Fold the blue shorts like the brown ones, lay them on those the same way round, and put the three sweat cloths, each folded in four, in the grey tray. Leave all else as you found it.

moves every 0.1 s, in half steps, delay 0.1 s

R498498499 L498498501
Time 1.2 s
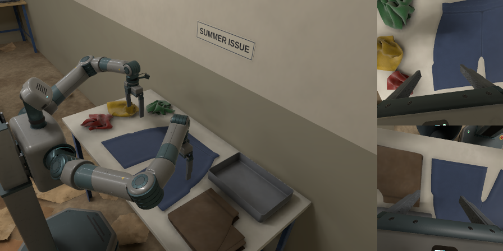C535 R496736489500600500437500577128e469683410 L430727597500600500564500423128e359677640

E490496
E464486
L496498499 E431474
E403464
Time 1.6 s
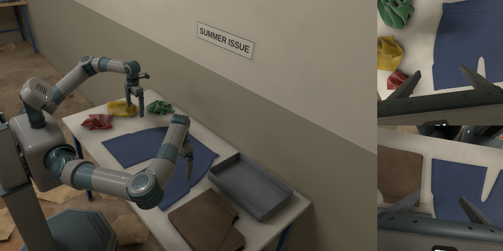C535 R496737489500600500437500577128e469683410 L430727597500600500564500423128e359677640

E393460
E405464
E436476
R496496501
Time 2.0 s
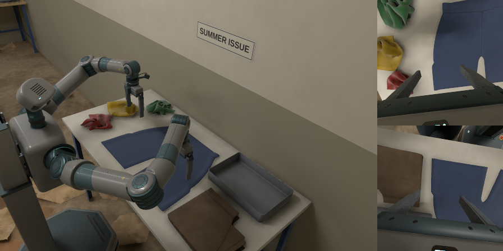C535 R496737489500600500437500577128e469683410 L430726597500600500564500423128e359677640

hold
hold
hold
hold
hold
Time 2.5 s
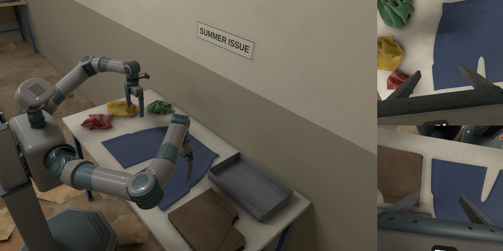C535 R496736489500600500437500577128e469683410 L430726597500600500564500423128e359677640

hold
B500499500
B500497500
B500494500
B500492500
B500491500
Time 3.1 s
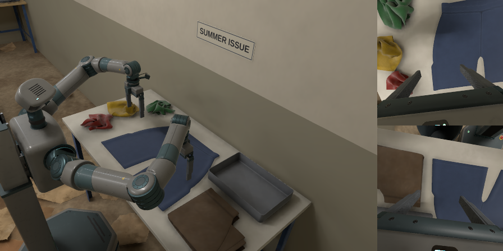C535 R498736487500600500437500577128e470683408 L431726596500600500564500423128e360677638

B500490500
B500490500
B500492500
B500494500
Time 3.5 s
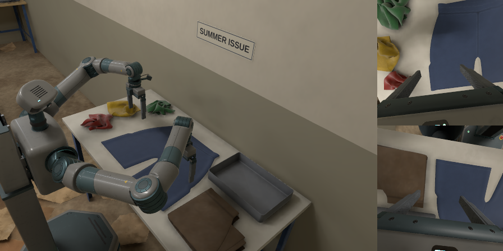C535 R500736484500600500437500577128e473683405 L434726592500600500564500423128e363677635

B500496500
hold
hold
hold
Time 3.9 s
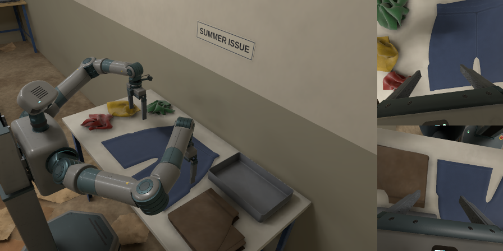C535 R501736483500600500437500577128e473683404 L435726592500600500564500423128e363677635

B500499500
hold
B500498500
B500498500
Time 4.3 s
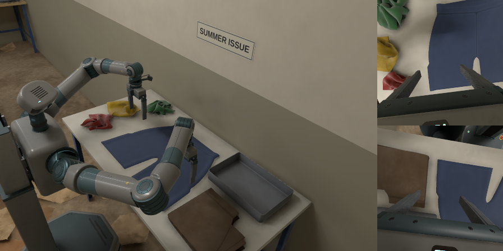C535 R501736483500600500437500577128e474683404 L435726591500600500564500423128e364677634

B500497500
B500497500
B500497500
B500497500
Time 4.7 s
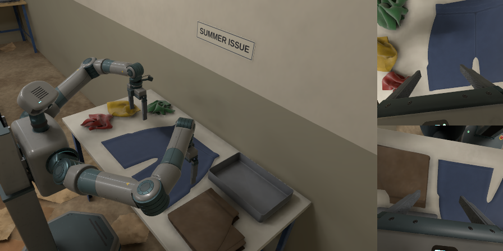C535 R502736482500600500437500577128e474683403 L436726590500600500564500423128e364677633

B500496500
B500496500
B500496500
B500495499
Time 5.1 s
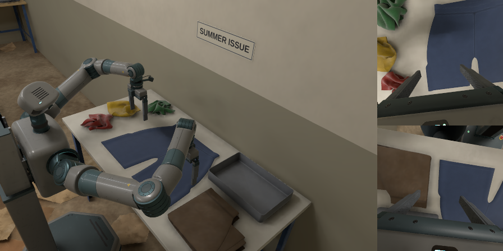C535 R503736481500600500437500577128e475683402 L437726589500600500564500423128e365677632

B500495500
B500495500
B500495500
B500495500
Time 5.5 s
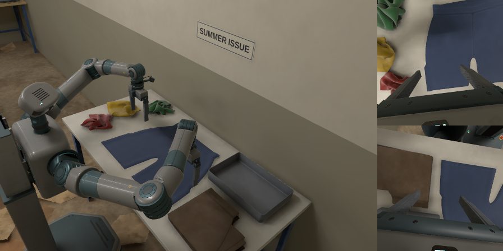C535 R504736479500600500437500577128e477683400 L438726588500600500564500423128e367677630

B500495500
B500501500
hold
hold
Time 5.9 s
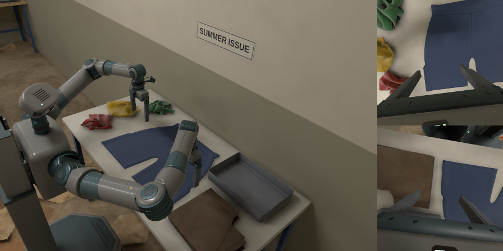C535 R505737479499600500437499578128e477683400 L439726587500600500564500423128e367677630

hold
hold
hold
hold
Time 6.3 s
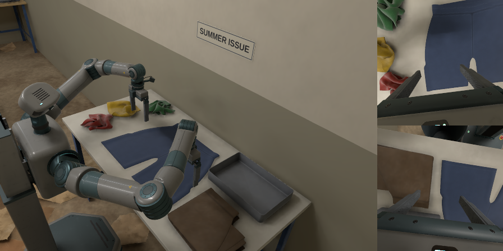C535 R504737479500600500437500577128e477683400 L438726587500600500564500423128e367677630

hold
hold
hold
hold
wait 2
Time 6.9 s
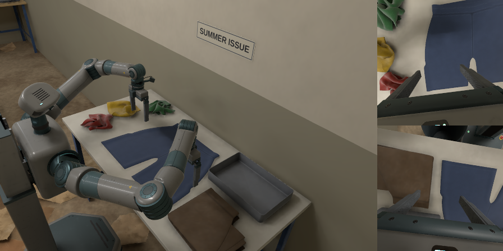C535 R504736479500600500437500577128e477683400 L438726587500600500564500423128e367677630

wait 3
B500502500
B500504500
B500506500
B500505500
B500498500 E497504
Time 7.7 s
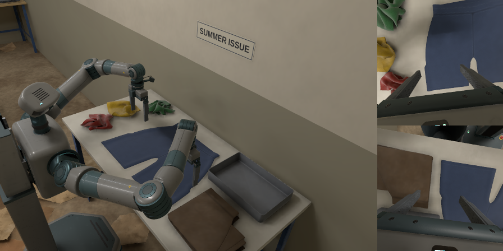C535 R503736480500600500437500577128e476683401 L437726589500600500564500423128e366677632

E480524
E455554
E429585
E416600
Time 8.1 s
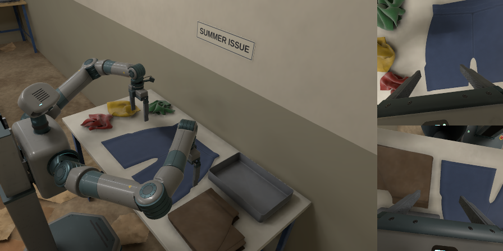C535 R504737479499600500437499577128e476683400 L438726587500600500564500423128e367677631

E421595
E443568
hold
hold
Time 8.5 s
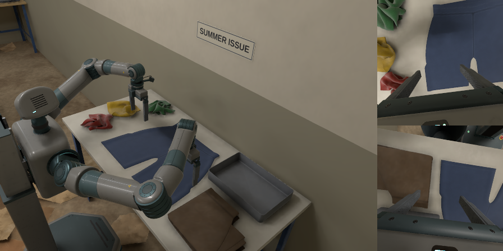C535 R504736480500600500437500577128e476683401 L438726588500600500564500423128e366677631

hold
hold
hold
hold
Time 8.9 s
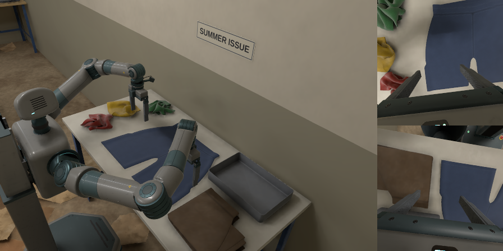C535 R504736480500600500437500577128e476683401 L438726588500600500564500423128e366677631

R492498497500506500496
R485498492500514500487
R473498487500526500500
R465498480500536500489
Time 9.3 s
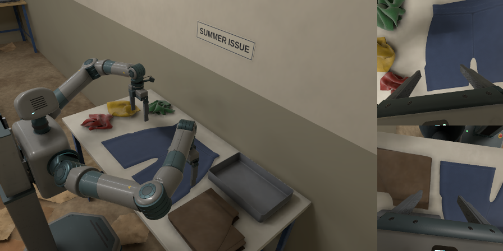C535 R502736479500600500442500582115e476684399 L438727588500600500564500423128e366677631

R456498477500542500500
R455498475500546500490
R452498475500548500500
R452498475500548500490
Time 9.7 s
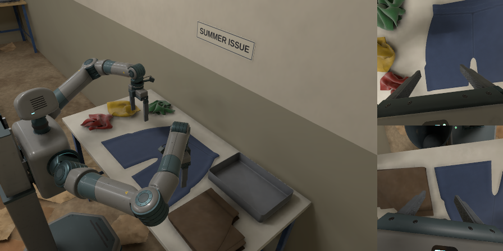C535 R495737475500600500466500594094e473687394 L438726588500600500564500423128e366677631

R452498475500548500500e483508475
R452498475500548500489
R452498475500550500500
R452498475498550501491
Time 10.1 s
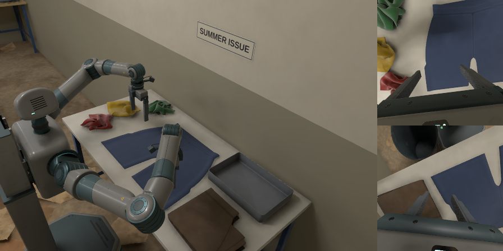C535 R487737470501600500494500600073e470689389 L438726588500600500564500423128e366677631

R454498474498548501500
R456498477498544501496
R465498480500536500500
R473498487500526500500
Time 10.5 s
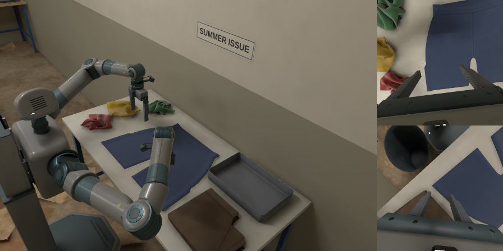C535 R480737466500600500521500598060e468692386 L438726588500600500564500423128e367677631

R482498492500514500500
hold
hold
hold
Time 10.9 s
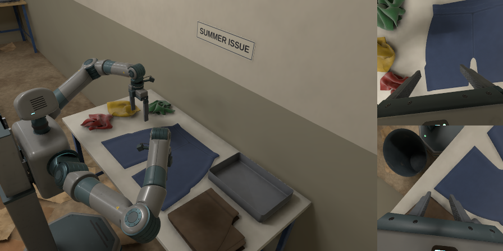C535 R478737465500600500527500596060e468693385 L438726588500600500564500423128e367677631

hold
hold
R496496501
hold
R494496500
R496496501
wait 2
R497498500 E508498
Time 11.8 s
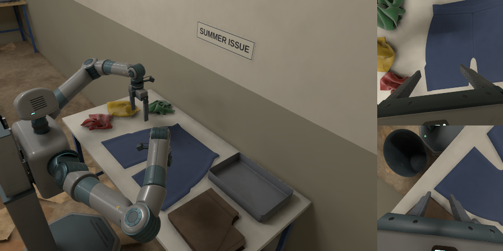C535 R478736465500600500527500596060e468693385 L438726588500600500564500423128e367677631

E530491
E562480
E596469
E623460
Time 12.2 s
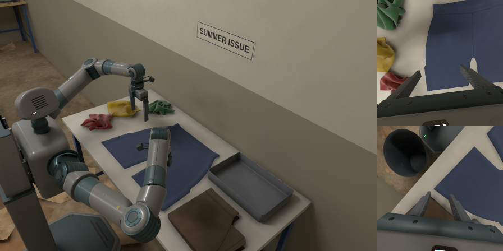C535 R478736465500600500527500596060e468693385 L438726588500600500564500423128e367677631

E638455
E637455
E622460
E592469
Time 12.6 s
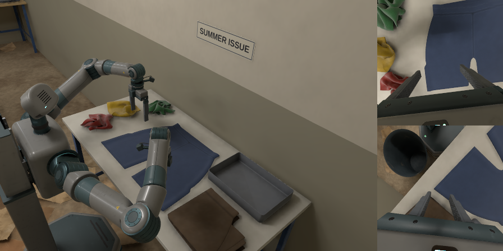C535 R478736465500600500527500596060e468693385 L438726588500600500564500423128e367677631

E556482
hold
hold
hold
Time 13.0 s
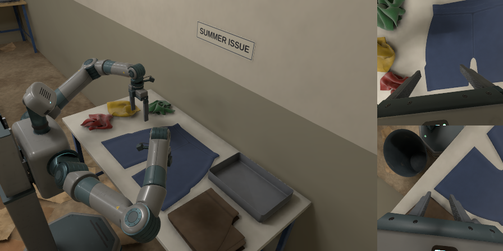C535 R478736465500600500527500596060e468693385 L438726588500600500564500423128e367677631

hold
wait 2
R488498514 L488500499500496500496
R477498527500498500500 L477504500500492500486
R461500550500496500500e516454535 L461508500500486500500
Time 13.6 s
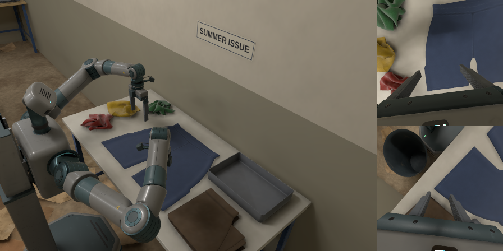C535 R477737466500600500527500596060e468692386 L437727588500600500564500424114e366677631

R448500567500494500497e521440549 L451514500500480500490
R439504579500494500500e525430564 L441518497500476500500
R435508585500492500500e528430575 L437522496500474500490
R435512585502492500500e527432581 L437526496500474500500
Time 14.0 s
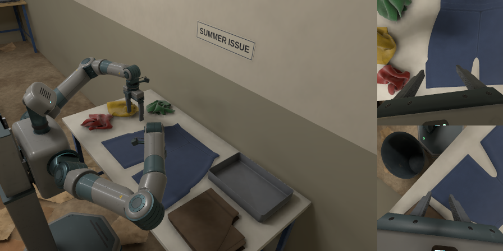C535 R468737479501600499523501597057e472680396 L428730588500600500574500433094e359678635

R433514586501492502497e525432587 L437530496500472500489
R433516584501492502500 L439532495498472500500
R436518583502492500500 L440534493498472500490
R436520581502492500500 L440536491500474500500
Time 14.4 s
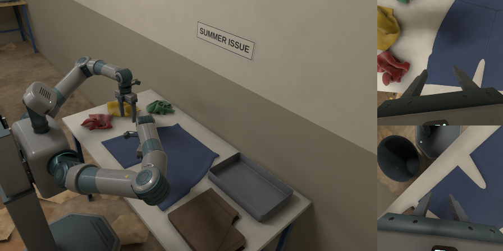C535 R458740492500600499519501598054e476669412 L419735587500600500583500445073e352679640

R439522579502492500500e519454606 L441540489500474500489
R439526577502492500500e514456609 L443542488500474500500
R440526575502492500496e511462610 L445542488498472500490
R440528574502492500500e509470612 L446542486500472502500
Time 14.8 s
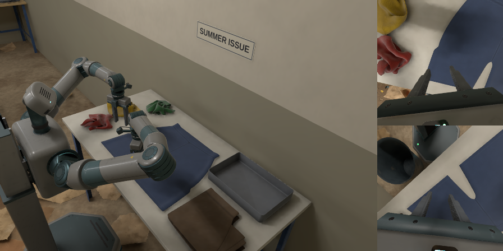C535 R448744505501600499514500599054e479661431 L409742585501600500591500458052e346681643

R443528572501492502500e506476613 L448544485500474502500
R443534570e502482614 L449546483500476502500
R445538569e500488615 L451550483500478500500
R444548564 L451554483500480500500
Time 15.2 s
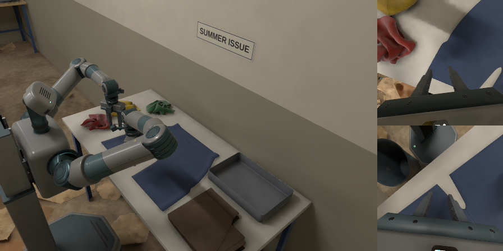C535 R439750518500600499510501599050e479657451 L401750583500600500596500473052e343684645

R447556563 L451558481500480500497
R450564559 L455562480498482500497
R453564554 L460560479498484500500e496530507
R462554542 L467552483498486500500
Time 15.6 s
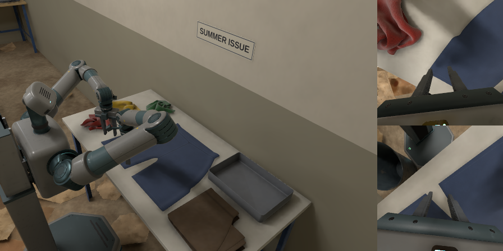C535 R430760529500600499510501599050e478658471 L393760580500600500599500484049e341689646

R472540530 L477536486500490500500
R483522516 L486520490
R492510506
Re497498503
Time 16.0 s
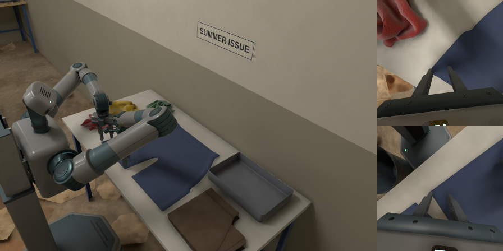C535 R425766534500600500510500599050e478661480 L389766578500600500599500490049e341691647

hold
hold
hold
hold
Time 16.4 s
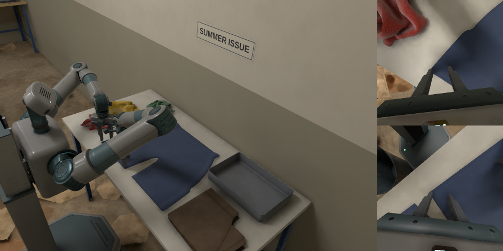C535 R425766534500600500510500599050e477660479 L389767578500600500599500490049e341691647

hold
R500498498
R501500496
L499498498
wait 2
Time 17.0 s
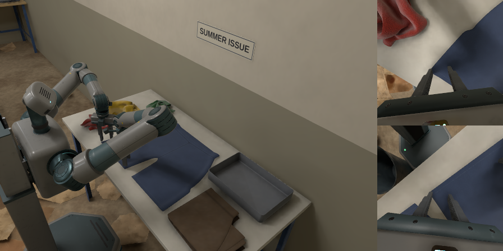C535 R426767534500600500510500599050e477660479 L389766578500600500599500490049e341691647

hold
R500506500 L498506500
R500514500 L498514500
R500520500 L498522500
R499522498 L500522498
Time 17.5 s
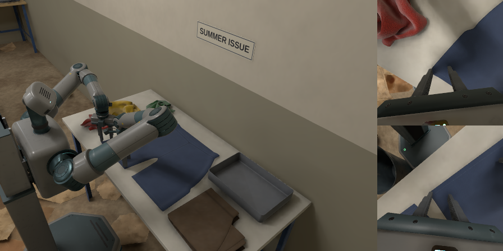C535 R426769534500600500510500599050e478661480 L389769578500600500599500490049e341693647

R499518498 L499516498
R499512498 L499510498
R499506498 L499506498
R499504498 L499506498
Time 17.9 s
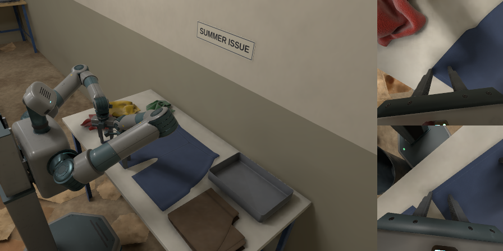C535 R426771534500600500510500599050e478663481 L389771578500600500599500490049e342695647

L499506498
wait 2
R499504498500500500492 L499504498500500500493
hold
R498502500500500500490 L500504498500500500493
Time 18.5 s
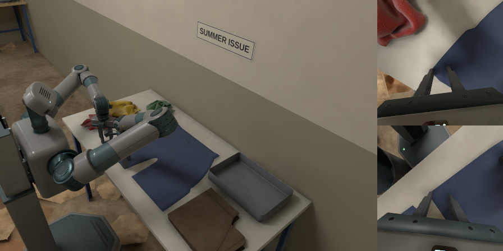C535 R426771534500600500510500599042e479663481 L389771578500600500599500490043e342695647

R498502501500500500493 L501502496
R498502501500500500490 L501502496500500500493
R496504501 L501504496
R496502501500500500492 L501504496500498500494
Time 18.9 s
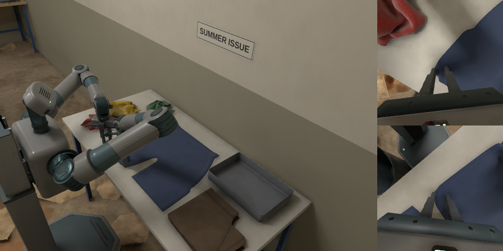C535 R425771534500600500510500599031e478663482 L389771577500600500599500490029e343695647

L501502496
R498504501500500500494 L501502496500500500493
hold
R496502501500500500493 L501504496500500500494
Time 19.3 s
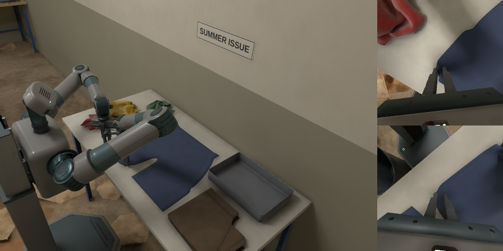C535 R425771535500600500510500599017e478663482 L390771577500600500599500490017e343695647

hold
R496504501500500500497 L501502496500500500496
hold
R498502501500500500495 L501504496502500500495
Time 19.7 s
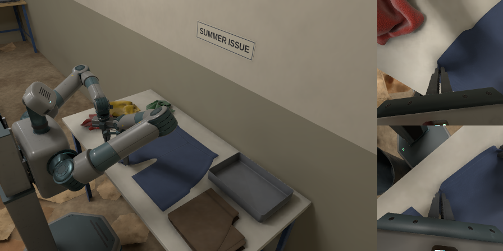C535 R425771535500600500510500599006e478663483 L390771576500600500599500490006e344695647

R496502501 L501504496
hold
L499504496
R498502500
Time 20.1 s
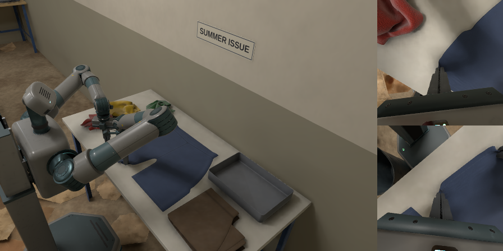C535 R424771535500600500510500599002e478663483 L390771576500600500600500490003e345695646

hold
hold
R494498500 L494498499498500501500
R490492499497498503500 L490492499495500503500
R479486501495498505500 L482486499494500507500
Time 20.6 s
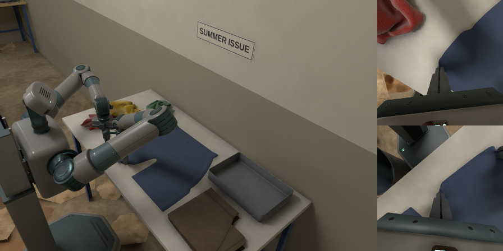C535 R424771535499600500510500599002e477663484 L390771576499600499599501490003e344695647

R473482501494498509500 L473482501494500509500
R465484501492500508500 L467484502494500509500
R462490503491500510500 L462490503492498508500
R460494504491500510500 L460494504491500510500
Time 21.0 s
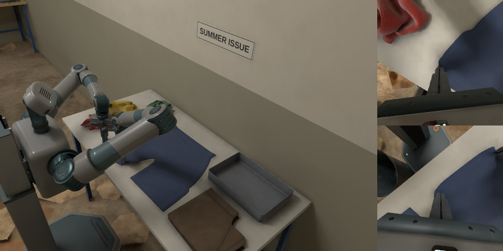C535 R418768536494600495509506599002e476663487 L384768577494600494599505490003e339694648

R457496506493500511500 L457496506491500510500
R456498503493500511500 L455496505493500511500
R453498505493500511500 L453496505493500511500
R455498505494500509500e489506534 L453498505493500511500
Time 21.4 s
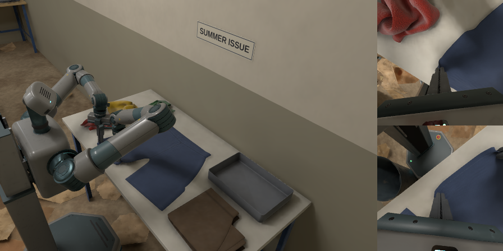C535 R411768537489599491509510599002e475665492 L378768578489599490599510490003e332696650

R455498505494500509500 L455498505493500511500
R464498505494500507500 L464500505
R470498503 L472498503497500505500
R484498500497500503500 L484498500
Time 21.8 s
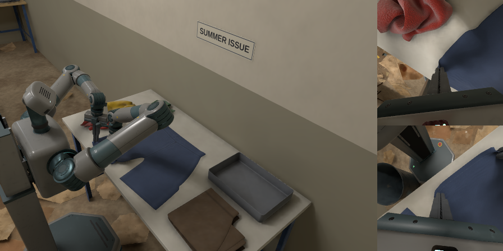C535 R405768538485598487508514599002e473665497 L371768579485598487598514489003e326697651

hold
hold
R500500498
hold
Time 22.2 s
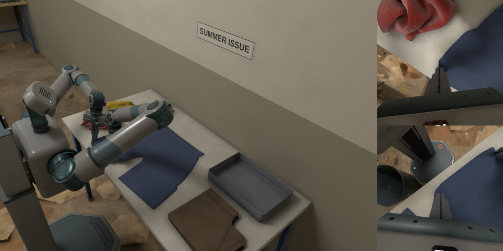C535 R404768538484598487508515599002e473666498 L370768579484598486598514489003e325698651

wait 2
R502490499 L502490500
R504478501 L505478503
R511460507 L511460507e497472495
R516448510 L515448512
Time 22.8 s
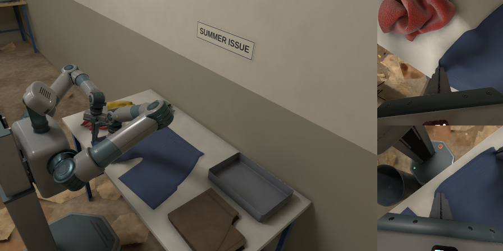C535 R404766539484598487508515599002e473665496 L371766579484598486598514489003e325696651

R521440516 L523440516
R524438519e501478473 L526438519
R528440521 L530440522501500502500
R531442524 L531442524
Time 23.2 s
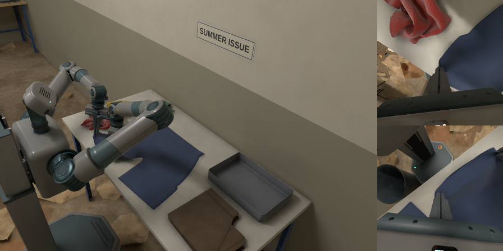C535 R409755542484598487508515599002e473661492 L375755583484598486598515489003e324690650

R534446527 L536444528500500502500
R540446531500500502500 L540446531500500502500
R543450534 L543450534499500504500e516480494
R545454534497500503500 L544454536499500504500e520482493
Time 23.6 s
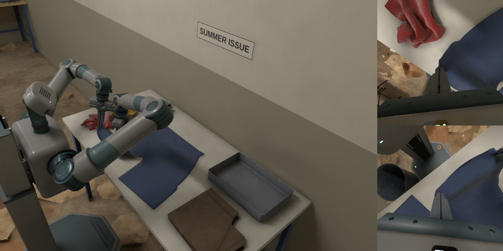C535 R414747547483598486508515598002e474660489 L381747588483597486598516489003e326687649

R549462535 L548462537499500504500e522484493
R548470537497500503500 L548468539499500504500
R552478540497500503500 L550476539497500503500
R553482542497500503500e501516521 L554482540497500503500
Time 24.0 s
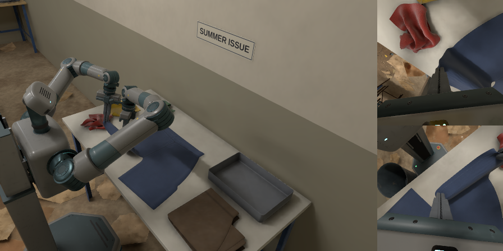C535 R423740554481597485508517598002e475662490 L389740595480597484598518489003e330684648

R555486543495500503500e500518525 L555486543497500503500
R555490543497500503500e497518528 L557490545499500504500
R555494543497500503500 L555494545499500504500
R555498543497500503500 L553498542499500506500e540494488
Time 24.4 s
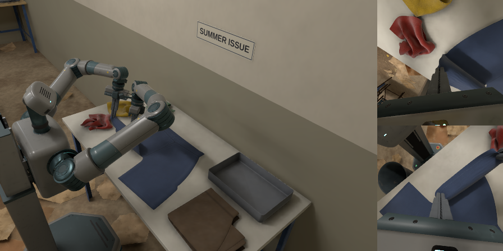C535 R433738562478596482507520598002e474664494 L400738603478596482597520488003e337685647

R555506543497500503500 L554506540497500505500e539486485
R553514542497500503500 L553512542e541490486
R551524542497500503500 L553520542497500503500e547506487
R552528540497500503500 L551526542e550516488
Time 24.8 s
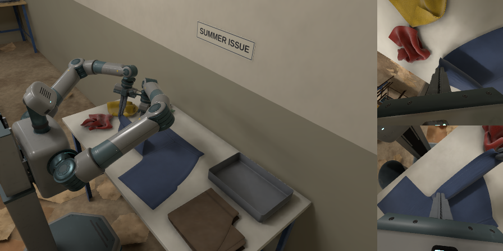C535 R443740570475595480507522597002e474670500 L409740611475595479597523488003e344684644

R550532539497500503500 L550532539497500503500e550506484
R550532538497500503500 L548534539499500504500e550504482
R546536537497500503500 L546534537499500504500e552508480
R545540534497500503500 L545538534499500504500e554522483
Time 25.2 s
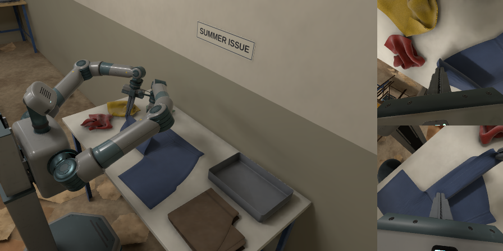C535 R450745576473594478506524597002e473677507 L417745617473593477596525488003e352685642

R543546534495500503500 L543544534497500503500e553534485
R541548533495500503500 L541548533497500503500e556536483
R539550533497500503500 L540550531497500505500
R536550528497500503500 L538550530
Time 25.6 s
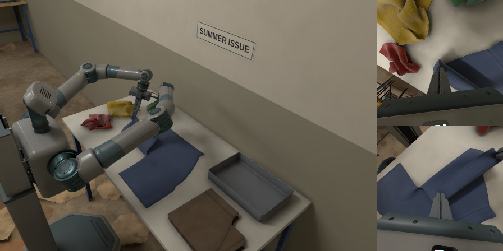C535 R458753583470592475505527596002e471685515 L424753623470592475595527487003e360690639

R535550525497500503500 L534550527499500504500
R531548522497500503500 L531548524499500504500
R524542519 L522542518
R515532512 L515532512500500502500
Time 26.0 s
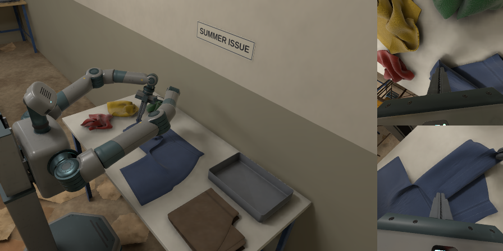C535 R464762588468591474505529595002e468694522 L430762628468591473595530486003e368697636

R507518504500500500500 L509516506
R502506500
hold
hold
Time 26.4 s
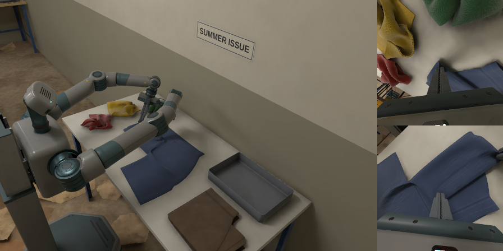C535 R466765589467591473505530595002e467696524 L432765630467591473594530486003e370698635

hold
R499498498500500500513 L499498498500500500513
hold
hold
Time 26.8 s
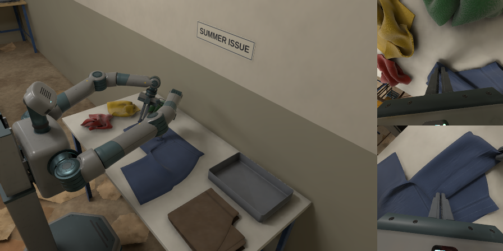C535 R466765589467591473505530595015e467696524 L432765630467591473594530486016e370698635

hold
R499498496500500500515 L499498498500500500515
hold
hold
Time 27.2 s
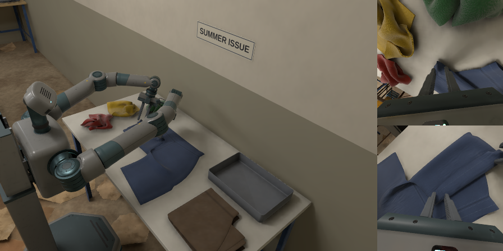C535 R466765589467591473505530595030e467697524 L432765630467591473594530486031e370698635

hold
R499498498500500500515 L499498496500500500515
hold
hold
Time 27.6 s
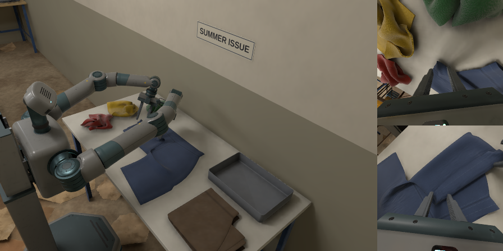C535 R466765589467591473505530595045e466697524 L432765630467591473594530486046e370699635

hold
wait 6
R499496496505500495506 L499494498505500495505
R499494496509500490517 L501492496509500490516
R501492496515500481500 L501490494515500481500
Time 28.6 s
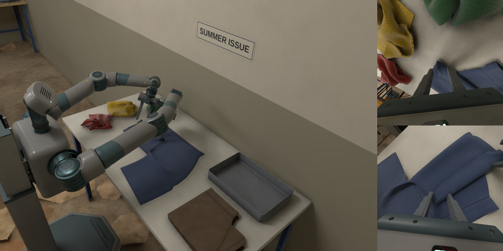C535 R466765589469592475505528596062e468695522 L432765630469592475595528487062e368698636

R501492496519500476511 L501490494519500476511
R501492496523500473500 L503492495521500472500
R499496496524500471500e523450448 L503496495524500471500
R500506498524500471500 L503508495524500471500
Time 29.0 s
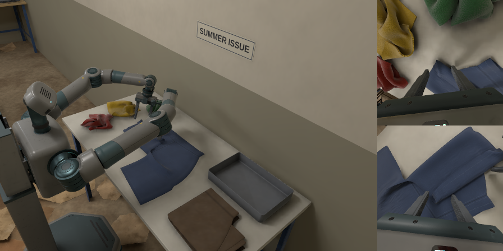C535 R466764589482597485508517598073e473687513 L433764629481597485598517489073e359693640

R499516498523500473500 L501518494521500472500
R499524498520500478500 L501530496519500476500
R499526498517500484503 L501530496513500481503e474504512
R499520498 L501522496
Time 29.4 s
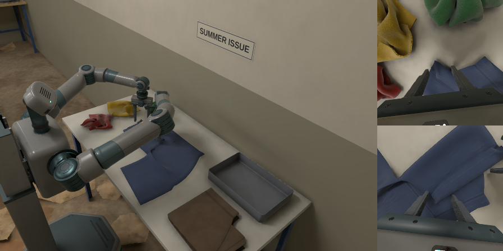C535 R466767589497600497510503599073e475681507 L433768629497600498599503490074e351693644

R500508498505500495500 L501510496503500495500
R500500498502500499497
L499498498
hold
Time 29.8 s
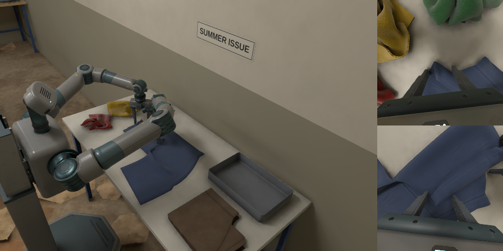C535 R466769589500600501510499600073e476681506 L433770628500600500600500490076e350692644

hold
hold
R499498498500500500490 L499498498500500500487
hold
hold
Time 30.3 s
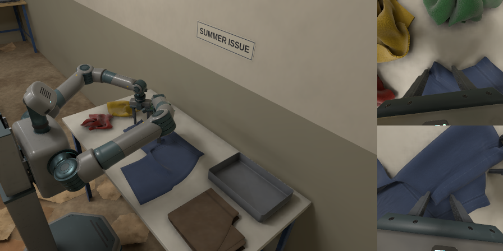C535 R466769589500600501510499600063e476681506 L433770628500600500600500490063e350692644

hold
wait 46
R499498498500500500490 L500498498500500500490
R499498498500500500490 L500496498500500500490
R499498498500500500496 L500498498500500500494
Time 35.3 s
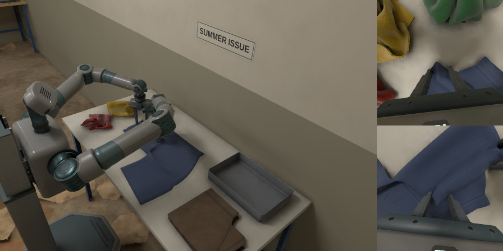C535 R466769589500600501510499600053e476681506 L433770628500600500600500490053e350692644

hold
L499498498
hold
R500498498500500500490 L499498498500500500490
R500498498500500500490
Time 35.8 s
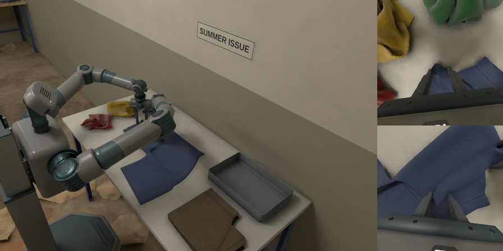C535 R466769589500600501510499600039e476681506 L433770628500600500600500490039e350692644

R500498498500500500497 L499498498500500500497
hold
hold
hold
R499498498500500500490 L500496498502500500490
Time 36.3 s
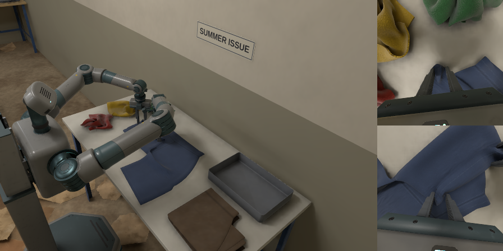C535 R466769589500600500510499600036e476681506 L433770628500600500600500490036e350693644

R499498498500500500490
R499498498500500500497 L500498498500500500497
L498498500500500500500
hold
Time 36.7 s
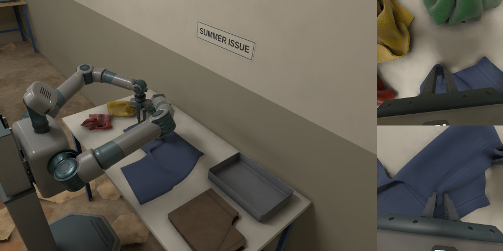C535 R466769589500600500510500600024e476681506 L434770628500600500600500490023e350692644

hold
R499500498500500500490 L499498498500500500490
hold
R499500498500500500497
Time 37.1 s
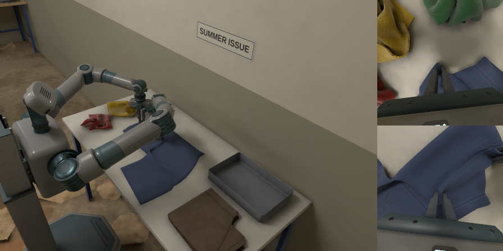C535 R466769589500600500510500600014e476681506 L433770628500600500600500490013e350692644

hold
hold
hold
R501498496500500500494 L499498498500500500494
R501498496500500500494 L499498498500500500494
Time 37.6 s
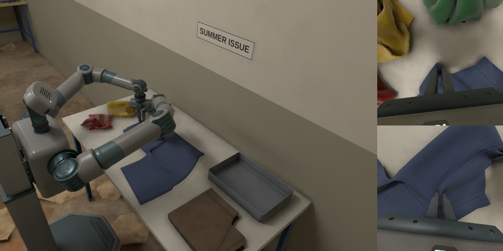C535 R466769589500600501510499600004e476681506 L433770628500600500600500490013e350693644

hold
hold
L498498500502500500500
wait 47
R497490495 L497488497
R495478495 L495476495
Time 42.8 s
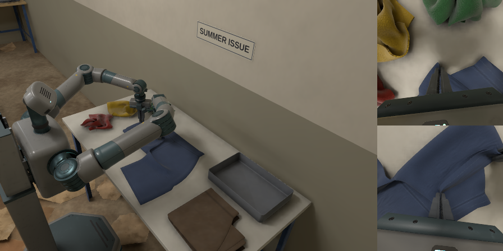C535 R466769589500600501510499600004e476681506 L433770628500600500600499490006e350692644

R487460493 L492458490
R482446489499500498500 L487444484
R475438483498500500500e487460495 L481436479501500502500
R472436479 L475434475
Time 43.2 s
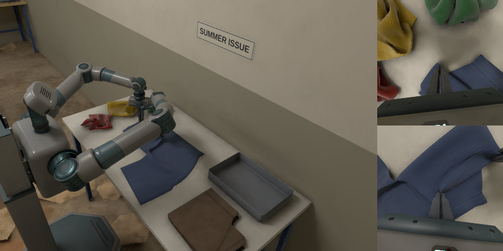C535 R464763588500600500510500600004e475676505 L432763627500600500600500490005e348688644

R470434474498500501500 L470434472499500504500
R465436468497500503500 L465436468497502503500
R459440465 L461438465497500503500
R456444462497500503500 L456444462497500503500
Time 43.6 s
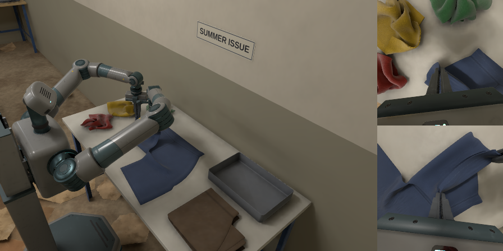C535 R458752584499600499510501600004e473669501 L427752622499600500599501490005e345683643

R455450460497500503500 L455450460497500503500e478468497
R453456459495500503500 L451458459497500505500
R449462456497500503500 L449462456
R445466455497500503500 L445466455497500505500
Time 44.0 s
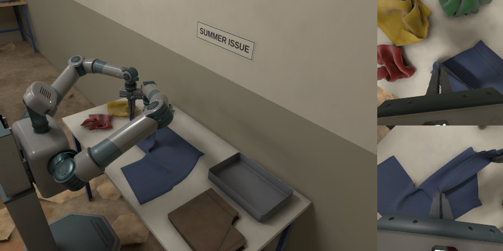C535 R451744577498600497510503599004e472663497 L419744616497600498599503490005e340677643

R442472450497500505500e495474478 L442472452
R441478450 L441478450497500503500
R441488450497500505500 L441488450497500503500
R441496450497500503500 L441496450497500505500
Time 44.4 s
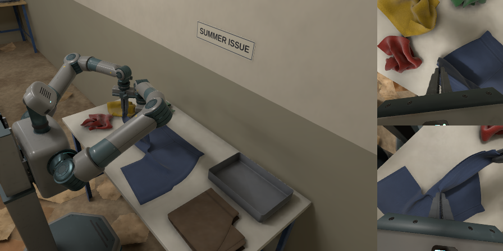C535 R441739569496600496510504599004e472658492 L410740608495600497599504490005e334675644

R441504450497500503500 L440502452497500505500e476496504
R441508450497500503500 L441506450497500505500e479496503
R441510450497500505500 L441510450e479498503
R442514450497500505500 L442514450497500503500e480504505
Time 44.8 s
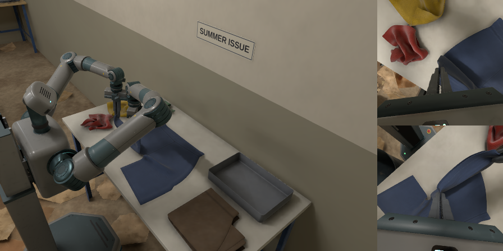C535 R431740561494600495510506599004e471656490 L400740599493600495599507490005e330674644

R446522453495500505500 L446522453495500503500e482508506
R447530456 L447528456495500505500
R451538459497500503500 L451538459
R453544459497500503500e502508509 L451546459497500505500
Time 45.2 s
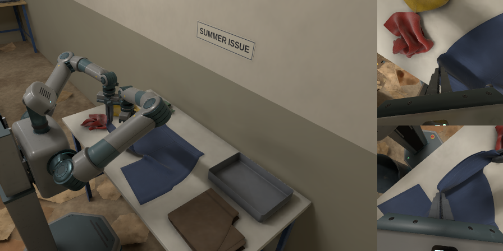C535 R422744554492599492510508599004e471656490 L390744592491599493599508490005e327675645

R455550460497500505500e503512513 L454550462
R456552462 L456552462497500503500
R459554465497500503500 L459554465497500503500
R461554467497500503500 L461556465497500503500
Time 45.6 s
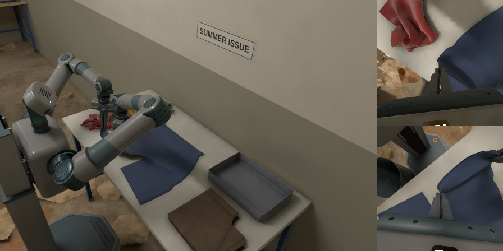C535 R414753547490599491509510599004e471658492 L383753585489599492599510490005e327679647

R465556468497500505500 L464556470497500503500
R468556471 L468554473497500503500e509528506
R475546477 L475546477497500503500
R482534483500500502500 L482534483
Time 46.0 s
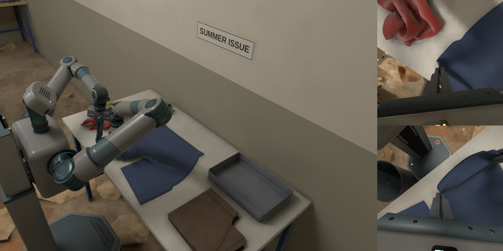C535 R408763542488599489509512599004e472662497 L377763581487599490599512490005e328684648

R490518489 L488518489
R495508495
hold
hold
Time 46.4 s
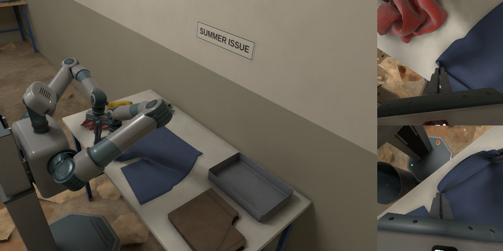C535 R406767541487599489509512599004e472664498 L375767579487599490599512489005e329685648

hold
R499500498500500502512 L500500498500500500511
R497500497500498502536 L500500498500500500535
R497490495500496502500 L499490498498504500500
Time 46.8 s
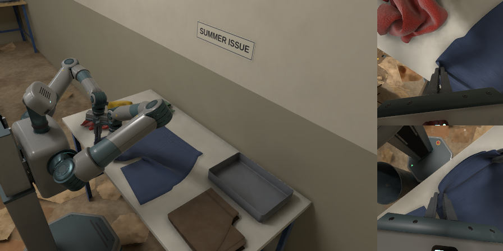C535 R406767541487598489509512599040e472664498 L375767579487599489599512489035e329686648

R498478493501490502500e501494490 L497478497498510500500
R500464494503478503500e505490481 L495464497497522497500
R498458491505466505500e507494479 L493458496495534497500
R498466491507458506500 L493466496493542496500
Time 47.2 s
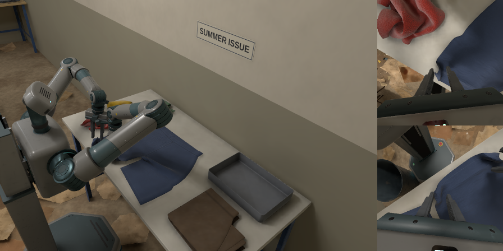C535 R406762540486598489498511599040e473663495 L374762579487598489597511479040e327684648

R499480489507454506500 L492480498493546496500
R497492489505452503500 L490490498495546497500
R497494487505452503500 L488494497495548495500e498508501
R495496486505454505500 L487496495495546495500e495506503
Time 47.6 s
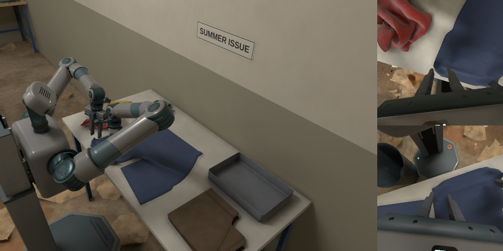C535 R406760539487598488470507595040e475665494 L373760579486598489588507453040e326685649

R496496484507454506500 L487496495493546494500e493510502
R494498484507456506500 L487498493493544496500e495512503
R494498484507458504500 L487498495495542497500
R495498486505466503500 L489498495497534497500
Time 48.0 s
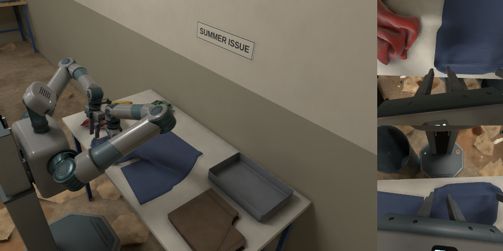C535 R405759536487598489446502584040e477669493 L371759578486598489572502431040e324686649

R497498489503474503500 L491498496497526497500
hold
hold
R499498498500498500500 L499498498500502500500
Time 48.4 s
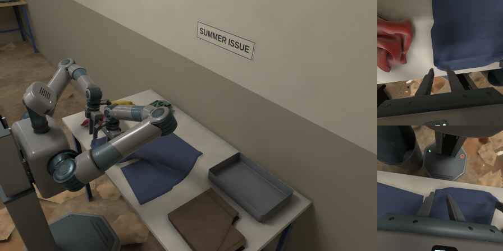C535 R404759535487598488437500577040e478670493 L370759578486598489564500423040e324687649

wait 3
R499500498e500496502
Re499494504
Re501494504 L499500498e503496503
R500500498e504496507 Le505496503
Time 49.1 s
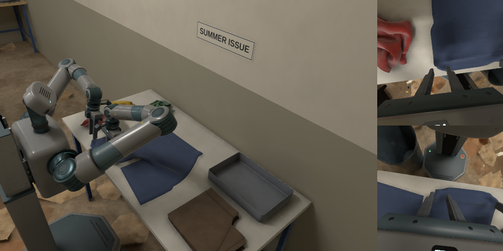C535 R404759535487598488436500577040e477669493 L370759578486598489563500423040e324687650

Re504494509 Le505494503
Re505492512 Le507492504
Re505490512 Le507490504
R499500498e505488514 Le507488504
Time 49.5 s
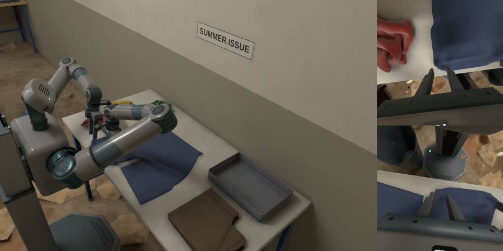C535 R404759535487598488436501577040e478667495 L369759578486598489563500423040e325685650

Re504486516 L500500498e509488504
Re504484516 Le509486504
Re506484516 Le509486504
Re506486518 Le509486504
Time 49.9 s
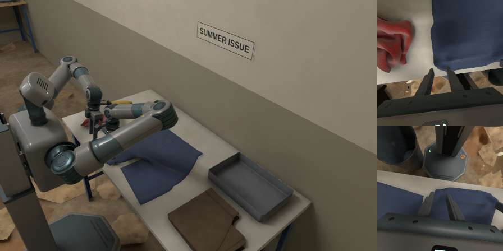C535 R404759535487598488436501577040e479664498 L370759578486598489563500423040e327682651

Re506486518 Le509486504
Re506486518 Le509484504
Re504486517 Le508484502
Re504486516 Le508484502
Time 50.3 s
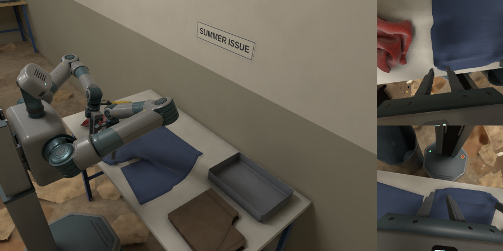C535 R404759535487598488436501577040e479661501 L370760578486598489563500423040e328679652

Re502486515 Le506486501
Re503488513 Le506486501
Re503488513 Le506486501
Re503490511 Le504486499
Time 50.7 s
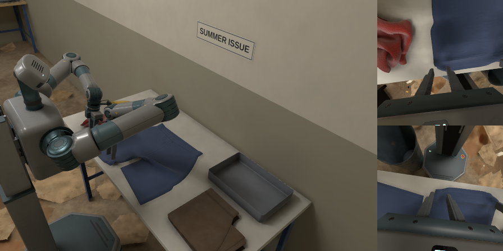C535 R404759535487598488436501577040e480659504 L369760578486598489563500423040e329677652

Re501490511 Le504486499
R499498498e502492509 Le504488499
Re502492507 L499496496e502488499
Re500492506 Le500488498
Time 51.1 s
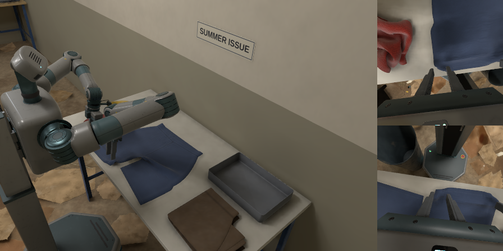C535 R404759535487598488436501577040e480657506 L370760578486598489564500423040e330675652

Re501494504 L499496498e500492498
Le500492500
R500496498
Re502498499 L500496498e500496500
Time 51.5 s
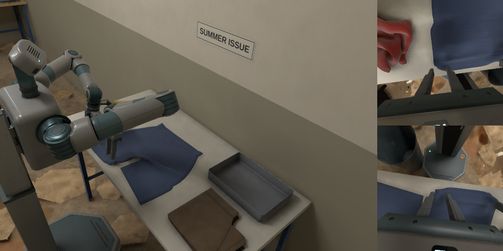C535 R404759535487598488436501577040e480656507 L369759578486598489563500423040e330673652

hold
R499498498
hold
hold
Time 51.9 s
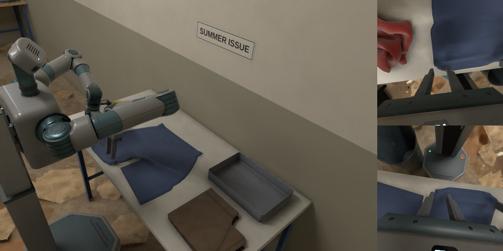C535 R404759535487598488436501577040e480656507 L370759578486598489563500423040e330673652

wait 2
R500500498 L499500498
Re502498500 Le502496499
Re501496502 Le502494499
Re501494504 Le502488499
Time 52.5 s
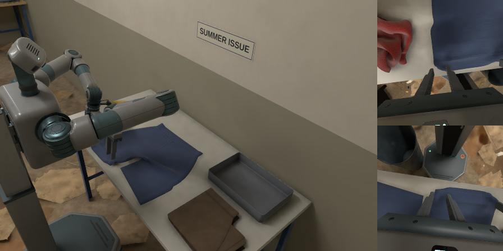C535 R404759535487598488436501577040e480655507 L369759578486598489564500423040e330672651

Re501494504 Le503488497
Re500494506 Le503486497
Re499492506 Le501486496
Re499492504 Le501484496
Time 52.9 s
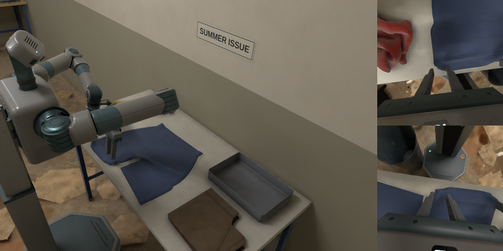C535 R404759535487598488436501577040e480654508 L369759578486598489563500423040e331670651

R499498498e499492504 L500498498e501484496
Re500492502 Le503486497
R499496498e500492502 Le503488497
hold
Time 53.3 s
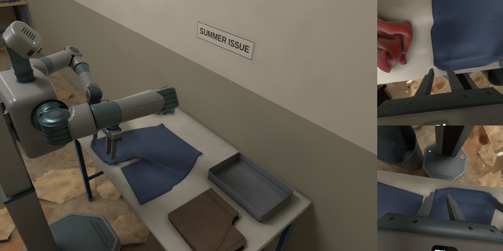C535 R404759535487598488436501577040e479653509 L370759578486598489564500423040e331668650

L499496498
hold
R500498498
hold
hold
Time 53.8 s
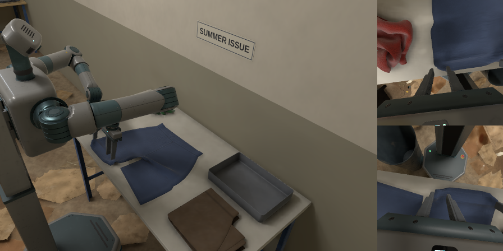C535 R404759535487598488436501577040e479652509 L369759578486598489564500423040e331667650

R492510498505500495500 L500510485505500495500
R484522500509500490500 L499520473509500490500
R476530498512500486500 L497530462512500485500
R473532501514500485500 L498532460513500483500
R473532501514500485500 L498532460513500483500
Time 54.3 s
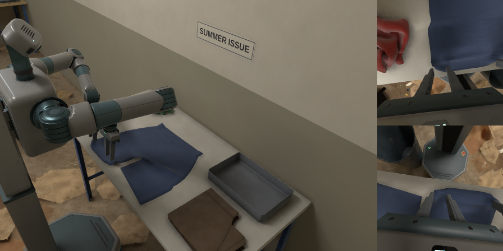C535 R402763536492599493436500577040e476657514 L369763574492599494564500423040e335674648

R473530501514500487500 L497530462512500485500
R482520499509500490500 L499520473
hold
hold
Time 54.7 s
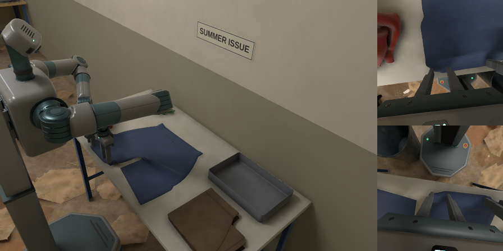C535 R398768536500600500436500577040e472663519 L369768569500600500563500423040e339682645

R499500498
hold
L499498498500502500500
R501500494500494500500 L497500503500514500500
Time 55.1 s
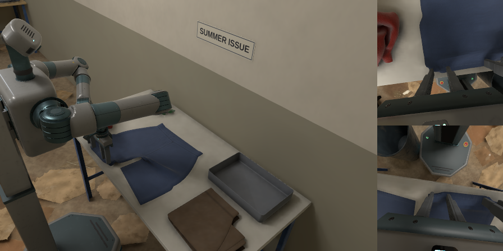C535 R398768536500600500436500577040e471663519 L369768569500600500563500423040e339682645

R504502493500486500500 L496502507500526500500
R504502491500478500500 L497502512500536500500
R504502491502476500500 L497502514500538500500
R504502491502476500500 L497502514500538498500
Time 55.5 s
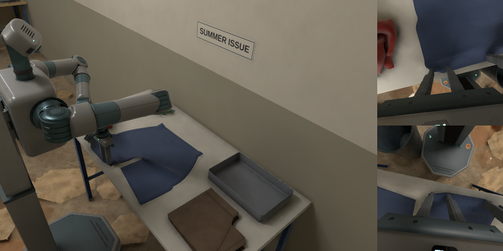C535 R398769535500600500429500570040e472662519 L369769571500600500549500413040e338679646

R504502491500478500500e500486502 L495502513500536500500
R504502493e499486504 L496500507500526500500
R501500494500492500500
hold
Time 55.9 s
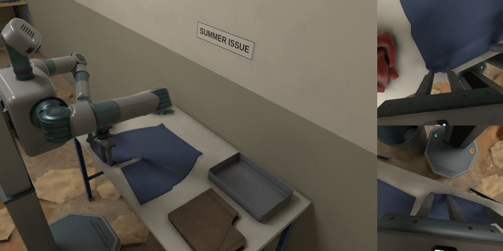C535 R399769534500600500422500563040e471661520 L368769573500600500533500406040e337676647

hold
hold
R500500498 L501500496
R500504498 L501504496
R500510498 L500510498
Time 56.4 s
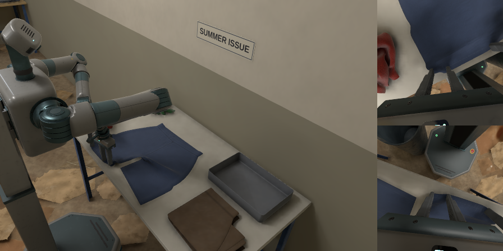C535 R399769534500600500422500562040e471661520 L368769573500600500533500406040e338676647

R499510498 L499510498
R499508498 L499508498
R499506498 L499504498
R499504498500500500492 L500504498500500500492
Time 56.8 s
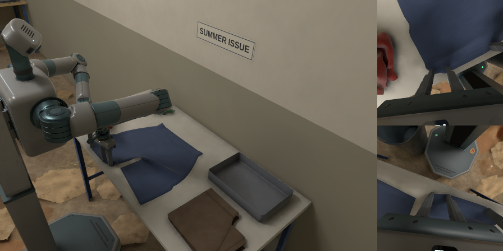C535 R399771534500600500422500562040e471662520 L368771572500600500533500406040e337677647

R498504500 L501502496
R496504501500500500495 L501502494500500500495
R495504503 L502502492
R495504503500500500494 L502502490500500500494
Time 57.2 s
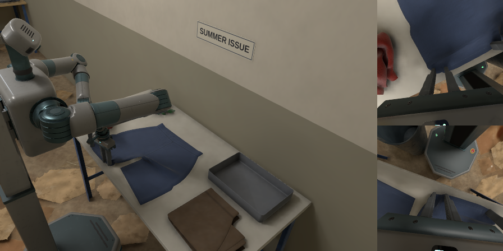C535 R399771534500600500422500562028e471662520 L368771572500600500533500406028e338678646

R493502502 L502502490
R493502502500500500495 L502502490500500500494
R493502502 L502502490
R493502502500500500494 L502502490500500500494
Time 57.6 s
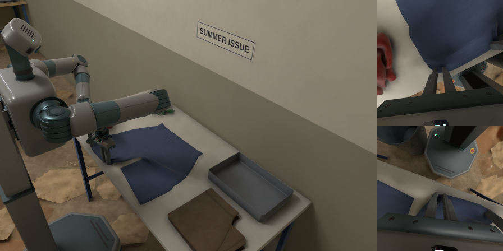C535 R398771535500600500422500562017e470663521 L369771571500600500533500406017e340678646

R493502502 L502502490
R493502502500500500494 L502502492500500500494
R493502502500500500494 L502502492498500500494
R493502502 L500504492
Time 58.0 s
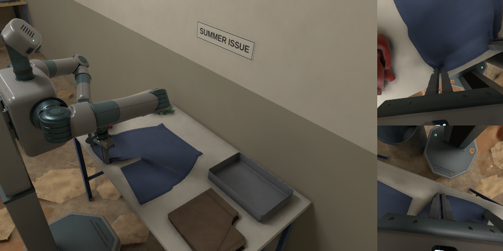C535 R397771536500600500422500562005e469663522 L369770570501600501533500406008e341679645

L500504492
L500502494
R499504498502500500490
hold
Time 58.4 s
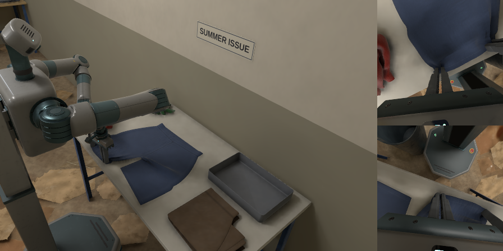C535 R396771536500600500422500562004e469663523 L370770569501600500533500406007e341679645

R499502498
hold
hold
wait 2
R500492498498500501500 L499494498500500502500
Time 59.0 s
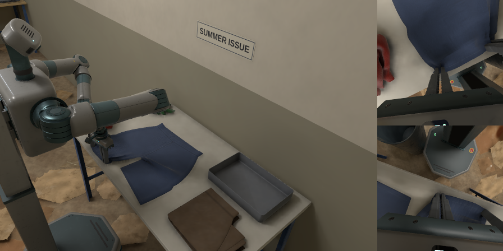C535 R396771536500600501422500562004e469663522 L370770569501600500533500406007e341679645

R502480500497500503500 L500482498499500506500
R507460504494502507500 L504466501496500507500
R511444507494502509500 L509450504494500509500
R515434512491500510500 L514438510491500510500
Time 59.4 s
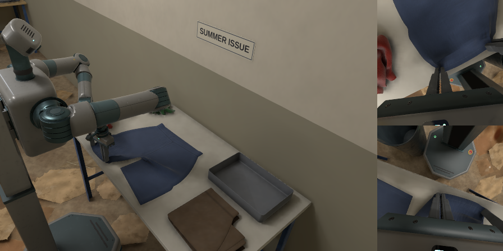C535 R397766537497600498422499563004e471657521 L370766570497600498533499406006e342674646

R521430516491500510500 L521432516491500510490
R528432521491500510500 L526430521493500511500
R533434525494500509500e520428468 L533432525493500511500
R536438530494500509500e519440468 L536436528494500509500
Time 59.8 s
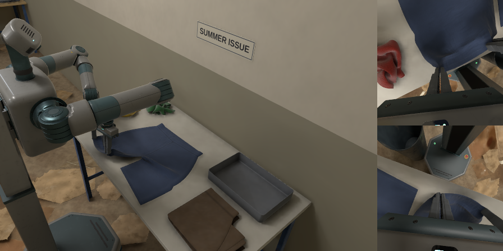C535 R403753542491599492422498563004e475645516 L375753574491599493533496406005e341662649

R538440530494500509500e519448466 L540440531494500509500
R541444535494500509500 L541444533494500509500
R544446536494500509500 L544446536494500509500
R548452539494500509500e510486476 L548452539494500509500e500458500
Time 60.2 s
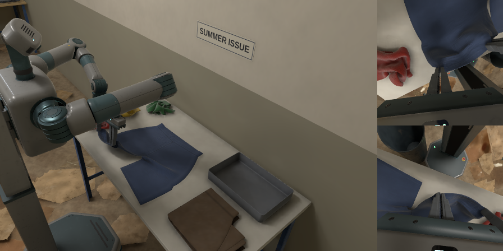C535 R409744547486598489422496563004e478637511 L382745579486598489534494406005e340653649

R550458539494500509500e512488476 L549458541494500509500e502462499
R551466542494500507500e511496480 L551466542494500507500
R553472544494502507500e510508486 L553472544494500507500
R554480547494502507500e506514493 L557478545494500507500
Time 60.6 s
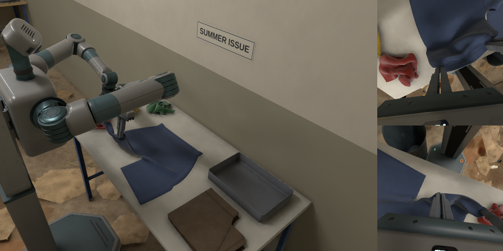C535 R417738555482597485422495563004e480636507 L390738587482597485534492406005e341647649

R556484547494500509500e505520497 L558484548494500509500
R559488546494500509500e501522502 L558488548494502509500
R558492548494500509500e498524510 L558492548494502507500
R558500548494500507500 L556500547496500507500
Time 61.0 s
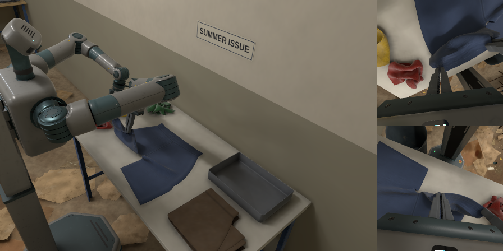C535 R427736563476595481423494563004e480639507 L400736596476595481534489407005e345647648

R558510548495500505500 L556510547497500505500
R556520547497500505500 L557520545497500505500
R555526545497500505500 L555526545497500505500
R553532544497500505500 L553532542497500505500
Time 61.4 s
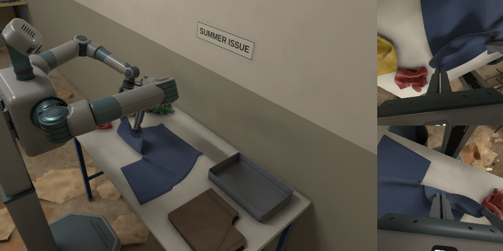C535 R437739572472593477423493563004e478645511 L410739604473594478535488407005e352650646

R551534542497500505500 L551534542497500505500
R548540539497500505500 L547538541497500505500
R546544538497500503500 L544544538497500505500
R543550536497500503500 L543550536497500503500
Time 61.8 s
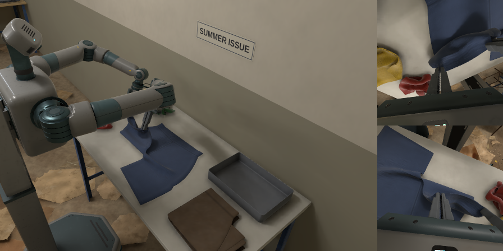C535 R446746579469592475423491563004e475654516 L419746612469592475535487407005e360656642

R541554533497500503500 L541554533497500503500
R537556532497502503500 L539556533497500503500
R536558530497502503500 L537556532497500503500
R534558527498500501500 L534556527
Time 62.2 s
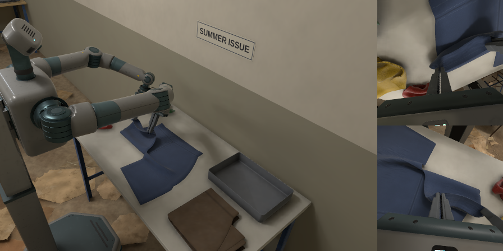C535 R453755585466590473424491564004e468664524 L426755618466590472536485408005e368665636

R531556524498500501500 L531554524500500502500
R524546519 L524546519500500502500
R515534512498500500500 L515534512
R507518504500500500500 L507518506
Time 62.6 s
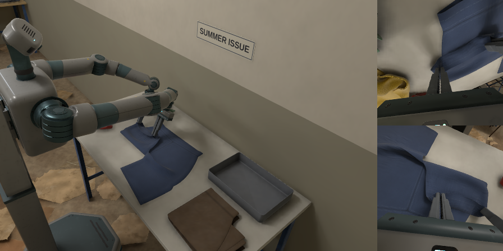C535 R458764589465589471424491564004e457674532 L431764622465589471536484408005e375672630

hold
R499500496
hold
hold
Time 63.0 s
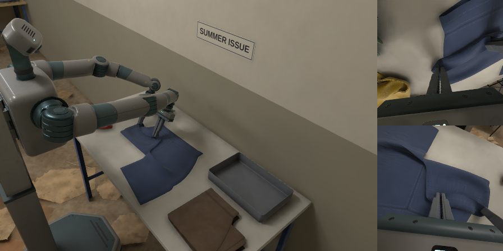C535 R458765590465589471424491564004e455676533 L431765622465589471536485408005e376672629

hold
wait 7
L499498498500500502500
R503494495 L501496504
R510492492 L501494511497498505500
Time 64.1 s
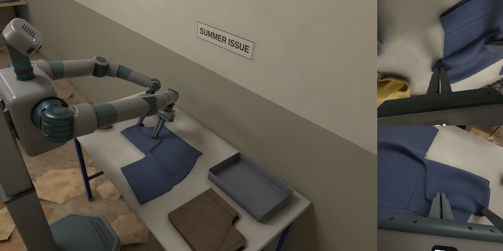C535 R458765590465589471424491564004e454676534 L431765623464589471536485408005e376673629

R515492491 L502492517499496506500
R515492491 L502492517499496506500
R515492491 L504490517499496504500e526526471
R515492491 L499492518499496506500e521542466
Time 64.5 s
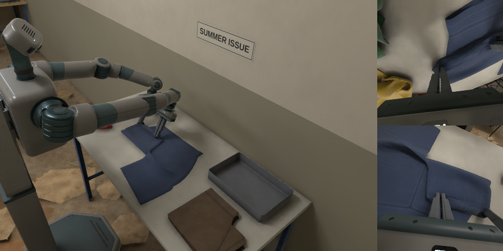C535 R461764590464589471424490564004e454676534 L432764626463587469539484409005e380674626

R511492490500498498500 Le516542471
L489498510
hold
hold
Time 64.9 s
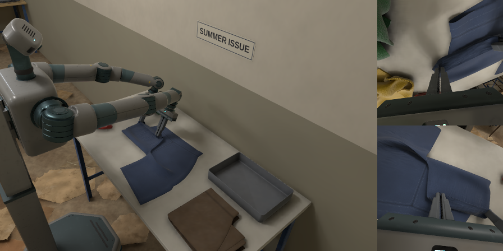C535 R462764590464589472424489564004e453676534 L432764627462586467541483410005e380679623

hold
R502494490 L493496502506500501500
R504492493 L496492501506498501500
R503486497497498495500 L501486502510496501500
R504480499500498494500 L503480503510496501500
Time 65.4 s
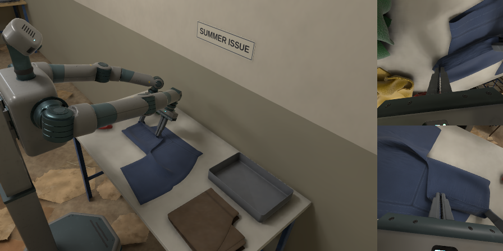C535 R462763591464589472424489564004e452676536 L432763627462587468542485410005e380678624

R506476501500500492500 L507476504510496501500
R510474502501500494500 L509476506508494500500
R511476505501500494500 L512476509509494498500
R513476507503500497500 L514478512509494498500
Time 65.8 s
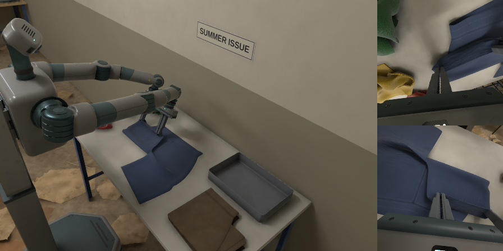C535 R464760592467590472423492564004e451674537 L434760628463588471545489411005e380676625

R511480507503500497500 L514480512507494498500
R508482502503500497500e448516532 L510484509
R503488497e457514524
L502494500502500500500
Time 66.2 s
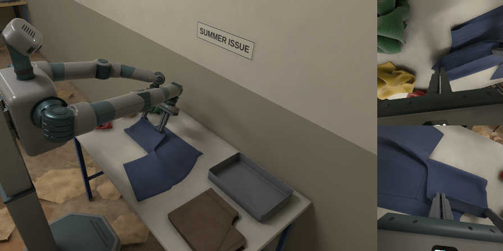C535 R467757595469591473423492564004e444675542 L437757630465590473547492412005e381674624

hold
hold
hold
R495488488500500498500e545488478 L493488494502498500500
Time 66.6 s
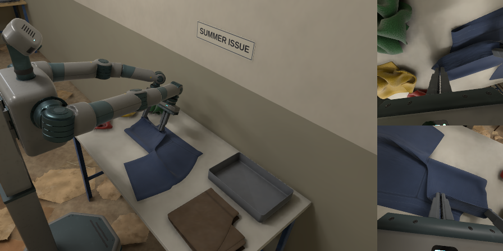C535 R467757595469591473423493564004e442675542 L437757630465590473547492412005e382674624

R489478485500502498500e582472455 L490480489
R483462477500504498500 L484464483502496499500
R474450471500506500500 L479454476502494499500
R467444467500506500500 L474446471503492497500
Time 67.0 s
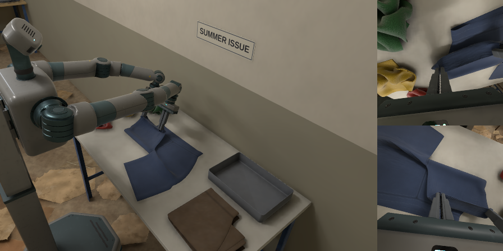C535 R465753593471592473424494565004e458668532 L436753628466590474549493413005e377671629

R463442466500508502500 L471444470503492497500
R461446465 L465448468502492499500
R461450465500506500500 L463452468502494499500
R459452465 L461454465502496499500
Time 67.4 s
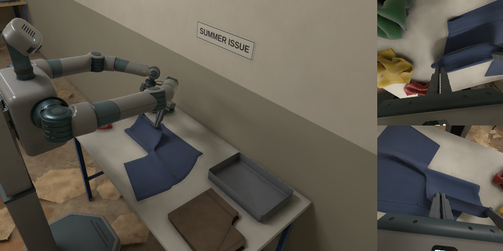C535 R460745589470592474426494567004e469661523 L431745624468591475552494415005e367666636

R458454462 L457456464502498499500
R454456462500502500500 L454458462
R453460459500502498500 L453460459500500498500
R451464457 L453464459500500498500
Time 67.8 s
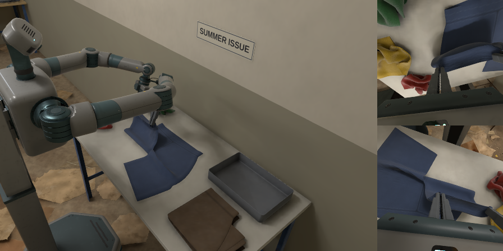C535 R452738583471592475427495568004e475655516 L424738618470592476553495415005e359663642

R451470457502500499500 L451468459
R449476456 L449478456502498500500
R449486456e517486473 L447486456
R444496451e516492477 L442496452500500500500
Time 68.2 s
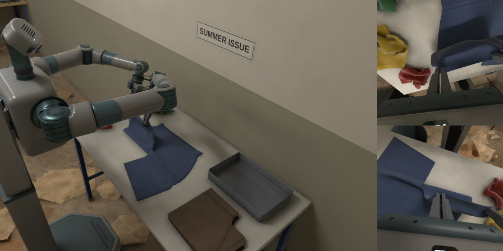C535 R443733575472593476427495568004e479651510 L415733610471593477553496416005e352661645

R439502447e514496477 L439502449
R436504444e514502479 L435506446
R436506444e513504481 L436508444
R442508450e510506486 L442508450
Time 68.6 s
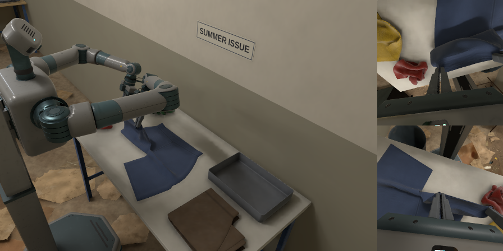C535 R434734567472593476427495568004e482650505 L405734603471593477553495415005e344662647

R453508459e506506491 L455506460
R477504478497500503500 L474502479497500503500
R499500498497500505500 L499500498497500505500
R528496520494500509500 L526496521494500509500
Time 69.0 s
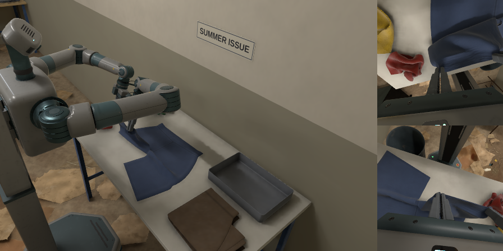C535 R427735562471593476427495568004e482650504 L398735597471593476553495415005e342663648

R546496537491502510500 L546496537493498511500
R555498543491502510500 L555498543493498511500e552500482
R553504542492500508500 L553504542494500509500e557500479
R550512539494500507500 L550512539494500507500
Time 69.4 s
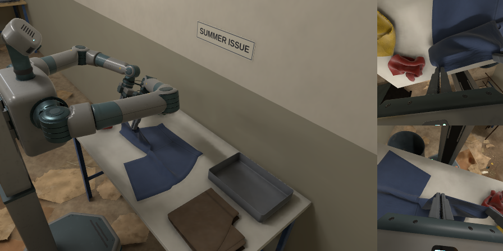C535 R434735568465589471428494569004e480654508 L406735603465589471554494416005e349664646

R548516539494500507500 L548516537494500507500
R546522537494500507500 L546522537496500507500
R546526537494500507500 L546524537496500507500
R545532534497500505500 L545530534497500505500
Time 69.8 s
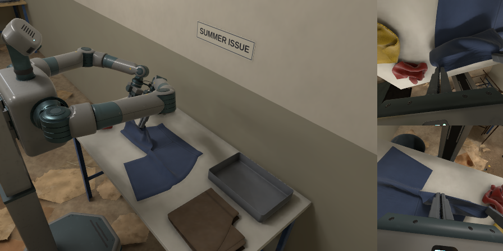C535 R444738576460586467428493569004e475659515 L415739611460586467554493416005e358666641

R542536531497500503500 L542534531497500505500
R538538528497500503500 L538538528497500503500
R533540525 L532538527499500504500
R526534519498500501500 L526534521500500502500
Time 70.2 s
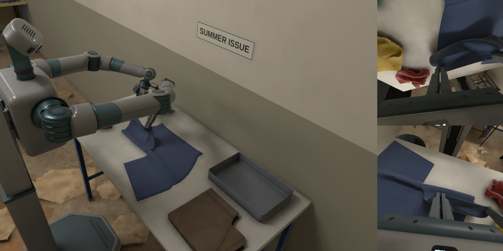C535 R450744581458584465428492569004e468666523 L422744616458584465554492416005e367670636

R517526513 L519526513500500502500
R511514507500500500500 L511514507
hold
hold
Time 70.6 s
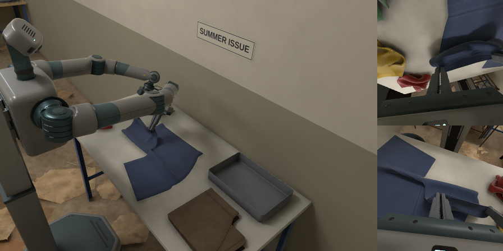C535 R454749584457583464428493569004e463669527 L425749619457583465554493416005e371672633

hold
hold
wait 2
R498496493
hold
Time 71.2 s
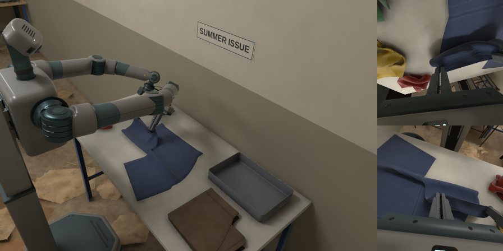C535 R454749584457583464428493569004e464669527 L425749619457583465554493416005e371672633

hold
hold
hold
R500498498500500500540 L500498498500500500540
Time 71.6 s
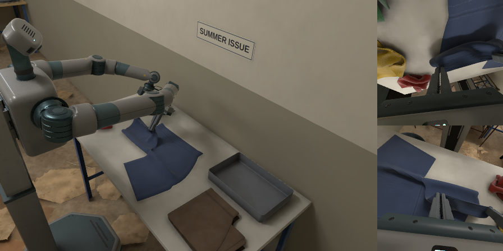C535 R454749583457583465428492569004e464669527 L425749619457583465554493416005e371672633

R502496500500500500540 L504496501500500500540
R504492501500500500540 L506492501500500500540
R504488501500500500526 L505486503500500500529
R504484501 L503484503
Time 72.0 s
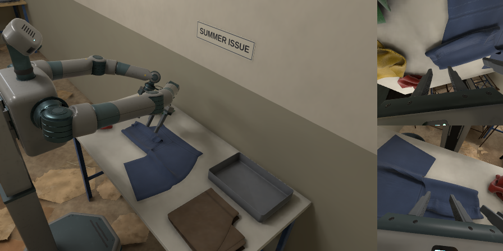C535 R454748584457583464428493569070e463669528 L426748620457583464554492416070e372672632

R504484501 L504484501
L502488500
R500492498
hold
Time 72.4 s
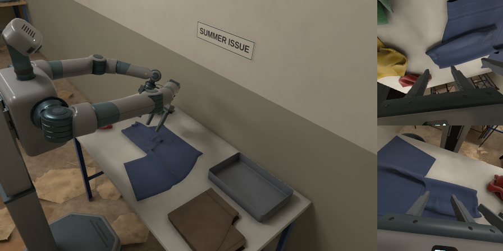C535 R455746585457583464428493569070e462668528 L427746620457583465554492416070e373671632

hold
hold
R496500493503500495496 L496498499502498499503
R492502490509500490489 L493498502505498495508
R486504484515500481500e551468447 L490498508510496492500
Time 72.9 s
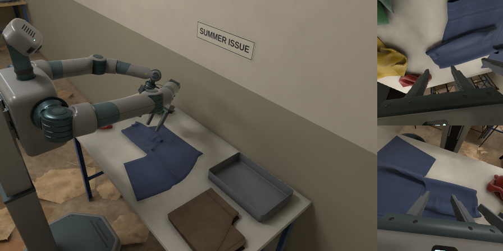C535 R455746584459585466428493569059e465667526 L426746621458584465555493417078e372670633

R480504481523498475492e561460439 L487498509513494489506
R475506477526498470500e558450434 L485500509516492487500
R475508477529498468492 L486502507516492486506
R474508479529498468500 L488504505516492486500
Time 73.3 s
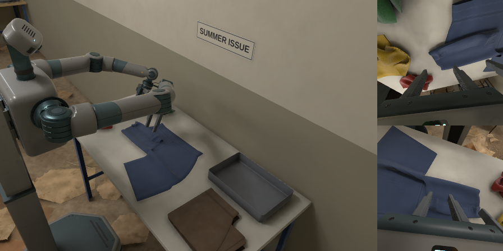C535 R452748582473593476426496567043e475658515 L424747622464588470557496418090e364668638

R474512479529498468492 L491506502516492486506
R474512479529498468500 L494506500516492486500
R476512480531498467495 L494506499516492486506
R478510480531498467500 L495506497516492486500
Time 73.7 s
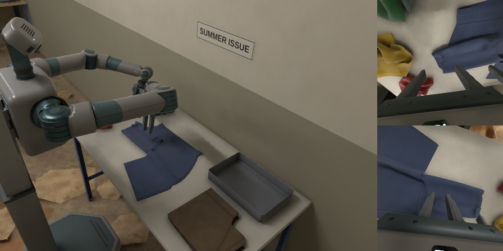C535 R448750579492599492425499566030e480651508 L423748623473594478561499420102e357667642

R476512481531498469500 L497508495514494485506
R475512485532498471500 L500508492512496486500
R470514488536498474500 L502508486509498488505
R466514496537500476500 L507510479509498490500
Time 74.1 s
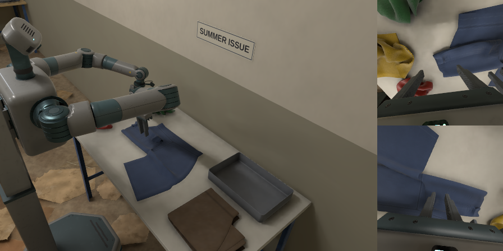C535 R444752576511599511424501565030e481649506 L423750623482597485563500423113e352667644

R461514498537500476500e493532511 L511512474508500492506e502504499
R459514506537500476500e486544521 L515514465508500492500e512506495
R458514510537498474500 L518516461506500491506
R459516516539498475500 L520518455507500489500
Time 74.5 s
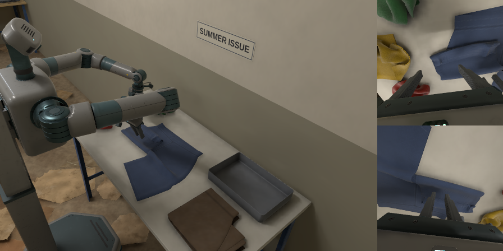C535 R438755576525591532424498565030e479656509 L425752618487599490564501423125e353667644

R460518519539500475500 L522520452507500489503
R465520524537500476500 L522524446506500491500
R470522529532500479500 L525528440506500491500
R475528535525500484500 L526534430506500493500
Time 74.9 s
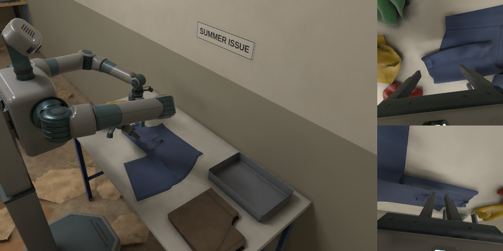C535 R431759580537578551423495564030e474669515 L429756610492600494564500423128e356670642

R480530538520500486500e461554533 L528538422505500495500
R485528535515500489500e461524542 L527536424503500497500
R491522529e461494548 L522528439503500497500
R496512517505500495500e474482537 L513516464
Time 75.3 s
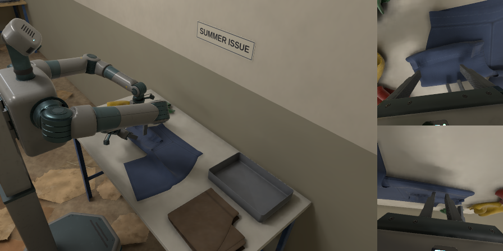C535 R428764586542568559422493563030e467675522 L434763598495600496564500423128e364675637

Re486484521
hold
hold
hold
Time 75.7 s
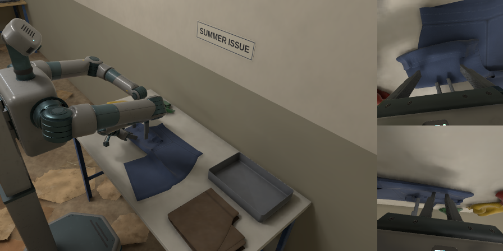C535 R427765588543567560422494563030e465673525 L435764595496600497564500423128e365676636

hold
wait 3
R500502500 L499498498
R500508500
R499514498
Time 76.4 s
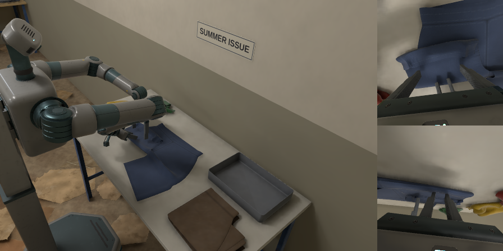C535 R428766588543567560422494563030e465674525 L435764595496600497564500423128e365676636

R499518498
R499516498
R499512498
R499508498
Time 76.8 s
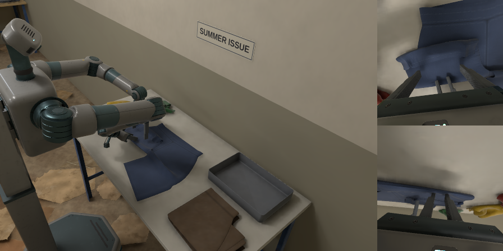C535 R428768588544567560422494563030e464676524 L435764595496600497564500423128e365676636

R499504498
hold
R499502498
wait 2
Re491474518 L499508498500500498500
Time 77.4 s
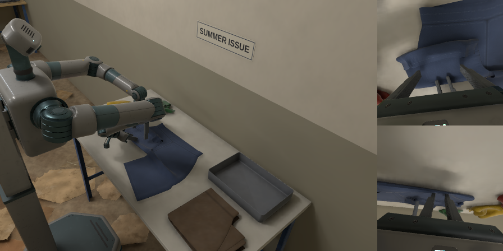C535 R427768588544566561422494563030e464676525 L435764595496600497564500423128e365676636

L500520500503500495500
L498530500504500493500
R500502498500500502500 L498530500506502493500
hold
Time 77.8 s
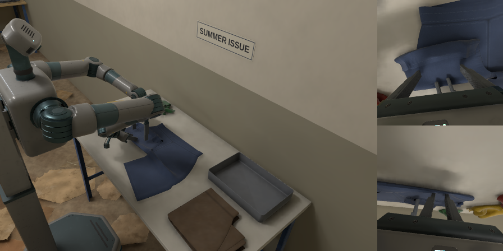C535 R427768588544566561422494563030e462673527 L435768595499600498564500423128e364678636

L500508498
R499504498
hold
R499502498
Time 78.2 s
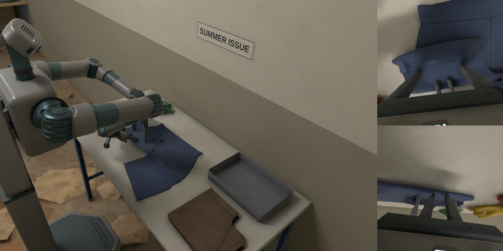C535 R427768588543567561422494563030e463673527 L435770595500600500563500422128e364679635

L500498500
R499504498 L505498503
L511500507500498500500
R499502498 L519500513
L526502521
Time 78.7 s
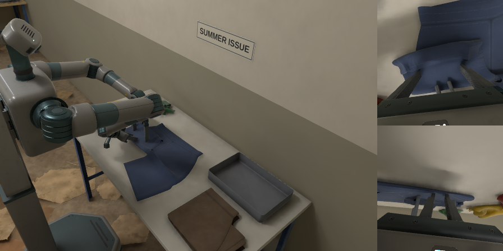C535 R427768588544566561422494563030e463673527 L437770597500600500564500423128e364679635

L532500527
L536500530
L538498530
L536498530
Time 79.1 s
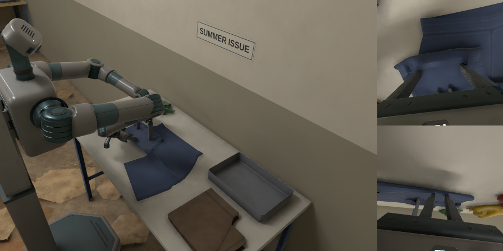C535 R427768588543567561422494563030e463673527 L442770601500600500564500423128e367678633

L538498528
L538498528
L538498528
L536498530
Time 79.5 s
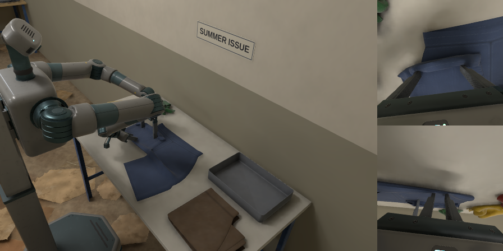C535 R427768588543567561422494563030e463673527 L449770607500600499564500423128e371678631

R499504498 L536498530
L536498530
R499502498 L538498528
L538498528
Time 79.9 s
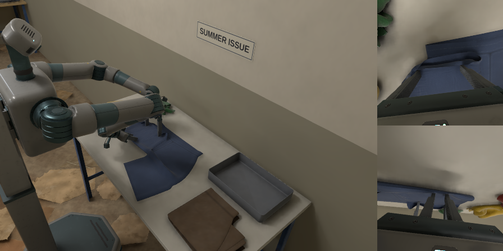C535 R427768588543567561422494563030e463673527 L455770612500600499564500423128e375678628

L538498530
R499504498 L536498530
L534498527
R499502498 L533498525
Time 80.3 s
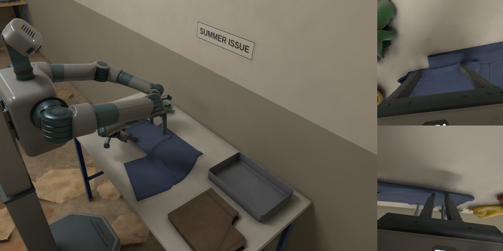C535 R427768588543567561422494563030e463673527 L461770617500600499564500423128e380678624

L528498521
L521498516
R499504498 L510498509
hold
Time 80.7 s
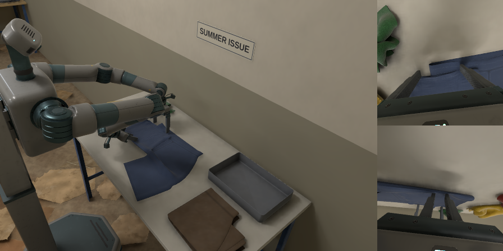C535 R428768588543567561422493563030e463673527 L466770620500600499564500423128e384679621

hold
R499502498
hold
R499502498500500502509 L500498500500500500494
R499492498496502501500 L502490499
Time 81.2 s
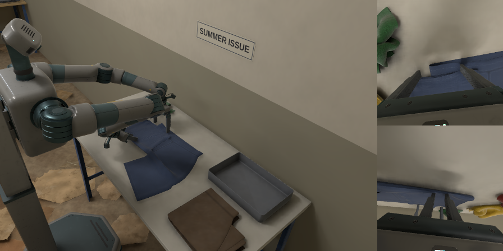C535 R427768588543567561422493563038e463673527 L466770621500600500564500423122e384678621

R500480498494506500523 L507484496500500500492
R500474498490510499500 L513480489
R500472498490512499524 L518480484
R500480498489512501500 L525486475502500500500
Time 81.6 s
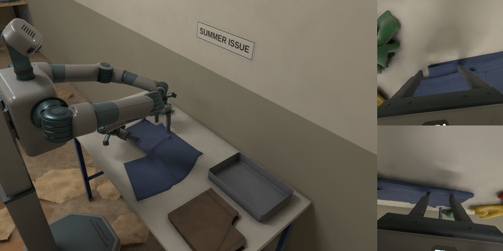C535 R428765588546569555425496566085e462669529 L468768620500600499564500423114e385677619

R503490497491510502523 L528492470
R505496497493510504500 L530498464
R505498497493510502520 L527500468
R507498498493510502500 L521502472
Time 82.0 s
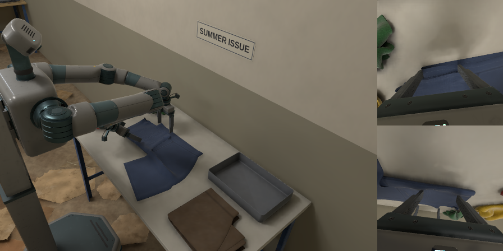C535 R428764588548573549430499571128e461668530 L473767615500600500564500423114e391677614

R505502497493508502500 L514502479
R507510498 L507508487
R505518497 L501514494
R505518497
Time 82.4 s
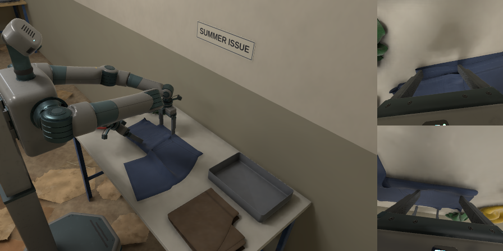C535 R430765588549575545432500574128e461668530 L475768612500600500564500423114e393678610

L498506500
hold
hold
L497498497
hold
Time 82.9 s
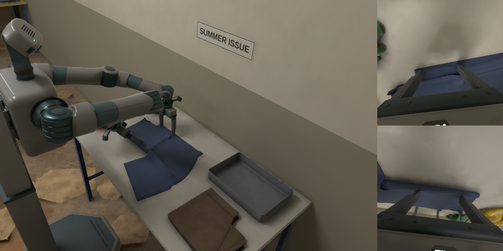C535 R430767588549575545432500573128e461669530 L475770612500600500564500423114e393679610

L497504497
L499510498
L499512498
L499510498
hold
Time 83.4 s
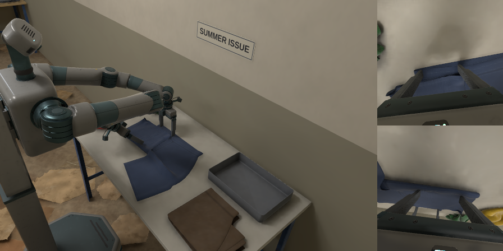C535 R430767588549575545432500573128e461669530 L475771612500600500564500423114e393680609

hold
L498504500
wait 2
R498502500
R498510500
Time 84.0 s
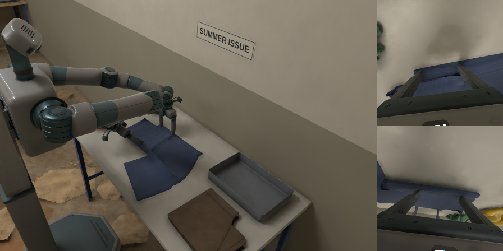C535 R430767588549575545432500573128e461669529 L475771612500600500564500423114e393680609

R498512500
R500510498
hold
R500500498
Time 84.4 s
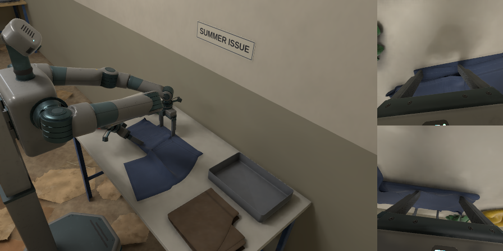C535 R430769588549575545432500573128e461671530 L475771612500600500564500423114e393680609

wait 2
R497500497
R492500492
R486500488
R483500485
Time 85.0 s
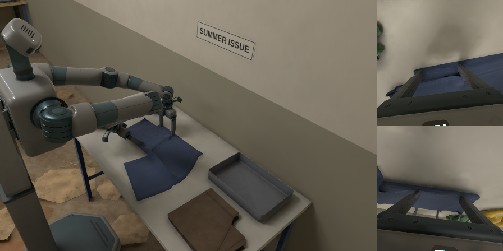C535 R429768587549575545432500573128e460671530 L475771612500600500564500423114e394680609

R481500485
R482500483
R482500483
R484500483
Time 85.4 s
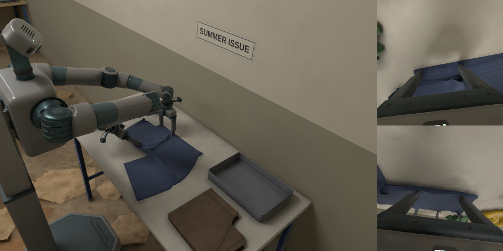C535 R427768585549575545432500573128e460672530 L475771612500600500564500423114e394680609

R481500485
R481500485
R485500488
R492500492
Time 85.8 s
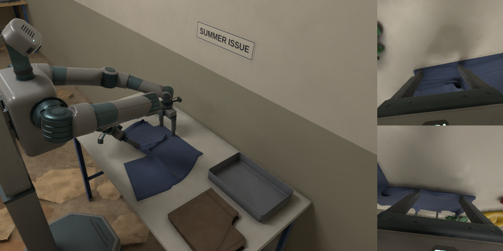C535 R424769582549575545432500573128e458673531 L475771612500600500564500423114e394680609

hold
hold
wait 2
R501482496497502503500 L497488497500500498497
R504466493495502505495 L495472497500500498490
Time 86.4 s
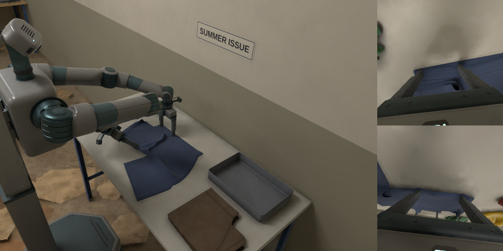C535 R423769582549575545432500573128e458673531 L475771612500600500564500423114e393679609

R506454485491502510500 L489458493
R507452473488502514490 L485450486500502500494
R513458458488504515500 L477454476500504500496
R521468441487506517492 L471462468500504500494
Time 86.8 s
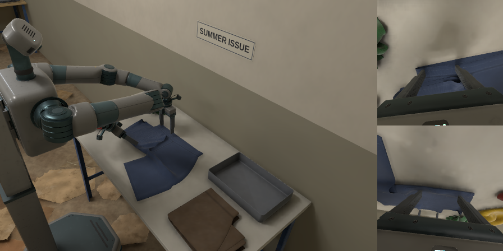C535 R424762579545580540433500574116e464665527 L474765611500600500563500422098e390675615

R527476426487506517500 L465468460500504500500
R530480413487506517491 L458472452500504500493
R533482401487506517500 L454476445
R536484391487506517492 L450478438500504502493
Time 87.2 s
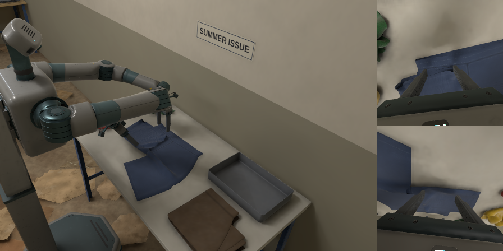C535 R430757564536588532436499577099e475660516 L467759603501600501561500421085e385672621

R538486384487506517500 L447480433500504502500
R537488379487508517492e566466385 L444482428498504501493
R537490377487508517500 L443486426498504501500
R535490379487508517492 L441488423498504501493
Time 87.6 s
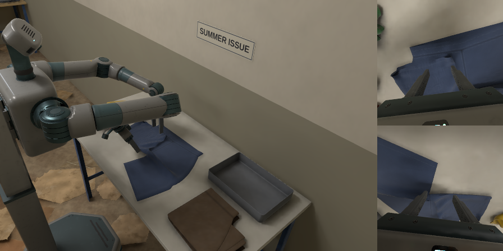C535 R435755547529592525439497579083e486654497 L459756593501600501560500420071e381671625

R532494382487506517500e548486360 L442492421500504500500
R529496386487506517493e543502346 L443494424500504500495
R527498393487506517500 L445496424500506500500
R524498399488508515495e521504361 L447496425500506502496
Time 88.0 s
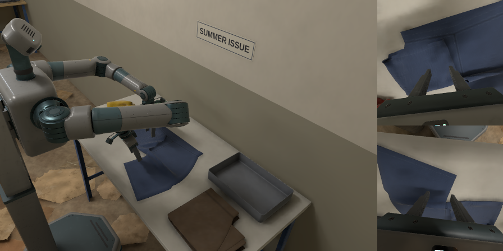C535 R442754525518597517443497582068e493654472 L449755578501600501557500418059e380671626

R520500406488508514500e511502377 L450500421500508502500
R515504407491510512494e503514375 L450504419498510501497
R512510410491510510500e498522378 L451508417498510501500
R512512410492510508495e491532372 L453510416500510500496
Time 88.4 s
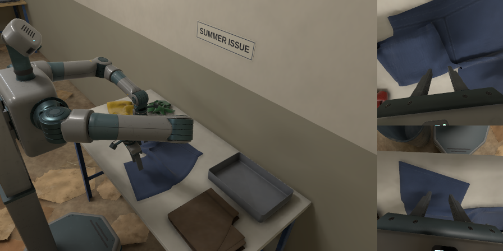C535 R445755511512599511447497585057e495655449 L442756566501600500553500415052e382673624

R512516412492510508500 L453512410500510500500
R510520412492510508495 L454518406500510500497
R508522413491510510500e474520390 L455520402498510501500
R503522414492510508495e470522389 L455524402500510500497
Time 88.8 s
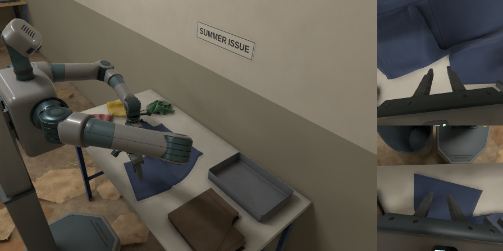C535 R448758495507600506452498588047e492659429 L434758551501600501548500412045e387677618

R503524416492510508500 L457524402500510500500
R501522424494510507500 L458524407500510500500
R499520438494508507500 L466520423
R497514456497506505500 L474518442498506500500
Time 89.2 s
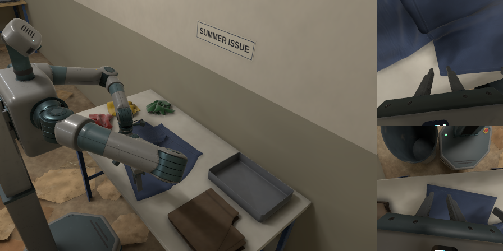C535 R448762481502600501457500590042e486661413 L427762534501600501543500410042e393682609

R498508475497504503500e487504472 L484510467
R499502489498502501497e492508483 L491504485500502500497
R499500498e497506495 L497500497500500500497
Re500502500 L498498500
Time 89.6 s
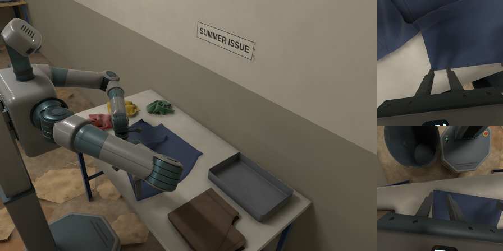C535 R448764477500600500459500591039e485662409 L425764528501600500542500409039e394684606

hold
hold
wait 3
R495498503 L497500503
hold
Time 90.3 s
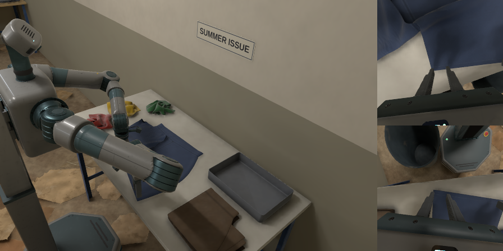C535 R448764477500600500459500591039e485662409 L425764528501600500542500409039e394684606

hold
L496498501
hold
hold
R498510500 L498508500
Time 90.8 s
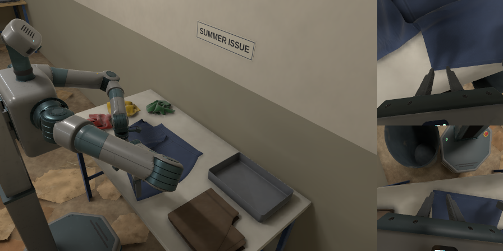C535 R448764477500600500459500591039e485662409 L425764529501600500542500409039e394684607

R498520500 L498518501
R498528501 L498526501500502502500
R498526501 L500524502
R498518501 L500516502
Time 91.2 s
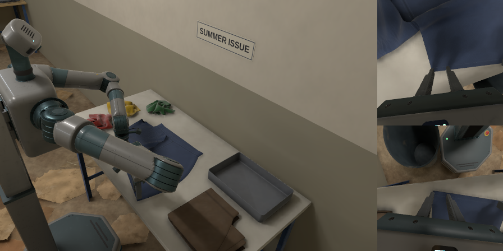C535 R448768477500600499459500591039e485665411 L425768529500600500541500409039e393686606

L498508501
hold
R498498500500500498500
hold
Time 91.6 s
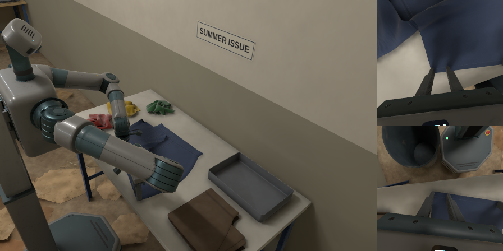C535 R448769477500600500459500591039e485665411 L425769529500600500541500409039e393687606

L498498500
hold
R498500501
R498504501 L498504500
R498506501 L498508500
L498510500
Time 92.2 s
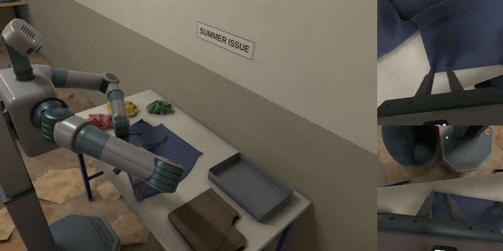C535 R448770477500600500459500591039e485666411 L425770529500600500541500409039e393687606

R496500499 L498508501
hold
R496500499500500500494 L498504501500500500494
R498500501 L499504498
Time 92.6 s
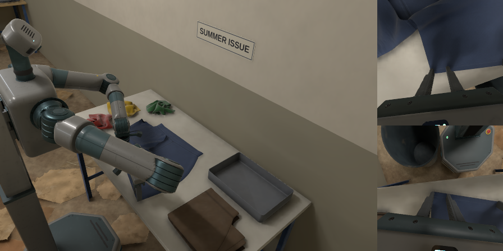C535 R448770477500600500459500591039e485666411 L425771529500600500541500409039e393688606

R497502505500500500494 L499504496500500500495
R496502507 L500502494
R494502507500500500495 L500502494500500500494
R494500507 L500502494
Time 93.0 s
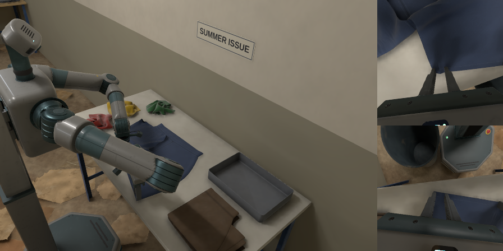C535 R448771478500600500459500591022e486667412 L425771528500600500541500409022e393688605

R494500507500500500494 L500502494500500500495
R494500507 L500504494
R496502507500500500495 L500504494500500500494
R496502507 L500502494
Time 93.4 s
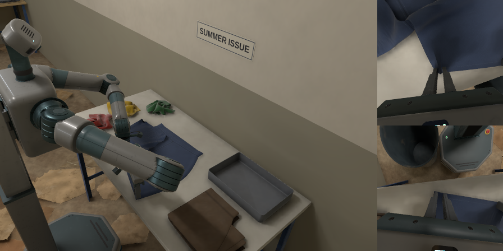C535 R447771479500600500459500591012e486667414 L426771527500600500541500409011e394688604

R496502507500500500494 L500502492500500500494
R494502507500500500494 L500502492500500500494
R494502507 L500502492
L500504494
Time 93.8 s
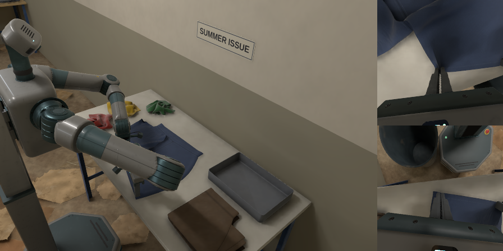C535 R447771480500600500459500591001e487668415 L426771526500600500541500409006e394688603

hold
L499502498500500500490
hold
hold
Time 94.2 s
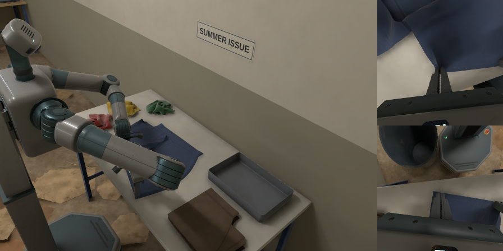C535 R447771481500600500459500591001e487668416 L427771526500600500541500409005e395688603

R498490501 L495492497
R498480501500498498500 L489482493500498498500
R500474500502492499500 L485474486500492498500
R500474498502486500500 L482474483500484498500
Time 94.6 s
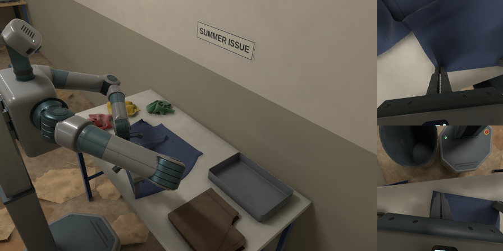C535 R447769481500600500458500591001e487667415 L426770525500600500541500409005e395687602

R505480495500480500495 L479478478498478500500
R508484494500478500500 L477484478498478500500
R510490494500480500500 L478490480500480500500
R507494496500484500500 L481494485500484500500
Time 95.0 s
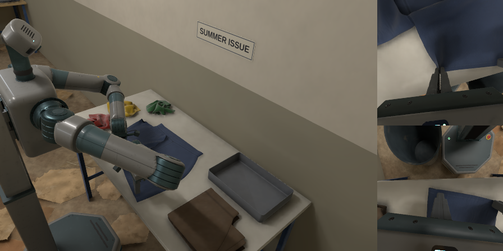C535 R448766480500600501448500586000e486664412 L423766521500600500552500414005e396688601

R505496497500490500500 L488496489
L493498494500494500500
R498498500
hold
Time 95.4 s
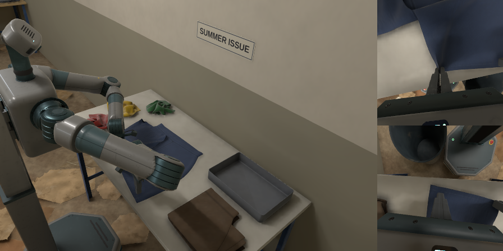C535 R449766479500600501443499582000e486663412 L421766520500600500557500418005e396689600

hold
hold
R495498497500502500510
R492498492500504500529
R489500487500508500500
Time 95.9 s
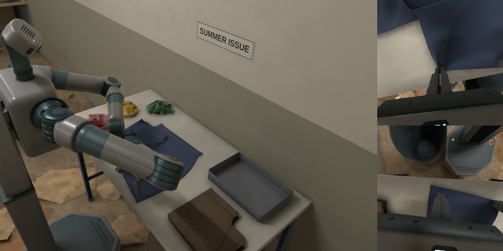C535 R449766479500600501444499583029e485663411 L421766520500600500557500418005e396689600

R487500486499510498517
R488502489499510498500
R490506491498510500500
R493514494
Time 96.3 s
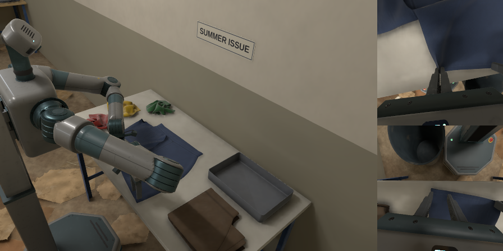C535 R447767477500600500450500586046e485664410 L421766520500600500557500418005e396689600

R497520497500504500500
R498516500
hold
hold
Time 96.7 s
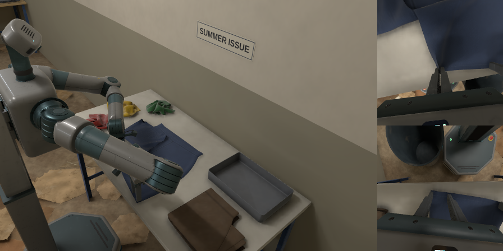C535 R447769476500600500451500587046e485666410 L421766520500600500557500418005e396689600

hold
R496500501
R496506501
R496510501
R498512500
R498510500
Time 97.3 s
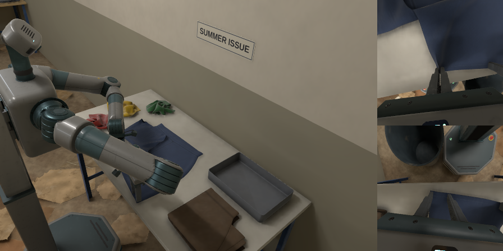C535 R447771477500600500451500587046e485667411 L421766520500600500557500418005e396689600

R498508500
hold
hold
R498504500500500500494
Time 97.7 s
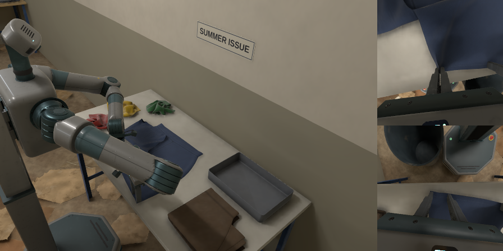C535 R447771477500600500451500587046e485667411 L421766520500600500557500418005e396689600

hold
R498504500
hold
R498504500498500500495
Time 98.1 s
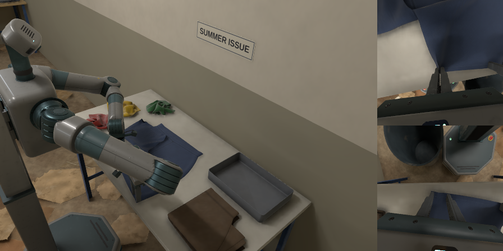C535 R447771477500600501450499587040e485667410 L421766520500600500557500418005e396689600

hold
R498504500499500498494
R498504501
R498504500499500498494
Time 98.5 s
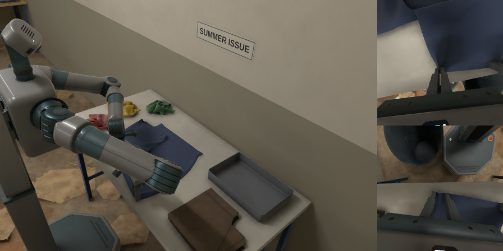C535 R447771477500600500450500587030e485667411 L421766519500600500557500418005e396689600

R498504501
R498504500498500500495
hold
R498504500498500500494
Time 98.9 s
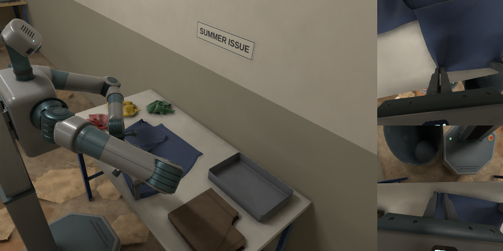C535 R446771478500600500450500587020e485667412 L421766519500600500557500418005e396689600

hold
R498504500499500498494
R498506500
R498504500498500500497
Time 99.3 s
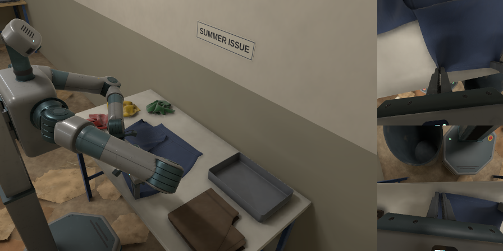C535 R446771478500600500450500587010e485668412 L421766519500600500557499418005e396689600

hold
R496504499
R496504499
hold
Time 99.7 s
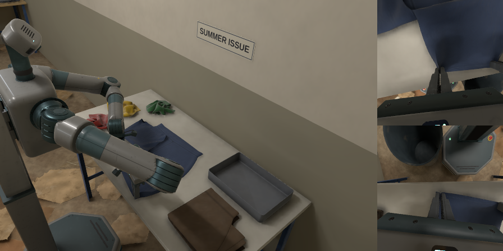C535 R446771478500600500450500587007e486668413 L421766519500600500557499418005e396689600

hold
hold
hold
R499506498
hold
hold
R499504498
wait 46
R500496500 L494496500
R503484503498498500500 L489492495
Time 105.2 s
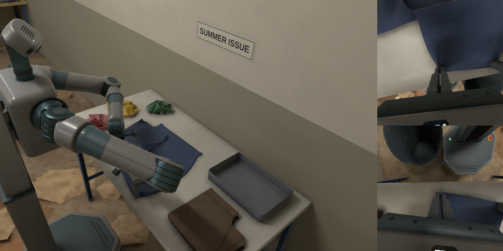C535 R446771479500600500450500587007e486668413 L421766519500600500557499418005e396689600

R511466507498494501500 L488482491500498502500
R516448510495492503500 L488474489499498504500
R523436516495492505500 L496462493
R526432519494492507500 L502454499497498503500
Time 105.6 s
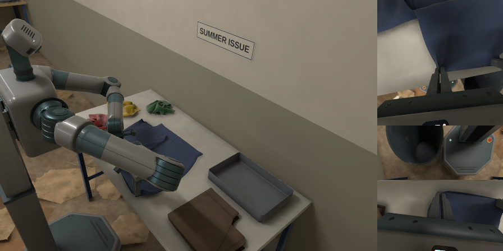C535 R448765480498600499448500585006e486663413 L420763518499600499558500418005e397688599

R530432520494494507500 L518444511497498503500
R534432521494496507500e506452508 L528436520497496505500
R535436523494496507500 L537434526
R541440527494496507500 L540436529497496505500
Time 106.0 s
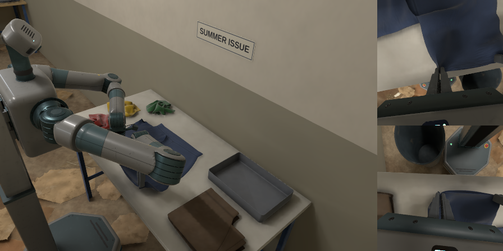C535 R454754483494600495445501583006e487655414 L423754519497600497559500419005e398681601

R543444527494494507500 L544440530
R546446528492494506500 L546444530497496505500
R550448531492494508500 L548450531497496503500
R551454534494496509500 L549456533497496503500
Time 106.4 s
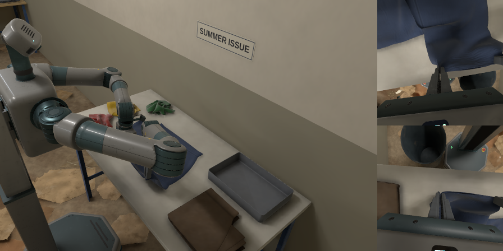C535 R462745488490599492442501582006e489650417 L432744524494600495560500420005e399674604

R553464536494496509500 L552464538497496503500
R556472539494494507500e514480543 L554472539497498503500
R558480541494494507500e515484553 L556480541497498503500
R559484544495494505500 L558484541497498503500
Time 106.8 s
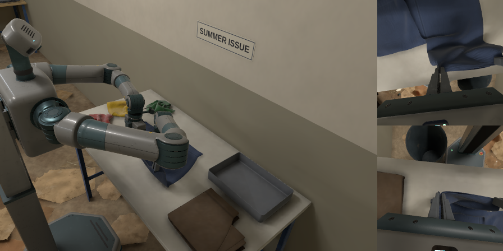C535 R473738495484598487439501580006e491646424 L442737531491599493562500421005e399670605

R560488542495496505500 L559488544497496503500
R560490542495496505500 L559492544
R561496542496496507500 L560498542500496502500
R560504542496496507500 L558504541500496502500
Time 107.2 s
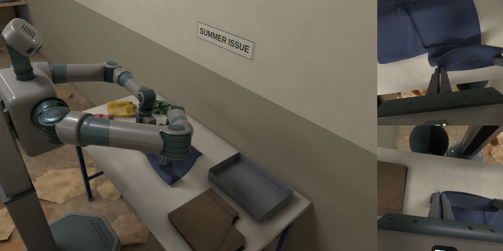C535 R482737502481597484438501578006e493646433 L452736538489599491563500422005e400669605

R560516542496496507500 L558514541497496503500
R558524540495496505500e510512575 L556522541
R556530539495496505500 L554530539497498503500
R554532539495494505500 L552534538500496502500
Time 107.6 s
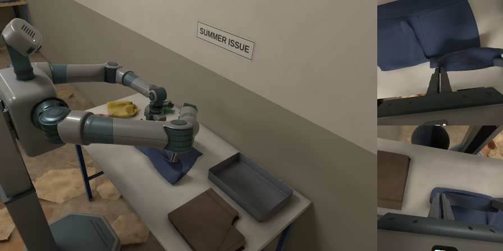C535 R493740509476595481436500577006e495648444 L462739545487599489564500424005e402670601

R551538536497494505500 L549540535499496504500
R549542533497496505500 L547544533
R546548530497496505500 L546550530500498502500
R545552528497496505500 L542552529500498502500
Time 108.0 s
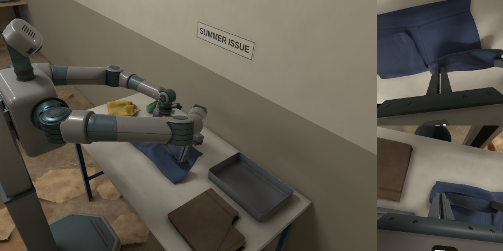C535 R502747515473594478434499575006e495654456 L471746551484598488566501425005e405672595

R539556526497496505500 L538556528500498502500
R537556526497496503500 L534560527500498502500
R531558524 L531560524500498500500
R526556521498498500500 L526558521500498500500
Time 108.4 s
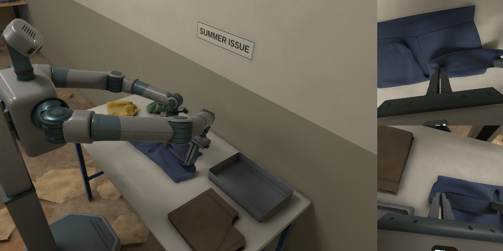C535 R509757520469592475433497574006e493662468 L478756556482597486567501425005e408676585

R519548515498498500500 L519548515
R514534510 L512536511
R507520506 L503522505
R501506502
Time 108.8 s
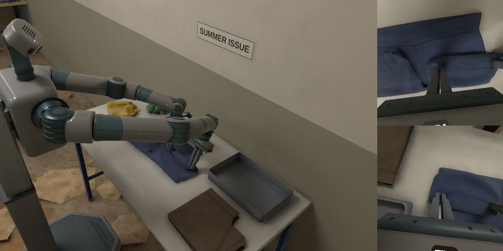C535 R513765523469591474432498573006e491668475 L482764558482597486567501426005e411679576

L496500501
hold
R498498500500500500500
hold
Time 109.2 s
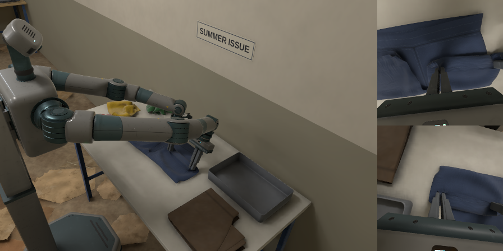C535 R513766523469592474432498573006e491668475 L482765559483597486567501426005e411679576

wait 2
R496496499
hold
L492496500
L490496499
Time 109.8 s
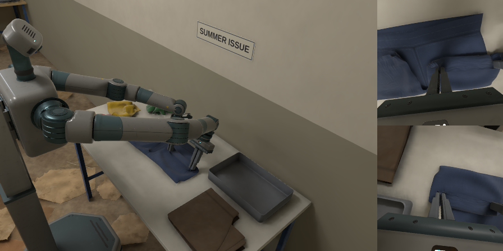C535 R513766523469592474432498573006e491668475 L482765559483597486567501426005e411679576

hold
hold
L494496500
hold
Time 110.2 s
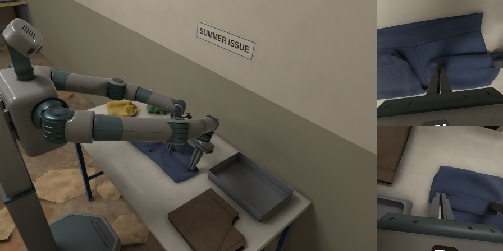C535 R513766523469592474432498573006e491668475 L482765558483597486567501426005e410680577

hold
R489498493500500500497 L487500495500500500509
R485496488500500500528 L482502491500500500530
R485496488 L482502491
R489490493500500498537 L485494492500500498500
R495480495503500495500 L484482500506502493500
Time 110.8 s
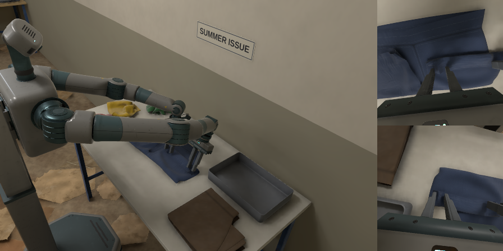C535 R512765521469592474432498573047e492667472 L480765557483598486567501426035e409680580

R500466492507500489500 L478470505512504486500
R501454488512500486513e512454445 L471460507516506479500
R500448485515502483500 L462456505519508474500
R498452485515502483510 L457458499520508470500
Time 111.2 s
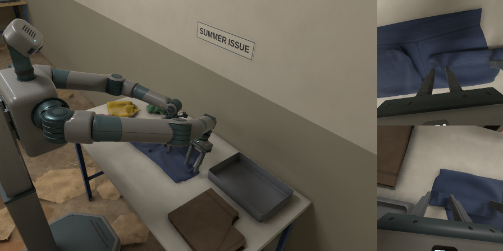C535 R512760520475594478432499573061e494660463 L477761558491599494566501425035e404677595

R494468490512502486500 L460472488519508468500e467488566
R491484496509500490511 L467486477519508468500
R489494501506500493500 L471498468517508467500
R487498503506502493511 L475500461517508467497
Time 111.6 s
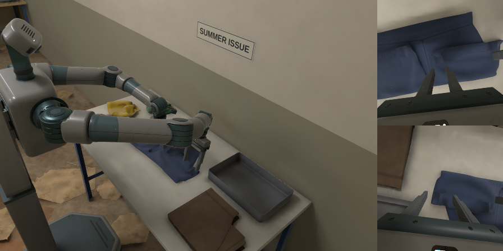C535 R511755518483597485432499574082e495656454 L471756556510599506562499421035e398675605

R484498504506502493500 L474500456517506467500
R482498506506502493511 L477498451517506467500
R480500507506500493500 L480500449517508465500
R477500509506500493510 L484502449519508466500
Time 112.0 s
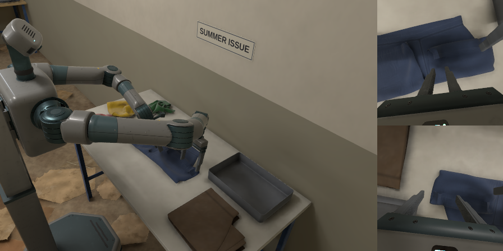C535 R509755519486598489433499574104e495655452 L467757548530594515558495419032e398676605

R474500512506500493500 L490502450519508466500
R474500514506502493511 L496500450519506468500
R471502515506502491500 L502500451517506467500
R467504516506502493503 L509502455517506467500
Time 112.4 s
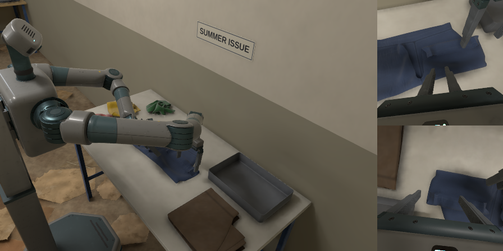C535 R505756521491599493434500575125e495655450 L466757539551583524553493415032e401679598

R460506521504500493500 L521508460516506471500
R451512529503500495500 L535516461514506477500
R438522540503500495500 L549528463513506483500
R433530545503500497500e499518545 L554534466510504486500
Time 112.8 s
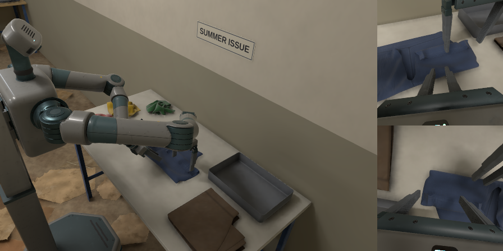C535 R497758526495600495434500575128e495656452 L472760532563572529549493413032e405684588

R438528540503500497500e499512545 L548530473507504487500
R455520530e498512531 L535522482
R473508516e498508514 L519510490
Re499504510
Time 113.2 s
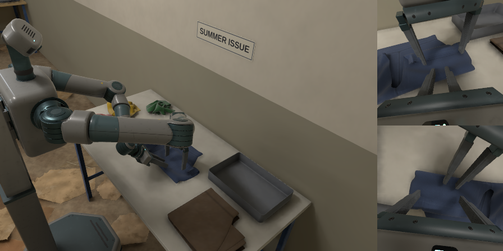C535 R490763531496600496434501575128e495658458 L479765528567567531547493412032e406687581

hold
hold
L498498500500500498497
L498498500502500499508
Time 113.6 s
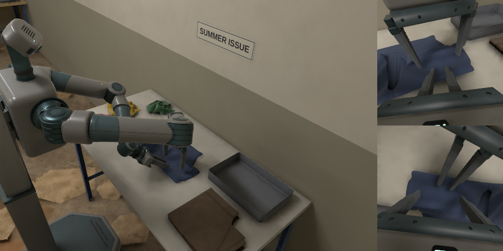C535 R489763532496600496434500575128e495658458 L480765528568567530547493412032e406687581

L496498499
L496496499500500500500
L498496501500500500505
L498498501500498502500
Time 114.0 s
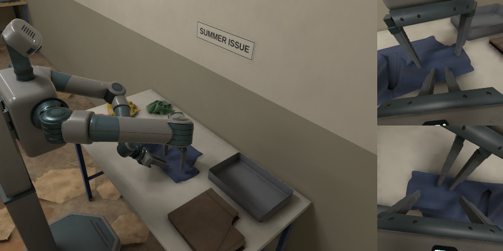C535 R489763532496600496434500575128e495657458 L479765528568567531547494412035e406687580

L500498502500496502511
L498496500501492502500
L498494500501490502512
L498494500501488502500
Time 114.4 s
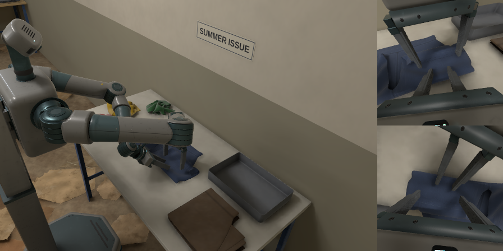C535 R489763532496600496434500575128e495658458 L480765528566568534550495413058e407687579

L500496502501488502513
L500496502503488505500
L500496500503488505512
L498496501503486505500
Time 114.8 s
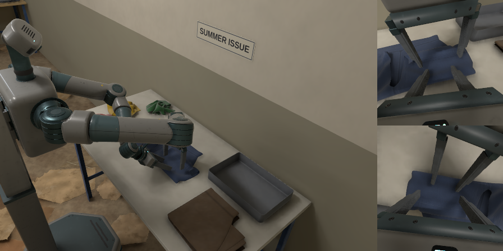C535 R489763532496600496434500575128e495658458 L480764528562569538555497417082e408688575

L498498501501486502512
L498498500501488502500
L498500500501488502505
L498506500501490502500
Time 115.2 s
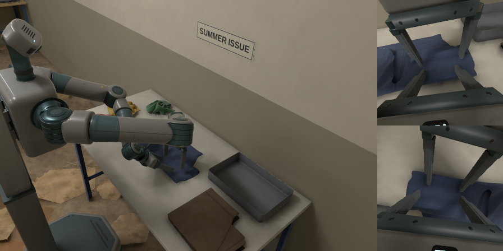C535 R489763532496600496434500575128e495658458 L480764528557569544562499421100e409688571

L494512499
L491516496
L487514493
L481508487e494518490
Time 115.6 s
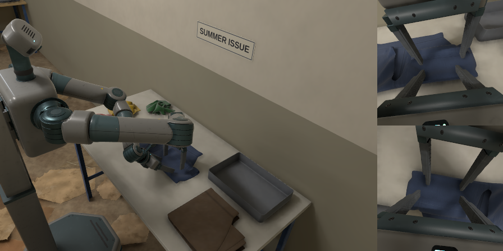C535 R489763532496600496434500575128e495658458 L480767528555570546564500424100e409690569

L477502484
L475500483
L481498487
L487498493
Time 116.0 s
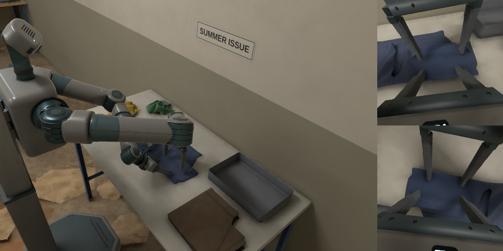C535 R489763532496600496434500575128e495657458 L476768525555570546564500423100e408692568

L493498496
hold
hold
hold
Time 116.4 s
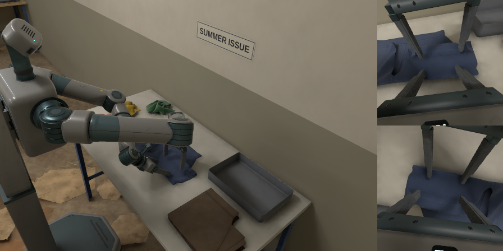C535 R489763532496600496434500575128e495657458 L475768524555570546564500424100e408692567

hold
hold
L500498500
L500500500
hold
hold
L498498500
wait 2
L498500500
L498504500
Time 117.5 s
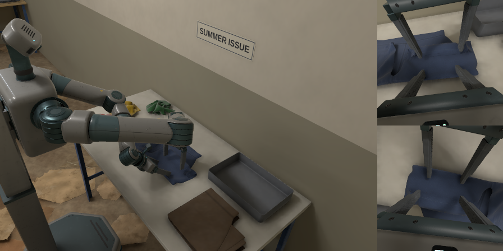C535 R489763532496600496434500575128e495657458 L476768524555570546564500424100e408692567

hold
hold
hold
hold
hold
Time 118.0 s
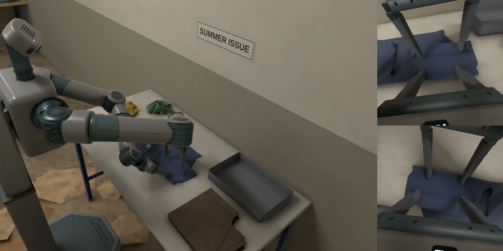C535 R489763532496600496434500575128e495657458 L476768524555569546564500423100e408693567

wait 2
R491506496502500499500
R484514490503500497500 L498502500
R481524487505500495500
R482530489506500493500
R496530499505500495500
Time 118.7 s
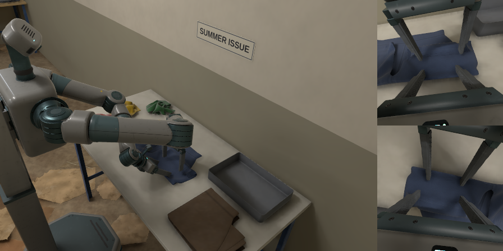C535 R487766530498600498434500575128e495659456 L476768524555569546564500423100e408693567

R512526511503500497500
R527516523
R534506529
R535500532
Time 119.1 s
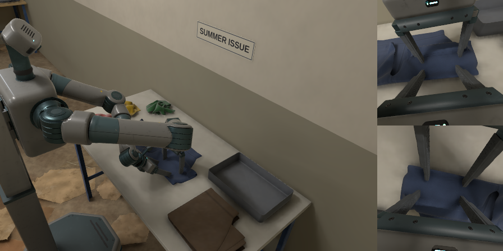C535 R489770532500600500434500575128e494662459 L476768524555569547564500423100e408693567

R537498532
R537498532
R537498534
R539498533
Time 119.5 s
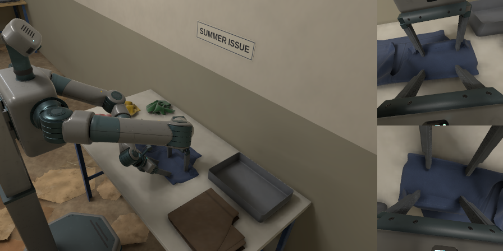C535 R496770538500600500434500575128e494663463 L476768524555569547564500424100e408693566

R539498535
R539498535
R539498535
R539498535
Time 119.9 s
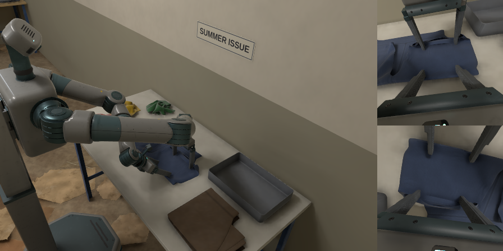C535 R504770544499600500434500575128e493664469 L476768524555569547564500424100e408693566

R539498533
R539498535
R541498533
R539498535
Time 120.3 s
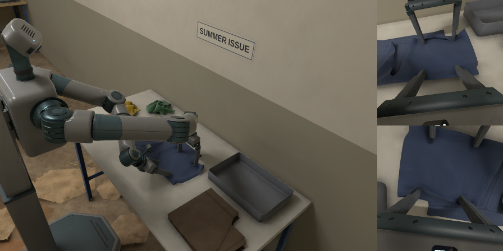C535 R510770549499600500434500575128e491666476 L476768524555569547564500424100e408693566

R537498532
R530498528
R522498520
R512498511
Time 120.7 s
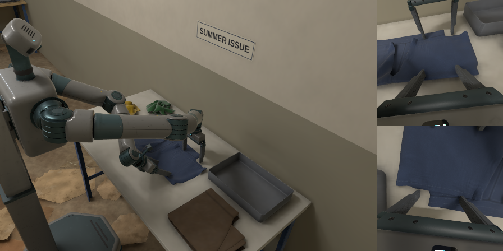C535 R516770555499600500434500575128e490668482 L476768524555569546564500423100e408693566

R503498503500500498500
hold
hold
hold
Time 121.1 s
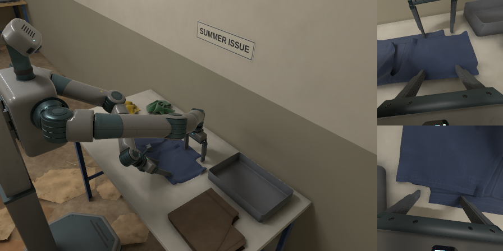C535 R517770555500600500434500575128e490668482 L476768524555569547564500424100e408693566

R497480497500500500497 L495484503497500503495
R493462494500500500491 L492466506495498505490
R488440491 L486446515490496508500
R479432486500500500494e512454476 L480438522485492511493
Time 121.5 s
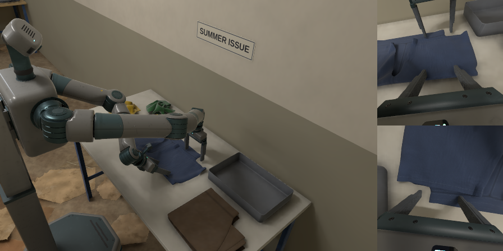C535 R517767555500600500434500575119e491665480 L476766525553571546565500424090e409690569

R471438482 L472442536479484509495
R466450479500500500494 L467454549475474508500
R463462476 L461466564473468508495
R459468475498500500494 L456472576471466507491e473476588
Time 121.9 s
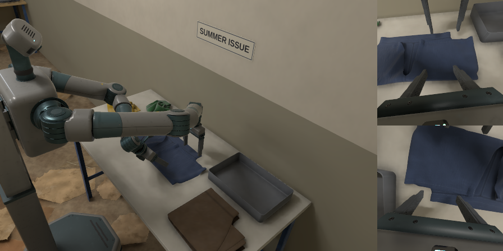C535 R513757552500600501434500575107e493658474 L471757531545579541572495431085e407686581

R455470474 L451474587471466507500
R451472475500500500495 L449476594471466507496
R447476474 L448480600471466509500
R444478476500500500494 L449482605471466509495
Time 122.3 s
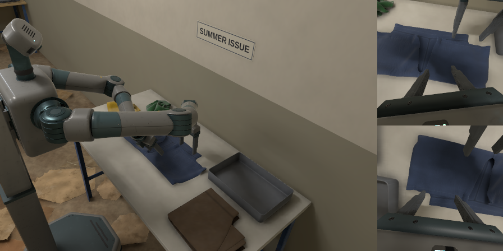C535 R505753548501600500434500575096e494654468 L463753546534588534585488449072e399683599

R444482476 L451484605471466507500
R442486477500500502494 L453488606471466507496
R444488477 L455490602473466508500
R443490479500500502494 L461492597473466508497
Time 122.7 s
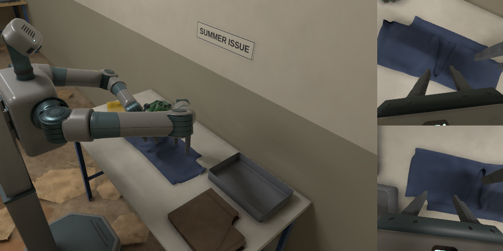C535 R496750543501600500434500575084e495652463 L455750564524594524594484469063e386683616

R442492483 L469494589473464508500
R440496485500500500495 L476498585476464506500
R432498493500502500500e500496508 L485500583482460506500
R421500501500502500495 L491502584486460505496
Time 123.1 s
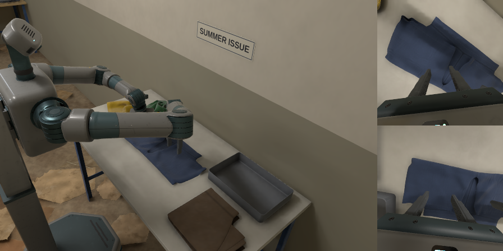C535 R487749541501600501434500575073e495651461 L450750579515598513599486492060e375684626

R410500512 L496504588490458506500
R400502518498502501495 L501506593490456506500
R392504528 L507508593490456506500
R387504537500502502495 L510510591490456506497
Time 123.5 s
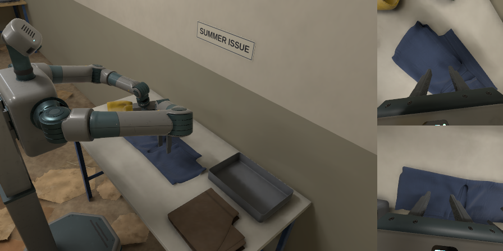C535 R472749543501600500435500576063e494651468 L450750594509599510598490518056e370684630

R385504545e484508587 L511510585491456504500
R388504552500502500495e478512595 L511510577491456504500
R392504559e471514604 L510510565491458504500
R397504565500502500497e468520601 L510508552491458504497
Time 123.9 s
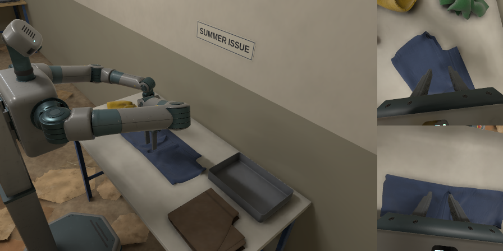C535 R453751550501600500436500577053e491653484 L452753609503600505590495543053e369684631

R406506569e465518598 L506510533491462504500
R418506572e458516599 L503508519493468502500
R427502576 L502506509
R430502579 L500504502
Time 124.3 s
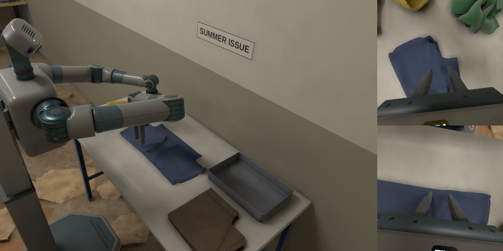C535 R437752563501600500436501577050e484655501 L454755615500600500579500562050e369685630

R430504581 L500504500500498500500
R429504583502500500497 L499504498
R427504585 L499504498
R427504585 L499504498
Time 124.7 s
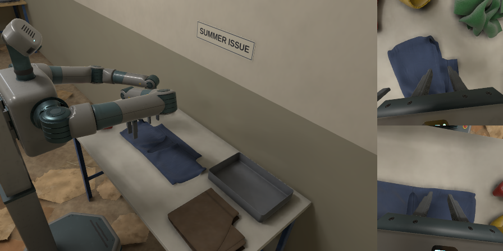C535 R426753577500600500436501577050e474658516 L454756615500600499577500564050e370686629

R427504585
R432504580502500500496 L498502500
R442504566 L499502498
R457502547
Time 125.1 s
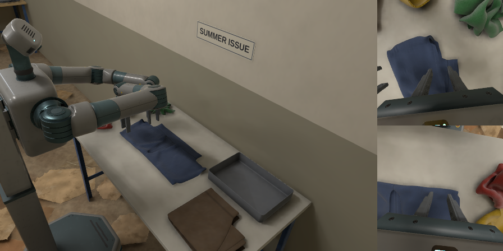C535 R414754591500600500436500577046e463661529 L454756615500600499577500563050e370686629

R477500527
hold
hold
R499498498
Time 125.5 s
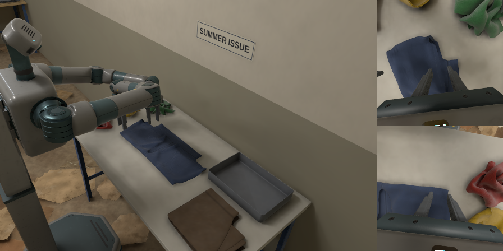C535 R409754597500600500436500577046e459662532 L454757615500600499577500563050e370686629

hold
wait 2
R501498496
R501498494 L501498496
hold
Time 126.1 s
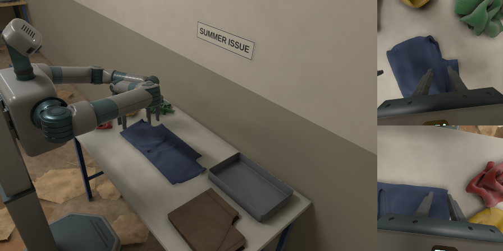C535 R409754596500600500436500577046e460662532 L454757615500600499577500563050e370686629

hold
hold
hold
R499498496 L497498495
R498498491 L496498493 B502501500
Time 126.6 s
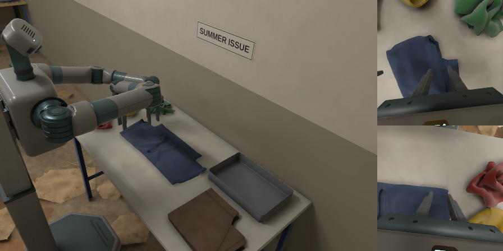C535 R409754596500600500436500577046e460662532 L454757615500600499577500563050e370686629

R495498486 L493498488 B505502500
R492498483 L492498483 B507504500
R489500479 L491500479 B509504500
R486498474 L486498474 B511505500
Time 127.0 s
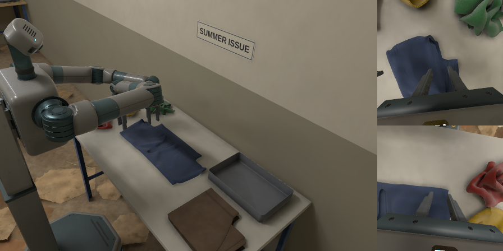C535 R410754596500600500436500577046e462662534 L454757615500600500577500563050e370687632

R483498469 L483498469 B513505500
R486498467 L482498465 B514506500
R482498465 L482498465e495516495 B514506500
R483498463 L483496463 B514506500
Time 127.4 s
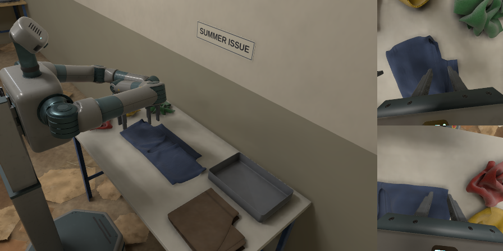C535 R410754597500600501436500577046e466661538 L454757616500600500577500563050e372688638

R481498462 L482498465 B514506500
R482498465 L482498465 B514506500
R484498467 L484498467 B513506500
R485498471 L485498471 B511505500
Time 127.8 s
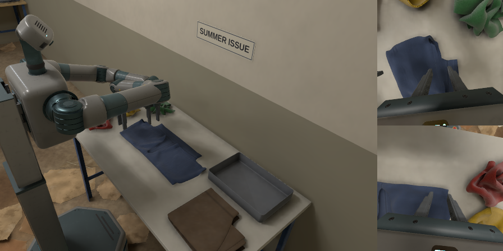C535 R410754597500600501436500577046e470661543 L454757616500600500577500563050e373690643

R488498474 L488496474 B509504500
R489498479 L489496479 B507503500
R494498484 L492496483 B505502500
R496498491
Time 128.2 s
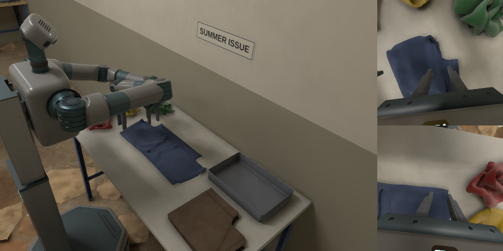C535 R409754596500600501436500577046e472661544 L453756614501600500577500563050e374691645

R496500499 L494502500500498500500 B504500498
R489500501498498500500 L488502505 B505500494
R483500502 L482500508500496500500 B506500492
R487500501500498500500
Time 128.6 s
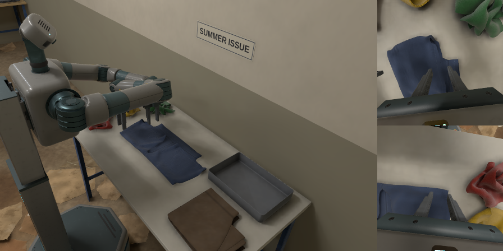C535 R408754596501600500437501577046e472662545 L453757615501600500577500564050e375691647

hold
hold
L501498496
hold
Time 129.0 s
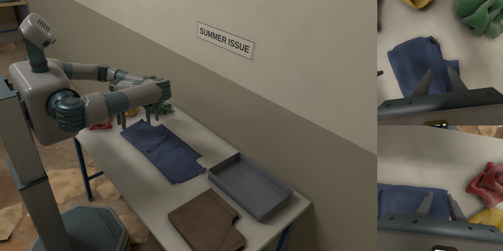C535 R408754596500600500437500577046e472662545 L453757615500600500577500564050e375691647

hold
hold
hold
hold
B500500500
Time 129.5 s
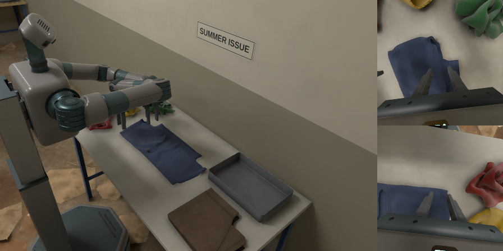C535 R409754596500600500437500577046e472662545 L453756615500600500577500564050e375691647

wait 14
R502500499 L502502499
R502500492 L502502492 B502502500
R501500488 L499502487 B505504500
R499502485 L500500484 B507505501
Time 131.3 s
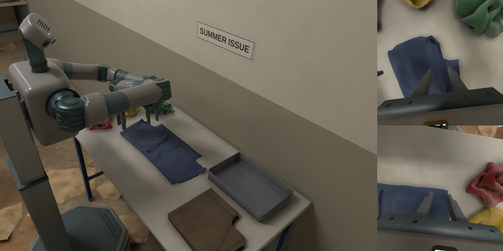C535 R409754595500600500437500578046e473662545 L453756614501600500577500563050e376692647

R500502490 L498502489 B507505503
R501502494 L501502494
hold
hold
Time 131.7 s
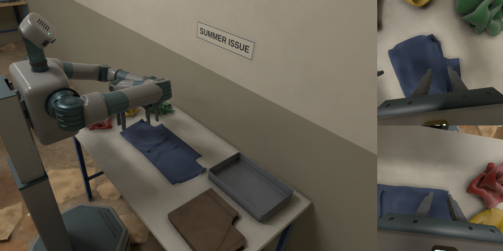C535 R409754595500600500437500578046e474662545 L453756613501600500577500563050e377692648

L504502499
hold
B500500501
hold
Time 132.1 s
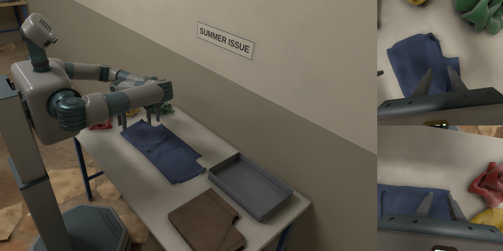C535 R410754594500600500437500578046e474662544 L454757613500600500578500563050e377692648

hold
hold
hold
hold
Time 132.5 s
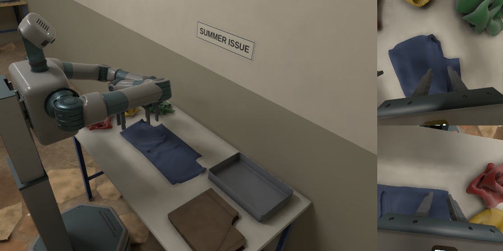C535 R410754595500600500437500578046e474662544 L454757613500600499578500563050e377692648

hold
hold
hold
hold
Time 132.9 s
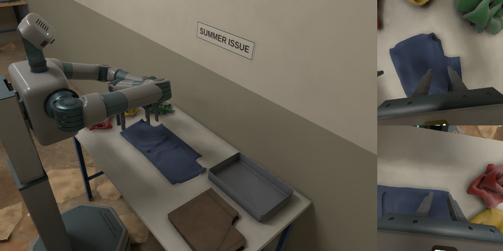C535 R407753594501600501437500578046e473662545 L452755613501600500577499563050e376692648

R513506505 B499499499
L503498495
R494494492
hold
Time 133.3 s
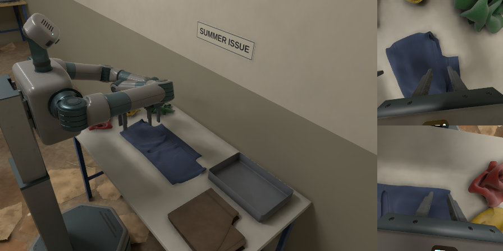C535 R410754594500600500438500578046e473662544 L454756612500600500578500563050e377692648

hold
R514506503
R520504504 L518508502 B498501500
R515498499 L515500497 B495503500
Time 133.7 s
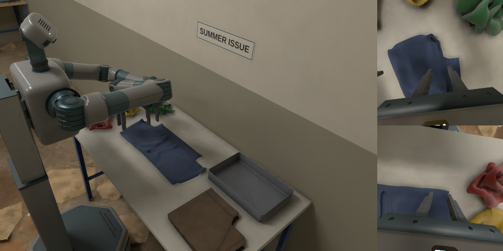C535 R409754595500600500437500578046e473662544 L454757613500600499578500563050e377692648

R522498501 L522498501 B491505501
R529504507 L529504509 B487506501
R527500508 L527500508 B485505498
R518496502 L518492500 B487503497
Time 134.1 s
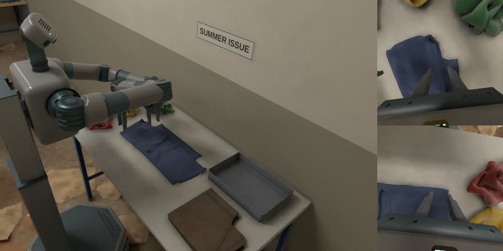C535 R409754597500600500437500578046e470661543 L454758615500600499577501563050e375691647

R512492494 L512488493 B490501498
hold
R506500501 L503502503 B498499497
R497500505500498500500 L495502511500498500500 B500499494
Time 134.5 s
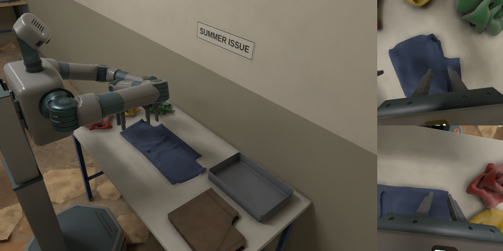C535 R409754595500600500437500578046e469661541 L454757613500600500578500563050e374690644

R488500509500496500500 L486500517500496500500 B500500491
R477496509500494500500 L475496521500494500500 B500500488
R473496513500492500500 L468496524500492500500 B500500485
R470498516500490500500 L465496530500492500500 B500500482
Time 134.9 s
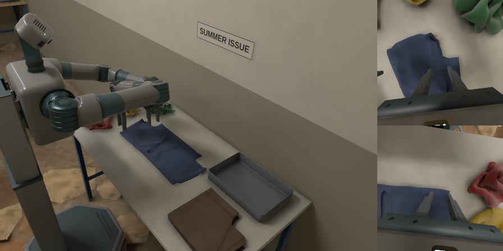C535 R409754594500600500437500578046e468661539 L454757613500600499578500563050e375690646

R472500521500490500500 L465498536500490500500 B500500480
R467500525502490500500 L460498540500490500500 B500500478
R466498525502490500500 L457500542500488500500 B500500477
R462498525502490500500 L455498542502488500500 B500500477
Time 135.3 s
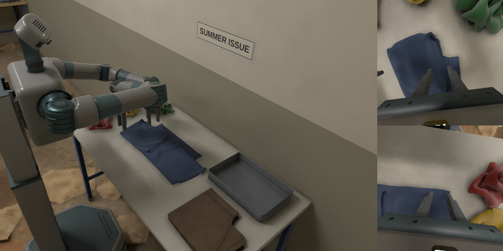C535 R410754594500600500438500578046e466662536 L454757613501600499578500563050e377690649

R465496524500490500500 L456498541502488500500 B500500478
R465498522500488500500 L459498540500490500500 B500500480
R470498521500490500500 L462498537500492502500 B500500481
R472498518500490500500 L468498529500492502500 B500500484
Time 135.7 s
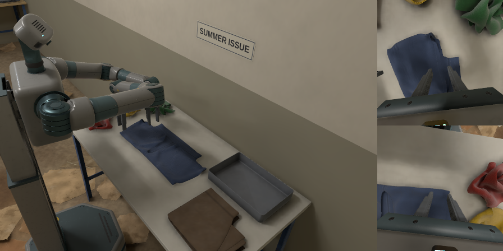C535 R409754594500600500437500578046e463662533 L454757613501600499578500563050e378690651

R479498515 L474498522500492500500 B500500487
R483498509502494500500 L481498519 B500500490
R488498505 L487498511 B500500493
R494498502
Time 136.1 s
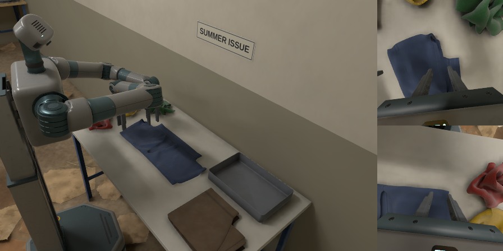C535 R409754595500600500437500578046e461663532 L454757613501600499578500563050e378690653

R498498500500500500500 L496498500
hold
hold
hold
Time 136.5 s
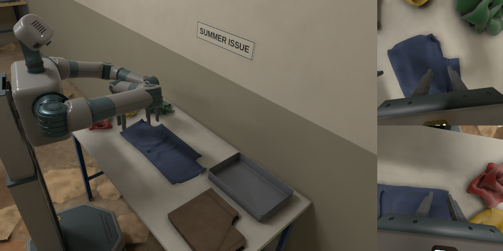C535 R409754595500600500437500578046e461663532 L453757614501600499578500563050e378690653

R500500498 L500500498
R502516500 L500512500500500502500
R506534502 L502528504
R508550504 L502540508498500504500
R508554506 L502544510498500504500
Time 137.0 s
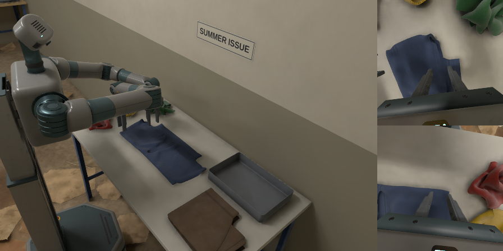C535 R410759596500600500437500578046e460666532 L454761614499600499578501563050e378691652

R508554504 L502544510498500504500
R508550504 L502542506498500504500
R504534502 L502528504
L500514500
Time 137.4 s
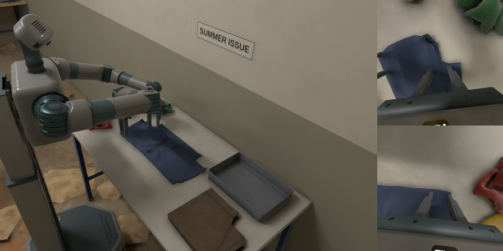C535 R411768597500600500437500578046e459672532 L454768616496600497578505563050e378694651

R500502498
R500498498500500500497
hold
hold
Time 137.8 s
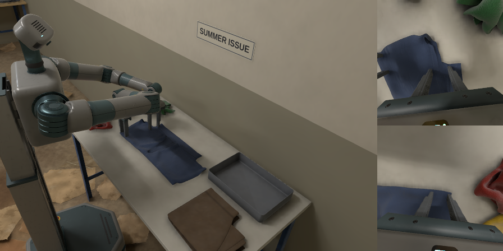C535 R411768597500600500437500578043e458672532 L454769616497600497578504563050e378694651

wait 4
L500496496
hold
hold
R498502498 L500502498
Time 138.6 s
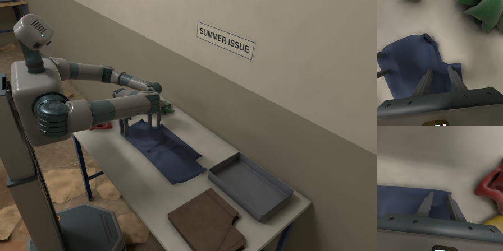C535 R411768597500600500437500578043e458672532 L454769616497600497578504563050e378694651

R498510498 L500510498
R498514496 L498516498
R500514496 L498514496
R500510498 L498512498
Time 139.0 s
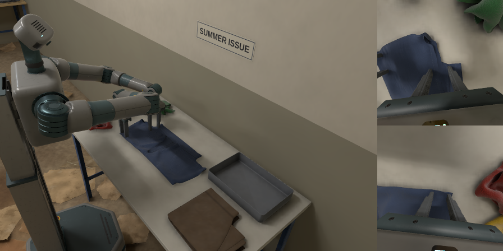C535 R411770597500600500437500578042e458673532 L454771616497600497578504563050e378695650

R500504498 L498510498
hold
R500502498 L498508498
R502504498500500500496 L498506496500500502493
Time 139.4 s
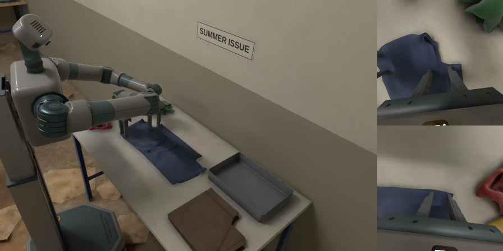C535 R411770597500600500437500578042e458674532 L454771616497600498578504563050e378695650

L496506496
R502504496500500500494 L494506494498500502491
R502504494 L490506494
R504504494500500500495 L490504494498500504496
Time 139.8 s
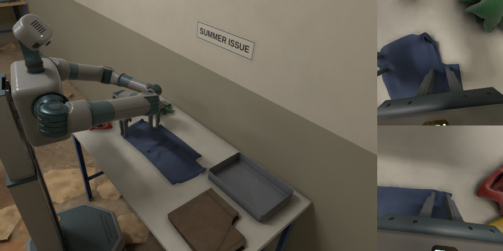C535 R411771597500600500437500577033e458674532 L454771616497600497578504563037e378695650

R504504492 L490504492
R504504492500500500494 L490506492498500504493
R504504492 L490506492
R504506492500500500495 L490506492498500502494
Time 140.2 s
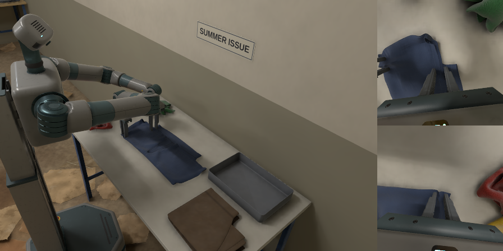C535 R412770596500600500437500577023e459673532 L453771615496600497578505563027e378696650

L490506492
R502506492500500500494 L490506494498500504494
R502504492 L490506494
R502506492500500500494 L490506494498500504494
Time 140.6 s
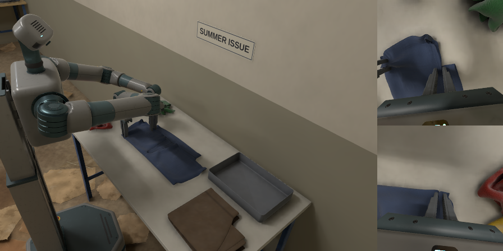C535 R412770595500600501437499577012e459673531 L452771614495600496577506563011e378696650

R504506492 L490506492
R504506492498500500494 L488506492498500502496
R504506490498500500494 L488506492
R504506492 L490508492
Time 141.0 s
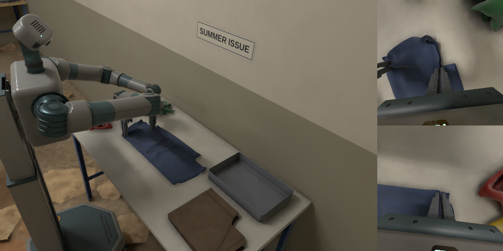C535 R413770595500600500437500577008e460673531 L451771614495600495578507563004e377696650

R504506492 L492504494500500504495
R504506492
R502506492 L494506494
hold
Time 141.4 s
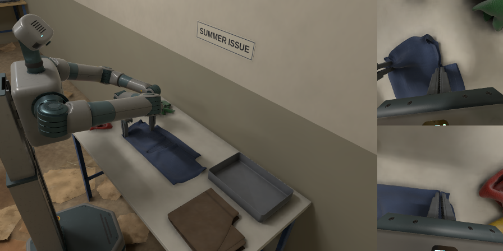C535 R413770595500600501437499577008e460673530 L451771613494600495577508563003e378696650

hold
hold
R502504494
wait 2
L496506496500500502510
L498506498500500500507
L500504500500500500506
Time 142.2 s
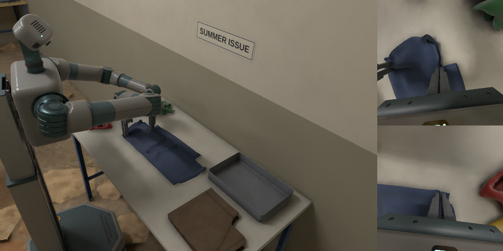C535 R413770594500600500437500577008e460673530 L451771613493600495577508563011e378696650

L504504502
L506504504500498498511
L506504504502498498500
L506506506502500498509
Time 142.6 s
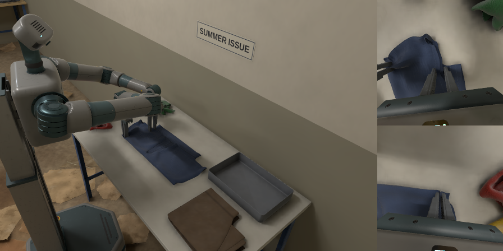C535 R413770594500600500437500577008e460673530 L452771614494600495577507563025e378696650

L506504506
L508504506502500498509
L508504504
L508504504502500498509
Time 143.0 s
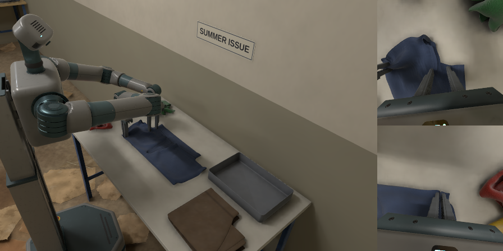C535 R413770594500600500437500577008e460673530 L453771615496600496578506563042e378696650

L508504506
L508504508502500498500
R498506496
L504504504
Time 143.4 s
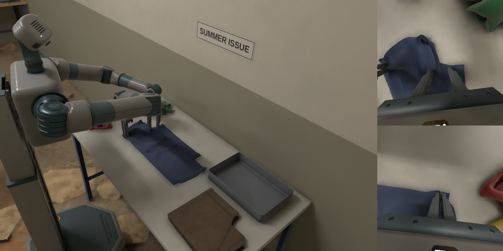C535 R414770594500600500437500577008e460673530 L454771615497600497578505563050e378695650

hold
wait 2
L500482500502494500500
L500466502502486500500
L500460504502476500500
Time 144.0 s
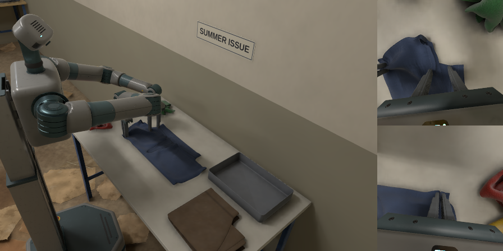C535 R414770594500600500437500577008e460673530 L454770616497600497577504564051e378695650

L500468502502466500500
L498480500502460500500
L498490498502456500500
L498496496502456500500
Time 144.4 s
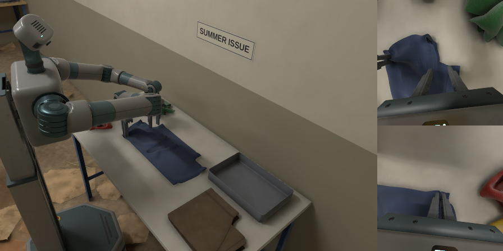C535 R414770594500600500437500577008e460673530 L454765617497600498562503578051e378694651

L496498496502454500500
L496498496502454500500
L496498496502454500500
L496500496502456500500
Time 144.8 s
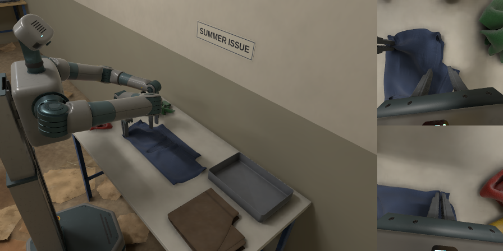C535 R414770594500600500437500577008e460673530 L454765616498600498539503592051e377696651

L496500494502456500500
L496498494502456500500
L496498494502454498500
L494498496502454500500
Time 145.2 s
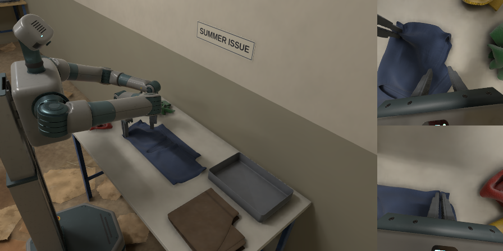C535 R414770594500600500437500577008e460673530 L453765616498600499513502599051e376697650

L492498494500454500500
L492498494500456500500
L494498494502456498500
L492498494502454500500
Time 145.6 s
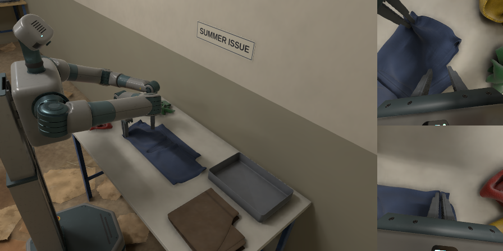C535 R414770594500600500437500577008e460673530 L452765615499600498486501599051e375700650

L492498492502454500500
L492498492502454500500
L492500492502456500500
L492498492502456500500
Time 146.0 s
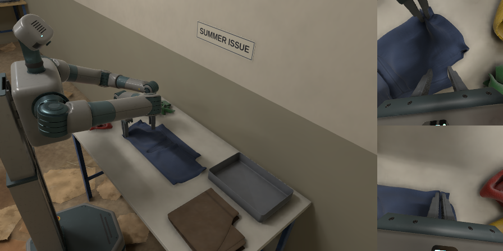C535 R414770594500600500437500577008e460673530 L451765614499600499460500592051e374702649

L490498492500460500500
L492498492500466500500
L494500494500476500500
L496498496502486500500
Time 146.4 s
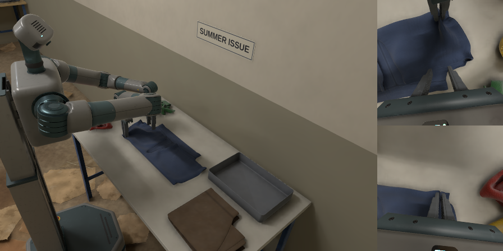C535 R414770594500600500437500577008e460673530 L450765613499600499440500580051e373704648

hold
hold
L500498498500500500500
hold
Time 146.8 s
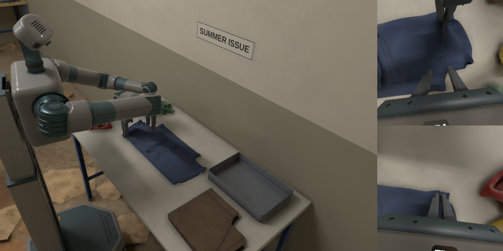C535 R414770594500600500437500577008e460673530 L450765613499600500437500577051e373704648

hold
L500504496
L502512492500500498503
L502520486
L505522484
L502518486
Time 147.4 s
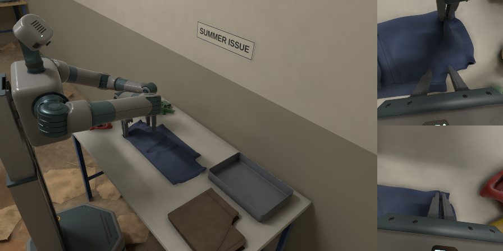C535 R414770594500600500437500577008e460673530 L450767612500600500437500577054e373706647

hold
hold
hold
hold
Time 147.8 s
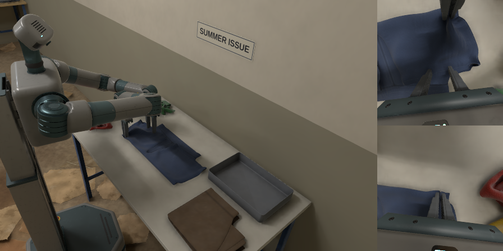C535 R414770594500600500437500577008e460673530 L450769611500600500437500577054e373706646

L500500498
L500506498
L500514498
L498514498
L498512498
L498510498
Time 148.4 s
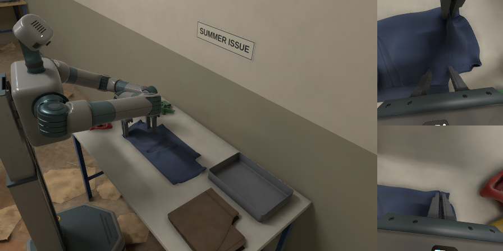C535 R414770594500600500437500577008e460673530 L451771611500600500437500577053e373707646

hold
L498506498
L498506498500500500491
L500506496
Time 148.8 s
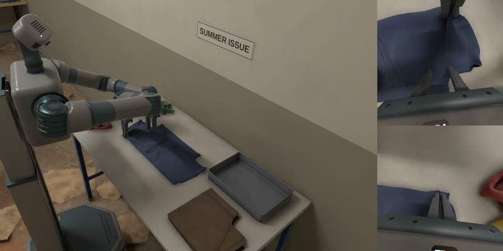C535 R414770594500600500437500577008e460673530 L451771611500600500437500577049e373707646

L500506496500500500495
L500506494
L502506494500500500493
hold
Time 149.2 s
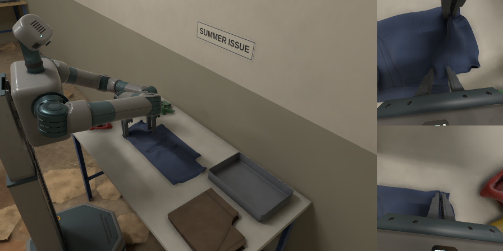C535 R414770594500600500437500577008e460673530 L451771610500600500437500577034e374707645

L502506494500500500494
L502504494
L502506494500500500493
L502506492
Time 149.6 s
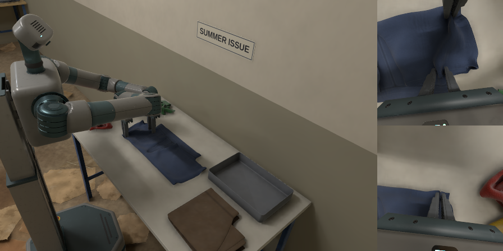C535 R414770594500600500437500577008e460673530 L451771610501600500437501577023e374707645

L502506494500500500494
L502504492
L502506494500500500493
L502506492
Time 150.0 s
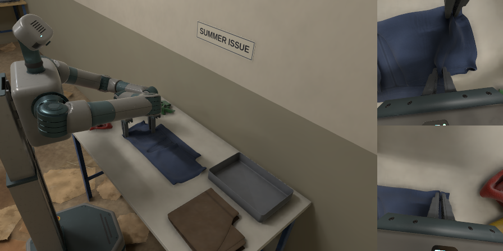C535 R414770594500600500437500577008e460673530 L452770609500600500437500577013e375707644

L502506494500500500493
L502504492500500500493
L504504492500500500495
L504506492500500500495
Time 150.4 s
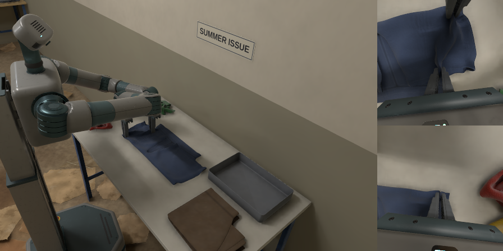C535 R414770594500600500437500577008e460673530 L452770608500600500437500577010e376707644

L504506494500500500495
L502504494
hold
hold
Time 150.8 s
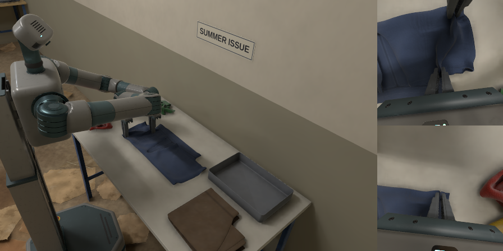C535 R414770594500600500437500577008e460673530 L452770608500600500437499578010e376707644

L502506496
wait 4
R500494496 L502496494
R500480496 L500486494
R504460494500502502500 L502468490
R506440490 L502452488
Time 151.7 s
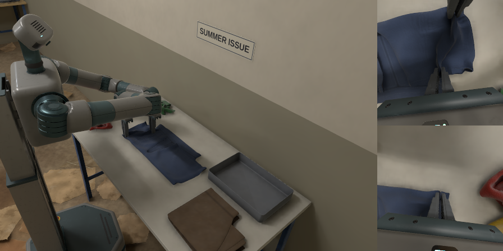C535 R414768594500600500437500578008e461671530 L453769607500600500437500578009e377707644

R511426484 L505442484502500500500
R513422478500500502500 L509440482
R519422473502500502500 L513440478504500502500e538464497
R523424469 L517442477e544450502
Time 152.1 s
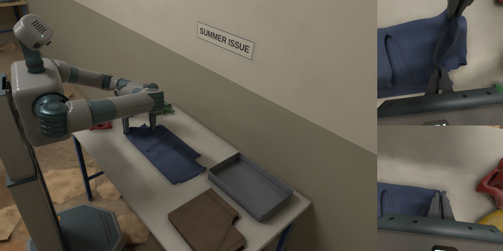C535 R416757592499600501437499578008e466663526 L454760605500600501437499578009e381703644

R527428463502500502500 L521444473504500502500e548440502
R529432461502500502500 L523448471502500502500e548440500
R532436457504500504500 L523452467502500502500e550448490
R534438455504500504500 L525454467502500502500e551450486
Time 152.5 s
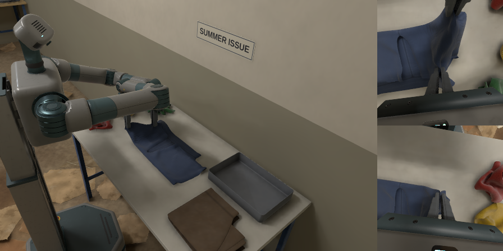C535 R421744586498600502437497578008e472655518 L458751601498600503437497578009e389693644

R538442449504500504500 L527456463504500502500e551450482
R540444447504500504500 L529458459e553452476
R544450444506500504500 L530462457504500502500e553450474
R544456442506500506500 L532466455e553452470
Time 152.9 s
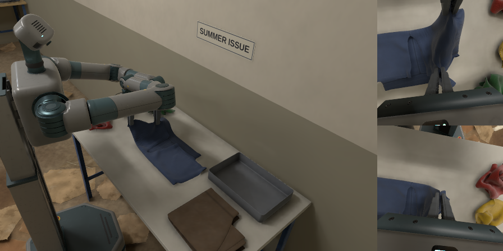C535 R428735578496600505438494578008e479649506 L462744595497600504437495577009e397685641

R546464440506500506500 L534472455502500502500e553460464
R546472440506500506500 L536478455502500502500
R548476438508500506500 L536482453504500502500
R548480438508500506500 L536484451
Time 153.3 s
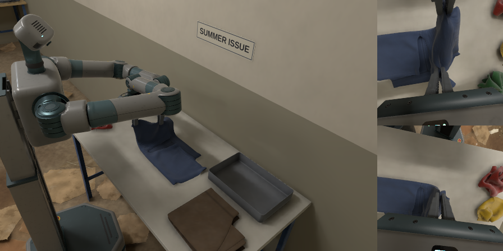C535 R436729568492599509438488577007e485647489 L468740588495600505437493577009e406679634

R550482436508500506500 L536486449504502502500e550474446
R550486434510500506500 L538488449e548462450
R550490434510500508500 L536492453504500502500
R550496434510500508500 L536494455
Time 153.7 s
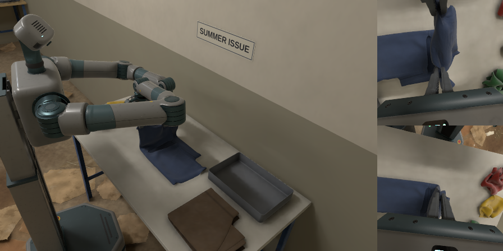C535 R445726557488598514439481577007e488647469 L475738579494600508437490577009e414674626

R550504436512500510500 L534500455504500500500
R548510438512500510500 L531506459504500500500
R548520438514500510500e490528384 L529514461504500502500
R548524440514500510500 L527518463
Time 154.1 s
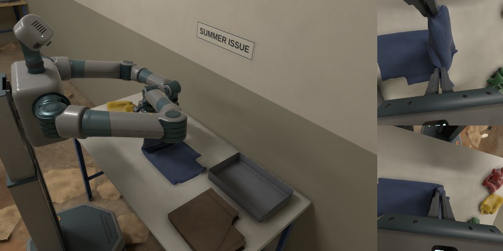C535 R454727546482596521440472575007e488652449 L481739572493599510437488577009e420673616

R546532442514500510500 L527522463502502502500
R544534446514500512500 L525524465504502500500
R542540447516500513500 L525528469504500500500
R540544451516500513500 L523532471504500500500
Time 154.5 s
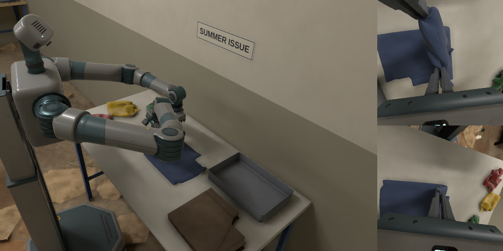C535 R462733536475593529442462572007e484658432 L486743565491599512438485577009e424674607

R538552451516500511500 L521538471
R536558455514500510500 L521542471502500502500
R531562459514500510500 L519544475
R529564461514500510500 L517544477504500502500
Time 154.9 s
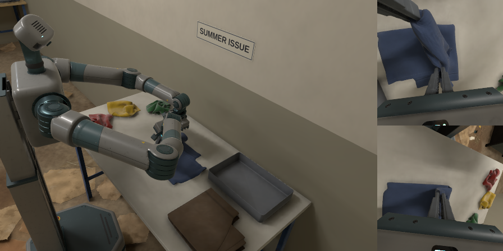C535 R469742528469588537445452568007e480665420 L491750560489599513438483576009e427676597

R527566463514502510500e477540465 L515544479
R525566467514502510500e479542473 L515542481
R523566469514500510500e481542479 L513540482502500500500
R519564475514500510500e482546487 L510538486
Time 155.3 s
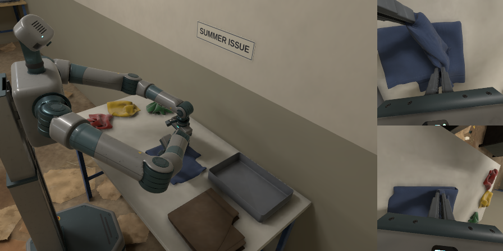C535 R474753522463582544449442564007e476672414 L494758556488598514438482576009e428679587

R515554481512500508500e486538494 L508530488504502500500
R508540486 L504520494
R504522492504500502500 L500510496
R498510496
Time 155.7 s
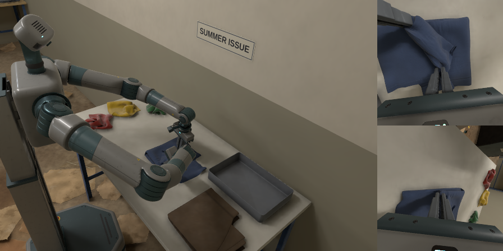C535 R477763519459577550452436560007e474678413 L496763554488598516438480576009e429681581

hold
hold
hold
L498496502500500500500
hold
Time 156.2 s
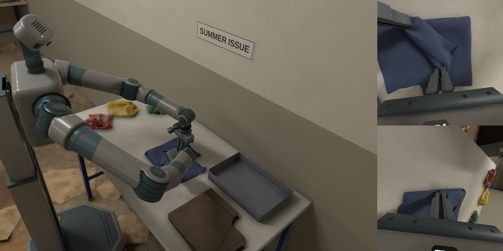C535 R477764518459576550452435559007e473678413 L496763554488598516438480576009e429681581

hold
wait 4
R498496496 L500498496498500498500
R502496494 L506498488494500496500
R504496492 L511498482492500496500
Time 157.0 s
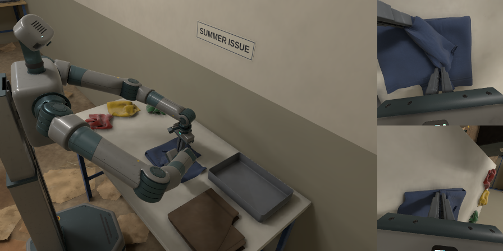C535 R477764518459576550452435559007e473678413 L496764553488598515438481576009e429681581

R504498492 L513496480492500494500
R504498492 L515496481492500494500
R504496492 L513496482
L508496486494500496500
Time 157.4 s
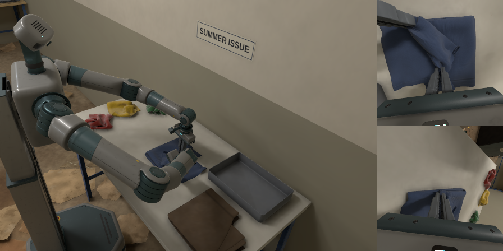C535 R479764517459576550452436559007e473678412 L499763550491599511437486577008e429681579

R500496498
hold
hold
hold
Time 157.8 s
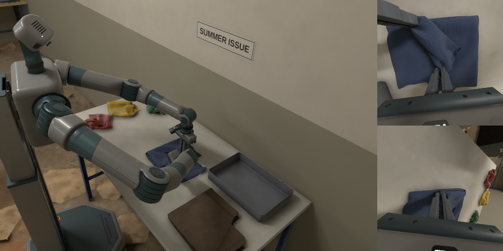C535 R479763516459576550452436560007e473678412 L500763549492599509437488577008e429681579

hold
R498498502 L494498502
L494498504
L494498504500500502500
R496498502
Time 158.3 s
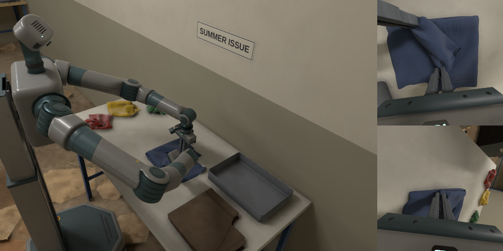C535 R479763516459577550452436560007e473678412 L500763549492599509437488577008e429681579

hold
hold
hold
R498498502500500500505 L496498502500500498510
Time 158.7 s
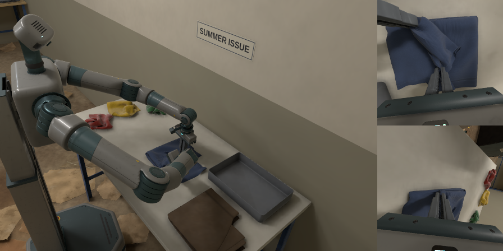C535 R479763516459577550452436560007e473678412 L500764549491599509437488577008e429681578

hold
R498496502500500500513 L496496502500500500516
R498494500
R498490500498500498510 L496490500500500500511
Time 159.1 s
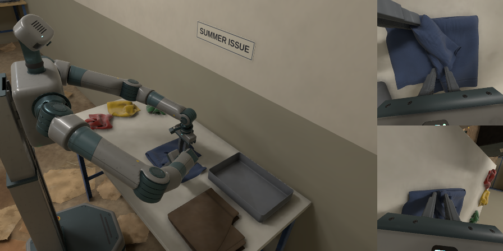C535 R479763516459576550452436559025e473678412 L500764549492599509437488577029e429681579

R500484496 L496486500
R504470492494500496500 L496472500
R511450482492500494500 L496456502
R515442481490502492500 L496446502498500498500
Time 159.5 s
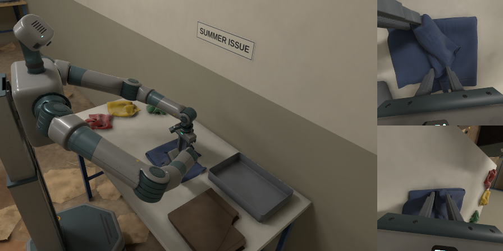C535 R480759515460579548451438561035e473675411 L500760549492599509437488577040e429679580

R513446482488502490500 L496450502496500498500
R506458488486506490505 L492462502492500494500
R502468496482508489500 L488474506488500490500
R498478500480510491504 L484482511484500487497
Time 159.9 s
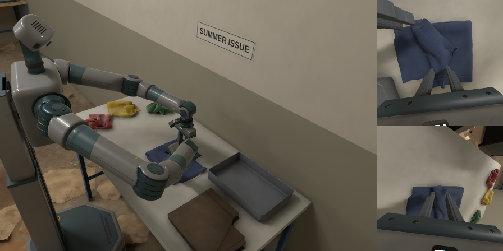C535 R482752512466583543449445566040e474669409 L500753549494600507437491577040e429677588

R498482504480512491500 L477484517481500485500
R498484506480512489504 L471488521481500485500
R498484506480512489500e519472529 L465488525481500485500
R496486506478512489503e521476535 L459490527481500485497
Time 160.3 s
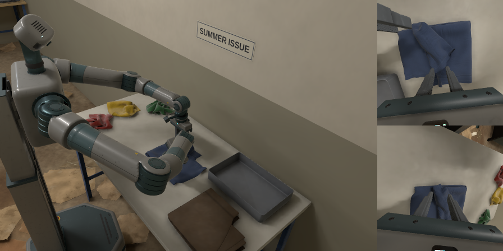C535 R482749513474590535451456575048e476665412 L496751552503600497437505577037e423680605

R496488508478512491500e521478535 L453490532481500485500
R494490512480512491504 L447492536481500485500
R492492514480512491500 L443492540481500485500
R489492516480512489503 L440492542483500485497
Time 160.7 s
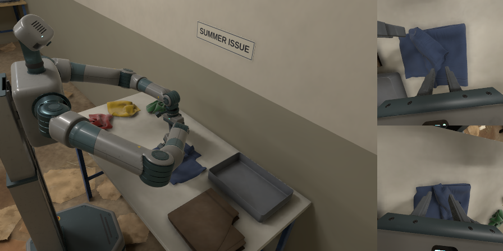C535 R482747514481595526455468583055e479661417 L489750557513598486438519576034e412685623

R489494518480510489500 L438496542482500487500
R489494516482510491500 L443496540484500489500
R492496514486508494500 L453498532488502492500
R494496510 L467498523492502494500
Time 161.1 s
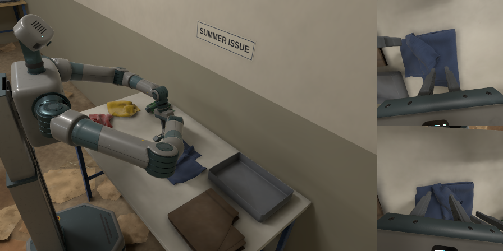C535 R480747517487598516459480589058e482659425 L479749564520595476440531573031e399689636

R496498506496502498500
R496498502498500500503
hold
R498498500
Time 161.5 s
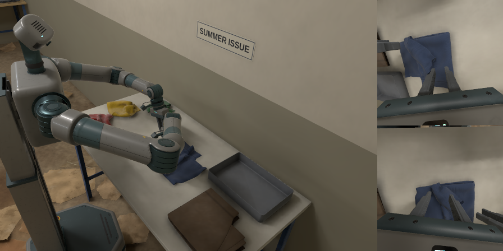C535 R480747518489598513460483590061e483659427 L476749566522594474441534573031e396690639

hold
hold
hold
R498498502500506498500 L496498502500504496503
R496498504498510498500 L494500504500510492508
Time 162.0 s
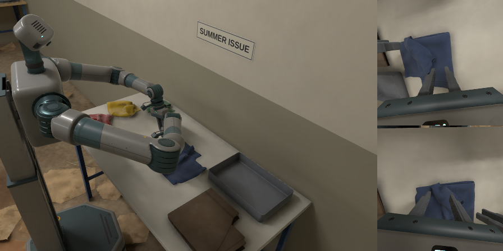C535 R480747518489598513461483590061e483659427 L476749566522594474441534573034e396690639

R496498510496518500500 L490502506501520484500
R496500514494522500500 L486502507501528480506
R495500518494528500500 L486504507499536474500
R493500520494530498503 L486504507499538472506
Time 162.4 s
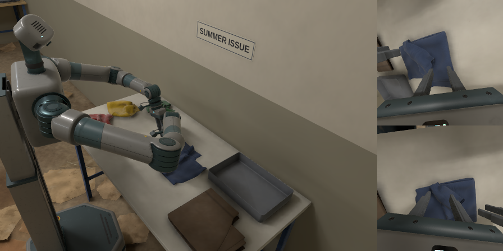C535 R480747520491599512472486595061e484659430 L475750567528591471457539581045e391692643

R491500520494532500500 L486506507501540472500
R489502522494532500500 L488506506501540472506
R489504524494532500500 L488508504501540472500
R489504526494530498500e511498542 L490508504499540472507
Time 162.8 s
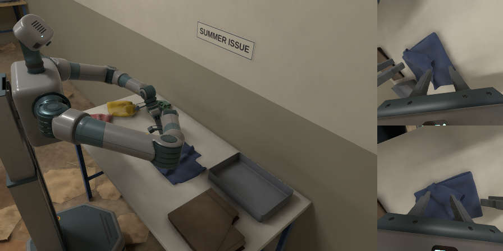C535 R479747524493599510490489599064e485660435 L473751568535586464484544588057e384694647

R489504526494530498500e510498544 L490508502499540472500
R489502526494530498503e509502542 L490508502501538472506
R487504526494532500500e507510542 L492510500501538472500
R487504528494532500500e506510544 L494510500501538470506
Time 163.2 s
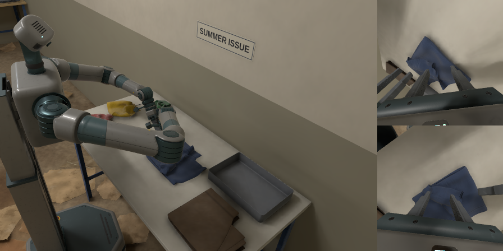C535 R477748528496600507509493599067e487660441 L471753569539580455512544589070e377696651

R485508529494530502500e506510544 L494512498503538468500
R485508531496528502500 L494514498505534466505
R485510531496528502500 L496512498507532464500
R483514533498528500500 L496512496507530464506
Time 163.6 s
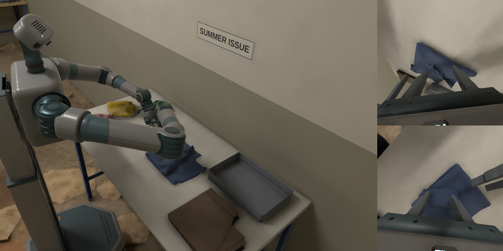C535 R475750534496600504528497596067e487662448 L471756568545573448542535584087e372698652

R481518535498526502500 L498514494507530462500
R479520537498526502500 L498516494507530462506
R479522541498526502500 L500518492507530462500
R479524541498526502500 L500520492507530464505
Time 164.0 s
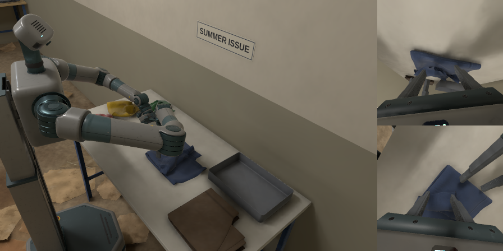C535 R472754540495600504541499591067e488665456 L471758568549566443560522577093e368701653

R479524541500526502500 L500520492507530464500
R479524539500524502500 L500518492507528466500
R481520533500520500500 L500514492505522472500
R485514525500514500500 L500510494505516478500
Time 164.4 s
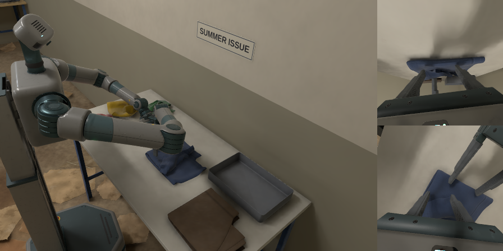C535 R469758547494600504554500584067e487669463 L471762566552558437575505566098e365703652

R490508514500508500500 L500504496
R494502504500504500500 L500502496502504494503
R498500500 L500498496500502498500
hold
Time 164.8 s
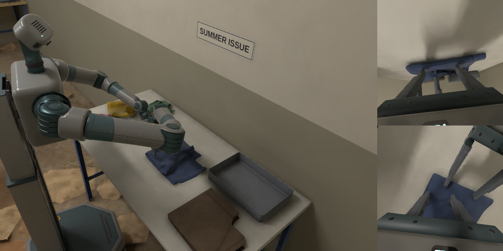C535 R467759549495600504557500582067e487671465 L472763566552556436577500563101e365705652

hold
hold
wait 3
R500498496 L498498496
hold
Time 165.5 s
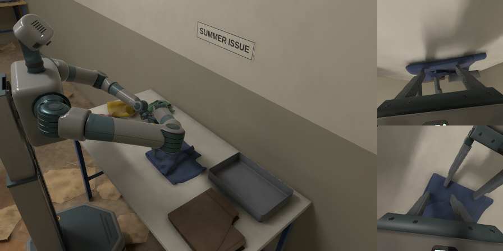C535 R468759548495600504557500582067e487671465 L472763566552556435578500563101e365705651

hold
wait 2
L498502498
L498508498
L498512498
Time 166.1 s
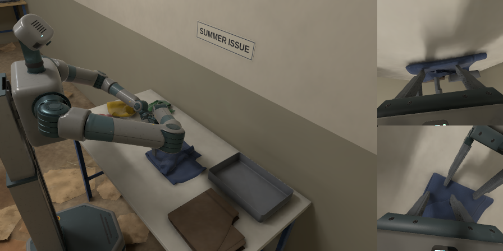C535 R468759548495600504557500582067e487671465 L472763566552556435578500563101e365705651

L498510498
hold
L498498498
hold
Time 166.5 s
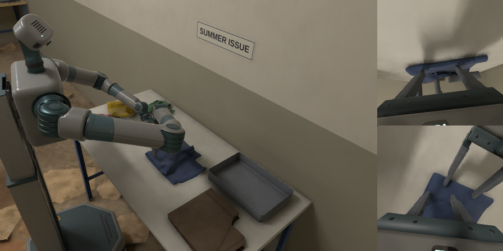C535 R468759548495600504557500582067e487671465 L472765566552556435578500563101e365706651

L498498498
L498500498
hold
L498500498
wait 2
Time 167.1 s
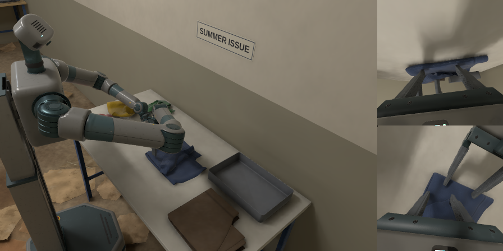C535 R468759548495600504557500582067e487671465 L472765566552556435578500563101e365706651

R498510500
R498522500498500498500 L498500498
R498532498
R498534498498500496500
R498534498 L498500500
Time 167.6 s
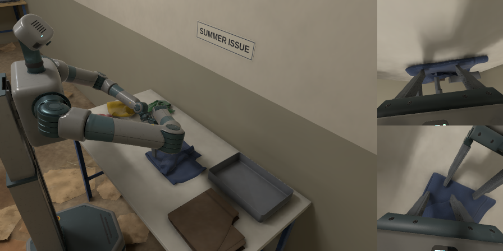C535 R468763548495600503557500582067e486673466 L472765566552556435578500563101e365706650

R498534500498498496500
R498522500 L498500498
L500500498
hold
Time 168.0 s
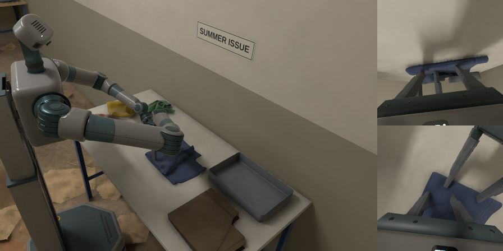C535 R468768549497600502556500583067e485676468 L472765566552556435578500563101e365706650

L498500498
L498500498
hold
R502500496 L498500500
R508498492500500498500 L498500498
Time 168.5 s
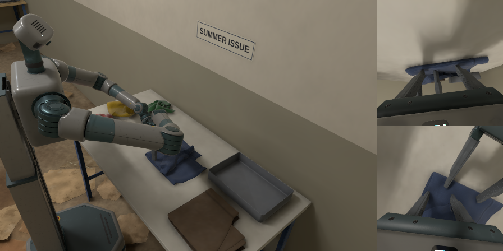C535 R468768548497600502556500583067e485676468 L472766566552556435578500563101e365707650

R521498485498502496500e502492494
R531496477e504486488 L498500498
R541498469498500496500
R545498468 L498502500
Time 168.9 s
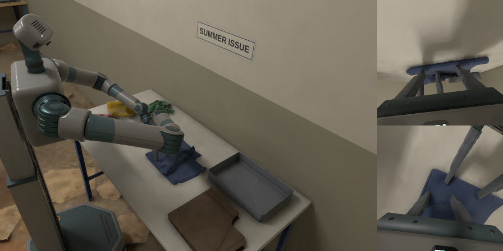C535 R472768545499600501557500582067e486674465 L472766566552556435578500563101e365707650

R545498466
R545498466 L498500498500500500497
R547498466 L498498498500500500496
R547498466 L498500498
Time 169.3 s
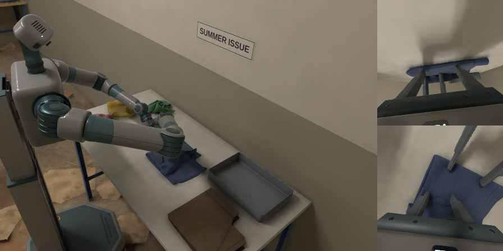C535 R480768540499600501557500582067e487672459 L472767566552556435578500563097e365707650

R547498466 L500500498500500500503
R547498466
R547500466
R547500466 L498500500
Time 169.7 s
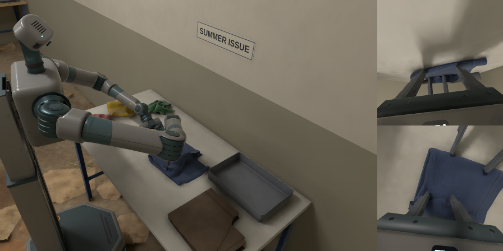C535 R490768533499600501557500582067e486671454 L472767566552555435578501563100e365707650

R545498466
R547498466
R545498466
R547500466 L498500498
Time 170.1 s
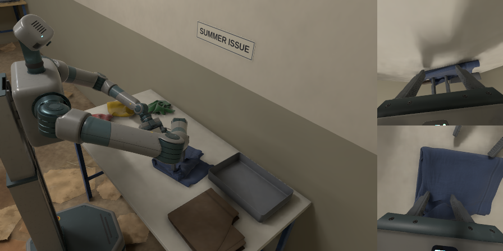C535 R497768529499600501557500582067e486671449 L472767566552556435578501563100e365707650

R547502466
R547502466 L498502498
R545504466
R547504466
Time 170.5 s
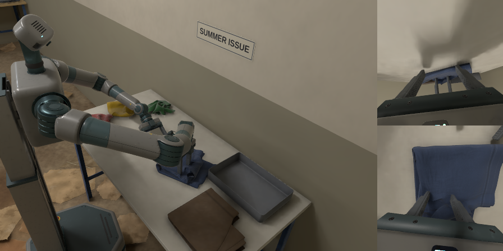C535 R505769523499600501557500582067e486670445 L472768566552556435578501563100e365708650

R545504466
R547504466
R547504466e500496496 L498500500
R547504466 L498502500
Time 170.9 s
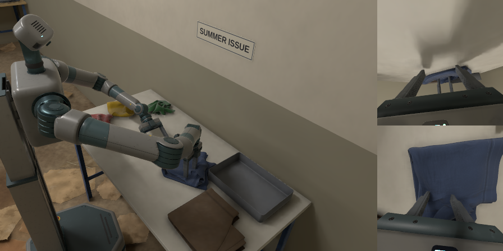C535 R513769517499600501557500583067e485670443 L472768566552556435578501563100e365708650

R545502466
R543502466
R539502469
R531502477 L498500498
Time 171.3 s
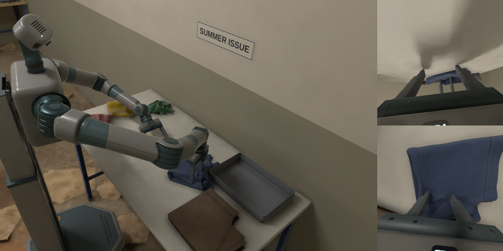C535 R521769511499600501557500582067e485669441 L472768566552556435578501563100e365708649

R519502485
hold
L500500498
R500502498
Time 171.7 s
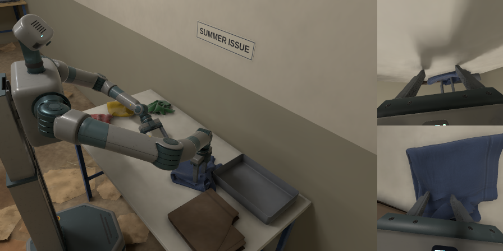C535 R523769510499600501557500582067e485669441 L472768566552556435578501563100e365708649

hold
L498500500
hold
hold
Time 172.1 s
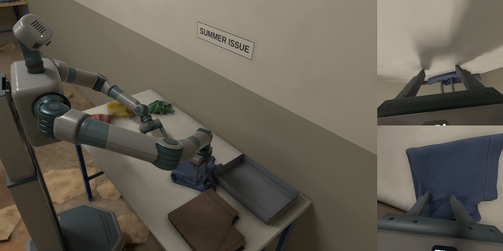C535 R523769510499600501557500582067e485669441 L472769566552556435578501563100e365708649

L496486500504500504500
L494474502510500508500
L486456505518500513500
L476448511525502519500
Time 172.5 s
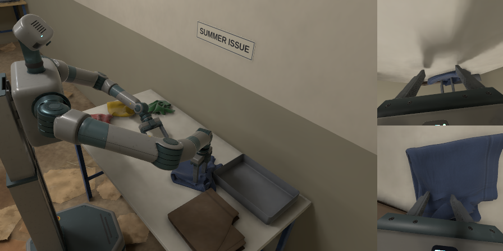C535 R523769510499600501557500582067e485669441 L471765566550560438578501563100e367704651

L465446515529502521500
L457452518529500523493
L447464522527500521500
L439472524525500519491
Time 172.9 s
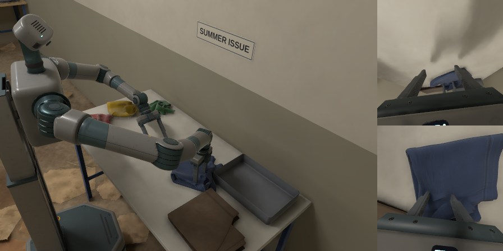C535 R523769510499600501557500582067e485669441 L463757570540577450578500563084e370694655

L425480525521500519500
L417484525519500517496e485462523
L423490521515500515500e483468521
L437494516512500510500
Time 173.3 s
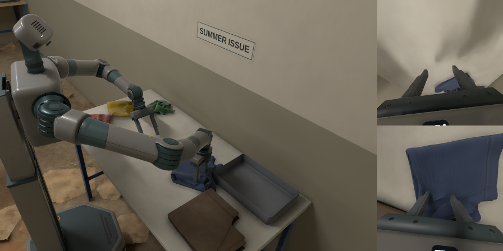C535 R523769510499600501557500582067e485669441 L451754574534585459577500563080e368687659

L462498509
hold
L494500500502502502500
hold
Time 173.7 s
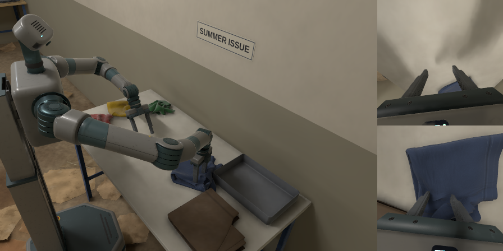C535 R523769510499600501557500582067e485669441 L447754575532587461577500563080e366686661

hold
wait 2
L498498500
R490504502500504498500
R476504507500508498500
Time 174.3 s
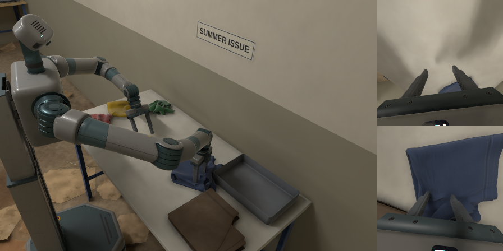C535 R523769510499600501557500582067e485669441 L447754575531587461578500563080e367686661

R462502513500510500500
R453502516500512500500
R451502518500512500500
R449504518500512500500
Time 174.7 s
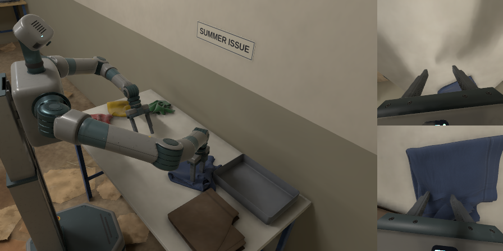C535 R518769512500600500561499579067e485669440 L447754575531587461578500563080e367686661

R449504518500512502500
R449502518500512502500
R449502518500512502500
R447504518500512500500
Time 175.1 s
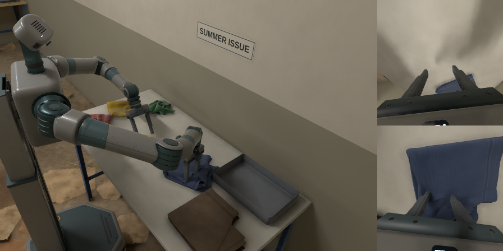C535 R510769515500600500567500574067e485670440 L447754575531587461578500563080e366686661

R449504518500512500500
R449502518500512500500
R449502518502512502500
R449502520502512502500
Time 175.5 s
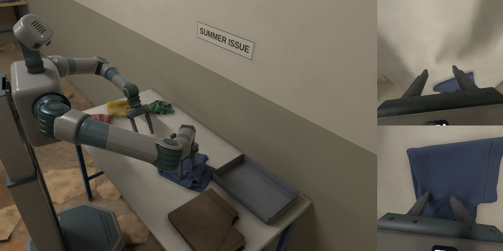C535 R504769518501600500572500569067e485670441 L447754575531587461578500563080e366686661

R449504518502512502500
R447504520500512502500
R447502518500512500500
R447502518500512500500
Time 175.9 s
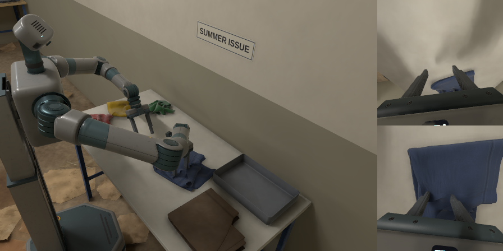C535 R496769521500600500577500564067e485671442 L447754575531587461578500563080e366686661

R449502518500512500500
R449504518500512502500
R449504518502512502500
R449502518502512502500
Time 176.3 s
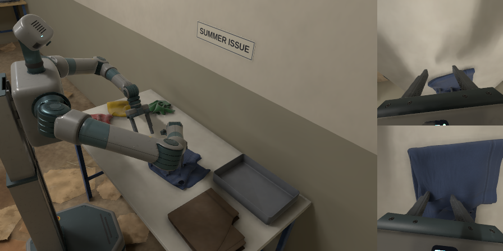C535 R489769523501600500581500558067e485673444 L447754575531587461578500563080e366686661

R449502518500512502500
R449504518500512500500
R449504518500512500500
R449502518502512500500
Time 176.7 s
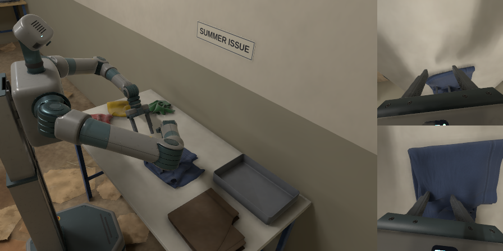C535 R480769527501600500586499551067e485674446 L447754575531587461578500563080e366686661

R447502518500512502500
R449502518500512502500
R457502514500510502500
hold
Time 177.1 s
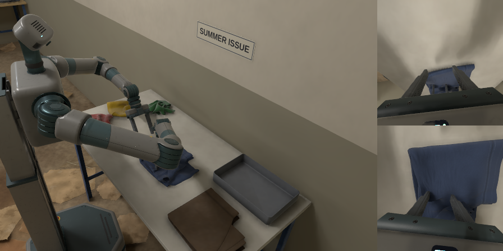C535 R474769529500600500589500546067e485676450 L447754575531587461578500563080e366686661

hold
hold
hold
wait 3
R496490500
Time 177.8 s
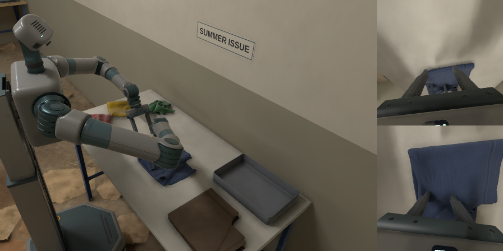C535 R472769530500600500590500544067e485677450 L447754575531587461578500563080e366686661

R494480500
R492466502502498500500
R494454500500496500500
R502446494500492500500
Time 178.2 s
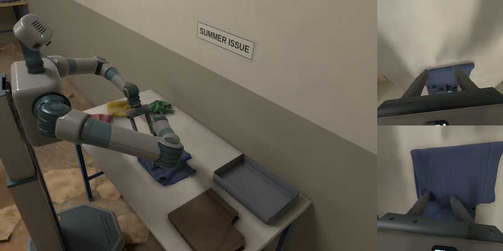C535 R472765530500600500589500545067e485674449 L447754575531587461578500563080e366686661

R508444488500488500500
R517446479500486500500
R523448471500484500500
R531452461500484500500
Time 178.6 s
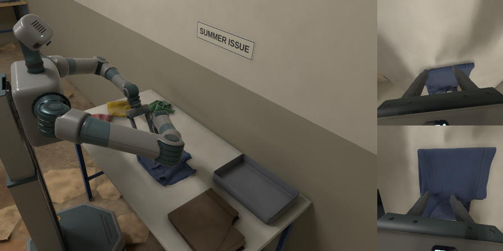C535 R474756527500600500586500552067e486668445 L447754575531587461578500563080e366686661

R540456453500482500500
R544464448500484500500
R548468446500484500500
R542478451500488500500
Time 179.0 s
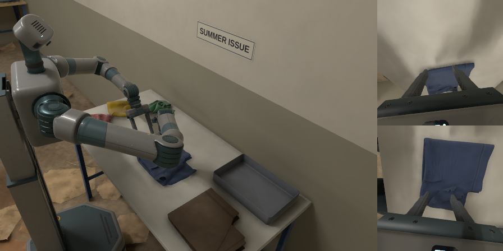C535 R483749518500600501579500561067e485663436 L447754575531587461578500563080e366686661

R533484461500492500500e493480466
R519490477
hold
R498498498498498500500
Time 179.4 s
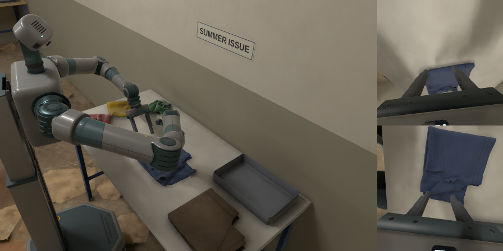C535 R486747514500600501578500563067e484661431 L447754575531587461578500563080e366686661

hold
R498498500
hold
R498498500500500500493 L500498496
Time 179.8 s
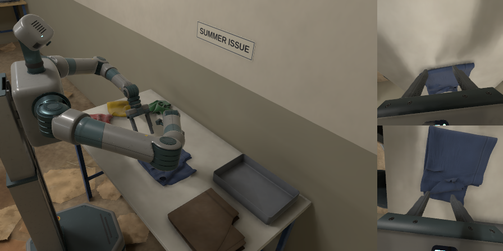C535 R486747514500600500577500563066e484660431 L447754575531587461578500563080e366686661

R494502510500496500500 L511498484496500496500
R491508520500492500487 L525500469490500492500
R485518535500486498500 L544504450483498485500
R482524547500482498487 L558506434479498481500
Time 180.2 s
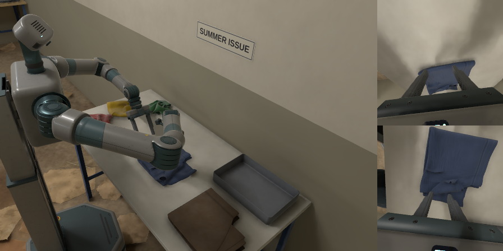C535 R485749517500600500575500566047e485661434 L451755570534584457578500563080e368689659

R478530553500478500500 L567508424475498479500
R478534555500476500500 L569512422475500477500e525556459
R478538553500474500500 L567524424477500479500e526558455
R480540549500476498500 L565534430479500481500e528558451
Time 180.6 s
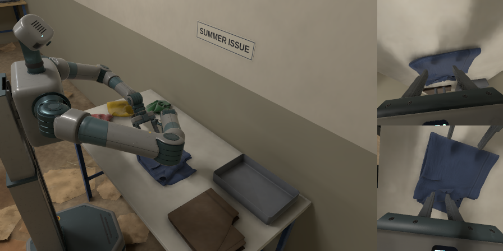C535 R482754526500600500565500576034e486665444 L462757558544572446578500563080e372698652

R481536541502478500500 L554538442485500485500e526552453
R485528531502484500500 L542534457488498490500e519540461
R491516518502490500500 L523522475e511524476
L508510488496498496500
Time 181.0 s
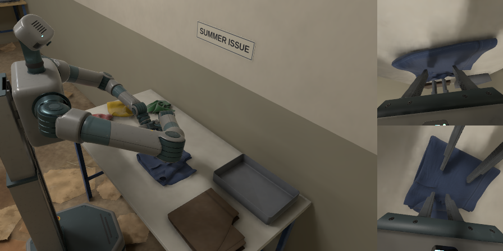C535 R480760532500600500556500583034e487669451 L471763549548565441577500563080e376705645

hold
hold
hold
R498498500
hold
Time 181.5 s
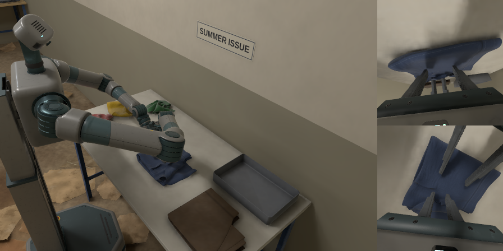C535 R479760532500600500556500583034e487669451 L471764549549564441577500564080e375706645

R498498502 L498498500
L498498502
hold
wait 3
L498508498
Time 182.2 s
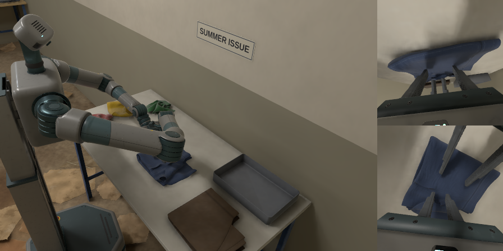C535 R479760533500600500556500583034e487669451 L471764549549564441577500564080e375706645

L498514498
L498518498
L498512500
hold
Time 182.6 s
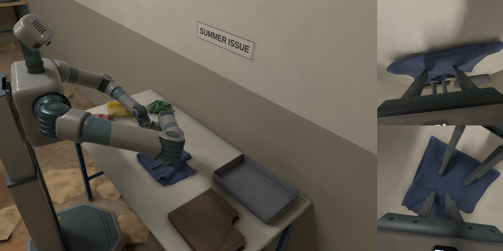C535 R479760533500600500556500583034e487669451 L471766549549564441577500564080e375707644

L498502500
L498504500
L498506500
L498506500
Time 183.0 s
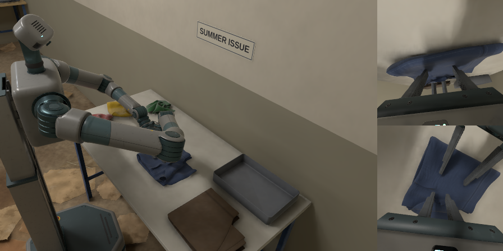C535 R479760533500600500556500583034e487669451 L471767549549564441577500564080e375708644

L498506500
L498506500
L498508500
hold
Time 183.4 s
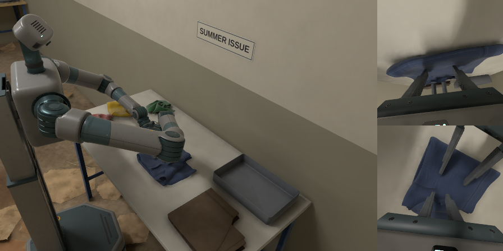C535 R479760532500600500556500583034e487669451 L471767549549563440577500564080e375708644

hold
L498508500
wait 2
R498508500
R498520500
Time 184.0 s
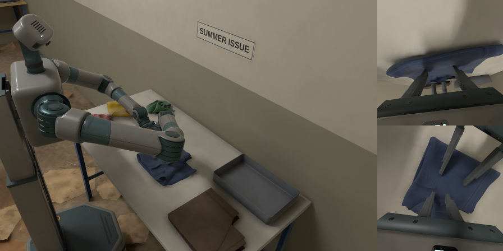C535 R479761533500600500556500583034e487669451 L471767549549563440577500564080e375708644

R498528498 L498510500
R500530498
R500528500
R498528500498498500500
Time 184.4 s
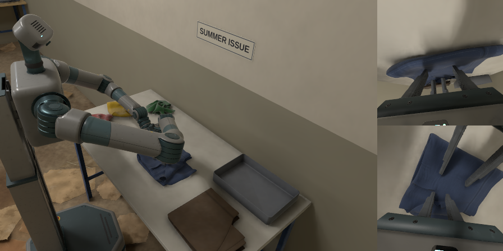C535 R479766532500600500556500583034e486672452 L471767549549563440577500564080e375708644

R498520500 L498508500
hold
hold
hold
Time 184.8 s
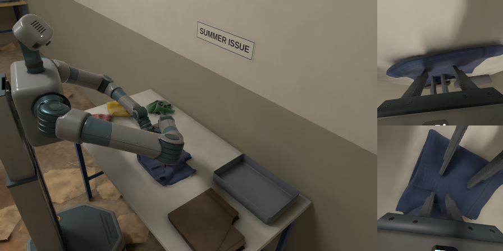C535 R479768532500600499555501583034e486674453 L471767549549563440577500564080e375708644

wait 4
R504498494
R512498490
R523498483
R533498477
R539500473
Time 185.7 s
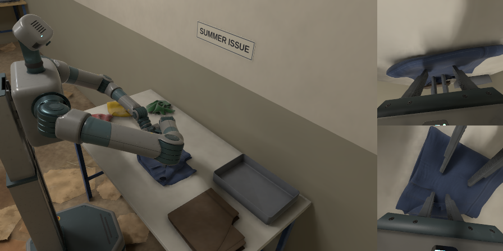C535 R482768531500600499555501583034e486673450 L471767549549563440577500564080e375708644

R541500471
R543500470
R543498470
R543500470
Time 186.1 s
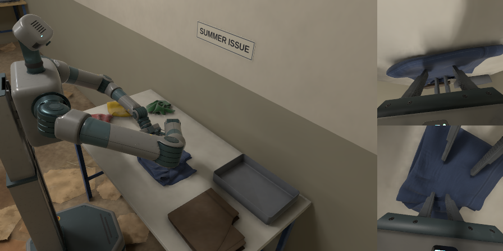C535 R489768526500600500555501583034e485672446 L471767549549563440577500564080e375708644

R543500470
R543502470
R543502470e499492484
R543502470
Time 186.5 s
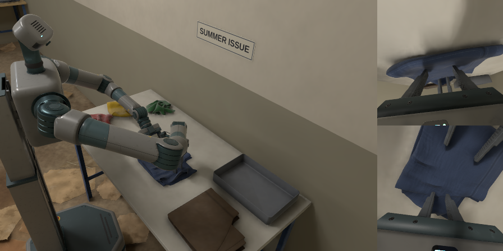C535 R497769520500600500555501583034e485671442 L471767549549563440577500564080e375708644

R543502470
R543502470
R543502470
R545500468
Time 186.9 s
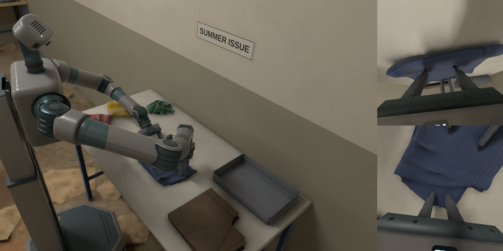C535 R504769516500600500555501583034e485670439 L471767549549563440577500564080e375708644

R543500468
R543500470
R543500472
R541498473
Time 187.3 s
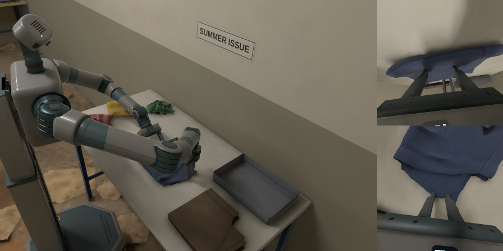C535 R512769510499600500555501583034e484670437 L471767549549563440577500564080e375708644

R537494473
R531484477
R529472481
R520468487
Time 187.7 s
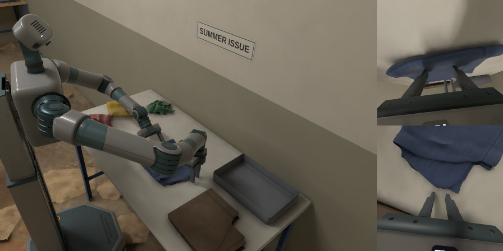C535 R518768506500600500555501583034e484669435 L471767549549563440577500564080e375708644

R514472491
R506482494
hold
hold
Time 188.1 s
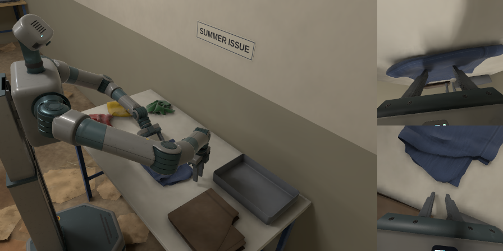C535 R521764504500600500555501583034e484667434 L471767549549563440577500564080e375708644

hold
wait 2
R496498500500502500503 L496508500502500502497
R486488502502504500500 L496500500504500502496
R472478505504508500507 L496490502506500504491
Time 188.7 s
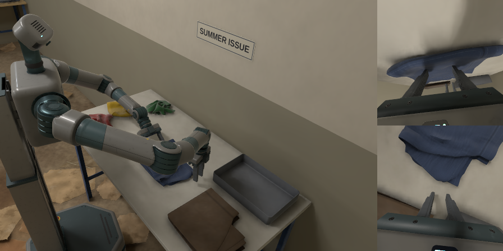C535 R520764504500600500556500583037e484667433 L471767549549564440577500564077e375708644

R450462508506514502500 L494476504510502506500
R430456512506520504505 L490462506514502510497
R417460513506522506500e495484476 L482456505519502515500
R415472515506520506505e495490480 L474458505525500521500
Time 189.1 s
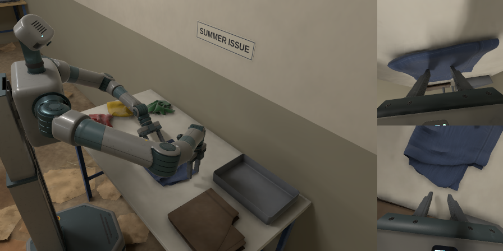C535 R509757506498600504565499576054e483664428 L469762550544572446578500563066e378704645

R417484515506518506500e496496488 L460466505529500525500
R419492517506516506504 L450472502533500527494
R417496515506514506500 L440480496535500529500
R415496515504514506500 L438484492535500527500
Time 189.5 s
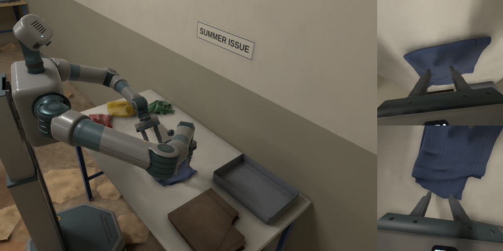C535 R497756509496600507572498570057e482664424 L463758550533585459578500563060e387695644

R414498511504514506500 L440492486533500527500
R416502509502512506500 L445500482531502525500
R428506505502510504500 L457504482527500521500e562472454
R444506504502506502500 L467504485519500517497
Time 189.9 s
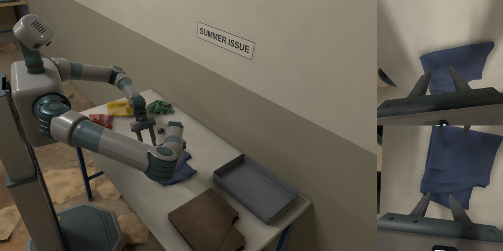C535 R483756510493599509577499564057e481666423 L453757547520595476578500563060e398690637

R466502503502504502500 L478504491512500510497
R482500501
hold
hold
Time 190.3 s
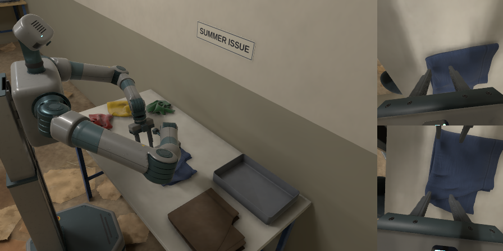C535 R479757510493599510578499563057e480666422 L451758546515597481578500563057e401688634

hold
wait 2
R498498504 L500498504 B499499500
R500498510 L502498510 B497497500
R503498516 L503498516 B495495500
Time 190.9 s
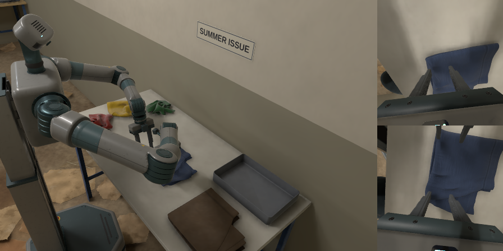C535 R479757510493599510578500563057e480666422 L451758546515597480578501563057e401688634

R503498520 L503498520 B493493500
R505498520 L503498520 B493493500
R503498518 L503498518 B494494500
L502498512
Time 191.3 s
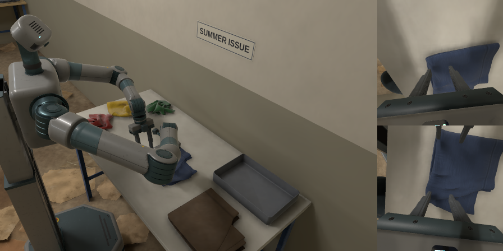C535 R479757510493599510578500563057e480667422 L451758546515597480578500563057e398687632

R500498510 L500500510 B499499499
R498498510 L496500510 B501501497
R496498514500498500500 L494498512500498500500 B501501495
R495498516500496500500 L492498512500496500500 B500500493
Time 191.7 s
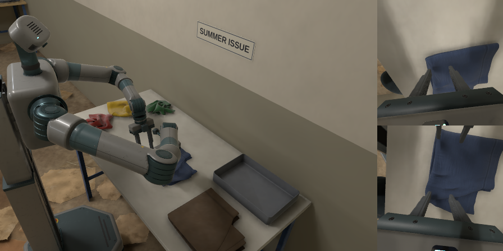C535 R479757510493599510578500563057e480667422 L451758546515597480578500563057e398687633

R495498522500494500500 L490498516500494500500 B500499491
R495498526500494500500 L488498520500494500500 B500500488
R495498534500494500500e513496538 L488498526500494500500 B500500486
R496498540500492498500e514498542 L486498532500492500500 B500500484
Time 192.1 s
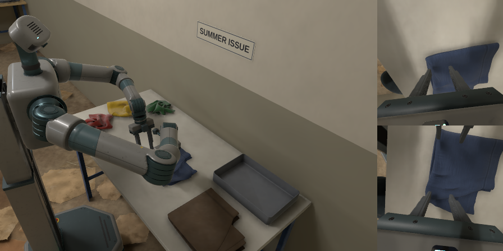C535 R479757510492599510578500563057e479667422 L451758546515597480578501563057e400687633

R494496544500492498500 L484498536500492500500 B500500483
R495496546500490498500 L483498538500490500500 B500500481
R493498550500490500500 L481500541500490500500 B500500479
R492498552500490500500 L480498541500490500500 B500500478
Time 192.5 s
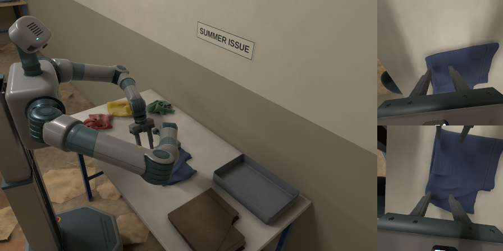C535 R479757510493599509578500563057e477667422 L451758546515597480578501563057e403687635

R493498554500490500500 L479498543500490500500 B500500477
R492498557500488500500 L479498546502488500500 B500500476
R493498559500488500500 L478498548502488500500 B500500476
R492498559500488500500 L479498549500488500500e466492536 B500500476
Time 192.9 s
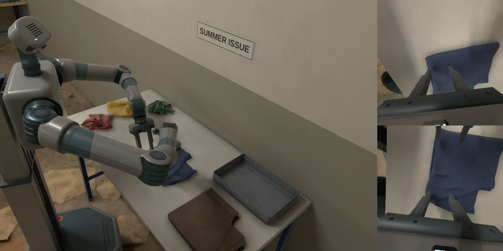C535 R479757510493599509578500563057e474669422 L451758546515597480578500562057e406687636

R492498562500488500500 L478498549500488500500e463490539 B500500475
R493498560500488500500 L479498548500488500500 B500500475
R494498560502488500500 L479498546500488500500 B500500476
R494498558502488498500 L478500545500488500500 B500500476
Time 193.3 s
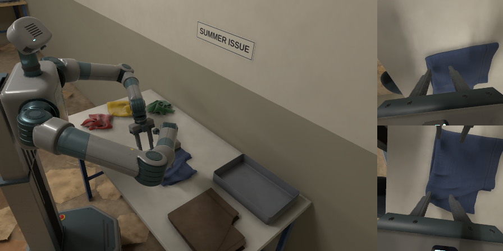C535 R479757510492599509578500562057e471669422 L451758546515597481578500562057e410686638

R493498556502488498500 L478500543500488500500 B500500477
R494498555500490498500 L480498541500490500500 B500500478
R494498551500490500500 L481498542500490500500 B500500479
R493498547500490500500 L483498537500490500500 B500500480
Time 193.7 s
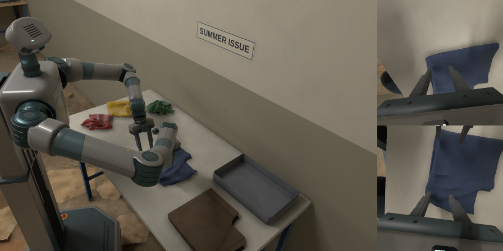C535 R479757510493599509578499563057e468670423 L451758546515597480578500563057e412685639

R495498543500490500500 L483498536500490500500 B500500482
R495498539500492500500 L486498531500492500500 B500500484
R496498535500494500500 L487498527500494500500 B500500486
R494498529500494500500 L488500523500494500500 B500500488
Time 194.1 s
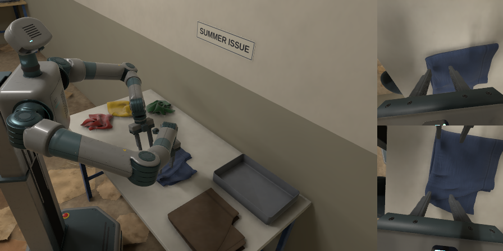C535 R479757510493599509578500563057e465671424 L451758546515597480578501563057e414685640

R497498524 L489500518 B500500491
R497498518502496499500 L492500515502496499500 B500500493
R496498514 L493498511 B500500495
L496498506500498500500 B500500496
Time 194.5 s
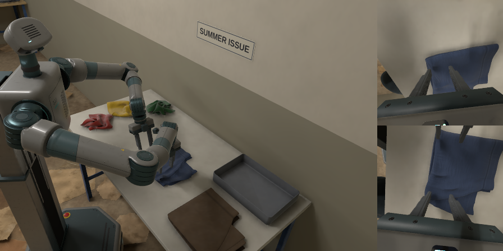C535 R479757511493599509578500563057e464671424 L451758547516597481578500563057e415684640

R499498503500498500500
hold
hold
hold
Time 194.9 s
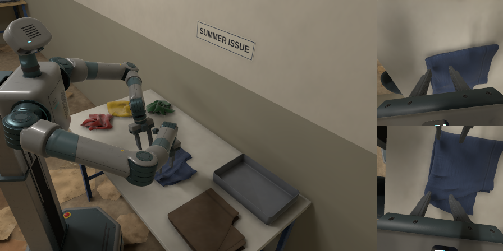C535 R479757511492599510577500563057e464671424 L451758547515597480578501563057e415684640

hold
R496512499 L497510497
R493526498 L495522498
R489536500 L493532498
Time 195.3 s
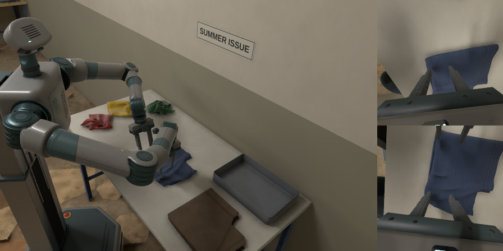C535 R479759511492599510577500563057e464672424 L451760547515597480578501563057e414685640

R489538500500502500500 L495532498502500499500
R489538500 L495532498
R489538500 L495530498502502499500
R494526500 L496522499
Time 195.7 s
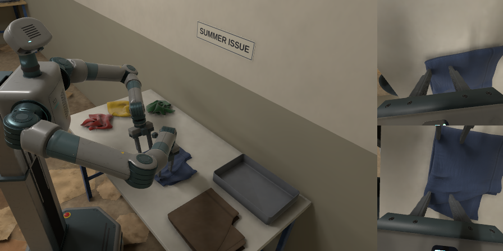C535 R477766511492599509578500563057e463676425 L450766547515597481578500563057e414689639

L497510499
hold
R497498499
hold
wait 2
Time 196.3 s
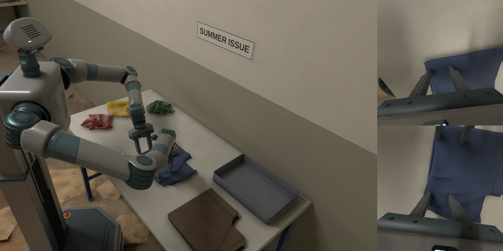C535 R477767512492599509578500563057e463678425 L450767547515597481578500562057e413690639

hold
R499498496 L499498496
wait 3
R497500499 L499500498
R497506499 L499506498
R497514499 L497512499
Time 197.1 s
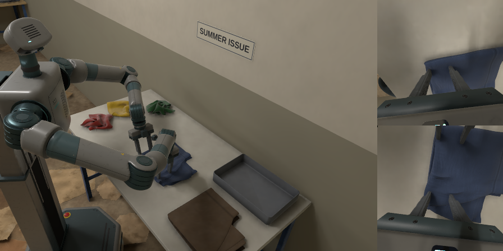C535 R477767511492599510578500563057e463678425 L450767546515597481578500562057e414690639

R497518499 L497514499
R499516498 L498510501
L500506500
hold
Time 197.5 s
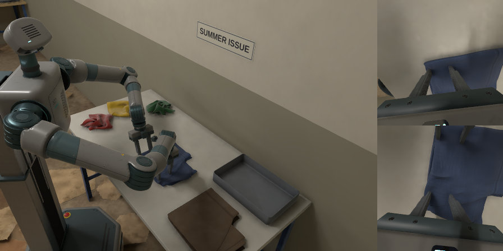C535 R477769511493599509578500563057e462679426 L450769546515597481578500562057e413691639

R497506499
hold
L499506498
R497508497500500500494 L497506499500500500495
hold
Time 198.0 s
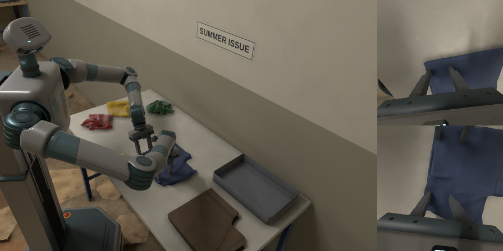C535 R477769511492599509578500563053e462679426 L450769546515597481578500562052e413691638

R496506495500500500492 L497504499500500500493
L497504499
R496506495500500500494 L495504498502498499494
R494506496 L495506498
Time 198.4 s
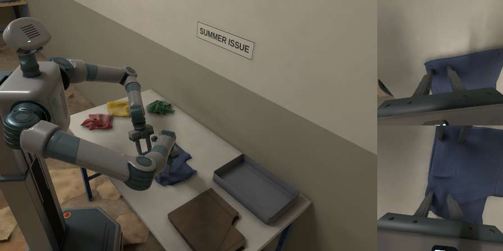C535 R477769511492599509578500563040e462679426 L450769546515597481578500562041e413691638

R494506496500500500493 L494506496503500501493
R494506496 L494506496501500502500
R494506496502500499494 L495506498500500500493
R494508496 L494504496500500500500
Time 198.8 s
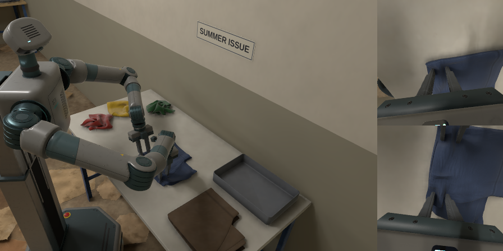C535 R476769511493599509578500563029e462679425 L449769546515597481578500563028e413691638

R494508496500500500493 L494506496500500500494
R494506496 L494506496
R494506496500500500493 L494506496500500500493
R494508496
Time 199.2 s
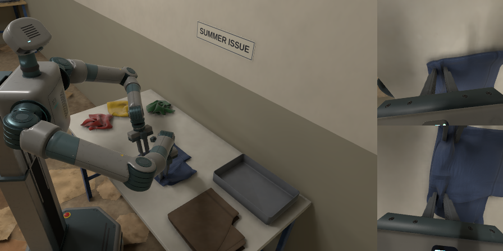C535 R476769510493599509578500563017e462679425 L449769545516597481578499563017e413692638

R494508496501500502493 L494506496501500502493
R494506494 L494506496
R494506494501500502493 L494506496501500502496
R494508494500500500494
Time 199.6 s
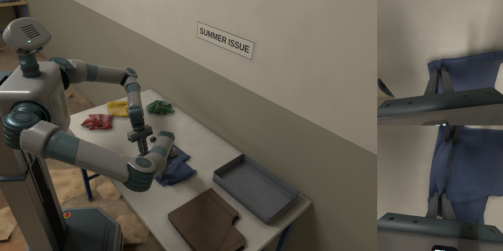C535 R475769510493599510578500563009e462679424 L449769545515597482578500563008e414692637

R494508494500500500495 L492506496
R494508494500502500495
R494506494 L492506496
hold
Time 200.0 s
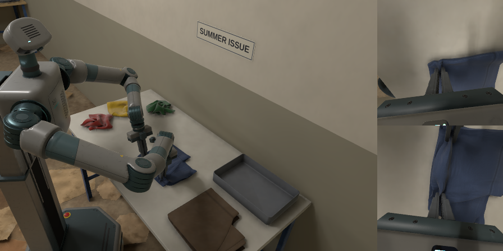C535 R475769510493599510578499563007e462679423 L448769545516597482578499563008e414692637

R494508496
L494506496
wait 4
R496508495499500503505 L495506498498500501504
R497506497
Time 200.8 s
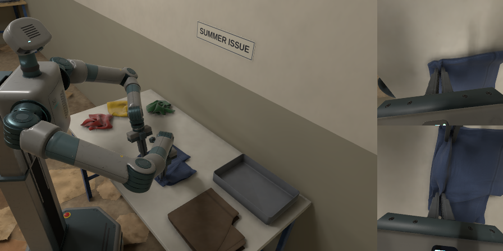C535 R475769510493599510578499562010e462679423 L448769545516597482578499563008e414692637

R499506498498500501505 L498504501500500500505
R500506500500500500500
R502506499500500500509 L501504502501500502509
R503506501 L503504501
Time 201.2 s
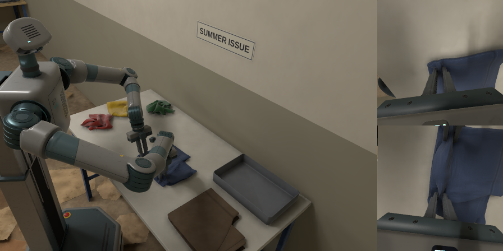C535 R475769510493599509578500563025e462679424 L448769545516597481578499563025e413692638

R503506501500500500508 L503504503500500500508
R503504501 L503504503500500500500
R500504500500500500509 L503504503500500500509
R503504501 L503504503
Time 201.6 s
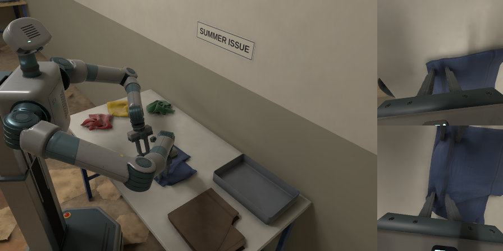C535 R476769510493599509578500563041e462679425 L449769545515597481578500563042e413692638

R501506502500500500509 L503504503500500500509
R503506501 L503504503
R501506502500500500510 L503504503500500500509
R503504501 L504502505
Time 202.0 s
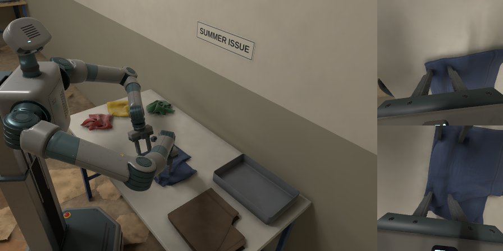C535 R477769511493599509578500563059e462679425 L449769546515597481578500563058e413691638

R503504501 L504504505
L503504503
hold
R500504500
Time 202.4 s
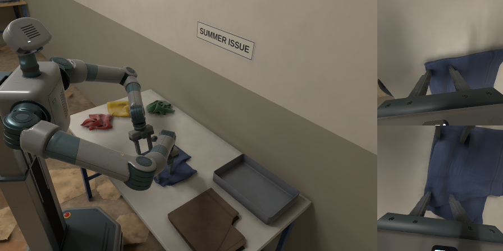C535 R477769511493599509578500563059e462679426 L450769546515597481578500563059e413691638

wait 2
R500488500500500500503 L501488502502500499503
R498472501502500499507 L501472502502500499508
R498460501 L501460502
R495458498 L496458499501500497500
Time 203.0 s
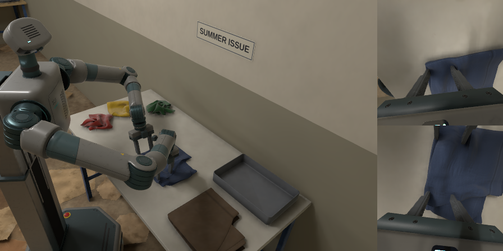C535 R477767512493599509578500563066e463677425 L450767547515597481578500563067e414690639

R485468488505500496500 L483468487504500494500
R472482476507500491500 L470482475507500491500
R465492468509500490500 L462492465507500491500
R465496466508500493500 L462496465507500491500
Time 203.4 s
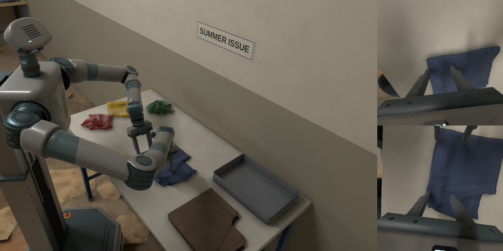C535 R475762510496599512578496563066e462675419 L448762545519597484578496563067e416690637

R474498475505500496500 L472498474
hold
hold
hold
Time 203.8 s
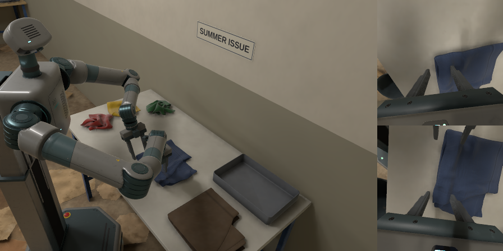C535 R471762506498599515578492562066e460676414 L444762541522597486578492562067e417693633

hold
hold
R500512500 L500510500
R503524501 L501524502
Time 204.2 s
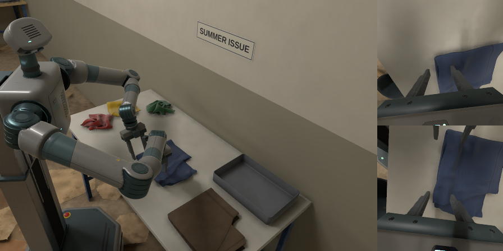C535 R471762506498599515578492562066e460676414 L444762541521597486578492562067e417693633

R505534502 L501534504499500503500e492508501
R505534502498500501500 L501536504e492508503
R503524501 L501524504
hold
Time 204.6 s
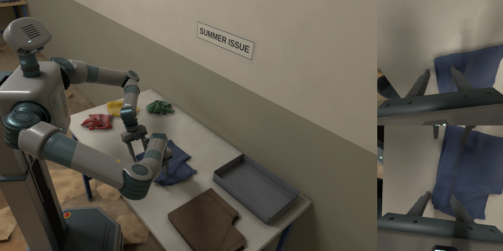C535 R472767506498599514578493562066e460679416 L444767541520597486578493562067e416695634

L500502500
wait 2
R498500501
R498506501 L497506499
R498510501 L497510499
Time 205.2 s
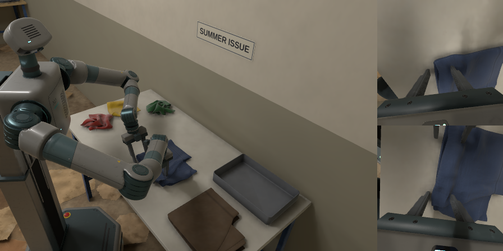C535 R472769506498599514578493563066e460679416 L444768541520597486578493562067e416695634

R497510499 L497508499
L497500499
L497500499
hold
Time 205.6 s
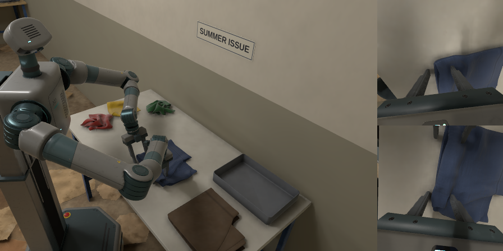C535 R472770506498599514578493563066e460680416 L444769541521597486578493562067e415695634

R497502499 L497504499
R497504499500500500500
R500504500 L500502500500500500500
R501504504501500497496 L503502501501500497496
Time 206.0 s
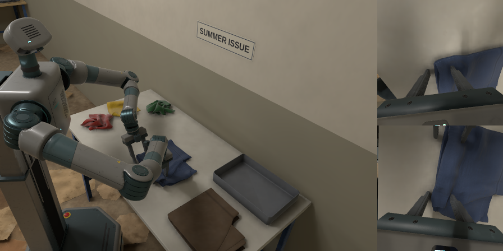C535 R472770506498599514578492563066e460680416 L444769541521597486578492562067e415696634

R502502506 L506504504
R504502505501500497491 L506504504501500497494
R504504505 L506502504
R503504503502500499492 L504502505502498499495
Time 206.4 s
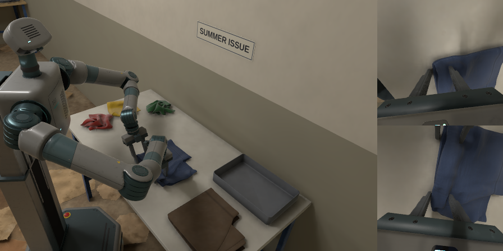C535 R473770507500599515578490562057e460681416 L445770542522597487578491562057e415696634

R504504505502500499500 L504504505
R503504503502500499495 L504504505502500499492
R506504504501500497500 L506504506501500497500
R504504505501500497494 L505504507501500497495
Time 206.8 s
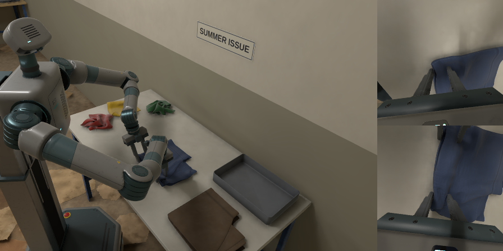C535 R474770508501599517577489562044e460681416 L446770543523596488577489562044e415696634

R506504504501500497500 L506504506503500497500
R503504503501500497494 L504504505503500497494
R506506504503500497500 L506504504503500497500
R505506502503500497494 L504506505503500497494
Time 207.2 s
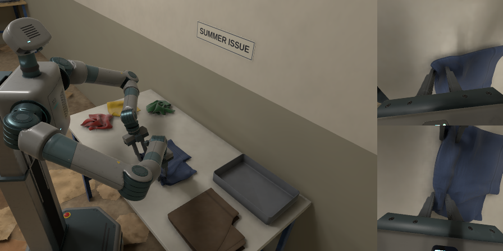C535 R475770509503598518577486562033e460681416 L447770544526596489577486562034e415696634

R506504504505500496500 L506504506505500496500
R505506502505500496493 L504504505504500494493
R506506504506500494500 L506504506506500494500
R505506502506500494490 L504506505506500494490
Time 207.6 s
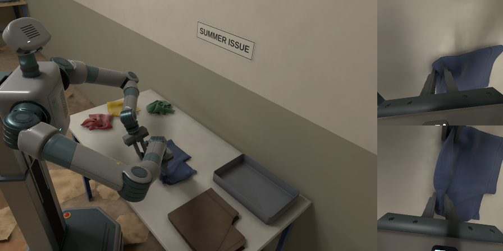C535 R476770510506598521576482562023e459682415 L448769544528595492577483562023e416696633

R503504503502500495490 L505506507504500494490
R505506502501500497491 L504506505503500497492
R505506502500502500491 L505506507502500499492
R505506502500502500492 L504506505501500502493
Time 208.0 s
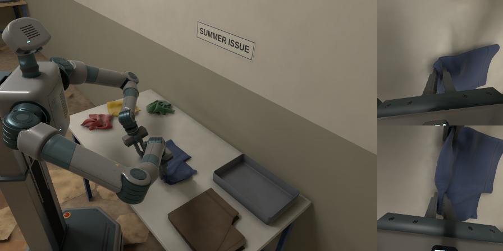C535 R476770511509597523576479562015e459682414 L449769545532595493576479561013e416696633

R503506501500500500492 L501508504501500502494
R500506500500500500493 L499506504501498502494
L499506503503498501494
hold
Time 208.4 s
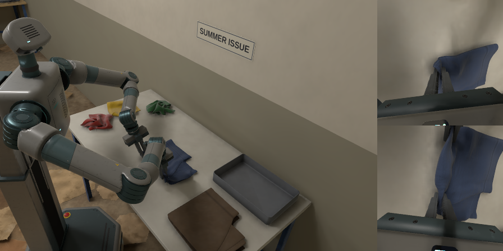C535 R477770511509597523576478561014e459682414 L450769545532595493576479562011e416696633

L499506503503500501500
hold
hold
hold
R502496499 L499498504
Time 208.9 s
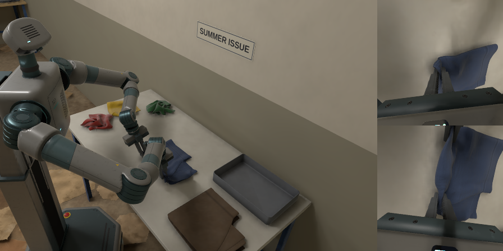C535 R477770511509597523576478561014e459683414 L450769545531595493576479562011e416696633

R503484501 L501488504
R508468504 L505470507502500499500
R509454507 L509454507504500499500
R512442509499500498500 L512440511
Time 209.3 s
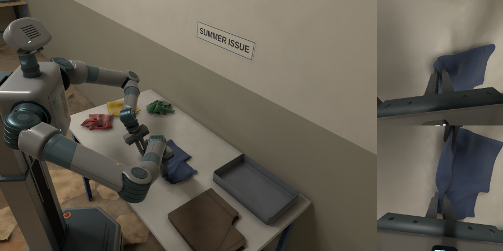C535 R478766512509597523576479561012e459680415 L451765546531595494576479562010e417694633

R515434512 L513436512504502499500
R518432515501500497500 L516434516
R521434518 L519436517
R522436520 L524436519501500497500e509452514
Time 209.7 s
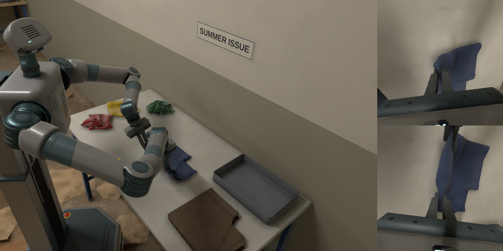C535 R481755514510597523576478561012e461674416 L454754549532595495576477561010e419687635

R524436519501500497500 L524438519e508452512
R526438519 L524438521503500497500e507452514
R526438520503500497500 L524438521e507452513
R527438522503500497500 L527438522503500497500e503458514
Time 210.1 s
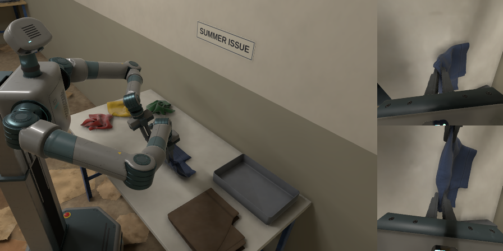C535 R486744518511597524576477561012e463668419 L458744552533594496576476560010e420679638

R527438522503500497500 L527440522503500497500e502460512
R529438522502500495500 L528440524503500497500e500460513
R528440520 L527438522503500497500
R526438519503500497500 L526438519503500497500
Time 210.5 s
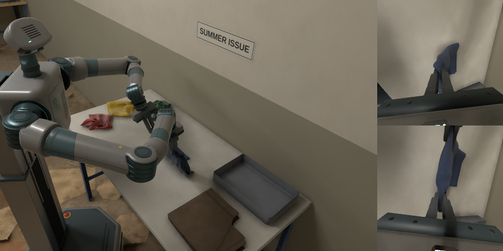C535 R491733522513596526575474560012e465662422 L464732557535594497575474560010e420672640

R524440513503500497500 L524438513503500497500
R525438504 L525440504503500497500
R528438496502500495500 L528440496503500497500
R531440487 L531440487505500496500
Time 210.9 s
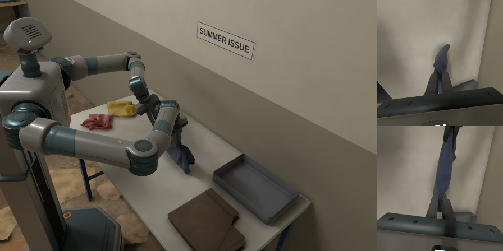C535 R496723524514595527575472560012e466657423 L469722558536593499575472560010e421666640

R532444482502500495500 L530444483
R528454482 L526452482503500497500
R520464484 L519464487
R509478490 L510478492501500497500
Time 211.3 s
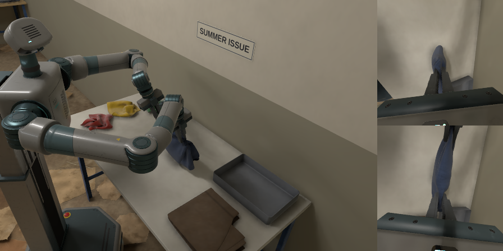C535 R501716521516595528574470560012e465653421 L473716556537593500575470560010e426661637

hold
hold
hold
hold
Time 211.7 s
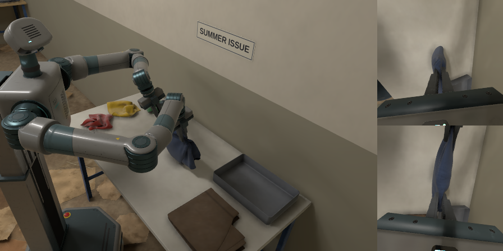C535 R501715521516595528574470560012e465652421 L474715555538593500574470560010e426661636

hold
hold
hold
hold
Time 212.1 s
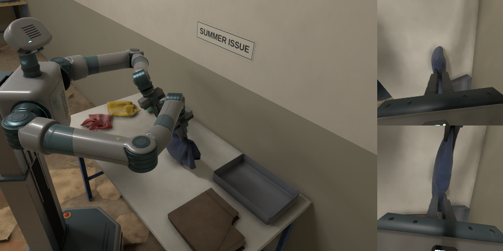C535 R501715521516595528574470560012e465652421 L474715555538593500574470560010e426661636

hold
hold
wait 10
R503488490501500497500 L500488489501500497500
R510478480503500497500 L507478478
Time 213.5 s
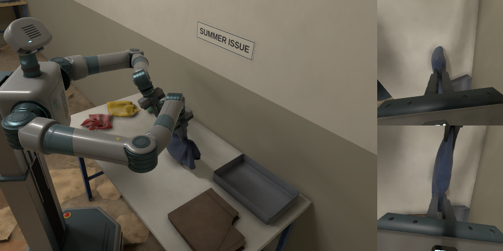C535 R501715521516595528574470560012e465652421 L474714555538593500574470560010e427661636

R519464464506500494500 L516464462501500496500
R525454451506500492500 L523454452502500495500e540472458
R530456441507500489500e484480444 L530454441502500493500e548470443
R534462435505500490500 L534462435502502493500
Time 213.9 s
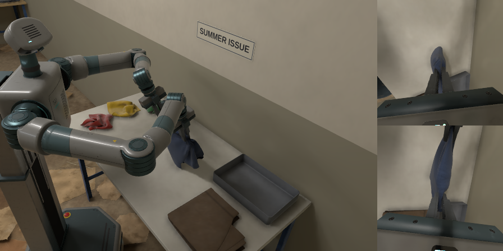C535 R505709514520593531573465559012e463650413 L478708548540592500574467559010e433657629

R539476431503502490500 L540476433502502493500
R544486432502502493500 L544486432501502491500
R547492430502502493500 L546492431
R547496430500502494500 L547494428499502492500
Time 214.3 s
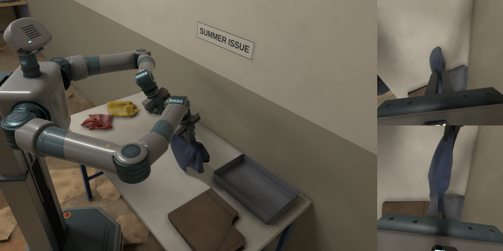C535 R513706502524592532572461558012e460649404 L486705536543590501573464558010e441655618

R549496428500502494500 L547494428
R549496428500502494500 L549494428499502492500
R551496427500502494500 L551494427
R552496426499502492500 L551496427499502492500
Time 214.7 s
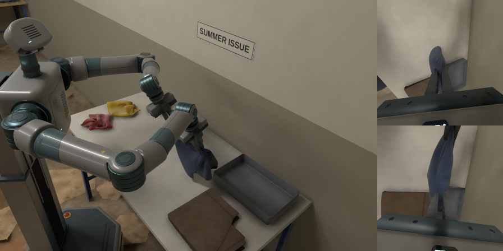C535 R522706490527591532571459557012e457650397 L494705524546589500572463558010e447655606

R552496426 L552496426499502492500
R552496426500502494500 L553496428499502492500
R553496428500502494500 L553496428499502492500
R554496430499502492500 L552496431499502492500
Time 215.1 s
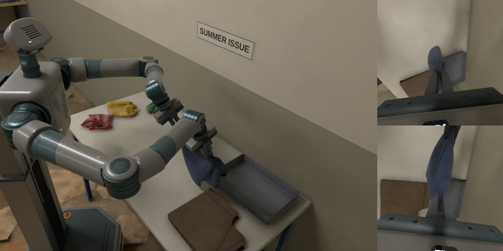C535 R531706477530590532570457556012e455651392 L504705511549587500571460558010e451655593

R554496430 L552498431
R553496433498502494500 L553496433499502492500
R553498433498502494500 L553498433
R553498433497504492500 L553498433497502492500
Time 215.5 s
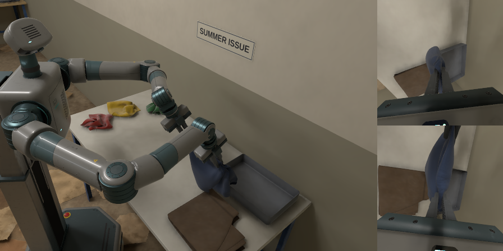C535 R541706465533589531569455556012e453651390 L513705499551586499571458557010e454655581

R553500433 L553498435497502492500
R553498433500502494500 L553498433497504492500
R553500433500502494500 L553500433499504492500
R553500433499502492500 L553500433
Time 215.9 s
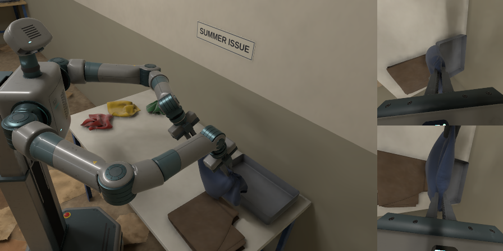C535 R550706453536588531569453555012e453652389 L523705487554584498570457556010e456655568

R551500435 L551500435499502492500
R546498439498502494500 L547498441
R538498451498502494500 L538498453498502494500
R527498463 L528498465498502494500
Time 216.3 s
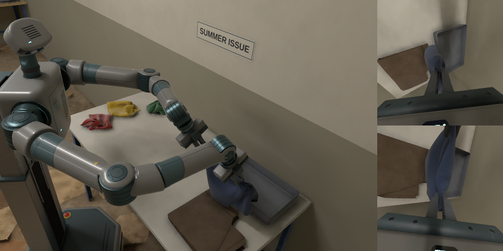C535 R559707442538587530568451555012e454653390 L532706476556583497570455556010e456655555

R514498480499502496500 L515498482
hold
hold
L497496503
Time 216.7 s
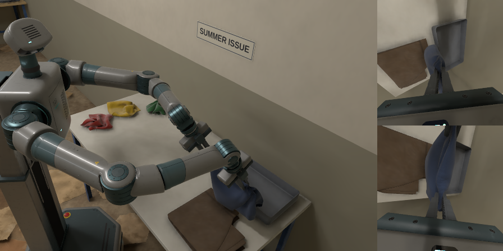C535 R561707439540587529568451555012e454653391 L534706474557582496569454556010e455655552

hold
hold
hold
R497496503 L495496504
R498494505
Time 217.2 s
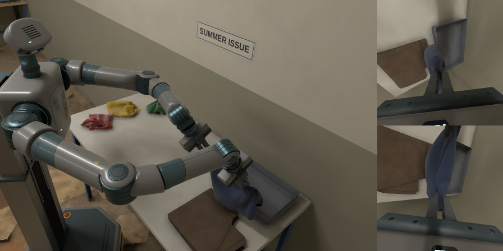C535 R561707439540587529568451555012e454653391 L534706473557582496569454556010e455655552

hold
L495496504
hold
R496496501
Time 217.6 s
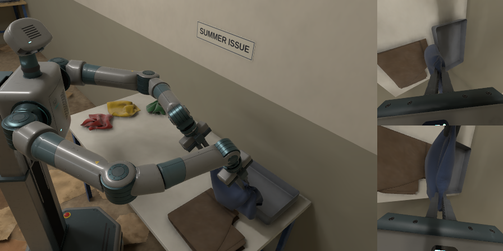C535 R561707440540587529568451555012e454653391 L534706474557582496569454556010e455655552

hold
hold
R497504503498500501500 L497504503
R497516503499500503500 L498514505500500500500
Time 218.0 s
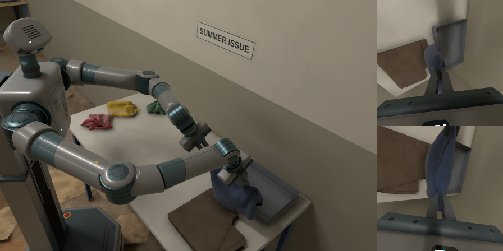C535 R561707440539587529568451555012e454653391 L534706474557582496569454556010e455655552

R497532503496500508500 L498530505498500501500
R497544503497500510500 L497542503499500503500
R494550500494500508500 L494552500497500503500
R488554496496500506500 L490554495
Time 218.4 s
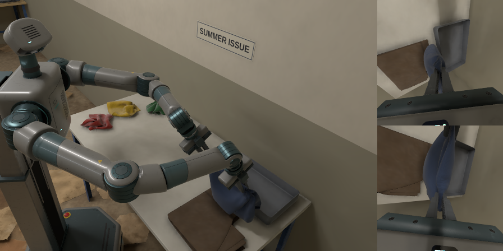C535 R561714440535590528570456556012e456656395 L534713474556583495570456556010e455659552

R481554490495500504500 L481554490499500503500
R475554483497500503500e499522496 L476552485499500504500
R472552480497500503500 L470552481498500505500
R469548479497500503500 L470552481498500505500
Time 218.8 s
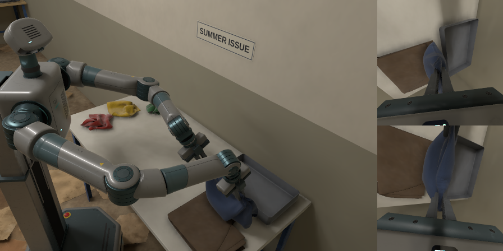C535 R558724437532591526571459557012e455659393 L531723471553584495571459557010e454665550

R469548479498500505500 L468548482497500503500
R467548480496500506500 L467548480498500505500
R467546478496500506500 L467546478496500506500
R464544477495500504500 L464546477496500506500
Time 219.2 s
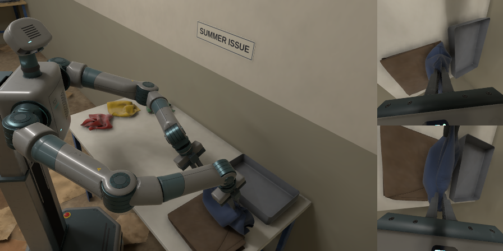C535 R553732434530593524572462558012e452662390 L526732468551586493572462558010e453670549

R464544475495500504500 L464544477495500504500
R464544475496500506500 L464542475495500504500
R464542475496500506500 L464544475496500506500
R464544475496500506500 L464542475496500506500
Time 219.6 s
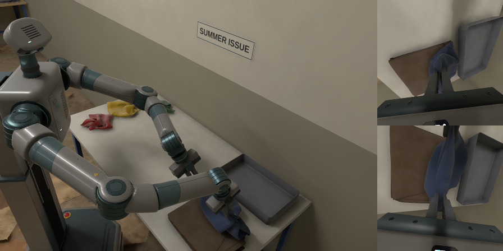C535 R547741429527594522574466558012e449666386 L520740463548587491573466559010e452675547

R464542475495500504500 L462544477498500507500
R464542475496500506500 L462542475498500505500
R463542473496500506500 L462542475496500508500
R463542473494500506500 L462542475
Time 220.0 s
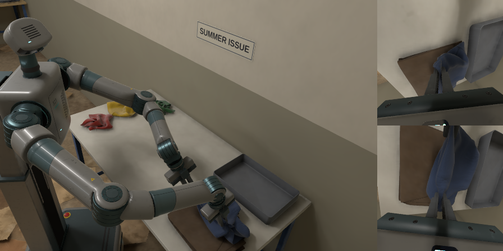C535 R542748424524595519575469559012e446668382 L514748458545589489574469560010e450680544

R464542475494500506500 L464542475496498508500
R464542475492500507500 L464542475496498508500
R463540473493500509500 L464540475495500510500
R464536475493500509500 L464536475495500510500
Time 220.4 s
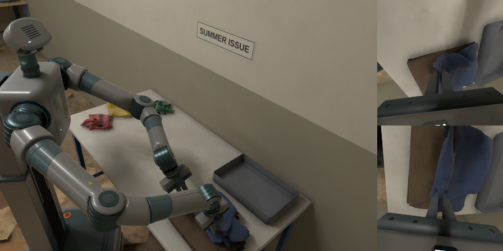C535 R536756420520597516576475560012e444671380 L508755453541590488575474561010e448684540

R469528479 L470530481496500508500
R476522485495500504500 L476520487496500506500
L485510493
L490504497499500503500
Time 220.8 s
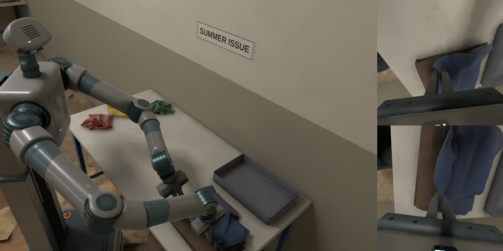C535 R532760417518597514576478561012e443672378 L505760450538592486576478561010e446687538

hold
hold
R496504499499500503500
hold
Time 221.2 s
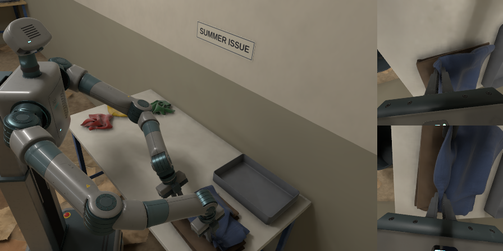C535 R532760417517597514576478561012e443672378 L504760450537592486576478561010e446687538

hold
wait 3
R495500498495500504500 L496496499499500504500
R492498494494500506500 L493494498496500508500
R487494492489500512500 L487492494495500515500
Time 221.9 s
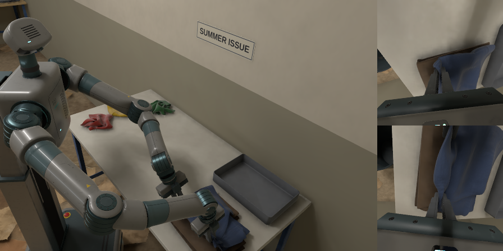C535 R531760416516598513576479561012e443672379 L504760450536592486576480561010e446687537

R481494488487500517510 L484492491493500517510
R479494488487500517503 L479492488494500519506
R478494486488500515515 L479494488495500517516
R478494486491500512500 L479496488496500512500
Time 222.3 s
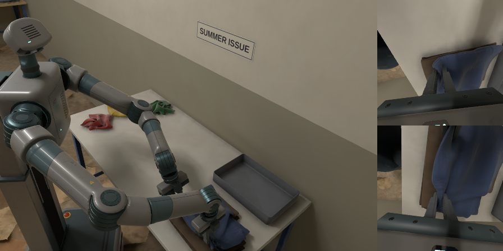C535 R529759414507600507578490562019e446670382 L501759448526595482578490562018e446687536

R476496485493500509537 L476498487495500510538
R476496485494500506500 L476498485496500508500
R476498485495500504509 L476498485496500506509
R478498486497500503500 L480496486
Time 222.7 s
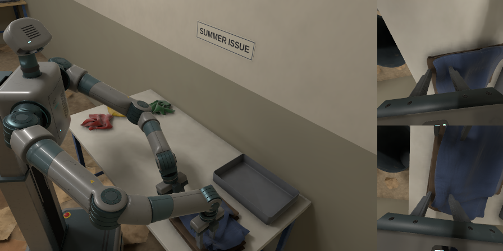C535 R525759411503600503578496563065e445669381 L498759445521596480578496562065e445687535

R483498489497500503500 L483496489
L489496493498500501500
L493498498
hold
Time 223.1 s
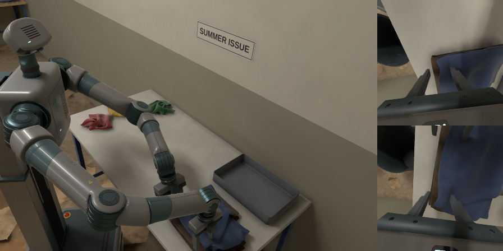C535 R523759410502600502578498563065e445669380 L496759444521596479578497562066e445687535

hold
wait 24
R485496493 L487498492
R472496482 L473498484
R458496470 L458496470
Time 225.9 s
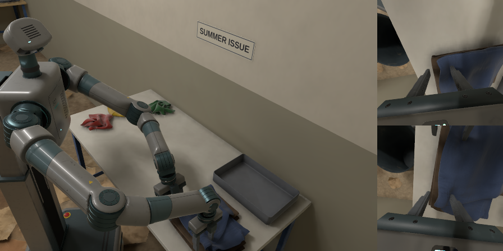C535 R523759409501600502578498563065e443669378 L495759443521596479578497562066e445688534

R451496464 L450494467
R460488472 L458486477
R477476483 L468476494
R492452496 L476454515
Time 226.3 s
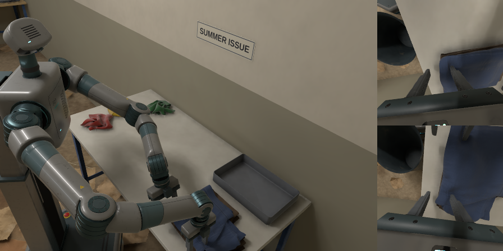C535 R515758403502600502578498563065e438667371 L488757438521596479578496562066e444688532

R497434503e502466495 L475434530
R499424503 L470428542
R496428501 L465432544501500502500
R497442503 L465448544
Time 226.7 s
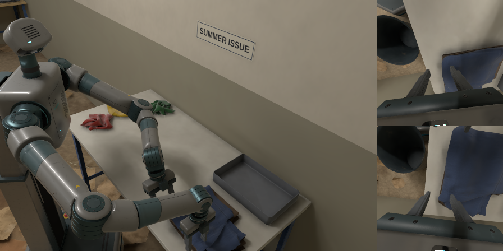C535 R515748403502600501578498563065e437661369 L484748443521595479578497562065e448684540

R498456505 L467462544501500504500
R496466508 L468474547504500505500
R495468510 L469478551
R495468515 L468478554504500505500
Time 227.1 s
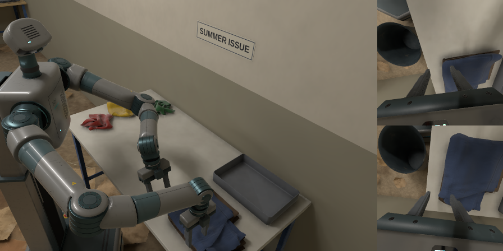C535 R515740404501600502578498563065e437659369 L478741451519596480578497562065e450683548

R493468515498500501500 L469480557
R492470520 L470480559504500505500
R491472522 L471482563
R490476527 L473484567504500505500
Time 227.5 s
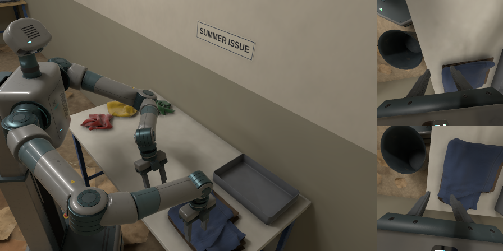C535 R514736406501600501578498563065e437657369 L474738460517597482578498563065e451682557

R488476527 L473486569
R490478531 L473488573504498505500
R489478534 L472488576e496506561
R489480536499500503500 L473488580504500505500
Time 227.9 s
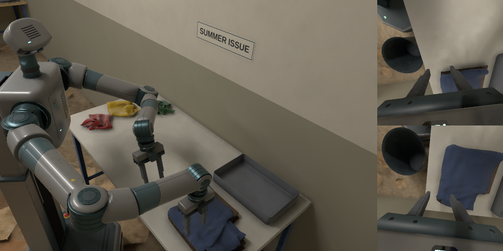C535 R513732411501600501578499563065e438656370 L469736471515597483578499563065e451682568

R488482538 L474490581
R487486541 L473492586504500505500
R485488541 L474494588
R486490543 L474494588504500505500
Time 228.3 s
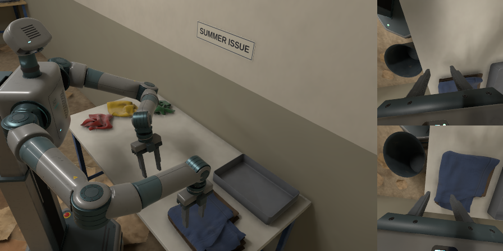C535 R511730417500600500578500563065e440655371 L465735485513598485578499563065e449682581

R487492541 L474494583
R487494536 L478496571503500503500
R490496527 L483498555
L490498531
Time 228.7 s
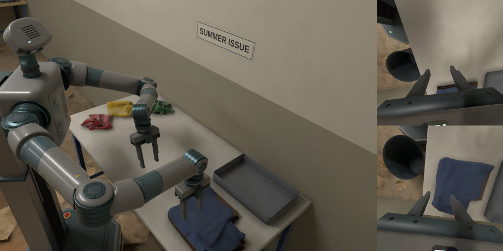C535 R510729424500600500578500563065e441655373 L461734499512598486578500563065e447682592

R496498506 L495498515501500502500
hold
hold
hold
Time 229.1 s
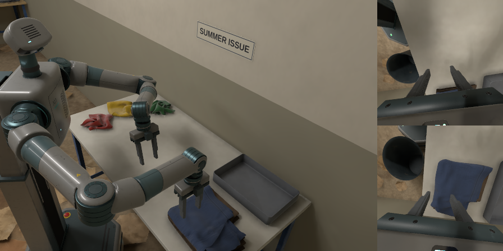C535 R509729425500600500578500563065e441655373 L461734501511598486578500563065e446682593

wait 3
L499500503
hold
hold
B501500505
B502500519
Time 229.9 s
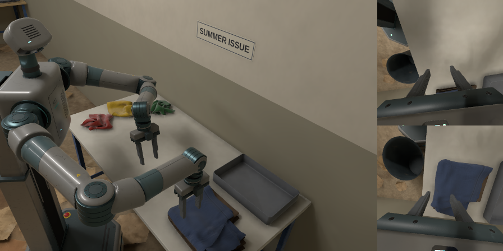C535 R510729425500600500578500563065e442655374 L461734502511599487577500563065e446682594

B504500537
B506500548
B506500548
B505500538
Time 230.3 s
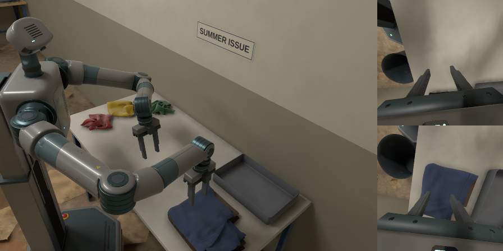C535 R520729447500600500569500572065e459655388 L462734517512599488569500572065e436682607

B502500520
hold
hold
hold
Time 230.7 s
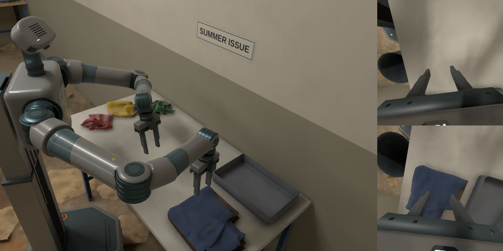C535 R522729453500600500567500574065e463655392 L462734521513598488567500574065e433682610

hold
hold
hold
hold
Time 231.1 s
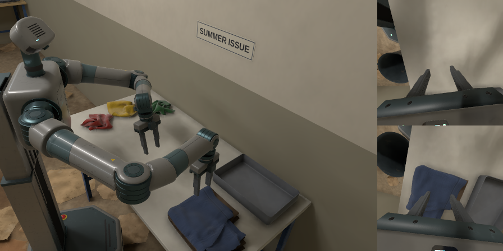C535 R522729454500600500567500574065e463655392 L462734522513599488567500575065e433682610

hold
hold
hold
hold
R500496502 L506496497499506496500
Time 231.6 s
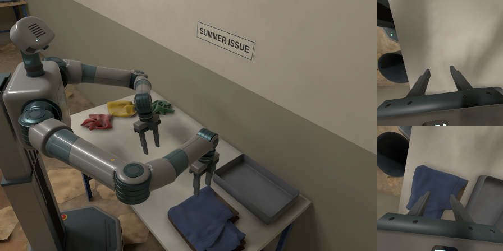C535 R522729453500600500567500574065e463655392 L462734521513599488567500574065e433682610

R504496501498502500500 L513494494501512494497
R512494500 L528492485502522487500
R518494501496502499500 L539490479503530483500
R522494500496504499500 L548488475504536479500
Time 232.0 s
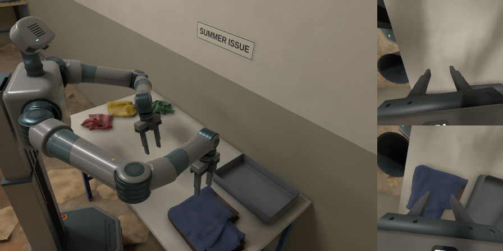C535 R524729453500600499568501574065e464654393 L466733519517598488574495567062e434681609

R525494502494504499500 L552488472504540477500
R524492500494504499500 L552486472504542475500
R525492502494504499500 L554486472504542475497
R524492500 L554486472504542475500
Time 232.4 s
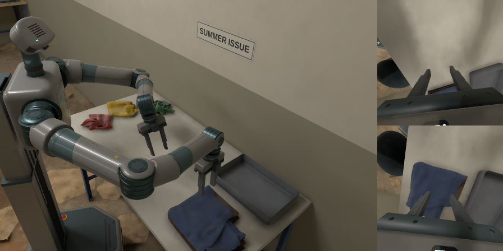C535 R528728453500600496569503572065e467654398 L474732515526595485585484550062e436677606

R526492499496504499500 L554486472504540475500
R526492499496504499500 L554486472504540475500
R525492502494504499497 L554486470504542477495
R525492502494504499500 L554486472504542477500
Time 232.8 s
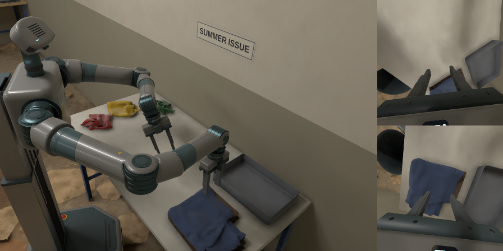C535 R533727453500600494571505570065e469653402 L484730510535592480592471527057e438675604

R525492502494504499500 L554486472504542477500
R524492500494504499500 L554486472502540475500
R524492500496504499500 L554486472502542475500
R524494500496504499500 L554486472504542475500
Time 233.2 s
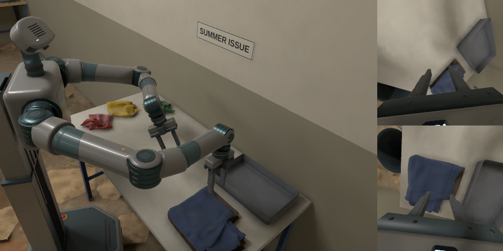C535 R538726453500600490572507569062e471653407 L494728505541587473591458503057e439673603

R524494500496504499500 L554484472504542475497
R525494502494504499500 L552486470504540475500
R525492502494504499500 L553486470502540477500
R525492502494504499500 L554486472504540477500
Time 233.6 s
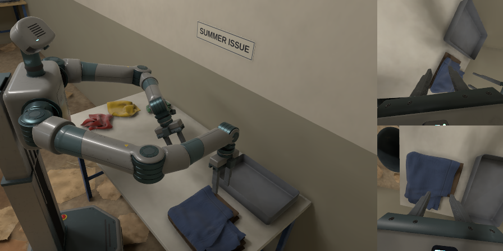C535 R542726453499599488574509567062e473652412 L504726499546582464582446481054e440671602

R524492500494504499500 L554484474504542475497
R526492499 L554484472504542475500
R526492499496504499500 L554486472504542475500
R524492500496504499500 L552486472502540477500
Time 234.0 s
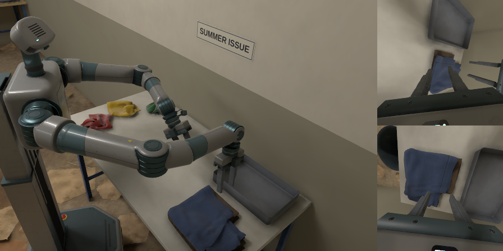C535 R547725452499599485576511565062e475652419 L513724495546576455566436461051e441669599

R520492500494504499500 L546486475502538479500
R516492501 L539488481503530481500
R513494502 L528490485501522486500
L515492491500512490500
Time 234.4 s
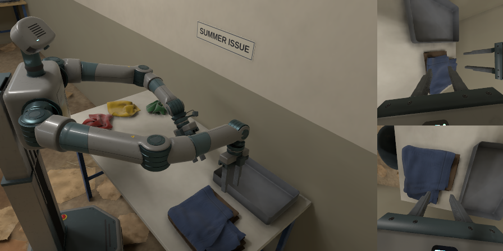C535 R551724452499598482577512563062e477652424 L522722490544572446548430447051e442668596

hold
L498496500500502498500
hold
hold
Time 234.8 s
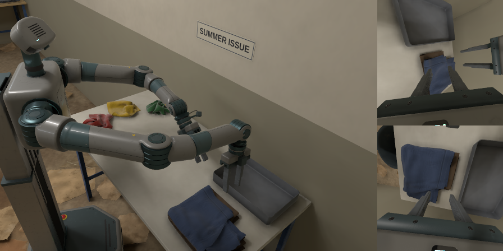C535 R552724452499598482577512563062e477652425 L523722489544570445544429445051e443669595

hold
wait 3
R494496503
hold
hold
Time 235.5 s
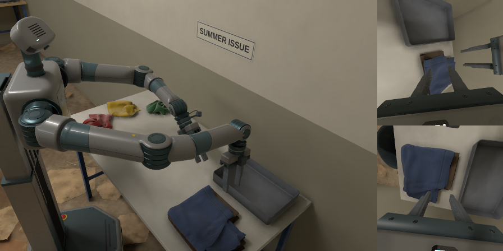C535 R552724452499598482577512563062e477652425 L523722489544570445544429445051e443669595

hold
R496498501
R496506501e502510514 L496506501e503506493
R496520501e502526514 L496520501e503520493
R496538501e502542514 L498540500e501538494
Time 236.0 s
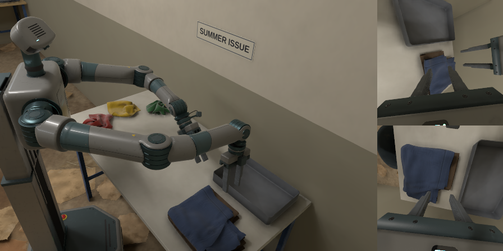C535 R552726452499598482577512563062e477653425 L523723489544570445544429445051e443669595

R496552503e503554516 L498552502e501552494
R498554502e502554514 L498554502e501554494
R496550501e502552514 L496550501e501552496
R496546501e502554512 L496548501e501554496
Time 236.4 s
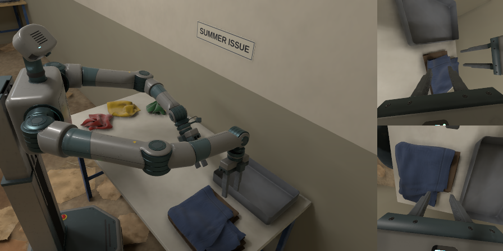C535 R552735452499598482577512563062e477661425 L523732489544571445544429445051e443678595

R496548501e502556512 L496548501e501556496
R496550501e502560514 L496550503e501558496
R496550501e502558514 L498550502e501556496
R496546503e502556512 L498548502e501554496
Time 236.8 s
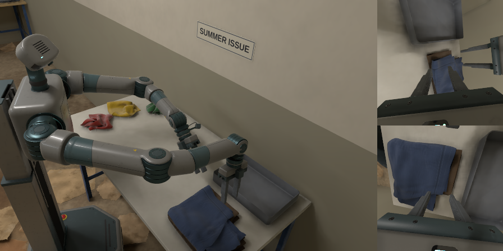C535 R552744452499598482577512563062e477670425 L523741489544570445544429445051e443687595

R496538503e502550512 L496538501e501550496
Re502534512 L496522501e501534496
R496506501 L496506501
hold
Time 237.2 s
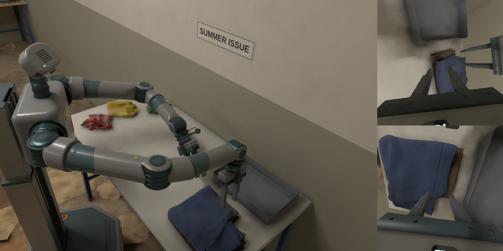C535 R552749453499598482577512563062e477676425 L523747489544570445544429445051e443693595

hold
hold
hold
R498510502494500501497 L504510491
R500522502489500504500 L511518480
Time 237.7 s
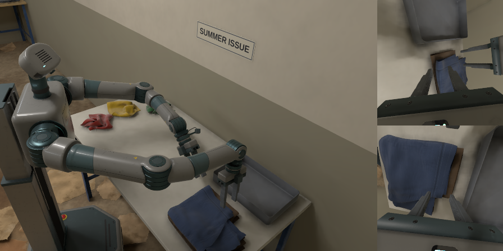C535 R552749452499598482577512563062e477676425 L523747489544570445544429445051e443693595

R503530504485500507500 L517526470
R503534504485500507496 L519528468
R503532504485500509500 L519530470
R500530502485500507500 L517526470502500500500
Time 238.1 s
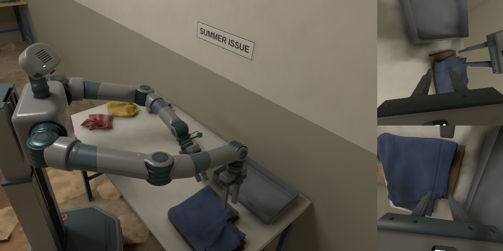C535 R553755453495597474576520561055e479680437 L527751485544571444544429445051e444696587

R500518502 L511516480
R496510503494498501500 L504506491
hold
R494498501
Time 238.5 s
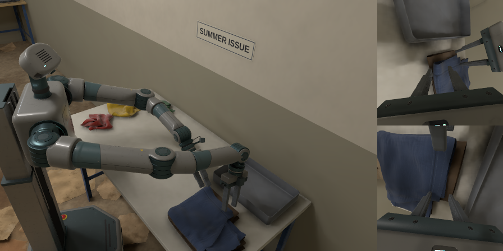C535 R554758453492595469575526560055e479682444 L529754481544571445544430444051e445697583

L496498501
hold
R494500501 L500502498
R494504501 L501504496
R494508501 L503506493
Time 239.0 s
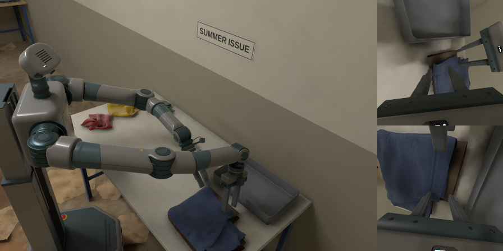C535 R554759453493595469575526561055e479682444 L529755481544571445544430444051e445697583

R494508501 L503506493
R494508501 L503506495498498500500
R494508501 L501506496
R494508501 L501506494
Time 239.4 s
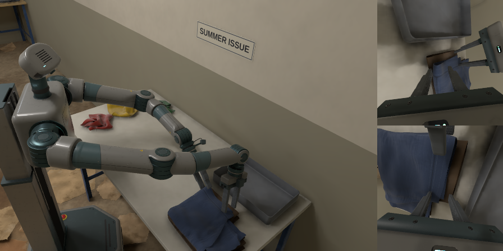C535 R554761453493595469575526561055e479684444 L530756480544571445545429445051e445699581

R494508501 L503506493500500498500
R494512501 L503506493
R494496501 L496496503500500500500
hold
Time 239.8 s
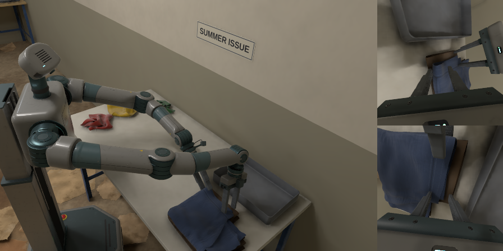C535 R554761453493595469575525561054e479684444 L531758478545570445544429445051e445699579

hold
hold
hold
hold
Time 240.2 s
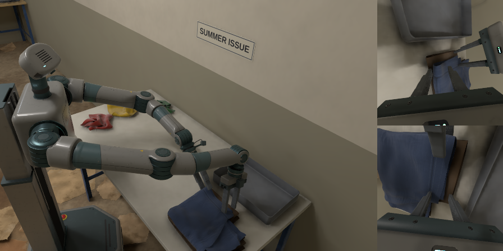C535 R554761453493595469575526561055e479684444 L530757479544571445545429445051e445699580

L502500498500500498500
L503502493502500498491
L501504494
L498504498500500500492
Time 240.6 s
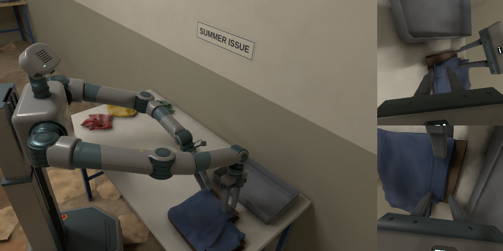C535 R554761453493595469575526561055e479684444 L531758478545571445544429445042e445699579

L495506505500500500500
L495506507500500500490
L493506507500500500491
L493506505500500500492
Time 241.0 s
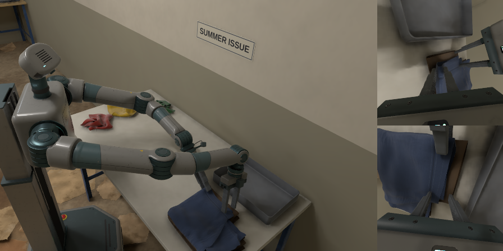C535 R554761453493595469575526561055e479684444 L531759479545571445544429445026e445700579

L493506505500500500490
L493506505500500498490
L493504505
L493504505500500500497
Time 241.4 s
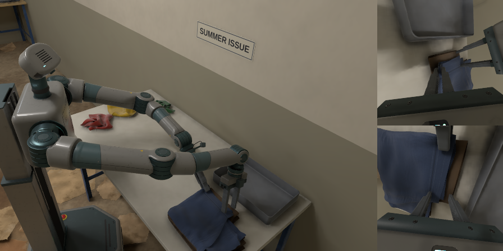C535 R554761453493595469575526561055e479684444 L530760480545571445544429445011e444701580

L495504505
L495504505
hold
hold
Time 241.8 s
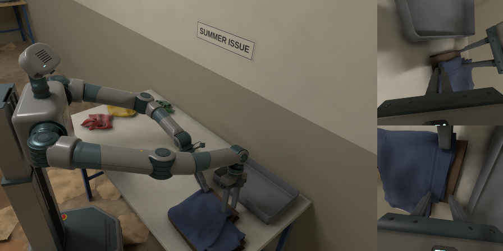C535 R554761453493595469575526561055e479684444 L530761480545571445544429445007e444701581

hold
L496500503
hold
hold
L496500503
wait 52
R494500501502502498500
R496504499505502495500
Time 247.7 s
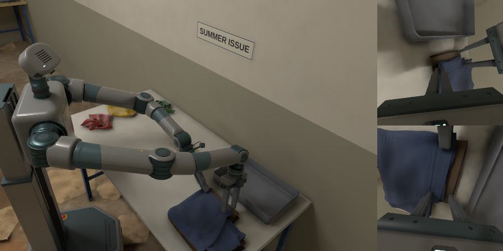C535 R554761453493595469575525561055e479684444 L530761480545570445544429445007e444701581

R496510499508500490500
R496512499510500488500
R496508499510500488500
R496504501
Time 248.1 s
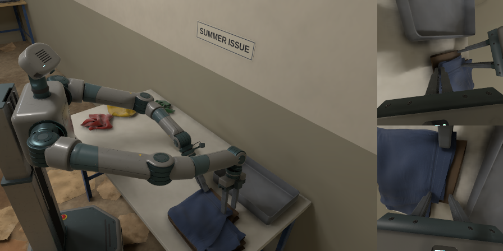C535 R553762453500597475577516562055e478683434 L530762480545571445544429445007e444701581

R496500499502500498495
R494500499
R491500497498500500489
R489500494
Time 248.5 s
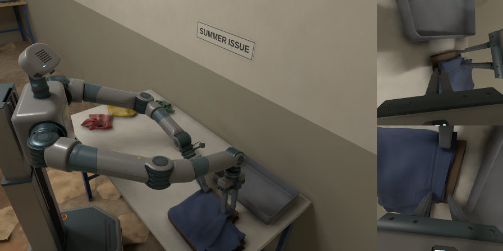C535 R553762453500597475577516562044e478683431 L530762480545571445544429445007e444701581

R489500494498500502494 L496498501
R488502492497500505500
R491500494497500505495
R489500494495500507500
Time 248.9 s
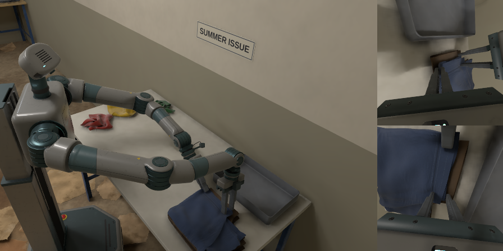C535 R552762452498597474577518561033e478683431 L530762480545571445544429445007e444701581

R489500494495500507492
R489502494493500507500
R489500494493500507495
R489500494492500510500
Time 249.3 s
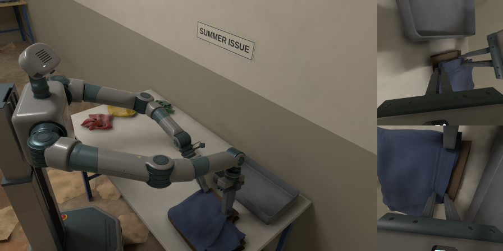C535 R551762451494596471576523561021e478683434 L530762480545571445544429445007e444701581

R486500492492500510493
R488500492491500508500
R486498492493500505494
R488498492
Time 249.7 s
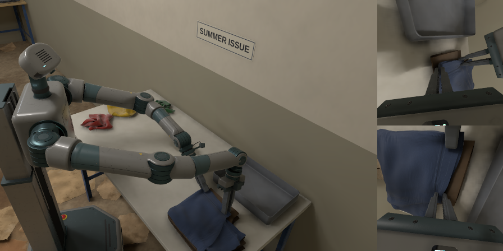C535 R550762450490594468575528560012e479684439 L530762480545571445544429445007e444701581

R489498494498500502494
R489498494500500500494
R489500494500500500495
R491498494500500500495
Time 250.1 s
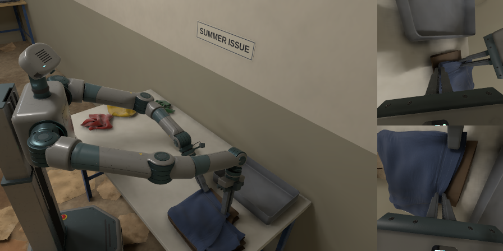C535 R549762449490594467575529560011e478684438 L530761480545571445544429445007e444701581

R491498496500500500495
R493500497
hold
hold
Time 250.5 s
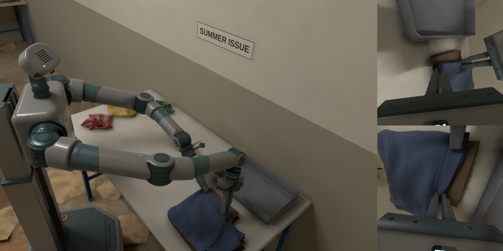C535 R549762449490594468575529560011e478684436 L530761480545571445544429445007e444701581

R496494499500498498500 L496492501502500498500
R496486499503498495500 L496486499503500495500
R496474499506498491500 L493474497506500491500
R496464499510500488500 L491466497510502486500
R494456501510500486500 L489458498511500484500
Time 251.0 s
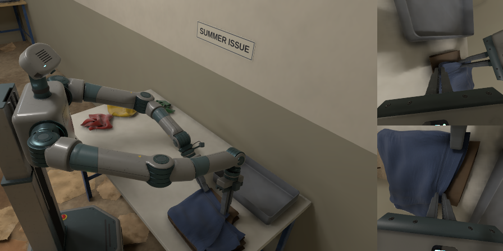C535 R549760449493595469575525561011e477681429 L529759480547571447542429443007e444699582

R494456501512500486500 L489456498513500483500
R494456501512500486500 L489456496513500483500
R496456499512500486500 L489456494513500483500
R493458497512500486500 L489456494513500483500
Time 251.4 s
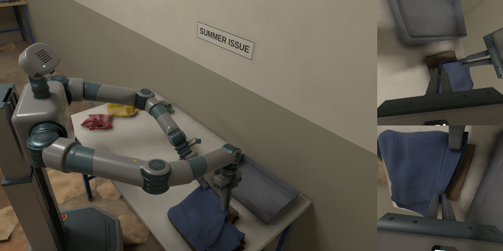C535 R548753449501597476577515562011e475677418 L528752479554569452535430438007e445694582

R493458497512500486500 L489458494513500483500
R491458497514500485500 L489460494513500483500
R491458497514500485500 L489460494513500483500
R491460496512500486500 L487460494513500483500
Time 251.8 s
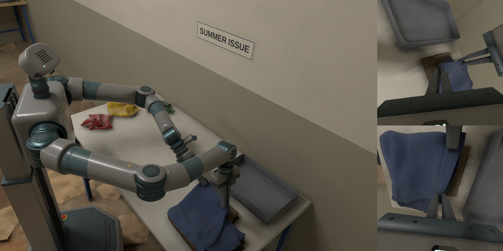C535 R547746448510598483578503563011e471674408 L527746478560567458528432432007e446690581

R491462496512500486500 L486462492513500483500
R491464496512500486500 L487464494513500483500
R489466496510500488500 L487466494512500486500
R491472496508500490500 L489472496510500488500
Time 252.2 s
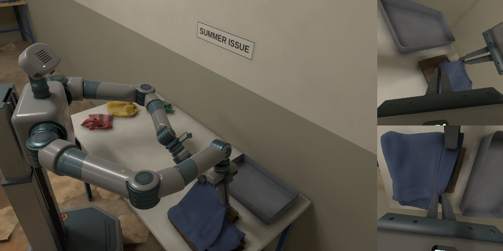C535 R546740447518598490578492563011e467672399 L525740476567564463522435427007e447687579

R491480497507500493500 L491478497506500491500
L494488499
hold
R496496503
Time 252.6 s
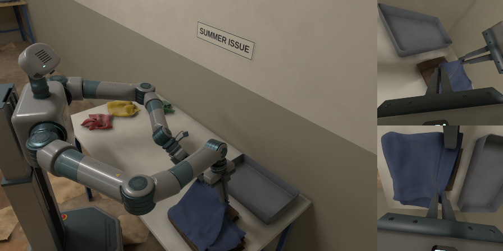C535 R545737446522597493577487562011e465672396 L524737475570562465518437424007e447685578

hold
hold
R498504502498500500500 L499504504498500502500
R501514506496500503500 L501514508495500505500
R506530509495500505500 L506528511492500512500
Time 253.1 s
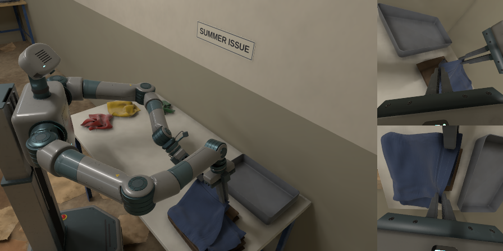C535 R546738447522597493577488562011e466672396 L524738476569563465519437425007e447686579

R509540515495500507500 L511538514487500517500
R509546515493500507500 L513546516485500519500
R509548517493500507500 L513548516482498522500
R507548515491500508500 L510548512482500522500
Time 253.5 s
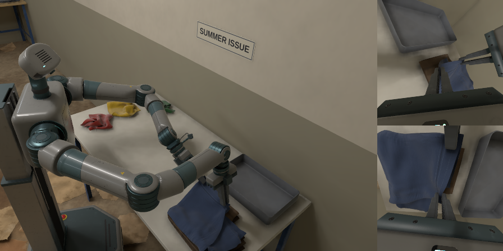C535 R548746449517598489578493563011e469675403 L527746478562567460526433430007e446690581

R507546515491500508500 L510544512482500524500
R507544515492500510500 L508544513482500522500
R507542515490500512500 L508540513482500522500
R507538515490500512500 L506540511482500522500
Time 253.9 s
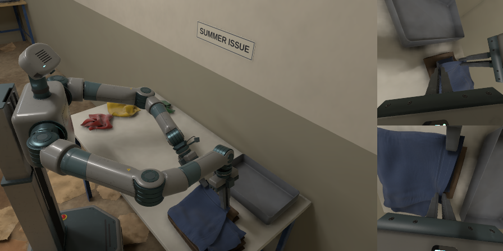C535 R549755452510598484578503563011e473679412 L529755480552570451537430439007e445695582

R504532513490500510500 L506536509484500521500
R504524509491500508500 L503526508487500517500
R501516506493498505500 L501518504490500512500
R499508504
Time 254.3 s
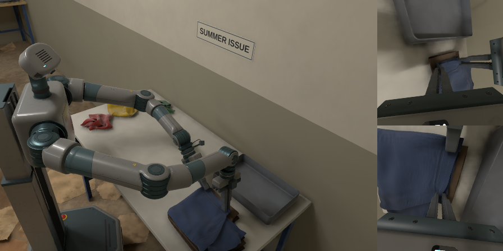C535 R550760453505598479577509563011e476681421 L530759481545571446543430444007e444699582

R496502503498500502500 L498502502
R496498503
hold
hold
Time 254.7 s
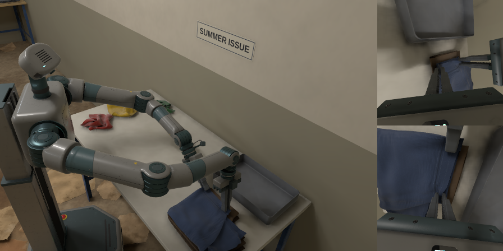C535 R550760453504598478577511562011e476682422 L530760481545571445544429445007e444700582

R500494502502500498510
R500492502504500497518
R500482502505508495500
R500472502509518492504
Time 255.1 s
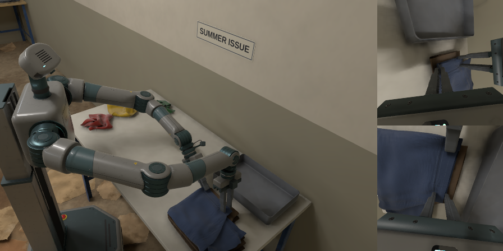C535 R551760453505598480578509562029e476681421 L530760481545571445544429445007e444700582

R498460502512528490500
R496454503516536489500
R496462501517540491500
R496472503517542493503
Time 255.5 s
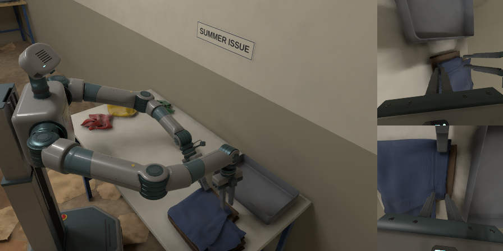C535 R551753454508599487589499546033e474679416 L530760481545571445544429444007e444700582

R496486503515542495500
R496492503513544496500
R496496503512544498500
R496498501512544498500
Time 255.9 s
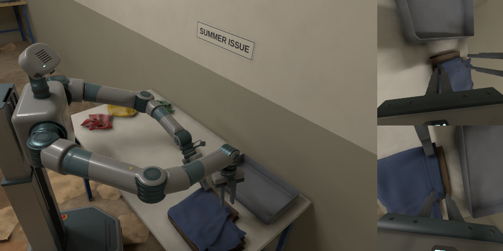C535 R551751454508599493597494522036e473679413 L530760481545571445544429445007e444700582

R496498501512544498500
R496498501514544498503
R496498503514544498500
R498498502514544498500
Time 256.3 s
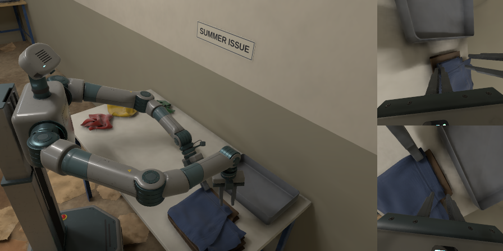C535 R551752454508600499600492495039e472680410 L530760481545571445544429444007e444700582

R498498502512544498500
R496498503512544500500
R496500503512542500500
R496500503512542498500
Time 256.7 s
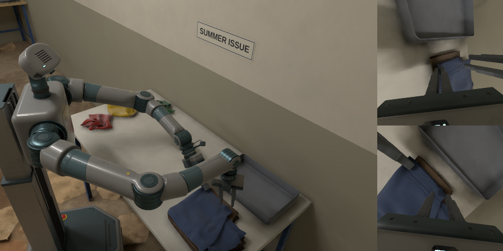C535 R551752454509600504595493469039e471681408 L530760481545571445544429444007e444700582

R496500501512544498500
R496500501512544498503
R496500501514544498500e496504487
R498500502514544498500
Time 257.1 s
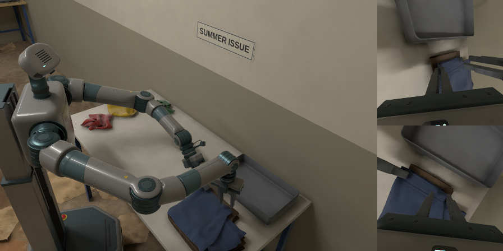C535 R551752454512599509581495442042e469682404 L530760481545571445544429445007e444700582

R498500500512542498500
R498502500512540498500
R496502501510532498500
R496502503508524499500
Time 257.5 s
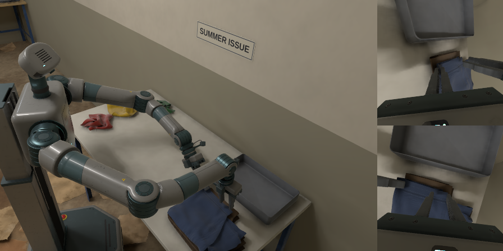C535 R551753454516598513566499425042e468683401 L530760481545571445544429444007e444699582

R496500503504514499500
hold
R498496500
hold
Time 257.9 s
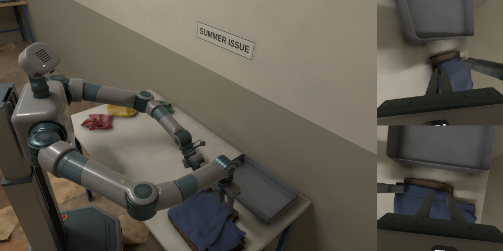C535 R551753454516598513563500422042e467683400 L530760481545571445544429444007e444699582

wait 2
R495498505498500502500
R490500510497500505500
R487504517493500507500
R483510519492500510500
R483514519490500510500
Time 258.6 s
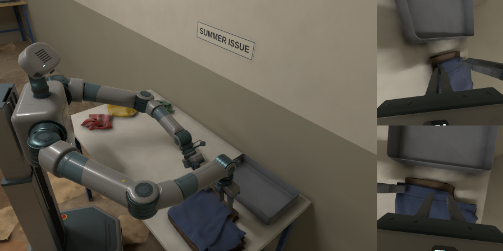C535 R549754456513599510563500422042e469683403 L530760481545571445544429444007e444699582

R483520519490500512500
R484522515
R486526513
R489524508498500502500
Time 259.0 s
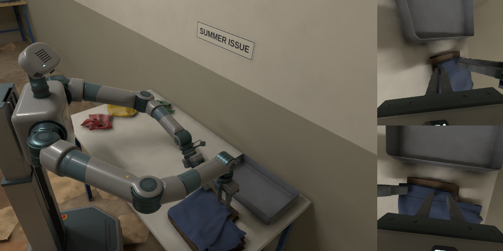C535 R547758458507600506563500422042e471685407 L530760481545571445544429445007e444699582

R493520505
R497512505500500500497
hold
R496500503500500500500
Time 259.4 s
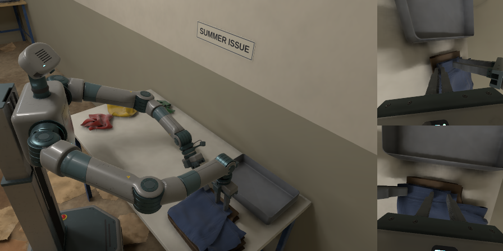C535 R546761459507600506563500422039e471686408 L530760481545571445544429444007e444699582

hold
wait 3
R498502500
R498508500
R498510500
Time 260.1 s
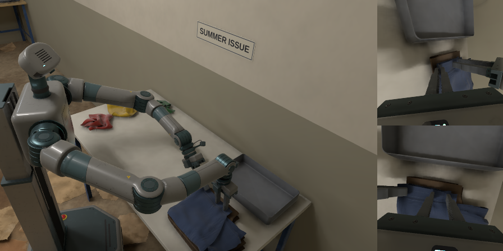C535 R546762459507600506563500422039e471686408 L530760481545571445544429444007e444699582

hold
R496504501
hold
R498506500
hold
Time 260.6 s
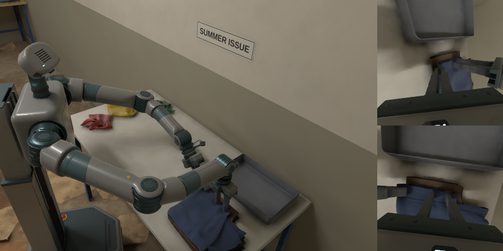C535 R546762459507600506563500422039e471686408 L530760481545571445544429444007e444700582

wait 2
R496506503500500500496
R494506503
R495506505500500500494
R493506505
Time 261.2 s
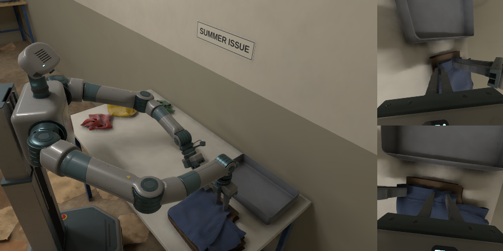C535 R546762459507600506563500422030e471686409 L530760481545571445544429444007e444700582

R493506505500500500495
R493506505
R493506505500500500496
R491506506
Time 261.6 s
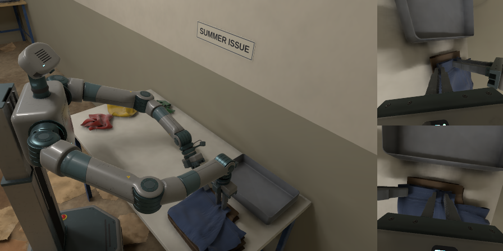C535 R546762460507600506563500422022e471686408 L530760481545571445544429445007e444700582

R493506505500500500494
R491506508
R493508505500500500496
R491508508
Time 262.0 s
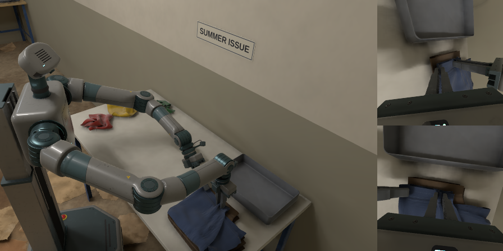C535 R545762461507600505563500422013e471686408 L530760481545571445544429445007e444699582

R491508506500500500496
R491506508
R491506508500500502496
R491508508
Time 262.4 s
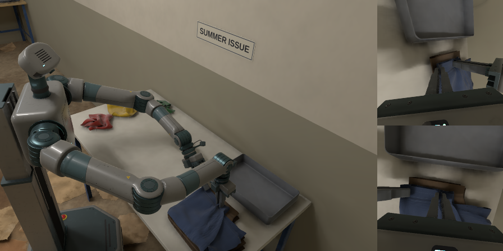C535 R545762461508600505563499422009e471686408 L530760481545571445544429444007e444699582

R491508508
R491506508
R491506508
R491508508
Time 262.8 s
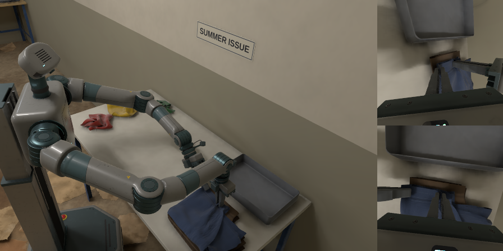C535 R544762462507600505563500422009e471686408 L530760481545571445544429444007e444699582

hold
hold
hold
hold
R496506503503498504509
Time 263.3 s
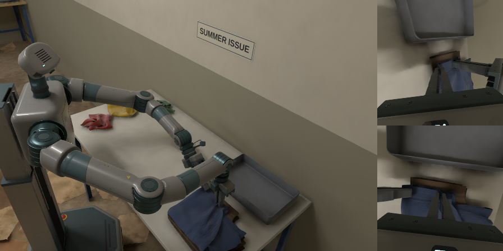C535 R544762462507600505563500422009e471686408 L530760481545571445544429444007e444699582

R498502500505498505521
R501500496
R506496489504500501516
R509494484
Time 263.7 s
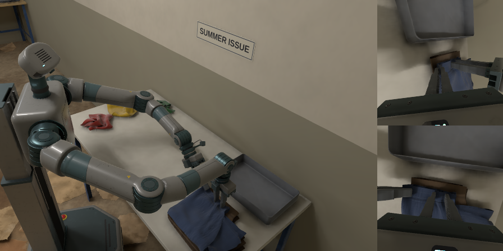C535 R545762462505600507563503423045e471687409 L530760481545571445544429445007e444699582

R511492482500500500515
R511492482
R511492484500500500516
R511496484
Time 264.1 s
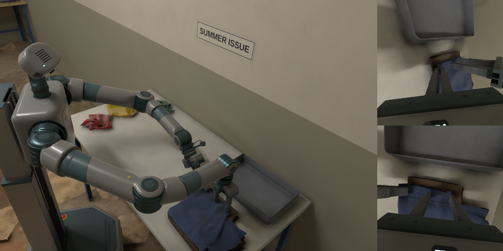C535 R547761458505600508563503423076e471686409 L530760481545571445544429444007e444699582

R511498484
R506500489
hold
hold
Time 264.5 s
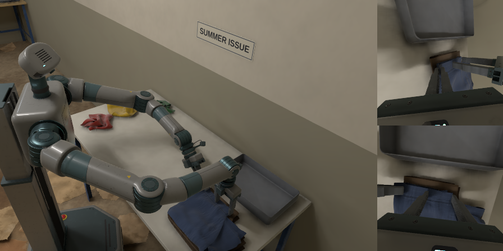C535 R549761456505600508563503423076e471686409 L530760481545571445544429444007e444699582

hold
hold
R498498500
hold
R500498500
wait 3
R496502501
R498510502500500502500
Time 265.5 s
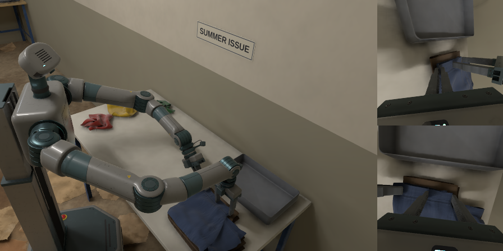C535 R549761456505600508563503423076e471686409 L530760481545571445544429445007e444699582

R498520502503500504500
R499520504
R496514503
R496504501
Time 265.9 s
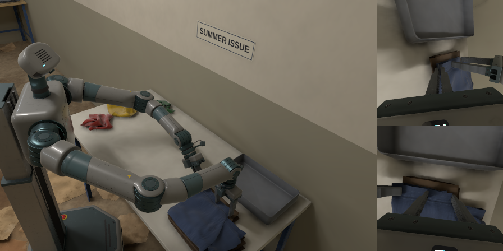C535 R549762456503600509563505423075e472687411 L530760481545571445544429445007e444699581

hold
R498506500
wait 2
R496506503500500500493
R495506505
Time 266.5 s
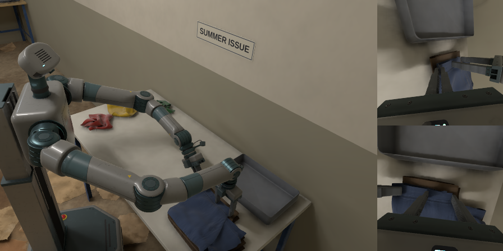C535 R549762456503600509563505423075e472687411 L530760481545571445544429445007e444700582

R493506505500500500494
R491506508
R491506508502500500494
R492506510
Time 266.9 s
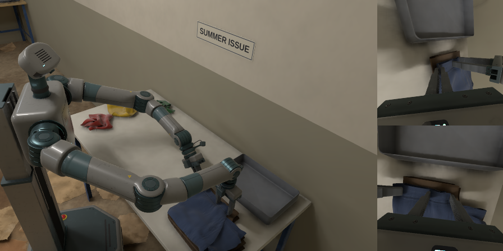C535 R549762457503600509563505423058e471687410 L530760481545571445544429445007e444700582

R491506508502500502495
R490506510
R492506510500500502493
R490506510
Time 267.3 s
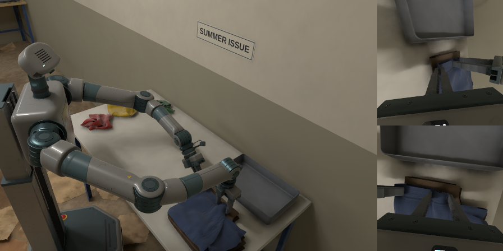C535 R548762458503599511563507423047e471687410 L530760481545571445544429445007e444700582

R490506510500500500495
R490506510500500498500
R490504510498500498494
R490504510
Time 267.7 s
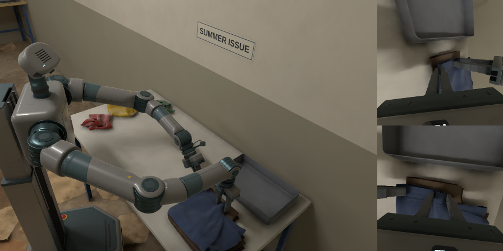C535 R547762459503599510563506423037e471687410 L530760481545571445544429445007e444699582

R492506510498500500495
R492506510500500500500
R491506508502500500494
R490506510502500502500
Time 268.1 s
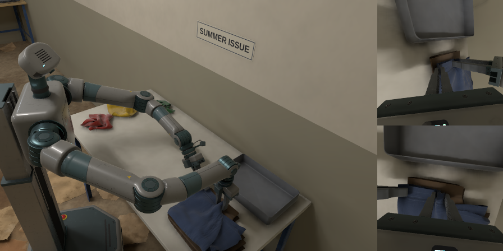C535 R546762460503599510563506423026e471687409 L530760481545571445544429444007e444699582

R491506508502500502495
R490506510
R492506510502498502493
R490506510503498504500
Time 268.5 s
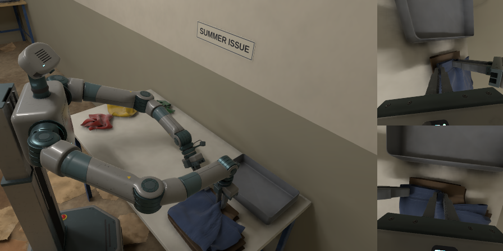C535 R545762461502599511563507423016e471687409 L530760481545571445544429444007e444699582

R490506510505498503493
R490506512505500505500
R490504512505500503494
R490504512505500503494
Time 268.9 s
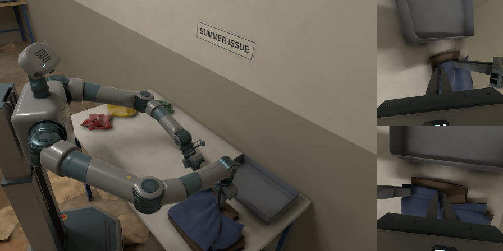C535 R545762462500599513563510423010e471688410 L530760481545571445544429444007e444699582

R490506512502500502495
R492506510502500502495
R492504510500500500495
hold
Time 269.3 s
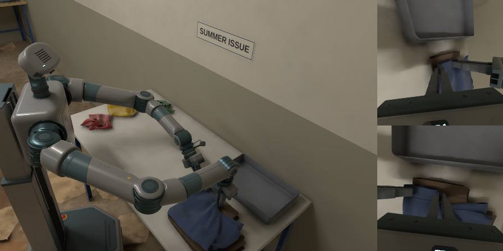C535 R544762462500599514563511423009e471688409 L530760481545571445544429444007e444699582

hold
hold
R492490503506498497500 L494484499503500495500
R488472500509498492500 L491466496508500490500
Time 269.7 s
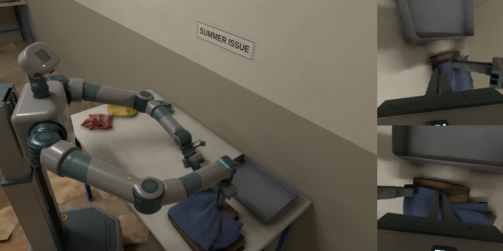C535 R544762463500599514563511423009e471688409 L530760481545571445544429444007e444699582

R483442495515500483500 L484438491515500481500
R478414490520500476500 L479414486521500472500
R477392486525500471500 L477398484526500467500
R477382486527498469500 L477390484528500464500
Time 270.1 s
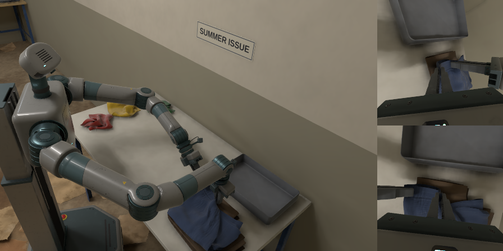C535 R542753462510597522564510424009e464685394 L528750480553570452536430438007e446690583

R479380485525498469500 L477386486528500464500
R481382487523500471500 L479384487526500467500
R482382489522500474500 L479382487525500467500
R480382489522500476500 L479382487525500469500
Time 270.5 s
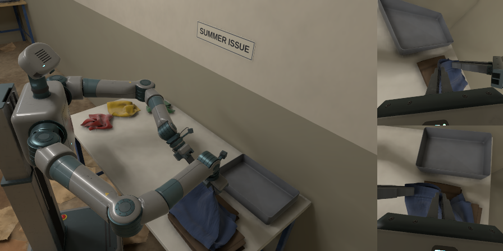C535 R538733459527589536566510426009e454681379 L525730477567565463522436427007e448677580

R479380487522498476500 L479382487525500469500
R482380489520498474500 L479380487523498471500
R484380491520500474500 L482380489523500471500
R487380494520500476500 L486380492523500471500
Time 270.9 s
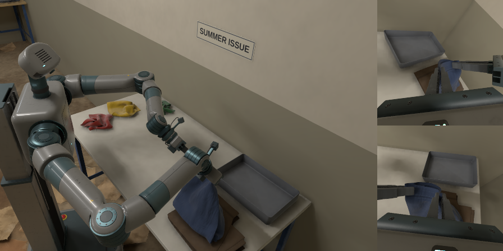C535 R536713457540579546568509427009e445677370 L522711474578556472511444418007e448662575

R489380498520500478500 L491380497521500472500
R494382499516498479500e478478480 L494380499520500474500e492450479
R496380501515498481500 L496380501516500479500e482418477
R498380502513500481500 L496382503515500481500e478416480
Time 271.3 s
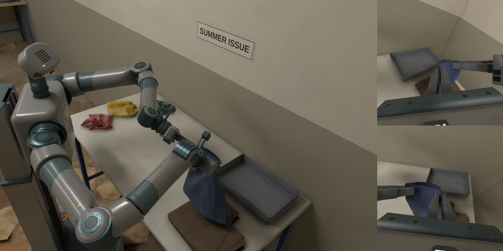C535 R534693456549568554569508428009e440674366 L520690473586547478503454411007e446650571

R496380503513500483500 L498378502513498481500
R496380501513500483500 L496380501513500483500
R496380503513500483500 L496380501513500483500
R499378504511500484500 L498380502513500481500
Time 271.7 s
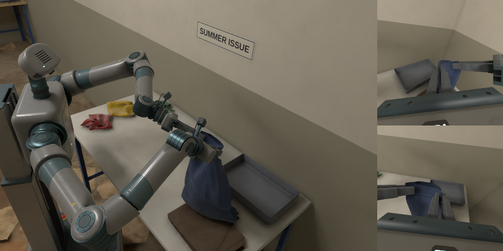C535 R535671456556557560570507429009e440670365 L521668473591538483498462407007e441635568

R499380506511500484500 L499380504513500481500
R501380504511500484500e510472510 L499380506513500481500
R501384504511500484500 L499382506513500483500
R501390504512500486500 L499388504511500484500
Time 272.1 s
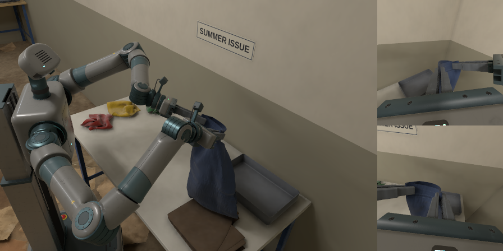C535 R535653456560549563570505429009e441666367 L521650474594531485495469405007e436624566

R499410506510500488500 L498408502510500486500
R499432504508500490500 L499432504506500489500
R499460504 L499460504505500493500
hold
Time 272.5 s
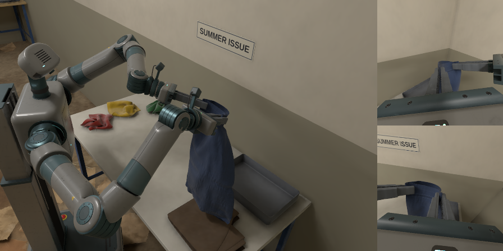C535 R536638456564541566570505429009e443663369 L521635474596524486493475403007e433618565

hold
R496496503
hold
hold
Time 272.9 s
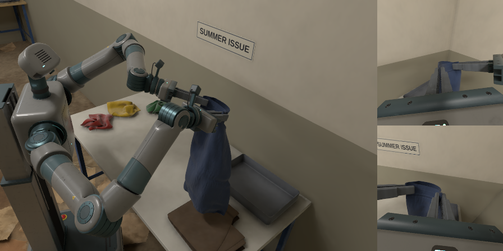C535 R536638457564540566570505429009e443663369 L522634474596524487493476403007e432617565

hold
R494496503
R494494503
hold
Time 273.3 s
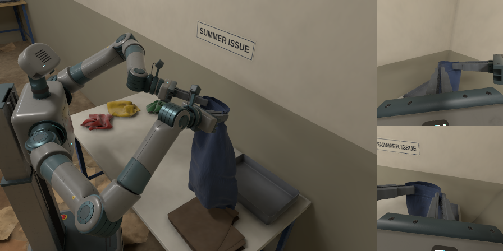C535 R536638457564540566570505429009e443663369 L522634474596524487493476403007e433617565

hold
hold
hold
R497498505 L497496505
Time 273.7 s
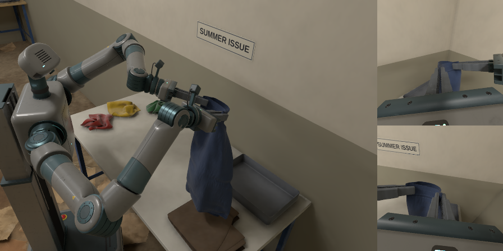C535 R536637457564540566570505429009e443663369 L522634474596524487493476403007e433617565

R498498513500498500500 L498496513500498500500 B500500497
R502498524500496500500 L500496522500496500500 B499500493
R507496535500494498500 L502498532500494500500 B499500489
R509496545500492498500 L504498542500494500500 B498500486
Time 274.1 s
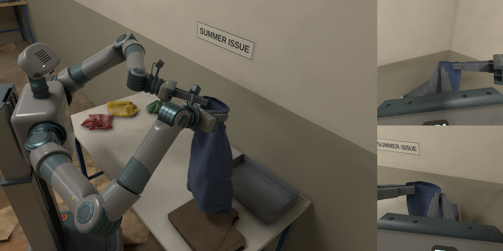C535 R536638457563541566570505429009e442663369 L522634474596524487493476403007e433617565

R511496557500492498500 L507496554500492500500 B498500482
R514496567500490500500 L509496563500490500500 B498500480
R516496572500490500500 L509496568500490500500 B498500479
R518496576500490500500 L511498569500490500500 B498500478
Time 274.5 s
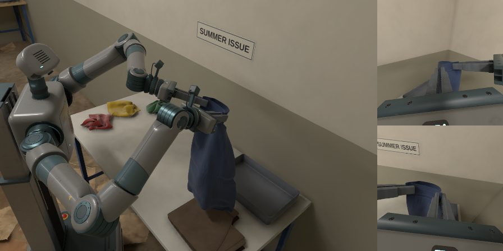C535 R535637455564540566570505429009e441662369 L521634473596524486492476403007e436617565

R516496577500490498500 L512498571500490500500 B498500478
R516496572499490498500e538492541 L510498568500490500500 B498500479
R513496567499490498500 L510498564500490500500 B498500480
R512496559500492500500 L507496556500490500500 B498500482
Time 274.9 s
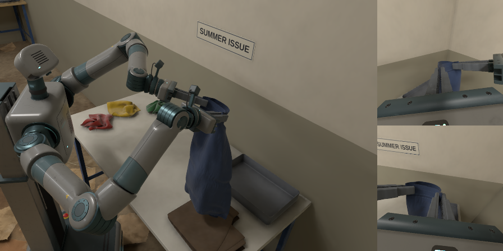C535 R535638455564540565570504429009e438661369 L521634473596525486492476403007e438617566

R510496551500492500500 L505496547500492500500 B498500486
R507496540 L504496537500494500500 B499500490
R504496528499496498500 L503498527 B499500494
hold
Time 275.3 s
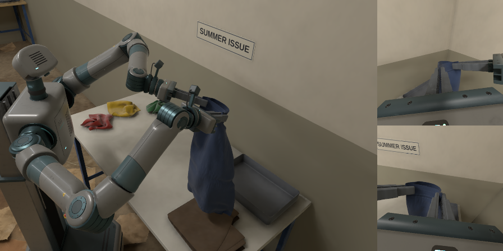C535 R535637456564541566570505429009e438660370 L521634473596525486492476403007e440616566

hold
hold
R496496501
L496496501
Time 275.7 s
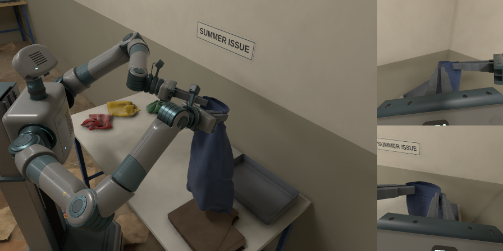C535 R535637456564540566570504429009e438660371 L521634474596525487493476403007e440616566

hold
hold
hold
R504496505 L505498507
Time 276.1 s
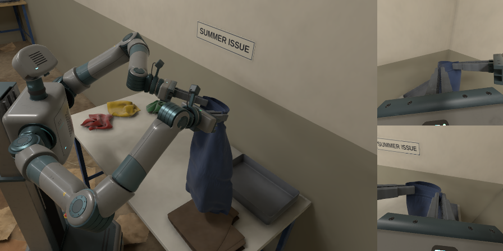C535 R535638456564540566570504429009e438660371 L521634474596525487493476403007e439616566

R513498508 L512498510
R528498513 L526500518
R540500517 L536500523
R545498520 L541502526498500501500
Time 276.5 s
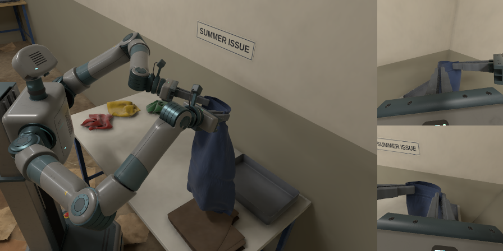C535 R539638457563540566571504429009e440660374 L524634475596525487493476403007e440618568

R547500519 L541502526
R545500518499502498500 L540502524
R542502517 L538504522
R538502518 L535506521
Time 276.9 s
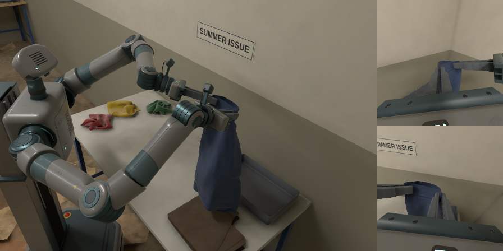C535 R547638460564541566570504429009e445659380 L532635479596525487493475403007e442620570

R536504517 L533508522
R533504516 L530510519498500501500
R531508514500502500500 L530512517
R528516513 L527520516
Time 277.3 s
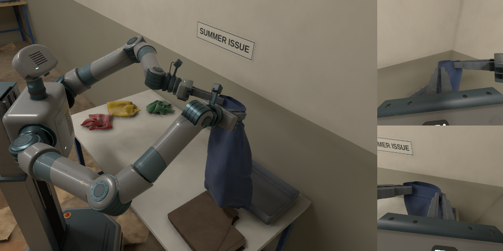C535 R554640463564540565570504429009e449659385 L538637482596526486493475403007e443623571

R526528514 L526530514
R522538513 L522538513
R517542511 L517542511
R506540504 L506542506
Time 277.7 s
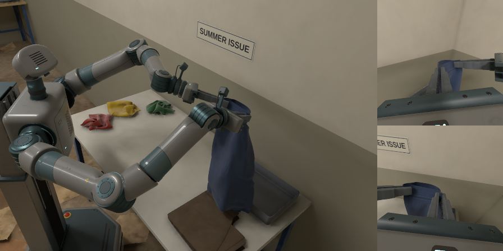C535 R559645465564541565570504428009e451662387 L543643484596526486493475404007e445628572

R492536496 L493536498
R478534487 L479534489
R467530480 L467530480
R463528475 L463528475
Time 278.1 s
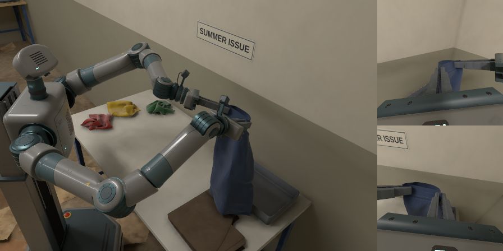C535 R558652464565540565569504428009e449666383 L543650483596526486493475404007e447631572

R463524475 L463526475
R463522475 L463522475498500501500
R462520478498498501500 L461522476
R461516476496498501500 L461518476497500503500
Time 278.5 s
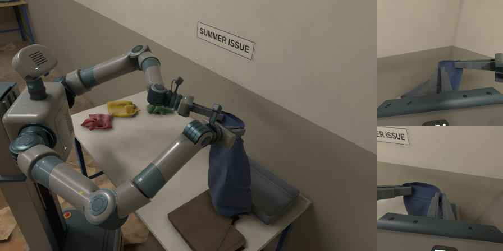C535 R553657459565540565569504428009e444670376 L537655478596526486493474404007e447632569

R459514474497500503500 L460516476
R459516474497500503500 L461514474
R461516474 L459516474499500503500
R461518476497498503500 L461518474497500503500
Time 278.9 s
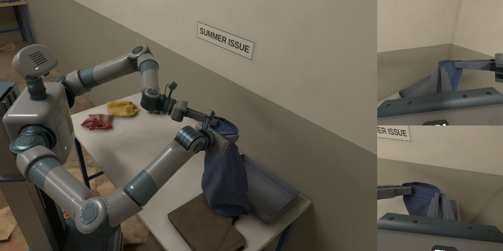C535 R546660454564542564569504428009e439671370 L531658474595527486493473404007e448632566

R461518476497498503500 L462520478
R462520478495500504500 L464522477496500506500
R462520478496500506500 L464522477496500506500
R464522477494500506500 L464522477494500506500
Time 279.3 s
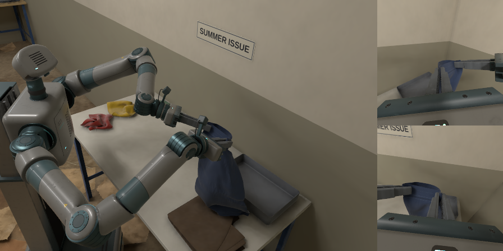C535 R540664450563545564569504428009e434672365 L525662469595529485494471404007e448633563

R464522477494500506500 L463522479494500506500
R465524479494500506500 L463524479494500506500
R465524479494500506500 L465524479496500506500
R465524481494498506500 L465526479496500506500
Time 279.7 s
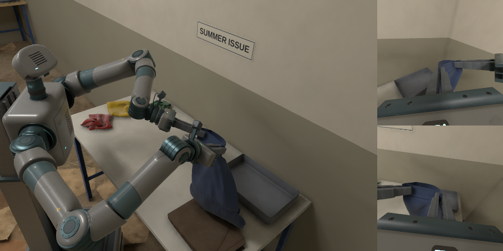C535 R535668445561549562569505428009e429673361 L519666465593532484495467406007e449634560

R465526479494498506500e476502481 L465526479496500506500
R465526481496498506500e476502481 L465528481496500506500
R468524482496500506500e479500484 L469526484496500506500
R474520486 L474522486496500506500
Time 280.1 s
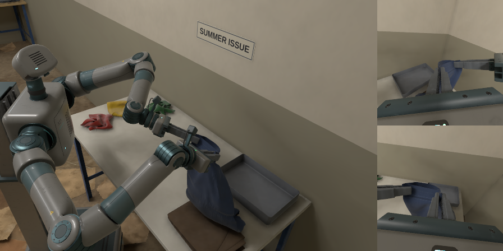C535 R529673442559553561569506428009e425673358 L514671461592535484496465406007e449636556

R480514490497500503500 L480514490
hold
L492502501
R496498501
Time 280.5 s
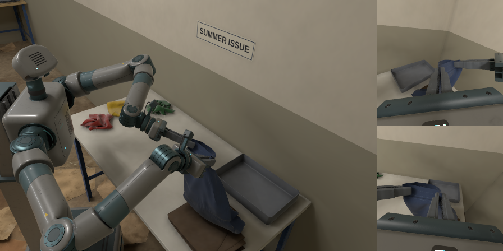C535 R526676440558555560569506428009e423674356 L511674459592536483497464407007e450637555

hold
hold
hold
hold
R494498500495500504500 L493498498497500503500
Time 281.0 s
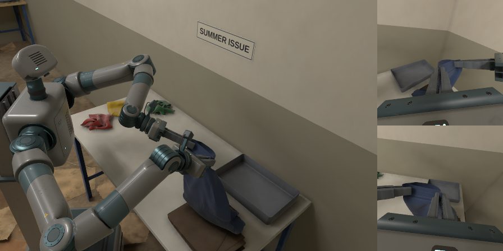C535 R526676440558555560569506428009e423674356 L511674459592537483497464407007e450638555

R490500495489500510500 L490500495494500506500
R485504488482500521500 L485502488491500510500
R481506483476500528500 L481504483488500513500
R478508480472500534500 L478506480486500516500
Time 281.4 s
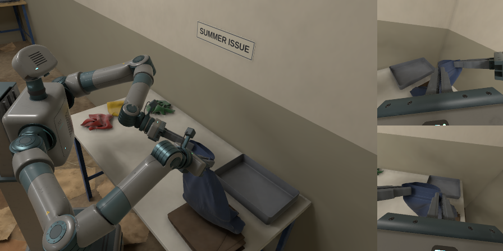C535 R525677438552565555568507427009e426670359 L509675457590540481499459409007e450638555

R477508478471500536500 L477506478485500518500
R477508478469500537500 L477506478485500518500
R477510478469500537500 L477504478485500518500
R477508478469500537500 L475506479485500518500
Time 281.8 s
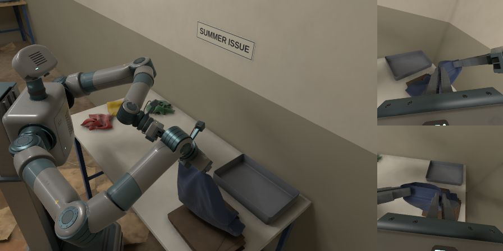C535 R522679434536583543567509426009e434663366 L506676453585548478504452412007e451640553

R477508478470500534500 L476504481486502516500
R479504484474500528500 L479504484488502513500
R483502487480500522500 L485502488491500510500
R489500493
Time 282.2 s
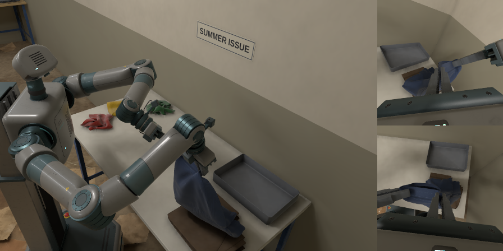C535 R519681430520594529565510425009e440657374 L503678450580553473508446416007e451642553

hold
hold
hold
hold
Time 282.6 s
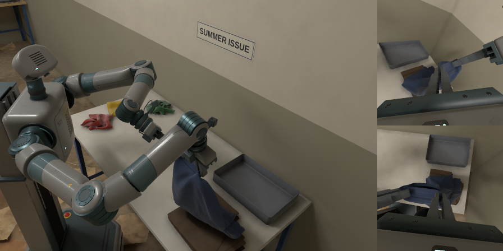C535 R518681430517595527565510425009e440656375 L502678449580554473509446417007e451643552

R497496503498500501500
hold
hold
R501486504501500497500 L502488506
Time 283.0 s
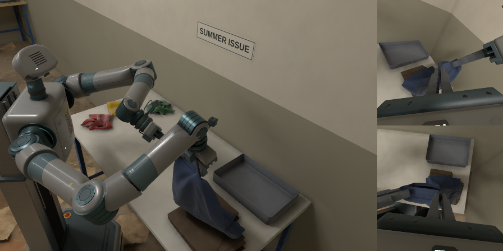C535 R518681430517595527565510425009e441656375 L502678449580554473509446417007e451643552

R508476510506500494500 L506478511
R517460517510500488500 L515462518501500497500
R523448523513500483500 L521452524503500497500
R529438528515500477500 L529444528503500497500
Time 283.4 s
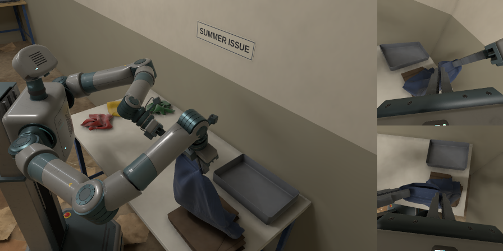C535 R521676432522592532566510425009e441655375 L505673452580553474508446416007e451640554

R532434529517502477500 L532440529505500496500
R534434530517502477500 L534438530504500494500
R535436532517500477500 L535440532
R536438534519500476500 L538442533502500495500
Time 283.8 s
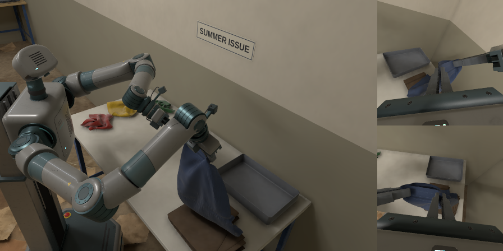C535 R527666437534585540566509426009e441654376 L511663456582552475507448415007e449635558

R538440533519500476500 L538444533504500494500
R539442533519500476500 L538444533505500492500
R541442530519500476500e507498508 L539444533509500488500
R544440529519500476500 L544442529513500483500
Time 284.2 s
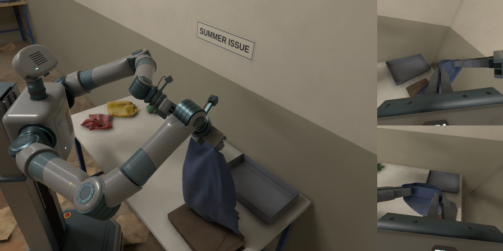C535 R535655443546573551568508427009e442654377 L520653462584549477504452413007e448632561

R549438525519500476500 L551440524516500479500
R556440518519500476500 L556442518517500477500
R560446514518500474500 L560446514517500477500
R564456511518502474500 L562454512517500477500
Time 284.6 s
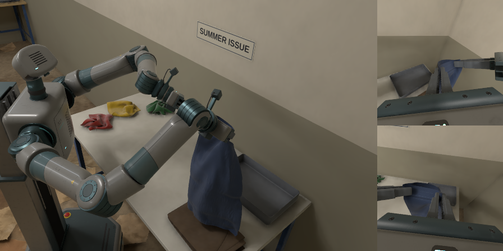C535 R544647445554562557569507428009e444654379 L528645465589541481499459409007e446628559

R567464508517502477500 L565464510517500477500
R570478505515502477500 L568478505517500477500
R573488503514500480500 L571488502516500479500
R576498498514500480500 L574500499515500482500
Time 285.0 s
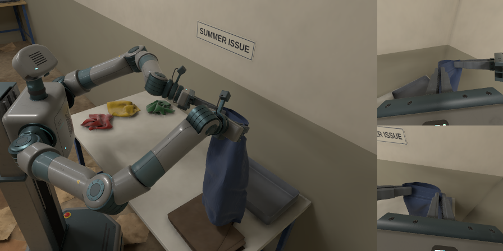C535 R556642446561549562569505428009e447657383 L540640465594531485494470405007e446628555

R574504499513500483500 L574504499511500483500
R566512501512502485500 L565514502510500486500
R553520506 L554518508507500489500
R536524510504502494500 L536524510
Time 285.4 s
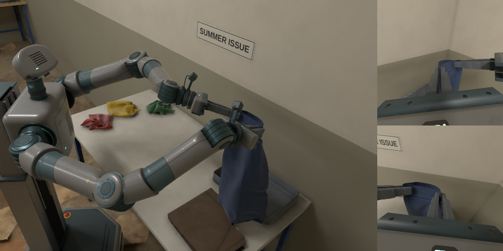C535 R569645446565539565570504428009e452661389 L553643465596524487493476403007e447633550

R521524511 L521526511
R507516508 L507516508
R499506504
L497500503
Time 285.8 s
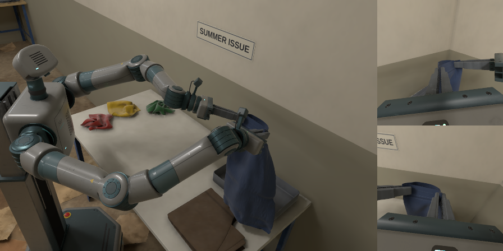C535 R572649447566538565569504428009e453663391 L556647466596523487492477403007e449636550

hold
hold
hold
hold
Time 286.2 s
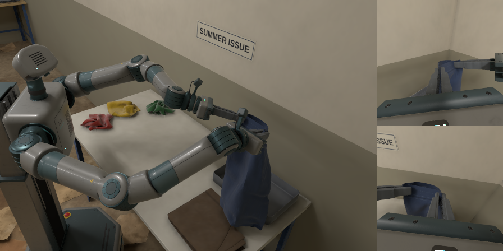C535 R572649447566538565569504428009e453663391 L556647466596523487492477403007e449636550

hold
hold
hold
hold
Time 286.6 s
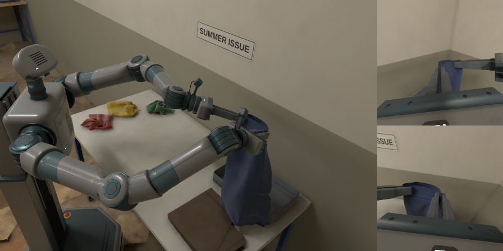C535 R572649447566538565569504428009e453663391 L556647466596523487492477403007e449636550

hold
hold
hold
hold
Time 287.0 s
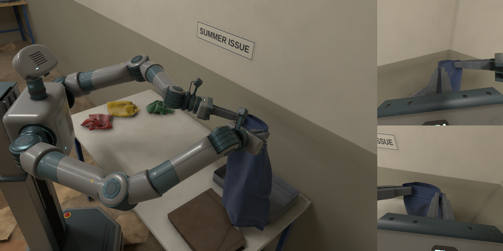C535 R572649447566538565569504428009e453663391 L556647466596523487492477403007e449636550

hold
hold
R490504502 L490504502
R482514498498498501500 L482514498498500501500
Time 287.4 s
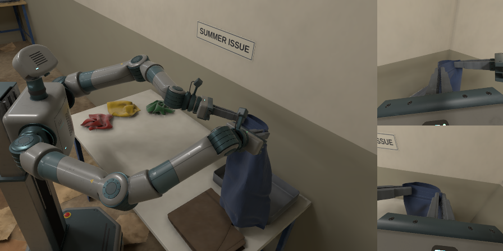C535 R572649447566538565569504428009e453663391 L556647466596523487492477403007e449636550

R470526494496498501500 L471526496497500503500
R461534491497498503500 L461534491497500503500
R449536489494498506500 L452538490494500506500
R442536487491498510500 L444536486491500512500
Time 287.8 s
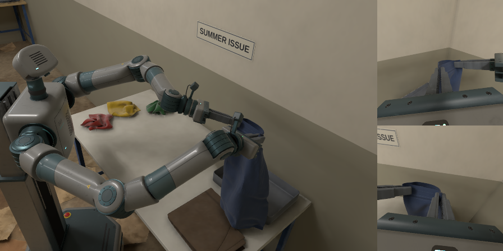C535 R567654445565540565570504428009e449667384 L551653465596525486493475404007e449637552

R438532486488498513500 L438532488488500515500
R434528488486498516500 L434528488487500517500
R431526487485498518500 L432528488486500516500e506514506
R431526487485500518500 L432528488487500517500
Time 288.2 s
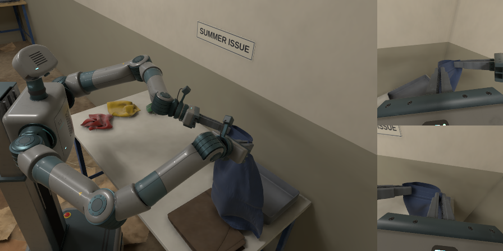C535 R555661442560551562570505428009e444667377 L539659462593533484496466406007e450638554

R432528488483500519500 L432530488488500515500
R432530488484500521500 L433530490490500514500
R433532490482498521500 L433532490491500512500
R433532492483498523500 L433532492491500512500
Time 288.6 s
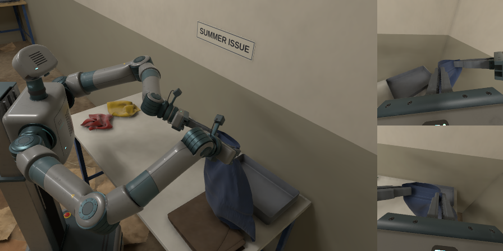C535 R545666440554562557569506428009e440666373 L529664460590539482498461408007e450639556

R434532494481498524500 L434534494491498512500
R434532494481500524500 L434532494491498512500
R436528493480500522500 L437530495491500512500
R438528493480500522500 L438528495490500512500
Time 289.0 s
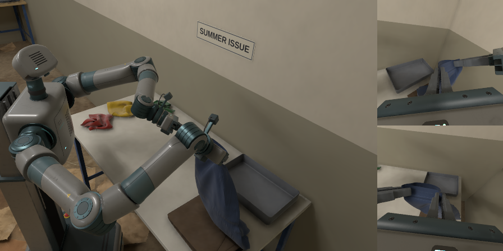C535 R534672439545575549568508427009e439663371 L518670458588544480501456410007e451640556

R440526492480500522500 L442526493490500512500
R442524493481500524500 L444526493490500512500
R444524493483500523500 L446524492490500512500
R447522494483498523500 L447522494490500512500
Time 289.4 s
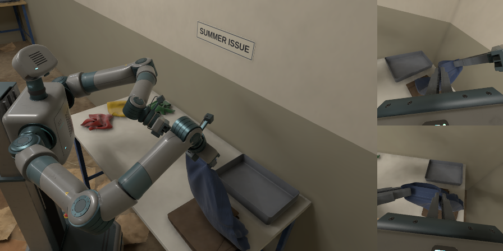C535 R525677437534585541567509426009e438661371 L509675457584549477504451413007e452643557

R449520495482500521500 L449520495490500512500
R454516495482500521500 L454518495491500512500
R463512497485500518500 L463516497493500511500
R471508498488500515500 L471510498
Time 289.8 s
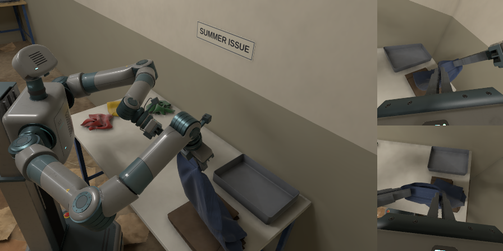C535 R517681436522592532566510425009e439659373 L501679455580553474508447416007e452645557

L482504498498500505500
hold
hold
R496496501
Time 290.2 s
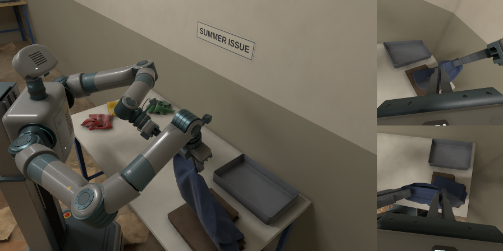C535 R515681435520593530565510425009e440658373 L500679455580555474509446416007e452645557

hold
hold
hold
hold
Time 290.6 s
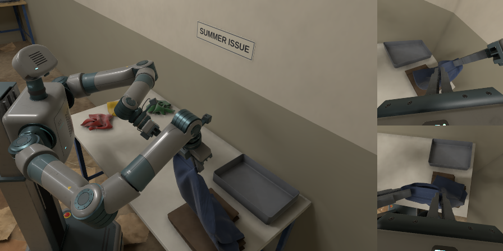C535 R515681435520593530565510425009e440658373 L500679455580555474509446416007e452645557

hold
L497496503499500498500
hold
R494498500498500501500 L494498500498500501500
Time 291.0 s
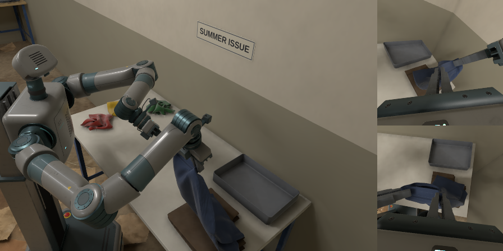C535 R515681435520593530565510425009e440658373 L500679455580554474509446416007e452645557

R488500496 L488498496
R480502492497500503500 L479498489497500503500
R472506487496500506500e490494491 L470498483495500504500
R467510484493500509500e488496490 L465500479494500506500
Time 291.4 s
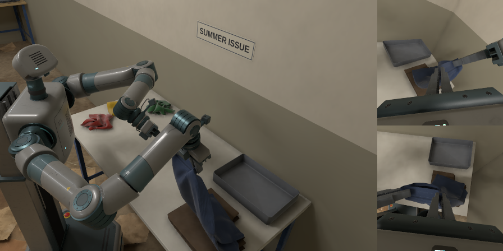C535 R513682434519594529565510425009e439658372 L497679453579555473510445417007e452645556

R463514481493500509500e490502489 L463502479492500507500
R466516483493500509500e495506493 L463502479492500507500
R469518484493500509500 L465504481492502507500
R471520485493500509500 L468508482494502506500
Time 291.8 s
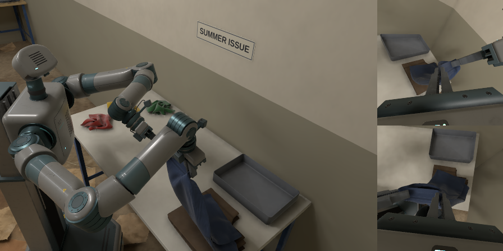C535 R508685431514596525565510424009e437658370 L492680449576557470512442420007e452646553

R472522487494500506500 L471512485494500506500
R474524486494500506500 L474518486496500506500
R474526486494500506500 L474524486496500506500
R476528487 L476532487496500506500
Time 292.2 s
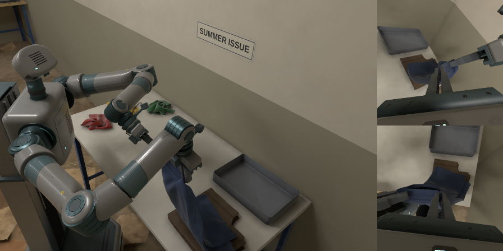C535 R504690428510597521564510424009e435660368 L487683446574559468514440421007e453648551

R480528490496500506500 L480536490496500506500
R485524493 L483532493495500504500
R488520496497500503500 L486526497497500503500
R491512499497500503500 L491514499
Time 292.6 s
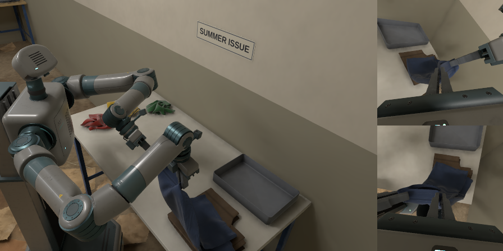C535 R501695426508598520564510424009e434662366 L485689444573560467516438423007e453652549

R494504500
L496500501
Le502510499
hold
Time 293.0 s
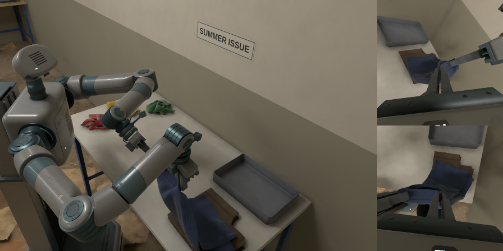C535 R501696426506598519564511424009e434662366 L484690444572561467516438423007e453653549

hold
hold
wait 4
R505502507 L502504506
R514508510 L510514511
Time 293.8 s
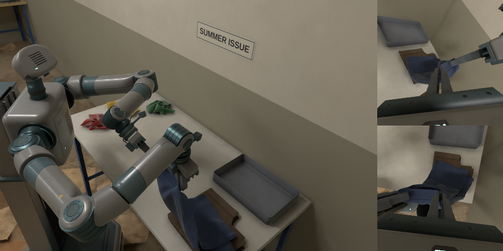C535 R501696426507598519564510424009e434662366 L484690444572561467516438423007e454653549

R528518518499500498500 L523528517
R540526524 L534538524499500503500
R547532530501502497500 L541544530
R553536534501502496500 L546546532498500505500
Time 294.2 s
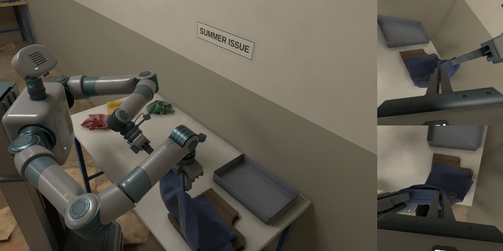C535 R507700429507598519564510424009e438664370 L490697447572561467517438423007e455658553

R553536536502502495500 L549544535496500506500
R553536536504500494500 L550540537494500506500
R552538537504500494500 L551540541494500506500
R552538537504500492500 L550540539495500508500
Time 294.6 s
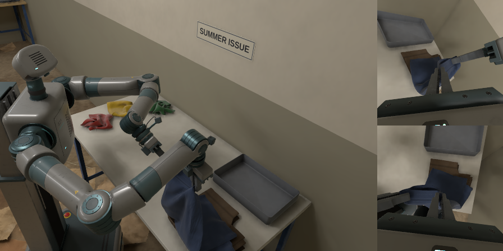C535 R517707435509597521564511424009e443667376 L499704453570563465519437425007e456664562

R552540537504500492500 L550542539495500508500
R550540537504500492500 L548542540493500509500
R547542536 L545544537493500509500
R545546535502502495500 L543546538491500510500
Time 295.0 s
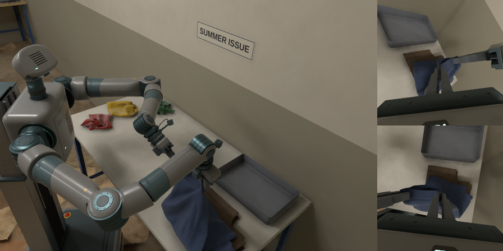C535 R526715441512596523564510424009e448671381 L508712460566565463523435427007e456671569

R545548535504500494500 L541550536491500510500
R544550533504500492500 L541552536491500510500
R542552534504500492500 L538554535491500510500
R539552533e522520537 L538556533491500512500
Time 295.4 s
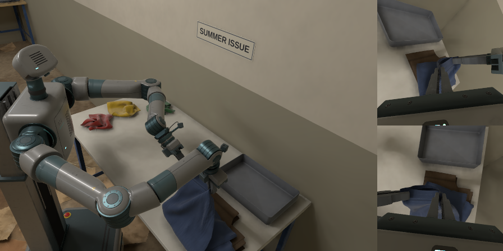C535 R534723447515595526565510425009e451675387 L516721465562567459527433431007e456678576

R539554533502502495500 L538556533490500512500
R539552531504502494500 L538556533490500512500
R537554531 L536558534490500512500
R534556530502500495500 L533558533490500512500
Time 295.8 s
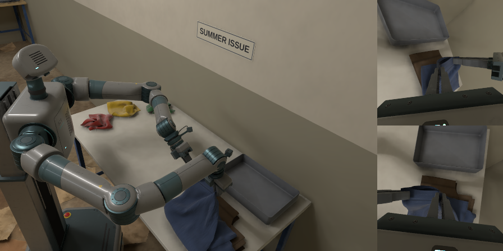C535 R540733452517595528565510424009e454679392 L523732471557569455531431435007e454686581

R532556529502500495500 L533558533490500512500
R531558527 L532560531490500512500
R531558527502500495500 L532560531488500515500
R531558527 L532560529488500515500
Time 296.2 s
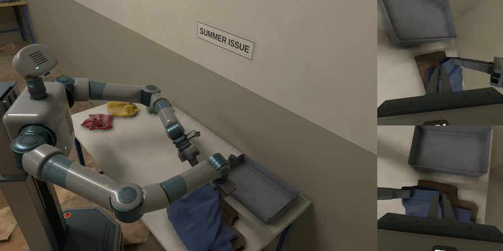C535 R546744457519594529565510425009e457685399 L529742476552570451537430439007e453692584

R529558528501500496500 L530558530488500515500
R526552525 L527556527488500513500
R520544520 L521544522490500512500
R516530514 L514532516491500510500
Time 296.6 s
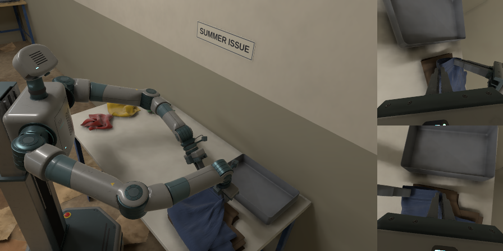C535 R551753461520593530565510425009e460689406 L534753480546571446543429444007e451698584

R508516510 L507516508
R501506504
hold
hold
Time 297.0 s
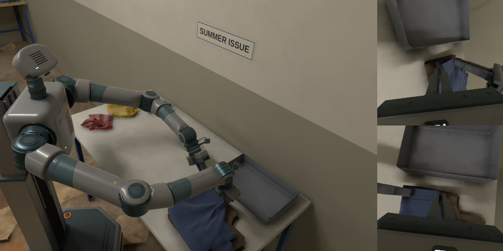C535 R553756462521593529565509425009e460690408 L536755481544570445545429445007e451700584

hold
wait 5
R497506503496502499500 L496504501
R498514505493504498500 L494512502
R498522505489504498500 L495520504
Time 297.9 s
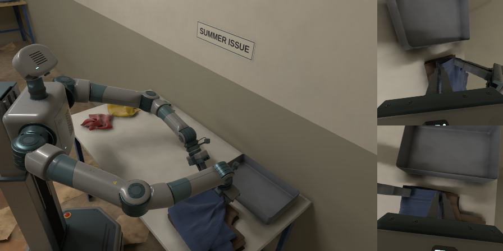C535 R553757462521594528565508424009e460691408 L535756481544571445545429445007e451700584

R498522505489504498500 L495520504502502499500
R498516505 L495514504
R497506503495502498500
hold
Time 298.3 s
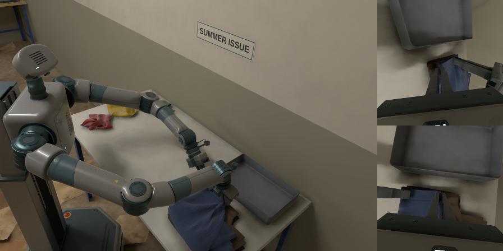C535 R553760463522595523563504423009e461691410 L535759481544571445544429444007e451702584

hold
hold
R501502497501500502510 L499498503
R504502492501500502521
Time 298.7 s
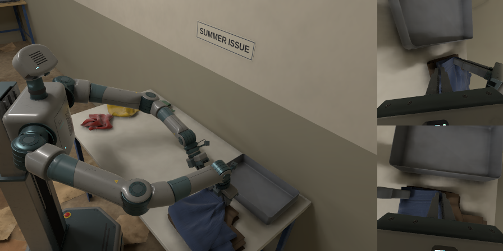C535 R553760463522595522563503423019e461691410 L535759481544571445544429444007e451702584

R505502490
R507500489500500500512
R508498487
R509498488500500500512
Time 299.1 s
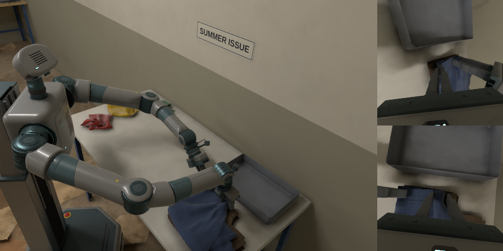C535 R554761460521595523563504423042e461691411 L535759482544571445544429444007e451702584

R509496488
R507498489498500501512
R508498487
R508498487499500498512
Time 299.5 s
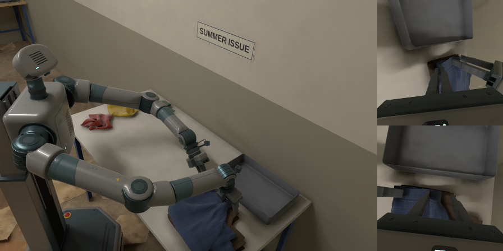C535 R556761458521595522563504423066e462691413 L535759482544571445544430444007e451702584

R508498487499500498500
R507496489
R504496492
hold
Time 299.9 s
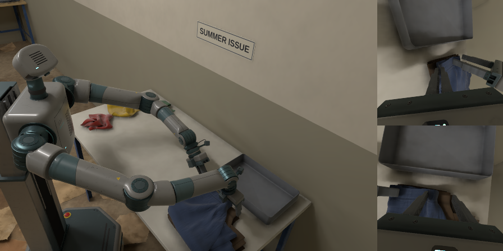C535 R558761456521595522563504423078e462691414 L535759481544571445544429444007e451702584

R498498501
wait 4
R497498499
hold
hold
hold
R497486497
R494474494500500500497
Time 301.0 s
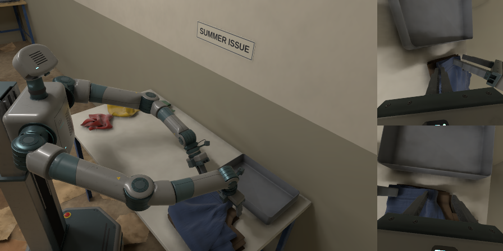C535 R558761456521595522563504423078e462691414 L535759481544571445544429444007e451702584

R491456486499500498500
R488446479497500499489
R487444469
R488448462496500499490
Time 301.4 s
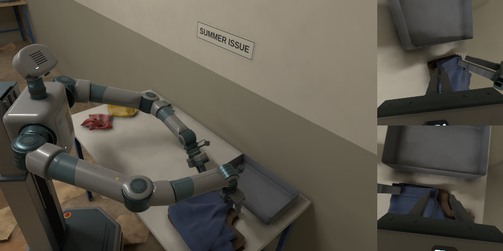C535 R557754453522595522563503423065e461687409 L535759482544571445544429444007e451702584

R488454449
R490458442496500501490
R490464431496502501500
R489472429496502501495
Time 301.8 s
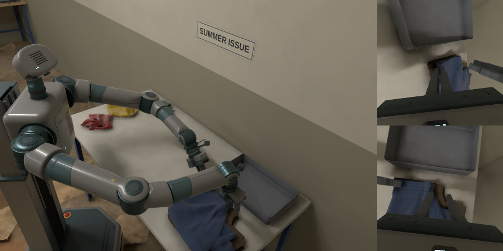C535 R556747444522596520563501423045e459683403 L535759482544571445544429444007e451702584

R491480435
R492488450496500501500
R495494468
hold
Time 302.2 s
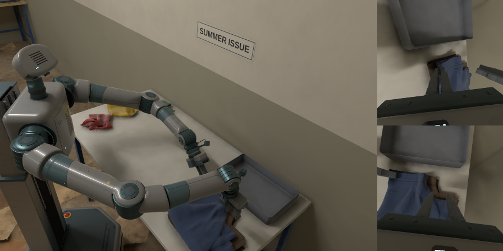C535 R555744433521596518563501422040e458682399 L535759481544571445544430444007e451702584

hold
hold
hold
R496496499 L496494501
R494496496498500501496 L496492501497500499500
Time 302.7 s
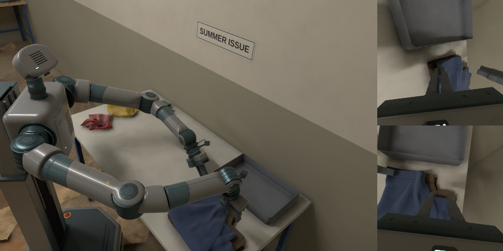C535 R555744432521596517563500422040e457681399 L535759481544571445544430444007e451702584

R493496488 L496486501494498496500
R491498482497500503497 L495484504492498495500
R489500476497500503500 L493480505491500493500
R487500475495500504497 L493480509489500493500
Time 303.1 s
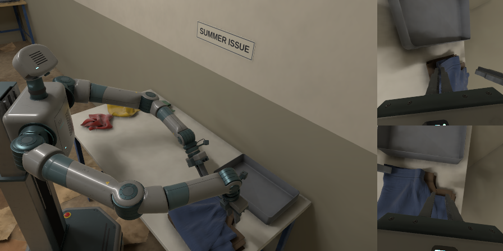C535 R554744429520597516563500422033e457681398 L535757482546568443542426447007e450703586

R487500475495500504500 L491480510491500493500
R487498475495500504496 L489480510489500493500
R489500474498500505500 L489478510491500493500
R489500474498500505497 L488480515489500493500
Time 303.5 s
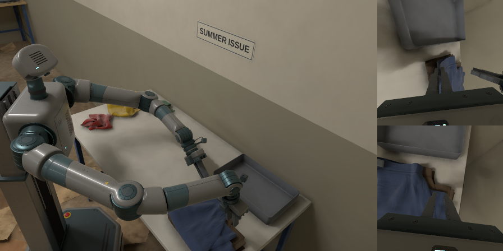C535 R552745424517598513563500422026e457681397 L534754483549562439539422452007e448705592

R489502476496500506500 L488482513491500493500
R487502477495500504497 L486484516491500493500
R488502479495500504500 L485482516492500495500
R487500477495500504497 L483482519494500496500
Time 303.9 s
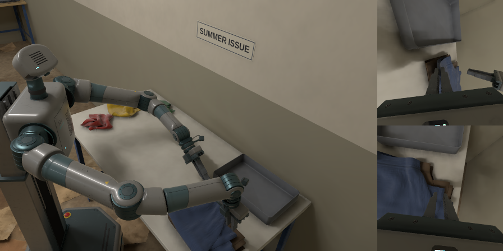C535 R551746420514598511563500422020e457680397 L532751485551557436536418456007e446707597

R487502477495500504500 L486486516
R488502479495500504496 L492492507
R488504479 L504498494
R488504479 L513502483
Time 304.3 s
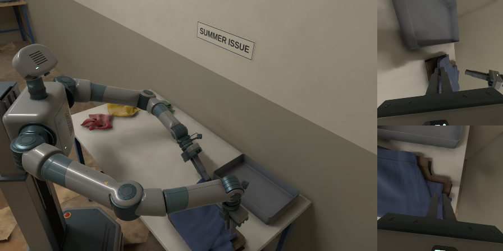C535 R549746416512599509563499422013e457680396 L531750487552556435535417457007e445707599

R488506479 L517504477
R488506479500500500496 L518506474
R489508481 L516508479
R489510481 L512510485503500501500
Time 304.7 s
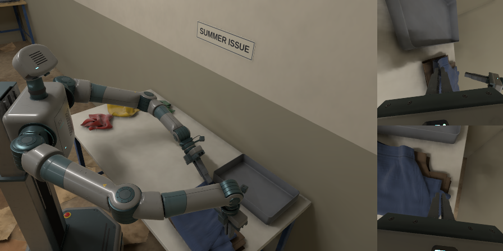C535 R548748412512599509563500422007e455681394 L534751483552556435535417457007e447707593

R489512481 L507516491503500503500
R487514481500500500493 L504520494506500504500
R488514483 L502524495506500504500
R488514483 L502524495506500504500
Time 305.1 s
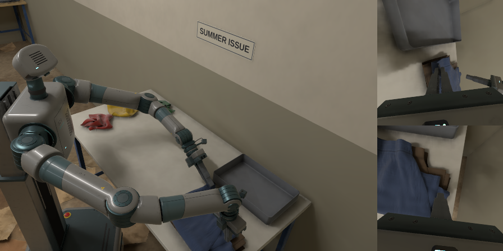C535 R547751409512599509563500422000e453683391 L536755481550559437537419454007e448707589

R491510486 L501522497
R492506490 L498518501503500503500
L496510501
R496500499
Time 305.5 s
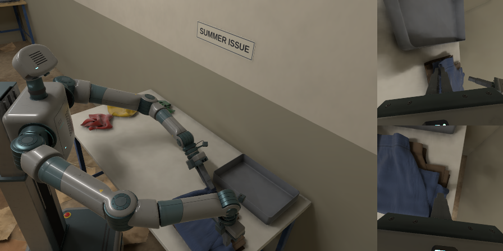C535 R546753406512599509563500422000e453683390 L536758481549561438539421453007e448707587

hold
hold
hold
R499506504
R501516508498500501500
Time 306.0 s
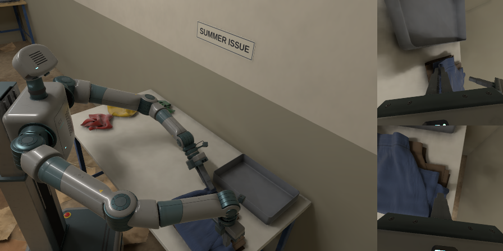C535 R546753406512599509563500422000e453684390 L536758481549562438539421452007e448707587

R502524510
R503526509
R503526508500500500500
R503524508
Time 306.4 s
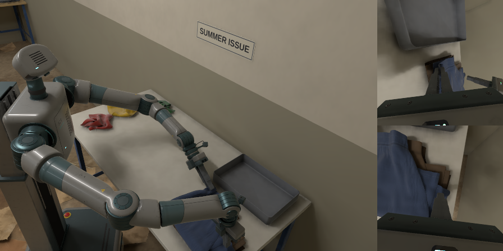C535 R547757407511599508563500422000e454686392 L536759481549562438539421452007e448707587

R501516508
hold
hold
hold
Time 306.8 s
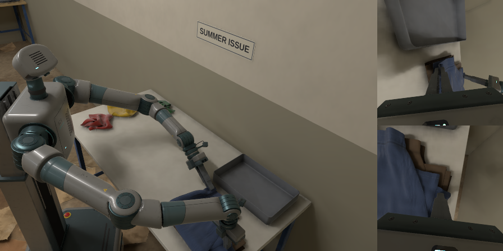C535 R547760408511599509563500422000e454687394 L536758481549561438539421452007e448707587

hold
R496498501
R496502501
R496506501
R496508501
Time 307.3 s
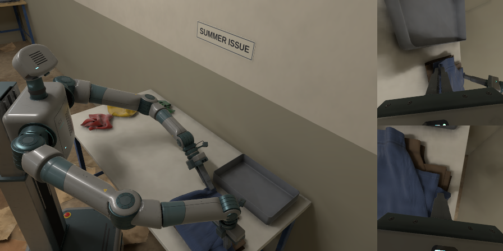C535 R547761408511599509563500422000e454687394 L536758481549562438539421452007e448707587

R497508503
R497508503
R497508503
R496508501
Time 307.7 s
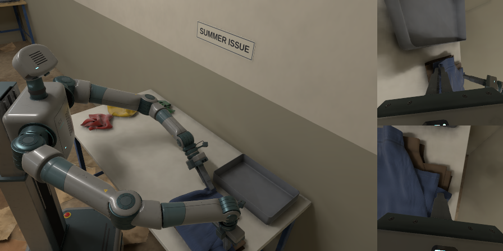C535 R547763408511599509563500422000e455688394 L536758481549561438539421452007e448707587

R496496501
hold
hold
hold
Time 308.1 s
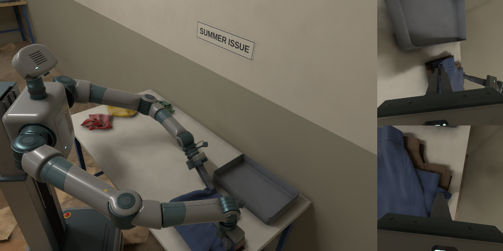C535 R547763408511599509563500422000e455688394 L536759481549562438539421452007e448707587

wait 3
R496500501
R496502501
hold
R499502503
R505502507
R511500513
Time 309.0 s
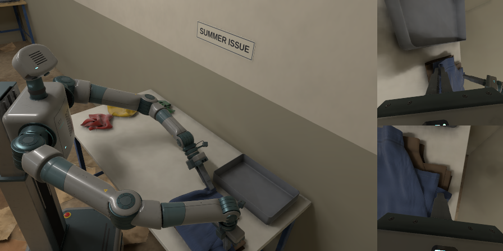C535 R547763408511599509563500422000e455688395 L536758481549561438539421452007e448707587

R517500517
R520500520500500500500
R520498520
R518498521
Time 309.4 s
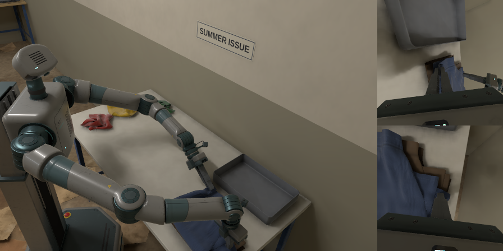C535 R551763410510599509563500422000e458688402 L536758481549562438539421452007e448707587

R518498519
R518498519
R519498523
hold
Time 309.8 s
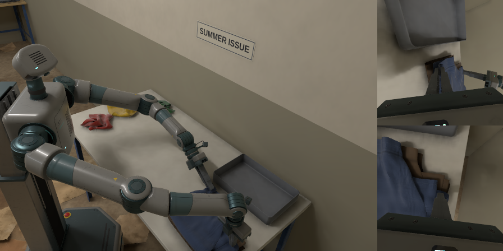C535 R555763413510599509563501422000e462687413 L536758481549562438539421452007e448707587

hold
hold
hold
hold
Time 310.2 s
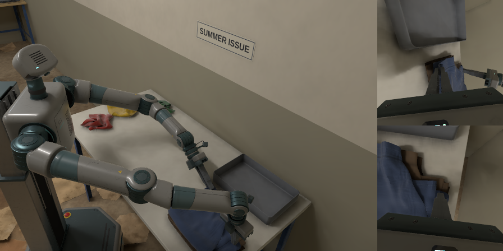C535 R556763414510599509563500422000e464686418 L536758481549561438539421452007e448707587

hold
Re511496554
Re511496554
R494490502
R492480503501500497500
R485466505502500495500 L497498503
R477454508504500492500
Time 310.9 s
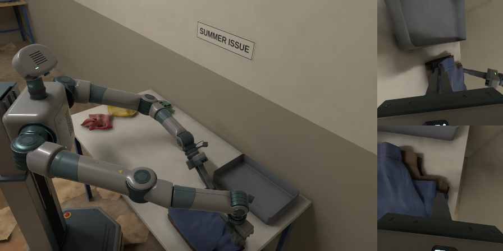C535 R556761415511599509563500422000e462686413 L536759481549561438539421452007e448707587

R473448518505500492500 L494496502
R476446532507500491500 L494498502
R477450549508500493500
R478454561508500493500e485504469 L496500506
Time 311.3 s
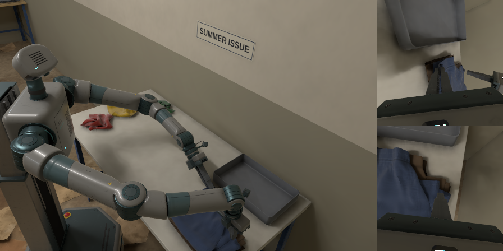C535 R552752419517598512562499422000e456684397 L536758481549562438539421452007e448707588

R479460571508500493500e489506481
R479464578508500493500e494506489 L495498504
R480470580508500493500e498500494
R479474582506498494500 L495500504
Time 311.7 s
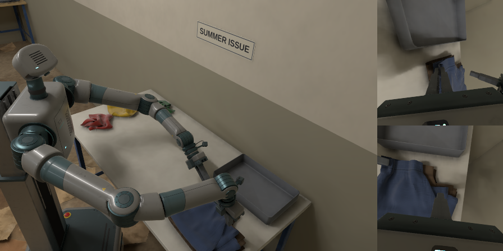C535 R549747429520597516562499422000e454684392 L536759481549561438539421452007e448707588

R481482581506498494500 L495498504
R482488581505500492500 L495498504
R482496581508500493500 L495498504
R479502584508500493500 L495500504
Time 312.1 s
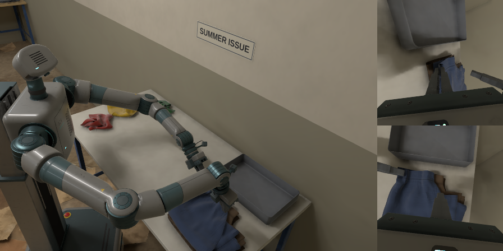C535 R547744443525595519562499422000e454685392 L535759482549561438539421452007e448708589

R481508588508500493500 L496500506
R481512590505500492500 L496500506
R484516586505500492500 L496500506502500499500
R487518581506500494500
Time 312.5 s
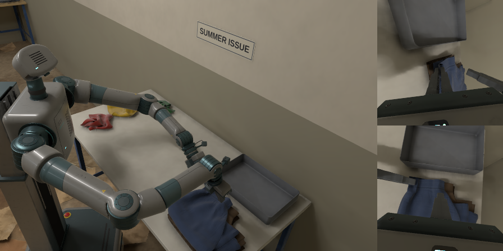C535 R544746457529593522562500422000e455688394 L535759482549561438539421453007e448708589

R490522567506500494500 L495502504
R494526553506500494500 L495502504
R497536539 L495502504
R499548528 L495502504
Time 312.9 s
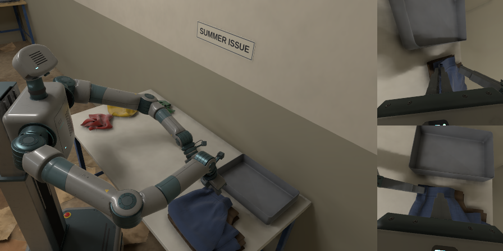C535 R543750469532591525562500422000e455692397 L535759483549561438539421452007e448708590

R500550517
R500548511
R499530504 L496502501
R499516503
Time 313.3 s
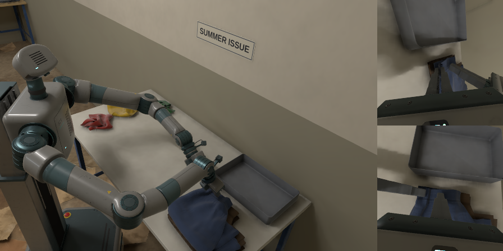C535 R543759471533591526562500422000e456696399 L535759483549561438539421452007e447708590

hold
hold
hold
hold
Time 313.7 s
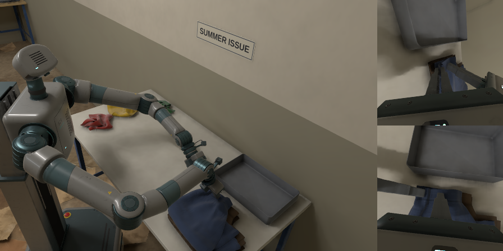C535 R543760472533591526562500422000e455696399 L534759483549562439539421452007e447708590

R504496492
R512498485501500497500
R517498477
R518498474
R518498474
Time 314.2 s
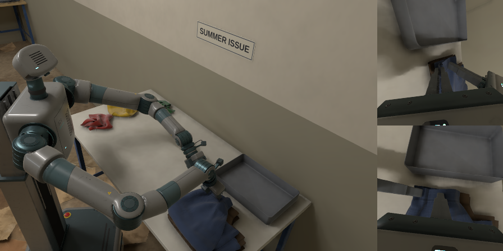C535 R545760469534590527562500422000e455696398 L534759483549562439539421452007e447708590

R519498476
R517498477
R517498477
R518498474501500497500
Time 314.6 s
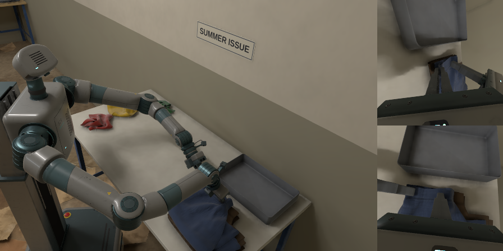C535 R549760465533590527562500422000e455696399 L534759483549562439539421452007e447708590

R518498474
R518498474
R519498476
R519498476
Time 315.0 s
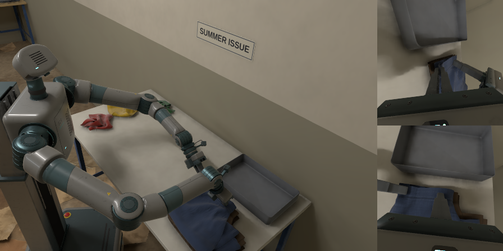C535 R552760460534590528563500422000e455696399 L534759483549562439539421452007e447708590

R519498476
R517498477499500498500
R517498477
R517498477501500497500
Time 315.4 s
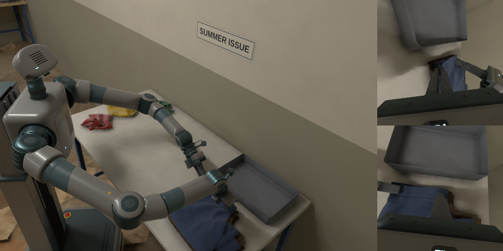C535 R556760456534590528563500422000e456696399 L534759483549562439539421452007e447708590

R519496476
R518496474
R517496477
R517498477
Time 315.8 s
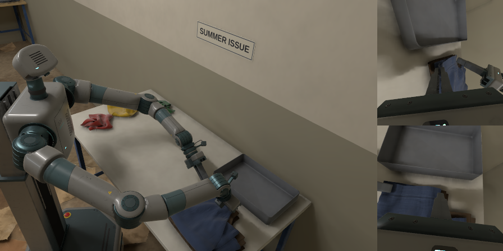C535 R559760451535589528563500422000e456696401 L534759483549562439539421452007e447708590

R517498477499500498500
R517498477
R515496477
R510496486
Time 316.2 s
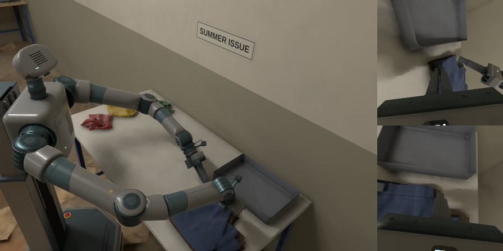C535 R563760447535589528563500422000e457695403 L534759483549562439539421452007e447708590

hold
R499498498
hold
hold
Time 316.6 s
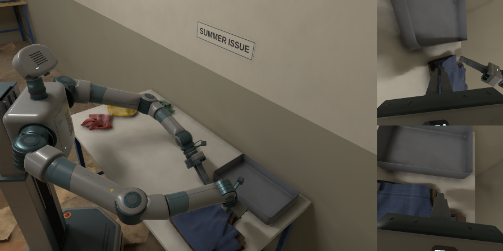C535 R564760446536589528563500422000e457695403 L534759483549562439539421452007e447708590

R496490501 L496496501500500500506
R492482501500500500510 L497492503500500500521
R485466499500500500507 L494484506
R478452497499500503500 L490476512499500498504
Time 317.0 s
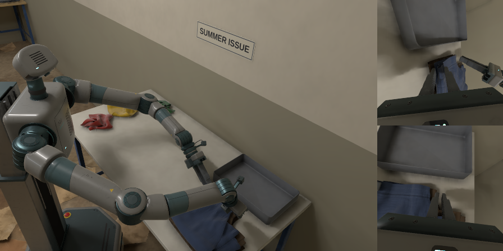C535 R563758445535589528563500422004e457694402 L534758483549562439539421452028e447707591

R464436496496500506506 L478464523
R450426492493500509512 L467456533500500500504
R439424490493500509500 L461452544501500502500
R435428492493500509504 L455452546503500503500
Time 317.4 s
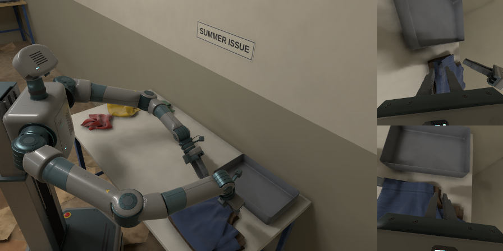C535 R556747444532591525562499422016e455688395 L530752488549562439539421452036e446705598

R433436492493498511500 L453454547509500507500
R436440493493498511504 L450454544512500510500
R435444496495500508500 L448456544516500514500
R435446496495500508504 L443458542518500515504
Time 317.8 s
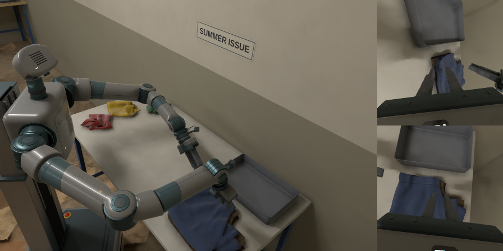C535 R546737442527594522563500422024e452683388 L522744495546568443542426447036e445698606

R432448499495500508500 L439458543519500517500
R432448499495500508504 L434458541519502517500
R432450499495500508500 L430460542519502517500
R430454500495500508504 L428460541518500515500
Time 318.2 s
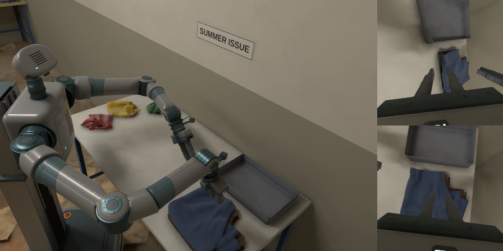C535 R534729442524595518563500422032e449678383 L512738503540577451549437440040e444688611

R429456502495500508500 L423460541518500515500
R427458503495498508504 L419460540520500514504
R427462503495498508500 L414462539519500517500e494440519
R427464503495500508503e488476485 L411462541519500517500e493442515
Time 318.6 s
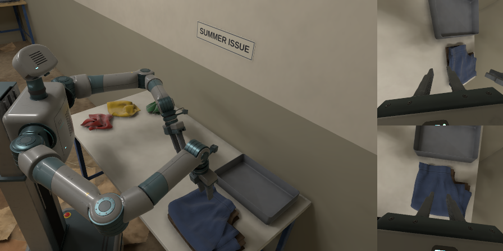C535 R522721442519597515563500422040e445675378 L498731509533585460553448434044e443678615

R425470506495500508500 L411464541518500515500
R430474506495500508500 L414464538517502513500
R440482505494500506500 L426474531515502512500
R455488504496500506500 L444480522510500509500
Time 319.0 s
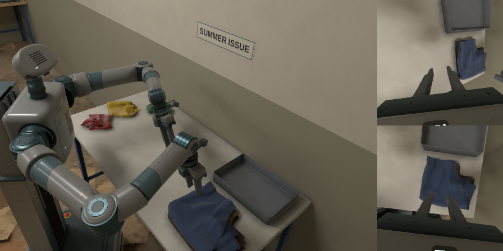C535 R511717443515598512563500422043e443671375 L484725515526591468557459429044e441670618

R474494503 L467488514506500506500
R488496502499500503503
hold
hold
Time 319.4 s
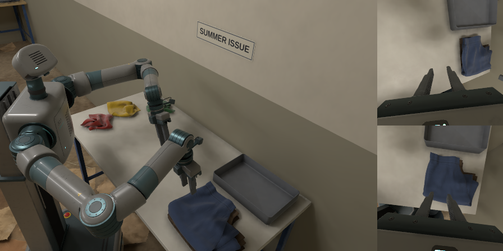C535 R508717443514598511563500422046e443671375 L480724517524593471558463428044e441668618

R496498501
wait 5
L498500501
hold
hold
B500500503
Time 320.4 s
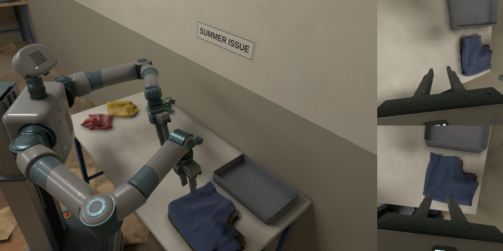C535 R508717443514598511563500422046e443671375 L480724517524593471558463428044e441668618

B500501513
B500502526
B500503540
B500504553
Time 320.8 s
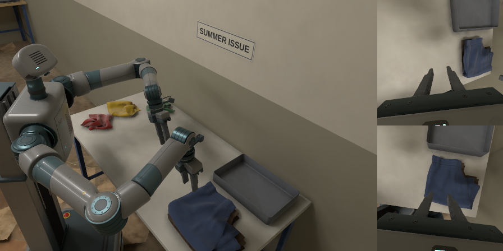C535 R510717451513598512567500425046e451671383 L479724524525593473562463430044e433668625

B500505563
B500505570
B499505575
B499505578
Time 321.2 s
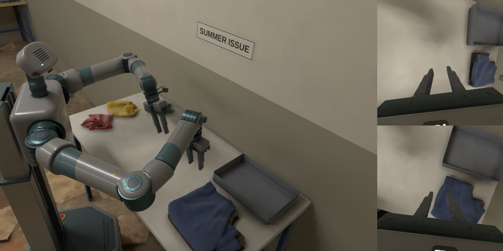C535 R516717487511598514579500439046e472671410 L472724553530593478573463443044e406668644

B499506577
B500506573
B500505567
B500504559
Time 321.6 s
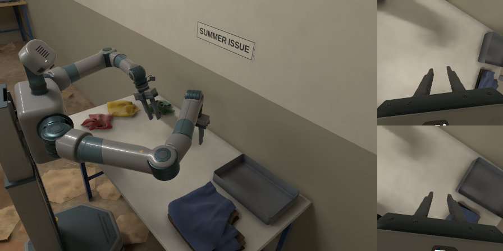C535 R514717529507598516591500458046e488671442 L457724583534593484584463461044e374668657

B500503548
L498496498500500500500 B500502534
B500501520
hold
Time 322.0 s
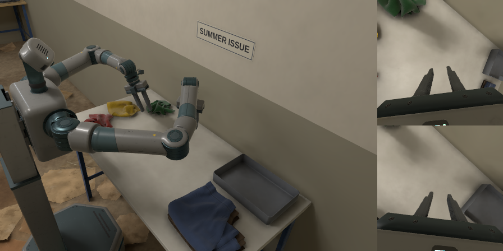C535 R509716552506599516595500470046e493671460 L446724599536593489588462472044e357668662

R500498498502500500500
hold
R498498500
hold
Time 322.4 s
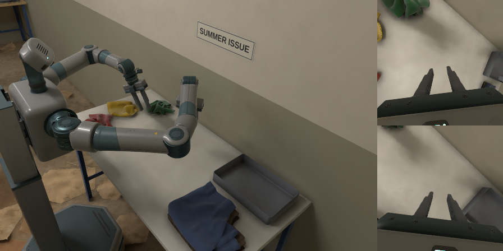C535 R510717553505598517595500470046e493671460 L445724599536593489588463472044e357668662

hold
E505499
E526498
E558497
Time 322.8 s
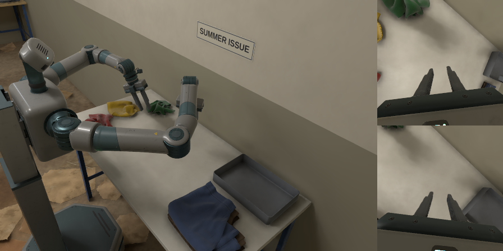C535 R509717553505598517595500470046e493671460 L445724599536593489588463472044e357668662

E592496
E616495
E624494
E614495
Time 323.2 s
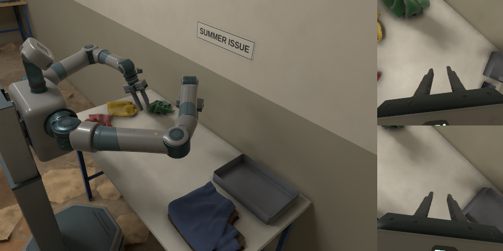C535 R509717553505598517595500470046e493671460 L445724599536593489588463472044e357668662

E586496
hold
hold
hold
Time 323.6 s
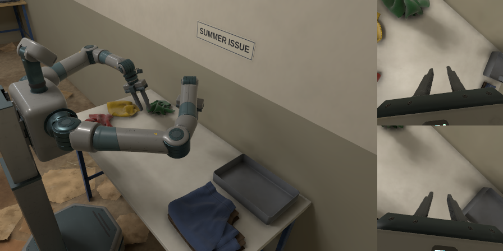C535 R509717553505598517595500470046e493671460 L445724599536593489588463472044e357668662

hold
hold
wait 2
E505499
E523495
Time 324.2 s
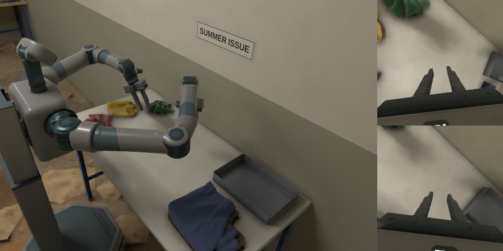C535 R509717553505598517595500470046e493671460 L445724599536593489588463472044e357668662

E553490
E587483
E617477
E639473
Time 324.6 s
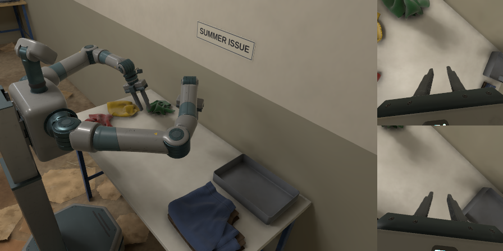C535 R509717553505598517595500470046e493671460 L445724599536593489588463472044e357668662

E649471
E647471
E632474
E606479
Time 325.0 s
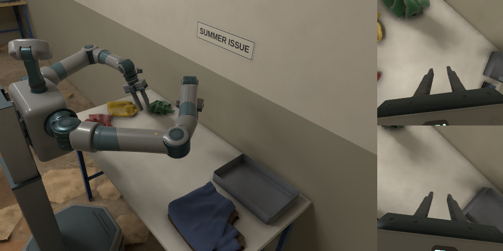C535 R509717553505598517595500470046e493671460 L445724599536593489588463472044e357668662

E570486
hold
hold
hold
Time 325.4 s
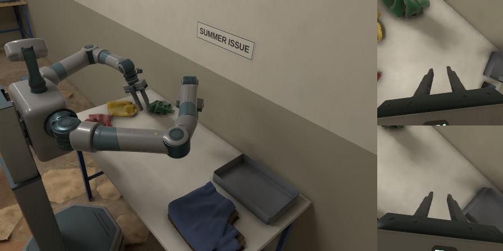C535 R509717553505598517595500470046e493671460 L445724599536593489588463472044e357668662

hold
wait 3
E492501
E471504
E440508
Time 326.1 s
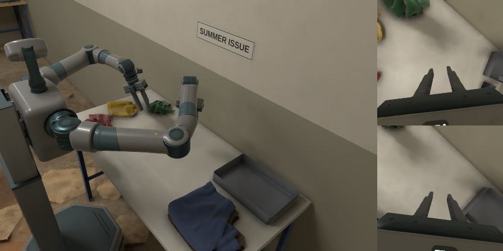C535 R509717553505598517595500470046e493671460 L445724599536593489588463472044e357668662

E406512
E377515
E356518
E346519
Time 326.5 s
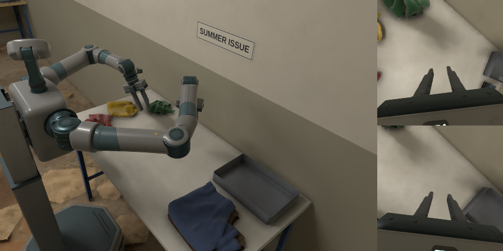C535 R509717553505598517595500470046e493671460 L445724599536593489588463472044e357668662

E348519
E361517
E385514
E417510
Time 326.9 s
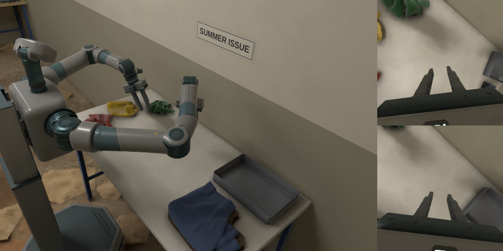C535 R509717553505598517595500470046e493671460 L445724599536593489588463472044e357668662

E452506
hold
hold
hold
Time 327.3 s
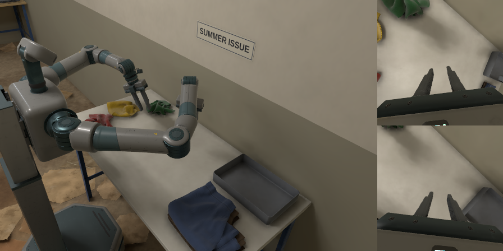C535 R509717553505598517595500470046e493671460 L445724599536593489588463472044e357668662

hold
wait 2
L481498508
L461498516499502498500
L431498530499502496500
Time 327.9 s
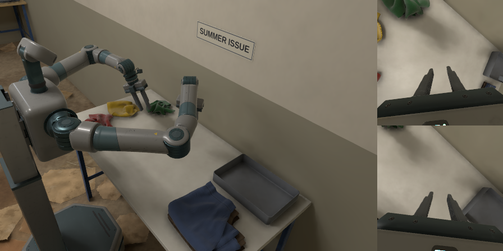C535 R510717553505598517595500470046e493671460 L444724600536593489588463472044e354668663

L409498540498502494500
L393498549497504493500
L385500552497504493500
L384500550498504494500
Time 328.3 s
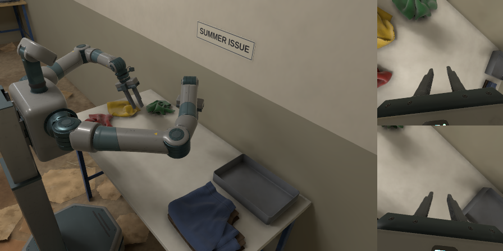C535 R509717553505598517595500470046e493671460 L427724608540591487586458471044e334671669

L385500549498504494500e347510521
L387498548498504494500e348508510
L390498548496504495497e342508502
L391498547496504495497e346510491
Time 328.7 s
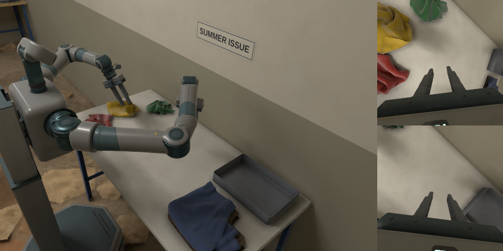C535 R509717553505598517595500470046e493671460 L410724616543589485584455470043e307673672

L394500547498504494500e346508481
L397500545498504494500e349508473
L399500543498504494500e349506463
L400500542498504494500e357502454
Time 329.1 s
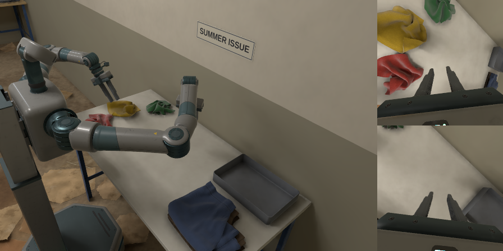C535 R509717553505598517595500470046e493671460 L392724624546587483581451469041e280674667

L403498543498504494500
L406500543497504493500
L408506542497504493500
L409518540495504491500
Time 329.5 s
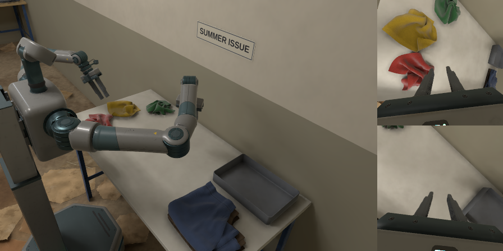C535 R509716553505598517595500470046e493671460 L375724631549585480578447468041e256674657

L411532539495504491500
L412550538495504491500
L414566537495504491500e418494430
L417580537496504488500e433496436
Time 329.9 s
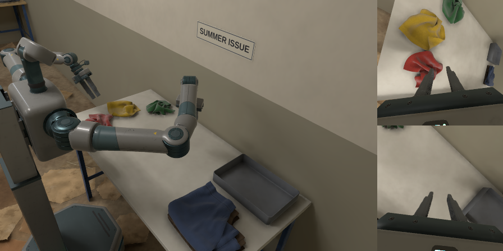C535 R509716553505598517595500470046e493671460 L360731638553581476574441467041e238672643

L421590536496504488500e447500448
L424594533497504490500
L429592530498502491500
L442578524498502494500
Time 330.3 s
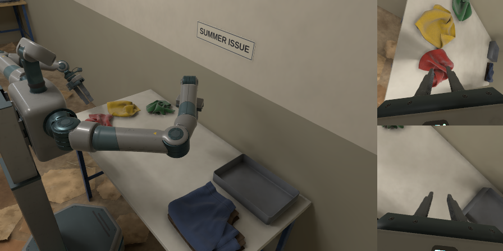C535 R509716553505598517595500470046e493671460 L347746645558576472569435468041e230672635

L457558517499502496500
L476532509
hold
L497502500500500500500
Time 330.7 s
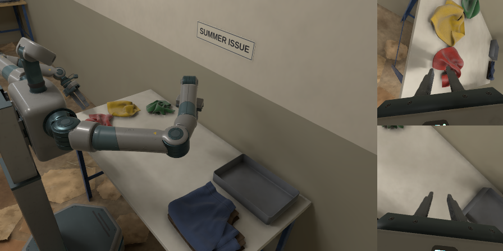C535 R509716553505598517595500470046e493671460 L340756648560574471567433468041e229672634

L499498498
hold
hold
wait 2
L500496497
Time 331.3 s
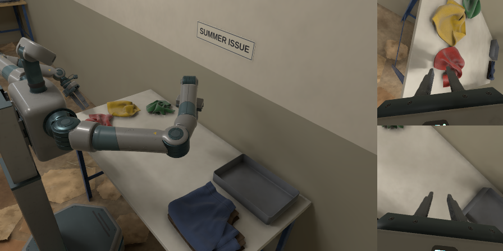C535 R509716553505598517595500470046e493671460 L340756648560574471567433468041e229672634

L502496496
hold
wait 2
L505498496502498506500
L509500495506496513500
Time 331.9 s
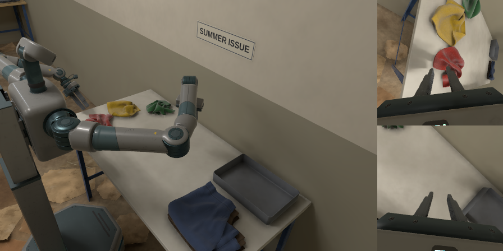C535 R509716553505598517595500470046e493671460 L340756648560574471567433468041e229672634

L515500493509494524500
L519504492512492531500
L522506492515492537500
L522510492516490541500
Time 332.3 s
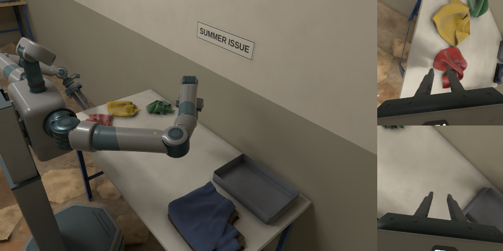C535 R509716553505598517595500470046e493671460 L343756647550583477577445467041e234671639

L521512494517488543500
L516516495518488545500
L513520497518488545500
L510526497518488542500
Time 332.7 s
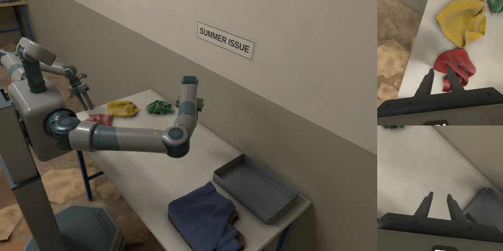C535 R509717553505598517595500470046e493671460 L346759646528595488590470468041e247675651

L507530497516488539500
L504534499515490534500
L502540499509494524500
L499544498
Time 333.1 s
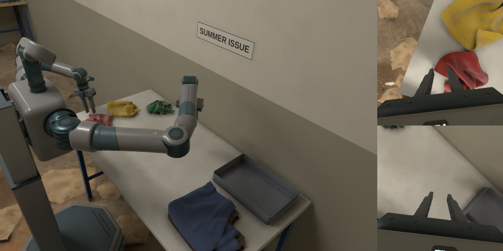C535 R509717553505598517595500470046e493671460 L348764646506600498596493473041e262681660

L497534497
L497518497
hold
hold
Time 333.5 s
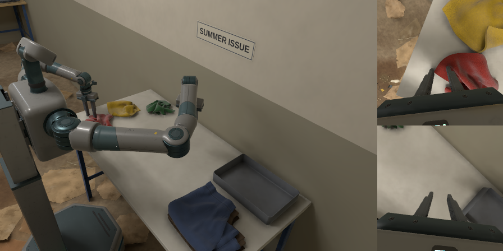C535 R509716553505598517595500470046e493671460 L347770646503600499596497473041e264682661

hold
L499502498
L499510498
L499516498
L499514498
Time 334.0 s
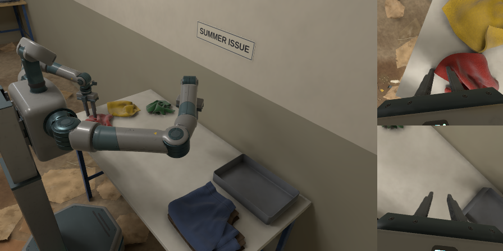C535 R509716553505598517595500470046e493671460 L348771646503600499596496473041e264683661

hold
L499508498
L499506498
L499504498
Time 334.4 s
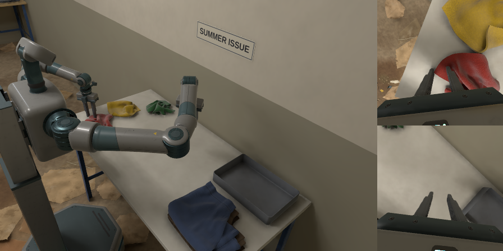C535 R509717553505598517595500470046e493671460 L348771646503600499596497473041e264683661

L499504498500500500496
L502504499
L503504497500500500494
L505504496
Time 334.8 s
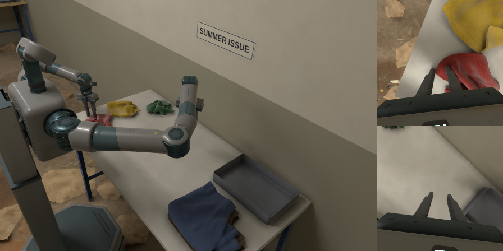C535 R509717553505598517595500470046e493671460 L348771646503600499596497473031e265683661

L505504496500500500496
L505504496
L505504496500500500495
L506504498
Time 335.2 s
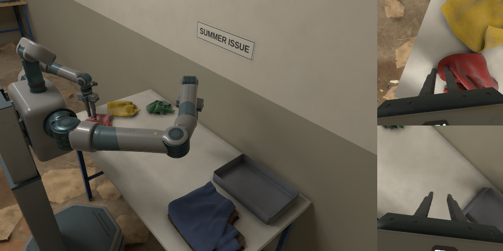C535 R509716553505598517595500470046e493671460 L349771645503600499596496473022e266683661

L506504498500500500496
L507504497
L506504495500500500495
L507504497
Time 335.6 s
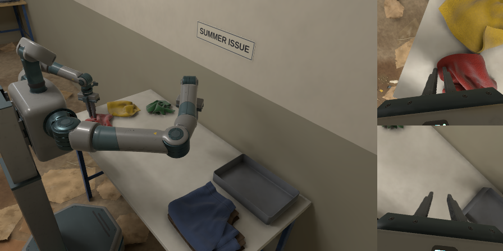C535 R509716553505598517595500470046e493671460 L350771645504600499596496473013e267684662

L505502496500500500496
L506504498
L505504496500500500497
L506504498
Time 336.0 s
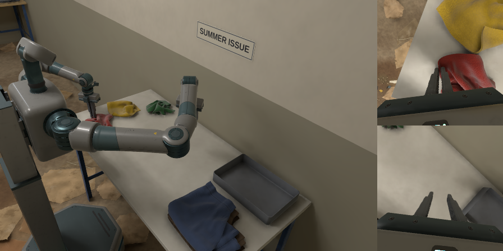C535 R509717553505598517595500470046e493671460 L351771645504600499596496473005e268684662

L505504496
L506504498
L505504496
L503504497500500500490
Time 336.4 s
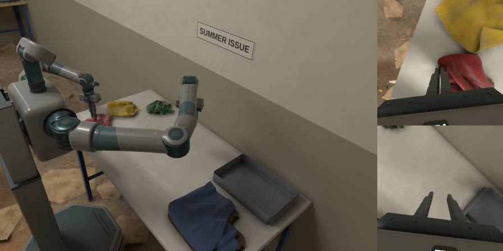C535 R509716553505598517595500470046e493671460 L352771645503600499596496473005e269684663

hold
hold
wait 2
R492504493504494499500 L502486496
R483510488507488499500 L503466495499498498500
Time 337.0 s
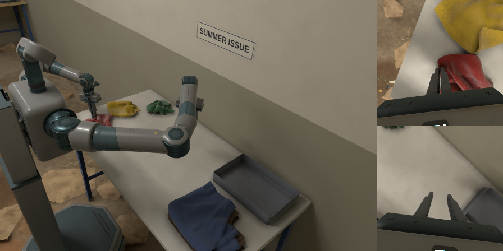C535 R509717553505598518596500472046e493671460 L352770644504600499596496473005e269684663

R468518480513480497500 L507432489500494497500
R456522474517472496500 L510404484499492496500
R450526471523468497500 L516384479498488494500
R450528473526466500503 L520378476494484492500
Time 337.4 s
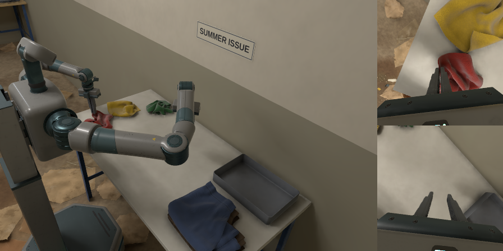C535 R503720550504596527599500485046e491675449 L354757642506600499597494477004e268681663

R455526480527468504500 L526378471491478492500
R459524484528470506503 L532378469490474490500
R461522487528472509500 L538380464488470489500
R463522489528472509500 L545380461488470489500
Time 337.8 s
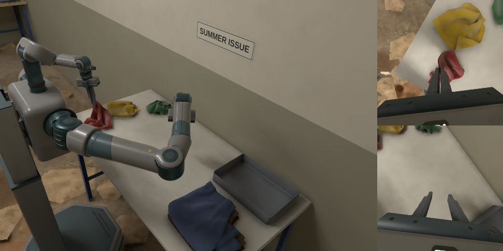C535 R496725547495591542600503504050e487681436 L359736638512599495599487491004e269676664

R464520491528470509500 L550382457488470489500e545466517
R465520492526470507504 L554384456488470489500e555460520
R464520493526470507500 L559388455490470488500
R461520493528472509500 L560392454489470486500
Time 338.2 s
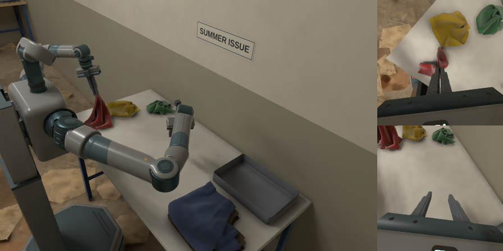C535 R489729545481582555597506524054e483685427 L370714630521597491597480512004e278670667

R459520494528472509500 L563396454487470487500
R459520494528474509500 L563400454486472489500
R458522496528476509500 L567404453486472489500
R457522494527478511503 L572410455486474489500
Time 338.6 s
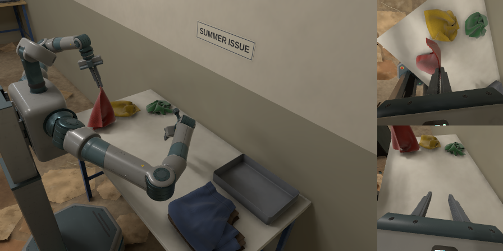C535 R483733545470572562592506538054e480689421 L380699623528595488593476528004e291663669

R453522497527478511500 L579412454484474490500e582452506
R453522497527478511500 L584414455484474490500e585446500
R452522501527478511500 L590416455484474490500
R450522499527478511500 L594420454484474490500
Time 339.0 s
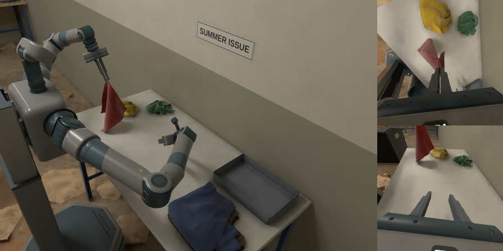C535 R474737544455557569585504552057e477693418 L396682614536592484585474546004e306654670

R448522503526478510500 L596426456484474490500
R450522502526480510503 L592432458486476489500
R458516503522484508500 L578446465490480490500
R467512501515488506500 L557460475491486492500
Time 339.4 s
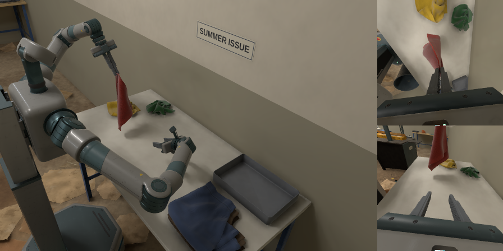C535 R467741545445546570579501561060e476700418 L410672608542589483578475557004e321647668

L531478485
L511488494497496497500
R496498501 L500496500
R496498501500500500500
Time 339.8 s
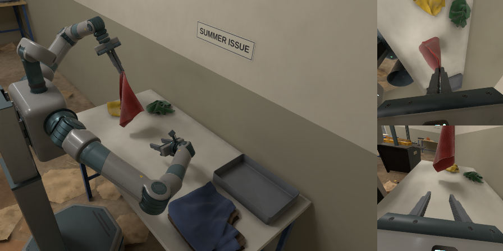C535 R465742545443543570577500563060e475701418 L415670606544588482575474561004e324645667

R497498500
hold
L497498500499498498500
hold
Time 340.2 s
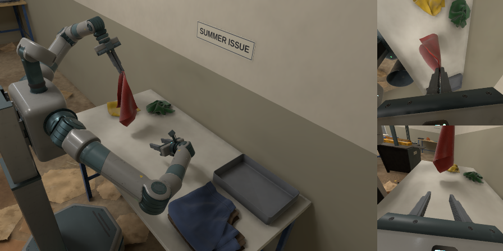C535 R465742545443542570577500563060e475701418 L415670606544588482575474561004e324645667

hold
hold
hold
hold
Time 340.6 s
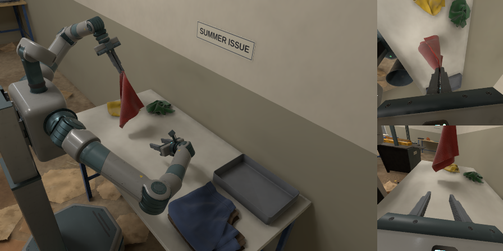C535 R465742545443543570577500563060e475701418 L415670606545587482575474561004e324645667

L494500502
hold
hold
hold
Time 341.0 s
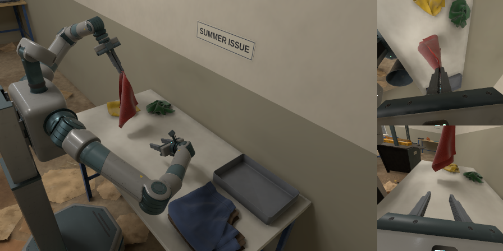C535 R465742545443543570577500563060e475701418 L414670607545587482575474561004e323645667

hold
hold
R497492500e504490505 L497492500e499490498
R497480500e504478505 L497480500e502478499
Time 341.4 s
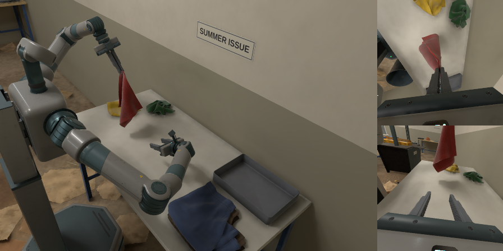C535 R465742545443543570577500563060e475701418 L414670607545588482575474561004e323645667

R497460500e504460505 L497462500e502460499
R497444500e503450503 L497444500e504448499
R497432500e503444503 L497432500e504440499
R497432500e503442503 L497430500e504438499
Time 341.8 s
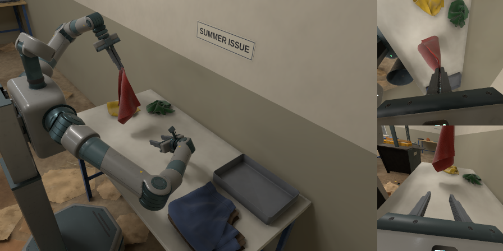C535 R465733545443543570577500563060e476693418 L414662607545588482575474561004e323637667

R497434500e503444503 L497434500e504440499
R497440500e503446503 L497442500e503444500
R497444500e501448504 L497446500e503448500
R497454500e502450506 L497454500e501452502
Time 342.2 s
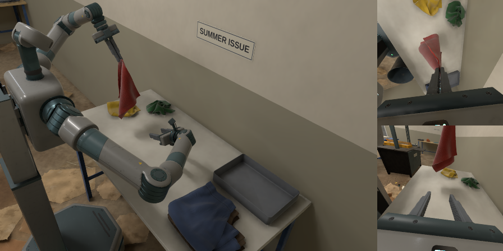C535 R465723545443543570577500563060e476683418 L414651607545588482575474561004e323627667

R497470500e502464506 L497468500e501466502
hold
hold
hold
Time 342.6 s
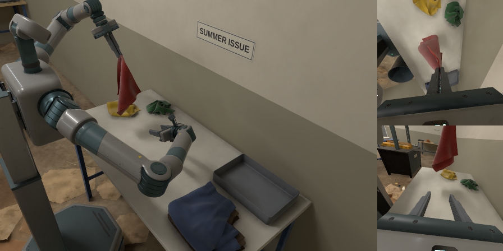C535 R465719545443543570577500563060e476678418 L414648607545588482575474561004e323622667

hold
hold
hold
R495496504500498500500 L499502498500504500500
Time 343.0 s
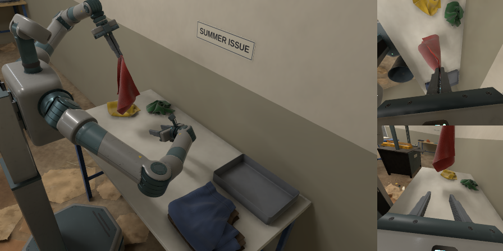C535 R465719545443543570577500563060e476678418 L414647607545588482575474561004e323622667

R490496510501494502500 L500506497500510500500
R484496518501488502500 L506514495500520500500
R479496525501484502497 L508520494500528500500
R476494530501482502500 L511526491500534500500
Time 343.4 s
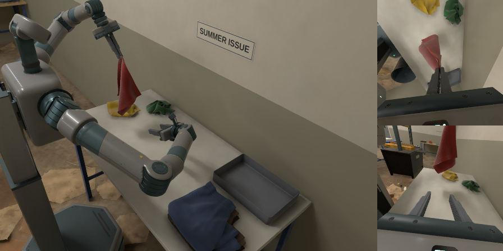C535 R463719547438542567574501568058e477680422 L415650606543588478581474553004e325625668

R475494533503482503500 L512526490500538500500
R472494533503480503500 L513526487500540500500
R471494531503480503500 L513526487499540498500
R472494533503480500500 L513526487499540498500
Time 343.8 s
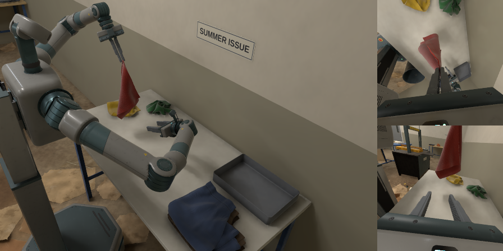C535 R459718553430539560565501576057e480684432 L418654604536588469591474534004e330631668

R472494533503480500497 L512528490500542500500
R472494533501480502500 L512528490500542500500
R472494533501480502500 L512528490500540500500e539522494
R472494533503480503500 L513528487500540500500e539524494
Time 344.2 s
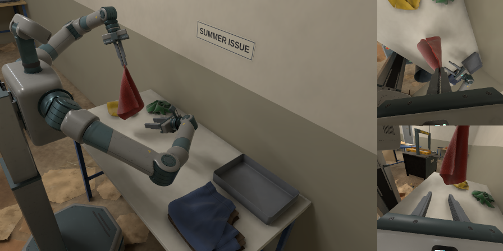C535 R455718559423538552556501583054e483688442 L421660603528588460596475511004e335636668

R472494533503480503500 L513526487502540499500
R472494533503480503500 L513528487502540499500
R472494533501480502497 L514526489500540500500
R472494533501480502500 L512528490500540500500
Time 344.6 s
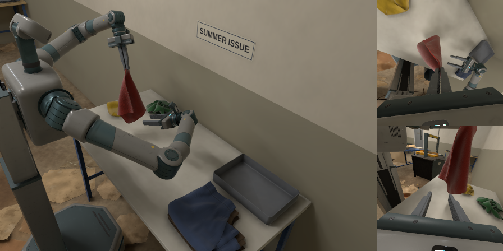C535 R451717564417536542546500589051e485691453 L424665601518588455596474488004e343640667

R472496533501480502500 L512526490500540500500
R474494531501482502500 L511526488502538499500
R474494529501482502500 L511524488502536499500
R479496522501486502500 L510520490500530500500
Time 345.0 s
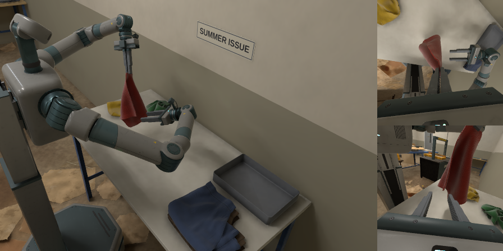C535 R447716570412535533535500594051e485692465 L426669599508588452591474467004e351644664

R483496517503488500500 L505514493500522500500
L502508496500514500500
R494496505
R497498500500500500500
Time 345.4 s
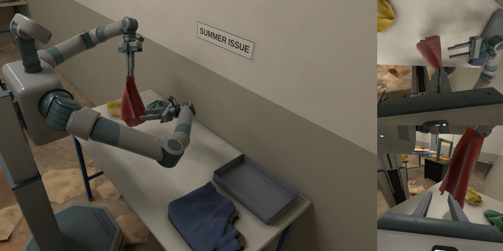C535 R445716572410534528530499595051e485693470 L427672598503588452587474458004e354646663

hold
hold
hold
hold
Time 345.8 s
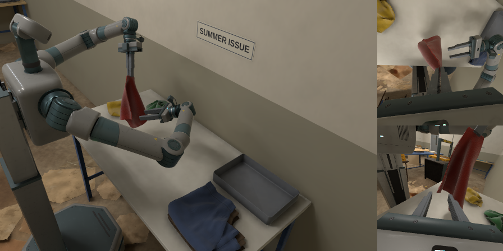C535 R445716572410534528530500595051e485693470 L427672598503588452587474458004e354646663

hold
hold
R497498500
hold
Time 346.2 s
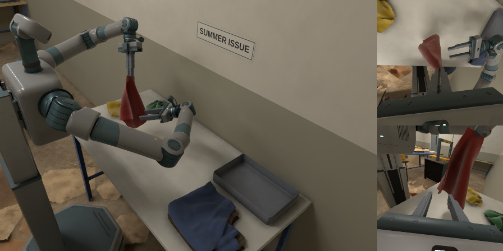C535 R445716572410534528530500595051e485693470 L427672598503588452587474458004e354646663

hold
hold
hold
hold
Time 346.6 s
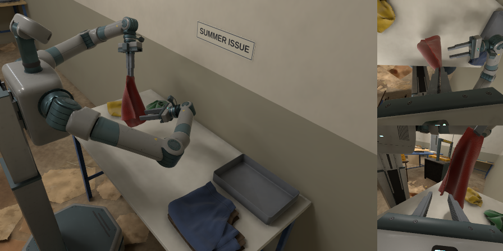C535 R445716572410534529530500595051e485693470 L427672598503588452587474458004e354646663

hold
hold
hold
hold
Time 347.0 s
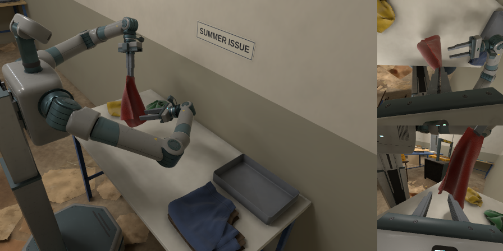C535 R445716572410534528530500595051e485693470 L427672598503588452587474458004e354646663

hold
hold
hold
hold
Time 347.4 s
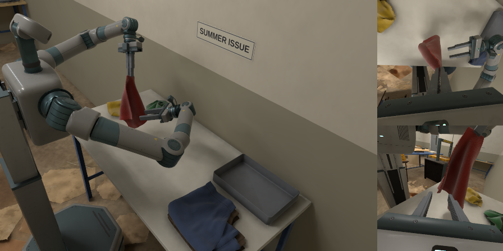C535 R445716572410534528530500595051e485693470 L427672598503588452587474458004e354646663

hold
hold
hold
hold
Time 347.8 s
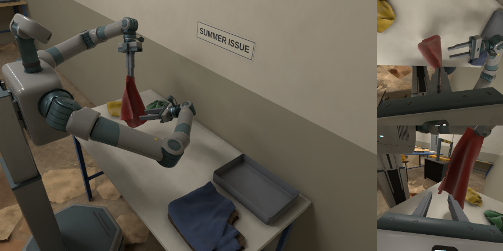C535 R445716572410534528530500595051e485693470 L427672598503588452587474458004e354646663

hold
hold
hold
hold
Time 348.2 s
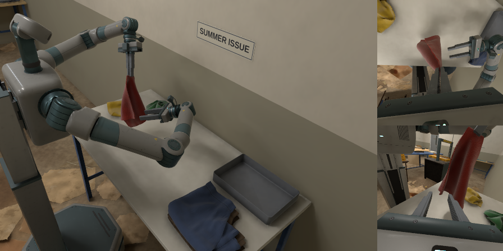C535 R445716572410534528530500595051e485693470 L427672598503588452587474458004e354646663

hold
hold
hold
hold
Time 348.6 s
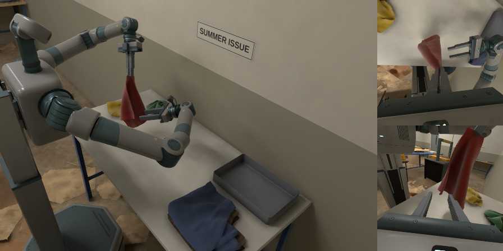C535 R445716572410534528530500595051e485693470 L427672598503588452587474458004e354646663

hold
hold
hold
hold
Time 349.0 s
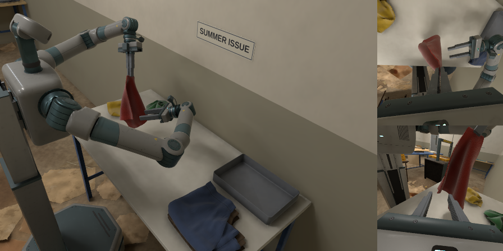C535 R445716572410534528530500595051e485693470 L427672598503588452587474458004e354646663

hold
hold
hold
hold
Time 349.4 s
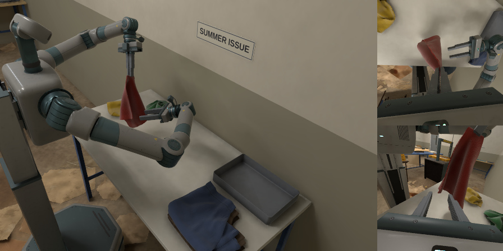C535 R445716572410534528530500595051e485693470 L427672598503588452587474458004e354646663

hold
hold
hold
hold
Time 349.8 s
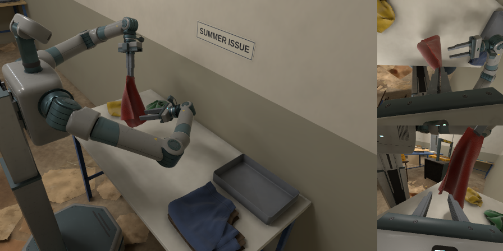C535 R445716572410534528530500595051e485693470 L427672598503588452587474458004e354646663

hold
hold
R497498500500500500497
R493502503500500500497
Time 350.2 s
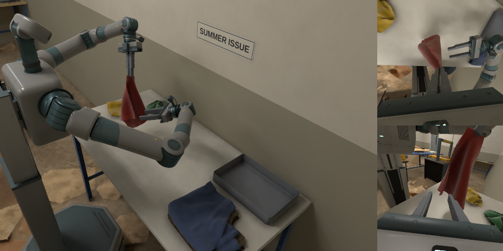C535 R445716572410534528530500595048e485693470 L427672598503588452587474458004e354646663

R486504509e500500513
R477510516e500504518
R471514521500500500497
R462518523
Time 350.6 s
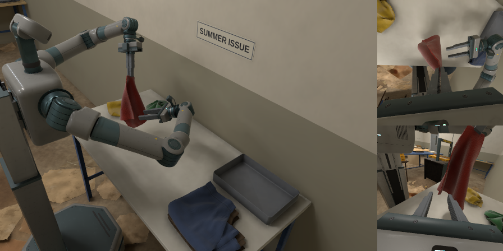C535 R442718575410534528530500595045e485694472 L427672598503588452587474458004e354646663

R459518523
R458516521499500498500
R458516518499500498496
R456514515
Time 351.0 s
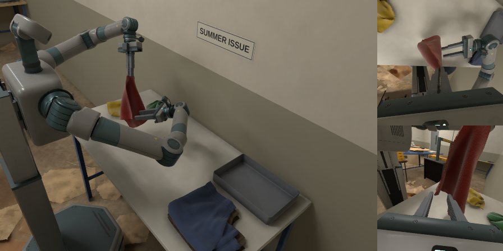C535 R435721578410534528530500595041e484696475 L427672598503588452587474458004e354646663

R457516514
R464512509
R471508506
R481504502
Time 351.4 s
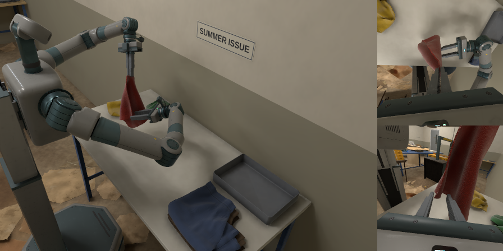C535 R429724581410534528530500595041e483698477 L427672598503588452587474458004e354646663

R490500500
hold
R499498498500500500460
hold
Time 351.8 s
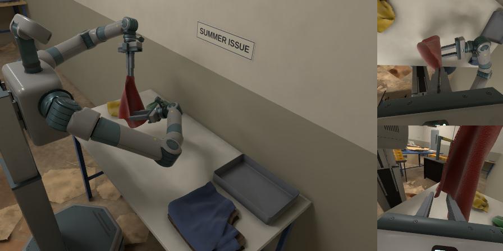C535 R428724581410534528530500595030e483699477 L427672598503588452587474458004e354646663

hold
hold
hold
R497498500
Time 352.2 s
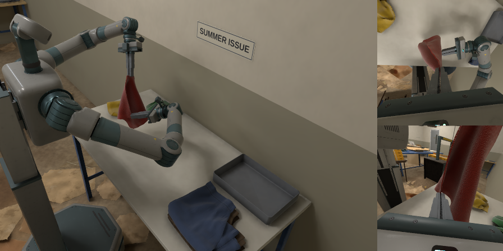C535 R428724581410534528530500595002e483699477 L427672598503588452587474458004e354646663

hold
hold
hold
R509496495498504494500 L501498502498496501500
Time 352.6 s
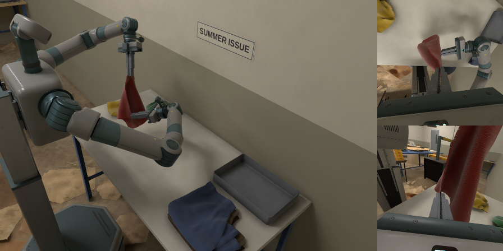C535 R428724581410534528530500595002e483699477 L427672598503588452587474458004e354646663

R521496488494506489500 L507500505498490501500
R543492480488510482500 L512504511495480504500
R558490473481512474500 L518508516495472507500
R570482472479516468500 L522512521493466508500
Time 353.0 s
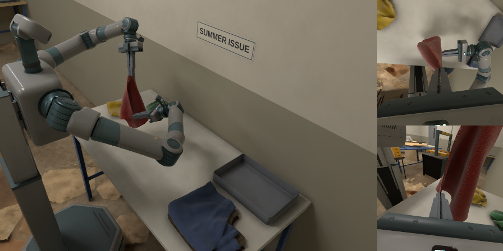C535 R434723578415544530535503594002e485693473 L429672600505587450591476467004e353647663

R574478471477518465500e530414473 L523514522493462508500e485504507
R577476471475518463500 L525516524493460508500
R579472474475518463500 L525516524493460508500
R579468474475516463500 L526520523493460508500
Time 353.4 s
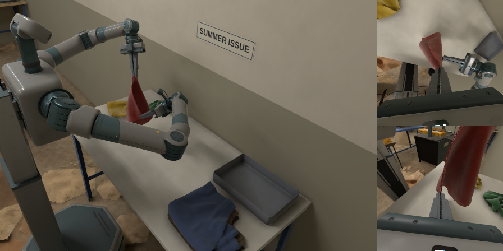C535 R447719574430564530545507589002e490679468 L434675604512585449597480489004e350647664

R581460476475518463500 L526522523492460506500
R582452477475518463500 L526524523492460506500
R582446480475518463500 L525526524492460509500
R577446487475518463500 L523526522492460509500
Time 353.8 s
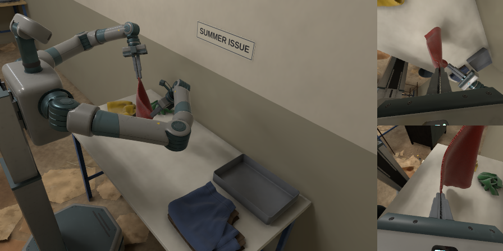C535 R462712570448582526556509582002e493665467 L439680608520584449598484513004e348650665

R572446493475518463500 L525530524493460508500
R564450502475518463500 L525530524493460508500
R559452509475518463500 L525532524493462508500
R555454514475518463500 L526532523492462506500
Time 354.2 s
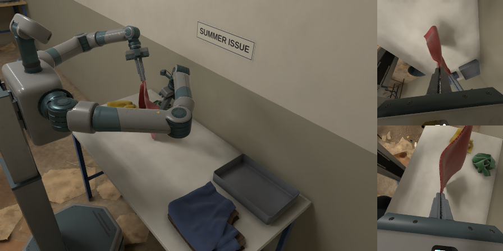C535 R474704570469594518566507575002e494653473 L443685612527583451593491535004e346652666

R552456517475516463500 L526534523492460506500
R548458518477516465500 L525534524493462508500
R542462517479516465500e488440571 L522532521493464508500
R534470516482514471500e487448560 L518528516495470507500
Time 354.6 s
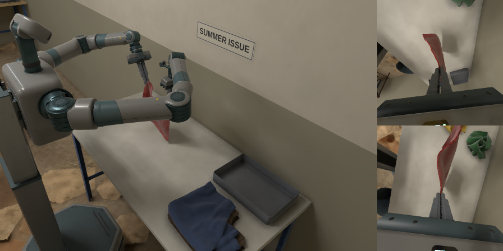C535 R482697573490599506574503567002e493642484 L448691617534582454583497555004e344655667

R523476512487510477500 L513520510495478504500e500504500
R512486508 L507510505498486501500
L503502503
R502496499500502497500
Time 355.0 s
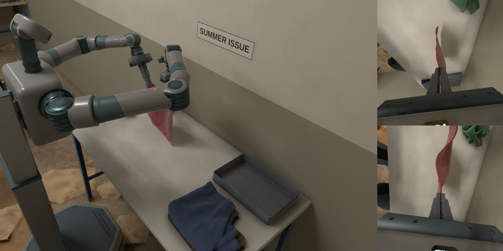C535 R486694575500600500577500564002e491636490 L450694618537582456577499564004e344655667

hold
R497498497
hold
L499498498498500501500
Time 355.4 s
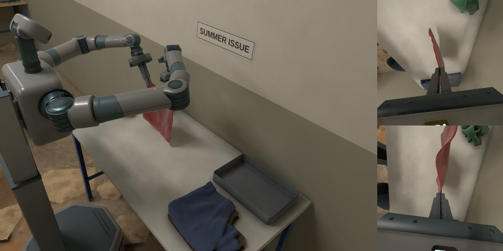C535 R486694575501600500577499564002e491636490 L450694618537582456577499564004e343655667

hold
hold
R499500498
hold
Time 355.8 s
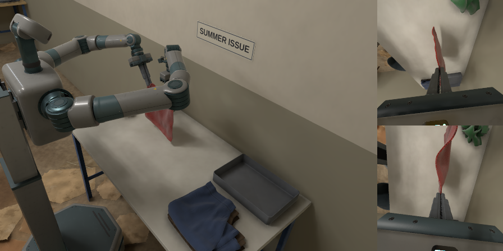C535 R486694575501600500577499564002e491636490 L450694618536582455577500563004e344655667

hold
hold
hold
hold
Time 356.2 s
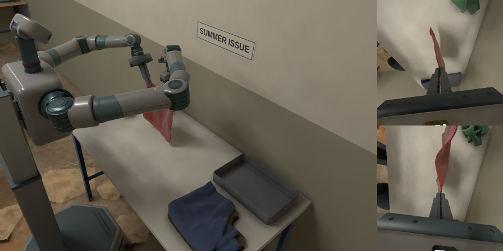C535 R486694575501600500577499564002e491636490 L450694618536582455577500563004e344655667

hold
hold
hold
hold
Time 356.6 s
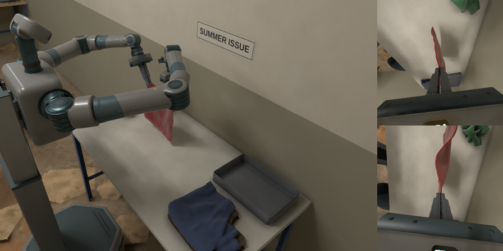C535 R486694575501600500577499564002e491636490 L450694618536582455577500563004e344655667

hold
hold
hold
hold
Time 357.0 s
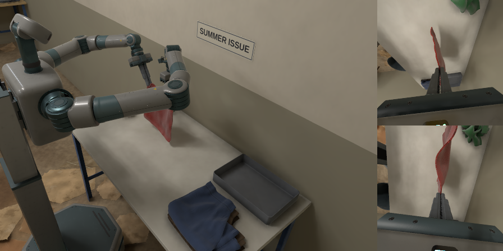C535 R486694575501600500577499564002e491636490 L450694618536582455577500563004e344655667

hold
hold
hold
hold
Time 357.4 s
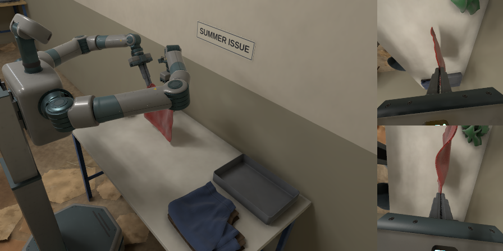C535 R486694575501600500577499564002e491636490 L450694618536582455577500563004e344655667

hold
hold
hold
hold
hold
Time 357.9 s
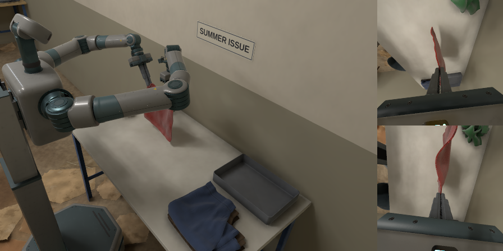C535 R486694575501600500577499564002e491636490 L450694618536582455577500563004e344655667

hold
hold
R500502497 L497506500
R503508497 L497516503
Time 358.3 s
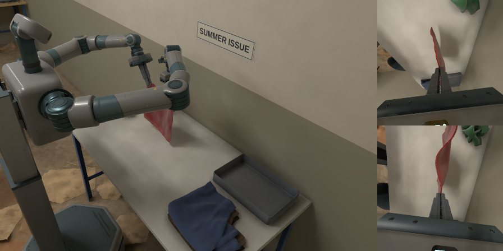C535 R486694575501600500577499564002e491636490 L450694618536582455577500563004e344655667

R506516498 L498532507
R507522497501500502500 L498544510
R507528497 L498552510
R505532493500502503500 L495552507
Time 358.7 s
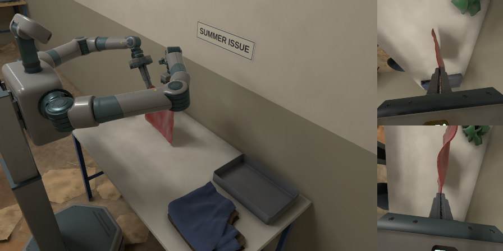C535 R487697575500600500577499564002e491639489 L450700620536582455577500563004e343659667

R495536491 L490548498
R486538486 L483546488
R474536477 L474540477
R463530471 L465534472
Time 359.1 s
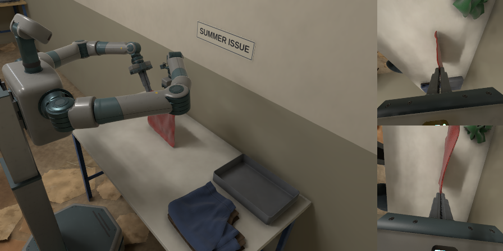C535 R486704573499600500577500563002e492642488 L448709619536582455577500563004e340664667

R458524464 L457524466
R454518463 L454516463
R454512463 L453512461
R453512461 L453512461
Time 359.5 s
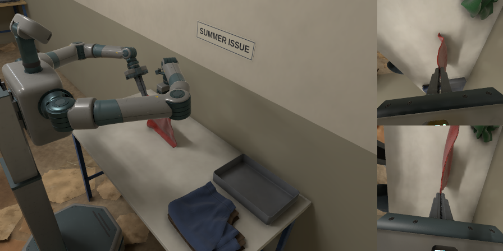C535 R480708568500600500577500563002e493644483 L441713614537582456577500564004e335666668

R454512463 L453514461
R454516463 L454516463e475504505
R454520463 L455518464
R455524464 L455522464
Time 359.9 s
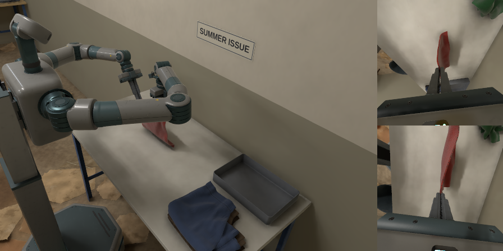C535 R472711561500600500577500563002e493646478 L434716608537582456577500564004e330667669

R457526466 L457526466
R459528466500500500500 L459530466
R461530467 L462532469
R462534469e501516486 L463534471
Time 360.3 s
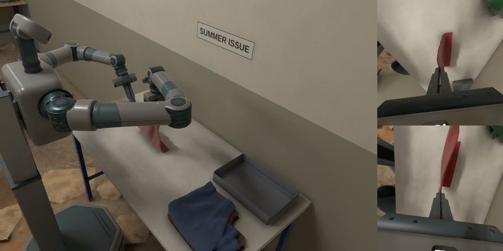C535 R465716556500600500577500563002e494649475 L427721602537582456577500564004e325670669

R465538472e501518492 L465536469
R469540474e502518490 L467540472
R471542474 L470542476
R474542477 L474542477
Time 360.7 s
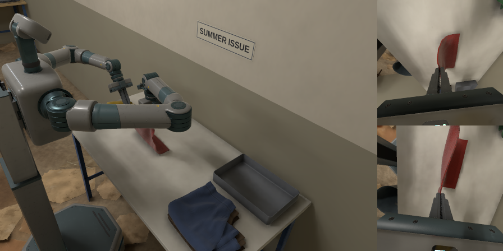C535 R459723551500600500577500563002e494652473 L420729597536582456577500563004e322674669

R479536481 L479536484
R484526487 L484528487
R491514492 L491516492
R495506497
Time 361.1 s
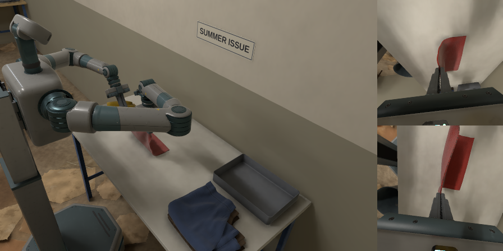C535 R456728548500600500577500563002e494655472 L418734595536582455577500563004e321677669

hold
L499498498
hold
hold
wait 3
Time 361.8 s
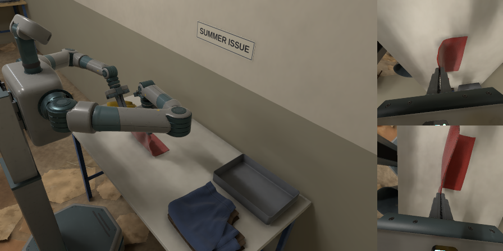C535 R456729548500600500577500563002e494656472 L418734594536582455577500563004e321677669

L500498497
hold
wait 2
R501504502498500501500 L501504502500498503500
R505512503497500503500 L507510505498498504500
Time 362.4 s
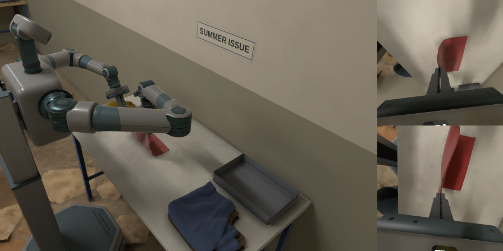C535 R456729548499600500577500563002e494656472 L418734594536582456577500564004e321677668

R512524508493500508500 L512520508495500507500
R517534512492500509500 L519528513492500509500e523506494
R521540514490500513500 L521534516490500513500
R524542517490500513500 L525536518489498514500
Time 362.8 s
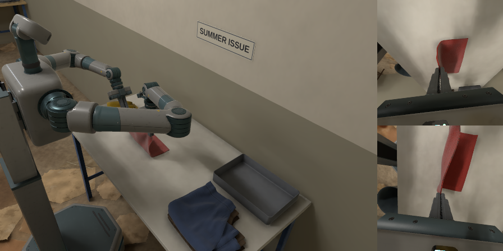C535 R459734550494600495577508564002e493659475 L421739596532582452577507563004e324678668

R525542518490500513500 L525538518489498514500
R525540521489500512500 L526536520489498514500
R528540521487500513500 L528534521490500513500
R529538523489500514500 L526534523489500514500
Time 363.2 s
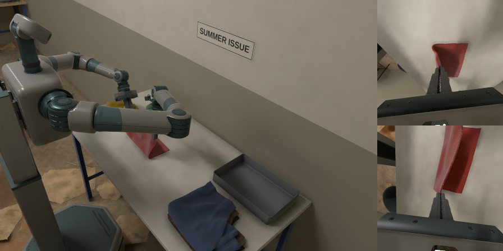C535 R463742554486598488576518563002e493663480 L425745600525581447576518563004e329682666

R528540521489502514500 L528534521489500514500
R528540521490500513500 L526536520489500514500
R526540520489500512500 L526534520490500513500
R525542518490500510500 L525536518490500513500
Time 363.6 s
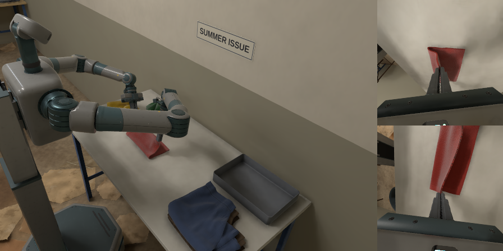C535 R468749558478596482574529561002e491668487 L430752604518579441574529561004e336686663

R525542518490500510500 L522534518492500512500
R522544518492500512500 L523536515492498512500
R522544518490500513500 L521534516492498512500
R521544516492500512500 L520536515490500513500
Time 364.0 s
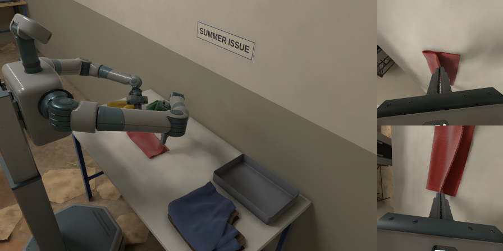C535 R473757561470592476571538559002e489673494 L434758607513576437571537559004e343689660

R520544515490500510500 L517534515492500512500
R517542515492500509500 L514534511493500511500
R514534511492500506500 L512526508493500508500
R509526508495500504500 L508518507
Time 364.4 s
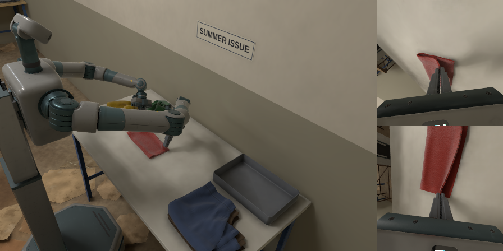C535 R476764564465589471569546557002e486678503 L438764610508574433569545557004e349693656

L504510502498500504500
hold
R499500498 L499500498
hold
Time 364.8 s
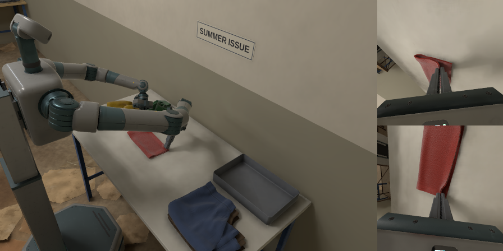C535 R477766564464589470568546556002e485680505 L438766610506573432568546556004e351694655

hold
R499498498498500501500
R499498498498500501514 L499498498499500498512
R501496502 L503496500497500500500
R507490505501500502509 L508492507497500500518
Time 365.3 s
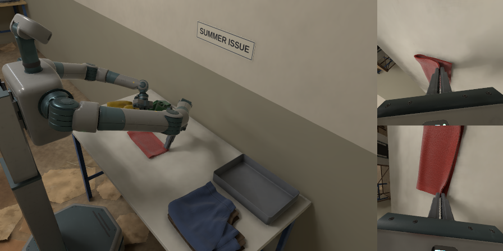C535 R477766565464588470568547556016e484680505 L438766610507573432568546556016e351694655

R522472518 L520474525499500498500
R535456528503500497504 L529456546502500496503
R535450531502506493500 L524442555505500493500
R526456523502516490500 L510440554507502492500
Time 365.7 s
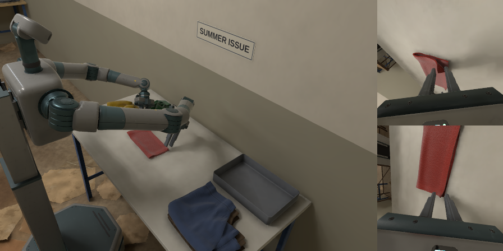C535 R481762568464589471568546556029e484677509 L442761615507573432569546556028e354691655

R512468511500528487500 L493444542508504491500
R502478506500538487504 L484450534508506491500
R495486504499542486500 L477456526509506492500
R491488505499544486500 L477458526509506492503
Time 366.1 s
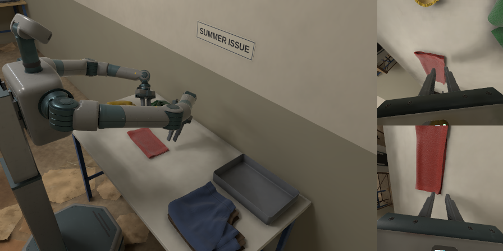C535 R484757571466591477580541544033e486674505 L441752623510575435573540556028e350685659

R489490506499544486500 L476460525511508491500
R488490507499546486504 L476462527510508490500
R485490510499546486500e508486478 L476462525508508491500
R482490509499546486500 L476464525508506491500
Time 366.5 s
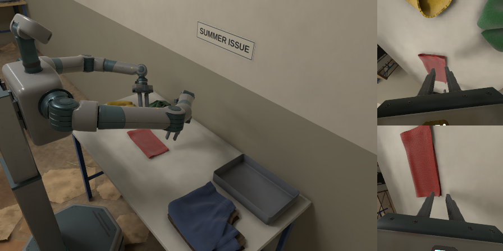C535 R482755572469594485592534520037e488672500 L438746628511578439577532555031e345681662

R478490510499544486500 L476466525509508492500
R476494512499544486504 L476468525511508491503
R472494513499544486500 L478470523508508491500
R470494514500546487500 L476472525508506491500
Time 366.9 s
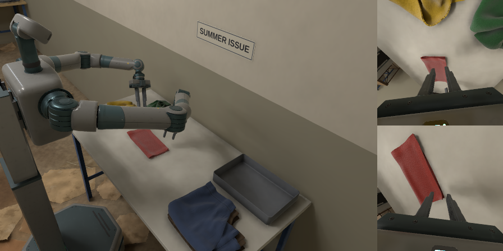C535 R479754574474596491597525495041e489669497 L434740632513581443581525554034e339677665

R467494514500546487500 L475474523508508491500e476478512
R464494513499546486504 L476474525509508492500
R459494513499544486500 L476476522509508492500
R456494512497544487500 L478478523509506492503
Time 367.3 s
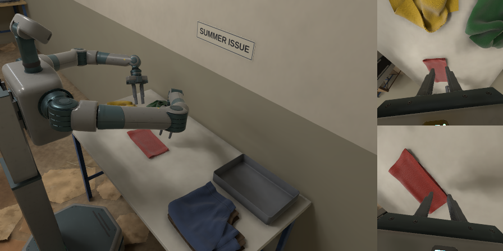C535 R473753577481598497593517469045e490668496 L430736636515583446584518551034e334673667

R452496513497544487500 L476482522510506490500
R449496513499546486504 L478484520510506490500
R443498513499546486500 L478486520510508490500
R440496512499546486500 L478488520509508492500
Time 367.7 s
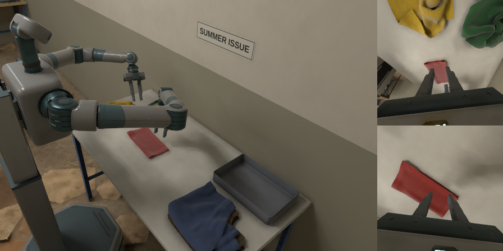C535 R465753579489599500583509445049e489667499 L426733640518585451587510549037e328671669

R439498511500544487500 L477490519509508492500
R439498508498540488500e489496540 L478492518508506494503
R448498506500532490500 L483494514508506494500
R460496504499524493503 L488496510
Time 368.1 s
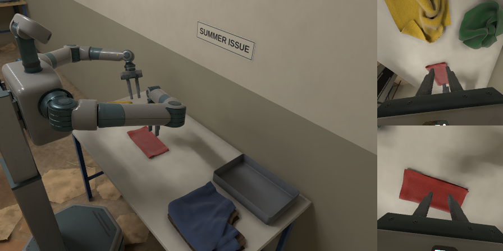C535 R455753581497600501567503426049e487666505 L422732644519587454589504545040e324670670

R476498502499516496500 L493496503503502497500
hold
R496500495500502500500
hold
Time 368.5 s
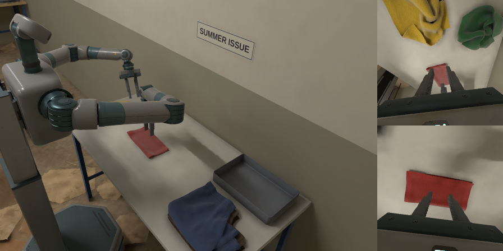C535 R451753582500600500560500420052e487666507 L421732645520587455590502544040e323670670

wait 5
R500498497
hold
hold
R496518501
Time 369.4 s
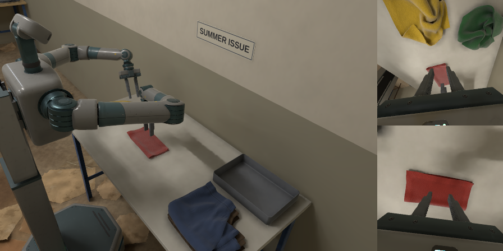C535 R451753582500600501560501420052e487666507 L421732645520587455590502544040e323670670

R490538503499502498500
R488556504
R490560503499502498500
R496562501500502500500
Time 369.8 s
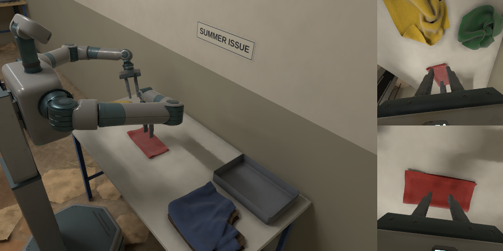C535 R449759583500600500560500420052e485671509 L421732645520587455590502544040e323670670

R497556500
R499540498
hold
hold
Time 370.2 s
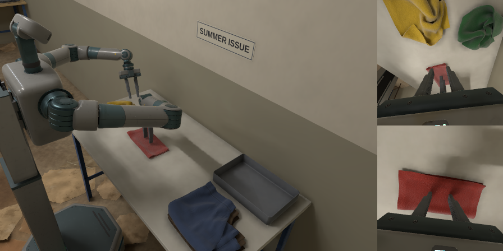C535 R449768583500600500559500419052e484677510 L421732645520587455590502544040e323670670

hold
hold
R500504497
R500514497
R499520496
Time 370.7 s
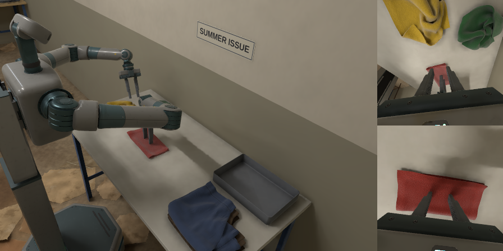C535 R449769583500600500559500419052e484677510 L421732645520587455590502544040e323670670

R497518497
hold
R499508496
R499506496 L502500499
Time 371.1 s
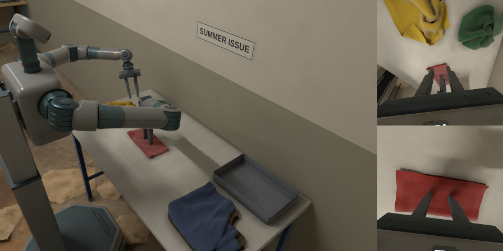C535 R449770583500600500559500419052e483678510 L421731645520587456590502544040e323670670

hold
R499506496500500500491
hold
R496506495500500500495
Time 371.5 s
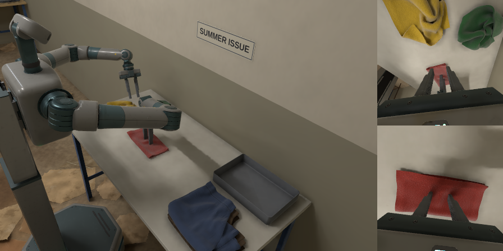C535 R449770583500600500559500419044e483678510 L421732645520587455590502544040e323670670

hold
R495504494500500500494
R494506492
R494506492500500500493
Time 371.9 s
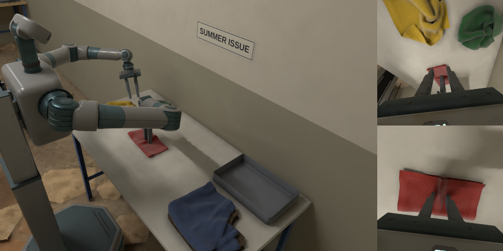C535 R449770583500600500559500419034e483678510 L421732645520587455590502544040e323670670

hold
R495506494498500501495
R494506492
R495506494498500501492
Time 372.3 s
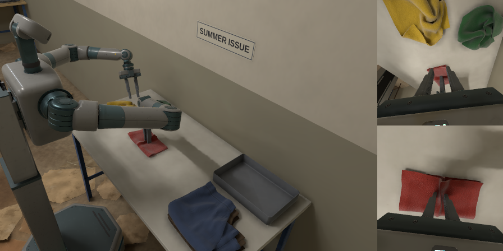C535 R448770583500600500559500419023e483678510 L421732645520587455590502544040e323670670

R494506492
R495506491500500500494
hold
R494506492500500500494
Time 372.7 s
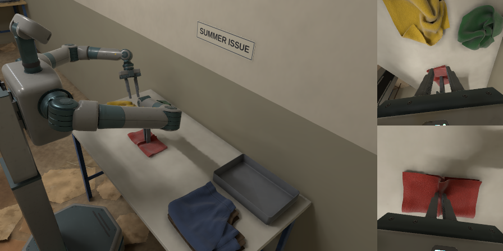C535 R448770582500600500559500419013e484678509 L421732645520587455590502544040e323670670

hold
R494506492498500501495
R494506492498500501495
R494506492498500501495
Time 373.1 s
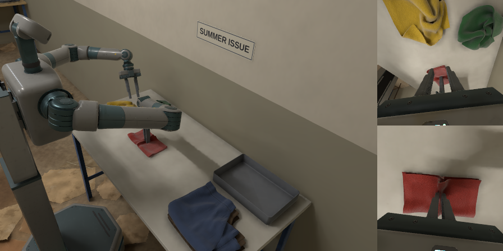C535 R447770582501600500559500419009e483678509 L421732645520587455590502544040e323670670

hold
R498508494
hold
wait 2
R499488496
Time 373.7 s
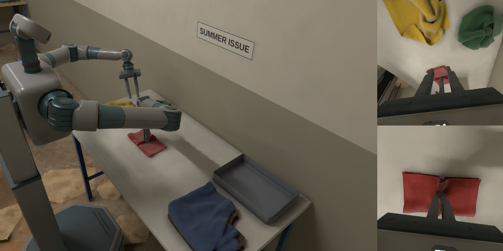C535 R447770582500600500559500419009e483678509 L421732645520587455590502544040e323670670

R498472494
R501444494
R502420496
R506404498
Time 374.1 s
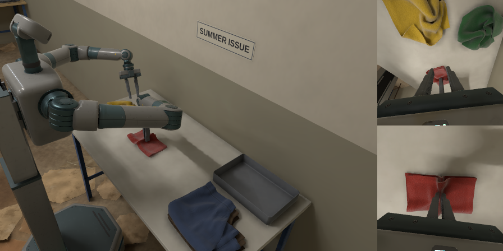C535 R447763582500600500559500419009e485674508 L421732645520587455590502544040e323670670

R511400494500498500500
R520402489497498500500
R529402484496498498500e513436487
R544406475495498497500e514434479
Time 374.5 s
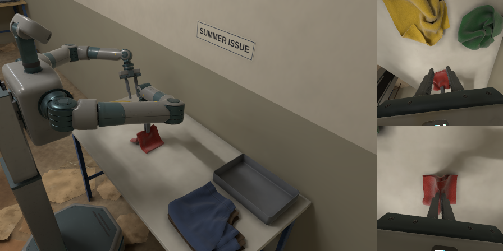C535 R450746580501600499559499420009e487664506 L421732645520587455590502544040e323670670

R558408466495498497500e517436463
R570414456495498497500e518442452 Le507502499
R576422451495498497500e518450446
R581436450495498497500e515458442
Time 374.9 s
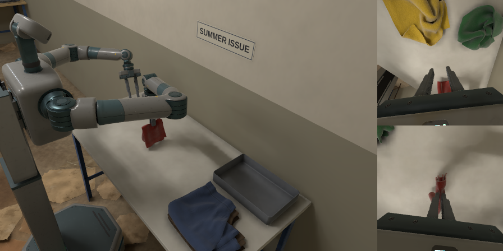C535 R461731574502600497560496420009e490653498 L421732645520587455590502544040e323670670

R581452450495498497500
R579466451493496495500
R579476451492496493500
R579482451492498493500
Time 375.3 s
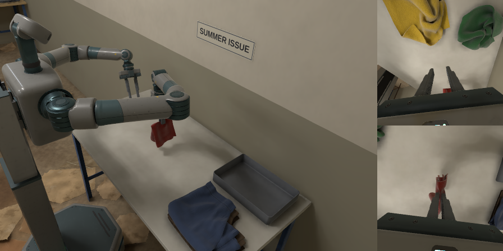C535 R475724566505600493561492421009e492648489 L421732645520587455590502544040e323670670

R582484449492498493500
R585486446492498493500
R587486445492498493500
R590488445491498492500
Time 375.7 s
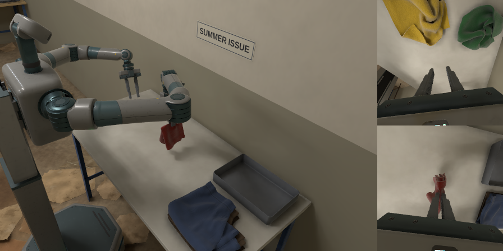C535 R489722558508599489561487422009e493647481 L421732645520587455590502544040e323670670

R591490444491498492500
R593492443491498492500e501488466
R594492442492498493500
R596492440494498492500
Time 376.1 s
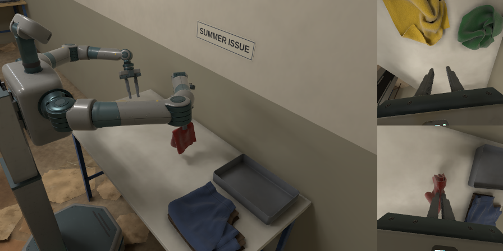C535 R505721549511598485562481424008e494645474 L421732645520587455590502544040e323670670

R590494443494498492500
R575496450495498494500
R555496463495498497500
R534498478
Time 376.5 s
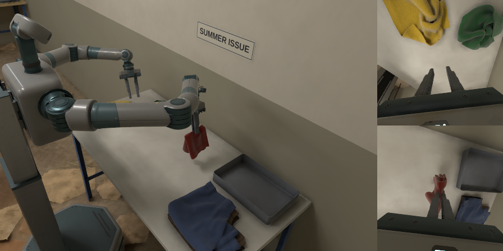C535 R519720540514597482562477425008e493645469 L422732645520587456590502544040e323670670

R512498490
hold
hold
hold
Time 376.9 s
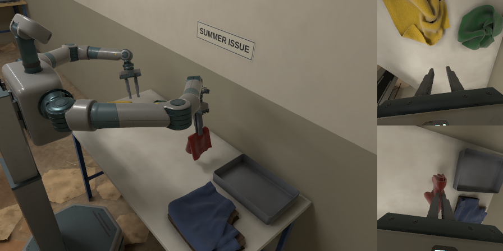C535 R521720539514597481562476425008e493645468 L421732645520587455590502544040e323670670

R499498498499500498500
E497500
E479500
E448500
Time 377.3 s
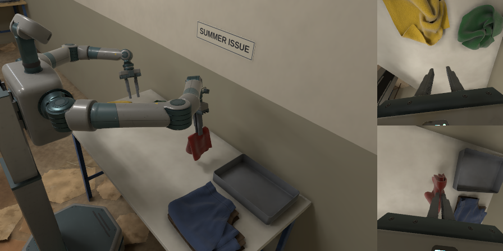C535 R521720539515597481562476425008e493645469 L422732645520587456590502544040e323670670

E415500
E392500
E388500
E404500
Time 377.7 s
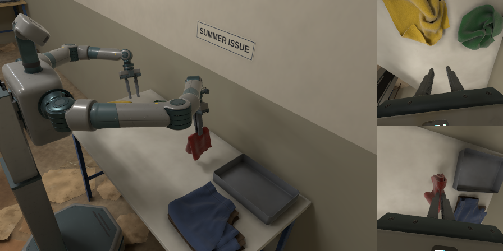C535 R521720539515597481562476425008e493645469 L422732645520587456590502544040e323670670

E436500
hold
hold
hold
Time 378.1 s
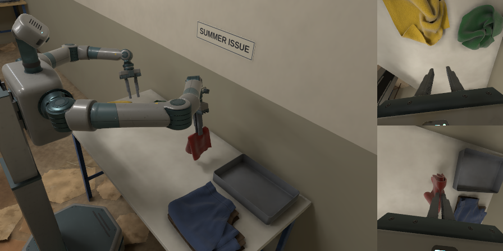C535 R521720539515597481562476425008e493645469 L422732645520587456590502544040e323670670

hold
hold
hold
hold
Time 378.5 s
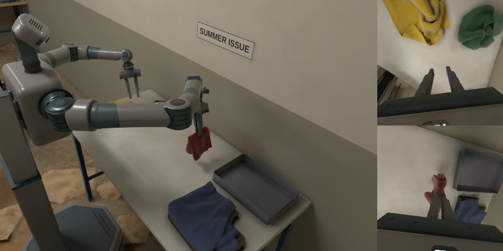C535 R521720539515597481562476425008e493645469 L422732645520587456590502544040e323670670

hold
hold
hold
hold
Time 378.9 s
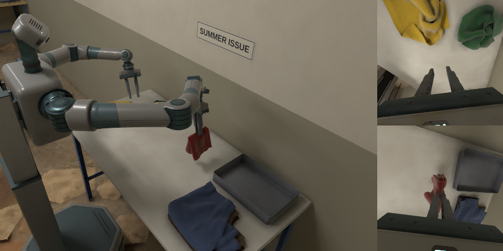C535 R521720539515597481562476425008e493645469 L422732645520587456590502544040e323670670

hold
hold
hold
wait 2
R508496492499498498500
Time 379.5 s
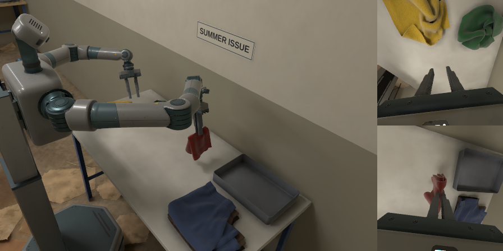C535 R521720539515597481562476425008e493645469 L422732645520587456590502544040e323670670

R521492485497498497500
R542490474495498495500
R557488465493496494500
R570488456492496492500
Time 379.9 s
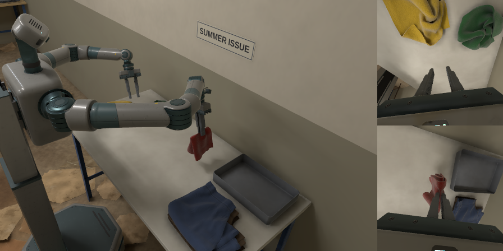C535 R527719536517596479562473426008e493644468 L421732645520587456590502544040e323670670

R574486454492496492500
R575488450492496490500
R575488450492496490500
R574490447490494489500e500494500
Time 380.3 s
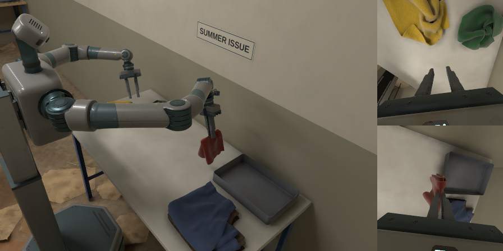C535 R540718528521595475562467429008e493644465 L422732645520587456590502544040e323670670

R574492447490494491500
R572494447490494491500
R570494446492496490500
R569496444492496490500
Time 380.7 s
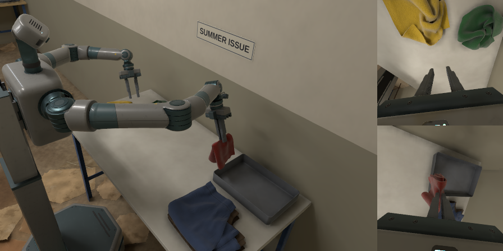C535 R553717519526592471563461433008e493643464 L422732645520587456590502544040e323670670

R567496441490496489500
R567496441490496491500
R565496441490494491500
R566498437490494489500
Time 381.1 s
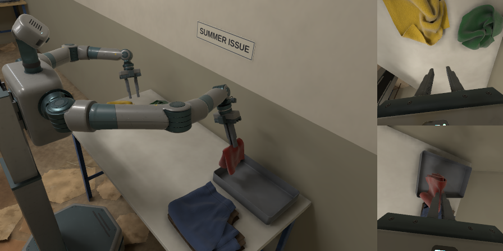C535 R566717508532589467562454437008e493644463 L422732645520587456590502544040e323670670

R565498433490494489500
R568500429492492490500
R571502428492492490500
R571504426490492489500
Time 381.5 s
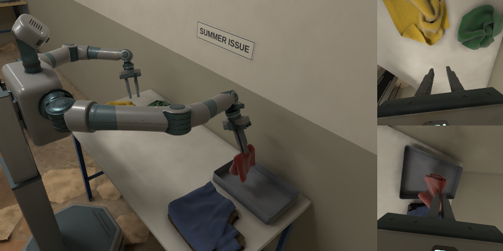C535 R579717496538585465562448441008e493646460 L422732645520587456590502544040e323670670

R572506424490492489500
R569508425490492489500
R565510428490492489500e500514506
R559512433491492487500
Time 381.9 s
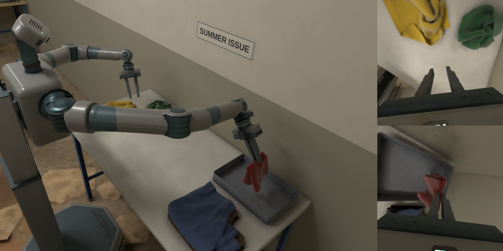C535 R589719485543582462562443446008e493649459 L422732645520587456590502544040e323670670

R553512440491492487500
R545514448492492490500
R537522456492494492500
R528540464
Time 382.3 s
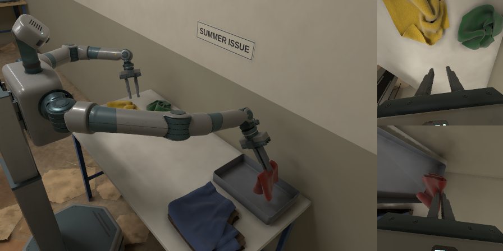C535 R598722475549578461561437451008e493651459 L422732645520587456590502544040e323670670

R522560471
R514580477499498498500
R508586486
R490580506501504498500
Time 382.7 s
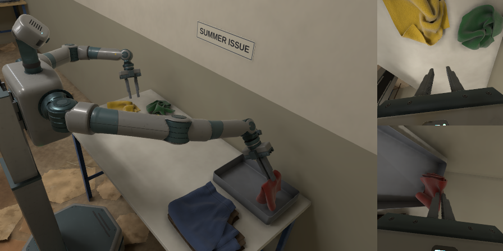C535 R602735471550577460560436453008e493660463 L422732645520587456590502544040e323670670

R472566528501508498500
R456550548501514498500
R447540560498514499500
R446532562498516499500
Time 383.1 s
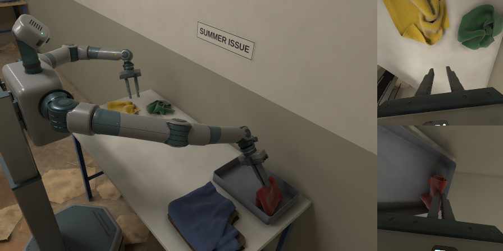C535 R597745477548576457557436449008e493665468 L422732645520587456590502544040e323670670

R447528560498516499500
R456520548500514500500
R466512536500510500500
R478504519
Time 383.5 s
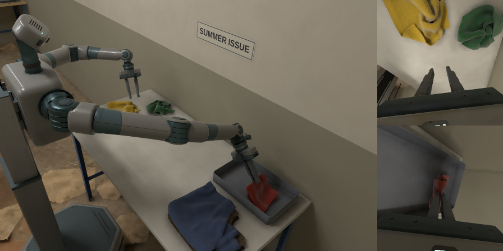C535 R589750487544576453553435445008e493667474 L422732645520587456590502544040e323670670

R487500509500504500500
hold
hold
hold
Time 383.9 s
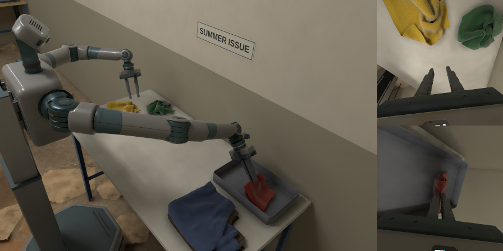C535 R588750488544576452552435444008e493667475 L422732645520587456590502544040e323670670

hold
hold
hold
R494494498502502499500
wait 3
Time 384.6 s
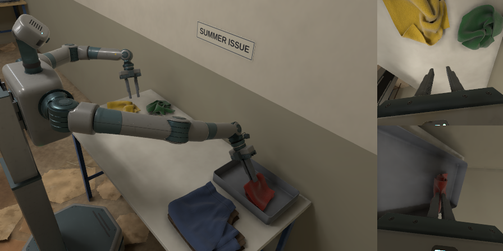C535 R588750488543577453552436443008e493667474 L422732645520587456590502544040e323670670

hold
R496504501499502498500
R495512503
R495524505497504497500
R495532503497506497500
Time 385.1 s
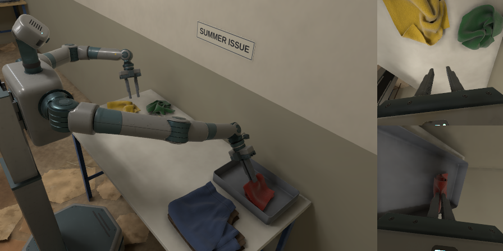C535 R588752488544576452551435444008e492668476 L422732645520587456590502544040e323670670

R496538501495506495500
R498538499495506495500
R500538494495504495500
R503536490495504495500
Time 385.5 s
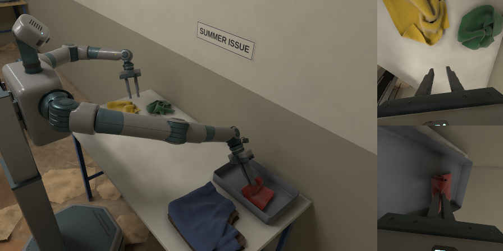C535 R588759488543574448548433444008e491675483 L422732645520587456590502544040e323670670

R506530487495502495500
R505522489497502495500
R500512492
R498506493
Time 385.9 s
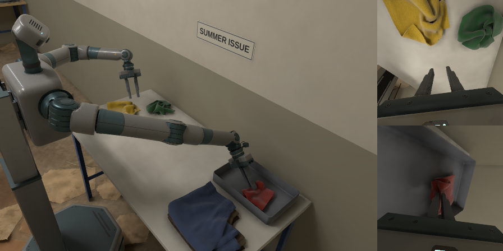C535 R589764487544572446546430445008e488681489 L421732645520587456590502544040e323670670

hold
hold
hold
R495498497500500500510
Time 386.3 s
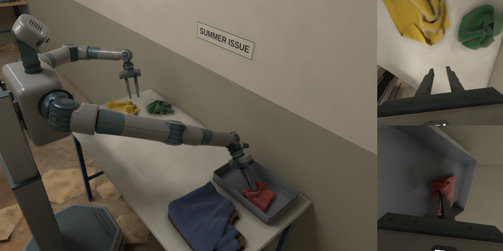C535 R589764487545572446545430445008e488681489 L421732645520587456590502544040e323670670

R492496498500500500521
R490494499
R487488501500500500506
R481480507499500502500
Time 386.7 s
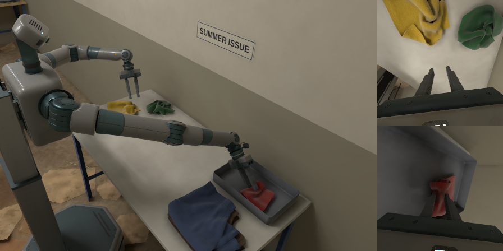C535 R588764487544572446546430445035e489680487 L422732645520587455590502544040e323670670

R477470515501500502504
R470462527503500503500
R462456535505500503500
R459452537507500506500
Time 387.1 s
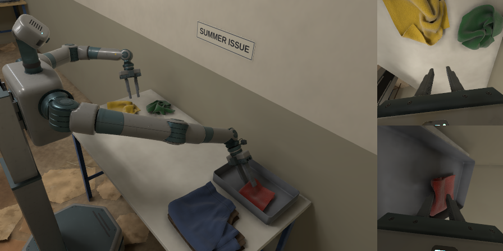C535 R585759491544573447547432444039e491674482 L422732645520587455590502544040e323670670

R462450535508502508500
R465450530510502509500
R466450528511502511503
R465450524513500512500
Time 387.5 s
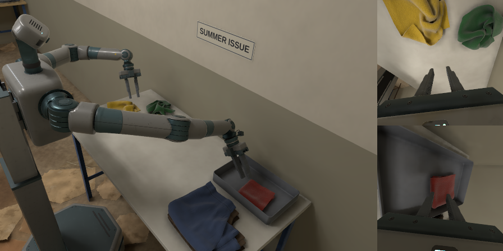C535 R579751497540578451549437440042e493666476 L422732645520587455590502544040e323670670

R465448524515500512500
R466448520513500512500
R466448520513500512500e501460480
R466446520513500512500
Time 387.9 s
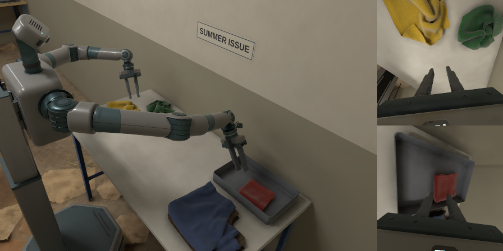C535 R573742501534584458554446435042e494659470 L422732645520587455590502544040e323670670

R464446517513500512503
R465446516513500512500
R468448512514500510500
R475454508510500509500
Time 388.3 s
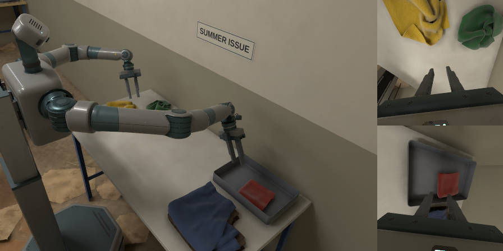C535 R568733504529589465557455432045e494652464 L422732645520587455590502544040e323670670

R480466505509500506500
R487480503
R494490500
hold
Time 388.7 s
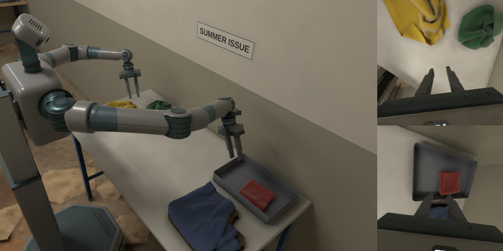C535 R565729504526591468558459430045e493650462 L422732645520587456590502544040e323670670

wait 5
R498498499
hold
hold
E509500
E532500
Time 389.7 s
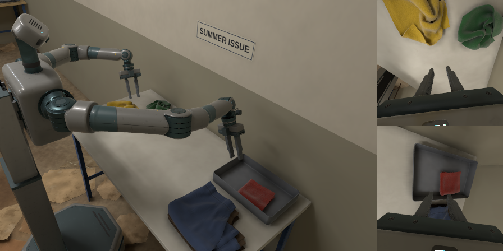C535 R566729505526591468558459430045e493650462 L422732645520587456590502544040e323670670

E566500
E597500
E615500
E613500
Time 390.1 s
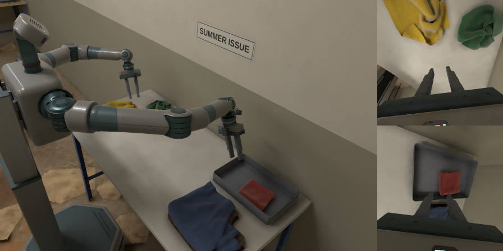C535 R566729505526591468558459430045e493650462 L422732645520587456590502544040e323670670

R497498501 E592500
E558500
R497498500
hold
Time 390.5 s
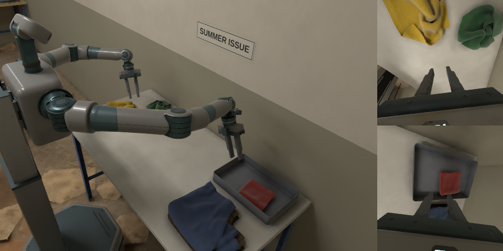C535 R566729505526591468558459430045e493650462 L422732645520587456590502544040e323670670

hold
hold
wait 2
R488494504503496500500 L498500504503506498500
R476490508507488502500 L497504510506510498500
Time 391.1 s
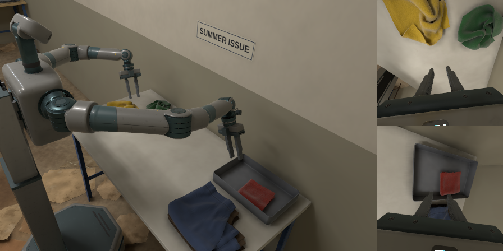C535 R565729505526591469559459430045e493650462 L422732645520587456590502544040e323670670

R458484517512478506500 L499510518512518496500
R444478522516470508500 L499514526515526496500
R433476528519462508500 L499516531519530496500
R429476529522460509503 L500518533521534494500
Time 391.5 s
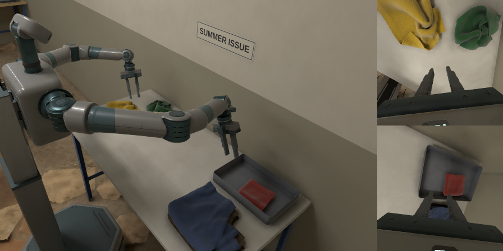C535 R557726508527594480570467437045e492648451 L422734649516590460595497531040e325670669

R426476531523458510500 L499518531522534493500
R426476531523458510500 L499518531522536493500
R427476533523456510500 L499518531522534493500
R426478531523456510500 L499518531522534493500
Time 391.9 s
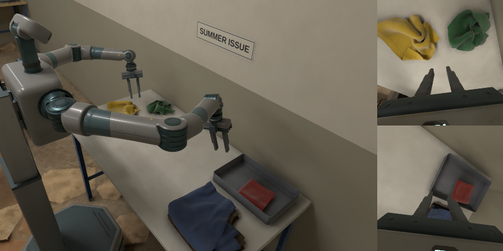C535 R544722515524597502588479456048e489648439 L422738655512595470599489507040e328669669

R426478531524458512500 L499518528522534496500
R426480531524458512500 L498518524522534496500
R429482531524458512500 L498518521519532496500
R429484531524460512500 L498518521518528497500
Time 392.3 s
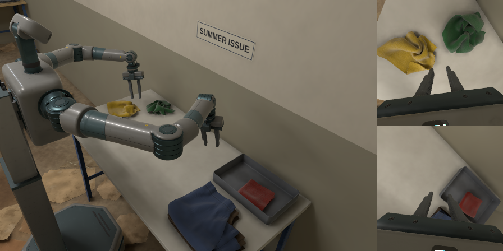C535 R533720519516597518596489475048e485649430 L422741659510597479599487488040e330669669

R429484531527462512500 L498518521514522499500
R429484531530464513500e483506468 L499516518511516502500
R430484530532464513500 L499516518510514503500
R429484531532464513500 L498516517508512504500
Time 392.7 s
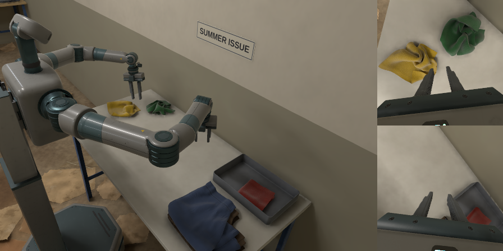C535 R521717525503593536600498496048e482650423 L422744663508599485596489476040e332670668

R429484531532464513500 L498518517508514504500
R430486530531464514500 L498518517508514504500
R429486529531464514500 L498518517508512504500
R430486530532464513500 L499516516508512504500
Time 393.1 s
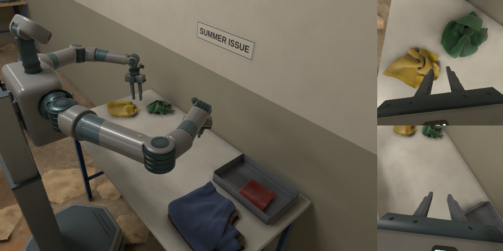C535 R509715530487585551598505517048e480653419 L422747666504599489594493468040e334670668

R430486530532464513500 L498516514508512504500
R430488530531464511500 L498516511508514504500
R430488530530464513500 L497516512510514503500
R430488530530464513503 L497516512510514503500
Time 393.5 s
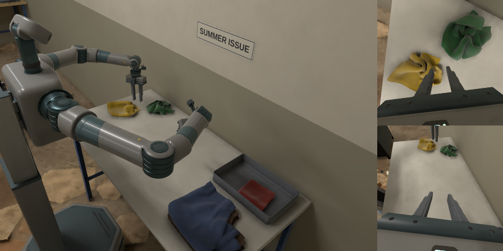C535 R498713535469573561592507539048e480657418 L422750668501600493592497460040e337671667

R432490529531462514500 L498516511508514504500
R432490529532464513500e512524526 L499516508508512504500
R433492528532464513500 L498516507508512504500
R438492527528468511500 L496514505507512502500
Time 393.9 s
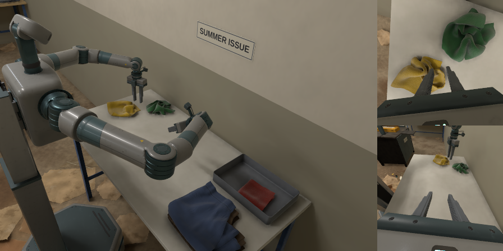C535 R486712540450558565581504559051e481661422 L422754670498600498589501453040e339671666

R447494520523474510500 L496510505507510502500
R459494516518480507500 L497506502504508502500
R476496508511488504500 L498504501503504500500
hold
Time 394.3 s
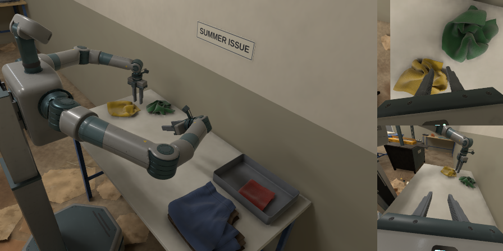C535 R479712543439548563572501569051e482665425 L422755670497600501586503449040e340672666

hold
L497498500
hold
L497498500500502500500
L494506502501514502500
L492516506501526502500
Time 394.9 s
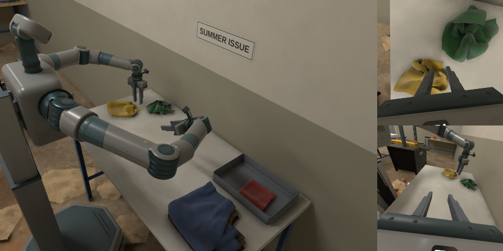C535 R479712543438547563572500570051e483665426 L422755670497600501586503448040e340672666

L490532507501536502500
L492544506503538500500
L494562502503530500500
L496570498503522500500
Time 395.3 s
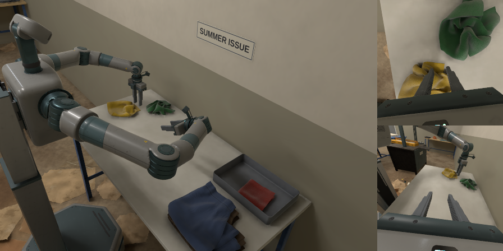C535 R479712543438547563572500570051e483665426 L421761671496600503574505432040e340675665

L497554500
L497528500
hold
hold
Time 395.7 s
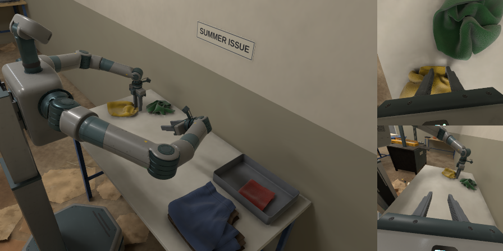C535 R479711543438547563572500570051e483665426 L421769671496600504569506428040e341678664

hold
L497502500
L497508500
L497512500
L497510500
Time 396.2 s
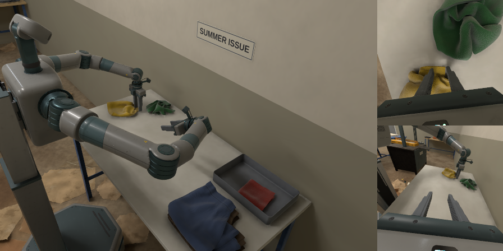C535 R479711543438547563572500570051e483665426 L421770671496600505569506428041e342678664

L497506500497500500497
L497504500497500500509
hold
hold
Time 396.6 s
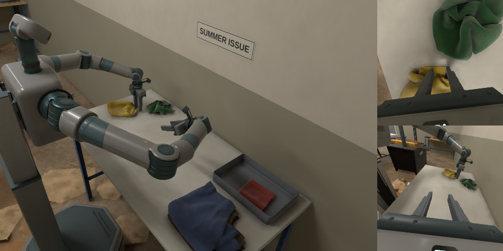C535 R479712543438547563572500570051e483665426 L421770671496600504568506427040e342678664

L497504500499500498493
L496504501
L494504502499500498490
L492506503
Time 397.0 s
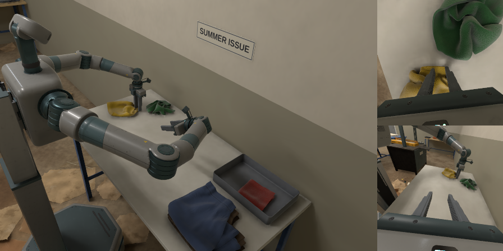C535 R479712543438547563572500570051e483665426 L421770672496600504568506427028e342678664

L492504503499498498497
L491504504
L492504506499498498496
L492506506499500498497
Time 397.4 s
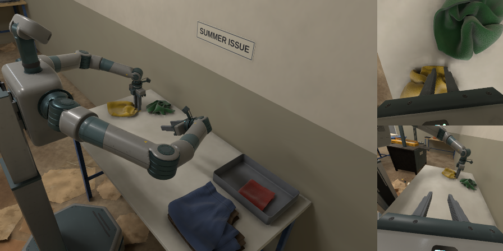C535 R479712543438547563572500570051e483665426 L420770672496600504569506427021e341678664

L492506506499500498496
L491504504
L491504504500500500496
L489504506
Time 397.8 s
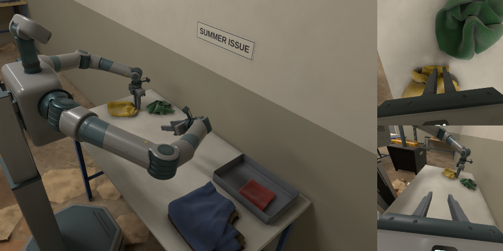C535 R479711543438547563572500570051e483665426 L420770673496600504568506427013e340678664

L491506504500500500497
L490506507
L492506506499500498497
L490504507
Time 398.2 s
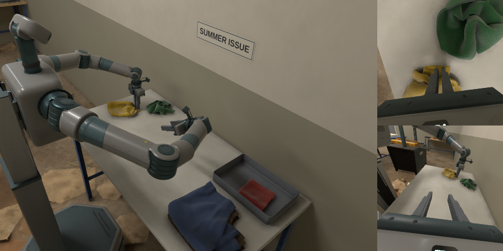C535 R479711543438547563572500570051e483665426 L419769674496600504568506427003e340678665

L491504504500498500495
L491506504500498500500
L491506504
hold
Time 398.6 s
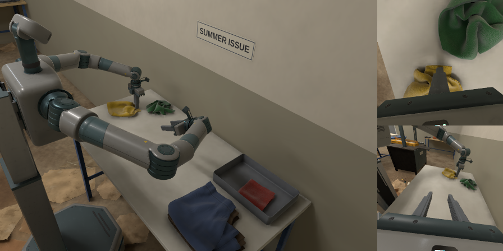C535 R479712543438547563572500570051e483665426 L418769674496600504569505427000e339678665

hold
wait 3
L496496501
L494492502500500500510
L495484504500500500508
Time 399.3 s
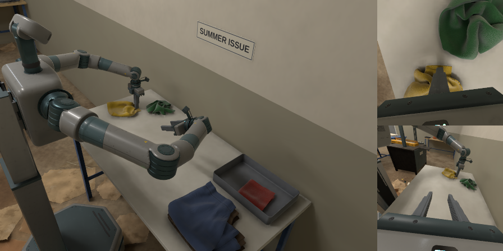C535 R479712543438547563572500570051e483665426 L418769675496600504569505427010e339677665

L497478502
L500472500
L503476498500500500512
L506484495
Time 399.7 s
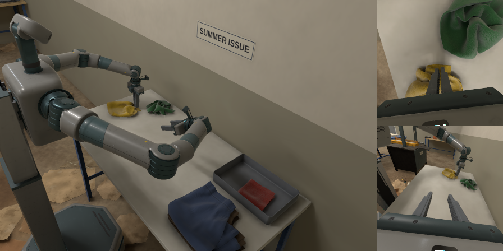C535 R479711543438547563572500570051e483665426 L418766675496600504569505427006e338676666

L512492493500500500519
L518496491
L520498490500500500505
L517500490
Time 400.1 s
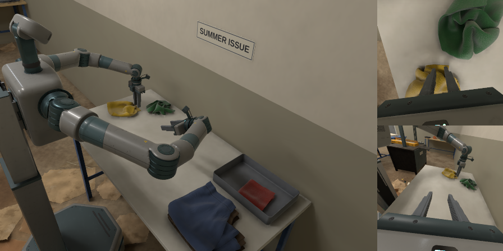C535 R479711543438547563572500570051e483665426 L421765674496600504569505427032e341675665

L511504492
L505512496
L499522498
L498526497
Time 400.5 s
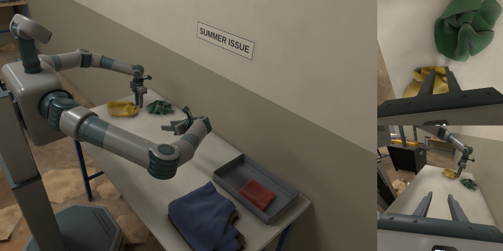C535 R479711543438547563572500570051e483665426 L423766673496600504569506427032e343677664

L496526495
L495518494
L492512493
hold
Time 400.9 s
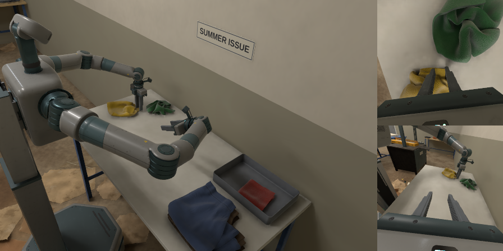C535 R479711543438547563572500570051e483665426 L423770672496600504569506427032e343678663

hold
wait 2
L497506500
L496512498
hold
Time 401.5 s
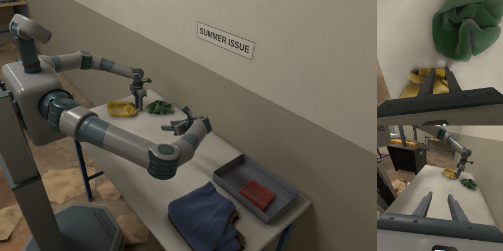C535 R479712543438547563572500570051e483665426 L422770672496600504568506427032e343679663

L496508498
L496506498
L496504498
hold
hold
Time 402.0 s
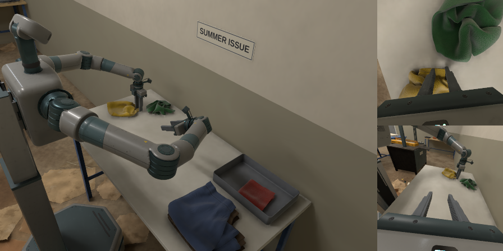C535 R479712543438547563572500570051e483665426 L422770672496600505568506427032e343679663

L496506498501500502500
L497508500508498507500
L497506500510498510500
hold
L494504499502500503494
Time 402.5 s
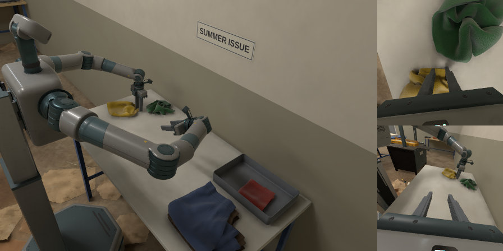C535 R479711543438547563572500570051e483665426 L422770672492599509568512428032e347678662

L494504502501500502500
L492506503504500502495
L491506504
L491504504505500504496
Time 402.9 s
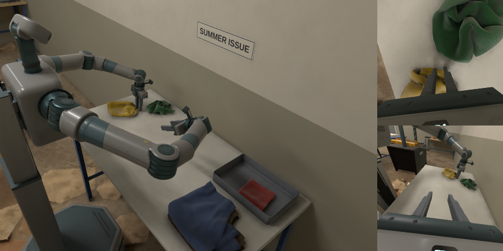C535 R479711543438547563572500570051e483665426 L422770672490599511568515428022e347678662

L491504504506500505500
L492506506506500505495
L490504507508500507500
L490504507509500508496
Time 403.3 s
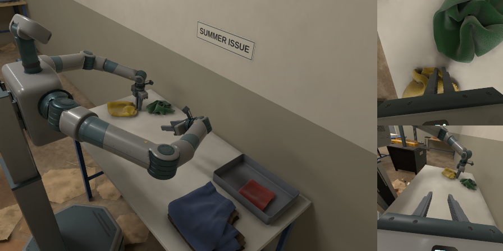C535 R479712543438547563572500570051e483665426 L421770673487598514567519429013e349678662

L490504507511500512500
L491506504512500513497
L491504504514500512500
L491504504512500509500
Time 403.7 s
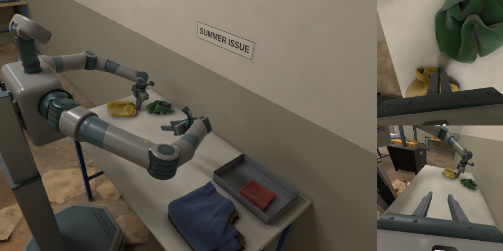C535 R479711543438547563572500570051e483665426 L420770674480596520566528430004e353677660

hold
L492504506502498503500
hold
hold
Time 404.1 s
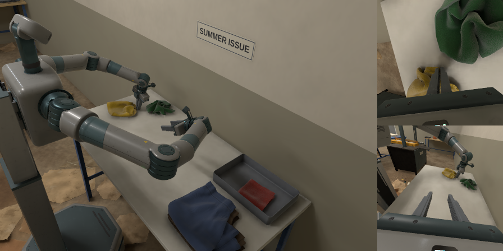C535 R479712543438547563572500570051e483665426 L420770674477594524565533432004e355677659

L494506502
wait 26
L494508502
L494506502
hold
hold
hold
hold
hold
hold
hold
hold
hold
hold
hold
hold
hold
hold
hold
hold
hold
hold
hold
hold
hold
hold
L494486502499500498500
L491470502496498495500
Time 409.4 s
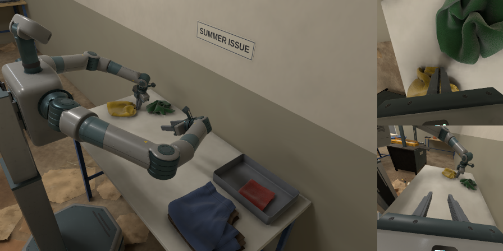C535 R479711543438547563572500570051e483665426 L420770674477594524565533432004e355677659

L487440500493494490500
L486414495489492486500
L486392491487488482500
L483384488484486482500
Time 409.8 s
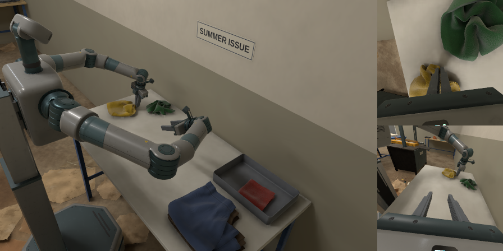C535 R479711543438547563572500570051e483665426 L418758674483597518570525433004e347671664

L482380483484484482500
L482378479482482483500
L484378472481480484500
L483378468481480484500
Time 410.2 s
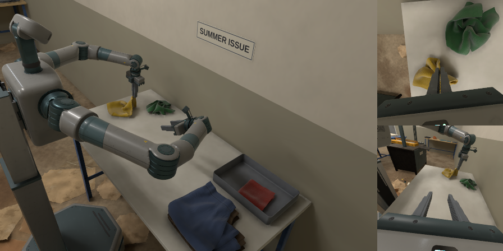C535 R479711543438547563572500570051e483665426 L416740671491599509577513438004e336662669

L482378463480480483500
L483380460480480483500
L482386456481480484500
L485392454481482484500
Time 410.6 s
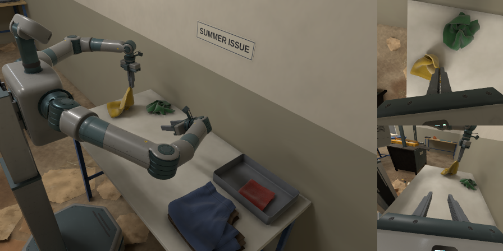C535 R479711543438547563572500570051e483665426 L413719665501600497585498447004e326655671

L485400451482482486500
L487408450480482487500
L491414444482482493500e486468501
L497418440480482497500
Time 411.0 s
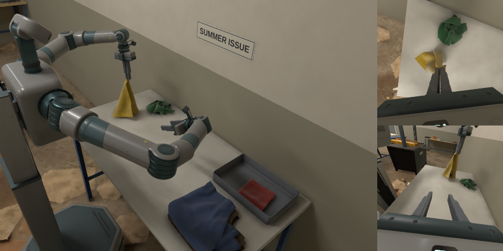C535 R479711543438547563572500570051e483665426 L411702656510599487589485458004e320650672

L503420430483484500500
L509424423481484502500
L513428415483484500500
L517430407483484500500
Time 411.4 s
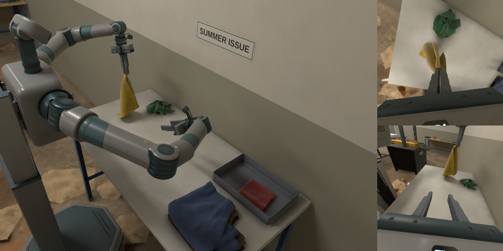C535 R479711543438547563572500570051e483665426 L412689645512597478593481468004e323645671

L521434399483484500500
L526436392481484502500
L532440386481484502500e552474489
L535444383483484500500e556468485
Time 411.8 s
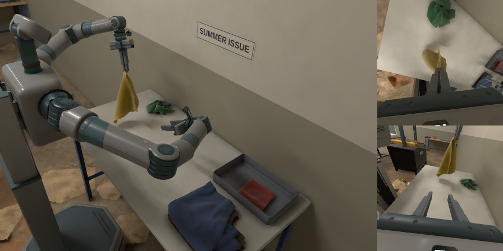C535 R479711543438547563572500570051e483665426 L417678628514594470596479480004e331640669

L534452382483484500500
L533458385484484499500
L528468404486488501500
L520476427490490500500
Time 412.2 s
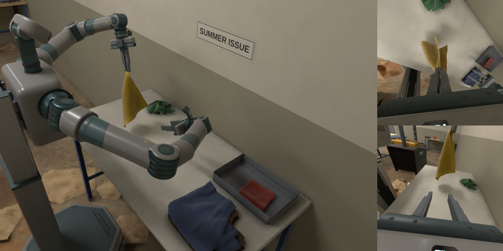C535 R479712543438547563572500570051e483665426 L423670608517592463597479491004e340635667

L511486459
hold
hold
hold
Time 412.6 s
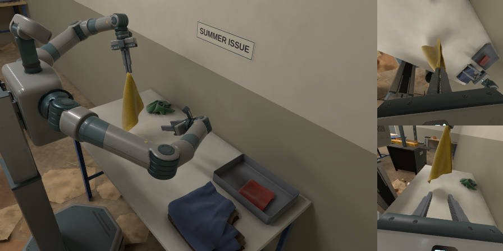C535 R479712543438547563572500570051e483665426 L426668600518590461598479495004e343635665

hold
hold
hold
L496500501
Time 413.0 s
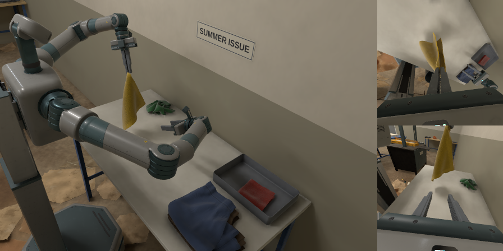C535 R479712543438547563572500570051e483665426 L426668600518590461598478495004e343635666

hold
hold
L496498501
L496498501
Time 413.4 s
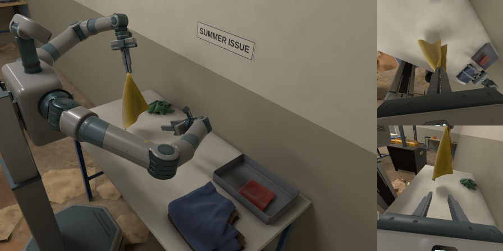C535 R479712543438547563572500570051e483665426 L426668601518590461598478495004e343635666

hold
hold
hold
hold
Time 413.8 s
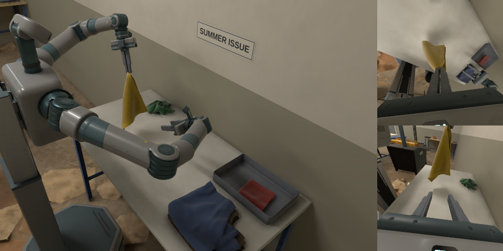C535 R479712543438547563572500570051e483665426 L425668601518590461598478495004e343635666

hold
hold
hold
hold
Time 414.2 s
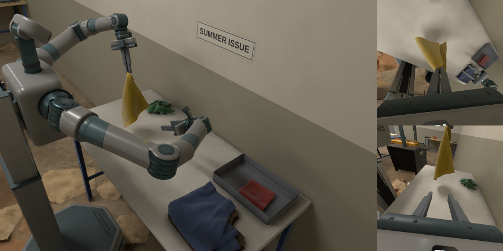C535 R479712543438547563572500570051e483665426 L425668601518590461598478495004e343635666

hold
hold
hold
hold
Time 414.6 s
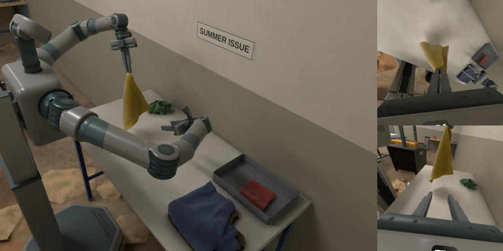C535 R479712543438547563572500570051e483665426 L425668601518590461598478495004e343635666

hold
hold
hold
hold
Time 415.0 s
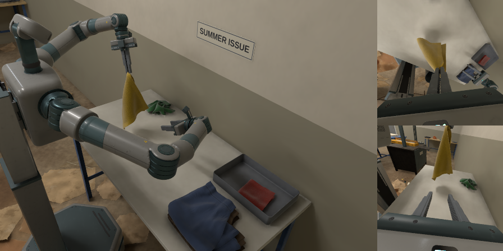C535 R479712543438547563572500570051e483665426 L425668601518590461598478495004e343635666

hold
hold
hold
hold
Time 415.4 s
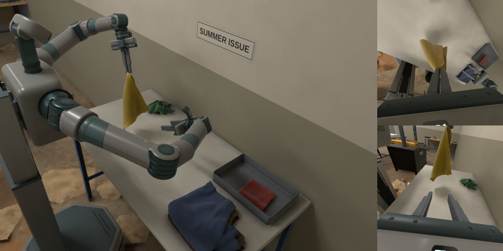C535 R479712543438547563572500570051e483665426 L425668601518590461598478495004e343635666

hold
hold
hold
hold
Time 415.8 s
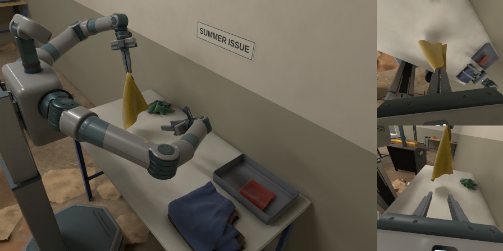C535 R479712543438547563572500570051e483665426 L425668601518590461598478495004e343635666

R492498506500498500500 L496498501499504498500
R485498514501496502500 L494498499499508498500
R475500526501494502500 L494500499500514500500
R467502535502492503497 L496500498500518500500
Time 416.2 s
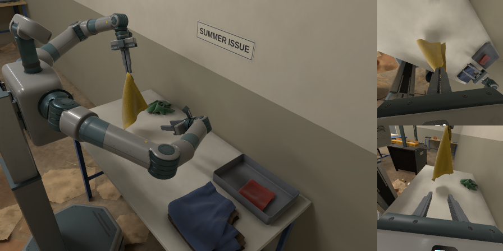C535 R478712545437546562571501571051e483666428 L425668601517590460597478492004e343636666

R461502542504490505500 L496500498500524500500
R458502544505490504500 L495500496500526500500
R457502545505490504500 L495500496500528500500
R455502547505490504500 L494500495500526500500
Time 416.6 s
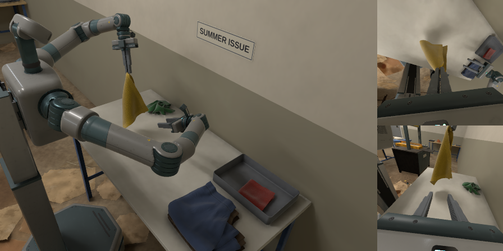C535 R472712552433544560566501575048e486669434 L425668600511590458595478479004e347637665

R455502547504488505500 L494500495500526500500
R458502547504488505500e515514556 L495500496500526500500
R457502545504488505500 L493502498500528500500
R458502547504490505497 L493500498500528500500
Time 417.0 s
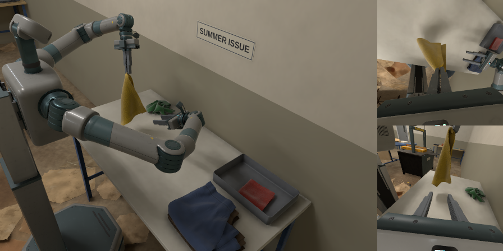C535 R465713560427540556561501579048e488671443 L425668599504590457591478464004e351638663

R457502545504490505497 L493500498500528500500
R457502545504490505500 L495500496500528500500e524500489
R457502545505490504500 L495500496500526500500
R460500543505490504500 L495500496500524500500
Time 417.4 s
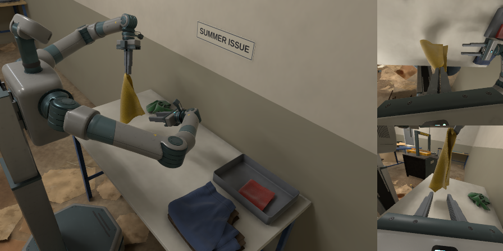C535 R458714568423537552556501583045e489675452 L424669599497590457584478449004e354638662

R467500535502492503500 L495500496500520500500
R474500525501494502500 L496500498500514500500
R485500514 L496498498500508500500
L496498498
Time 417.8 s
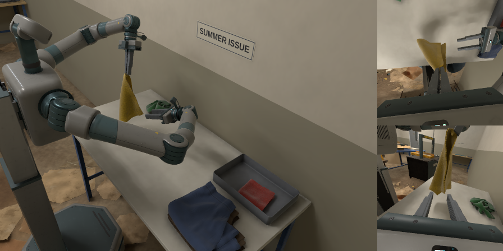C535 R453714573420535549552500586045e490677458 L424669599492590457577478440004e357639661

hold
R497498500
hold
hold
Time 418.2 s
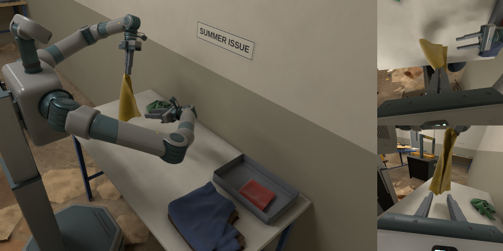C535 R453714574420535549552500586045e490677458 L424669599492590457577478440004e357639661

hold
hold
hold
hold
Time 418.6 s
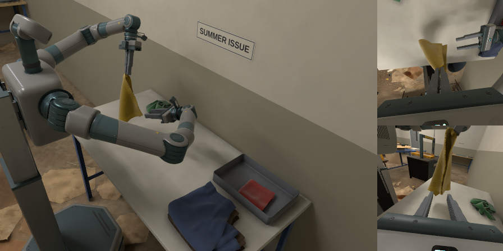C535 R453714574420535549552500586045e490677458 L424669599492590457577478440004e357639661

hold
hold
hold
hold
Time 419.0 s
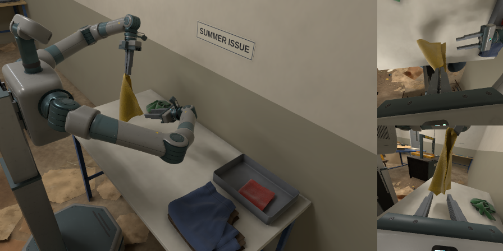C535 R453714574420535549552500586045e490677458 L424669599492590457577478440004e357639661

hold
hold
hold
hold
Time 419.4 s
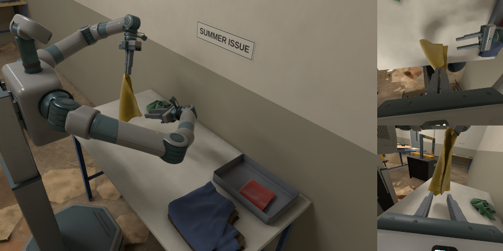C535 R453714574420535549552500586045e490677458 L424669599492590457577478440004e357639661

hold
hold
hold
hold
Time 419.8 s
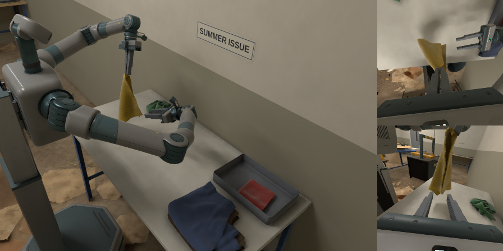C535 R453714574420535549552500586045e490677458 L424669599492590457577478440004e357639661

hold
hold
hold
hold
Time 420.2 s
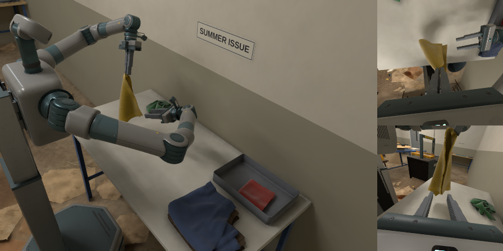C535 R453714574420535549552500586045e490677458 L424669599492590457577478440004e357639661

hold
hold
hold
hold
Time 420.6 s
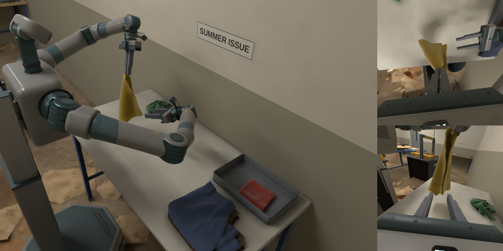C535 R453714574420535549552500586045e490677458 L424669599492590457577478440004e357639661

hold
hold
hold
hold
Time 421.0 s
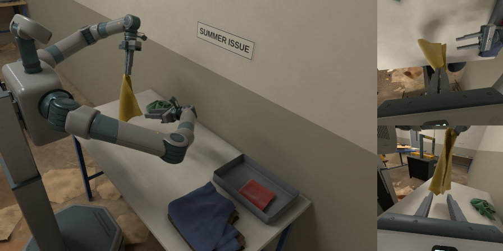C535 R453714574420535549552500586045e490677458 L424669599492590457577478440004e357639661

hold
hold
hold
hold
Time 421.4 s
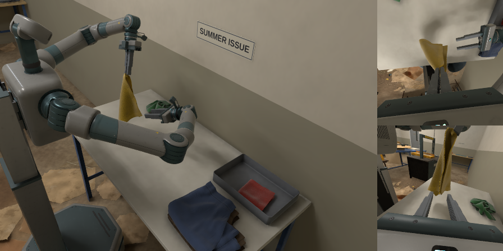C535 R453714574420535549552500586045e490677458 L424669599492590457577478440004e357639661

hold
hold
R490502503500500500497
R483506508501500502491
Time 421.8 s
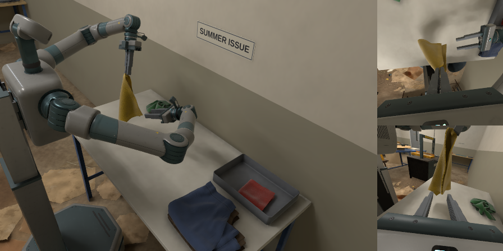C535 R453714574420535549552500586043e490677458 L424669599492590457577478440004e357639661

R470512513
R462514519500500500495e500510523
R455516524500500500500e499510526
R454518525500500500497e500510530
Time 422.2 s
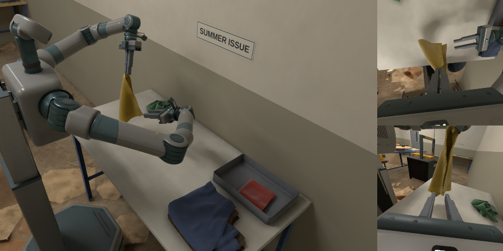C535 R448716576420534549552500586031e490679461 L424669599492590457577478440004e357638661

R454518525
R455518524 L497498500
R460512520
R469508516
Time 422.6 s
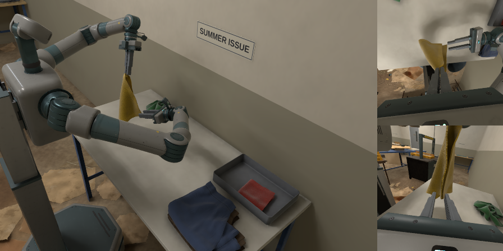C535 R440720581419534549552500586028e489681465 L424669599492590457577478440004e357638661

R482504509
R491502504500500500497
R497500500500500500497
R497498500500500500475
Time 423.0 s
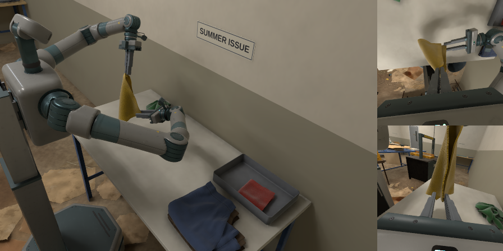C535 R438721582419534549552500586025e489682466 L424669599492590457577478440004e357638661

hold
hold
hold
hold
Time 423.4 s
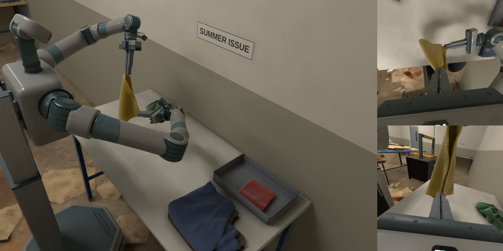C535 R438721582419534549552500586003e489682466 L424669599492590457577478440004e357638661

R499498498
hold
hold
hold
R508496494496502495500 L501500502500494500500
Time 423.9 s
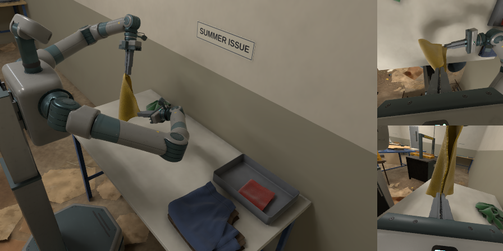C535 R438721582419534549552500586003e489682466 L424669599492590457577478440004e357638661

R520494490493502490500 L506502508501486502500
R540490483486506481500 L514506515504476505500
R552486476479506476500 L517510520505466506500
R564480472475510471500 L522514523505458506500
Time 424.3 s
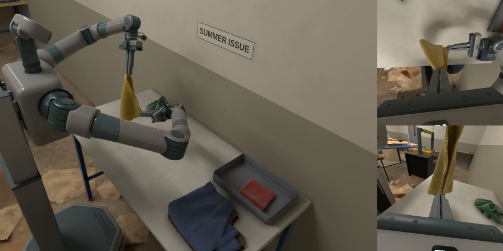C535 R443720580424544548554501584003e491675464 L426670601495590458584481449004e356638661

R570478470471510469500 L525518526506454508500
R571474474470510467500 L525520526506452508500
R569472475470510467500e509408506 L526522528506452508500
R568466477472510466500e507408512 L525526526506452505500
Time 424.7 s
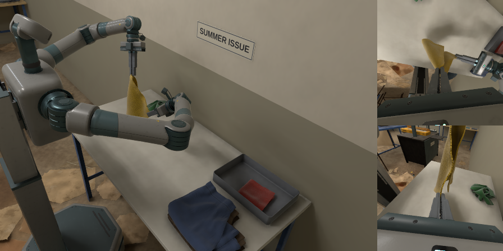C535 R456716575437564543559505580003e493660462 L431674605502592460596487474004e354638662

R568462477472510466500e503408510 L526528528506452505500
R566456478472510466500 L525532526506452508500
R564454479470510467500 L528534527506452508500e500498500
R561452484470510467500 L526536525506454508500
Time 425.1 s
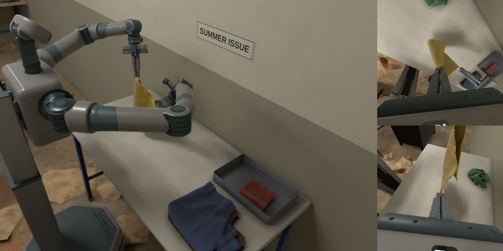C535 R467709572453581534565505576003e493645464 L436679610508593465600492501004e353638662

R556454491470510467500 L526538525506454508500
R549460498472510466500 L525540526506452508500
R544462505472512466500 L526540528505452506500
R542466509472512466500 L526542528506452505500
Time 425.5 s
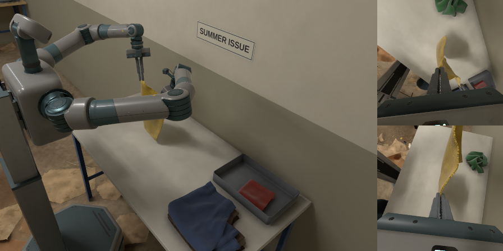C535 R477702571472593522570505571003e492631471 L441686615512595471596497529004e354638662

R538466511472510466500 L525544526508452507500
R535470513472510466500 L524544525506454508500
R531472514474510469500 L524542525505456506500
R524478512478508474500 L520536520504464505500
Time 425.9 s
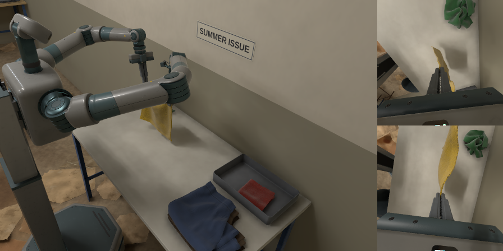C535 R484697573491599507575502566003e489621483 L445694619515596478584499554004e355639662

R517484510484506482500 L515526514504474502500
R509490506492504489500 L506514505504486502500
L501504502
hold
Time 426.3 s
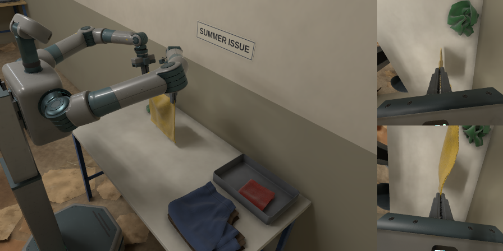C535 R486695575500600500577500564003e486617490 L447698621515597481578500563004e357640661

hold
hold
hold
hold
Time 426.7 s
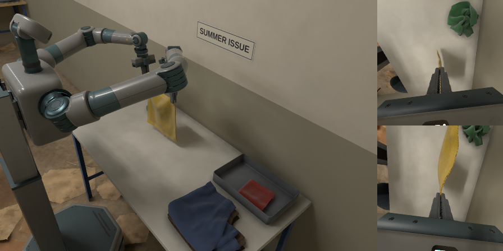C535 R486695575500600500577500564003e486617490 L447698621515597482578500563004e357640661

hold
L499498496
hold
hold
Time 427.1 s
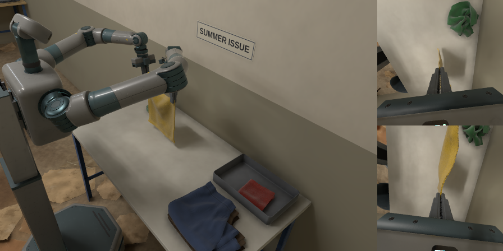C535 R486695575500600500577500564003e486617490 L448698621515597482578500563004e357640661

hold
L497498500
hold
hold
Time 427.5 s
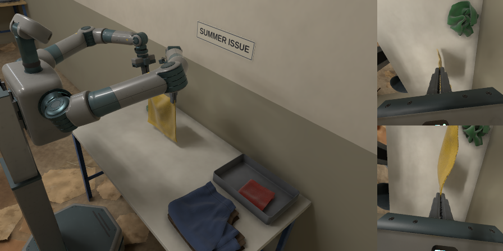C535 R486695575500600500577500564003e487617490 L448698621515597482578500563004e357640661

R499506498 L498506501
R500516500 L500516503498498501500
R500530500 L499530506
R499538498 L498540504
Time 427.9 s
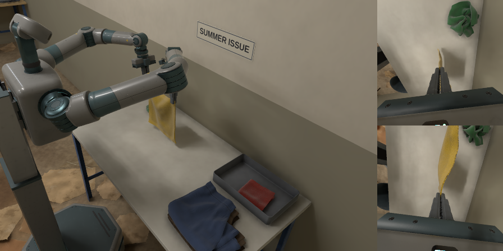C535 R486698575500600500577500564003e487619490 L448700622515597481577500563004e357642661

R492544493e503516508 L490546497
R485544486e504516502 L483546488499500498500e490522507
R473538478 L472538479
R463530471 L463530471
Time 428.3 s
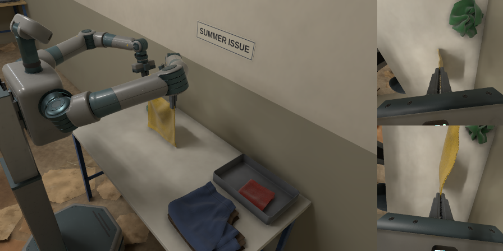C535 R485706573500600500577500564003e488621489 L446708621515597481577500564004e355645662

R456522465 L458522464
R455516464 L455516464
R455512464 L454512462
R454510462 L454512462
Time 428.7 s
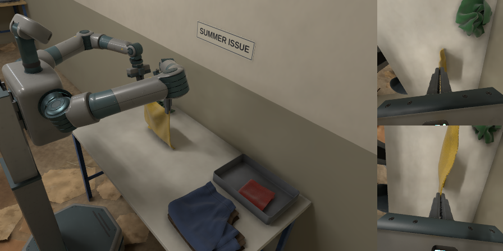C535 R477709567500600500577500564003e489622485 L439712615516597481577500564004e351647664

R454512462 L454514462
R454516462 L455516464
R455520464 L455520464
R456524465e501504492 L455522464
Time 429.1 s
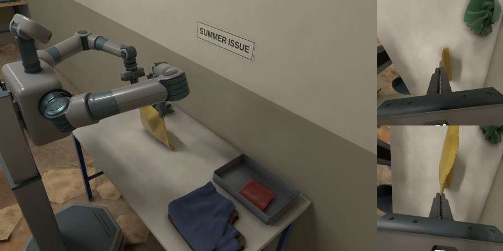C535 R470712561500600500577500564003e489622481 L431715608516597481577500564004e348648665

R459526466 L457526467
R459528466 L459528469
R461530469 L461532469
R464534469 L464534469
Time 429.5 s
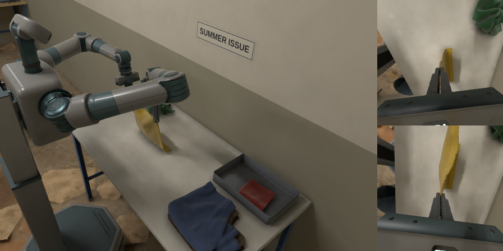C535 R463717556500600500577500564003e490623479 L424720603516597481577500564004e345651666

R467538473 L465538471e496516501
R468540474 L468540474e496520501
R469542476 L470540477
R473540478 L474542479
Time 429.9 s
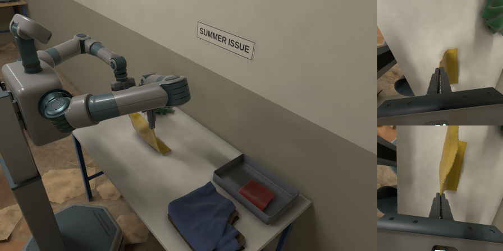C535 R458724551500600500577500564003e491627479 L419727599516597481577500564004e344655667

R478534484 L478536484
R484526489 L486526488
R490514493 L491514492
R495506496
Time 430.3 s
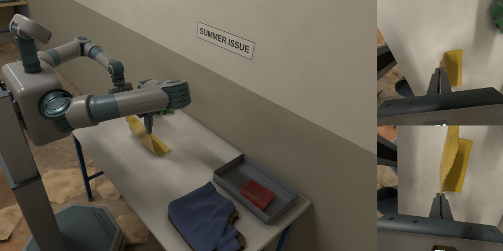C535 R455729549500600500577500564003e491630479 L416732596515597481577500564004e344658667

hold
hold
R499498498 L497498500
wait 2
R503504500498500501500 L501504502500500503500
R507512502497500502500 L505512504498500504500
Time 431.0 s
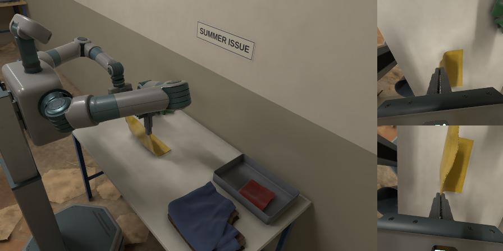C535 R455730549500600500577500564003e491630479 L416733596515597480577501564004e344659667

R514524509492502506500 L512522509495500506500
R520532513492502509500 L517530512493500510500
R526536518488502511500e501526532 L521536514490500513500
R526540518490500513500e501530532 L523538518490500513500
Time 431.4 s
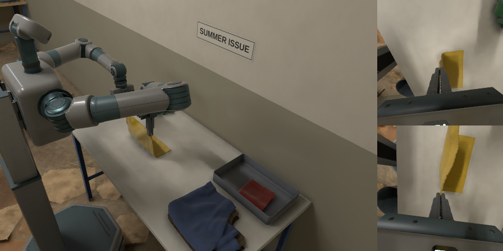C535 R458735551495600495577507563003e492634482 L419737598510597477577508563004e346662666

R530540520488500514500 L526538518490500513500
R528540521488500514500 L526536521490498513500
R530538520488500514500 L524538519488498514500
R530538523490500513500 L526536521488500514500
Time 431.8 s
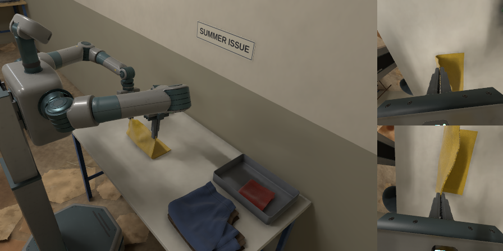C535 R463741554487598488576517562003e492640488 L423743601503596471576517563004e349666664

R530538523490500513500 L526538521488500514500
R528540521490500513500 L526538521490500513500
R527540519490500513500 L526538518490500513500
R527542520490500513500 L523538518491500512500
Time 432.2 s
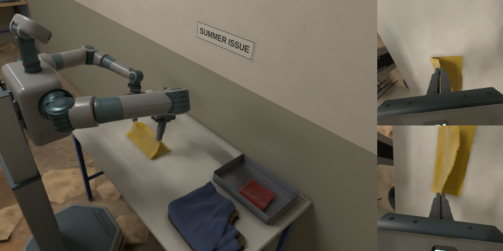C535 R468748558479596482574528561003e491647495 L428750605495593464574528561004e355671661

R527542520491500512500 L523536518491500512500
R526544518491500512500 L520538517491500512500
R524544519490500510500 L521538514491500512500
R523544518490500510500 L521538514491500512500
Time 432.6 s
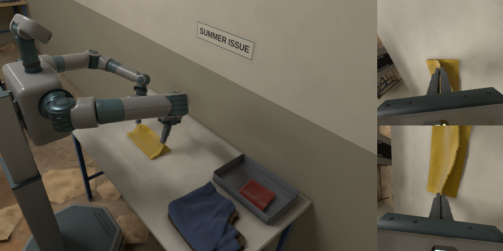C535 R474757562471593476572538559003e489656502 L432758609487590458571538559004e361677657

R520544517490500510500 L518538514491500512500
R520542513492500509500 L517536512493500510500
R514534509493500508500 L512528509495500506500
R509526506496500505500 L508520504496500505500
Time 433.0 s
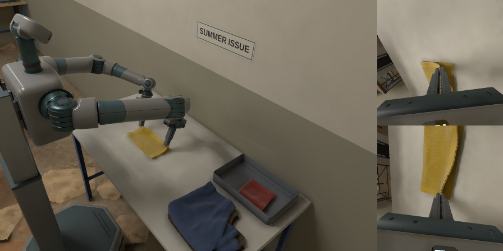C535 R477764565466589471569545557003e486664510 L435764611482587454569545557004e367681651

L504510502
R500504500
R500498500
hold
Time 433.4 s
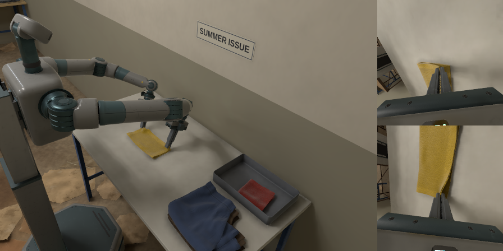C535 R478766565465589470569546556003e485666511 L436766611480586453568547556004e368683650

hold
hold
L497498500
R500498500498500501513 L500498500500500500512
R502496503 L502496503
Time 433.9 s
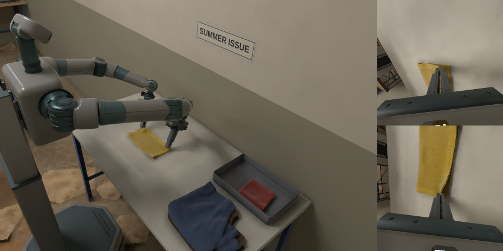C535 R479766565464589470569546556016e485667512 L436766612480586453568547556016e368683650

R514484512500500500510 L512484513499500498510
R528464524502500499500 L526462528500500497500
R537452529504504495503 L534444542504500495503
R530452527502512493500 L536436548508504491500
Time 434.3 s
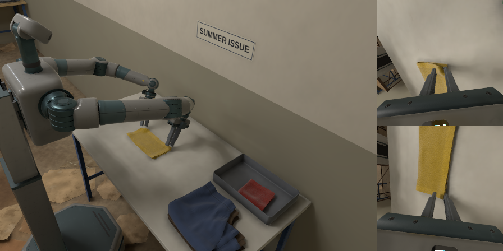C535 R484761570465589471570545556029e484665514 L441760617482587453569545557029e370680650

R518462517502522489500e503472500 L528438547510508487500
R506474508500532487500e508472487 L524444545514512485500
R498482504499540486504 L519450541515516484500
R492486503499542486500 L517452540517518482500
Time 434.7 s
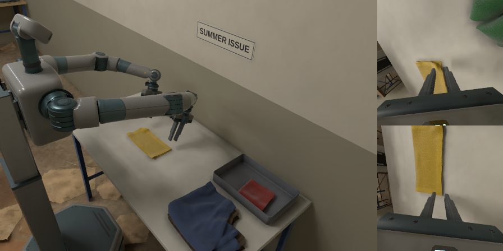C535 R485757571467591477580541544033e485660512 L445752624486591460575536555029e371672651

R489488506499544486500 L516456538517518482503
R488488507500544487500 L513458538517516482500
R484490509500544487504 L511460537515516484500
R484490509499544486500 L511460537515516484500
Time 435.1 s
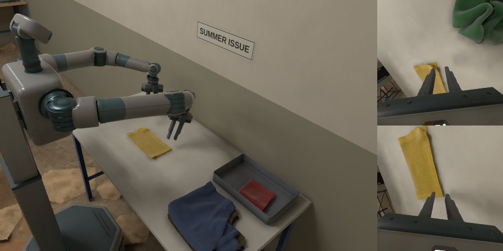C535 R484755573469594485592534521037e488655507 L448745631492595471584523550032e369666654

R480492510499544486500 L509462536514518482500e487468512
R477494510498544487500 L509464536516518481500
R473492510498544487504 L505466534517518482503
R470492513499542486500e498470504 L505466534517516482500
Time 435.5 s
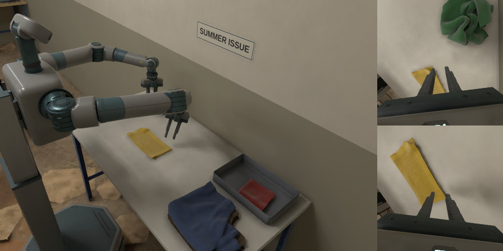C535 R479754575475596492597525492041e489651505 L450738638500598481591507541035e365660657

R467494513499542486500 L503470533515516484500
R462494513499542486500 L501472532514516482500
R458494511498544487505 L500474530514518482500
R456494511499544486500 L497476530517518482500
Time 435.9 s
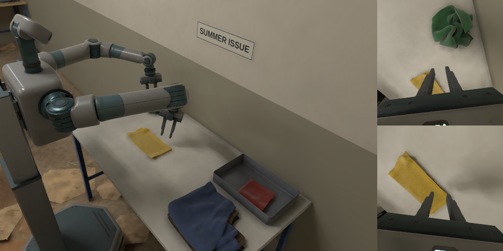C535 R473754577482598496593516468046e488645506 L450734643509599489595494531035e360657660

R453494511499544486500 L497478530517518482503
R450496510499544486500e491486522 L495480529517516482500
R446496511500544487504e491494524 L493482528515516484500
R440498510500544487500e489494528 L489486526515516484500
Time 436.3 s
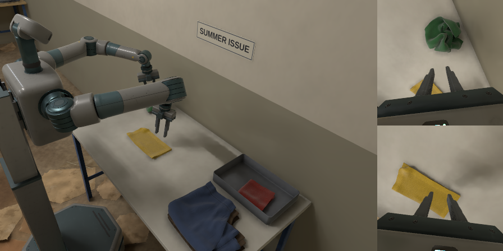C535 R466753579489599499585509448050e487640509 L450731648518598497596483522038e354655663

R436498508499544488500e485492536 L488488524515516484500
R435498507498542487500e485498536 L487492522514516482500
R441498505499536488500e487506532 L484494519512514486503
R450498503500528490500e487504530 L488496514509512488500
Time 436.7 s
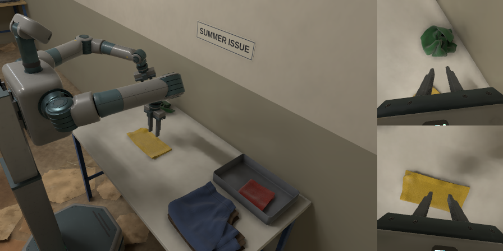C535 R455753581497600500570503428050e484639514 L448729652527596503596473511041e346654666

R467498500500520493503e491506522 L493496508507508492500
R483498498e494504515 L497498502
R493498498e498504507
hold
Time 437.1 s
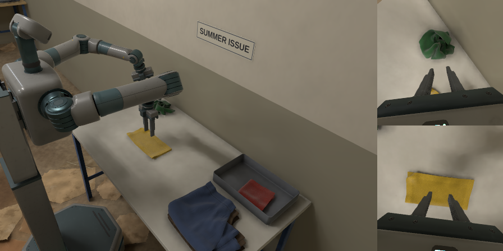C535 R451753581500600500563500423053e483639517 L447729654531595505595469507041e343655667

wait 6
R500500497 L499498496
hold
hold
R496518498
R490538500500498500500
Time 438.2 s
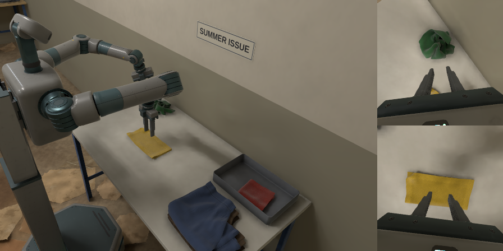C535 R451754581500600500563500423053e483639517 L447729653531595505595469507041e343654667

R490556500
R491560502500496500500 L500498497
R497560500
R496556498
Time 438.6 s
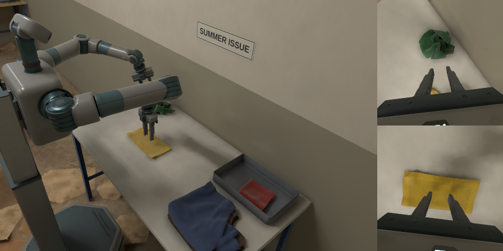C535 R450765582500600500565500424053e482647520 L447729653530595505595469507041e344654667

R498540497
hold
hold
hold
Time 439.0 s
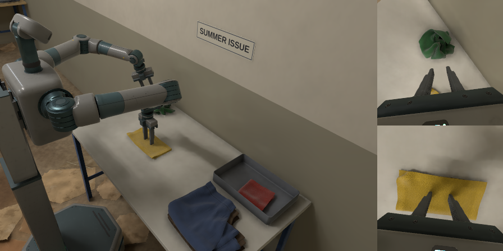C535 R450769582500600500565500424053e482651521 L447729653530595505595469507041e344654667

R500500497
R500508497
R500518497
R499518498
R499514498
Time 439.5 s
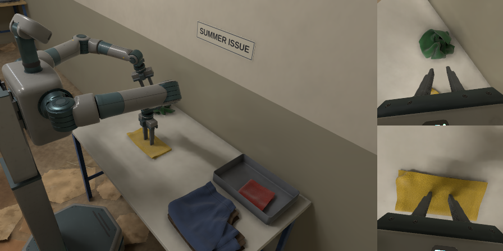C535 R450770582500600500565500424053e482652521 L447729653531595505595469507041e344654667

R500510497
R500508497
R500506497
R500506497500500500494
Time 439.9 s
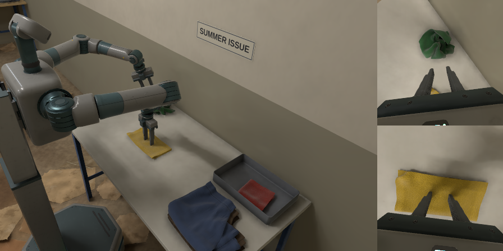C535 R450770582500600500565500424053e482652521 L447729653531595505595469507041e344655667

R498506497
R496506495500500500493
hold
R495506494500500500494
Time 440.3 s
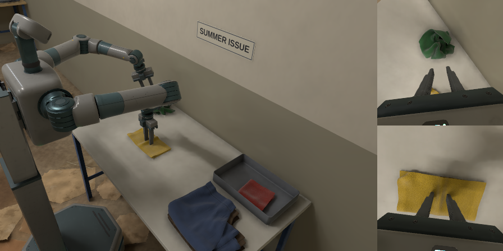C535 R450770582500600500565500424040e482652521 L447729653531595505595469507041e344655667

hold
R494506492500500500493
hold
R494506492498500501494
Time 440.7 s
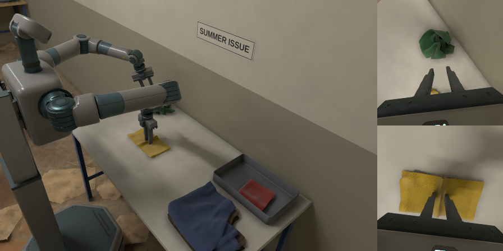C535 R450770581500600501565500424028e482652521 L447729653531595505595469507041e344655667

R494506492
R494506492498502501493
hold
R494506492500500500493
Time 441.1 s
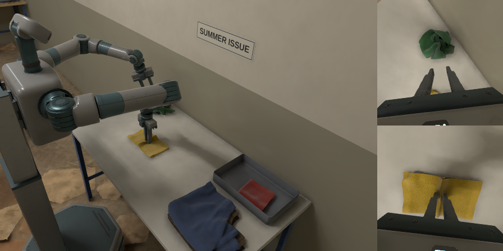C535 R449770581500600500565500424017e482652521 L447729653531595505595469507041e344654667

hold
R494504492500500500494
R494506492
R494506492498500501495
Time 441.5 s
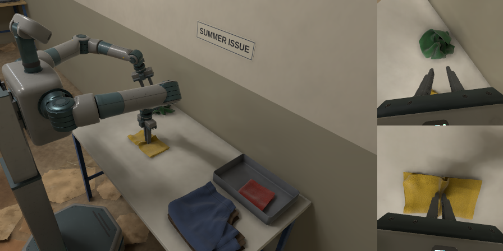C535 R449770581500600500565500424010e482651521 L447729653531595505595469507041e344654667

R494506492500500503495
R494506492500500503495
hold
hold
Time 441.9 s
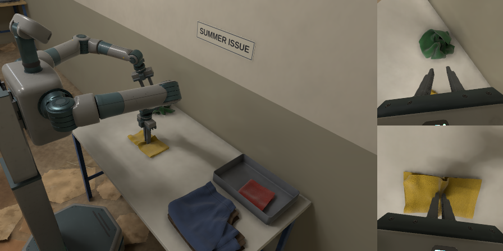C535 R448770580500600501564501424009e482652520 L447729653531595505595469507041e344654667

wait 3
E491500
E468500
E435500
E406500
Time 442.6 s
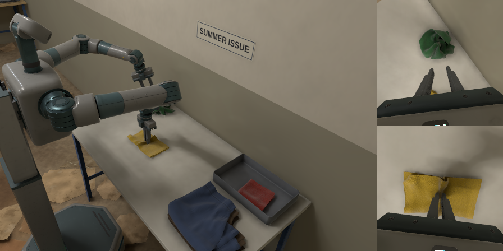C535 R448770580500600501564501424009e482652520 L447729653531595505595469507041e344654667

E391500
E398500
E423500
hold
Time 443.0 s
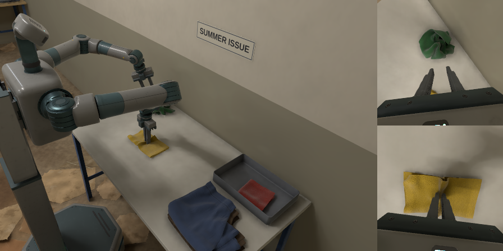C535 R448770580500600501564501424009e482652520 L447729653531595505595469507041e344654667

hold
hold
hold
hold
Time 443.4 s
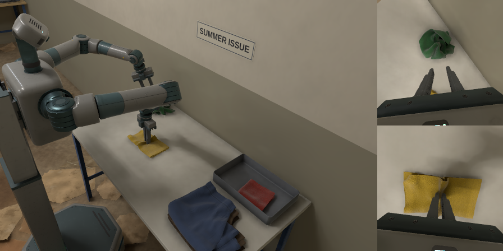C535 R448770580500600501564501424009e482652520 L447729653531595505595469507041e344654667

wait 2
R499486496
R498470495
R500442494
R502418494498498499500 L499496497
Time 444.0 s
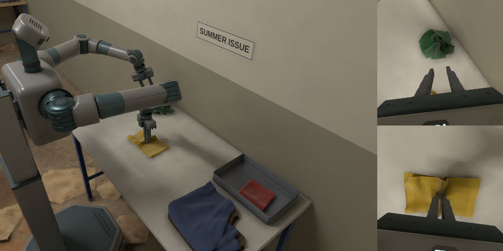C535 R448767580499600500564501424009e483649519 L447729653530595504595469507041e344655667

R506400494
R511396493e503428478
R523398487496500499500
R534400480497502497500
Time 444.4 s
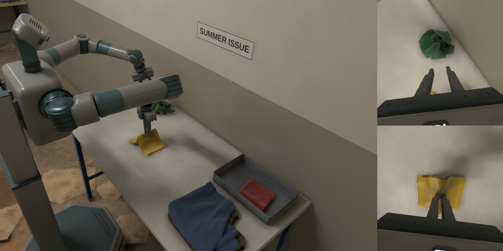C535 R450751579500600500565500424009e483637515 L447729653531595505595469507041e343654667

R550404471495502496500
R563406462495502496500
R575416454493500496500
R582424452495500496500
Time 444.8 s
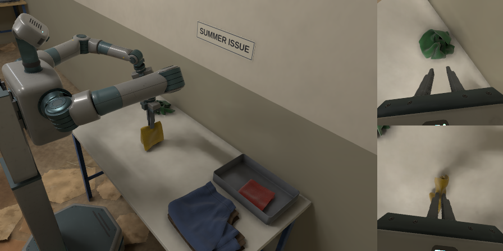C535 R460733574502600497564496423009e485626505 L447729653531595504595469507041e344654667

R583440450493500496500e508466439
R584452451494502494500
R584466451492502493500
R586472451492500493500
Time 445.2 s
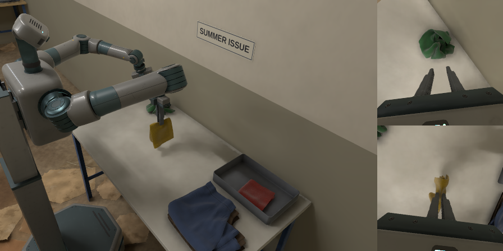C535 R473725566504600494564493423009e487621494 L447729653530595505595469507041e344655667

R589478450490500492500
R592480447490500492500
R595482446490500492500
R597482444491500490500e505498468
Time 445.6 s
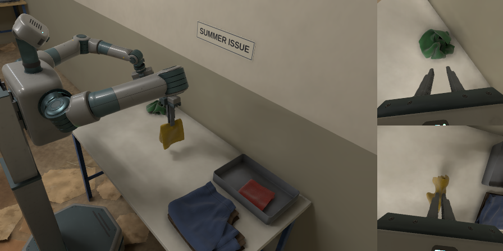C535 R489721558508599489563487424009e488621486 L447729653530595505595469507041e344654667

R599484445492500491500e507510467
R600486443491500490500e510524463
R600488441491500490500
R601490439491500490500
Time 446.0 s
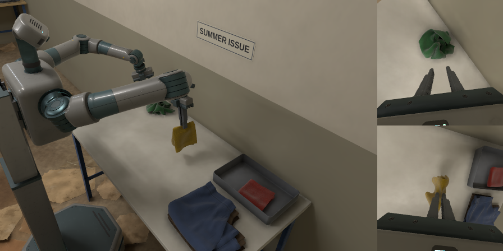C535 R506719549512598485562480424009e490623479 L447729653530595505595469507041e344654667

R599490439490500492500
R596490440490498492500
R595492439491498490500e506524481
R587494443491498490500e508530484
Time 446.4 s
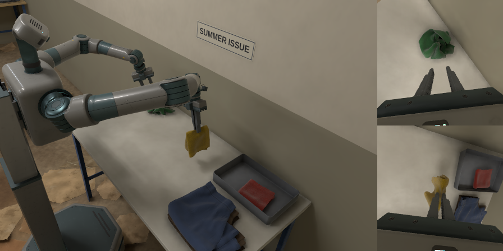C535 R523718539515597479562474426009e491626474 L447729653530595505595469507041e344654667

R560496459492498491500
R530496479
hold
hold
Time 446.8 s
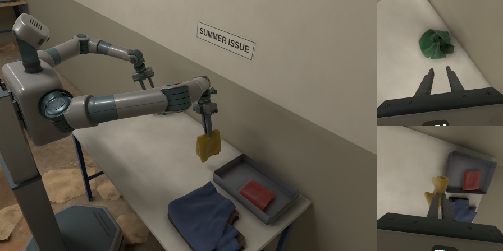C535 R533717532519595476561469427008e491628471 L447729653530595505595469507041e344654667

hold
R496498499
hold
R504498493498500499500
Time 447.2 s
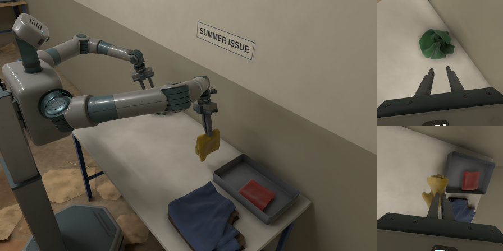C535 R533717532520595476561469427008e491628471 L447729653530595505595469507041e344654667

R533496477495498496500
R563494458492498493500
R584494444491496490500
R591494436489496490500
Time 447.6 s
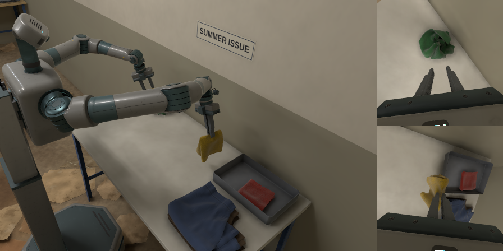C535 R542717527522594473561465429008e491629471 L447729653530595505595469507041e344654667

R591496436489496490500
R590496435489496488500e506530500
R588494435489496488500e505530498
R586494432489494488500
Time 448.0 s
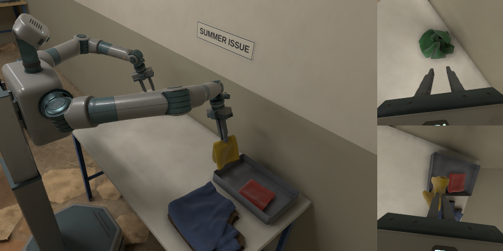C535 R556717517527591469561459432008e492633469 L447729653530595505595469507041e344654667

R585494430489494490500
R582496426487494489500
R583500423487496487500
R583504418487494487500
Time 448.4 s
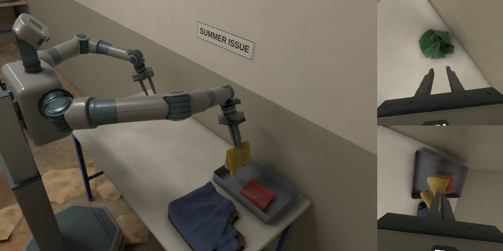C535 R572717504533587463560451437008e493636468 L447729653530595505595469507041e344654667

R585508413488494485500
R584514414488494485500
R574524419488494485500e506550506
R561534432489494488500e505554510
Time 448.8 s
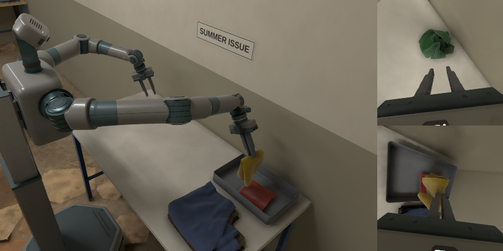C535 R585719491540582460558443442008e493642467 L447729653530595505595469507041e343654667

R542558451491494490500
R525578470
R501584498497500497500
R480574523499504497500
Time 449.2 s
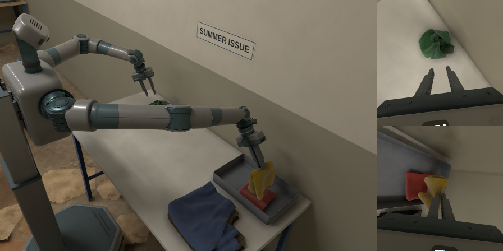C535 R593732483544579457557438446008e494651469 L447729653530595505595469507041e343654667

R455556552500506500500
R436544571500508500500
R428534581502508501500
R433528574502510501500
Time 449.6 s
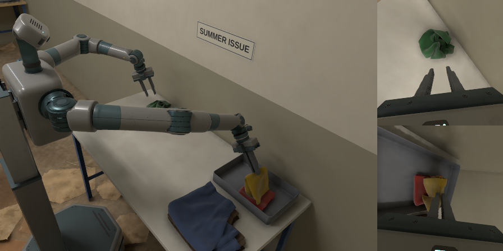C535 R586740491543579456555438444008e494655474 L447729653530595505595469507041e344654667

R446520560
R460512543501506503500
R475504523
R488500511
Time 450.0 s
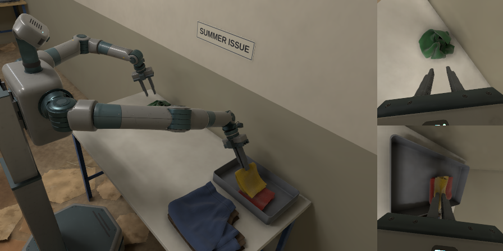C535 R578744501540580455554439441008e493656478 L447729653530595505595469507041e344654667

hold
hold
R496496499501502498500
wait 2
R498496499
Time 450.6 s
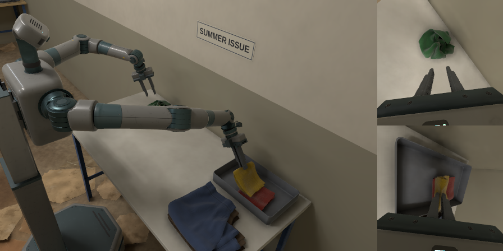C535 R577744502540580455553440440008e493656478 L447729653530595505595469507041e343654667

hold
R494500504
R490504509
R483510518
R480516523501502498500
R476522526501504498500
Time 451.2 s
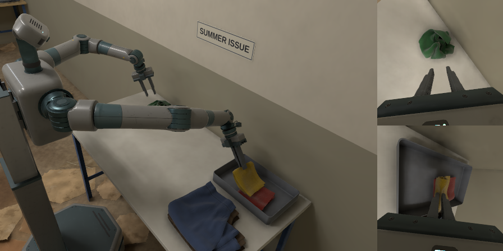C535 R576746504540580455553440440008e493657480 L447729653530595505595469507041e343654667

R476528526
R480530523501504498500
R483534518
R485536512502504501500
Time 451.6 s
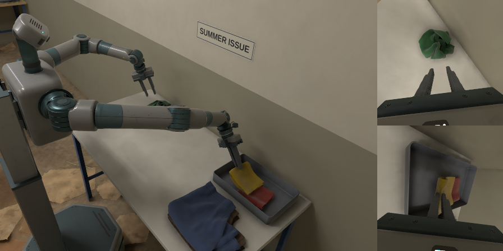C535 R572751509539580454552440439008e493660484 L447729653530595505595469507041e344654667

R488538511
R489540509
R491542508503502499500
R492536504
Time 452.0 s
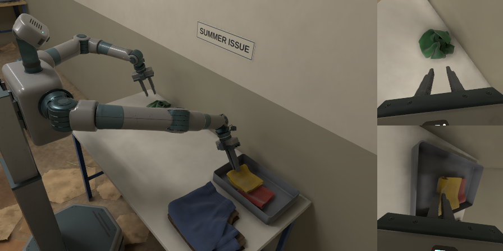C535 R571759511538580454551440438008e492665487 L447729653530595505595469507041e344654667

R496528501
R496514501
R496506499500502500500
hold
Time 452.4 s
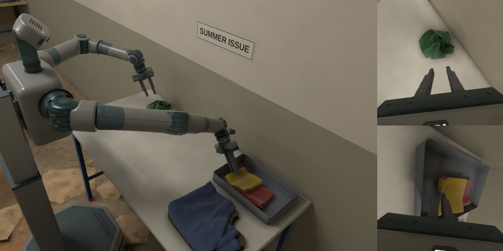C535 R571763511538581455551441437008e491668488 L447729653530595505595469507041e343654667

hold
hold
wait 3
R496494499
hold
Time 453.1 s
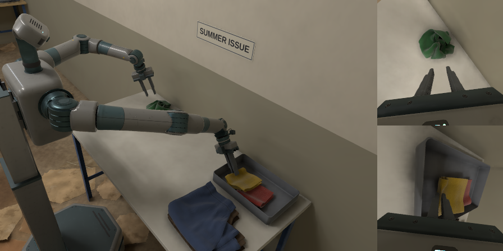C535 R570763511538581454551441437008e491668488 L447729653530595505595469507041e343654667

hold
hold
R496496501500500500510
R497496501502500501519
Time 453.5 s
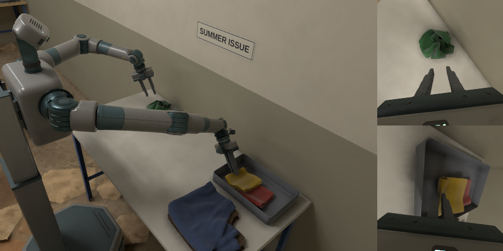C535 R570763511538581454551441437018e491668488 L447729653530595505595469507041e343654667

hold
R497494501502500501505
R492484506503500503500
R485472512504498506500
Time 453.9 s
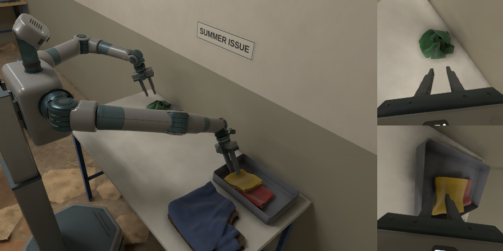C535 R570762511537581455551442437032e491667488 L447729653530595505595469507041e343654667

R481458519506498506500
R475448523508500507503
R475442525510500508500
R474442521510500508500
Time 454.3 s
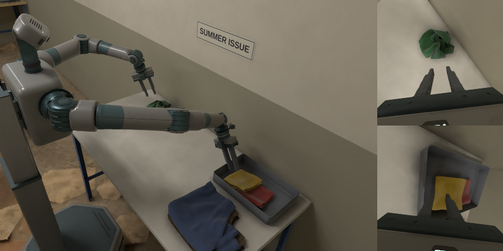C535 R567755515534585459554447435035e493661484 L447729653530595505595469507041e343654667

R475444519508500507500
R474446514508500507504e505466491
R473448512508502507500e502464488
R471446509508500507500
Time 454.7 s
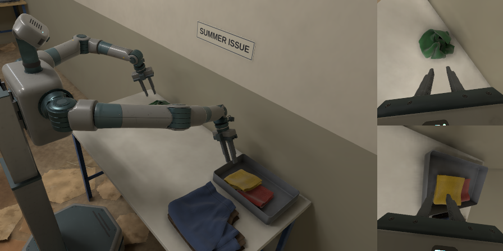C535 R563746518530588464556453432039e493654480 L447729653530595505595469507041e343654667

R468446508510500508500
R466446505510500508504
R465446503508500509500
R465446499508502509500
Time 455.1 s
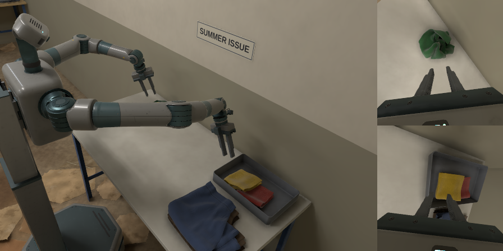C535 R558737519527591469558459430043e494648474 L447729653530595505595469507041e344654667

R465446499508500507500
R466450495508500507500
R470458496506500506500
R477468494504500506503
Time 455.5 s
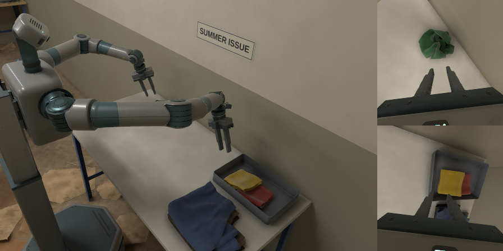C535 R552729519523593473560465428043e493643467 L447729653530595505595469507041e344654667

hold
hold
hold
hold
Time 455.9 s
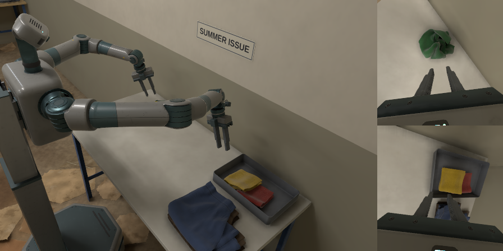C535 R551727519521594474560466428046e493642465 L447729653530595505595469507041e344654667

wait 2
R501498490503500499500
R509502480505500498506
R519506464511500498500
R524512453515500499505
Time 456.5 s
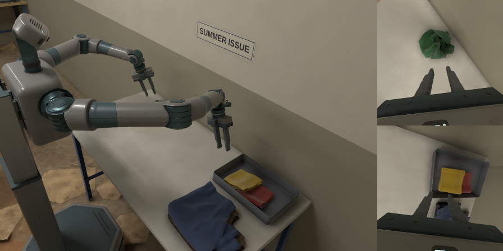C535 R552727517522594476560467427052e493642462 L447729653530595505595469507041e344654667

R529518445518500498500
R530522443518498498506
R529526446520498496500
R527528450520498496505
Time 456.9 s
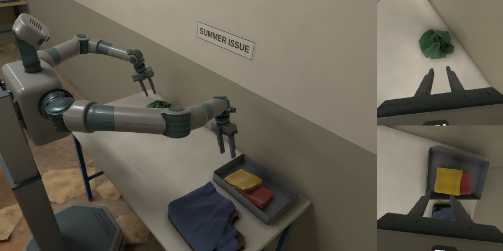C535 R557731508523596485560474424063e491645450 L447729653530595505595469507041e344654667

R524530455520498496500
R522532459520498496505
R520534467520500496500
R516536472518500496500
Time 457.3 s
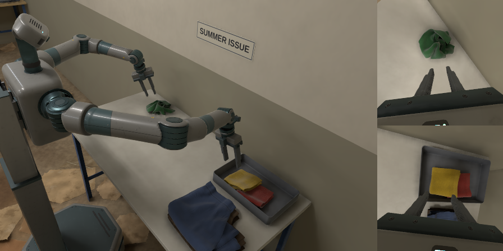C535 R562736500525597497560482422073e489650440 L447729653530595505595469507041e344654667

R513538479514500496500e494518481
R510540482510498497500
R509544486
R506550487503500499503
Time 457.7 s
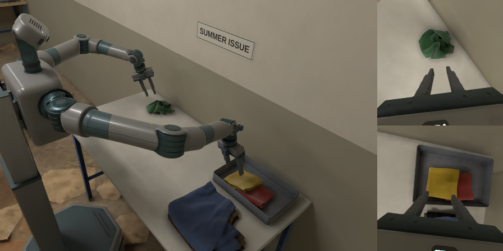C535 R565744497526596505560488421073e488653437 L447729653530595505595469507041e344654667

R505554491
R505558491
R502558494
R501558496
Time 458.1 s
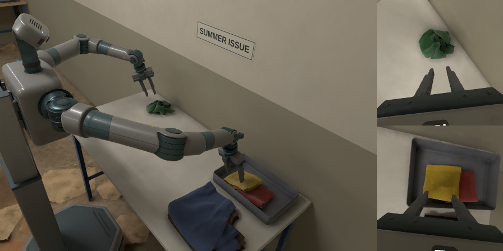C535 R566755494526596506560488421076e488658439 L447729653530595505595469507041e344654667

R500548500
R499536497
R498518499
R498506499500500500497
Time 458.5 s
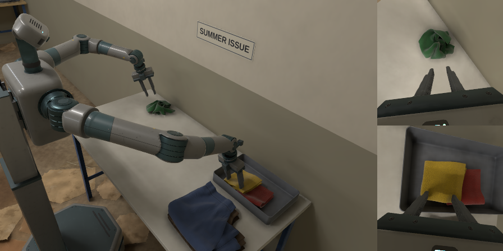C535 R567762494527596506560488421076e489661441 L447729653530595505595469507041e344654667

hold
hold
hold
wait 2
R496500501500500500503
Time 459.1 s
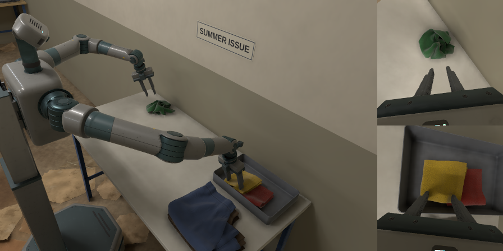C535 R567763494526596505560488421073e489661441 L447729653530595505595469507041e344654667

R496504501
R496510501
R498512499500500500497
R498514499
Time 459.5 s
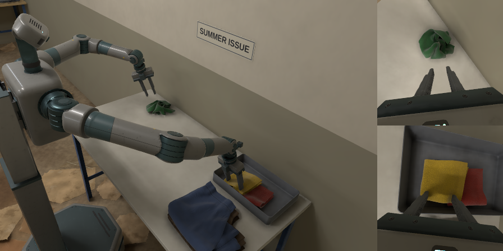C535 R567764494526596505560488421073e489662442 L447729653530595505595469507041e344654667

R498512499
R498514499
R498514499
R498518499
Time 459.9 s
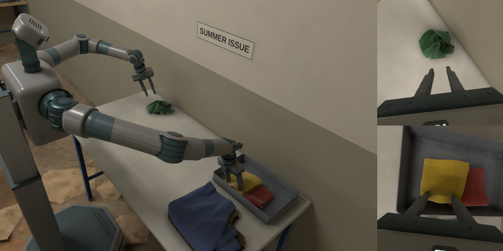C535 R567765495527596505560488421073e489663442 L447729653531595505595469507041e344654667

R499522497500500500503
R497524497
R499498497
hold
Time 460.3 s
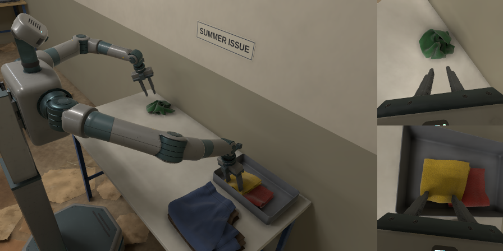C535 R567766495528596505560487421076e489664443 L447729653531595505595469507041e344654667

hold
hold
hold
hold
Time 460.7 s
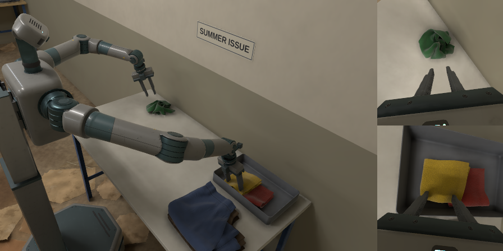C535 R567765495527596505560487421076e489663442 L447729653530595505595469507041e344654667

R495494496502500501497
R495484496
R496466494
R495452496
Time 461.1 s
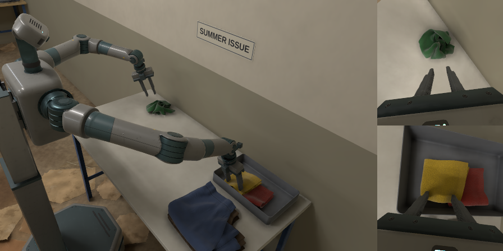C535 R567762494527596506560488421073e489662441 L448729653530595505595469507041e344654667

R495442496
R495444496499500502500
R497448497499498502503
R499456497499498502503
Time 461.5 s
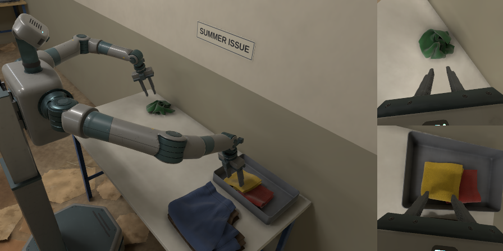C535 R566755494526596506561489421076e488658438 L447729653530595505595469507041e344654667

R503462492
R506468487
R514470477
R523472470
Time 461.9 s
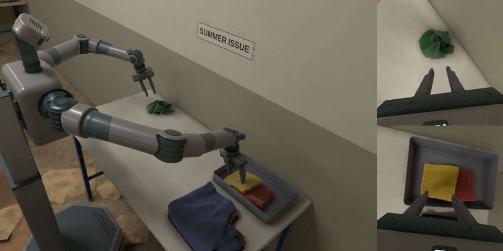C535 R568749492526596506561489422076e488656436 L447729653530595505595469507041e344654667

R530474462
R534478457
R537482453
R538486452
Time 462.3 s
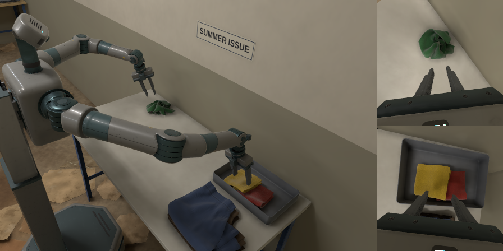C535 R574746485525596506561489422076e487656436 L447729653530595505595469507041e344654667

R533490458
R524492468
R513496481
hold
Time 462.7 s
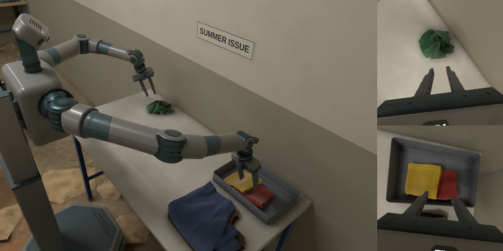C535 R579745479525597506561489422076e488657437 L447729653530595505595469507041e344654667

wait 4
R496496501
hold
hold
hold
E509500
E532500
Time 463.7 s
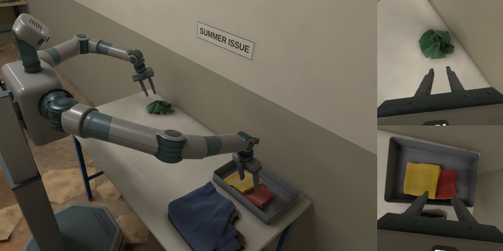C535 R579745478526596506561489422076e488657437 L447729653530595505595469507041e344654667

E565500
E594500
E609500
E603500
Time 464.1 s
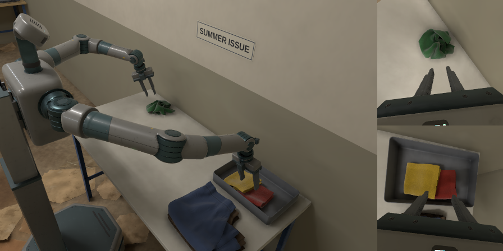C535 R579745478526596506561489422076e488657437 L447729653530595505595469507041e344654667

E577500
hold
hold
hold
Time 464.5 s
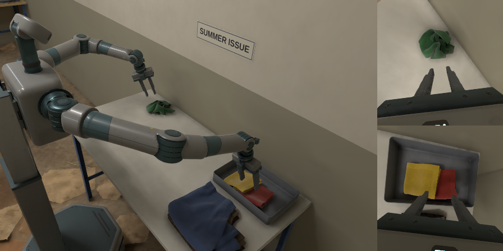C535 R579745478526596506561489422076e488657437 L447729653530595505595469507041e344654667

hold
hold
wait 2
R492490506503498500500 L498500501503506500500
R487482510504492499497 L498500504506512501500
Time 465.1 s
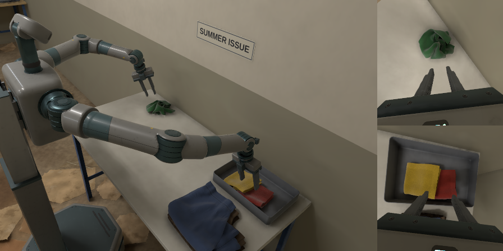C535 R579745479526596506561489422076e488657437 L447729653530595505595469506041e344654667

R478468517509486498500 L499500506513522500500
R470458523513480500500 L499502506517530502497
R463452528516476501500e487480467 L500502507521536502500
R460448530516474501496e490482470 L502504509521540502500
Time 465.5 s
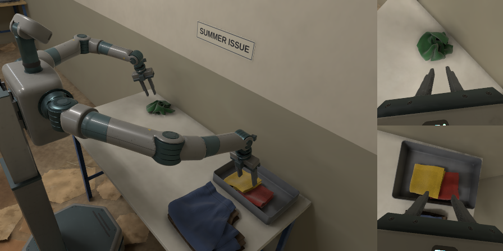C535 R575739482525596515569494428073e486655431 L448730654530595508595471489038e345654667

R457450533516472501500 L503506510521540502500
R455450534516472501500 L504508512522542503500
R453452533517472502500 L504506512522540503500
R451454535517472502497 L504506512524540502500
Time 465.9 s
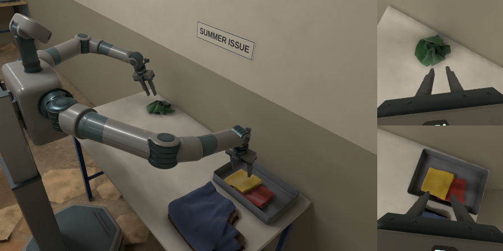C535 R568731487521594527580500440069e483652424 L449731656531594513589475462038e346653666

R449456536517474502500 L506508511524540502500
R448458537517474502500 L506508511524542502500
R447460535517474502500 L506508511521542502500
R447462535516472501497 L504508512521542502500
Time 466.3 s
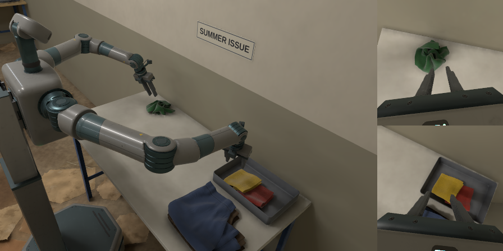C535 R560724493515591539588506453066e480652419 L450733658534592518577483439038e346653666

R445466537516472501500 L504510512522540503500
R443468538516472501500 L507510512522540503497
R442472539517472502500 L507510512522540503500
R442476539517472502496 L507512512522542503500
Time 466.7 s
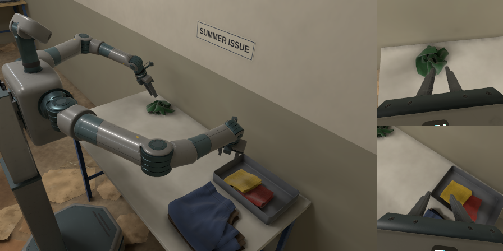C535 R550719501506586550595510471059e478652415 L452735660537590521558495418035e346653666

R442480539518472501500 L507512512522542503500
R439482541518472501500 L507512512522540503500
R436484541518472501500 L507512512525538506500
R436486541518470501500 L510512513526538508500e520490493
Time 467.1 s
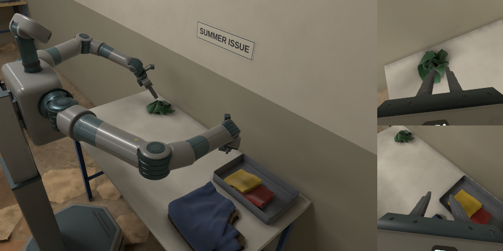C535 R541716507497581558598513486059e477653413 L453737662540588524539507408035e347653666

R434486542518468501500e504504505 L510512513527538510500
R431488542518468501496e505502506 L509512516527538509500
R430486543518468501500 L509514516526536511500
R427488543518470501500 L509516516527536512500
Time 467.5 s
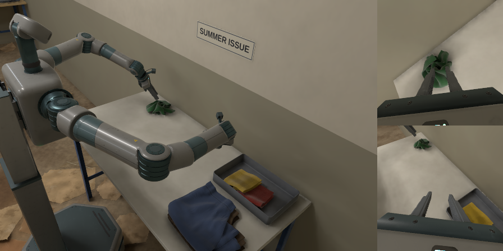C535 R530715514486575565599514506055e476654413 L456740664541587529517524404035e350651665

R425490544518468501500 L509516516527536512500
R424490545518468501497 L511518514527536510497
R422490546518468501500 L512518516527538509500
R419490546520470503500 L512520516526538511500
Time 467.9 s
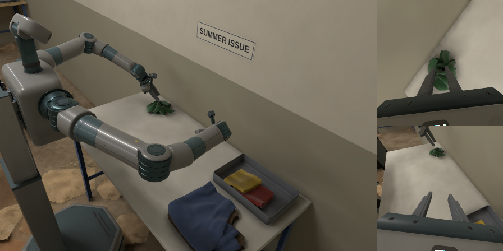C535 R518713521473567569596512526052e477656414 L458743667542584533494539408032e354651663

R418490547520468503500 L512520516527538512500
R415492547518468501497 L512520516526536511500
R413492548518468501500 L514520515527536509500
R413492548518470501500 L513520518527536510500
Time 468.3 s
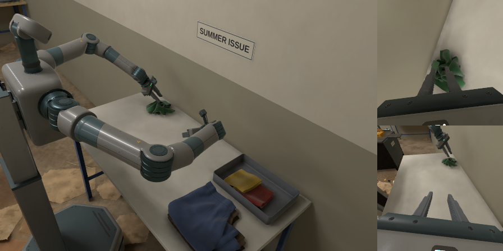C535 R504712529459559569589509544049e478658417 L461747670544582537471552419032e357652662

R412494549518470501500e518516534 L513522518528536511500
R410494550518470501497e520516540 L515522516526538511500
R412496549517470502500e520516540 L515522516526536511500e535490483
R415496547517472502500e520518543 L513520518524534509500e541480474
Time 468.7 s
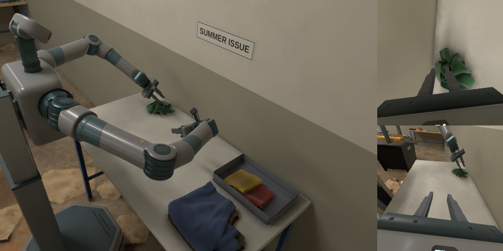C535 R489712538446552567580504560046e481660422 L463751673547579539452560437032e361652660

R431496537514476502500 L511516514520528507500e540476477
R448496527510482500500 L507510512515520506500e534478479
R468498514
R480498507503496500500 L500500503504504502500
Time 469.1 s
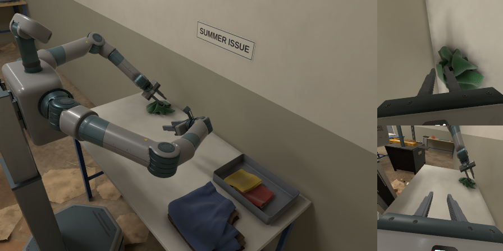C535 R480712543439547563572501569046e483663426 L465754675549577541441564451032e366648657

hold
hold
hold
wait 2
L496498501
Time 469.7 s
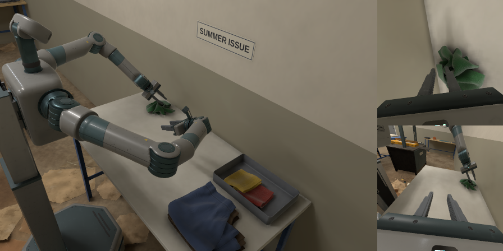C535 R479712544438546563572500570046e483663426 L466754675549577541441564451032e367647656

L494498502
hold
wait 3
L498500501
L501504502
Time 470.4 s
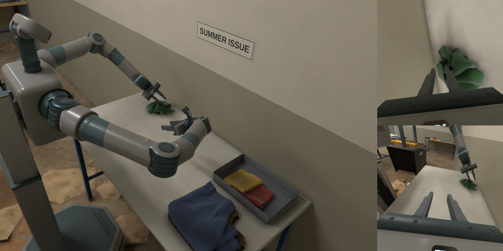C535 R479712544438546563572500570046e483663426 L465754675549577541441564451032e366647656

L505508504
L506508505
L506508505
L506508505
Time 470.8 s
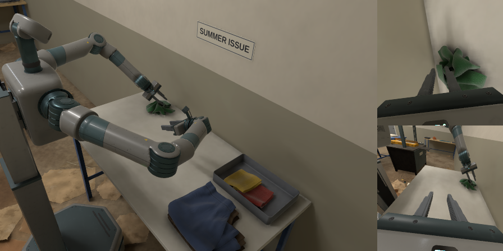C535 R479712544438546563572500570046e483663426 L467755676549577541441564451032e368649656

L505508504e517510490
L505508504e519508488
L506508505e519508488
L506508505e515508494
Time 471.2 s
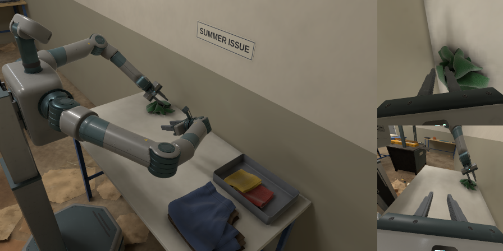C535 R479712544438546563572500570046e483663426 L468757677549577541441564451032e370650654

L505508506e514510492
L505510506500502497500e512510493
L505508506
L505508504
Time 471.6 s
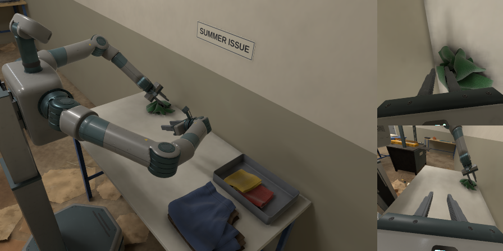C535 R479712544438546563572500570046e483663426 L470759678550576540441565452032e371651653

L504508505500500500500
L504508505
L505508506
L505508506e518508487
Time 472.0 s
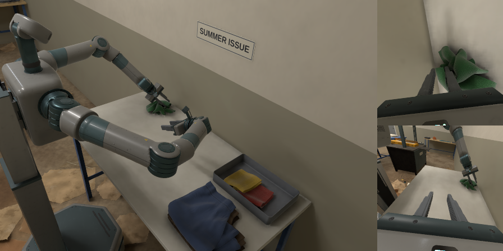C535 R479712544438546563572500570046e483663426 L471761679550576540441564452032e373652652

L505510506e519508486
L504510505
L504510505
L505508506
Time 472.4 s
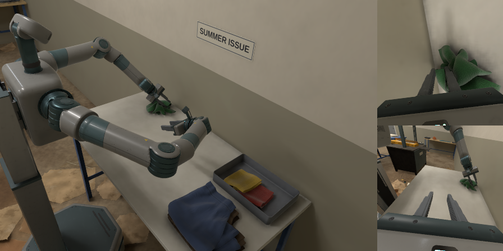C535 R479712544438546563572500570046e483663426 L472763680550576540441564452032e375653651

L505508506
L504510505e519512486
L504510505e519512486
L504510505e522510483
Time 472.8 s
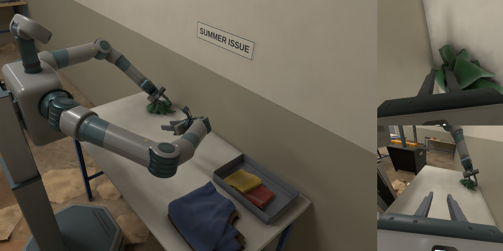C535 R479711544438546563572500570046e483663426 L474764681550576540441564452032e377654649

L502508506e518512487
hold
L498504501500500500497
R498498501
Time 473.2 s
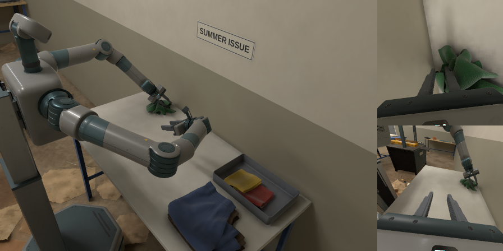C535 R479712544438546563572500570046e483663426 L474765681550577540441564452028e378655648

hold
hold
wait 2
L495496504499486498503
L493494508498472497503
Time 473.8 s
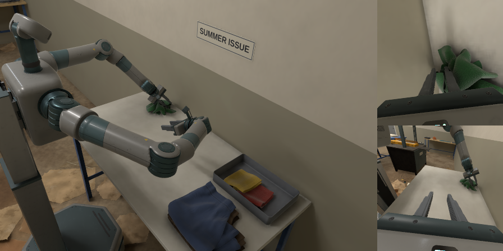C535 R479711544438546563572500570046e483663426 L474765682549576542443564449031e378655648

L490494507496462495500
L490496507496458495497e516524485
L491496504495456496500e512532486
L489498506493454498500
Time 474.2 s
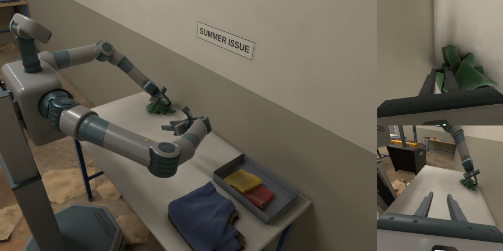C535 R479712544438546563572500570046e483663426 L473765683541577550456564437028e380657646

L489498506491456502500
L491500504490458503500
L491502502484464502500
L490504500480472500503
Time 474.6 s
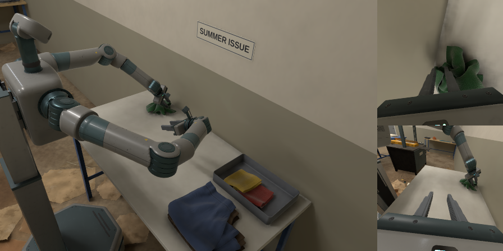C535 R479712544438546563572500570046e483663426 L472765684526581553475558423029e384661642

L490506497478482501500e522496479
L494502502484492502497e538472464
L498496504491496502490
Le525490476
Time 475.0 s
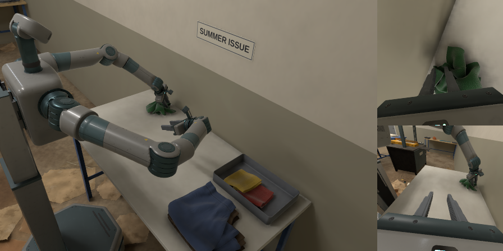C535 R479711544438546563572500570046e483663426 L472766684522585547479551417021e389657639

L498496504500500500510
L496498501
L496496501
hold
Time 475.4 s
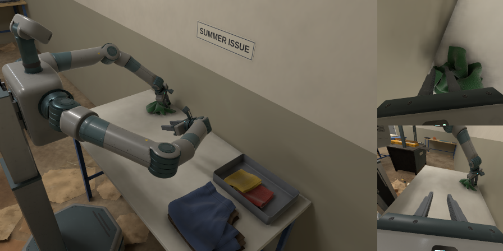C535 R479711544438546563572500570046e483663426 L472765684522585547479551417031e389656638

hold
hold
L493500500
L490502500
L488504501e493520508
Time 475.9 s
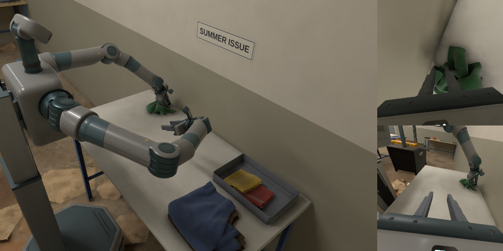C535 R479712544438546563572500570046e483663426 L471766684522585547479551417031e389656638

L490504500500500500492e492524509
L492506499e489526508
L493504498500500500497e494522505
L494504495e497520502
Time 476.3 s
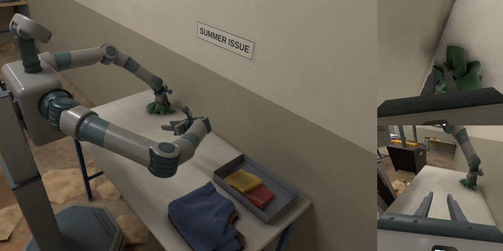C535 R479711544438546563572500570046e483663426 L470767684522586547479551417019e387658640

L495502494500500500494e492518503
L495504494e494520502
L495502494499500498496e496522505
L497504492e497520502
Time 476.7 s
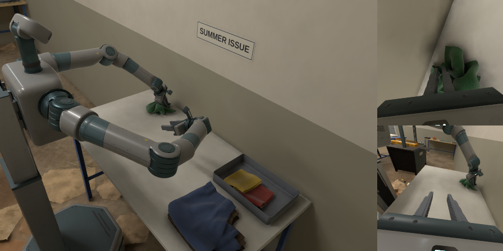C535 R479712544438546563572500570046e483663426 L470767683522586547479551417008e386660641

L495502494500500500497e496518501
L495502494500500500500e496518501
L495500494500500500505e494518502
hold
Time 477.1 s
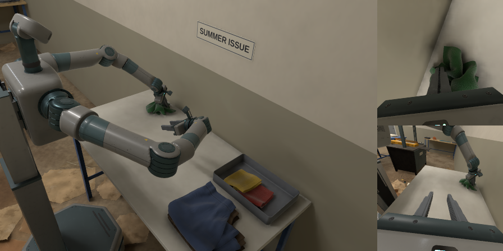C535 R479711544438546563572500570046e483663426 L470768682522586547479551416003e385661642

hold
L496500498500500500497
hold
hold
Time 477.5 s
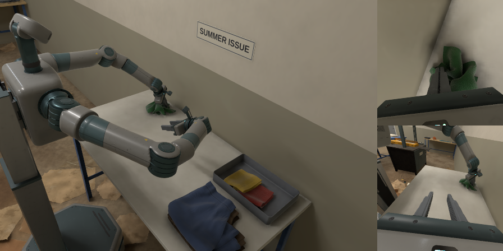C535 R479712544438546563572500570046e483663426 L470768682522586547479551417003e384662642

L496498498e497512500
Le496516501
hold
hold
hold
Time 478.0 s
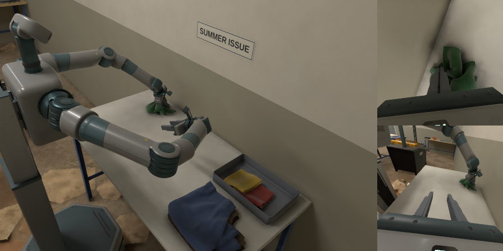C535 R479711544438546563572500570046e483663426 L470768682522586547479551417003e383663643

hold
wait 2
L495488496498498497500
L492474493495496494500
L487454490489492488500
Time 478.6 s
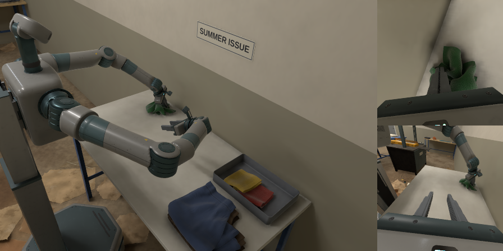C535 R479712544438546563572500570046e483663426 L470767681522586547480551416003e382661644

L484438485485490484500
L481426482483488480500
L478422477481486482500
L476422475480484483500
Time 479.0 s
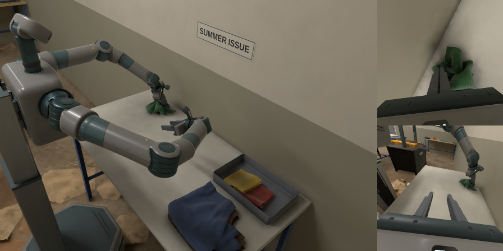C535 R479711544438546563572500570046e483663426 L467755678529587540491544411003e374652651

L477422472478482484500
L474422469478480487500
L475424466479478488500
L475424464477476490500
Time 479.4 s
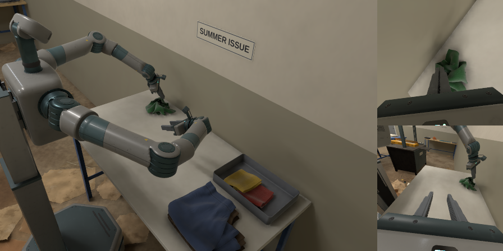C535 R479712544438546563572500570046e483663426 L463742673532589533505533406003e365643657

L475424461477476490500e464458515
L473426461476476491500e462456513
L473426458477478490500
L472428456477478490500
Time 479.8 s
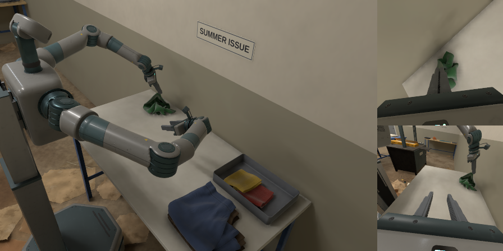C535 R479712544438546563572500570046e483663426 L460731668533590527519521404003e358635660

L472430456477478490500
L471432455476478491500
L472432456476478491500
L471436455476476491500
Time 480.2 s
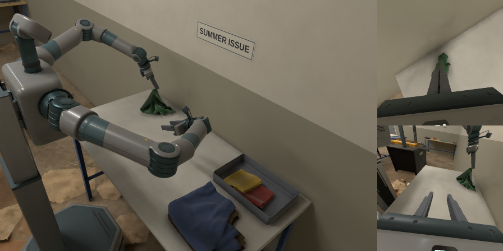C535 R479711544438546563572500570046e483663426 L455719660536591519532507406003e350629662

L472436456477476492500
L472438453476476498500
L472440453476476501500e483470498
L471440452475476504500
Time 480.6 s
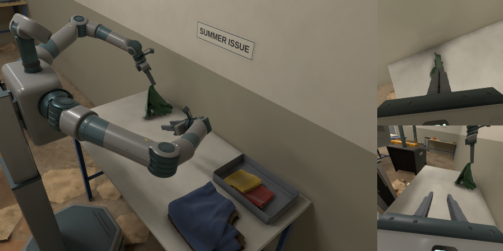C535 R479711544438546563572500570046e483663426 L451708652537592512545493411003e345624663

L471442452475476504500
L471442452476476505500
L469444453476476505500
L470446450476476505500
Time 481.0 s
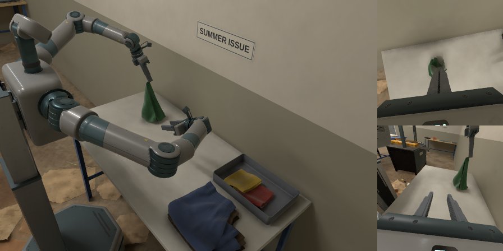C535 R479712544438546563572500570046e483663426 L447699644534594504558482420003e342619662

L470446450475476504500
L471448449475476504500
L470450450475476504500e485478496
L470454450475476504500
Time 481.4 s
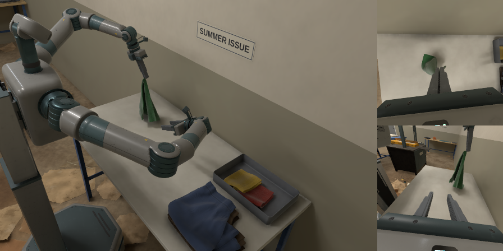C535 R479711544438546563572500570046e483663426 L442690635532595495569473433003e339616662

L470454450476476505500
L471458449476476505500
L473458450478476507500
L473462451477478510500
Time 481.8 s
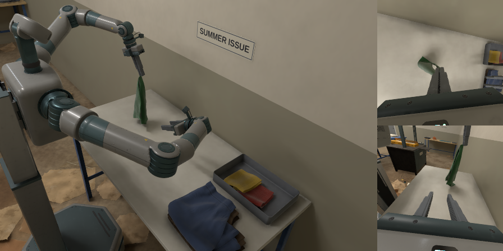C535 R479711544438546563572500570046e483663426 L438682627531594487578467448003e335612661

L473462450478478514500
L474464449478478514500
L474464449478478514500e506480491
L473466448478478514500
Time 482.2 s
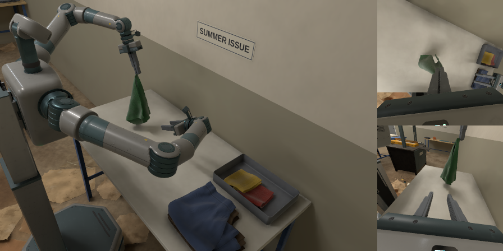C535 R479712544438546563572500570046e483663426 L434676618526594478587467463003e335609660

L473468448478478514500
L474470449478478514500
L474472449478478514500
L475474451478478514500
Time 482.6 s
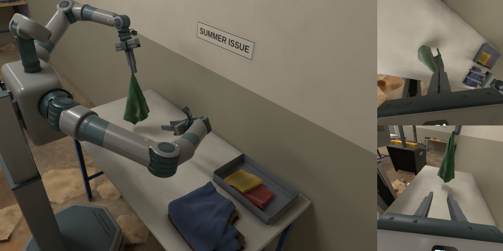C535 R479712544438546563572500570046e483663426 L430671609522593470593471479003e335606659

L477476452481480514500
L481480462484484512500
L484484472489488508500
L491490484492492503500
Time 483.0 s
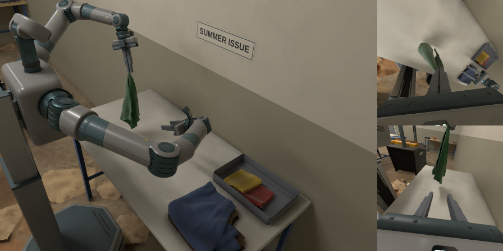C535 R479712544438546563572500570046e483663426 L427667602518591462597477492003e335605659

L492494493496496501500
hold
hold
hold
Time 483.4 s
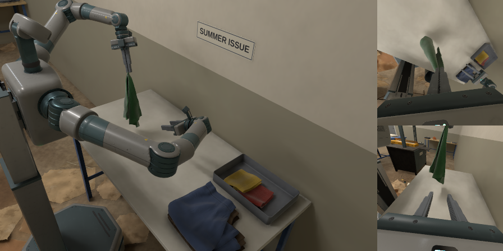C535 R479712544438546563572500570046e483663426 L426667600518590460597478495003e334605659

hold
hold
hold
hold
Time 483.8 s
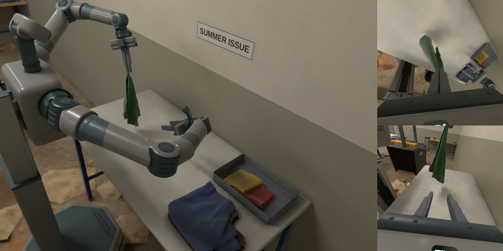C535 R479712544438546563572500570046e483663426 L426667600518590460597478495003e334605659

hold
hold
hold
hold
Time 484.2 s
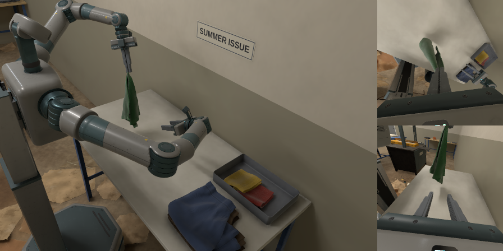C535 R479712544438546563572500570046e483663426 L426667600518590460597478495003e334605659

hold
hold
hold
hold
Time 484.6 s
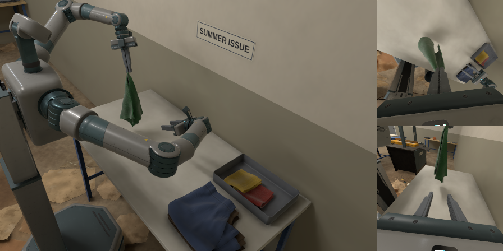C535 R479712544438546563572500570046e483663426 L426667600518590460597478495003e334605659

hold
hold
hold
hold
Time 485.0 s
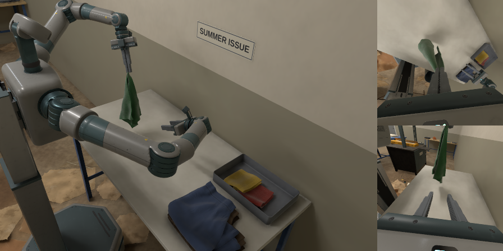C535 R479712544438546563572500570046e483663426 L426667600518590460597478495003e334605659

hold
hold
hold
hold
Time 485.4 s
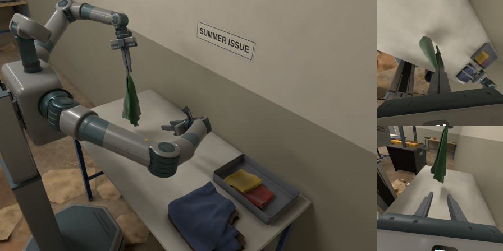C535 R479712544438546563572500570046e483663426 L426667600518590460597478495003e334605659

hold
hold
hold
hold
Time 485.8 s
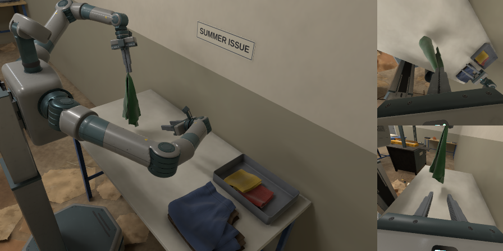C535 R479712544438546563572500570046e483663426 L426667600518590460597478495003e334605659

hold
hold
hold
hold
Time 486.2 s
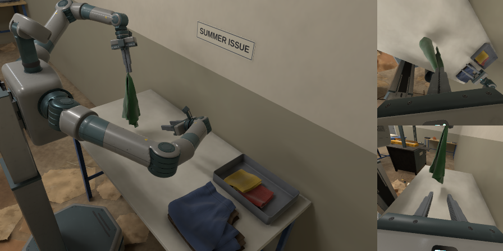C535 R479712544438546563572500570046e483663426 L426667600518590460597478495003e334605659

hold
hold
hold
hold
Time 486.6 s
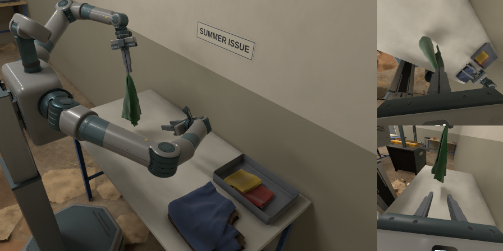C535 R479712544438546563572500570046e483663426 L426667600518590460597478495003e334605659

hold
hold
hold
hold
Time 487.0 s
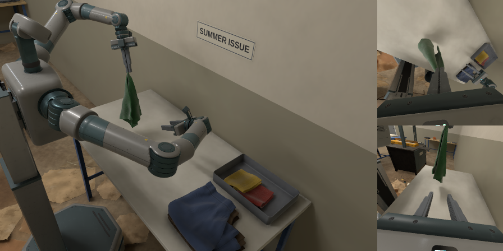C535 R479712544438546563572500570046e483663426 L426667600518590460597478495003e334605659

hold
hold
hold
hold
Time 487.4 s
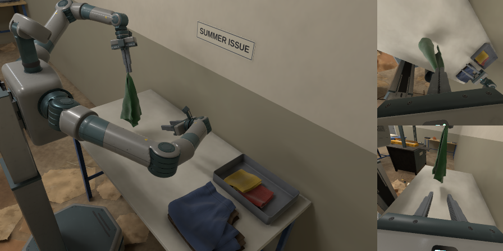C535 R479712544438546563572500570046e483663426 L426667600518590460597478495003e334605659

hold
hold
L497500500500498500500
R495498504500498500500 L497500500500496500500
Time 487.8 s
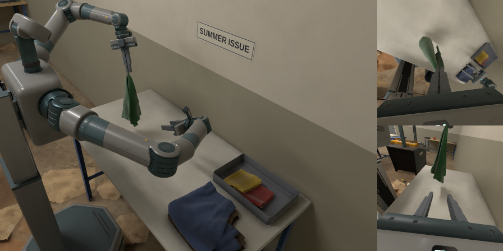C535 R479712544438546563572500570046e483663426 L426667600518590460597478495003e334605659

R493498508500496500497 L497498500500492500500e498492497
R489500516500494500500 L497498500500484500500e492488496
R487500522500494500500 L496498501500478500500
R485502526500492500500 L496498501500474500500
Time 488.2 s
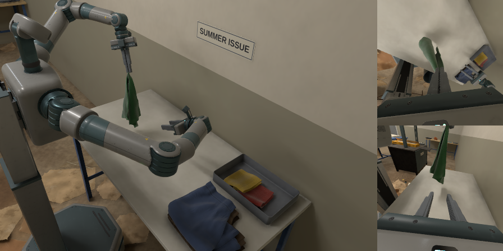C535 R478712545437546562570501571043e484664429 L426667600520590461598478501003e333603658

R485502529502492499500 L496498501500474500500
R483502530503492500500 L497498500500472500500
R480502530501490502497 L497498500500472500500
R480502530501490502500 L497498500499472498500e486478491
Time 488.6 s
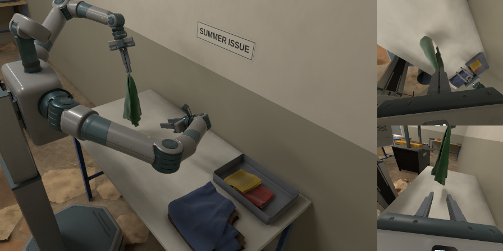C535 R475713551433545559566500575040e486665435 L426667600527590466596478518003e330601657

R480502530500490500500 L496498501499472498500
R479502531500492500500 L496498501499472498500
R476500531500492500497 L497498500500470500500
R476500531501492502500 L497498500500472500500
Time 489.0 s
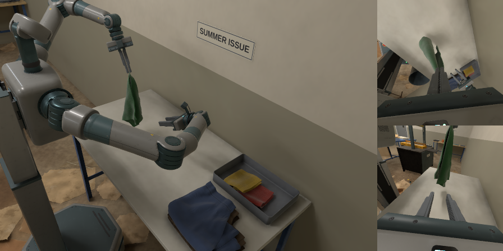C535 R472713556430545555562501579037e488667441 L426667600533590470591478534003e327596656

R476502531503492500500 L497498500500472500500
R476504531503490500500 L497498500500472500500
R473502530500490500500 L497498500500472500500
R471502532500490500500 L497498500500472500500
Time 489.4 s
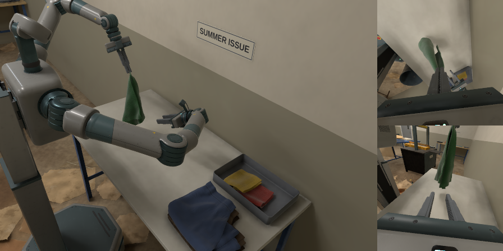C535 R469714561427544552558500582037e490669448 L426667600536590475586478547003e325592653

R471502532500492500496e509504546 L494498499500472500500e496466475
R473502533501492502500e509502548 L497496500500470500500
R471500535501492502500e507508550 L497498500500470500500
R471500535501492502500e505510546 L497498500502472499500
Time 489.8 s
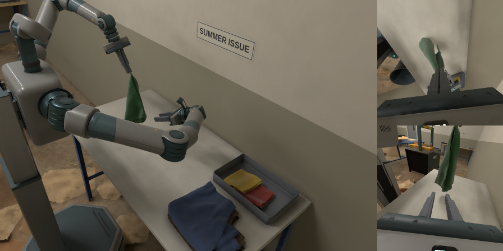C535 R465714566424543548553500585033e491669455 L426667600540590482576479561003e325586648

R469504536501492502500e505512549 L497498500502472499500
R469504536502492499500 L497498500500472500500
R470502533502492499497 L496498498500474500500
R475500526502492499500 L497498500500478500500
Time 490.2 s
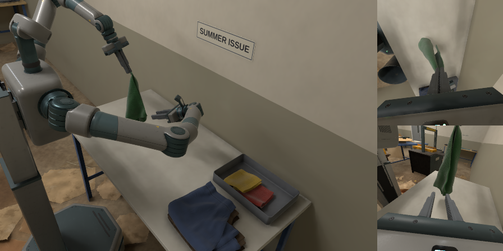C535 R460715573421543544549500587033e492671463 L426667600542590489565478573003e325580643

R482500519 L497498500500484500500
R488500511 L497498500
hold
hold
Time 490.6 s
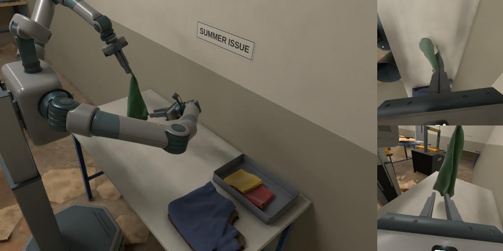C535 R457715576420543542546499589030e492671466 L426667600543590493559479578003e325577641

hold
hold
hold
hold
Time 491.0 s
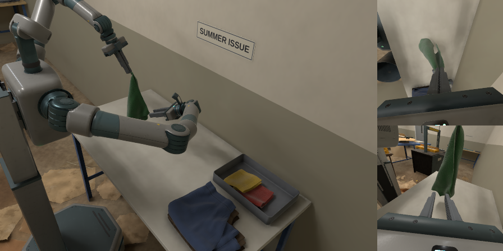C535 R457715576420543542546499589030e492671466 L426667600543590493559478578003e325577641

hold
hold
R499500498
hold
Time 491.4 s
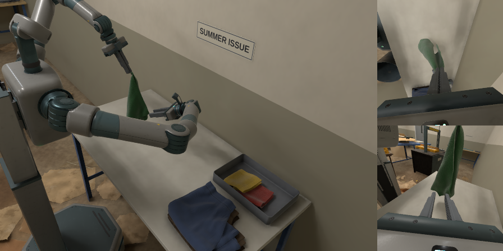C535 R457716576420543542546499589030e492671466 L426667600543590493559479578003e325578641

hold
hold
hold
hold
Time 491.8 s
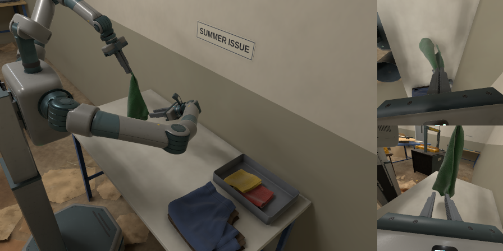C535 R457716576420543542546499589030e492671466 L426667600543590493559479578003e325578641

hold
hold
hold
hold
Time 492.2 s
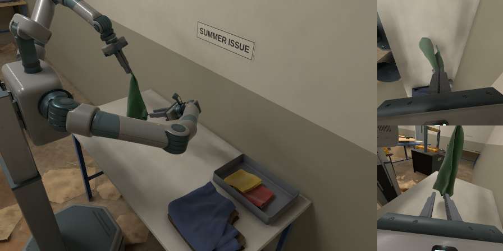C535 R457716576420543542546499589030e492671466 L426667600543590493559479578003e325578641

hold
hold
R494500505
R488504511
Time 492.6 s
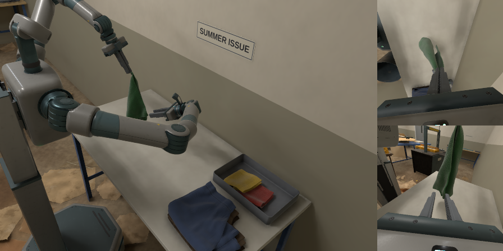C535 R457716576420543542546499589030e492671466 L426667600543590493559479578003e325578641

R482512519
R476516528
R471520532
R470518533
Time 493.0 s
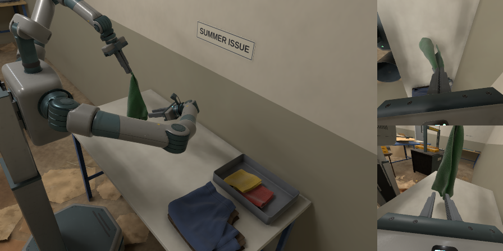C535 R454718580420543542546499589030e491673470 L426667600543590493559479578003e325578641

R469520531500500500500
R466520528
R462520523
R460518517
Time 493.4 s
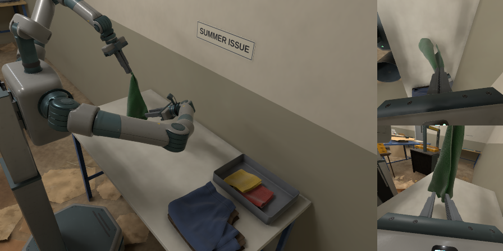C535 R449722585420543542546500589030e491676474 L426667600543590493559479578003e325578641

R464514512e498506517
R473510508
R484504505
hold
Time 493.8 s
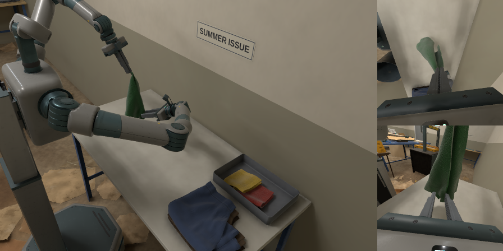C535 R444725587420543542546499589030e491677476 L426667600543590493559478578003e325577641

hold
hold
hold
hold
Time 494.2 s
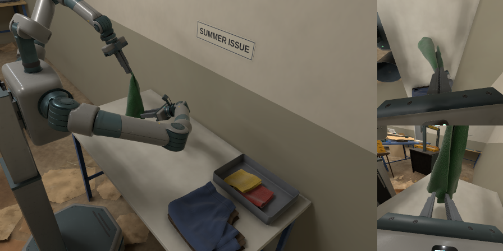C535 R444725587420543542546499589030e491677476 L426667600543590493559479578003e325577641

R511490492500500500504
R525484486500500500509
R536478485
R539478485500500500507
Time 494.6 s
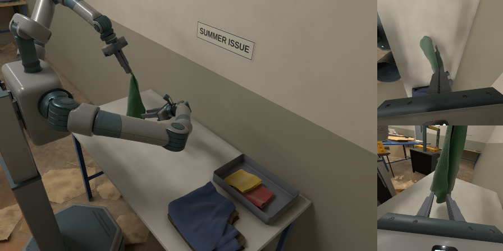C535 R447723586420542542546500589039e491676475 L426667600543590493559479578003e325577641

R540478490
R540480493
R528486497
hold
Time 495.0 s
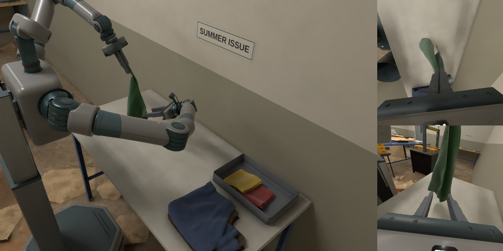C535 R454720584420542542546500589046e491674474 L426667600543590493559479578003e325577641

hold
hold
hold
hold
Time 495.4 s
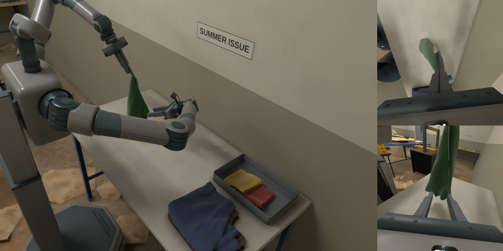C535 R454719584420542542546500589046e491674474 L426667600543590493559479578003e325577641

hold
hold
hold
hold
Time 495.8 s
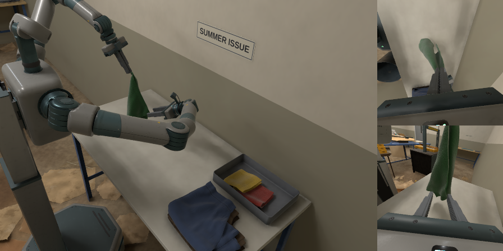C535 R454720584420542542546500589046e491674474 L426667600543590493559479578003e325577641

hold
hold
hold
hold
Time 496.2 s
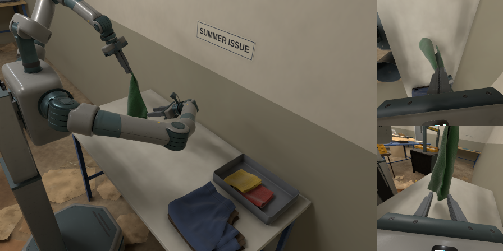C535 R454720584420542542546500589046e491674474 L426667600543590493559479578003e325577641

hold
hold
hold
hold
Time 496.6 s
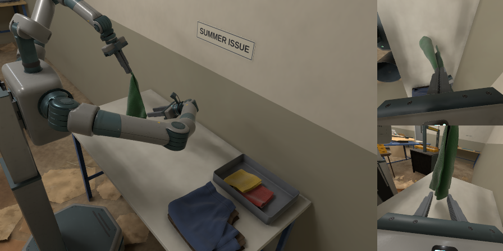C535 R454720584420542542546500589046e491674474 L426667600543590493559479578003e325577641

hold
hold
hold
hold
hold
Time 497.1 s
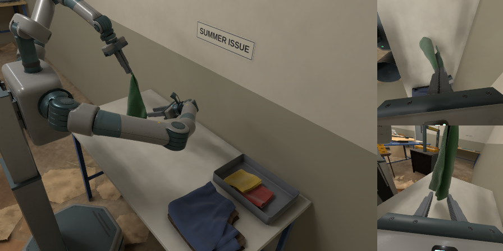C535 R454720584420542542546500589046e491674474 L426667600543590493559479578003e325577641

hold
hold
hold
hold
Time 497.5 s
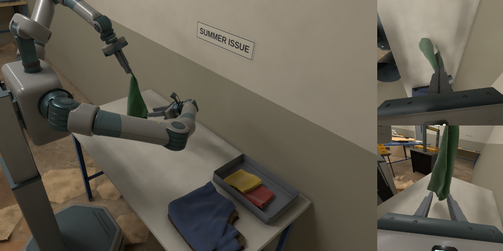C535 R454720584420542542546500589046e491674474 L426667600543590493559479578003e325577641

hold
hold
hold
hold
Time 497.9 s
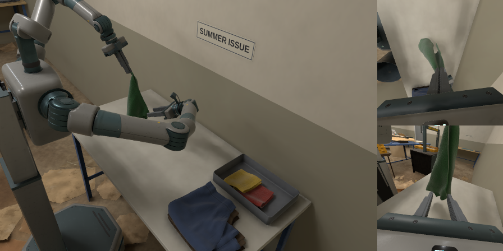C535 R454720584420542542546500589046e491674474 L426667600543590493559479578003e325577641

hold
hold
hold
hold
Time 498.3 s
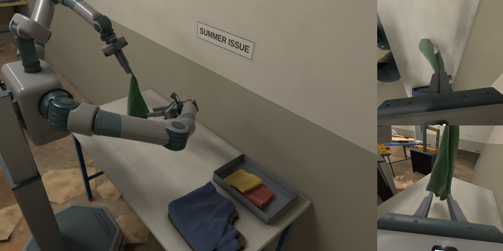C535 R454720584420542542546500589046e491674474 L426667600543590493559479578003e325577641

hold
hold
hold
hold
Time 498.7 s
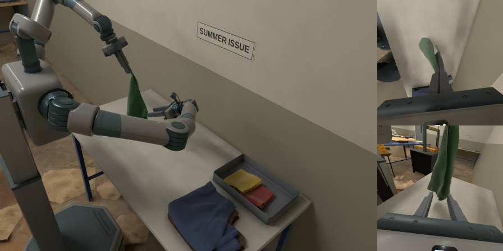C535 R454720584420542542546500589046e491674474 L426667600543590493559479578003e325577641

hold
hold
hold
hold
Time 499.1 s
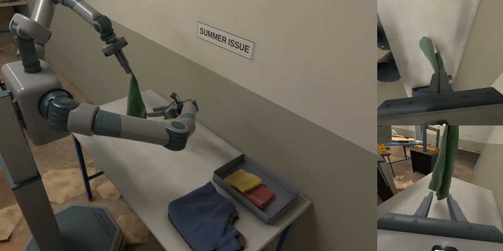C535 R454720584420542542546500589046e491674474 L426667600543590493559479578003e325577641

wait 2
R493500500
R486502501
R475506504
R469510506
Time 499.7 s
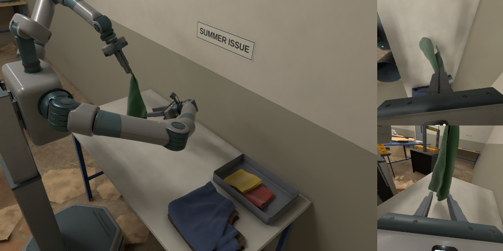C535 R453720585420542542546500589046e491675474 L426667600543590493559479578003e325577641

R466512508
R466514508500500500497
R467514510
R468512511500500500497
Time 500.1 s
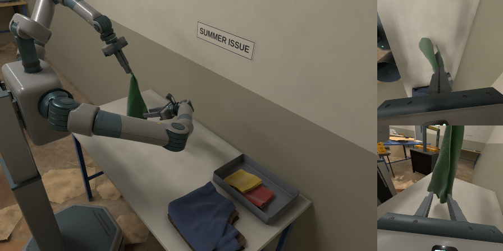C535 R447723586420542542546500589043e491677475 L426667600543590493559479578003e325577641

R471510512
R477508510
hold
hold
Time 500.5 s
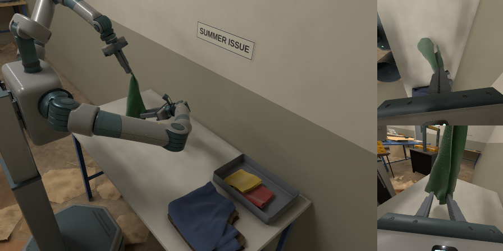C535 R443725588420542542546500589042e490678477 L426667600543590493559479578003e325577641

hold
hold
hold
hold
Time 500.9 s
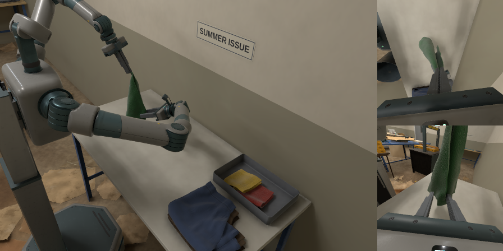C535 R443725588420542542546500589042e490678477 L426667600543590493559479578003e325577641

hold
hold
hold
hold
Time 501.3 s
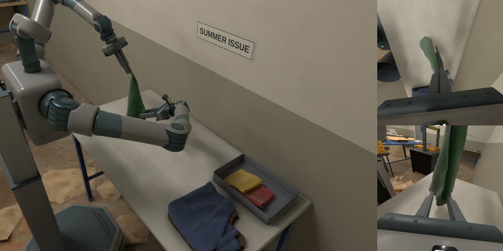C535 R443725588420542542546500589042e490678477 L426667600543590493559479578003e325577641

hold
hold
hold
hold
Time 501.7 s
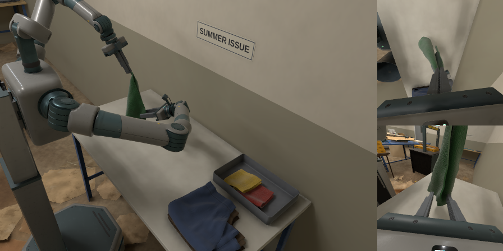C535 R443725588420542542546500589042e490678477 L426667600543590493559479578003e325577641

hold
hold
hold
hold
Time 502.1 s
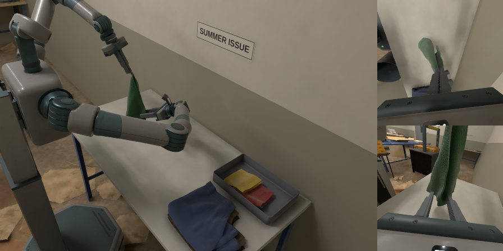C535 R443725588420542542546500589042e490678477 L426667600543590493559479578003e325577641

hold
hold
hold
hold
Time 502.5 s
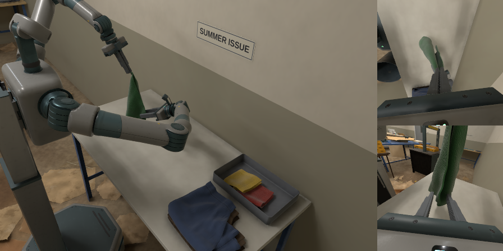C535 R443725588420542542546500589042e490678477 L426667600543590493559479578003e325577641

hold
hold
hold
hold
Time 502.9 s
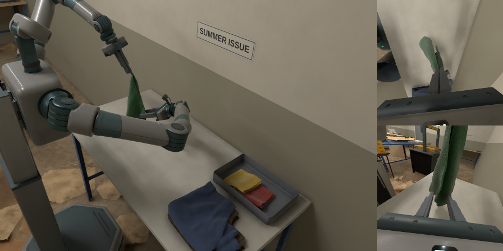C535 R443725588420542542546500589042e490678477 L426667600543590493559479578003e325577641

hold
hold
hold
hold
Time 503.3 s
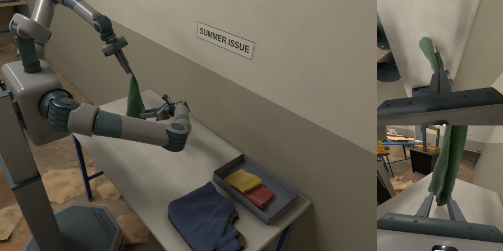C535 R443725588420542542546500589042e490678477 L426667600543590493559479578003e325577641

hold
hold
hold
hold
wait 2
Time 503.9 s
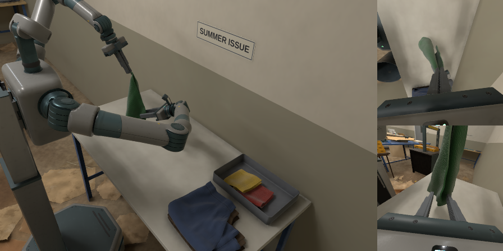C535 R443725588420542542546500589042e490678477 L426667600543590493559479578003e325577641

hold
hold
hold
hold
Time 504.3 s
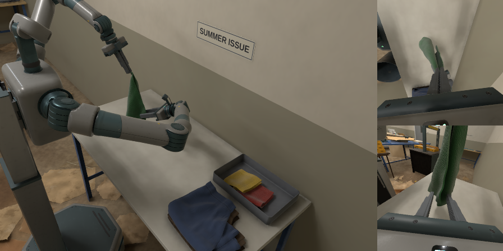C535 R443725588420542542546500589042e490678477 L426667600543590493559479578003e325577641

hold
hold
R497498500500500500490
hold
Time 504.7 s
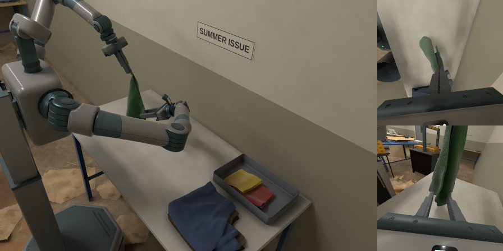C535 R443725588420542542546500589032e490678477 L426667600543590493559479578003e325577641

R499498498500500500489
R498498497
R498498497500500500489e501494502
R498498497
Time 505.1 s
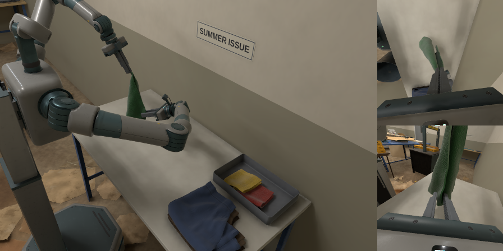C535 R443725588420542542546500589010e490678477 L426667600543590493559479578003e325577641

R498498497
hold
R498498497500500500490
hold
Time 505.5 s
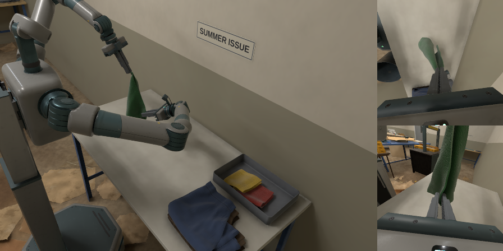C535 R443725588420542542546500589003e490677476 L426667600543590493559479578003e325577641

hold
hold
R496498498
hold
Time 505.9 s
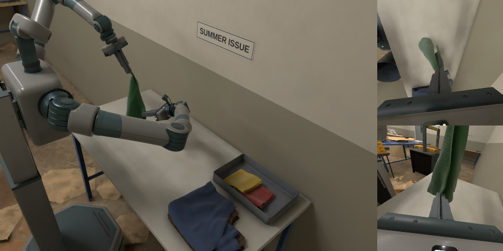C535 R443725587420542542546500589003e490677476 L426667600543590493559479578003e325577641

hold
hold
hold
hold
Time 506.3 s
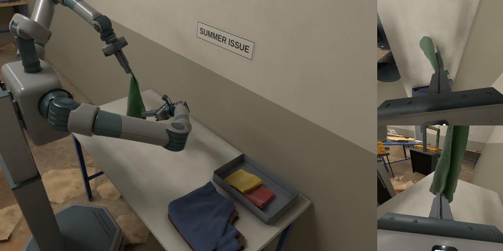C535 R443725587420542542546500589003e490677476 L426667600543590493559479578003e325577641

hold
R508496494496502495500 L500500503
R520494487493504490500 L505502506500502503500
R539488478487506482500 L511506514499504506500
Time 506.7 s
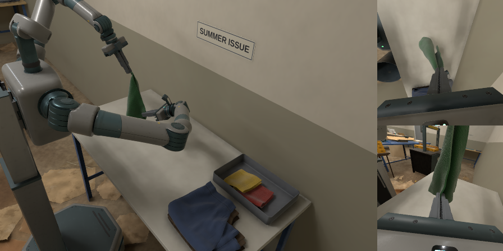C535 R444724587421545542547500588003e491675475 L426667601542590493559479578003e325578642

R552484473482508476500 L516508518500504507500
R561478469477510472500 L518512524500506507500
R565476466475512471500 L519516526500506510500
R565472466474514469500 L521518527500508510500
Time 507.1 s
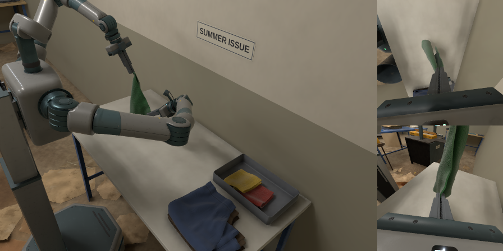C535 R454721582431560540552503585003e493664472 L430669605538592491563482576003e330582644

R564470469474514469500e507412492 L522518526500506510500e530522513
R563466470473512468500 L522522526500506510500e543526510
R563460467473512468500 L522524526500506510500
R561454469475512466500 L522528526500508510500
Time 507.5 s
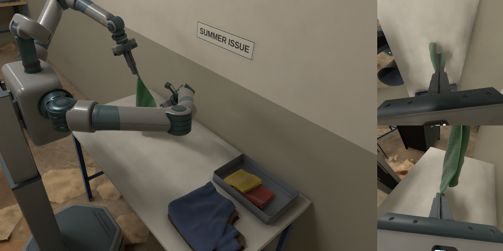C535 R466716577446577534559506581003e494649470 L434673609531594489567486573003e336586646

R560452470474514469500 L520530527500508510500
R555450476474514469500 L520530527500508510500
R548450481474512469500 L520532527500508510500
R543452487473512468500 L522534526500506510500
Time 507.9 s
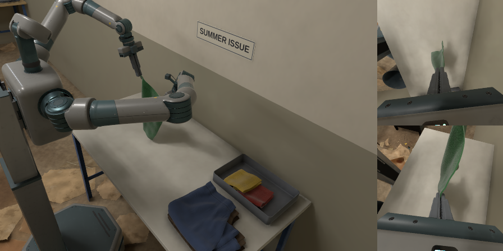C535 R476708572464590525566506575003e493635471 L438678614525596488571491570003e343591648

R538456494473512468500 L520536527500506510500
R536458498473514468500 L520538527501506512500
R534460502476512468500 L520538527501508512500
R531460504476512468500 L522538526500508510500
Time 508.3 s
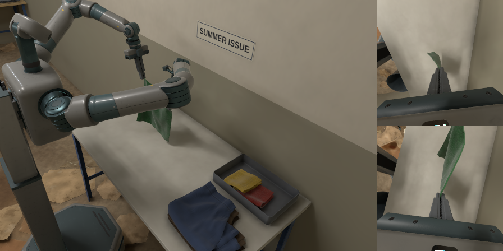C535 R483701572483598513572504569003e490623479 L442685619517598487574496567003e350597649

R526464505478512471500e474440565 L521536524500508507500
R519470506482510476500e476452558 L514530519500506507500e539528495
R514478505487508482500 L511522514
R507486502492504489500
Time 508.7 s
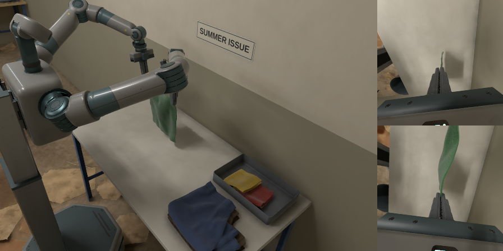C535 R487696573498600502576500564003e486614487 L445691623512598486577499564003e356602648

L501504502
hold
hold
R497498500
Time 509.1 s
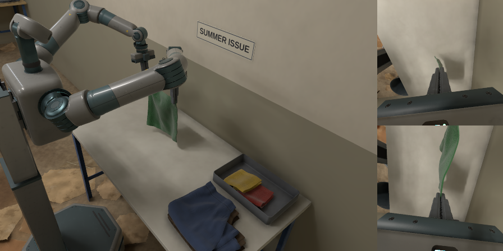C535 R487695573500600500577500564003e485613489 L446692623512598487577499564003e357602648

hold
hold
L497498500500502503500
hold
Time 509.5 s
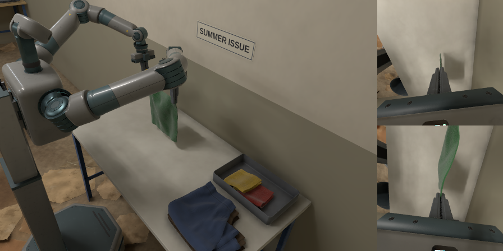C535 R487695573500600500577500564003e485613489 L446692623512598487577499564003e357602648

hold
L498498497500500500500
hold
hold
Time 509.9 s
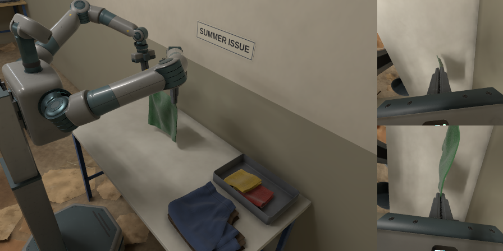C535 R487695573500600500577500564003e485613489 L446692623511598487577500564003e357602648

L497498500
hold
hold
hold
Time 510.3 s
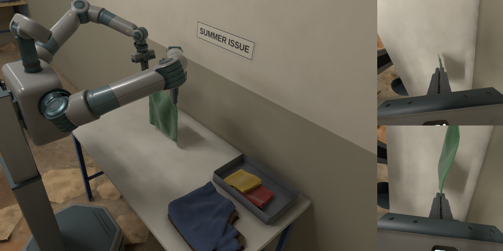C535 R487695573500600500577500564003e485613489 L446692623511598487577500564003e357602648

hold
hold
hold
hold
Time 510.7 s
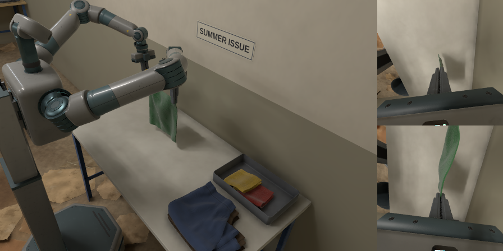C535 R487695573500600500577500564003e485613489 L446692623511598487577500564003e357602648

hold
hold
hold
hold
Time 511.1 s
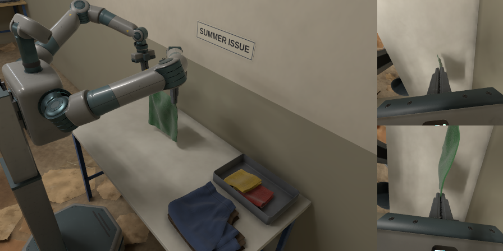C535 R487695573500600500577500564003e485613489 L446692623511598487577500564003e357602648

hold
hold
hold
hold
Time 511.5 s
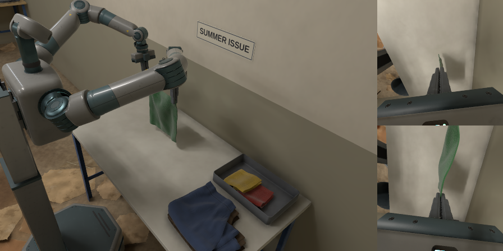C535 R487695573500600500577500564003e485613489 L446692623511598487577500564003e357602648

hold
hold
hold
hold
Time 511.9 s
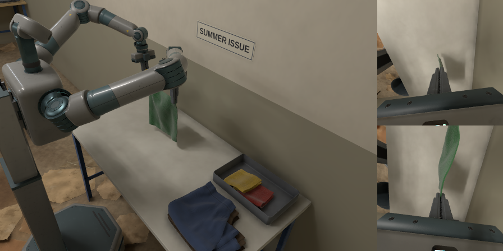C535 R487695573500600500577500564003e485613489 L446692623511598487577500564003e357602648

hold
hold
hold
hold
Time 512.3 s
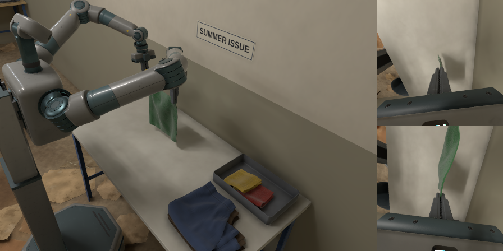C535 R487695573500600500577500564003e485613489 L446692623511598487577500564003e357602648

hold
hold
hold
hold
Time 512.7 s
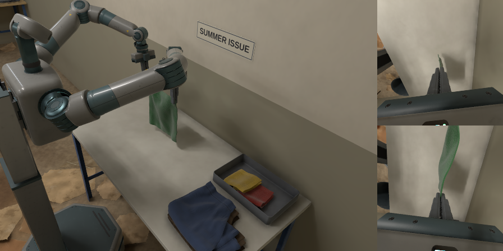C535 R487695573500600500577500564003e485613489 L446692623511598487577500564003e357602648

hold
R499506498500502500500 L498504501
R500516500 L500510503
R501530502 L499522506
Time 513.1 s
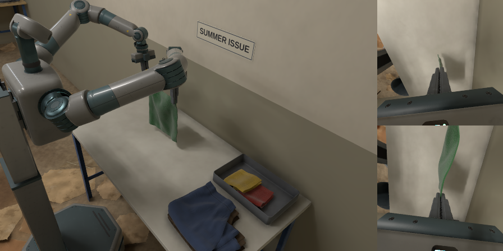C535 R487696573500600500577500564003e485614489 L446692623511598487577500564003e357603648

R500540500 L498530504500502503500
R492546493 L489538496
R484546485 L480540487
R472538476 L470536477
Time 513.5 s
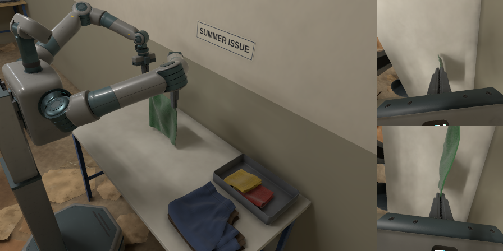C535 R486705572500600500577500564003e487618489 L445699623510599486578501563003e358606649

R464528469 L463528471
R456518465 L456520465e488494504
R455514464 L455514464e488490501
R454512462501502502500 L452512463e486488501
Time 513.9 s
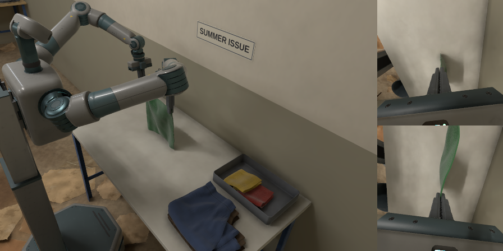C535 R480709567500600500577500564003e488618485 L439703618510599487578500563003e356604650

R454512462 L452512463
R454514462e501498482 L454514462
R455516464 L455516464
R455520464 L455520464e492508509
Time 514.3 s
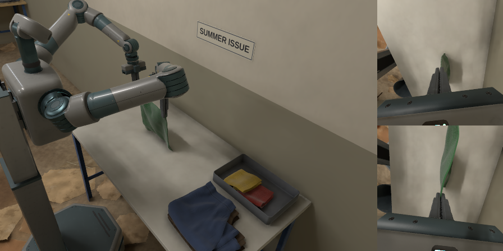C535 R473711561500600500578500563003e488618481 L431706612510599487578501563003e353602650

R456522465 L456524465e490522517
R457524467 L456526465e493526518
R459528469 L459528469
R461532469 L461530469
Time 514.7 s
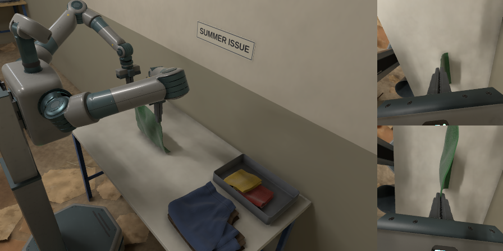C535 R466716555500600500578500563003e488619478 L424710606510599487578500563003e351604652

R463534471 L463534471e503524510
R467536473 L465538471e503538518
R469538476 L468540474e505538516
R470542477 L470542477e510530510
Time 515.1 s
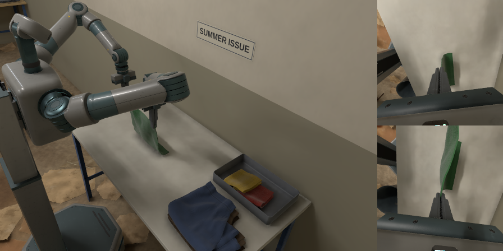C535 R460722550500600500578500563003e489622477 L419717602510599487578501563003e351608654

R474542479 L473542481e512526506
R478536481 L480534483e512526506
R484526489 L485526486e507528510
R490514493 L491514492e503524510
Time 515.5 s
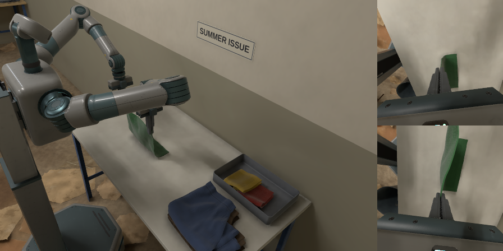C535 R457729548500600500578500563003e490625478 L415723599510599486578501563003e353612655

hold
hold
hold
hold
hold
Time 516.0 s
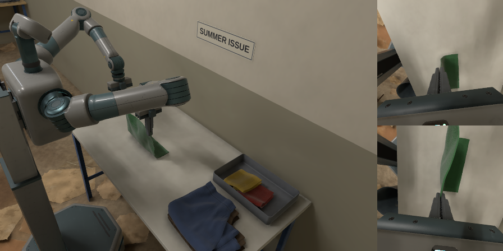C535 R456730547499600500578500563003e490626478 L415724598510599486578501563003e353614656

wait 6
R501504502498500501500 L501506502498500501500
R505512504497500502500 L505514504497500502500
R510522507494500505500 L512526509495500506500
R516530508493500508500 L517534512493498508500
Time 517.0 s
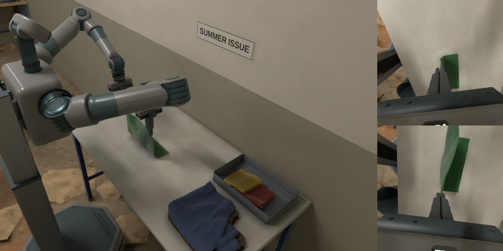C535 R457731548498600499577502563003e491627479 L415726599509598485578503563003e354616656

R520536510490500510500 L522540516492498509500
R521538512491500512500 L525542516492498509500
R522538513491500512500 L526542518490500510500
R522536516491500512500e501532534 L527540520491500512500
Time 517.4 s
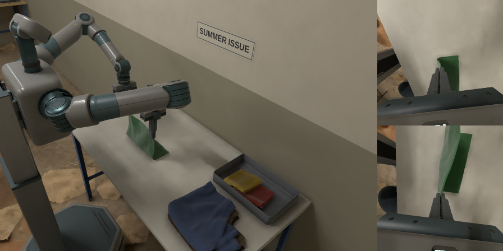C535 R461737549492599494577510563003e492633483 L419732602504598481577510563003e357624658

R525536516490500513500 L531538521491500512500
R527534520490500513500 L532536523491500512500
R527534520490502513500 L531538524488500511500
R524534519491500512500 L530538523488500511500
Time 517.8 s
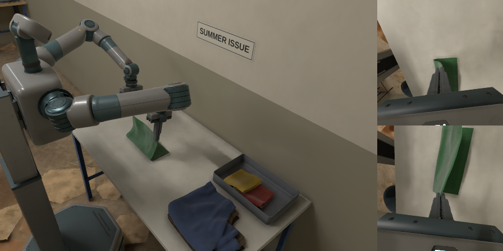C535 R466744553484598487576521562003e492638488 L425740606496596474576520562003e362634658

R523536518488500511500 L528540521490500513500
R523538518490500510500 L526542518491500512500
R522538516490500513500 L526544518491500512500
R521540514490500513500 L523546518491500512500e536558481
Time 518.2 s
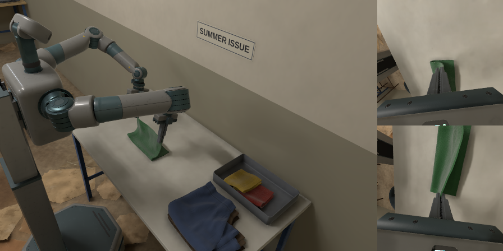C535 R470750556478596481574529561003e491646494 L430747609489594469574529561003e367644656

R520540513490500513500e489550546 L520548517490500513500e539560478
R517542512490500510500 L518548514490500513500
R514540509490500510500 L517548512491500512500
R510540507492500509500 L512552509493500510500
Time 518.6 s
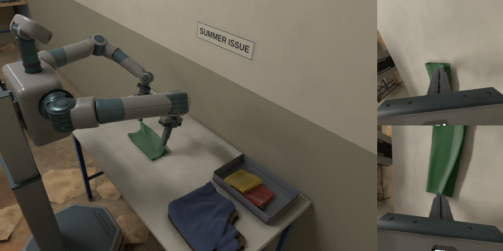C535 R474757558471592476571538559003e489654501 L434755612482591463571538559003e373654652

R509536506493500510500 L509550506492500509500
R506532505494500509500 L506548505493500508500
R504524502495500506500 L505540504495500506500
R500518500495500504500 L501530502496500505500
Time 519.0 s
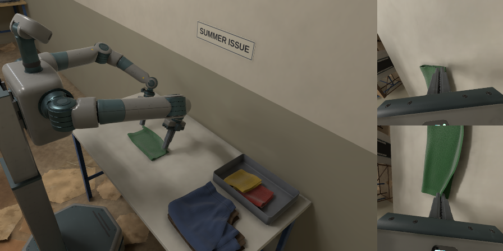C535 R475764560465589472569545557003e488661506 L436764614477588459569545557003e377663648

R500508500497500502500
hold
hold
hold
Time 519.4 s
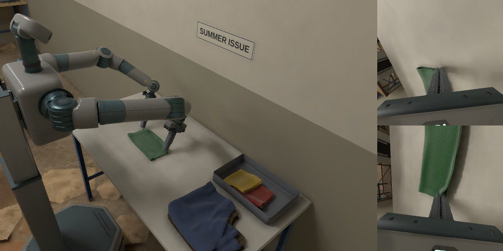C535 R476766560464588470568547556003e487662507 L436767614475587457568547556003e378666647

R495496496502500499500 L495492496502498499500
R492492493 L491484494
R487484490504500495500 L484468489504500495500
R483476488505500494500 L478458484504500495500
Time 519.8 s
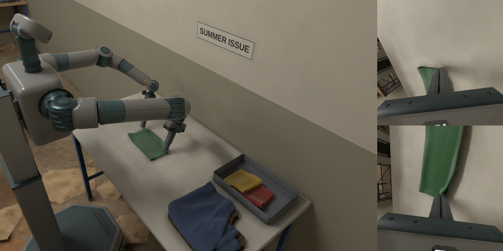C535 R475765559465589471569546556003e488661506 L435765613477588458568545557003e377663649

R480470483507500492500 L474448479505500494500
R477466480507500492500 L470446477507500492500
R474466479507500492500 L471446475506500491500e476440521
R474462479508500491500 L469448476507500490500
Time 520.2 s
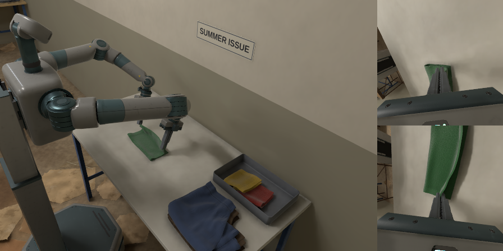C535 R471760556470592475571539558003e490654499 L431756610481591462571539559003e371653653

R473460478509500488500 L469448476509500488500
R472454476512500486500 L466448475510500487500
R469452476512500486500e505444461 L467448473512500486500
R466450475514500485500e504444459 L464450472514500485500
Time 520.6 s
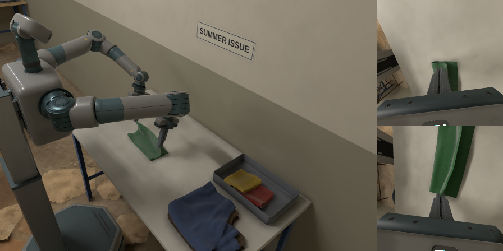C535 R466752552478596482574529561003e492646492 L425747605489594468574529561003e366642656

R468450474514500485500 L465450471512500483500
R468450474512500483500 L464452472512500483500
R468454474512500483500 L464454472511500484500
R469458476512500486500 L467458473512500486500
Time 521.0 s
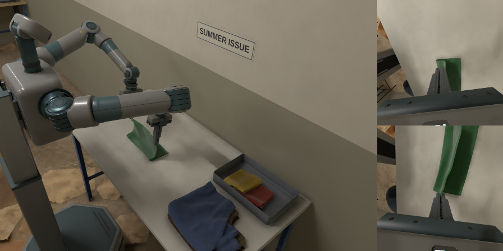C535 R462745548486598488576518563003e492637485 L420740601498597475576518563003e361630657

R474466479509500488500 L473464478509500488500
R481474484507500492500 L480474483507500492500
R488484491 L487484490
hold
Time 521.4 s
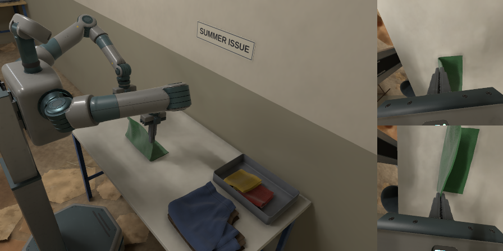C535 R458740545492599493577511563003e492633481 L416735597503598479576511564003e359623657

hold
hold
L497498500502500499500
hold
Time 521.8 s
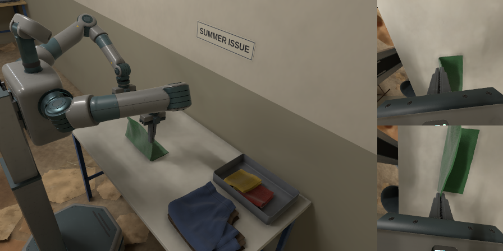C535 R458740545492599493577511563003e492633480 L416735598503598480576511564003e358623657

hold
hold
hold
hold
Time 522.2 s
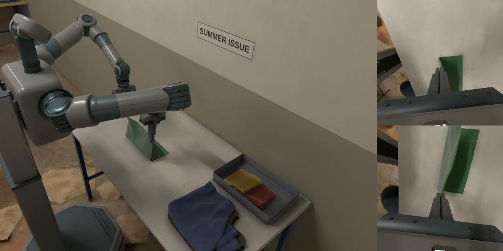C535 R458740545492599493577511563003e492633480 L416735598503598480576511564003e359623656

hold
hold
hold
hold
hold
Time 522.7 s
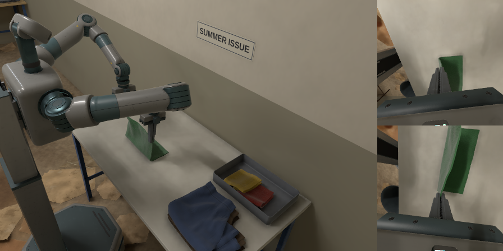C535 R458740545492599493577511563003e492633480 L416735598503598480576511564003e359623656

hold
R497506500500500500500 L499504498500500500500
R500514500497500502500 L499510498497500502500
R501528502495500506500 L500520500496502505500
R504538505493502508500 L502528503493502508500
R506544508491502512500e501534532 L506536505491500512500
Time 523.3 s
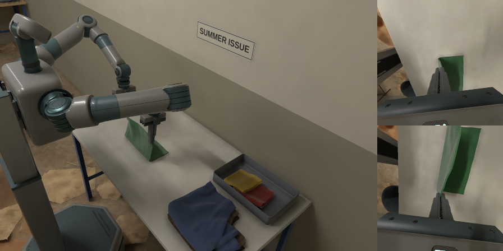C535 R458743545489599491576514563003e492636482 L416737598501598478576513563003e360626657

R511544512491500512500 L510540510490500513500
R516542515490500513500 L518542514490500513500
R520542517490500513500 L523542520490500513500
R523540520488500514500 L527542522488500514500
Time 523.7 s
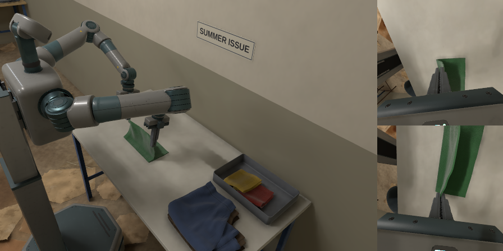C535 R461751548482597485575524561003e492642488 L419744600493596472575523562003e363636657

R524540519488500514500 L527540522488500514500
R526538521488500514500 L527538522488500514500
R524536522490500513500 L528536524488500511500
R524532522491500512500 L527536522490500510500
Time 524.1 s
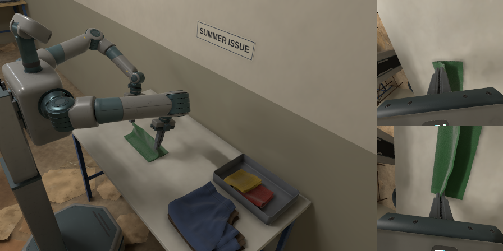C535 R465758551474594478573534559003e491650495 L424751604485593465573534560003e367646656

R522528519491500512500 L526538521492500509500
R520524517492500509500 L524540522494500509500
R519522516493500508500 L523540520496500508500
R515518514495500506500 L522542519495500506500
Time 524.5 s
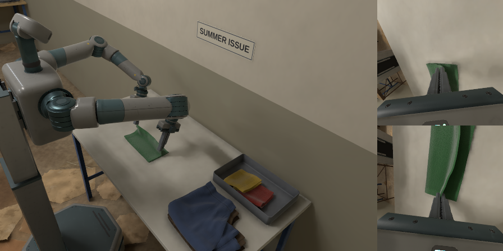C535 R470763555467591473570542557003e489657501 L429758608480590461571541558003e371655653

R514514512496500505500 L519540516496500505500e531548474
R509508508 L517532512495500504500e529540475
R506504505497500502500 L512522509
L505512506498500501500
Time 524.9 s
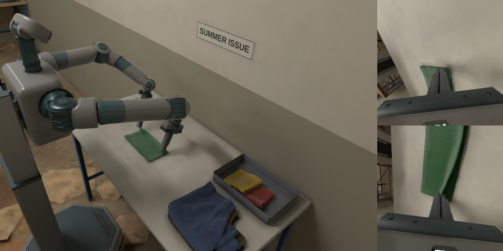C535 R472766557465589471569546556003e488660504 L433765611476588458569546556003e375662650

R500500500
hold
hold
L499498498
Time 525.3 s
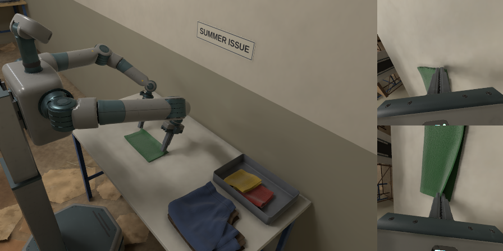C535 R473766557464589471569546556003e488661505 L433766611476588458569546556003e376663649

hold
hold
L499498498
hold
L499498498
hold
L499498498
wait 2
R501496502500500500510 L500496500500500503510
R506492505500500500518 L504494505500498503518
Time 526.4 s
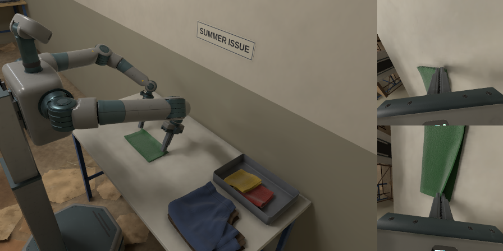C535 R473766557464589471569546556013e488661505 L433766611476587458569546556013e376663649

R516488515 L508490514
R530484523 L514486525498498501503
R539480531500498500500 L517478535502500499500
R541476534502498499505 L514472542503500498504
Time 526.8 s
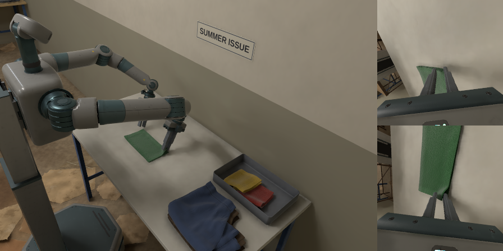C535 R477764561464589471569546556021e487661508 L435764615475587457568547557024e377663648

R533464533505498494500 L505456546508500491500
R522454529507500490500e497464510 L492446549510500487503
R510448523510502487500 L482438546512500483500
R500452517508504487504 L476440541514500485500
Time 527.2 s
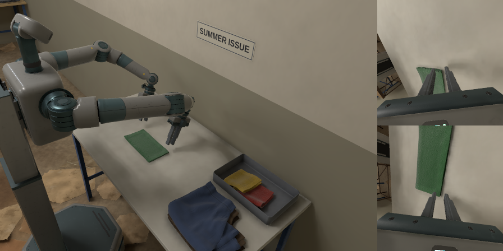C535 R482757566468591474570541558026e487656510 L435756623481591462570540559031e372655653

R494464512506512488500 L475446534510500487500
R490474510502520489500 L475454526508500491500
R487478510502528489500 L477462522505500494500
R483480508499530488504 L476464518505500494503
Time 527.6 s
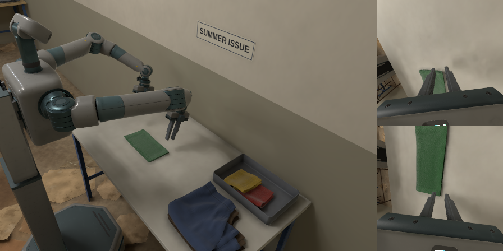C535 R481752568472594478578535551030e488650507 L432748628487594467573531561031e363647658

R482482509499530488500 L475466516505500494500e472468513
R478484507499528488500 L472466513505500494505
R478484507499528488500 L473468511505500494500
R478484507499528488503 L474468509505500494500
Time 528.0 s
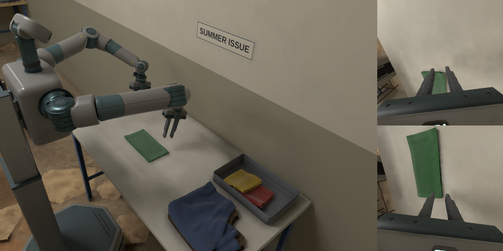C535 R478750570476595482588529537034e488646506 L427742631491595470574526562036e357640661

R475486506499528488500 L476470508505500494500
R475488506499528488500 L473472508505500494500
R475490506499528488500 L475474506505500494500
R475490506499530488503 L473474508505500494503
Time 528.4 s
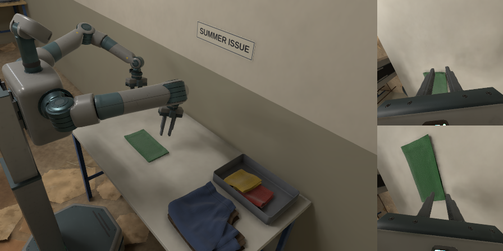C535 R473748571480597485596522519040e488642506 L423737633496596474575521563036e350636663

R474492505499530488500e492474513 L475474506505502494500
R475492506500528490500 L474474505505500494503
R474494505499528488500 L474476505505500494500
R475494506500528490503 L474476505505500494500
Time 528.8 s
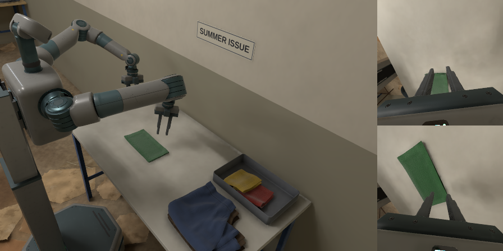C535 R470747573484598488599517504040e486637508 L419734634499597476576516563040e344632665

R475498504500530490500e498500507 L473476508505500496500
R477500502501530492500e503514498 L472474506505500496500
R476500505502530493500 L473476508
R478500504502530493500 L472476506503500498503
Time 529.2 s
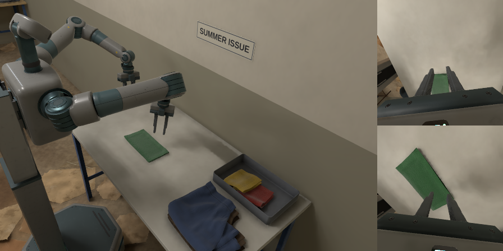C535 R466747574488599490598511486043e486636508 L415730636502598479576512564040e337629666

R475500504501530494500 L472476506503500498500
R475502504501530494504 L471478505505500496500
R475504504501530494500 L471478505506500498500
R475504504502530493500 L471478505506500498500
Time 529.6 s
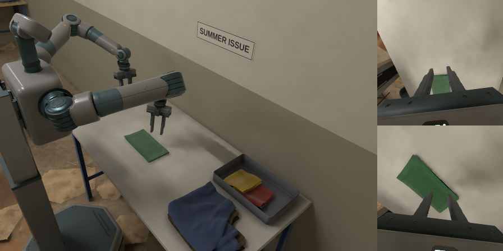C535 R462747575490599493595508469047e486635509 L410726637503598481576509564043e331626667

R477506502502530493500e498504507 L472478503
R474506502504530495500e503520500 L472478503503502498504
R474508502504530495500e502522503 L470478503505502496500e468502504
R476508501502530493503e499512508 L468478501505500496500e464498505
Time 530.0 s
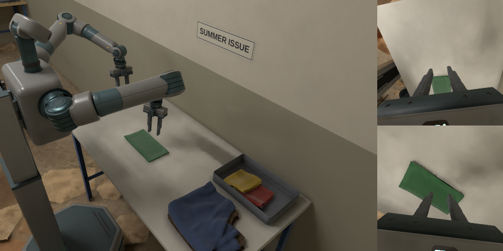C535 R458749576492600496588505452047e486636510 L405723638505599484577507564047e325624667

R474510502502530493500e493502518 L468480501505500496500
R474510502501530494500 L468480501503500498500
R474512502501530494500 L468482501503500498500
R476512501502530493503 L470482500505500496503
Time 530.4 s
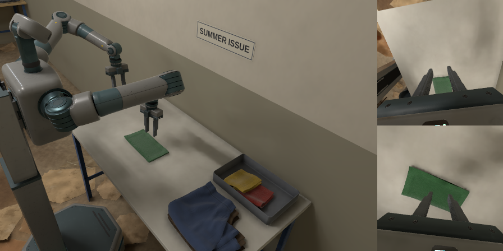C535 R453751576496600498577502436053e484636513 L399719639507599487577503564047e318623668

R476514501502528493500 L472482499
R476514501502526493500e496520515 L472484499503500498500e470506503
R480512500502522496500e500530507 L477486500503500498500e474514505
R484510499500516497500e506532501 L483490498e481520504
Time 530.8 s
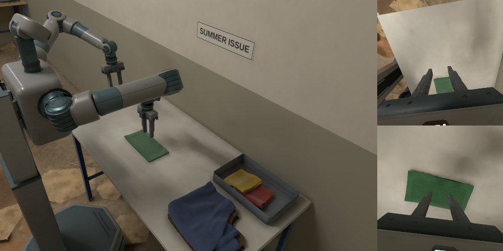C535 R449753577499600500567500426053e483637516 L395717639509599488577501564050e311624668

R490506497502510499500e503522498 L490494497e492514503
Re502514499 Le501508502
R498498497
R500498497500500500500
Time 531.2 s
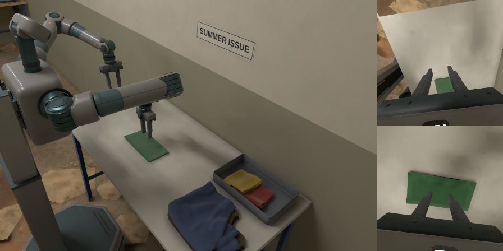C535 R448754577500600500564500423053e484640515 L394717639509599489577500564050e310625669

hold
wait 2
L499498496
R501498494
hold
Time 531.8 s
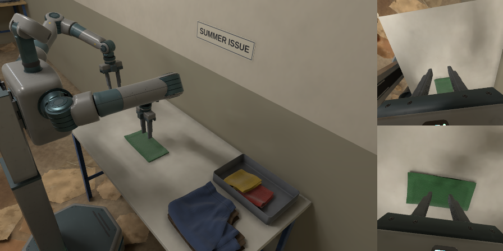C535 R448754577500600500564500423053e484640515 L394717639509599489577500564050e310625669

hold
hold
hold
E491500
E468500
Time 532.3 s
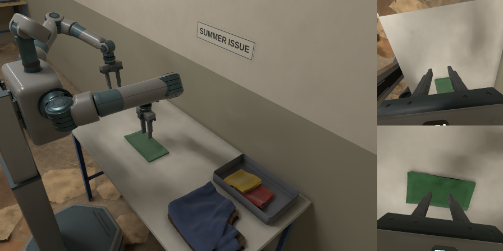C535 R448754577500600500564500423053e484640515 L394717639509599489577500564050e310625669

E435500
E406500
E391500
E398500
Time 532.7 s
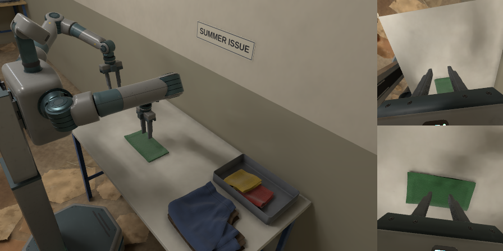C535 R448754577500600500564500423053e484640515 L394717639509599489577500564050e310625669

E423500
L500498496502500501500
hold
hold
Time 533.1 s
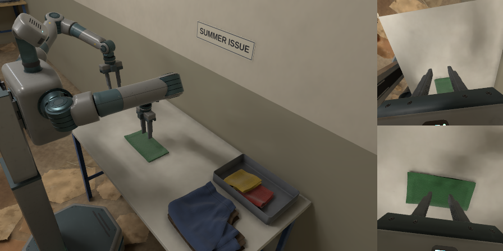C535 R448754577500600500564500423053e484640515 L394717639509599489577500564050e310625669

L499498497
hold
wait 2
R496518494
R491536489
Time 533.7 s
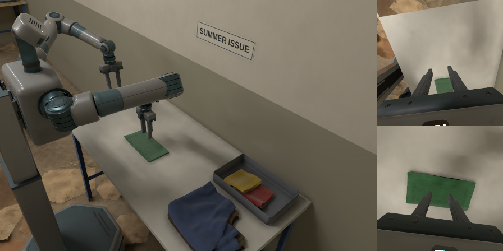C535 R448754577500600500564500423053e484640515 L394717639508599489577500564050e310625669

R490552486
R491556489
R492558491
R494554494
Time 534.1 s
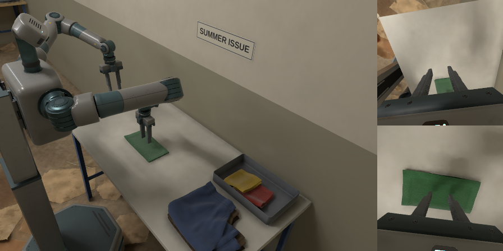C535 R447764575500600500564500423053e484647516 L394717639508599489577500564050e310625669

R498538495
R499518497
hold
hold
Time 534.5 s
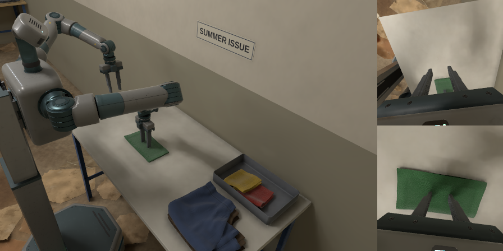C535 R447769575500600500564500423053e484651517 L394717639508599489577500564050e310625669

R499500497
R499508497
R499516497
R499518497
R499514497
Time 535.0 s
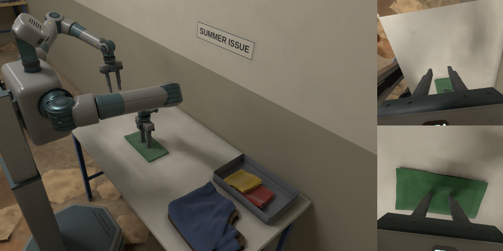C535 R447770575500600500564500423053e483652517 L394717639509599489577500564050e310625669

R499510497
R499508497
R499506497
R499506497500502500492
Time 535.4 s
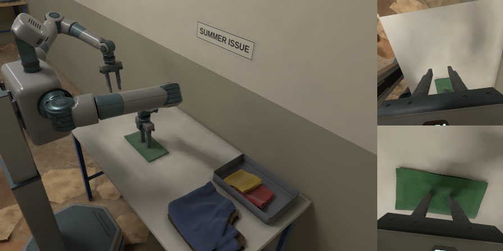C535 R447770575500600500564500423053e483652517 L394717639508599489577500564050e310625669

hold
R497506495500500500494
hold
R496504492500500500493
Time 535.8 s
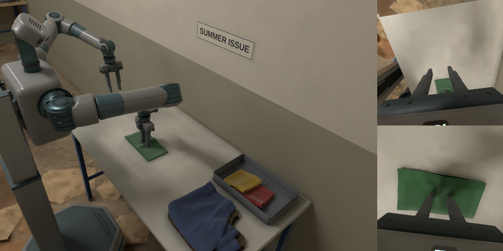C535 R446770575500600500564500423040e483652517 L394717639508599489577500564050e310625669

hold
R494506492500500500494
hold
R494506492500500500494
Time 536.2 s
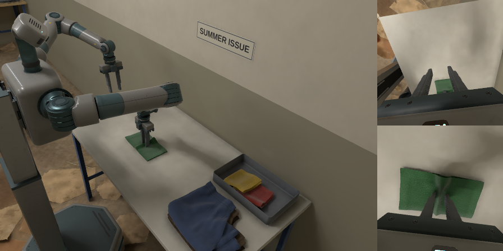C535 R446770575501600500564500423028e483652517 L394717639508599489577500564050e310625669

hold
R496506492499500502493
R496506492
R497506490499500502493
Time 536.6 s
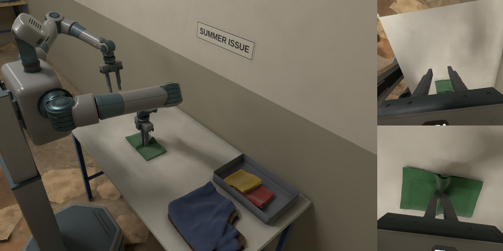C535 R446770574500600500564500423017e484652517 L394717639509599489577500564050e310625669

R495506490
R495506490500500500494
R494506492500500500494
R494506492498500499495
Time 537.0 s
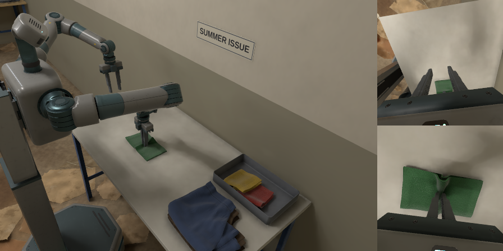C535 R445770574500600501564500423009e484652517 L394717639508599489577500564050e310625669

R494506492498500499495
hold
hold
hold
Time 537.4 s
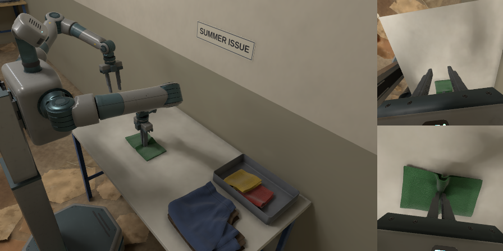C535 R445770574501600500564500423009e484652517 L394717639508599489577500564050e310625669

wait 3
R499492496
R498484495499500502500
R498466495
R498450495499502502500
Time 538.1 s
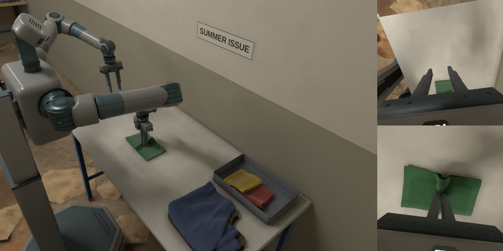C535 R444768573500600500564500423009e484651516 L394717639508599489577500564050e310625669

R499434496
R499428496e502450488
R501422496e503446484
R504420495499500502500e502444482
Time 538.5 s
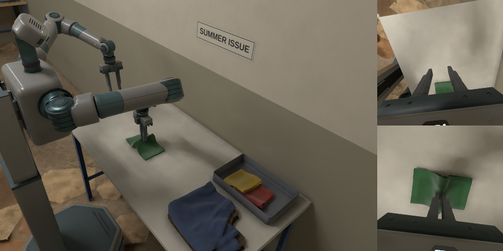C535 R444756573500600500563500423009e485643514 L394717639508599489577500564050e310625669

R506420494
R508422494
R509426492
R511432491
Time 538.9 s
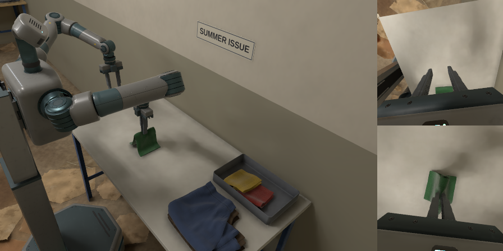C535 R446743572499600500563500423009e485633510 L394717639508599489577500564050e310625669

R517440489499492497500
R525448488497482497500
R536454481496476494500
R548456476496474494500e501468471
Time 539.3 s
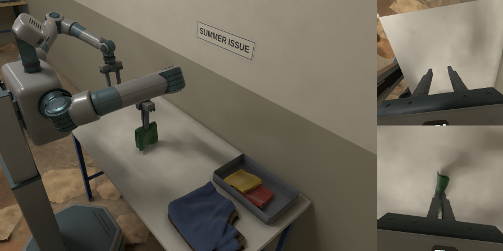C535 R451733570501600498570498429009e485627505 L394717639508599489577500564050e310625669

R558458471496472494500
R565462469494470494500
R569466466494470494500
R571470465494470492500
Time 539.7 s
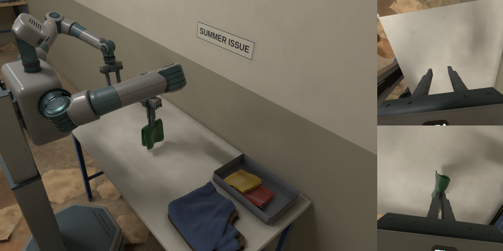C535 R460727566504600496580494440008e486623498 L394717639508599489577500564050e310625669

R569476464494472492500
R565480463494472492500
R563484464497474490500
R562484466497476490500e504490463
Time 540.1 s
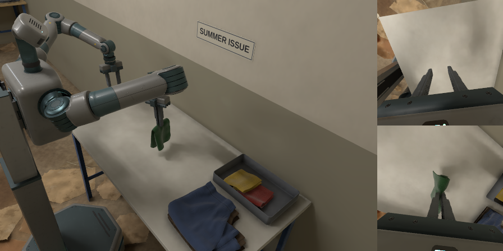C535 R473723560511599495589488456008e488621490 L394717639508599489577500564050e310625669

R560486466498478489500e503492465
R560486466498478489500e501490465
R561488464498478489500
R563488464498478489500
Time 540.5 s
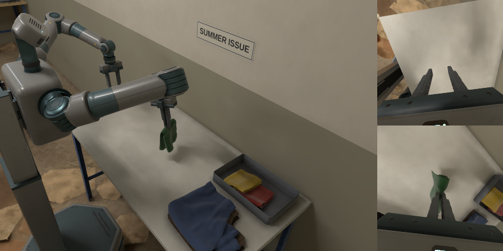C535 R483722555516598495592483466008e488619483 L394717639508599489577500564050e310625669

R563490464496478488500
R563490462496478488500e507512454
R562490462496478488500e511526449
R564492461498478489500
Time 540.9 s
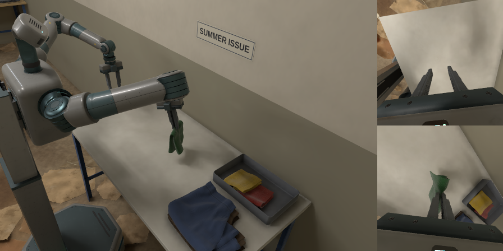C535 R494720549523597495595476478008e489621474 L394717639508599489577500564050e310625669

R564494461498478489500
R564494461498478489500
R562494462498478489500
R557494462497480490500
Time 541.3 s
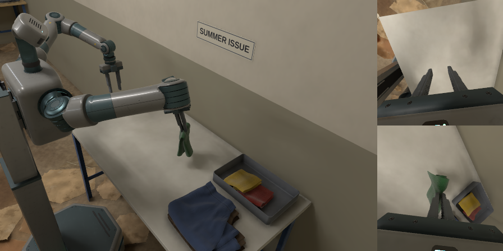C535 R505719542530595497595470491008e490623465 L394717639508599489577500564050e310625669

R547496467497484490500e502524456
R536496476498488493500e503528465
R520498486
R509498492
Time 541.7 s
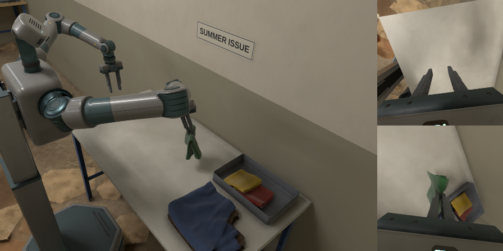C535 R512719538534594499594466498008e490627458 L394717639508599490577500564050e310625669

hold
hold
hold
hold
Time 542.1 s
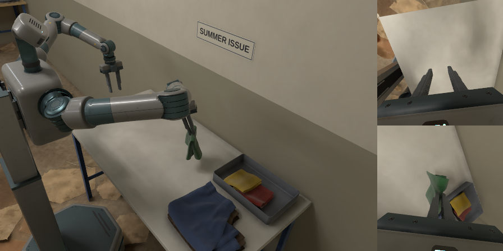C535 R512719538534594499594466498008e490627458 L394717639508599490577500564050e310625669

hold
hold
R497496501
hold
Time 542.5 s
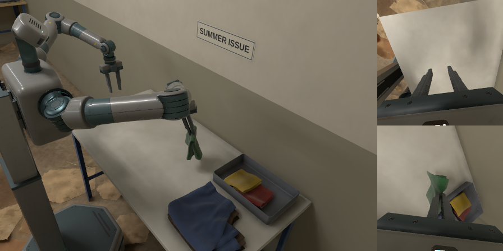C535 R512719538534594499594466498008e490627458 L394717639508599490577500564050e310625669

hold
hold
hold
hold
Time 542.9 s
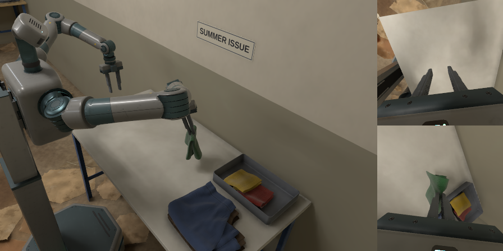C535 R512719538534594499594466498008e490627458 L394717639508599490577500564050e310625669

hold
hold
hold
hold
hold
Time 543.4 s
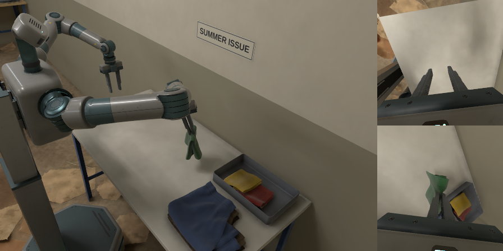C535 R512719538534594499594466498008e490627458 L394717639508599490577500564050e310625669

hold
R509498492501496498500
R522496484499494496500
R545494473501490492500
R563492464502488488500
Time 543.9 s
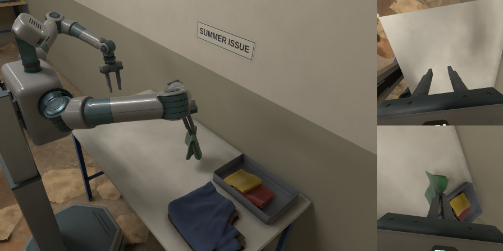C535 R515719536535594500594465501008e490628456 L394717639508599489577500564050e310625669

R576492456503486486500
R581492454503484484500e491512446
R584492452501482484500e491518446
R583494454501482484500e491532444
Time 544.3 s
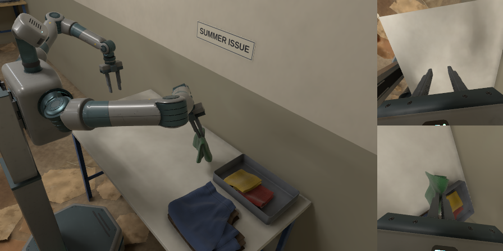C535 R527718530541591504591459507008e488630445 L394717639508599490577500564050e310625669

R584494452501484485500e491538446
R584496452503484486500e490534450
R584494452503484484500e487524451
R583494454503484484500
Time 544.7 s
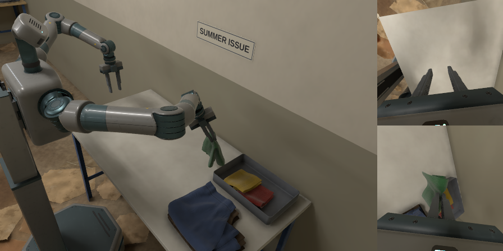C535 R542718522548587509586451515008e486636436 L394717639508599489577500564050e310625669

R583496454501484484500
R584496452501484484500
R584496452503484484500
R584496452505484485500
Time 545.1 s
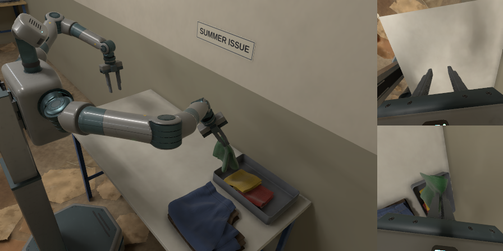C535 R557717514554583515580444522008e484639429 L394717639508599490577500564050e310625669

R584498452505484485500e493516478
R584498452505486485500e494510485
R584500452505486485500
R584500452505486485500
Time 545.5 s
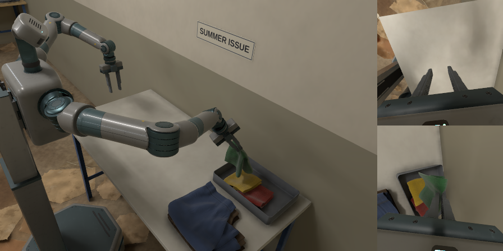C535 R571718506558578523573437527008e483641425 L394717638508599490577500564050e310625669

R581502454505486485500
R583504454505486485500
R581506454505486487500
R581506454505488487500
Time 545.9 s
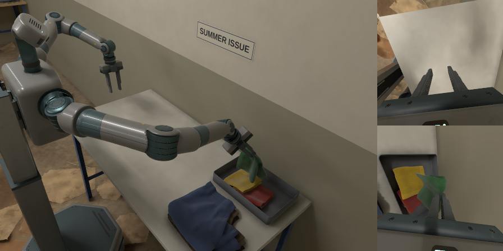C535 R586719498562573530566431531008e483645425 L394717638508599490577500564050e310625669

R581506456505488487500
R579510455505488485500
R576518456505490487500
R569524458504492489500
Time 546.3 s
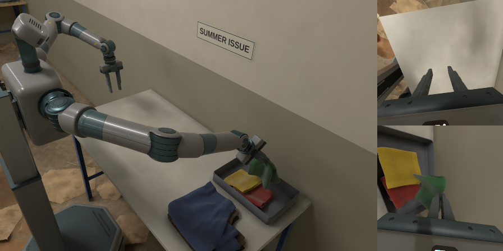C535 R600721491564568537559426533008e485651429 L394717639508599490577500564050e310625669

R555524468503494492500
R540522476502496494500
R521512488
hold
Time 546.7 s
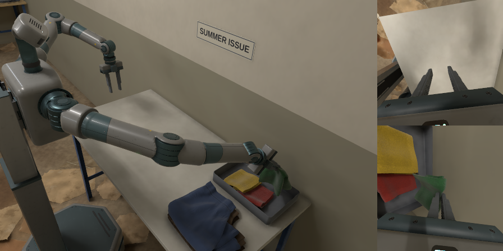C535 R610726485565565540555424534008e487660435 L394717638508599490577500564050e310625669

hold
hold
hold
hold
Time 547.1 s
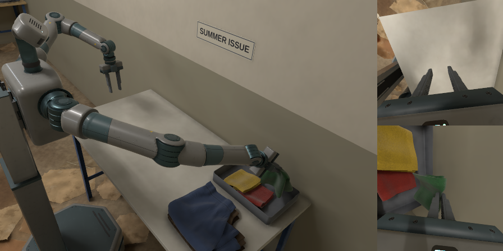C535 R611726485565564540555423534008e487660435 L394717638508599490577500564050e310625669

hold
R495494503
R493492502
hold
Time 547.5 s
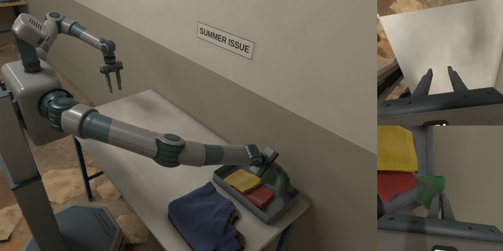C535 R611726485565564540555423534008e487660435 L394717638508599490577500564050e310625669

hold
hold
hold
hold
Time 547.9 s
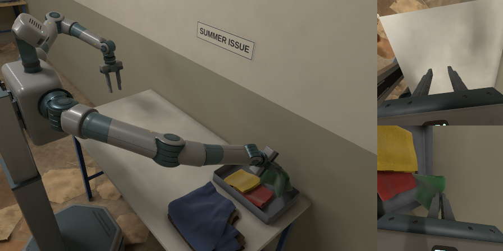C535 R611726485565564540555423534008e487660435 L394717638508599490577500564050e310625669

hold
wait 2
R502498505
R508502509501500498500
R513510513501500496500
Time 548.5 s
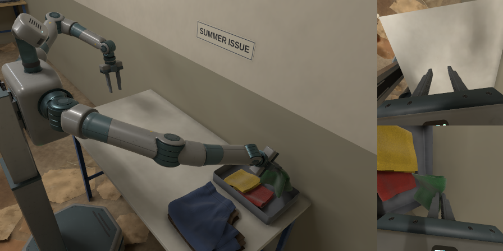C535 R611726486565564540555423534008e487661436 L394717638508599490577500564050e310625669

R513518511
R507524504
R498528499
R487526489500500500500
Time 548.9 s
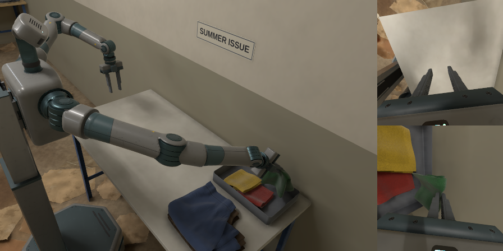C535 R613731487566563540554423533008e488665441 L394717639508599490577500564050e310625669

R480524485
R475520481500496500500
R472518478500494500500
R470516477500494500500
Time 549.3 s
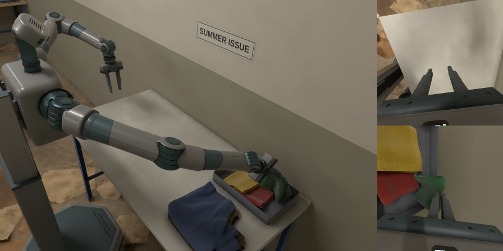C535 R610735484565564541554423534008e487667437 L394717638508599490577500564050e310625669

R470516477500494500500
R469514479
R469514479500494500500
R471514480
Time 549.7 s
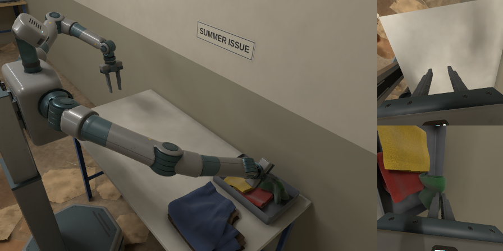C535 R606739480564564543553423535008e484667430 L394717638508599490577500564050e310625669

R473512480500494500500
R478510484
R483506488
R487504494
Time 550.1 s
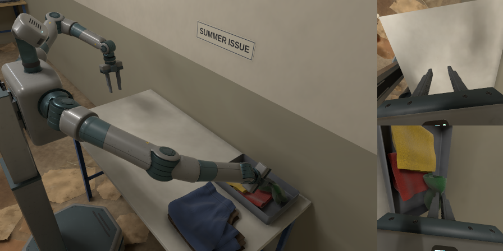C535 R602741477563564544553423537008e482668426 L394717638508599490577500564050e310625669

R492500497499498497500
R496496501
hold
hold
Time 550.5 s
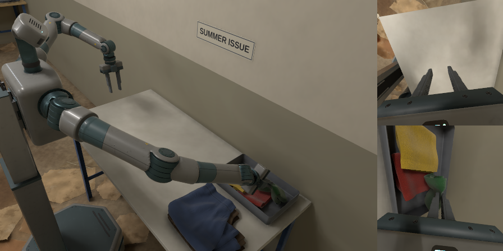C535 R602742476562564544552423537008e482669426 L394717638508599490577500564050e310625669

R496496501500500500500
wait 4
R493498496
R488502492500498500500
R480508485500496500500
R473514480
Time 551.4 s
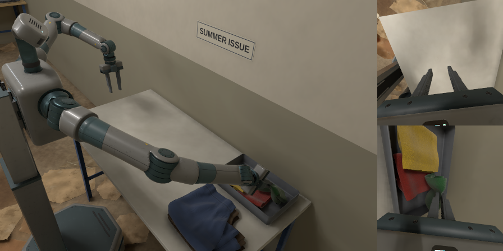C535 R600743475562564545552423537008e481669424 L394717639508599490577500564050e310625669

R468520476498494499500
R468524476
R469526479500494500500
R471528480
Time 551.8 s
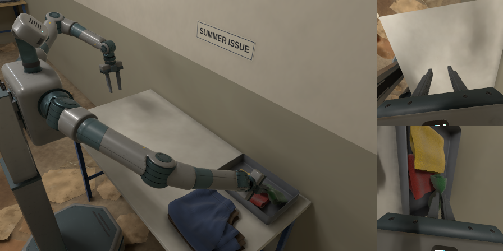C535 R595748471561564547551424539008e478670419 L394717638508599490577500564050e310625669

R472530482500496500500
R475528481
R478526484
R483518488
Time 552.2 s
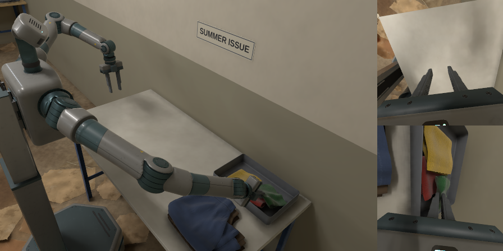C535 R591753467560565547551424540008e476673417 L394717638508599490577500564050e310625669

hold
hold
R496498501
hold
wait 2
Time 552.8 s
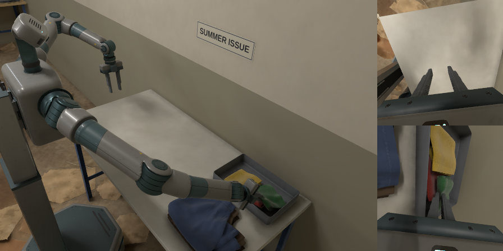C535 R591754467560565547551424540008e475673416 L394717638508599490577500564050e310625669

R497498501501498498509
R497500501501498498514
R496500499
R493498496498498499504
R486490491
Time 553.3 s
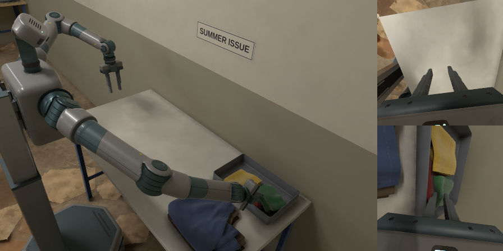C535 R591755467560564548550423540026e475674416 L394717638508599490577500564050e310625669

R478480484
R471470480
R468464476500500500503
R470464481500502500500
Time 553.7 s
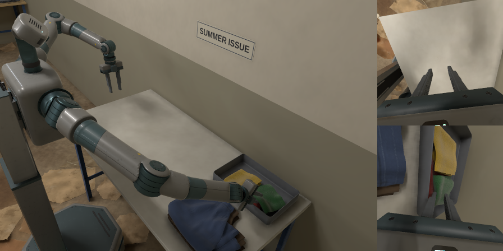C535 R587751464560565548550424541029e473670410 L394717638508599490577500564050e310625669

R475462485499504502500
R480460491498508506500
R479460495495510509504e498452487
R479460499494512511500
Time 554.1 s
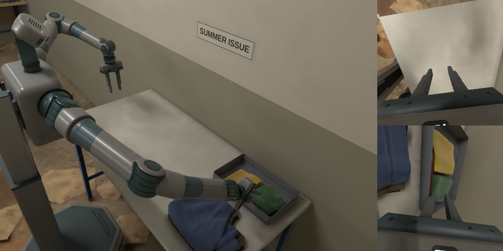C535 R583746462560566545553425540033e470663406 L394717638508599490577500564050e310625669

R478460503492514510500
R478460507492514510500
R480462510492514510500
R484468509495512509500
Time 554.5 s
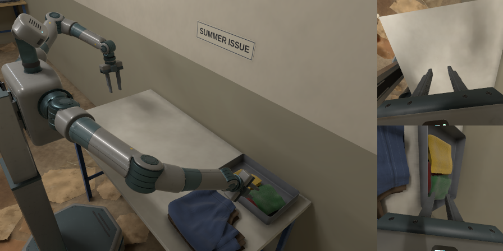C535 R580740463559571538560430539033e469657404 L394717638508599490577500564050e310625669

R489476507496508505503
R494484504
R495492503499502502500
hold
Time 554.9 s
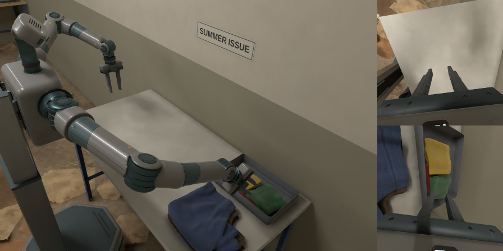C535 R579737464558574534564433537036e469656403 L394717638508599490577500564050e310625669

hold
hold
R497496501
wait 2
R488488504497500501503 L496496499500500500503
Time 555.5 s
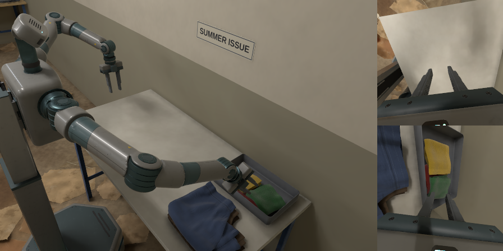C535 R579737464558574533565433537036e469656403 L394717638508599490577500564050e310625669

R475478511497500503512 L492496497500500500509
R458460519496502507500 L489492496
R442448527494502511510 L482490496502500501507
R430440531491504514500 L480488495
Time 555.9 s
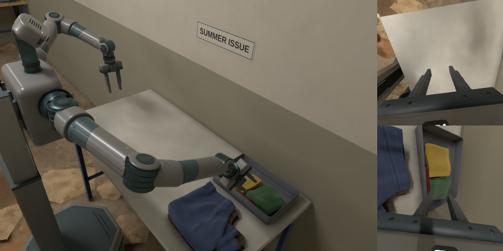C535 R573732466556577531567436538058e467654401 L393716638508599490577500564066e309625669

R425438536490504516510 L481488494502500501506
R422440537490502516500 L483490494
R421444539492502516510 L485490493502500501507
R419452538492502516500 L484490492
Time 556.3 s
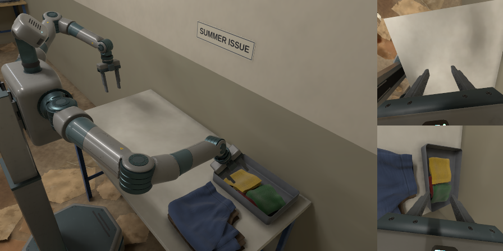C535 R559721473548584525574446540078e465652398 L390714637508599491577500564079e307624668

R417460539492502516506 L484490492501502503505
R417468539490500516500 L483492494
R416476541490498516506 L485492495501500503506
R416480543490498516500 L485492493
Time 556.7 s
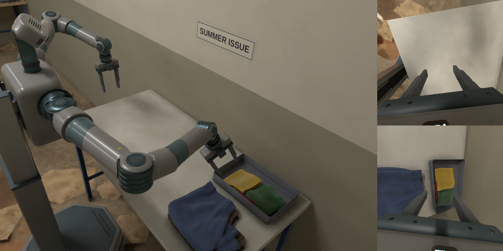C535 R547716479541589521578454542090e465651399 L388713636506599492577500564090e306624668

R414482541491496514505 L485492493502500501505
R412482540493496515500 L485492493
R412482540493496515505 L485492493500500500505
R410484541493496515500e518486521 L485492493500500500500e496498499
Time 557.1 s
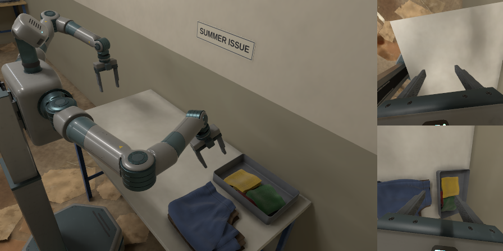C535 R533713486534593518581462545100e467651401 L386712635506600492577500564100e304623668

R411486544491494514506 L487494494502500501505e496492499
R411486544491494514500 L487494495
R410488541491494514505 L487494494502500501506
R408490541493496515500 L487494494
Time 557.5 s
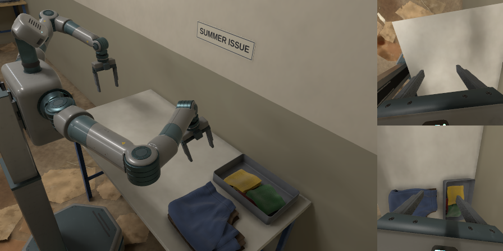C535 R516711494525596513582472550111e470648405 L384711633506600493577500564111e303622668

R407490542493496515505 L487494494500500500505
R407490544493496515500 L487494494
R405490544491494514505 L487494494499500502505
R405492544491494514500 L489496494501500503500
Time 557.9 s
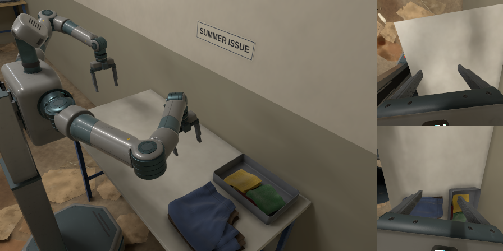C535 R502710501518598510583480553121e475647411 L383710633506600493577500564121e302622667

R405494544493496515505e533482553 L489496494502500501505
R407494544493496515500 L491496495502500501500
R410494541493496515500 L491496495
R425496534494496511500 L491496495
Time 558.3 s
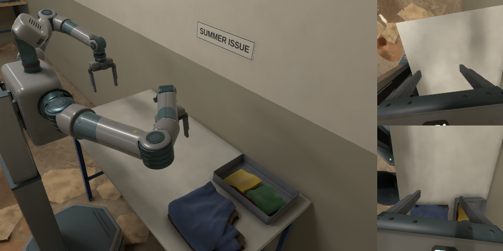C535 R486709508510599505582489556126e480644420 L381709632505600494577500564126e302621667

R445498526495498509500
R468500512
R484498505
hold
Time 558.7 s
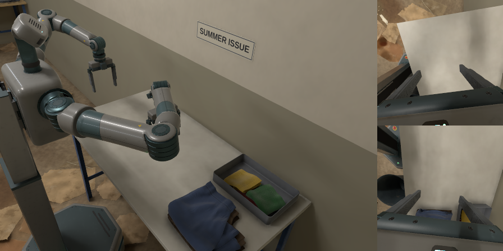C535 R479709512506600503582493556126e483643425 L381709632505600494577500564126e302621667

hold
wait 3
R501500498
R501502496 L496500501
hold
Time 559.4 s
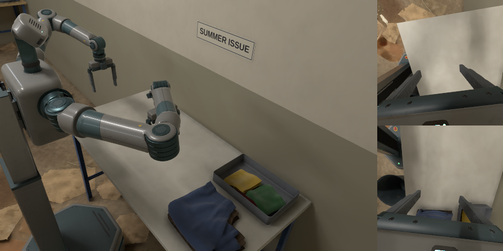C535 R479709512506600503582493556126e483643425 L381709632505600494577500564126e301621667

hold
hold
L498498499
hold
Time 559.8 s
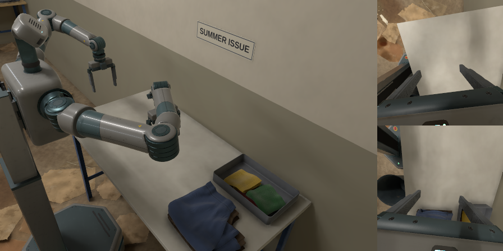C535 R480709511506600503582493556126e483643425 L381709632505600494577500564126e301621667

hold
hold
hold
hold
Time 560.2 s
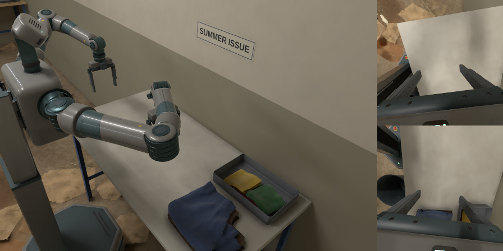C535 R480709511506600503582493556126e483643425 L381709632505600494577500564126e301621667

done
